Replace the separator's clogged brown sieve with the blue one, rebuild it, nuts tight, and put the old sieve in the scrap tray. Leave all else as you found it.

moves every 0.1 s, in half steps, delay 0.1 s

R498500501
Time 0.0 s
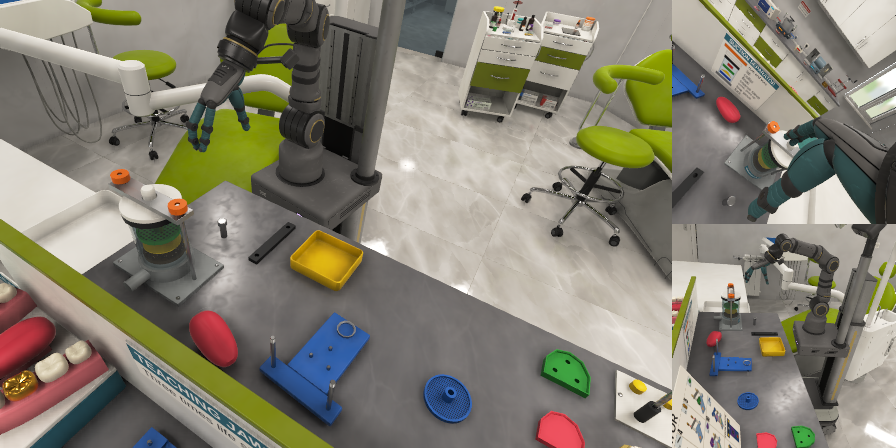C541 R457588405500600500439500421081t513490603i518589604m503590605e487565500

hold
Re501494502
Re502486504
R497500499e503478505
Re506470508
R497502499e506464508
Re507456510
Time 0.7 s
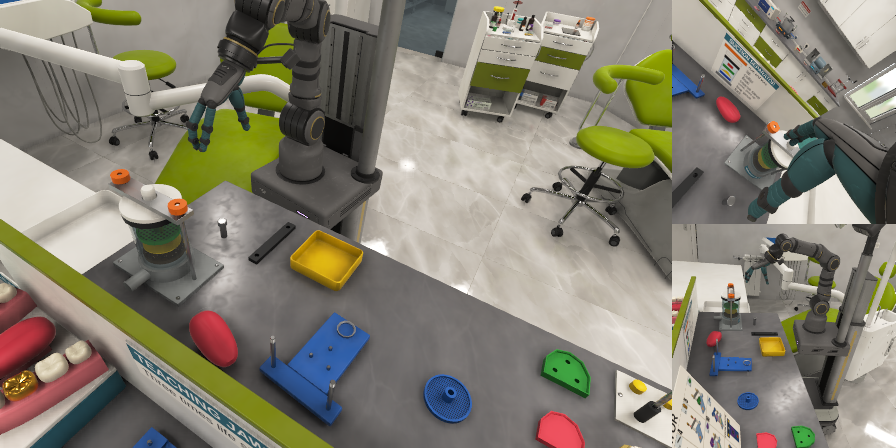C541 R457588405500600500439500421081t513490603i518589604m503590605e487562501

Re507452510
Re507448510
Re506446508
Re505444506
Re503444505
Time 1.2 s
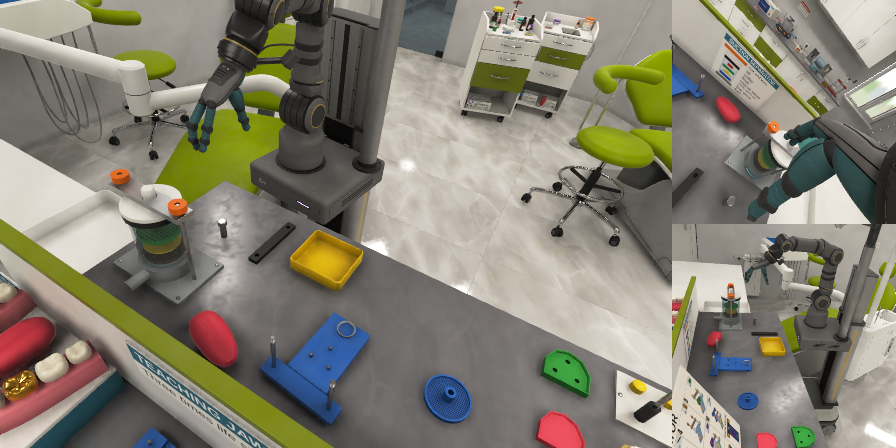C541 R457588405500600500439500421081t513490603i518589604m503590605e488551503

Re503444505
Re502444504
Re503446501
Re500450500
Re500456500
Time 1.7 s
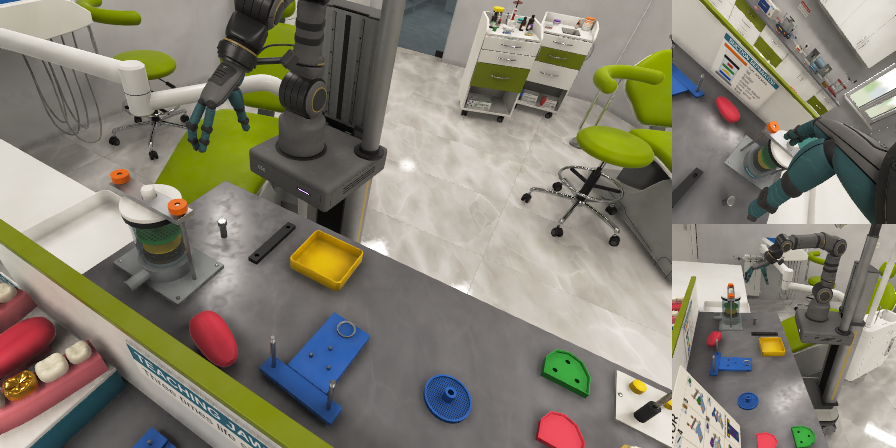C541 R457588405500600500439500421081t513490603i518589604m503590605e489540503

R498498501e500464500
Re500472500
hold
hold
hold
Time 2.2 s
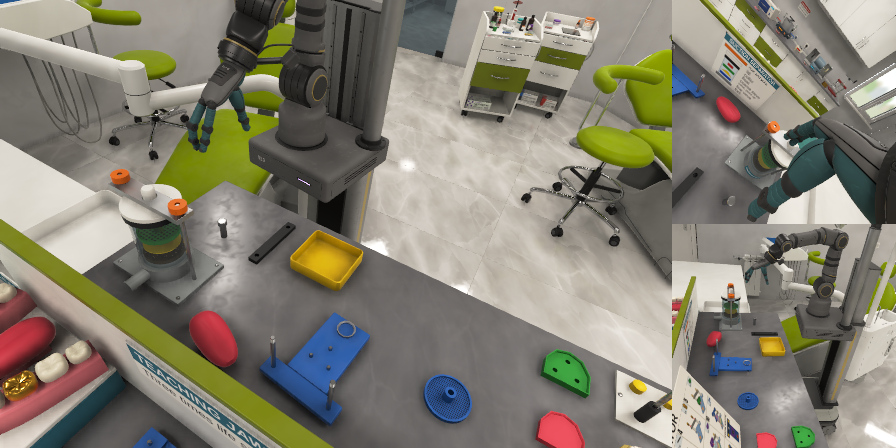C541 R457588405500600500439500421081t513490603i518589604m503590605e489535503

hold
B500503501
B498513505
B496527511
B493542517
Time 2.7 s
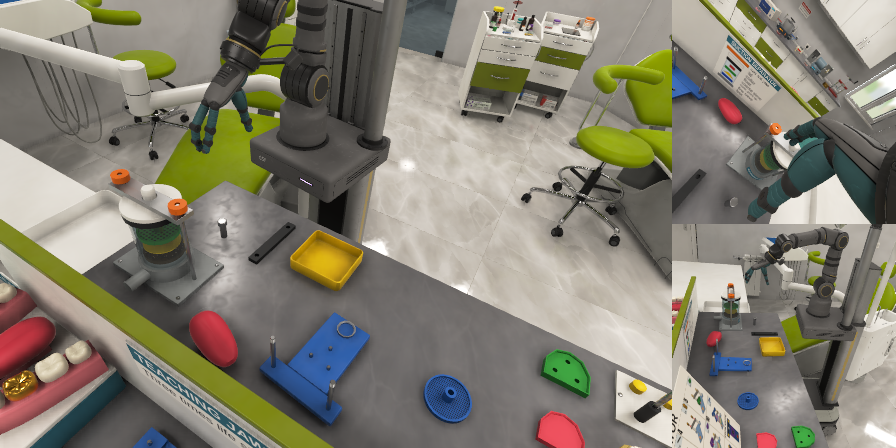C541 R460588403500600500440500420081t513490603i518589604m503590605e490535502

B492552522
B491558524
B491559524
B491555523
B492547520
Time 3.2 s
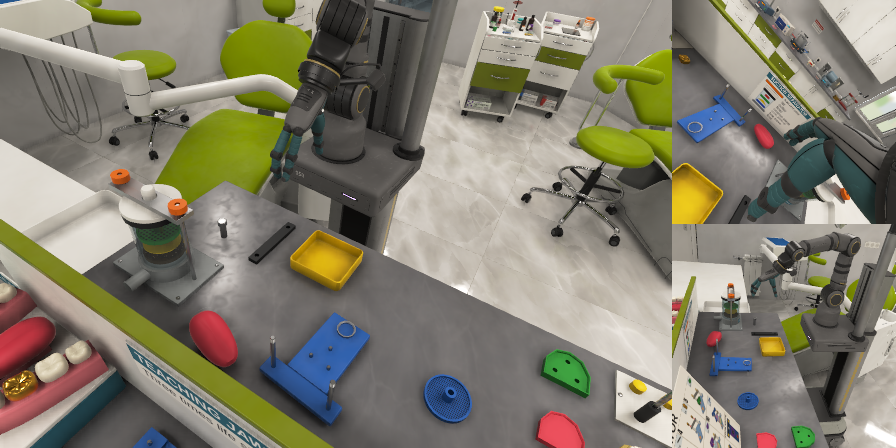C541 R499588386500600500447500415081t513490603i518589604m503590605e520535487

B494534514
B497519508
hold
hold
hold
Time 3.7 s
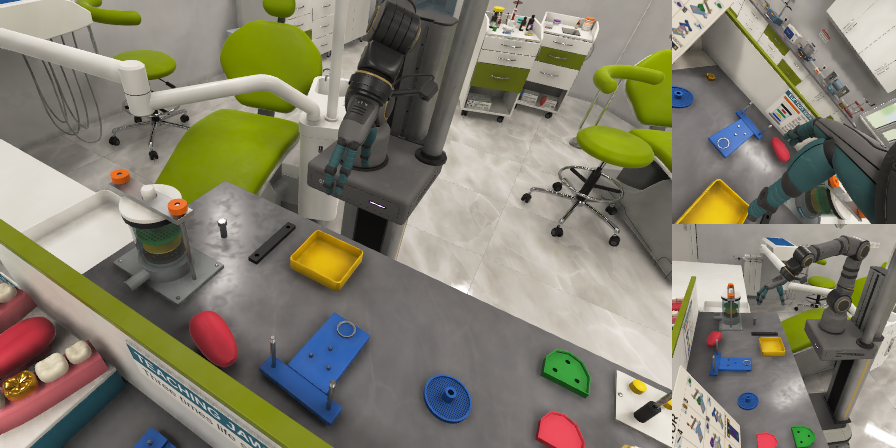C541 R510588382500600500450500414081t513490603i518589604m503590605e530535484

hold
hold
hold
hold
E492498
E472494
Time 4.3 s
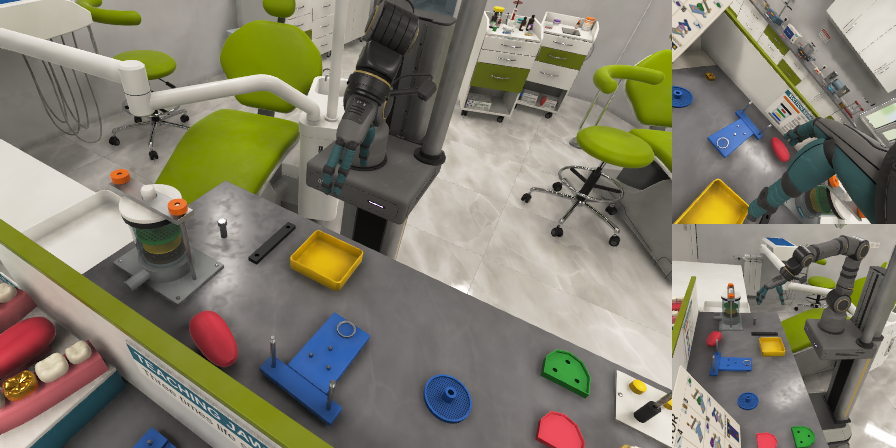C541 R510588382500600500450500414081t513490603i518589604m503590605e530535484

E449489
E439487
E451489
hold
hold
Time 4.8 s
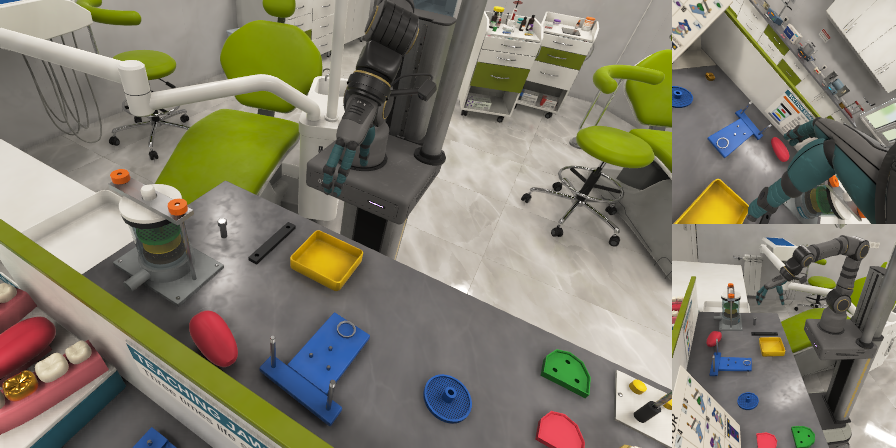C541 R510588382500600500450500414081t513490603i518589604m503590605e530535484

hold
hold
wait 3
R491500497501502497500
R467500490500506493500
R429502482500512486500
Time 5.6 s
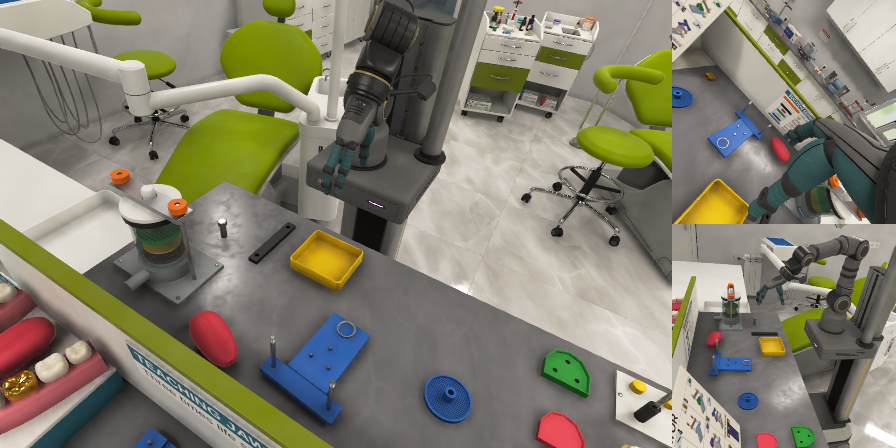C541 R509588381501600500449501414081t513490603i518589604m503590605e529534483

R378504475500518478500
R324512472500526474500
R275520478498532475500
R235530497497536481500e421526406
R211536522496538491500e418536403
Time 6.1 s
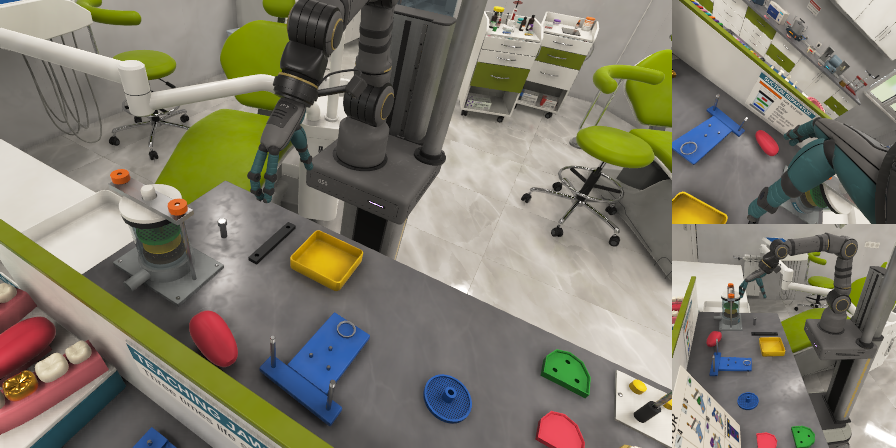C541 R476590377517599498436510424081t513490603i518589604m503590605e518536469

R209538549498536504500e423546407
R226532567501532516500e426552417
R261522577505524526500e434556428
R304512573509516528500e446552442
R356504561510510527500e458542458
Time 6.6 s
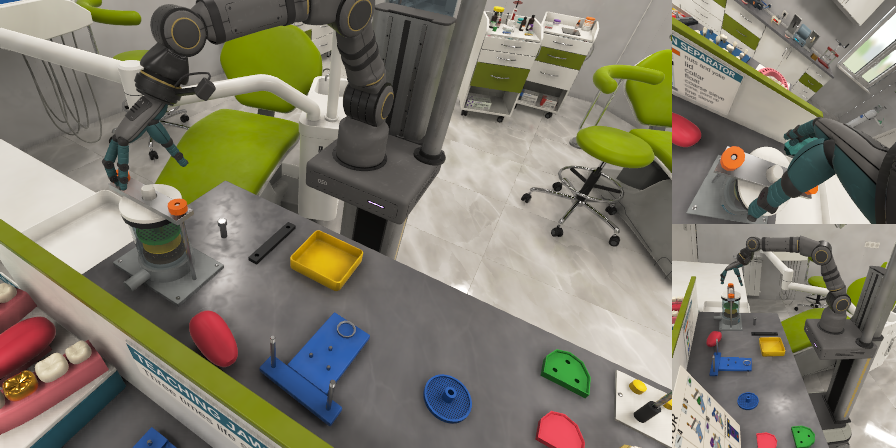C541 R428596387511599496422506438081t513490603i518589604m503590605e505544455

R405500541509506521500e474528474
R450498523e487516487
hold
hold
hold
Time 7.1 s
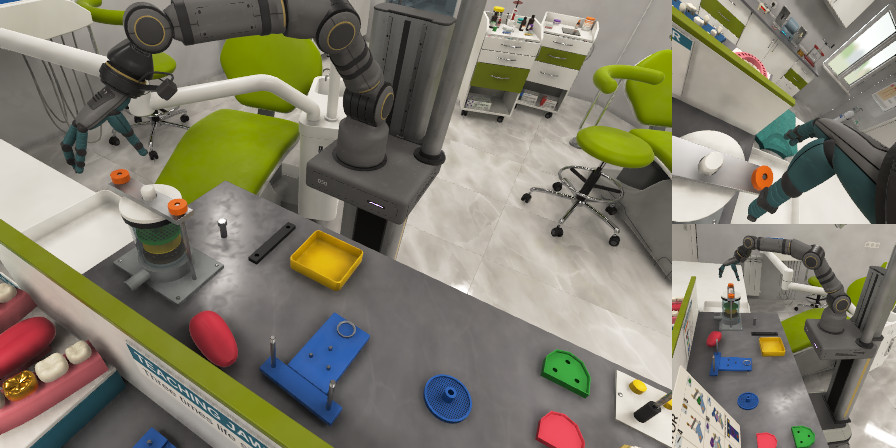C541 R412596394500600500419500441081t513490603i518589604m503590605e499550449

hold
Rt500505501i500495501m500495500
Rt500510501i500490501m500489500
Rt500511501i500488501m500488500
Rt500513500i500488500m500488500
Rt500512500i500489500m500488500
Rt500508500i500495500m500492500
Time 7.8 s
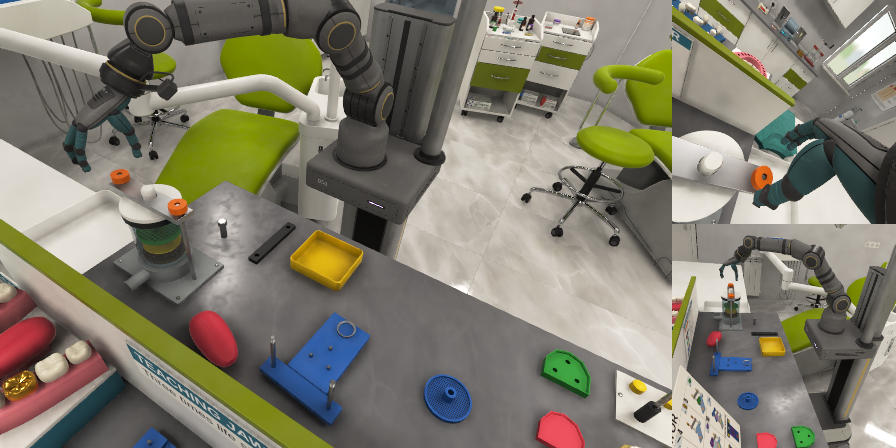C541 R412596394500600500419500441060t513503605i518575606m503576605e500550449

Rt501514499i500491499m500494499
Rt500502500i500499500m500499500
Rt500506500i500496500m500497500
Rt502525493i500483497m500489498
Rt500501500i500499500m500499500
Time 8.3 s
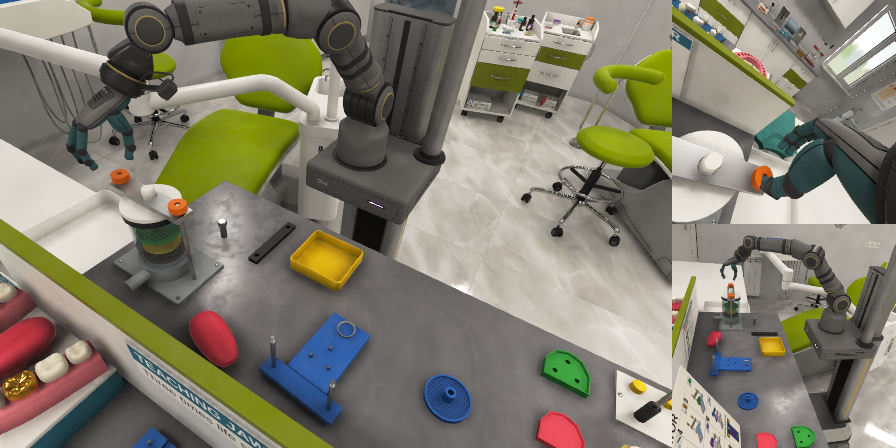C541 R412596394500600500419500441042t513514604i518567605m504568605e500550449

Rt499495500i500502500m500500501
Rm500504501
hold
hold
hold
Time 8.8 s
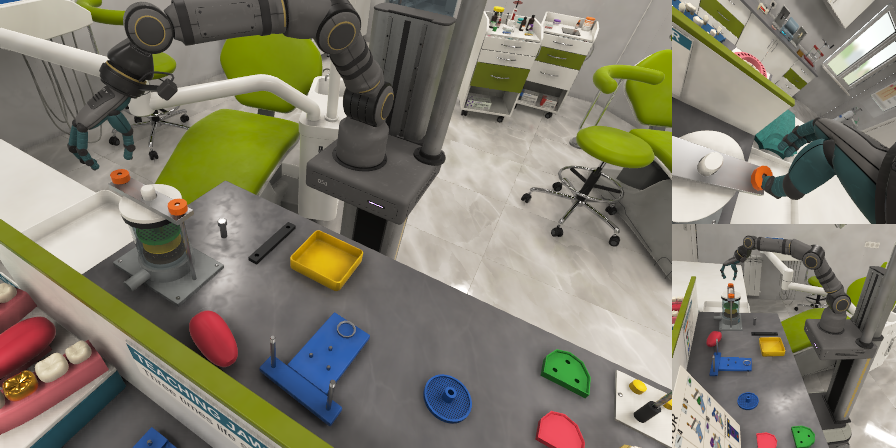C541 R412596394500600500419500441040t512514604i518566605m503566605e500550449

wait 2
R498504501500512500500
R498510501500524500500
R499514503500536500500
R499518503500544500500
R499518506501546502500
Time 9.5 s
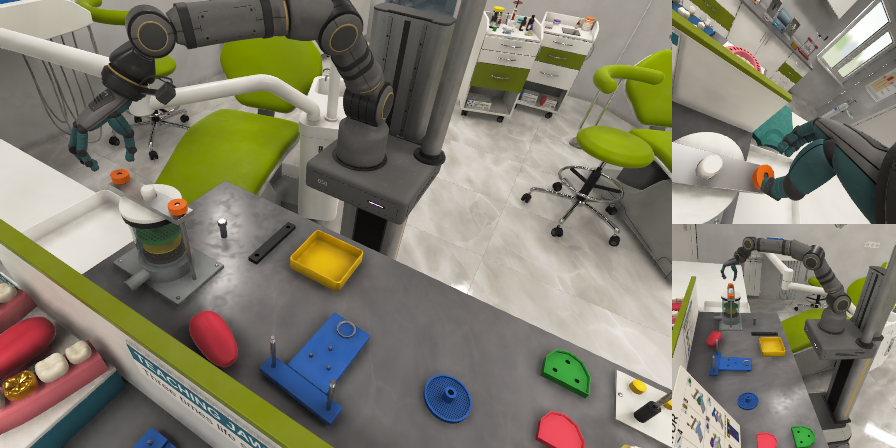C541 R412598394501600500412501452041t512513604i518566605m503567605e502551447

R498518504501548502500
R499518503501548502500
R499518503500548500500
R501518504500546500500
R501518504500546500500
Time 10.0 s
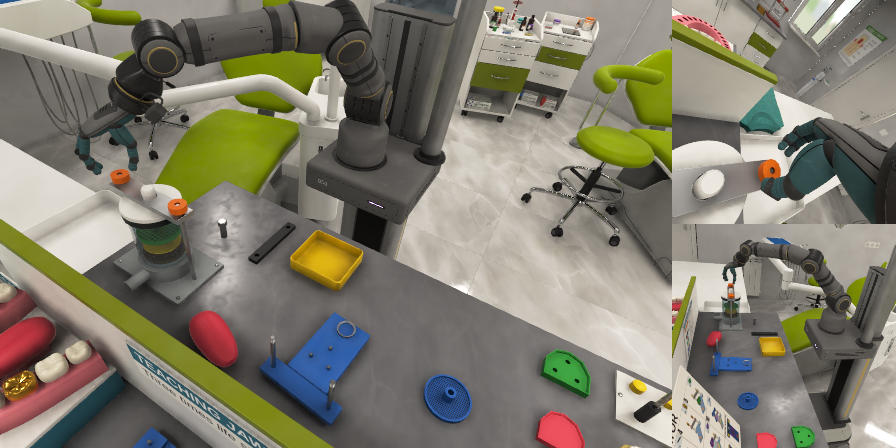C541 R412602395500600500401500483041t512513604i518566605m503567605e505555440

R501518504500546500500
R499518503500546500500t500503500i500497500m500497500
R498516504501542502500t500509500i500492500m500492500
R498514504501536502500t500512500i500488500m500488500
R499510503500524500500t500511500i500488500m500488500
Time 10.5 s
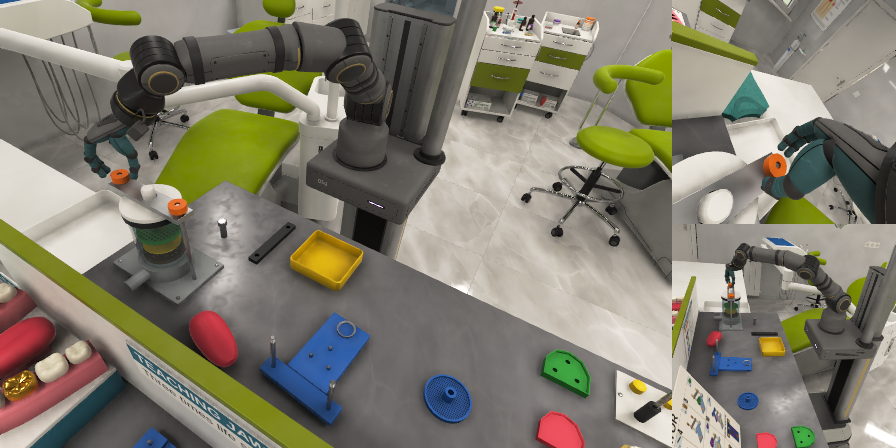C541 R412605395500600500401500514032t512517604i518562605m503562605e505561434

R501506502500514500500t501501500i500498500m500499500
R501504502t502510497i500494498m500498498
Rt503521493i499488495m500496497
Rt503525491i499484494m500493497
Rt502523492
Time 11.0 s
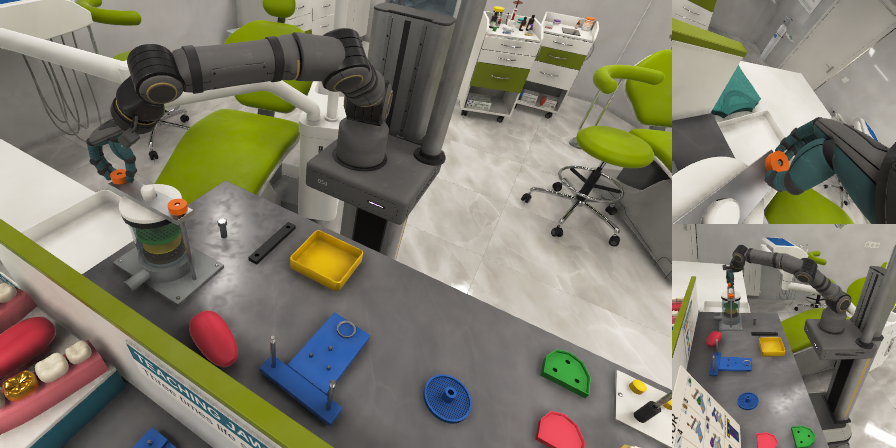C541 R412606396500600500402500522022t512523604i518557605m503557604e505562433

Rt503524491i499482494m501491497
Rm501492498
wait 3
R498500501500454500500
R498500501499406498500
R501502502499368498500
R501502502500354500500
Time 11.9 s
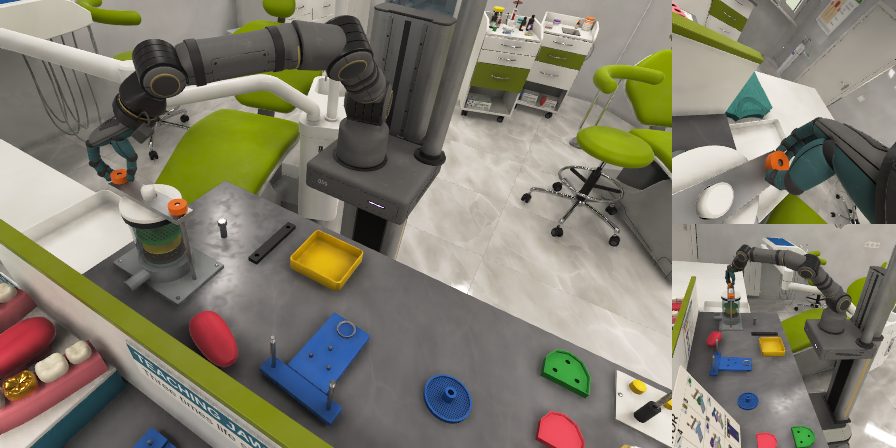C541 R412606396501600500401501485021t513523604i517557605m503556605e505554441

R502500499499350503500e435462595
R502498499498356504500t501519494i500487496m500495498
R501498497497392502500t500506499i500495499m500498500
R498498497t500499500i500501500m500501500
R495500492t500499500
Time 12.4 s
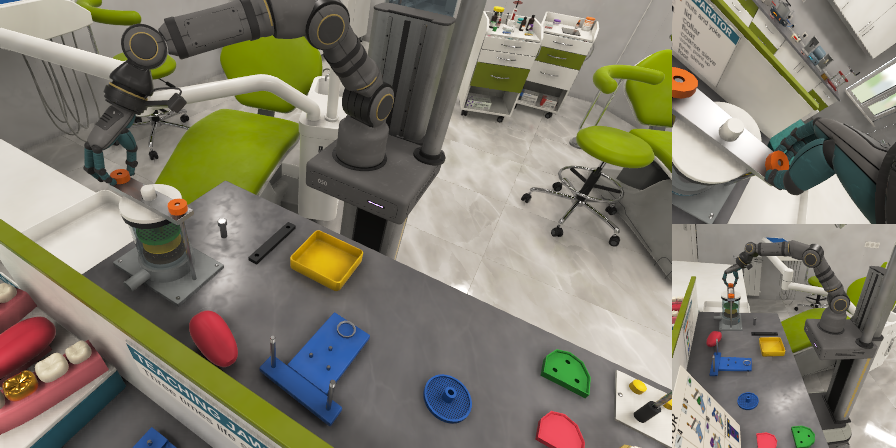C541 R412606396500600500446500416023t513521604i518557605m503557605e493551454

R492500488t500499500i500502500m500502500
R489500483t500499500i500503500m500503500
R485500481t500496499i500506500m500506500
R478500485500500500500t500494499i500509500m500509500
R470502491i500507500
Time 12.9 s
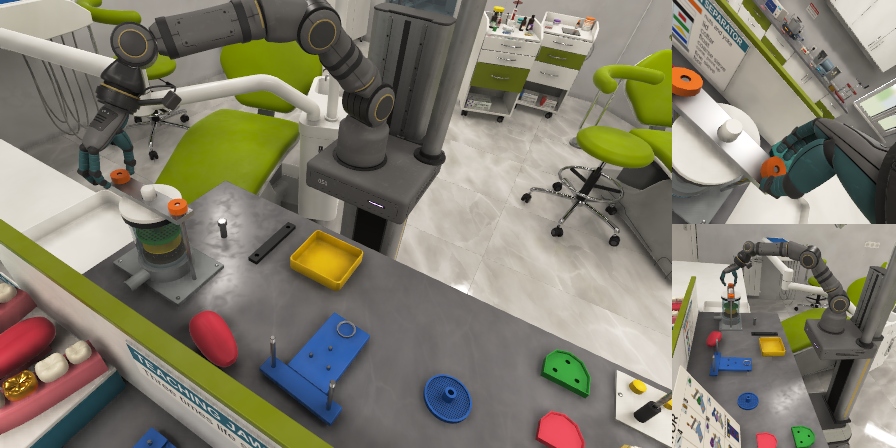C541 R410606393500600500449500414042t514509604i518563605m503562605e490554453

R466500491
R465500487t497504500
R475500476t496507500
R485502467t498510500
R500500467t501511500
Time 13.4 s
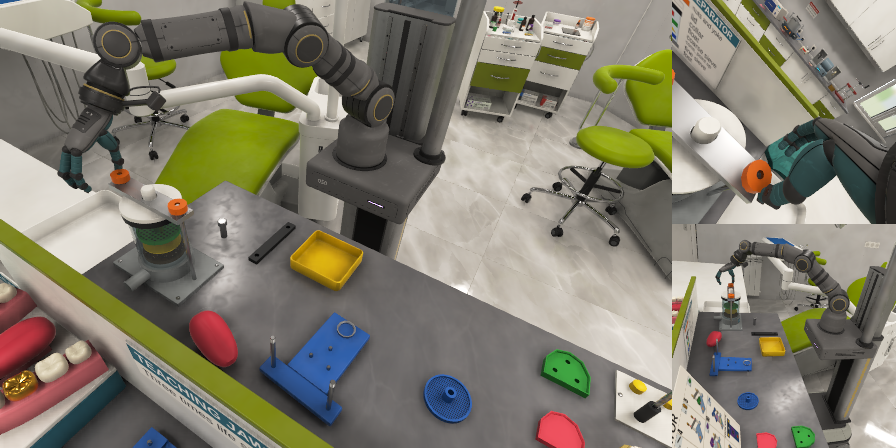C541 R404606391500600500449500414050t508504604i518567605m503567605e485560451

R512500468t504511500
R524500475t507510500
R531500482t509507500
R533500495t510501501
R531502511t509496501
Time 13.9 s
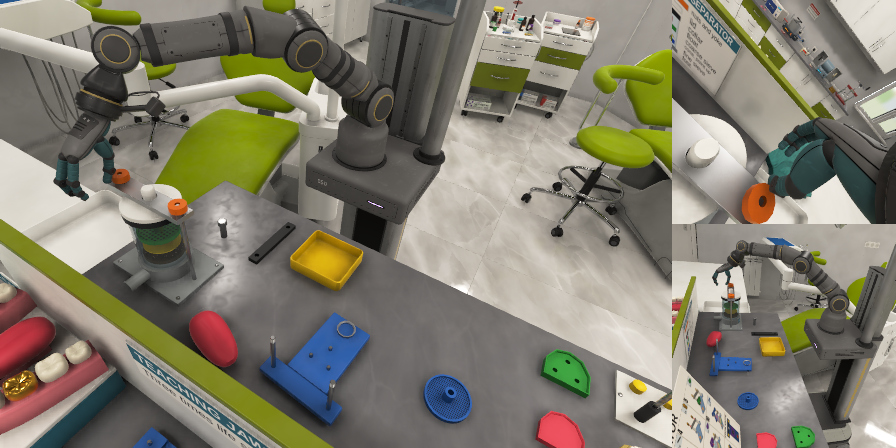C541 R408606386500600500450500414034t511521603i518567605m503567605e487559450

R524502522t507493502
R514502529t504490502
R500502533t501489501
R488500532t498489501
R477500527t495490500
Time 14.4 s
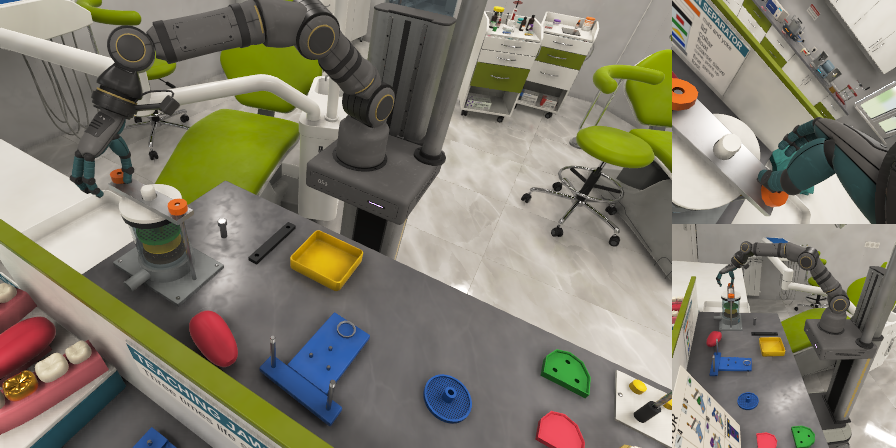C541 R411606391500600500449500414041t520514604i518567605m503567605e490554452

R470500517t493492500
R466500506t491495500
R465500494t490500500
R474500481t489506500
R484500472t492510500
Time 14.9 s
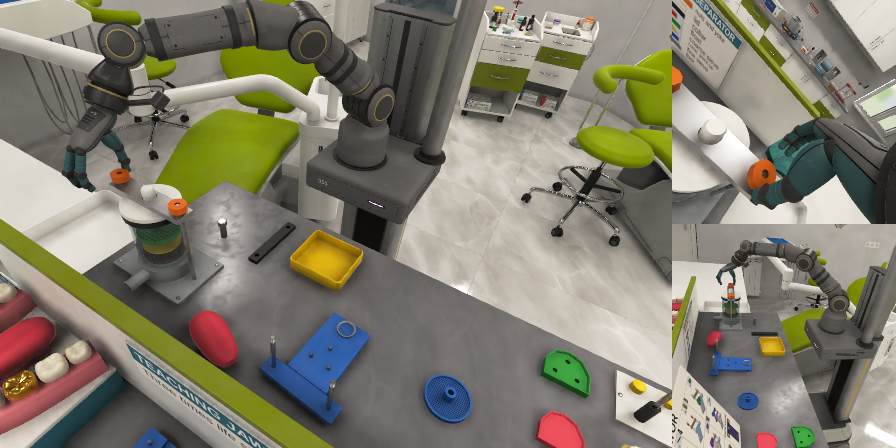C541 R405606392500600500449500414055t512500604i518567605m503567605e486559452

R498500468t496513500
R508500468t501514500
R521500474t505513500
R530500483t508510500
R534500494t511506501
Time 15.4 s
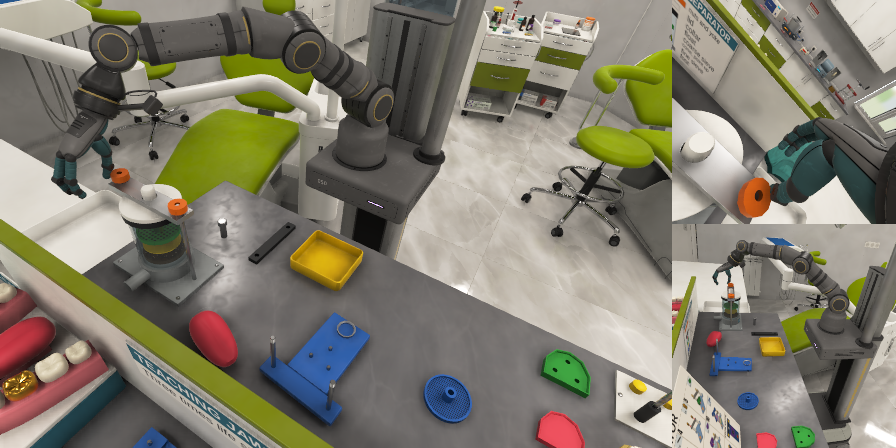C541 R406605387500600500450500414038t504517603i518567605m503567605e485560450

R533502510t512500501
R524502522t511494502
R515502531t508490502
R501502535t504488502
R489502534t500487501
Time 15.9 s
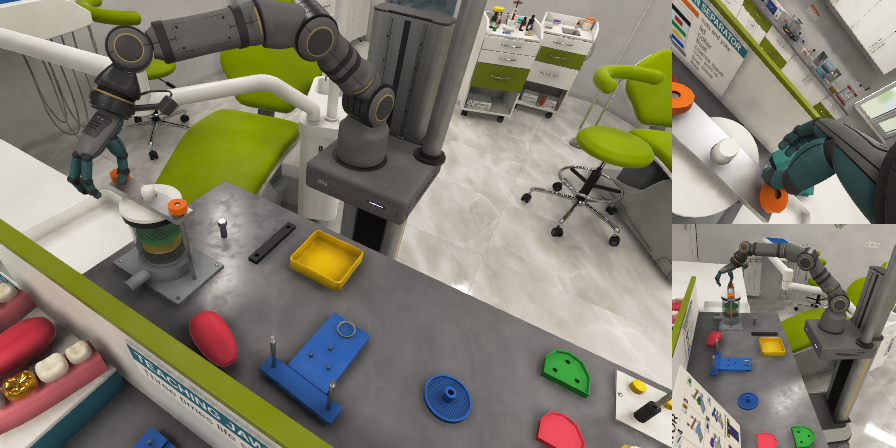C541 R411606389500600500449500414034t519520604i518567605m503567605e490555451

R477502527t496488501
R470502517t494490500
R464500504t492494500
R465500494t491499500
R472500480t489505500
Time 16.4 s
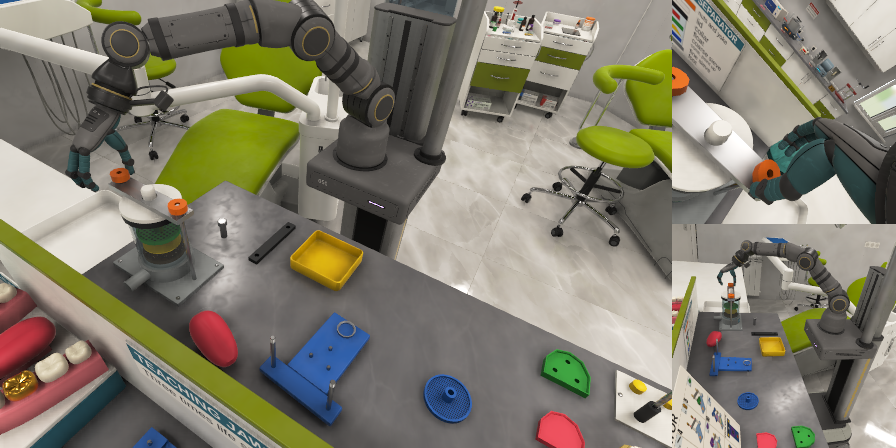C541 R407606392500600500449500414055t518499604i518567605m503567605e487557452

R482500473t490510500
R497500466t494513500
R510500467t499514500
R521500474t504513500
R530500483t508511500
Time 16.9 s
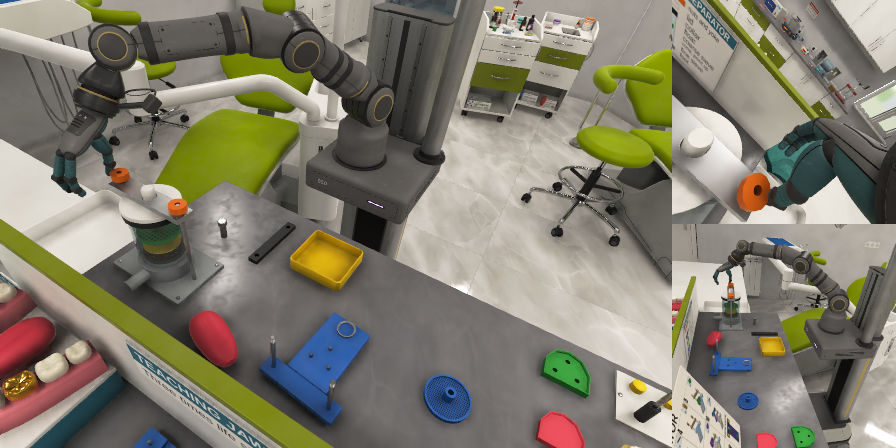C541 R405605388500600500449500414044t502511603i518567605m503567605e485561450

R534500494t511507501
R533502507t512501501
R526502521t512495502
R515502531t509490502
R501502535t505487502
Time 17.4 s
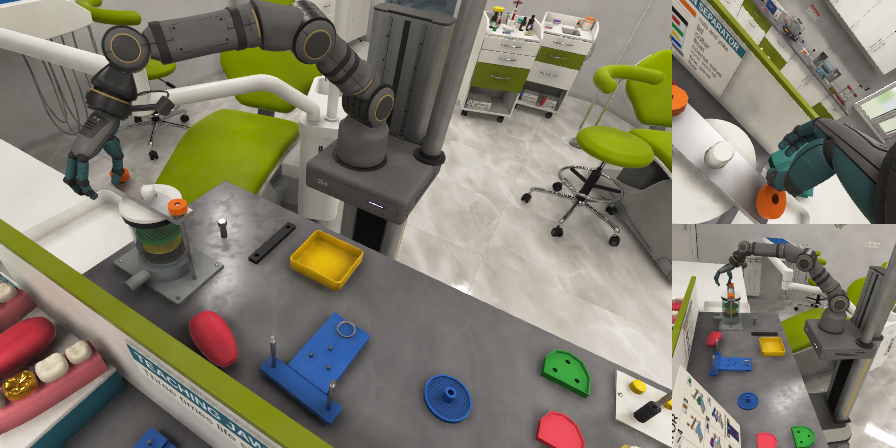C541 R411605388500600500449500414032t517523603i518567605m503567605e489555451

R490502533t501486501
R488502525t497486501
Rt494489500
R492500510t493492500
Rt491497500
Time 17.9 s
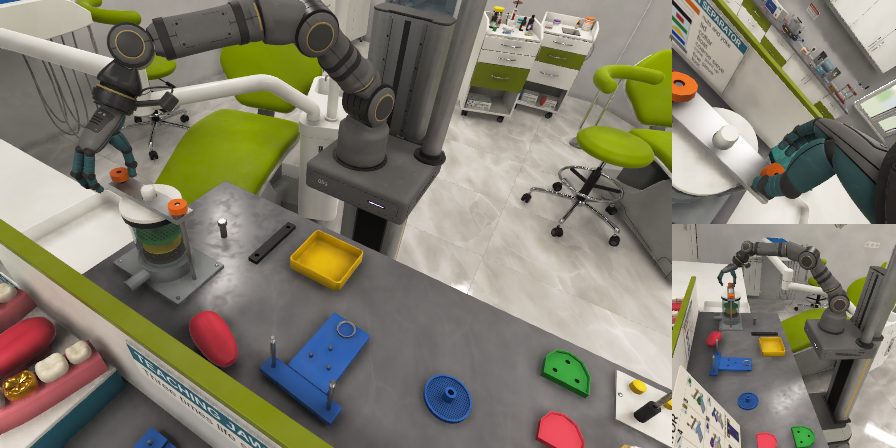C541 R410606392500600500449500414049t520505604i518567605m503567605e490554453

Rt491500500
Rt494504500
Rt498506500
R497500499t499507500
R488500500t500507500
R478500500t500508500
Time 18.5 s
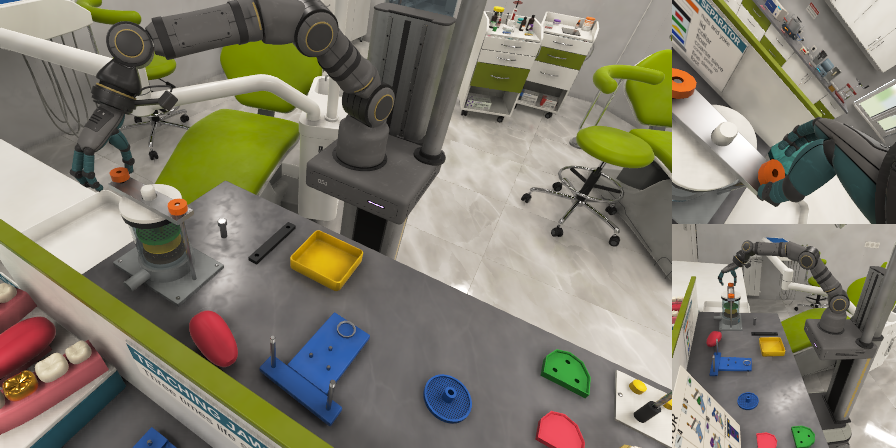C541 R409605393500600500449500414049t512506604i518567605m503567605e489554453

R471500495t500509500
R470500486t499510500
R477500477t499512499
R486500468t501512499
R501500466t503511499
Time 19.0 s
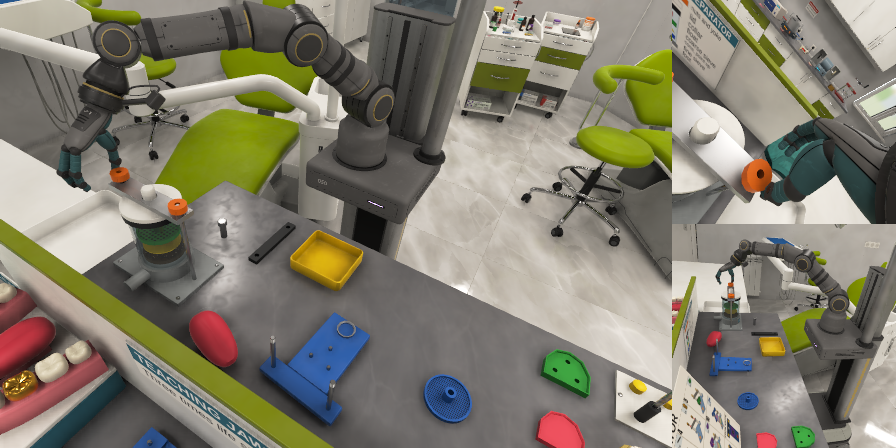C541 R404605391500600500449500414044t508511604i518567605m503567605e484560451

R513500465t505508500
R524500475t506505500
R531500485t507501501
R532500498t507497501
R531500511t506494501
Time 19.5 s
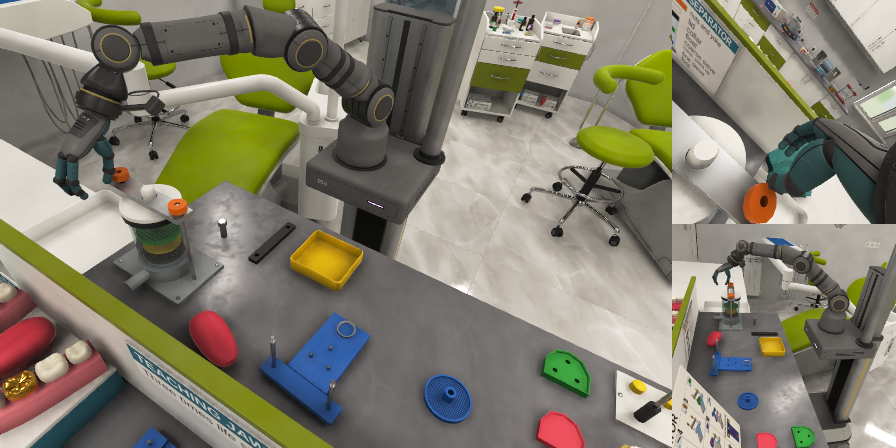C541 R408605386500600500449500414033t513522603i518567605m503567605e487559450

R524502522t504491501
R514502529t502489501
R502502532t499487501e513484508
R488500532t496487501
R477500527t494489500
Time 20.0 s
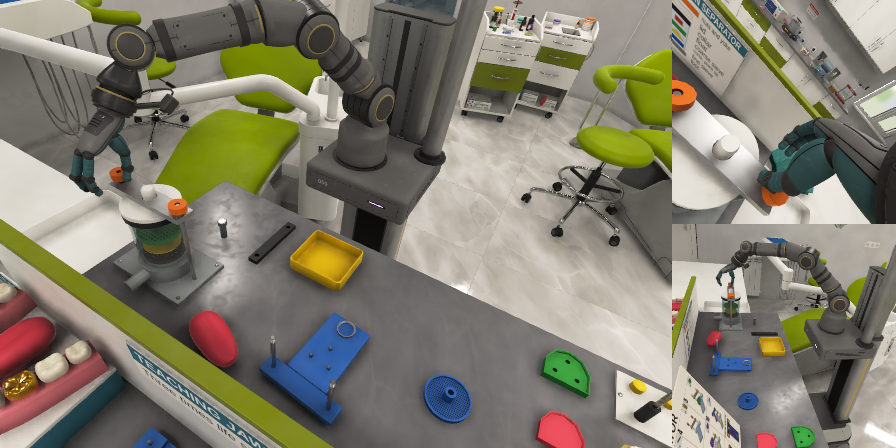C541 R411605390500600500449500414040t520515604i518567605m503567605e490554452

R469500518t492492500
R464500507t490496500
R467500493t490502500
R477500479t493505500
R489500472t497507500
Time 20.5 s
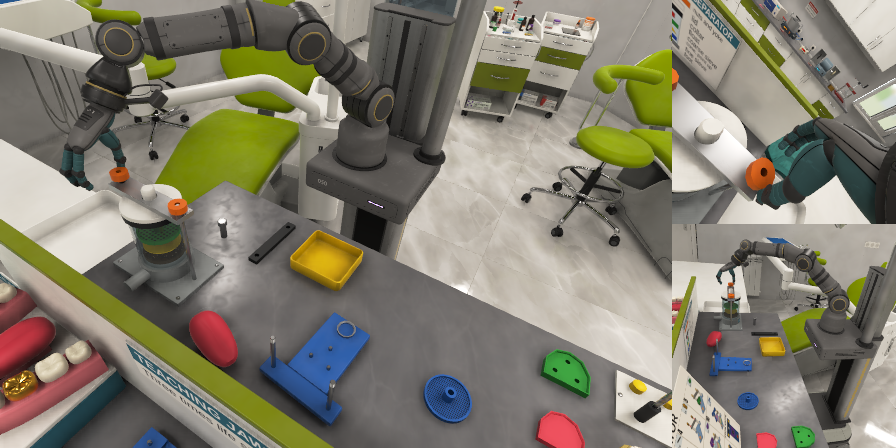C541 R405605392500600500449500414051t509503604i518567605m503567605e486559451

R501500468t500507500
R512500471t503507500
R522500476t506506501
R531500485t508504501
R534500497t511500501
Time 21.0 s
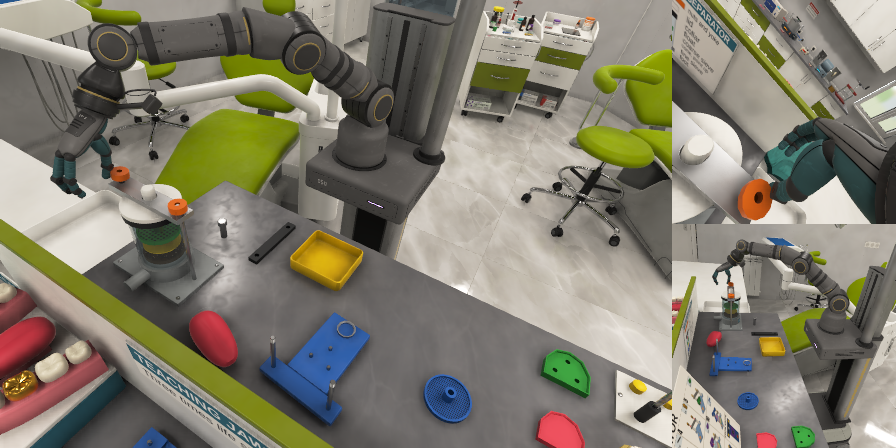C541 R406605386500600500449500414038t506517604i518567605m503567605e486560449

R532502512t510496501
R521500525t506494500
R511500531t502493500
R499500532t499493500
R490500533t496494500
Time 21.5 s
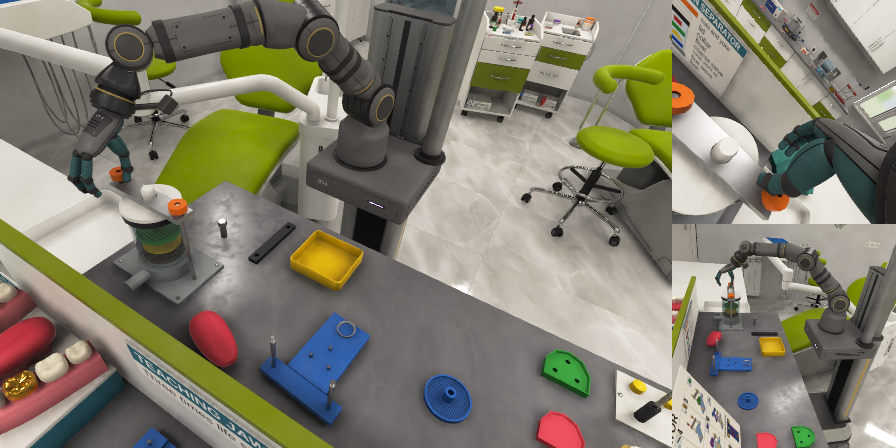C541 R411605390500600500449500414044t519511604i518567605m503567605e490555452

R497500535t495497500
R509500535t494500500
R513500527t495502500
Rt498503500
hold
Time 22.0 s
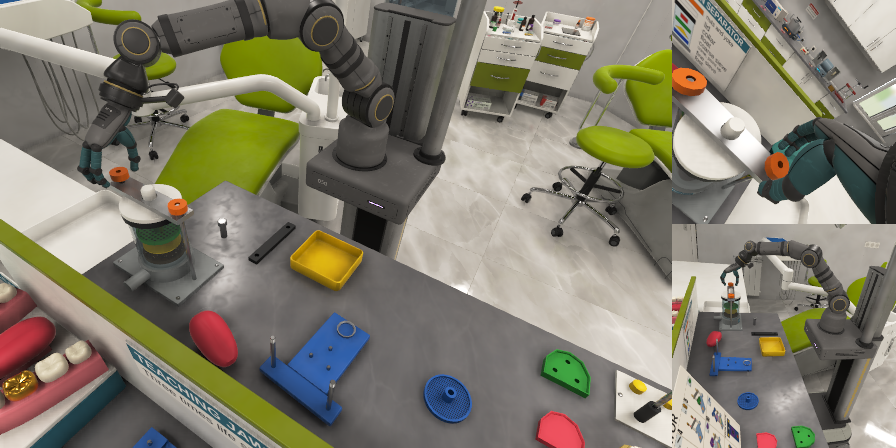C541 R412605396500600500449500414046t513509604i518567605m503567605e492551455

Rt500503500i500497500m500498500
Rt500505500i500495500m500496500
Rt500505500m500496500
Rt500505500i500495500m500496500
Rt500504500i500496500m500496500
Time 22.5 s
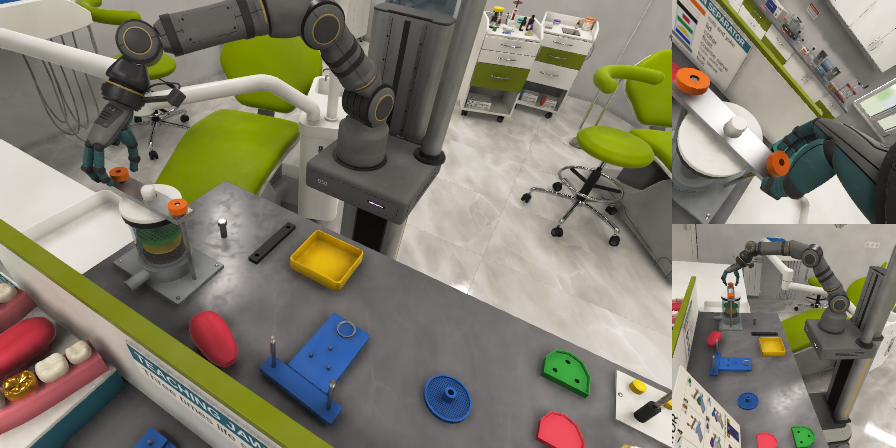C541 R412605396500600500449500414036t513514604i518562605m503563605e492551455

Rt500504500i500496500m500496500
Rt500504500i500496500m500496500
Rt500504500i500496500m500496500
Rt500504500i500496500m500496500
Rt500504500i500501500m500496500
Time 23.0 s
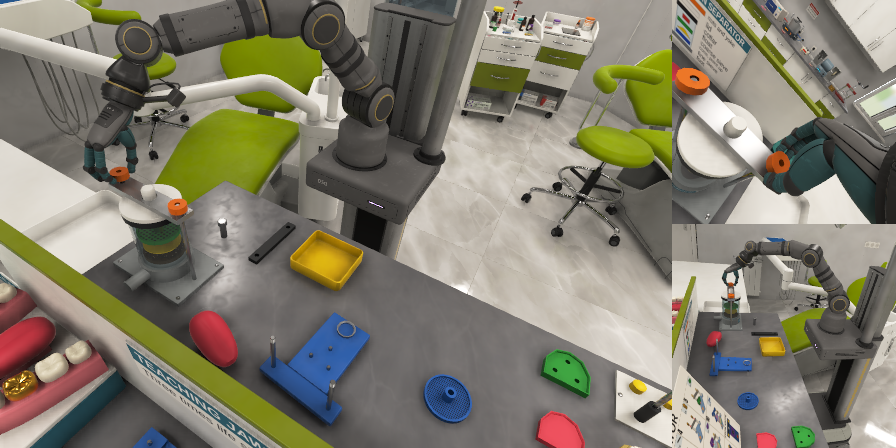C541 R412605396500600500449500414027t513519604i518558605m503558605e492551455

Rt500502500m500501500
Rt500504499i500497499m500499499
Rt500509498i500493499m500497499
Rt500506498i500494499m500497499
Rt500507498i500494499m500497499
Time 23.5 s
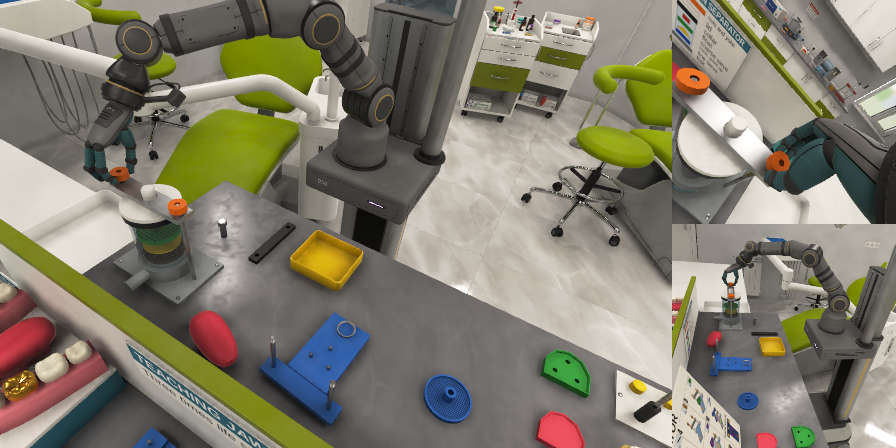C541 R412605396500600500449500414023t513521604i518557605m503557605e492551455

Rt500508498m500497499
Rm501496499
Ri499494498
Rt500509498
Rm500496499
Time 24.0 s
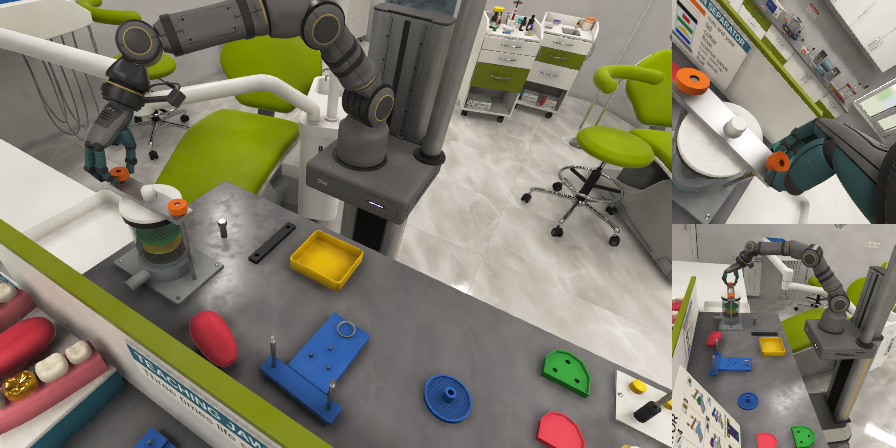C541 R412605396500600500449500414023t513521604i518557605m504557605e492551455

Ri500494499
Rt500510498
Ri500493499m500496499
R498498501
hold
Rt501511497m500495498
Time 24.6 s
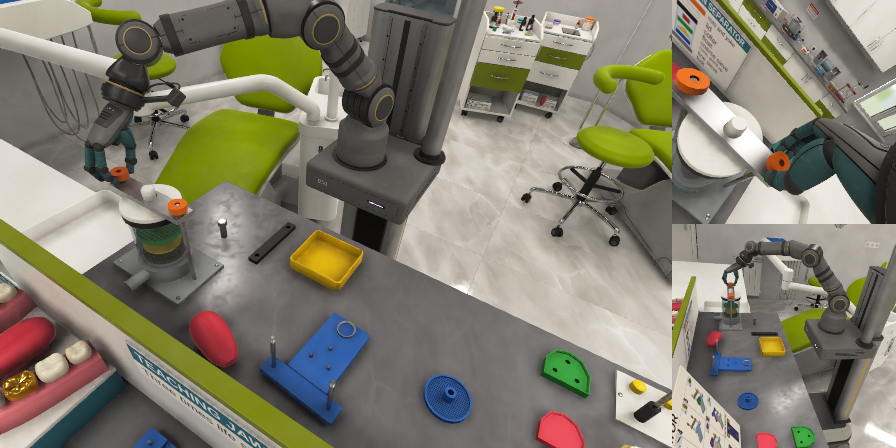C541 R412605396500600500449500414023t513522604i518556605m503557605e492551455

hold
Ri499492498
hold
Rt500512497
R498486501
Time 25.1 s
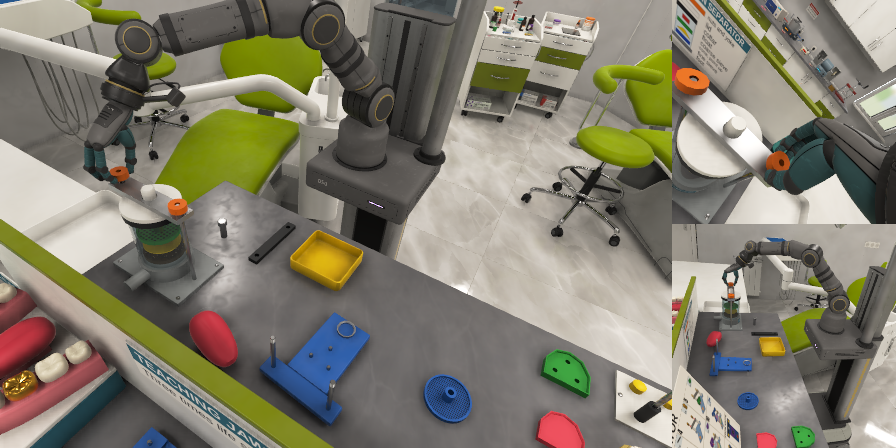C541 R412605396500600500449500414022t514522604i518556605m503557605e492551455

R498462501
R498442501500498500500
R501434502500494500500
R507450510500486500500
R513478523500478500500
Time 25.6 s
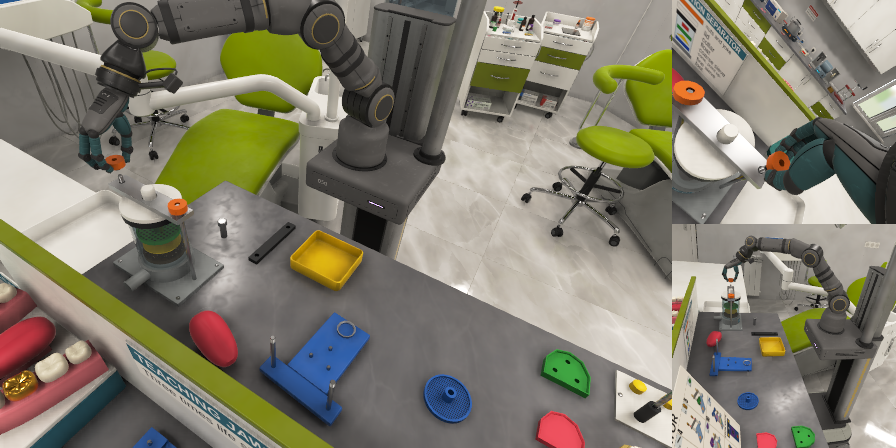C541 R412598396500600500450500414022t514522604i518556605m503557605e492551455

R523514547500468500500
R537548571500462500500
R549572592500460500500
R554586601500462500500
R556592604500464500500t499512497
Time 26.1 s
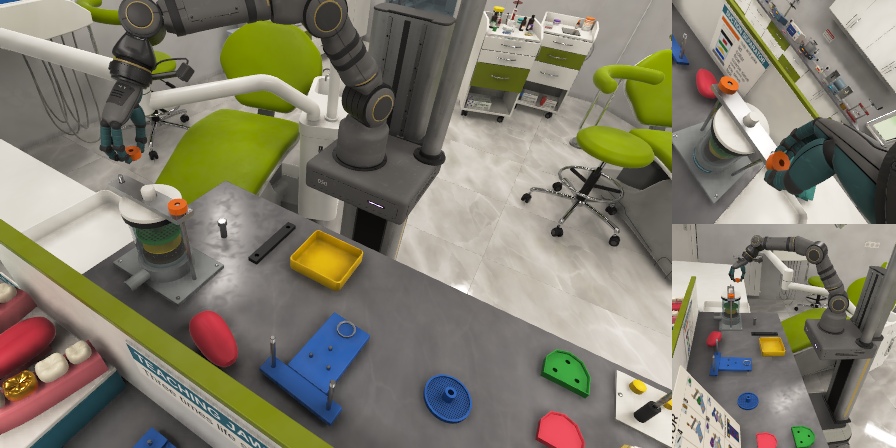C541 R418603408499600500471500404022t514522604i518556605m503557605e495545464

R555596603502468499500
R554598601502468499500
R553600599501468497500
R551602596501468497500
R550606594502468499500
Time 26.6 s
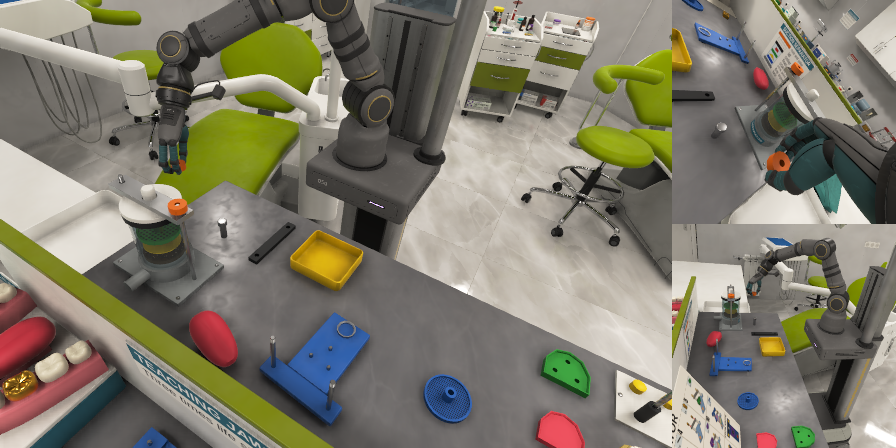C541 R429622428500600500493500400022t513522604i518556605m503557605e496543471

R548610588500466500500
R544616581500462500500e454526503
R536610565500462500500
R523596542502468499500
R511568521500478500500t500506499i500496499m500498499
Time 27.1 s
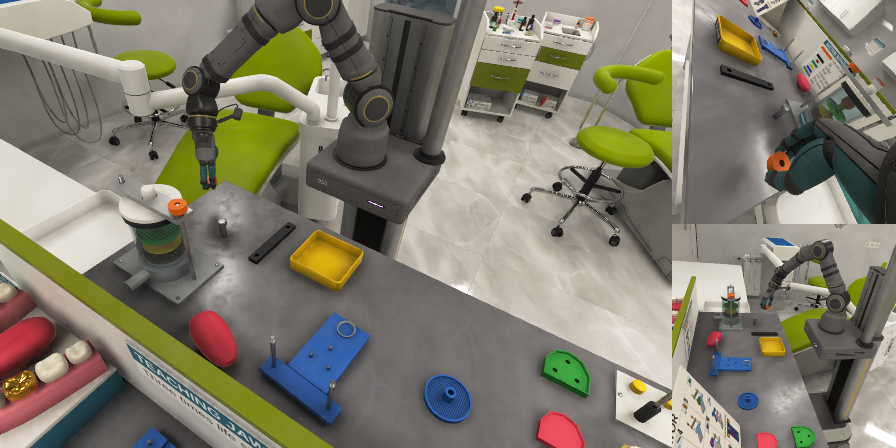C541 R437644445500600500517500402022t512522604i518556605m503557605e488547473

R505540508t500501500i500499500m500499500
R501516502500494500500t500499500i500501500m500501500
Rt500499500i500502500m500502500
Rt500498500i500503500m500503500
R500500500t500498500i500503500m500503500
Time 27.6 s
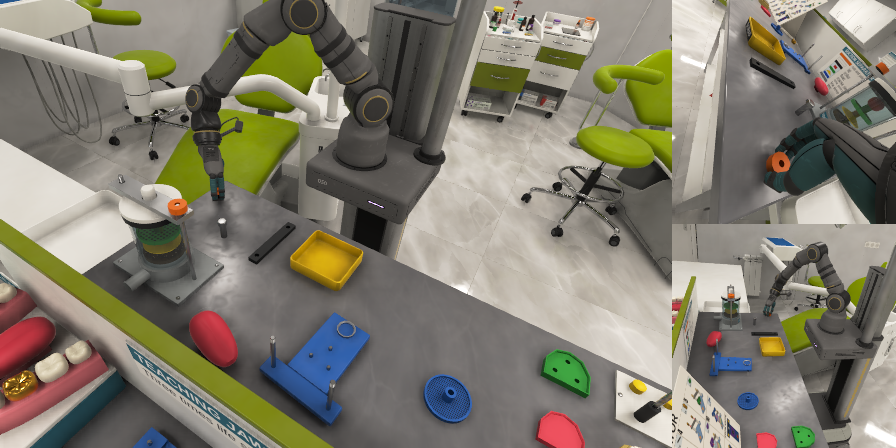C541 R438651447500600499525499403026t512520604i518558605m503558605e485550472

Rt500492500i500508500m500507500
Rt500493500
hold
Rm501502500
hold
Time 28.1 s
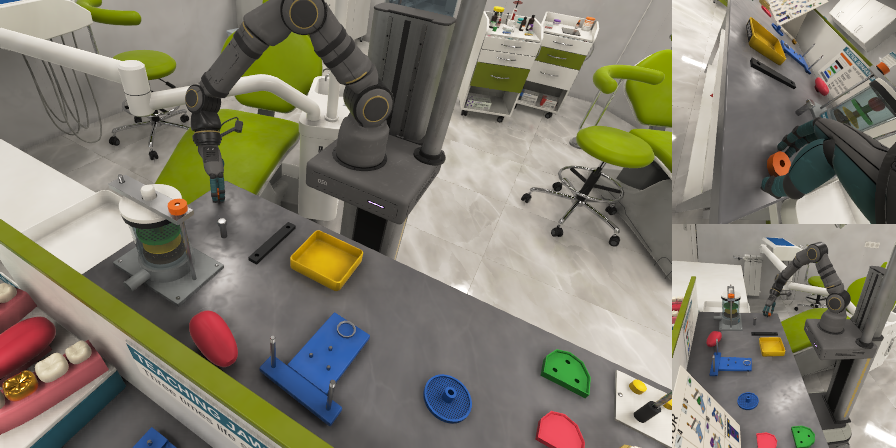C541 R439651447500600500525500403041t512512604i518566605m503566605e485550472

hold
Rm500501500
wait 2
R499474498500504500500
R499448498500510500500
R500420493500524500500
R501406487500536500500
R502398477500546500500
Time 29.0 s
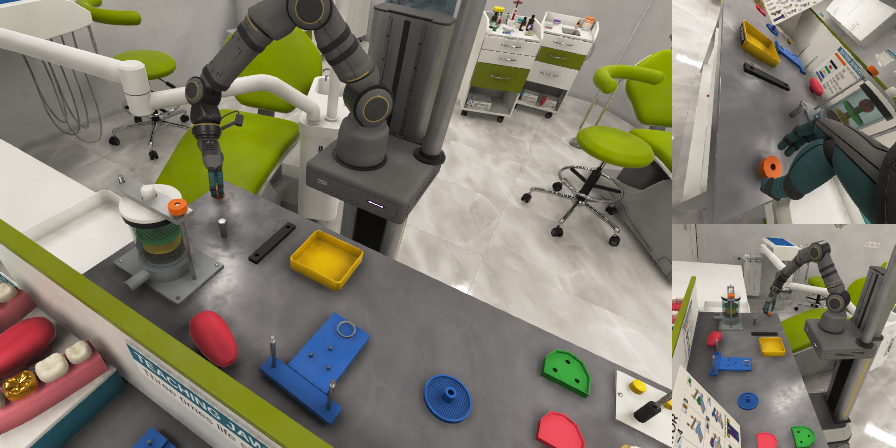C541 R438643446500600500518500402042t512512604i518566605m504567605e492545474

R501394468500550500500
R501394458500552500500
R502396448500552500500
R502398441500552500500
R502402434500552500500
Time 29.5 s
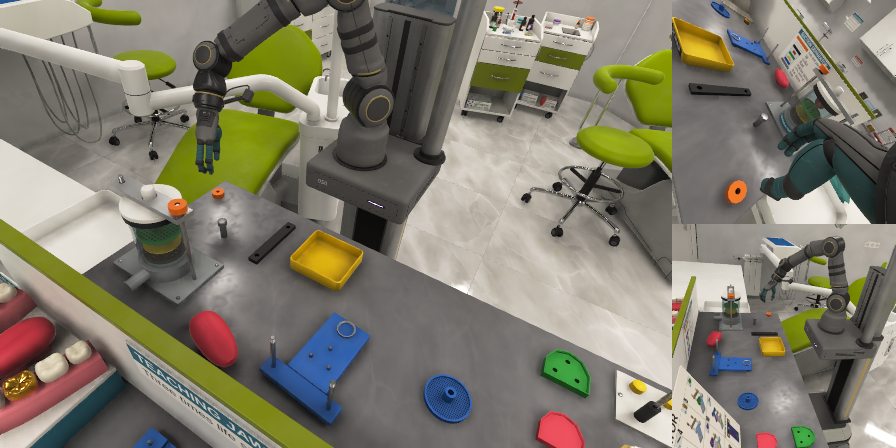C541 R439624440500600500487500401042t512512604i518566605m504567605e506538476

R502404427500552500500
R503408421500552500500
R503412417497552499500
R503416414497552499500
R502424412498552501500
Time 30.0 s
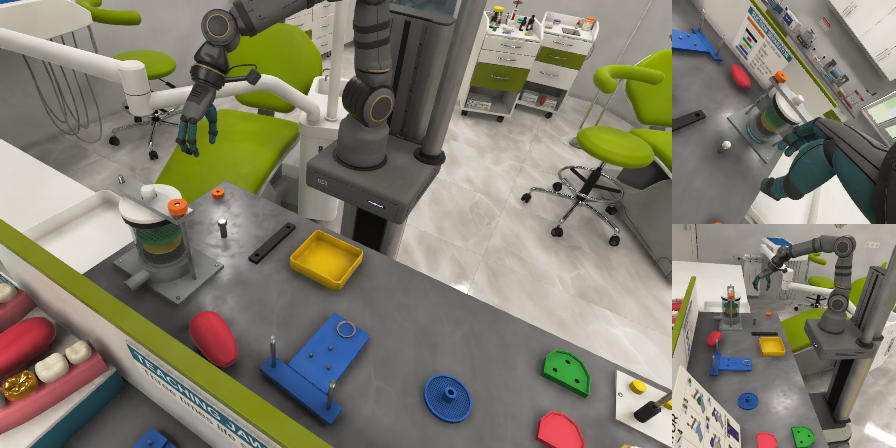C541 R439606426500600501453501412042t512512604i518566605m504567605e518535479

R503428410498552501500
R502436408498552501500
R502442408498554501500
R501452411498554501500
R502460412498554501500
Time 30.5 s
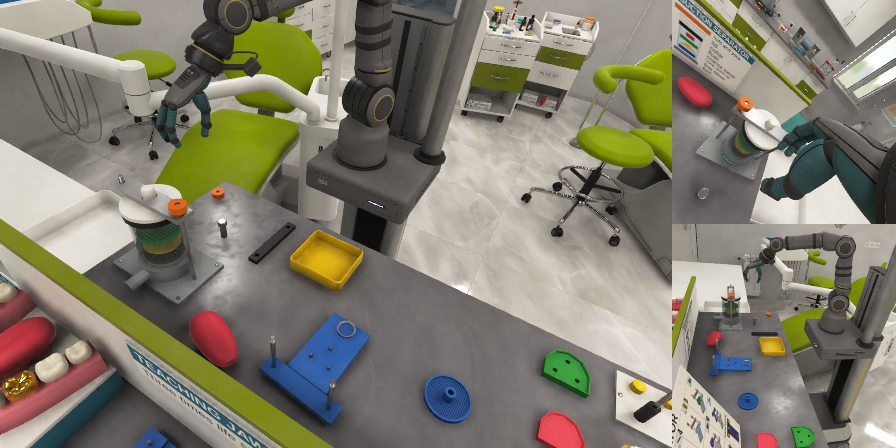C541 R440591407500600501423501436042t512512604i518566605m504567605e517535475

R502470415498554501500
R501480418498554501500
R500492423498554501500
R501502428498552501500
R502514437500552500500
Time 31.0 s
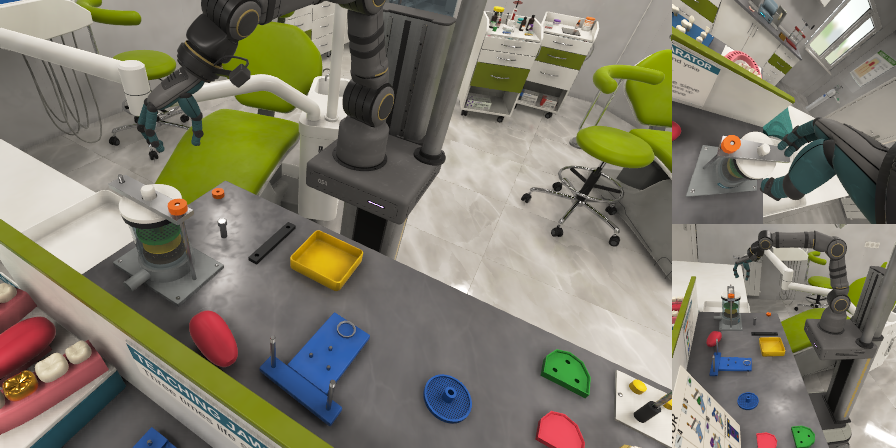C541 R441586392500600501407500464042t512512604i518566605m504567605e512538465

R502526444500552500500
R500540452500552500500
R501552461498552501500
R500564471498552501500
R500574481500548500500
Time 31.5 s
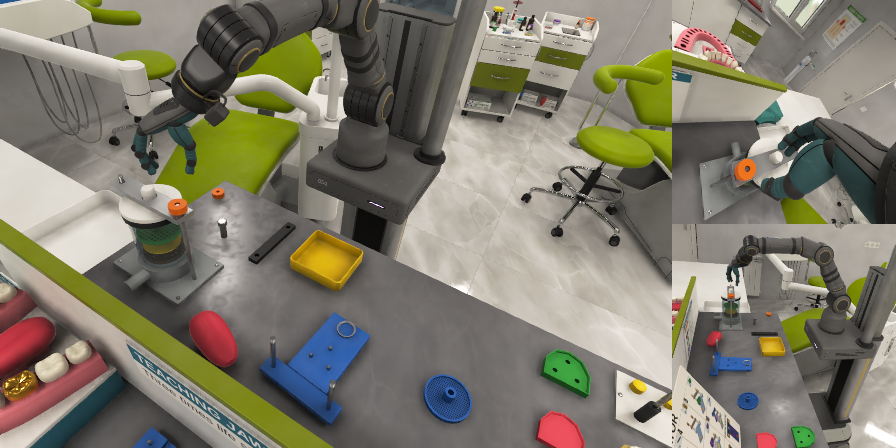C541 R441592380500600500400500503042t512512604i518566605m504567605e507548448

R500576488500534500500
R499570496
R500548500
R499526503500502500500
hold
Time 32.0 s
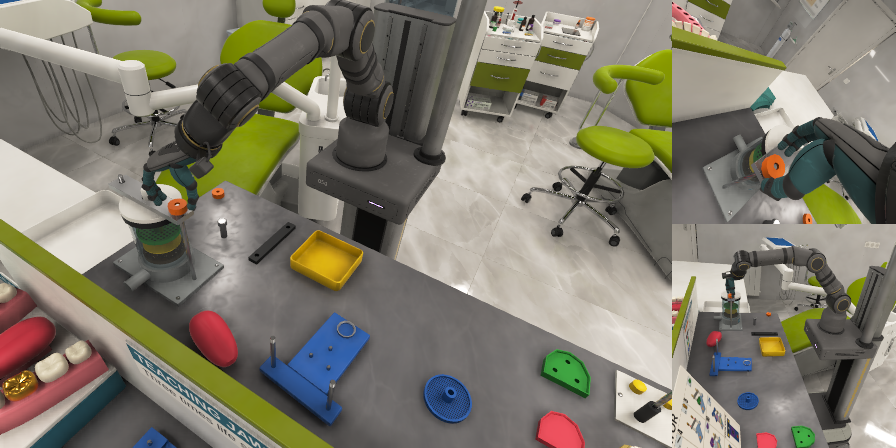C541 R441605378500600500402500522042t512512604i518566605m504567605e506552443

Rt500503500i500497500m500498500
Rt500505500i500495500m500495500
Ri500495500
R500500500t500505500i500495500m500495500
Rt500504500i500494500m500496500
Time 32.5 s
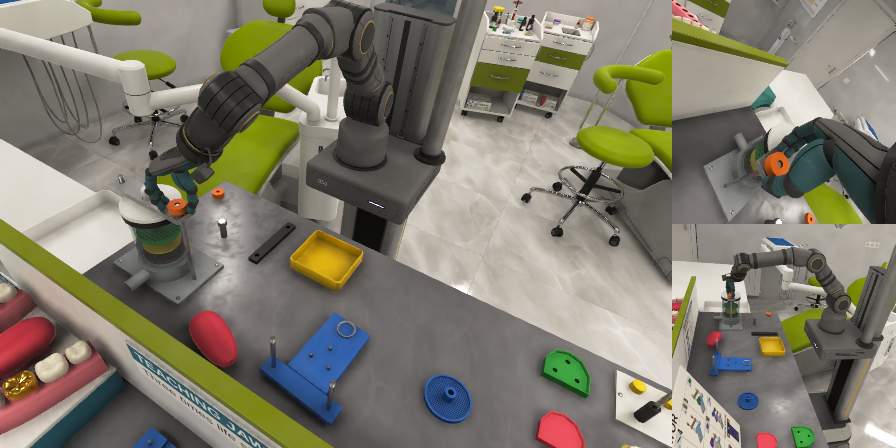C541 R441606378500600500402500522034t512516604i518562605m504562605e506552443

Rt500504500i500494500m500496500
Rt500504500i500494500m500496500
Rt500504500i500498500m500496500
Rt500499500i500499499m500496500
Rt500501500i500497499m500501500
Rt501511497i499490497m500498499
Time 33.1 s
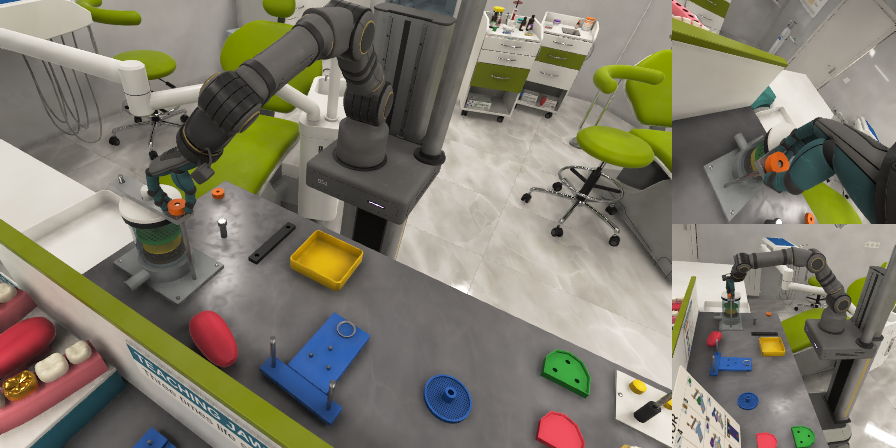C541 R441606378500600500402500522026t512519605i518557605m504557605e506552443

Rt502522494i499485496m500495498
Rt502524492i499483495m500492497
hold
Rt503523492i499482494
Rt503524492
hold
Rt503525491i499481493
Rm501493498
R498500501500476500500t503526490
R498500501500432500500i500480493
R500500500500388500500
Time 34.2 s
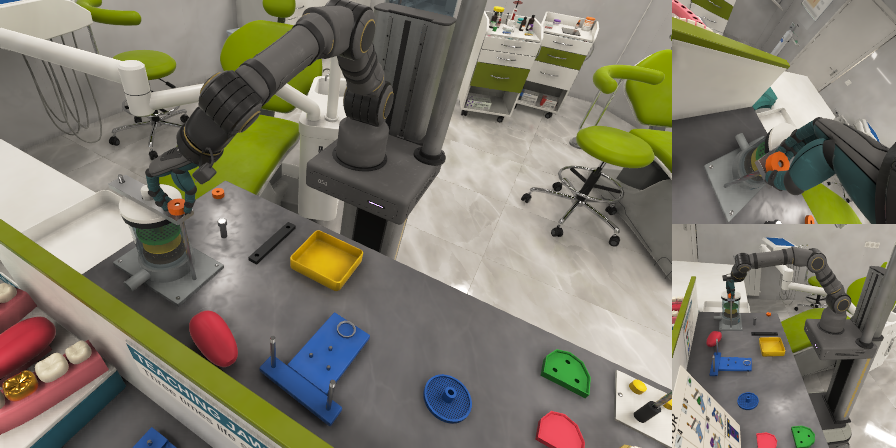C541 R441606378500600500401500516022t512522604i517556606m504556605e506551443

R501500502499362498500
R501500502500354500500
R501500502500356500500
R498498501498374501500t502516495i499488496m500495498
R497498499497414502500t500502500i500498500m500499500
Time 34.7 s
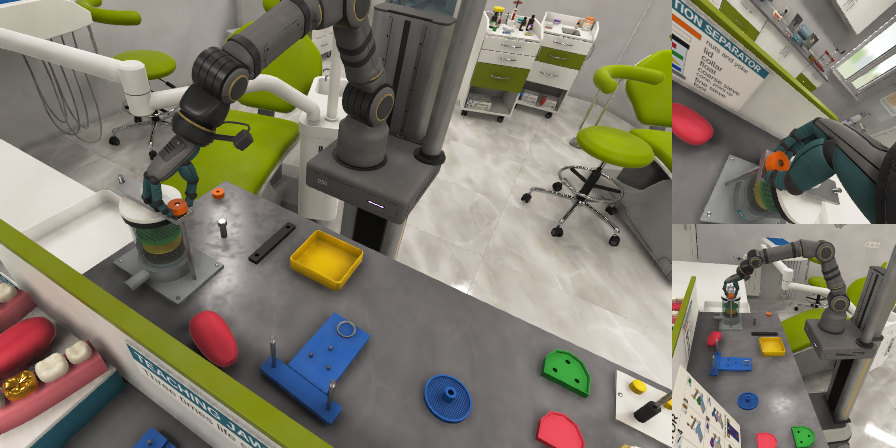C541 R442606378501600502433502426022t512522604i519556606m504556605e502543461

R495498496t500499500i500501500m500501500
R493498493t500499500m500502500
R490500488t499499500i500502500m500503500
R486500483t499499500i500503500m500503500
R482500483t499496499i500509499m500507500
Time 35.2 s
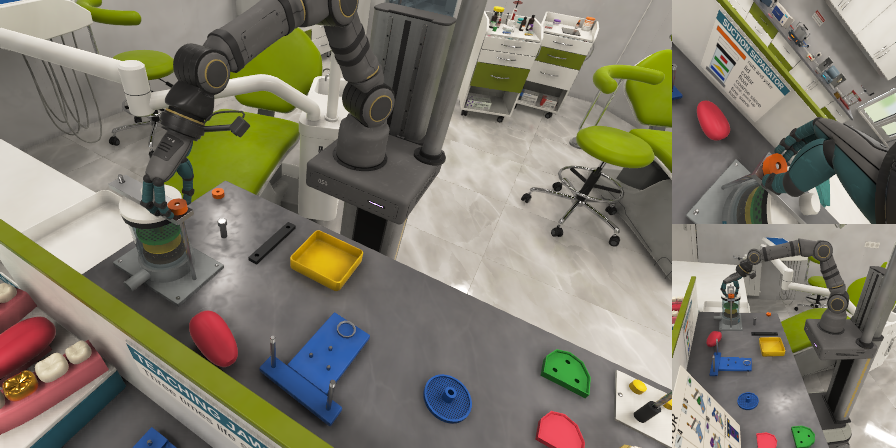C541 R441606377500600500449500414032t513514605i519558606m504559605e498544462

R475500488t499495499i499510499m500509500
R468500492
R465500490
R469500485t498506499
R476500475t498508500
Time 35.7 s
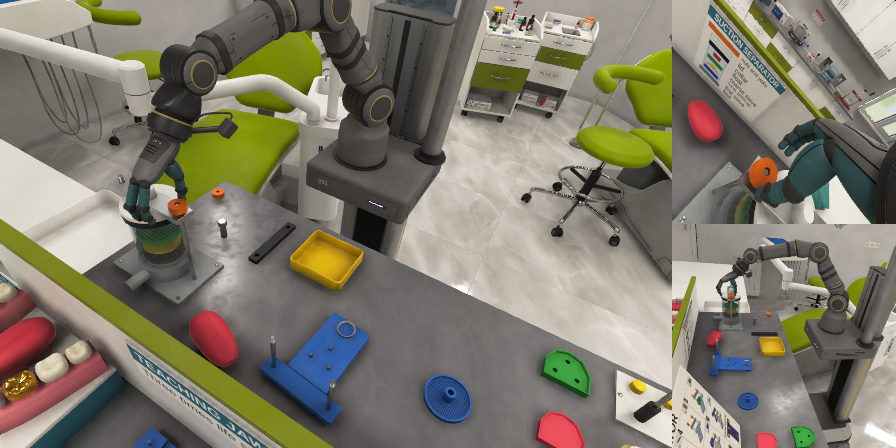C541 R436606375500600500449500414052t512504604i518568605m504567605e494547460

R489500469t500510500
R504500466t502510500
R515500469t504509500
R525500476t506508500
R532500486t508504501
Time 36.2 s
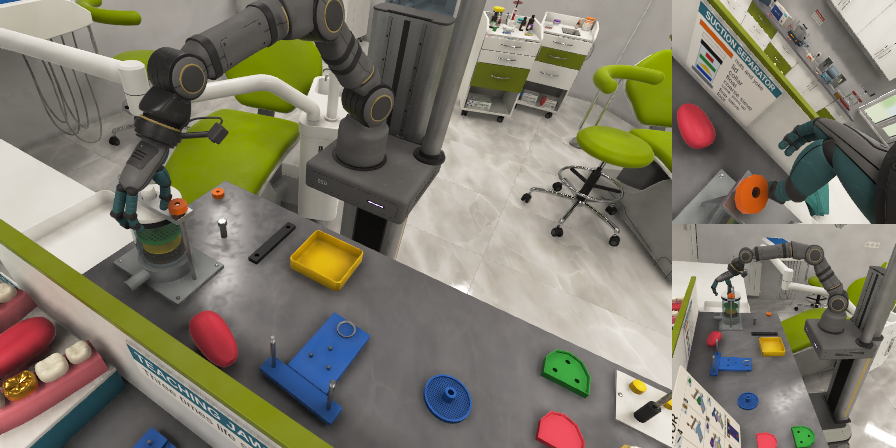C541 R435606370500600500449500414041t507514603i518568605m504568605e492550457

R534502501t509500501
R530502514t509495501
R523502523t507491501
R511502531t504488501
R497502533t500486501
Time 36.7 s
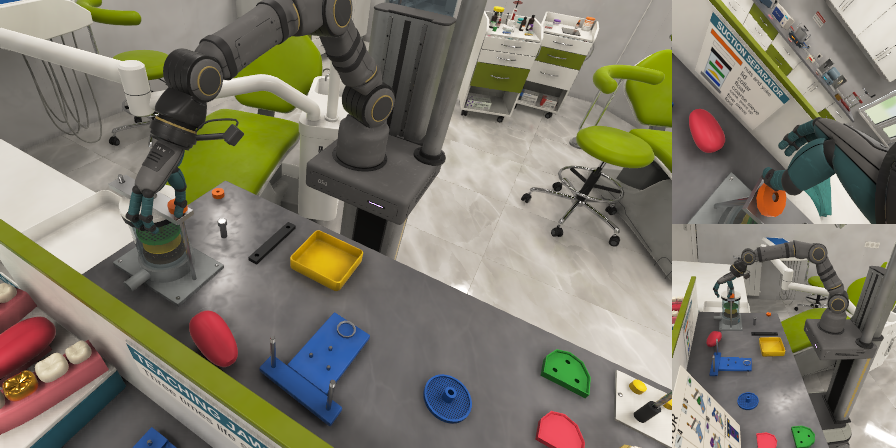C541 R441606371500600500449500414036t520519603i518568605m504568605e496547458

R485500531t496487501
R475502524t493489501
R467500515
R464500500t490497500
R468500488t489503500
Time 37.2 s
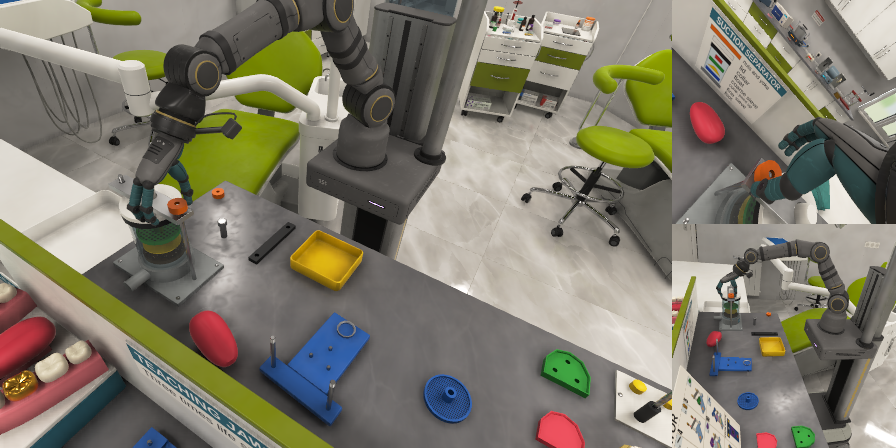C541 R437606375500600500449500414055t518501604i518568605m504568605e495547460

R476500478t490507500
R487500470t493511500
R501500468t498512500
R514500470t502512500
R523500477t506511500
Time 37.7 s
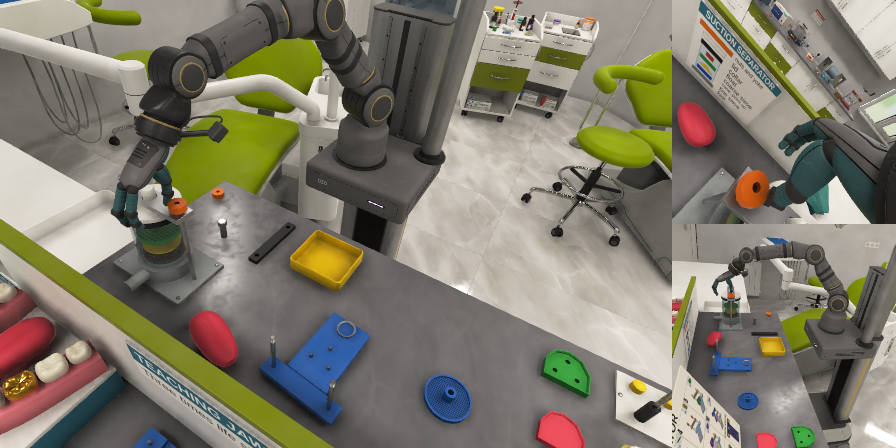C541 R435606370500600500449500414047t504508604i518568605m504568605e493550456

R532500486t508508500
R534500501t510504501
R532502512t511498501
R524502525t510493502
R514504532t508488502
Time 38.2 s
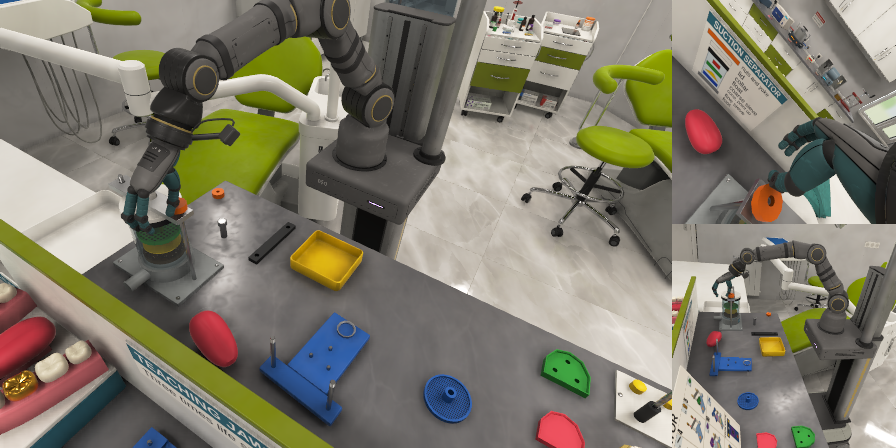C541 R440605369499600500450500414031t512524603i518568605m504568605e495548457

R497504535t504485502
R483502533t499484501
R473502525t495486500
R467500512t493490500
R464500500t492495500
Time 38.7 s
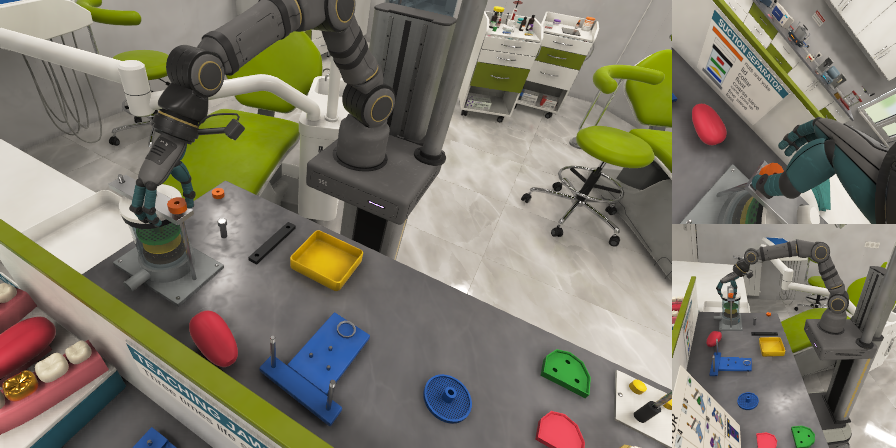C541 R439606375500600500449500414052t522504604i518568605m504568605e496546460

R468500488t491501500
R476500478t489506500
R487500470t490510500
R501500466t495512500
R514500470t500512500
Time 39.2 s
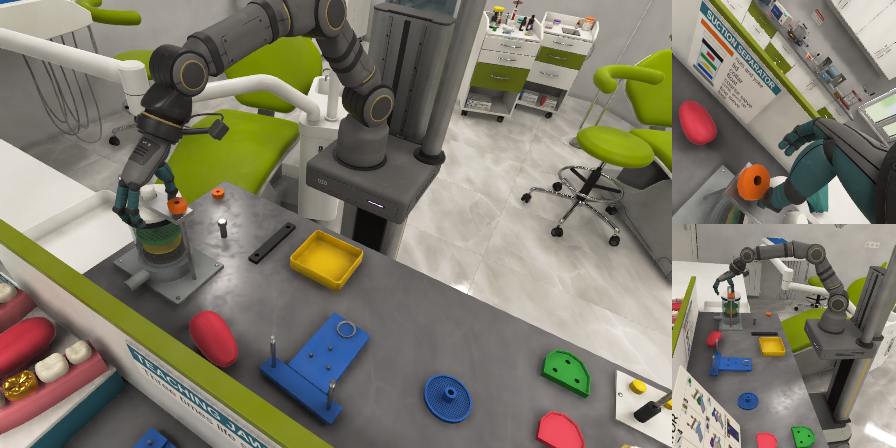C541 R434606372500600500449500414052t505503604i518568605m504568605e493550457

R523500477t504512500
R532500486t508510501
R535500499t511505501
R534502511t512500502
R524502522t512494502
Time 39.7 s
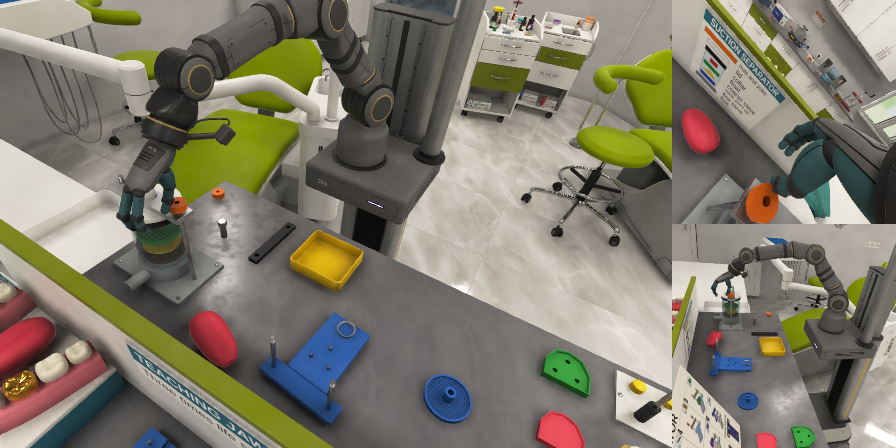C541 R439605369499600500450500414031t509524603i518568605m504568605e495548457

R514504532t510488502
R499504534t506484502
R489502531t500483501
R486502523t496484500
Rt494488500
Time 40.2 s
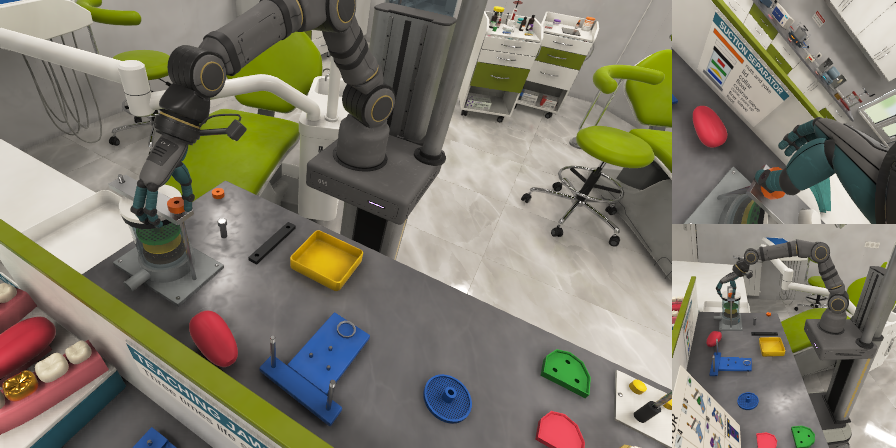C541 R440606374500600500449500414046t523510604i518568605m504568605e497546460

Rt493493500
Rt491498500
Rt493504500
Rt496507500
Rt498508500
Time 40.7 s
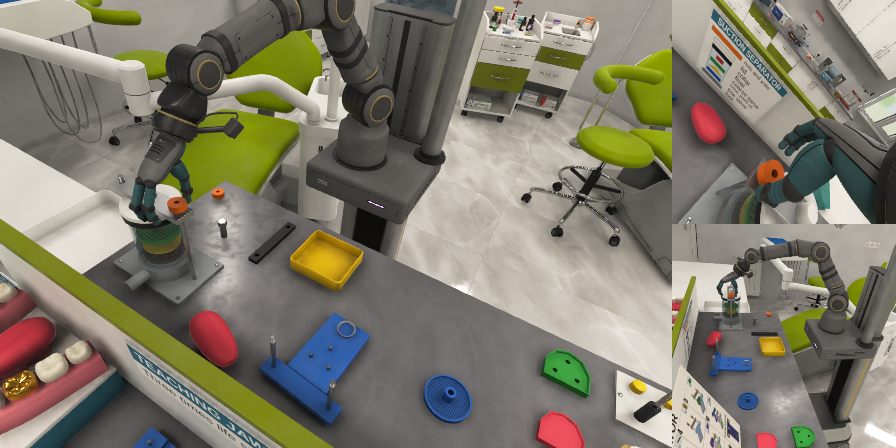C541 R440606375500600500449500414050t513505604i518568605m504568605e497546460

R496498501t499508500
R486498500t499509500
R476500499t499509500
R470500494t499510500
R469500485t499512499
R478500474t500513499
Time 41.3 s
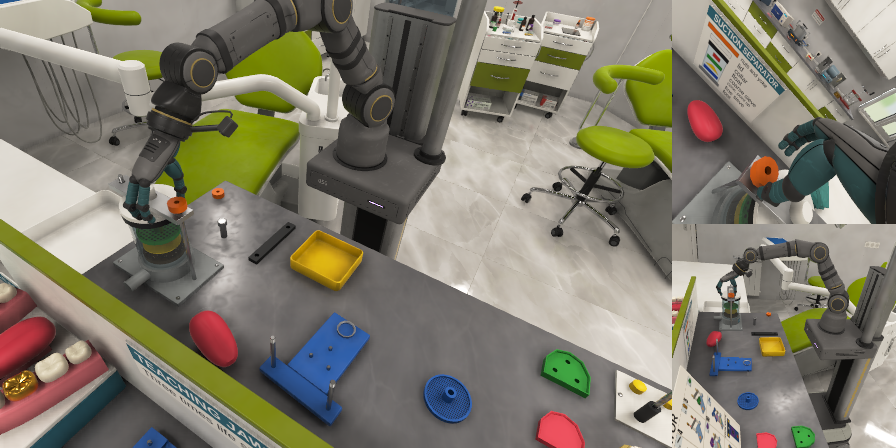C541 R436606375500600500449500414049t511506604i518568605m504568605e495547459

R488500467t502513499
R504500466
R514500470t505507500
R525500476t505503500
R530500487t506499501e508494502
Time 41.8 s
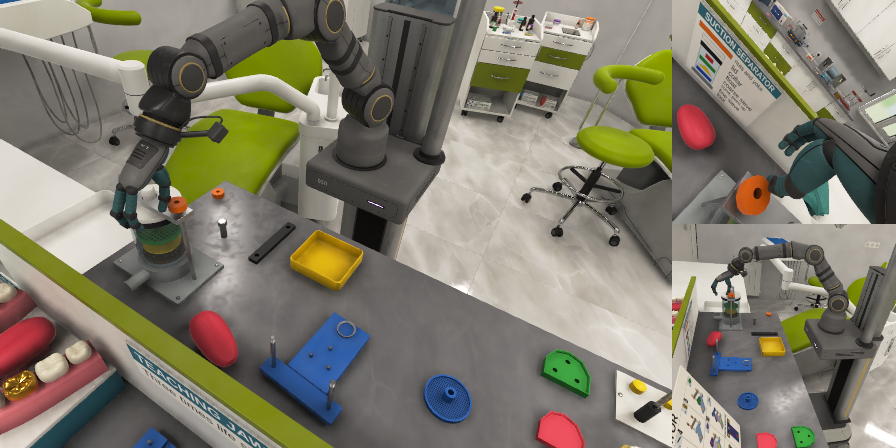C541 R435605369500600500449500414035t510520603i518568605m504568605e493550456

R532500501t506496501
R529500512t505493501
R523500523t504490501
R513502530t502488501
R499502534t499486501
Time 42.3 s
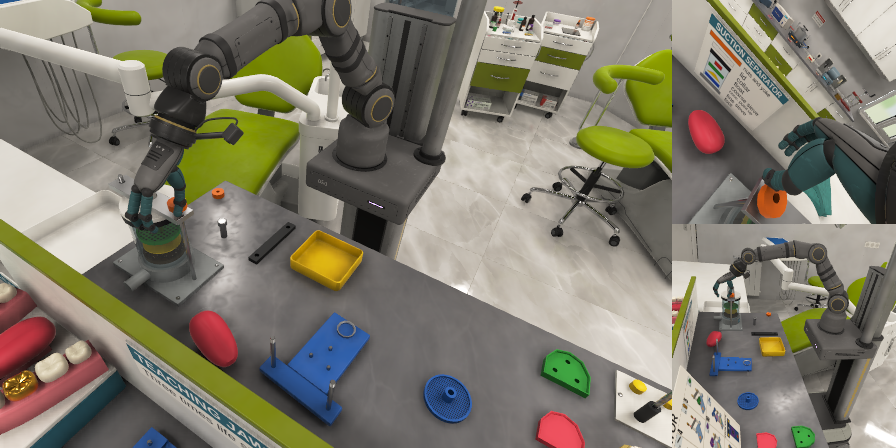C541 R441605371500600500449500414036t519519604i518568605m504568605e496547459

R485502531t495486501
R473500525t493488500
R465500516t491492500
R463500502t489498500
R469500489t490503500
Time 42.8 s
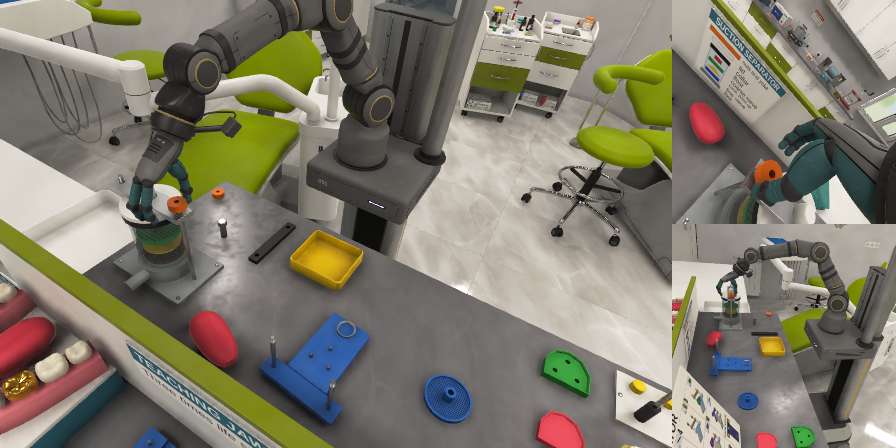C541 R438605375500600500449500414054t516502604i518568605m504568605e496546461

R480500477t495506500
R490500471t498506500
R502500470t501507500
R513500472t504507501
R523500480t505506501
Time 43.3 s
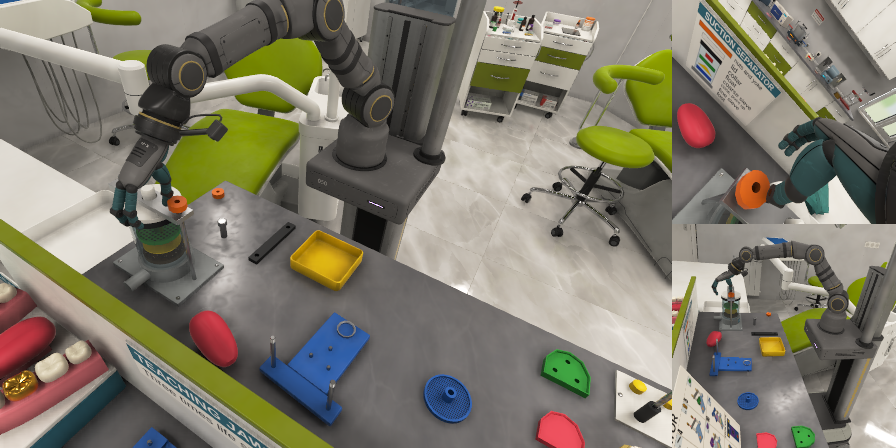C541 R434605371500600500449500414047t505508604i518568605m504568605e492550457

R531500489t508503501
R534500501t509499501
R530502514t509495500
R522502526t506491500
R509502532t502491500
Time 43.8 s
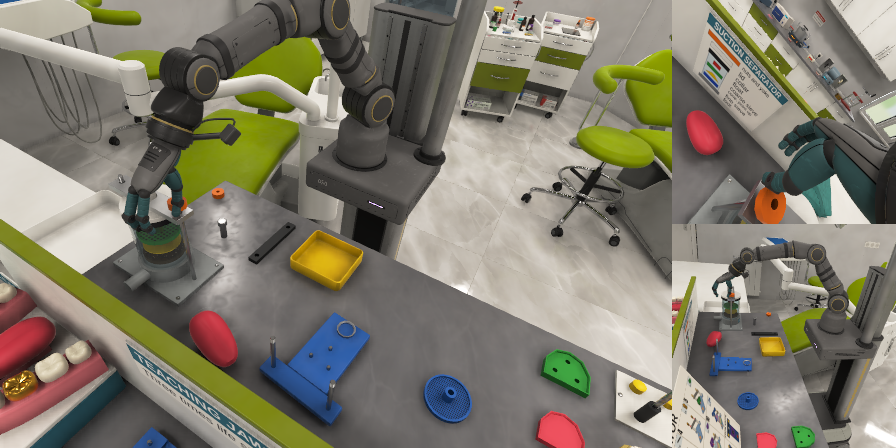C541 R441605370500600500449500414039t517516604i518568605m504568605e496548458

R496500534t499492500
R489500534t496494500
R497500535t495497500
R507500536t494500500
R512500526t495502500
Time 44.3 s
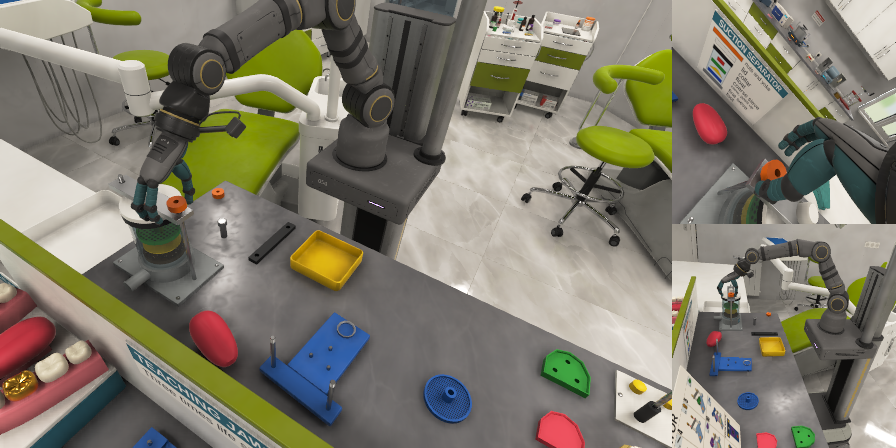C541 R441605376500600500449500414049t515507604i518568605m504568605e498544462

Rt498504500
hold
Rt500504500i500496500m500496500
Rt500505500i500495500m500495500
Rt500505500
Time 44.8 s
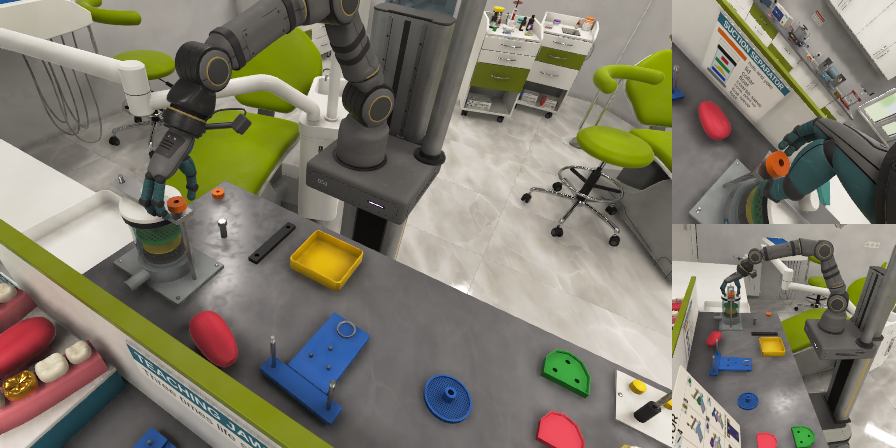C541 R442605378500600500449500414043t513511604i518566605m504566605e499543463

Rt500505500i500495500m500495500
Rt500504500i500496500m500495500
Rt500504500i500496500
Rt500504500i500496500m500495500
Rt500504500i500496500m500495500
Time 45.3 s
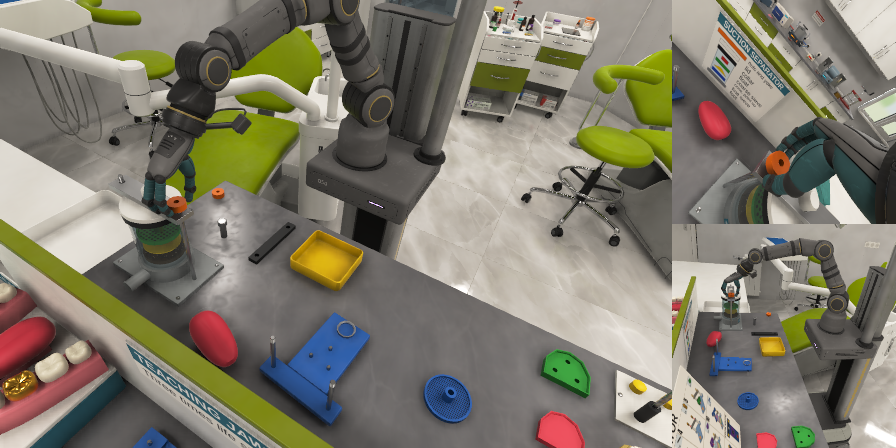C541 R442605378500600500449500414029t513517604i518559605m504558605e499543463

Rt500504500i500496500
Rt500504500i500498500m499500500
Rt500503500i500499500m500499500
Rt500507498i500496499m500497499
Rt501511497i500493498m500495498
Rt501508498i500494499m500496499
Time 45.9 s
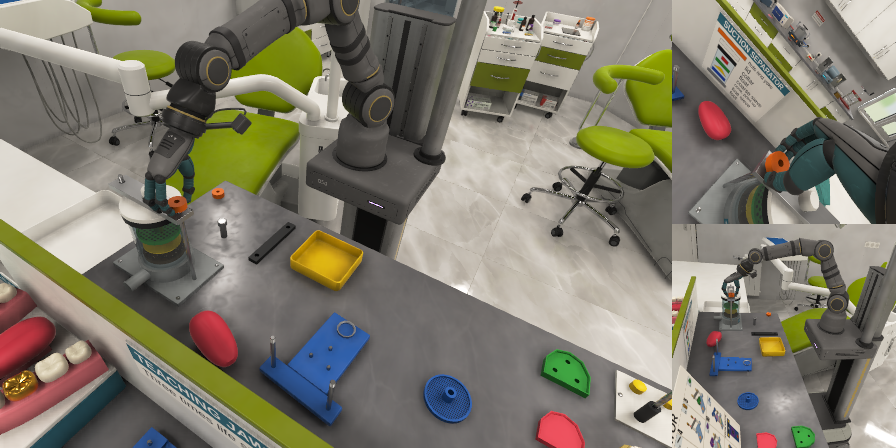C541 R442605378500600500449500414024t513520604i518557605m503556605e499543463

Rt501509498i500493498m500495498
hold
hold
R500476500t500509498i499494499m500496499
R498456501
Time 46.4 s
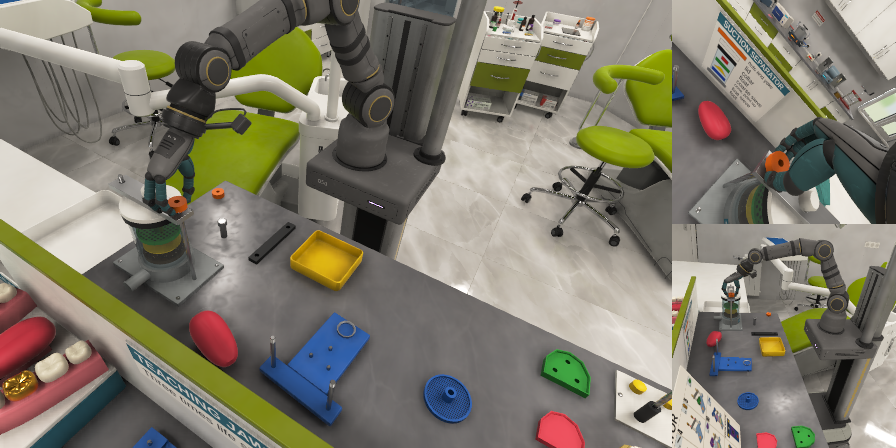C541 R442605378500600500449500414023t513520604i518556605m503556605e499543463

R498446504500494500500
R498454511500486500500
R494472528500476500500
R491490549500470500500
R486510581500464500500
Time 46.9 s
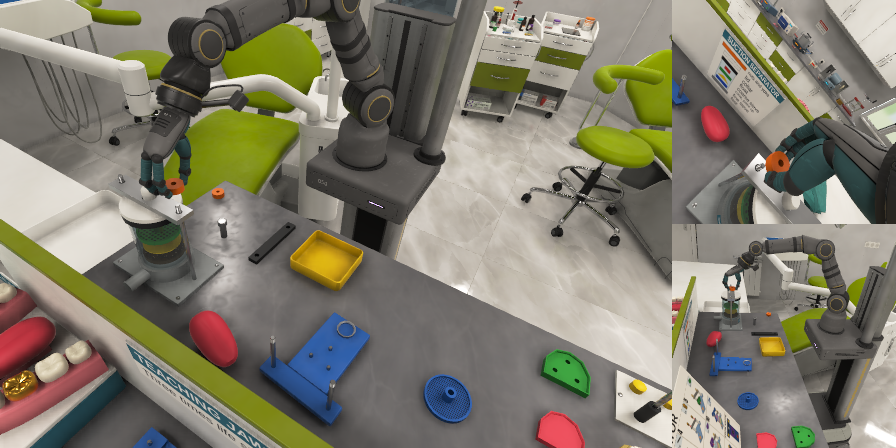C541 R441597380500600500456500410023t513520604i517556605m503556605e499543465

R482524605500460500500
R481538620499460498500
R481546625500462500500t501510498i500493498
R480556623502466499500t501512498i500492498m501496499
R481564620502468499500t501513497i500491498
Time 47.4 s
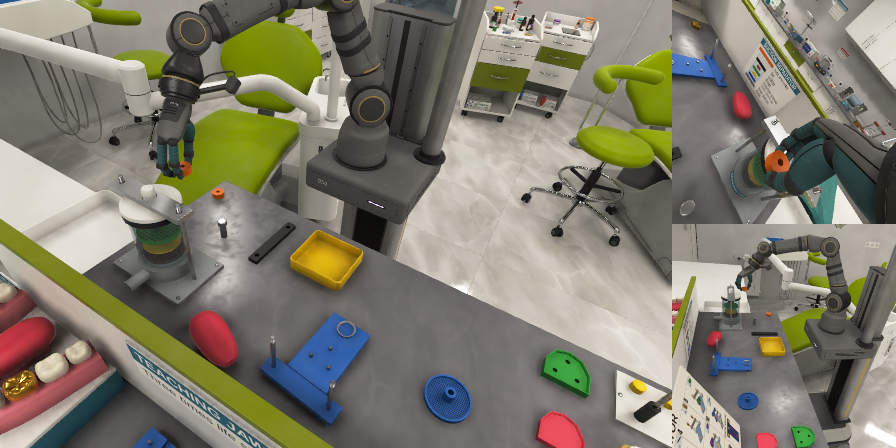C541 R438603402500600500480500402022t512521604i518556605m503555605e499540475

R482574615502468499500
R481582610500468500500i499491497
R483590602500468500500e459520543
R485598594500470500500
R486608581500470500500
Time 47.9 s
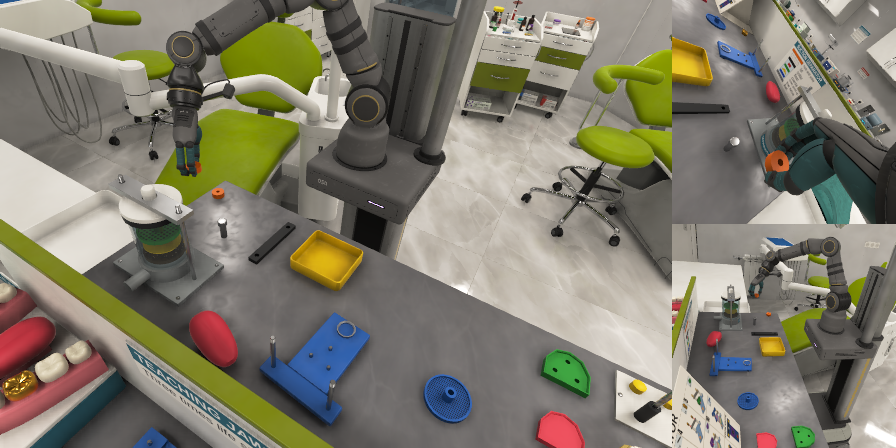C541 R434619424500600500502500400022t512521604i518556605m504555605e495542483

R489618567500470500500
R492624550500472500500
R496622534502474499500
R498606518502482499500
R500584507t501510498i500494499m500497499
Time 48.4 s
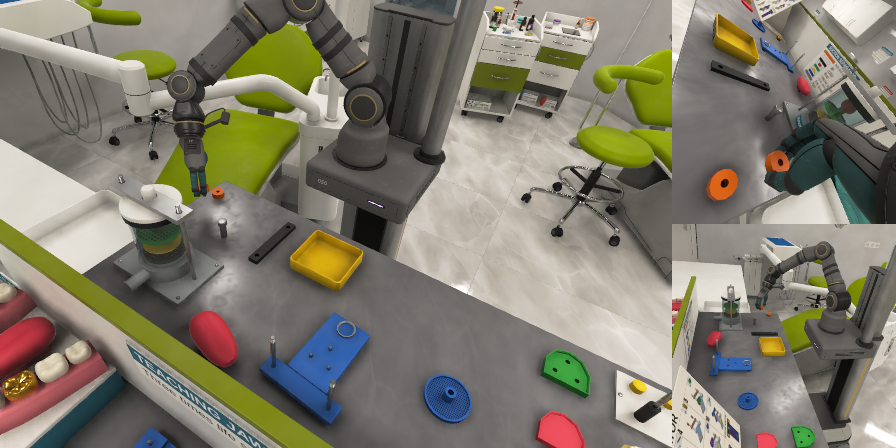C541 R433644436501600500523500403022t512521604i518556605m504555605e480553491

R501554502501496502500t500503500i500498500m500499500
Rt500499500i500501500m500501500
Rt500499500i500501500m500501500
Rt500498500i500502500m500502500
Rt500498500i500502500m500503500
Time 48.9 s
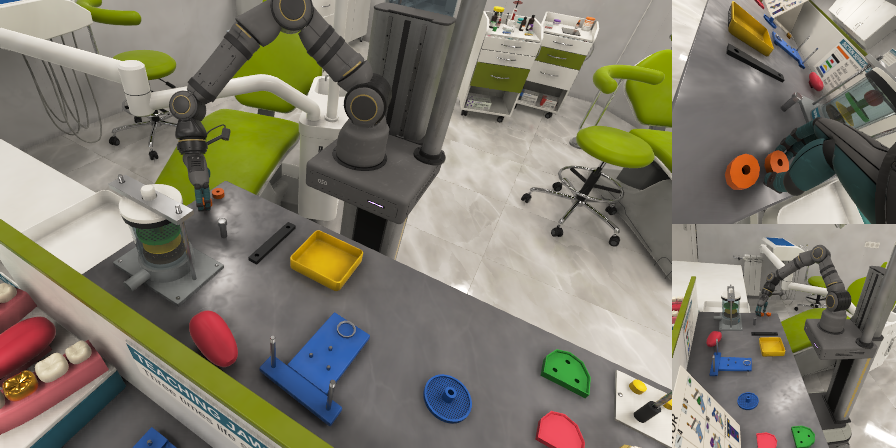C541 R433651436500600500524500403025t512519605i518558605m503556605e477557491

Rt500495500i500506500m500508500
Rt501493500i500508500m500510500
hold
Rt501497500
Rt500499500
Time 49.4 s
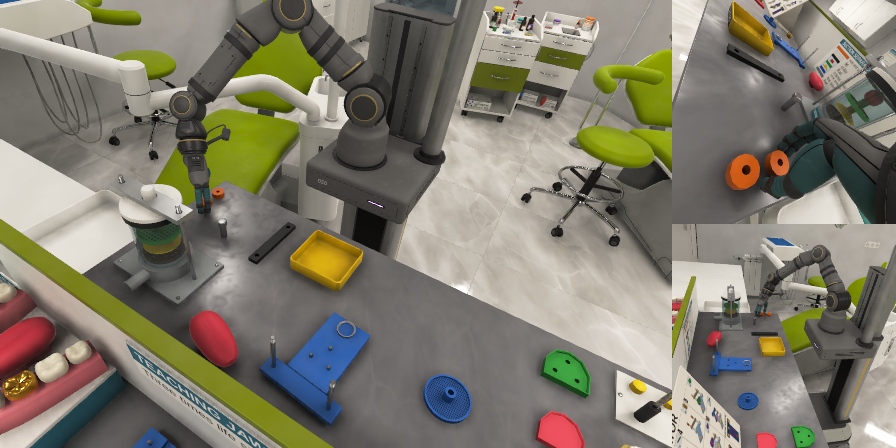C541 R433651436500600500524500403042t513512605i518566605m503567606e477557491

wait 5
R499500498
hold
hold
hold
R499472498t500496500i500504500m500504500
R499442496500504500500
R498404489500512500500
R500380481500520500500
R497368466500526500500
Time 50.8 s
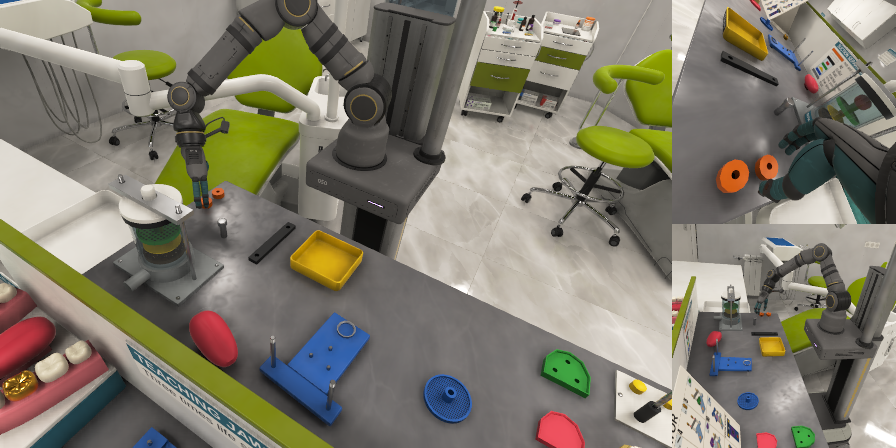C541 R432642435500600500521500402049t513509605i518570605m503571606e483551490

R496366450500530500500
R491372432500532500500
R491378417499534498500
R490388404499534498500
R488398393500536500500
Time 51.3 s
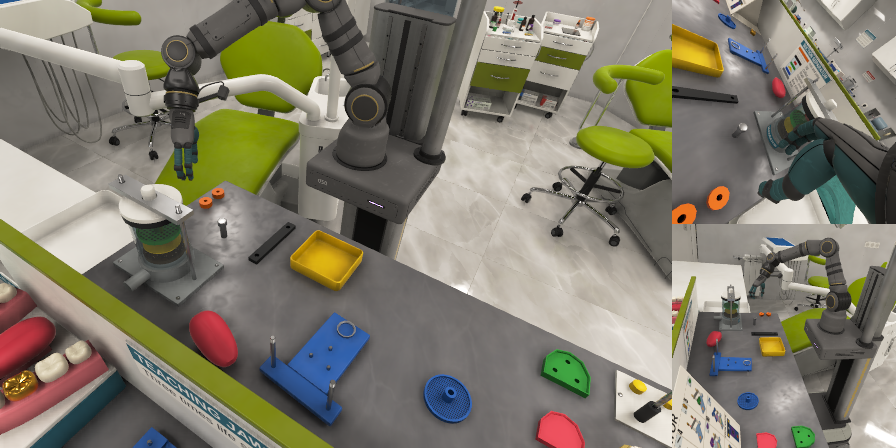C541 R431619426500600501502501400050t513508605i518570605m503571606e492543485

R485410383498536501500
R486422376498538501500
R483436372498542501500
R484452374498546501500
R488474391498548501500
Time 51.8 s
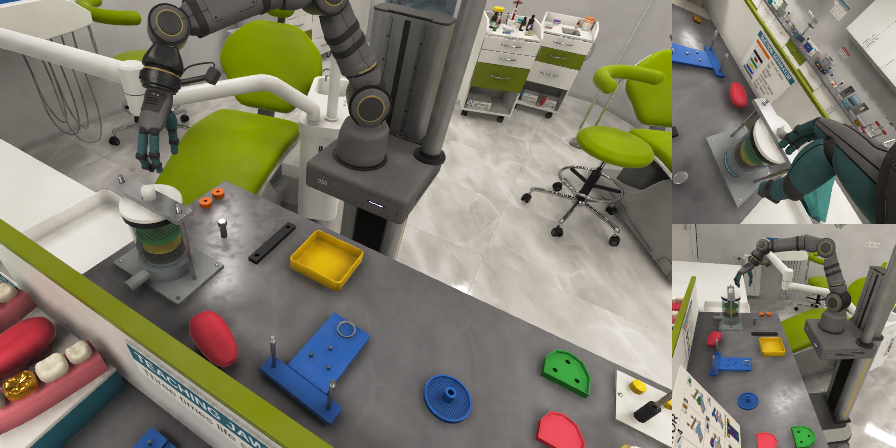C541 R428601403500600501477501403050t513508605i518570605m503571606e494543475

R491496413498546501500
R494526447498536501500
R497552473498524501500
R497566492
R499566498500506500500
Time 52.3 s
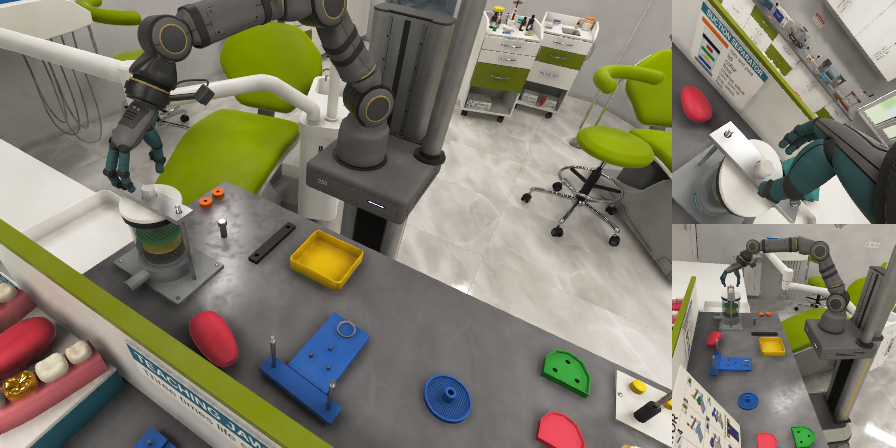C541 R427602387500600500450500413050t513508605i518570605m503571606e493546465

R500548500
hold
hold
Rt500503500i500497500m500497500
Rt500505500i500495500m500495500
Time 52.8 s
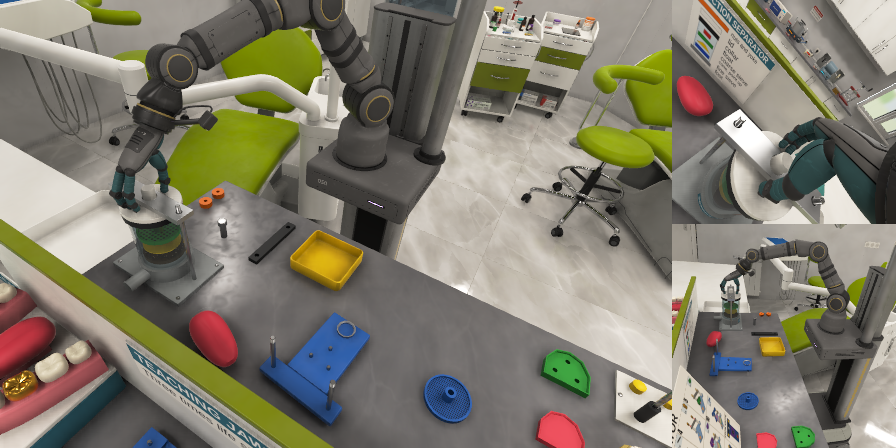C541 R427610387500600500449500414050t513508605i518570605m503571605e492547465

hold
Rt500505500i500495500m500495500
Rt500504500i500495500m500495500
Rt500504500i500495500m500495500
Rt500504500i500495500m500495500
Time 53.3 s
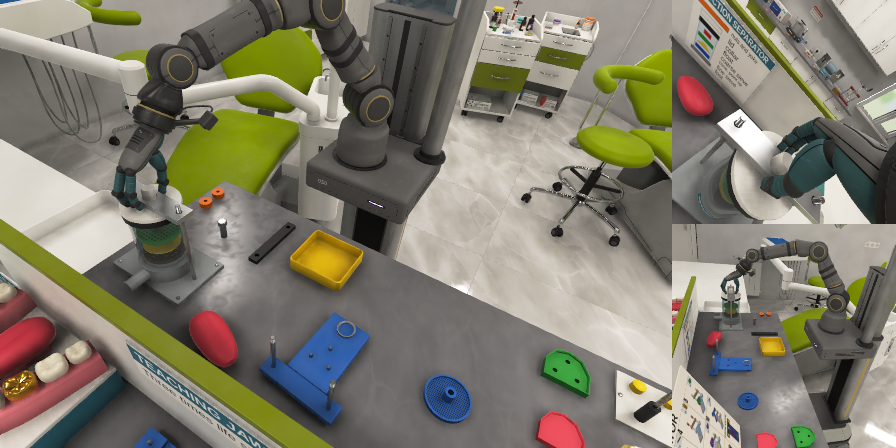C541 R427610387500600500449500414037t513514605i518563605m503564605e492547465

Rt500505500i500495500m500495500
Rt500500499i500499500m500495500
Rt500504499i500497499m500499499
Rt501512498i500492498m500497499
Rt501521496i499488497m500495498
Rt502522495i499487497m500494498
Ri499486497m500493498
Rt502521495
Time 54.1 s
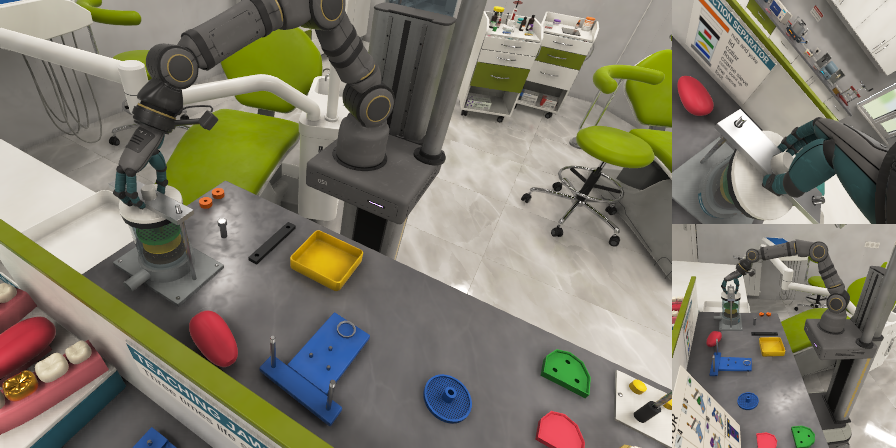C541 R427610387500600500449500414031t513516605i518559605m503560605e492547465

hold
Ri500486496
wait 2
R499480498
R499460498
R499438498
R500428500
R501422502500496500500
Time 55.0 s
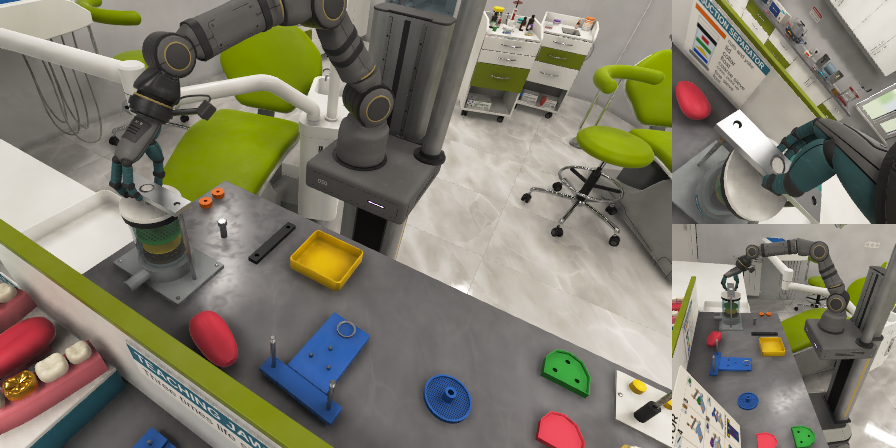C541 R427602387500600500449500414031t513516605i518559605m503560605e493546465

R506424498500490500500
R531434489500476500500
R560450478500464500500
R592478466500458500500
R616502458500456500500
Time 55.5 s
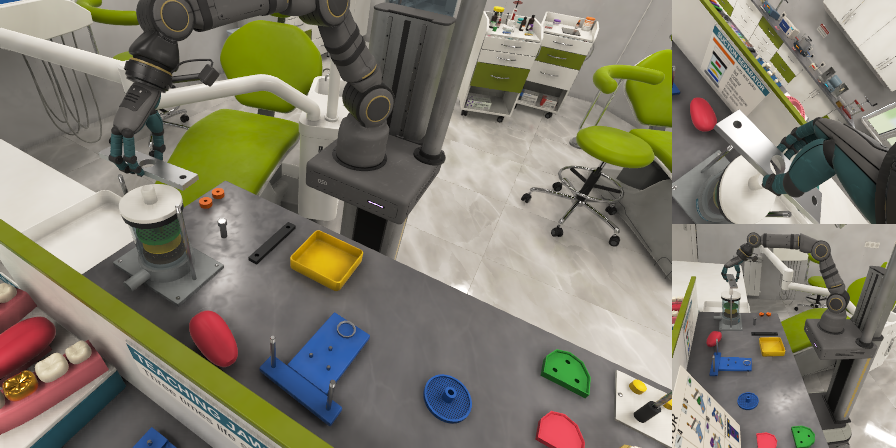C541 R434591384500600500463500407031t513516605i518559605m503560605e495544466

R630524451500458500500
R635538450499462498500
R632550450499464498500
R630558453499466498500
R625566454502466499500
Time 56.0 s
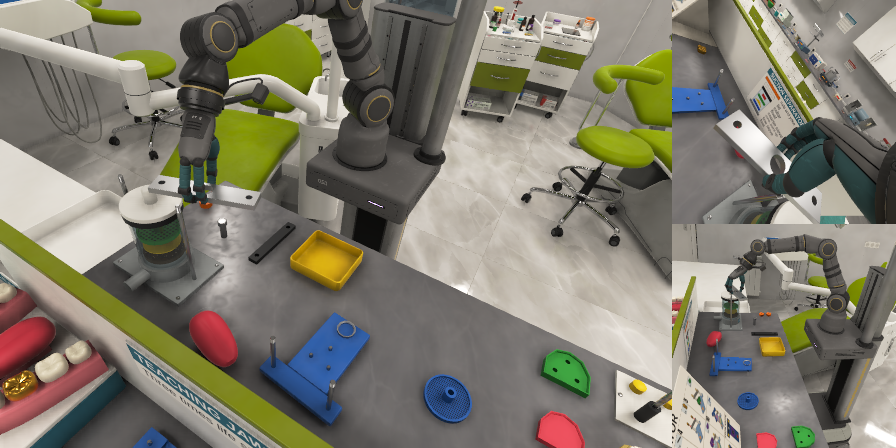C541 R460598374500600500489500401031t513516605i518559605m503560605e502541466

R622572456502466499500e498506487
R616582458500462500500
R605590463500460500500
R581596471500462500500
R553598482500466500500
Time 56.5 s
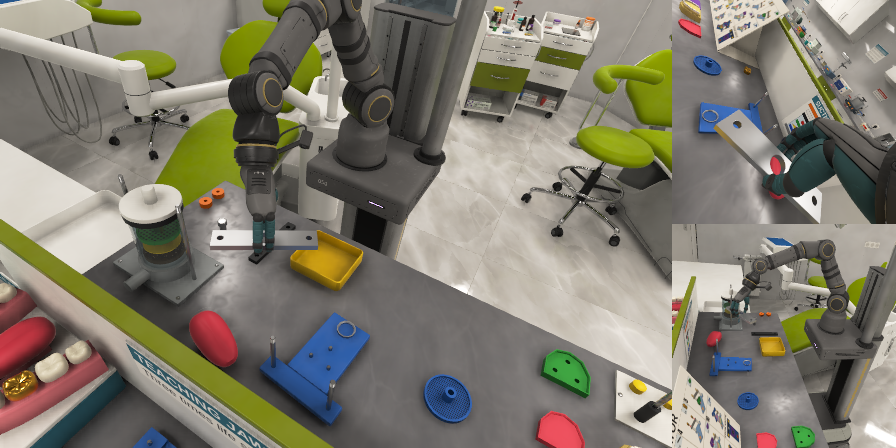C541 R482615366499600500515500401031t513516605i518559605m503560605e499544462

R527600490499478498500
R512598497499488498500
R503598501
R501598502
R498598501
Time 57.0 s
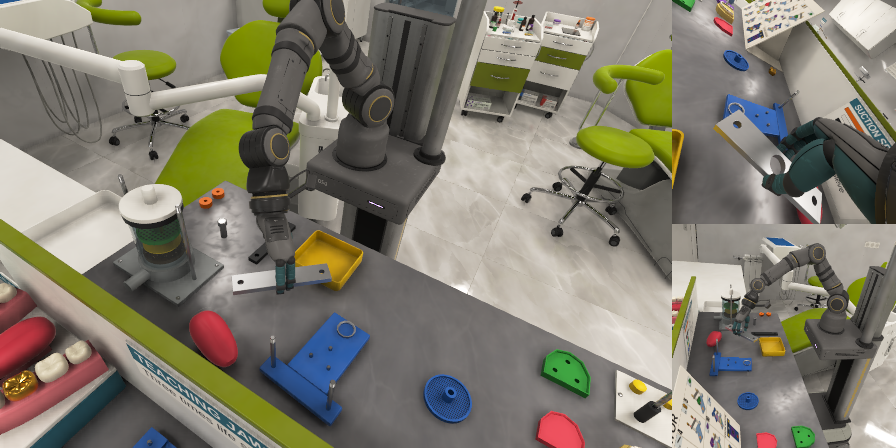C541 R486633365500600500525500403031t513516605i518559605m503560605e493549458

R498594501
R498582501
R501566502t501517497i499490498m501495499
R500540500t500506499i500497499m500498499
Rt500499500i500501500m500501500
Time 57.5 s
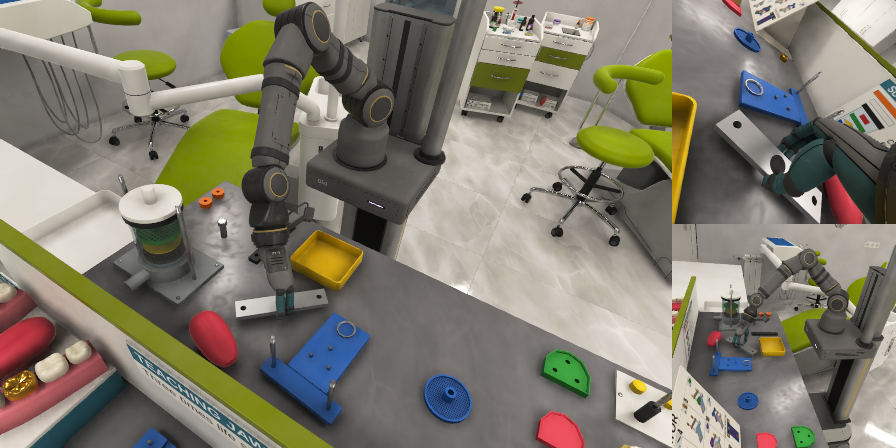C541 R486651365500600500525500403032t513516605i518560605m504560605e486558452

Rt500499500i500501500
Rt500498500i500502500m500502500
Rt500498500i500502500m500503500
Rt500495500i500506500m500506500
Rt500493500i500509500m500508500
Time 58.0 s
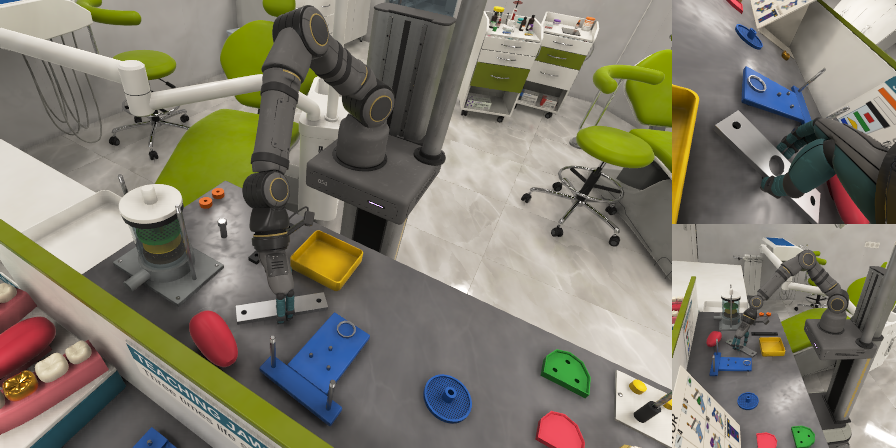C541 R486651364500600500525500403039t513513605i518563605m503564605e486558452

Rt500495500
hold
R498494501
R498472501500502500500
R497444502500506500500
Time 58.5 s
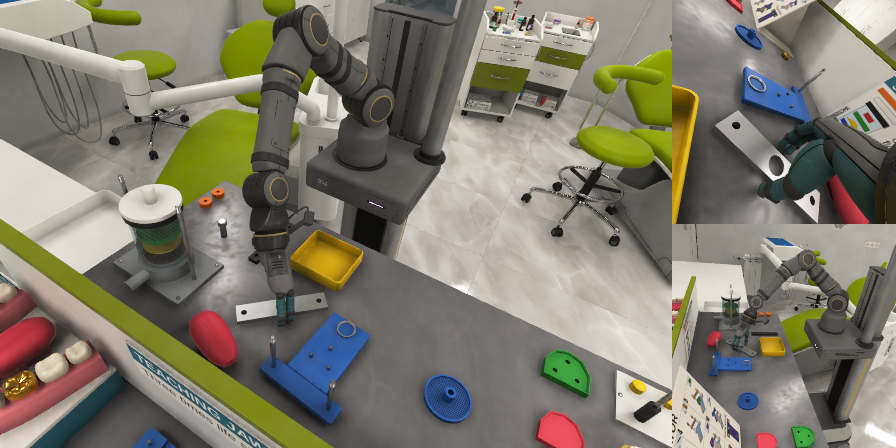C541 R486650365500600500524500403050t512508605i518571605m503570605e486558452

R487410506500514500500
R473386510500522500500
R454376518500528500500
R439378523500530500500
R420388531500530500500
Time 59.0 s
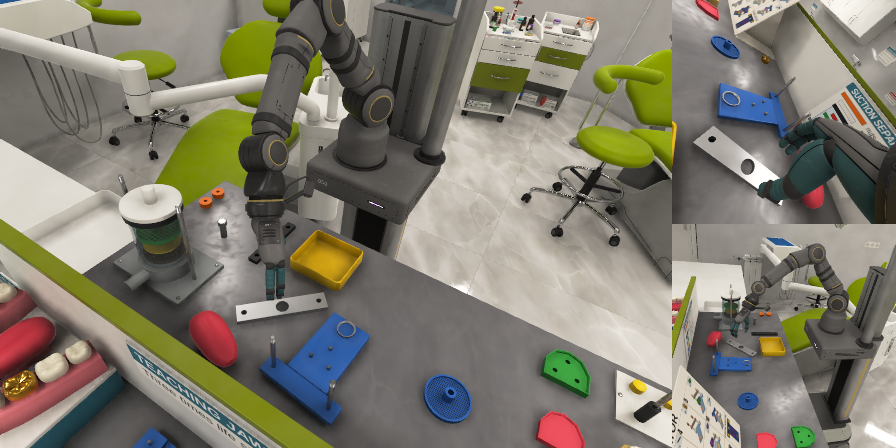C541 R480630367500600500511500401050t512508605i518571605m503570605e495547459

R406398535500530500500
R395410540502530499500
R387422543500532500500
R379434546500532500500
R375444546500532500500t500502500i500497500m500497500
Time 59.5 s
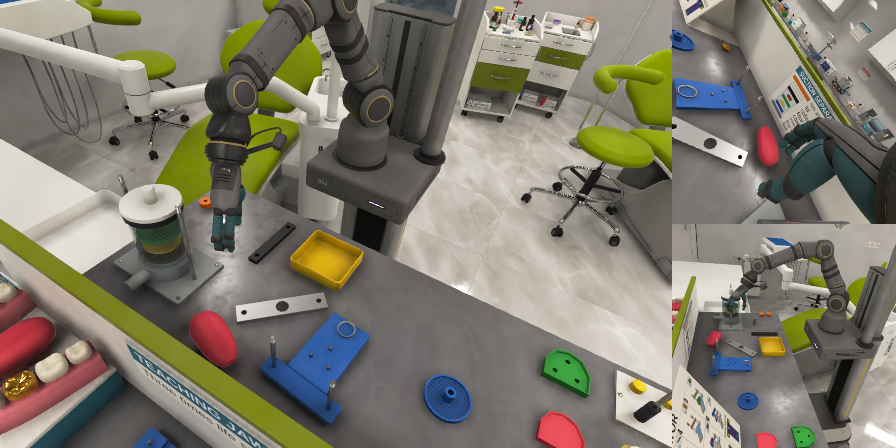C541 R462613374500600500491500400050t512508605i518571605m503570605e498543464

R371454548500534500500t500508500i500492500m500492500
R370464549500536500500t500512500i500488500m500488500
R374478549500540500500i500488500m500488500
R384492545500542500500t500511500i500487500m500488500
R409504533501540502500t500510500i500494500m500495500
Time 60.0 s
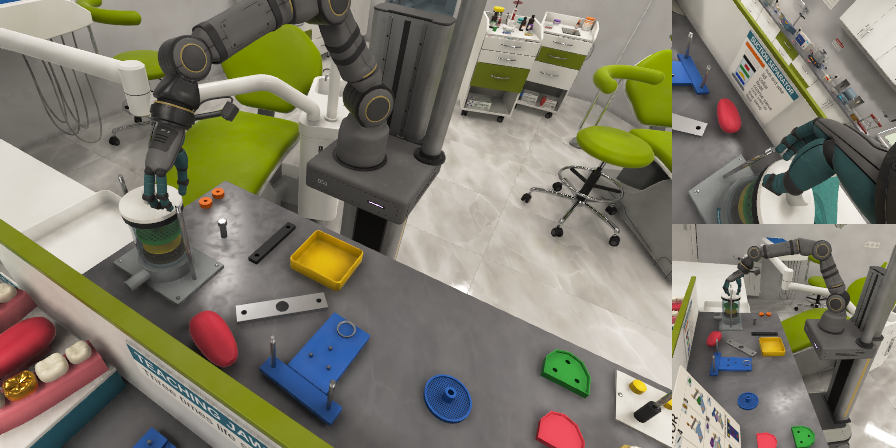C541 R435605384501600500465500406025t513519605i518557606m503557605e494545466

R439514523501536502500t500505500i500495500m500495500
R467512512501526502500t500505500
Rt500503498i499495499m500497499
R494504502t500509497i499493498m500496498
hold
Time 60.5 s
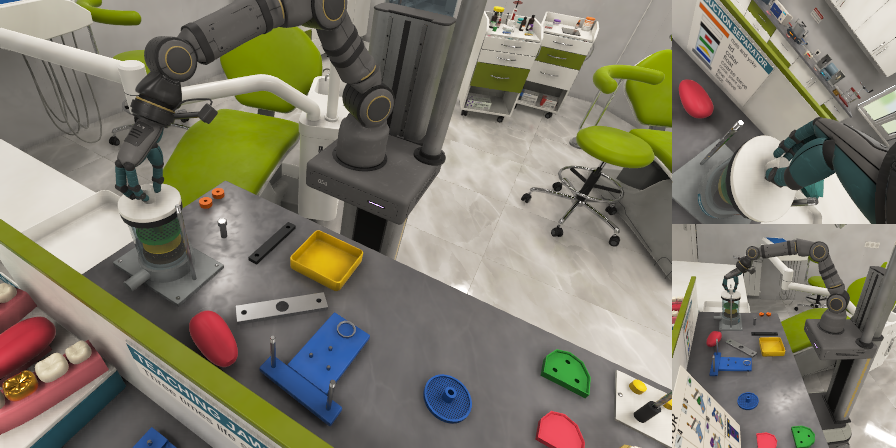C541 R427607387500600500449500414015t513525605i518551605m503554606e493546464

hold
Rt500510497i500495498m501495498
Rt500511496i500494498
Rt500513496i500493498m500494498
Rt500514495i499493497
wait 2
R498478501
R500454500500498500500
R504432499500488500500t499511497i500494498m501494498
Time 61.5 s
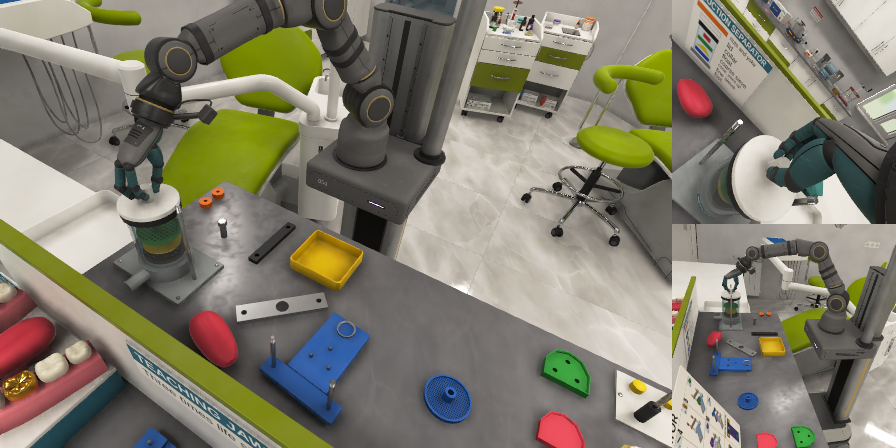C541 R426606387500600500449500414012t513526604i517549604m503554605e493546464

R517422496500478500500t499508498i500496499
R539420494500466500500t499509498i500495499
R566422491500458500500t500511497
R594432486500454500500t500513496i500494498
R613442483500454500500t500514495i500493497m501493497
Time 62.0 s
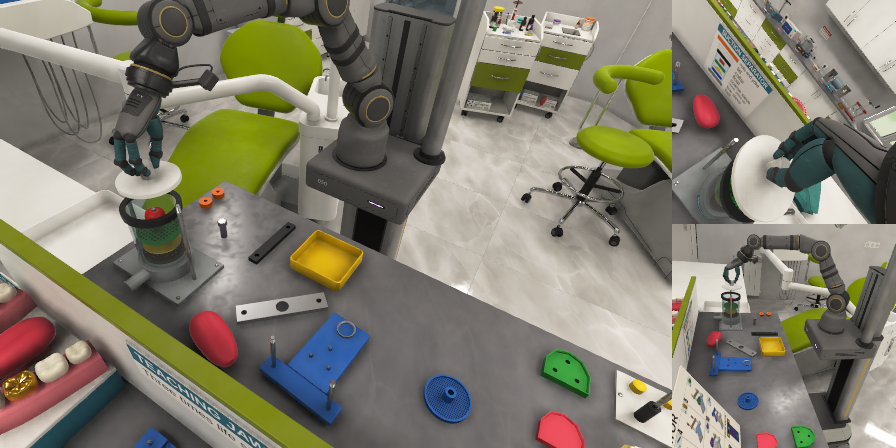C541 R431593386500600500463500407013t513526604i517549605m503554605e495545466

R628456481499456498500t500515495i500492497m501491497
R634468479499458498500
R639480478501460497500
R639490478502462499500
R640500480502464499500
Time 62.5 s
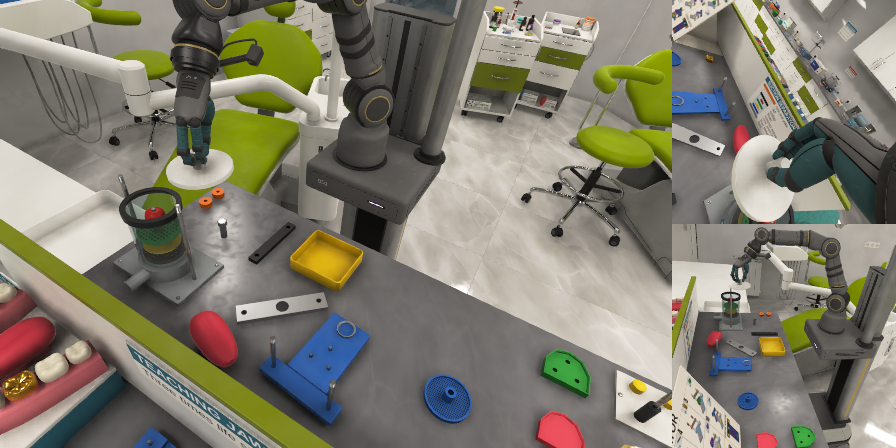C541 R459584382500600500495500400012t512526604i518547604m504554606e506539470

R639506478500466500500
R637516480500466500500
R637522480499466498500
R636532481499466498500
R633540480500466500500
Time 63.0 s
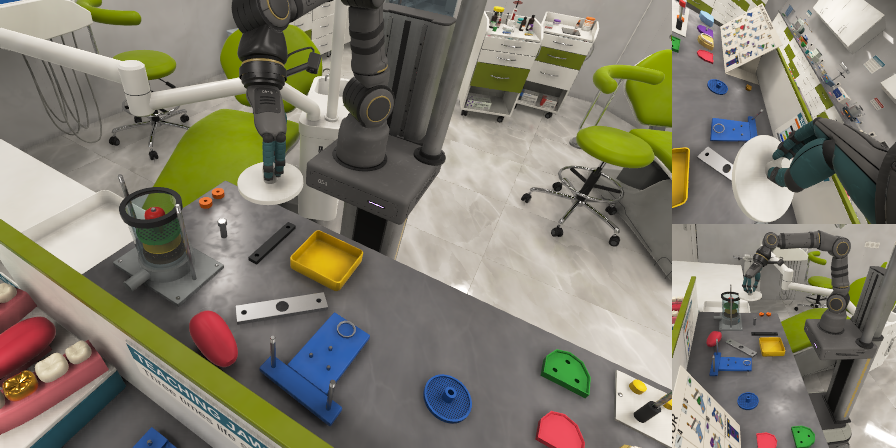C541 R484586378500600500517500401012t512526604i518547604m504554606e514536472

R628550481502466499500
R626558480502466499500t502515495i499495498
R618570483502466499500
R612582484500466500500m500490495
R601594486499464498500
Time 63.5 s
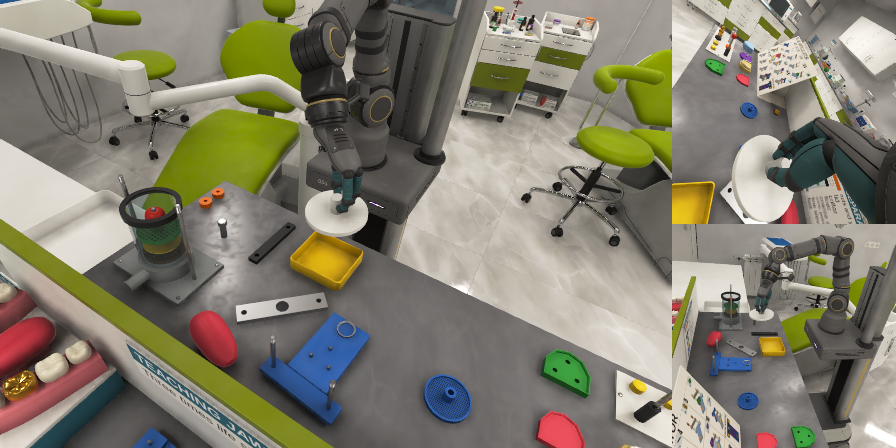C541 R512597374500600501541501409012t512526604i518548604m504554606e517536470

R589604487499464498500
R574614490499464498500e443526446
R558622491500466500500
R540626495500468500500
R524624496500472500500
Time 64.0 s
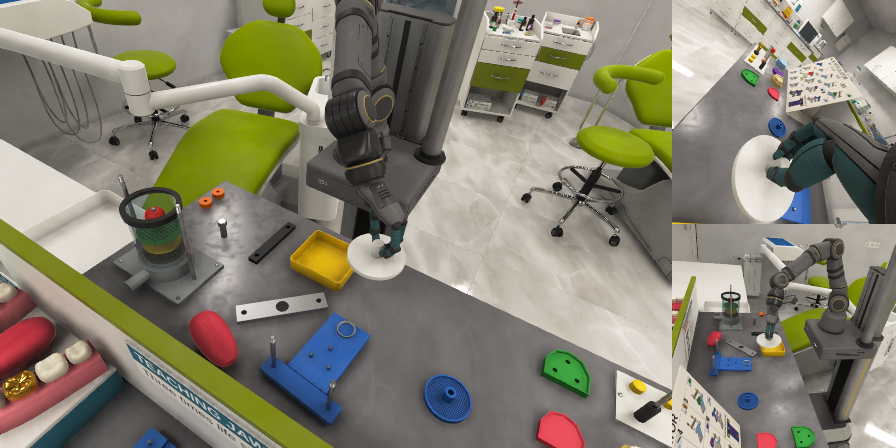C541 R528617371500600500560500420012t513526604i518548604m504553605e510540462

R512616500
R504604499499490498500
R503586501
R498570501t501511497i500496499m500493497
R498544501t500504499i500499499m500498499
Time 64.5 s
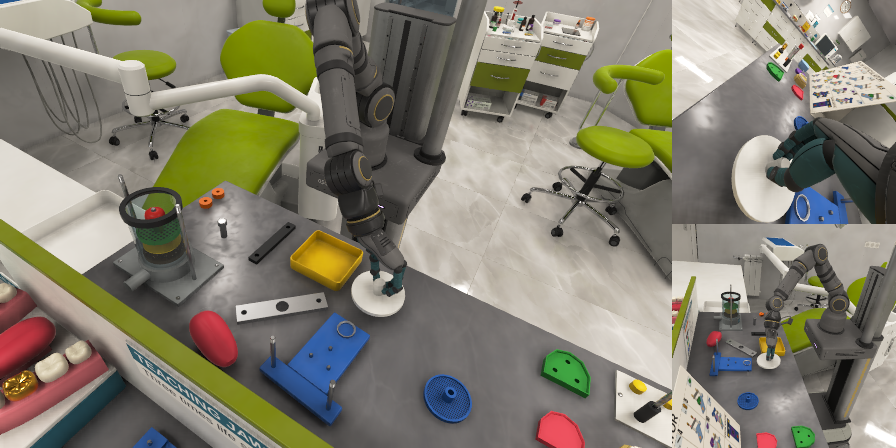C541 R531640371500600500570500429012t513526604i518548604m503553605e499549451

Rt500499500i500501500m500501500
Rt500499500i500501500m500501500
R498502501t500498500i500502500m500502500
R498500501t500498500i500502500m500502500
Rt500494500i500508500m500506500
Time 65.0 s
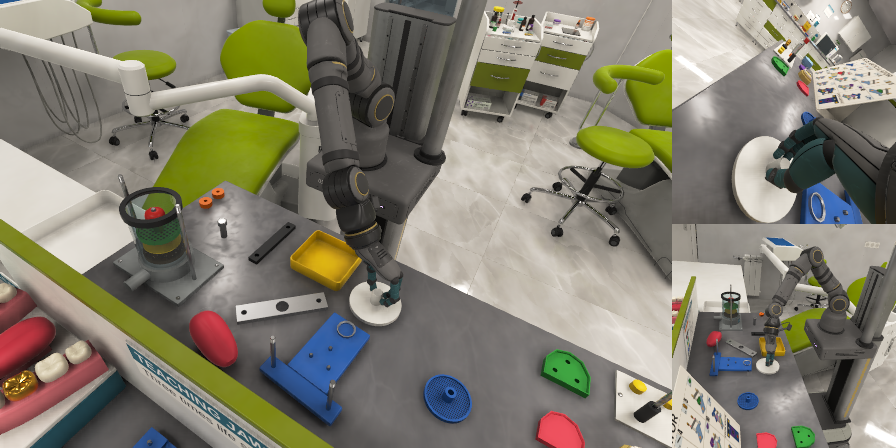C541 R531646371500600500570500429017t513523604i518550604m503556605e497552449

Rt500491500i500512501m500508500
Rt500493500i500511501
hold
Ri500503500
Ri500502500
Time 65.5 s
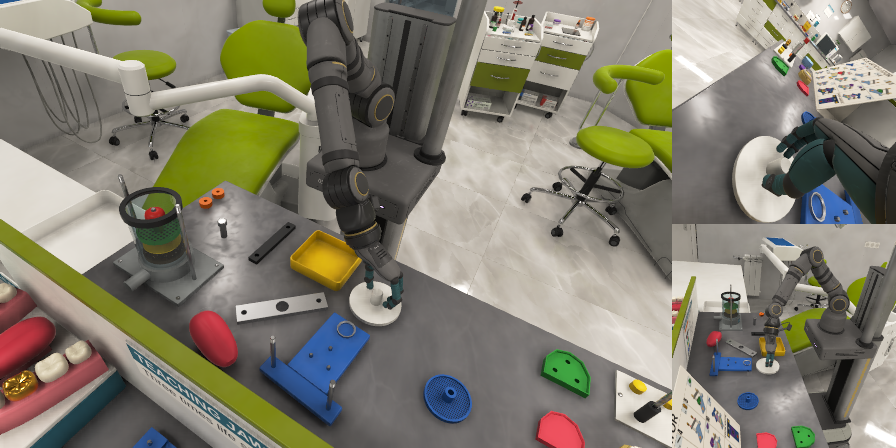C541 R531646371500600500570500429035t513516604i518562605m503564606e497552449

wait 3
R500472500500502500500
R496444501498506501500
R485408503498518501500
R468388506497530502500
R446382509497540502500
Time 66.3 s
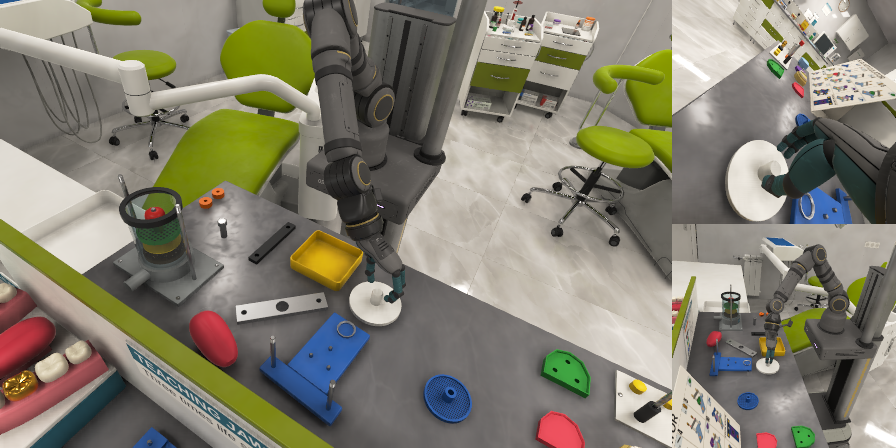C541 R530639371500600499568500427036t513515604i518563605m503564606e500548452

R425386513497542502500
R406400516498542504500
R389412517498540504500
R381424518498540504500
R373434518498538504500
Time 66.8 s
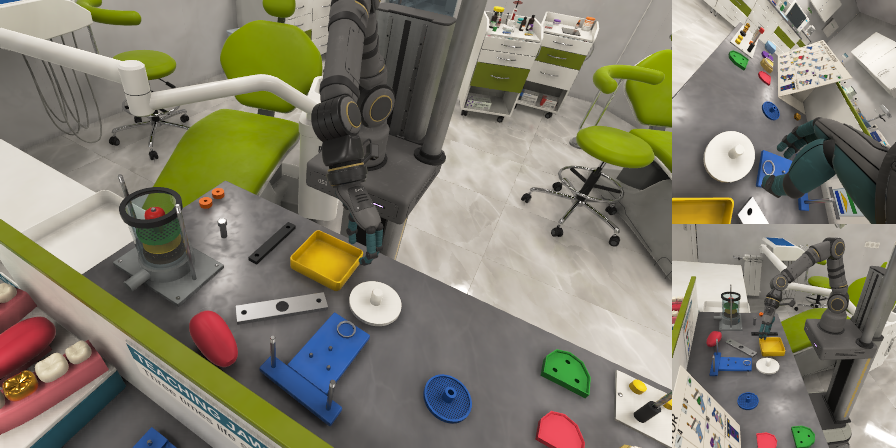C541 R513616374497600497543499410036t513515604i518563605m503564606e513537469

R368442522498536504500
R366450521498534504500
R364456522498534504500
R361462522499534503500
R359468523499534503500
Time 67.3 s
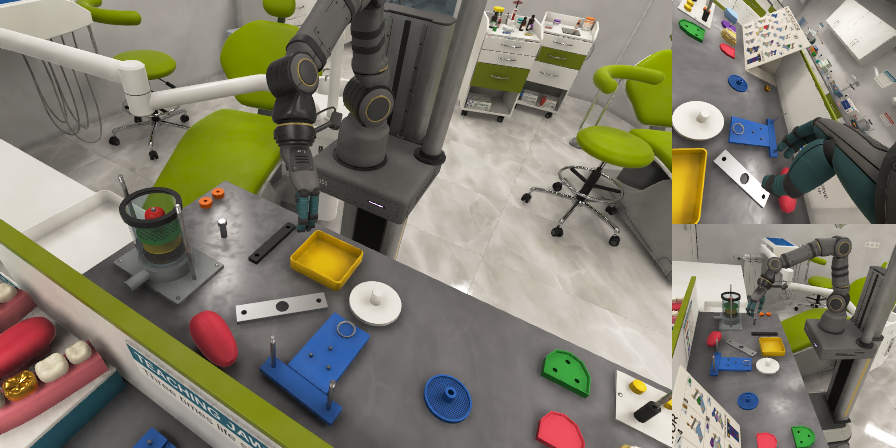C541 R487605378494600497519498402036t513515604i518563605m503564606e514536472

R358474521499534503500
R358480521498536504500
R358486521499536506500
R358490521499538506500
R358496521499540506500
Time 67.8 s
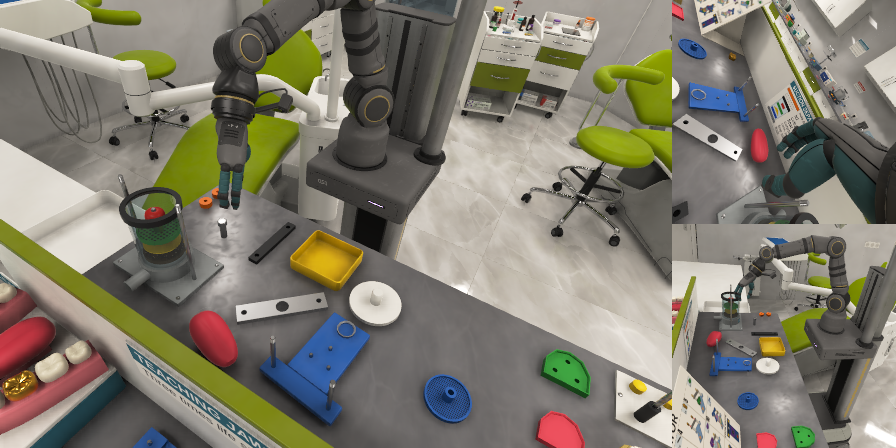C541 R462600381492600498498497400036t513515604i518563605m503564606e508538471

R361504522499542506500
R367512520499546506500
R384522516500548507500
R406528514502546506500
R436532508502540506500
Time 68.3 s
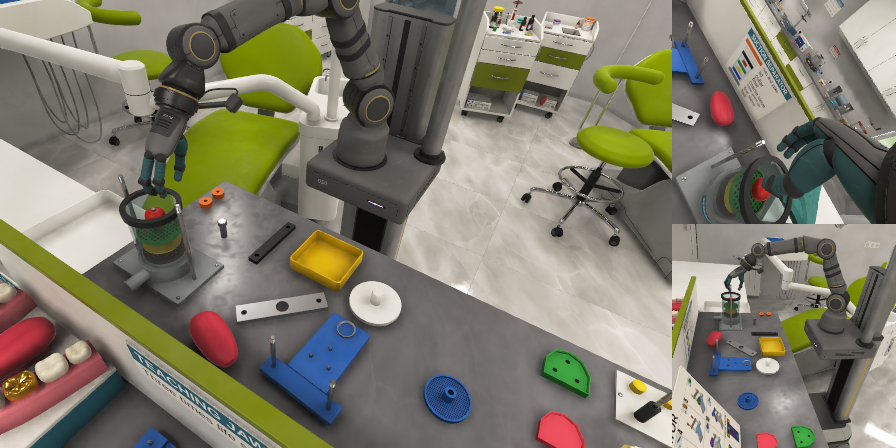C541 R435601386488599500469497405036t513515604i518563605m503564606e499542467

R463530505501534504500
R482520502
R493510500499512503500
hold
hold
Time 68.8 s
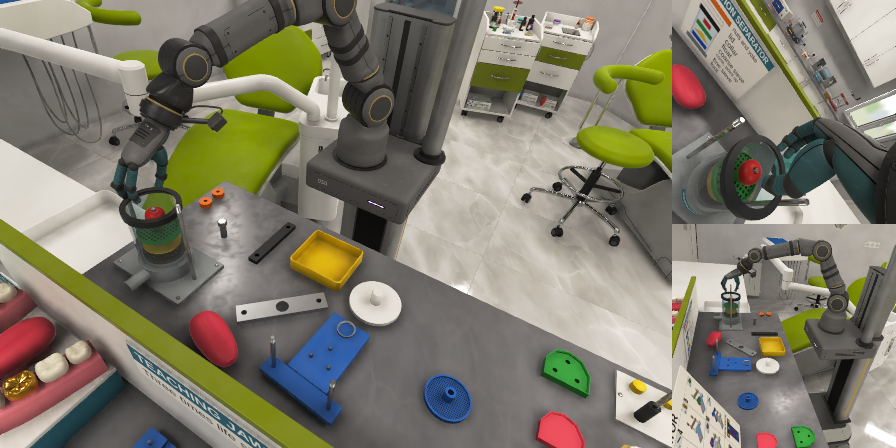C541 R426606387486599503449496414036t513515604i518563605m503564606e498544463

R500500500
hold
Rt500498501i500503500
Rt500488501i500515499m500508500
Rt499471497i500531494m500524497
Rt498462489i500540486m500536491
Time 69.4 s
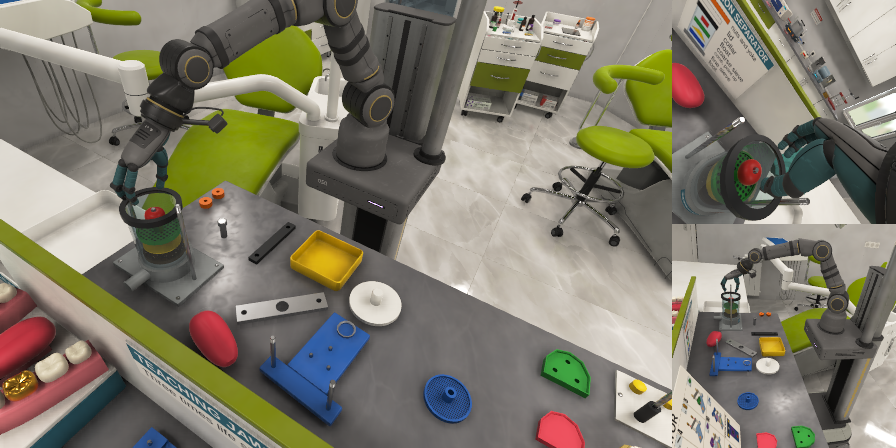C541 R426607387486599503449496414057t512505605i518577605m503571605e498544463

Rt499464485i500533485m500539486
Rt499478487
Rt502490491
Rt502496495m500505496
hold
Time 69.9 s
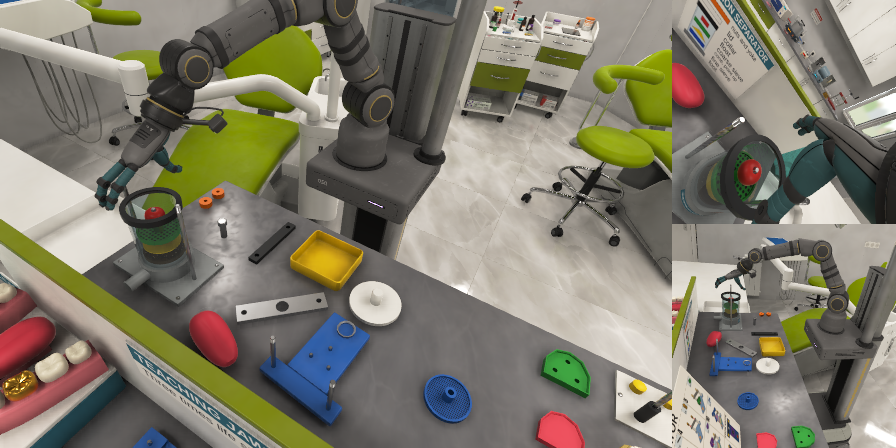C541 R426607387486599503449496414081t513469590i518609590m503610592e498544463

R500506500
R500520500
R500534500
R500544500
R500546500t500505505i500495505m500494505
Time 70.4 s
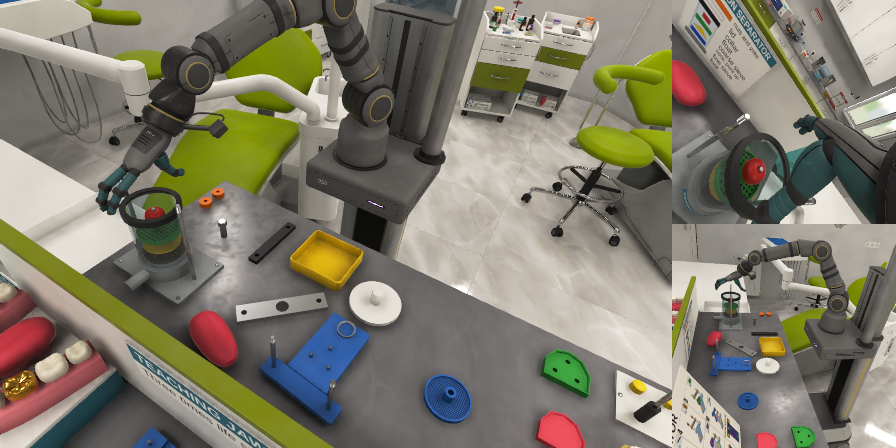C541 R426611387486599503449496414081t513469589i518610590m503611591e497544463

R500544500t500510509i500489509m500489509
R498534501t500511509i500488509m500488509
Rt500509506i500486509m500488508
Rt500506503i500487507m500488507
Rt500497498i500488506m500488505
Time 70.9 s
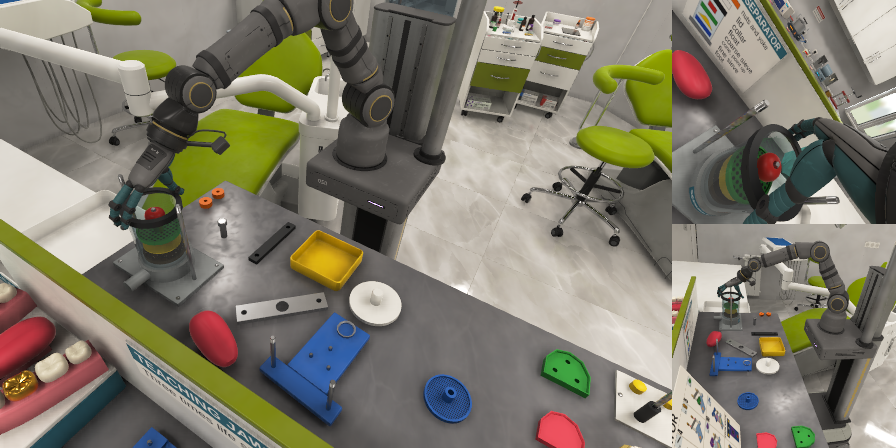C541 R426617387486599504449496414081t513478597i518595601m503596602e496545462

Rt499492494i500499500m500495503
Rt500498499i500498501m500501500
Rt500505502i499495501m500500499
R500500500t500511506i499491503m500498500
R500500500t500510504i499490503m500496500
Rt499509504i500489504m500495502
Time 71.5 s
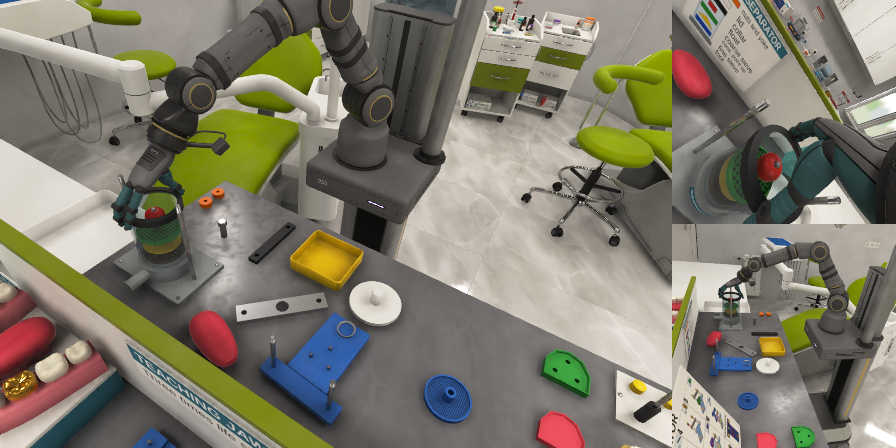C541 R426617387486599503449496414081t513478597i518592603m503591604e496545462

Rt499508503i500487504m501494502
Rm501493502
Rt499505502i499486504
Ri499487504
R500498500
R500482500
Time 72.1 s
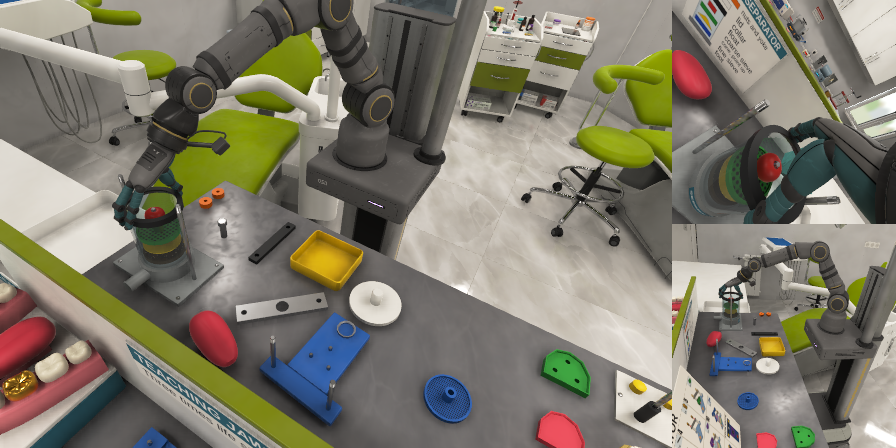C541 R426617387485599503449495414081t513481599i518592603m503590605e496545462

R500462500
R498444501
R500434500500498500500
R504434499500492500500t498505501i499486504
R514440496500484500500
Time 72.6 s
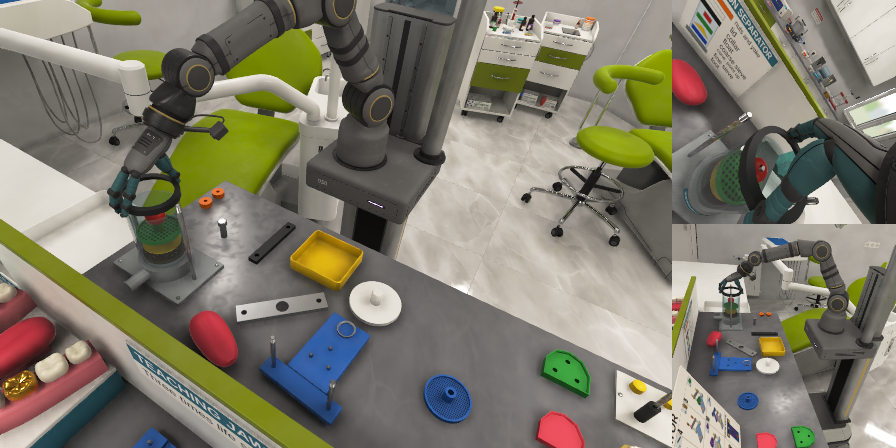C541 R426608387486599503449496414081t513481599i519591603m503590605e497544463

R539450486502472499500
R567460475502464499500t498504501i499487504
R597474463500458500500
R617490457500458500500
R627506453500460500500
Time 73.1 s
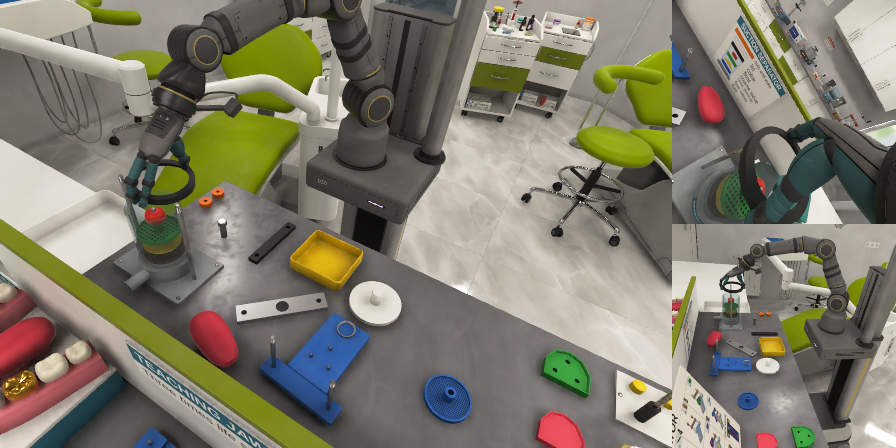C541 R440600382485599500471496404081t513482599i519592603m503590605e501541467

R630520451499464498500
R629534452499466498500
R624548455499468498500
R616566458502468499500
R608580460502470499500
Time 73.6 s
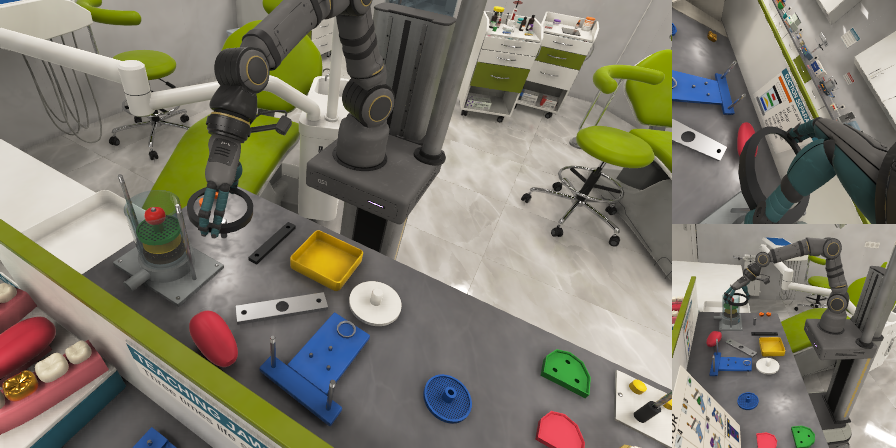C541 R465607372486599496495496400081t513482599i519592603m503590605e506540466

R596596464500470500500
R583608470500472500500
R569618474500472500500
R555626481500474500500
R541632485499476498500t499503501i498486504
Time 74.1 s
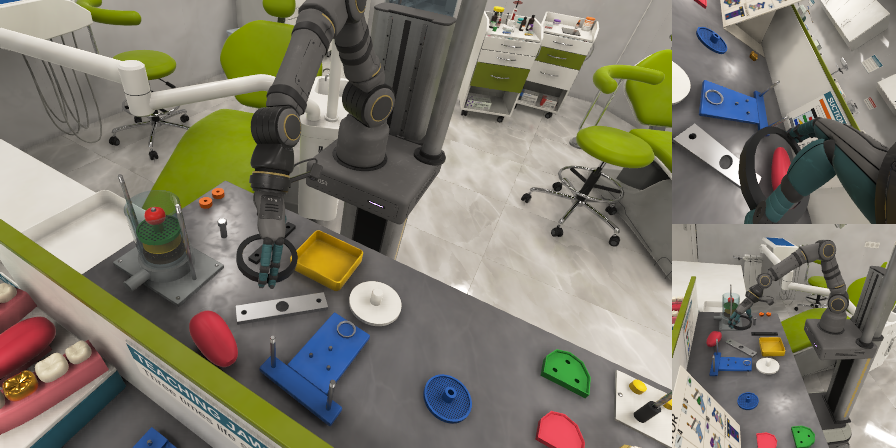C541 R481626366486599495513496401081t513482599i519592603m503590605e502542461

R528632491499480498500
R517616493499484498500
R508592497500488500500t498503502i499489503m500495501
R504558499t500501500i500497501m500498500
Rt500500499i500501500m500501500
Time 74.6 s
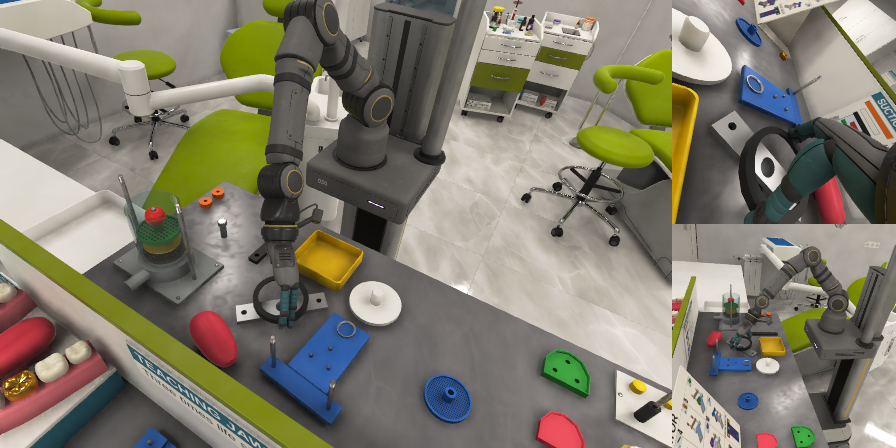C541 R486650364488599493525496403081t513480598i519591604m503589605e489555453

Rt500500499i500502499m500502499
Rt500498499i500501499m500502499
Rt500497499i500501499m500502498
Rt499495496i500507495m500507495
Rt499492494i500512490m500511493
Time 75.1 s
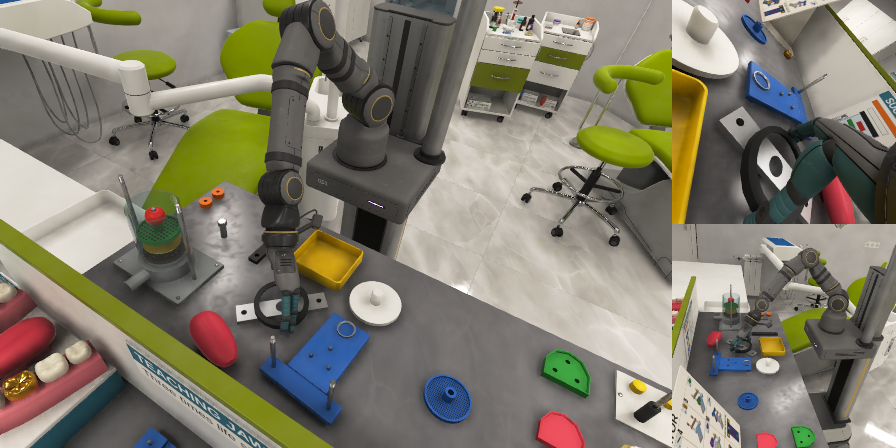C541 R486651364487599493526496403081t513477596i519594602m503594603e489555452

Rt499493493i500513488m500510494
Rt500497497i499507492
Rt500502501i499501498
Rt500504504i499498502
Ri500498503
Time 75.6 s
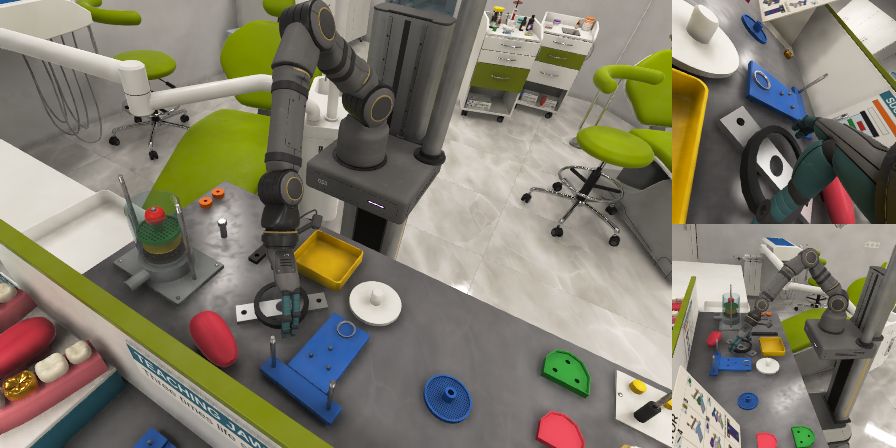C541 R486651364487599493526496403081t512473593i518604593m503604597e489555452

Rt500503502
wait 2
R498474501
R498448501
R498416501
R498396501
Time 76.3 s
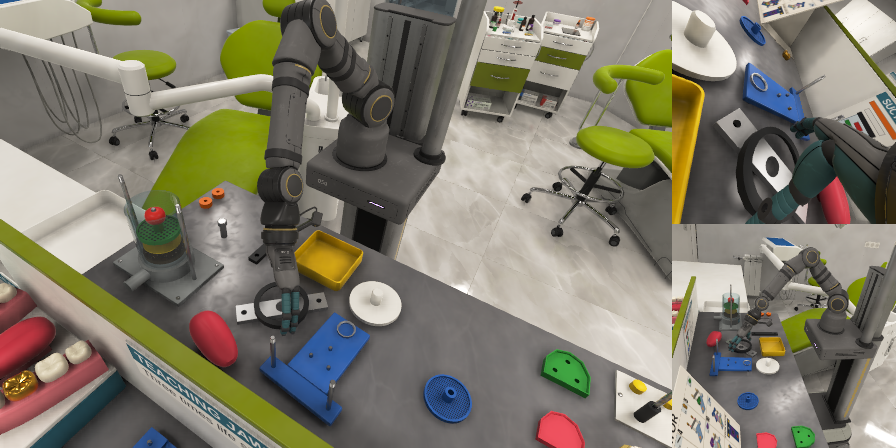C541 R486647364487599493526496403081t513476595i518603595m503604597e491552454

R492388503499510498500
R480390506501520497500
R450402518501532497500
R420412528501538497500
R393428541499542496500
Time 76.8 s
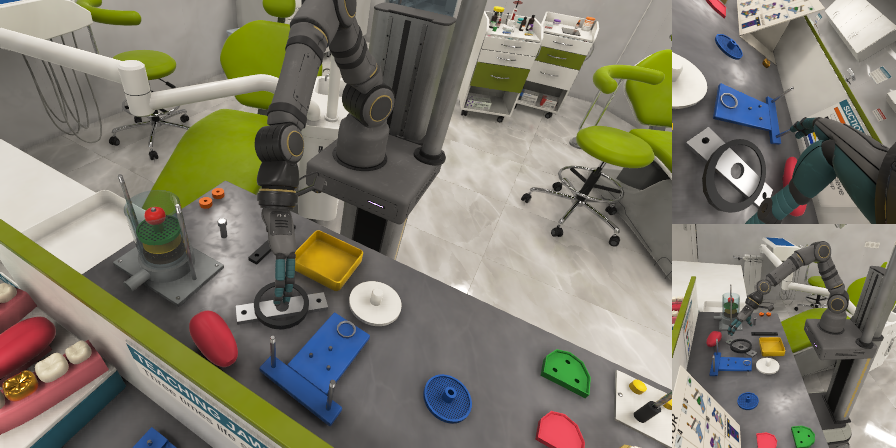C541 R483628365488599494517496402081t513476595i518603595m503604597e499545460

R378440547499540496500
R370452549499538496500
R365460550501536497500
R364468551501536497500
R362474552499536498500
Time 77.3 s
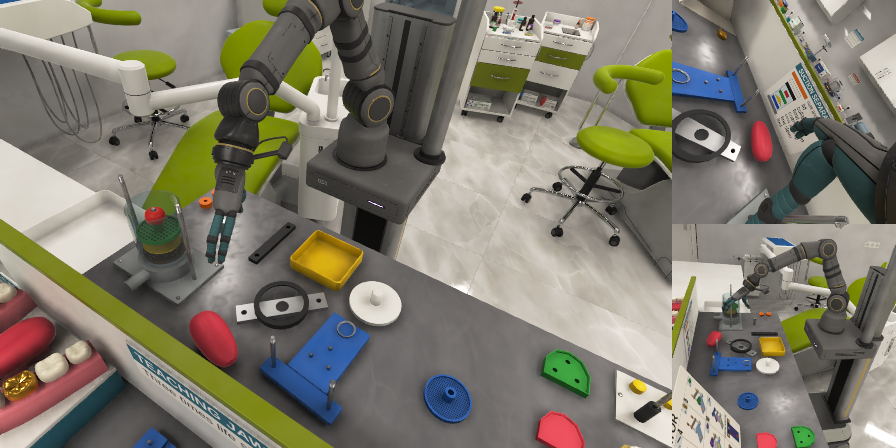C541 R457615375489599497488496401081t513476595i518603595m503604597e500542466

R362482552498540497500
R366490552498542497500
R385502544498544497500
R410514535499544498500
R444530520499534498500
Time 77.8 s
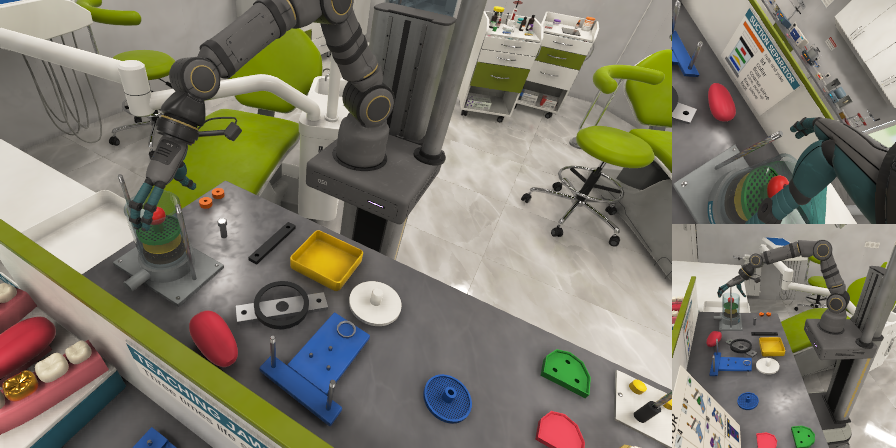C541 R432613385491600499461495408081t513476595i518603595m503604597e495545465

R471540510500522500500
R488534503
hold
hold
Ri500497502m500496502
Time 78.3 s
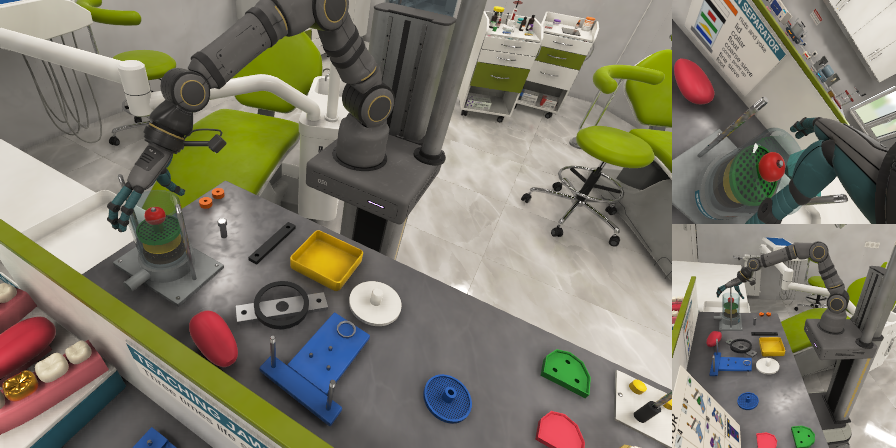C541 R426618387492600500449495414081t513476595i518603595m503604597e494546463

Rt500501502i500495504m500494504
Rt500497498
R500500500t500497498i500495503m500495503
Ri500493504m500495503
Ri500493504m500495503
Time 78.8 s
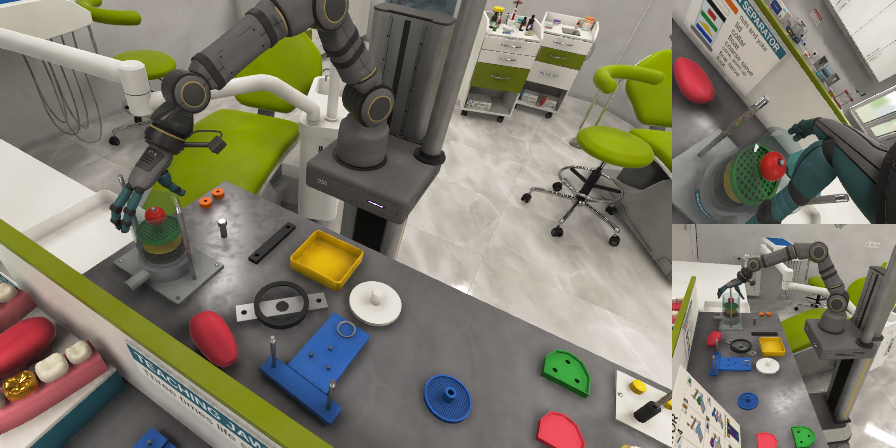C541 R426619387491600500449495414081t513474594i518597599m503597601e494546463

Rm500495503
Ri500494503m500495503
Ri500494503m500495502
Ri500499500m500495501
Rm500495500
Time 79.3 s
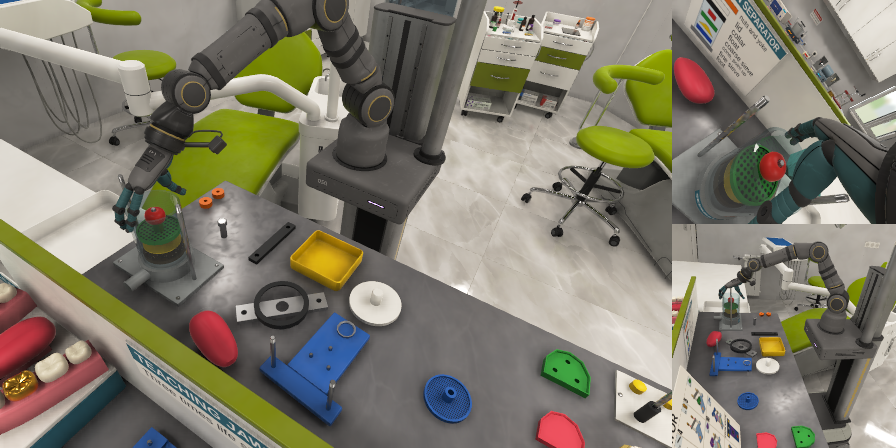C541 R426618387491600499449495414081t513473593i518591603m503590605e494546463

Rm500495500
Rm500495500
Rm500495500
Rm500495500
Rt500502501i500496501m500499500
Rt500506504i500493503m500498501
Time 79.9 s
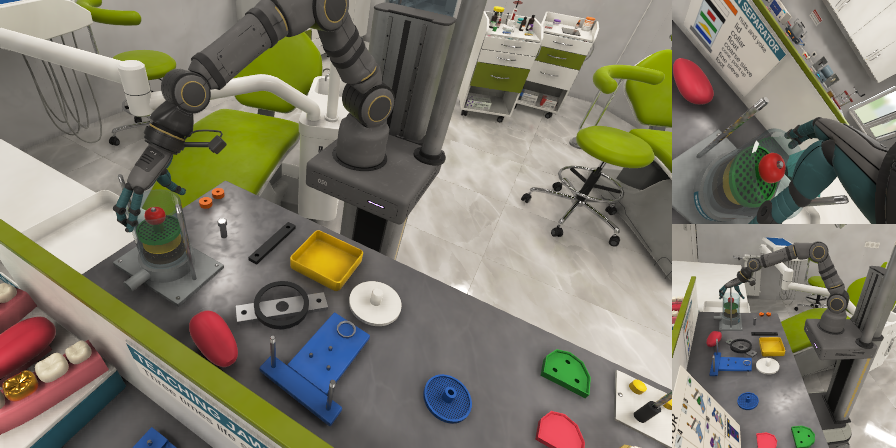C541 R426618386491600499450495414081t513473593i518590604m503583605e494546463

Rt500511506i500489503m500495500
Rt501514507i499487503m500493500
hold
Rt500513506i499488503m500491500
Rt499510505
Ri500487503
Rt499510504m501492500
hold
R501494504
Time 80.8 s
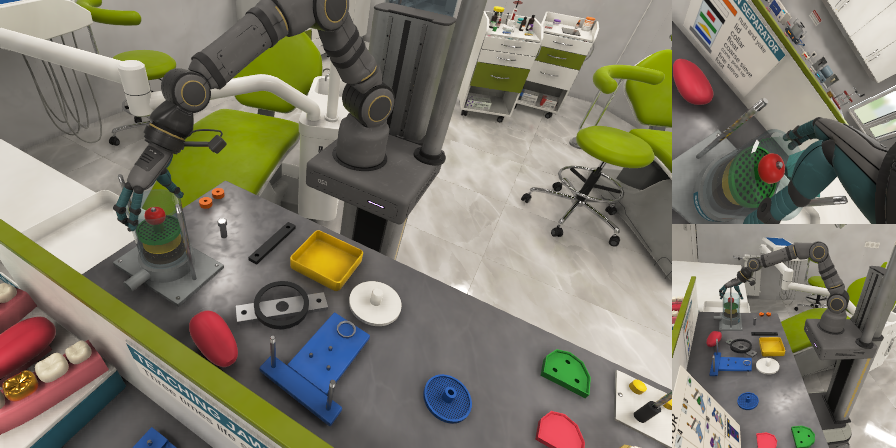C541 R426618386491600499449495414081t513479597i518586605m503581605e494546463

R501472504
R499448503
R498424501
R500410500i499494501m500494500
R501406502t501509503i499495501
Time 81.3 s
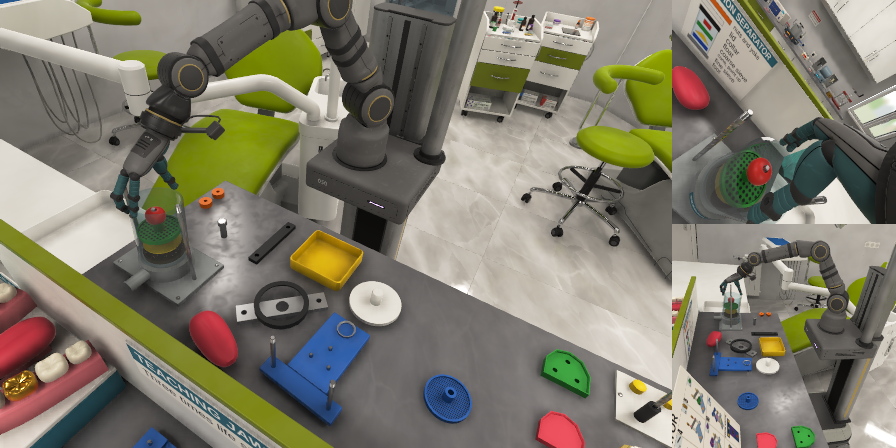C541 R426608387491600500449495414073t512488601i518574608m504574605e496545464

R500404500t501507502i500497500m500498500
R500406500t501487494i501511497m500498499
R499406498t500489496i501510497m500495500
R500426500t500496500i500511497m500495500
Rt500499500i500506498m500495500
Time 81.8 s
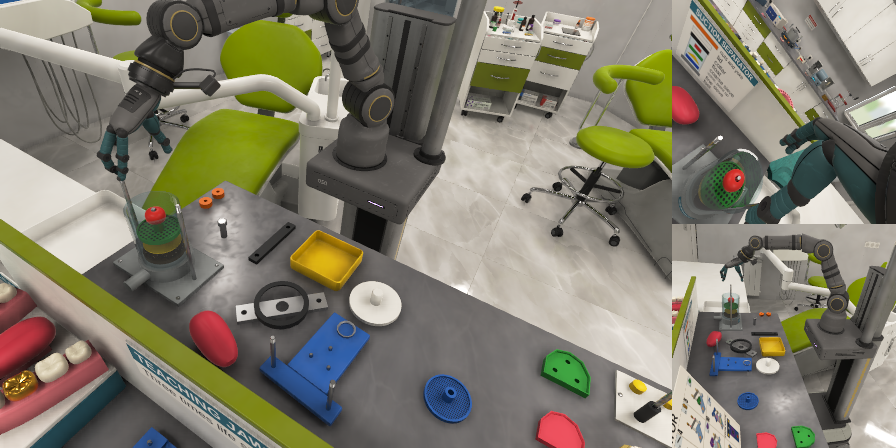C541 R427590387491600500450495414078t513483600i518578607m504569605e498543465

Ri500504498m500495500
Rt500499500i500504498m500495500
Ri500508498m500495500
Rt500501500m500495500
Rt500506503m500495500
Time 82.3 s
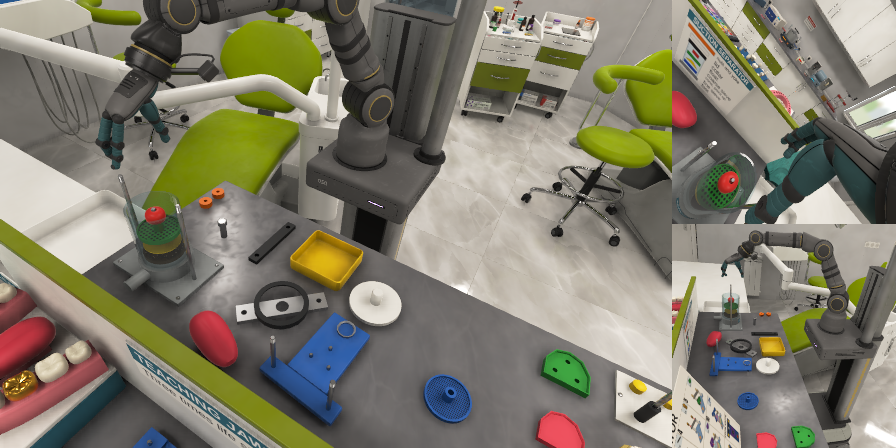C541 R427587387491600500449495414076t513484601i517584606m504562605e499543465

Rt500507503m500495500
Rt500505502m500495500
Rt500505502m500495500
Rt500504501m500495500
Rt500507501m500495500
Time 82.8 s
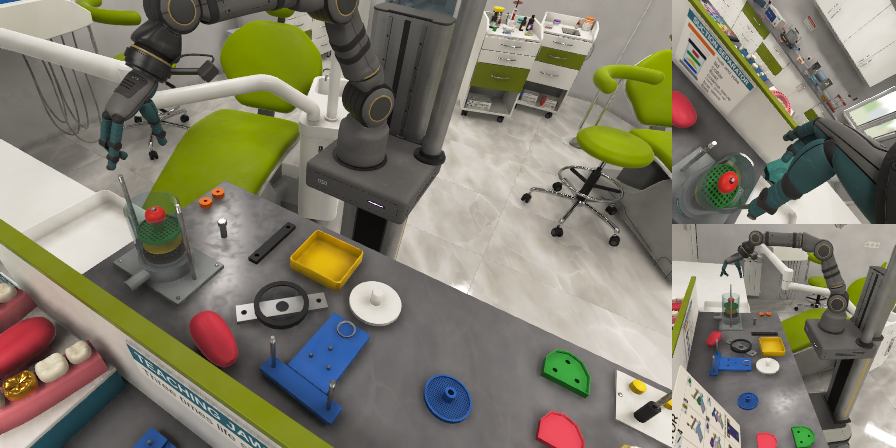C541 R427588387491600500449495414068t513491604i517587605m504555605e499543465

Rt500507501m500495500
Rt500506500m500495500
Rt500504500m500495500
Rt500504500m500495500
Rt500504500m500495500
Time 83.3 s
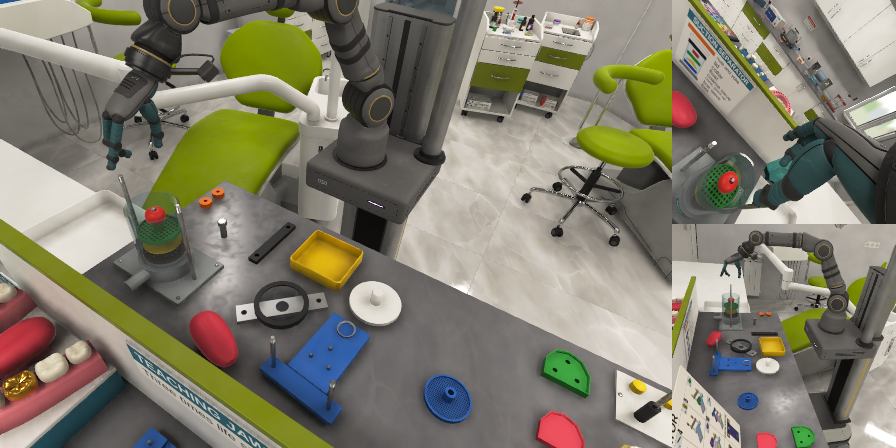C541 R427588387491600500449495414054t513500605i517587605m504547605e499543465

Rt500504500m500495500
Rt500504500m500496500
Rt500504500
Rt500505500
hold
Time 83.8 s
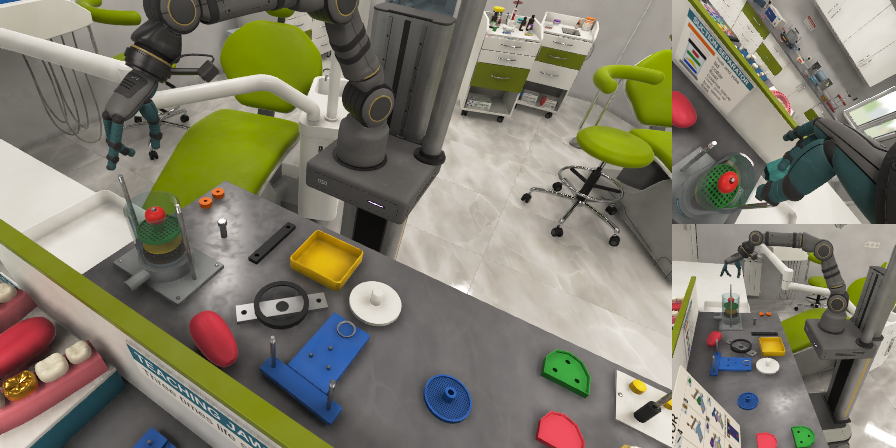C541 R427588387491600500449495414046t513506605i517587605m504542606e499543465

Rt500505500
Rt500505500
Rt499505500
Rt499505500
Rt500505500
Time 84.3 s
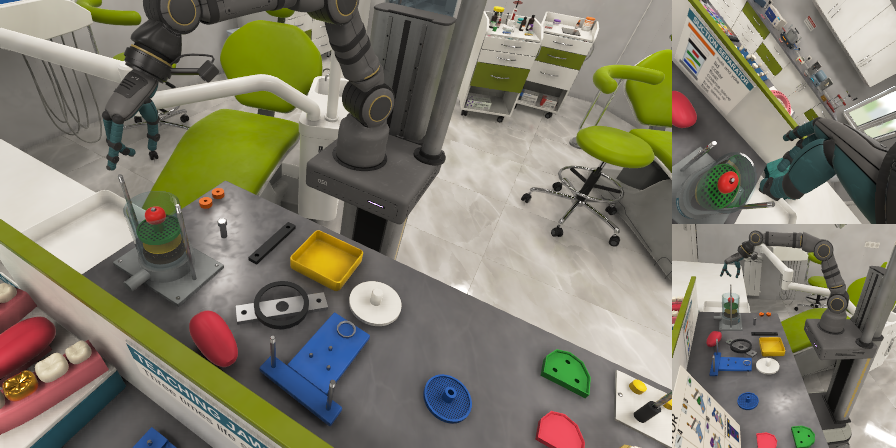C541 R427588387491600500449495414040t513512605i517587605m504542605e499543465

Rt500505500
Rt500505500
Rt500505500
Rt500505500
Rt500505500
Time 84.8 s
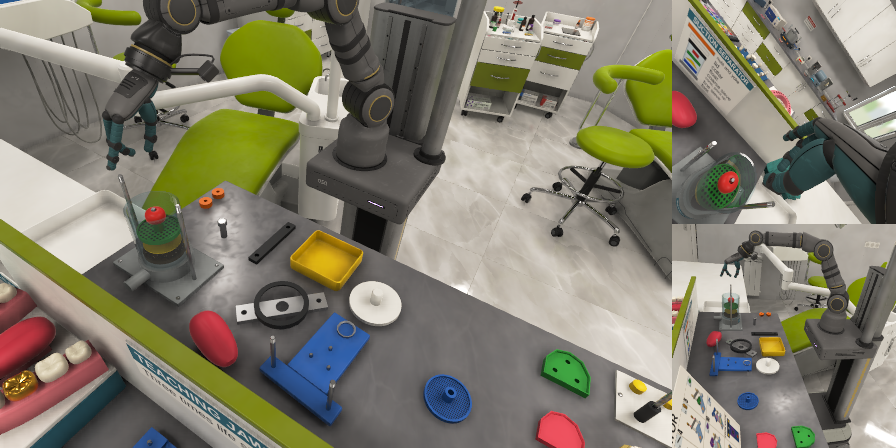C541 R427588387491600500449495414033t513519605i517587605m504542605e499543465

Rt500505500
Rt500505500
Rt500504500
Rt500504500
Rt500505500
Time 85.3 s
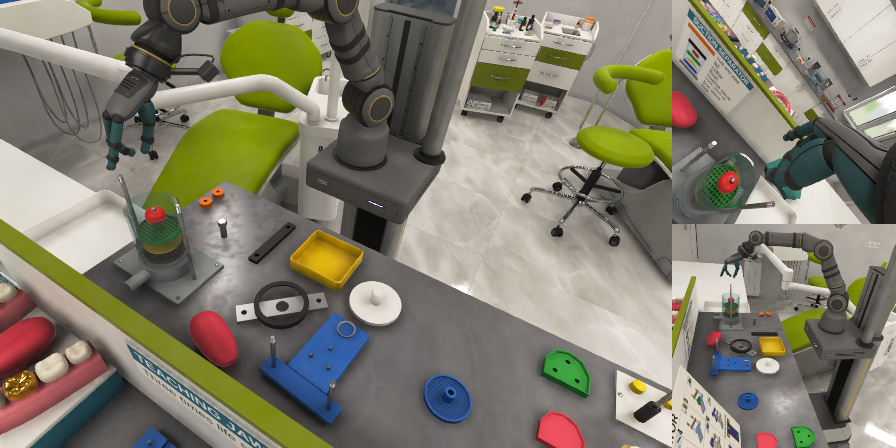C541 R427588387491600500449495414027t513525605i517587605m504542605e499543465

Rt500505500
Rt500505500
Rt500505500
Rt500505500
Rt500505500
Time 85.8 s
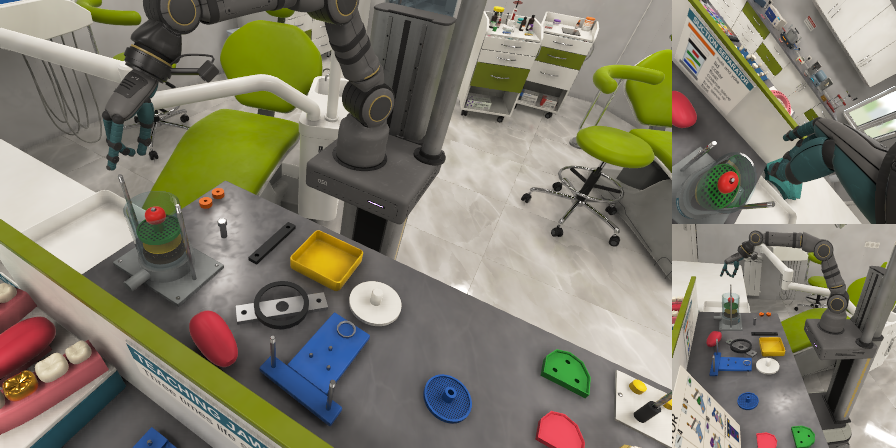C541 R427588387491600500449495414020t513532605i517587605m504542605e499543465

Rt500503498i500499500m500499499
Rt501509496i500493502m500496498
Rt499502500i500497500m499500500
Ri500496500
Ri500500499m500501500
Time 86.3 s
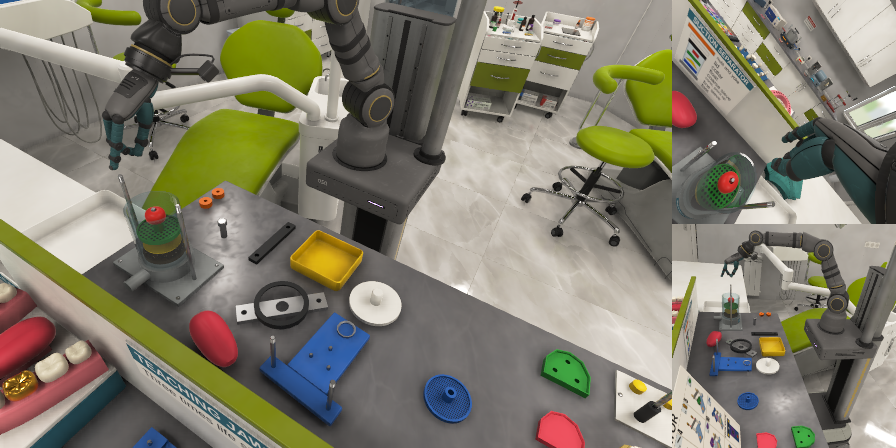C541 R427588387491600500449495414012t514538604i517582606m503541605e499543465

Ri500502499
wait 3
Rt500505498i500505499m500499499
Rt501512495i501500500m500496498
Rt500499500i500503498m500499500
Rt499497501
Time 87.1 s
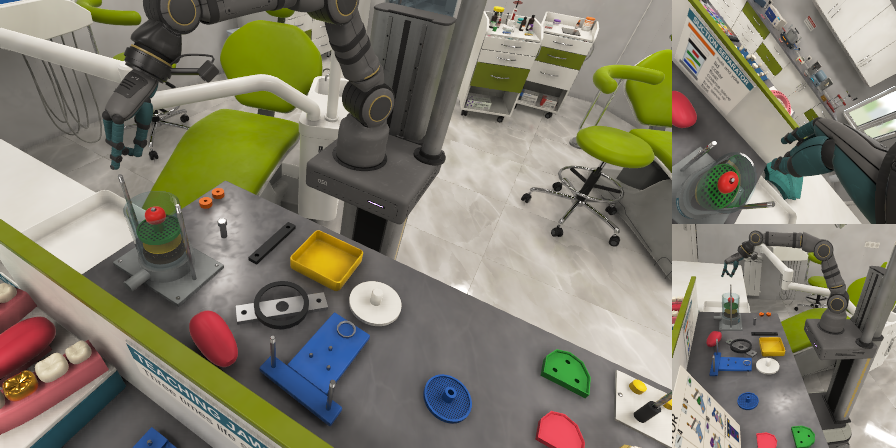C541 R427588387491600500449495414006t514542603i518581607m503542605e499543465

Ri500501499
Rt499495501i500494500m500503501
Rt499481501i500477500m500518501
R500502500t499476500i500484499m500523501
R500506500t499473500i500496499m500524500
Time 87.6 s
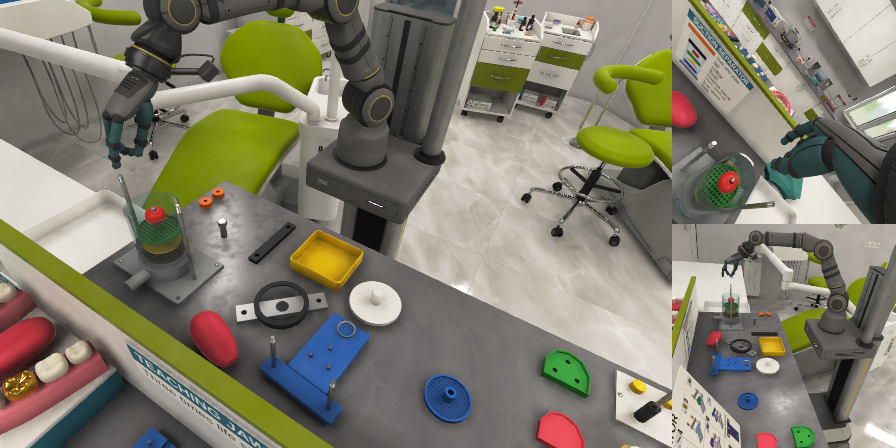C541 R427588387491600500449495414016t513531605i517569606m503549606e499543465

R500510500t500477499i500510499m500521499
R500514500t500479499i500516500m500520499
R498518501t500480500i500518500m500520500
R498522501t500481498i500518498m500519499
R498526501t500481494i500517494m500519495
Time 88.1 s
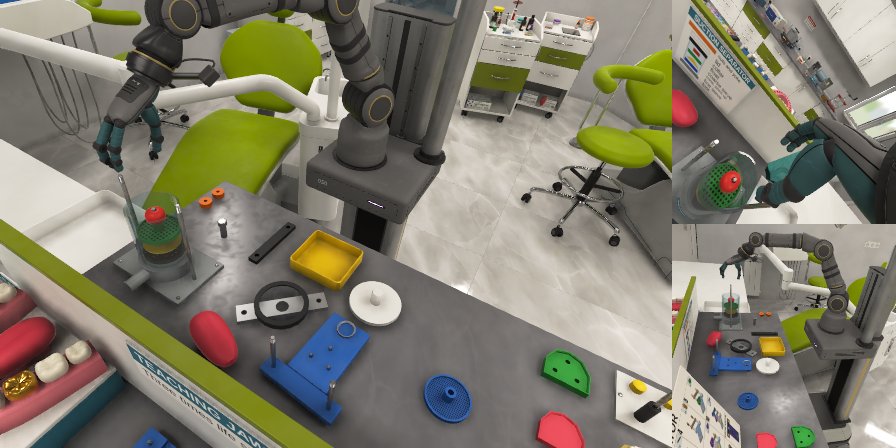C541 R427590387491600500449495414067t513500605i518580606m503579605e499543465

R500530500t499483491i500517490m500518491
R500532500t499484490i500514490m500515490
R499532498
R500534500t501495496m500505497
R500534500
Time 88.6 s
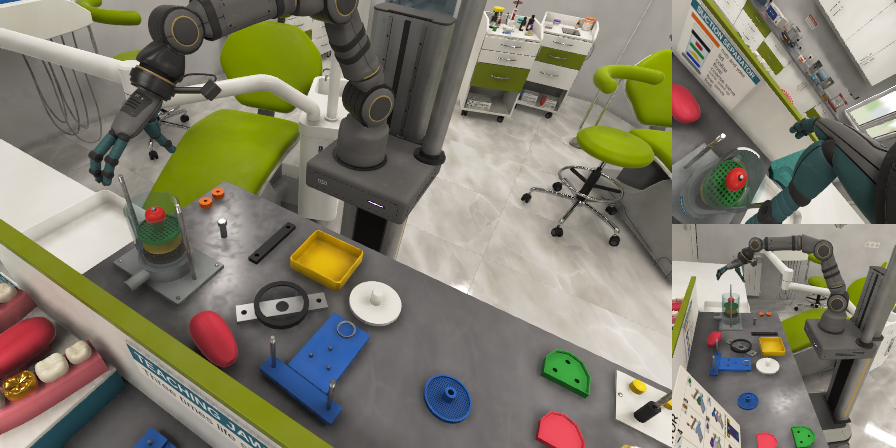C541 R427595387491600500449495414081t512475595i518603595m503604596e498543465

R500534500
R497534499
R498534501
R498532501
R500532500
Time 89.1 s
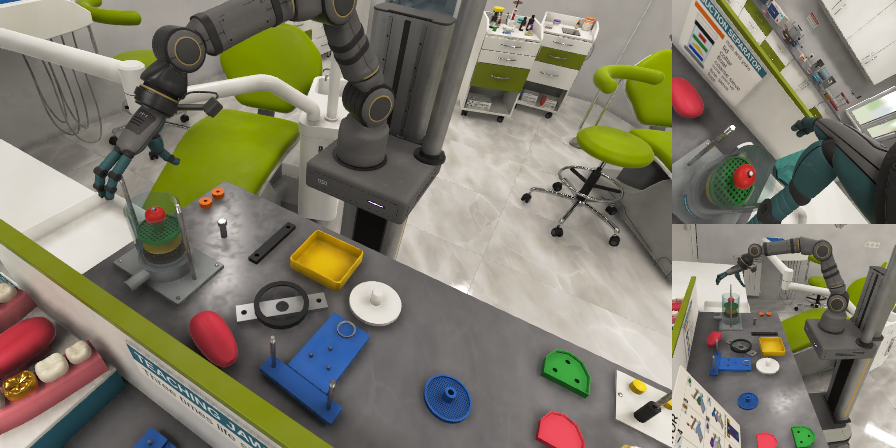C541 R426603387491600500449495414081t513474593i518605594m503606595e497544464

R500530500
R499528498
R499522498
R500520500
R500514500
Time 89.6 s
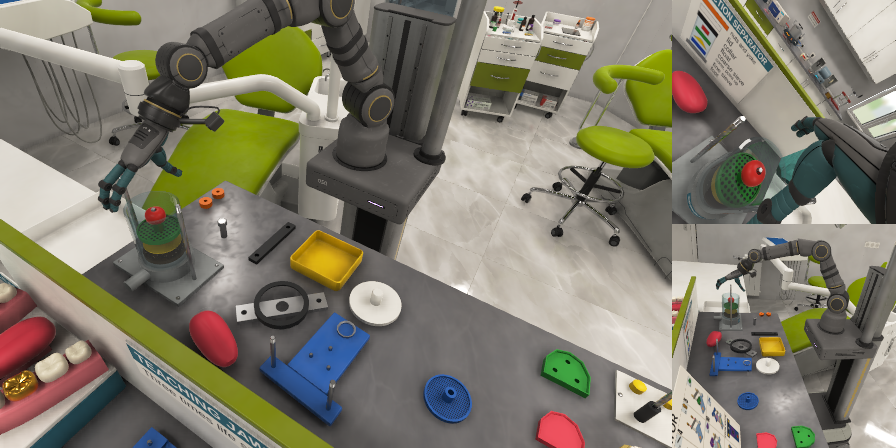C541 R426609387491600500449495414081t513474593i518605594m503606595e496545464

R500510500500502500500
hold
hold
hold
R498500501
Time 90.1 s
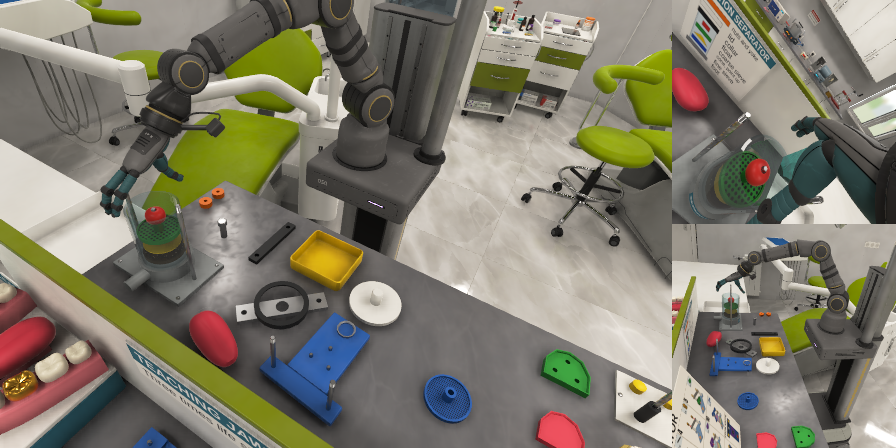C541 R426610387491600500449495414081t513474593i518605594m503606595e496545464

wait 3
R500516500t500501502i500498502m500498502
R500532500t500501501i500499501m500498501
R500546500m500498501
R500546500500498500500t500502501i500498501m500497501
R500534500t500508504i500494503m500496502
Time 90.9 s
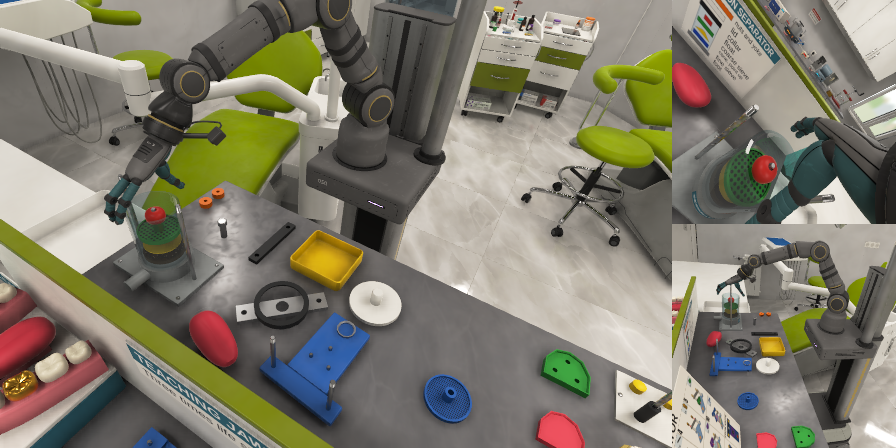C541 R427616387491600500449495414081t513475595i518604595m503604596e495546463

Rt500501500i500499500m500499500
Ri500501500m500501500
Rt500498499i500501500m500499501
Rt500498499i500501499m500500501
Rt500503502i500497501m500498501
Rt500498499i500499501m500499501
Rt500501501i500502499m500499500
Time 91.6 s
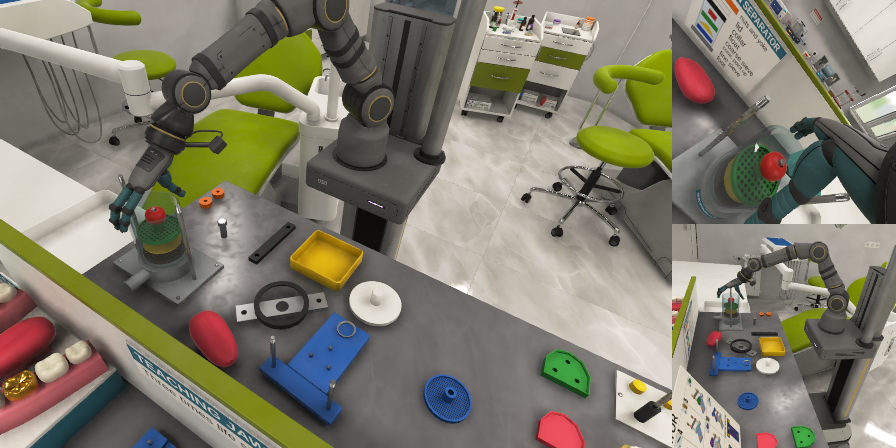C541 R427619387491600500449495414081t513478596i518601596m503601598e494546463

Rt500504502i500498501m500496501
Rt500501501i500499501m500500501
Rt500502501m500499501
Rt500507503i500496502m500497501
Rt500502502i500498502m500496503
Rt500503502i500496503m500496503
Rm500497503
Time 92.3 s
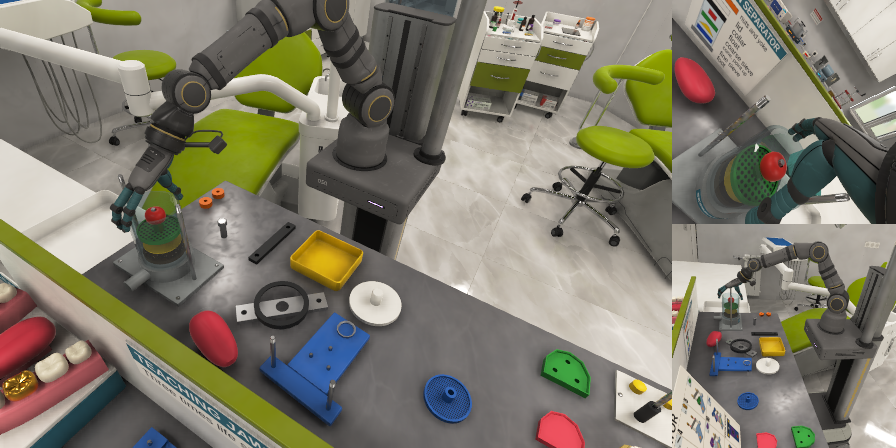C541 R427619387491600500449495414081t513483599i517598598m503597601e494546463

Rt500501501i500495503m500495503
Rt500501501i500495503m500495503
Rt500502501i500495503m500494502
Rt500503502i500495503m500494501
Rt500506503i501500500m500495501
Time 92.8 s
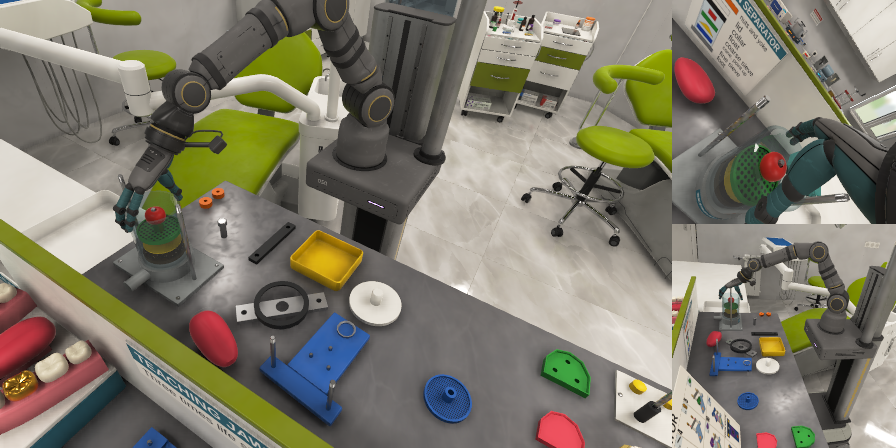C541 R427618387491600500449495414081t513484601i517593602m503589605e494546463

Rt500501500m500495500
Rt500507503i500493503m500499501
Rt500515504i499488504m500496500
Rt500522506i499484505m500495501
Rt500520505i499488504
Rt500517504m500494500
Ri500488504
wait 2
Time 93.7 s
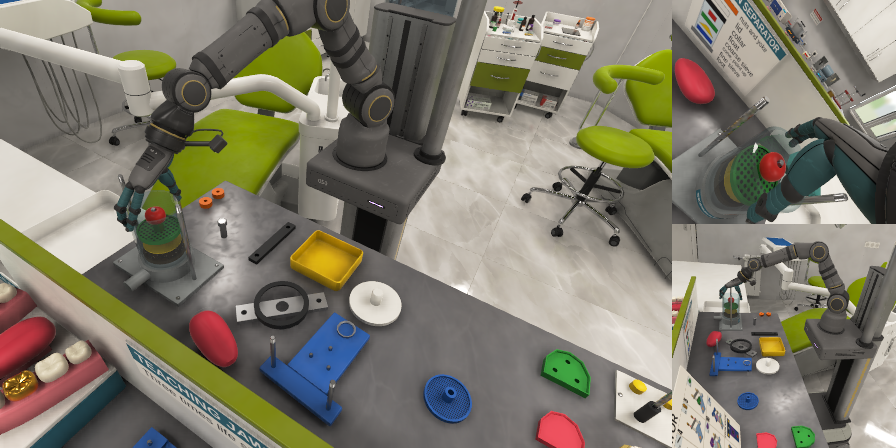C541 R427618387491600500449495414081t513487602i518593603m503587605e494546463

R497488499
R499474498
R497458499
R500450500t500514504i499487504
R500450500
R500454500t500516503m501493501
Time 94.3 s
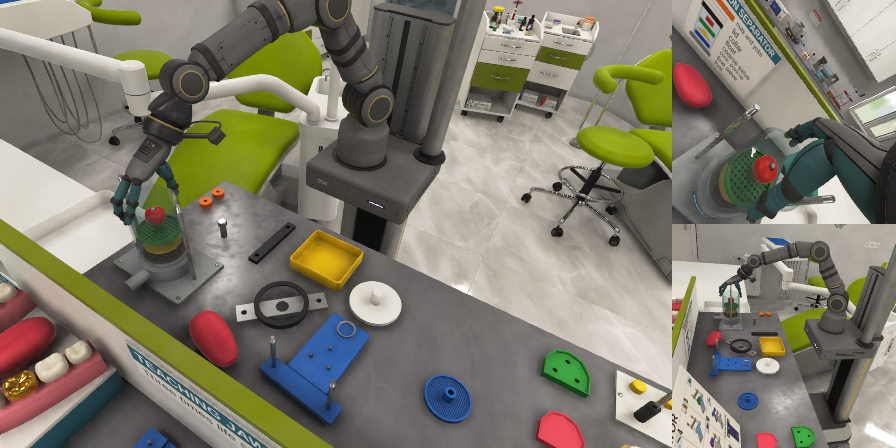C541 R427613387492600500449495414081t513488602i518591603m503587605e495545463

R499466498t500519504
hold
Rt500519504i498487504m501491501
hold
hold
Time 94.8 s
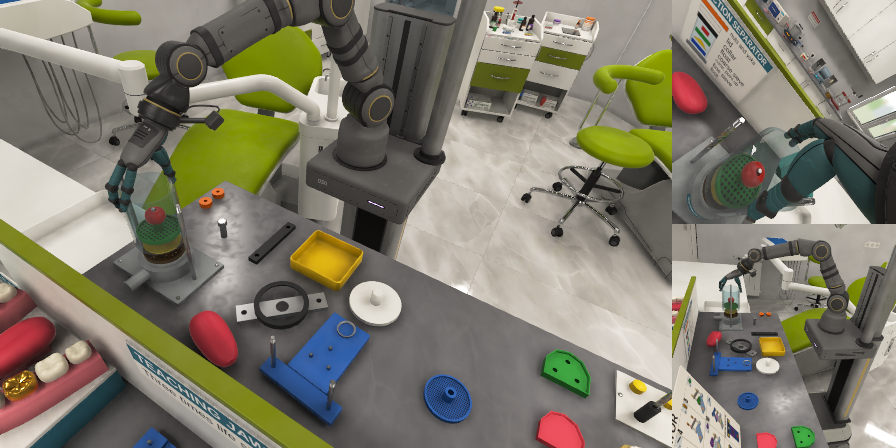C541 R427607387491600500449495414081t513488603i518591603m503587605e496544464

R499476503
R499454503
R498428501
R500416500
R500408500
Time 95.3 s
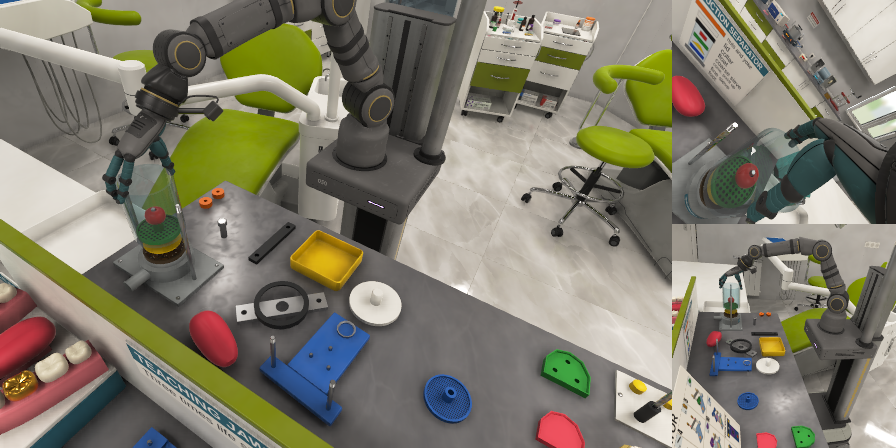C541 R426602387491600500449495414081t513487602i518591604m503586606e497544464

R500406500
R500406500
R503408498
R525416486500492500500
R551428472500484500500
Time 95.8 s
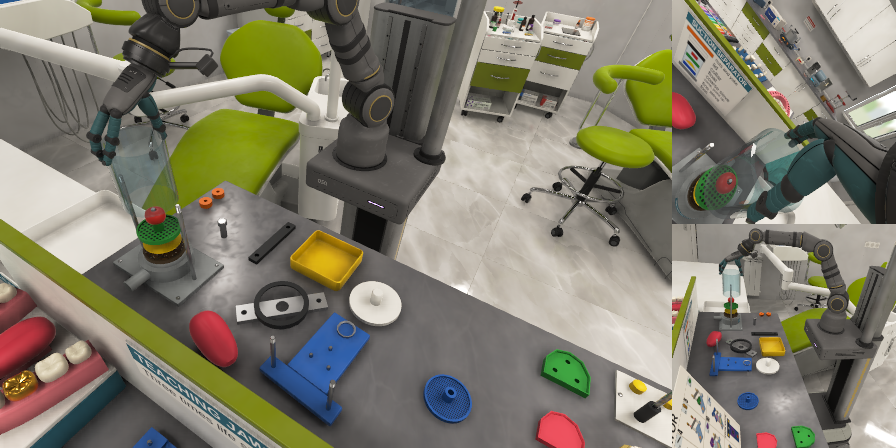C541 R427584387491600500449495414081t513487602i518590604m503586606e499543464

R582446454500478500500
R605464438500478500500
R620480431500480500500
R627490427499482498500
R628498426499484498500
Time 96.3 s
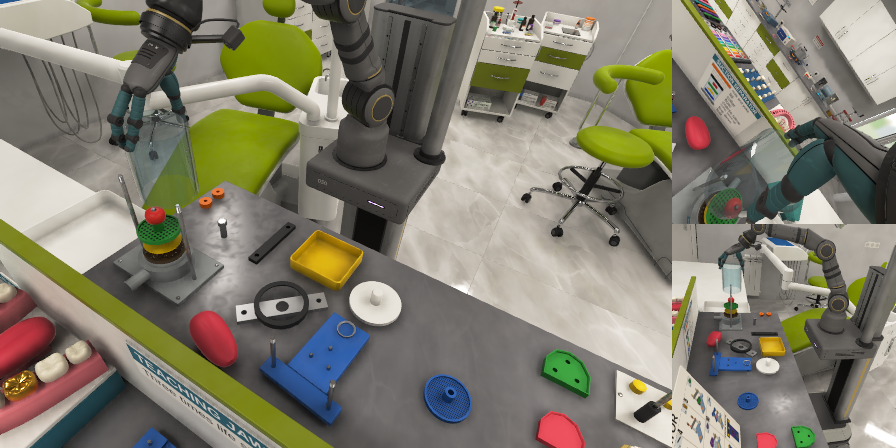C541 R445573376491600499461495408081t513487602i518590604m503586606e504541463

R628502426499486498500
R630508425500486500500
R631510426500486500500
R629514427500488500500
R627516427499488498500
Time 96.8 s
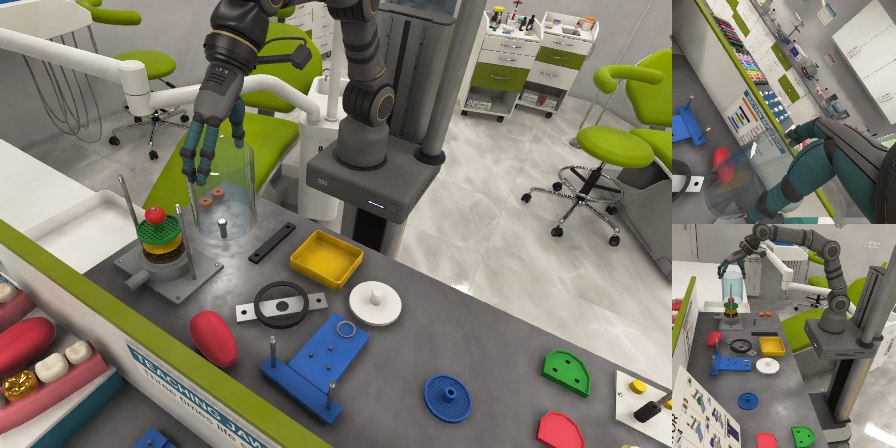C541 R468574363492600498470496405081t513487602i518590604m503586606e509541460

R627520427499488498500
R627524427499486498500
R627528427500486500500
R625532428500486500500
R625538428500486500500
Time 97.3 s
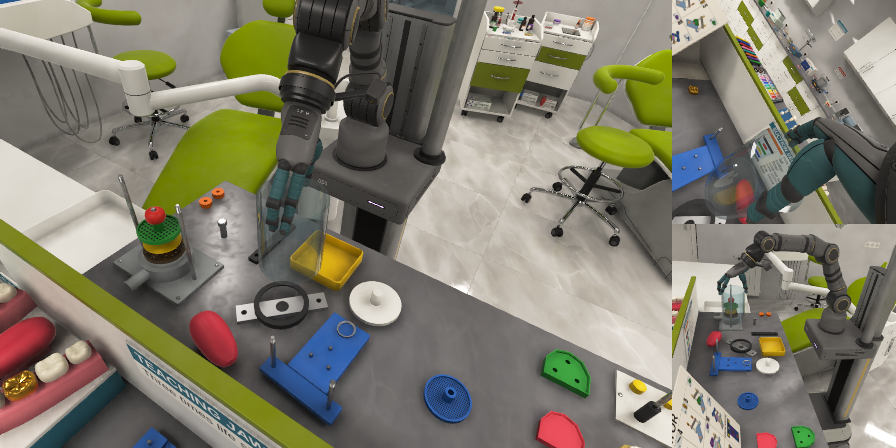C541 R496579347492600497479496402081t513487602i518590604m503586606e514544450

R624542431500486500500
R621550433497486499500
R615558434497484499500
R605574441497482499500
R590588448500480500500
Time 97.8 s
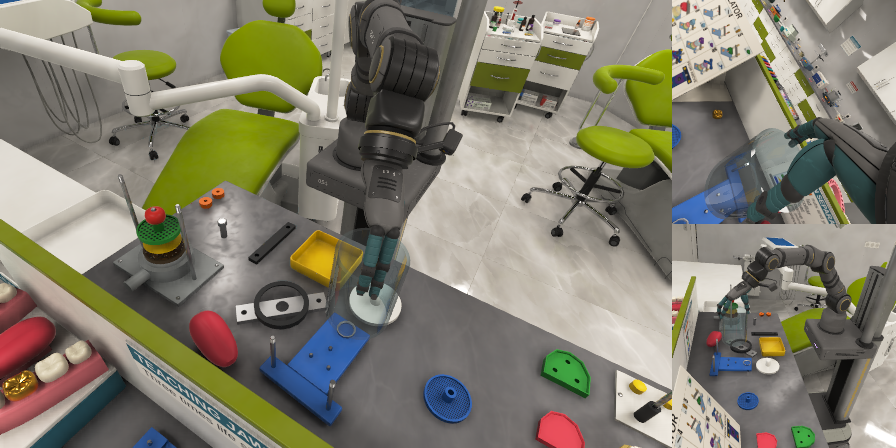C541 R520589333493600496489495401081t513487602i518590604m503586606e521552438

R562598464500482500500
R535602480500486500500
R513600494
R503598501
R499596503
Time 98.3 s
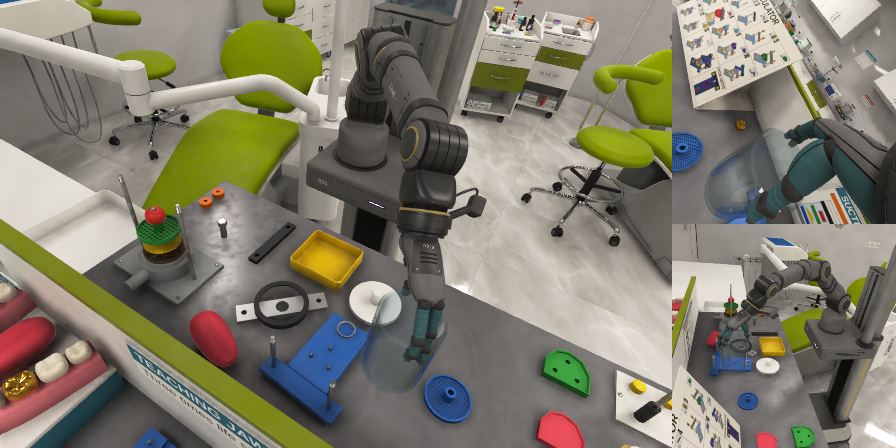C541 R531607326493600495499495400081t513487602i518590604m503586606e522557433

R499594503
R497582502
R497568502t500515504i499491503m501494501
R497544502t500505501i499497501m500498500
Rt500499500i500501500m500501500
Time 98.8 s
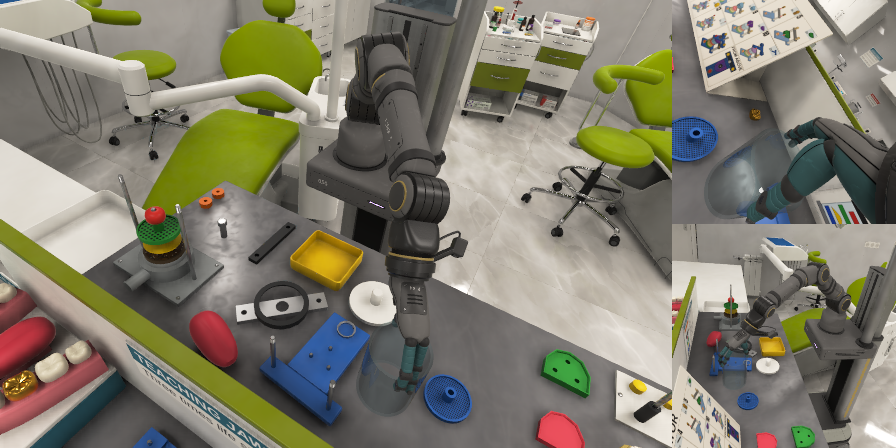C541 R531626327493600495499495400081t513486602i518590604m503586606e523560430

Ri500502499m500502500
Rt500499500i500502499m500502500
Rt501500500i500503498m500503499
Rt501498499i500506496m500506497
Rt501493495i501514490m500511493
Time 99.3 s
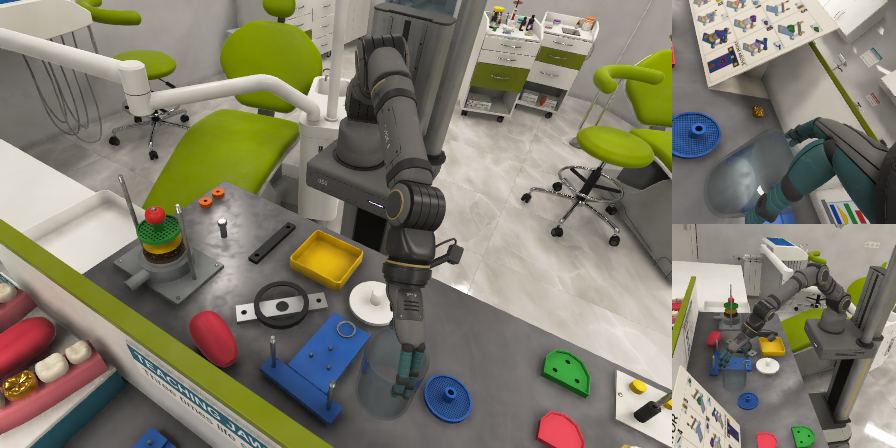C541 R531627327493600495499495400081t512483601i517592603m503589606e523560430

Rt504491493i501518486m500512493
Rt499494494i501510491m500508495
Rt499499498i500501498
Rt498503501i500495504
hold
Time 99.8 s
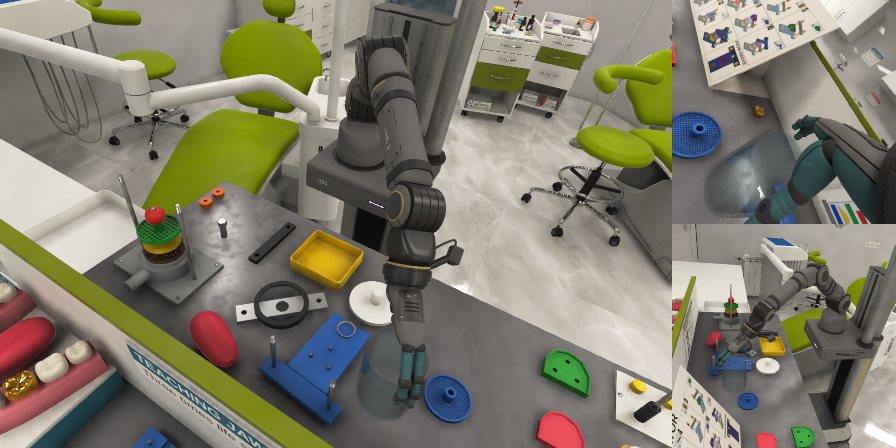C541 R531628327493600495499495400081t513474594i518606592m503601598e523561430

Ri500497503
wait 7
R497498502
hold
hold
hold
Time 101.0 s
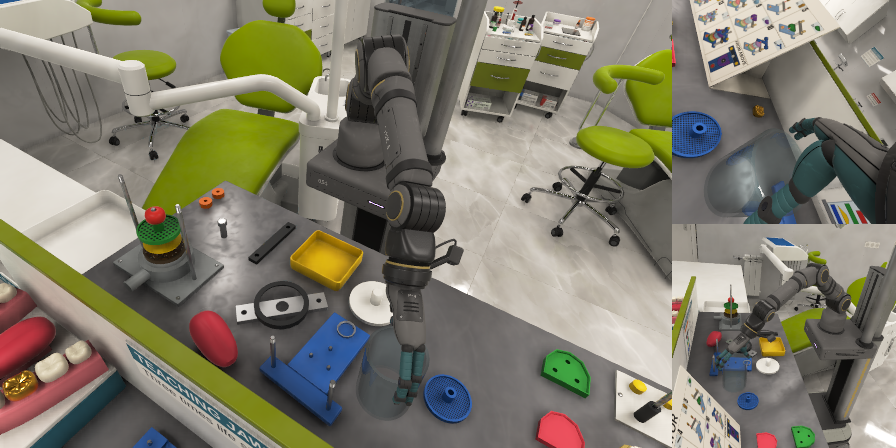C541 R531628327493600495499495400081t513477596i518601597m503601598e523560430

R498474501
R498450501t500499500i500496503m500497502e491490508
R495432503500504500500t500503503i500490506m500492505
R487430506502506499500t500508506i500487508m500488507
R465440520501512497500t500509506i500486506m500488505
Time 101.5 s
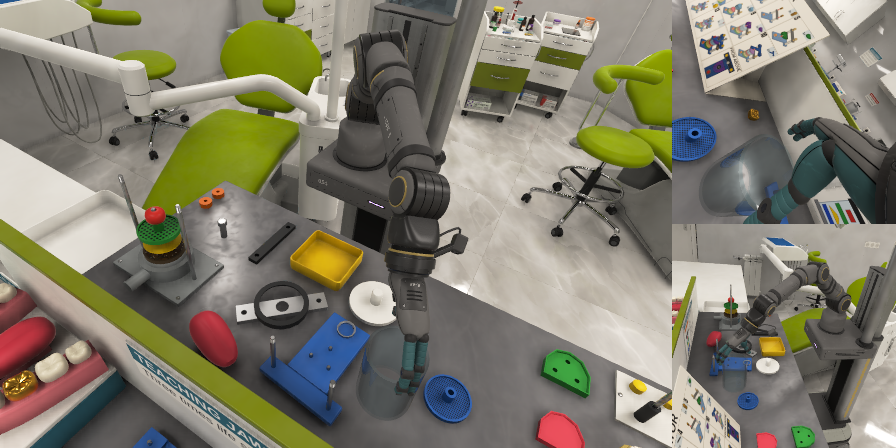C541 R530619327493600495498495400081t513480598i518594602m503595603e522559432

R438452536501516497500t500508504i500487503m500488502
R408462553501520497500t500509504i500490502m500488501
R389470563502520496500t500512503i500491501m500488501
R378476570503518498500t500512502i500489500m500487500
R373480573503516498500t500509501i500490500m500489500
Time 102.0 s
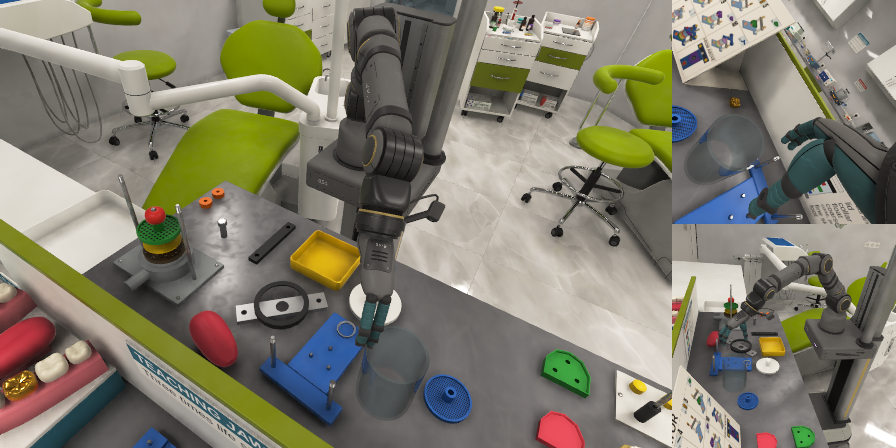C541 R516612335494600497487496401073t513493604i518579606m503578606e518552439

R373482573502514499500t500510500i500497500m500495500
R373484573501514497500t500506500i500501500m501500500
R373486573501514497500i500497500m500498500
R373488573502512499500i500499500m500498500
R373488573502512499500t500504500i500497500m500498500
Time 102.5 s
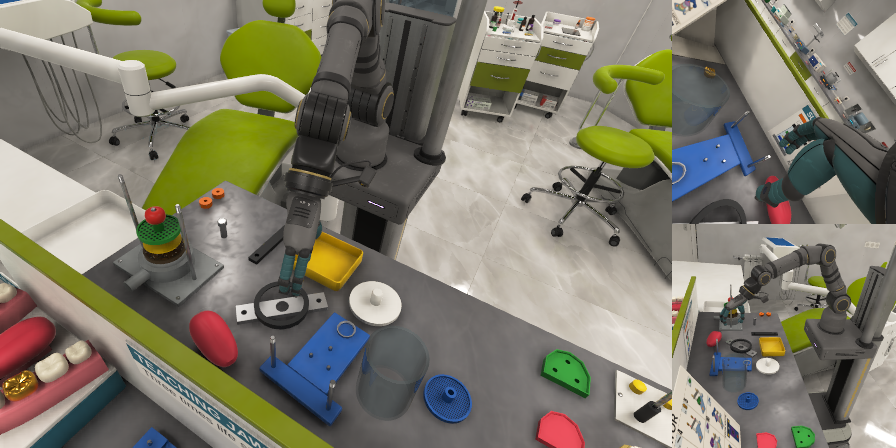C541 R491609350496600498477497403055t513504605i518571606m504571605e511545451

R373490573502512499500t500504500
R373490573502512499500t500504500
R373492573501512497500t500503500i500497500m500499500
R373494573501514497500t500501500i500500499m500501500
R373496573501514497500t500501500m500501500
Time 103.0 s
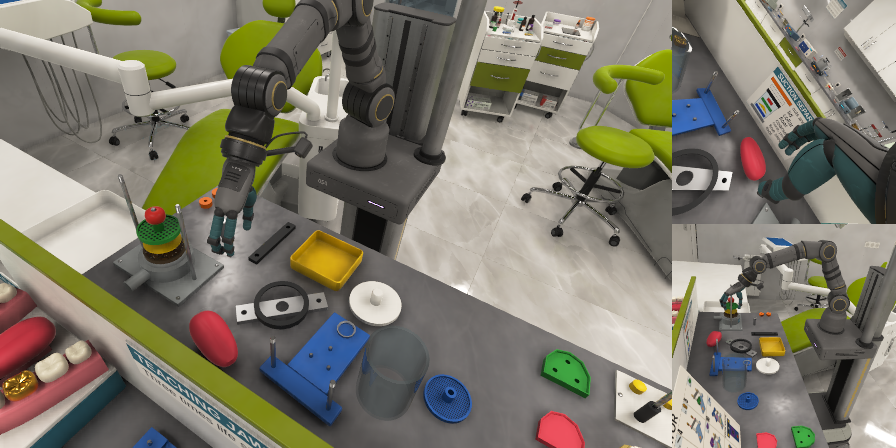C541 R464607366497600499468498405048t513508605i518568605m504569605e504542460

R373496573502514499500i500501500m500501500
R373498573502514499500
R373502573501516497500
R375506572501518497500
R390512565501520497500
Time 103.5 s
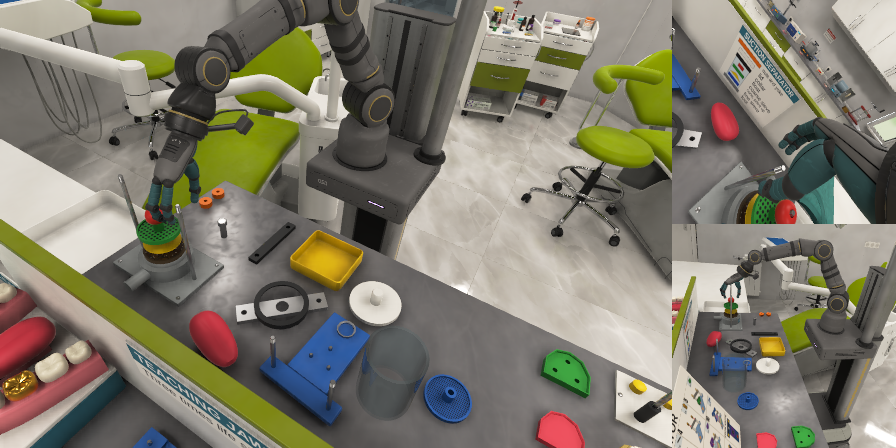C541 R439607380499600499459499409049t513509605i518569605m504570605e497544464

R408520553501520497500
R439538535501518497500
R467554519
R488564508
R497562502
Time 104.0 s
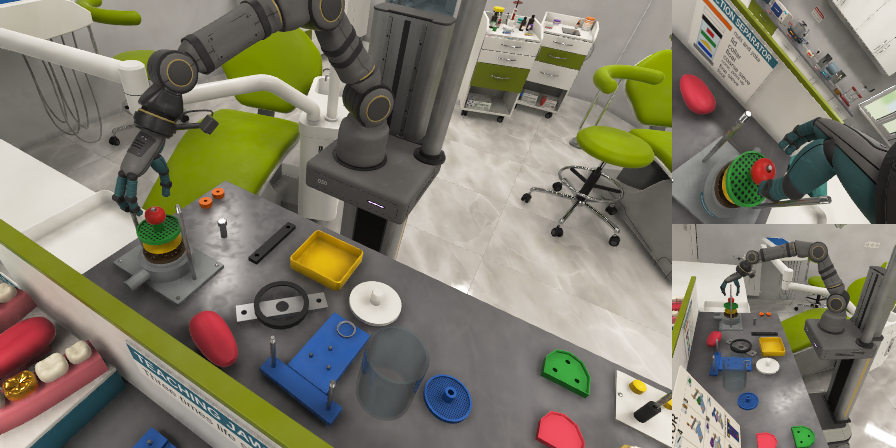C541 R427613387500600500450500414049t513509605i518569605m504570605e492547464

R500546500
hold
hold
Rt499502500i500497500m500497500
Rt499505500i500495500m500495500
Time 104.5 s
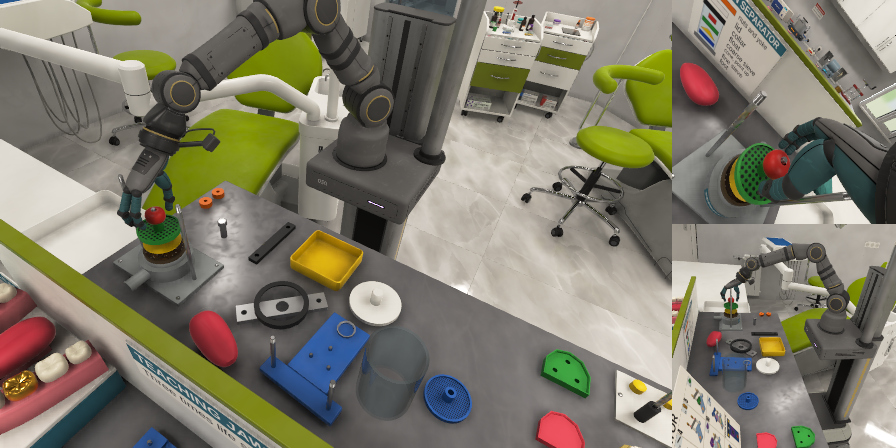C541 R426620387500600500449500414048t513509605i518569605m504570605e490548463

Ri500495500m500495500
Rt500505500i500495500m500495500
Rt500504500i500495500m500495500
Rt500504500i500495500m500495500
Rt500504500i500495500m500495500
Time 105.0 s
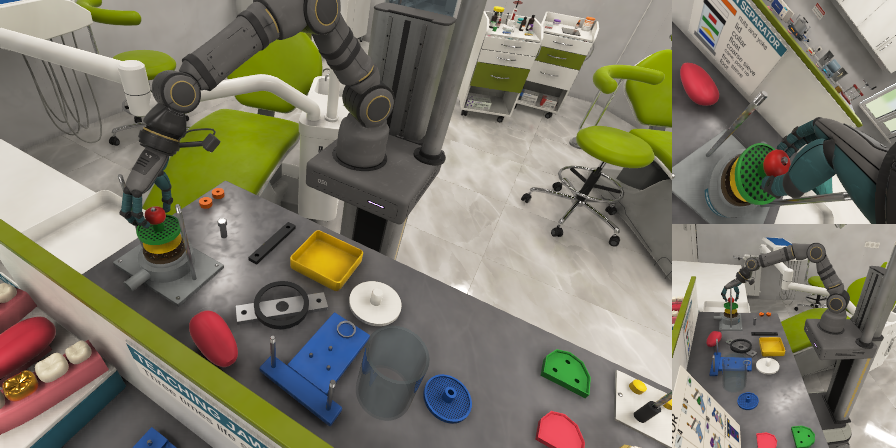C541 R426620387500600500449500414035t513515605i518562605m504563605e490548463

Rt500504500i500495500m500495500
Rt500502500i500497500m500495500
Rt500500499i500499500m500495500
Rt500503499i500497499m500499499
Rt501508499i500494499m500499499
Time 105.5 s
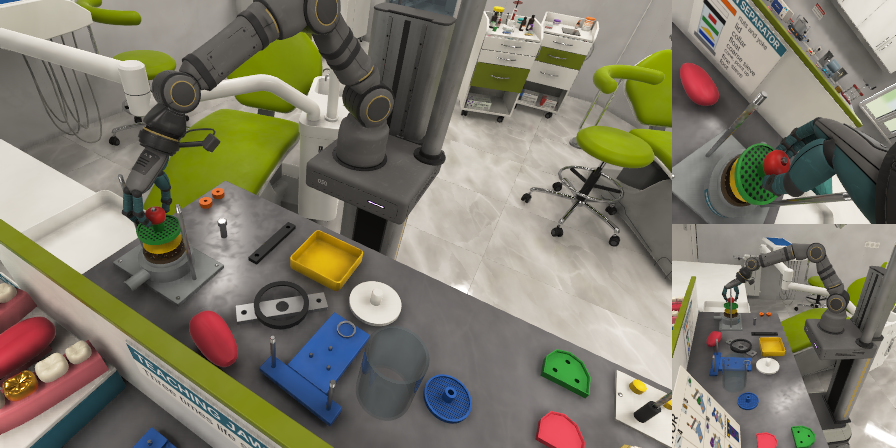C541 R426620387500600500449500414030t512516604i518559606m504557606e490548463

Rt501510499i500493499m500499499
hold
Rm500498499
Ri499494498
hold
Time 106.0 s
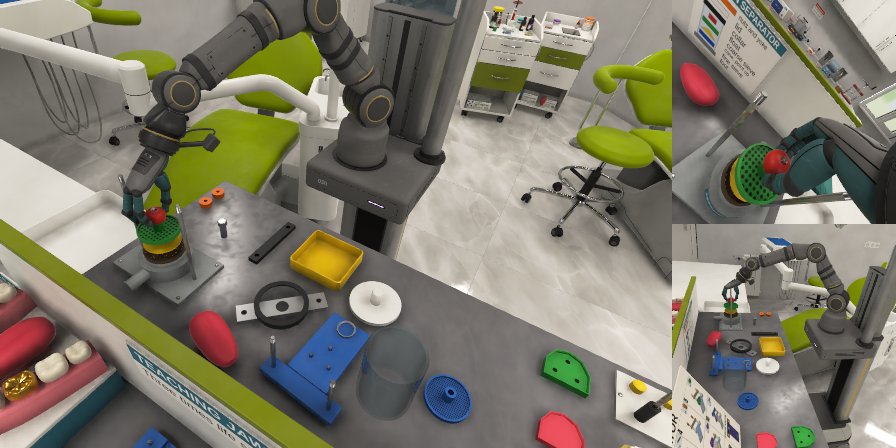C541 R426620387500600500449500414028t513517605i518558606m504558605e490548463

hold
Rt500509498i500493498
hold
R500500500
hold
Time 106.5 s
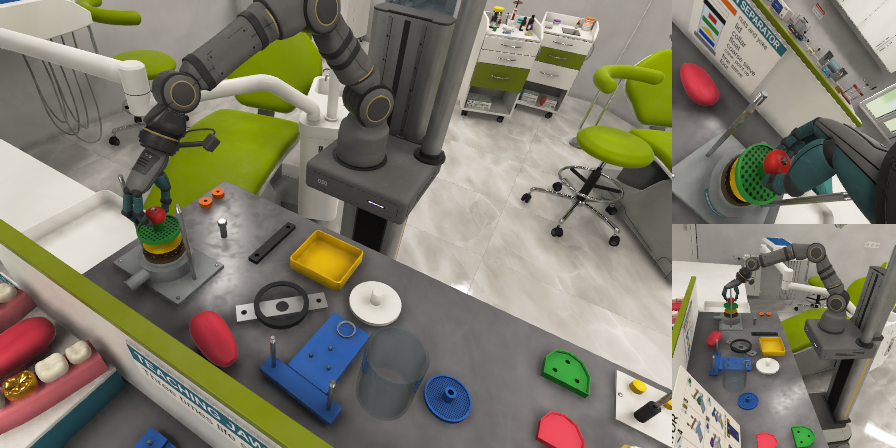C541 R426620387500600500449500414028t512517604i518558605m503558605e490548463

hold
R500478500t501510498m500497499
R500456500
R500432500
R500420500
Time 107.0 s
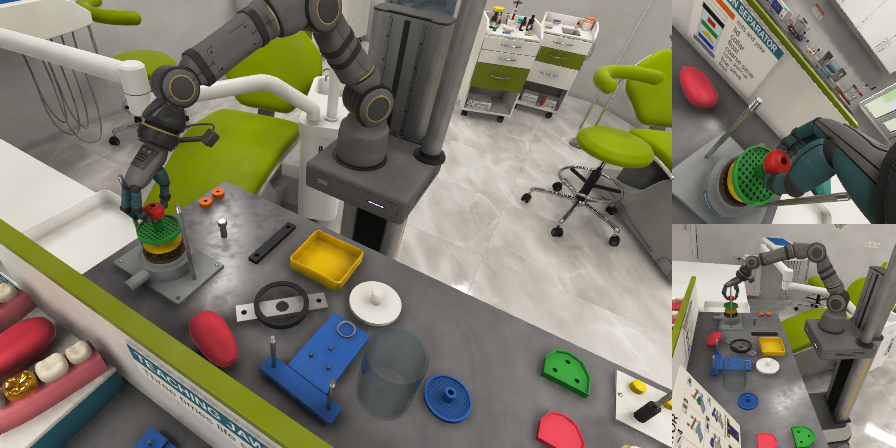C541 R427615387500600500449500414028t512518604i518558605m503558605e491547464

R499422503500494500500
R504432509500486500500
R511458528500474500500e499490532
R518480550500464500500
R530508578500458500500
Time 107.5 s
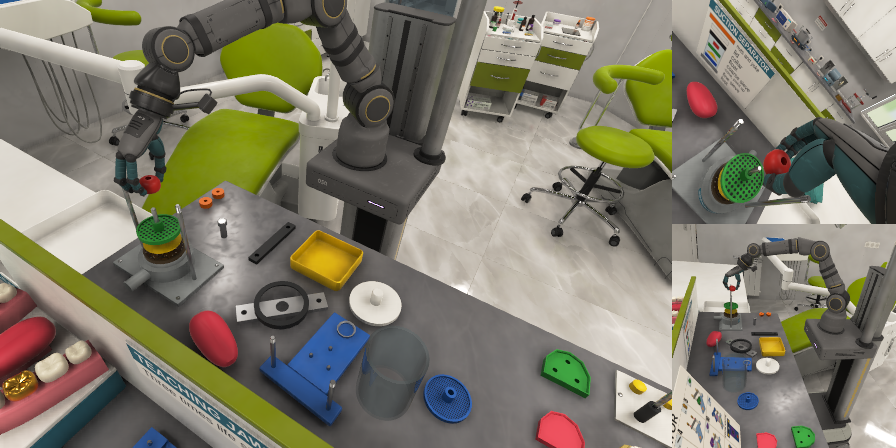C541 R428604389500600500457500410028t512518604i518558605m503558605e493546466

R537526597500456500500t502511498i499492498
R545546612500458500500t502512498
R547558615500458500500
R546570614500460500500
R543578610501462497500
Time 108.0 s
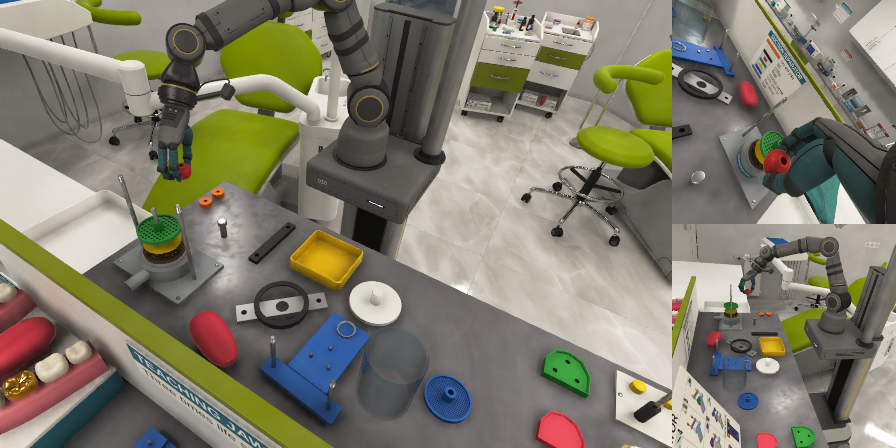C541 R436612412499600500487500401028t513518604i517558605m503557605e498541480

R541588602501462497500
R536596596502462499500
R532606582500462500500
R528614568500462500500
R518616546500466500500
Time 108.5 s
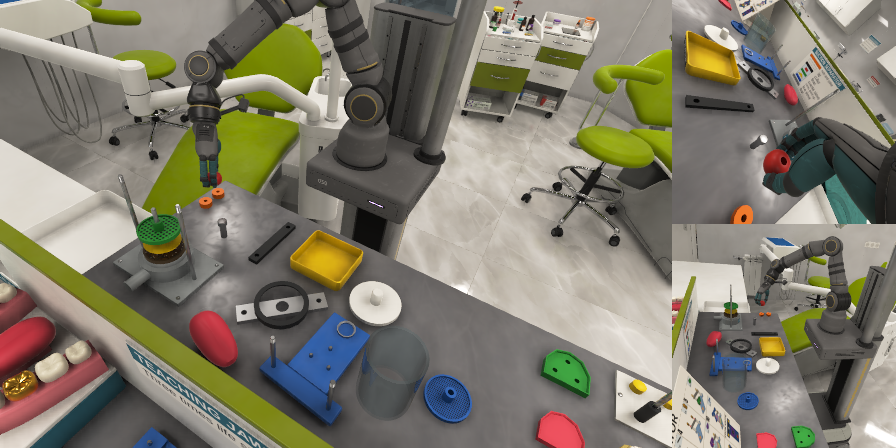C541 R443631430500600500513500401028t513518604i517558605m503557605e495542487

R512610526502474499500
R505594511502484499500
R502576503t500509499i500494499m500498500
R500548500t500503500i500498500m500499500
R500526500t500499500i500501500m500501500
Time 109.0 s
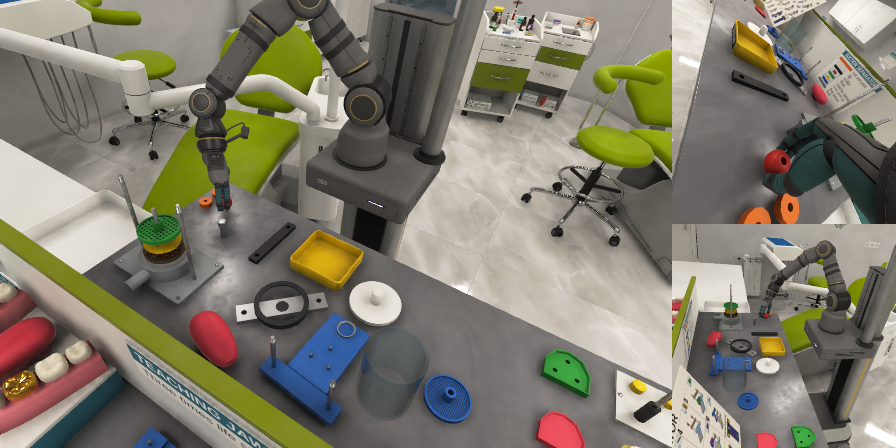C541 R445649433500600500525500403028t513518605i518558605m503558605e485549490

Rt500499500i500501500m500501500
Rt500498500i500502500m500502500
Rt500498500i500502500m500503500
Rt500494500i500506500m500507500
Rt500493500i500509500m500509500
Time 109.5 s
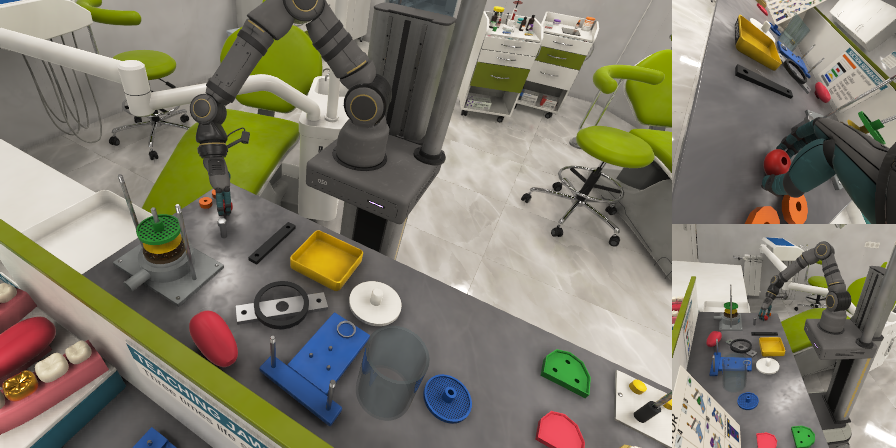C541 R445651434500600500525500403033t512515605i518561606m503560605e483551490

Rm500508500
Rt500497500
hold
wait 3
R500472500
R499442498
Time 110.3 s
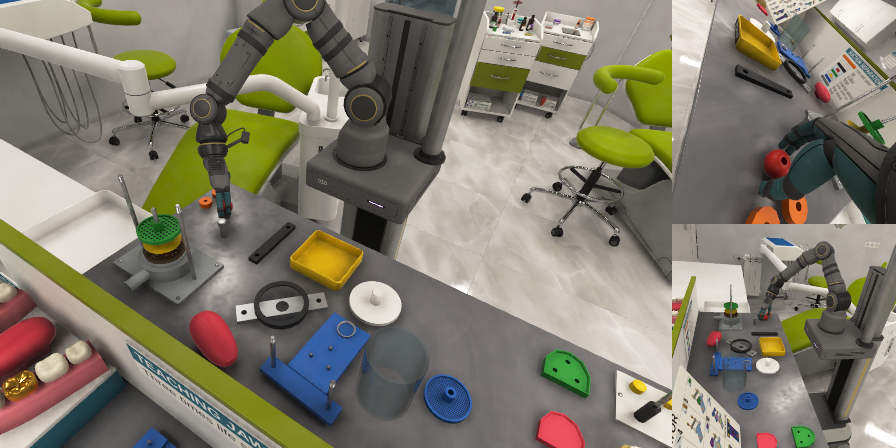C541 R445651434500600500525500403048t512509605i518569606m503569605e483550490

R498406494500508500500
R496386486500518500500
R488374467500528500500
R480372448500536500500
R470380424500540500500
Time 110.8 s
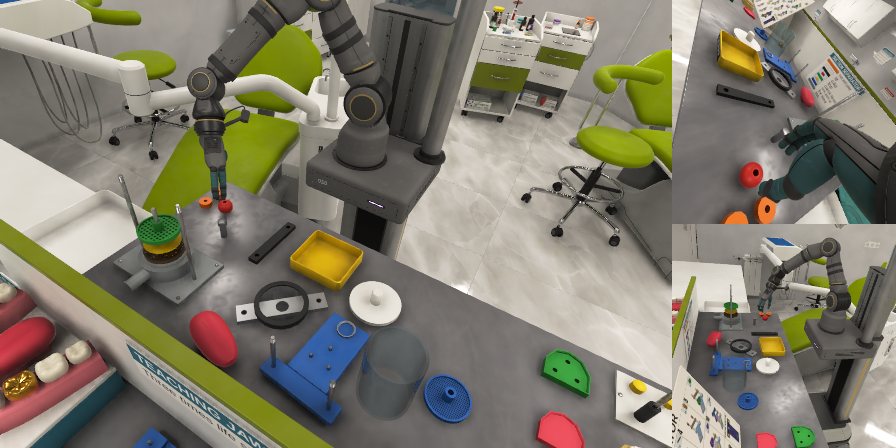C541 R444631431500600500515500401048t512509605i518569606m503569605e496541486

R466390408500540500500
R459404393500540500500
R454416382498540501500
R450436373497544499500
R450456368498546501500
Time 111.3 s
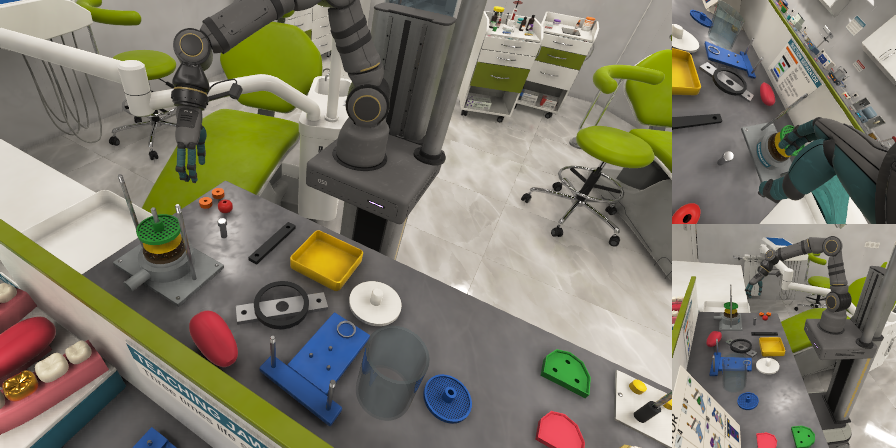C541 R436611412500600501487501401048t512509605i518569606m503569605e497541478

R451488374498548501500
R456520385498550501500
R467558414498546501500
R478584445498540501500t500504500i500498500m500497500
R489592472t500509500i500492500m500492500
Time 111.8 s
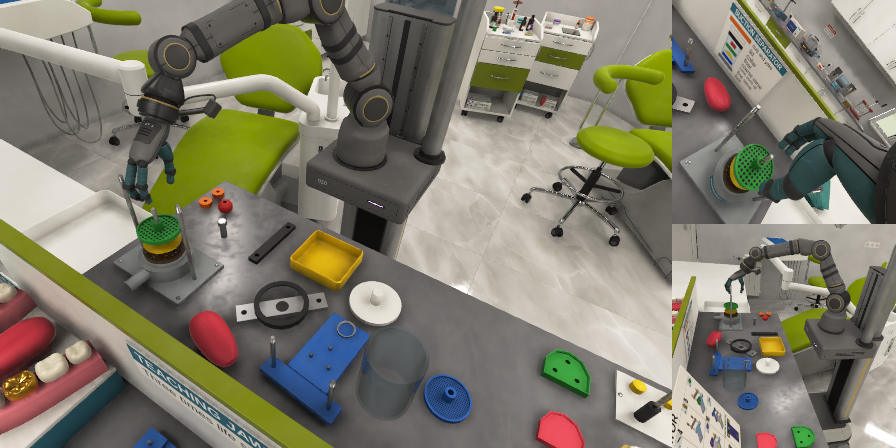C541 R428612389501600500457500410048t512509605i518569606m503569605e491547466

R496584491t500513500i500488500m500488500
R499558498t500512500i500488500m500488500
R500530500500502500500t500511500i500488500m500489500
Rt501504499i500496499m500499500
Rt500501500i500497500m500498500
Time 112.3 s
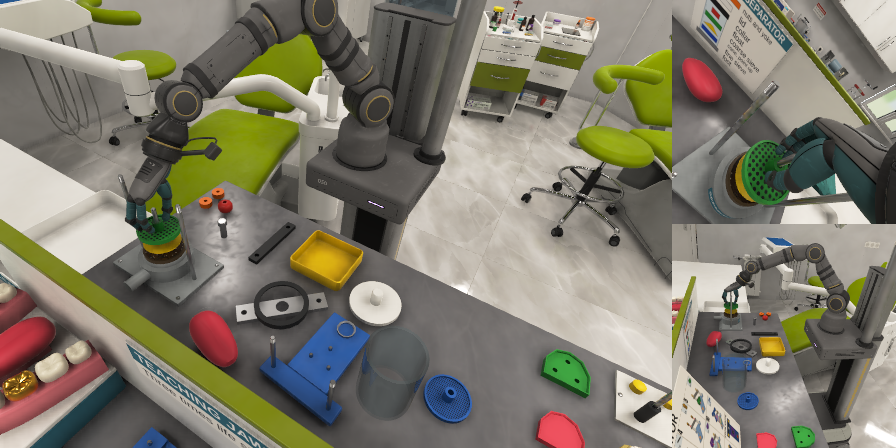C541 R427625387500600500449500414019t512524605i518555606m503555605e489549463

Rt500505500i500494500m500495500
Rt500503500i500496500m500495500
Rt500505500i500494500m500495500
Rt500501500i500498500m500494500
Rt500506498i500496498m500498499
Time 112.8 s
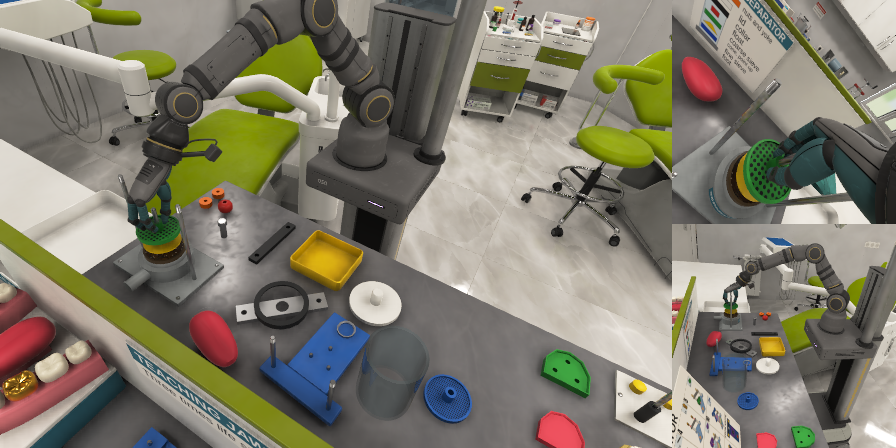C541 R427625387500600500449500414013t513526605i518551606m503551606e489549463

Rt501510497i499494498
Rt501515495i499492497m501498498
R498500501t501513496
Rm500496498
R498500501m500496498
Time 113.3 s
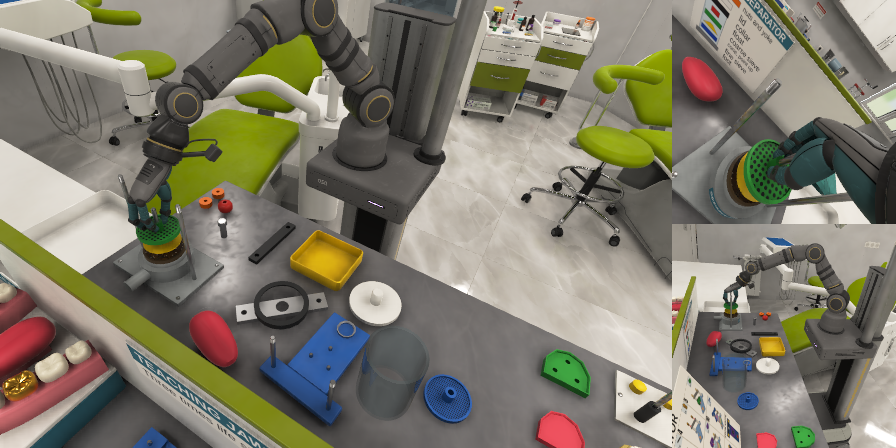C541 R427625387500600500449500414010t513527604i517550606m504551605e489549463

hold
hold
R498476501
R498452501
R498426501
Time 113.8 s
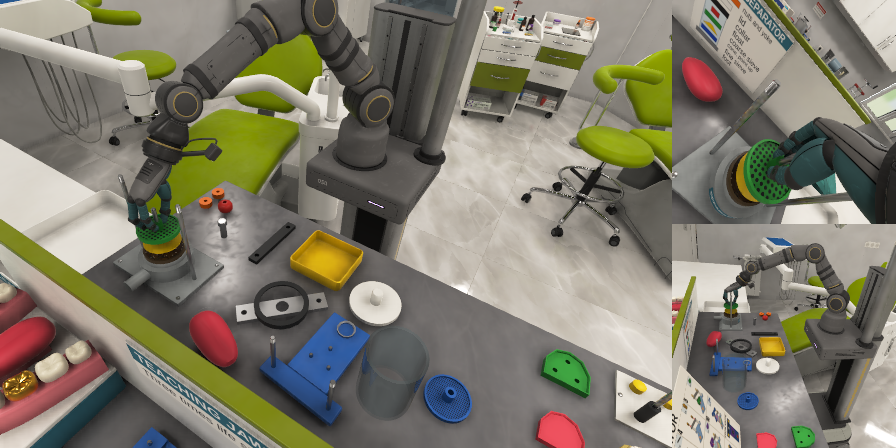C541 R427622387500600500449500414010t513527604i517550606m503550605e490549463

R498416501
R498410501500498500500
R499412503500492500500
R501424516500478500500
R505444533500464500500
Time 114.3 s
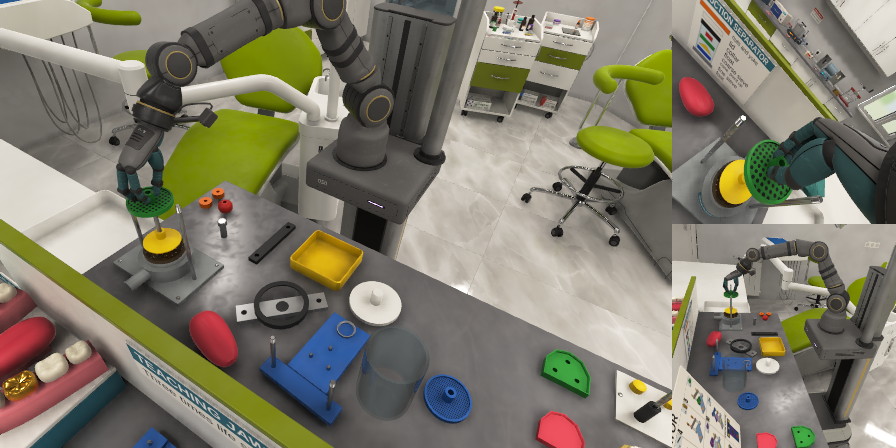C541 R427606388500600500452500412010t513527604i517550606m503551605e493546465

R509476554500456500500
R512504573500452500500
R516538590500450500500e490494561
R516562602500448500500
R517584603500448500500
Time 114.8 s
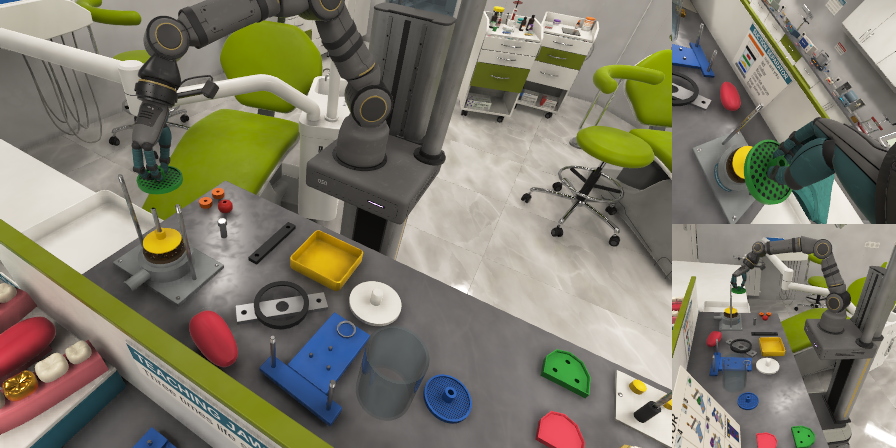C541 R429607402500600500483500402010t513527604i517549606m503551605e491545475

R517598599500448500500
R515608586500448500500
R513612571500450500500
R507608548500458500500
R505602526500468500500
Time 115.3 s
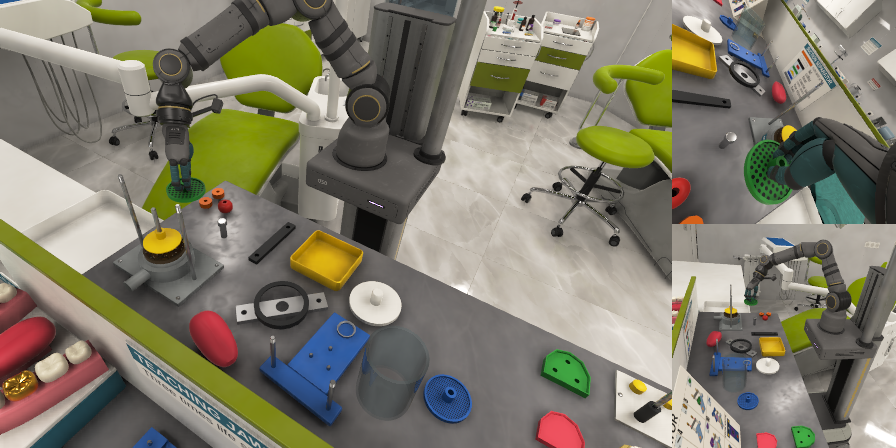C541 R432628419500600499517500401010t513527604i517549606m503551605e484549484

R502598511
R501596502
R500586500
R500572500t501509498i500494498m500497499
R500546500t500503499i500498499m500499499
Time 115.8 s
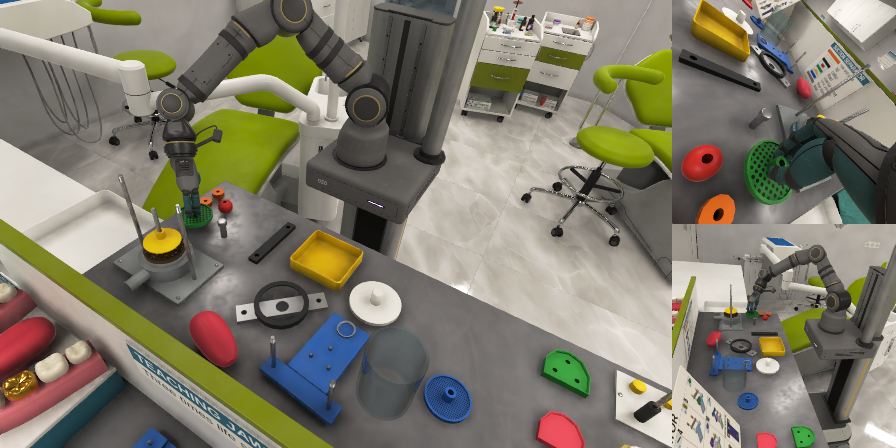C541 R432646420500600499525500403010t513527604i517550606m503551605e476558485

R500524500t500499500i500501500m500501500
Rt500499500i500502500m500501500
Rt500498500i500502500m500502500
Rt500498500i500502500m500503500
Rt500494500i500507500m500506500
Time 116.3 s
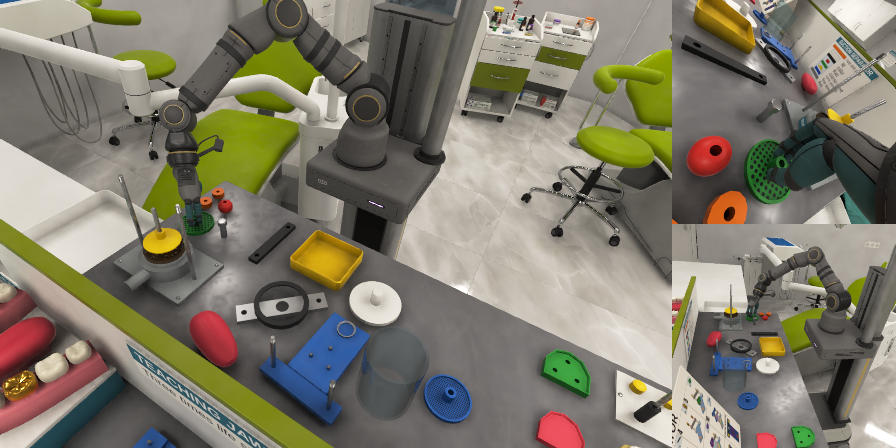C541 R432649420500600500525500403015t512525605i518552606m503552605e474559485

Rt500493500i500509500m500508500
hold
hold
hold
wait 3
R499476498
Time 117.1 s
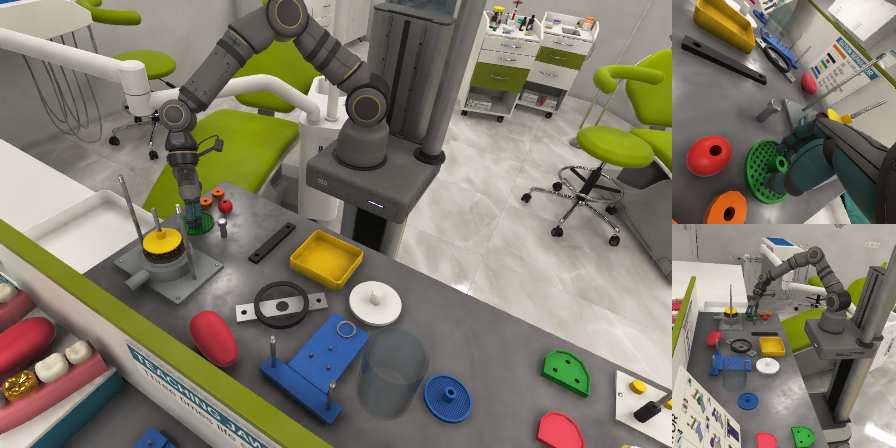C541 R432649420500600500525500403031t512518605i518561606m503561605e474559485

R499450498502502499500
R498422494502510499500
R498408487500520500500
R496398472500532500500
R493394452500540500500
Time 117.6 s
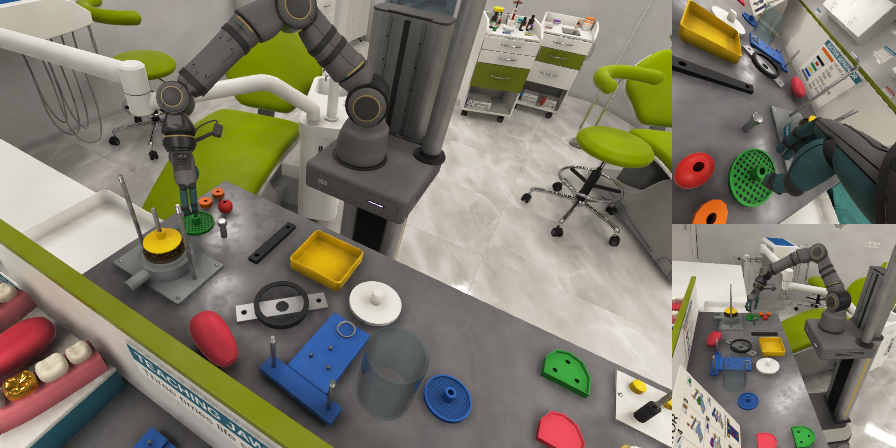C541 R432636418500600500516500401031t512518605i518561606m503561605e481552484

R489394433500544500500
R487398415500546500500
R485404404500548500500
R485416400499548498500
R484432403499548498500
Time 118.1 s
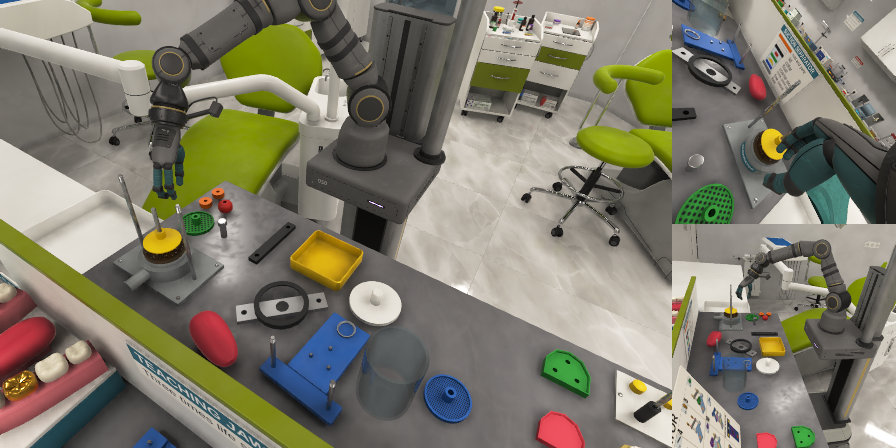C541 R430618405500600501488501401031t512518605i518561606m503561605e488547477

R484452410498548501500
R487482425498548501500
R489508440498546501500
R494538461500536500500
R497560478500526500500
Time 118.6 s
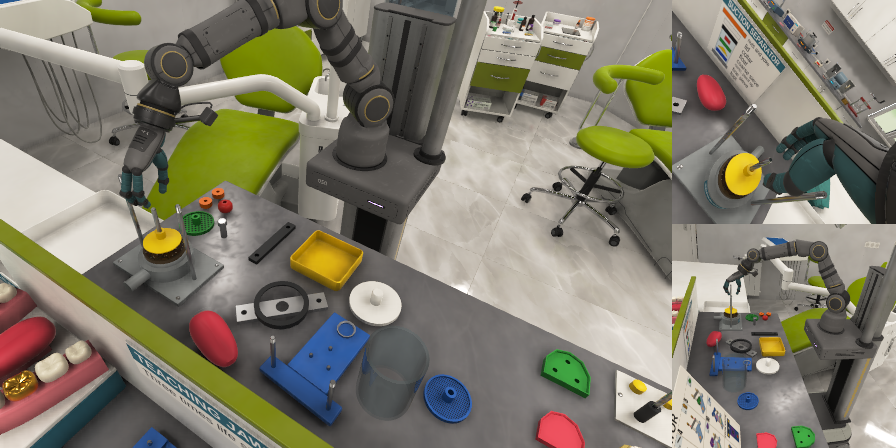C541 R427612389501600500457500410031t512518605i518561606m503561605e491547467

R499578491
R499586498
R500580500
R500568500
R500544500
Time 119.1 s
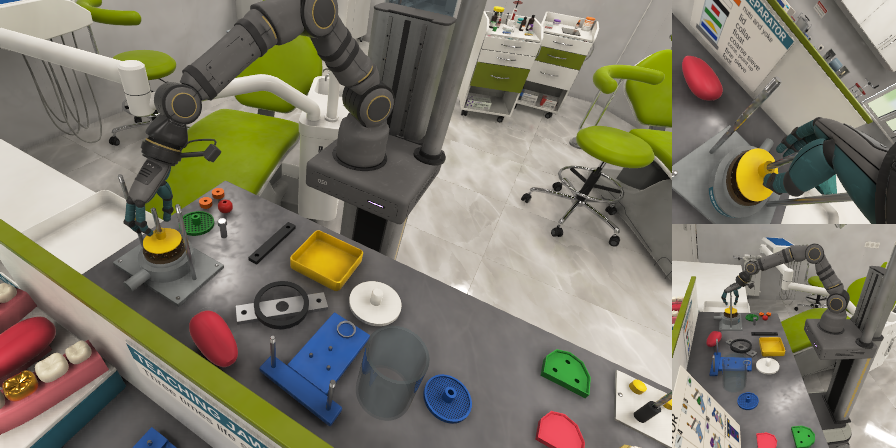C541 R427628387501600500449501414031t512518605i518561606m503561605e488550462

hold
hold
Rt501505500i500496500m500497500
Rt501507500i500494500m500495500
Ri500494500
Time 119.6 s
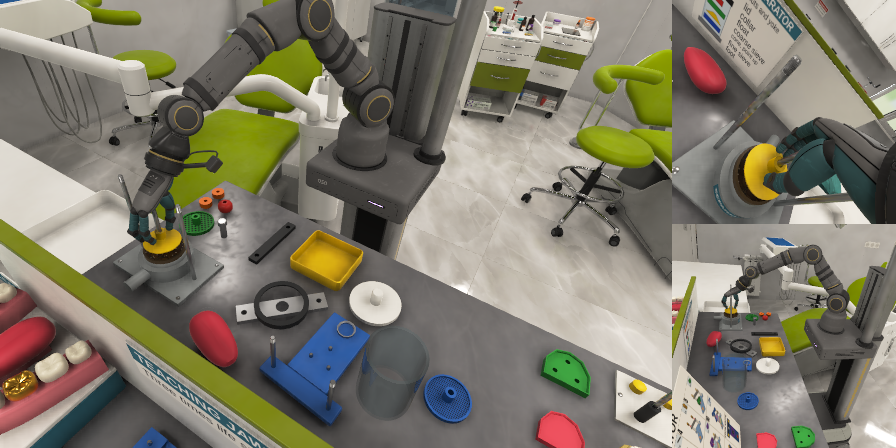C541 R427631387500600500449500414027t512520605i518559606m503560605e487551462

Rt500505500i500494500m500495500
Rt500504500i500494500m500495500
Rt500505500i500494500m500495500
Rt500503500i500494500m500495500
Rt500500499i500499500m500495500
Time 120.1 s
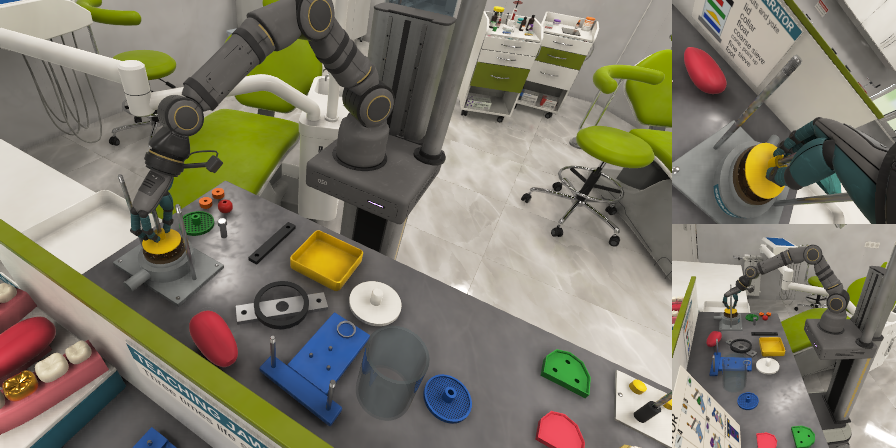C541 R427631387500600500449500414013t513526605i518551606m503552605e487551462

Rt500500499i500499499m500495500
Rt500505499i500495499m500500499
Rt501511498i500492498m500500499
Rt501513497
Rt501511497m501498499
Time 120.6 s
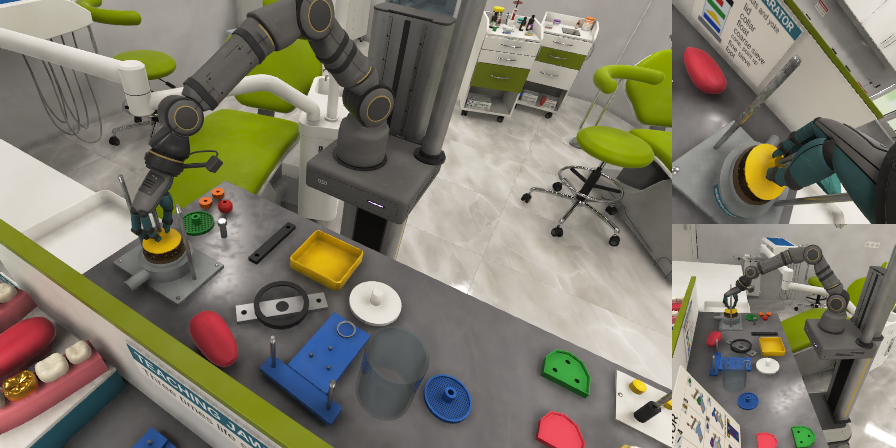C541 R427631387500600500449500414011t513527605i518549606m503551605e487551462

Rm501497499
Ri499493498
hold
hold
R500478500i499492497
R500456500t502510497m500496498
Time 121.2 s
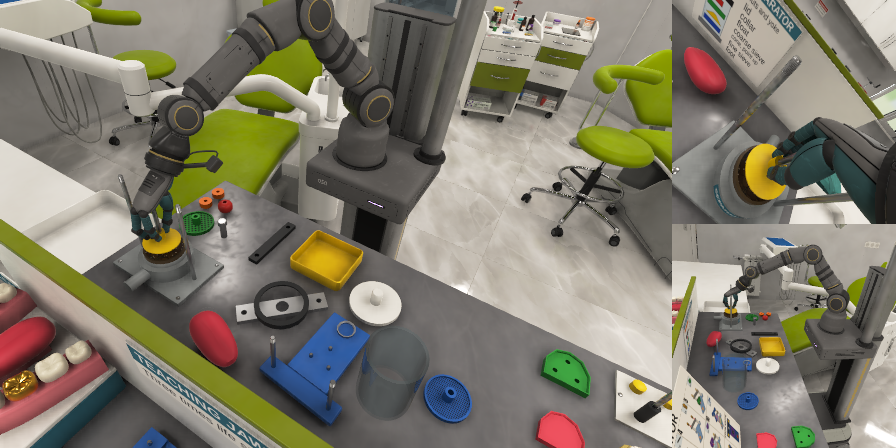C541 R427630387501600500449501414011t512527605i519549606m504551605e487551462

R500432500
R500418500t502511497
R500412500
R498410501t502512497m500497499
R498410501i499492497
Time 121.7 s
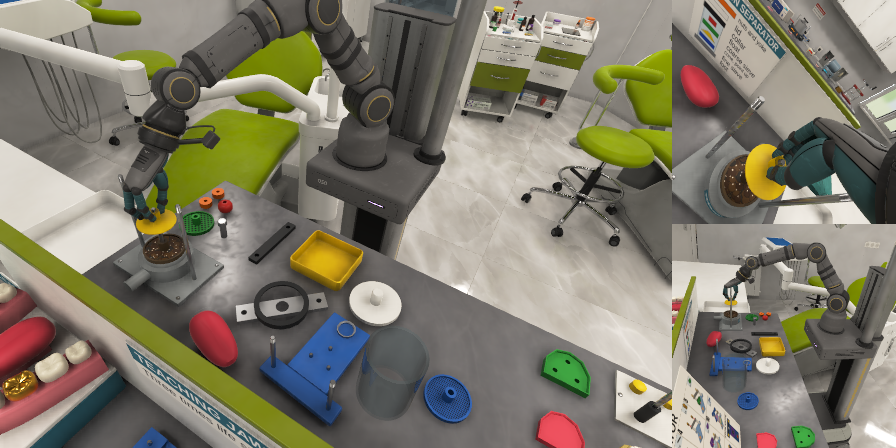C541 R427617387500600500449500414010t513527605i518549606m504550605e491548463

R498412501
R504424507500490500500
R513442516500478500500t502512496i499491497m500496498
R529468536500468500500t502513496
R546490556500460500500
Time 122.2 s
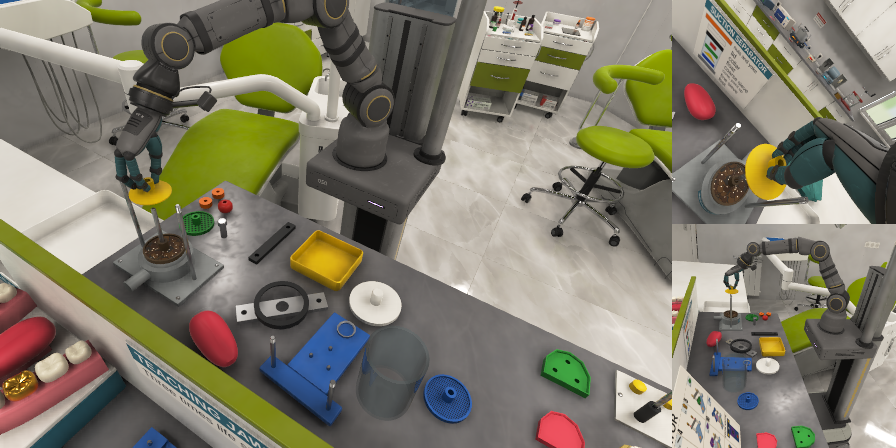C541 R428601389500600500457500410010t513527605i519549606m503550605e494545466

R565514577500456500500
R576530591500456500500
R582546599500458500500
R583558601500460500500
R582570599501460497500
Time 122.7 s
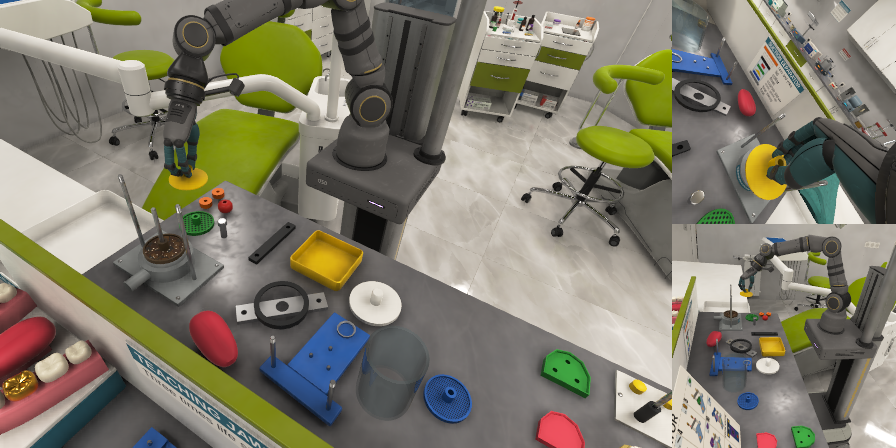C541 R443607406499600500485500401010t513527605i519549606m503550605e505538477

R579580594501462497500
R571590587501462497500
R566600579502460499500
R552612564502460499500
R538618547500460500500
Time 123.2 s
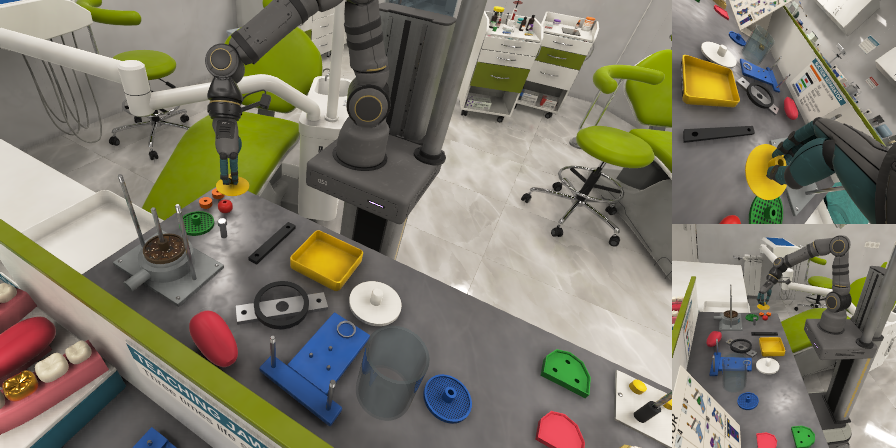C541 R457625423500600500512500401010t513527605i519549606m503550605e509537480

R523616528500470500500
R512606514e422532515
R505590504
R503572501t502509497i499493497m500497499
R502546499t501503499i500498499m500499499
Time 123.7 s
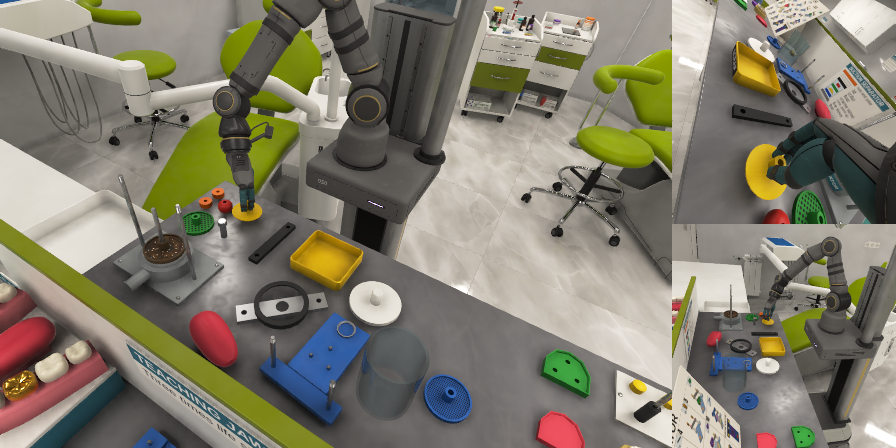C541 R460646427500600500525500403010t513527605i519549606m503550605e495542482

R500524500t500499500i500501500m500501500
Rt500499500i500502500m500502500
Rt500498500i500502500m500502500
Rt500498500i500502500m500503500
Rt500495500i500506500m500506500
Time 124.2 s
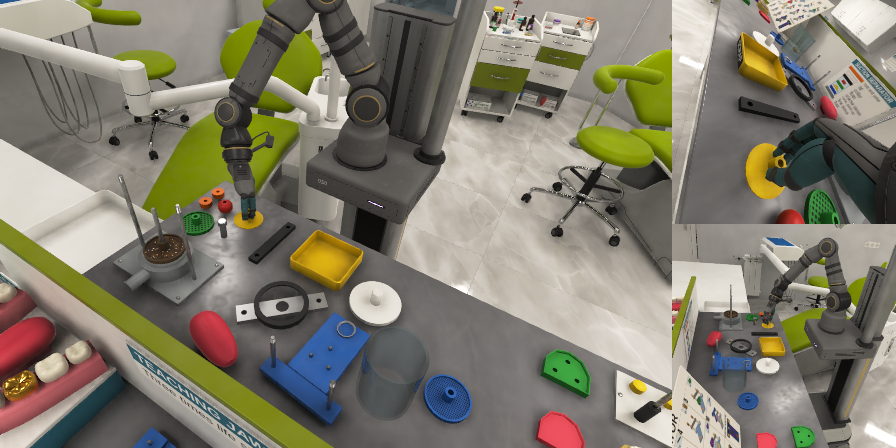C541 R460649427500600500525500403015t513524605i519552606m503553605e492544483

Rt500493500i500510500m500509501
Ri499508499m500506500
hold
Rm500501500
hold
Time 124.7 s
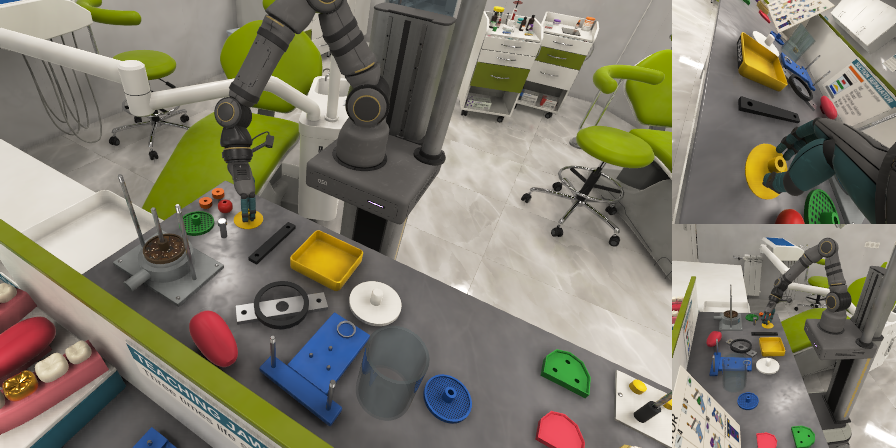C541 R460649427500600500525500403030t513518605i518561605m503560605e492544483

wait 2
R499472498
R498442497500504500500
R490406488500516500500
R479386475500528500500
R463380455500536500500
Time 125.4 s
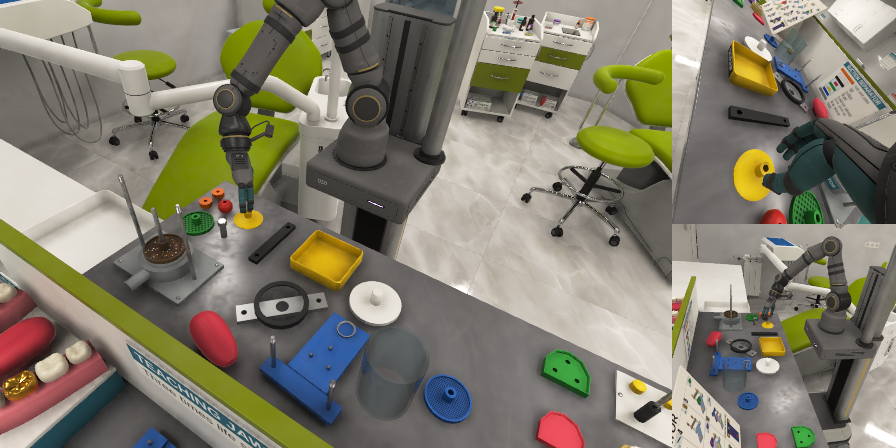C541 R458637426500600500518500402031t513518605i518561605m503561605e502539481

R448384436499540498500
R435396418499540498500
R425406411499540498500
R419420402500540500500
R416430397500542500500
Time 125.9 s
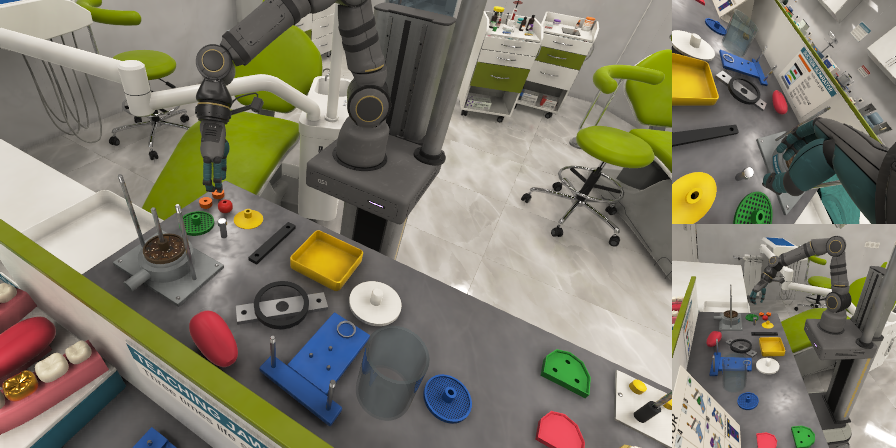C541 R448618413500600500494500400031t513518605i518561605m503561605e506538479

R413442392498544501500
R413454392498546501500
R420472404498548501500
R433492420498546501500
R455520446498540501500
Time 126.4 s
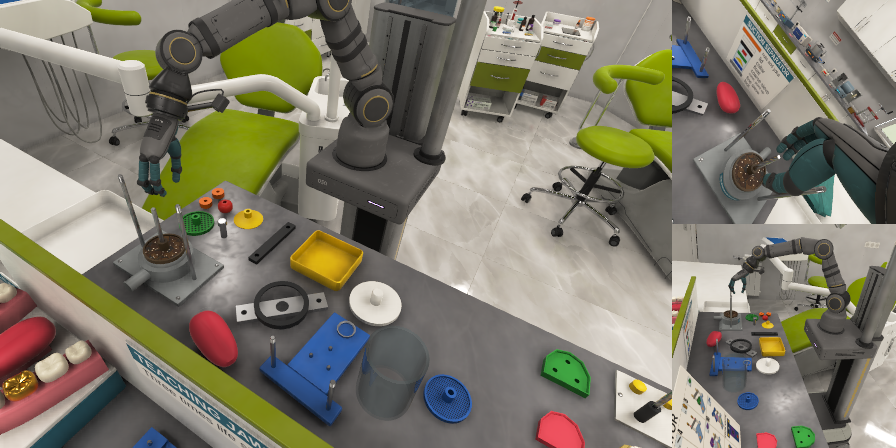C541 R431608393501600500464501407031t513518605i518561605m503561605e495543470

R475544469498532501500
R488562486499528498500
R495570496497526495500
R497562499495532492500
R497552502491540489500
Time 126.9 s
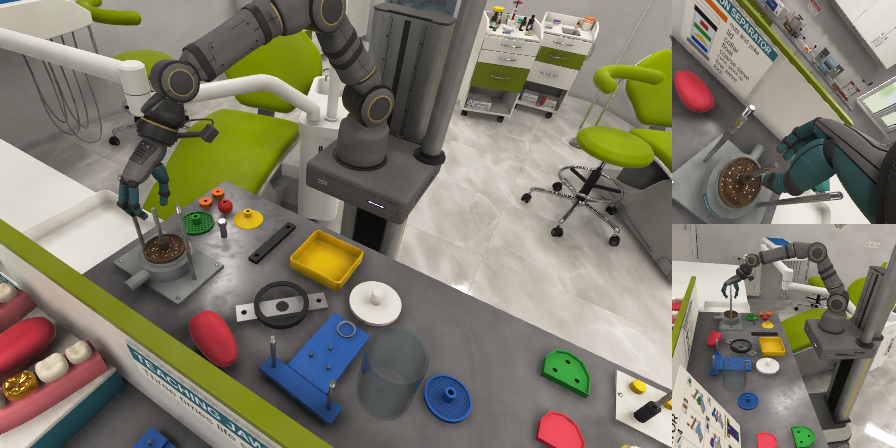C541 R427618387503600498443500418031t513518605i518561605m503561605e492548462

R498540504490546488500
R498534504488548489500
R498530504488548489500
R499530503486548490500
R499528503485548491500
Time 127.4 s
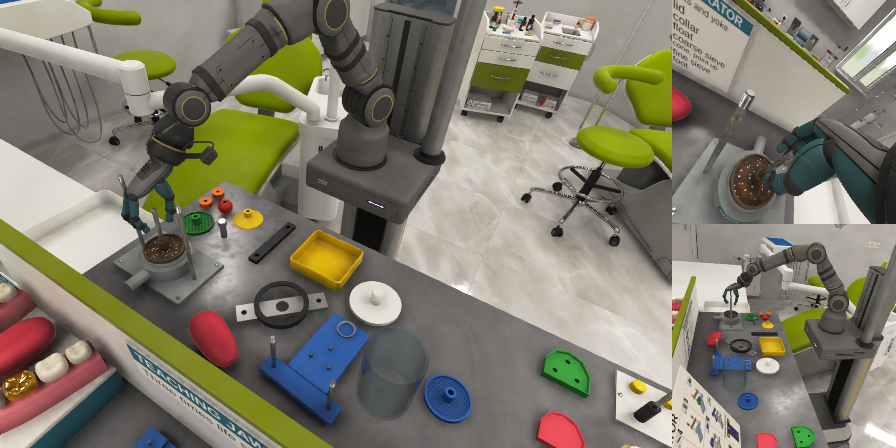C541 R426626387509599488420500440031t513518605i518561605m503561605e495548458

R499530503485550491500
R499536503485548491500
R499542503484546494500
R499548503488534496500
R499548503
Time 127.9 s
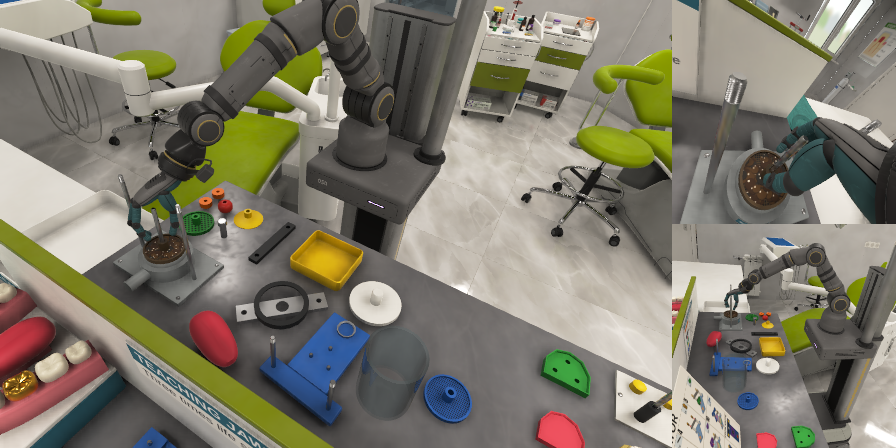C541 R427632387509597476406500466031t513518605i518561605m503561605e499548453

R498534501
hold
hold
R500502500t500505500i500498501m500497500
Rt500507500i500496501m500495500
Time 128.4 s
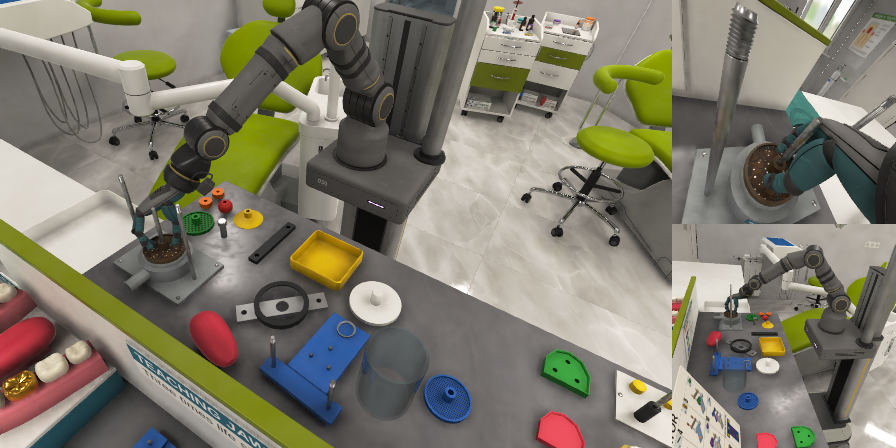C541 R426637387508596473404500472030t513518605i518561605m503560605e499550450

Ri500496500m500495500
Rt500506500i500493500m500495500
Rt500505500i500493500m500495500
Rt500505500i500494500m500495500
Rt500501500i500493500m500495500
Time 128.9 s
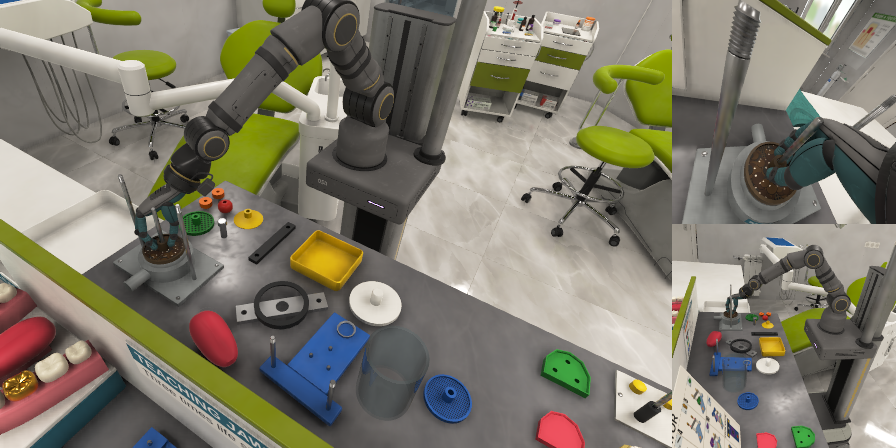C541 R426637387508596474404500472015t513526605i518553606m503553605e499550450

Ri500493500m500495500
Rt500504499i500497499m500499500
Rt501510497i500496498m500499499
Rt501515495i499495497m500499498
Rt501515495i499494497m500497498
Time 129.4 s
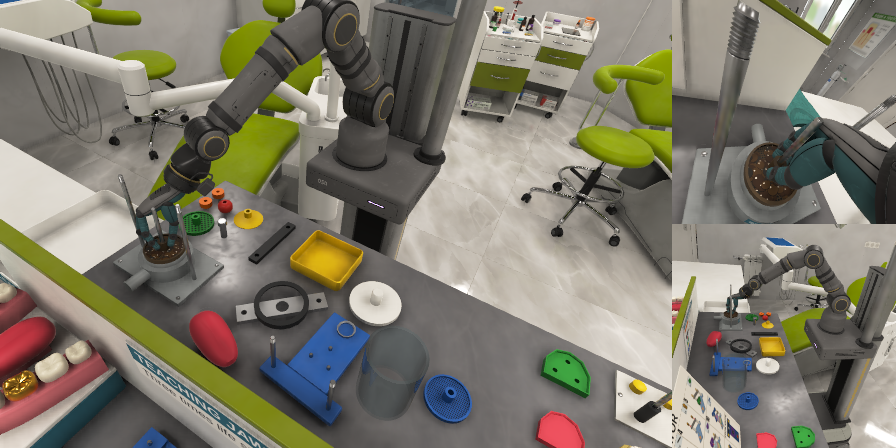C541 R426637387508596474404500472011t513527605i518550606m503551605e499550450

Rt501513496i499493497
Rm501496498
hold
hold
R498478501502498499500
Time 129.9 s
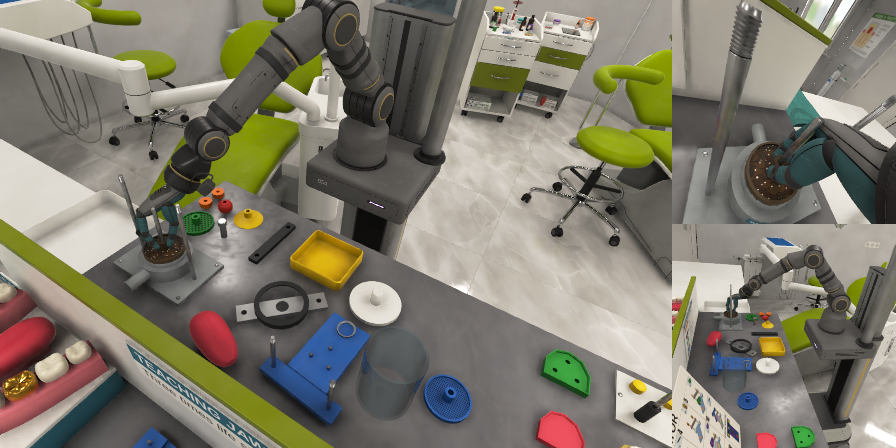C541 R427638387508596474404500472010t513528604i518550605m504551605e499550450

R498458501503492501500
R497446499507480503500
R499448498510466505500
R498456497514456507500
R499462498515452509500
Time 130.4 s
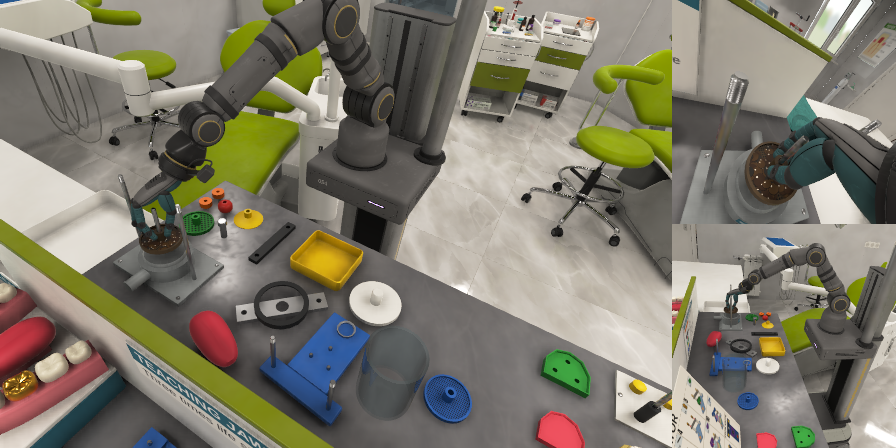C541 R427630387509597479408500461010t513528604i518550605m504551605e499548453

R499466498515450509500
R499468498515450509500
R499468498514450510500
R499468498513452513500
R501466497512452514500
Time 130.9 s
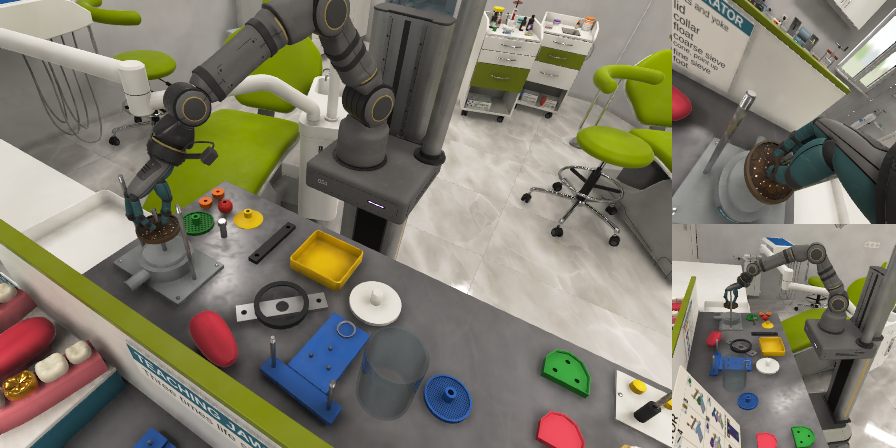C541 R427624387508599492426500433010t513528604i518550605m504551605e494548459

R501460497512452514500
R500448500509460511500
R500432500505470508500
R500420500503480505500
R502412499501484502500
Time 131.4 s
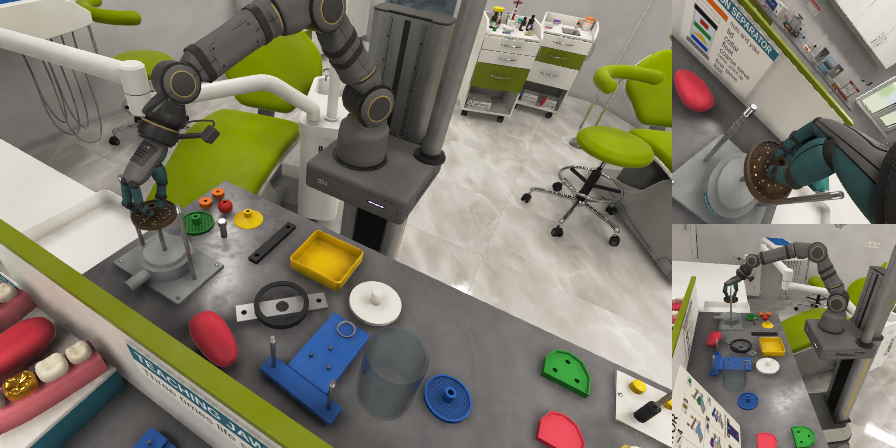C541 R427613387500600500448500415010t513528604i518550605m504551605e493547463

R514408496500476500500
R532408491500466500500
R559416485500456500500
R582430480500450500500
R602460476500448500500
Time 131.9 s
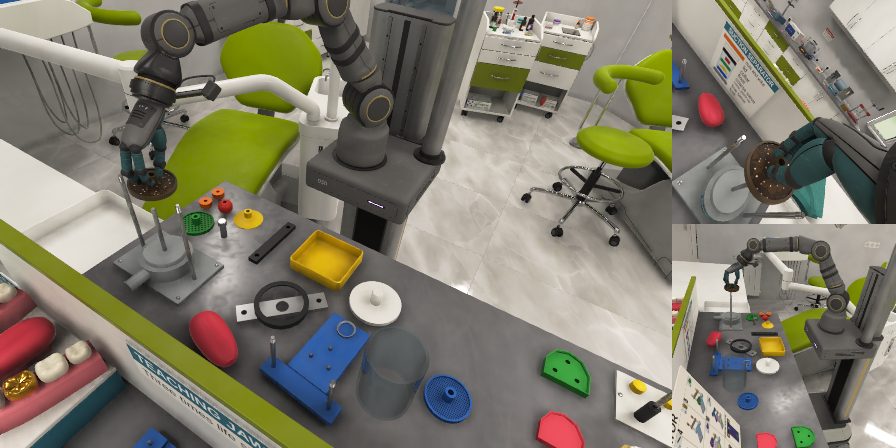C541 R434596385500600500469500405010t513528604i518550605m504551605e495544466

R614490473500448500500
R616534472499450498500
R607570473499452498500
R587602479501458497500
R568624484502462499500
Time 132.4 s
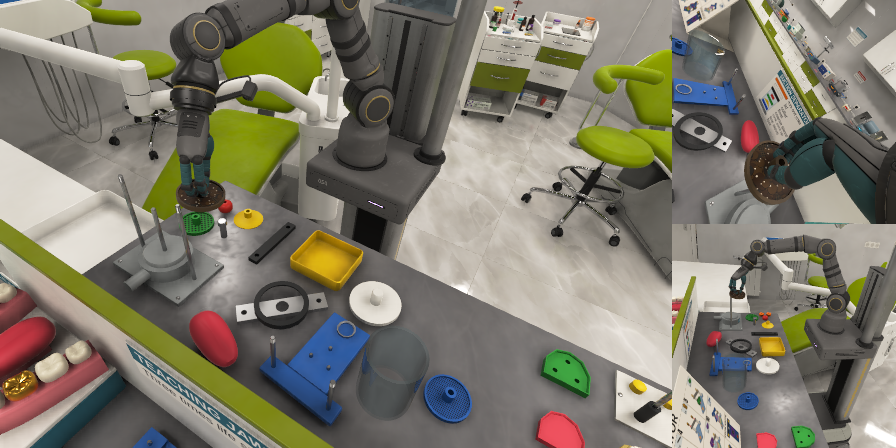C541 R454600380500600500500500400010t513528604i518550605m504551605e499542467

R548638490500468500500
R535644491500472500500
R521642496500476500500
R513636498500480500500
R506624501
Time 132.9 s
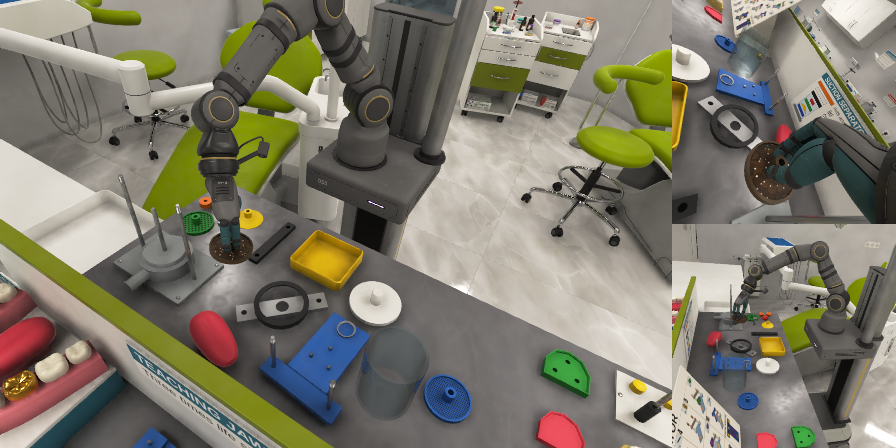C541 R463630378500600500522500402010t513528604i518550605m504551605e490549464

R501610502
R500592500
R500576500t501509497i500495498m500497499
R500550500t500503500i500498500m500499500
Rt500499500i500501500m500501500
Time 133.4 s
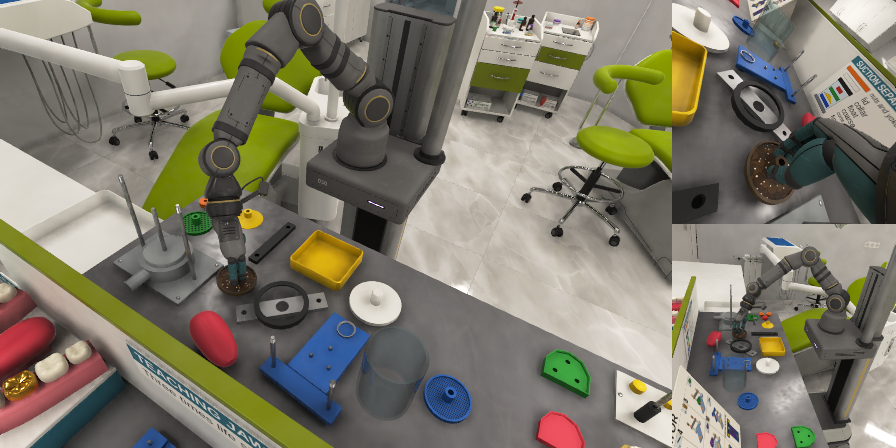C541 R463648378500600500525500403011t513528605i518550605m504551605e482557461

Rt500499500i500501500m500501500
Rt500498500i500502500m500502500
Rt500498500i500503500m500503500
Rt500494500i500506500m500506500
Rt500493500i500508500m500507500
hold
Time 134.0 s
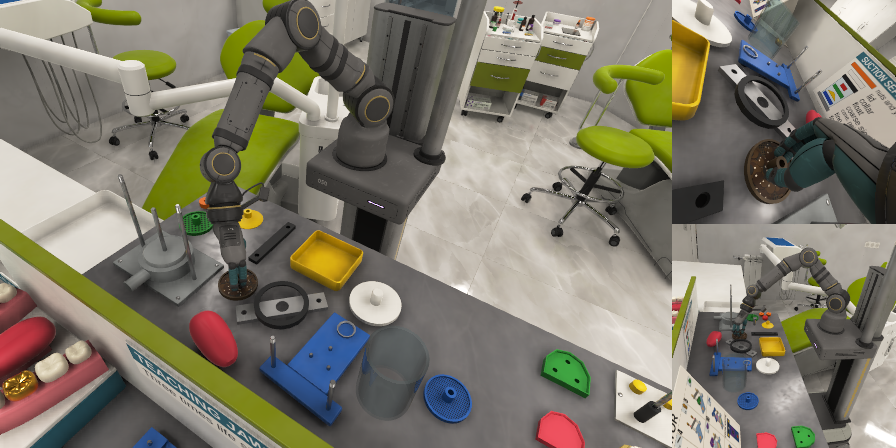C541 R463649378500600500524500403023t513522605i518556605m504558605e481557461

hold
hold
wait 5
R500474500
R503450498
R520424490
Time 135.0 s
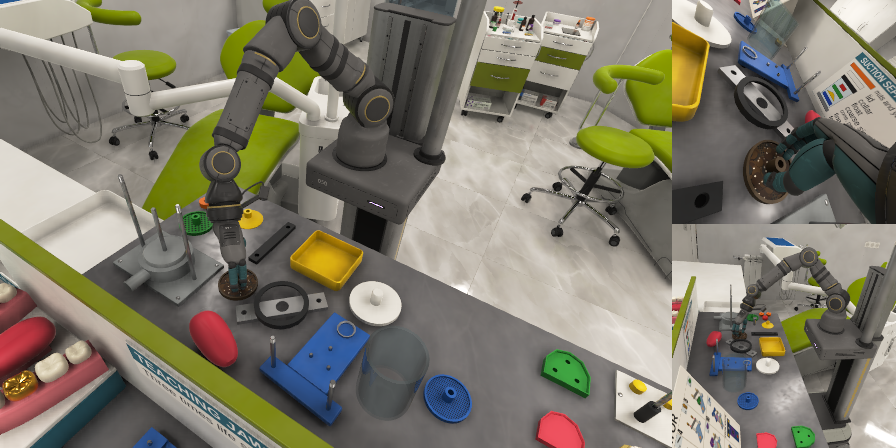C541 R463646378500600500524500403029t513519605i518560605m504560605e482556461

R541416478
R569416462
R590424448
R605432438
R613440435
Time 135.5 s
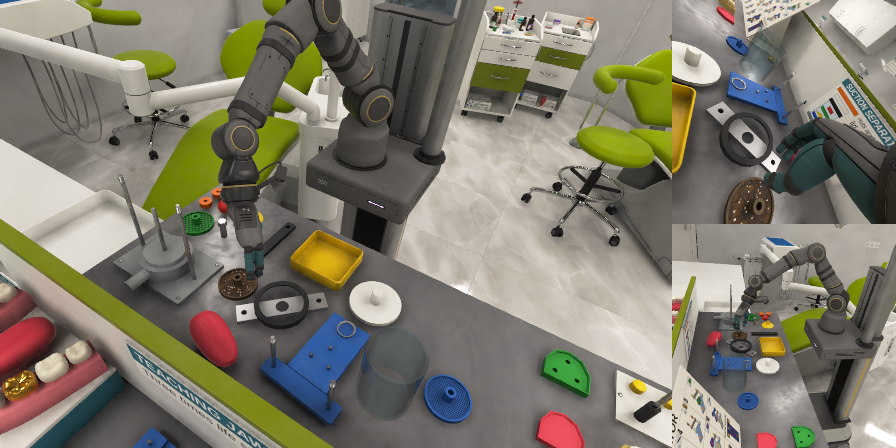C541 R476631371500600500525500403029t513519605i518560605m504560605e493548460

R616446433
R618452432
R620458431
R621462433
R623466432
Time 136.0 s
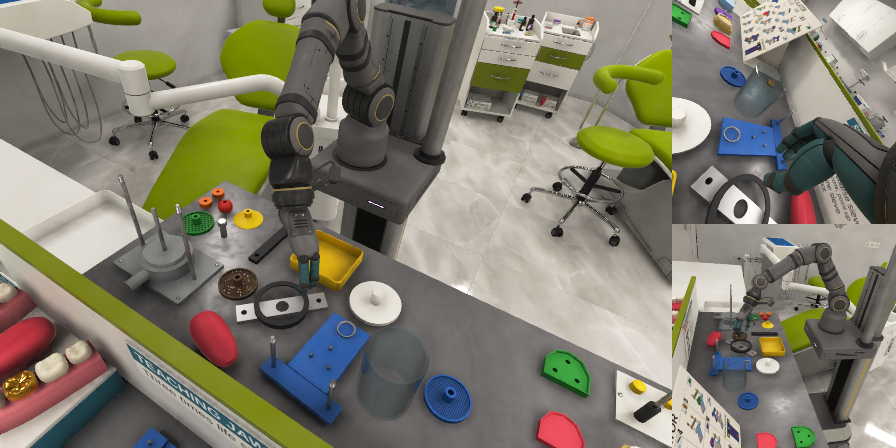C541 R500622357500600501524501403029t513519605i518560605m504560605e504545453

R624470431
R624478431
R623484429
R624490431
R624498431
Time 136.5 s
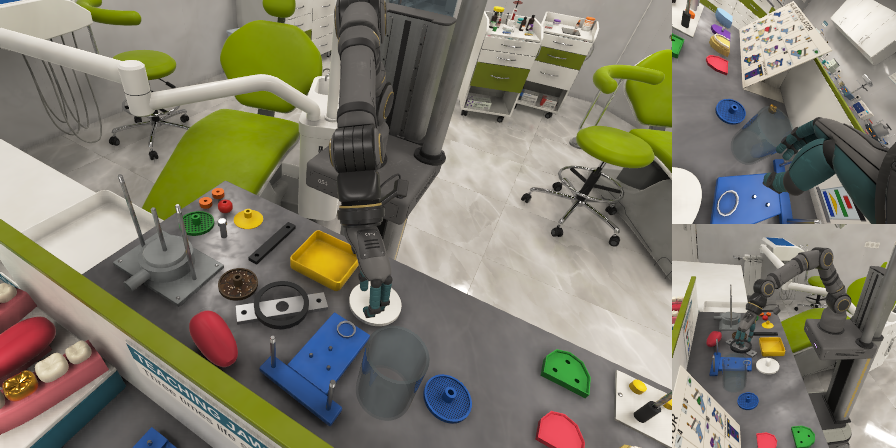C541 R525617343500600501524501403029t513519605i518560605m504560605e515549443

R624510431
R623524432
R615544434
R605566441
R580588455
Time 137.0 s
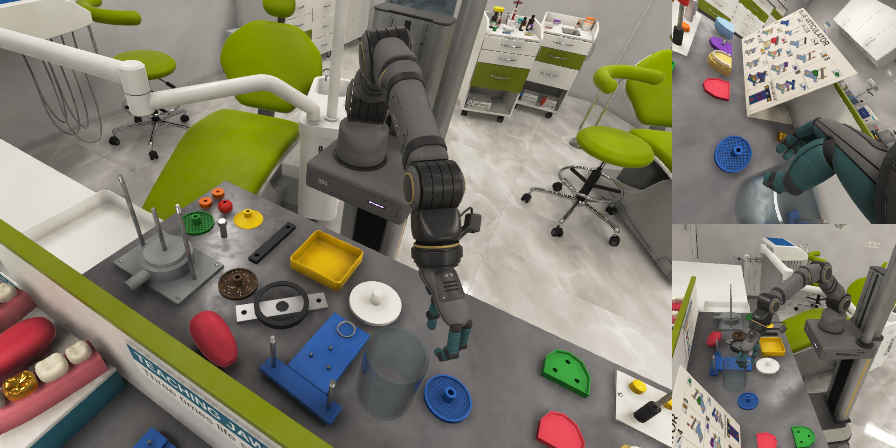C541 R547621331500600501524501403029t513519605i518560605m504560605e524558432

R557602470
R530598483
R513582494
R502554499
hold
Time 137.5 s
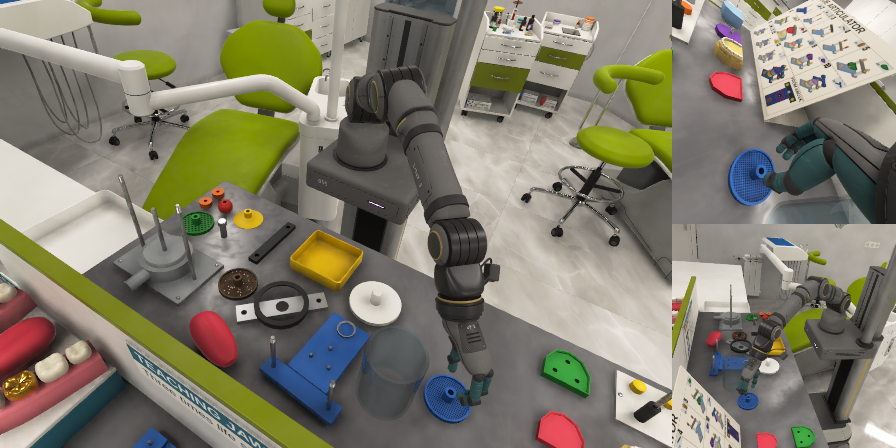C541 R556641325500600500524500403029t513519605i518560605m504560605e531572424

hold
hold
hold
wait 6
R498512501
R498528501
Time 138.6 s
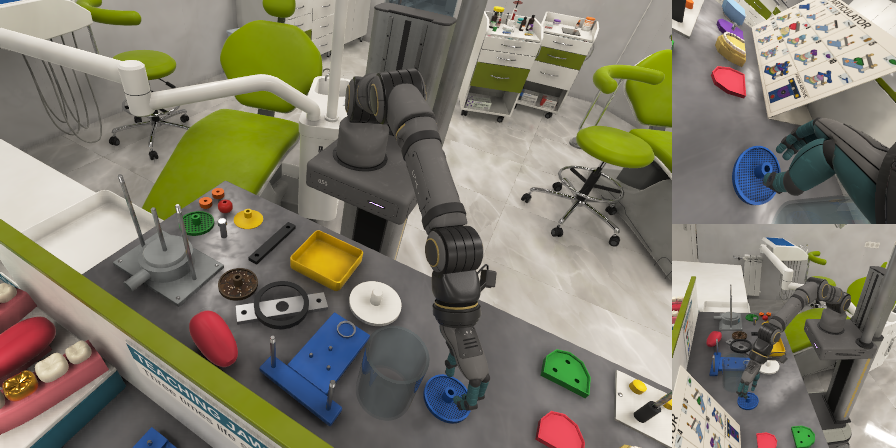C541 R556642325500600500524500403029t513519605i518560605m504560605e531572424

R498540501
R498542501
R498530501
hold
hold
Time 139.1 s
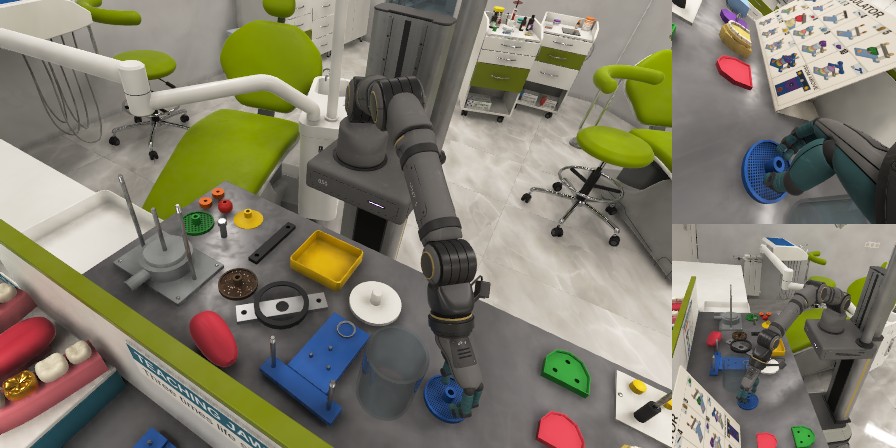C541 R556649325500600500524500403029t513519605i518560605m504560605e531575422

Rt500505500i500497500m500497500
Rt500507500i500495500m500495500
Ri500494500
Rt500506500i500494500m500495500
Rt500505500i500494500m500495500
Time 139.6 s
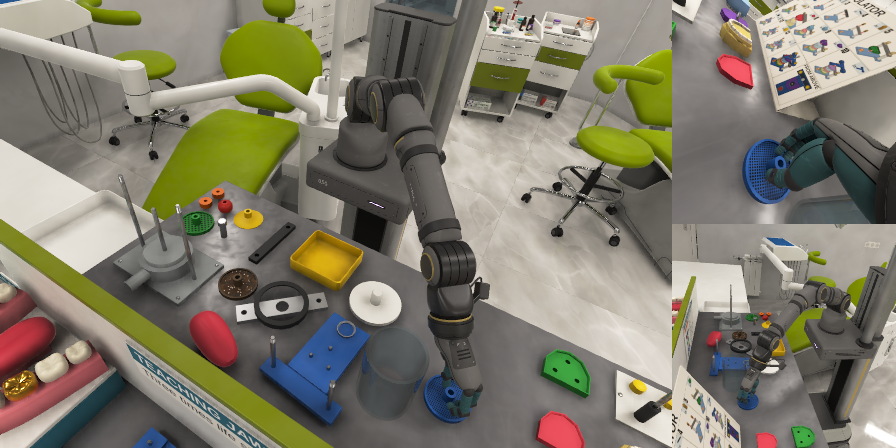C541 R556649325500600500524500403018t513525605i518555606m504556605e531575422

Rt500505500i500494500m500495500
Rt500502500i500498500m500495500
Rt500500499i500500499m500497500
Rt500507498i500496499m500499499
Rt501511497i499493498m500499499
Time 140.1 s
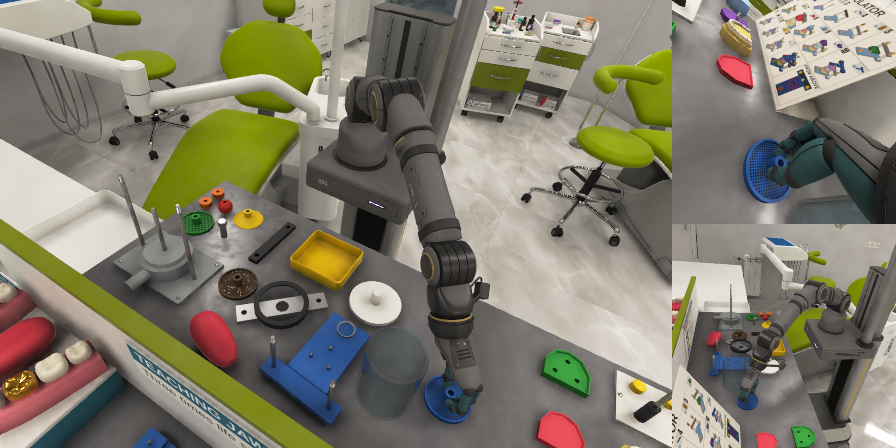C541 R556649325500600500524500403013t513526605i518552605m504551606e531575422

hold
Rm500498499
Rm500497498
hold
Rm500497499
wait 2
R498474501
R498446501
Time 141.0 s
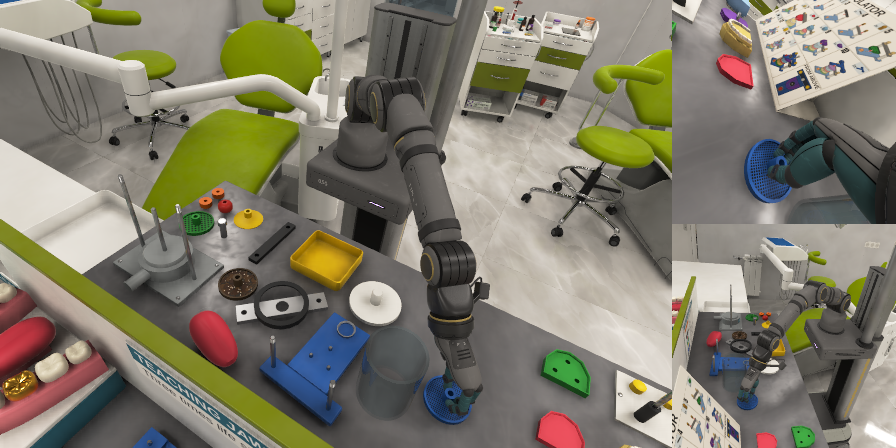C541 R556649325500600500524500403011t513528605i517551606m503552605e531575422

R498416501
R497398502
R495382503500504500500
R491370504500508500500
R481362508500512500500
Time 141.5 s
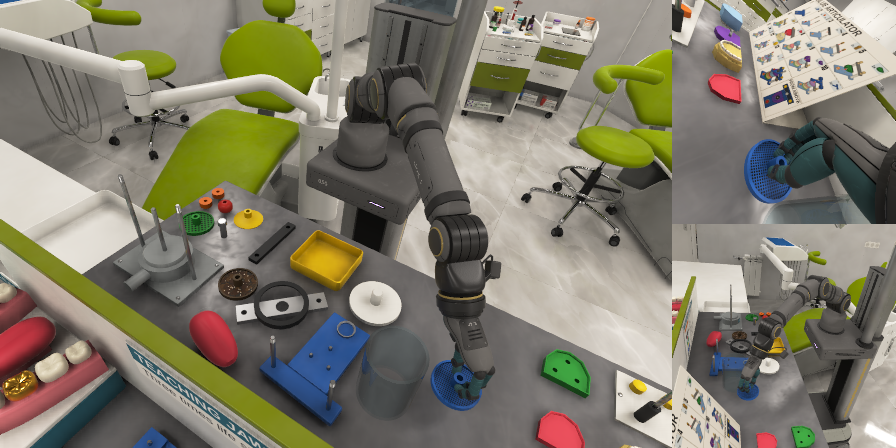C541 R556632326500600500524500403011t513528605i517551606m503552605e531567426

R471358514500514500500
R455360522500516500500
R439366531502516499500
R421378537502518499500
R407390544500518500500
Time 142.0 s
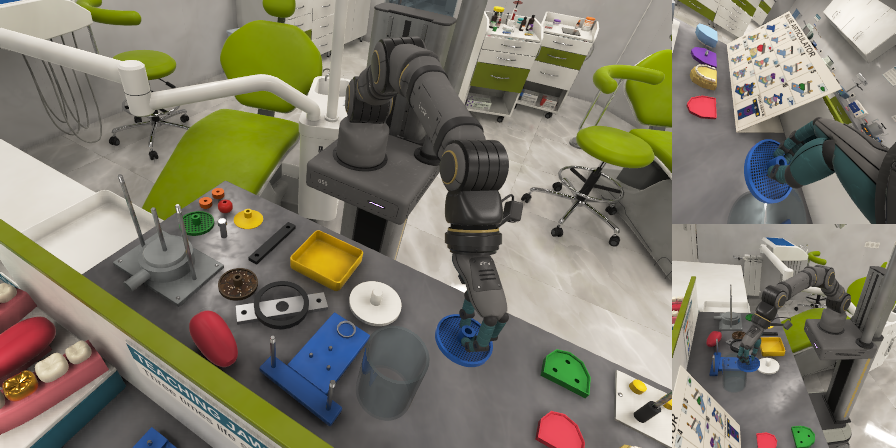C541 R549605329500600500514500401011t513528605i517551606m503552605e529557433

R394404550500518500500
R386418556500518500500
R378434558500518500500
R373446562500518500500
R370458564500518500500
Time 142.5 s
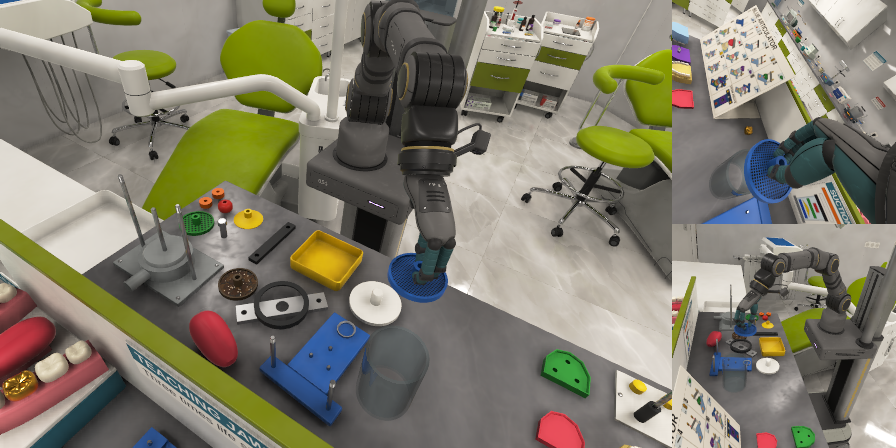C541 R527587339500600500501500400011t513528605i517551606m503552605e522547445

R366468566502516499500
R365478564502516499500
R364486565503516501500
R364492565501516502500
R362500567501516502500
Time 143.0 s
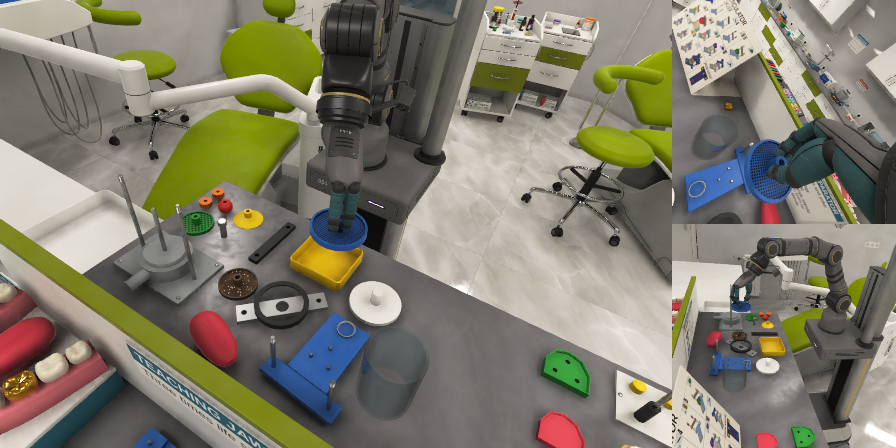C541 R504582350501600500491500400011t513528605i517551606m503552605e518542453

R364506565500516500500
R364510565500516500500
R364516565500516500500
R365520564500516500500
R365526564500518500500
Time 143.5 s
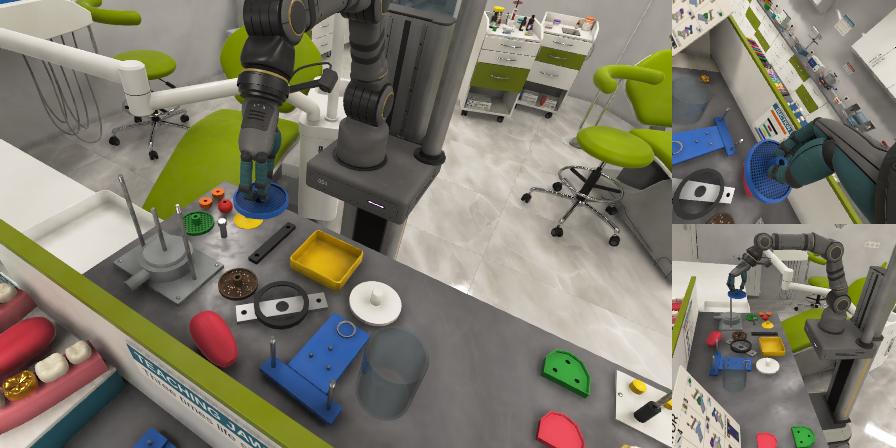C541 R474584365500600500479500402011t513528605i517551606m503552605e512540461

R367530563501518502500
R367536563501518502500t500509497i500494498
R369542562501520502500t500510497m500496498
R370548561500522500500
R375554561500524500500i500494498
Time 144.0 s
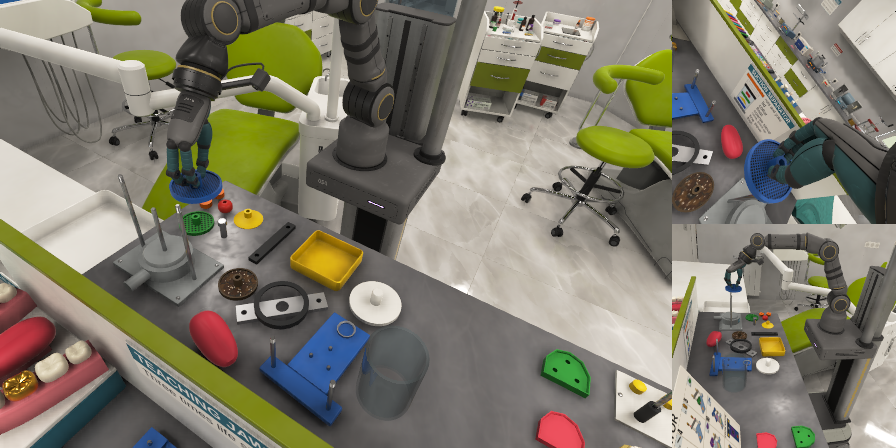C541 R450590376500600500468500405011t512528605i518551605m503552605e507541461

R386564556500526500500t501510497i500494498
R402572547500528500500t501510497m501494498
R434574531500524500500i500498500
R464568519501516502500
R486548507
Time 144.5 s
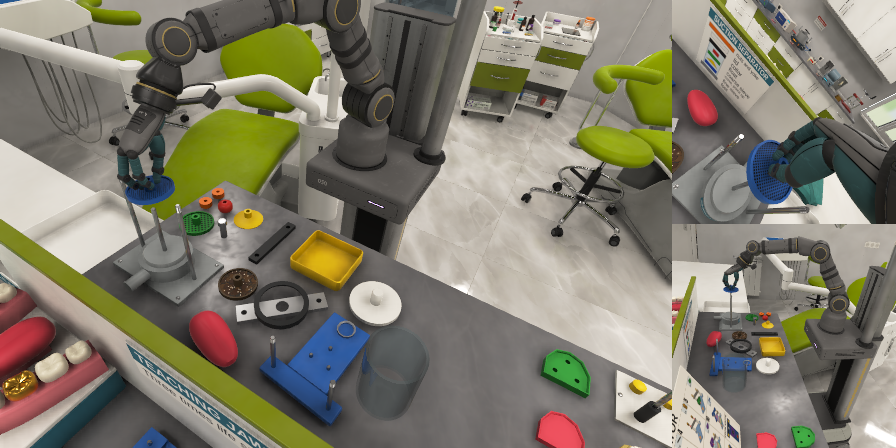C541 R428604387501600500451500413007t513530604i518547605m503553606e498545459

Rt500510497i499497499m500492497
R498508501500502500500
hold
hold
hold
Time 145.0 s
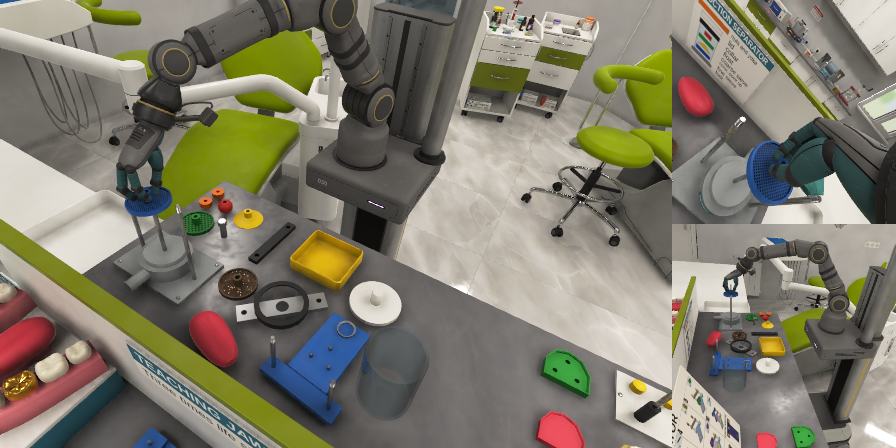C541 R427608387500600501449500414007t513530604i517547605m503553606e498546459

hold
hold
R501500497
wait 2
R500500500
hold
Rt499509497i500498499m501492496
hold
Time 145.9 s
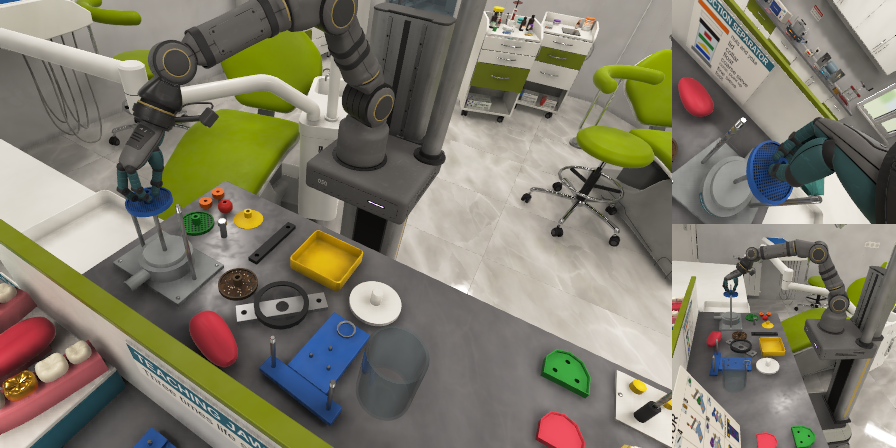C541 R427608387500600501449501414007t513530604i517547605m503553606e498546459

R502502499499500503500
R506504498499500506500
R508508497498500508500
R505514497
R502520499
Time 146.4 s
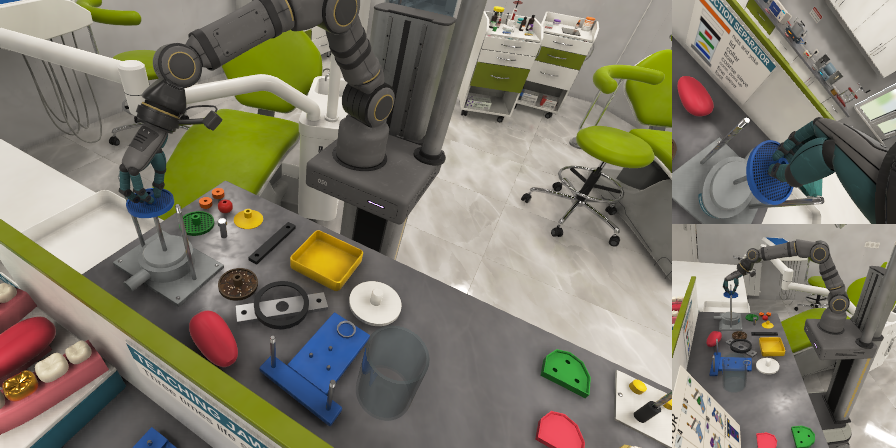C541 R428610387497600500449498414007t513530604i518547604m503553605e499545459

R500524500
R498520501
hold
hold
R500502500
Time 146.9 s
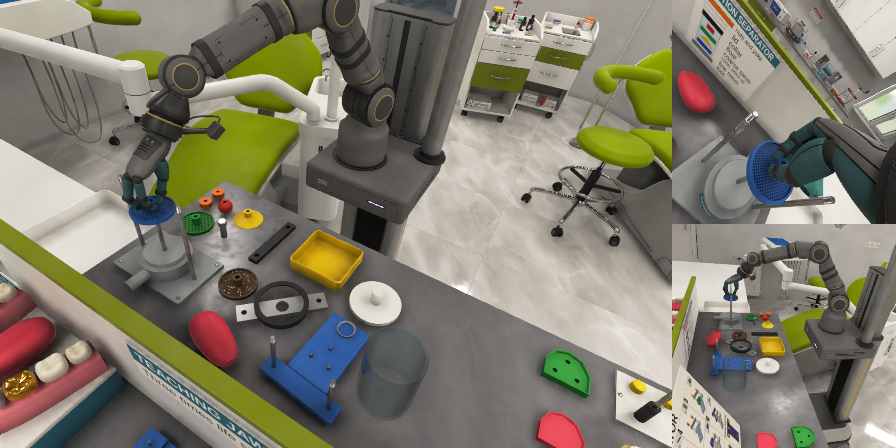C541 R428613387496600500449498414007t513530604i518547604m503553605e498545459

Rt498510497m501492497
hold
R500502500
R498518501499502498500
R497536499499508498500
R497544499496520493500
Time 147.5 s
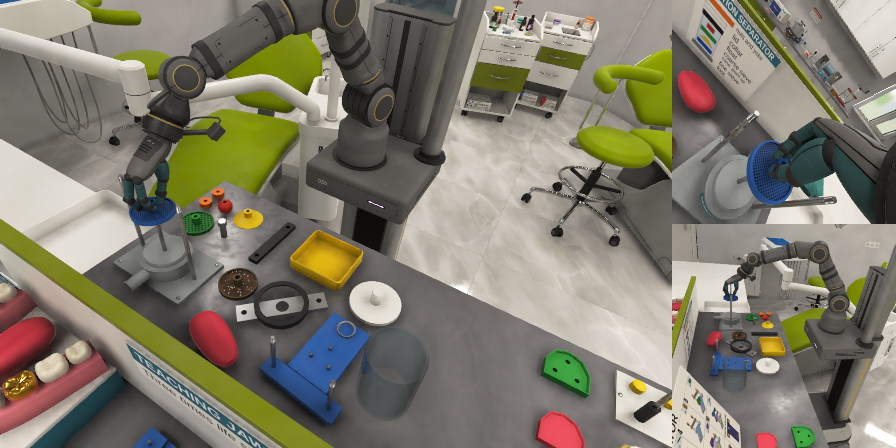C541 R428614387497600499448498414007t512530605i518547604m504553605e498546459

R497542499495530492500
R497534499491538489500i500499500m500491496
R497530499490542488500
R496528501488542489500
R496526501488542489500
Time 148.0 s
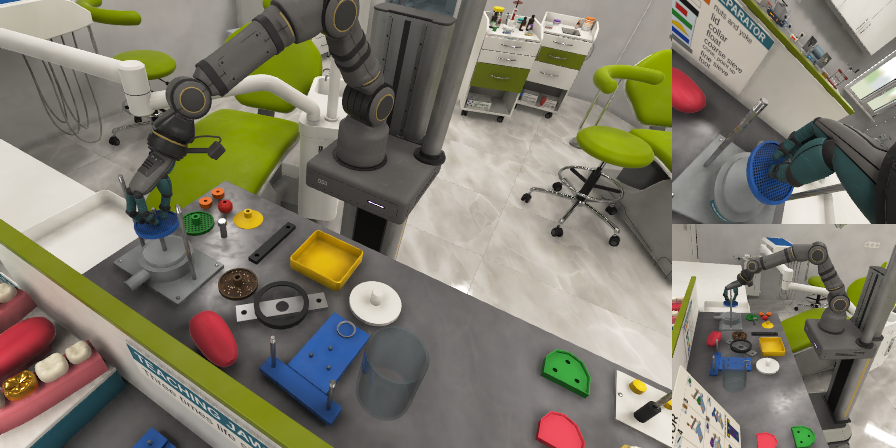C541 R428622386502600495431498428007t512530605i518547605m503553605e499547455

R496526501489542490500
R496524501487544492500
R497526502487544492500
R497528502486544493500
R498534501486542493500
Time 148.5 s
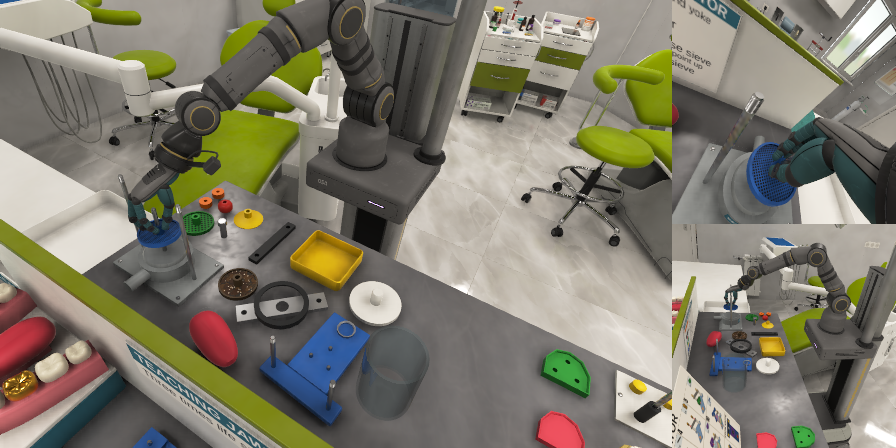C541 R427627386506599485413498452007t512530605i518547605m503552605e502548451

R498538501487540494500
R498542501491528497500
R498546501493516497500t500508498m501494498
R498534501t500503499i500499500m500498499
R500524500t500499500i500501500m500501500
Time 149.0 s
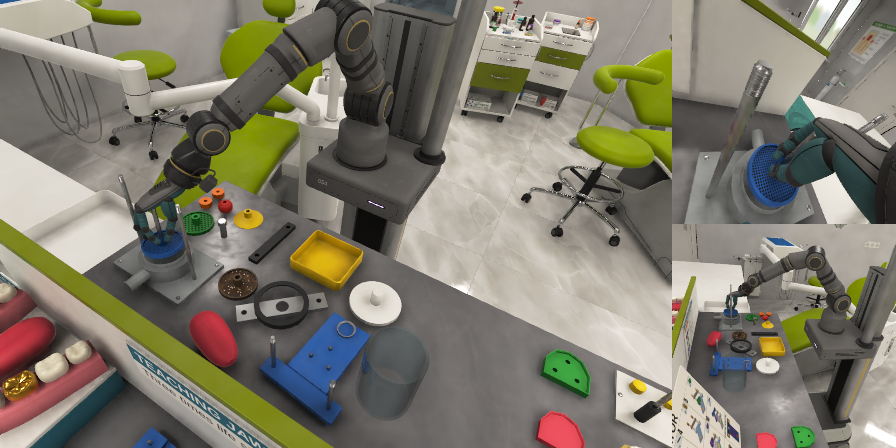C541 R427635386505597476404498471008t512529605i518546605m503552605e504550446

R502516499i500502500m500502500
R503512498503500501500t499499500i500503500m500503501
Rt499499499i500503500m500503500
Rt499494499i500507500m500506500
Rt499489499i500513500m500509500
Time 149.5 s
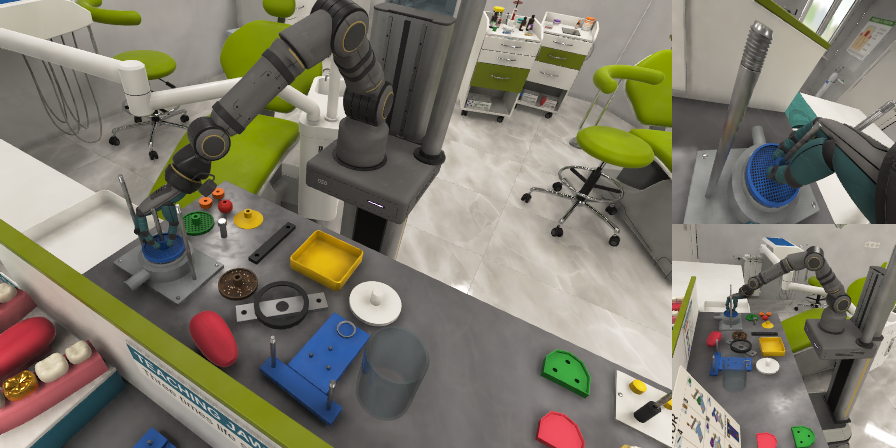C541 R427637387506597474404498472013t513527605i518549605m503555605e503551446

R502504496m500506500
Rt500495500i500507500m500502500
Ri500501500
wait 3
R502482496504494502500
R504462495506490501500
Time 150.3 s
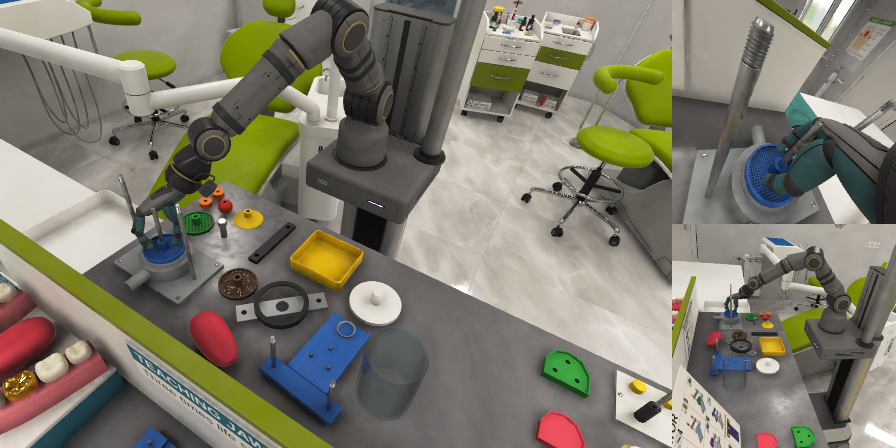C541 R427637387505597475404498473031t512517604i518560605m503561605e503551446

R504448495509478503500
R504448495513466506500
R502456499517456508500
R500464500518452510500
R500466500517452511500
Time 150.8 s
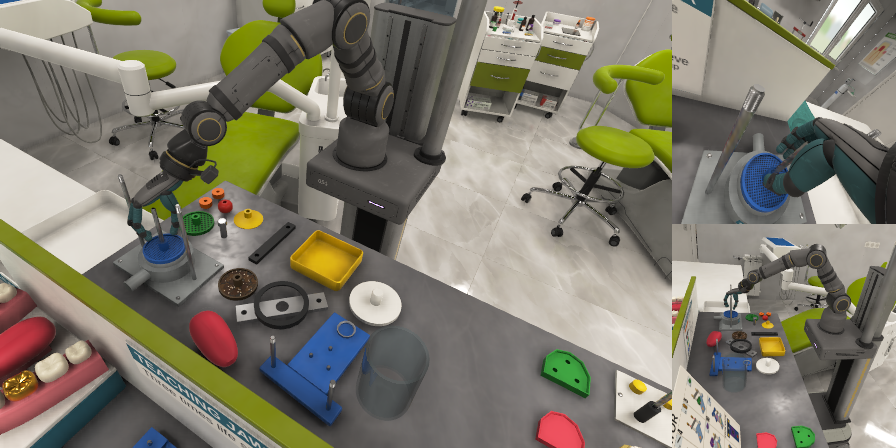C541 R428629386507598481409498458031t512518604i518560605m503561605e503548450

R502468499514452510500
R502470499514452510500
R502468499513450513500
R502468499512450514500
R501460502512452514500
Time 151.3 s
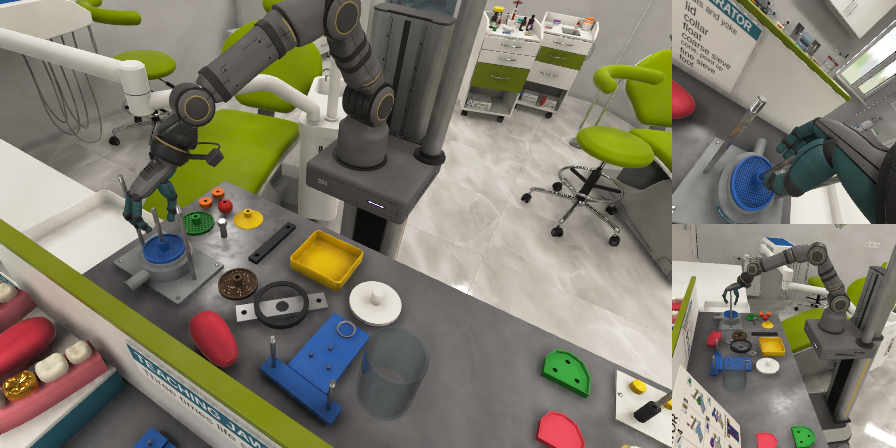C541 R428622386502600495431498428031t512518604i518560605m503561605e498547456

R501442502509462511500
R502422503507470507500
R510416512502470503500
R519426526500464500500
R538458551499458498500
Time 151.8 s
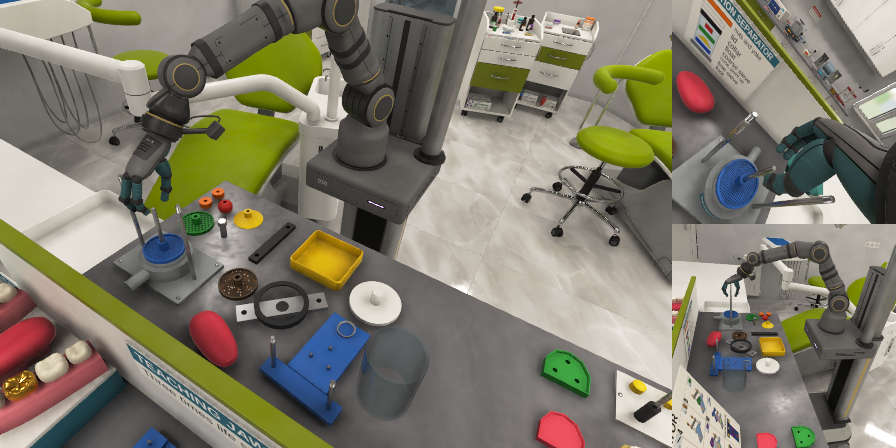C541 R429610387496600500452498412031t512518604i518560605m503561605e499544462

R557492575501454497500
R572524592501454497500
R580548601501454497500
R581566602501458497500
R580578603501460497500
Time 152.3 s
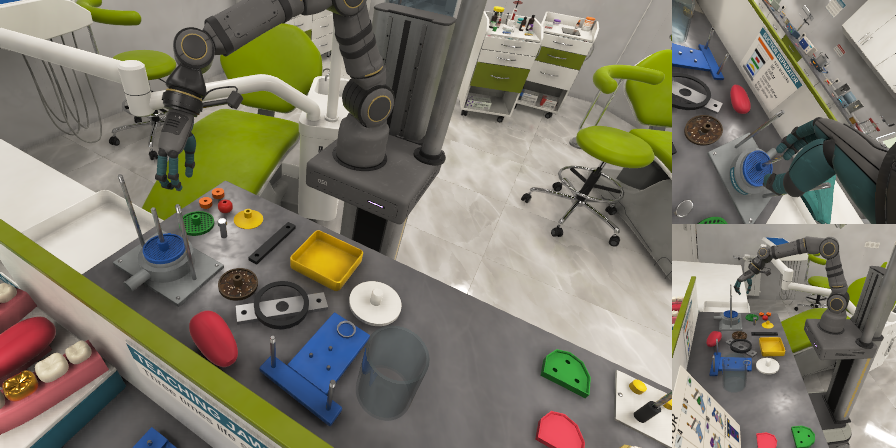C541 R441610403498600499481498402031t512518604i518560605m503561605e506538473

R576588598502460496500
R573594593503460498500
R565604584503458498500
R556606571502456499500
R537598550501462497500
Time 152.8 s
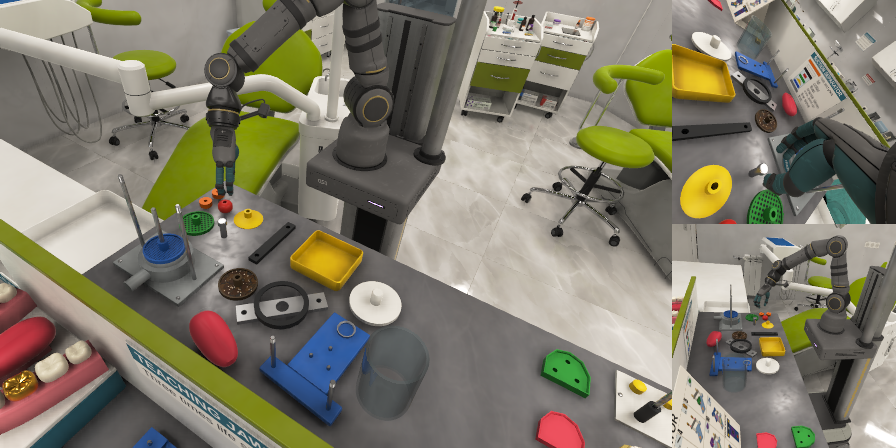C541 R454626420499600499506499400031t512518604i518560605m503561605e508537476

R523580528501470497500
R510552512
hold
hold
hold
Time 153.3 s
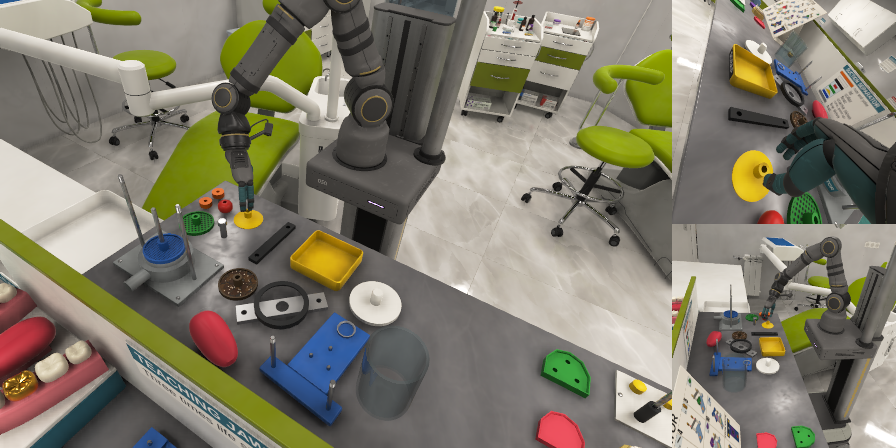C541 R459641427500600499524499403031t512518604i518560605m503561605e500540476

hold
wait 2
R499516498
R500532500
R500542500503500501500
R498542501
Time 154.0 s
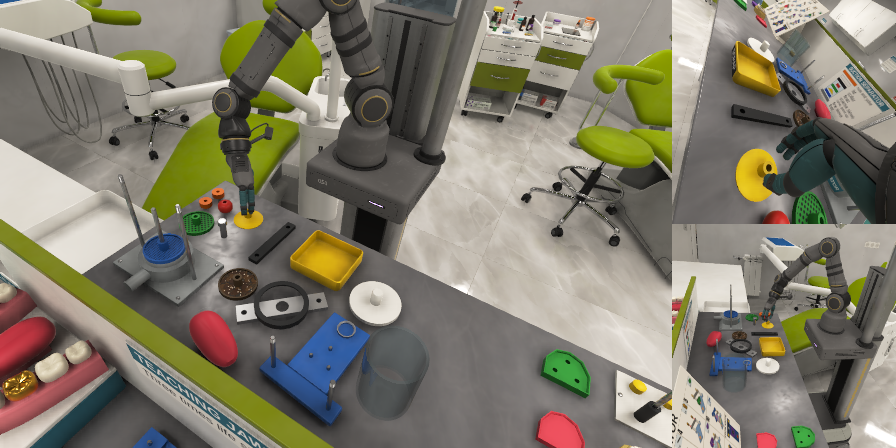C541 R460645427500600500525500403031t512518604i518560605m503561605e498541475

R500530500
hold
R500506500
Rt500503500i500499500m500497500
Rt500505500i500496500m500495500
hold
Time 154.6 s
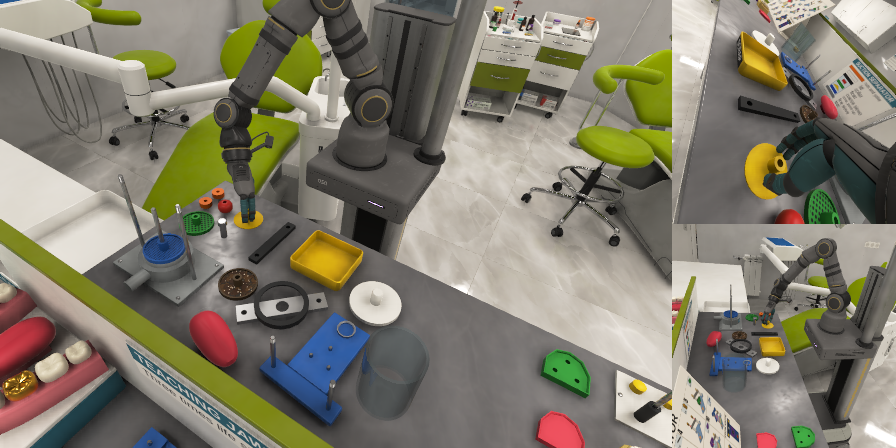C541 R460649427500600501525501403029t512519604i518560605m503560605e495542474

Rt500505500i500496500m500495500
Rt500504500i500496500m500495500
Rt500504500i500496500m500495500
Rt500504500i500496500m500495500
Rt500504500i500496500m500495500
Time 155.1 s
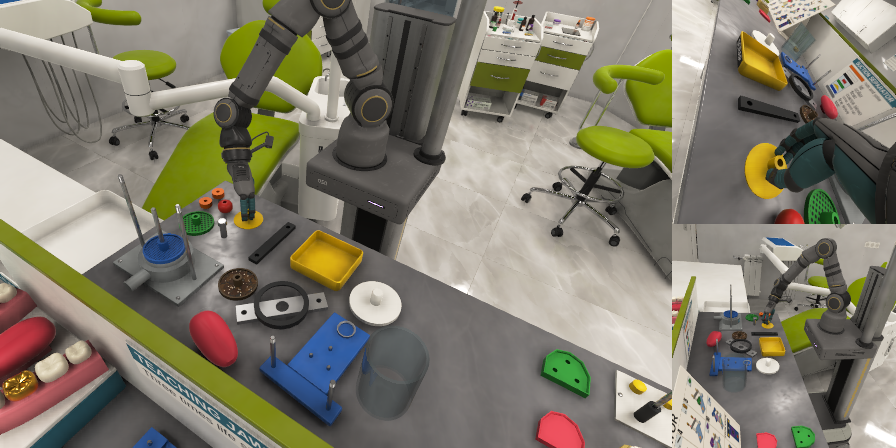C541 R460649427500600501525501403015t512525604i518554605m503552605e495542474

Rt500502500i500496500m500495500
Rt500499500i500498500m500501500
Rt501505499m500499499
Rt501510497i499497498m500498498
Rt501512497
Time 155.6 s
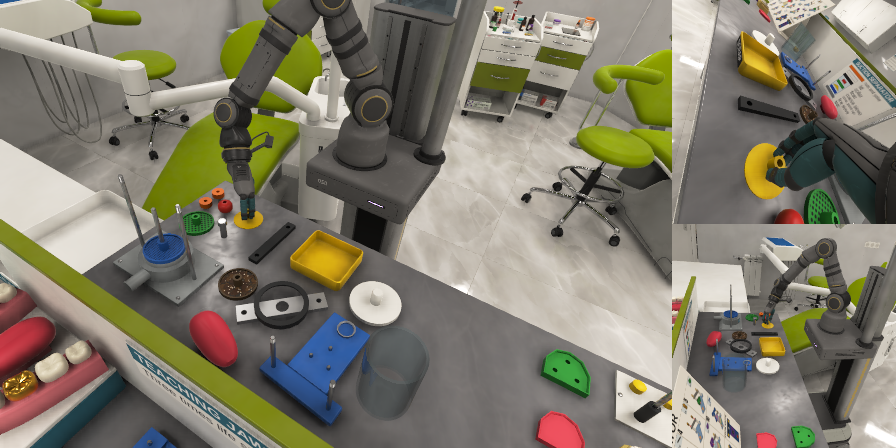C541 R460649427500600501525501403013t513526605i518551605m503550605e495542474

Rt501508498
Rt500507498i500496499m501496499
Ri500495499
hold
hold
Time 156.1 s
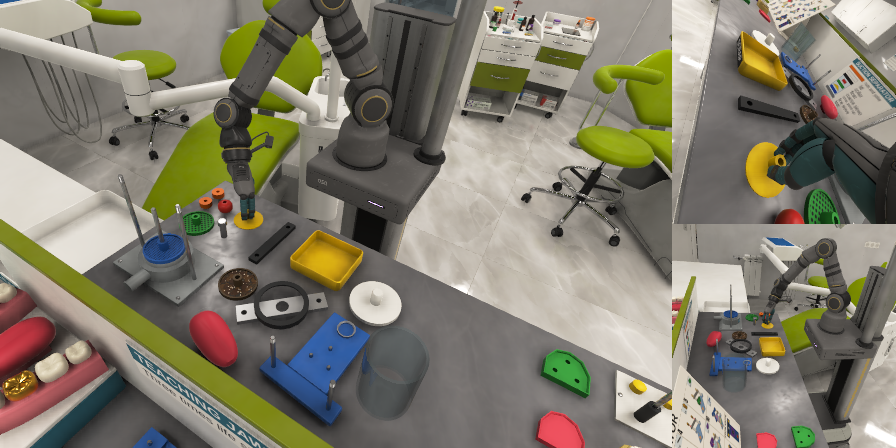C541 R460649427500600501525501403011t513527604i518552605m503550605e495542474

R500476500
R499452498
R499426498500502500500t500508498
R498410497500506500500
R490396488500516500500t500509498i500495499
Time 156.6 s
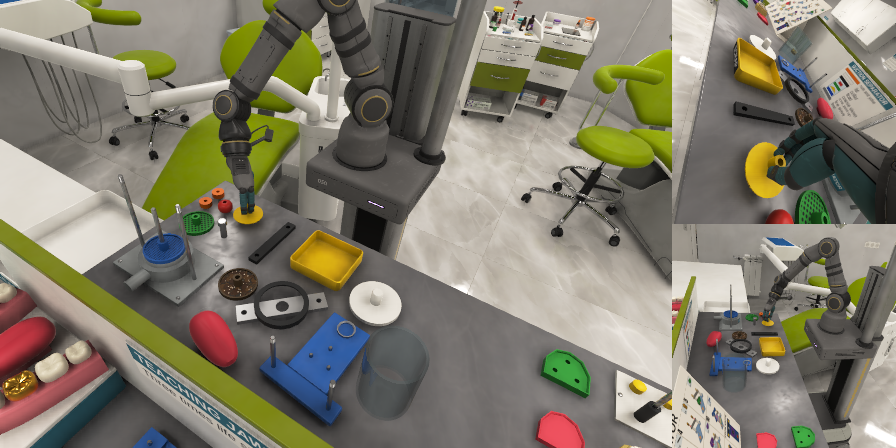C541 R459641427500600501524501403011t513527604i518551605m504550606e502539476

R478388474500528500500t500509497
R463390455500536500500
R449396437499538498500t501509497i499495498
R438410423499538498500t501509497i499494498m500495498
R430422415500538500500t501510497
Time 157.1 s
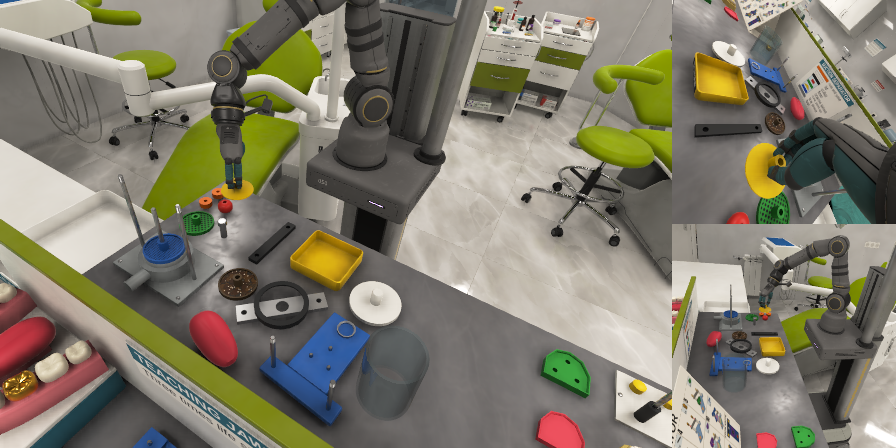C541 R454620420500600501505501400010t512528604i518551605m504550606e510537476

R424434409498538501500
R420444404498538501500
R418456401498540501500
R418466401498542501500
R425480408498544501500
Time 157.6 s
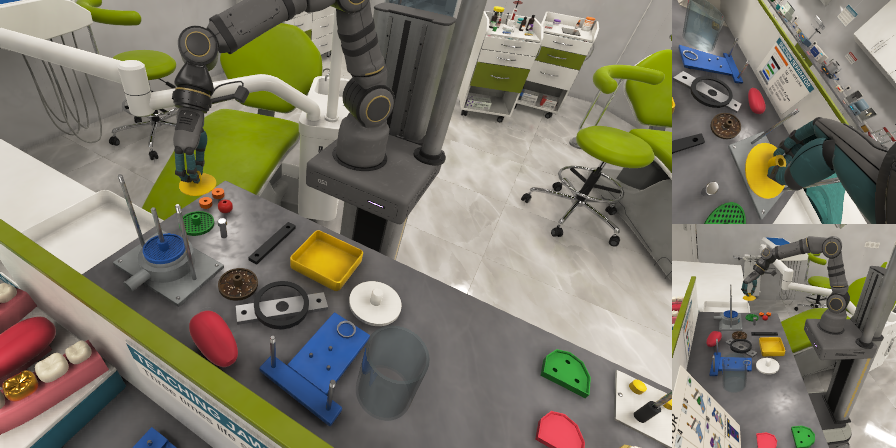C541 R438608401500600501479501402010t512528604i518551605m503550606e502541469

R433492420498544501500
R451506439498540501500
R466514460498536501500
R481514479498524501500
hold
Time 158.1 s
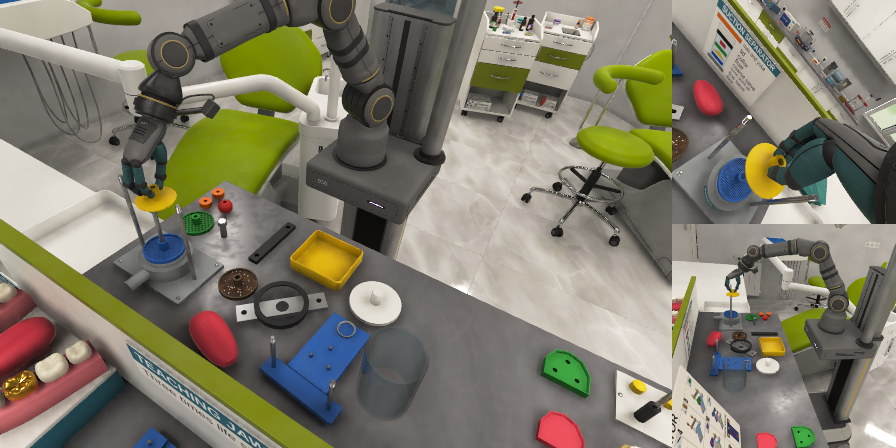C541 R427607388500600500453500412010t512528604i518551605m503550606e497546460

hold
hold
hold
hold
R500508500500502500500
R498518501
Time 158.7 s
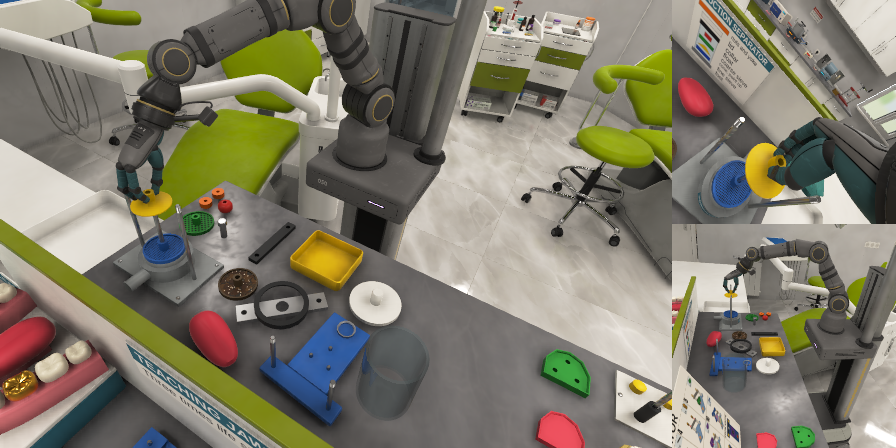C541 R427608387500600500449500414010t512528604i518551605m503550606e497546460

R498526501
R498526501
R500518500
hold
hold
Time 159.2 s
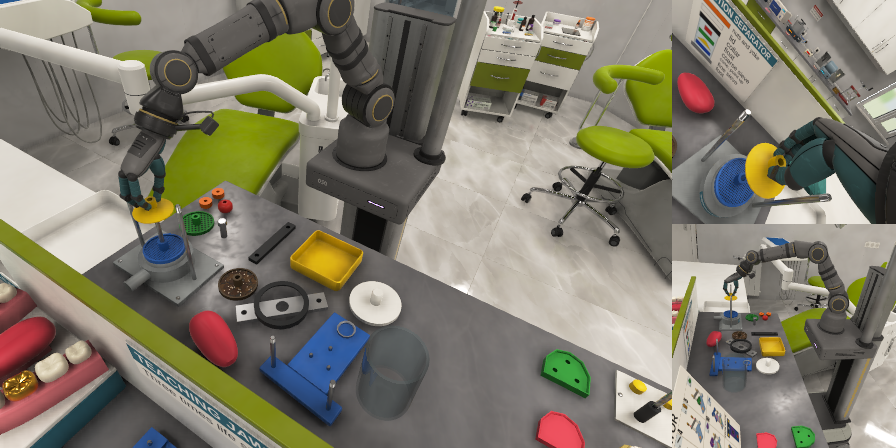C541 R427613387500600500449500414010t512528604i518551605m503550606e496546460

hold
hold
R500516500
R498534501
R498552501
R498560501
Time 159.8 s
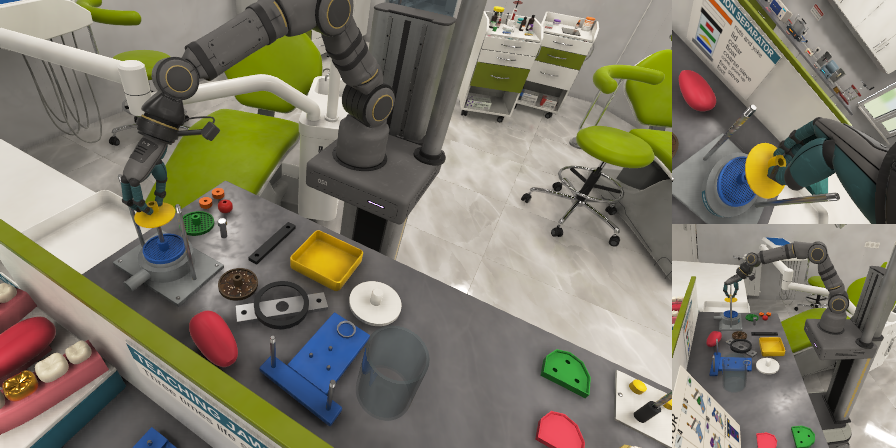C541 R427616387500600500449500414010t512528604i518551605m503550606e496547459

R500564500
R500564500
R500558500
R500548500t501507498i500495498m500496498
R500532500t500502499i500498499m500499499
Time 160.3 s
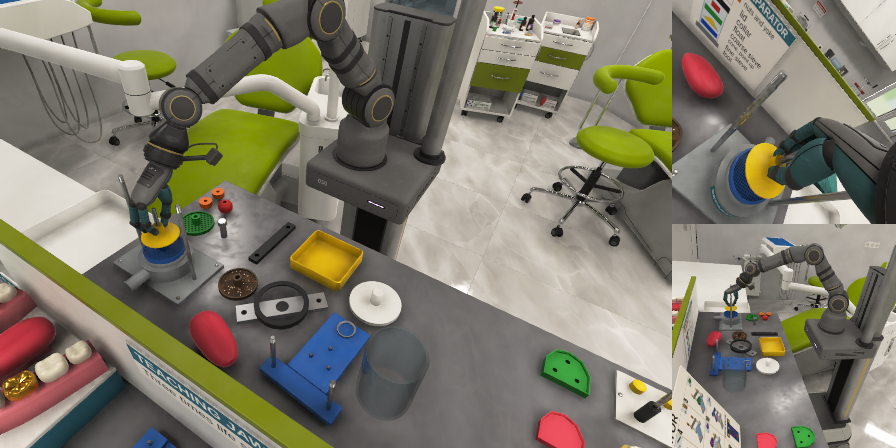C541 R427629387500600500449500414010t512528604i518551605m503550605e492550458

Rt500499500i500501500m500501500
Rt500499500i500502500m500502500
Rt500499500i500503500m500502500
Rt500498500i500503500m500503500
Rt500494500i500506500m500508500
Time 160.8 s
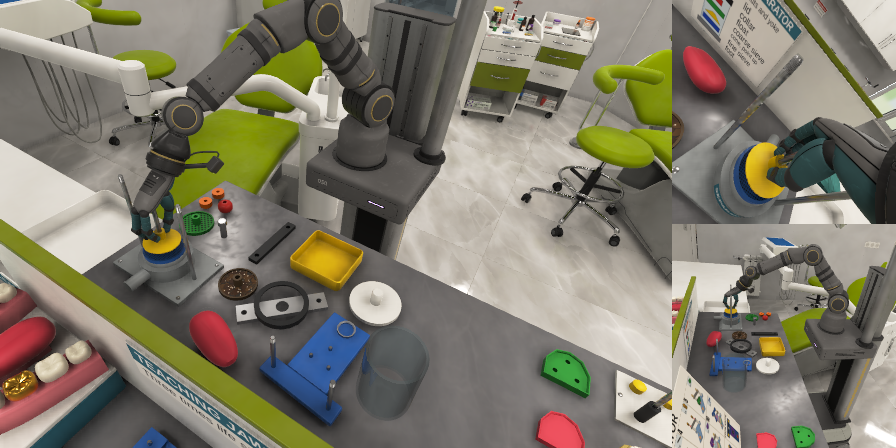C541 R427631387500600500449500414015t512525604i518554605m503552605e491550458

Rt500493500i500507500m500509500
hold
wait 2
Rt501499500
hold
hold
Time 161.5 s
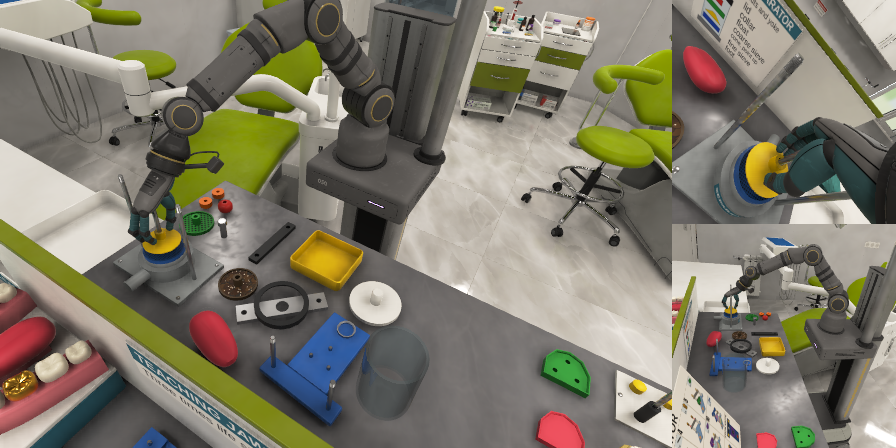C541 R427631387500600500449500414030t513518604i518561605m503561605e491550458

R498476501
R498450501
R500420500
R500402500500498500500
R501394504500488500500
R502398513502478499500
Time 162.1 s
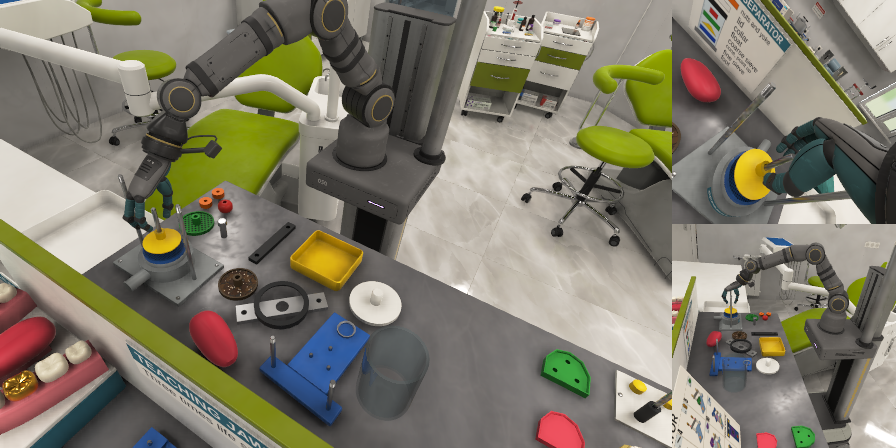C541 R427621387500600500449500414030t513518604i518561605m503561605e494548459

R504424531502466499500
R507460551500460500500
R512502569500454500500
R513540582500452500500
R513570589500452500500
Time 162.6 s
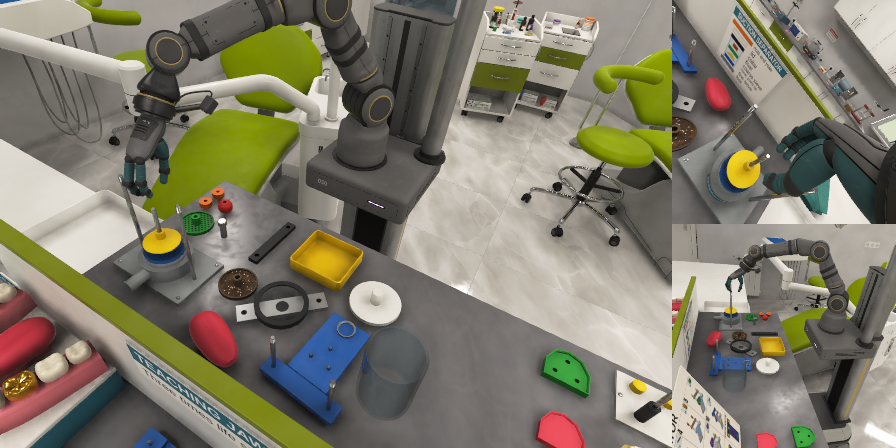C541 R428609396500600500472500404030t513518604i518561605m503561605e495545467

R513590592500454500500
R513602589500456500500
R513608585500456500500
R511606572500456500500
R509598558500456500500
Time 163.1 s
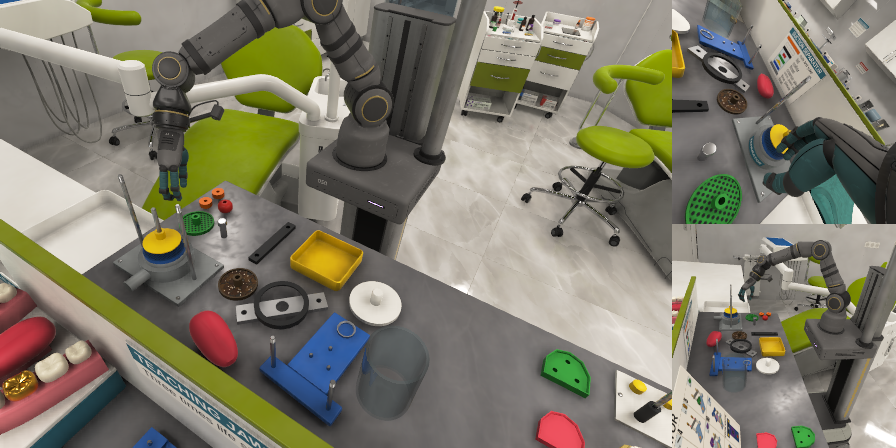C541 R431627413499600500502500400030t513518604i518561605m503561605e488547473

R506582539502462499500
R505566523502472499500
R501542509502484499500
R499520503500492500500
R500506500
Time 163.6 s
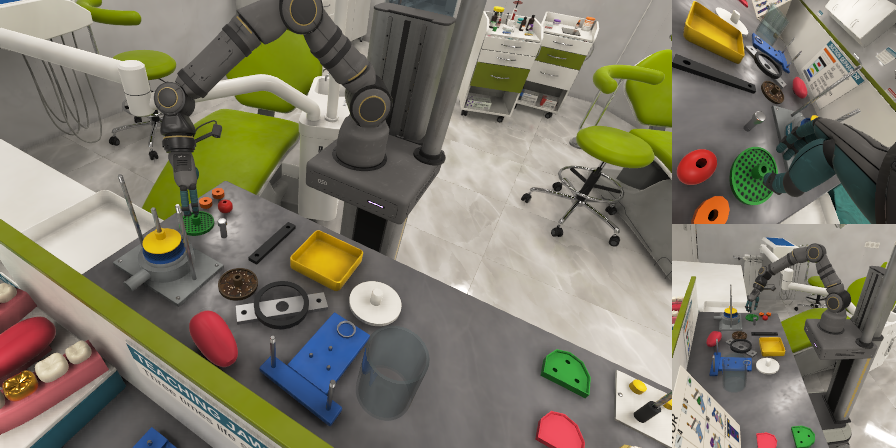C541 R432641420500600500523500403030t513518604i518561605m503561605e482552475

hold
hold
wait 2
R500516500
R500530500
R500542500
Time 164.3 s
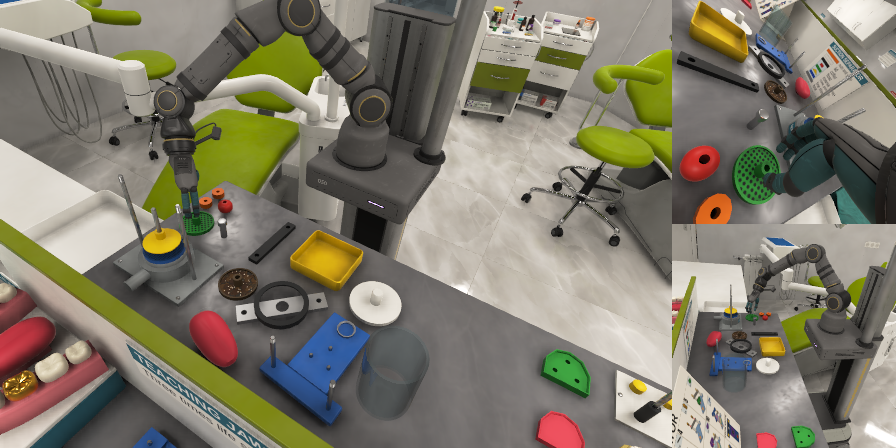C541 R432642420500600500524500403030t513518604i518561605m503561605e481553475

R500542500
R502530499
hold
R500506500
Rt500502500i500498500m501497500
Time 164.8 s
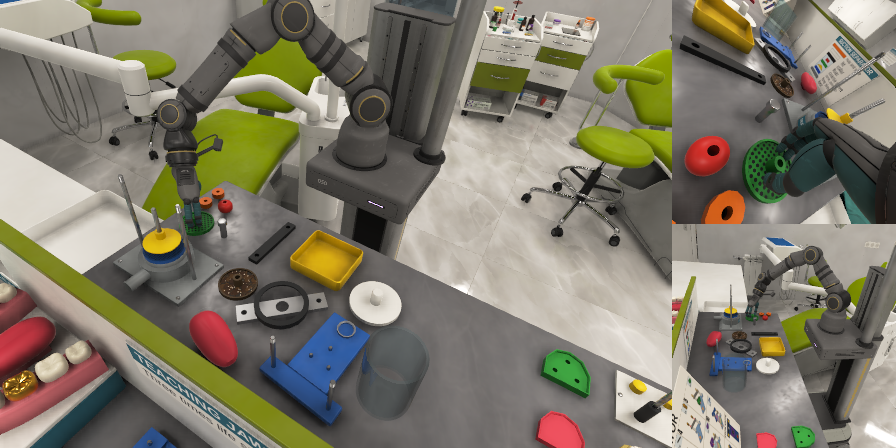C541 R432649420500600500524500403030t513518604i518561605m503561605e478556474

R500500500t500504500i500496500m501495500
Rm500495500
Rt500504500i500496500m500495500
Rt500504500i500496500m500495500
Rm500495500
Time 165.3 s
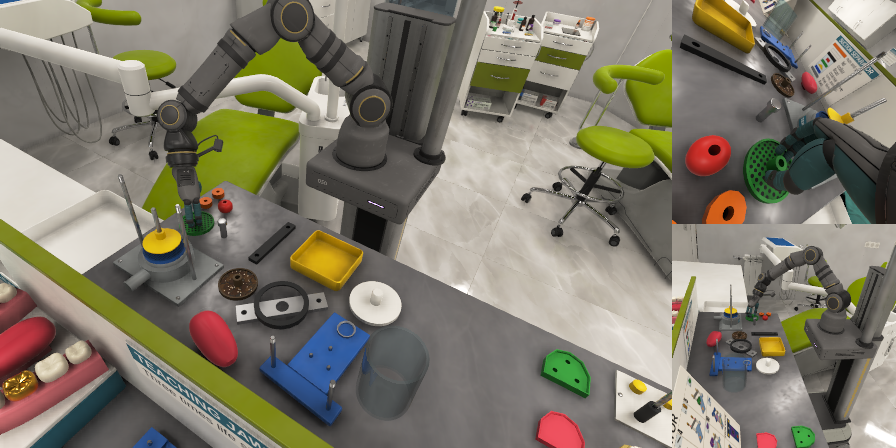C541 R432649420500600500524500403022t513522604i518557605m503556605e478556474

Rt500503500i500496500m500495500
Rt500503500i500496500m500495500
Rt500504500m500495500
Rt499499500i500496500m500500499
Ri500496500m500500499
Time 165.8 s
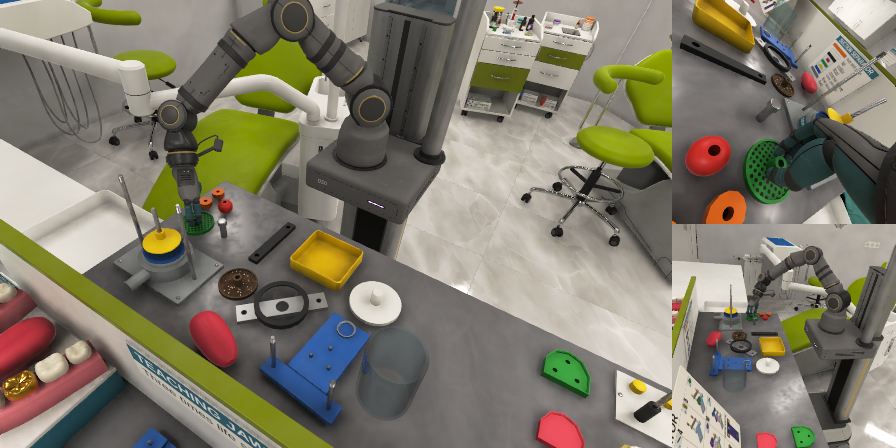C541 R432649420500600500524500403013t513525605i518551605m503550606e478556474

Ri500496500
Rt500503500i499500500m500499500
Rt501508498i499499499m500498499
hold
Ri500498499m500498499
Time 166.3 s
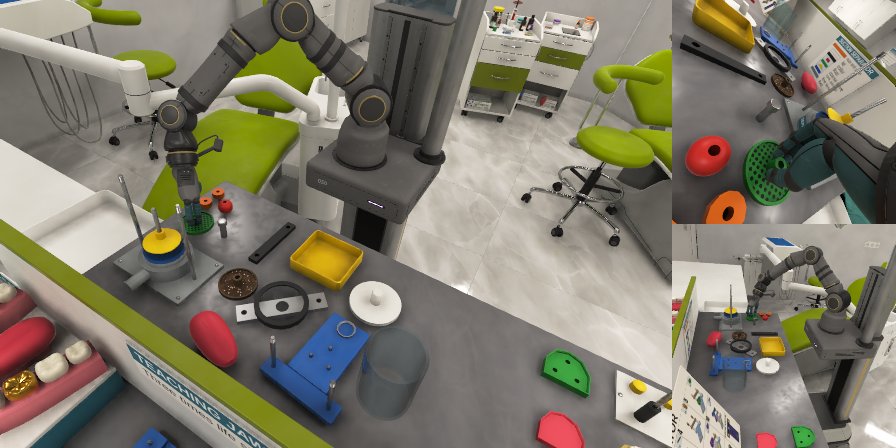C541 R432649420500600500524500403012t513526604i518550605m503550605e478556474

Ri500496499m500497499
Rt500506499i500495499m500496499
hold
Rt500507499
Rt500509498
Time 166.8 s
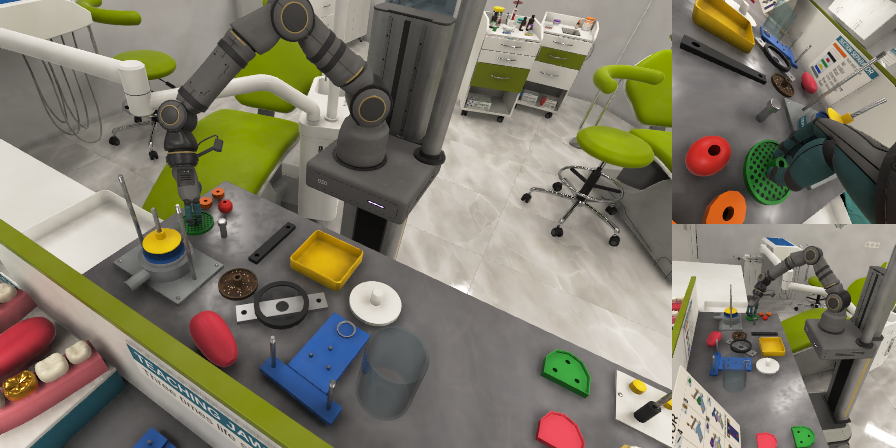C541 R432649420500600500524500403011t513526604i518549605m503550605e478556474

R500488500t500510497i500495498
R500464500m501496498
R500436500
R499414498500504500500
R499396491500514500500m500495498
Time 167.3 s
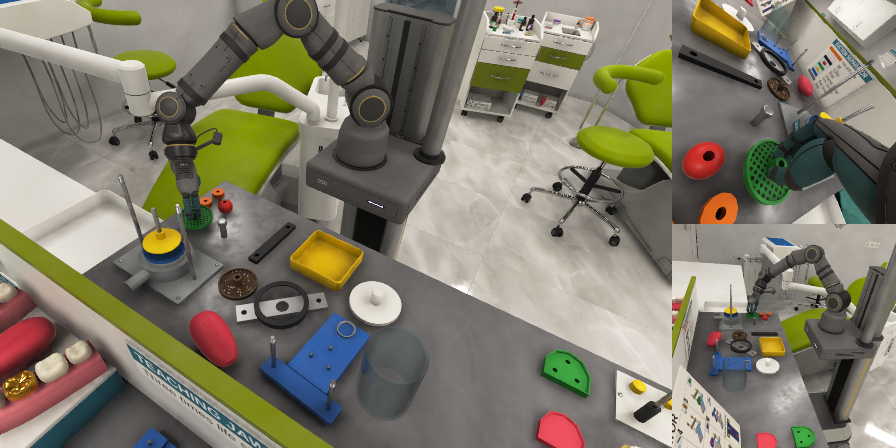C541 R432644420500600500524500403010t513526604i518548605m504550605e480554475

R496384479500526500500
R495378460500538500500t501510497i499495498
R492380441500544500500
R488392424500546500500t501511497
R486406409500548500500
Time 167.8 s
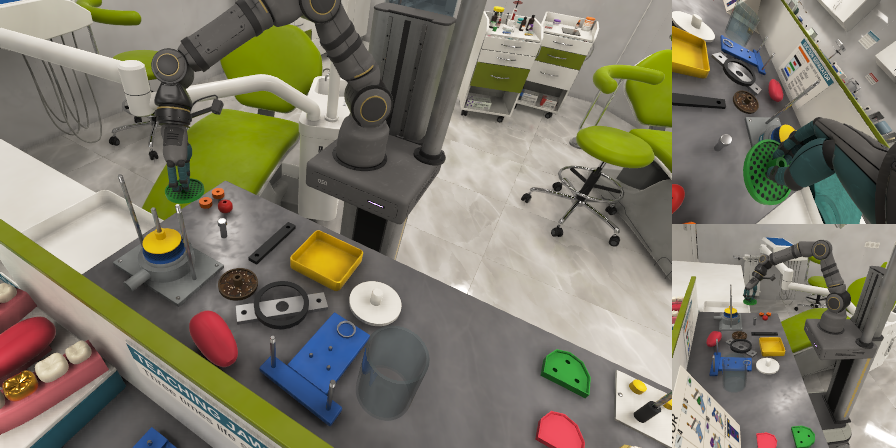C541 R431619412500600501500501400010t513526604i518549605m503550605e492545473

R485424400497548499500i500494498
R484440398497550499500
R486460406498548501500
R488476417500548500500
R489492433498546501500
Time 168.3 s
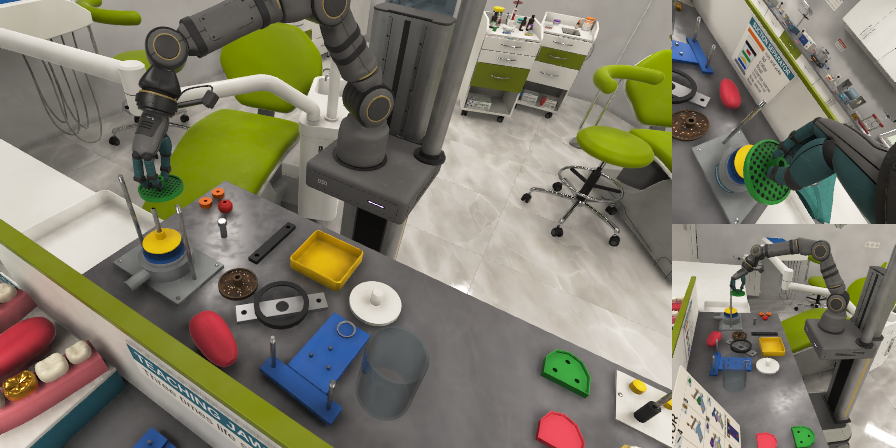C541 R428608395500600501471501404010t513527604i518548605m503550605e494545467

R493506452498542501500
R496512472498532501500
R498510487
hold
hold
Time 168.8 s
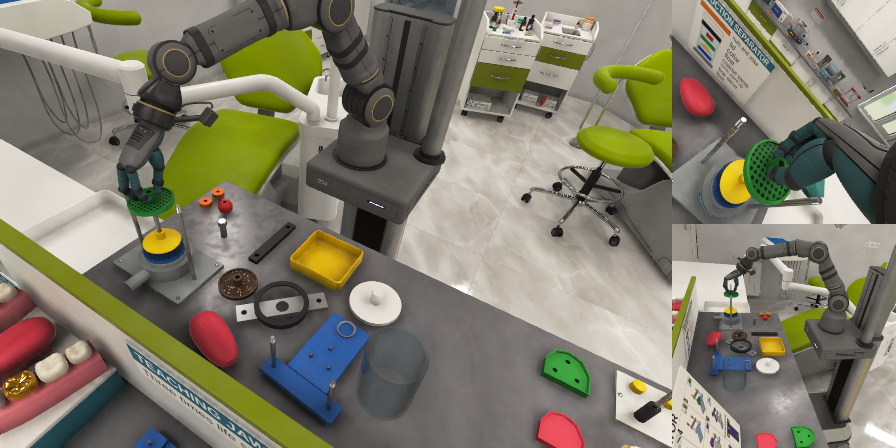C541 R427609387500600500449500414010t513527604i518548605m503550605e496546460

R500500500500502500500
hold
hold
hold
R498508501
R498518501
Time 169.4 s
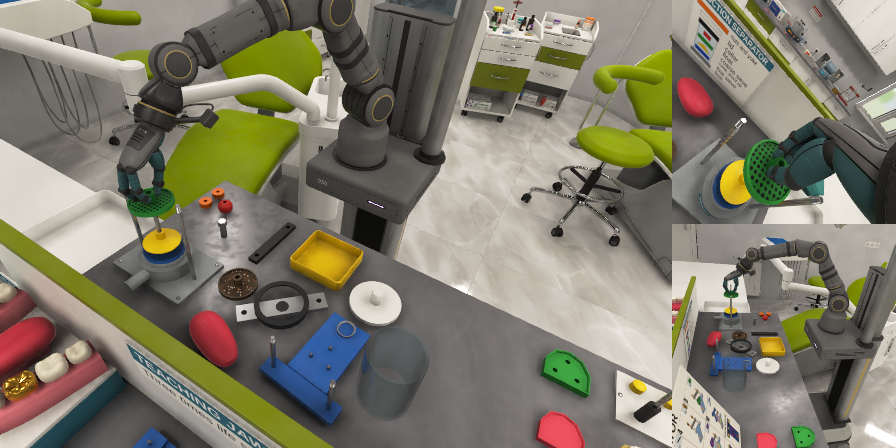C541 R427609387500600500449500414010t513527604i518548605m503550605e497546460

R498526501
R497526499
R497518499
hold
R500504500
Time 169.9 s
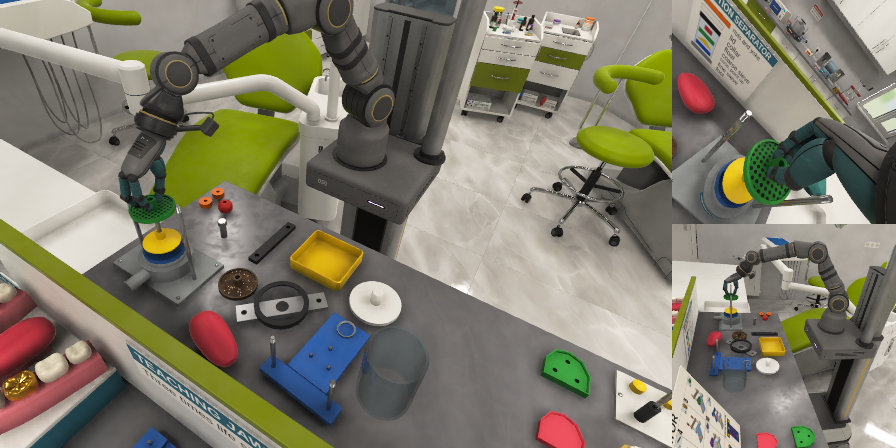C541 R427613387500600500449500414010t513527604i518548605m503550605e496546460

hold
hold
hold
R500516500
R500530500
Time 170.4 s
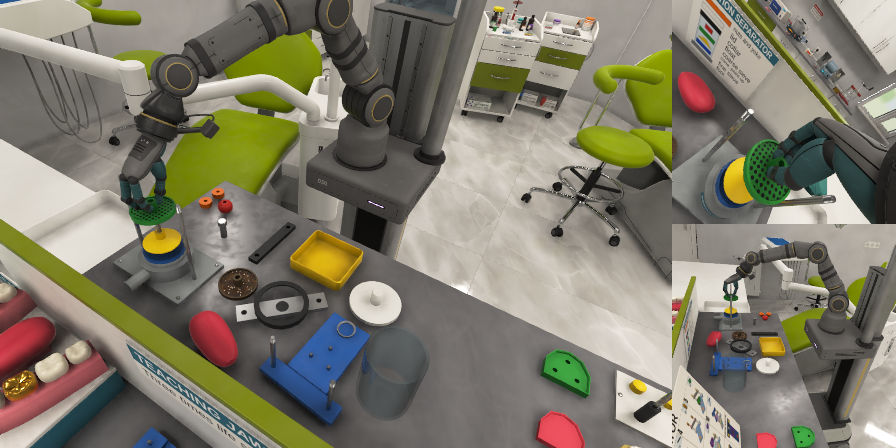C541 R427614387500600500449500414010t513527604i518548605m503550605e496547460

R498546501
R498552501
R498550501
R500544500t500508498i499496499
R500530500t500503499i500499499m500498499
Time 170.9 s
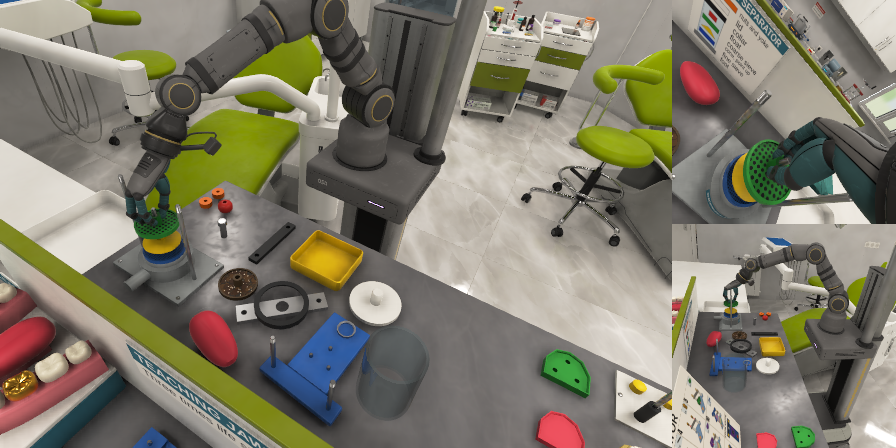C541 R427623387500600500449500414010t513527604i518549605m503550605e493548459

Rt500499500i500501500m500501500
Rt500499500m500502500
Rt500498500i500502500m500502500
Rt500498500i500503500m500503500
Rt500494500i500507500m500507500
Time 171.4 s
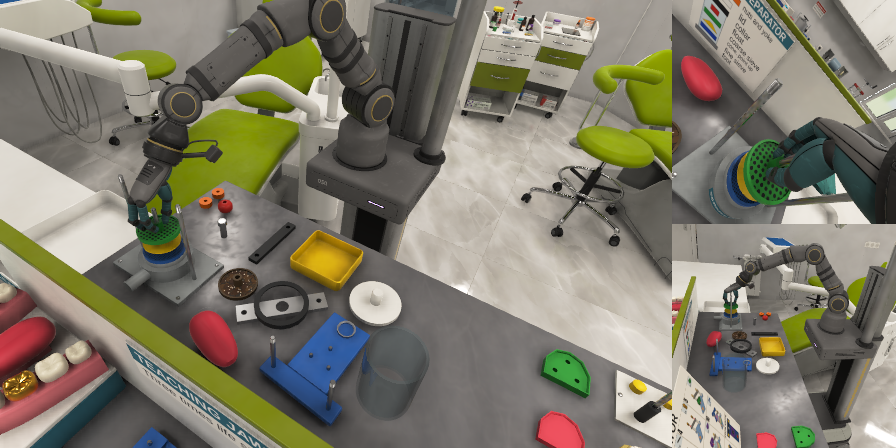C541 R427625387500600500449500414015t513524605i518551605m503552605e493549458

Rt500493500i500509500m500509500
Rt500495500
hold
hold
hold
hold
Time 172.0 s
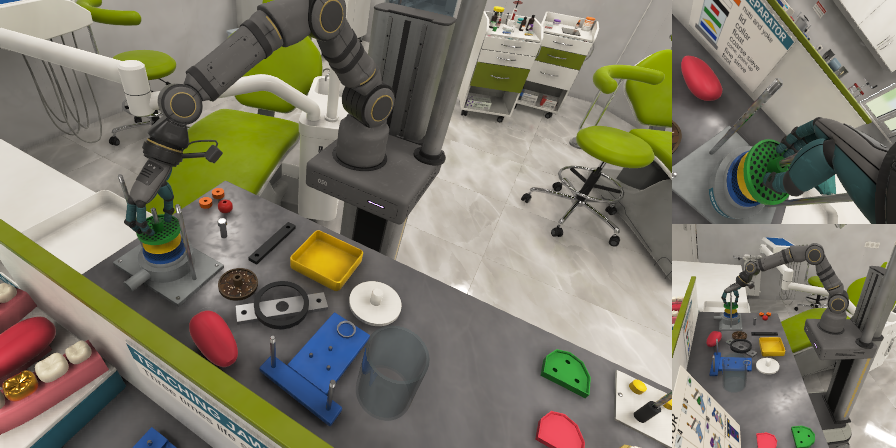C541 R427625387500600500449500414030t513518605i518560605m503561605e493549458

hold
R498474501t500495500i499506501m500505500
R498450501500498500500t500491500i499510501m500509500
R499422503500494500500
R503412508500488500500i500505500
R510424527500476500500
R518446550500464500500
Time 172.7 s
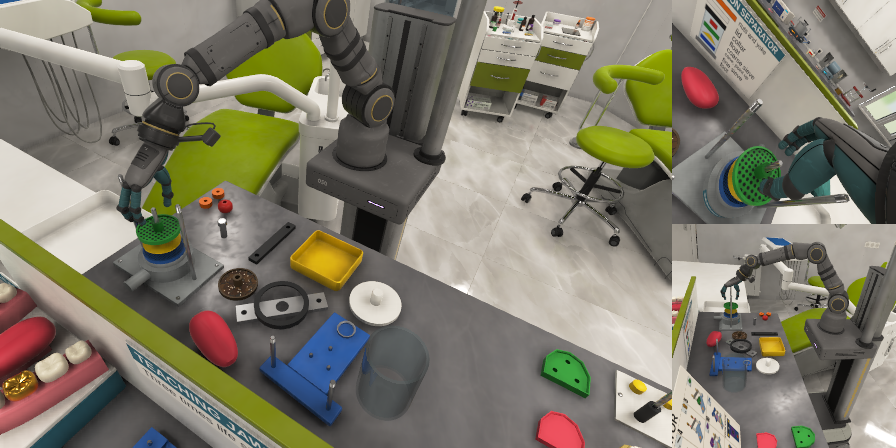C541 R427614388500600500452500412047t513510605i517569606m503569605e495546461

R531480580500456500500
R538508602500454500500
R544532615500456500500
R546550618502458499500
R548562617501460497500
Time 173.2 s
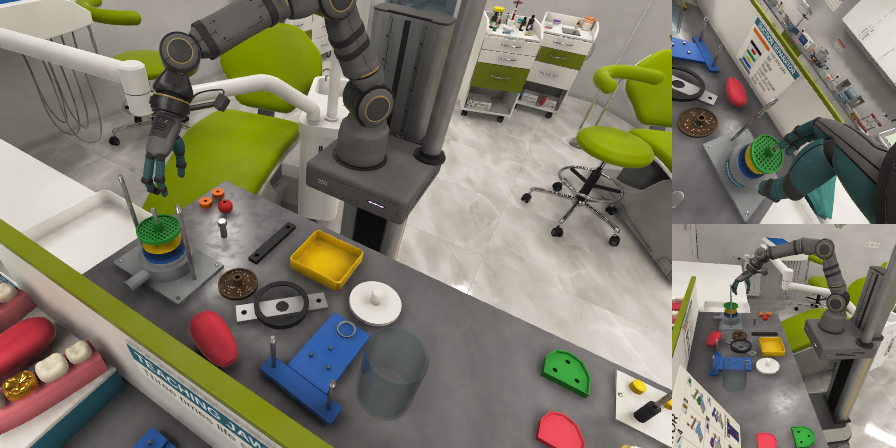C541 R434612405499600500479500402048t513509605i518569606m503570605e499541473

R546572614501460497500
R542580609499460498500
R540588601500460500500
R533594586500458500500
R527598566502458499500
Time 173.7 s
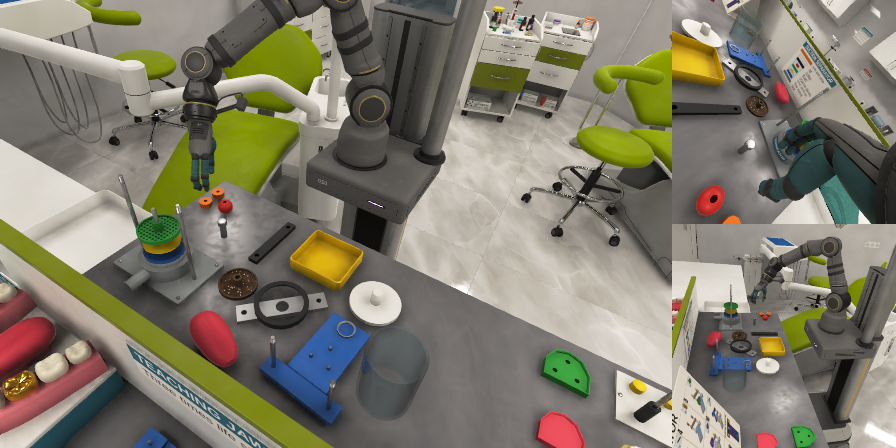C541 R442627427500600499506499400048t513509605i518569606m503570605e499540479

R517590541502466499500
R507576522502478499500
R503550508
hold
hold
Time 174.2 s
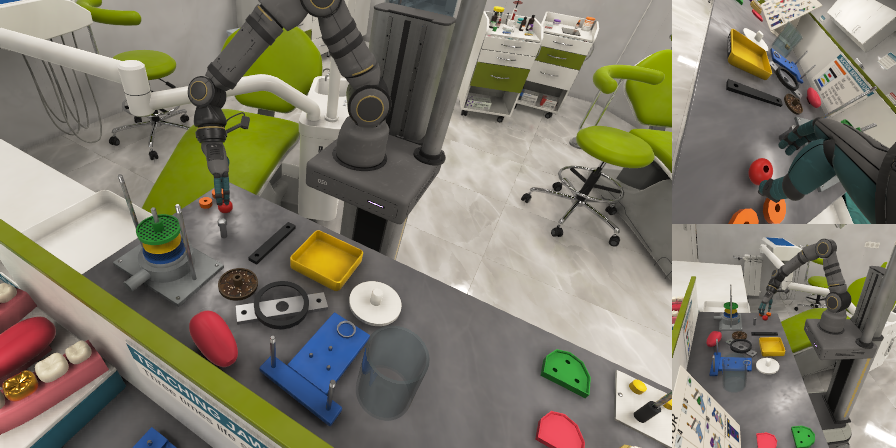C541 R445642434500600500524500403048t513509605i518569606m503570605e491544480

hold
hold
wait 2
R500514500
R500530500
R500542500e477516494
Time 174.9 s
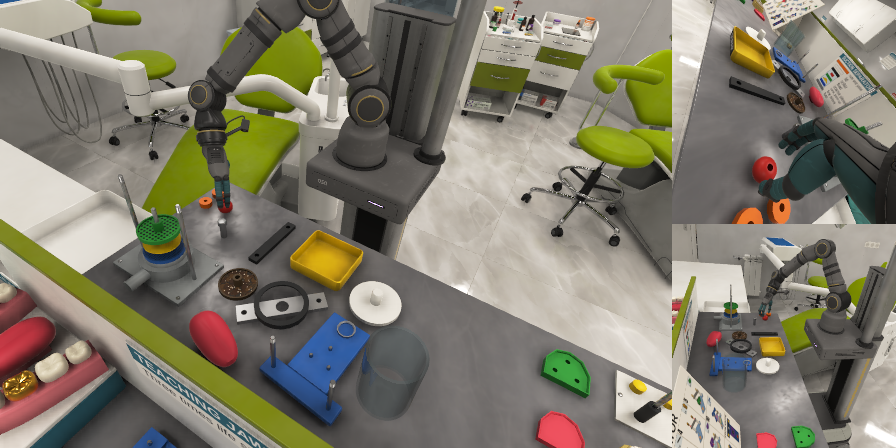C541 R445644434500600500525500403048t513509605i518569606m503570605e490545480

R497542499e476516492
R499530498
hold
R500506500
Rt500504500i500498500m500497500
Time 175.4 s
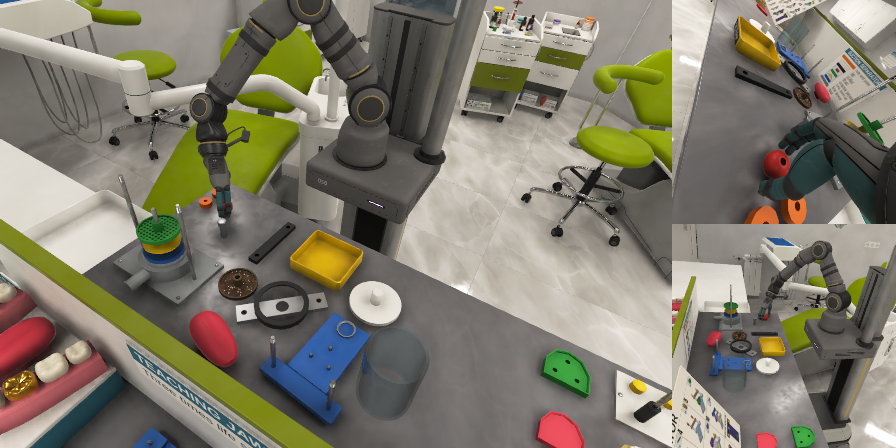C541 R445651434500600500524500403048t513509605i518569606m503570605e486548479

Rt500506500i500496500m500495500
Rt500506500m500495500
Rt500505500i500495500m500495500
Rt500504500i500495500m500495500
Rt500504500i500494500m500495500
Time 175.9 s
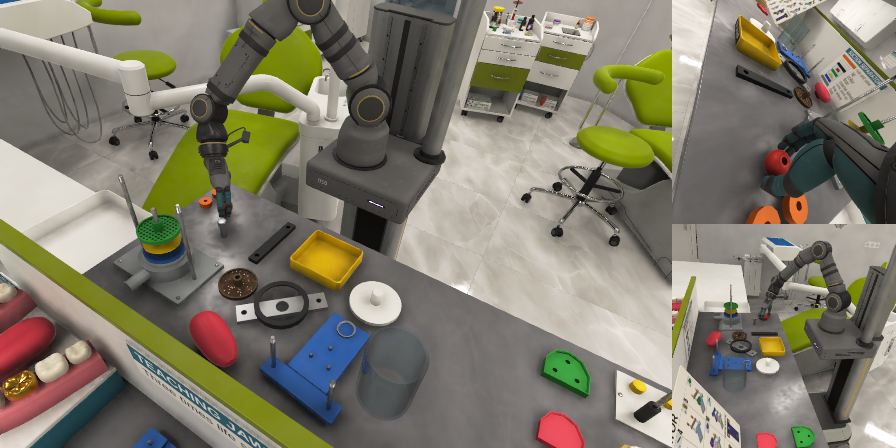C541 R445651434500600500524500403036t513515605i518565606m503564605e486548479

Rt500504500i500494500m500495500
Rt500504500i500493500m500495500
Rt500499500i500498500m500495500
Rt500503499i500497499m500499499
Rt500508498i500495498m500499499
Rt501514497i500493498m500499499
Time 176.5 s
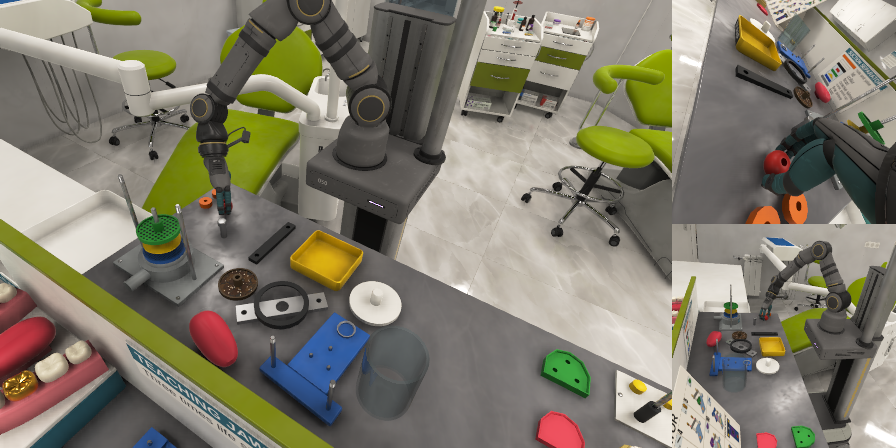C541 R445651434500600500524500403030t513516605i518559606m503558605e486548479

Ri500493498m500498499
Ri500492498m500497499
hold
hold
R499474498
R498448497500502500500
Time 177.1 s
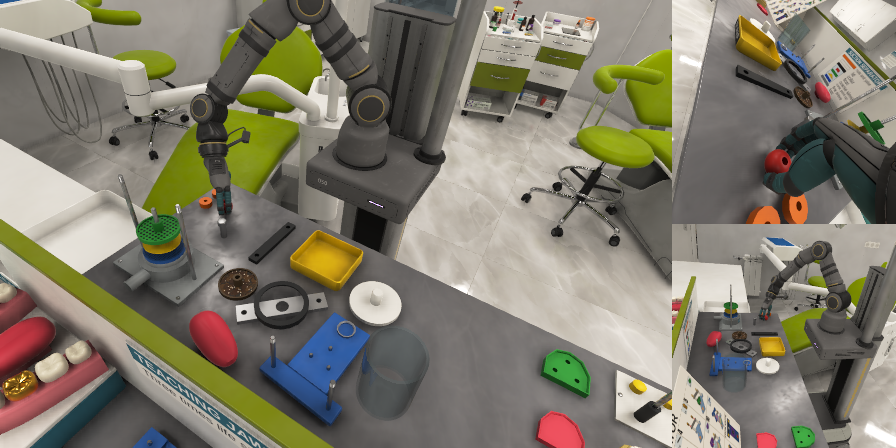C541 R445651434500600500524500403028t513518604i518559605m503559605e486548479

R495414489500514500500
R491394475500526500500
R483386452500536500500
R474388431500540500500
R465398410500540500500
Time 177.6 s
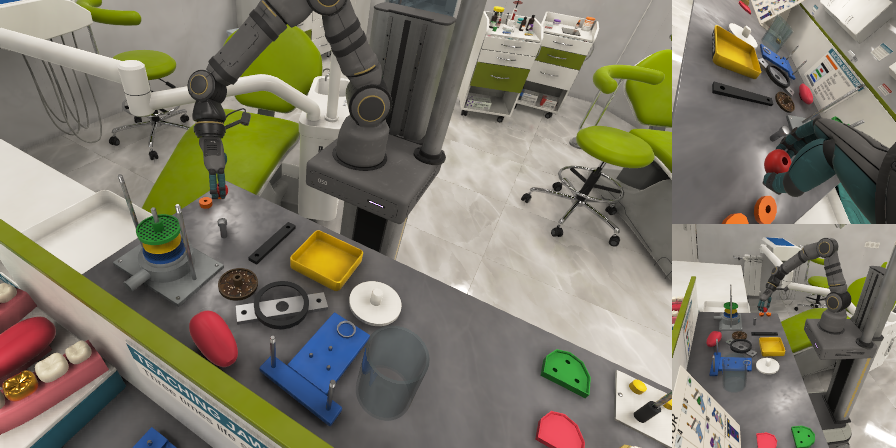C541 R443633429500600500511500401028t513518604i518559605m503559605e498541478

R460410399500540500500
R457422390498538501500
R455432384498540501500
R453442378498542501500
R453448378498544501500
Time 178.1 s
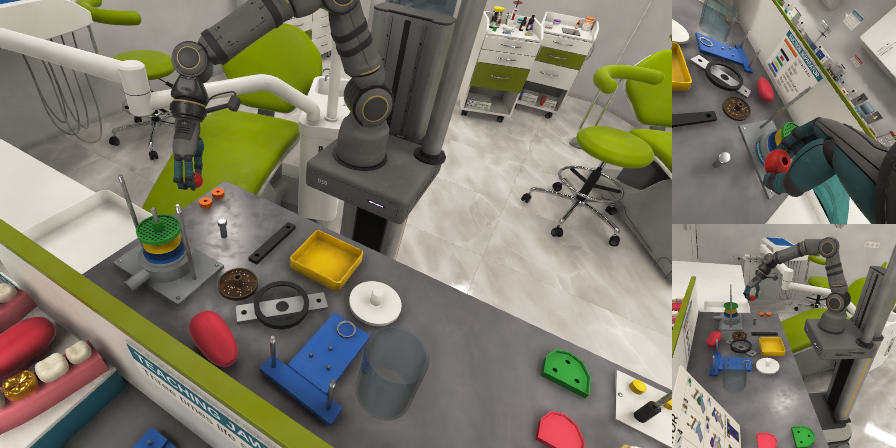C541 R436617411500600501487501401028t513518604i518559605m503559605e499541473

R457460387498544501500
R463472403498544501500
R473486429498540501500
R482496454498536501500
R489500476498524501500
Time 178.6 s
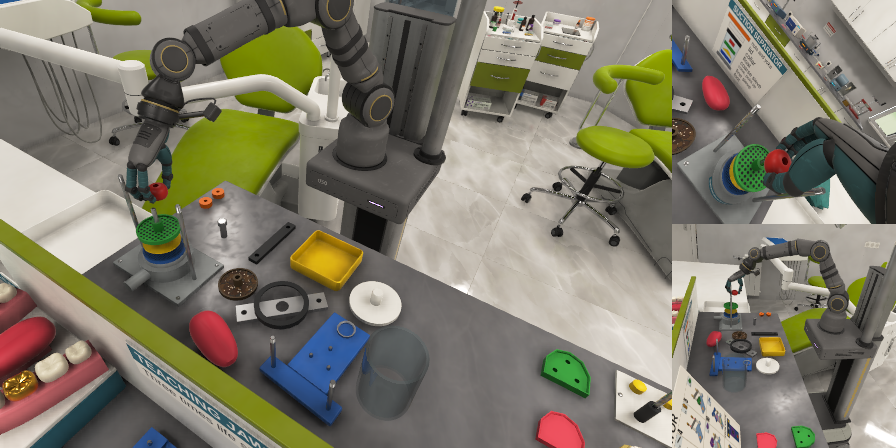C541 R428610390500600501458501409028t513518604i518559605m503559605e496545462

hold
R498500497
hold
hold
hold
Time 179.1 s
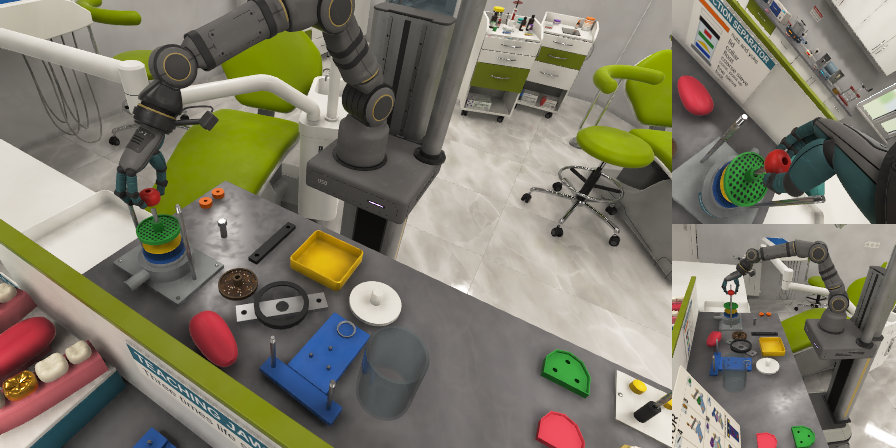C541 R427610387500600500449500414028t513518604i518559605m503559605e496546460

hold
R498508501
R498518501
R498526501
R500526500
R500520500
hold
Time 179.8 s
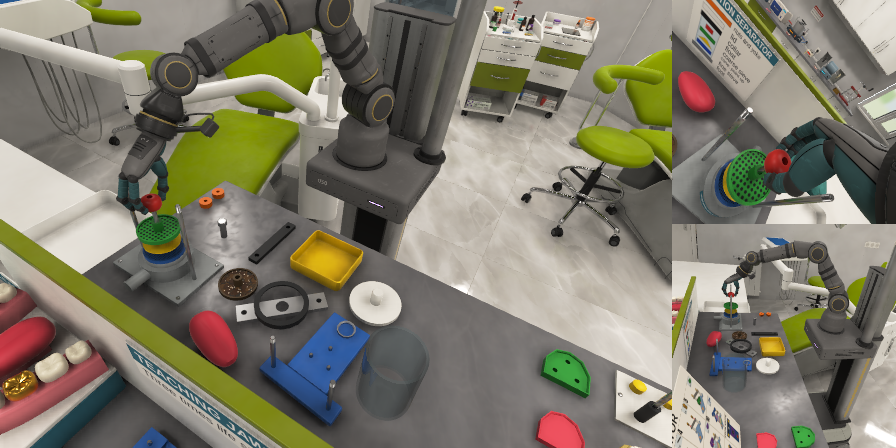C541 R427614387500600500449500414028t513518604i518559605m503559605e496546460

hold
hold
hold
R500512500
R500524500
R500532500t502511498i499492498m501497499
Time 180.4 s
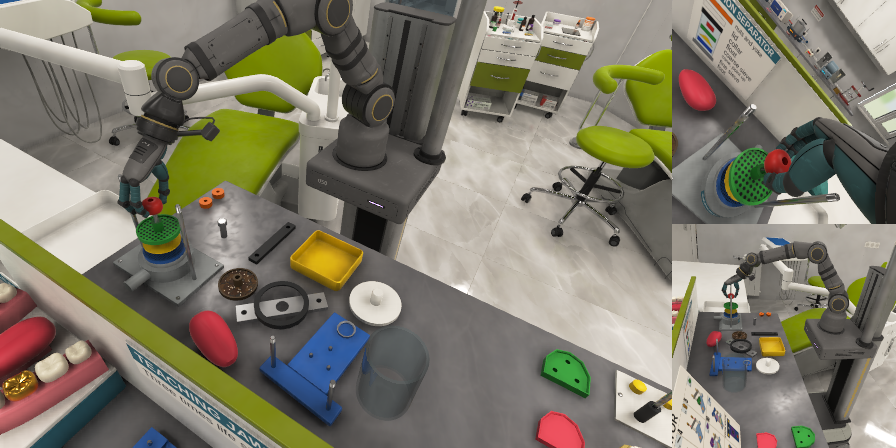C541 R427616387500600500449500414028t513518604i518559605m503559605e495547459

R500532500t502509499i499494499
R498522501t501503500i500498500m500499500
Rt499500500i500501500m499501500
R498504501t499499500m499502500
Rt499498500i500502500m500502500
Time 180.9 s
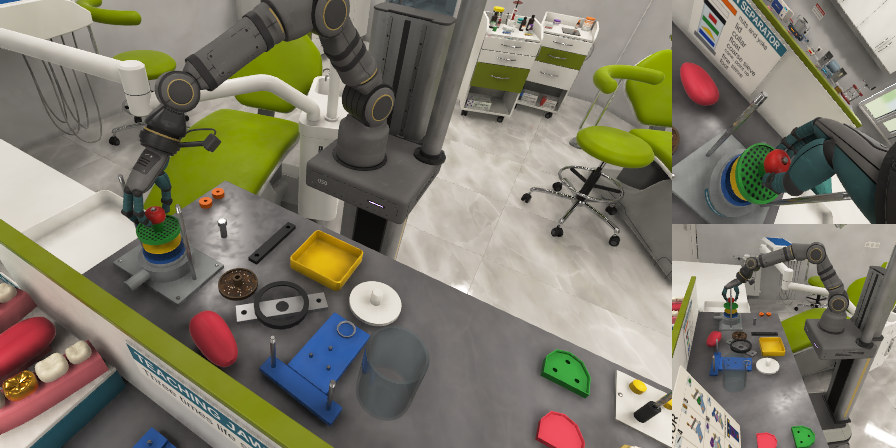C541 R427620387500600500449500414031t513517605i518560606m503560605e494547459

Rt500497500i500502500m500503500
R500500500t500494500i500507500m500506500
Rt500493500i500508500m500509500
hold
hold
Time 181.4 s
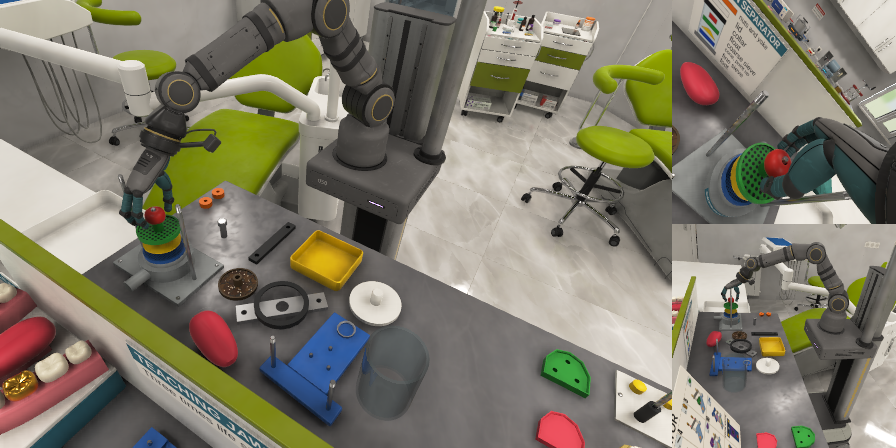C541 R427620387500600500449500414045t513510605i518568606m503568605e494547459

hold
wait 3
R500474500t500495500i500506500m501505500
R500448500t500489500i500511500m501511500
R503430498500498500500t500484500i500516500m500515500
R511432495500494500500t500482497i500517497m500518499
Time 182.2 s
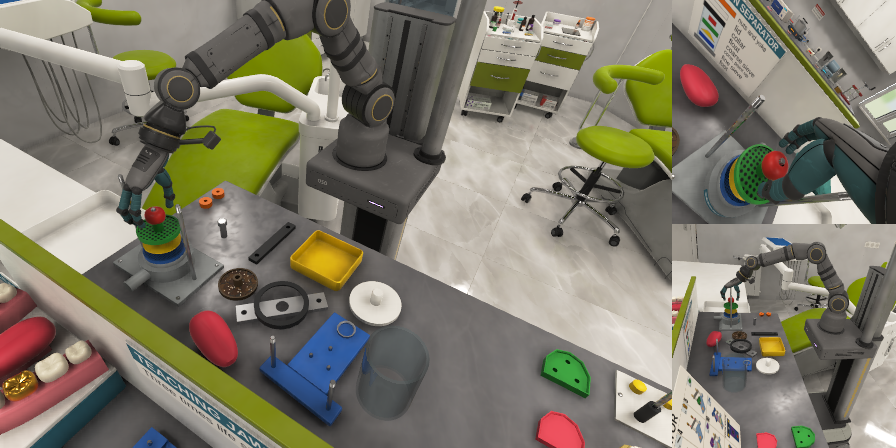C541 R427616387500600500449500414061t513503605i518577606m504576605e496546460

R535450480501488502500t500482494i500517494m500518496
R562468464499482503500t500484492i500515492m500517493
R594484446499480503500i500512493
R613496435499480503500i500509494
R623502429499482503500t500497498i500505495m500503498
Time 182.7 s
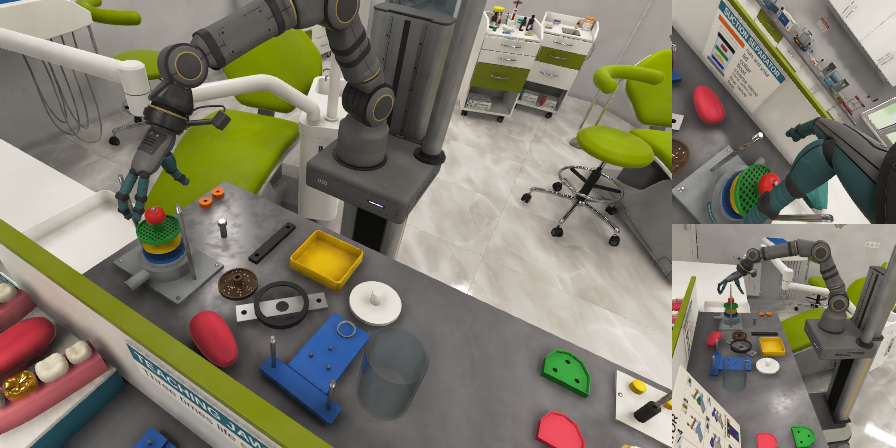C541 R437608381498600500458499409081t513479598i518597601m503600599e501543460

R628506428499484503500i500504496
R628510428499486503500
R628512428501486502500
R628514428500486500500
R627514427498488501500
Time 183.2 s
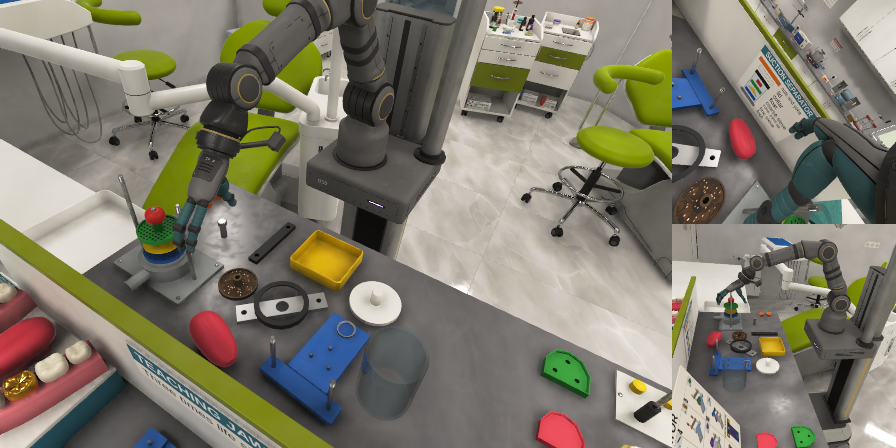C541 R462609367496600500468498405081t513478596i518601597m503602598e509542457

R627516427498488501500
R628518428498488501500
R627518427498488501500
R626518430498486501500
R626518430498486501500
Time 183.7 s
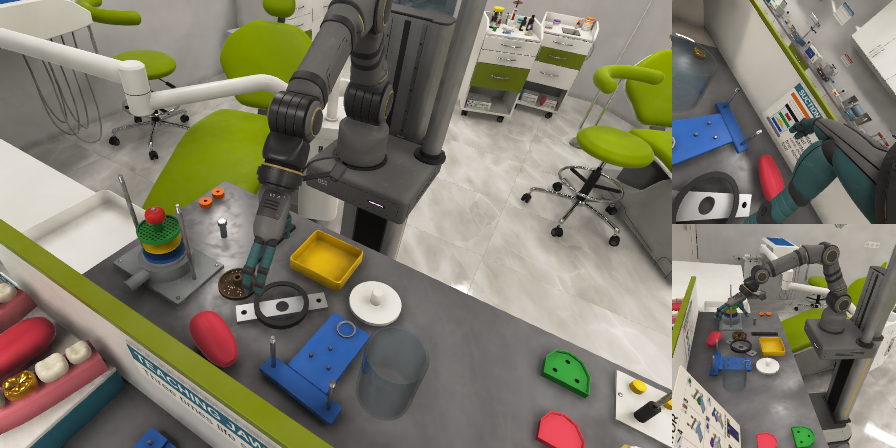C541 R488613352495600499476497403081t513478596i518601597m503602598e516544450

R626518429498486501500
R625520428499486503500
R625522428499486503500
R623524429499484503500
R619524434497482502500
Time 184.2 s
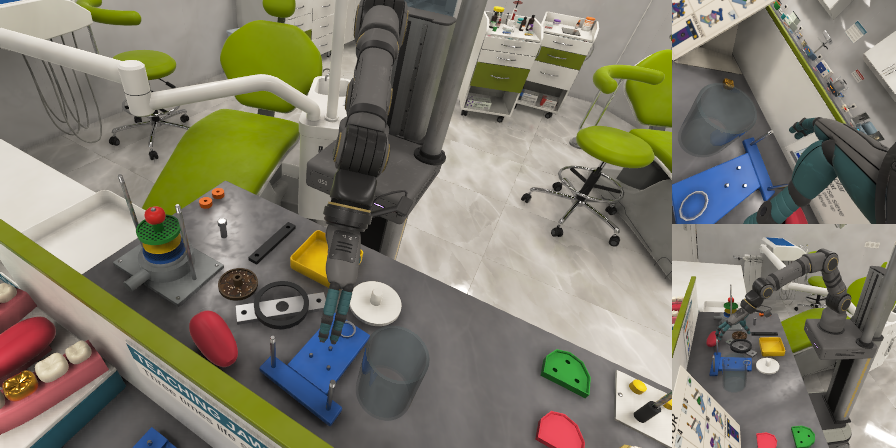C541 R510617339494600498484497401081t513478596i518601597m503602598e522549442

R601524446497480502500
R574520459497478502500
R544514476
hold
hold
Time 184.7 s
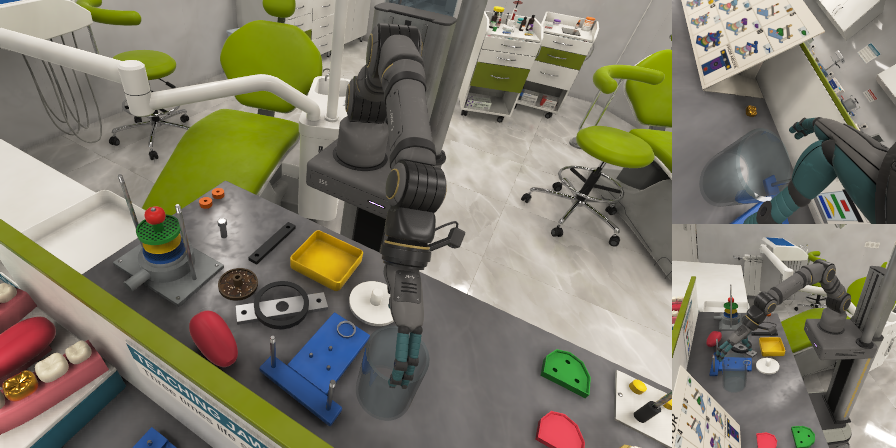C541 R529621329493600496497496400081t513478596i518601597m503602598e527557433

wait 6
R497498502
hold
hold
hold
R498514501
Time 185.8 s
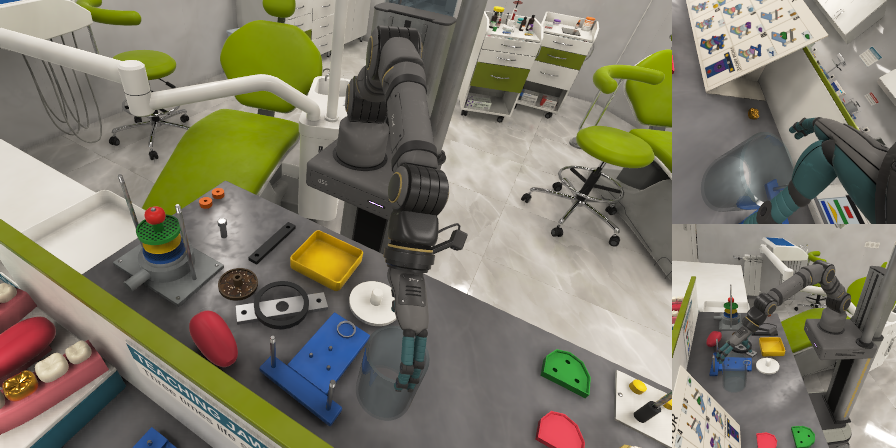C541 R530621328493600496498495400081t513478596i518601597m503602598e527557433

R498528501
R498540501
R498540501
R498528501
hold
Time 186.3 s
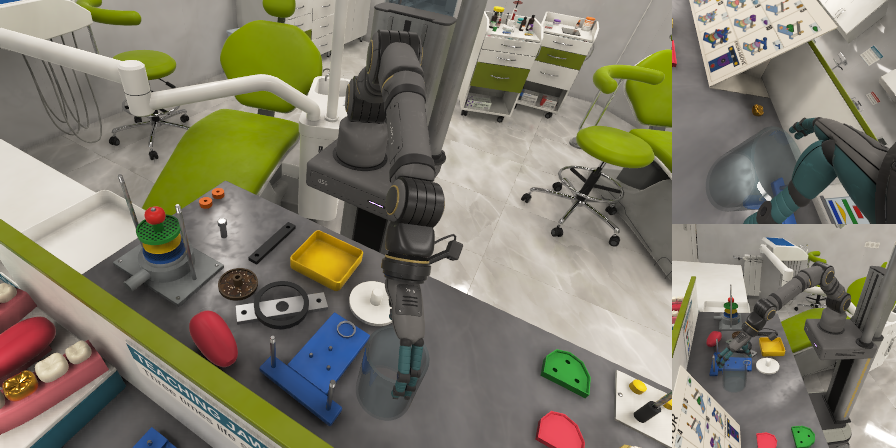C541 R530628328493600496498496400081t513478596i518601597m503602598e528559432

hold
Rt500502502i500498502m500497502
Rt500505503i500496503m500495503
Ri500495503m500495503
Rt500504502i500494504m500495503
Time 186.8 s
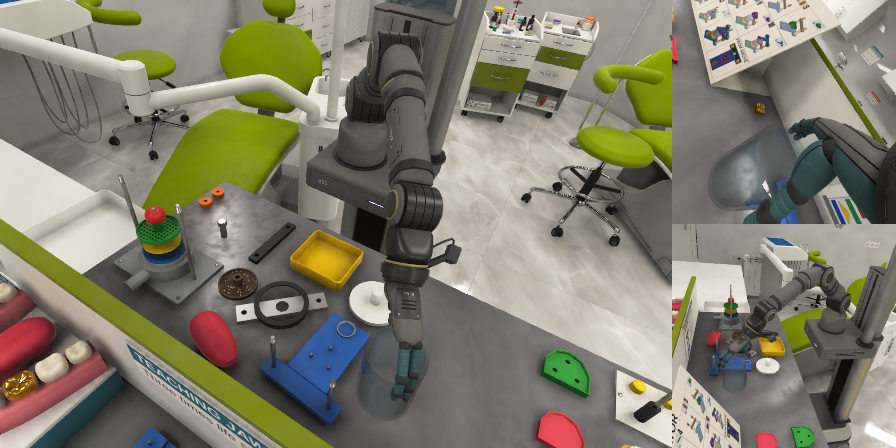C541 R530629328493600496498495400081t513480598i518599599m503599600e528559431

Ri500494503m500496503
Ri500495503m500496503
Rt500501501i500499500m500495503
Rt500502501m500495502
Rt500503502i500501499m500494502
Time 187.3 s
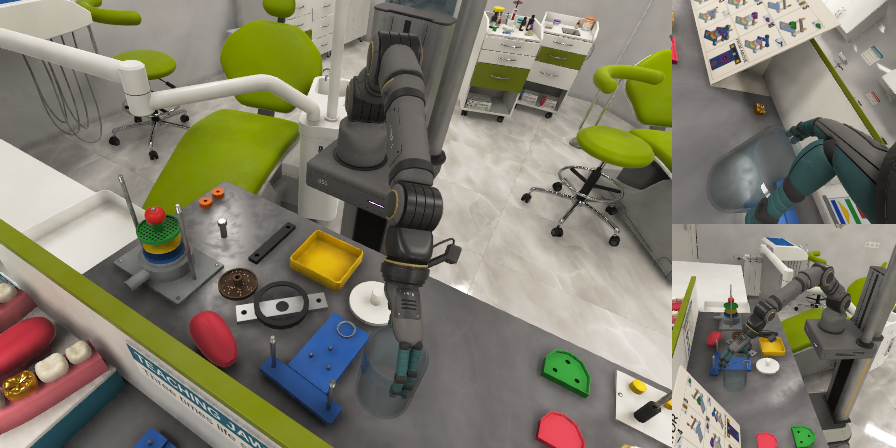C541 R530628328493600496498495400081t513484600i518594601m504591604e528559431

Rt500505503m500495501
Rt500505503m500496501
Rt500504501i500499500m500499500
Rt500512503i500494502m500495501
Rt500518504i499489504m500492501
Rt500518503i499489504m500490501
Rt499516503m500490501
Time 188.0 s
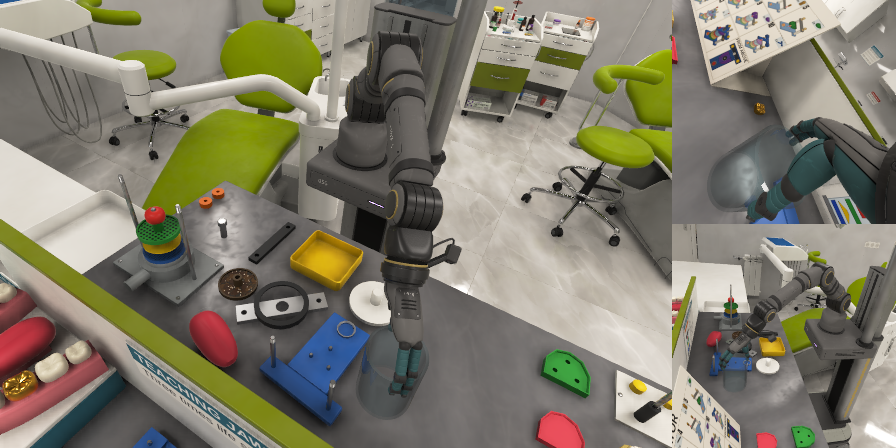C541 R530628328493600495498495400081t513490603i518592602m503589605e528559431

Rm500489501
Ri500490503
Rm501490501
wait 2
R498478501
R498456501
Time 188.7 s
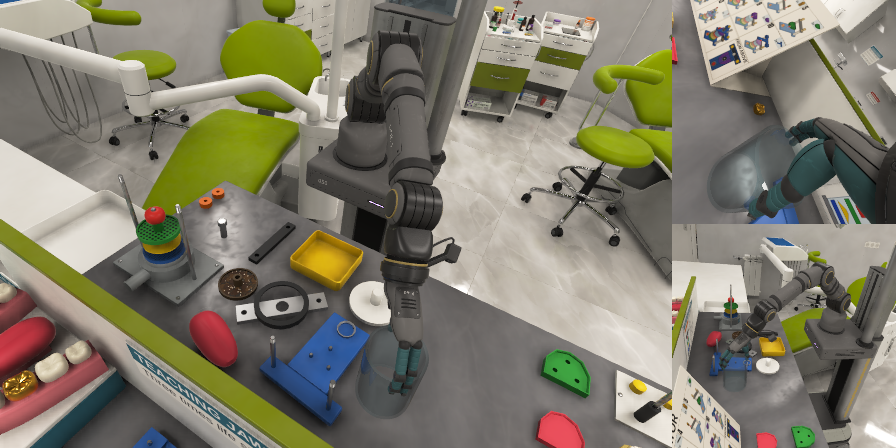C541 R530628328493600495498495400081t513491603i518592602m503589605e528559432

R497424499
R498404501
R498394501
R498390501
R498388501t499514502m501488501
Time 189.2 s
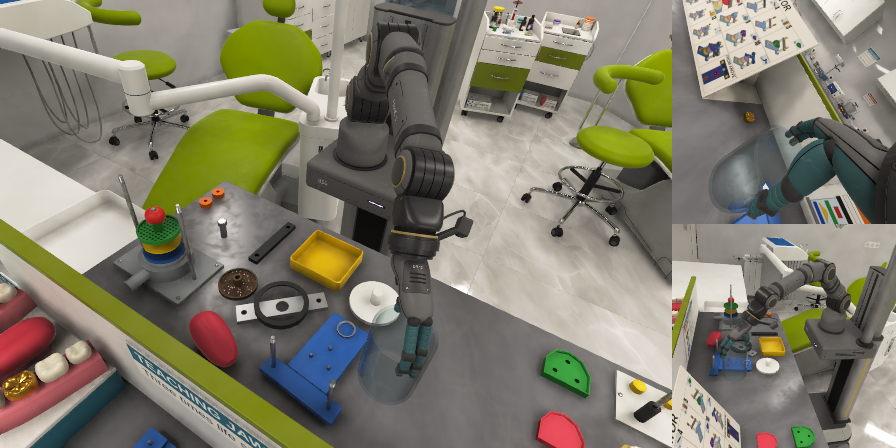C541 R530611328493600496498496400081t513491603i518592602m503590605e527555434

R495386503500502500500
R480382510500508500500
R464380521500512500500
R438388536500516500500
R416400548500518500500
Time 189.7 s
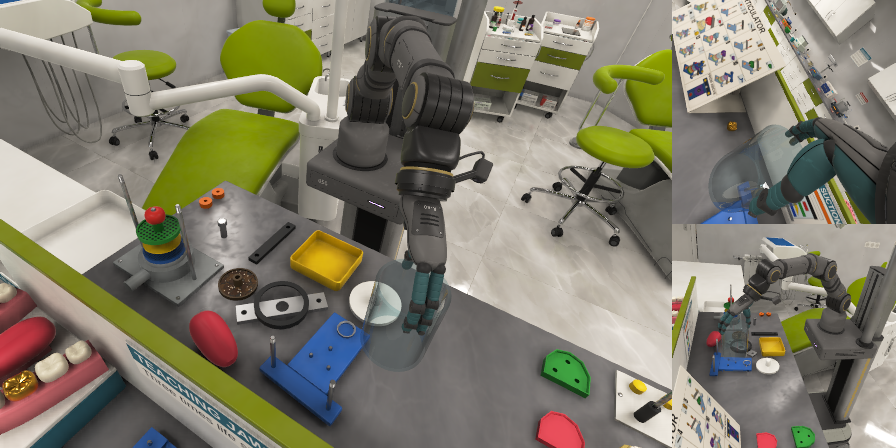C541 R526588331492600496493496400081t513492603i518593602m504590605e526553437

R399418557500518500500
R389434563500516500500
R384448567500514500500t498512502m501486501
R380460569500514500500
R377470571500514500500
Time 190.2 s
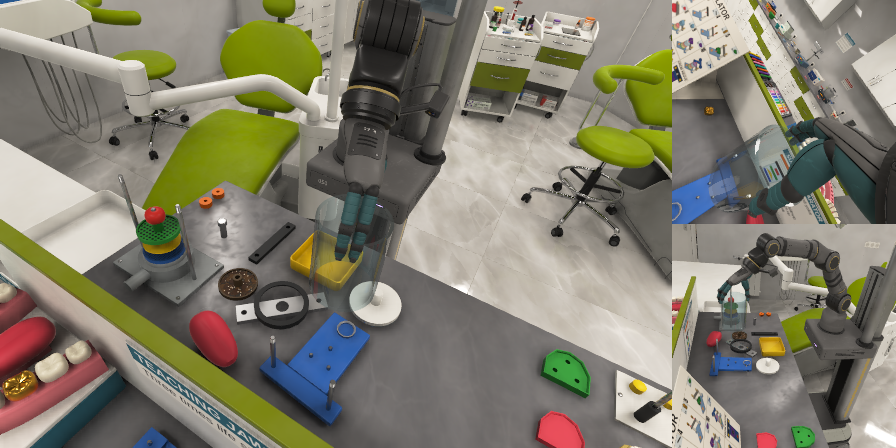C541 R505575343492600497482495402081t513492603i519593602m504590605e520545447

R375476572500514500500
R373482573500512500500
R375486572500512500500
R373492573500512500500
R375496572500512500500
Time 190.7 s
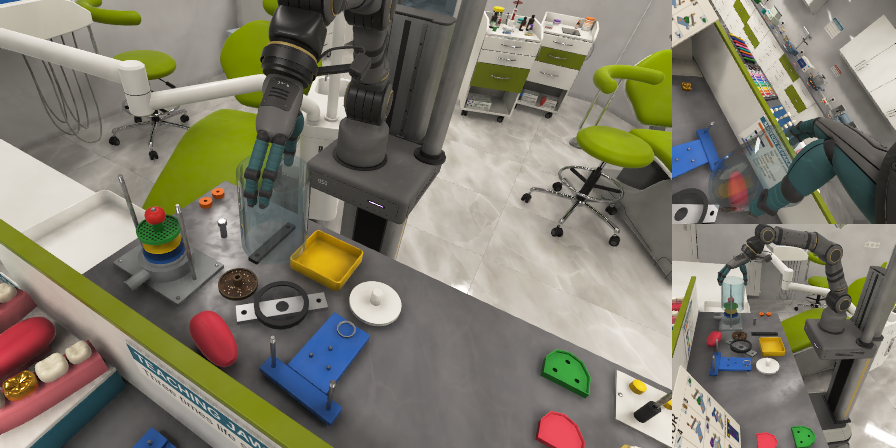C541 R482572355492600497475495403081t513492603i519593602m504590605e516541454

R373500573500512500500
R374502570501514502500
R374506570501514502500t500511502i498489503
R374510570501514502500
R375514572500514500500
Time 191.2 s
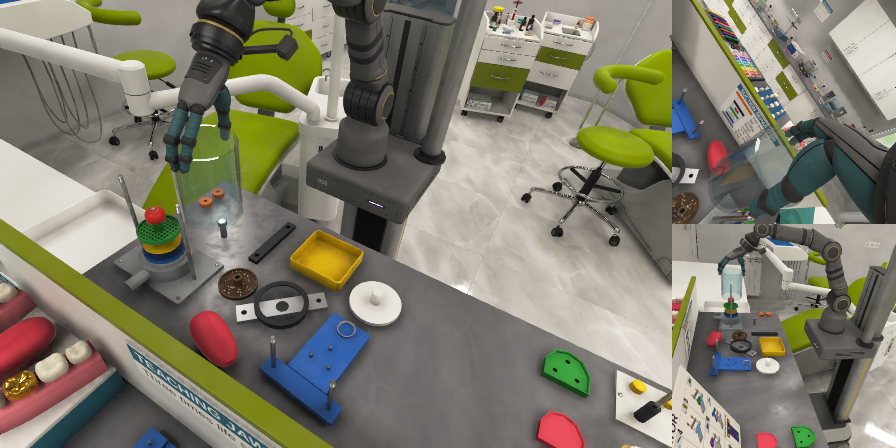C541 R455573371491600498465495406081t513491603i518592602m504590606e510540460

R375516572500516500500
R377522571500518500500
R384526567500520500500
R406530554500520500500
R431528540500518500500
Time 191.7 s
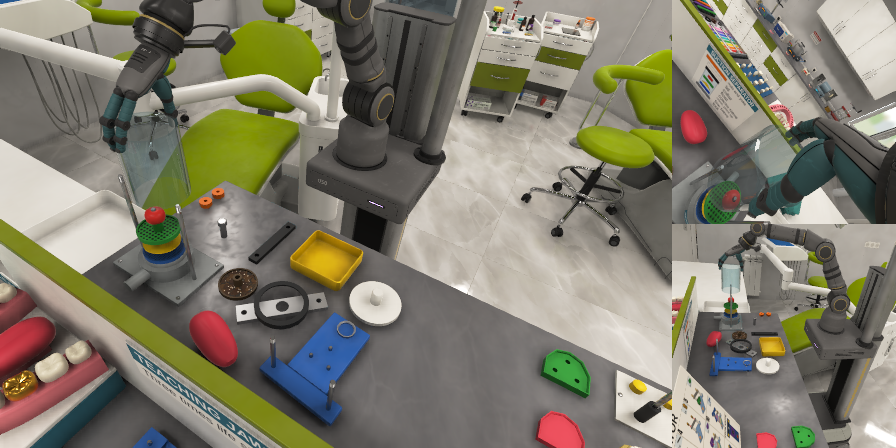C541 R431577384492600499454495411081t513491603i518592602m504590606e503542460

R460520524500514500500
hold
Rt498511502
R498500501
hold
hold
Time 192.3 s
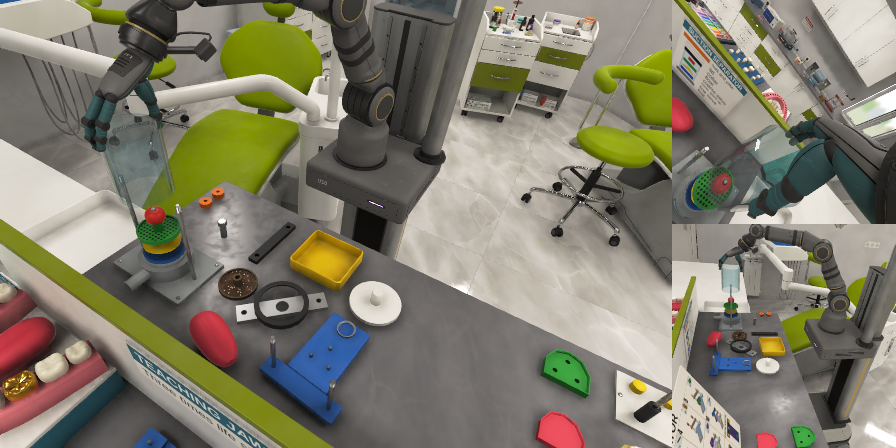C541 R426580387492600500449495414081t513491603i518592602m504590606e502543460

hold
hold
R502498499
hold
hold
R500500500
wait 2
Rt497511502i500490503
R500510500
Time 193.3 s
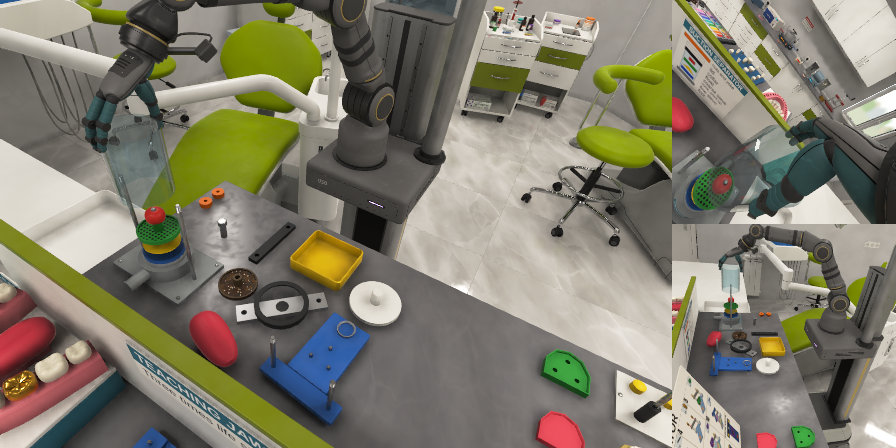C541 R427580387492600500449495414081t513491603i518592602m504590606e502543460

R501534502
R499562503
R501582504
R501588504
R499584503t500511502m500486501
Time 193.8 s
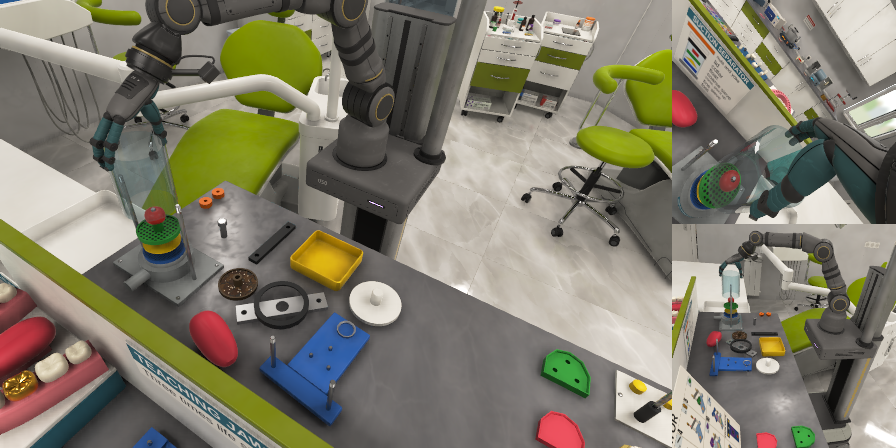C541 R427590388492600500449495414081t511491603i519592602m504590606e502543461

R499572503
R499558503
R501540502
R500522500
hold
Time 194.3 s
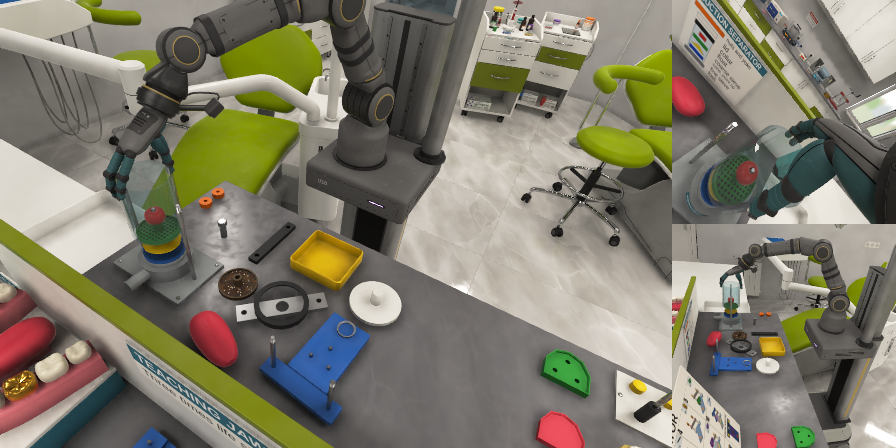C541 R427603388492600500449495414081t512491603i518592602m503590606e501543461

R500502500
hold
hold
R500514500
R500532500
R500550500
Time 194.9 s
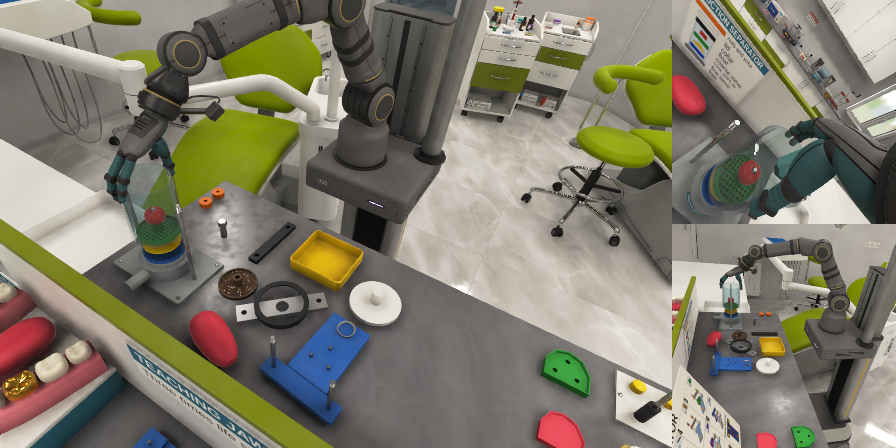C541 R427604388492600500449495414081t512491603i518592602m503590606e501543461

R500556500t500511502i498490503
R498552501
R498544501
R498536501
R500526500
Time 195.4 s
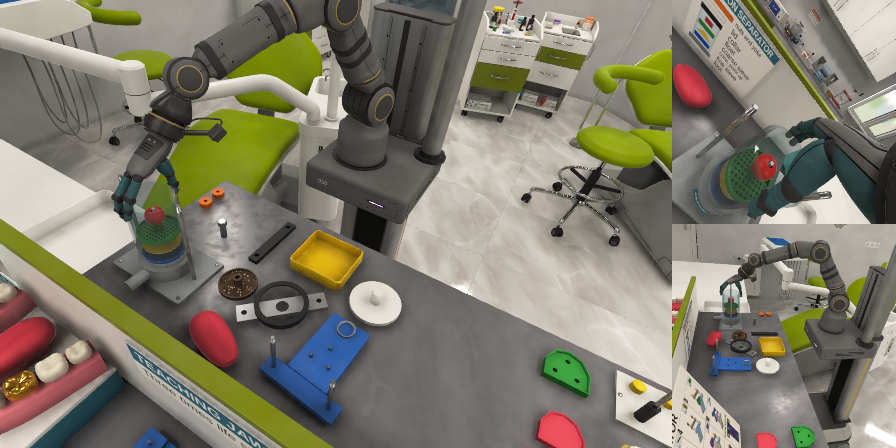C541 R427615388492600500449495414081t513491603i518592602m503590606e499545459

R500516500
hold
hold
hold
hold
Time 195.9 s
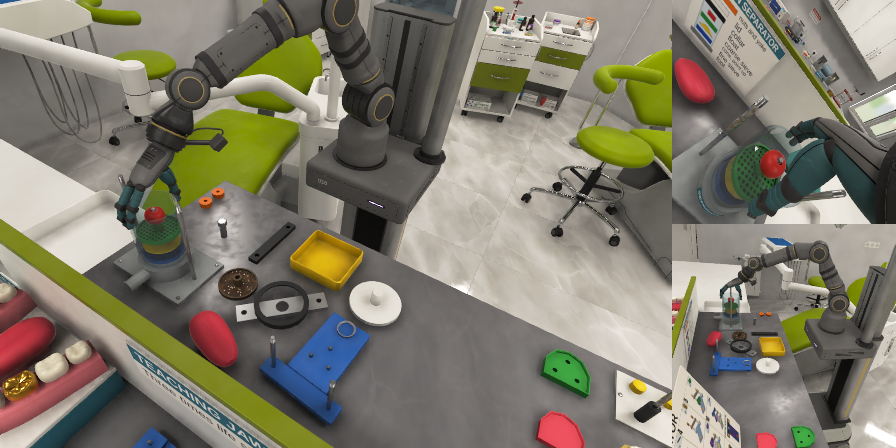C541 R427618388492600500449495414081t513491603i518593602m503590606e498545459

R500500500t499505501i500495502m501493501
Rt499500500i500500501m500500501
Rt500499500i500501500m500501500
Rt500498500i500500499m500501499
Rt500498500i500500499m500501498
Rt500499500i500502498m500503498
Rt500493496i500510493m500509494
Rt500487491i500513490m500512491
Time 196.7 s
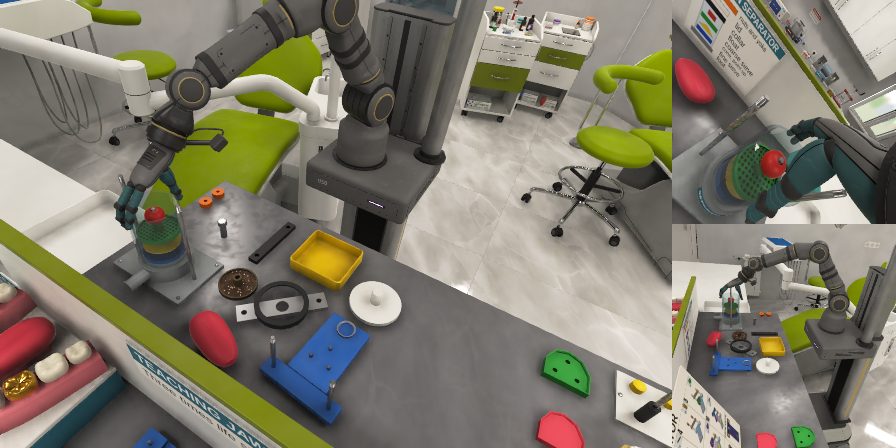C541 R427618388492600500449495414081t513485602i518597599m503595603e498545459

Rt498489492i500510493m500508494
Rt498495497i500504498m501503498
Rt500501500i500499502
Ri500496503
Ri500495503m500499500
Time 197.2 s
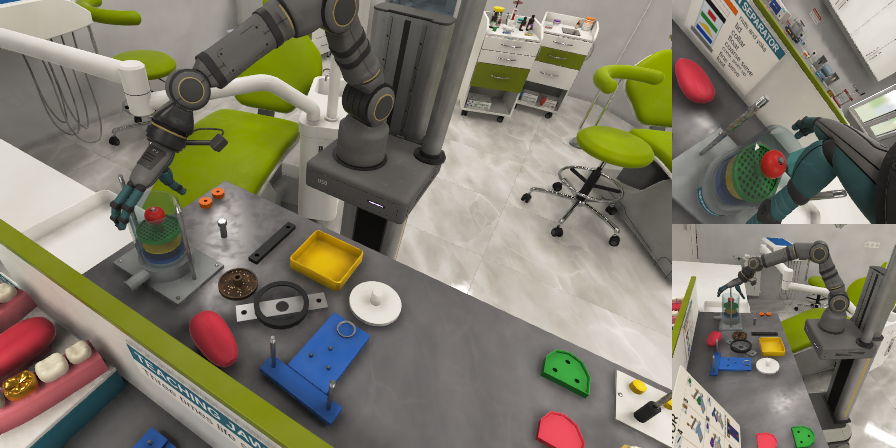C541 R427618388492600500449495414081t513477596i518606594m504602598e498545459

Ri500496503
hold
hold
R498474501t500498499i500501499m500502499
R498450501
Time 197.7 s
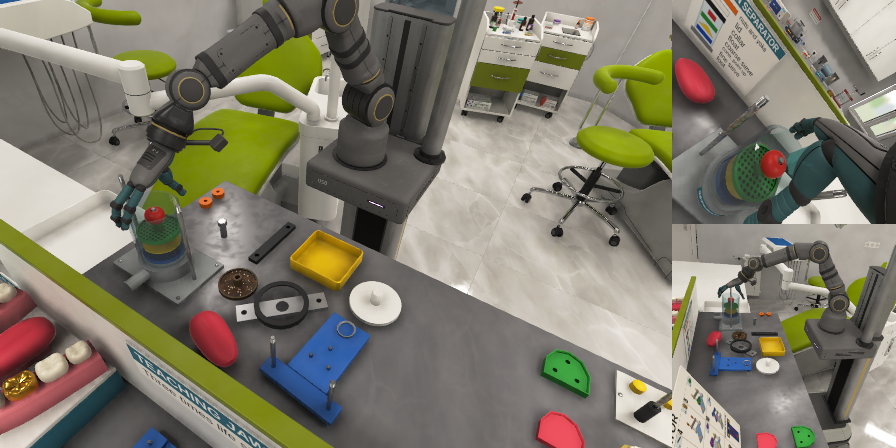C541 R427617388492600500449495414081t513478596i518602597m504602598e498545459

R500430500500496500500m500502499
R506430498501490502500
R524446489501478502500
R547468481502468503500
R577492468502462503500
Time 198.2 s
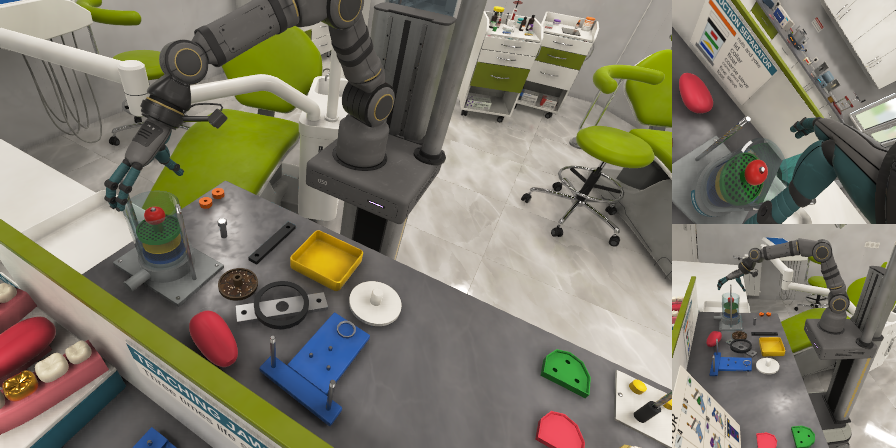C541 R430606387491600499457495410081t513476595i518603595m504603597e501543461

R604512458502460503500
R620526453501460502500
R626538451501462502500
R626546451501464502500
R621554452501466502500
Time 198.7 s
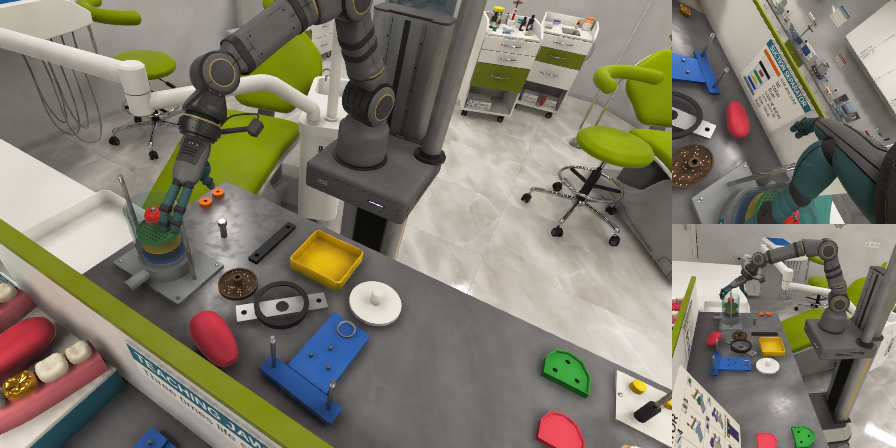C541 R450610379489599498480496402081t513476595i518603595m504603597e505541463

R620560453501468502500
R615568453499468503500
R610576457499468503500
R602586459499466503500
R590598465501464502500
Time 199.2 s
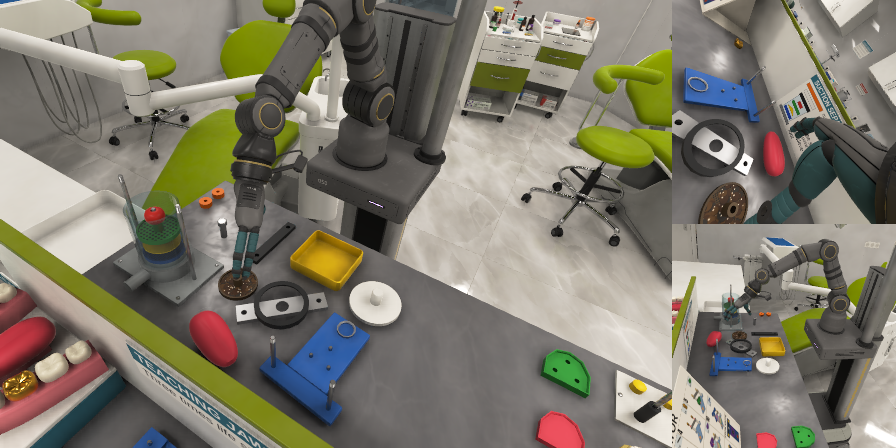C541 R475625368487599495505496400081t513476595i518603595m504604597e506542459

R573606473501464502500
R548600483499468503500
R527584490498476501500
R511554495
hold
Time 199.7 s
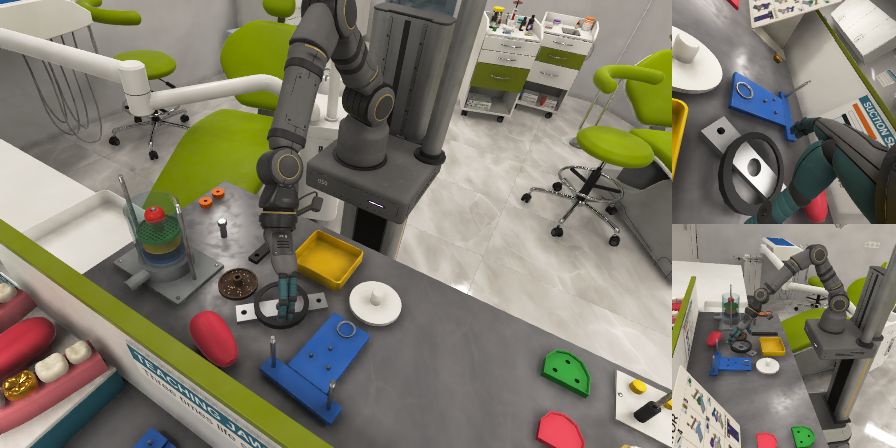C541 R485642365487599493524497403081t513476595i518603595m504604597e498548453

R500508500
hold
hold
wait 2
R498516501
R498530501
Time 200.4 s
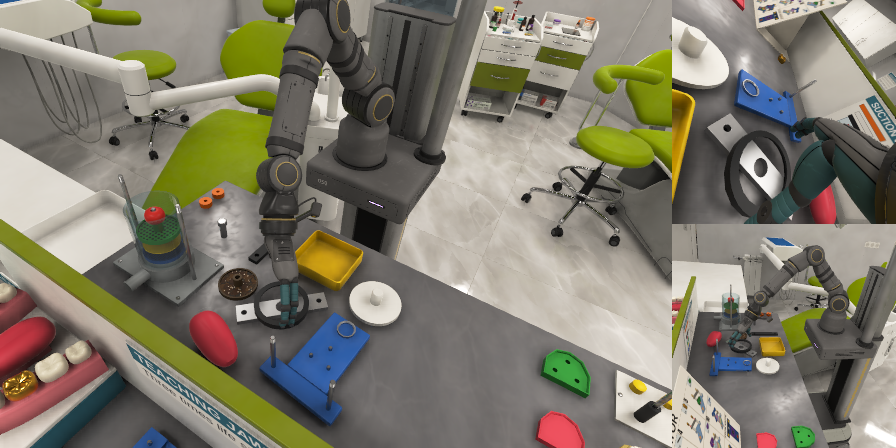C541 R485644365487599493526496403081t513476595i518603595m504604597e495550453

R498542501
R500542500
R500530500
hold
hold
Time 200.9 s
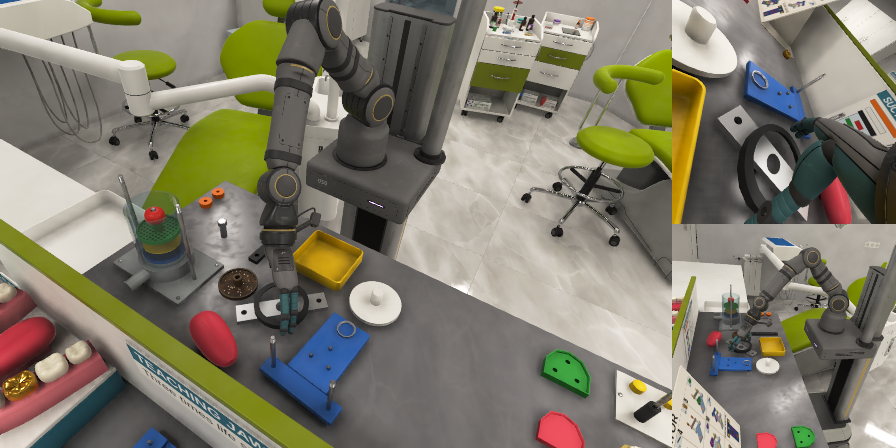C541 R485651365488599493526496403081t513476595i518603595m504604597e491554451

Rt500502502i500497502m500497502
Rt500505503i500495503m500495503
Ri500495503m500495503
Ri500496503m500495503
Rt500502501i500497502m500496503
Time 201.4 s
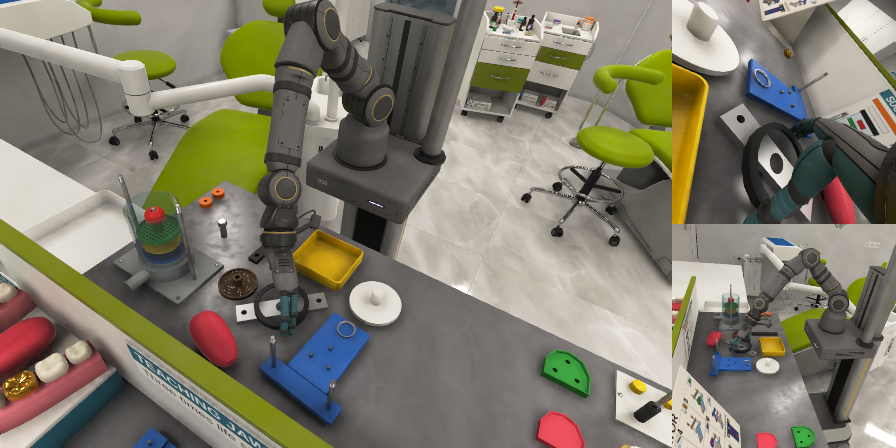C541 R485652365488599493526496403081t513480598i518599598m504599600e491554451

Rt500501501i500496503m500496503
Rt500502501i500499500m500495503
Rt500503502i500501500m500495503
Rt500498499i500501499m500497502
Rt500503501i500496502m500499500
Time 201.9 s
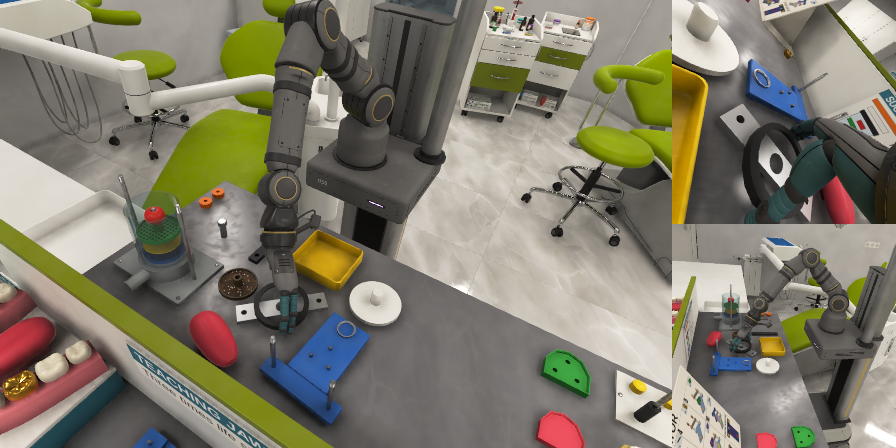C541 R485652365487599493526496403081t513481599i518597600m504594604e491554451

Rt500508503i500492504m500497500
Rt500513505i500490504m500496500
Rt500511504
Rt500512503i500490503m500494501
Rt500512503
Rm500494501
Rt499509503m500493502
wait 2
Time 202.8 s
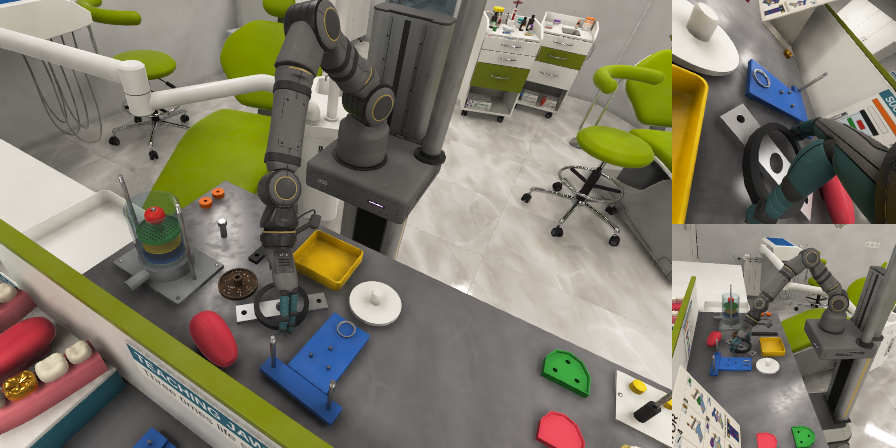C541 R485652365488599493526496403081t513485601i518595601m504594603e491554451

R498472501500502500500
R497442499500504500500e547464510
R494402502500510500500e574444521
R489374505500516500500
R475358509500520500500
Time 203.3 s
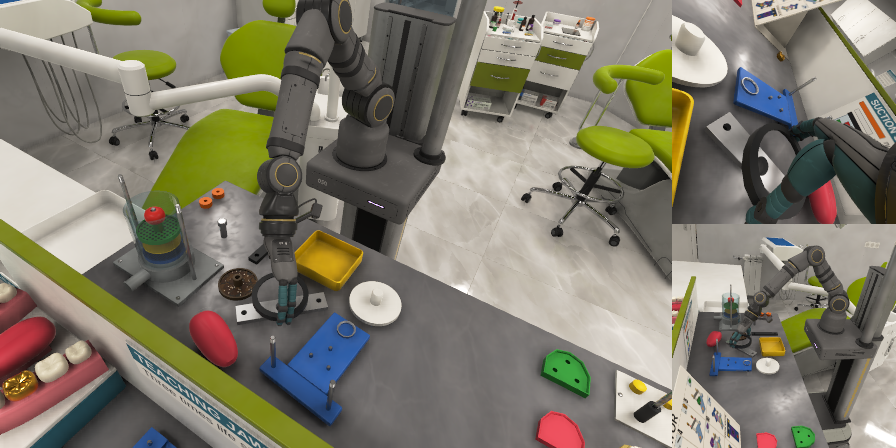C541 R485640365487599493522496402081t513485601i518594601m504594604e500547453

R464354514500524500500
R447360521500526500500
R431368526498528501500
R414382533498530501500
R401394539498530501500
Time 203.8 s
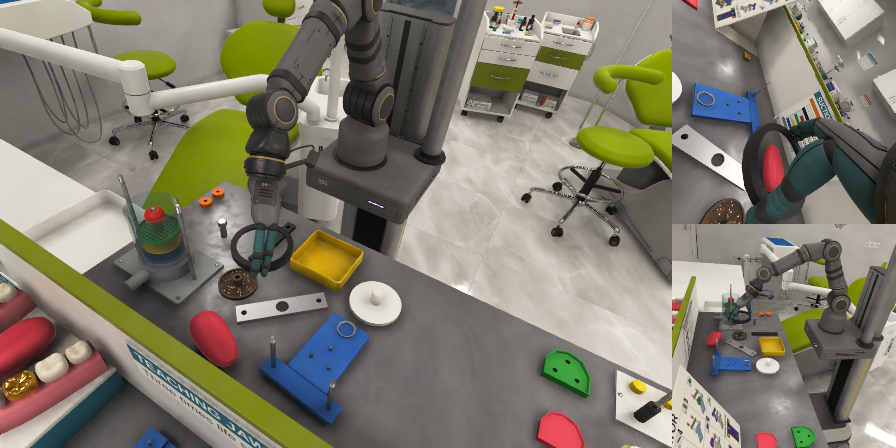C541 R474612369486599495504495400081t513485601i518594601m504594604e511539462

R387412543500532500500
R378428547500534500500
R370448549500536500500
R365468553498536501500
R360490553498540501500t501509503i499490504m500493501
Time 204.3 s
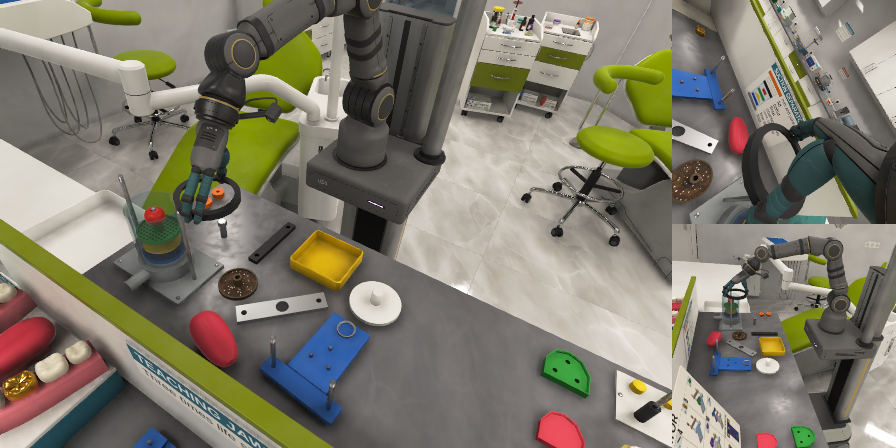C541 R450598378485599498481495402081t513485601i518594601m504594604e509539464

R362512552498542501500
R381538544498546501500
R404558536498546501500
R442570524498536501500
R470568513499522503500
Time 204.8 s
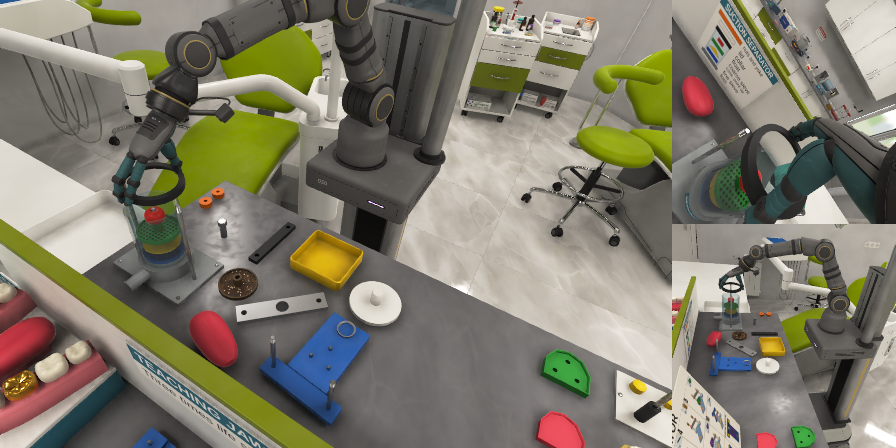C541 R429604386485599501455494411081t514484601i518594602m503593604e504542461

R489548505t499510503
hold
R500510500
hold
hold
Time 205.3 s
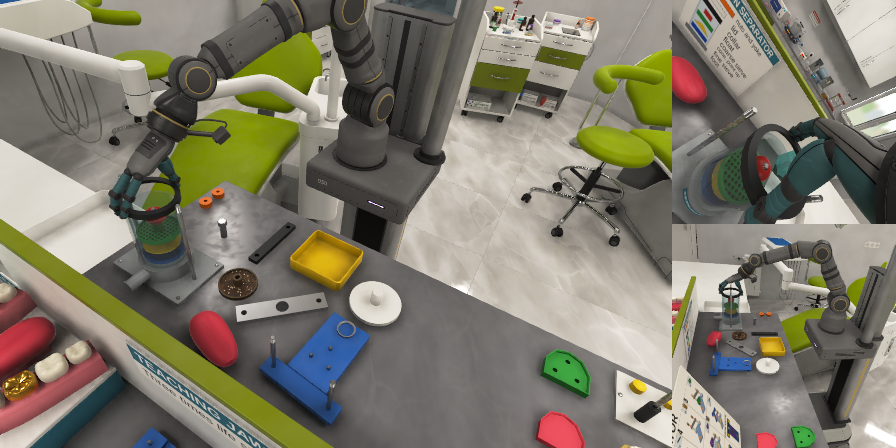C541 R427612387484599502449493414081t514484601i518594602m503593604e502544459

Rt498510502
hold
hold
R497502499497500495500
R497506499492502491500
R497512499492502491500
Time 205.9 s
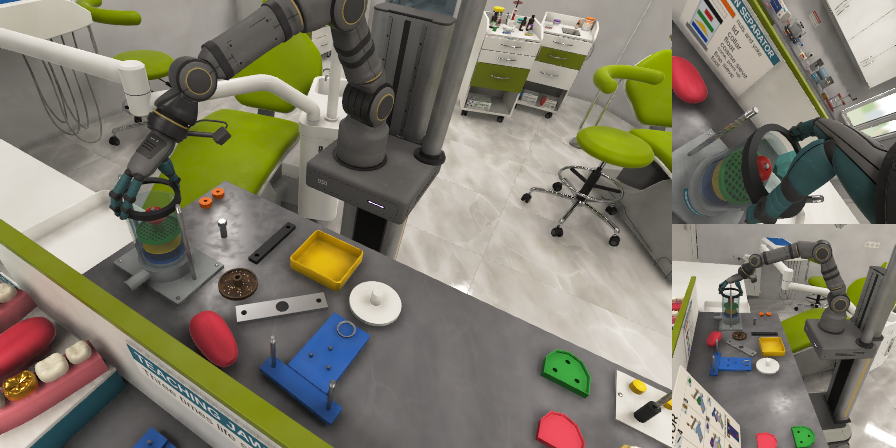C541 R427612387485599501449493414081t513486601i518595601m503594604e501544459

R498518501t498507502i500488503m501492501
R500522500
R500524500
R500518500
hold
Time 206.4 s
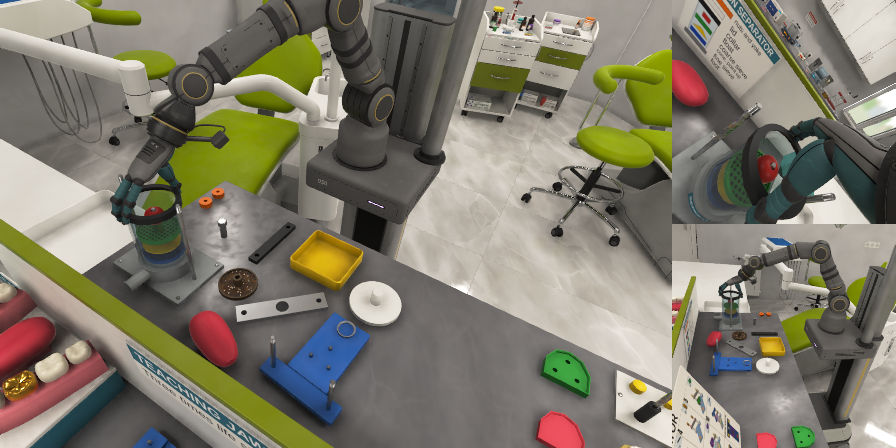C541 R427616387488599498448492415081t513484600i518594601m504593604e500545459

hold
hold
Rt499507502i499493503m500495501
Rt500502501i500498501m500498501
Rt500499500i500500499m500501500
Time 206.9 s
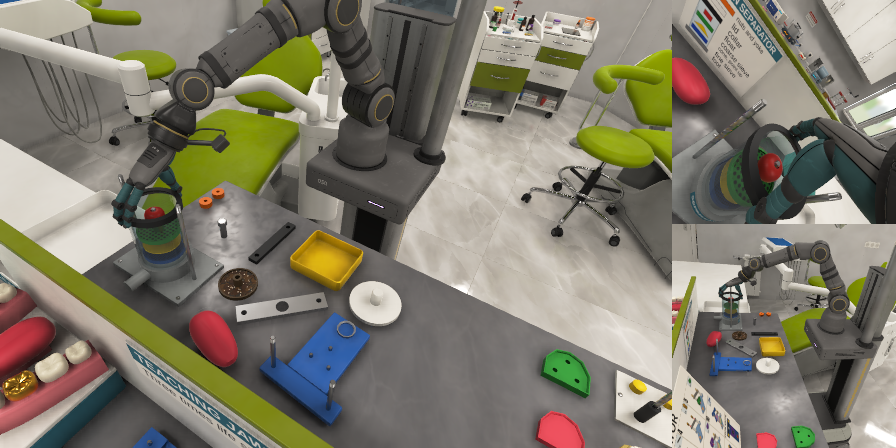C541 R427617387488599498448492415081t513485601i518595601m504594603e499545459

Rt500498499i500500499m500501499
Rt500498499i500501499m500501499
Rt499498498i500502499m500502498
Rt500495497i500506496m500507495
Rt499492494i500508494m500508494
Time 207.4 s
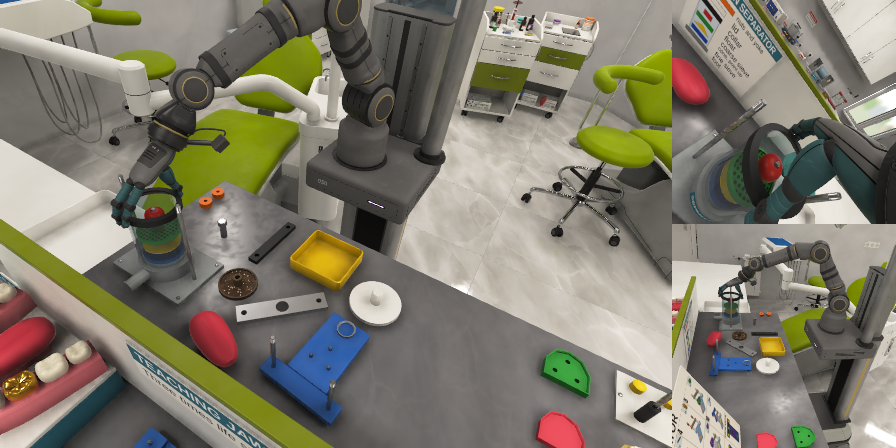C541 R427617387488599498448492415081t512481599i518598599m504597601e499545459

Rt498494496i500505496
Rt500497498
Rt501500500
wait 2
R500476500
R500450500500498500500t500503502i500500501m499497502
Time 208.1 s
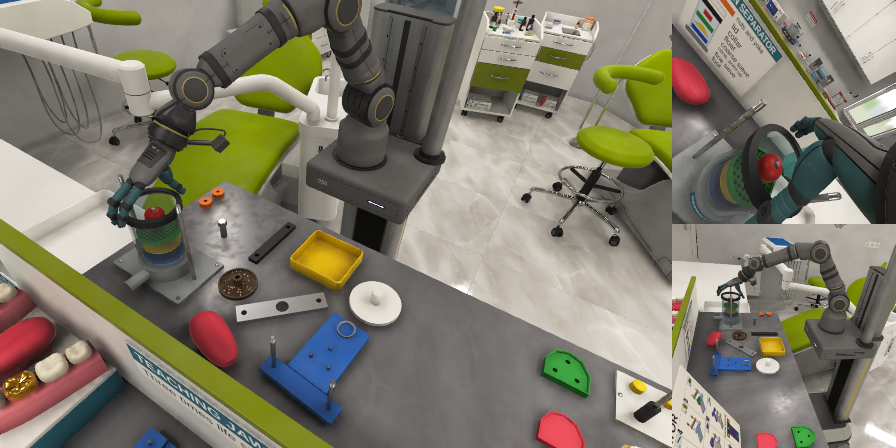C541 R427617387488599498448492415081t513475595i518603595m504604596e500545459

R502430499500492500500t500508505i500495505m499492506
R509426499501484497500t500512507i500490507m500488508
R526436495501472497500i500487508m500488507
R548450493502462496500i500486507m500487504
R578466487502456496500t500505502i500487504m500487501
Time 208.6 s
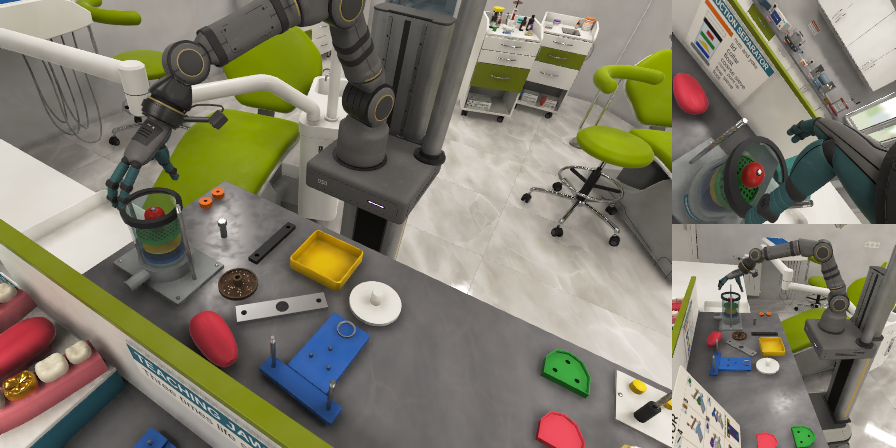C541 R429604387489599497457493410081t513486602i518593602m503592604e502543462

R602478484501452494500t500509502i500488502m500488500
R623490479501454494500t500512502i500490500m500488500
R632498478501456494500i500489500m500487501
R637506475502458496500i500488500m500488500
R638512477502462496500t500507500i500487500m500489500
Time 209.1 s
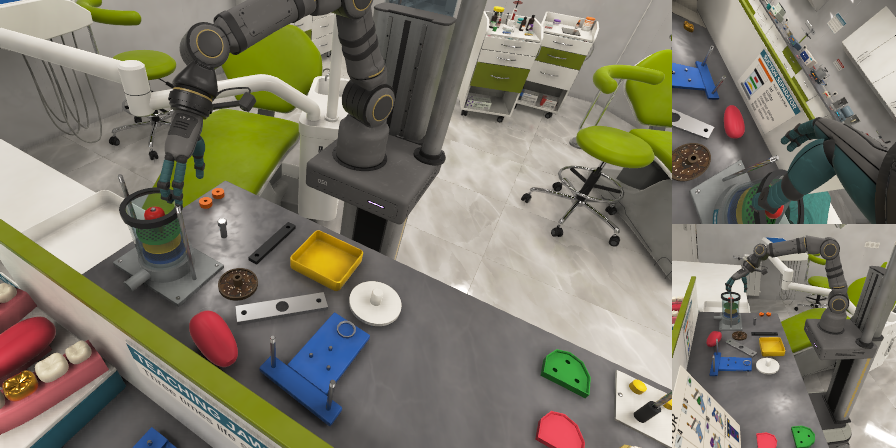C541 R448601384492600495484494402066t513498604i518577605m503575605e507539466

R638518477502464496500t500511500i500495500m500495500
R636522478502466496500t500512500i500495500m500496500
R635526476502466496500t500512500
R635528476502466496500t500502500i500495500m500497500
R633532477503466498500t500501500i500499500m500499500
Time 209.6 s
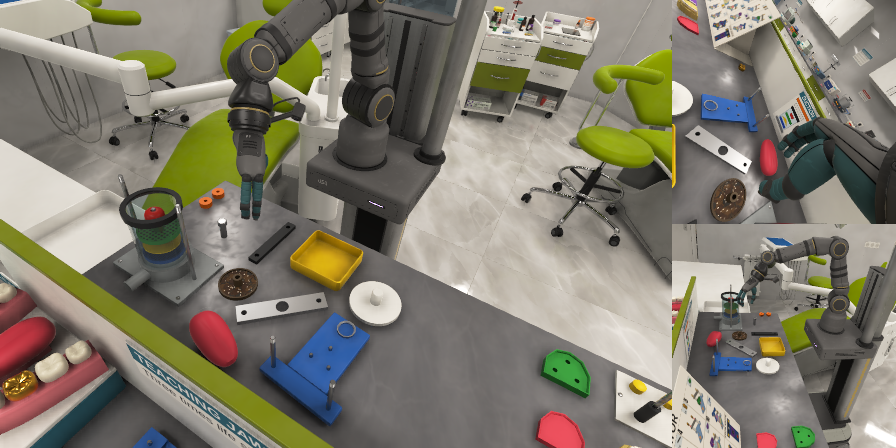C541 R478605378496600495511496401040t513512604i518564605m504564605e515537469

R633536477503466498500t499500500i500499500
R632542478503464498500t500507499i500497499m500498499
R632546478503464498500t500502500i500501500m500501500
R627552479503462498500t500503500i500499500m500499500
R624558478503460498500t500500501i500502500m500501500
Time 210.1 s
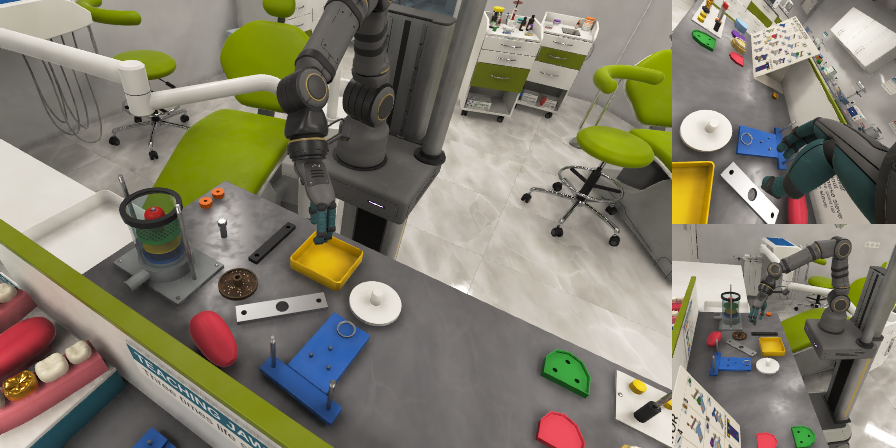C541 R505613374498600497534498406035t513515604i518562605m504563605e517537467

R617566478502458496500i500501500
R607574480502456496500m500501500
R584580486503454498500
R560582489503456498500
R534578494503466498500t500500499
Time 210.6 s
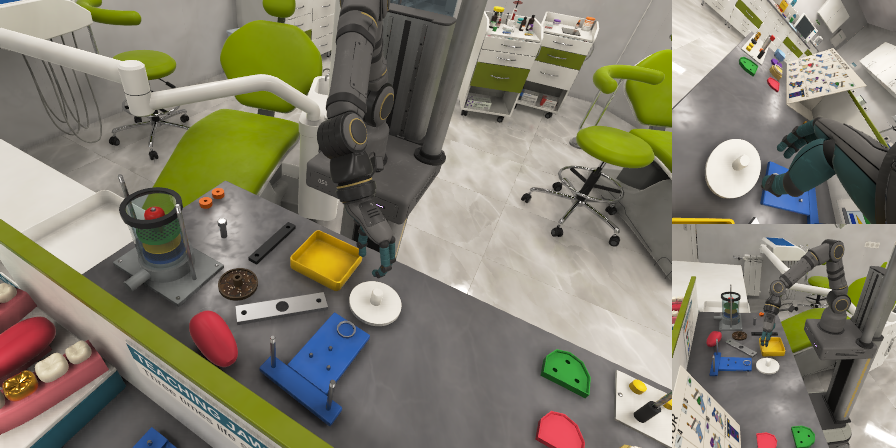C541 R527627370500600499561499420036t513515605i518563605m504564605e512542456

R518568498502480499500
R506546501
hold
R498508501
hold
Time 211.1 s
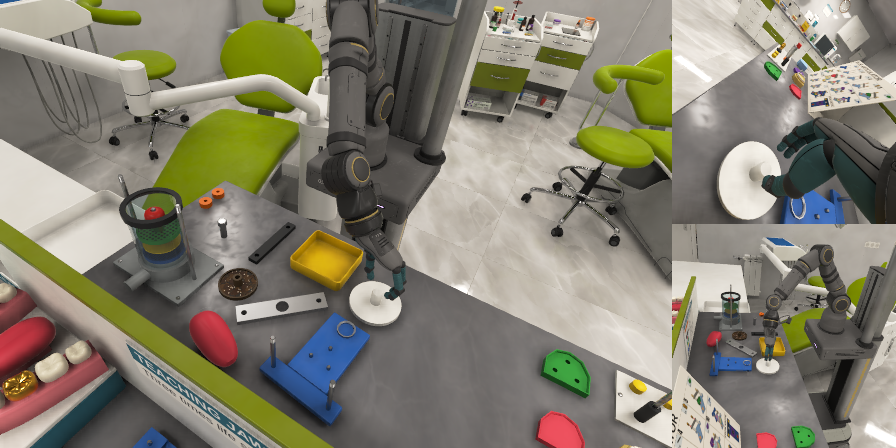C541 R530637369500600500570500428036t513515604i518563605m504564605e509546450

hold
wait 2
R498516501
R498532501
R497544502
R497544502
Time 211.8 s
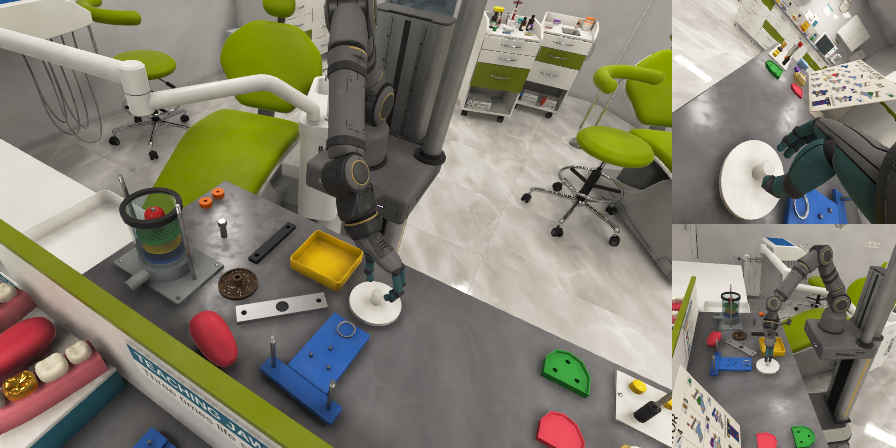C541 R530640370500600500570500428036t513515604i518563605m504564605e508546449

R498530501
hold
hold
Rt500502500i500498500m500498500
R498500501t500504500i500495500m500495500
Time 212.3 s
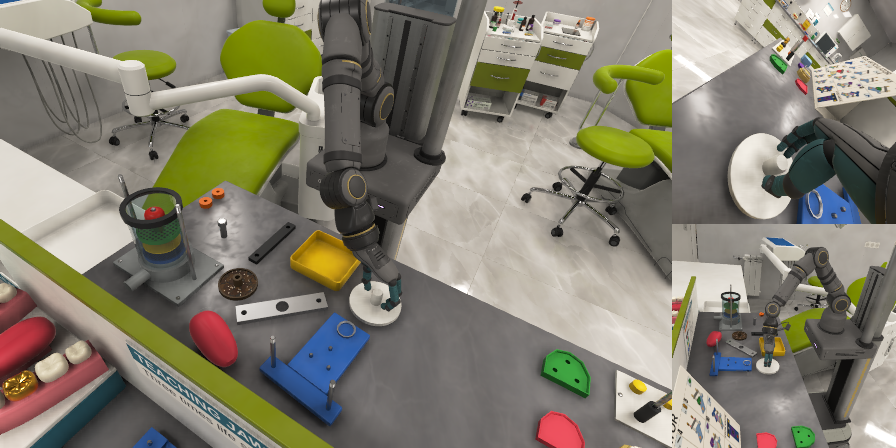C541 R530646370500600500570500428036t513515604i518563605m504564605e505549447

hold
Rt500504500i500495500m500495500
Rt500503500i500495500m500495500
Rt500503500m500495500
Rt500503500i500495500m500495500
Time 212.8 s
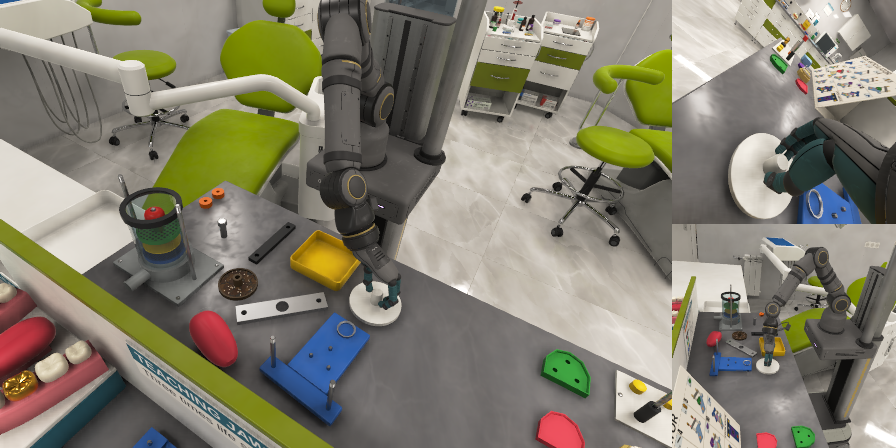C541 R530646370500600500570500428024t513520604i518556605m504557605e505549447

Rt500503500i500495500m500495500
Rt500503500i500495500m500495500
Rt500504500i500497500m500495500
Rt500503499m500500499
Rt501509498i499495498m500499499
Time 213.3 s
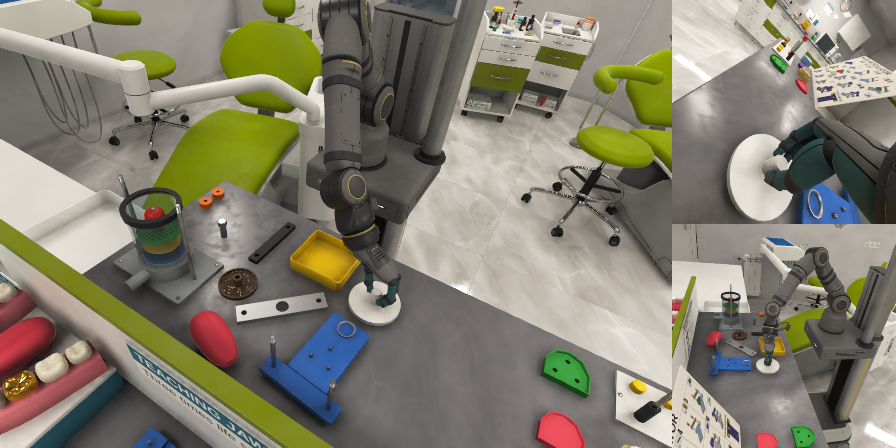C541 R530646370500600500570500428017t513522605i518552606m503551606e505549447

Rt501515496i499491497m500497498
Rt501516495i499490496m500495498
Rt501516495i499489496m500494498
hold
hold
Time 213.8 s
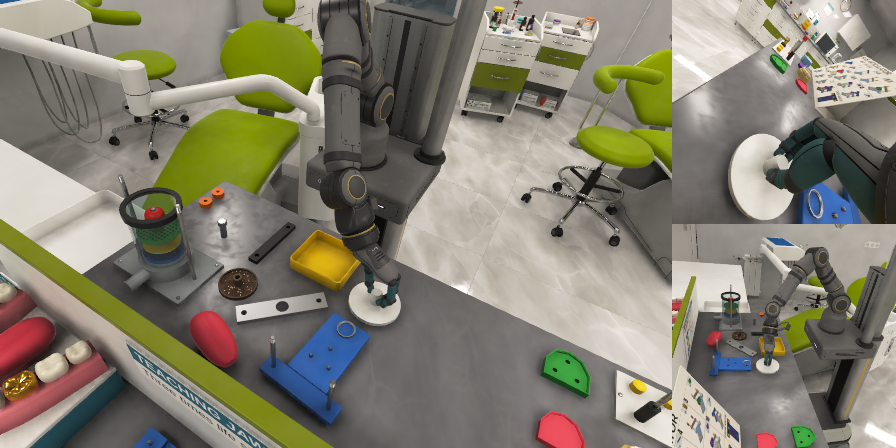C541 R530646370500600500570500428015t512524604i517551605m503551605e505549447

R498474501
R498448501
R497420499
R500402500
R500392500
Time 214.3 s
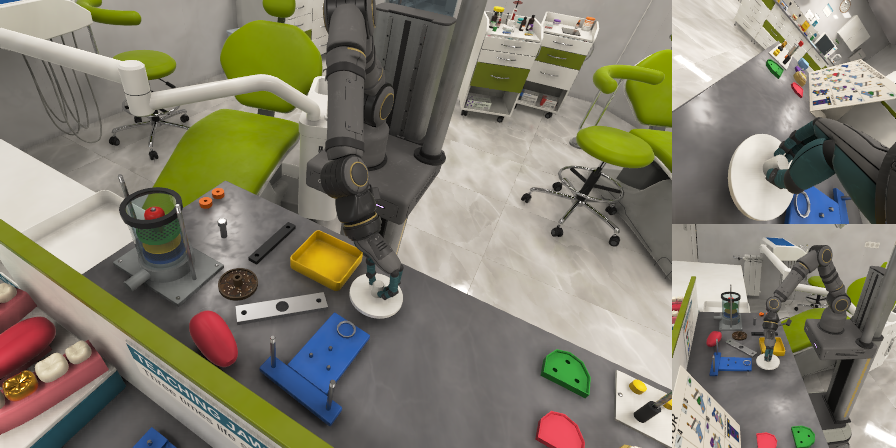C541 R530636370500600500570500428015t512524604i517551605m503551605e509545451

R498388501
R491382501500510500500
R483376504500522500500
R461374506500534500500
R438376512500540500500
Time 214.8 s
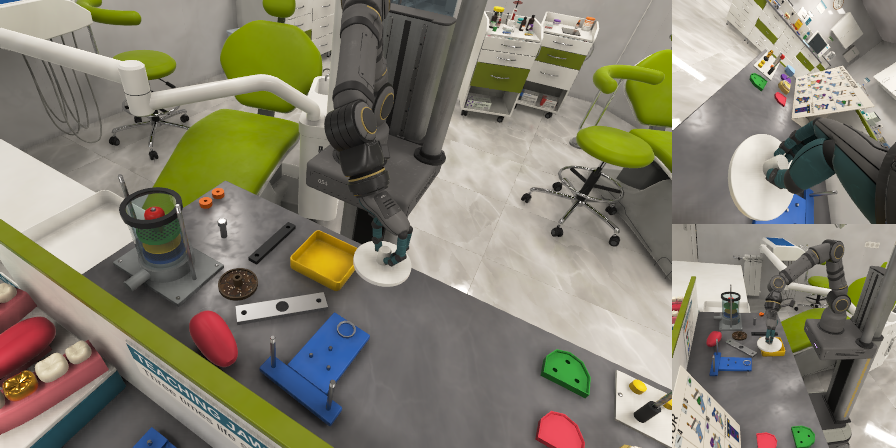C541 R528612370500600500563500422015t512524604i517551605m503551605e516539462

R410388516500544500500
R392402518500544500500
R377418521500544500500
R368432522500540500500
R362444523500538500500
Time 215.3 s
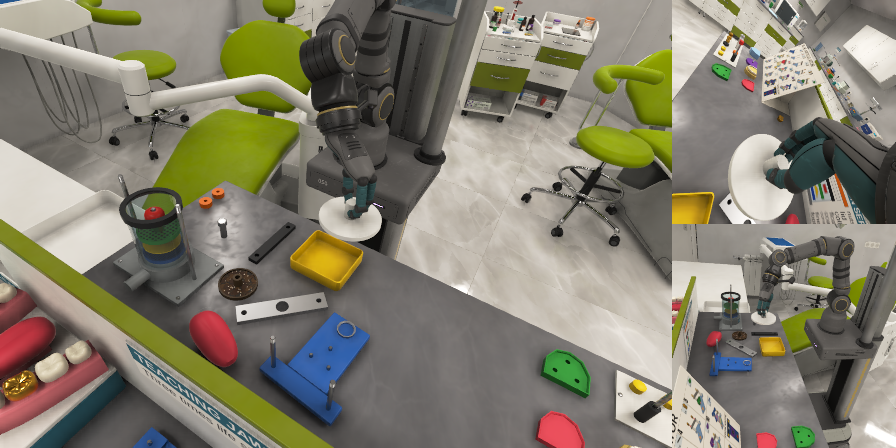C541 R510594373500600500540500408015t512524604i517551605m503551605e519536469

R358454524502538499500
R355464523500536500500
R353472524500536500500
R353478524500536500500
R352486525500536500500
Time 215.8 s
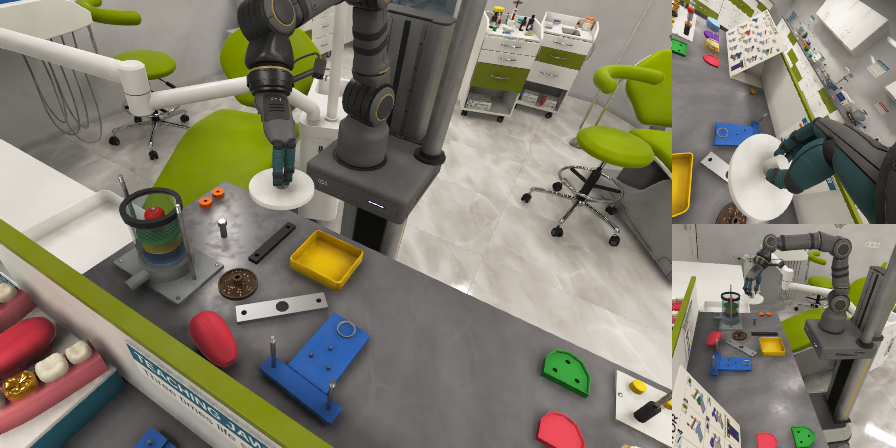C541 R479586378500600500513500401015t512524604i517551605m503551605e515537469

R352492525500538500500
R352500525501538502500
R352508525501540502500
R353518524501540502500
R358532524500544500500
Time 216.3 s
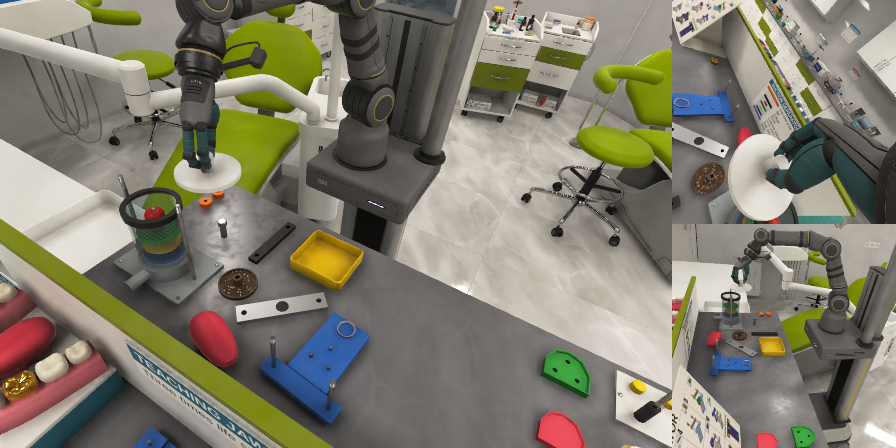C541 R449586383501600500486500401015t512524604i517551605m503551605e505540465

R367544523498548501500
R386558520498550501500
R412566515499548503500
R443568508501540502500
R472562504501530502500
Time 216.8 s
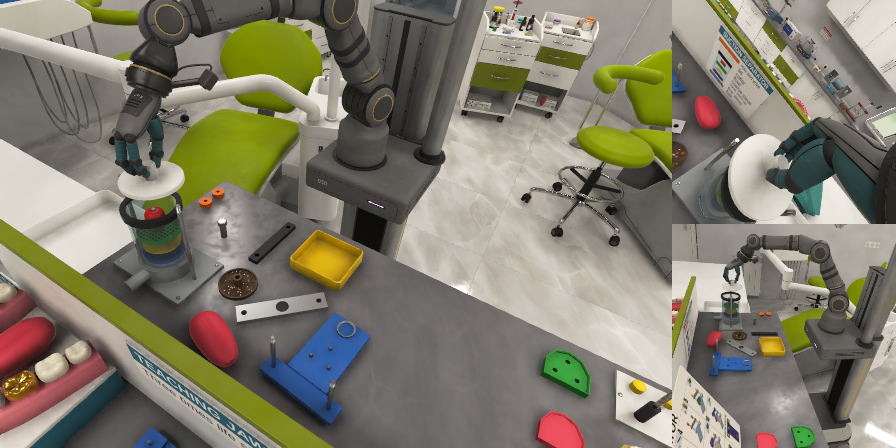C541 R429596387501600500458500409015t512524604i517551605m503551605e498545461

R489544502
hold
hold
hold
hold
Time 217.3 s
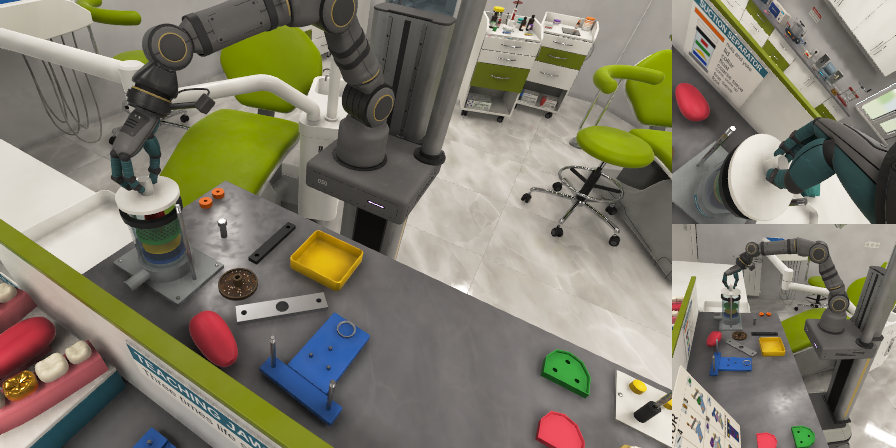C541 R426603387500600500449500414015t512524604i517551605m503551605e498545459

R500502500498500501500
R500506500498500504500
R500512500
R502516499
R502520499
R500520500
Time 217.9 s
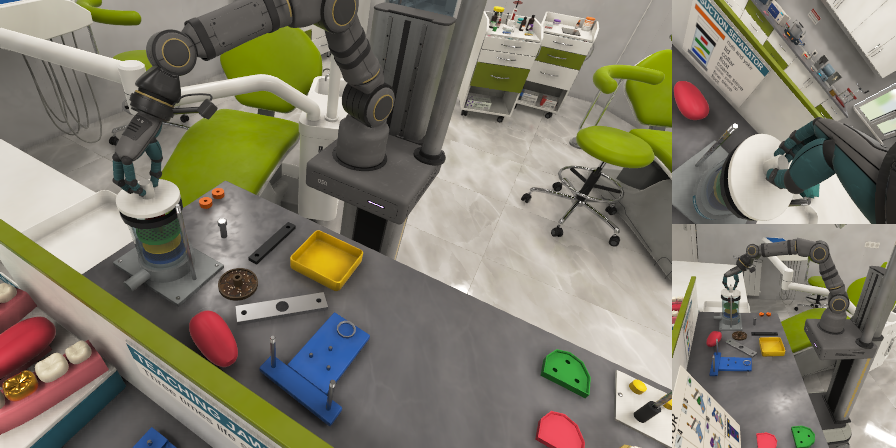C541 R427605387498600499449499414015t512524604i517551605m503551605e498545460

R500516500
Rt500515496
hold
hold
hold
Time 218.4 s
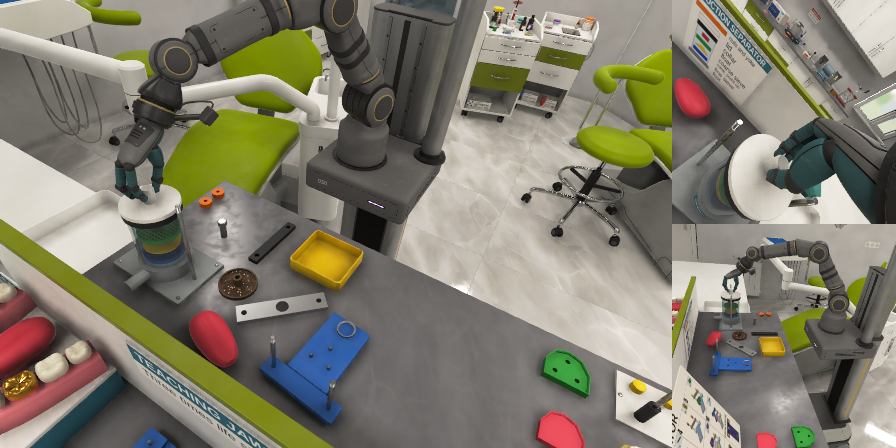C541 R427607387498600499449498414015t512524604i517551605m503551605e498545460

hold
Rt501508498i500495499m500497499
Rt501500500i500501500m500499500
Rt500499500m500501500
Rt500498500i500502500m500502500
Rt500498500i500502500m500503500
Rt500497500i500503500m500503500
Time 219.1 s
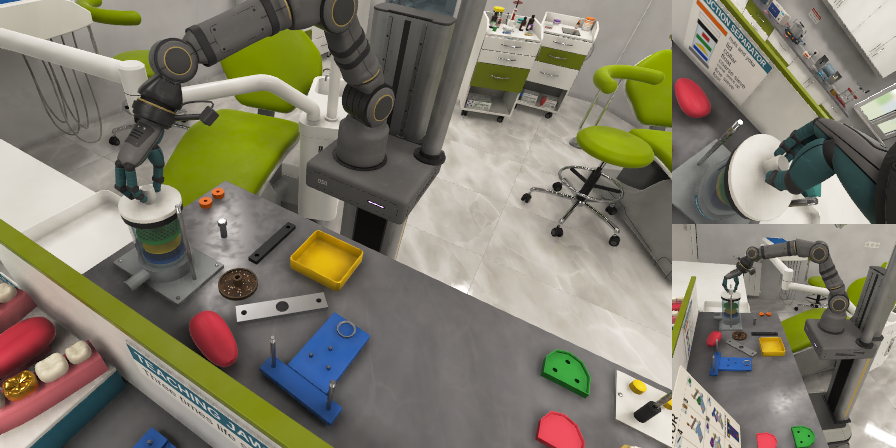C541 R427607387498600499449499414019t512522604i517553605m503553606e498545460

Rt500492500i500509500m500510500
Rt501494500i500509500
Rm501507500
hold
hold
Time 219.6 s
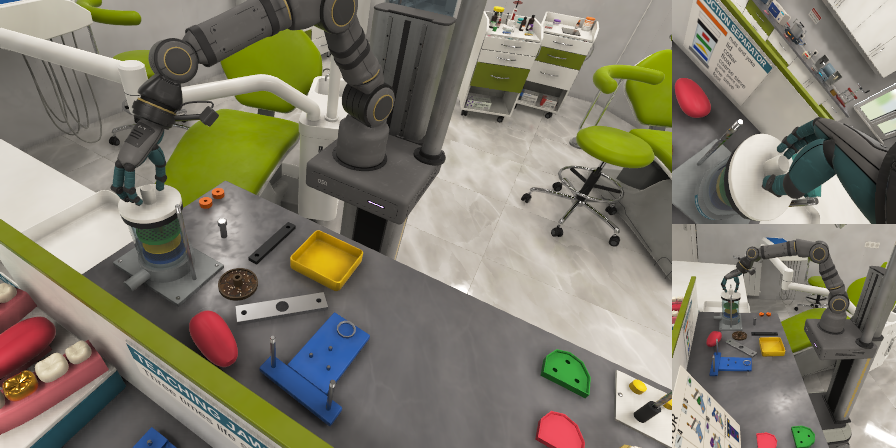C541 R427607387498600499449499414035t512515604i517563605m503563606e498545460

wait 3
R498474501t500495500i500505500m500505500
R500448500t500493500i500507500m500508500
R504434499500492500500
R514438496500484500500
R535460487500474500500
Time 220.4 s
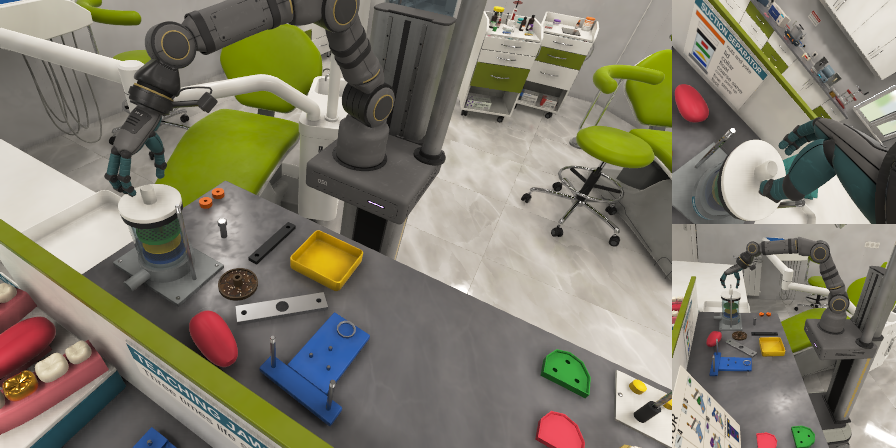C541 R427599387498600499452499412049t512509604i517570605m504571606e499545460

R561486477499466498500
R590512465501460497500
R611532458502458499500
R622548453502460499500
R627558453500464500500
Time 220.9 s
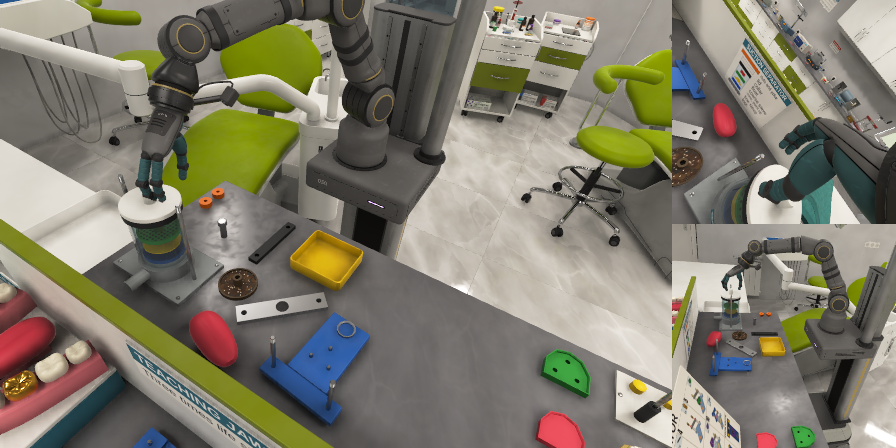C541 R442600381499600499473499404050t512508604i517570605m504571606e501543462

R625566454499466498500
R622572453501468497500
R619578456502468499500
R613584457502468499500
R608594460500466500500
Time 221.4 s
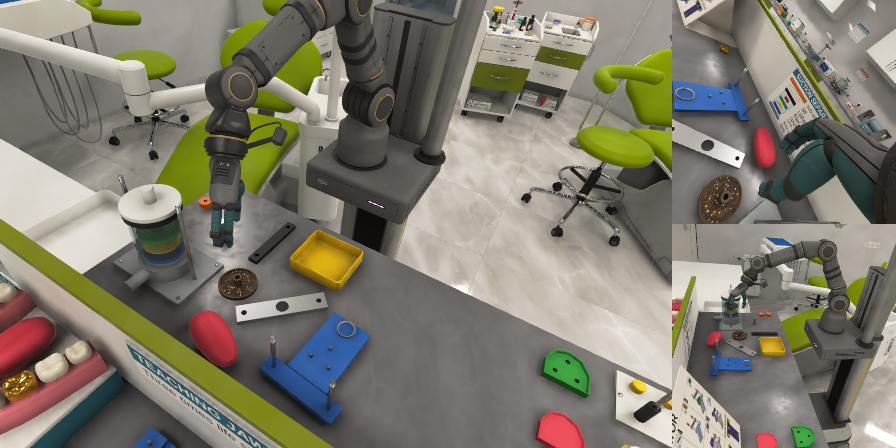C541 R466614372500600500496500400050t512508604i517570605m504571606e505542461

R597604463500466500500
R582614468500464500500
R563618476499464498500
R539608486499472498500
R520588494499482498500
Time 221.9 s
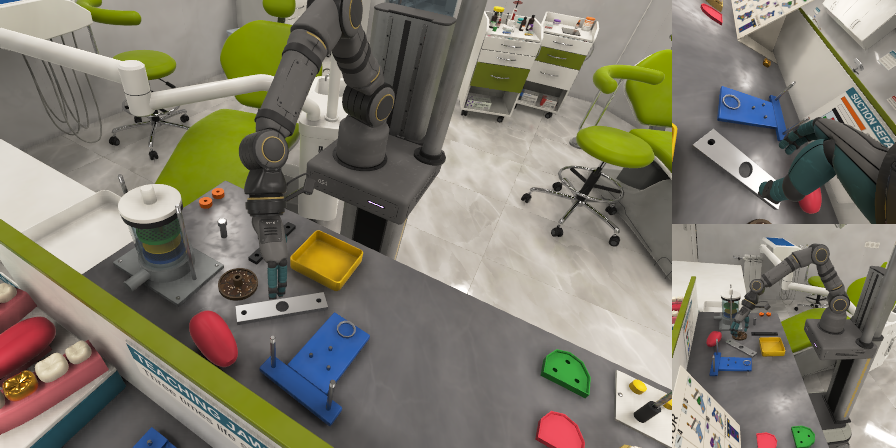C541 R485637365500600500522500402050t512508604i517570605m504571606e498549452

R506556498
R500530500500496500500
R498510501
hold
hold
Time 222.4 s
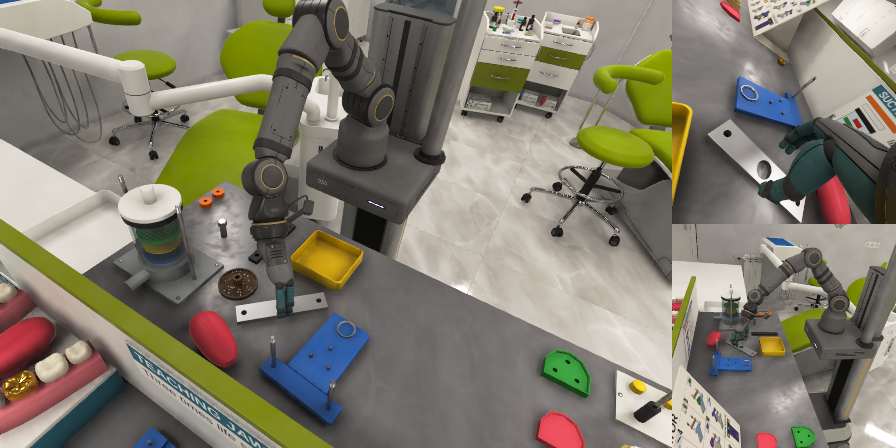C541 R486645364500600500526500403050t512508604i517570605m504571606e495552450

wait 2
R500514500
R500530500
R500542500
R498542501
R498530501
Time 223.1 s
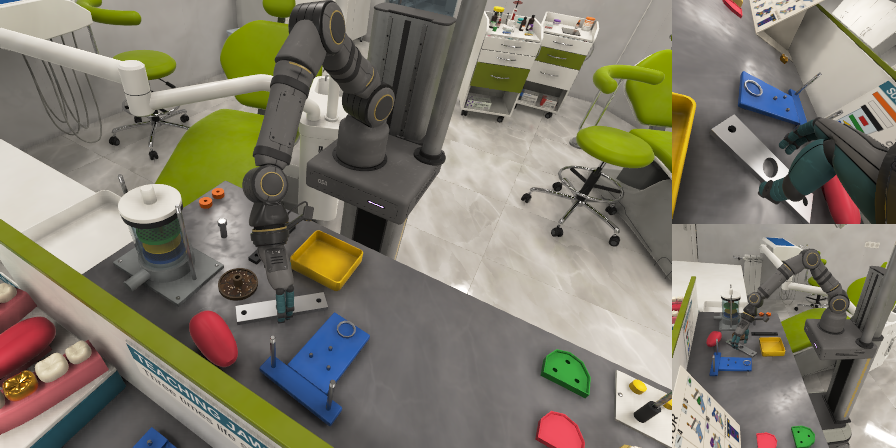C541 R486650364500600500526500403050t512508604i517570605m504571606e492555449

R498516501500498500500
hold
Rt500504500i500498500m500497500
Rt500506500i500495500m500495500
hold
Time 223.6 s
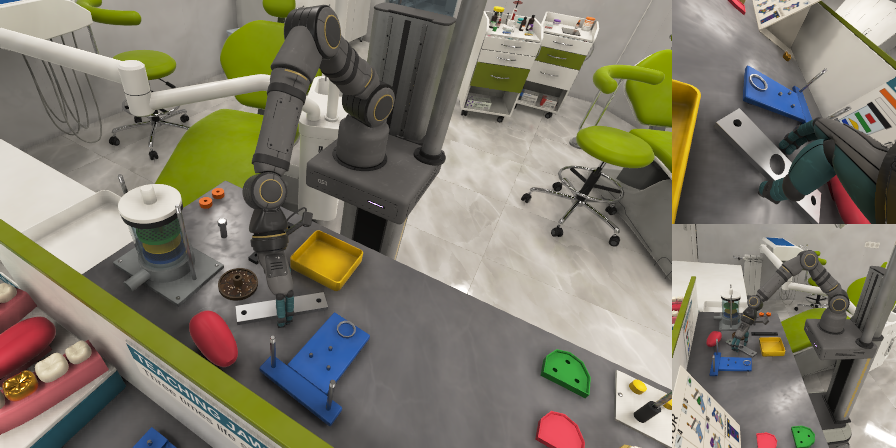C541 R486652364500600499527499404046t512510604i517568605m504570605e491556448

Rt500505500i500495500m500495500
Rt500504500i500495500m500495500
Rt500504500i500495500m500495500
Rt500504500i501495500m500495500
Rt500504500i501494500m500495500
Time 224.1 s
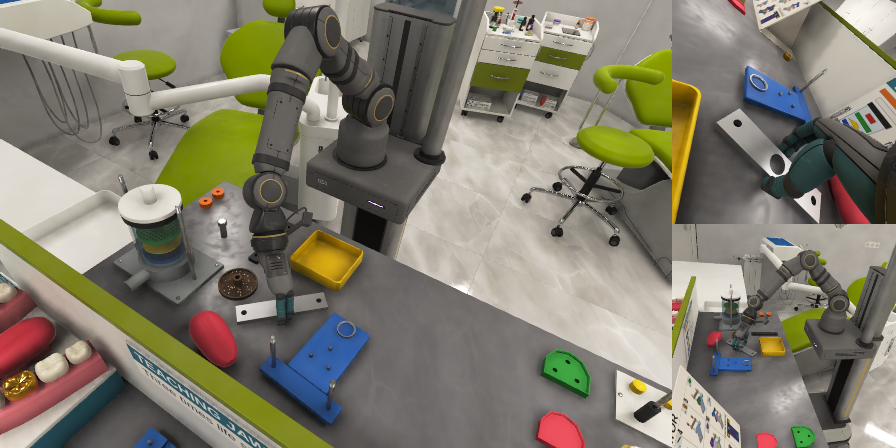C541 R486652365500600500527500404036t512514605i517562606m504563605e491556448

Rt500505500i500494500m500495500
Rt501500500i500499500m500495500
Rt501507499i500494499m500498499
Rt501515497i500490497m500496498
Rt502523494i499486496m500494497
Rm500494498
Rt502522494i499486496m500493498
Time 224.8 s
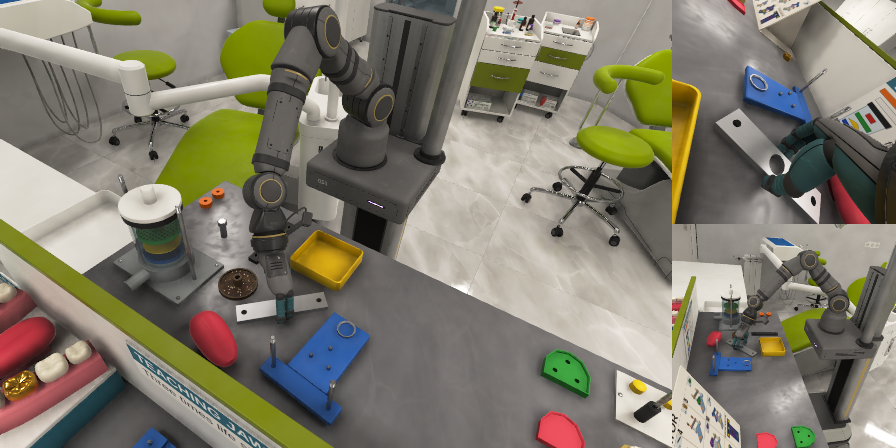C541 R486652365500600500527500404031t513516604i518559605m504560605e491556448

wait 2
R499478498
R499452498
R499420498
R498400501
R498390501
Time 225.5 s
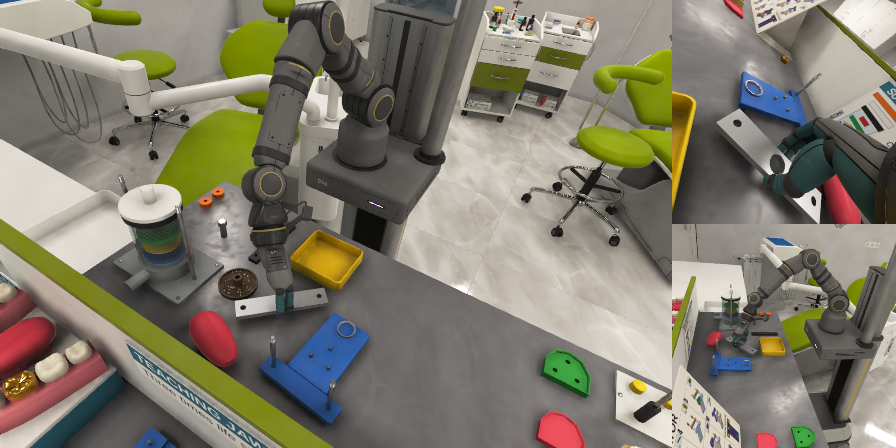C541 R486646364500600500527500404031t512516604i517559605m503560605e494553450

R498386501
R500386500500502500500
R497386502500506500500
R479382509500518500500
R454380518500532500500
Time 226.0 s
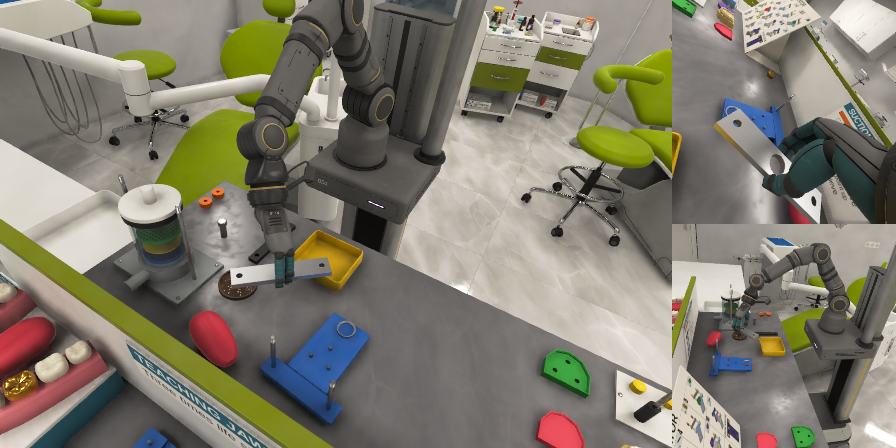C541 R485622364500600500525500403031t512516604i517559605m503560605e504544457

R423390529502540499500
R400408537502542499500
R381430544500540500500
R370448549500540500500
R362460552500538500500
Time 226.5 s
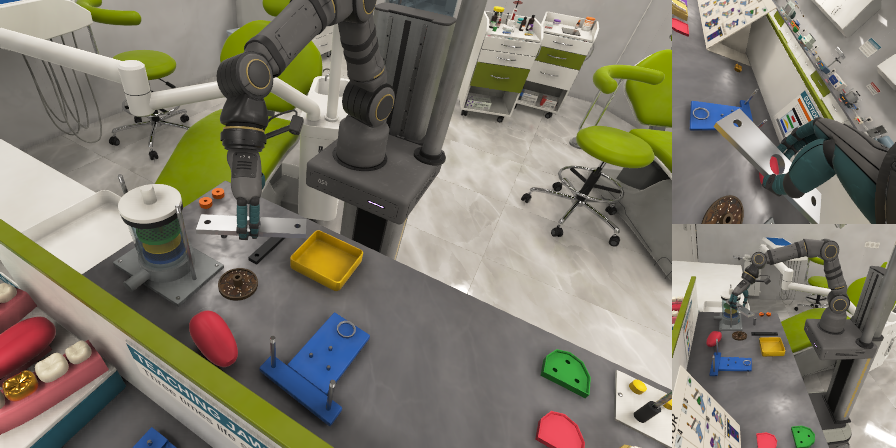C541 R471604370500600500502500400031t512516604i517559605m503560605e507541461

R360472553500538500500
R359482554500538500500t501521494
R360490553500540500500
R368496550501542502500
R381502544501544502500
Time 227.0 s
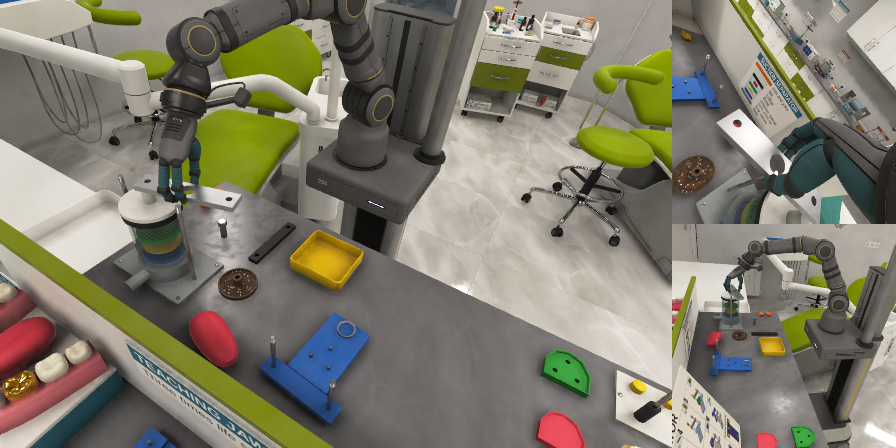C541 R441599381501600500472500404031t512516604i517559605m503560605e500544462

R409506533501542502500
R440508522500536500500
R470506513498524501500
hold
hold
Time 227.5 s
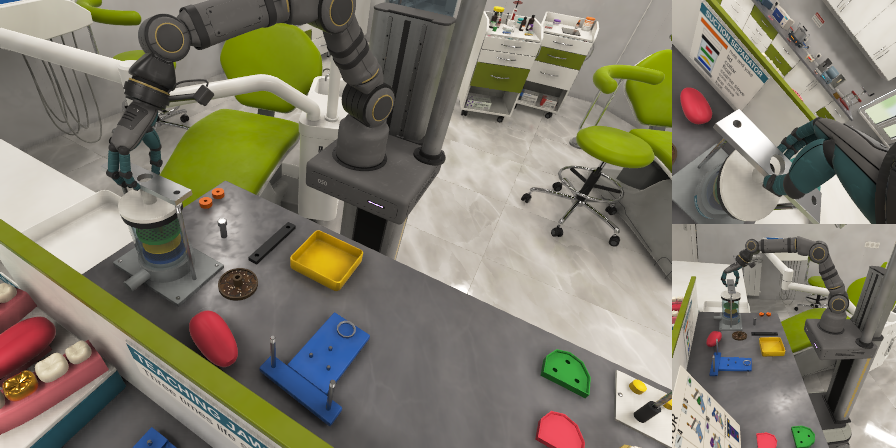C541 R426600387501600500451500413031t512516604i517559605m503560605e497546460

hold
hold
R500502500
R500506500498502501500
R500512500
R501518502
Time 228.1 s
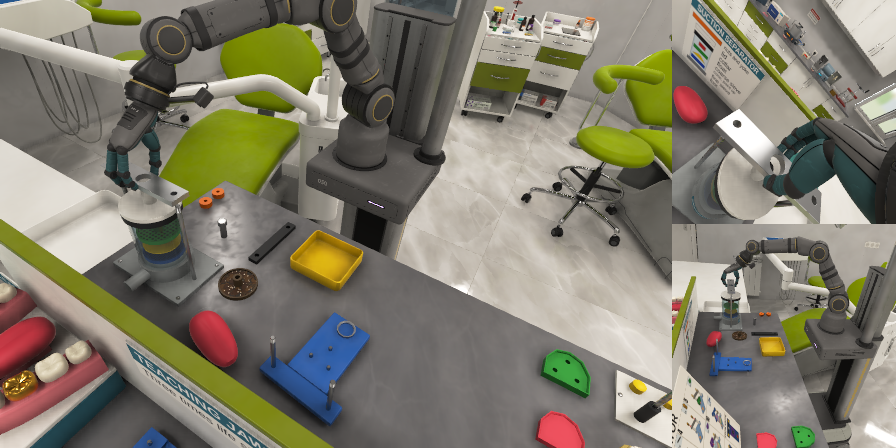C541 R426601387500600499449499414031t512516604i517559605m503560605e498545460

R503524501498500501500
R500526500
R500518500
hold
hold
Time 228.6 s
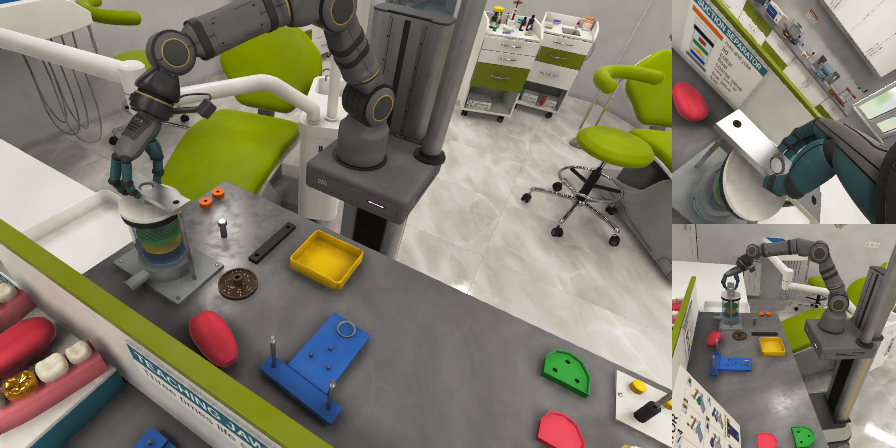C541 R426605387499600498448498414031t512516604i517559605m503560605e497545460

hold
hold
R500506500
R500514500
R500522500
R498524501t501516497i500490498m500495499
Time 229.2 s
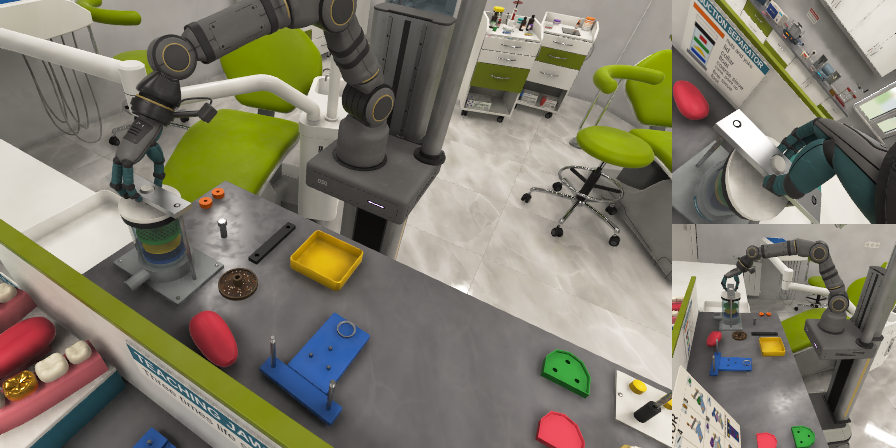C541 R426607387499600498448498414031t512516604i517559605m503560605e497545460

Rt500506499i500496499m500498499
Rt500499500i500501500m500501500
R500498500t500499500i500501500m500501500
Rt500498500i500502500m500502500
Rt500498500i500502500m500503500
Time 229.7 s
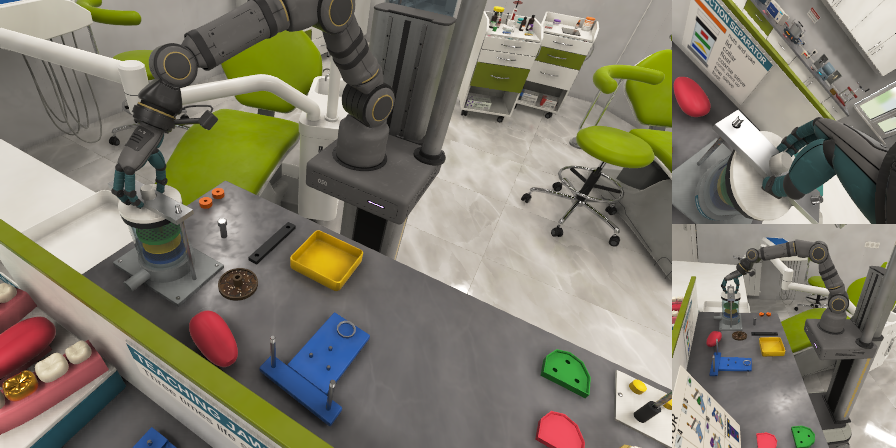C541 R426609387499600498448498414035t512514604i518561605m503562605e497546460

Rt500495500i500507500m500506500
Rt501493500i500509500m500508500
Rt501495500
hold
R500494500
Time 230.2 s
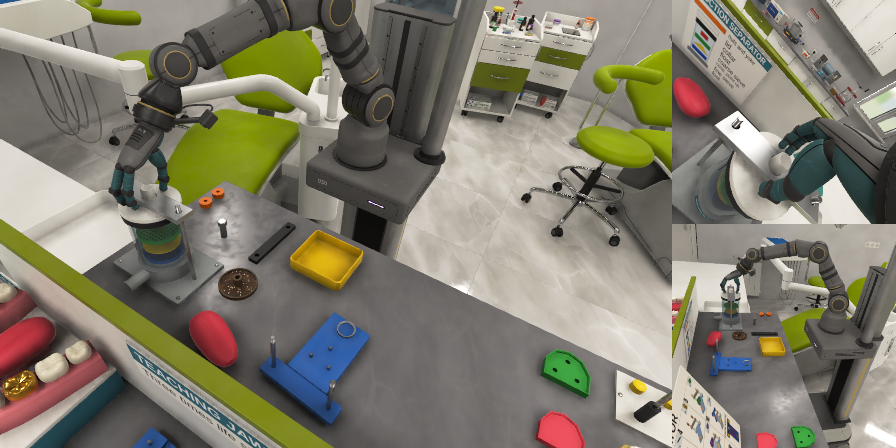C541 R426609387499600498448498414049t512508604i518570605m503570605e497546460

R500474500
R498450501500498500500t500504500i500497500m500497500
R499436503500494500500t500505500i500498500m500499500
R500440512500486500500t501512499i500494499m500497499
R506460532502476499500t500502500i500499500m500499500
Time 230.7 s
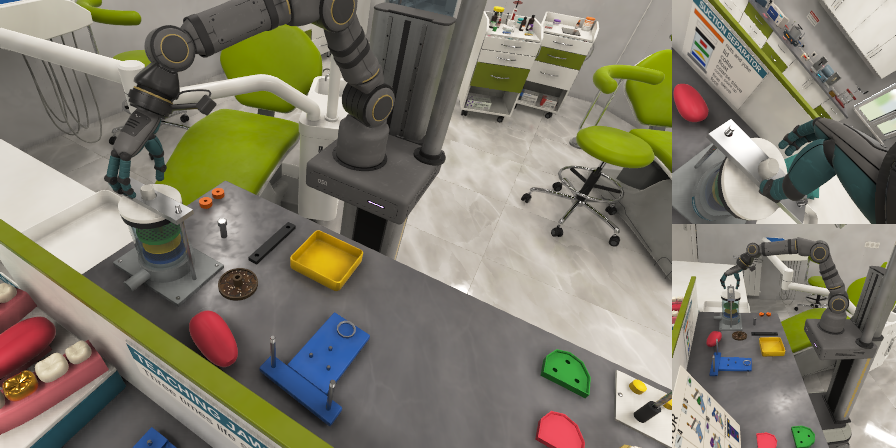C541 R426602387499600498450498414045t513511604i518569605m503569605e498545461

R511484557502466499500t501508500i500494500m500496500
R518510589502460499500t500496500i500501500m500499500
R520530611500460500500t500497500
R523544623500462500500i500502500m500501500
R526554627502464499500
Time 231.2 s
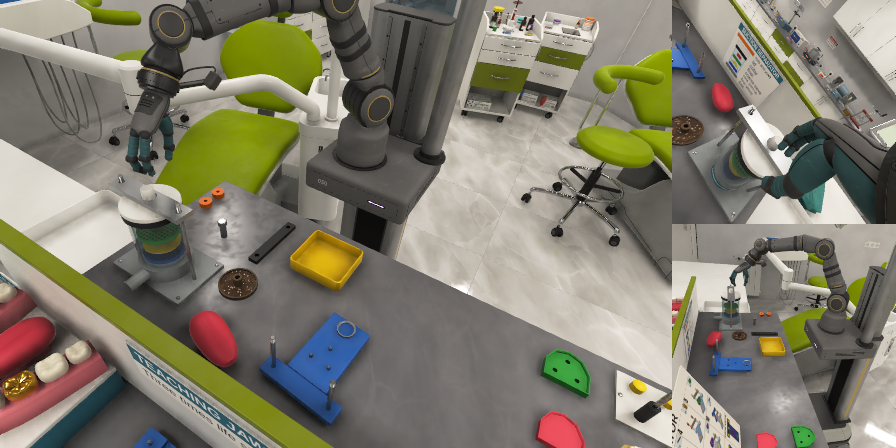C541 R429601402499600499471499404041t513513604i518566605m503566605e499542468

R526562624502466499500
R525568622502466499500
R525576618502468499500
R522582614502468499500
R522590607502466499500
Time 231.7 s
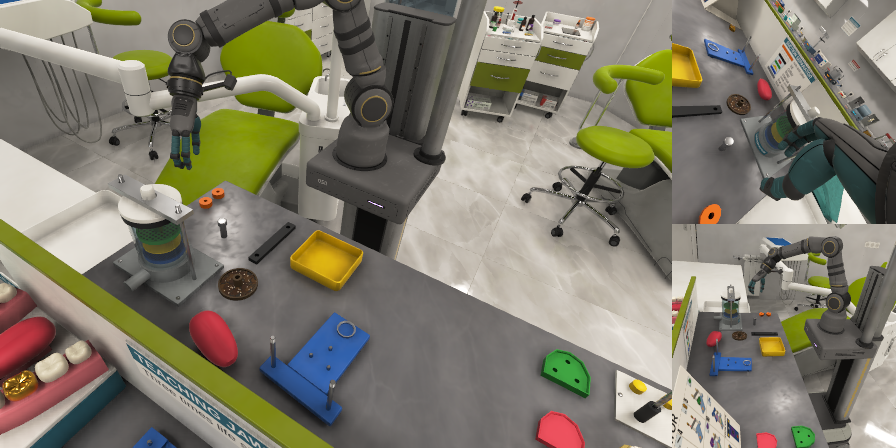C541 R435616429500600499496499400042t513512604i518567605m503567605e501539477

R519598598502466499500
R517608584502464499500e451524508
R513612568502464499500e443530504
R510602544501470502500
R505584526501478502500
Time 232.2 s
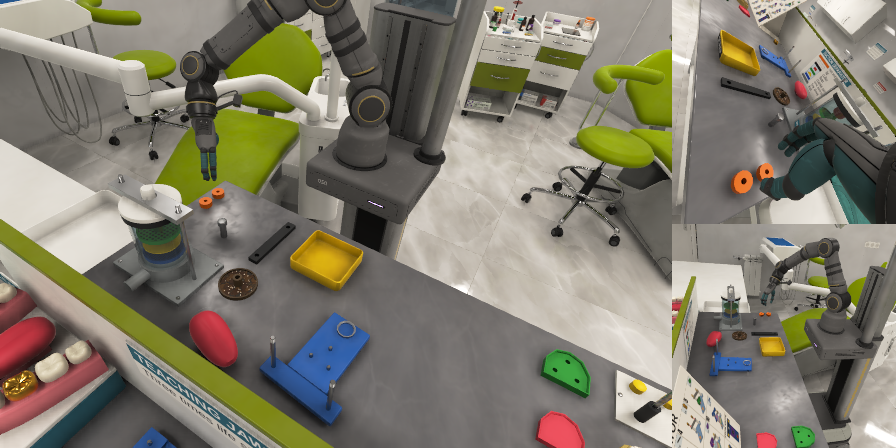C541 R438637445500600500520500402042t513512604i518567605m503567605e492544480

R502552511
hold
hold
hold
hold
hold
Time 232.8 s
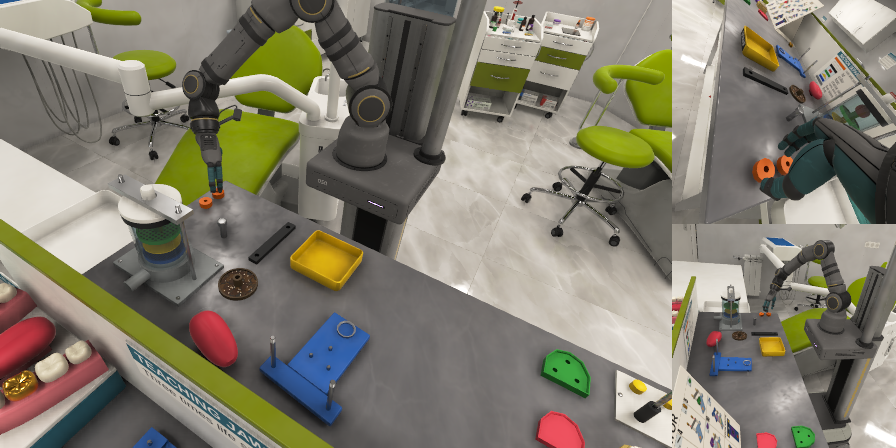C541 R438643446500600500525500403042t513512604i518567605m503567605e488546480

hold
R499516498
R499532498
R498544501
R498542501
R500530500
hold
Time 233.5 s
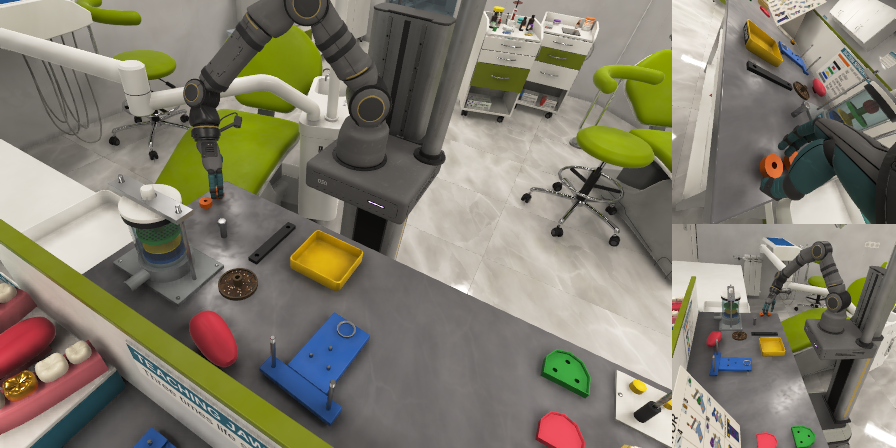C541 R438649446500600500525500403042t513512604i518567605m503567605e485549480

hold
Rt500503500i500497500m500498500
Rt500505500i500495500m500495500
Rt500505500i500495500
Rt500504500i500495500m500495500
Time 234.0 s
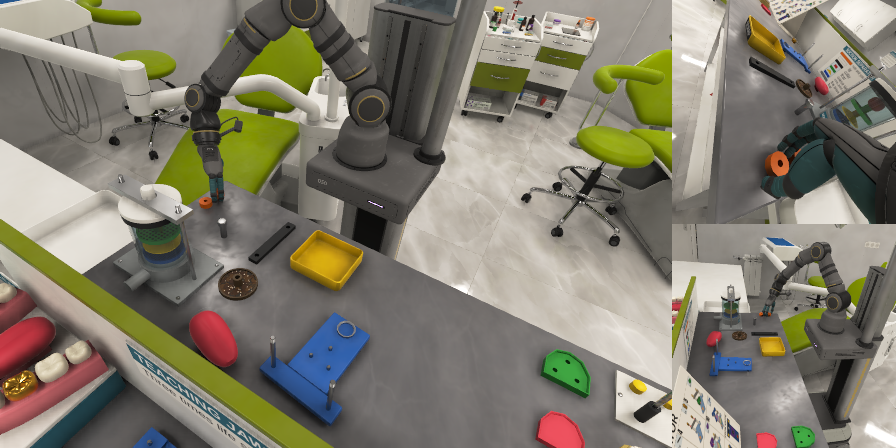C541 R438651446500600500525500403035t513516604i518563605m503563605e484549480

Rt500504500i500495500m500495500
Ri500495500
Rt500503500i500495500m500495500
Rt500503500i500495500m500495500
Rt500499500i500499500
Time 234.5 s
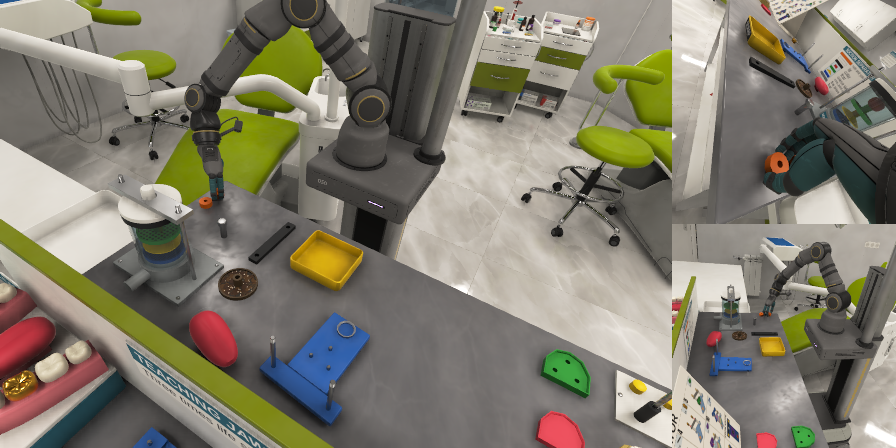C541 R438651446500600500525500403025t513519604i518557606m503557605e484549480

Ri500501500m500495500
Rt500505499i500497499m500500499
Rt500512498i500493498m500499499
hold
Rt500508499i500495499
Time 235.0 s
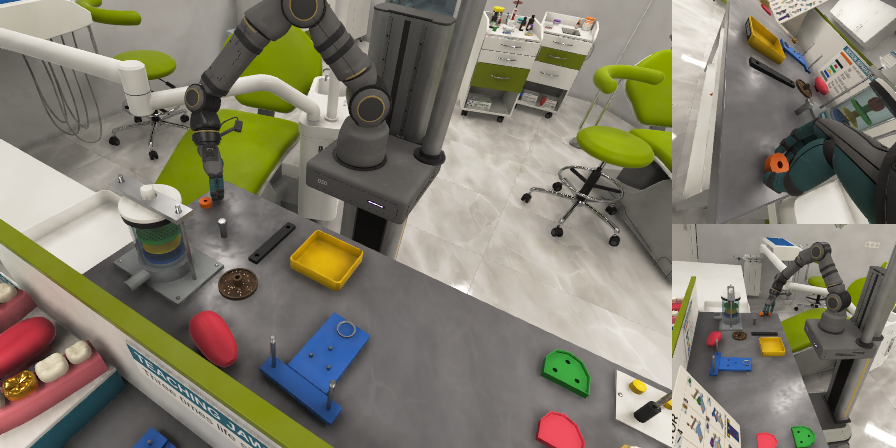C541 R438651446500600500525500403023t513520604i518555605m503556605e484549480

Rt501508498i499494498m500497499
hold
Rt501510498i499493498m500496499
hold
Ri500493499
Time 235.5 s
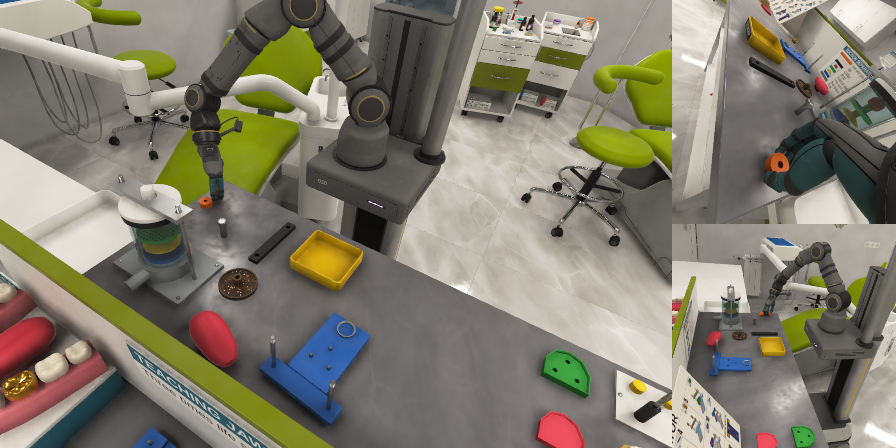C541 R438651446500600500525500403023t513520604i517555605m503556605e484549480

R499486498500502500500t501511498m501496499
R499462498500504500500
R495432492500512500500i500492498
R489406479500520500500t500512497
R479390461501528497500
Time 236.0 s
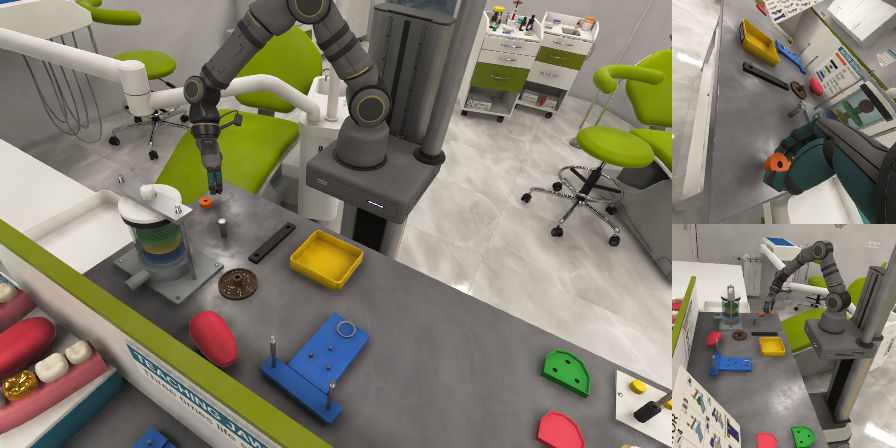C541 R437642445500600500520500402022t513520604i518555606m504556605e489546479

R471386445499532498500
R464390430500534500500
R459396419500532500500t501513497i499491497m500495498
R454404411500532500500
R450410406500530500500
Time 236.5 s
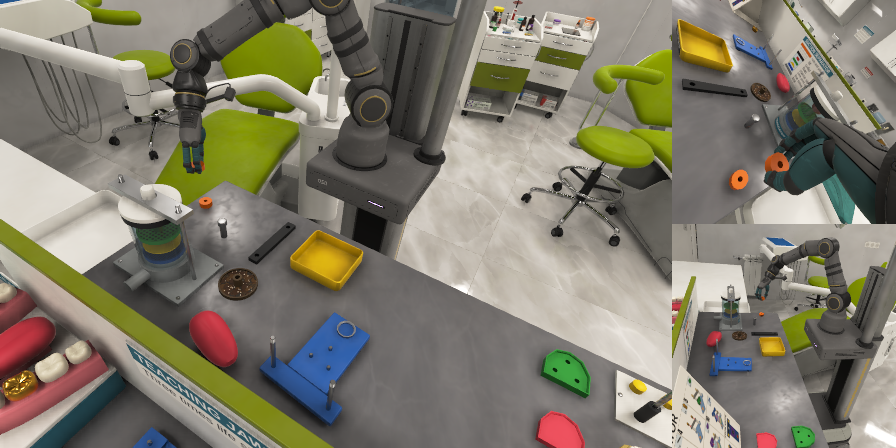C541 R430621432500600501498501400022t513521604i518554605m504555605e497542476

R448416402498530501500
R448420398498530501500
R447426396498532501500
R446432392498534501500
R445442395500538500500
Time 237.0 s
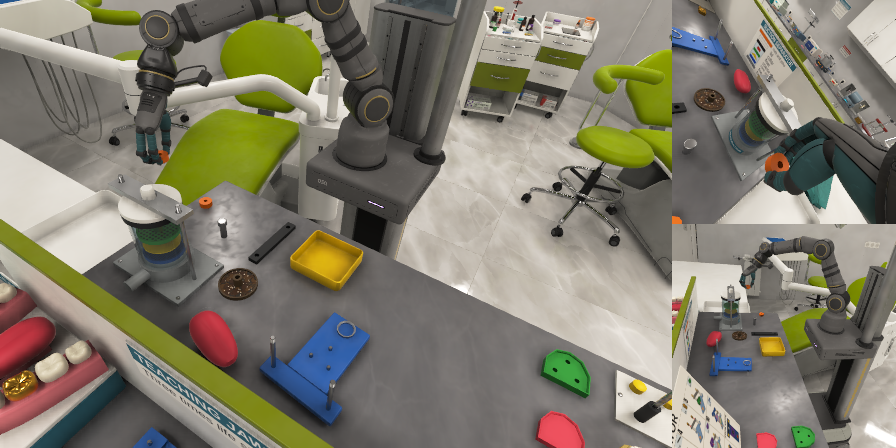C541 R420605412500600501477501403022t513520604i518554605m503555605e493545469

R449454400498540501500
R457470416498540501500
R469488439498538501500
R480500463498530501500
R491502482
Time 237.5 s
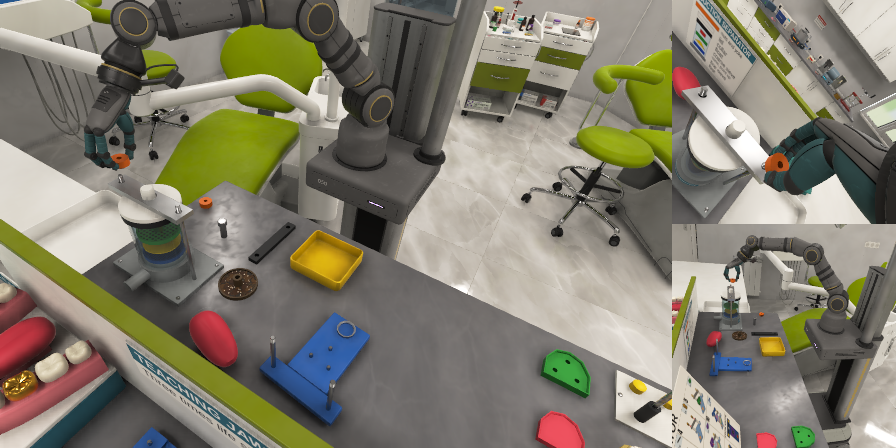C541 R412599397500600501454501411022t513520604i518554605m503555605e489550461

R496502493
R499500498500504500500
hold
hold
hold
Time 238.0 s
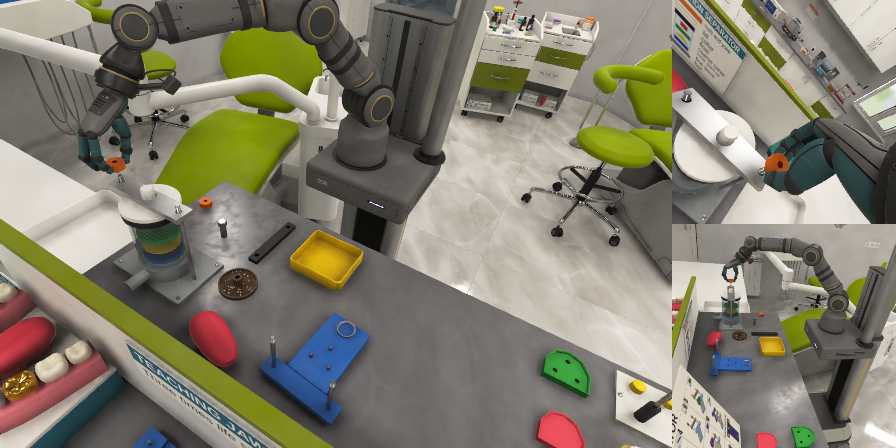C541 R411600396500600500449500414022t513520604i518554605m503555605e490551459

hold
R500510500
R500520500
R500528500
R500530500
Rt502514497
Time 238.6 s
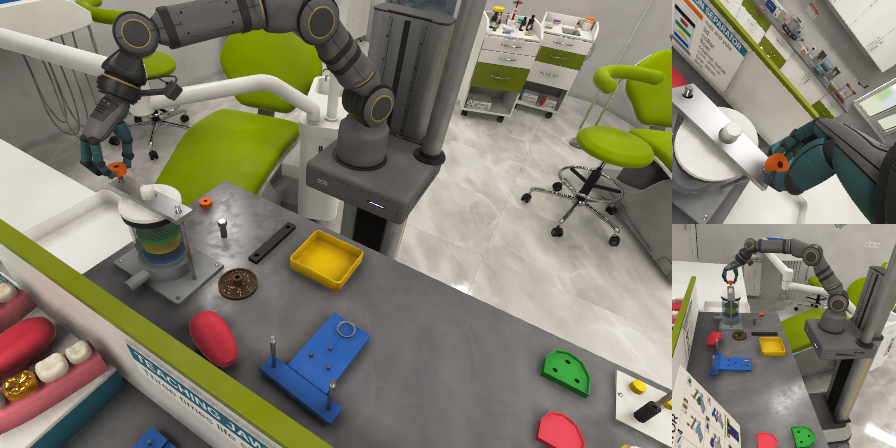C541 R411603396500600500449500414022t513521604i518554605m503555605e490551459

R500518500500500500500
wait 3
Rt500511497i500494498m500497499
R496500498t500504500i500498500m500499500
R492500495t500499500i500501500m500501500
R489500490t500499500i500501500m500501500
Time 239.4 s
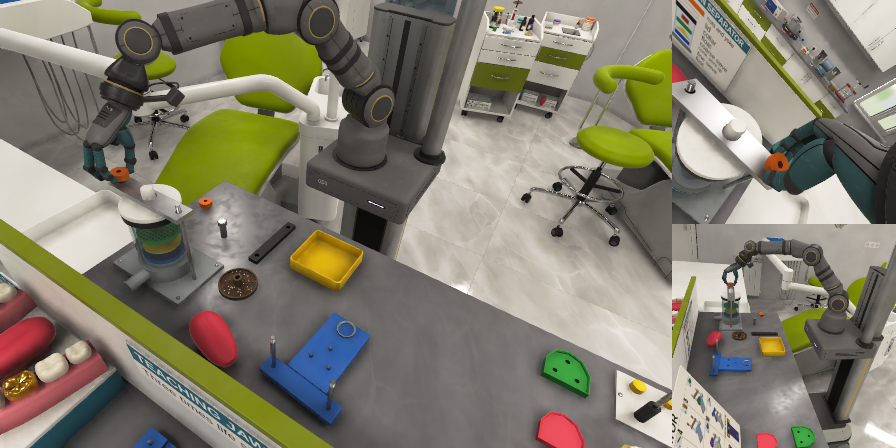C541 R412605396500600500449500414022t514520605i518554605m503555605e490551459

R486502485t500499500i500502500m500502500
R488502482t499500500i500503500m500503500
R495502477t498499499i500507500m500507500
R503502472t497497499i500511500m500510500
R504502466m500509500
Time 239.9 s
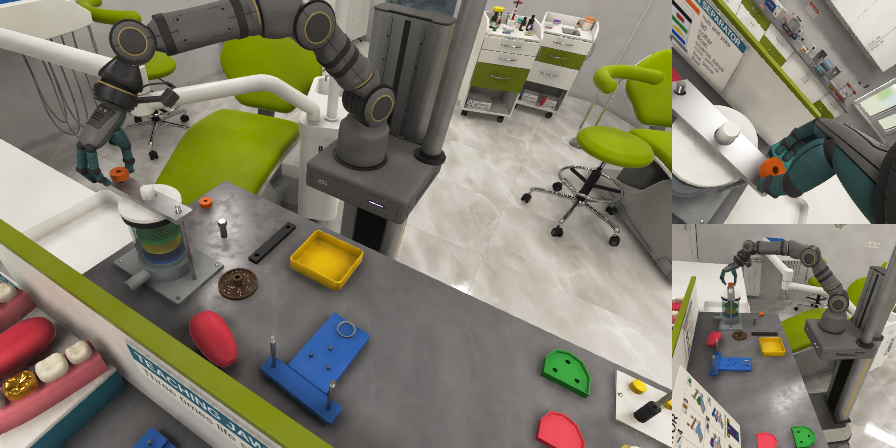C541 R410605393500600500449500414039t514508605i518559605m503560605e488553457

R502502463t498503499
R490500463t500507499
R481500467t500511499
R469502478t497512499
R462502494t495511499
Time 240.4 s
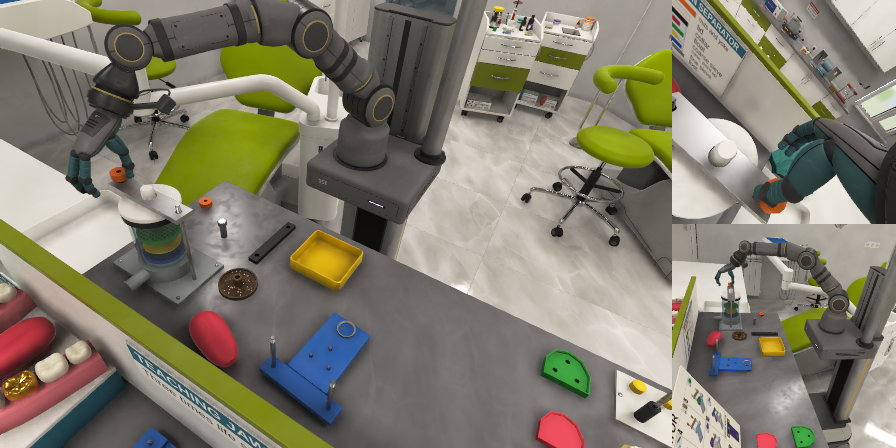C541 R410605387500600500449500414049t517506604i518567605m503567605e485558453

R463502512t492509500
R468502524t492505500
R480502532t492500500
R494500535t494496501
R508498531t499494501
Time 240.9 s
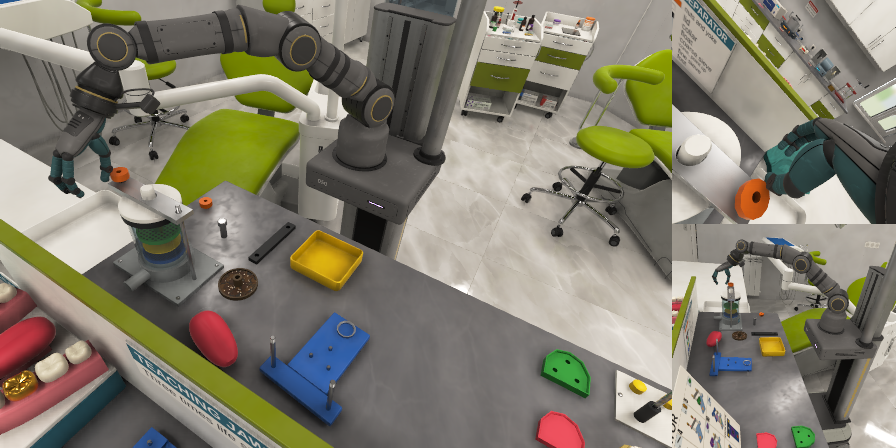C541 R404605389500600500448500414037t510518603i518567605m503567605e482561454

R521498525t502494501
R527500516t504495501
R532500505t505495501
R535500491t507494501
R531500478t508496500
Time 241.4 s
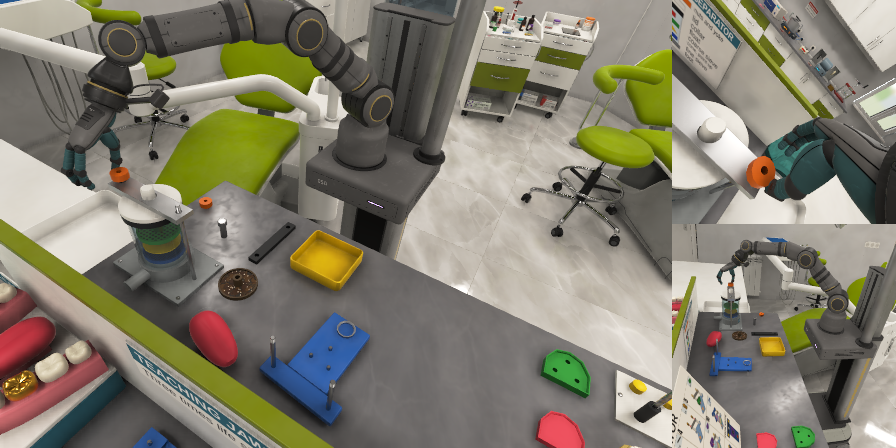C541 R407605393500600500449500414044t507511604i518567605m503567605e486554457

R521500467t510499500
R508500461t510503500
R493498464t508508500
R480500470t504510500
R471500481t500511500
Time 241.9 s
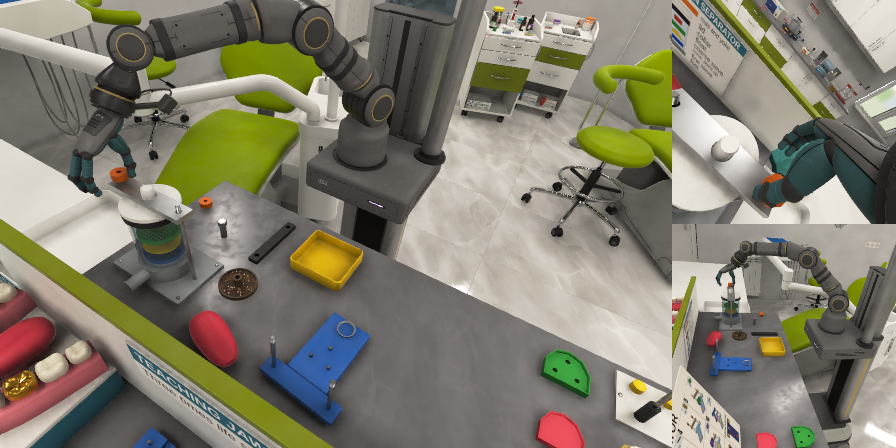C541 R411605389500600500449500414052t518503604i518567605m503567605e487555455

R465500494t497511500
R465500509t495509500
R470502520t493506500
R481502529t491502500
R491502534t490498500
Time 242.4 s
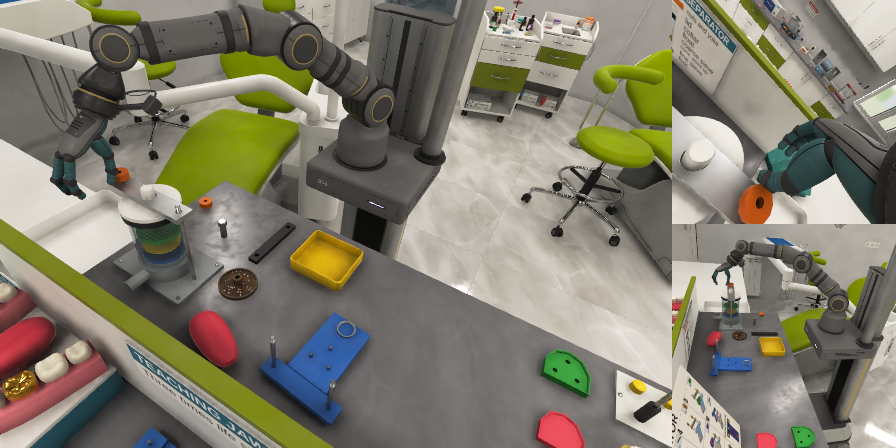C541 R405605387500600500449500414037t520518604i518567605m503567605e482561453

R506500534t491494500
R519502528t494491501
R529500519t497489501
R533500507t501488501
R533500493t503489501
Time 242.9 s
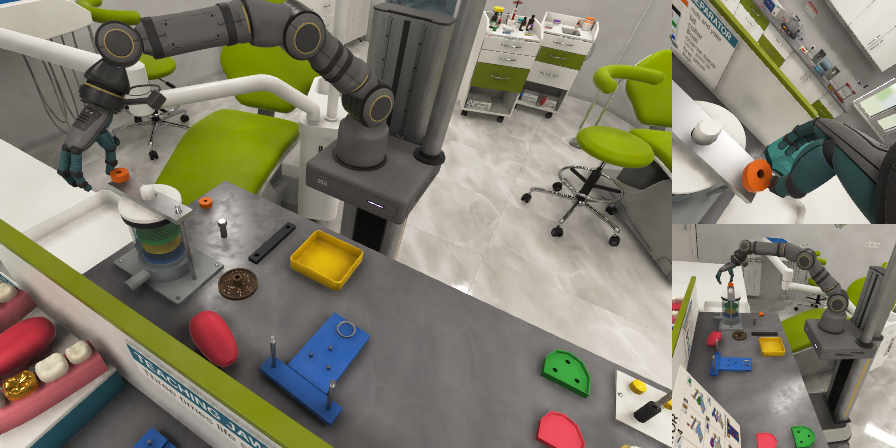C541 R406605393500600500449500414039t506516604i518567605m503567605e485555457

R529500479t506492501
R520500468t508496501
R509500463t510501500
R493500464t510506500
R482500469t508511500
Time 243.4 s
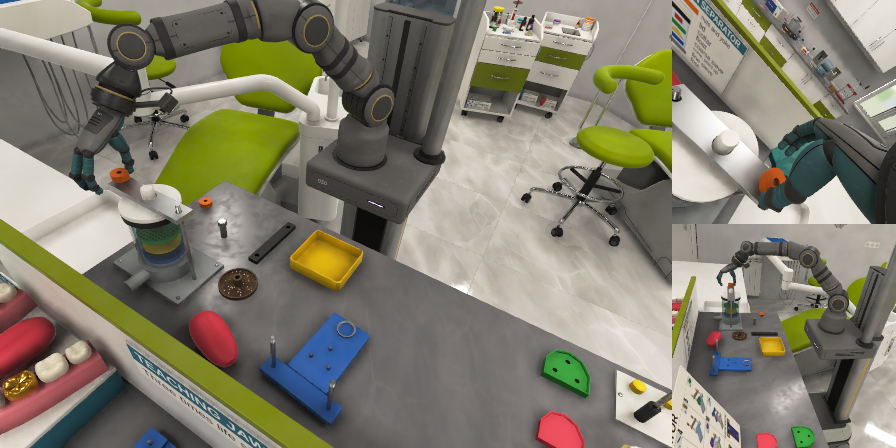C541 R411605390500600500449500414055t509499604i518567605m503567605e487554456

R470500479t503512500
R464500492t498512500
R465500509t495511500
R469502522t493508500
R480502532t491504500
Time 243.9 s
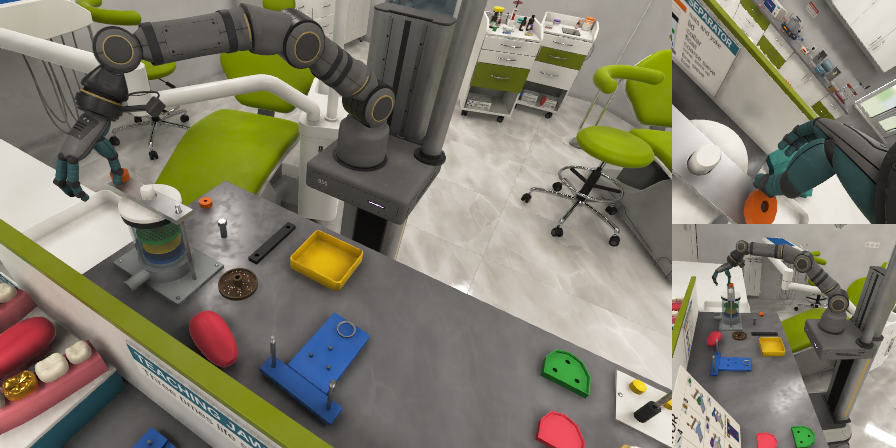C541 R406605386500600500449500414040t520515604i518567605m503567605e482561453

R491502537t491499500
R506502534t492494501
R519502528t494491501
R528502517t497489501
R533500507t500488501
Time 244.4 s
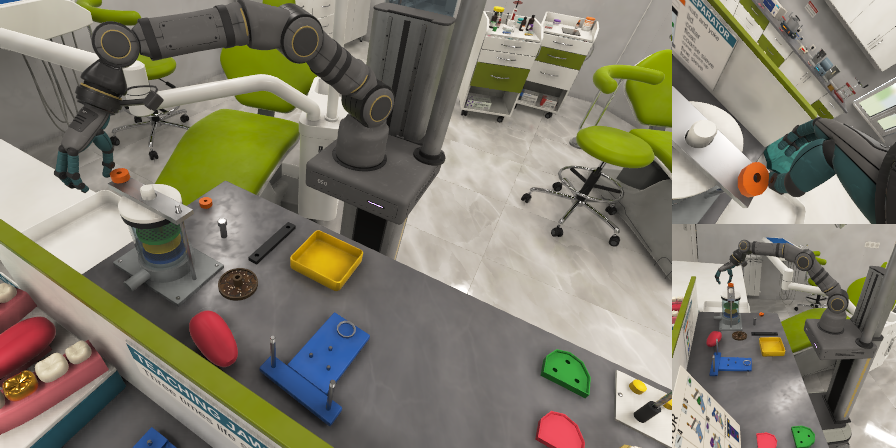C541 R405605392500600500449500414036t508519604i518567605m503567605e484556457

R526500500t503489501
Rt506491501
Rt508495500
Rt508499500
Rt507502500
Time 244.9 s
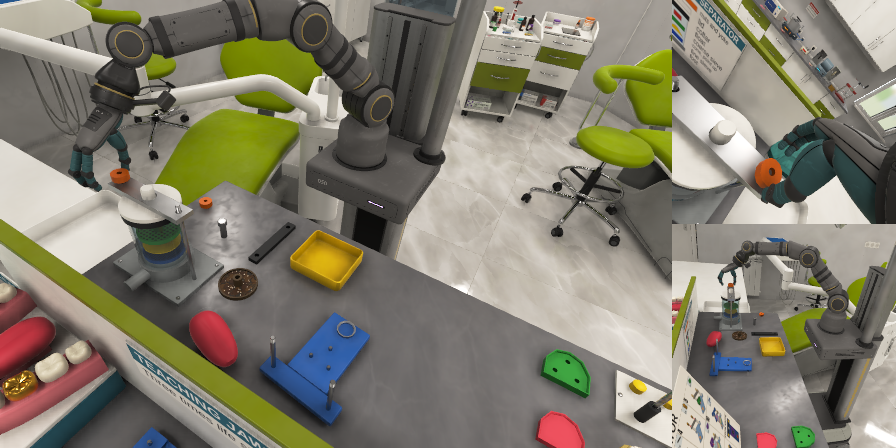C541 R409606393500600500449500414050t510505604i518567605m503567605e487554457

Rt505504500
R504500495t504505500
R510500486t502506500
R512500475t502507500
R510500467t502508500
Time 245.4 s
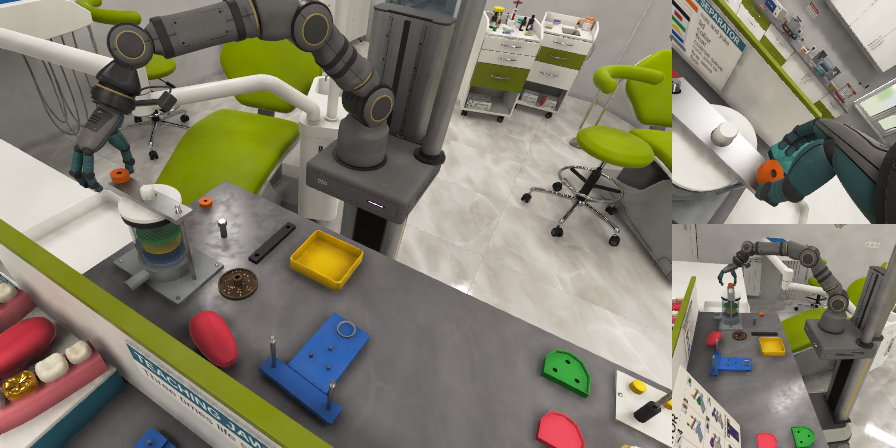C541 R410606393500600500449500414050t514505604i518567605m503567605e487554457

R498500463t501510500
R485500467t500512500
R473500477t498512500
R466500489t496511500
R464500504t494507500
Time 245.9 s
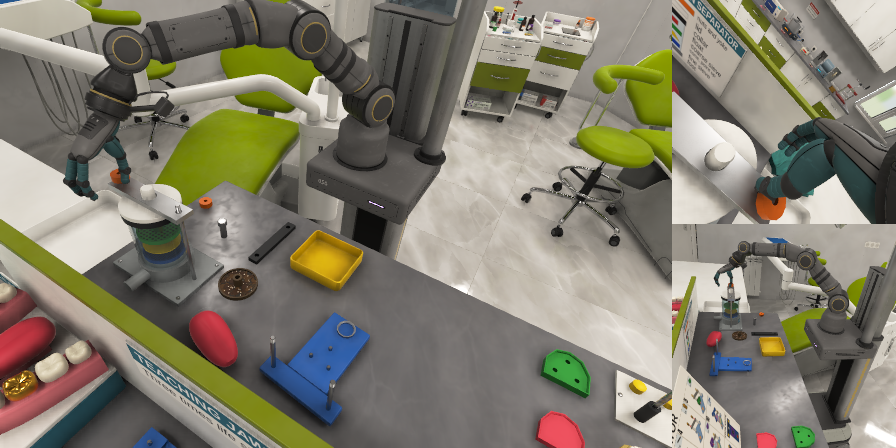C541 R409605386500600500449500414042t518513604i518567605m503567605e484559453

R468502516t493503500
R476500525t495500500
R489500531t497497500
R502500532t499495500
R514500529t501493500
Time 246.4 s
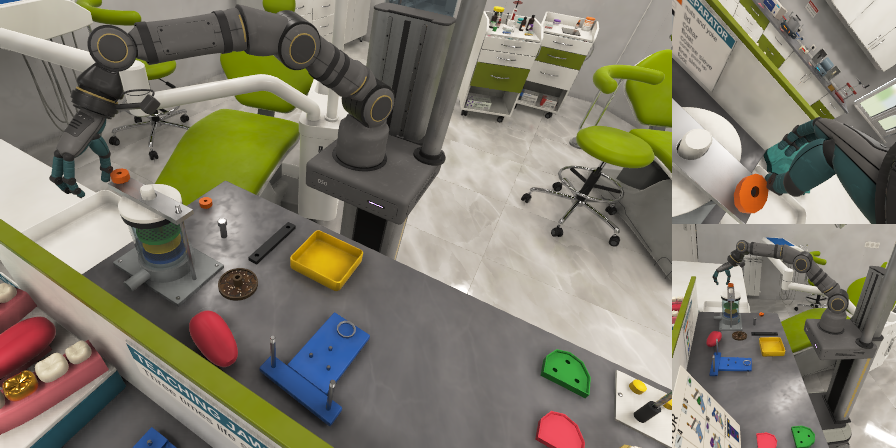C541 R404606389500600500449500414036t511518604i518567605m503567605e482561454

R524500522t502491500
R533500510t503489500
R536500496t504490500
R534500483t506492501
R527500472t508496501
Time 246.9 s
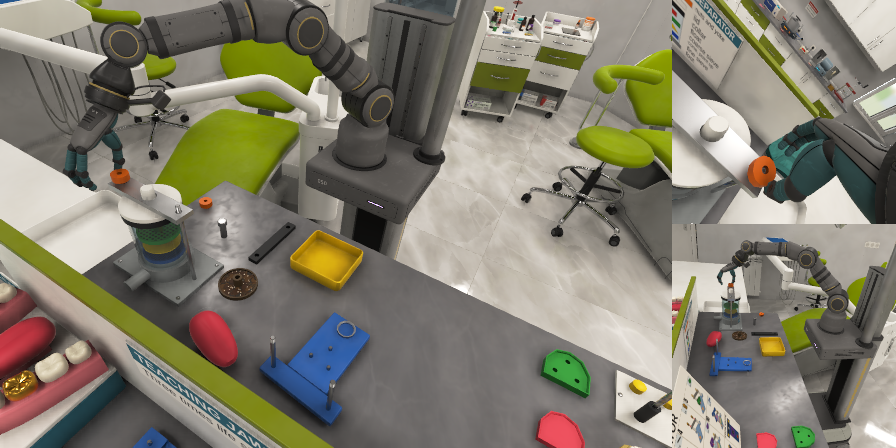C541 R408606393500600500449500414047t508508604i518567605m503567605e486554457

R516500466t509501501
R502500463t508505501
R489500464t505509500
R476500475t502511500
R467500486t499512500
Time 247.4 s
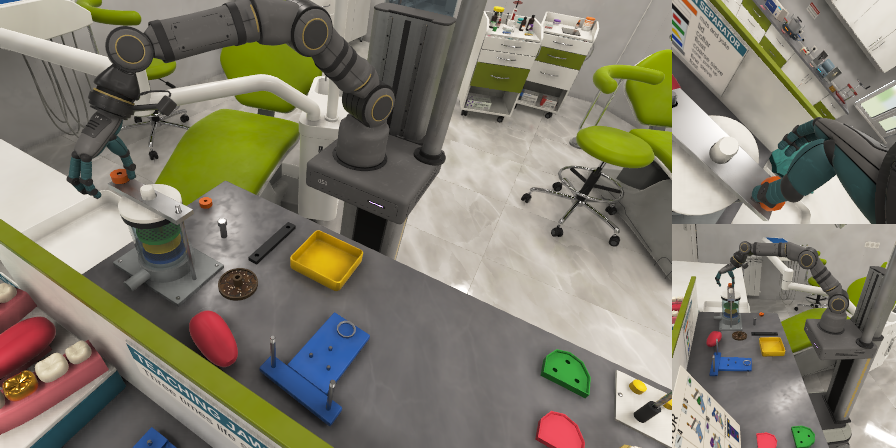C541 R410606387500600500449500414052t519502604i518567605m503567605e485557454

R465500501t496511500
R467502515t493509500
R474502526t492505500
R486502533t491501500
R499500542t491497500
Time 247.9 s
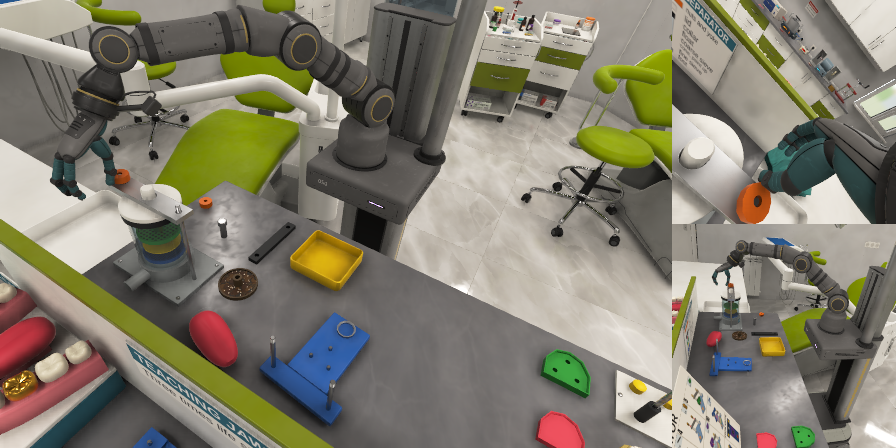C541 R404606388500600500449500414035t517520604i518567605m503567605e482561454

R508496549t493493500
R513494546t495490501
R513494530t499490501
Rt502495500
R501498504t504498500
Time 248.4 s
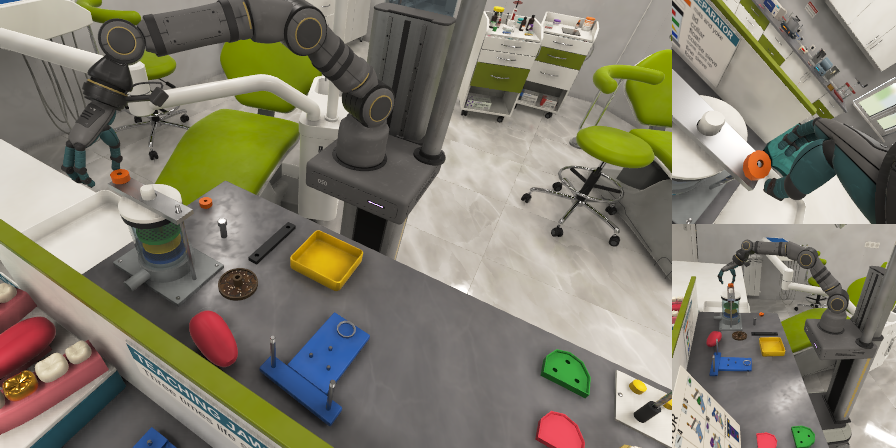C541 R406605396500600500449500414043t509512604i518567605m503567605e485555459

hold
hold
R500474500
R501452502500498500500t501501500i500499500
R508438512500486500500m500499500
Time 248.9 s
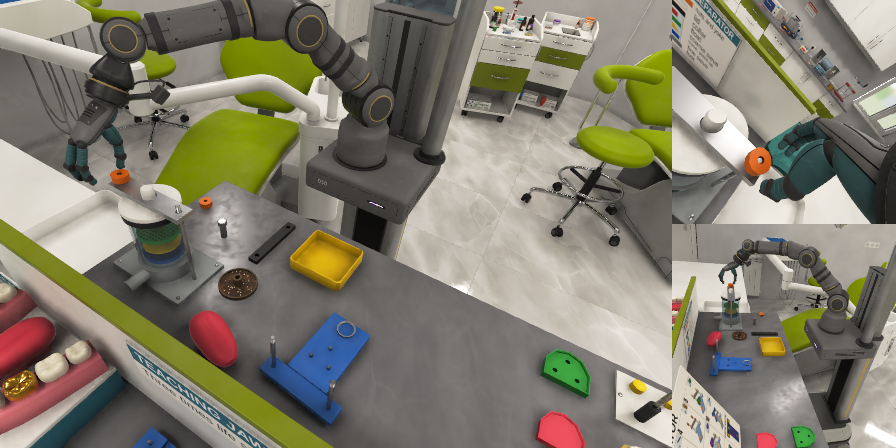C541 R406603396500600500449500414044t512510604i518567605m503567605e485555459

R516444525500472500500
R532470549500460500500t500501500
R545500569500454500500
R559530586500456500500
R564554594500458500500
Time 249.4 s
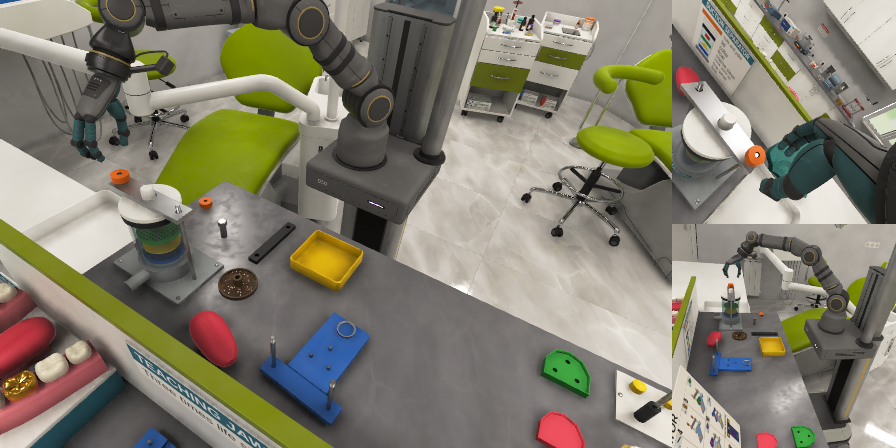C541 R411597404500600500468500405042t513511604i518566605m503566605e487550466

R567570595500462500500
R565582592499462498500
R561590587501464497500
R556598583502466499500
R552604576502466499500
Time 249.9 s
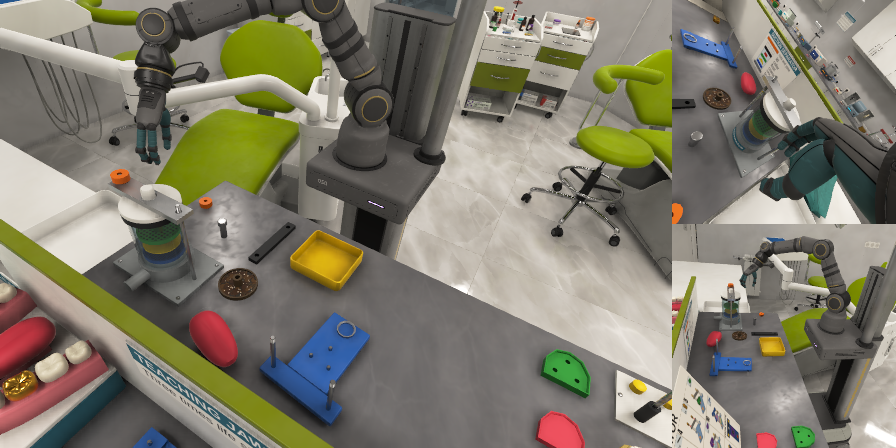C541 R422609421500600499492499400042t513512604i518566605m503566605e493544474

R548610569500466500500e487506513
R538616559500464500500
R531620547502466499500
R520608530502470499500
R511588517502480499500
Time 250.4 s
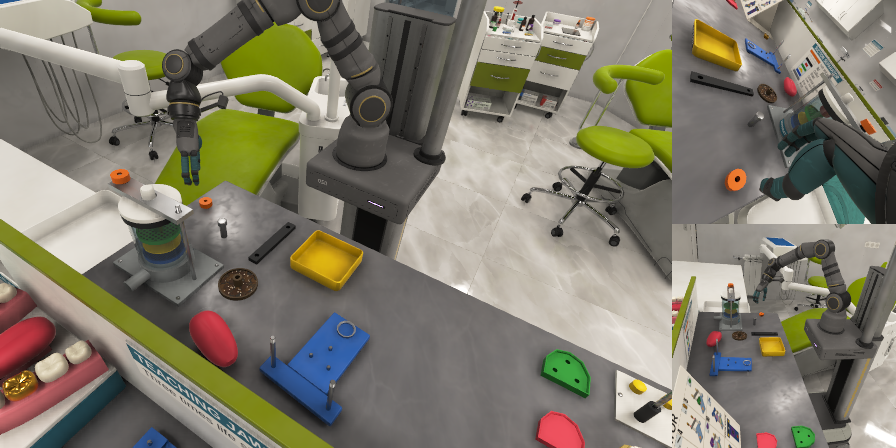C541 R431632434500600500515500401042t513512604i518566605m503566605e490546477

R504554507500488500500
R503528501
hold
hold
hold
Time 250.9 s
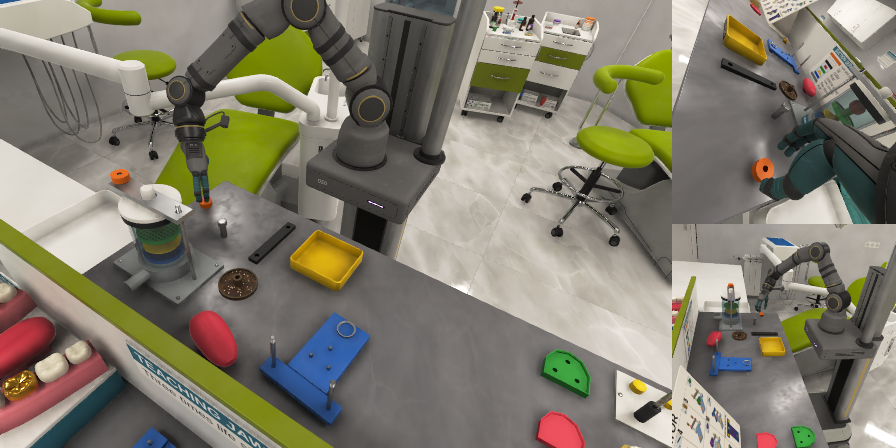C541 R433643436500600500524500403042t513512604i518566605m503566605e484550477

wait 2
R500514500
R500530500
R500542500
R500542500
R500530500
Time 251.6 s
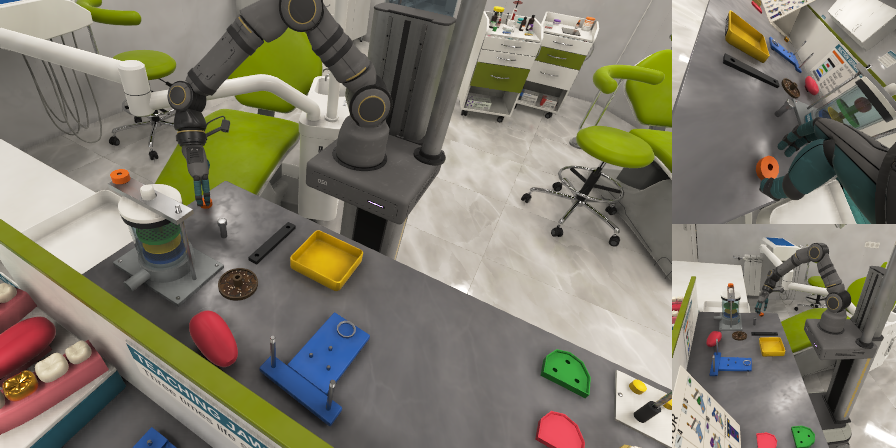C541 R433647436500600500525500403042t513512604i518566605m503566605e482551477

hold
hold
Rt500503500i500497500m500498500
Rt500505500i500495500m500496500
Rm500495500
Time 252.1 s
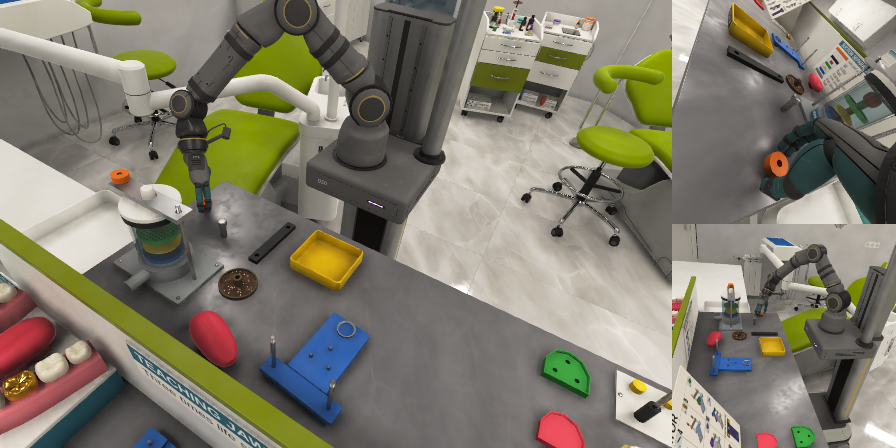C541 R433651436500600500524500403039t513513604i518564605m503565605e480553477

Rt500504500i500495500m500496500
Rt500504500i500495500m500496500
Rt500504500i500495500m500496500
Rt500504500i500495500m500496500
Rt500504500i500495500m500496500
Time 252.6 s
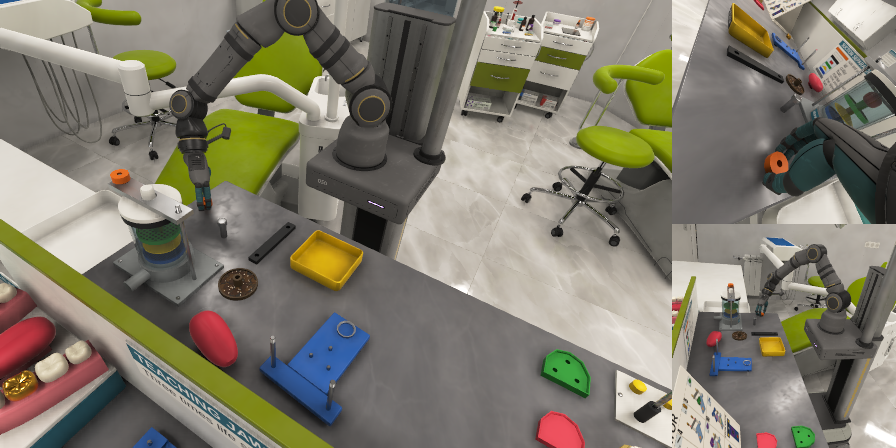C541 R433651436500600500524500403027t513519604i518557605m503558605e481553477

Rt500499500i499500500m500496500
Rm500496500
Ri500501500m500495500
Rt500507499i500495499m500500499
Rt500512497i500492498m500500499
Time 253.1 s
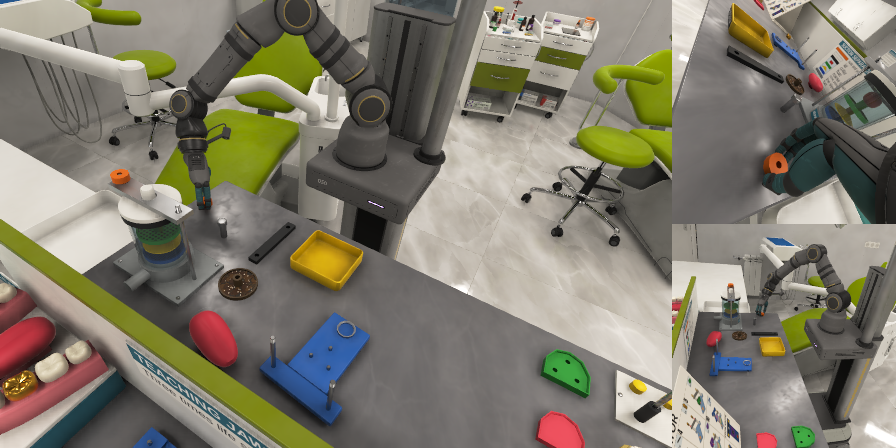C541 R433651436500600500524500403026t513517605i518557606m503554605e481553477

Rt500510499i500494499m500501500
Rm500499500
Rt501509498i500493498m500498499
Rm500497499
hold
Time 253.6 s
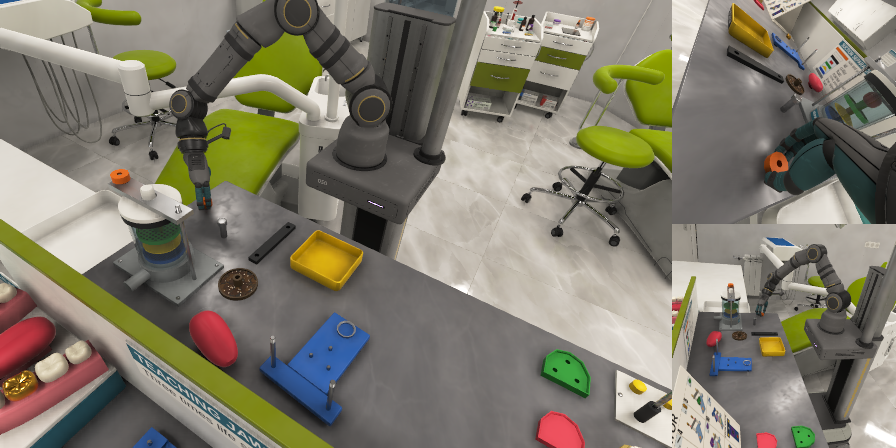C541 R433651436500600500524500403023t512520604i518556605m503556605e481553477

hold
R500472500500502500500t502510498
R501444497500504500500
R502406489500512500500
R504384476500520500500
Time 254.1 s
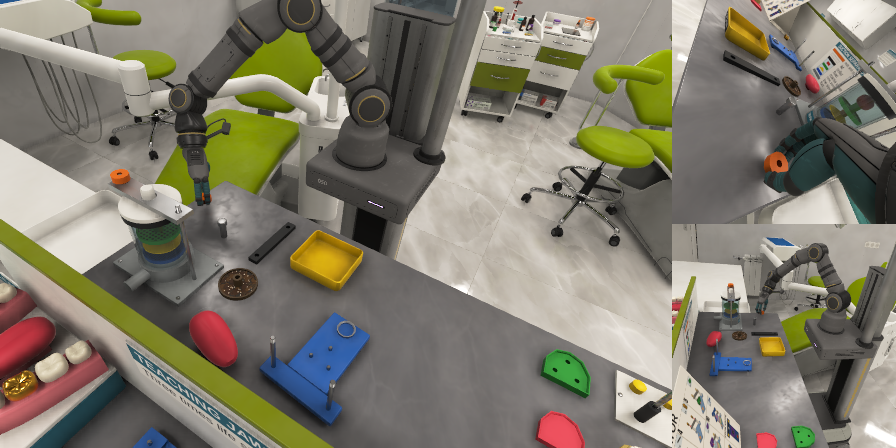C541 R433644436500600500522500403023t513520604i518555605m503555605e484550478

R506372458500528500500
R508372440500530500500
R512380423500532500500
R514390407500532500500t501505499i499494499m500501500
R515402395499532498500
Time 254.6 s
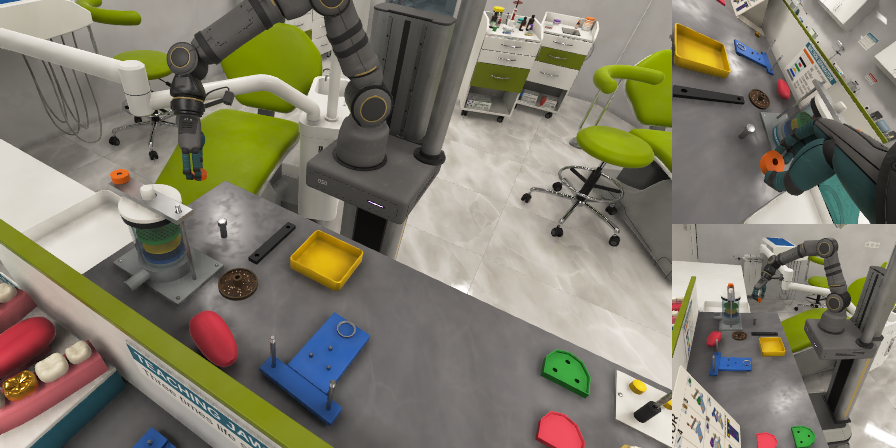C541 R435619424500600500502500400022t513521604i518556605m503554604e498541476

R516412386499532498500
R518424378499532498500
R519432373500534500500
R521442367498536501500
R519452365498538501500
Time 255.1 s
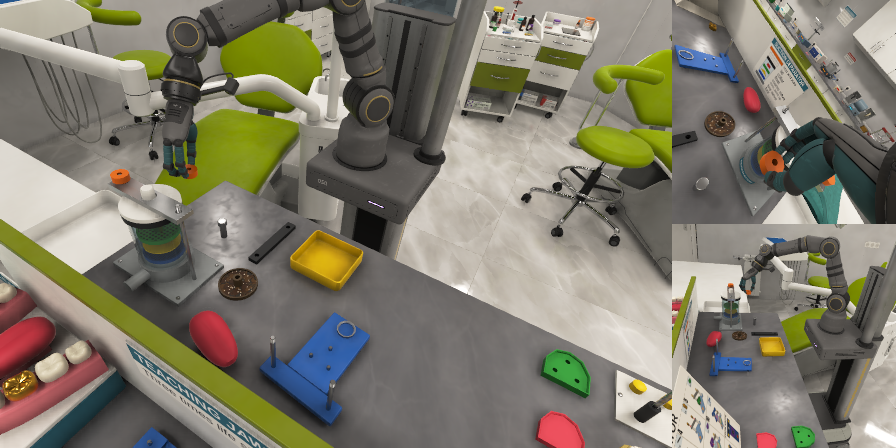C541 R438604400500600501480501402023t513520604i518556606m503555604e503540470

R519462373498540501500t501506499
R517474384498542501500
R512486413498540501500t501508499i500493498m500499500
R508496442497536499500t501509499i500492498
R503498472497524499500t501507499
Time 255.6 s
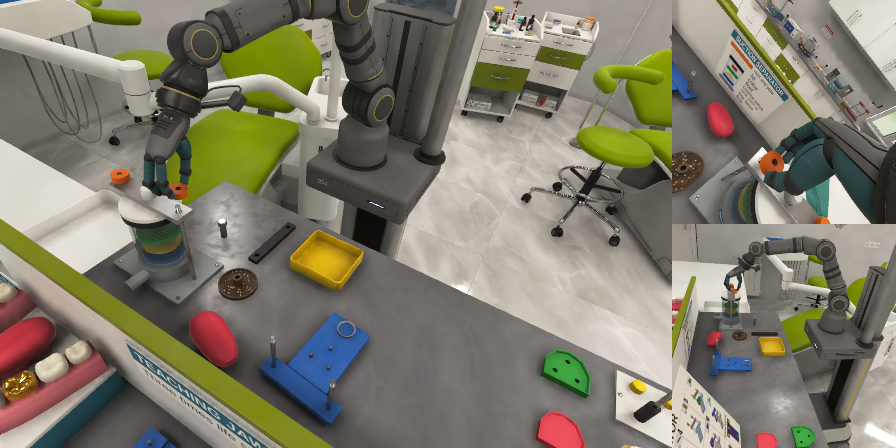C541 R441599379500600500454500411022t513521605i518556606m503554604e504542461

Rt501505499i499494498m500501500
hold
R500500500500502500500
Rt502506499
hold
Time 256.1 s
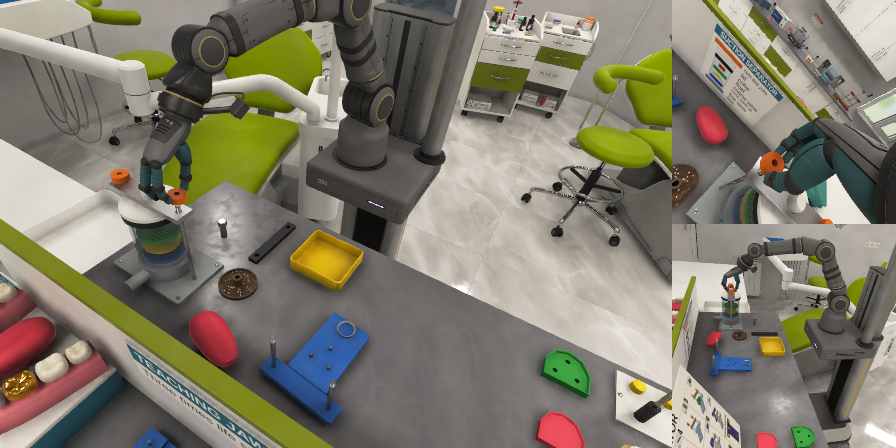C541 R442599378500600500449500414023t513520605i517556605m503555604e504542460

hold
R491502501
R484506501
R484514501
R490522499
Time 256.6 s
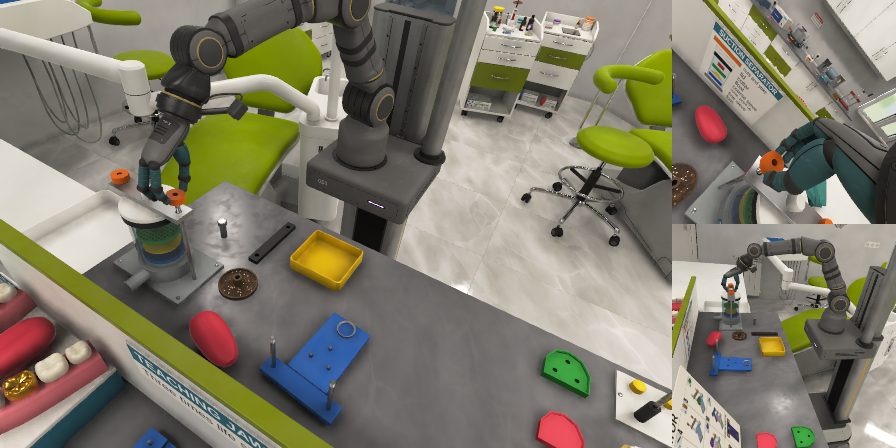C541 R440600378500600500449500414023t514520605i517556605m503555604e503543459

R496526501
R498528501
Rt500507498
R500516500t500508498i500493499m500499500
Rt500509498i500492498
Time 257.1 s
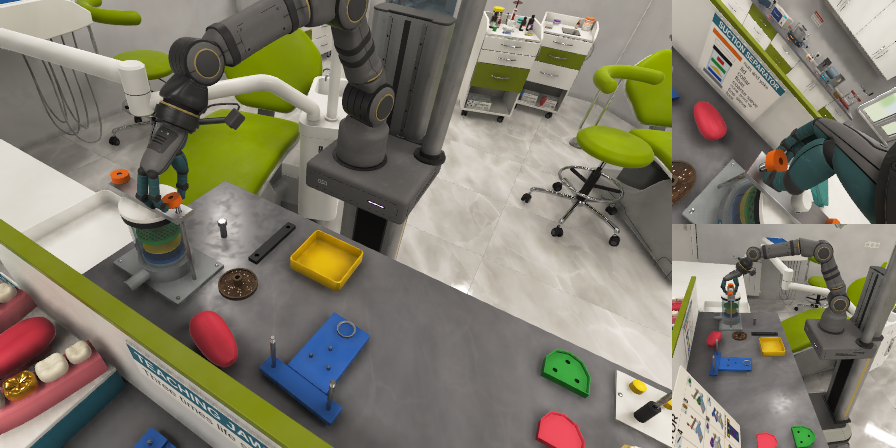C541 R439604378500600500449500414023t513520604i517556605m503555604e503543459

Rt501510498i500491498m500498500
Rt502511498i500490497m500498499
Rt502513497i500489497m500497499
R500500500
R500490500
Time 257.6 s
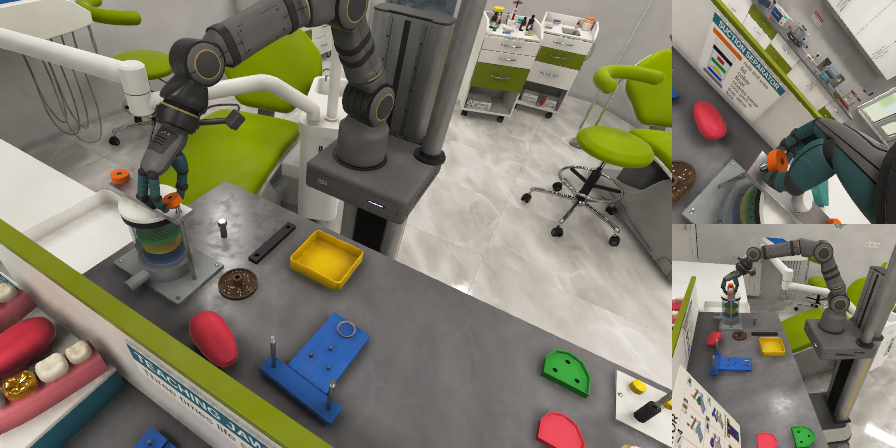C541 R439604378500600500449500414021t512521604i518556605m503554604e503544459

R500480500m501499499
R500472500
R500472500
hold
hold
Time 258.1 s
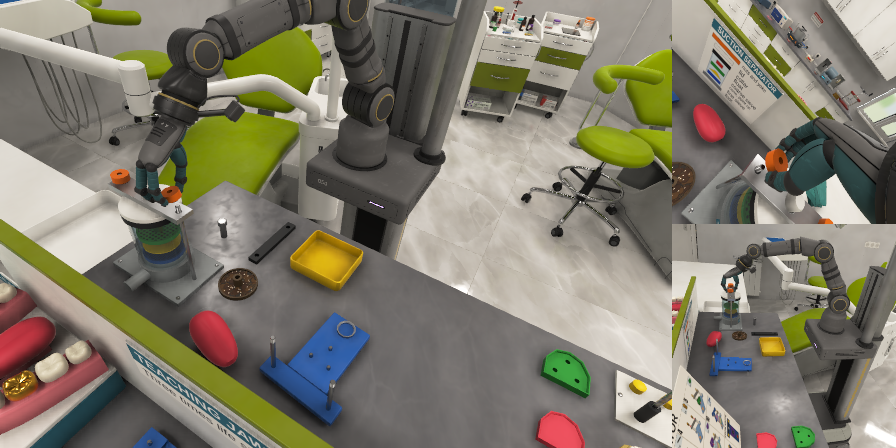C541 R440600378500600500449500414021t512521604i519556605m504554604e503543459

Rt503513497
hold
hold
R508502502501502516500
R516506506500502529500
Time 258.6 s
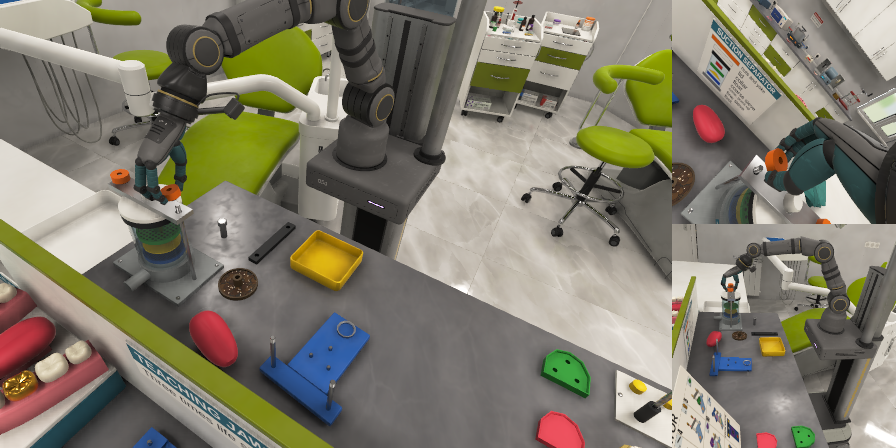C541 R440600378499600500449499414021t513521604i519556605m504554604e504543459

R518514505500500529500
R512522504
R503528501
R500528500
R498522501
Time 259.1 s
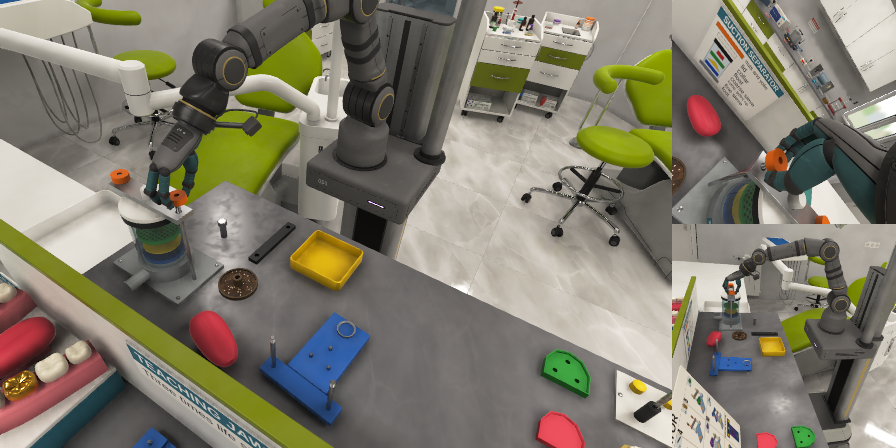C541 R441604379486599500449493414021t513521604i519556605m504554604e508541461

hold
Rt504512497m499499501
hold
hold
R497496499t502512497i499489497m500498499
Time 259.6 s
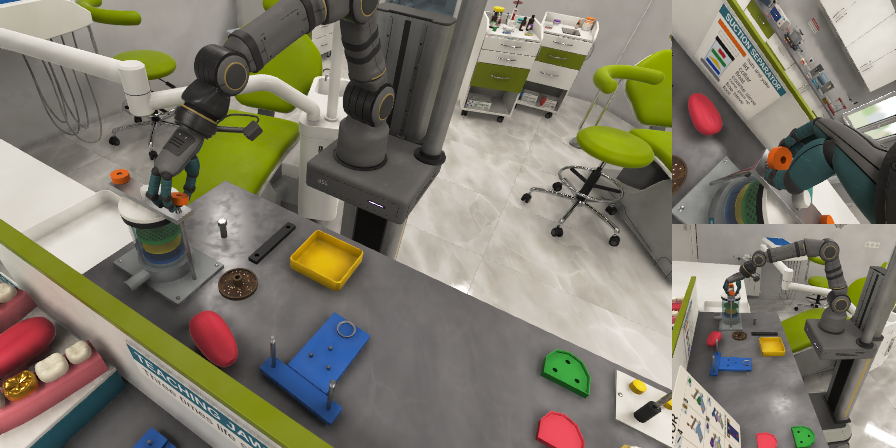C541 R441605379486599500449493414010t516529603i518549604m503553605e508541461

R500478500t498503500i499498500m500498500
R500468500t497498501i500500501m501500500
R500468500m500500501
R499476498t499500500i500499500m500499500
Ri500498500
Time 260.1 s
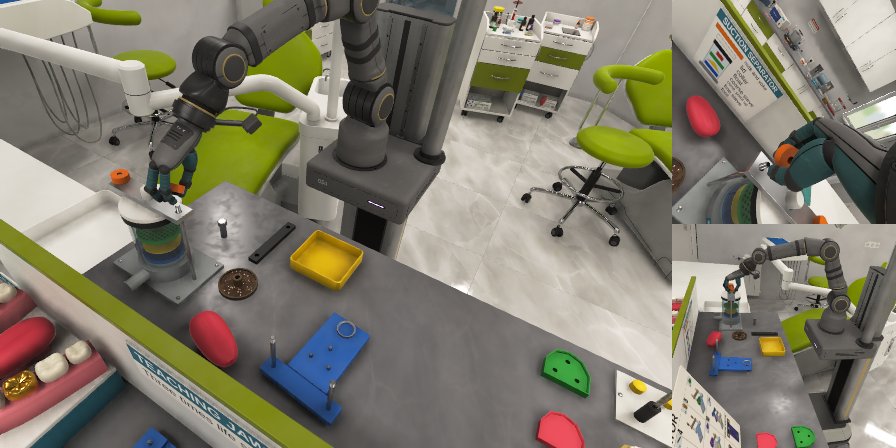C541 R442601379486599500449493414010t513528603i518549605m503552605e508540462

Rt501502500
Ri500498500
R498500501t501503500m500499500
Ri500497499
hold
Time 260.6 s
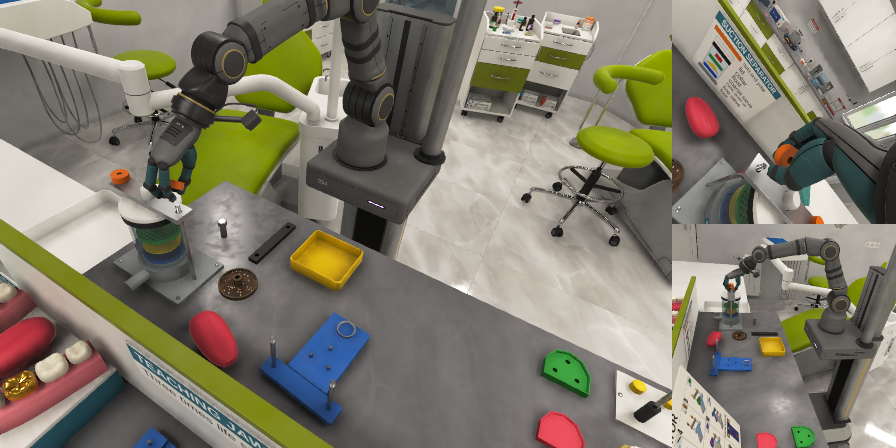C541 R442600379486599500449493414009t514528604i518549605m503551604e508540462

Ri499496499m500499500
Rt501503499
hold
R504500499502494499500t501504499i500497499m500499500
R514498496503482498500
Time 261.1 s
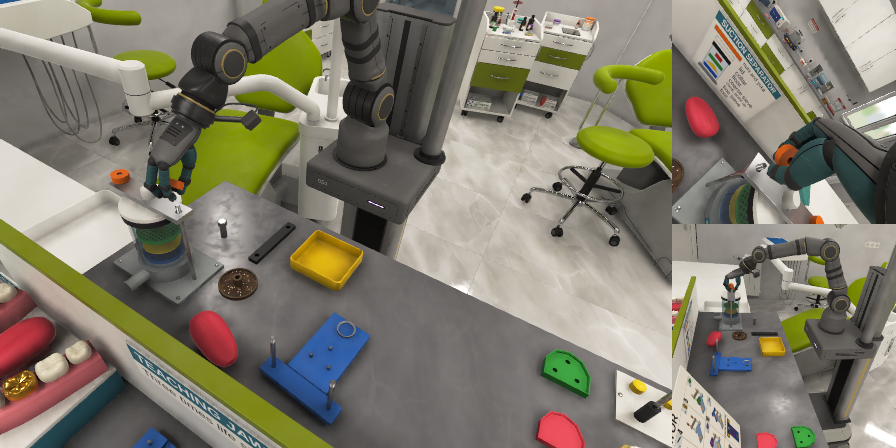C541 R442600379486599500450493414007t514529604i517547605m503549604e508540462

R532510491507470496500
R557532484508462495500t499502500
R578558480508458495500t499501500
R595578476508460495500i500499500m500499500
R601590475508462495500t499498502i500502502m500499501
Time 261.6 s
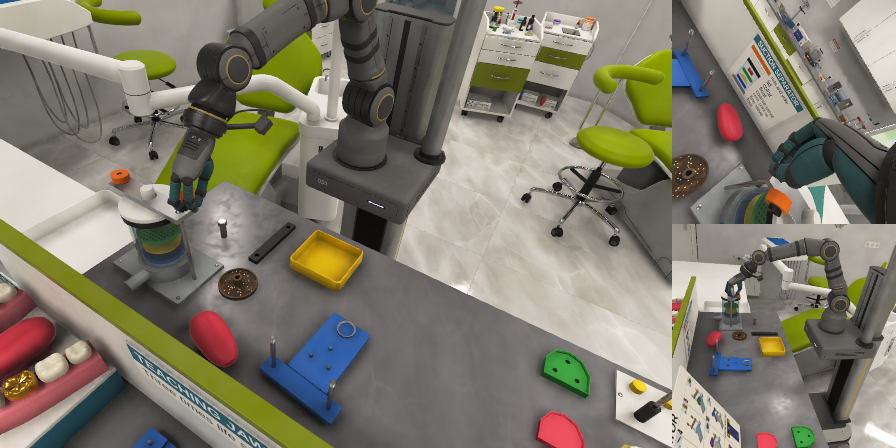C541 R451606376489599502469498405003t514532603i517545604m503549604e507541462

R602598474509464496500t499501502i500499502m500496501
R601602475508466497500i500498501
R599604476508466497500t500505500i500495500m500495500
R593604477508468497500t500504499i500496499m500499500
R568576484506476498500t501509497i500493498m500497499
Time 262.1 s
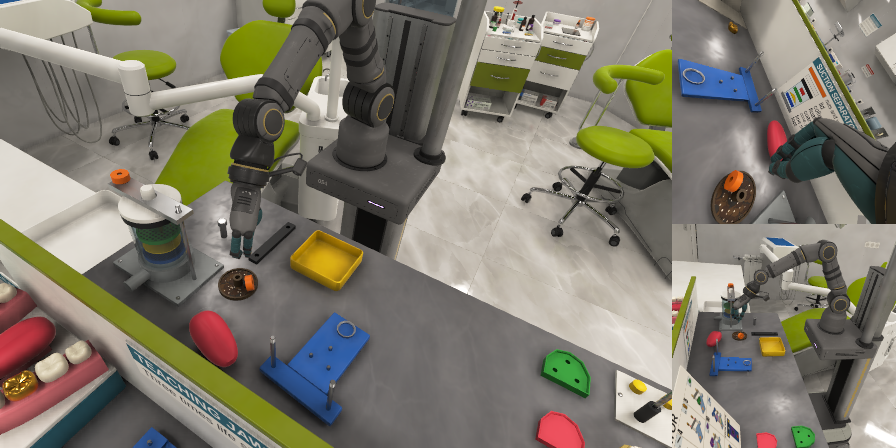C541 R471625371490599505493504400000t513533605i518543606m503544605e507542459

Rt501514495i499490496m500496498
Rt501509497i499493498m500497499
R503504501t501503499i499497499m501500500
Rt501503499
Rt501503499i500497499m500499500
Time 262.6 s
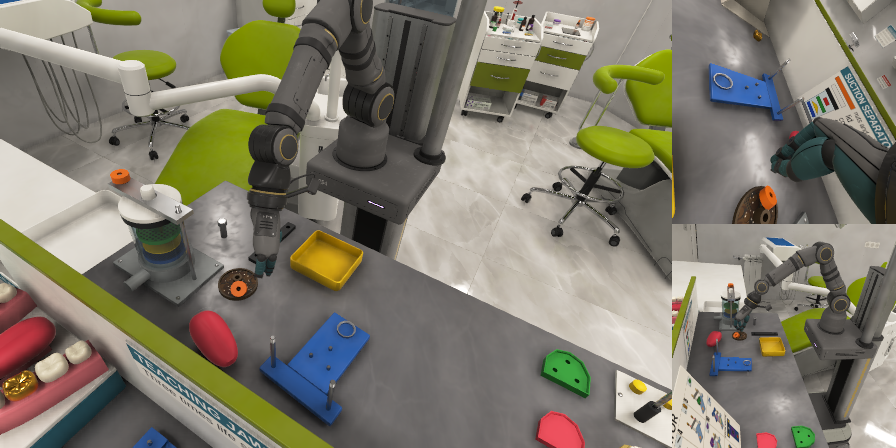C541 R478633370490599506501507400000t512535604i517542605m504542605e505544455

R497500499500504500500t501503499i501498499m499500500
R496502501499514503500t500495500i501506501m499507501
R493504500501526504500t500483501i501519502m500518501
R490506499499536506500t501478500i501521501m500521500
R487508499500542507500t501481500i500523500m501518500
R484510498498546508500i500516498
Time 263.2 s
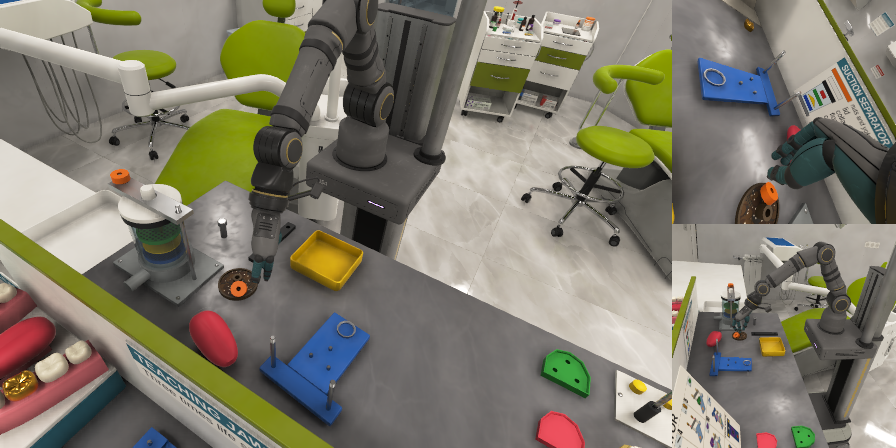C541 R477634370489599508487507401026t512519605i519556608m503559606e510544453

R484510498498548508500i499508498m500505500
R484508498499550510500i499502499
R486508497501550509500
R485506495501550509500
R483506497503550508500
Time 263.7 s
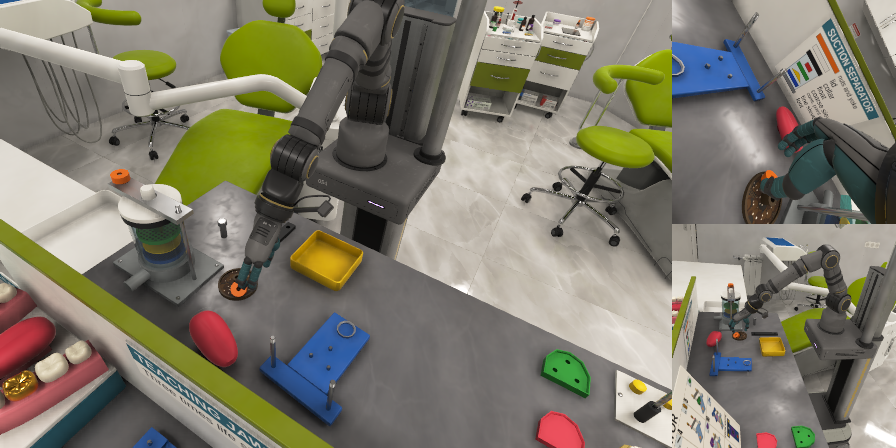C541 R474636370487598512455505411043t513512605i518567606m503567606e523546445

R483506497503550508500
R483508497504548509500
R483508497504548509500
R483508497504548509500
R484508498503550508500
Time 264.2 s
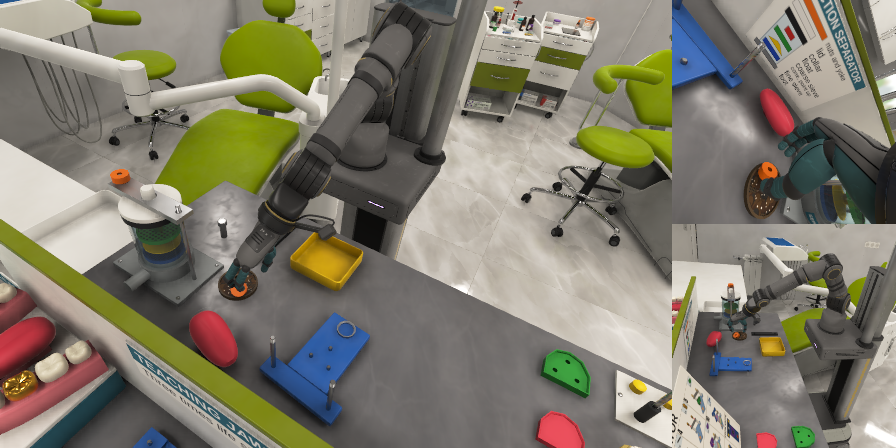C541 R471638369487597519428504431043t513511605i517567606m503567606e533554437

R484510498504550507500
R484510498506550506500
R483510497506548506500
R482510498506548506500
R482510498506548506500
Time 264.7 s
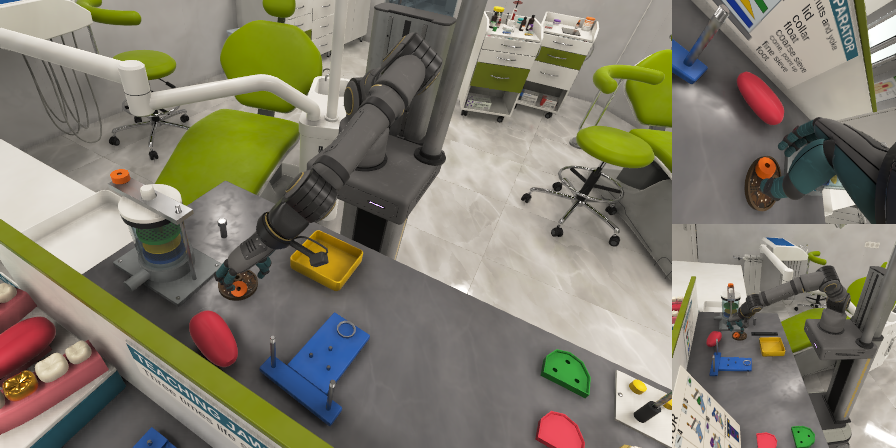C541 R468640369490596527409502459043t513511605i517567606m503567606e536564429

R483510499508550505500
R484510498508548505500
R486510500507542503500
R488508500506532501500
hold
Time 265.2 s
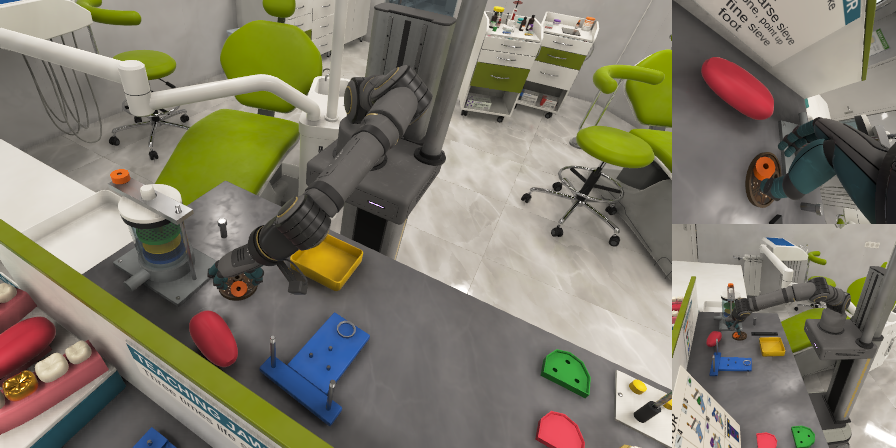C541 R465642369497594533400500490043t513511605i517567606m503567606e531575422

hold
hold
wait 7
R496498501
hold
hold
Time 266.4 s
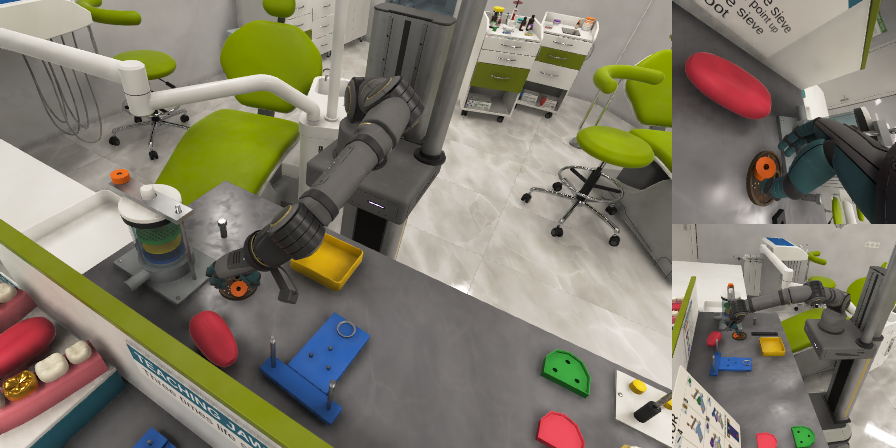C541 R465642369499594534400500496043t513511605i517567606m503567606e530576422

hold
R499514506
R498530511
R497542517
R497542517498500501500
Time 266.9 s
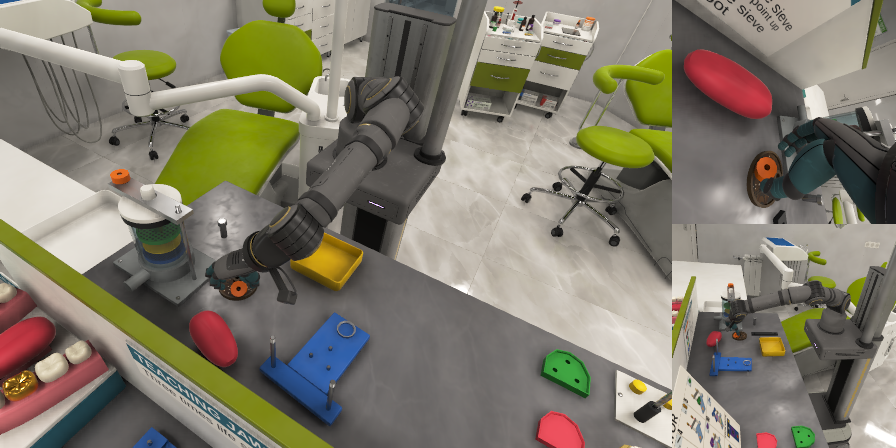C541 R465645369499594534400500496043t513511605i517567606m503567606e530577421

R497530514
hold
hold
Rt500504500i500497500m500497500
Rt500505500m500498500
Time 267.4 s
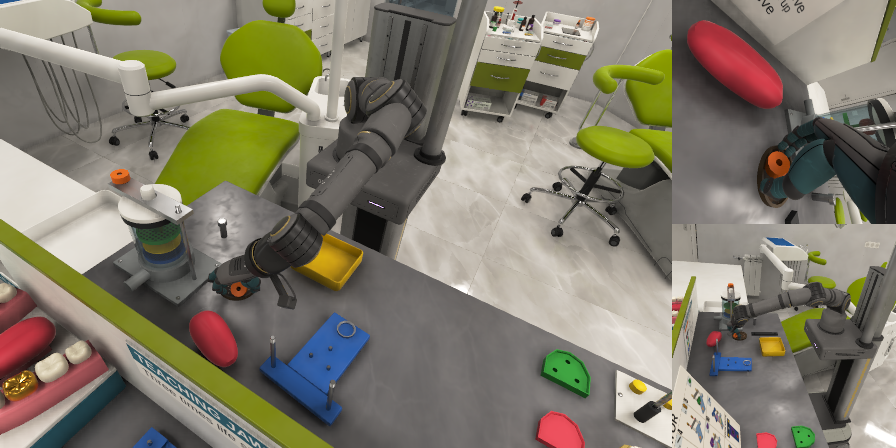C541 R464649371498594534400500496043t513511605i517567606m503567606e531578421

Rt501510499i500494499m500497499
Rt501514498i500491499m500495499
Rt500501500i500497500m500497500
Rt499496500i500496500m500496500
Ri500501501m500496501
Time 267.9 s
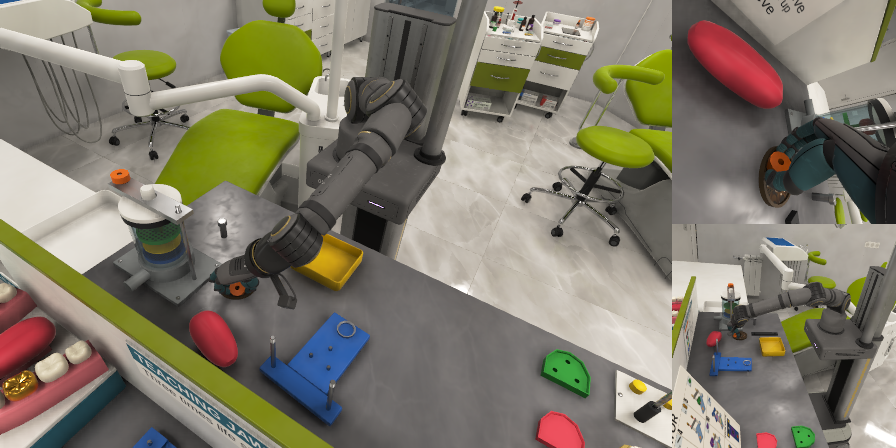C541 R464649371498594534400500496027t513521604i517560605m503562605e531578421

Ri500501500m500495500
Rm500495500
Rm500494500
Rm500495500
Rt500501500i500499500m500500499
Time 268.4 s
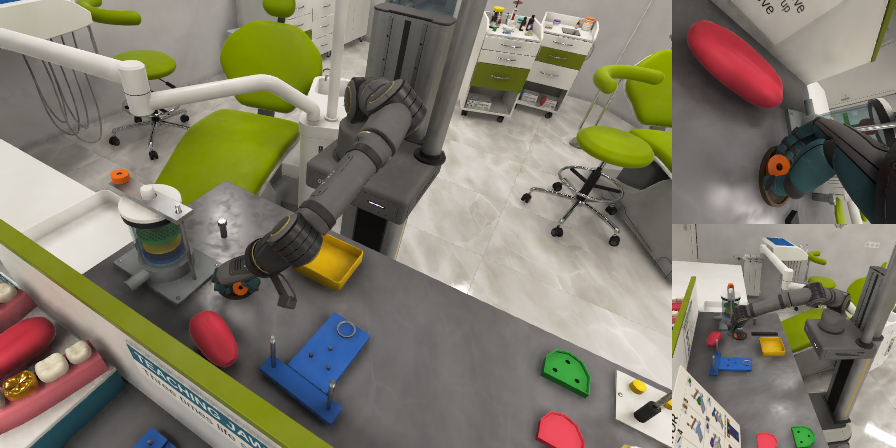C541 R464649371498594534400500496030t512515604i517561605m503555606e531578421

Rt501507499i500496499m500500499
Rt501513498i500492498m500498498
Rt501514497i500492498m500496498
Rt500511498m500494498
Ri500495499m501492497
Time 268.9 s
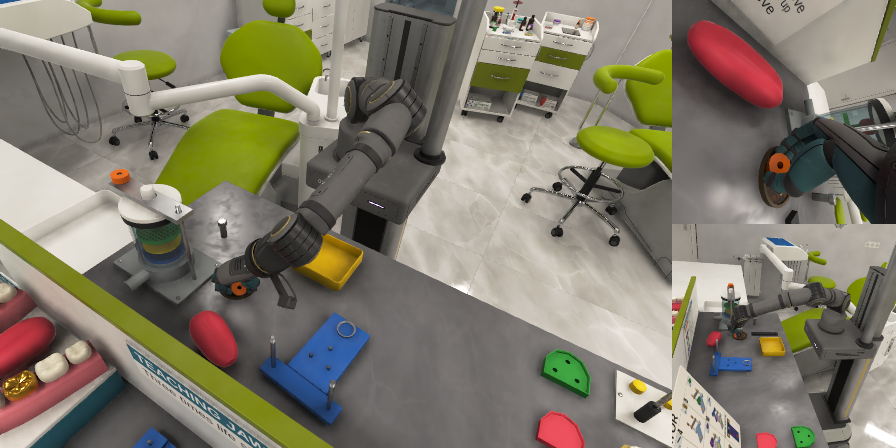C541 R464649371498594534400500496023t513520603i518555604m503557605e531578421

Rt499505499i500498500m501493498
hold
hold
R498482501t500507499m500494498
R500466500
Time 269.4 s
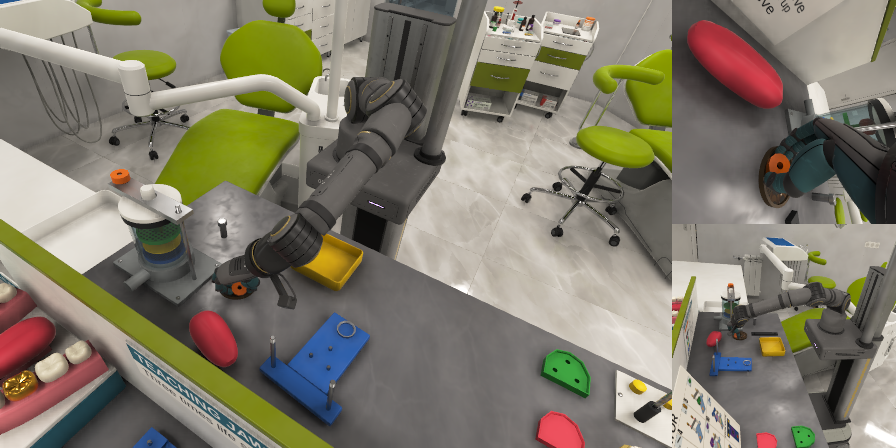C541 R464649371498594534400500496024t513519604i518555604m504556605e531578421

R504452499496494501500
R512450500490486499500
R519462500482476498500t500508499i500497500
R527478501477470494500
R532492501473464491500
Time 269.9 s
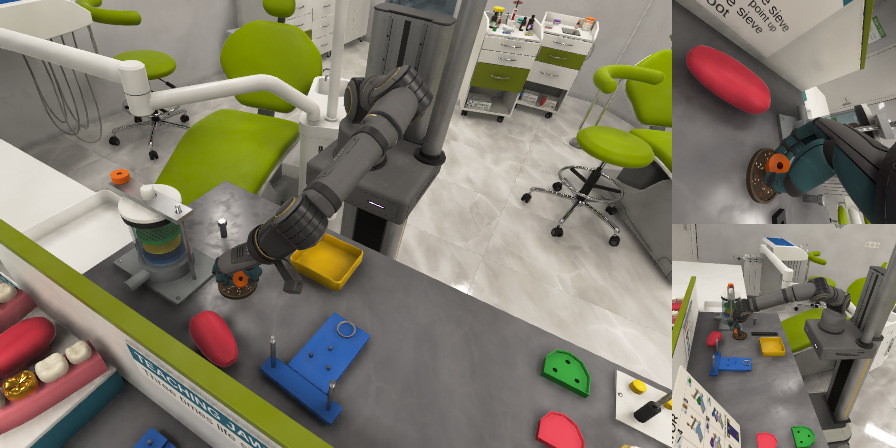C541 R466641371496596528401500488024t513519604i518555605m503556605e535568426

R533500500472462490500
R535502499472462490500
R533504500471462488500
R532504498472462487500
R532504498471462485500
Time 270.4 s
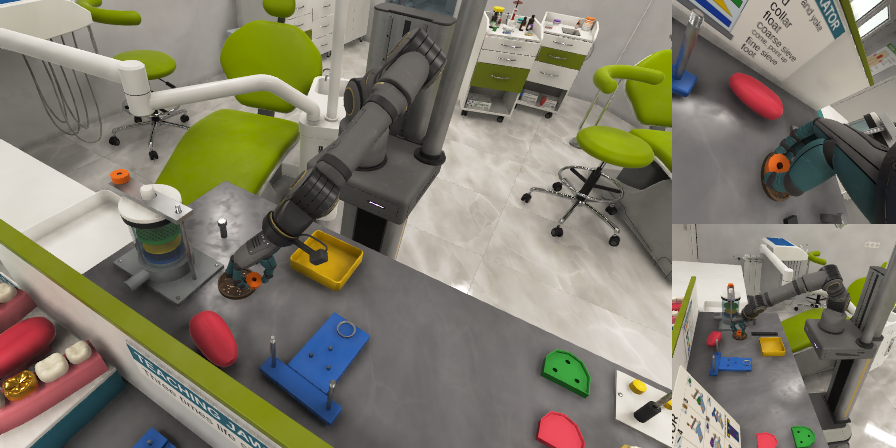C541 R473642370499600508407502463023t513519604i518554605m503556605e537556435

R532504498473462484500
R532506498474462481500
R531510496475462480500
R528514496477464479500t500510498i500496499m500493498
R521520496483470485500t500511497
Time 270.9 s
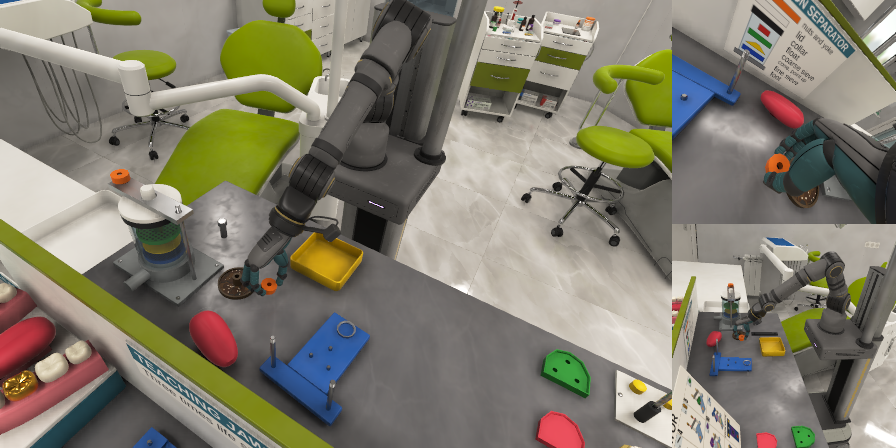C541 R480644369511599491421503439023t513519604i518554605m503556605e525547444

R512528497488480489500t500512497i499495498m501492498
R506534498
R503536501t499507499i500497499m501493498
R501526502
Rt500506499i500498499m500495498
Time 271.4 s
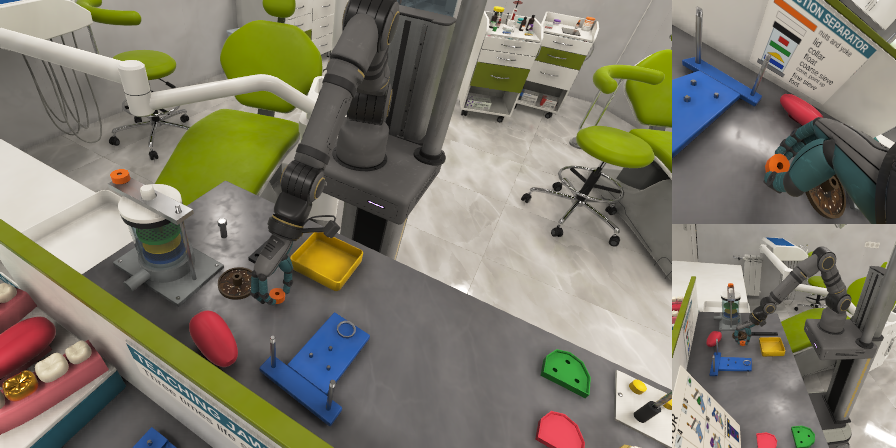C541 R483649368518597486428503431023t513520604i517554604m504556606e516548444

R498506501t500503500i499500500m500498500
R498504501500500500500t501500500i499501500m500501500
Rt500499500i500502500m500502500
Rt500498500i500502500m500502500
Rt500498500i500503500m500503500
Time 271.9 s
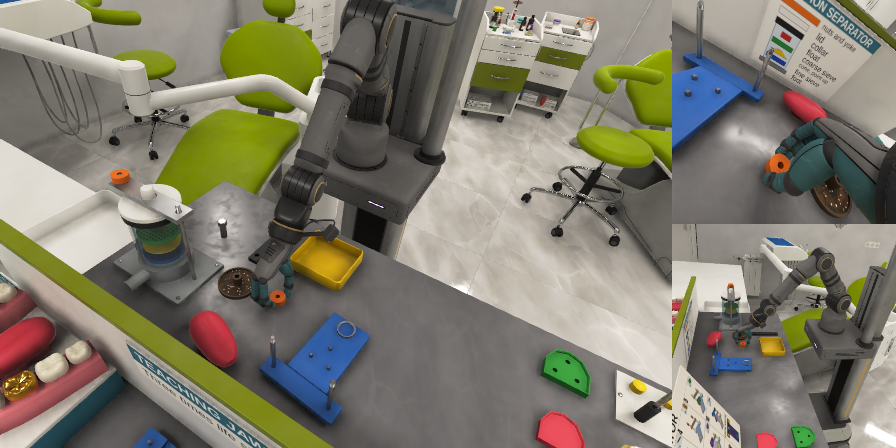C541 R483651368518597486428503430025t513518604i517555604m504557606e516548443

Rt500495500i500506501m500507500
Rt500494500i500509501m500510500
Rt500496500
Ri500505500m500506499
Rt500499500
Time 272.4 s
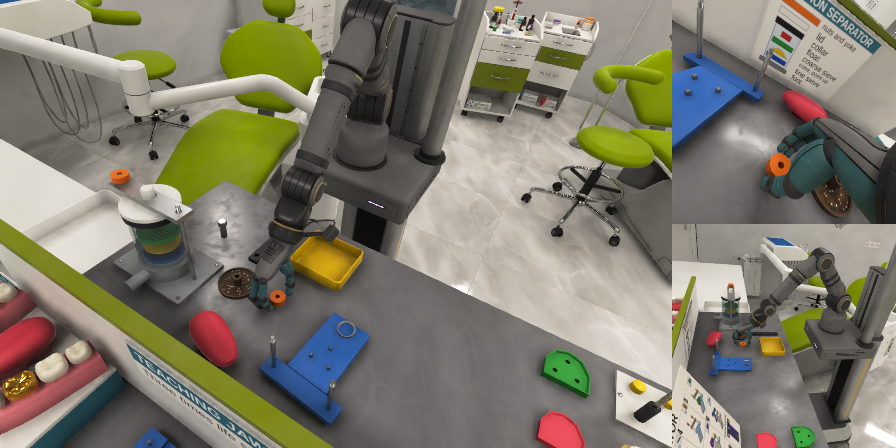C541 R483651368518597486428503430039t513513604i517564605m504565606e516548443

Rm500501499
Ri500501500m500499500
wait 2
R500500500508500509500
R503500501516500521500
R504500499521500529500
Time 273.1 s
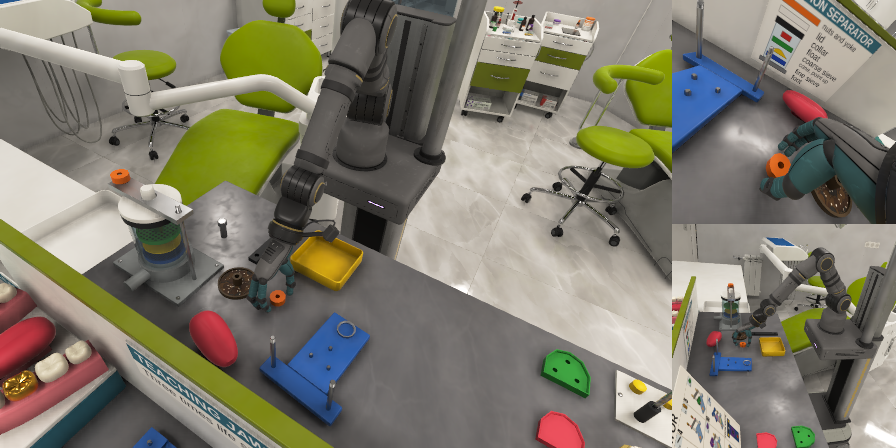C541 R483651368517598487428503431042t513512604i517566605m504567605e517549443

R504498499522500531500
R502496499515500523500
hold
hold
hold
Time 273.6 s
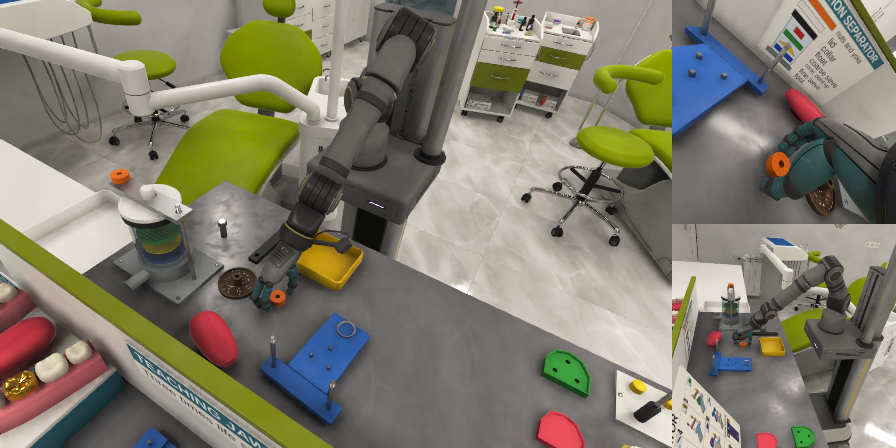C541 R483651369500600499428500431042t513512604i517566605m504567605e534553438

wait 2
Rt500501500i500499500
R497500502t500506500i500497500m500498500
Rt500502500i500498500
Rt500505500i500495500m500495500
Rt500504500i500495500m500495500
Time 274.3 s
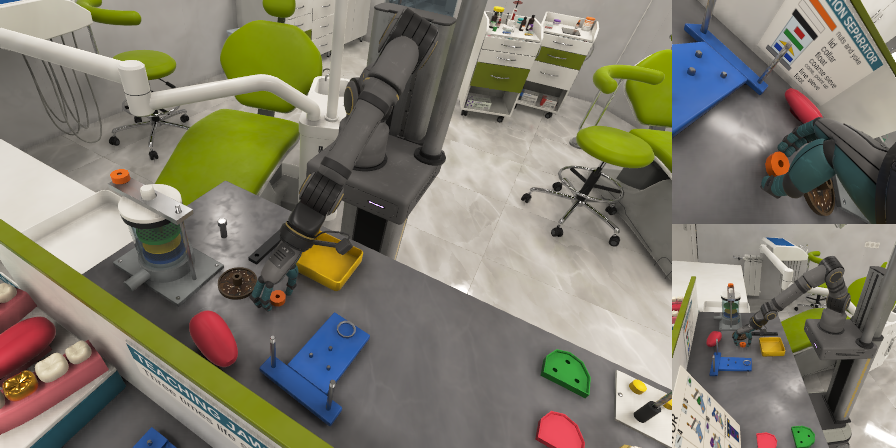C541 R483651369500600499428499431037t513515605i517564605m504565605e534553438

Ri500495500m500495500
Rt500504500i500495500m500495500
Rt500504500i500495500m500495500
Rt500504500i500495500m500495500
Rt499500500i501500500m500495500
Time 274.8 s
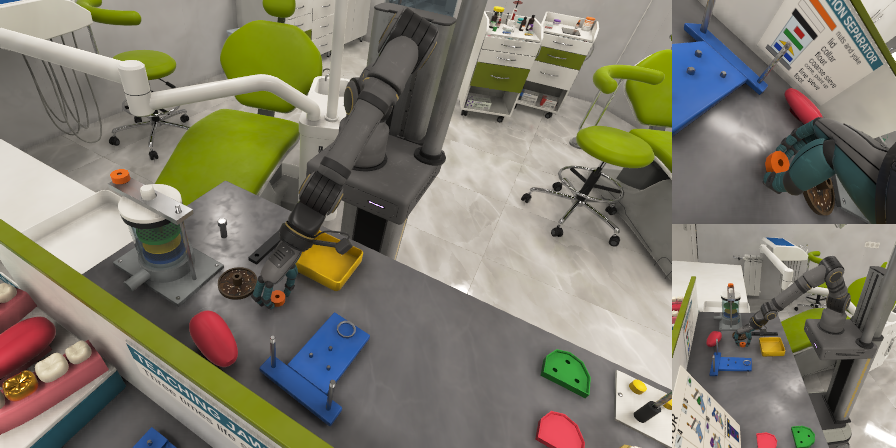C541 R483651369500600499428499431026t513520605i517557606m504558605e534553438

Rt500499500m500495500
Rt500506499i500496499m500499500
Rt501512497i499493498m500499499
Rt501511498i499494499m500500499
Rt500508498i500496499
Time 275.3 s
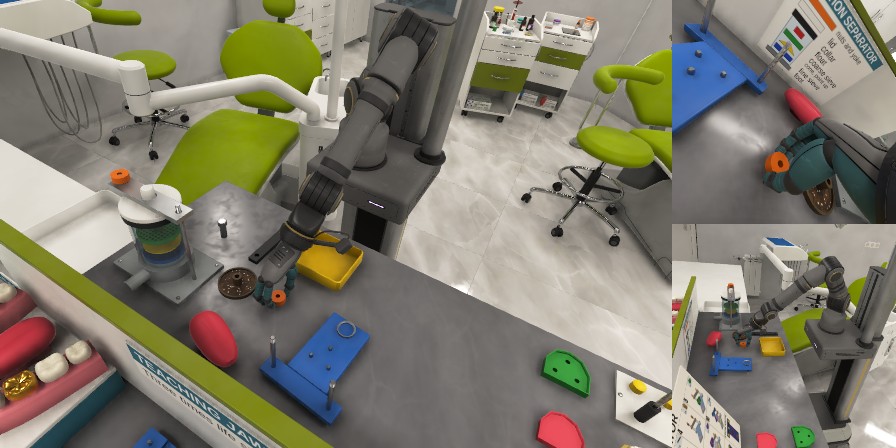C541 R483651369500600499428500431023t513521604i518556605m504556606e534553438

Rt500508498i500495499m500497499
Rt500509498i500493498
hold
Rt501510498
hold
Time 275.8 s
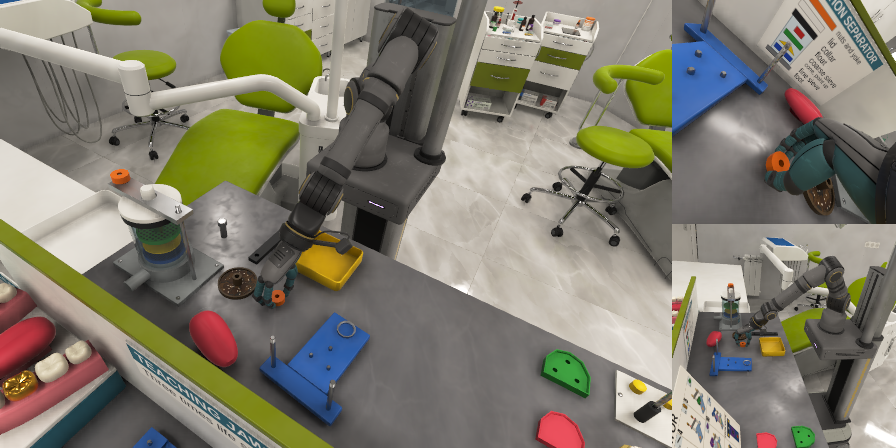C541 R483651369500600499428500431023t512521604i518556605m503557605e534553438

R497486499m500496499
R497466499t501511497i499493498
R496436501500498500500m500496498
R492408503500494500500
R482388505500492500500i500492498
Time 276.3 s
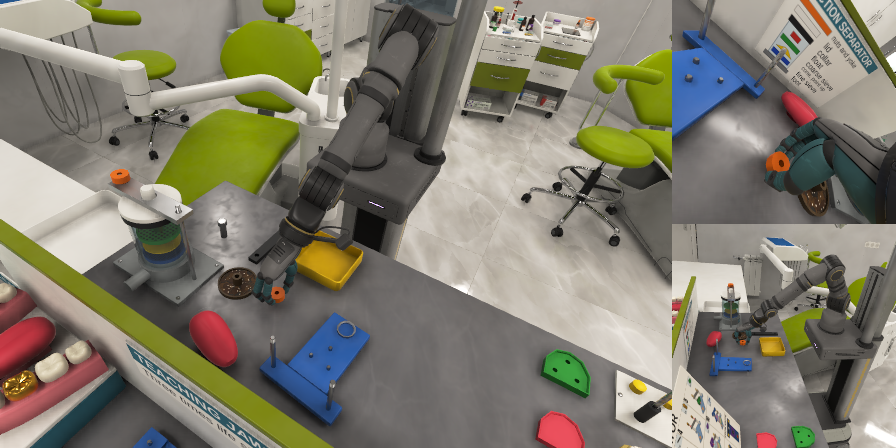C541 R483647369500600499428500430022t513521604i518556605m503556605e534551440

R469378508501490502500t502512497
R456376512501490502500
R442380514500490500500
R430386517502490499500t501513497
R418394520500488500500i499492498
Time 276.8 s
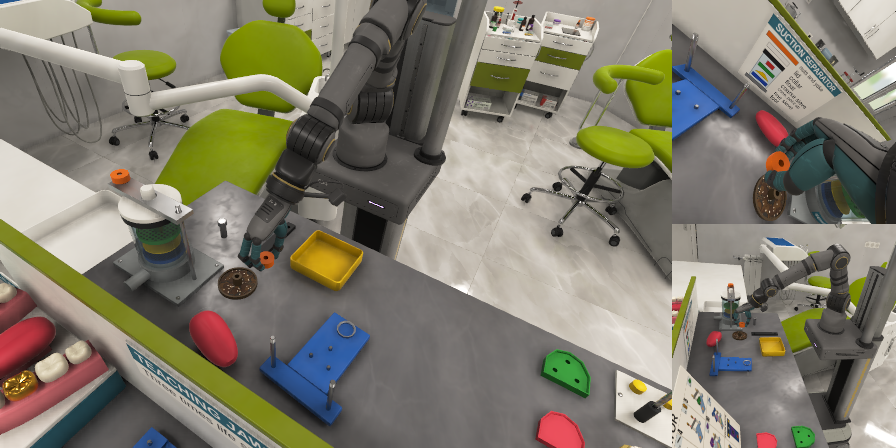C541 R477624370499600500433499426022t513521604i518555605m503556605e528542452

R407404523500488500500
R397416525500486500500i499491498
R390428526500486500500
R386440527500484500500
R395458526500484500500
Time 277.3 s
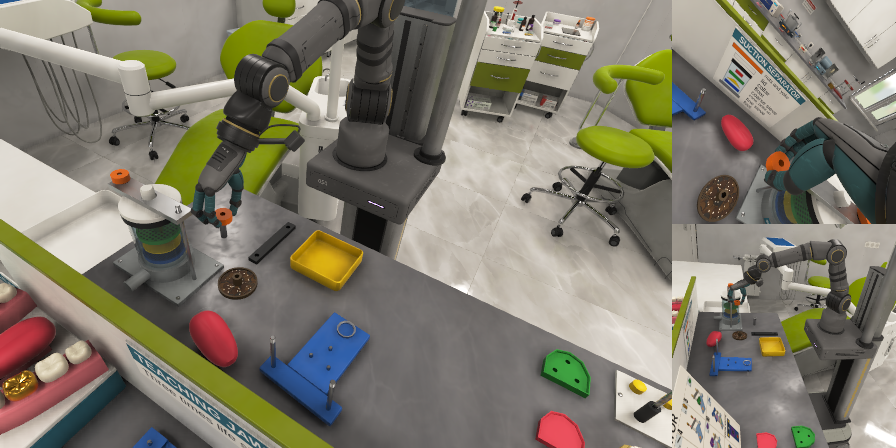C541 R457604375500600500440500420022t513521604i518555605m503556605e517540457

R412476522500482500500
R438490514500484500500
R465496509
hold
R496500501498498501500
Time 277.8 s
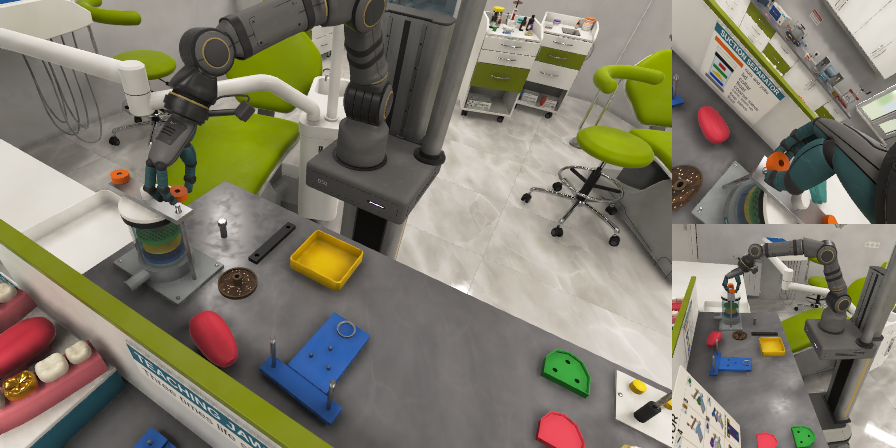C541 R443600378500600500448500415022t513521604i518555605m503556605e510542455

hold
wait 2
R498498501
hold
R498504501
R499514498502500499500
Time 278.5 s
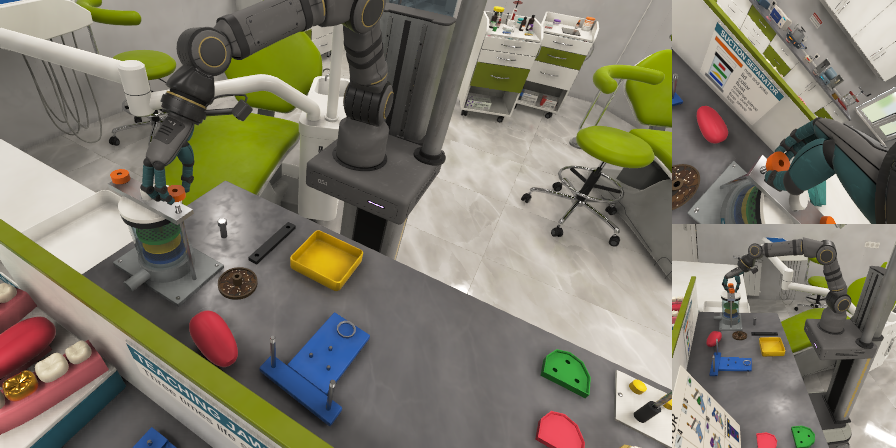C541 R442600378499600499449499414022t513521604i518555605m503556605e510542456

R499524498
R499530498
R498528501
hold
hold
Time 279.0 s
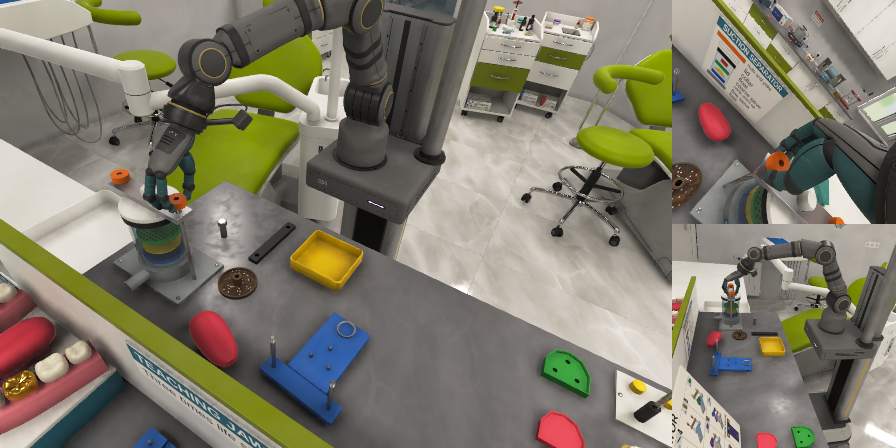C541 R442604378500600500449500414022t513522604i518556606m503556605e510543455

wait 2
R498500501t500509498i500493498
R496500498t500503500i500497500m500499500
R494498494t500499500i500501500m500501500
R489498490t500499500i500502500m500502500
R486498485t500499500i500503500m500503500
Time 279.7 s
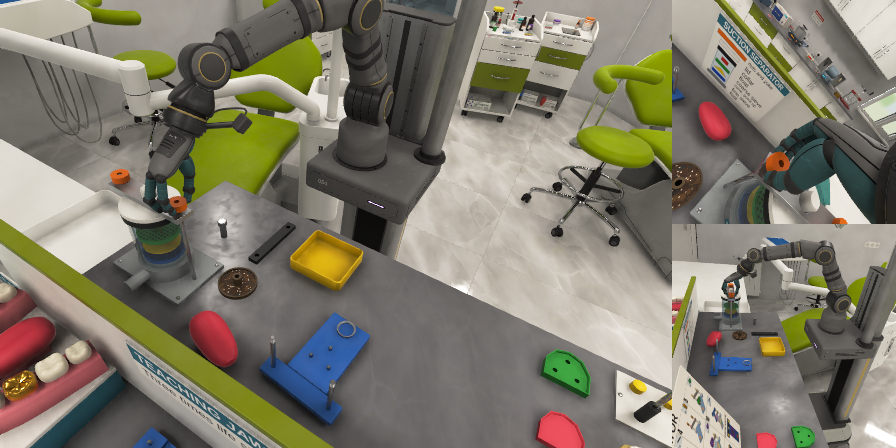C541 R442605378500600500449500414025t513520605i518556606m503557605e509544454

R485498481t500500499i500503500m500503500
R494498476t499498499i500507500m500506500
R503500472t498497499i500510500m500508500e502512477
R504500466t498499499
R502500463
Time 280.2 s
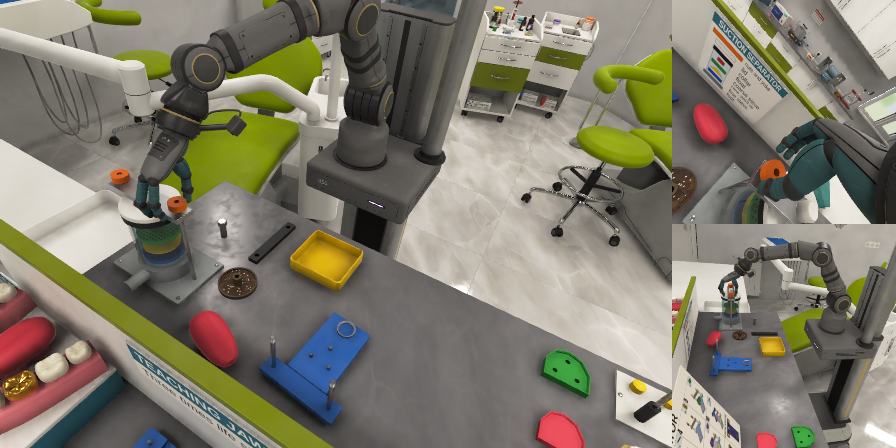C541 R441605375500600500449500414043t513508604i518563606m503563605e508545451

R490498463t500506500i500501500
R479500471t500509500
R467500483t498510500
R462500496t496511500
R462500511t493510499
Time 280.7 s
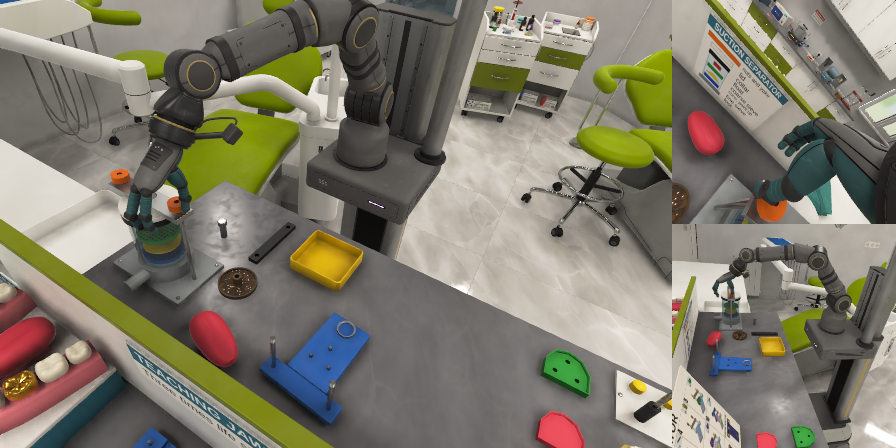C541 R439605368500600500448500414048t519507604i518567606m503567605e506550446

R465500523t490507499
R478500531t490502499
R492502536t492496500
R507502533t494494501
R520500527t497492501
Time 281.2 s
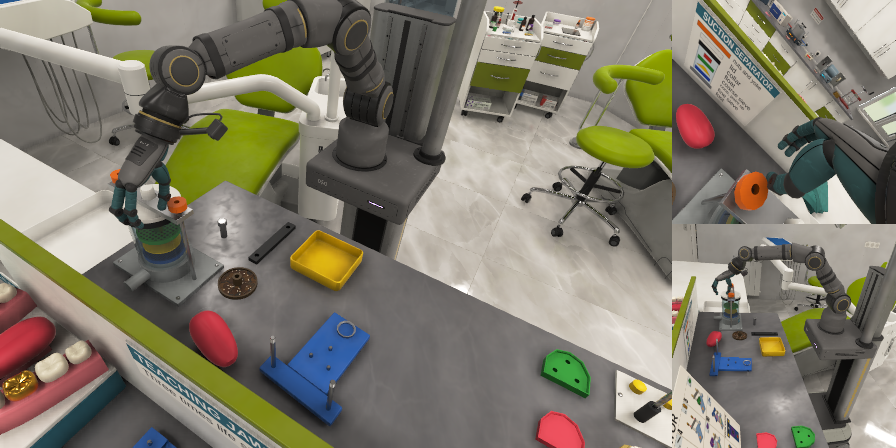C541 R434605372500600500448500414035t510520603i518567606m503567605e504549447

R529500515t500493501
R532498505t503493501
R531500492t505495501
R527500480t507496501
R518500469t509498501
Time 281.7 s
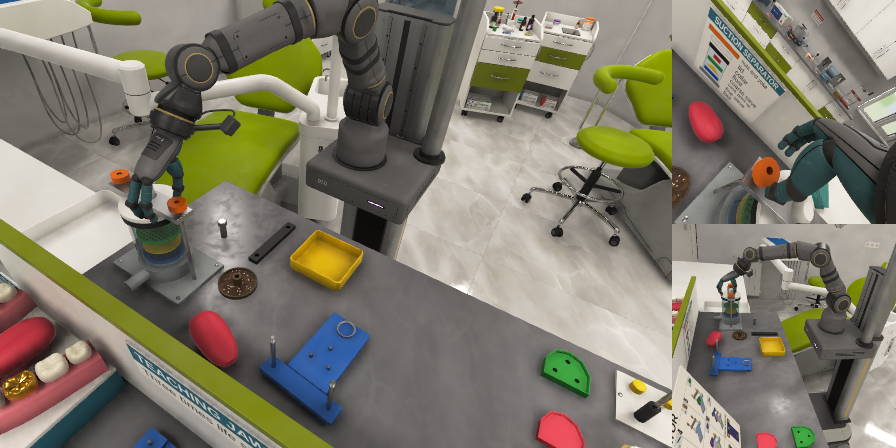C541 R439605375500600500449500414047t505508604i518567606m503567605e508546451

R508500464t510502501
R493500464t509506500
R480500470t506510500
R469500482t503511500
R463500495t499511500
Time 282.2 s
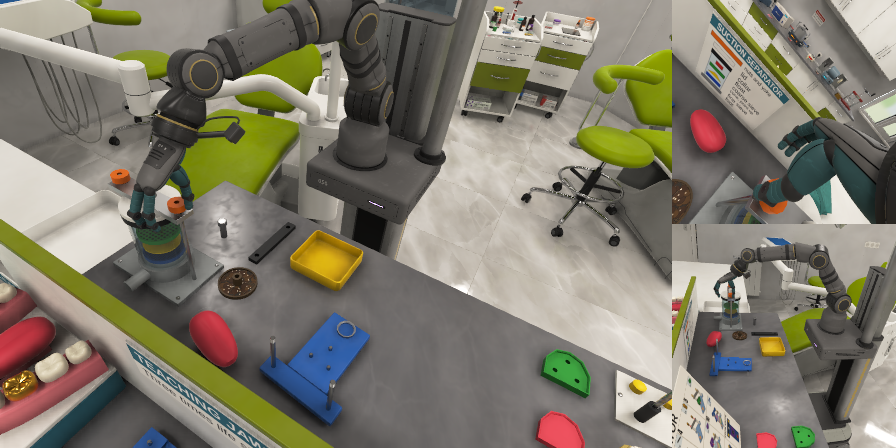C541 R440605369500600500449500414050t518505604i518567606m503567605e506549447

R463500510t496509500
R468500521t493507500
R478500531t491502500
R490502535t489498500
R504502536t490493500
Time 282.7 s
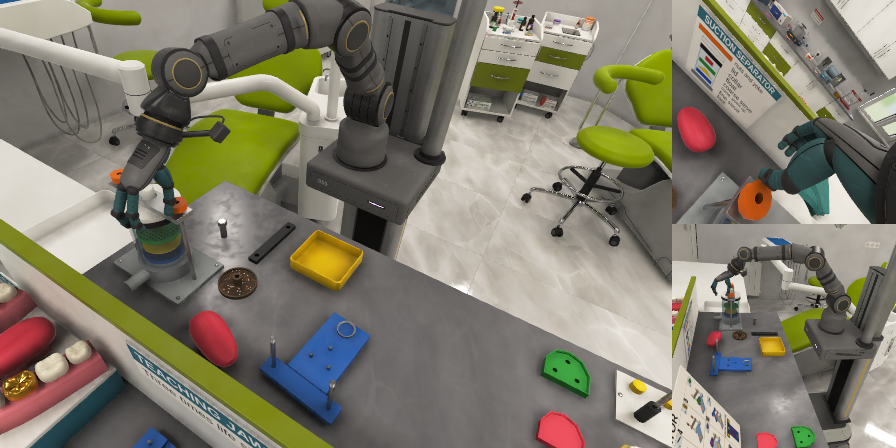C541 R435605371500600500448500414033t518522604i518567606m503567605e504549447

R518502531t492488500
R528502520t496486501
R533500507t500485501
R533500493t503487501
R527500480t506491501
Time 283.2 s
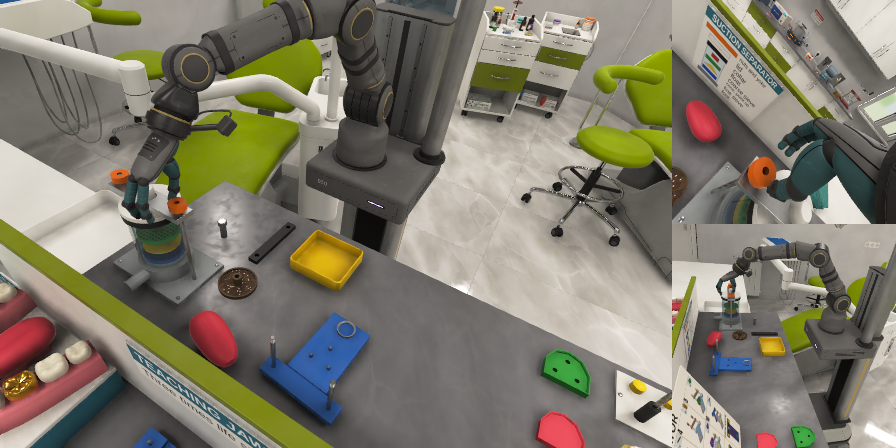C541 R438605375500600500449500414045t505510604i518567606m503567605e507546451

R516500470t508496501
R504500466t509501501
R491500468t507505500
R480500473t505508500
R471500481t502511500
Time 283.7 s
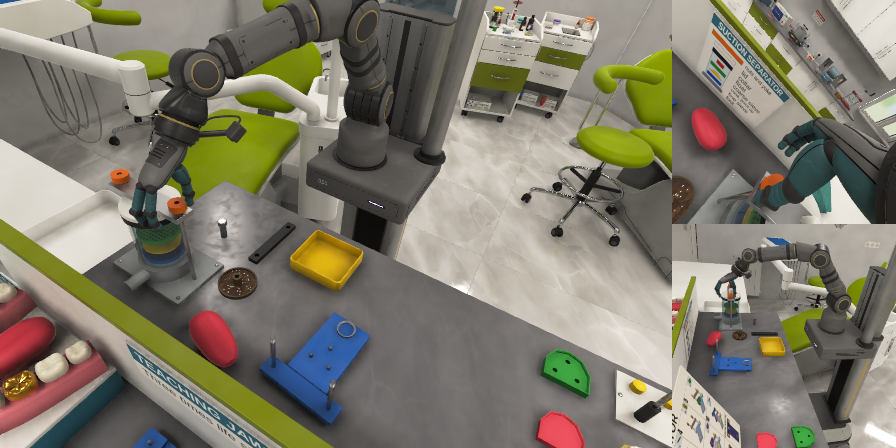C541 R441605370500600500449500414055t515500604i518567606m503567605e507548448

R465500494t499511500
R463500510t496511500
R465500523t493509500
R476502533t490505500
R487502539t488500500
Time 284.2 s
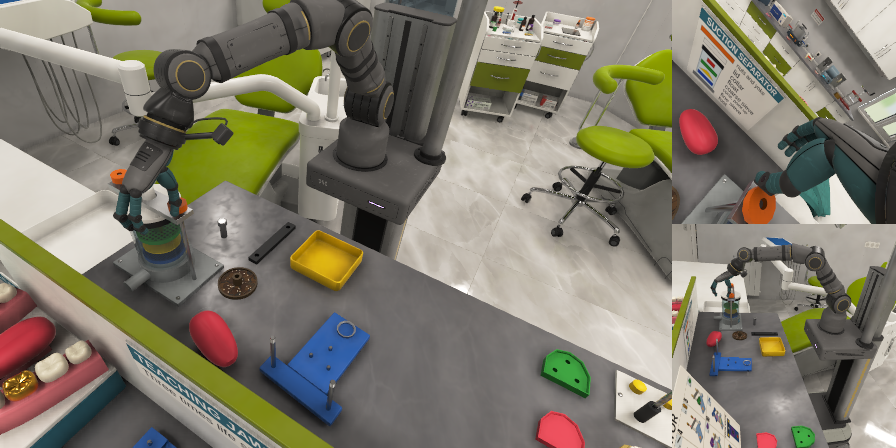C541 R435605369500600500448500414037t521518604i518567606m503567605e504550447

R505502537t489494501
R518502531t492490501
R529502519t496487501
R532502508t500487501
R527502501t503488501
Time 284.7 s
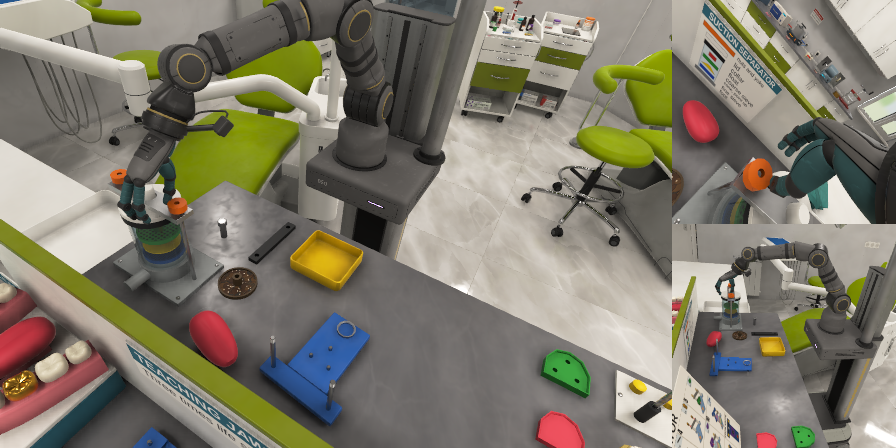C541 R437605375500600500449500414040t505515604i518567606m503567605e506546451

Rt506492501
Rt508496500
Rt507499500
Rt504503500
Rt502505500
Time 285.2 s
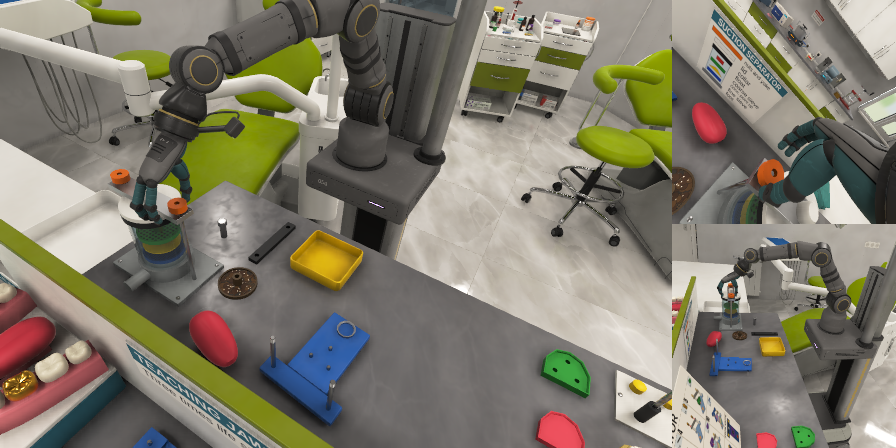C541 R440606375500600500449500414050t512505604i518567606m503567605e507545451

R502498496t501506500
R508498487t501507500
R511498476t501507500
R507500467t502508500
R496500464t502509500
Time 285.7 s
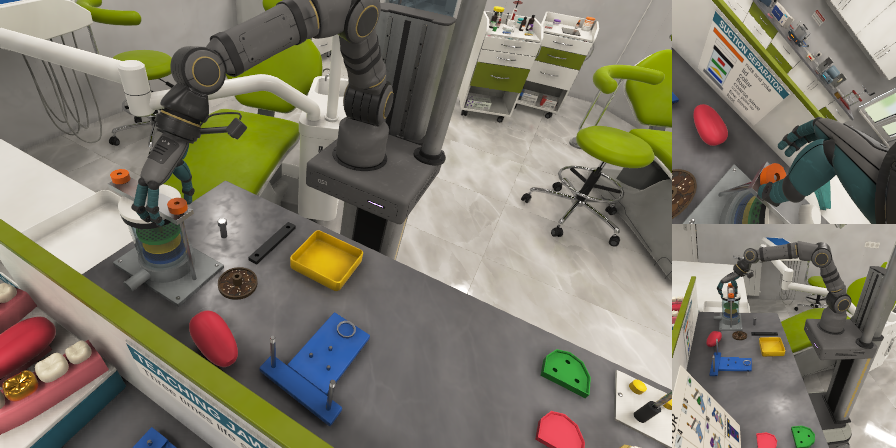C541 R441605373500600500449500414049t513506604i518567606m503567605e508546450

R483500466t501510500
R470500476t499511500
R465500490t497510499
R462500504t495507499
R466500517
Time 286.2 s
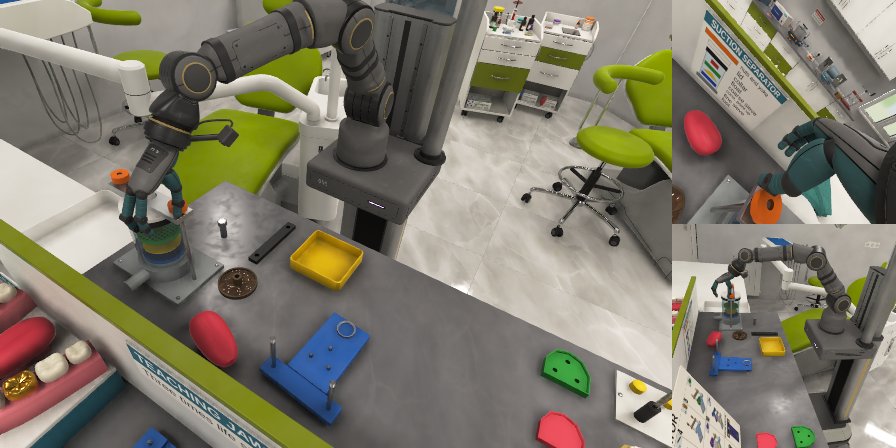C541 R437605368500600500449500414038t517517604i518567606m503567605e504550446

R474502526t493499500
R486502533t494496500
R500502536t495493501
R512502533t496491501
R524500525t498489501
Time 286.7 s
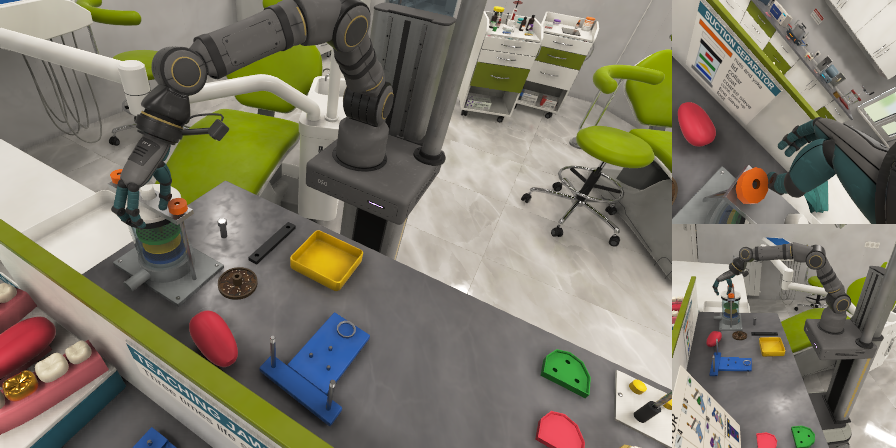C541 R435606374500600500449500414035t509520603i518567606m503567605e504548449

R532500512t501488501
R533500500t504489501
R532500486t507491501
R524500475t509495500
R512500468t509499500
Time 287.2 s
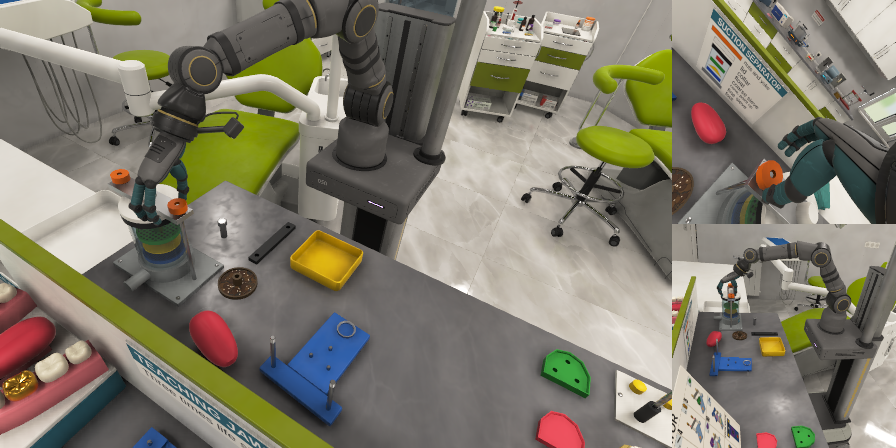C541 R440606374500600500449500414052t508503604i518567606m503567605e507546451

R499500465t508504500
R485500469t506507500
R473500477t503509500
R465500490t500510500
R463500502t497510500e484516487
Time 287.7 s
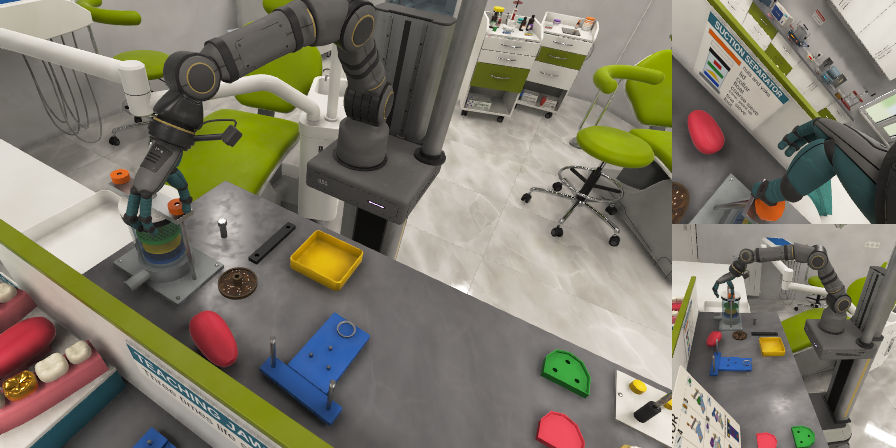C541 R439606369500600500449500414051t519504604i518567606m503567605e506549447

R465500516t494509500
R471500529
R482502535t490501501
R496502538t489496501
R511504536t490491501
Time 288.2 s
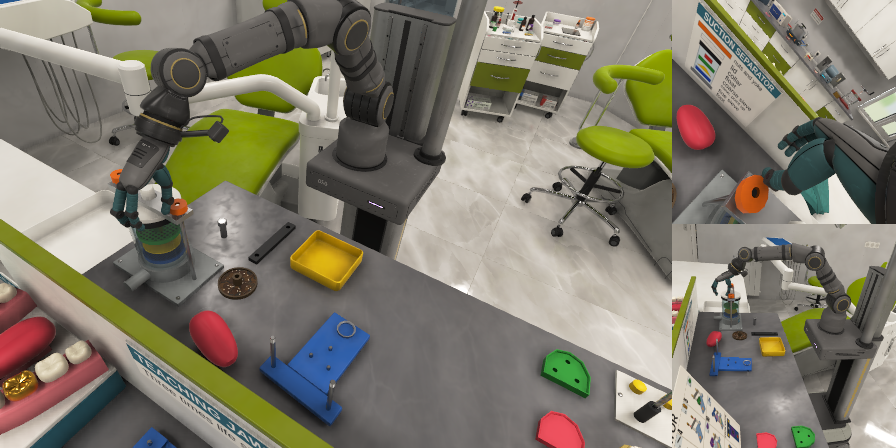C541 R434605372500600500448500414032t514523603i518567606m503567605e504549448

R523502528t493487501
R531502515t497485501
R537502512t501483501
R536500519t505483501
R531500522502480499500t509486501
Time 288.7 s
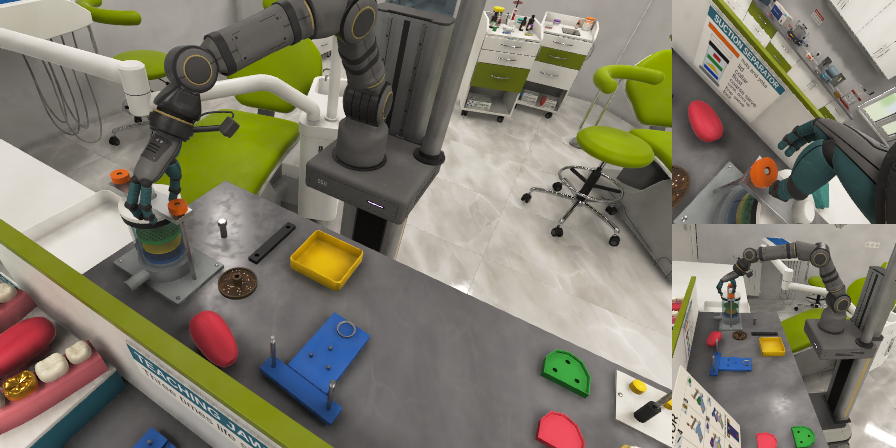C541 R440606376500600500449500414047t506508604i518567606m503567605e508545452

R516498518502442499500t507496500
R505500511502408499500t504507500i500494499m500495500
R498500504499384498500t502512500i500488499m500489500
R498498501497396499500t501513500i500488500m500488500
R497498502497432499500t500512500i500489500m500488500
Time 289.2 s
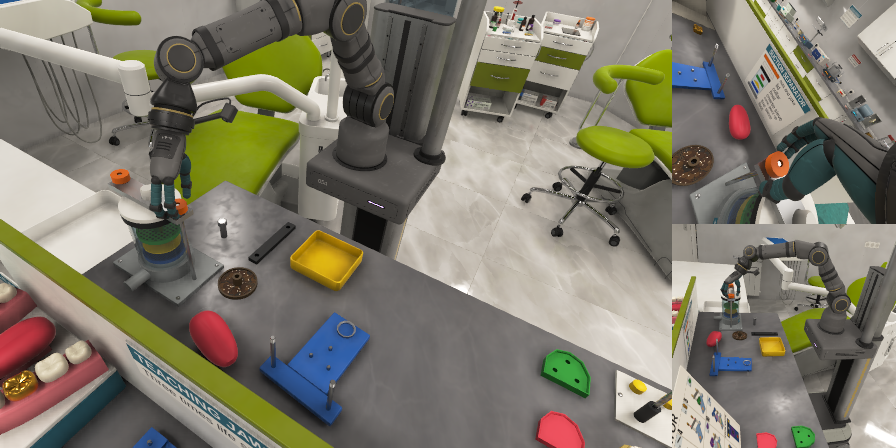C541 R442606378500600501501501400033t513513605i518558605m503559605e498548453

R499498503497466499500t500511500i500498500m500495500
Rt500511500i500502500m501500500
Rt500499500i500496499m501498499
Rt500502499i499492499m501496499
Rt500505498i499488497m500493498
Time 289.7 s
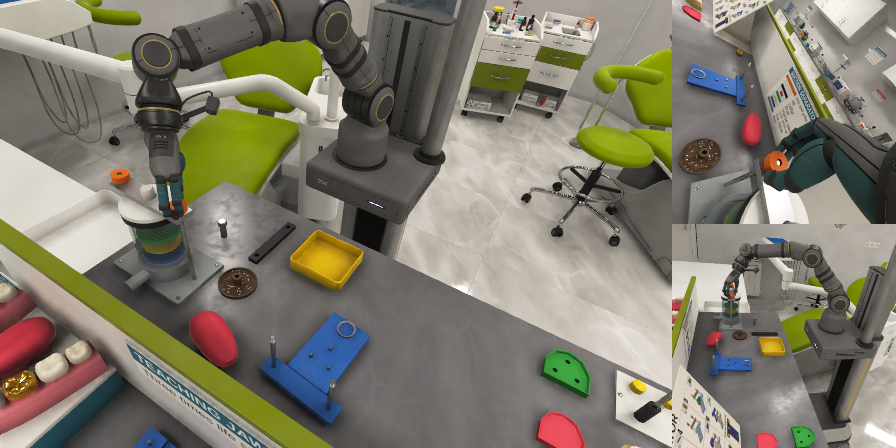C541 R442606378500600500516500401025t513519605i518557606m504556606e495551453

Rt501509498i499489497m500493498
Rt501509498
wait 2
R499500503500548500500
R498500501502594499500
R499500503501634502500
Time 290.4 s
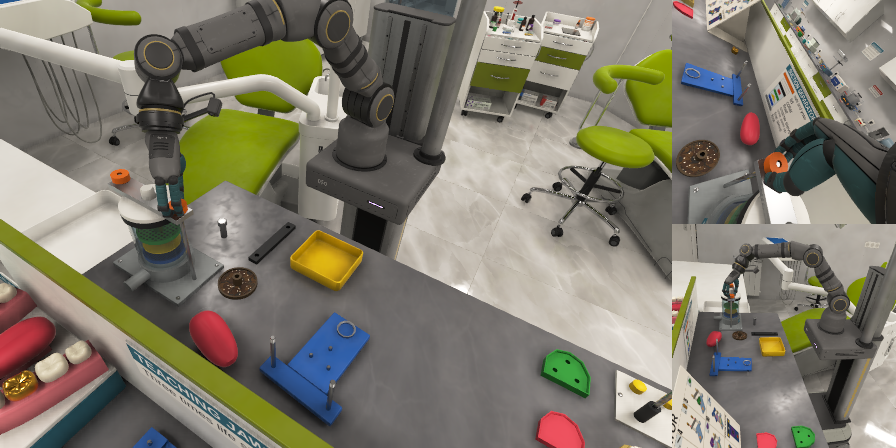C541 R442606378500600501498501400022t512520604i518554605m503555606e499548453

R497500502501648502500
R493500504499650503500i500494499e602486469
R493500504497644502500e595510445
R492498505498608504500
R493496507498566504500t504507499
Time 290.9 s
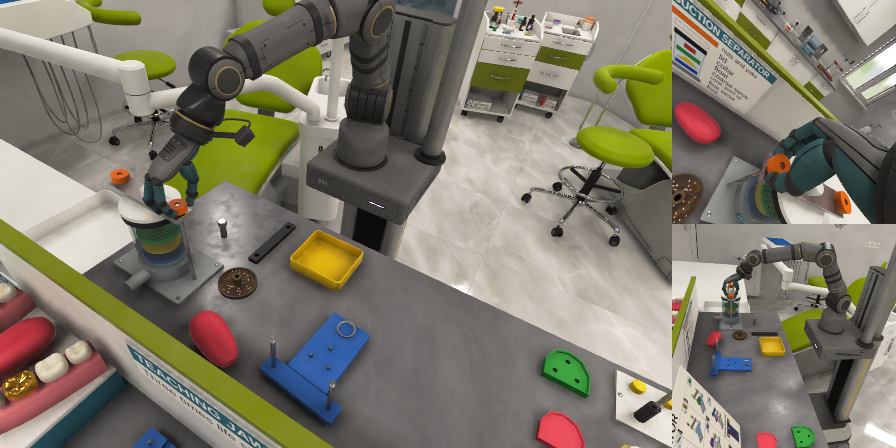C541 R442606377502600501418502443022t510521604i519552605m504558606e517545448

hold
Rt506508499i498497499m500491497
Rm500490496
Rt501506498
Ri499497499
R494498513500512500500t499505498m500492497
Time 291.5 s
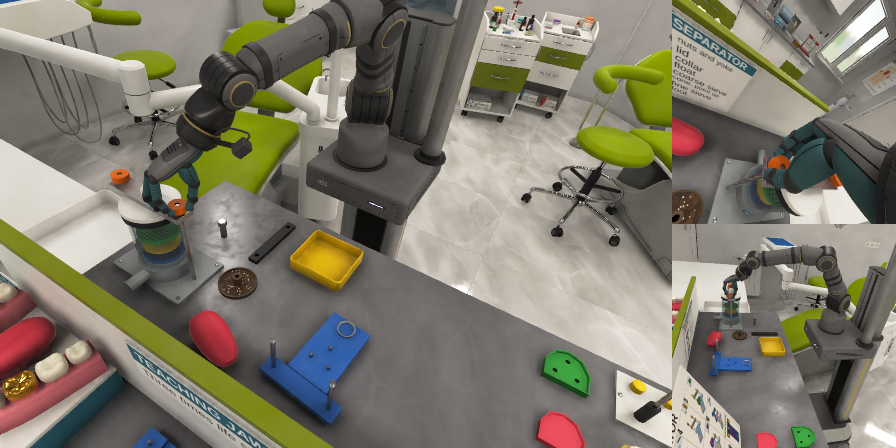C541 R442606377500600500412500453019t515523604i518551605m504557606e519546446

R494498513501532502500t499505499
R496498512501542502500
R494498513501536502500
R494498513
Rt500504499m499491497
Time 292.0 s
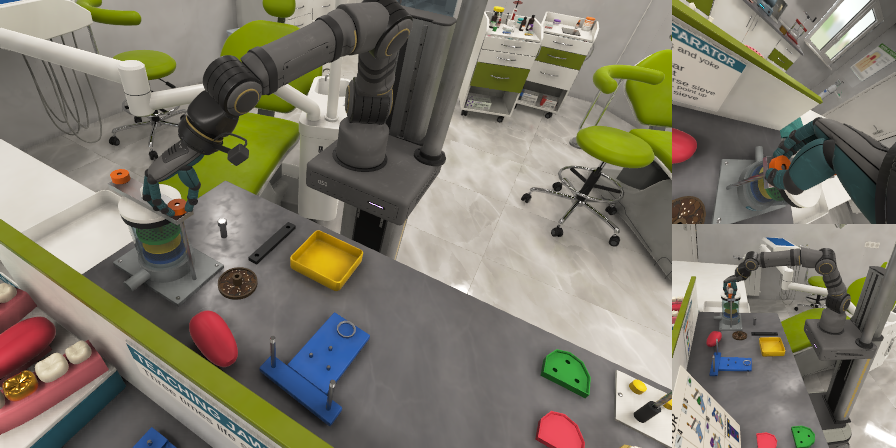C541 R442606376500600500405500468018t514523604i518550605m504558606e522548442

Ri500499499
hold
Rt500503499m500492497
Rt500501500i499500500m500497499
Rt500499500m501500500
Ri499501500m501501500
Rt500498500i499502500m501501500
Rt500497500i499503500m500502500
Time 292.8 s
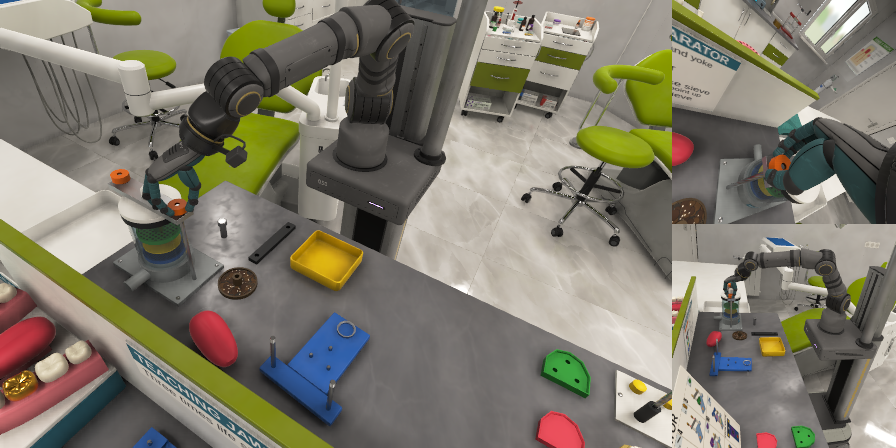C541 R442606376500600500404500471021t514522604i519551605m504560606e522549442

Rt499494500i499507500m500504499
Rt499490501i500516501m499508499
Rt499493501i499518500
Rt500495501i499512500m499503500
Rt500498500i499503500
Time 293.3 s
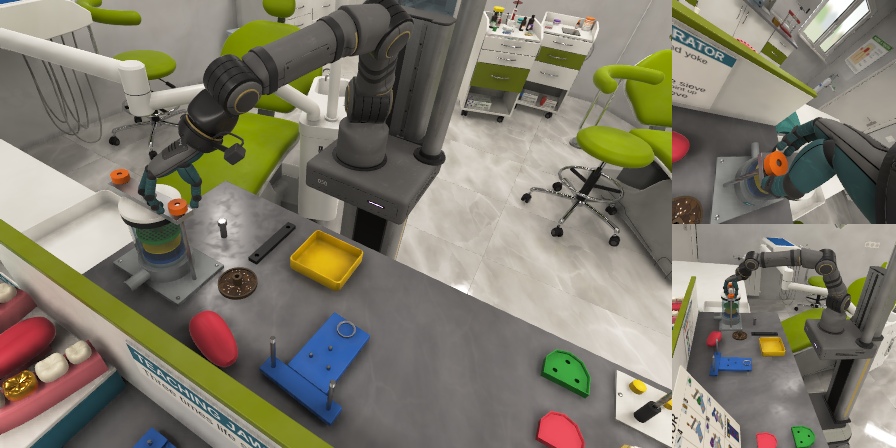C541 R442606378500600500404500472043t513513605i518569605m504568606e522549442

Ri499498500
Rm500499500
R498498501i500498500
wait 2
R498496501
R498478501
R498454501500496500500
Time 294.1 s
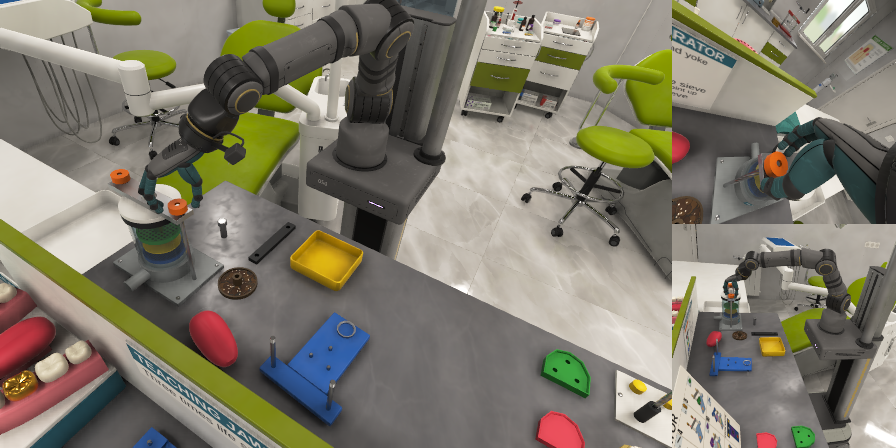C541 R442605378500600500404500472042t513512604i518567605m503567606e522549442

R493434504500484500500
R487424506500470500500
R479426511499458498500
R469436518499452498500
R459450525500450500500
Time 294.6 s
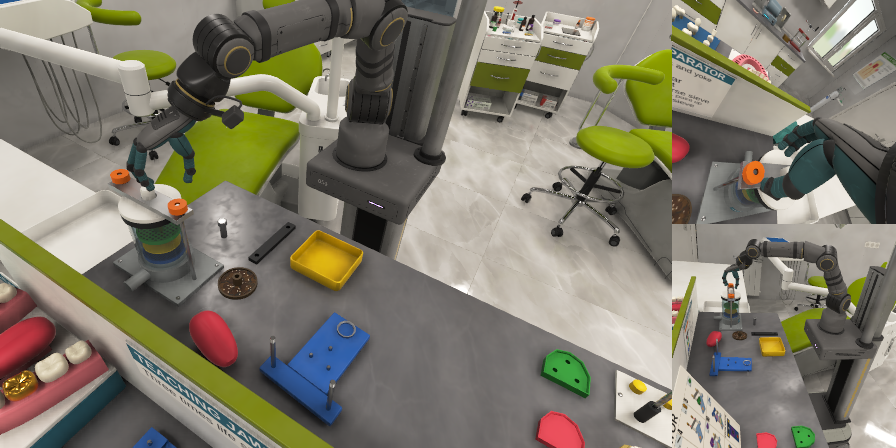C541 R439592379500600500411500454042t513512604i518567605m503567606e518545448

R452464529500450500500
R445478533500452500500
R442488536500452500500
R437500539500452500500
R437508539500450500500
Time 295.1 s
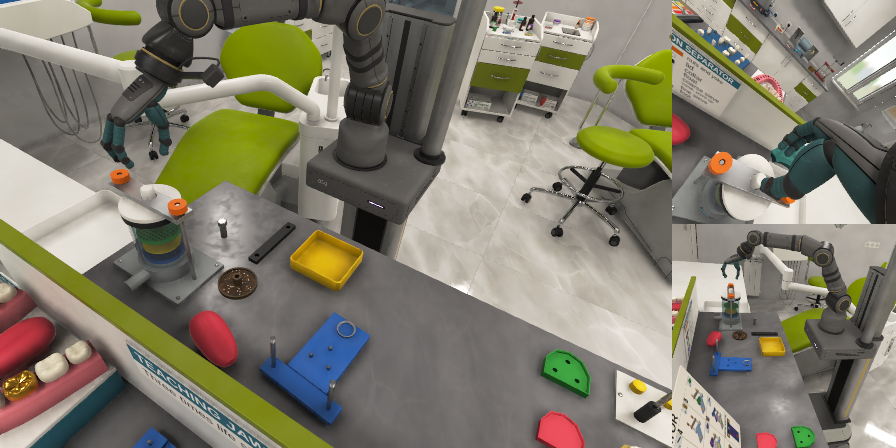C541 R429587386500600501431501427042t513512604i518567605m503567606e508545453

R437518539500450500500
R438522536498450501500
R442528536498450501500
R445532533498450501500
R455536530500450500500
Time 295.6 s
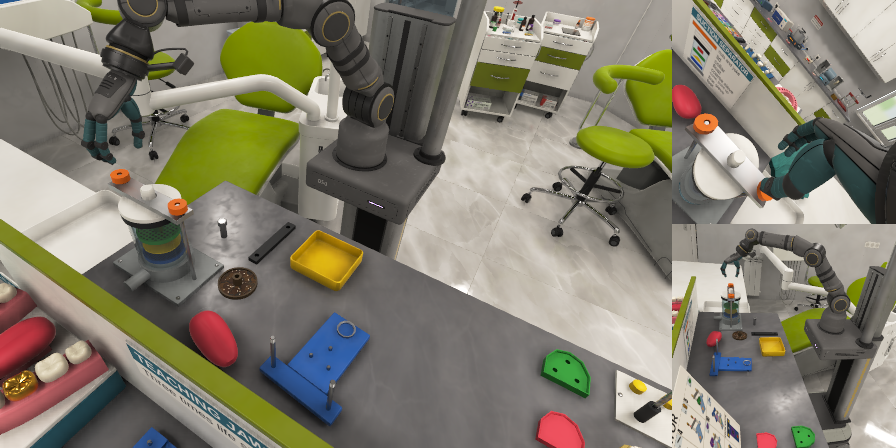C541 R417592393500600501460500408042t513512604i518567605m503567606e494550454

R462538522500452500500
R474542515500456500500
R483546511499464498500
R492554505499474498500
R498556504
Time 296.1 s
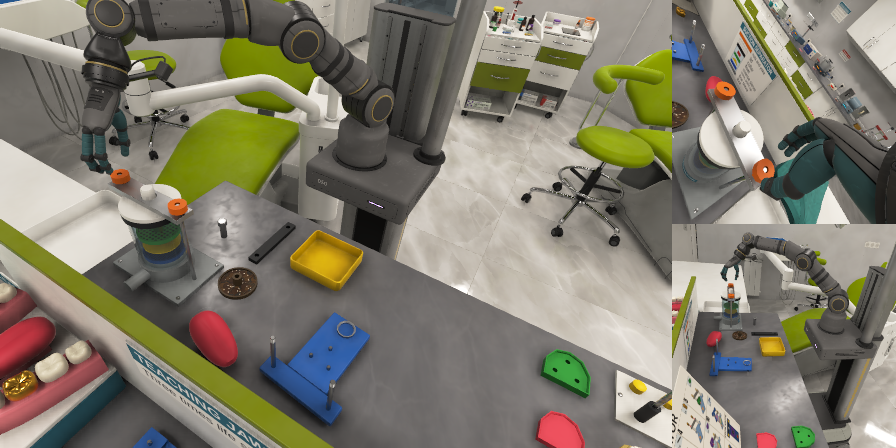C541 R412600396500600500488500401042t513512604i518567605m503567606e483559455

R500544500
hold
R500510500
Rt500502500i500498500m500497499
Rt500505500i500495500m500494499
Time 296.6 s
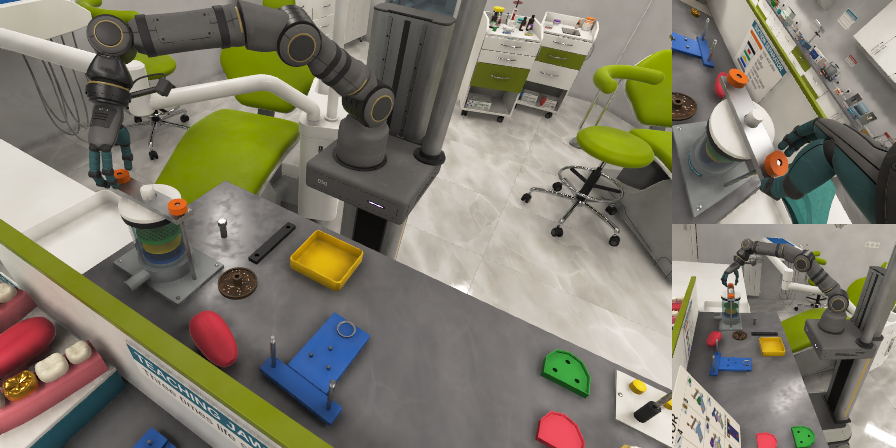C541 R412606396500600500490500400042t513512604i518566605m503567606e482560455

hold
Rt500504500i500495500m500495500
Rt500504500i500495500m500496500
Rt500504500i500495500m500496500
Rt500504500i500495500m500496500
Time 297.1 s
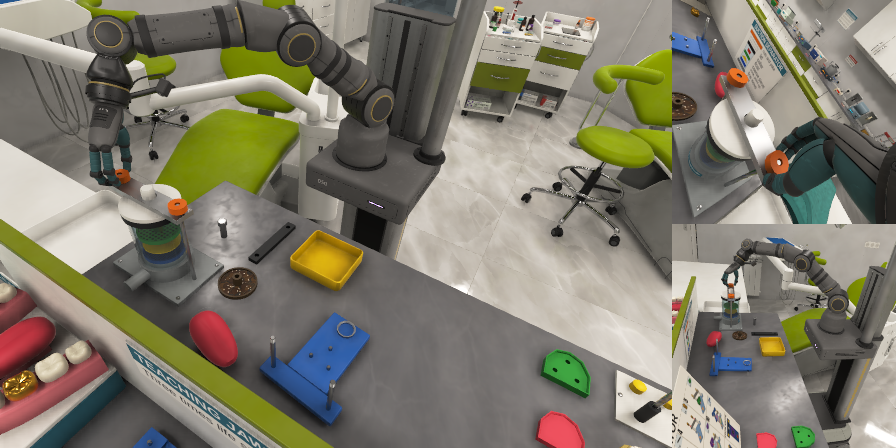C541 R412606396500600500490500400028t513519604i518559605m503559605e482560455

Rt500504500i500495500m500496500
Rt500502500i500501500m500496500
Rt500501500i500498500m500501500
Rt500505499i500496499m500500499
Rt501510498i500492498m500498499
Rt500508498i500494498
Ri499494498
Ri499494499
Rt501508499
Ri500493499
Rt501508498m500497499
Rt501509498
R500500500500518500500
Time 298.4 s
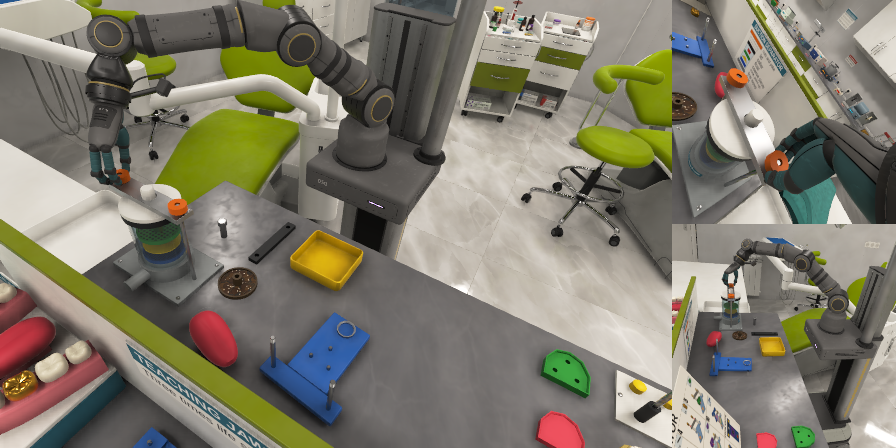C541 R412606396500600500490500400023t513521604i518557606m503556605e482560455

R500500500500554500500
R500500500500590500500i499493498
R499500498501614502500t502510498i499492498e592444473
R497500499501624502500t503511497
R497500502501626502500t503509498i499495499
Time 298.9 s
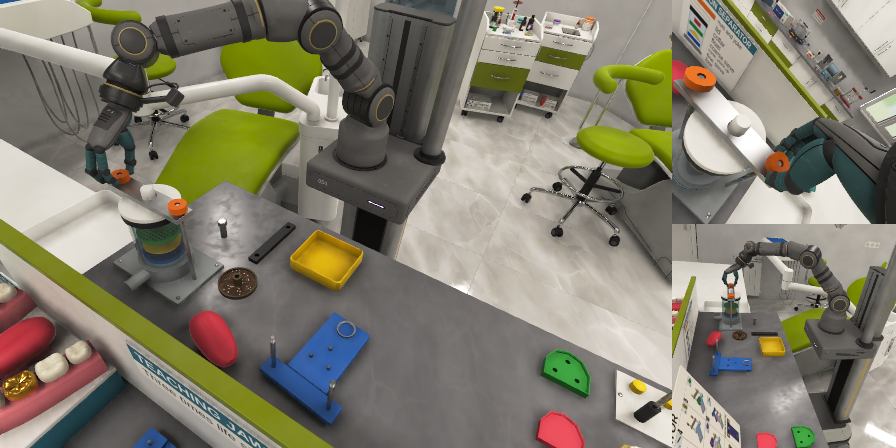C541 R412606396501600501439501421022t511521604i518555605m503557605e495551452

R497498502499610503500t503510497i499494498
R497498502499574503500
hold
hold
R496498505t504510498m501495499
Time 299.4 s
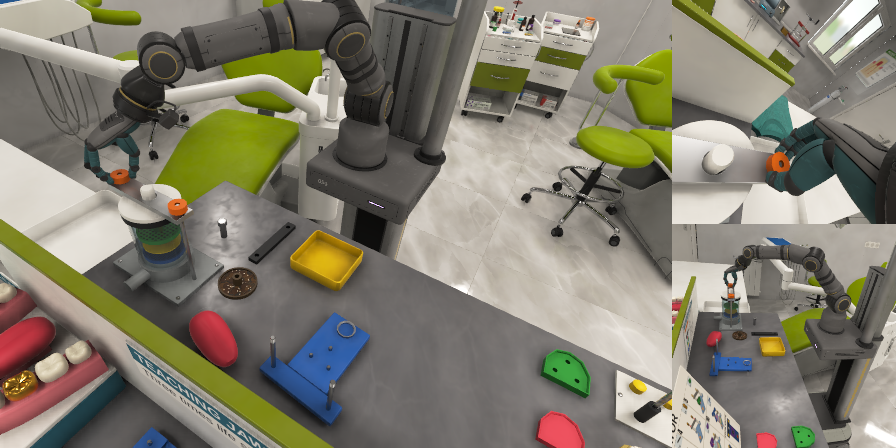C541 R412606396500600500409500458022t511521604i518555605m503557605e504551445

hold
R496498505500504500500
R496500505499538498500
R496500505500576500500
R497498502500578500500
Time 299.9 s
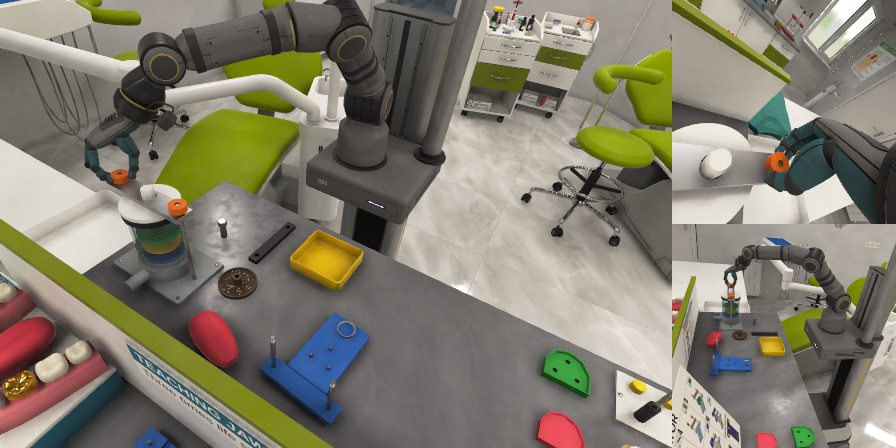C541 R412606396500600500405500467022t512521604i518555605m504557605e505552443

hold
hold
Rt505512497
hold
hold
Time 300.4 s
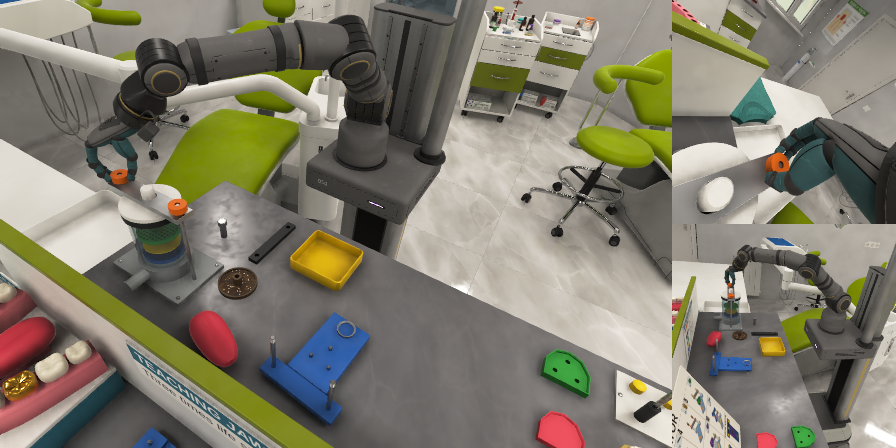C541 R411606395499600500400499496022t512521604i518555605m504557605e507557436

R499498506502544499500
R497500507502580499500
R499500506502580499500
hold
Rt506512497i499496499m499495498
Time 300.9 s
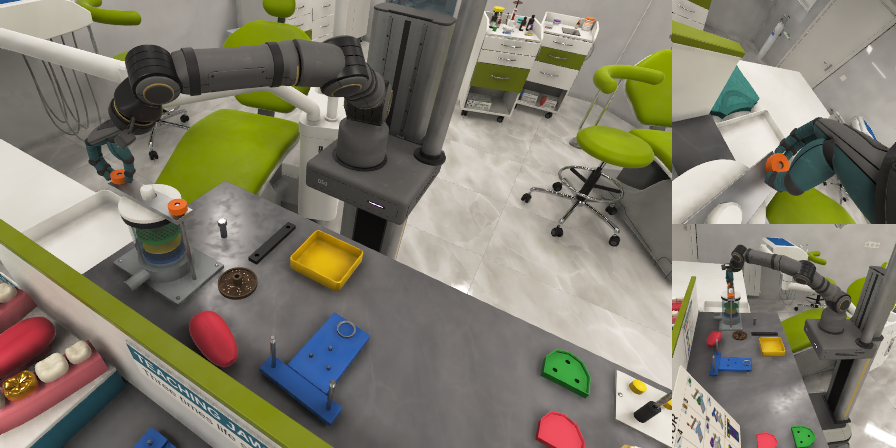C541 R411606395500600500404500528023t512521604i518555605m504557605e505564432

hold
hold
hold
Rt503506499i499497499m500497499
Rt499500500i500499500m501500500
Rt499499500i500500499m500502501
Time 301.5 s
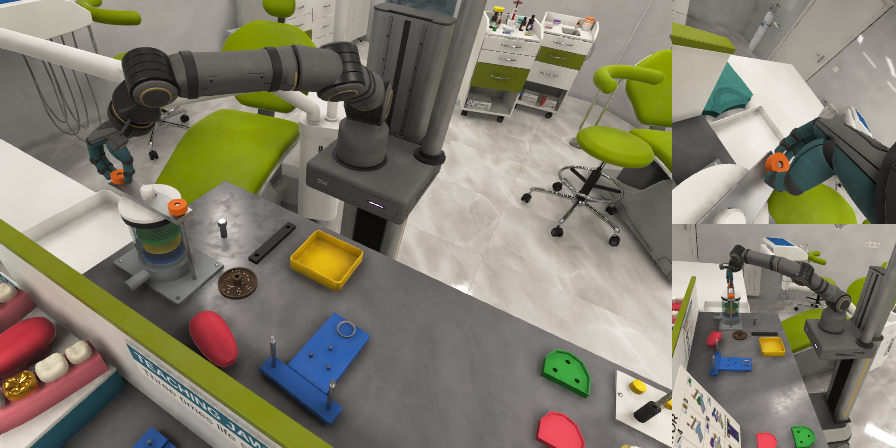C541 R411606396499600500406499533023t513521604i518556605m503557605e504566431

Rt499499500i500501500m500503501
Rt499498500i500502500m500504500
Rt499498500i500502500m500504500
Rt500492499i500508500m500508499
Rt501494500i500508500m500506500
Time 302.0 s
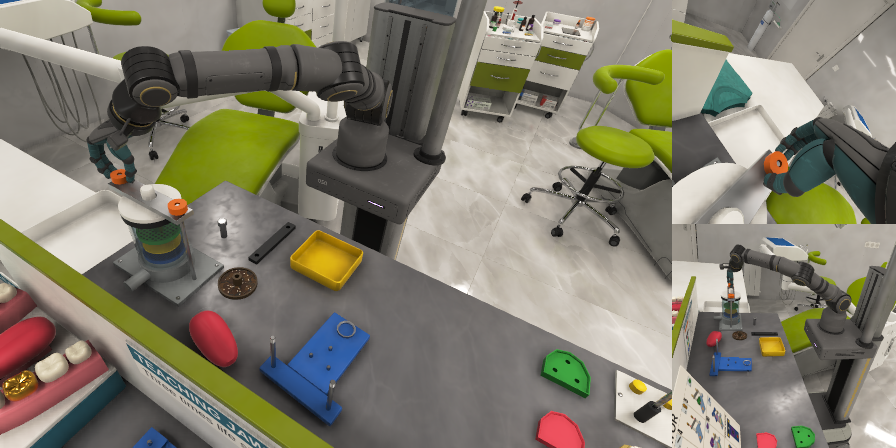C541 R411606396500600501406500534030t511518604i518558605m503561606e503566431

hold
hold
Ri499501500
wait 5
R498500501500480500500e514488503
R498498501500440500500
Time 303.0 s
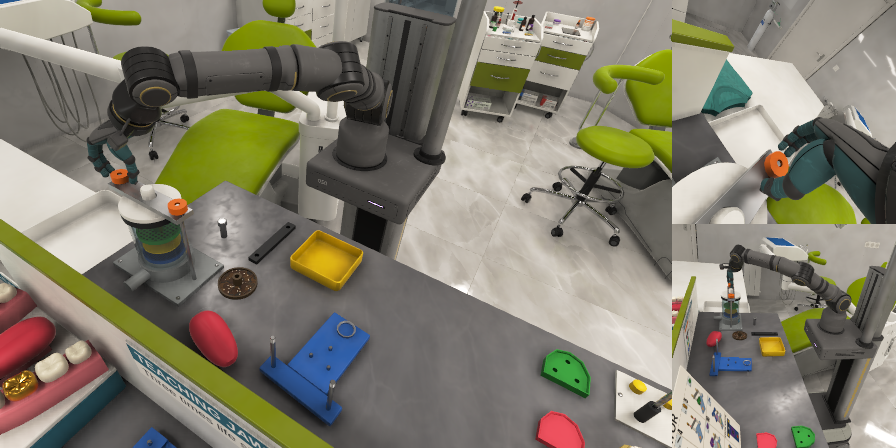C541 R411606396500600501406500533042t512512604i517566605m503566605e504566431

R500498500499404498500
R501500502499380498500
R501502502500372500500
R503500501498370501500
R503496501498370501500
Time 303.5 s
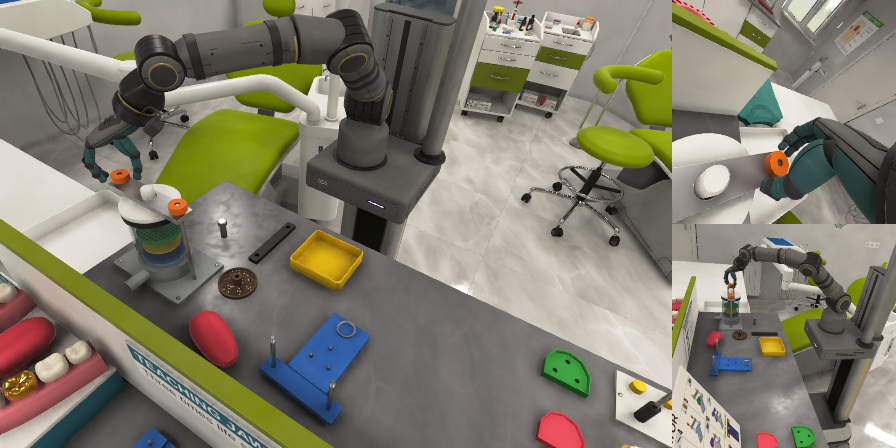C541 R411607396502600501406502467042t512512604i517566605m503566605e503552444

R500494500497368502500
R498492501497368502500t500506500i500495500m500494500e413524550
R498494501496366501500t500512500i500489500m500488500e403554530
R499496503497388499500t500512500i500488500m500488500
R499498503497426499500t500511500i500490500m500494500
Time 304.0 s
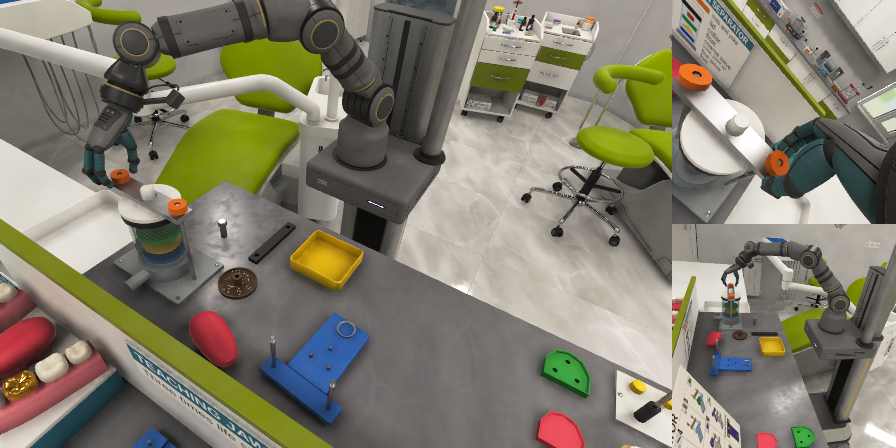C541 R412606396500600502467501406028t513518605i517560605m503559606e487556454

Rt500500499i501500500
Rt499503499i500497499m500498499
Rt499507498i500494498m500496498
Rt499510498i500491498
hold
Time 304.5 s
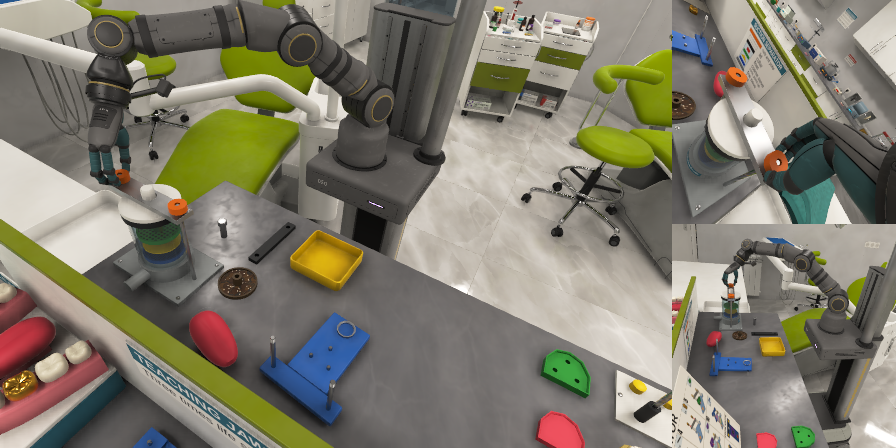C541 R411606396500600500490500401023t513521604i518558605m503556605e483559454

hold
R500500500500546500500
R500500500502592499500
R502500499500632500500i499492498
R500500500500638500500
R500498500498604501500t505509498
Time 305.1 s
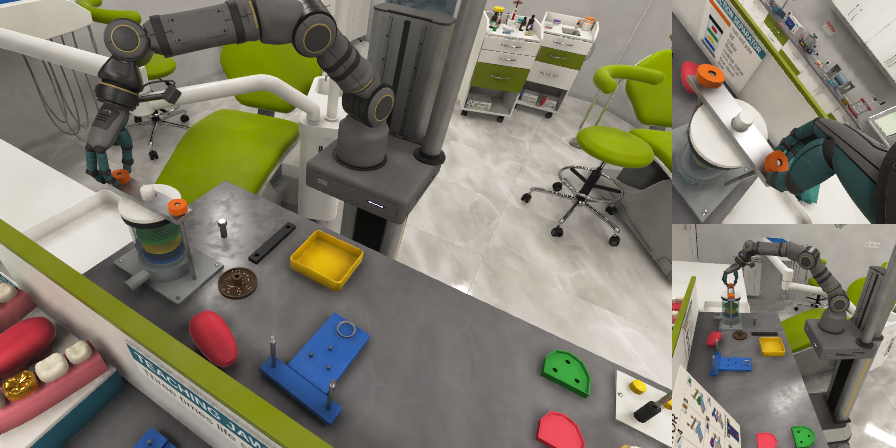C541 R412606396501600501445502416021t508522604i518556605m503555605e495551452

R498498501498560504500t509509498
R498498501499526503500
Rt513509498m500495498
hold
hold
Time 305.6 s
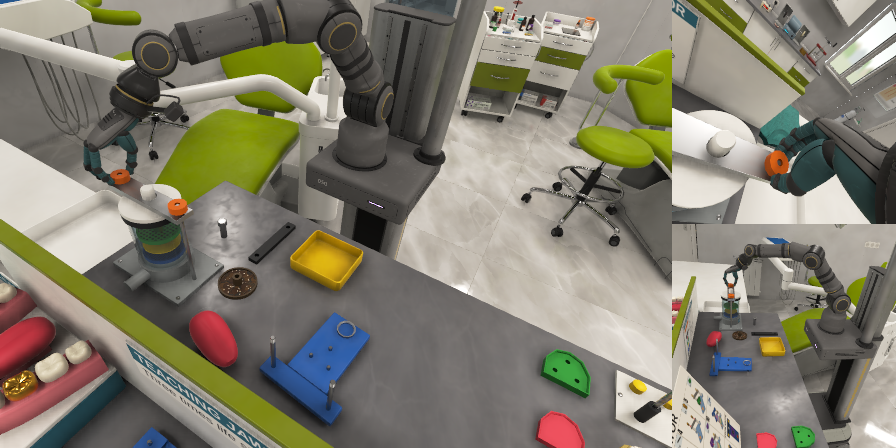C541 R411606396500600500420500440021t506522603i519556605m503556605e500550449

hold
Rm501497499
R500498500500508500500
R500500500500544500500
R500500500500578500500
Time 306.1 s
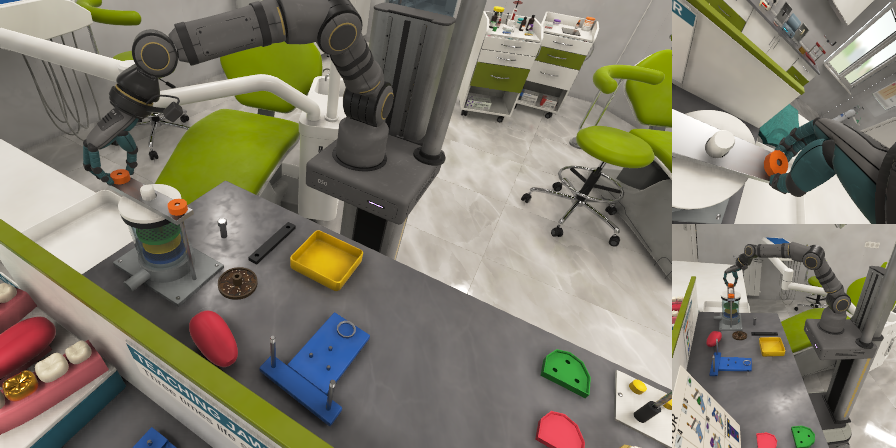C541 R411606397500600501417501445021t508522604i518557605m504554604e501550448

R504498495500576500500
R505496490499550503500
hold
R503498491
R503498491
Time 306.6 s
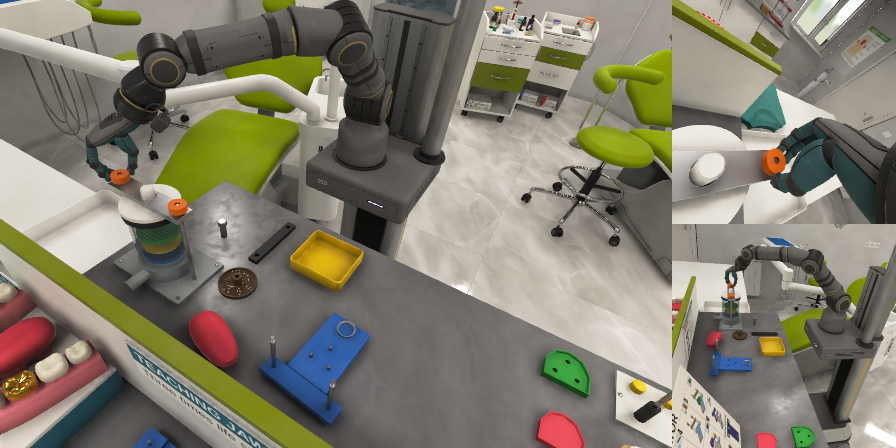C541 R411606397500600500403500475019t506524603i518556605m504553604e505553441

hold
Rt506504500i499496499
Rt501500500i500501500
Rt500499500m500501500
Rt502498500i500502500m500502500
Rt502498500i500502500m500503500
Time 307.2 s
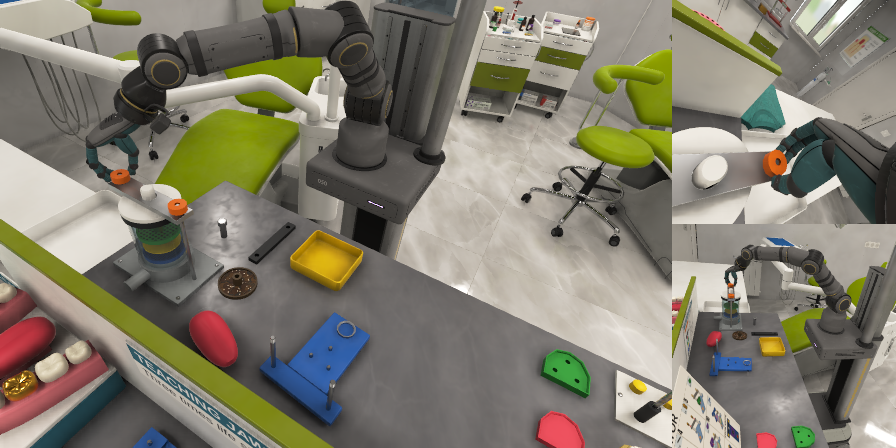C541 R411606396500600500403500475022t504522603i518558605m504554604e506554441

Rt502498500i500503500m500503500
Rt504491500i500508500m500511500
Rt506491501m500513501
Rt505493501m500509501
Rt504497501m500503501
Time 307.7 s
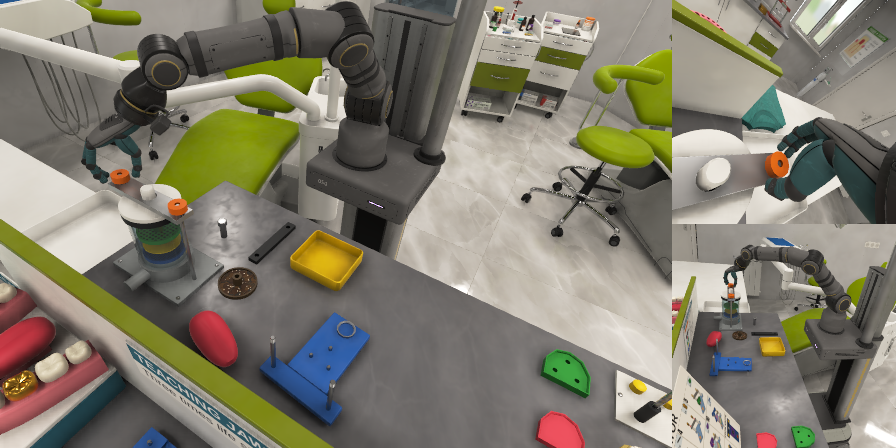C541 R411606396500600500403500475041t510512604i518566605m504567605e506554441

hold
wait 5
R500484500t501506500i500495500m500495500
R500458500500498500500
R502430499500488500500i500495500m500495500
R508408497500474500500t500504500m500499500
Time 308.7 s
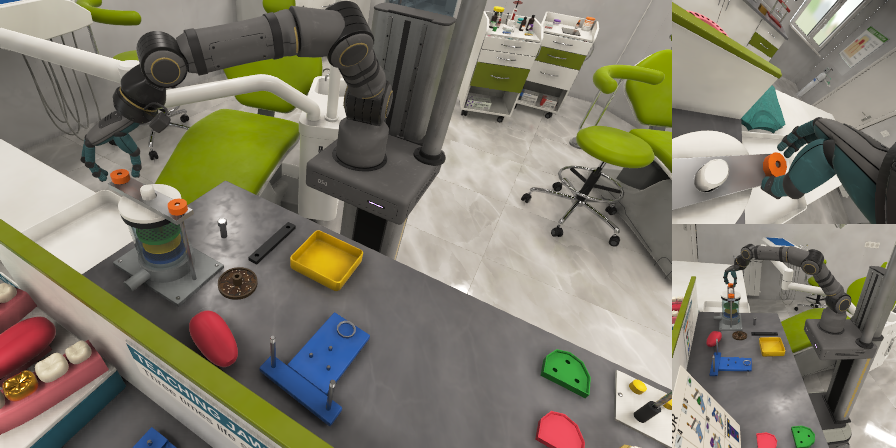C541 R411603396500600500403500475034t513516604i518562605m504563605e505553442

R518400495500460500500t500501500m500498500
R528404491500452500500t500502500i500498500
R540418488500448500500t499500500i500499500m500499500
R550434482499448498500t499500500i499500500
R561452479499448498500i500501500e516476528
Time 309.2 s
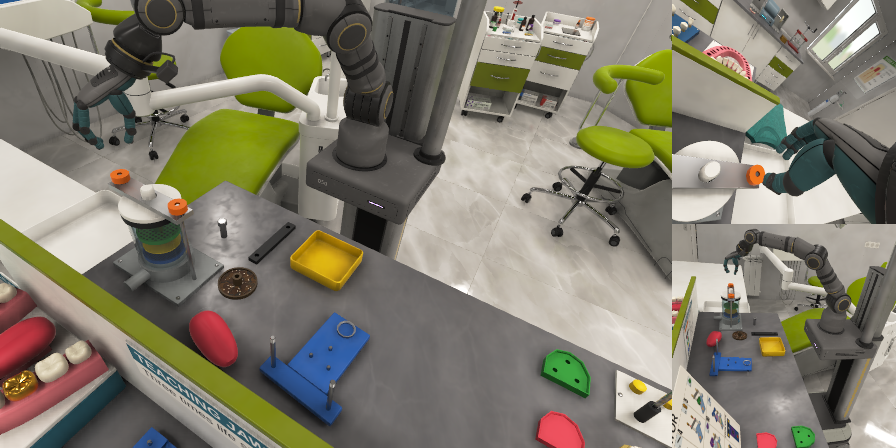C541 R415586395500600500412500452029t513518604i518560605m504561605e505548448

R567468475500448500500
R575486475500448500500
R580502472500448500500t501500500
R582518472501448497500
R586534470502448499500
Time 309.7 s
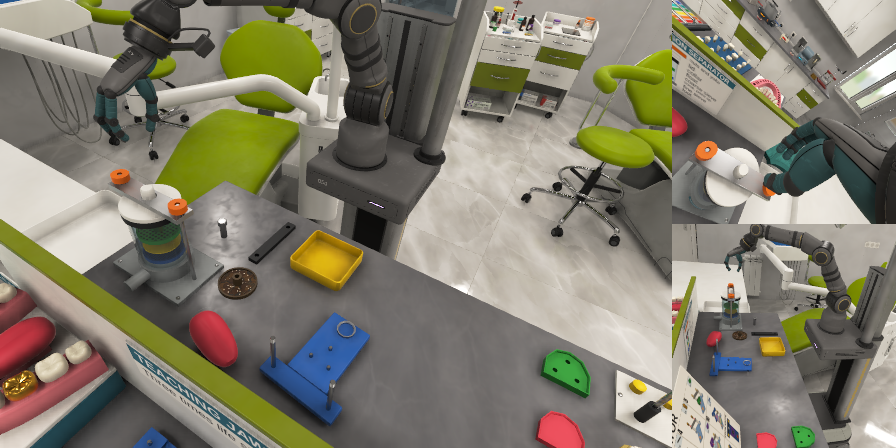C541 R430581389499600500438500422030t512518604i518561605m504561605e510543455

R587550469502448499500
R586566470500448500500
R581580471499448498500
R580596472499450498500
R573608473499450498500
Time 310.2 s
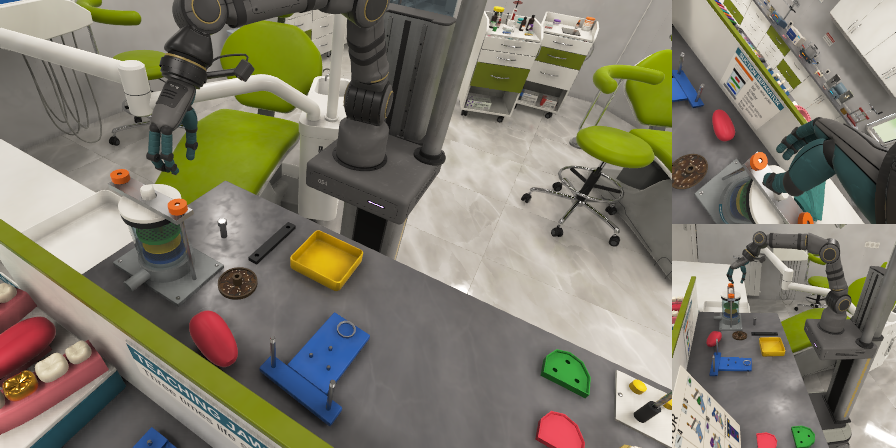C541 R448592383500600500469500405030t513518605i518561605m504561605e512540459

R567622478500450500500
R557632482500450500500
R545638485500452500500
R536642489500454500500
R525644491500458500500
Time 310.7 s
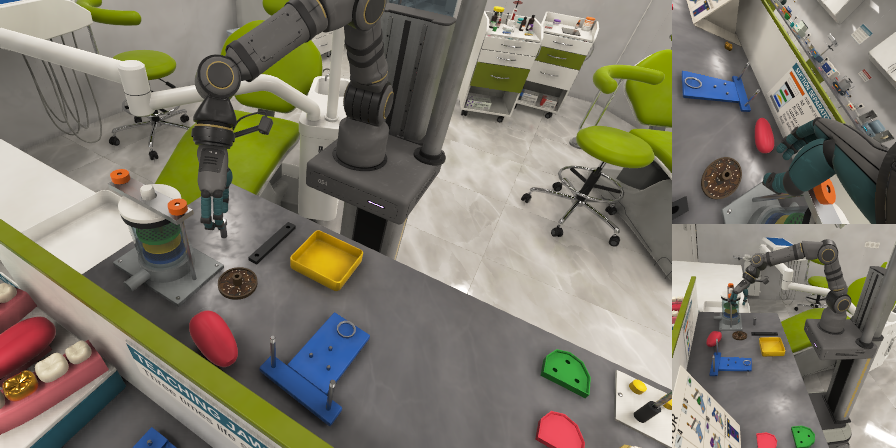C541 R459614379500600500500500400030t513518605i518561605m504561605e510542456

R517634496499464498500e457546449
R509612499499474498500e462544456
R503580501500482500500
R502546499
R500520500
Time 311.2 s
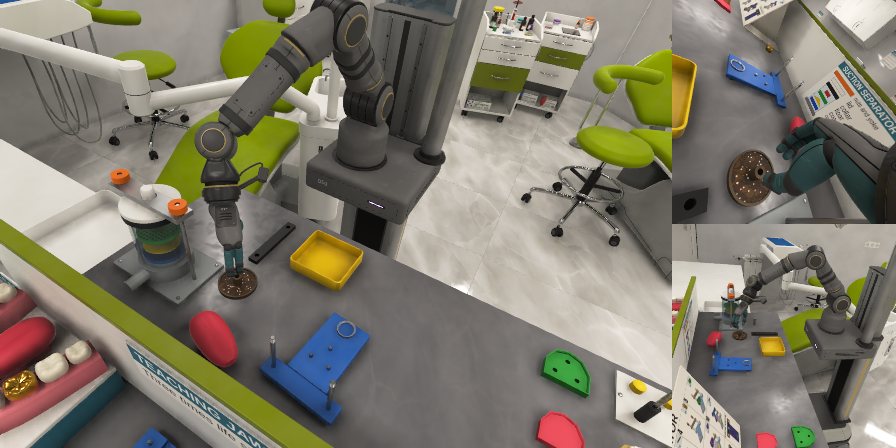C541 R463640378500600500523500403030t513518605i518561605m504561605e502551447

hold
hold
hold
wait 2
R498514501
R498530501
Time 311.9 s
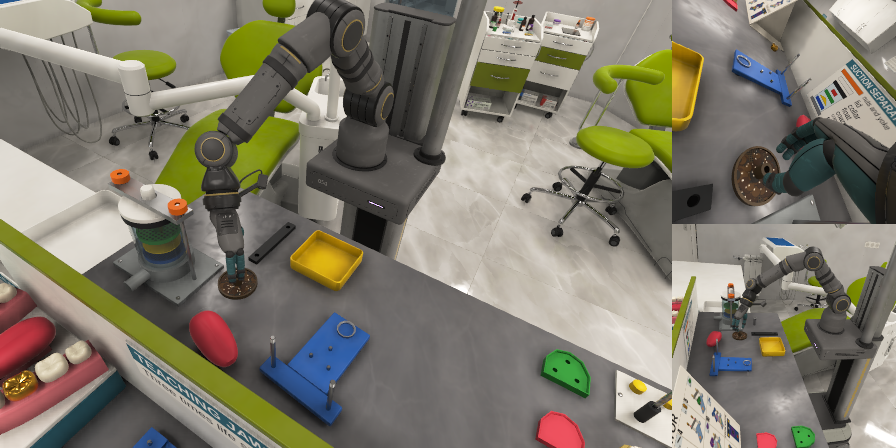C541 R463642378500600500525500403030t513518605i518561605m504561605e501551446

R499542503
R499542503
R499528503
R499516503
hold
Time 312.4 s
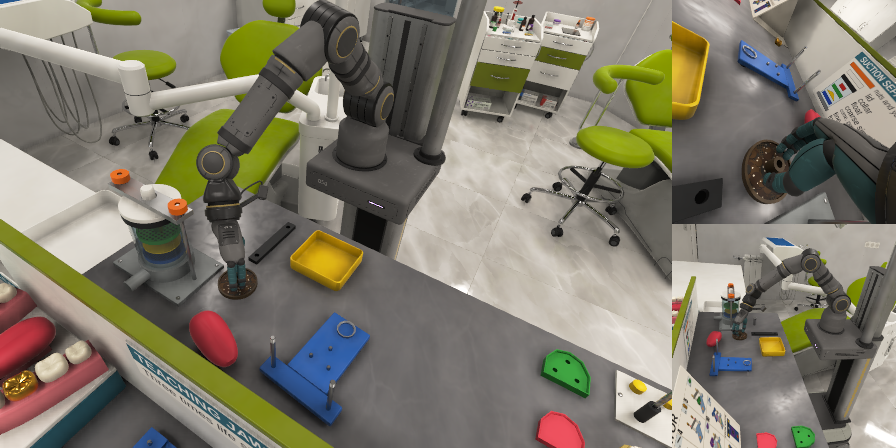C541 R463649378500600500524500403030t513518605i518561605m504561605e499554445

Rt500503500i500497500m500497500
Rt500505500i500495500m500495500
Ri500495500m500495500
Rt500505500i500495500m500495500
Rt500504500i500495500m500495500
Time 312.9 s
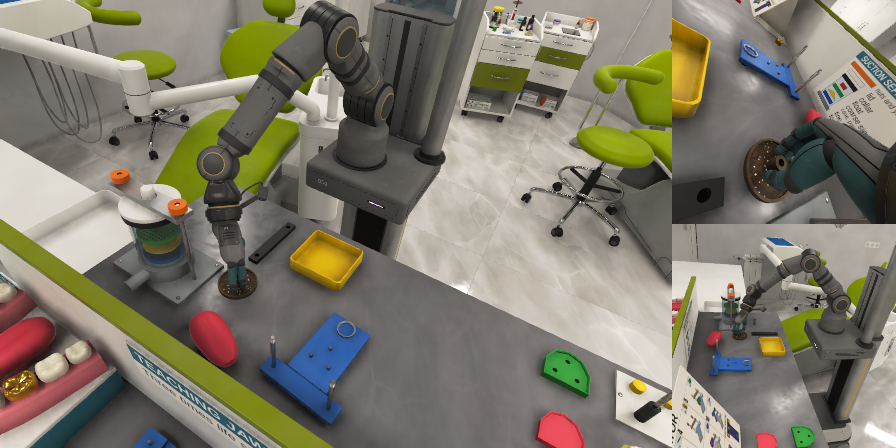C541 R463649379500600500524500403020t513523605i518556605m504556605e499554445

Rt500504500i500495500m500495500
Rt499504500i500495500m500494500
Rt499504500i500495500m500494500
Rt499500500i500494500m500499500
Rt500504499i500498499m500499499
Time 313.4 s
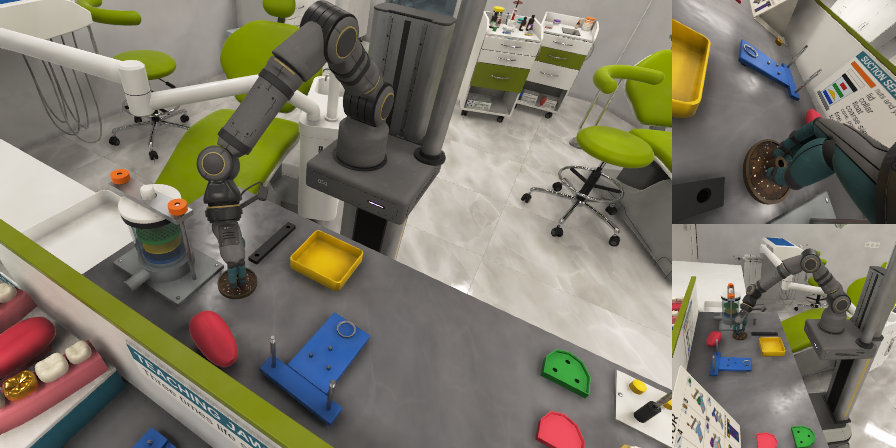C541 R463649379500600500524500403012t513525605i518550606m504550606e499554445

Rt501509497i500497498m500498498
Rt501512496i499496498m500496498
Rt501509497i499496498m500497498
Rm500496499
Ri500495498
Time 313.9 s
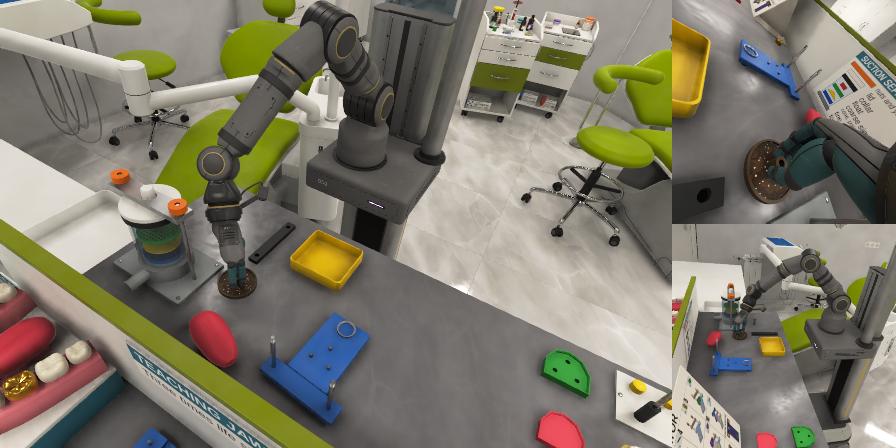C541 R463649379500600500525500403011t513527604i517550605m503550605e499554445

Ri500495499m500496499
hold
hold
R500476500500496500500
R504452502500490500500
R523428509500476500500
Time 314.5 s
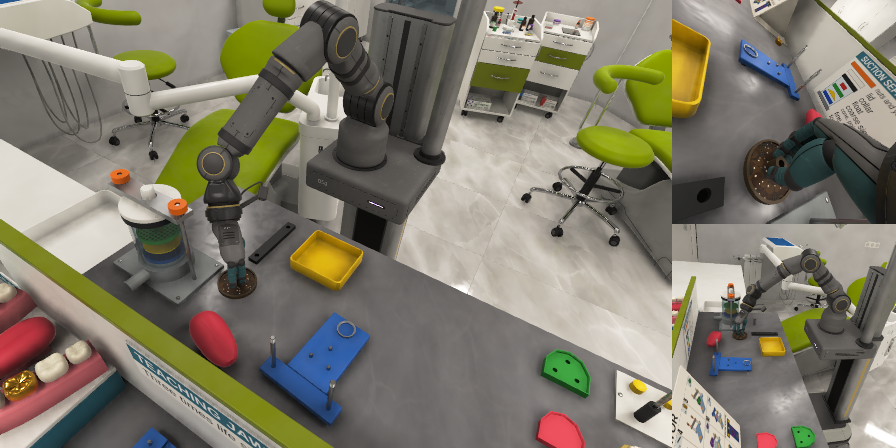C541 R463649379500600500525500403011t513527604i518549605m503550606e499554445

R545420518499464498500
R574420528499456498500
R595428539500452500500
R613440545502452499500t500510498i500494498m500496498
R623454549502452499500m500495498
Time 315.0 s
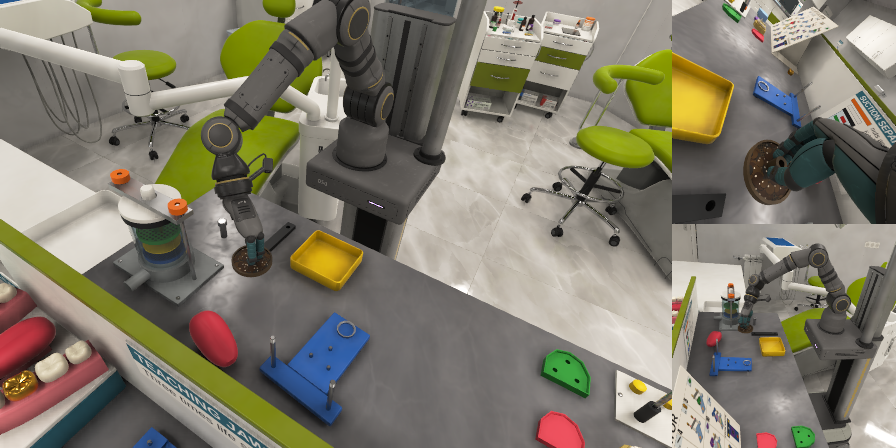C541 R474633383500600500549500413011t513527604i518549605m503550606e507544454

R627470551502452499500t500511497i500493498
R627486551502452499500
R616508546502450499500m501495498
R597526539502452499500
R568538527501458497500
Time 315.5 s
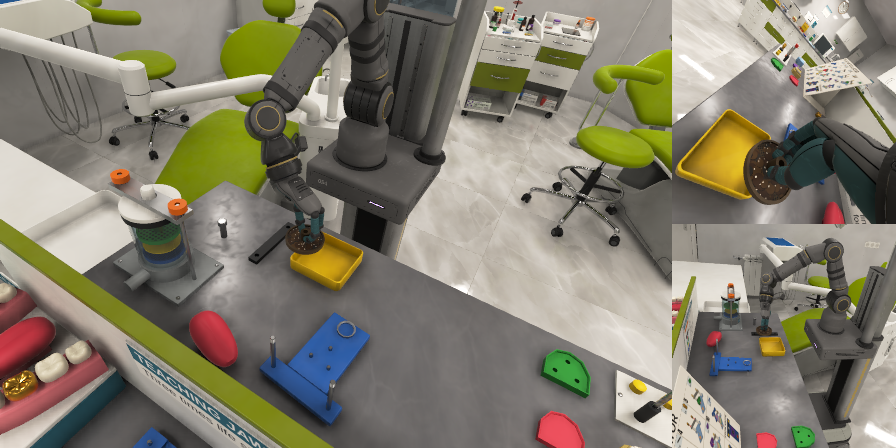C541 R499629393499600500575501433010t513527605i518549606m503550606e514539462

R541538516499466498500
R518530510499478498500
R507516503
hold
hold
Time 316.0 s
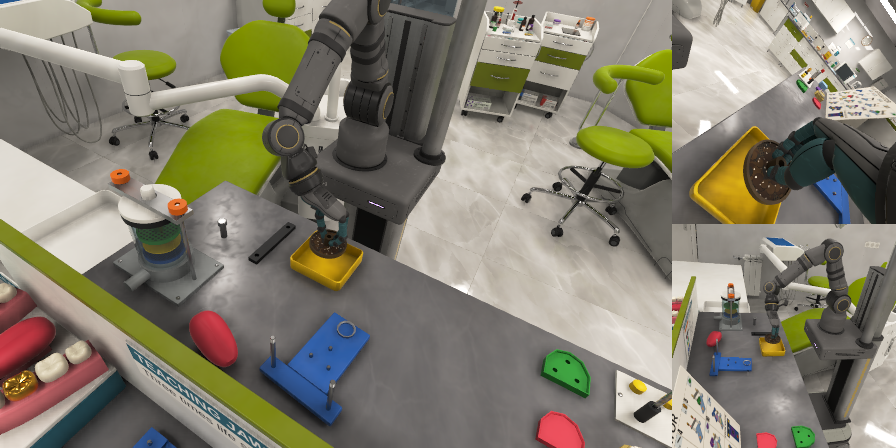C541 R506635396500600500586500449010t513527605i518549606m504550606e513540459

hold
R498516501
R498534501
R498552501
R498558501
R498556501
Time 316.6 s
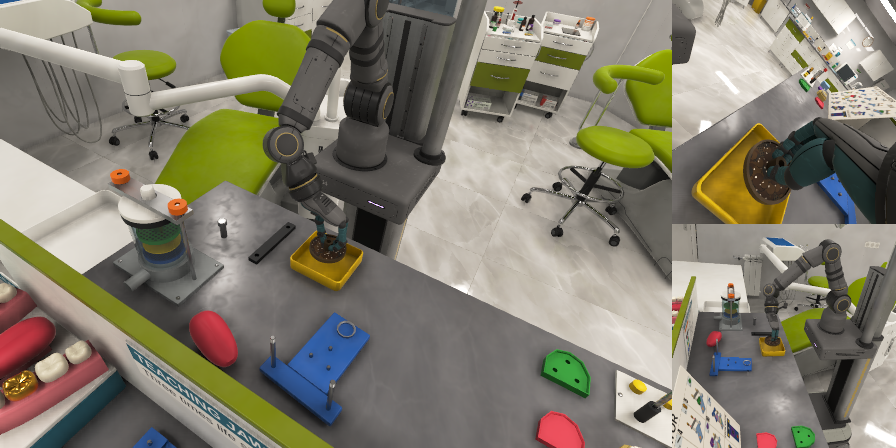C541 R506639396500600500586500449010t513527605i518549606m504550606e512541457

R500548500t501508497i499495498m500496498
R500532500t500503499i500498499m500499499
Rt500499500i500501500m500501500
Rt500499500i500502500m500502500
Rt500498500i500502500m500502500
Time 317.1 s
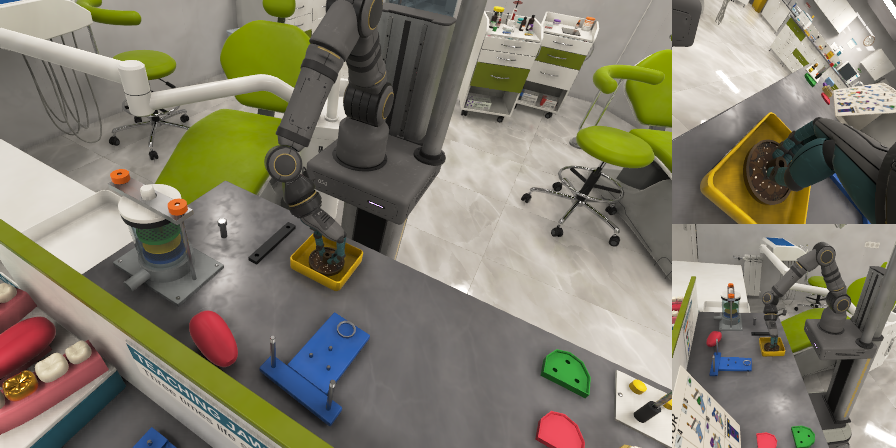C541 R506648396500600500586500449013t513525605i518550606m504551606e509544452

Rt500498500i500503500m500503500
Rt500495500i500507500m500506500
Rt500493500i500510500m500508500
hold
Rt500497500
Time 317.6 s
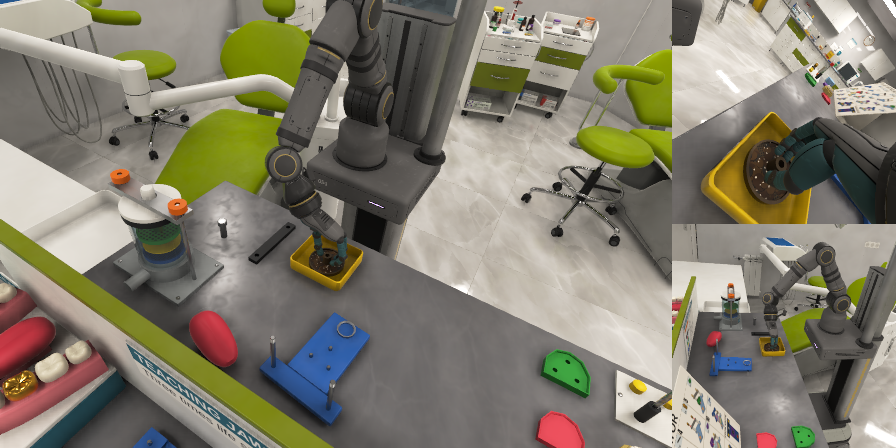C541 R506648396500600500586500449028t512519605i518559605m503559606e509544452

Ri499501500
hold
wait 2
R497480499
R497458499
R497428499
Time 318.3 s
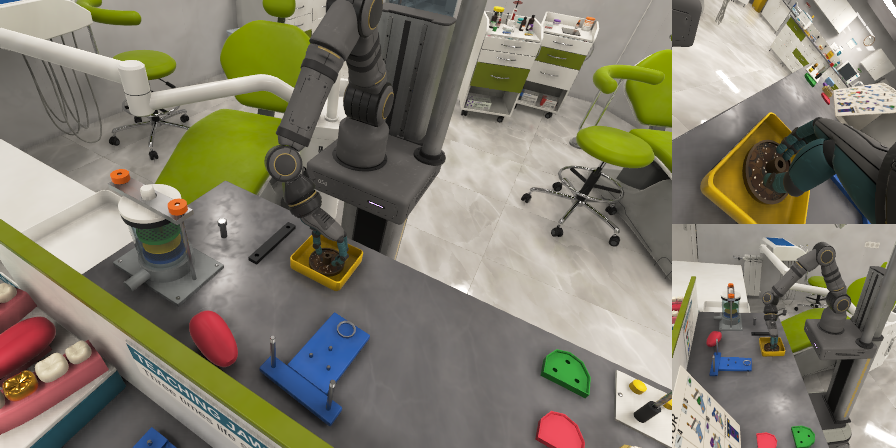C541 R506646396500600500586500449030t512518605i517560605m503561606e510544454

R500408500
R500394500
R500388500
R498388501
R498394501
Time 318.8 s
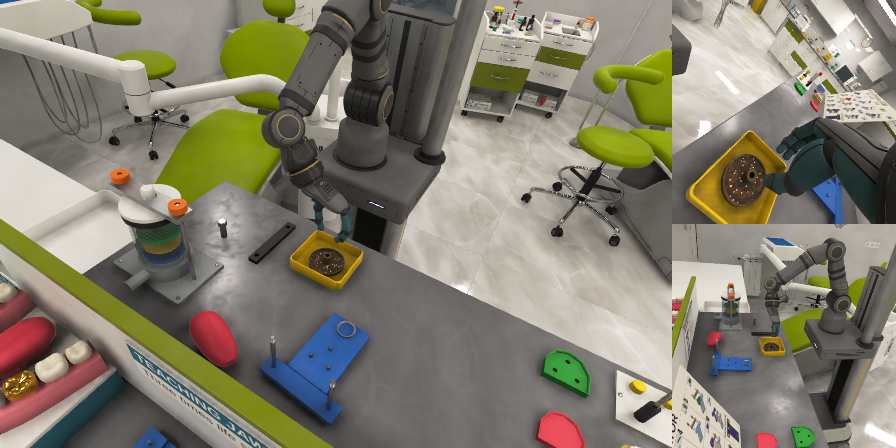C541 R506626396500600500586500449030t512518605i517560605m503561606e516538464

R497412499
R498434501
R497462499
hold
R499494498
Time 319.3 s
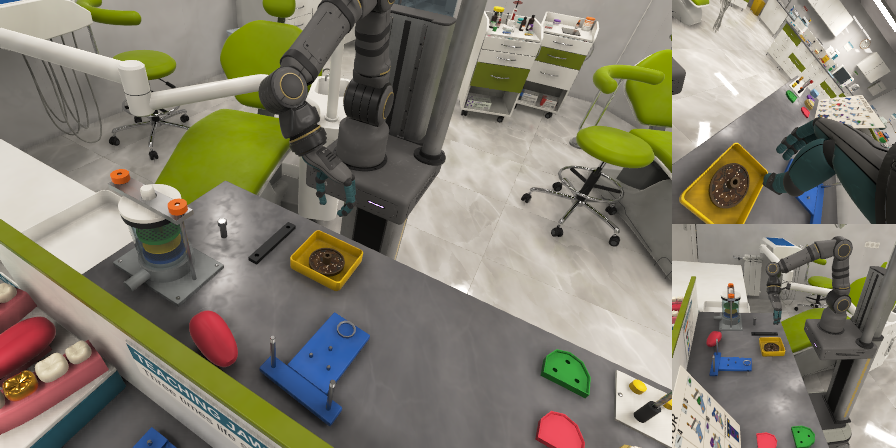C541 R506614396500600500586500449030t512518605i517560605m503561606e518536469

hold
hold
hold
hold
hold
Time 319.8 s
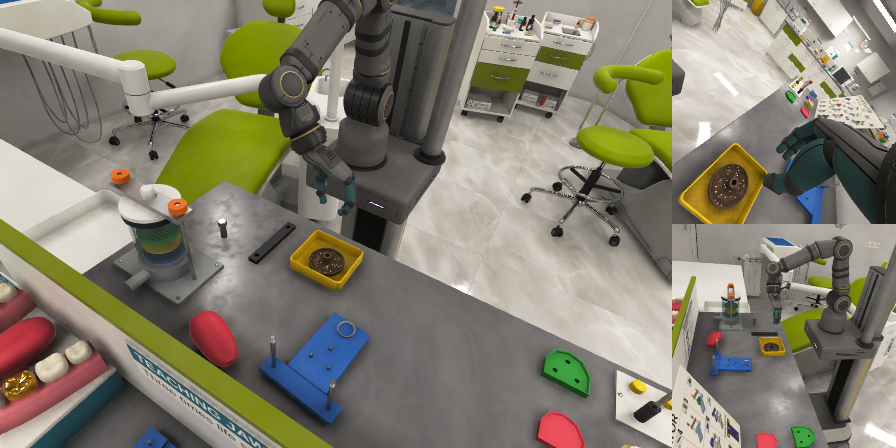C541 R506613396500600500586500449030t512518605i517560605m503561606e518536469

hold
hold
hold
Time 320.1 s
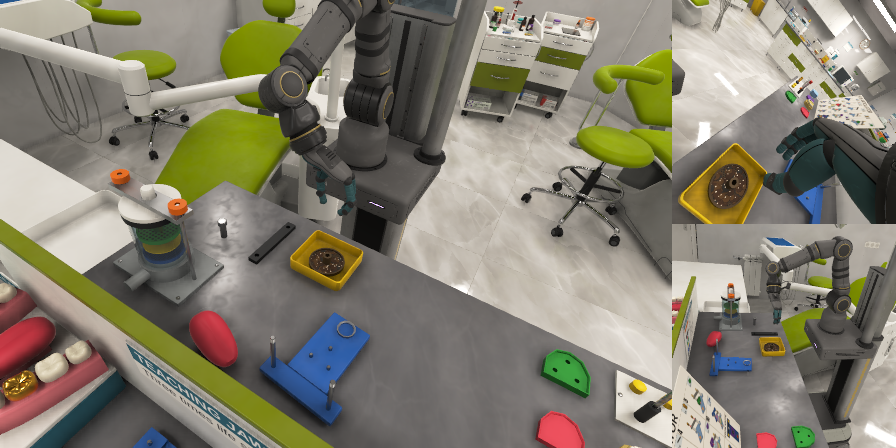C541 R506613396500600500586500449030t512518605i517560605m503561606e518536469

R498498501
done
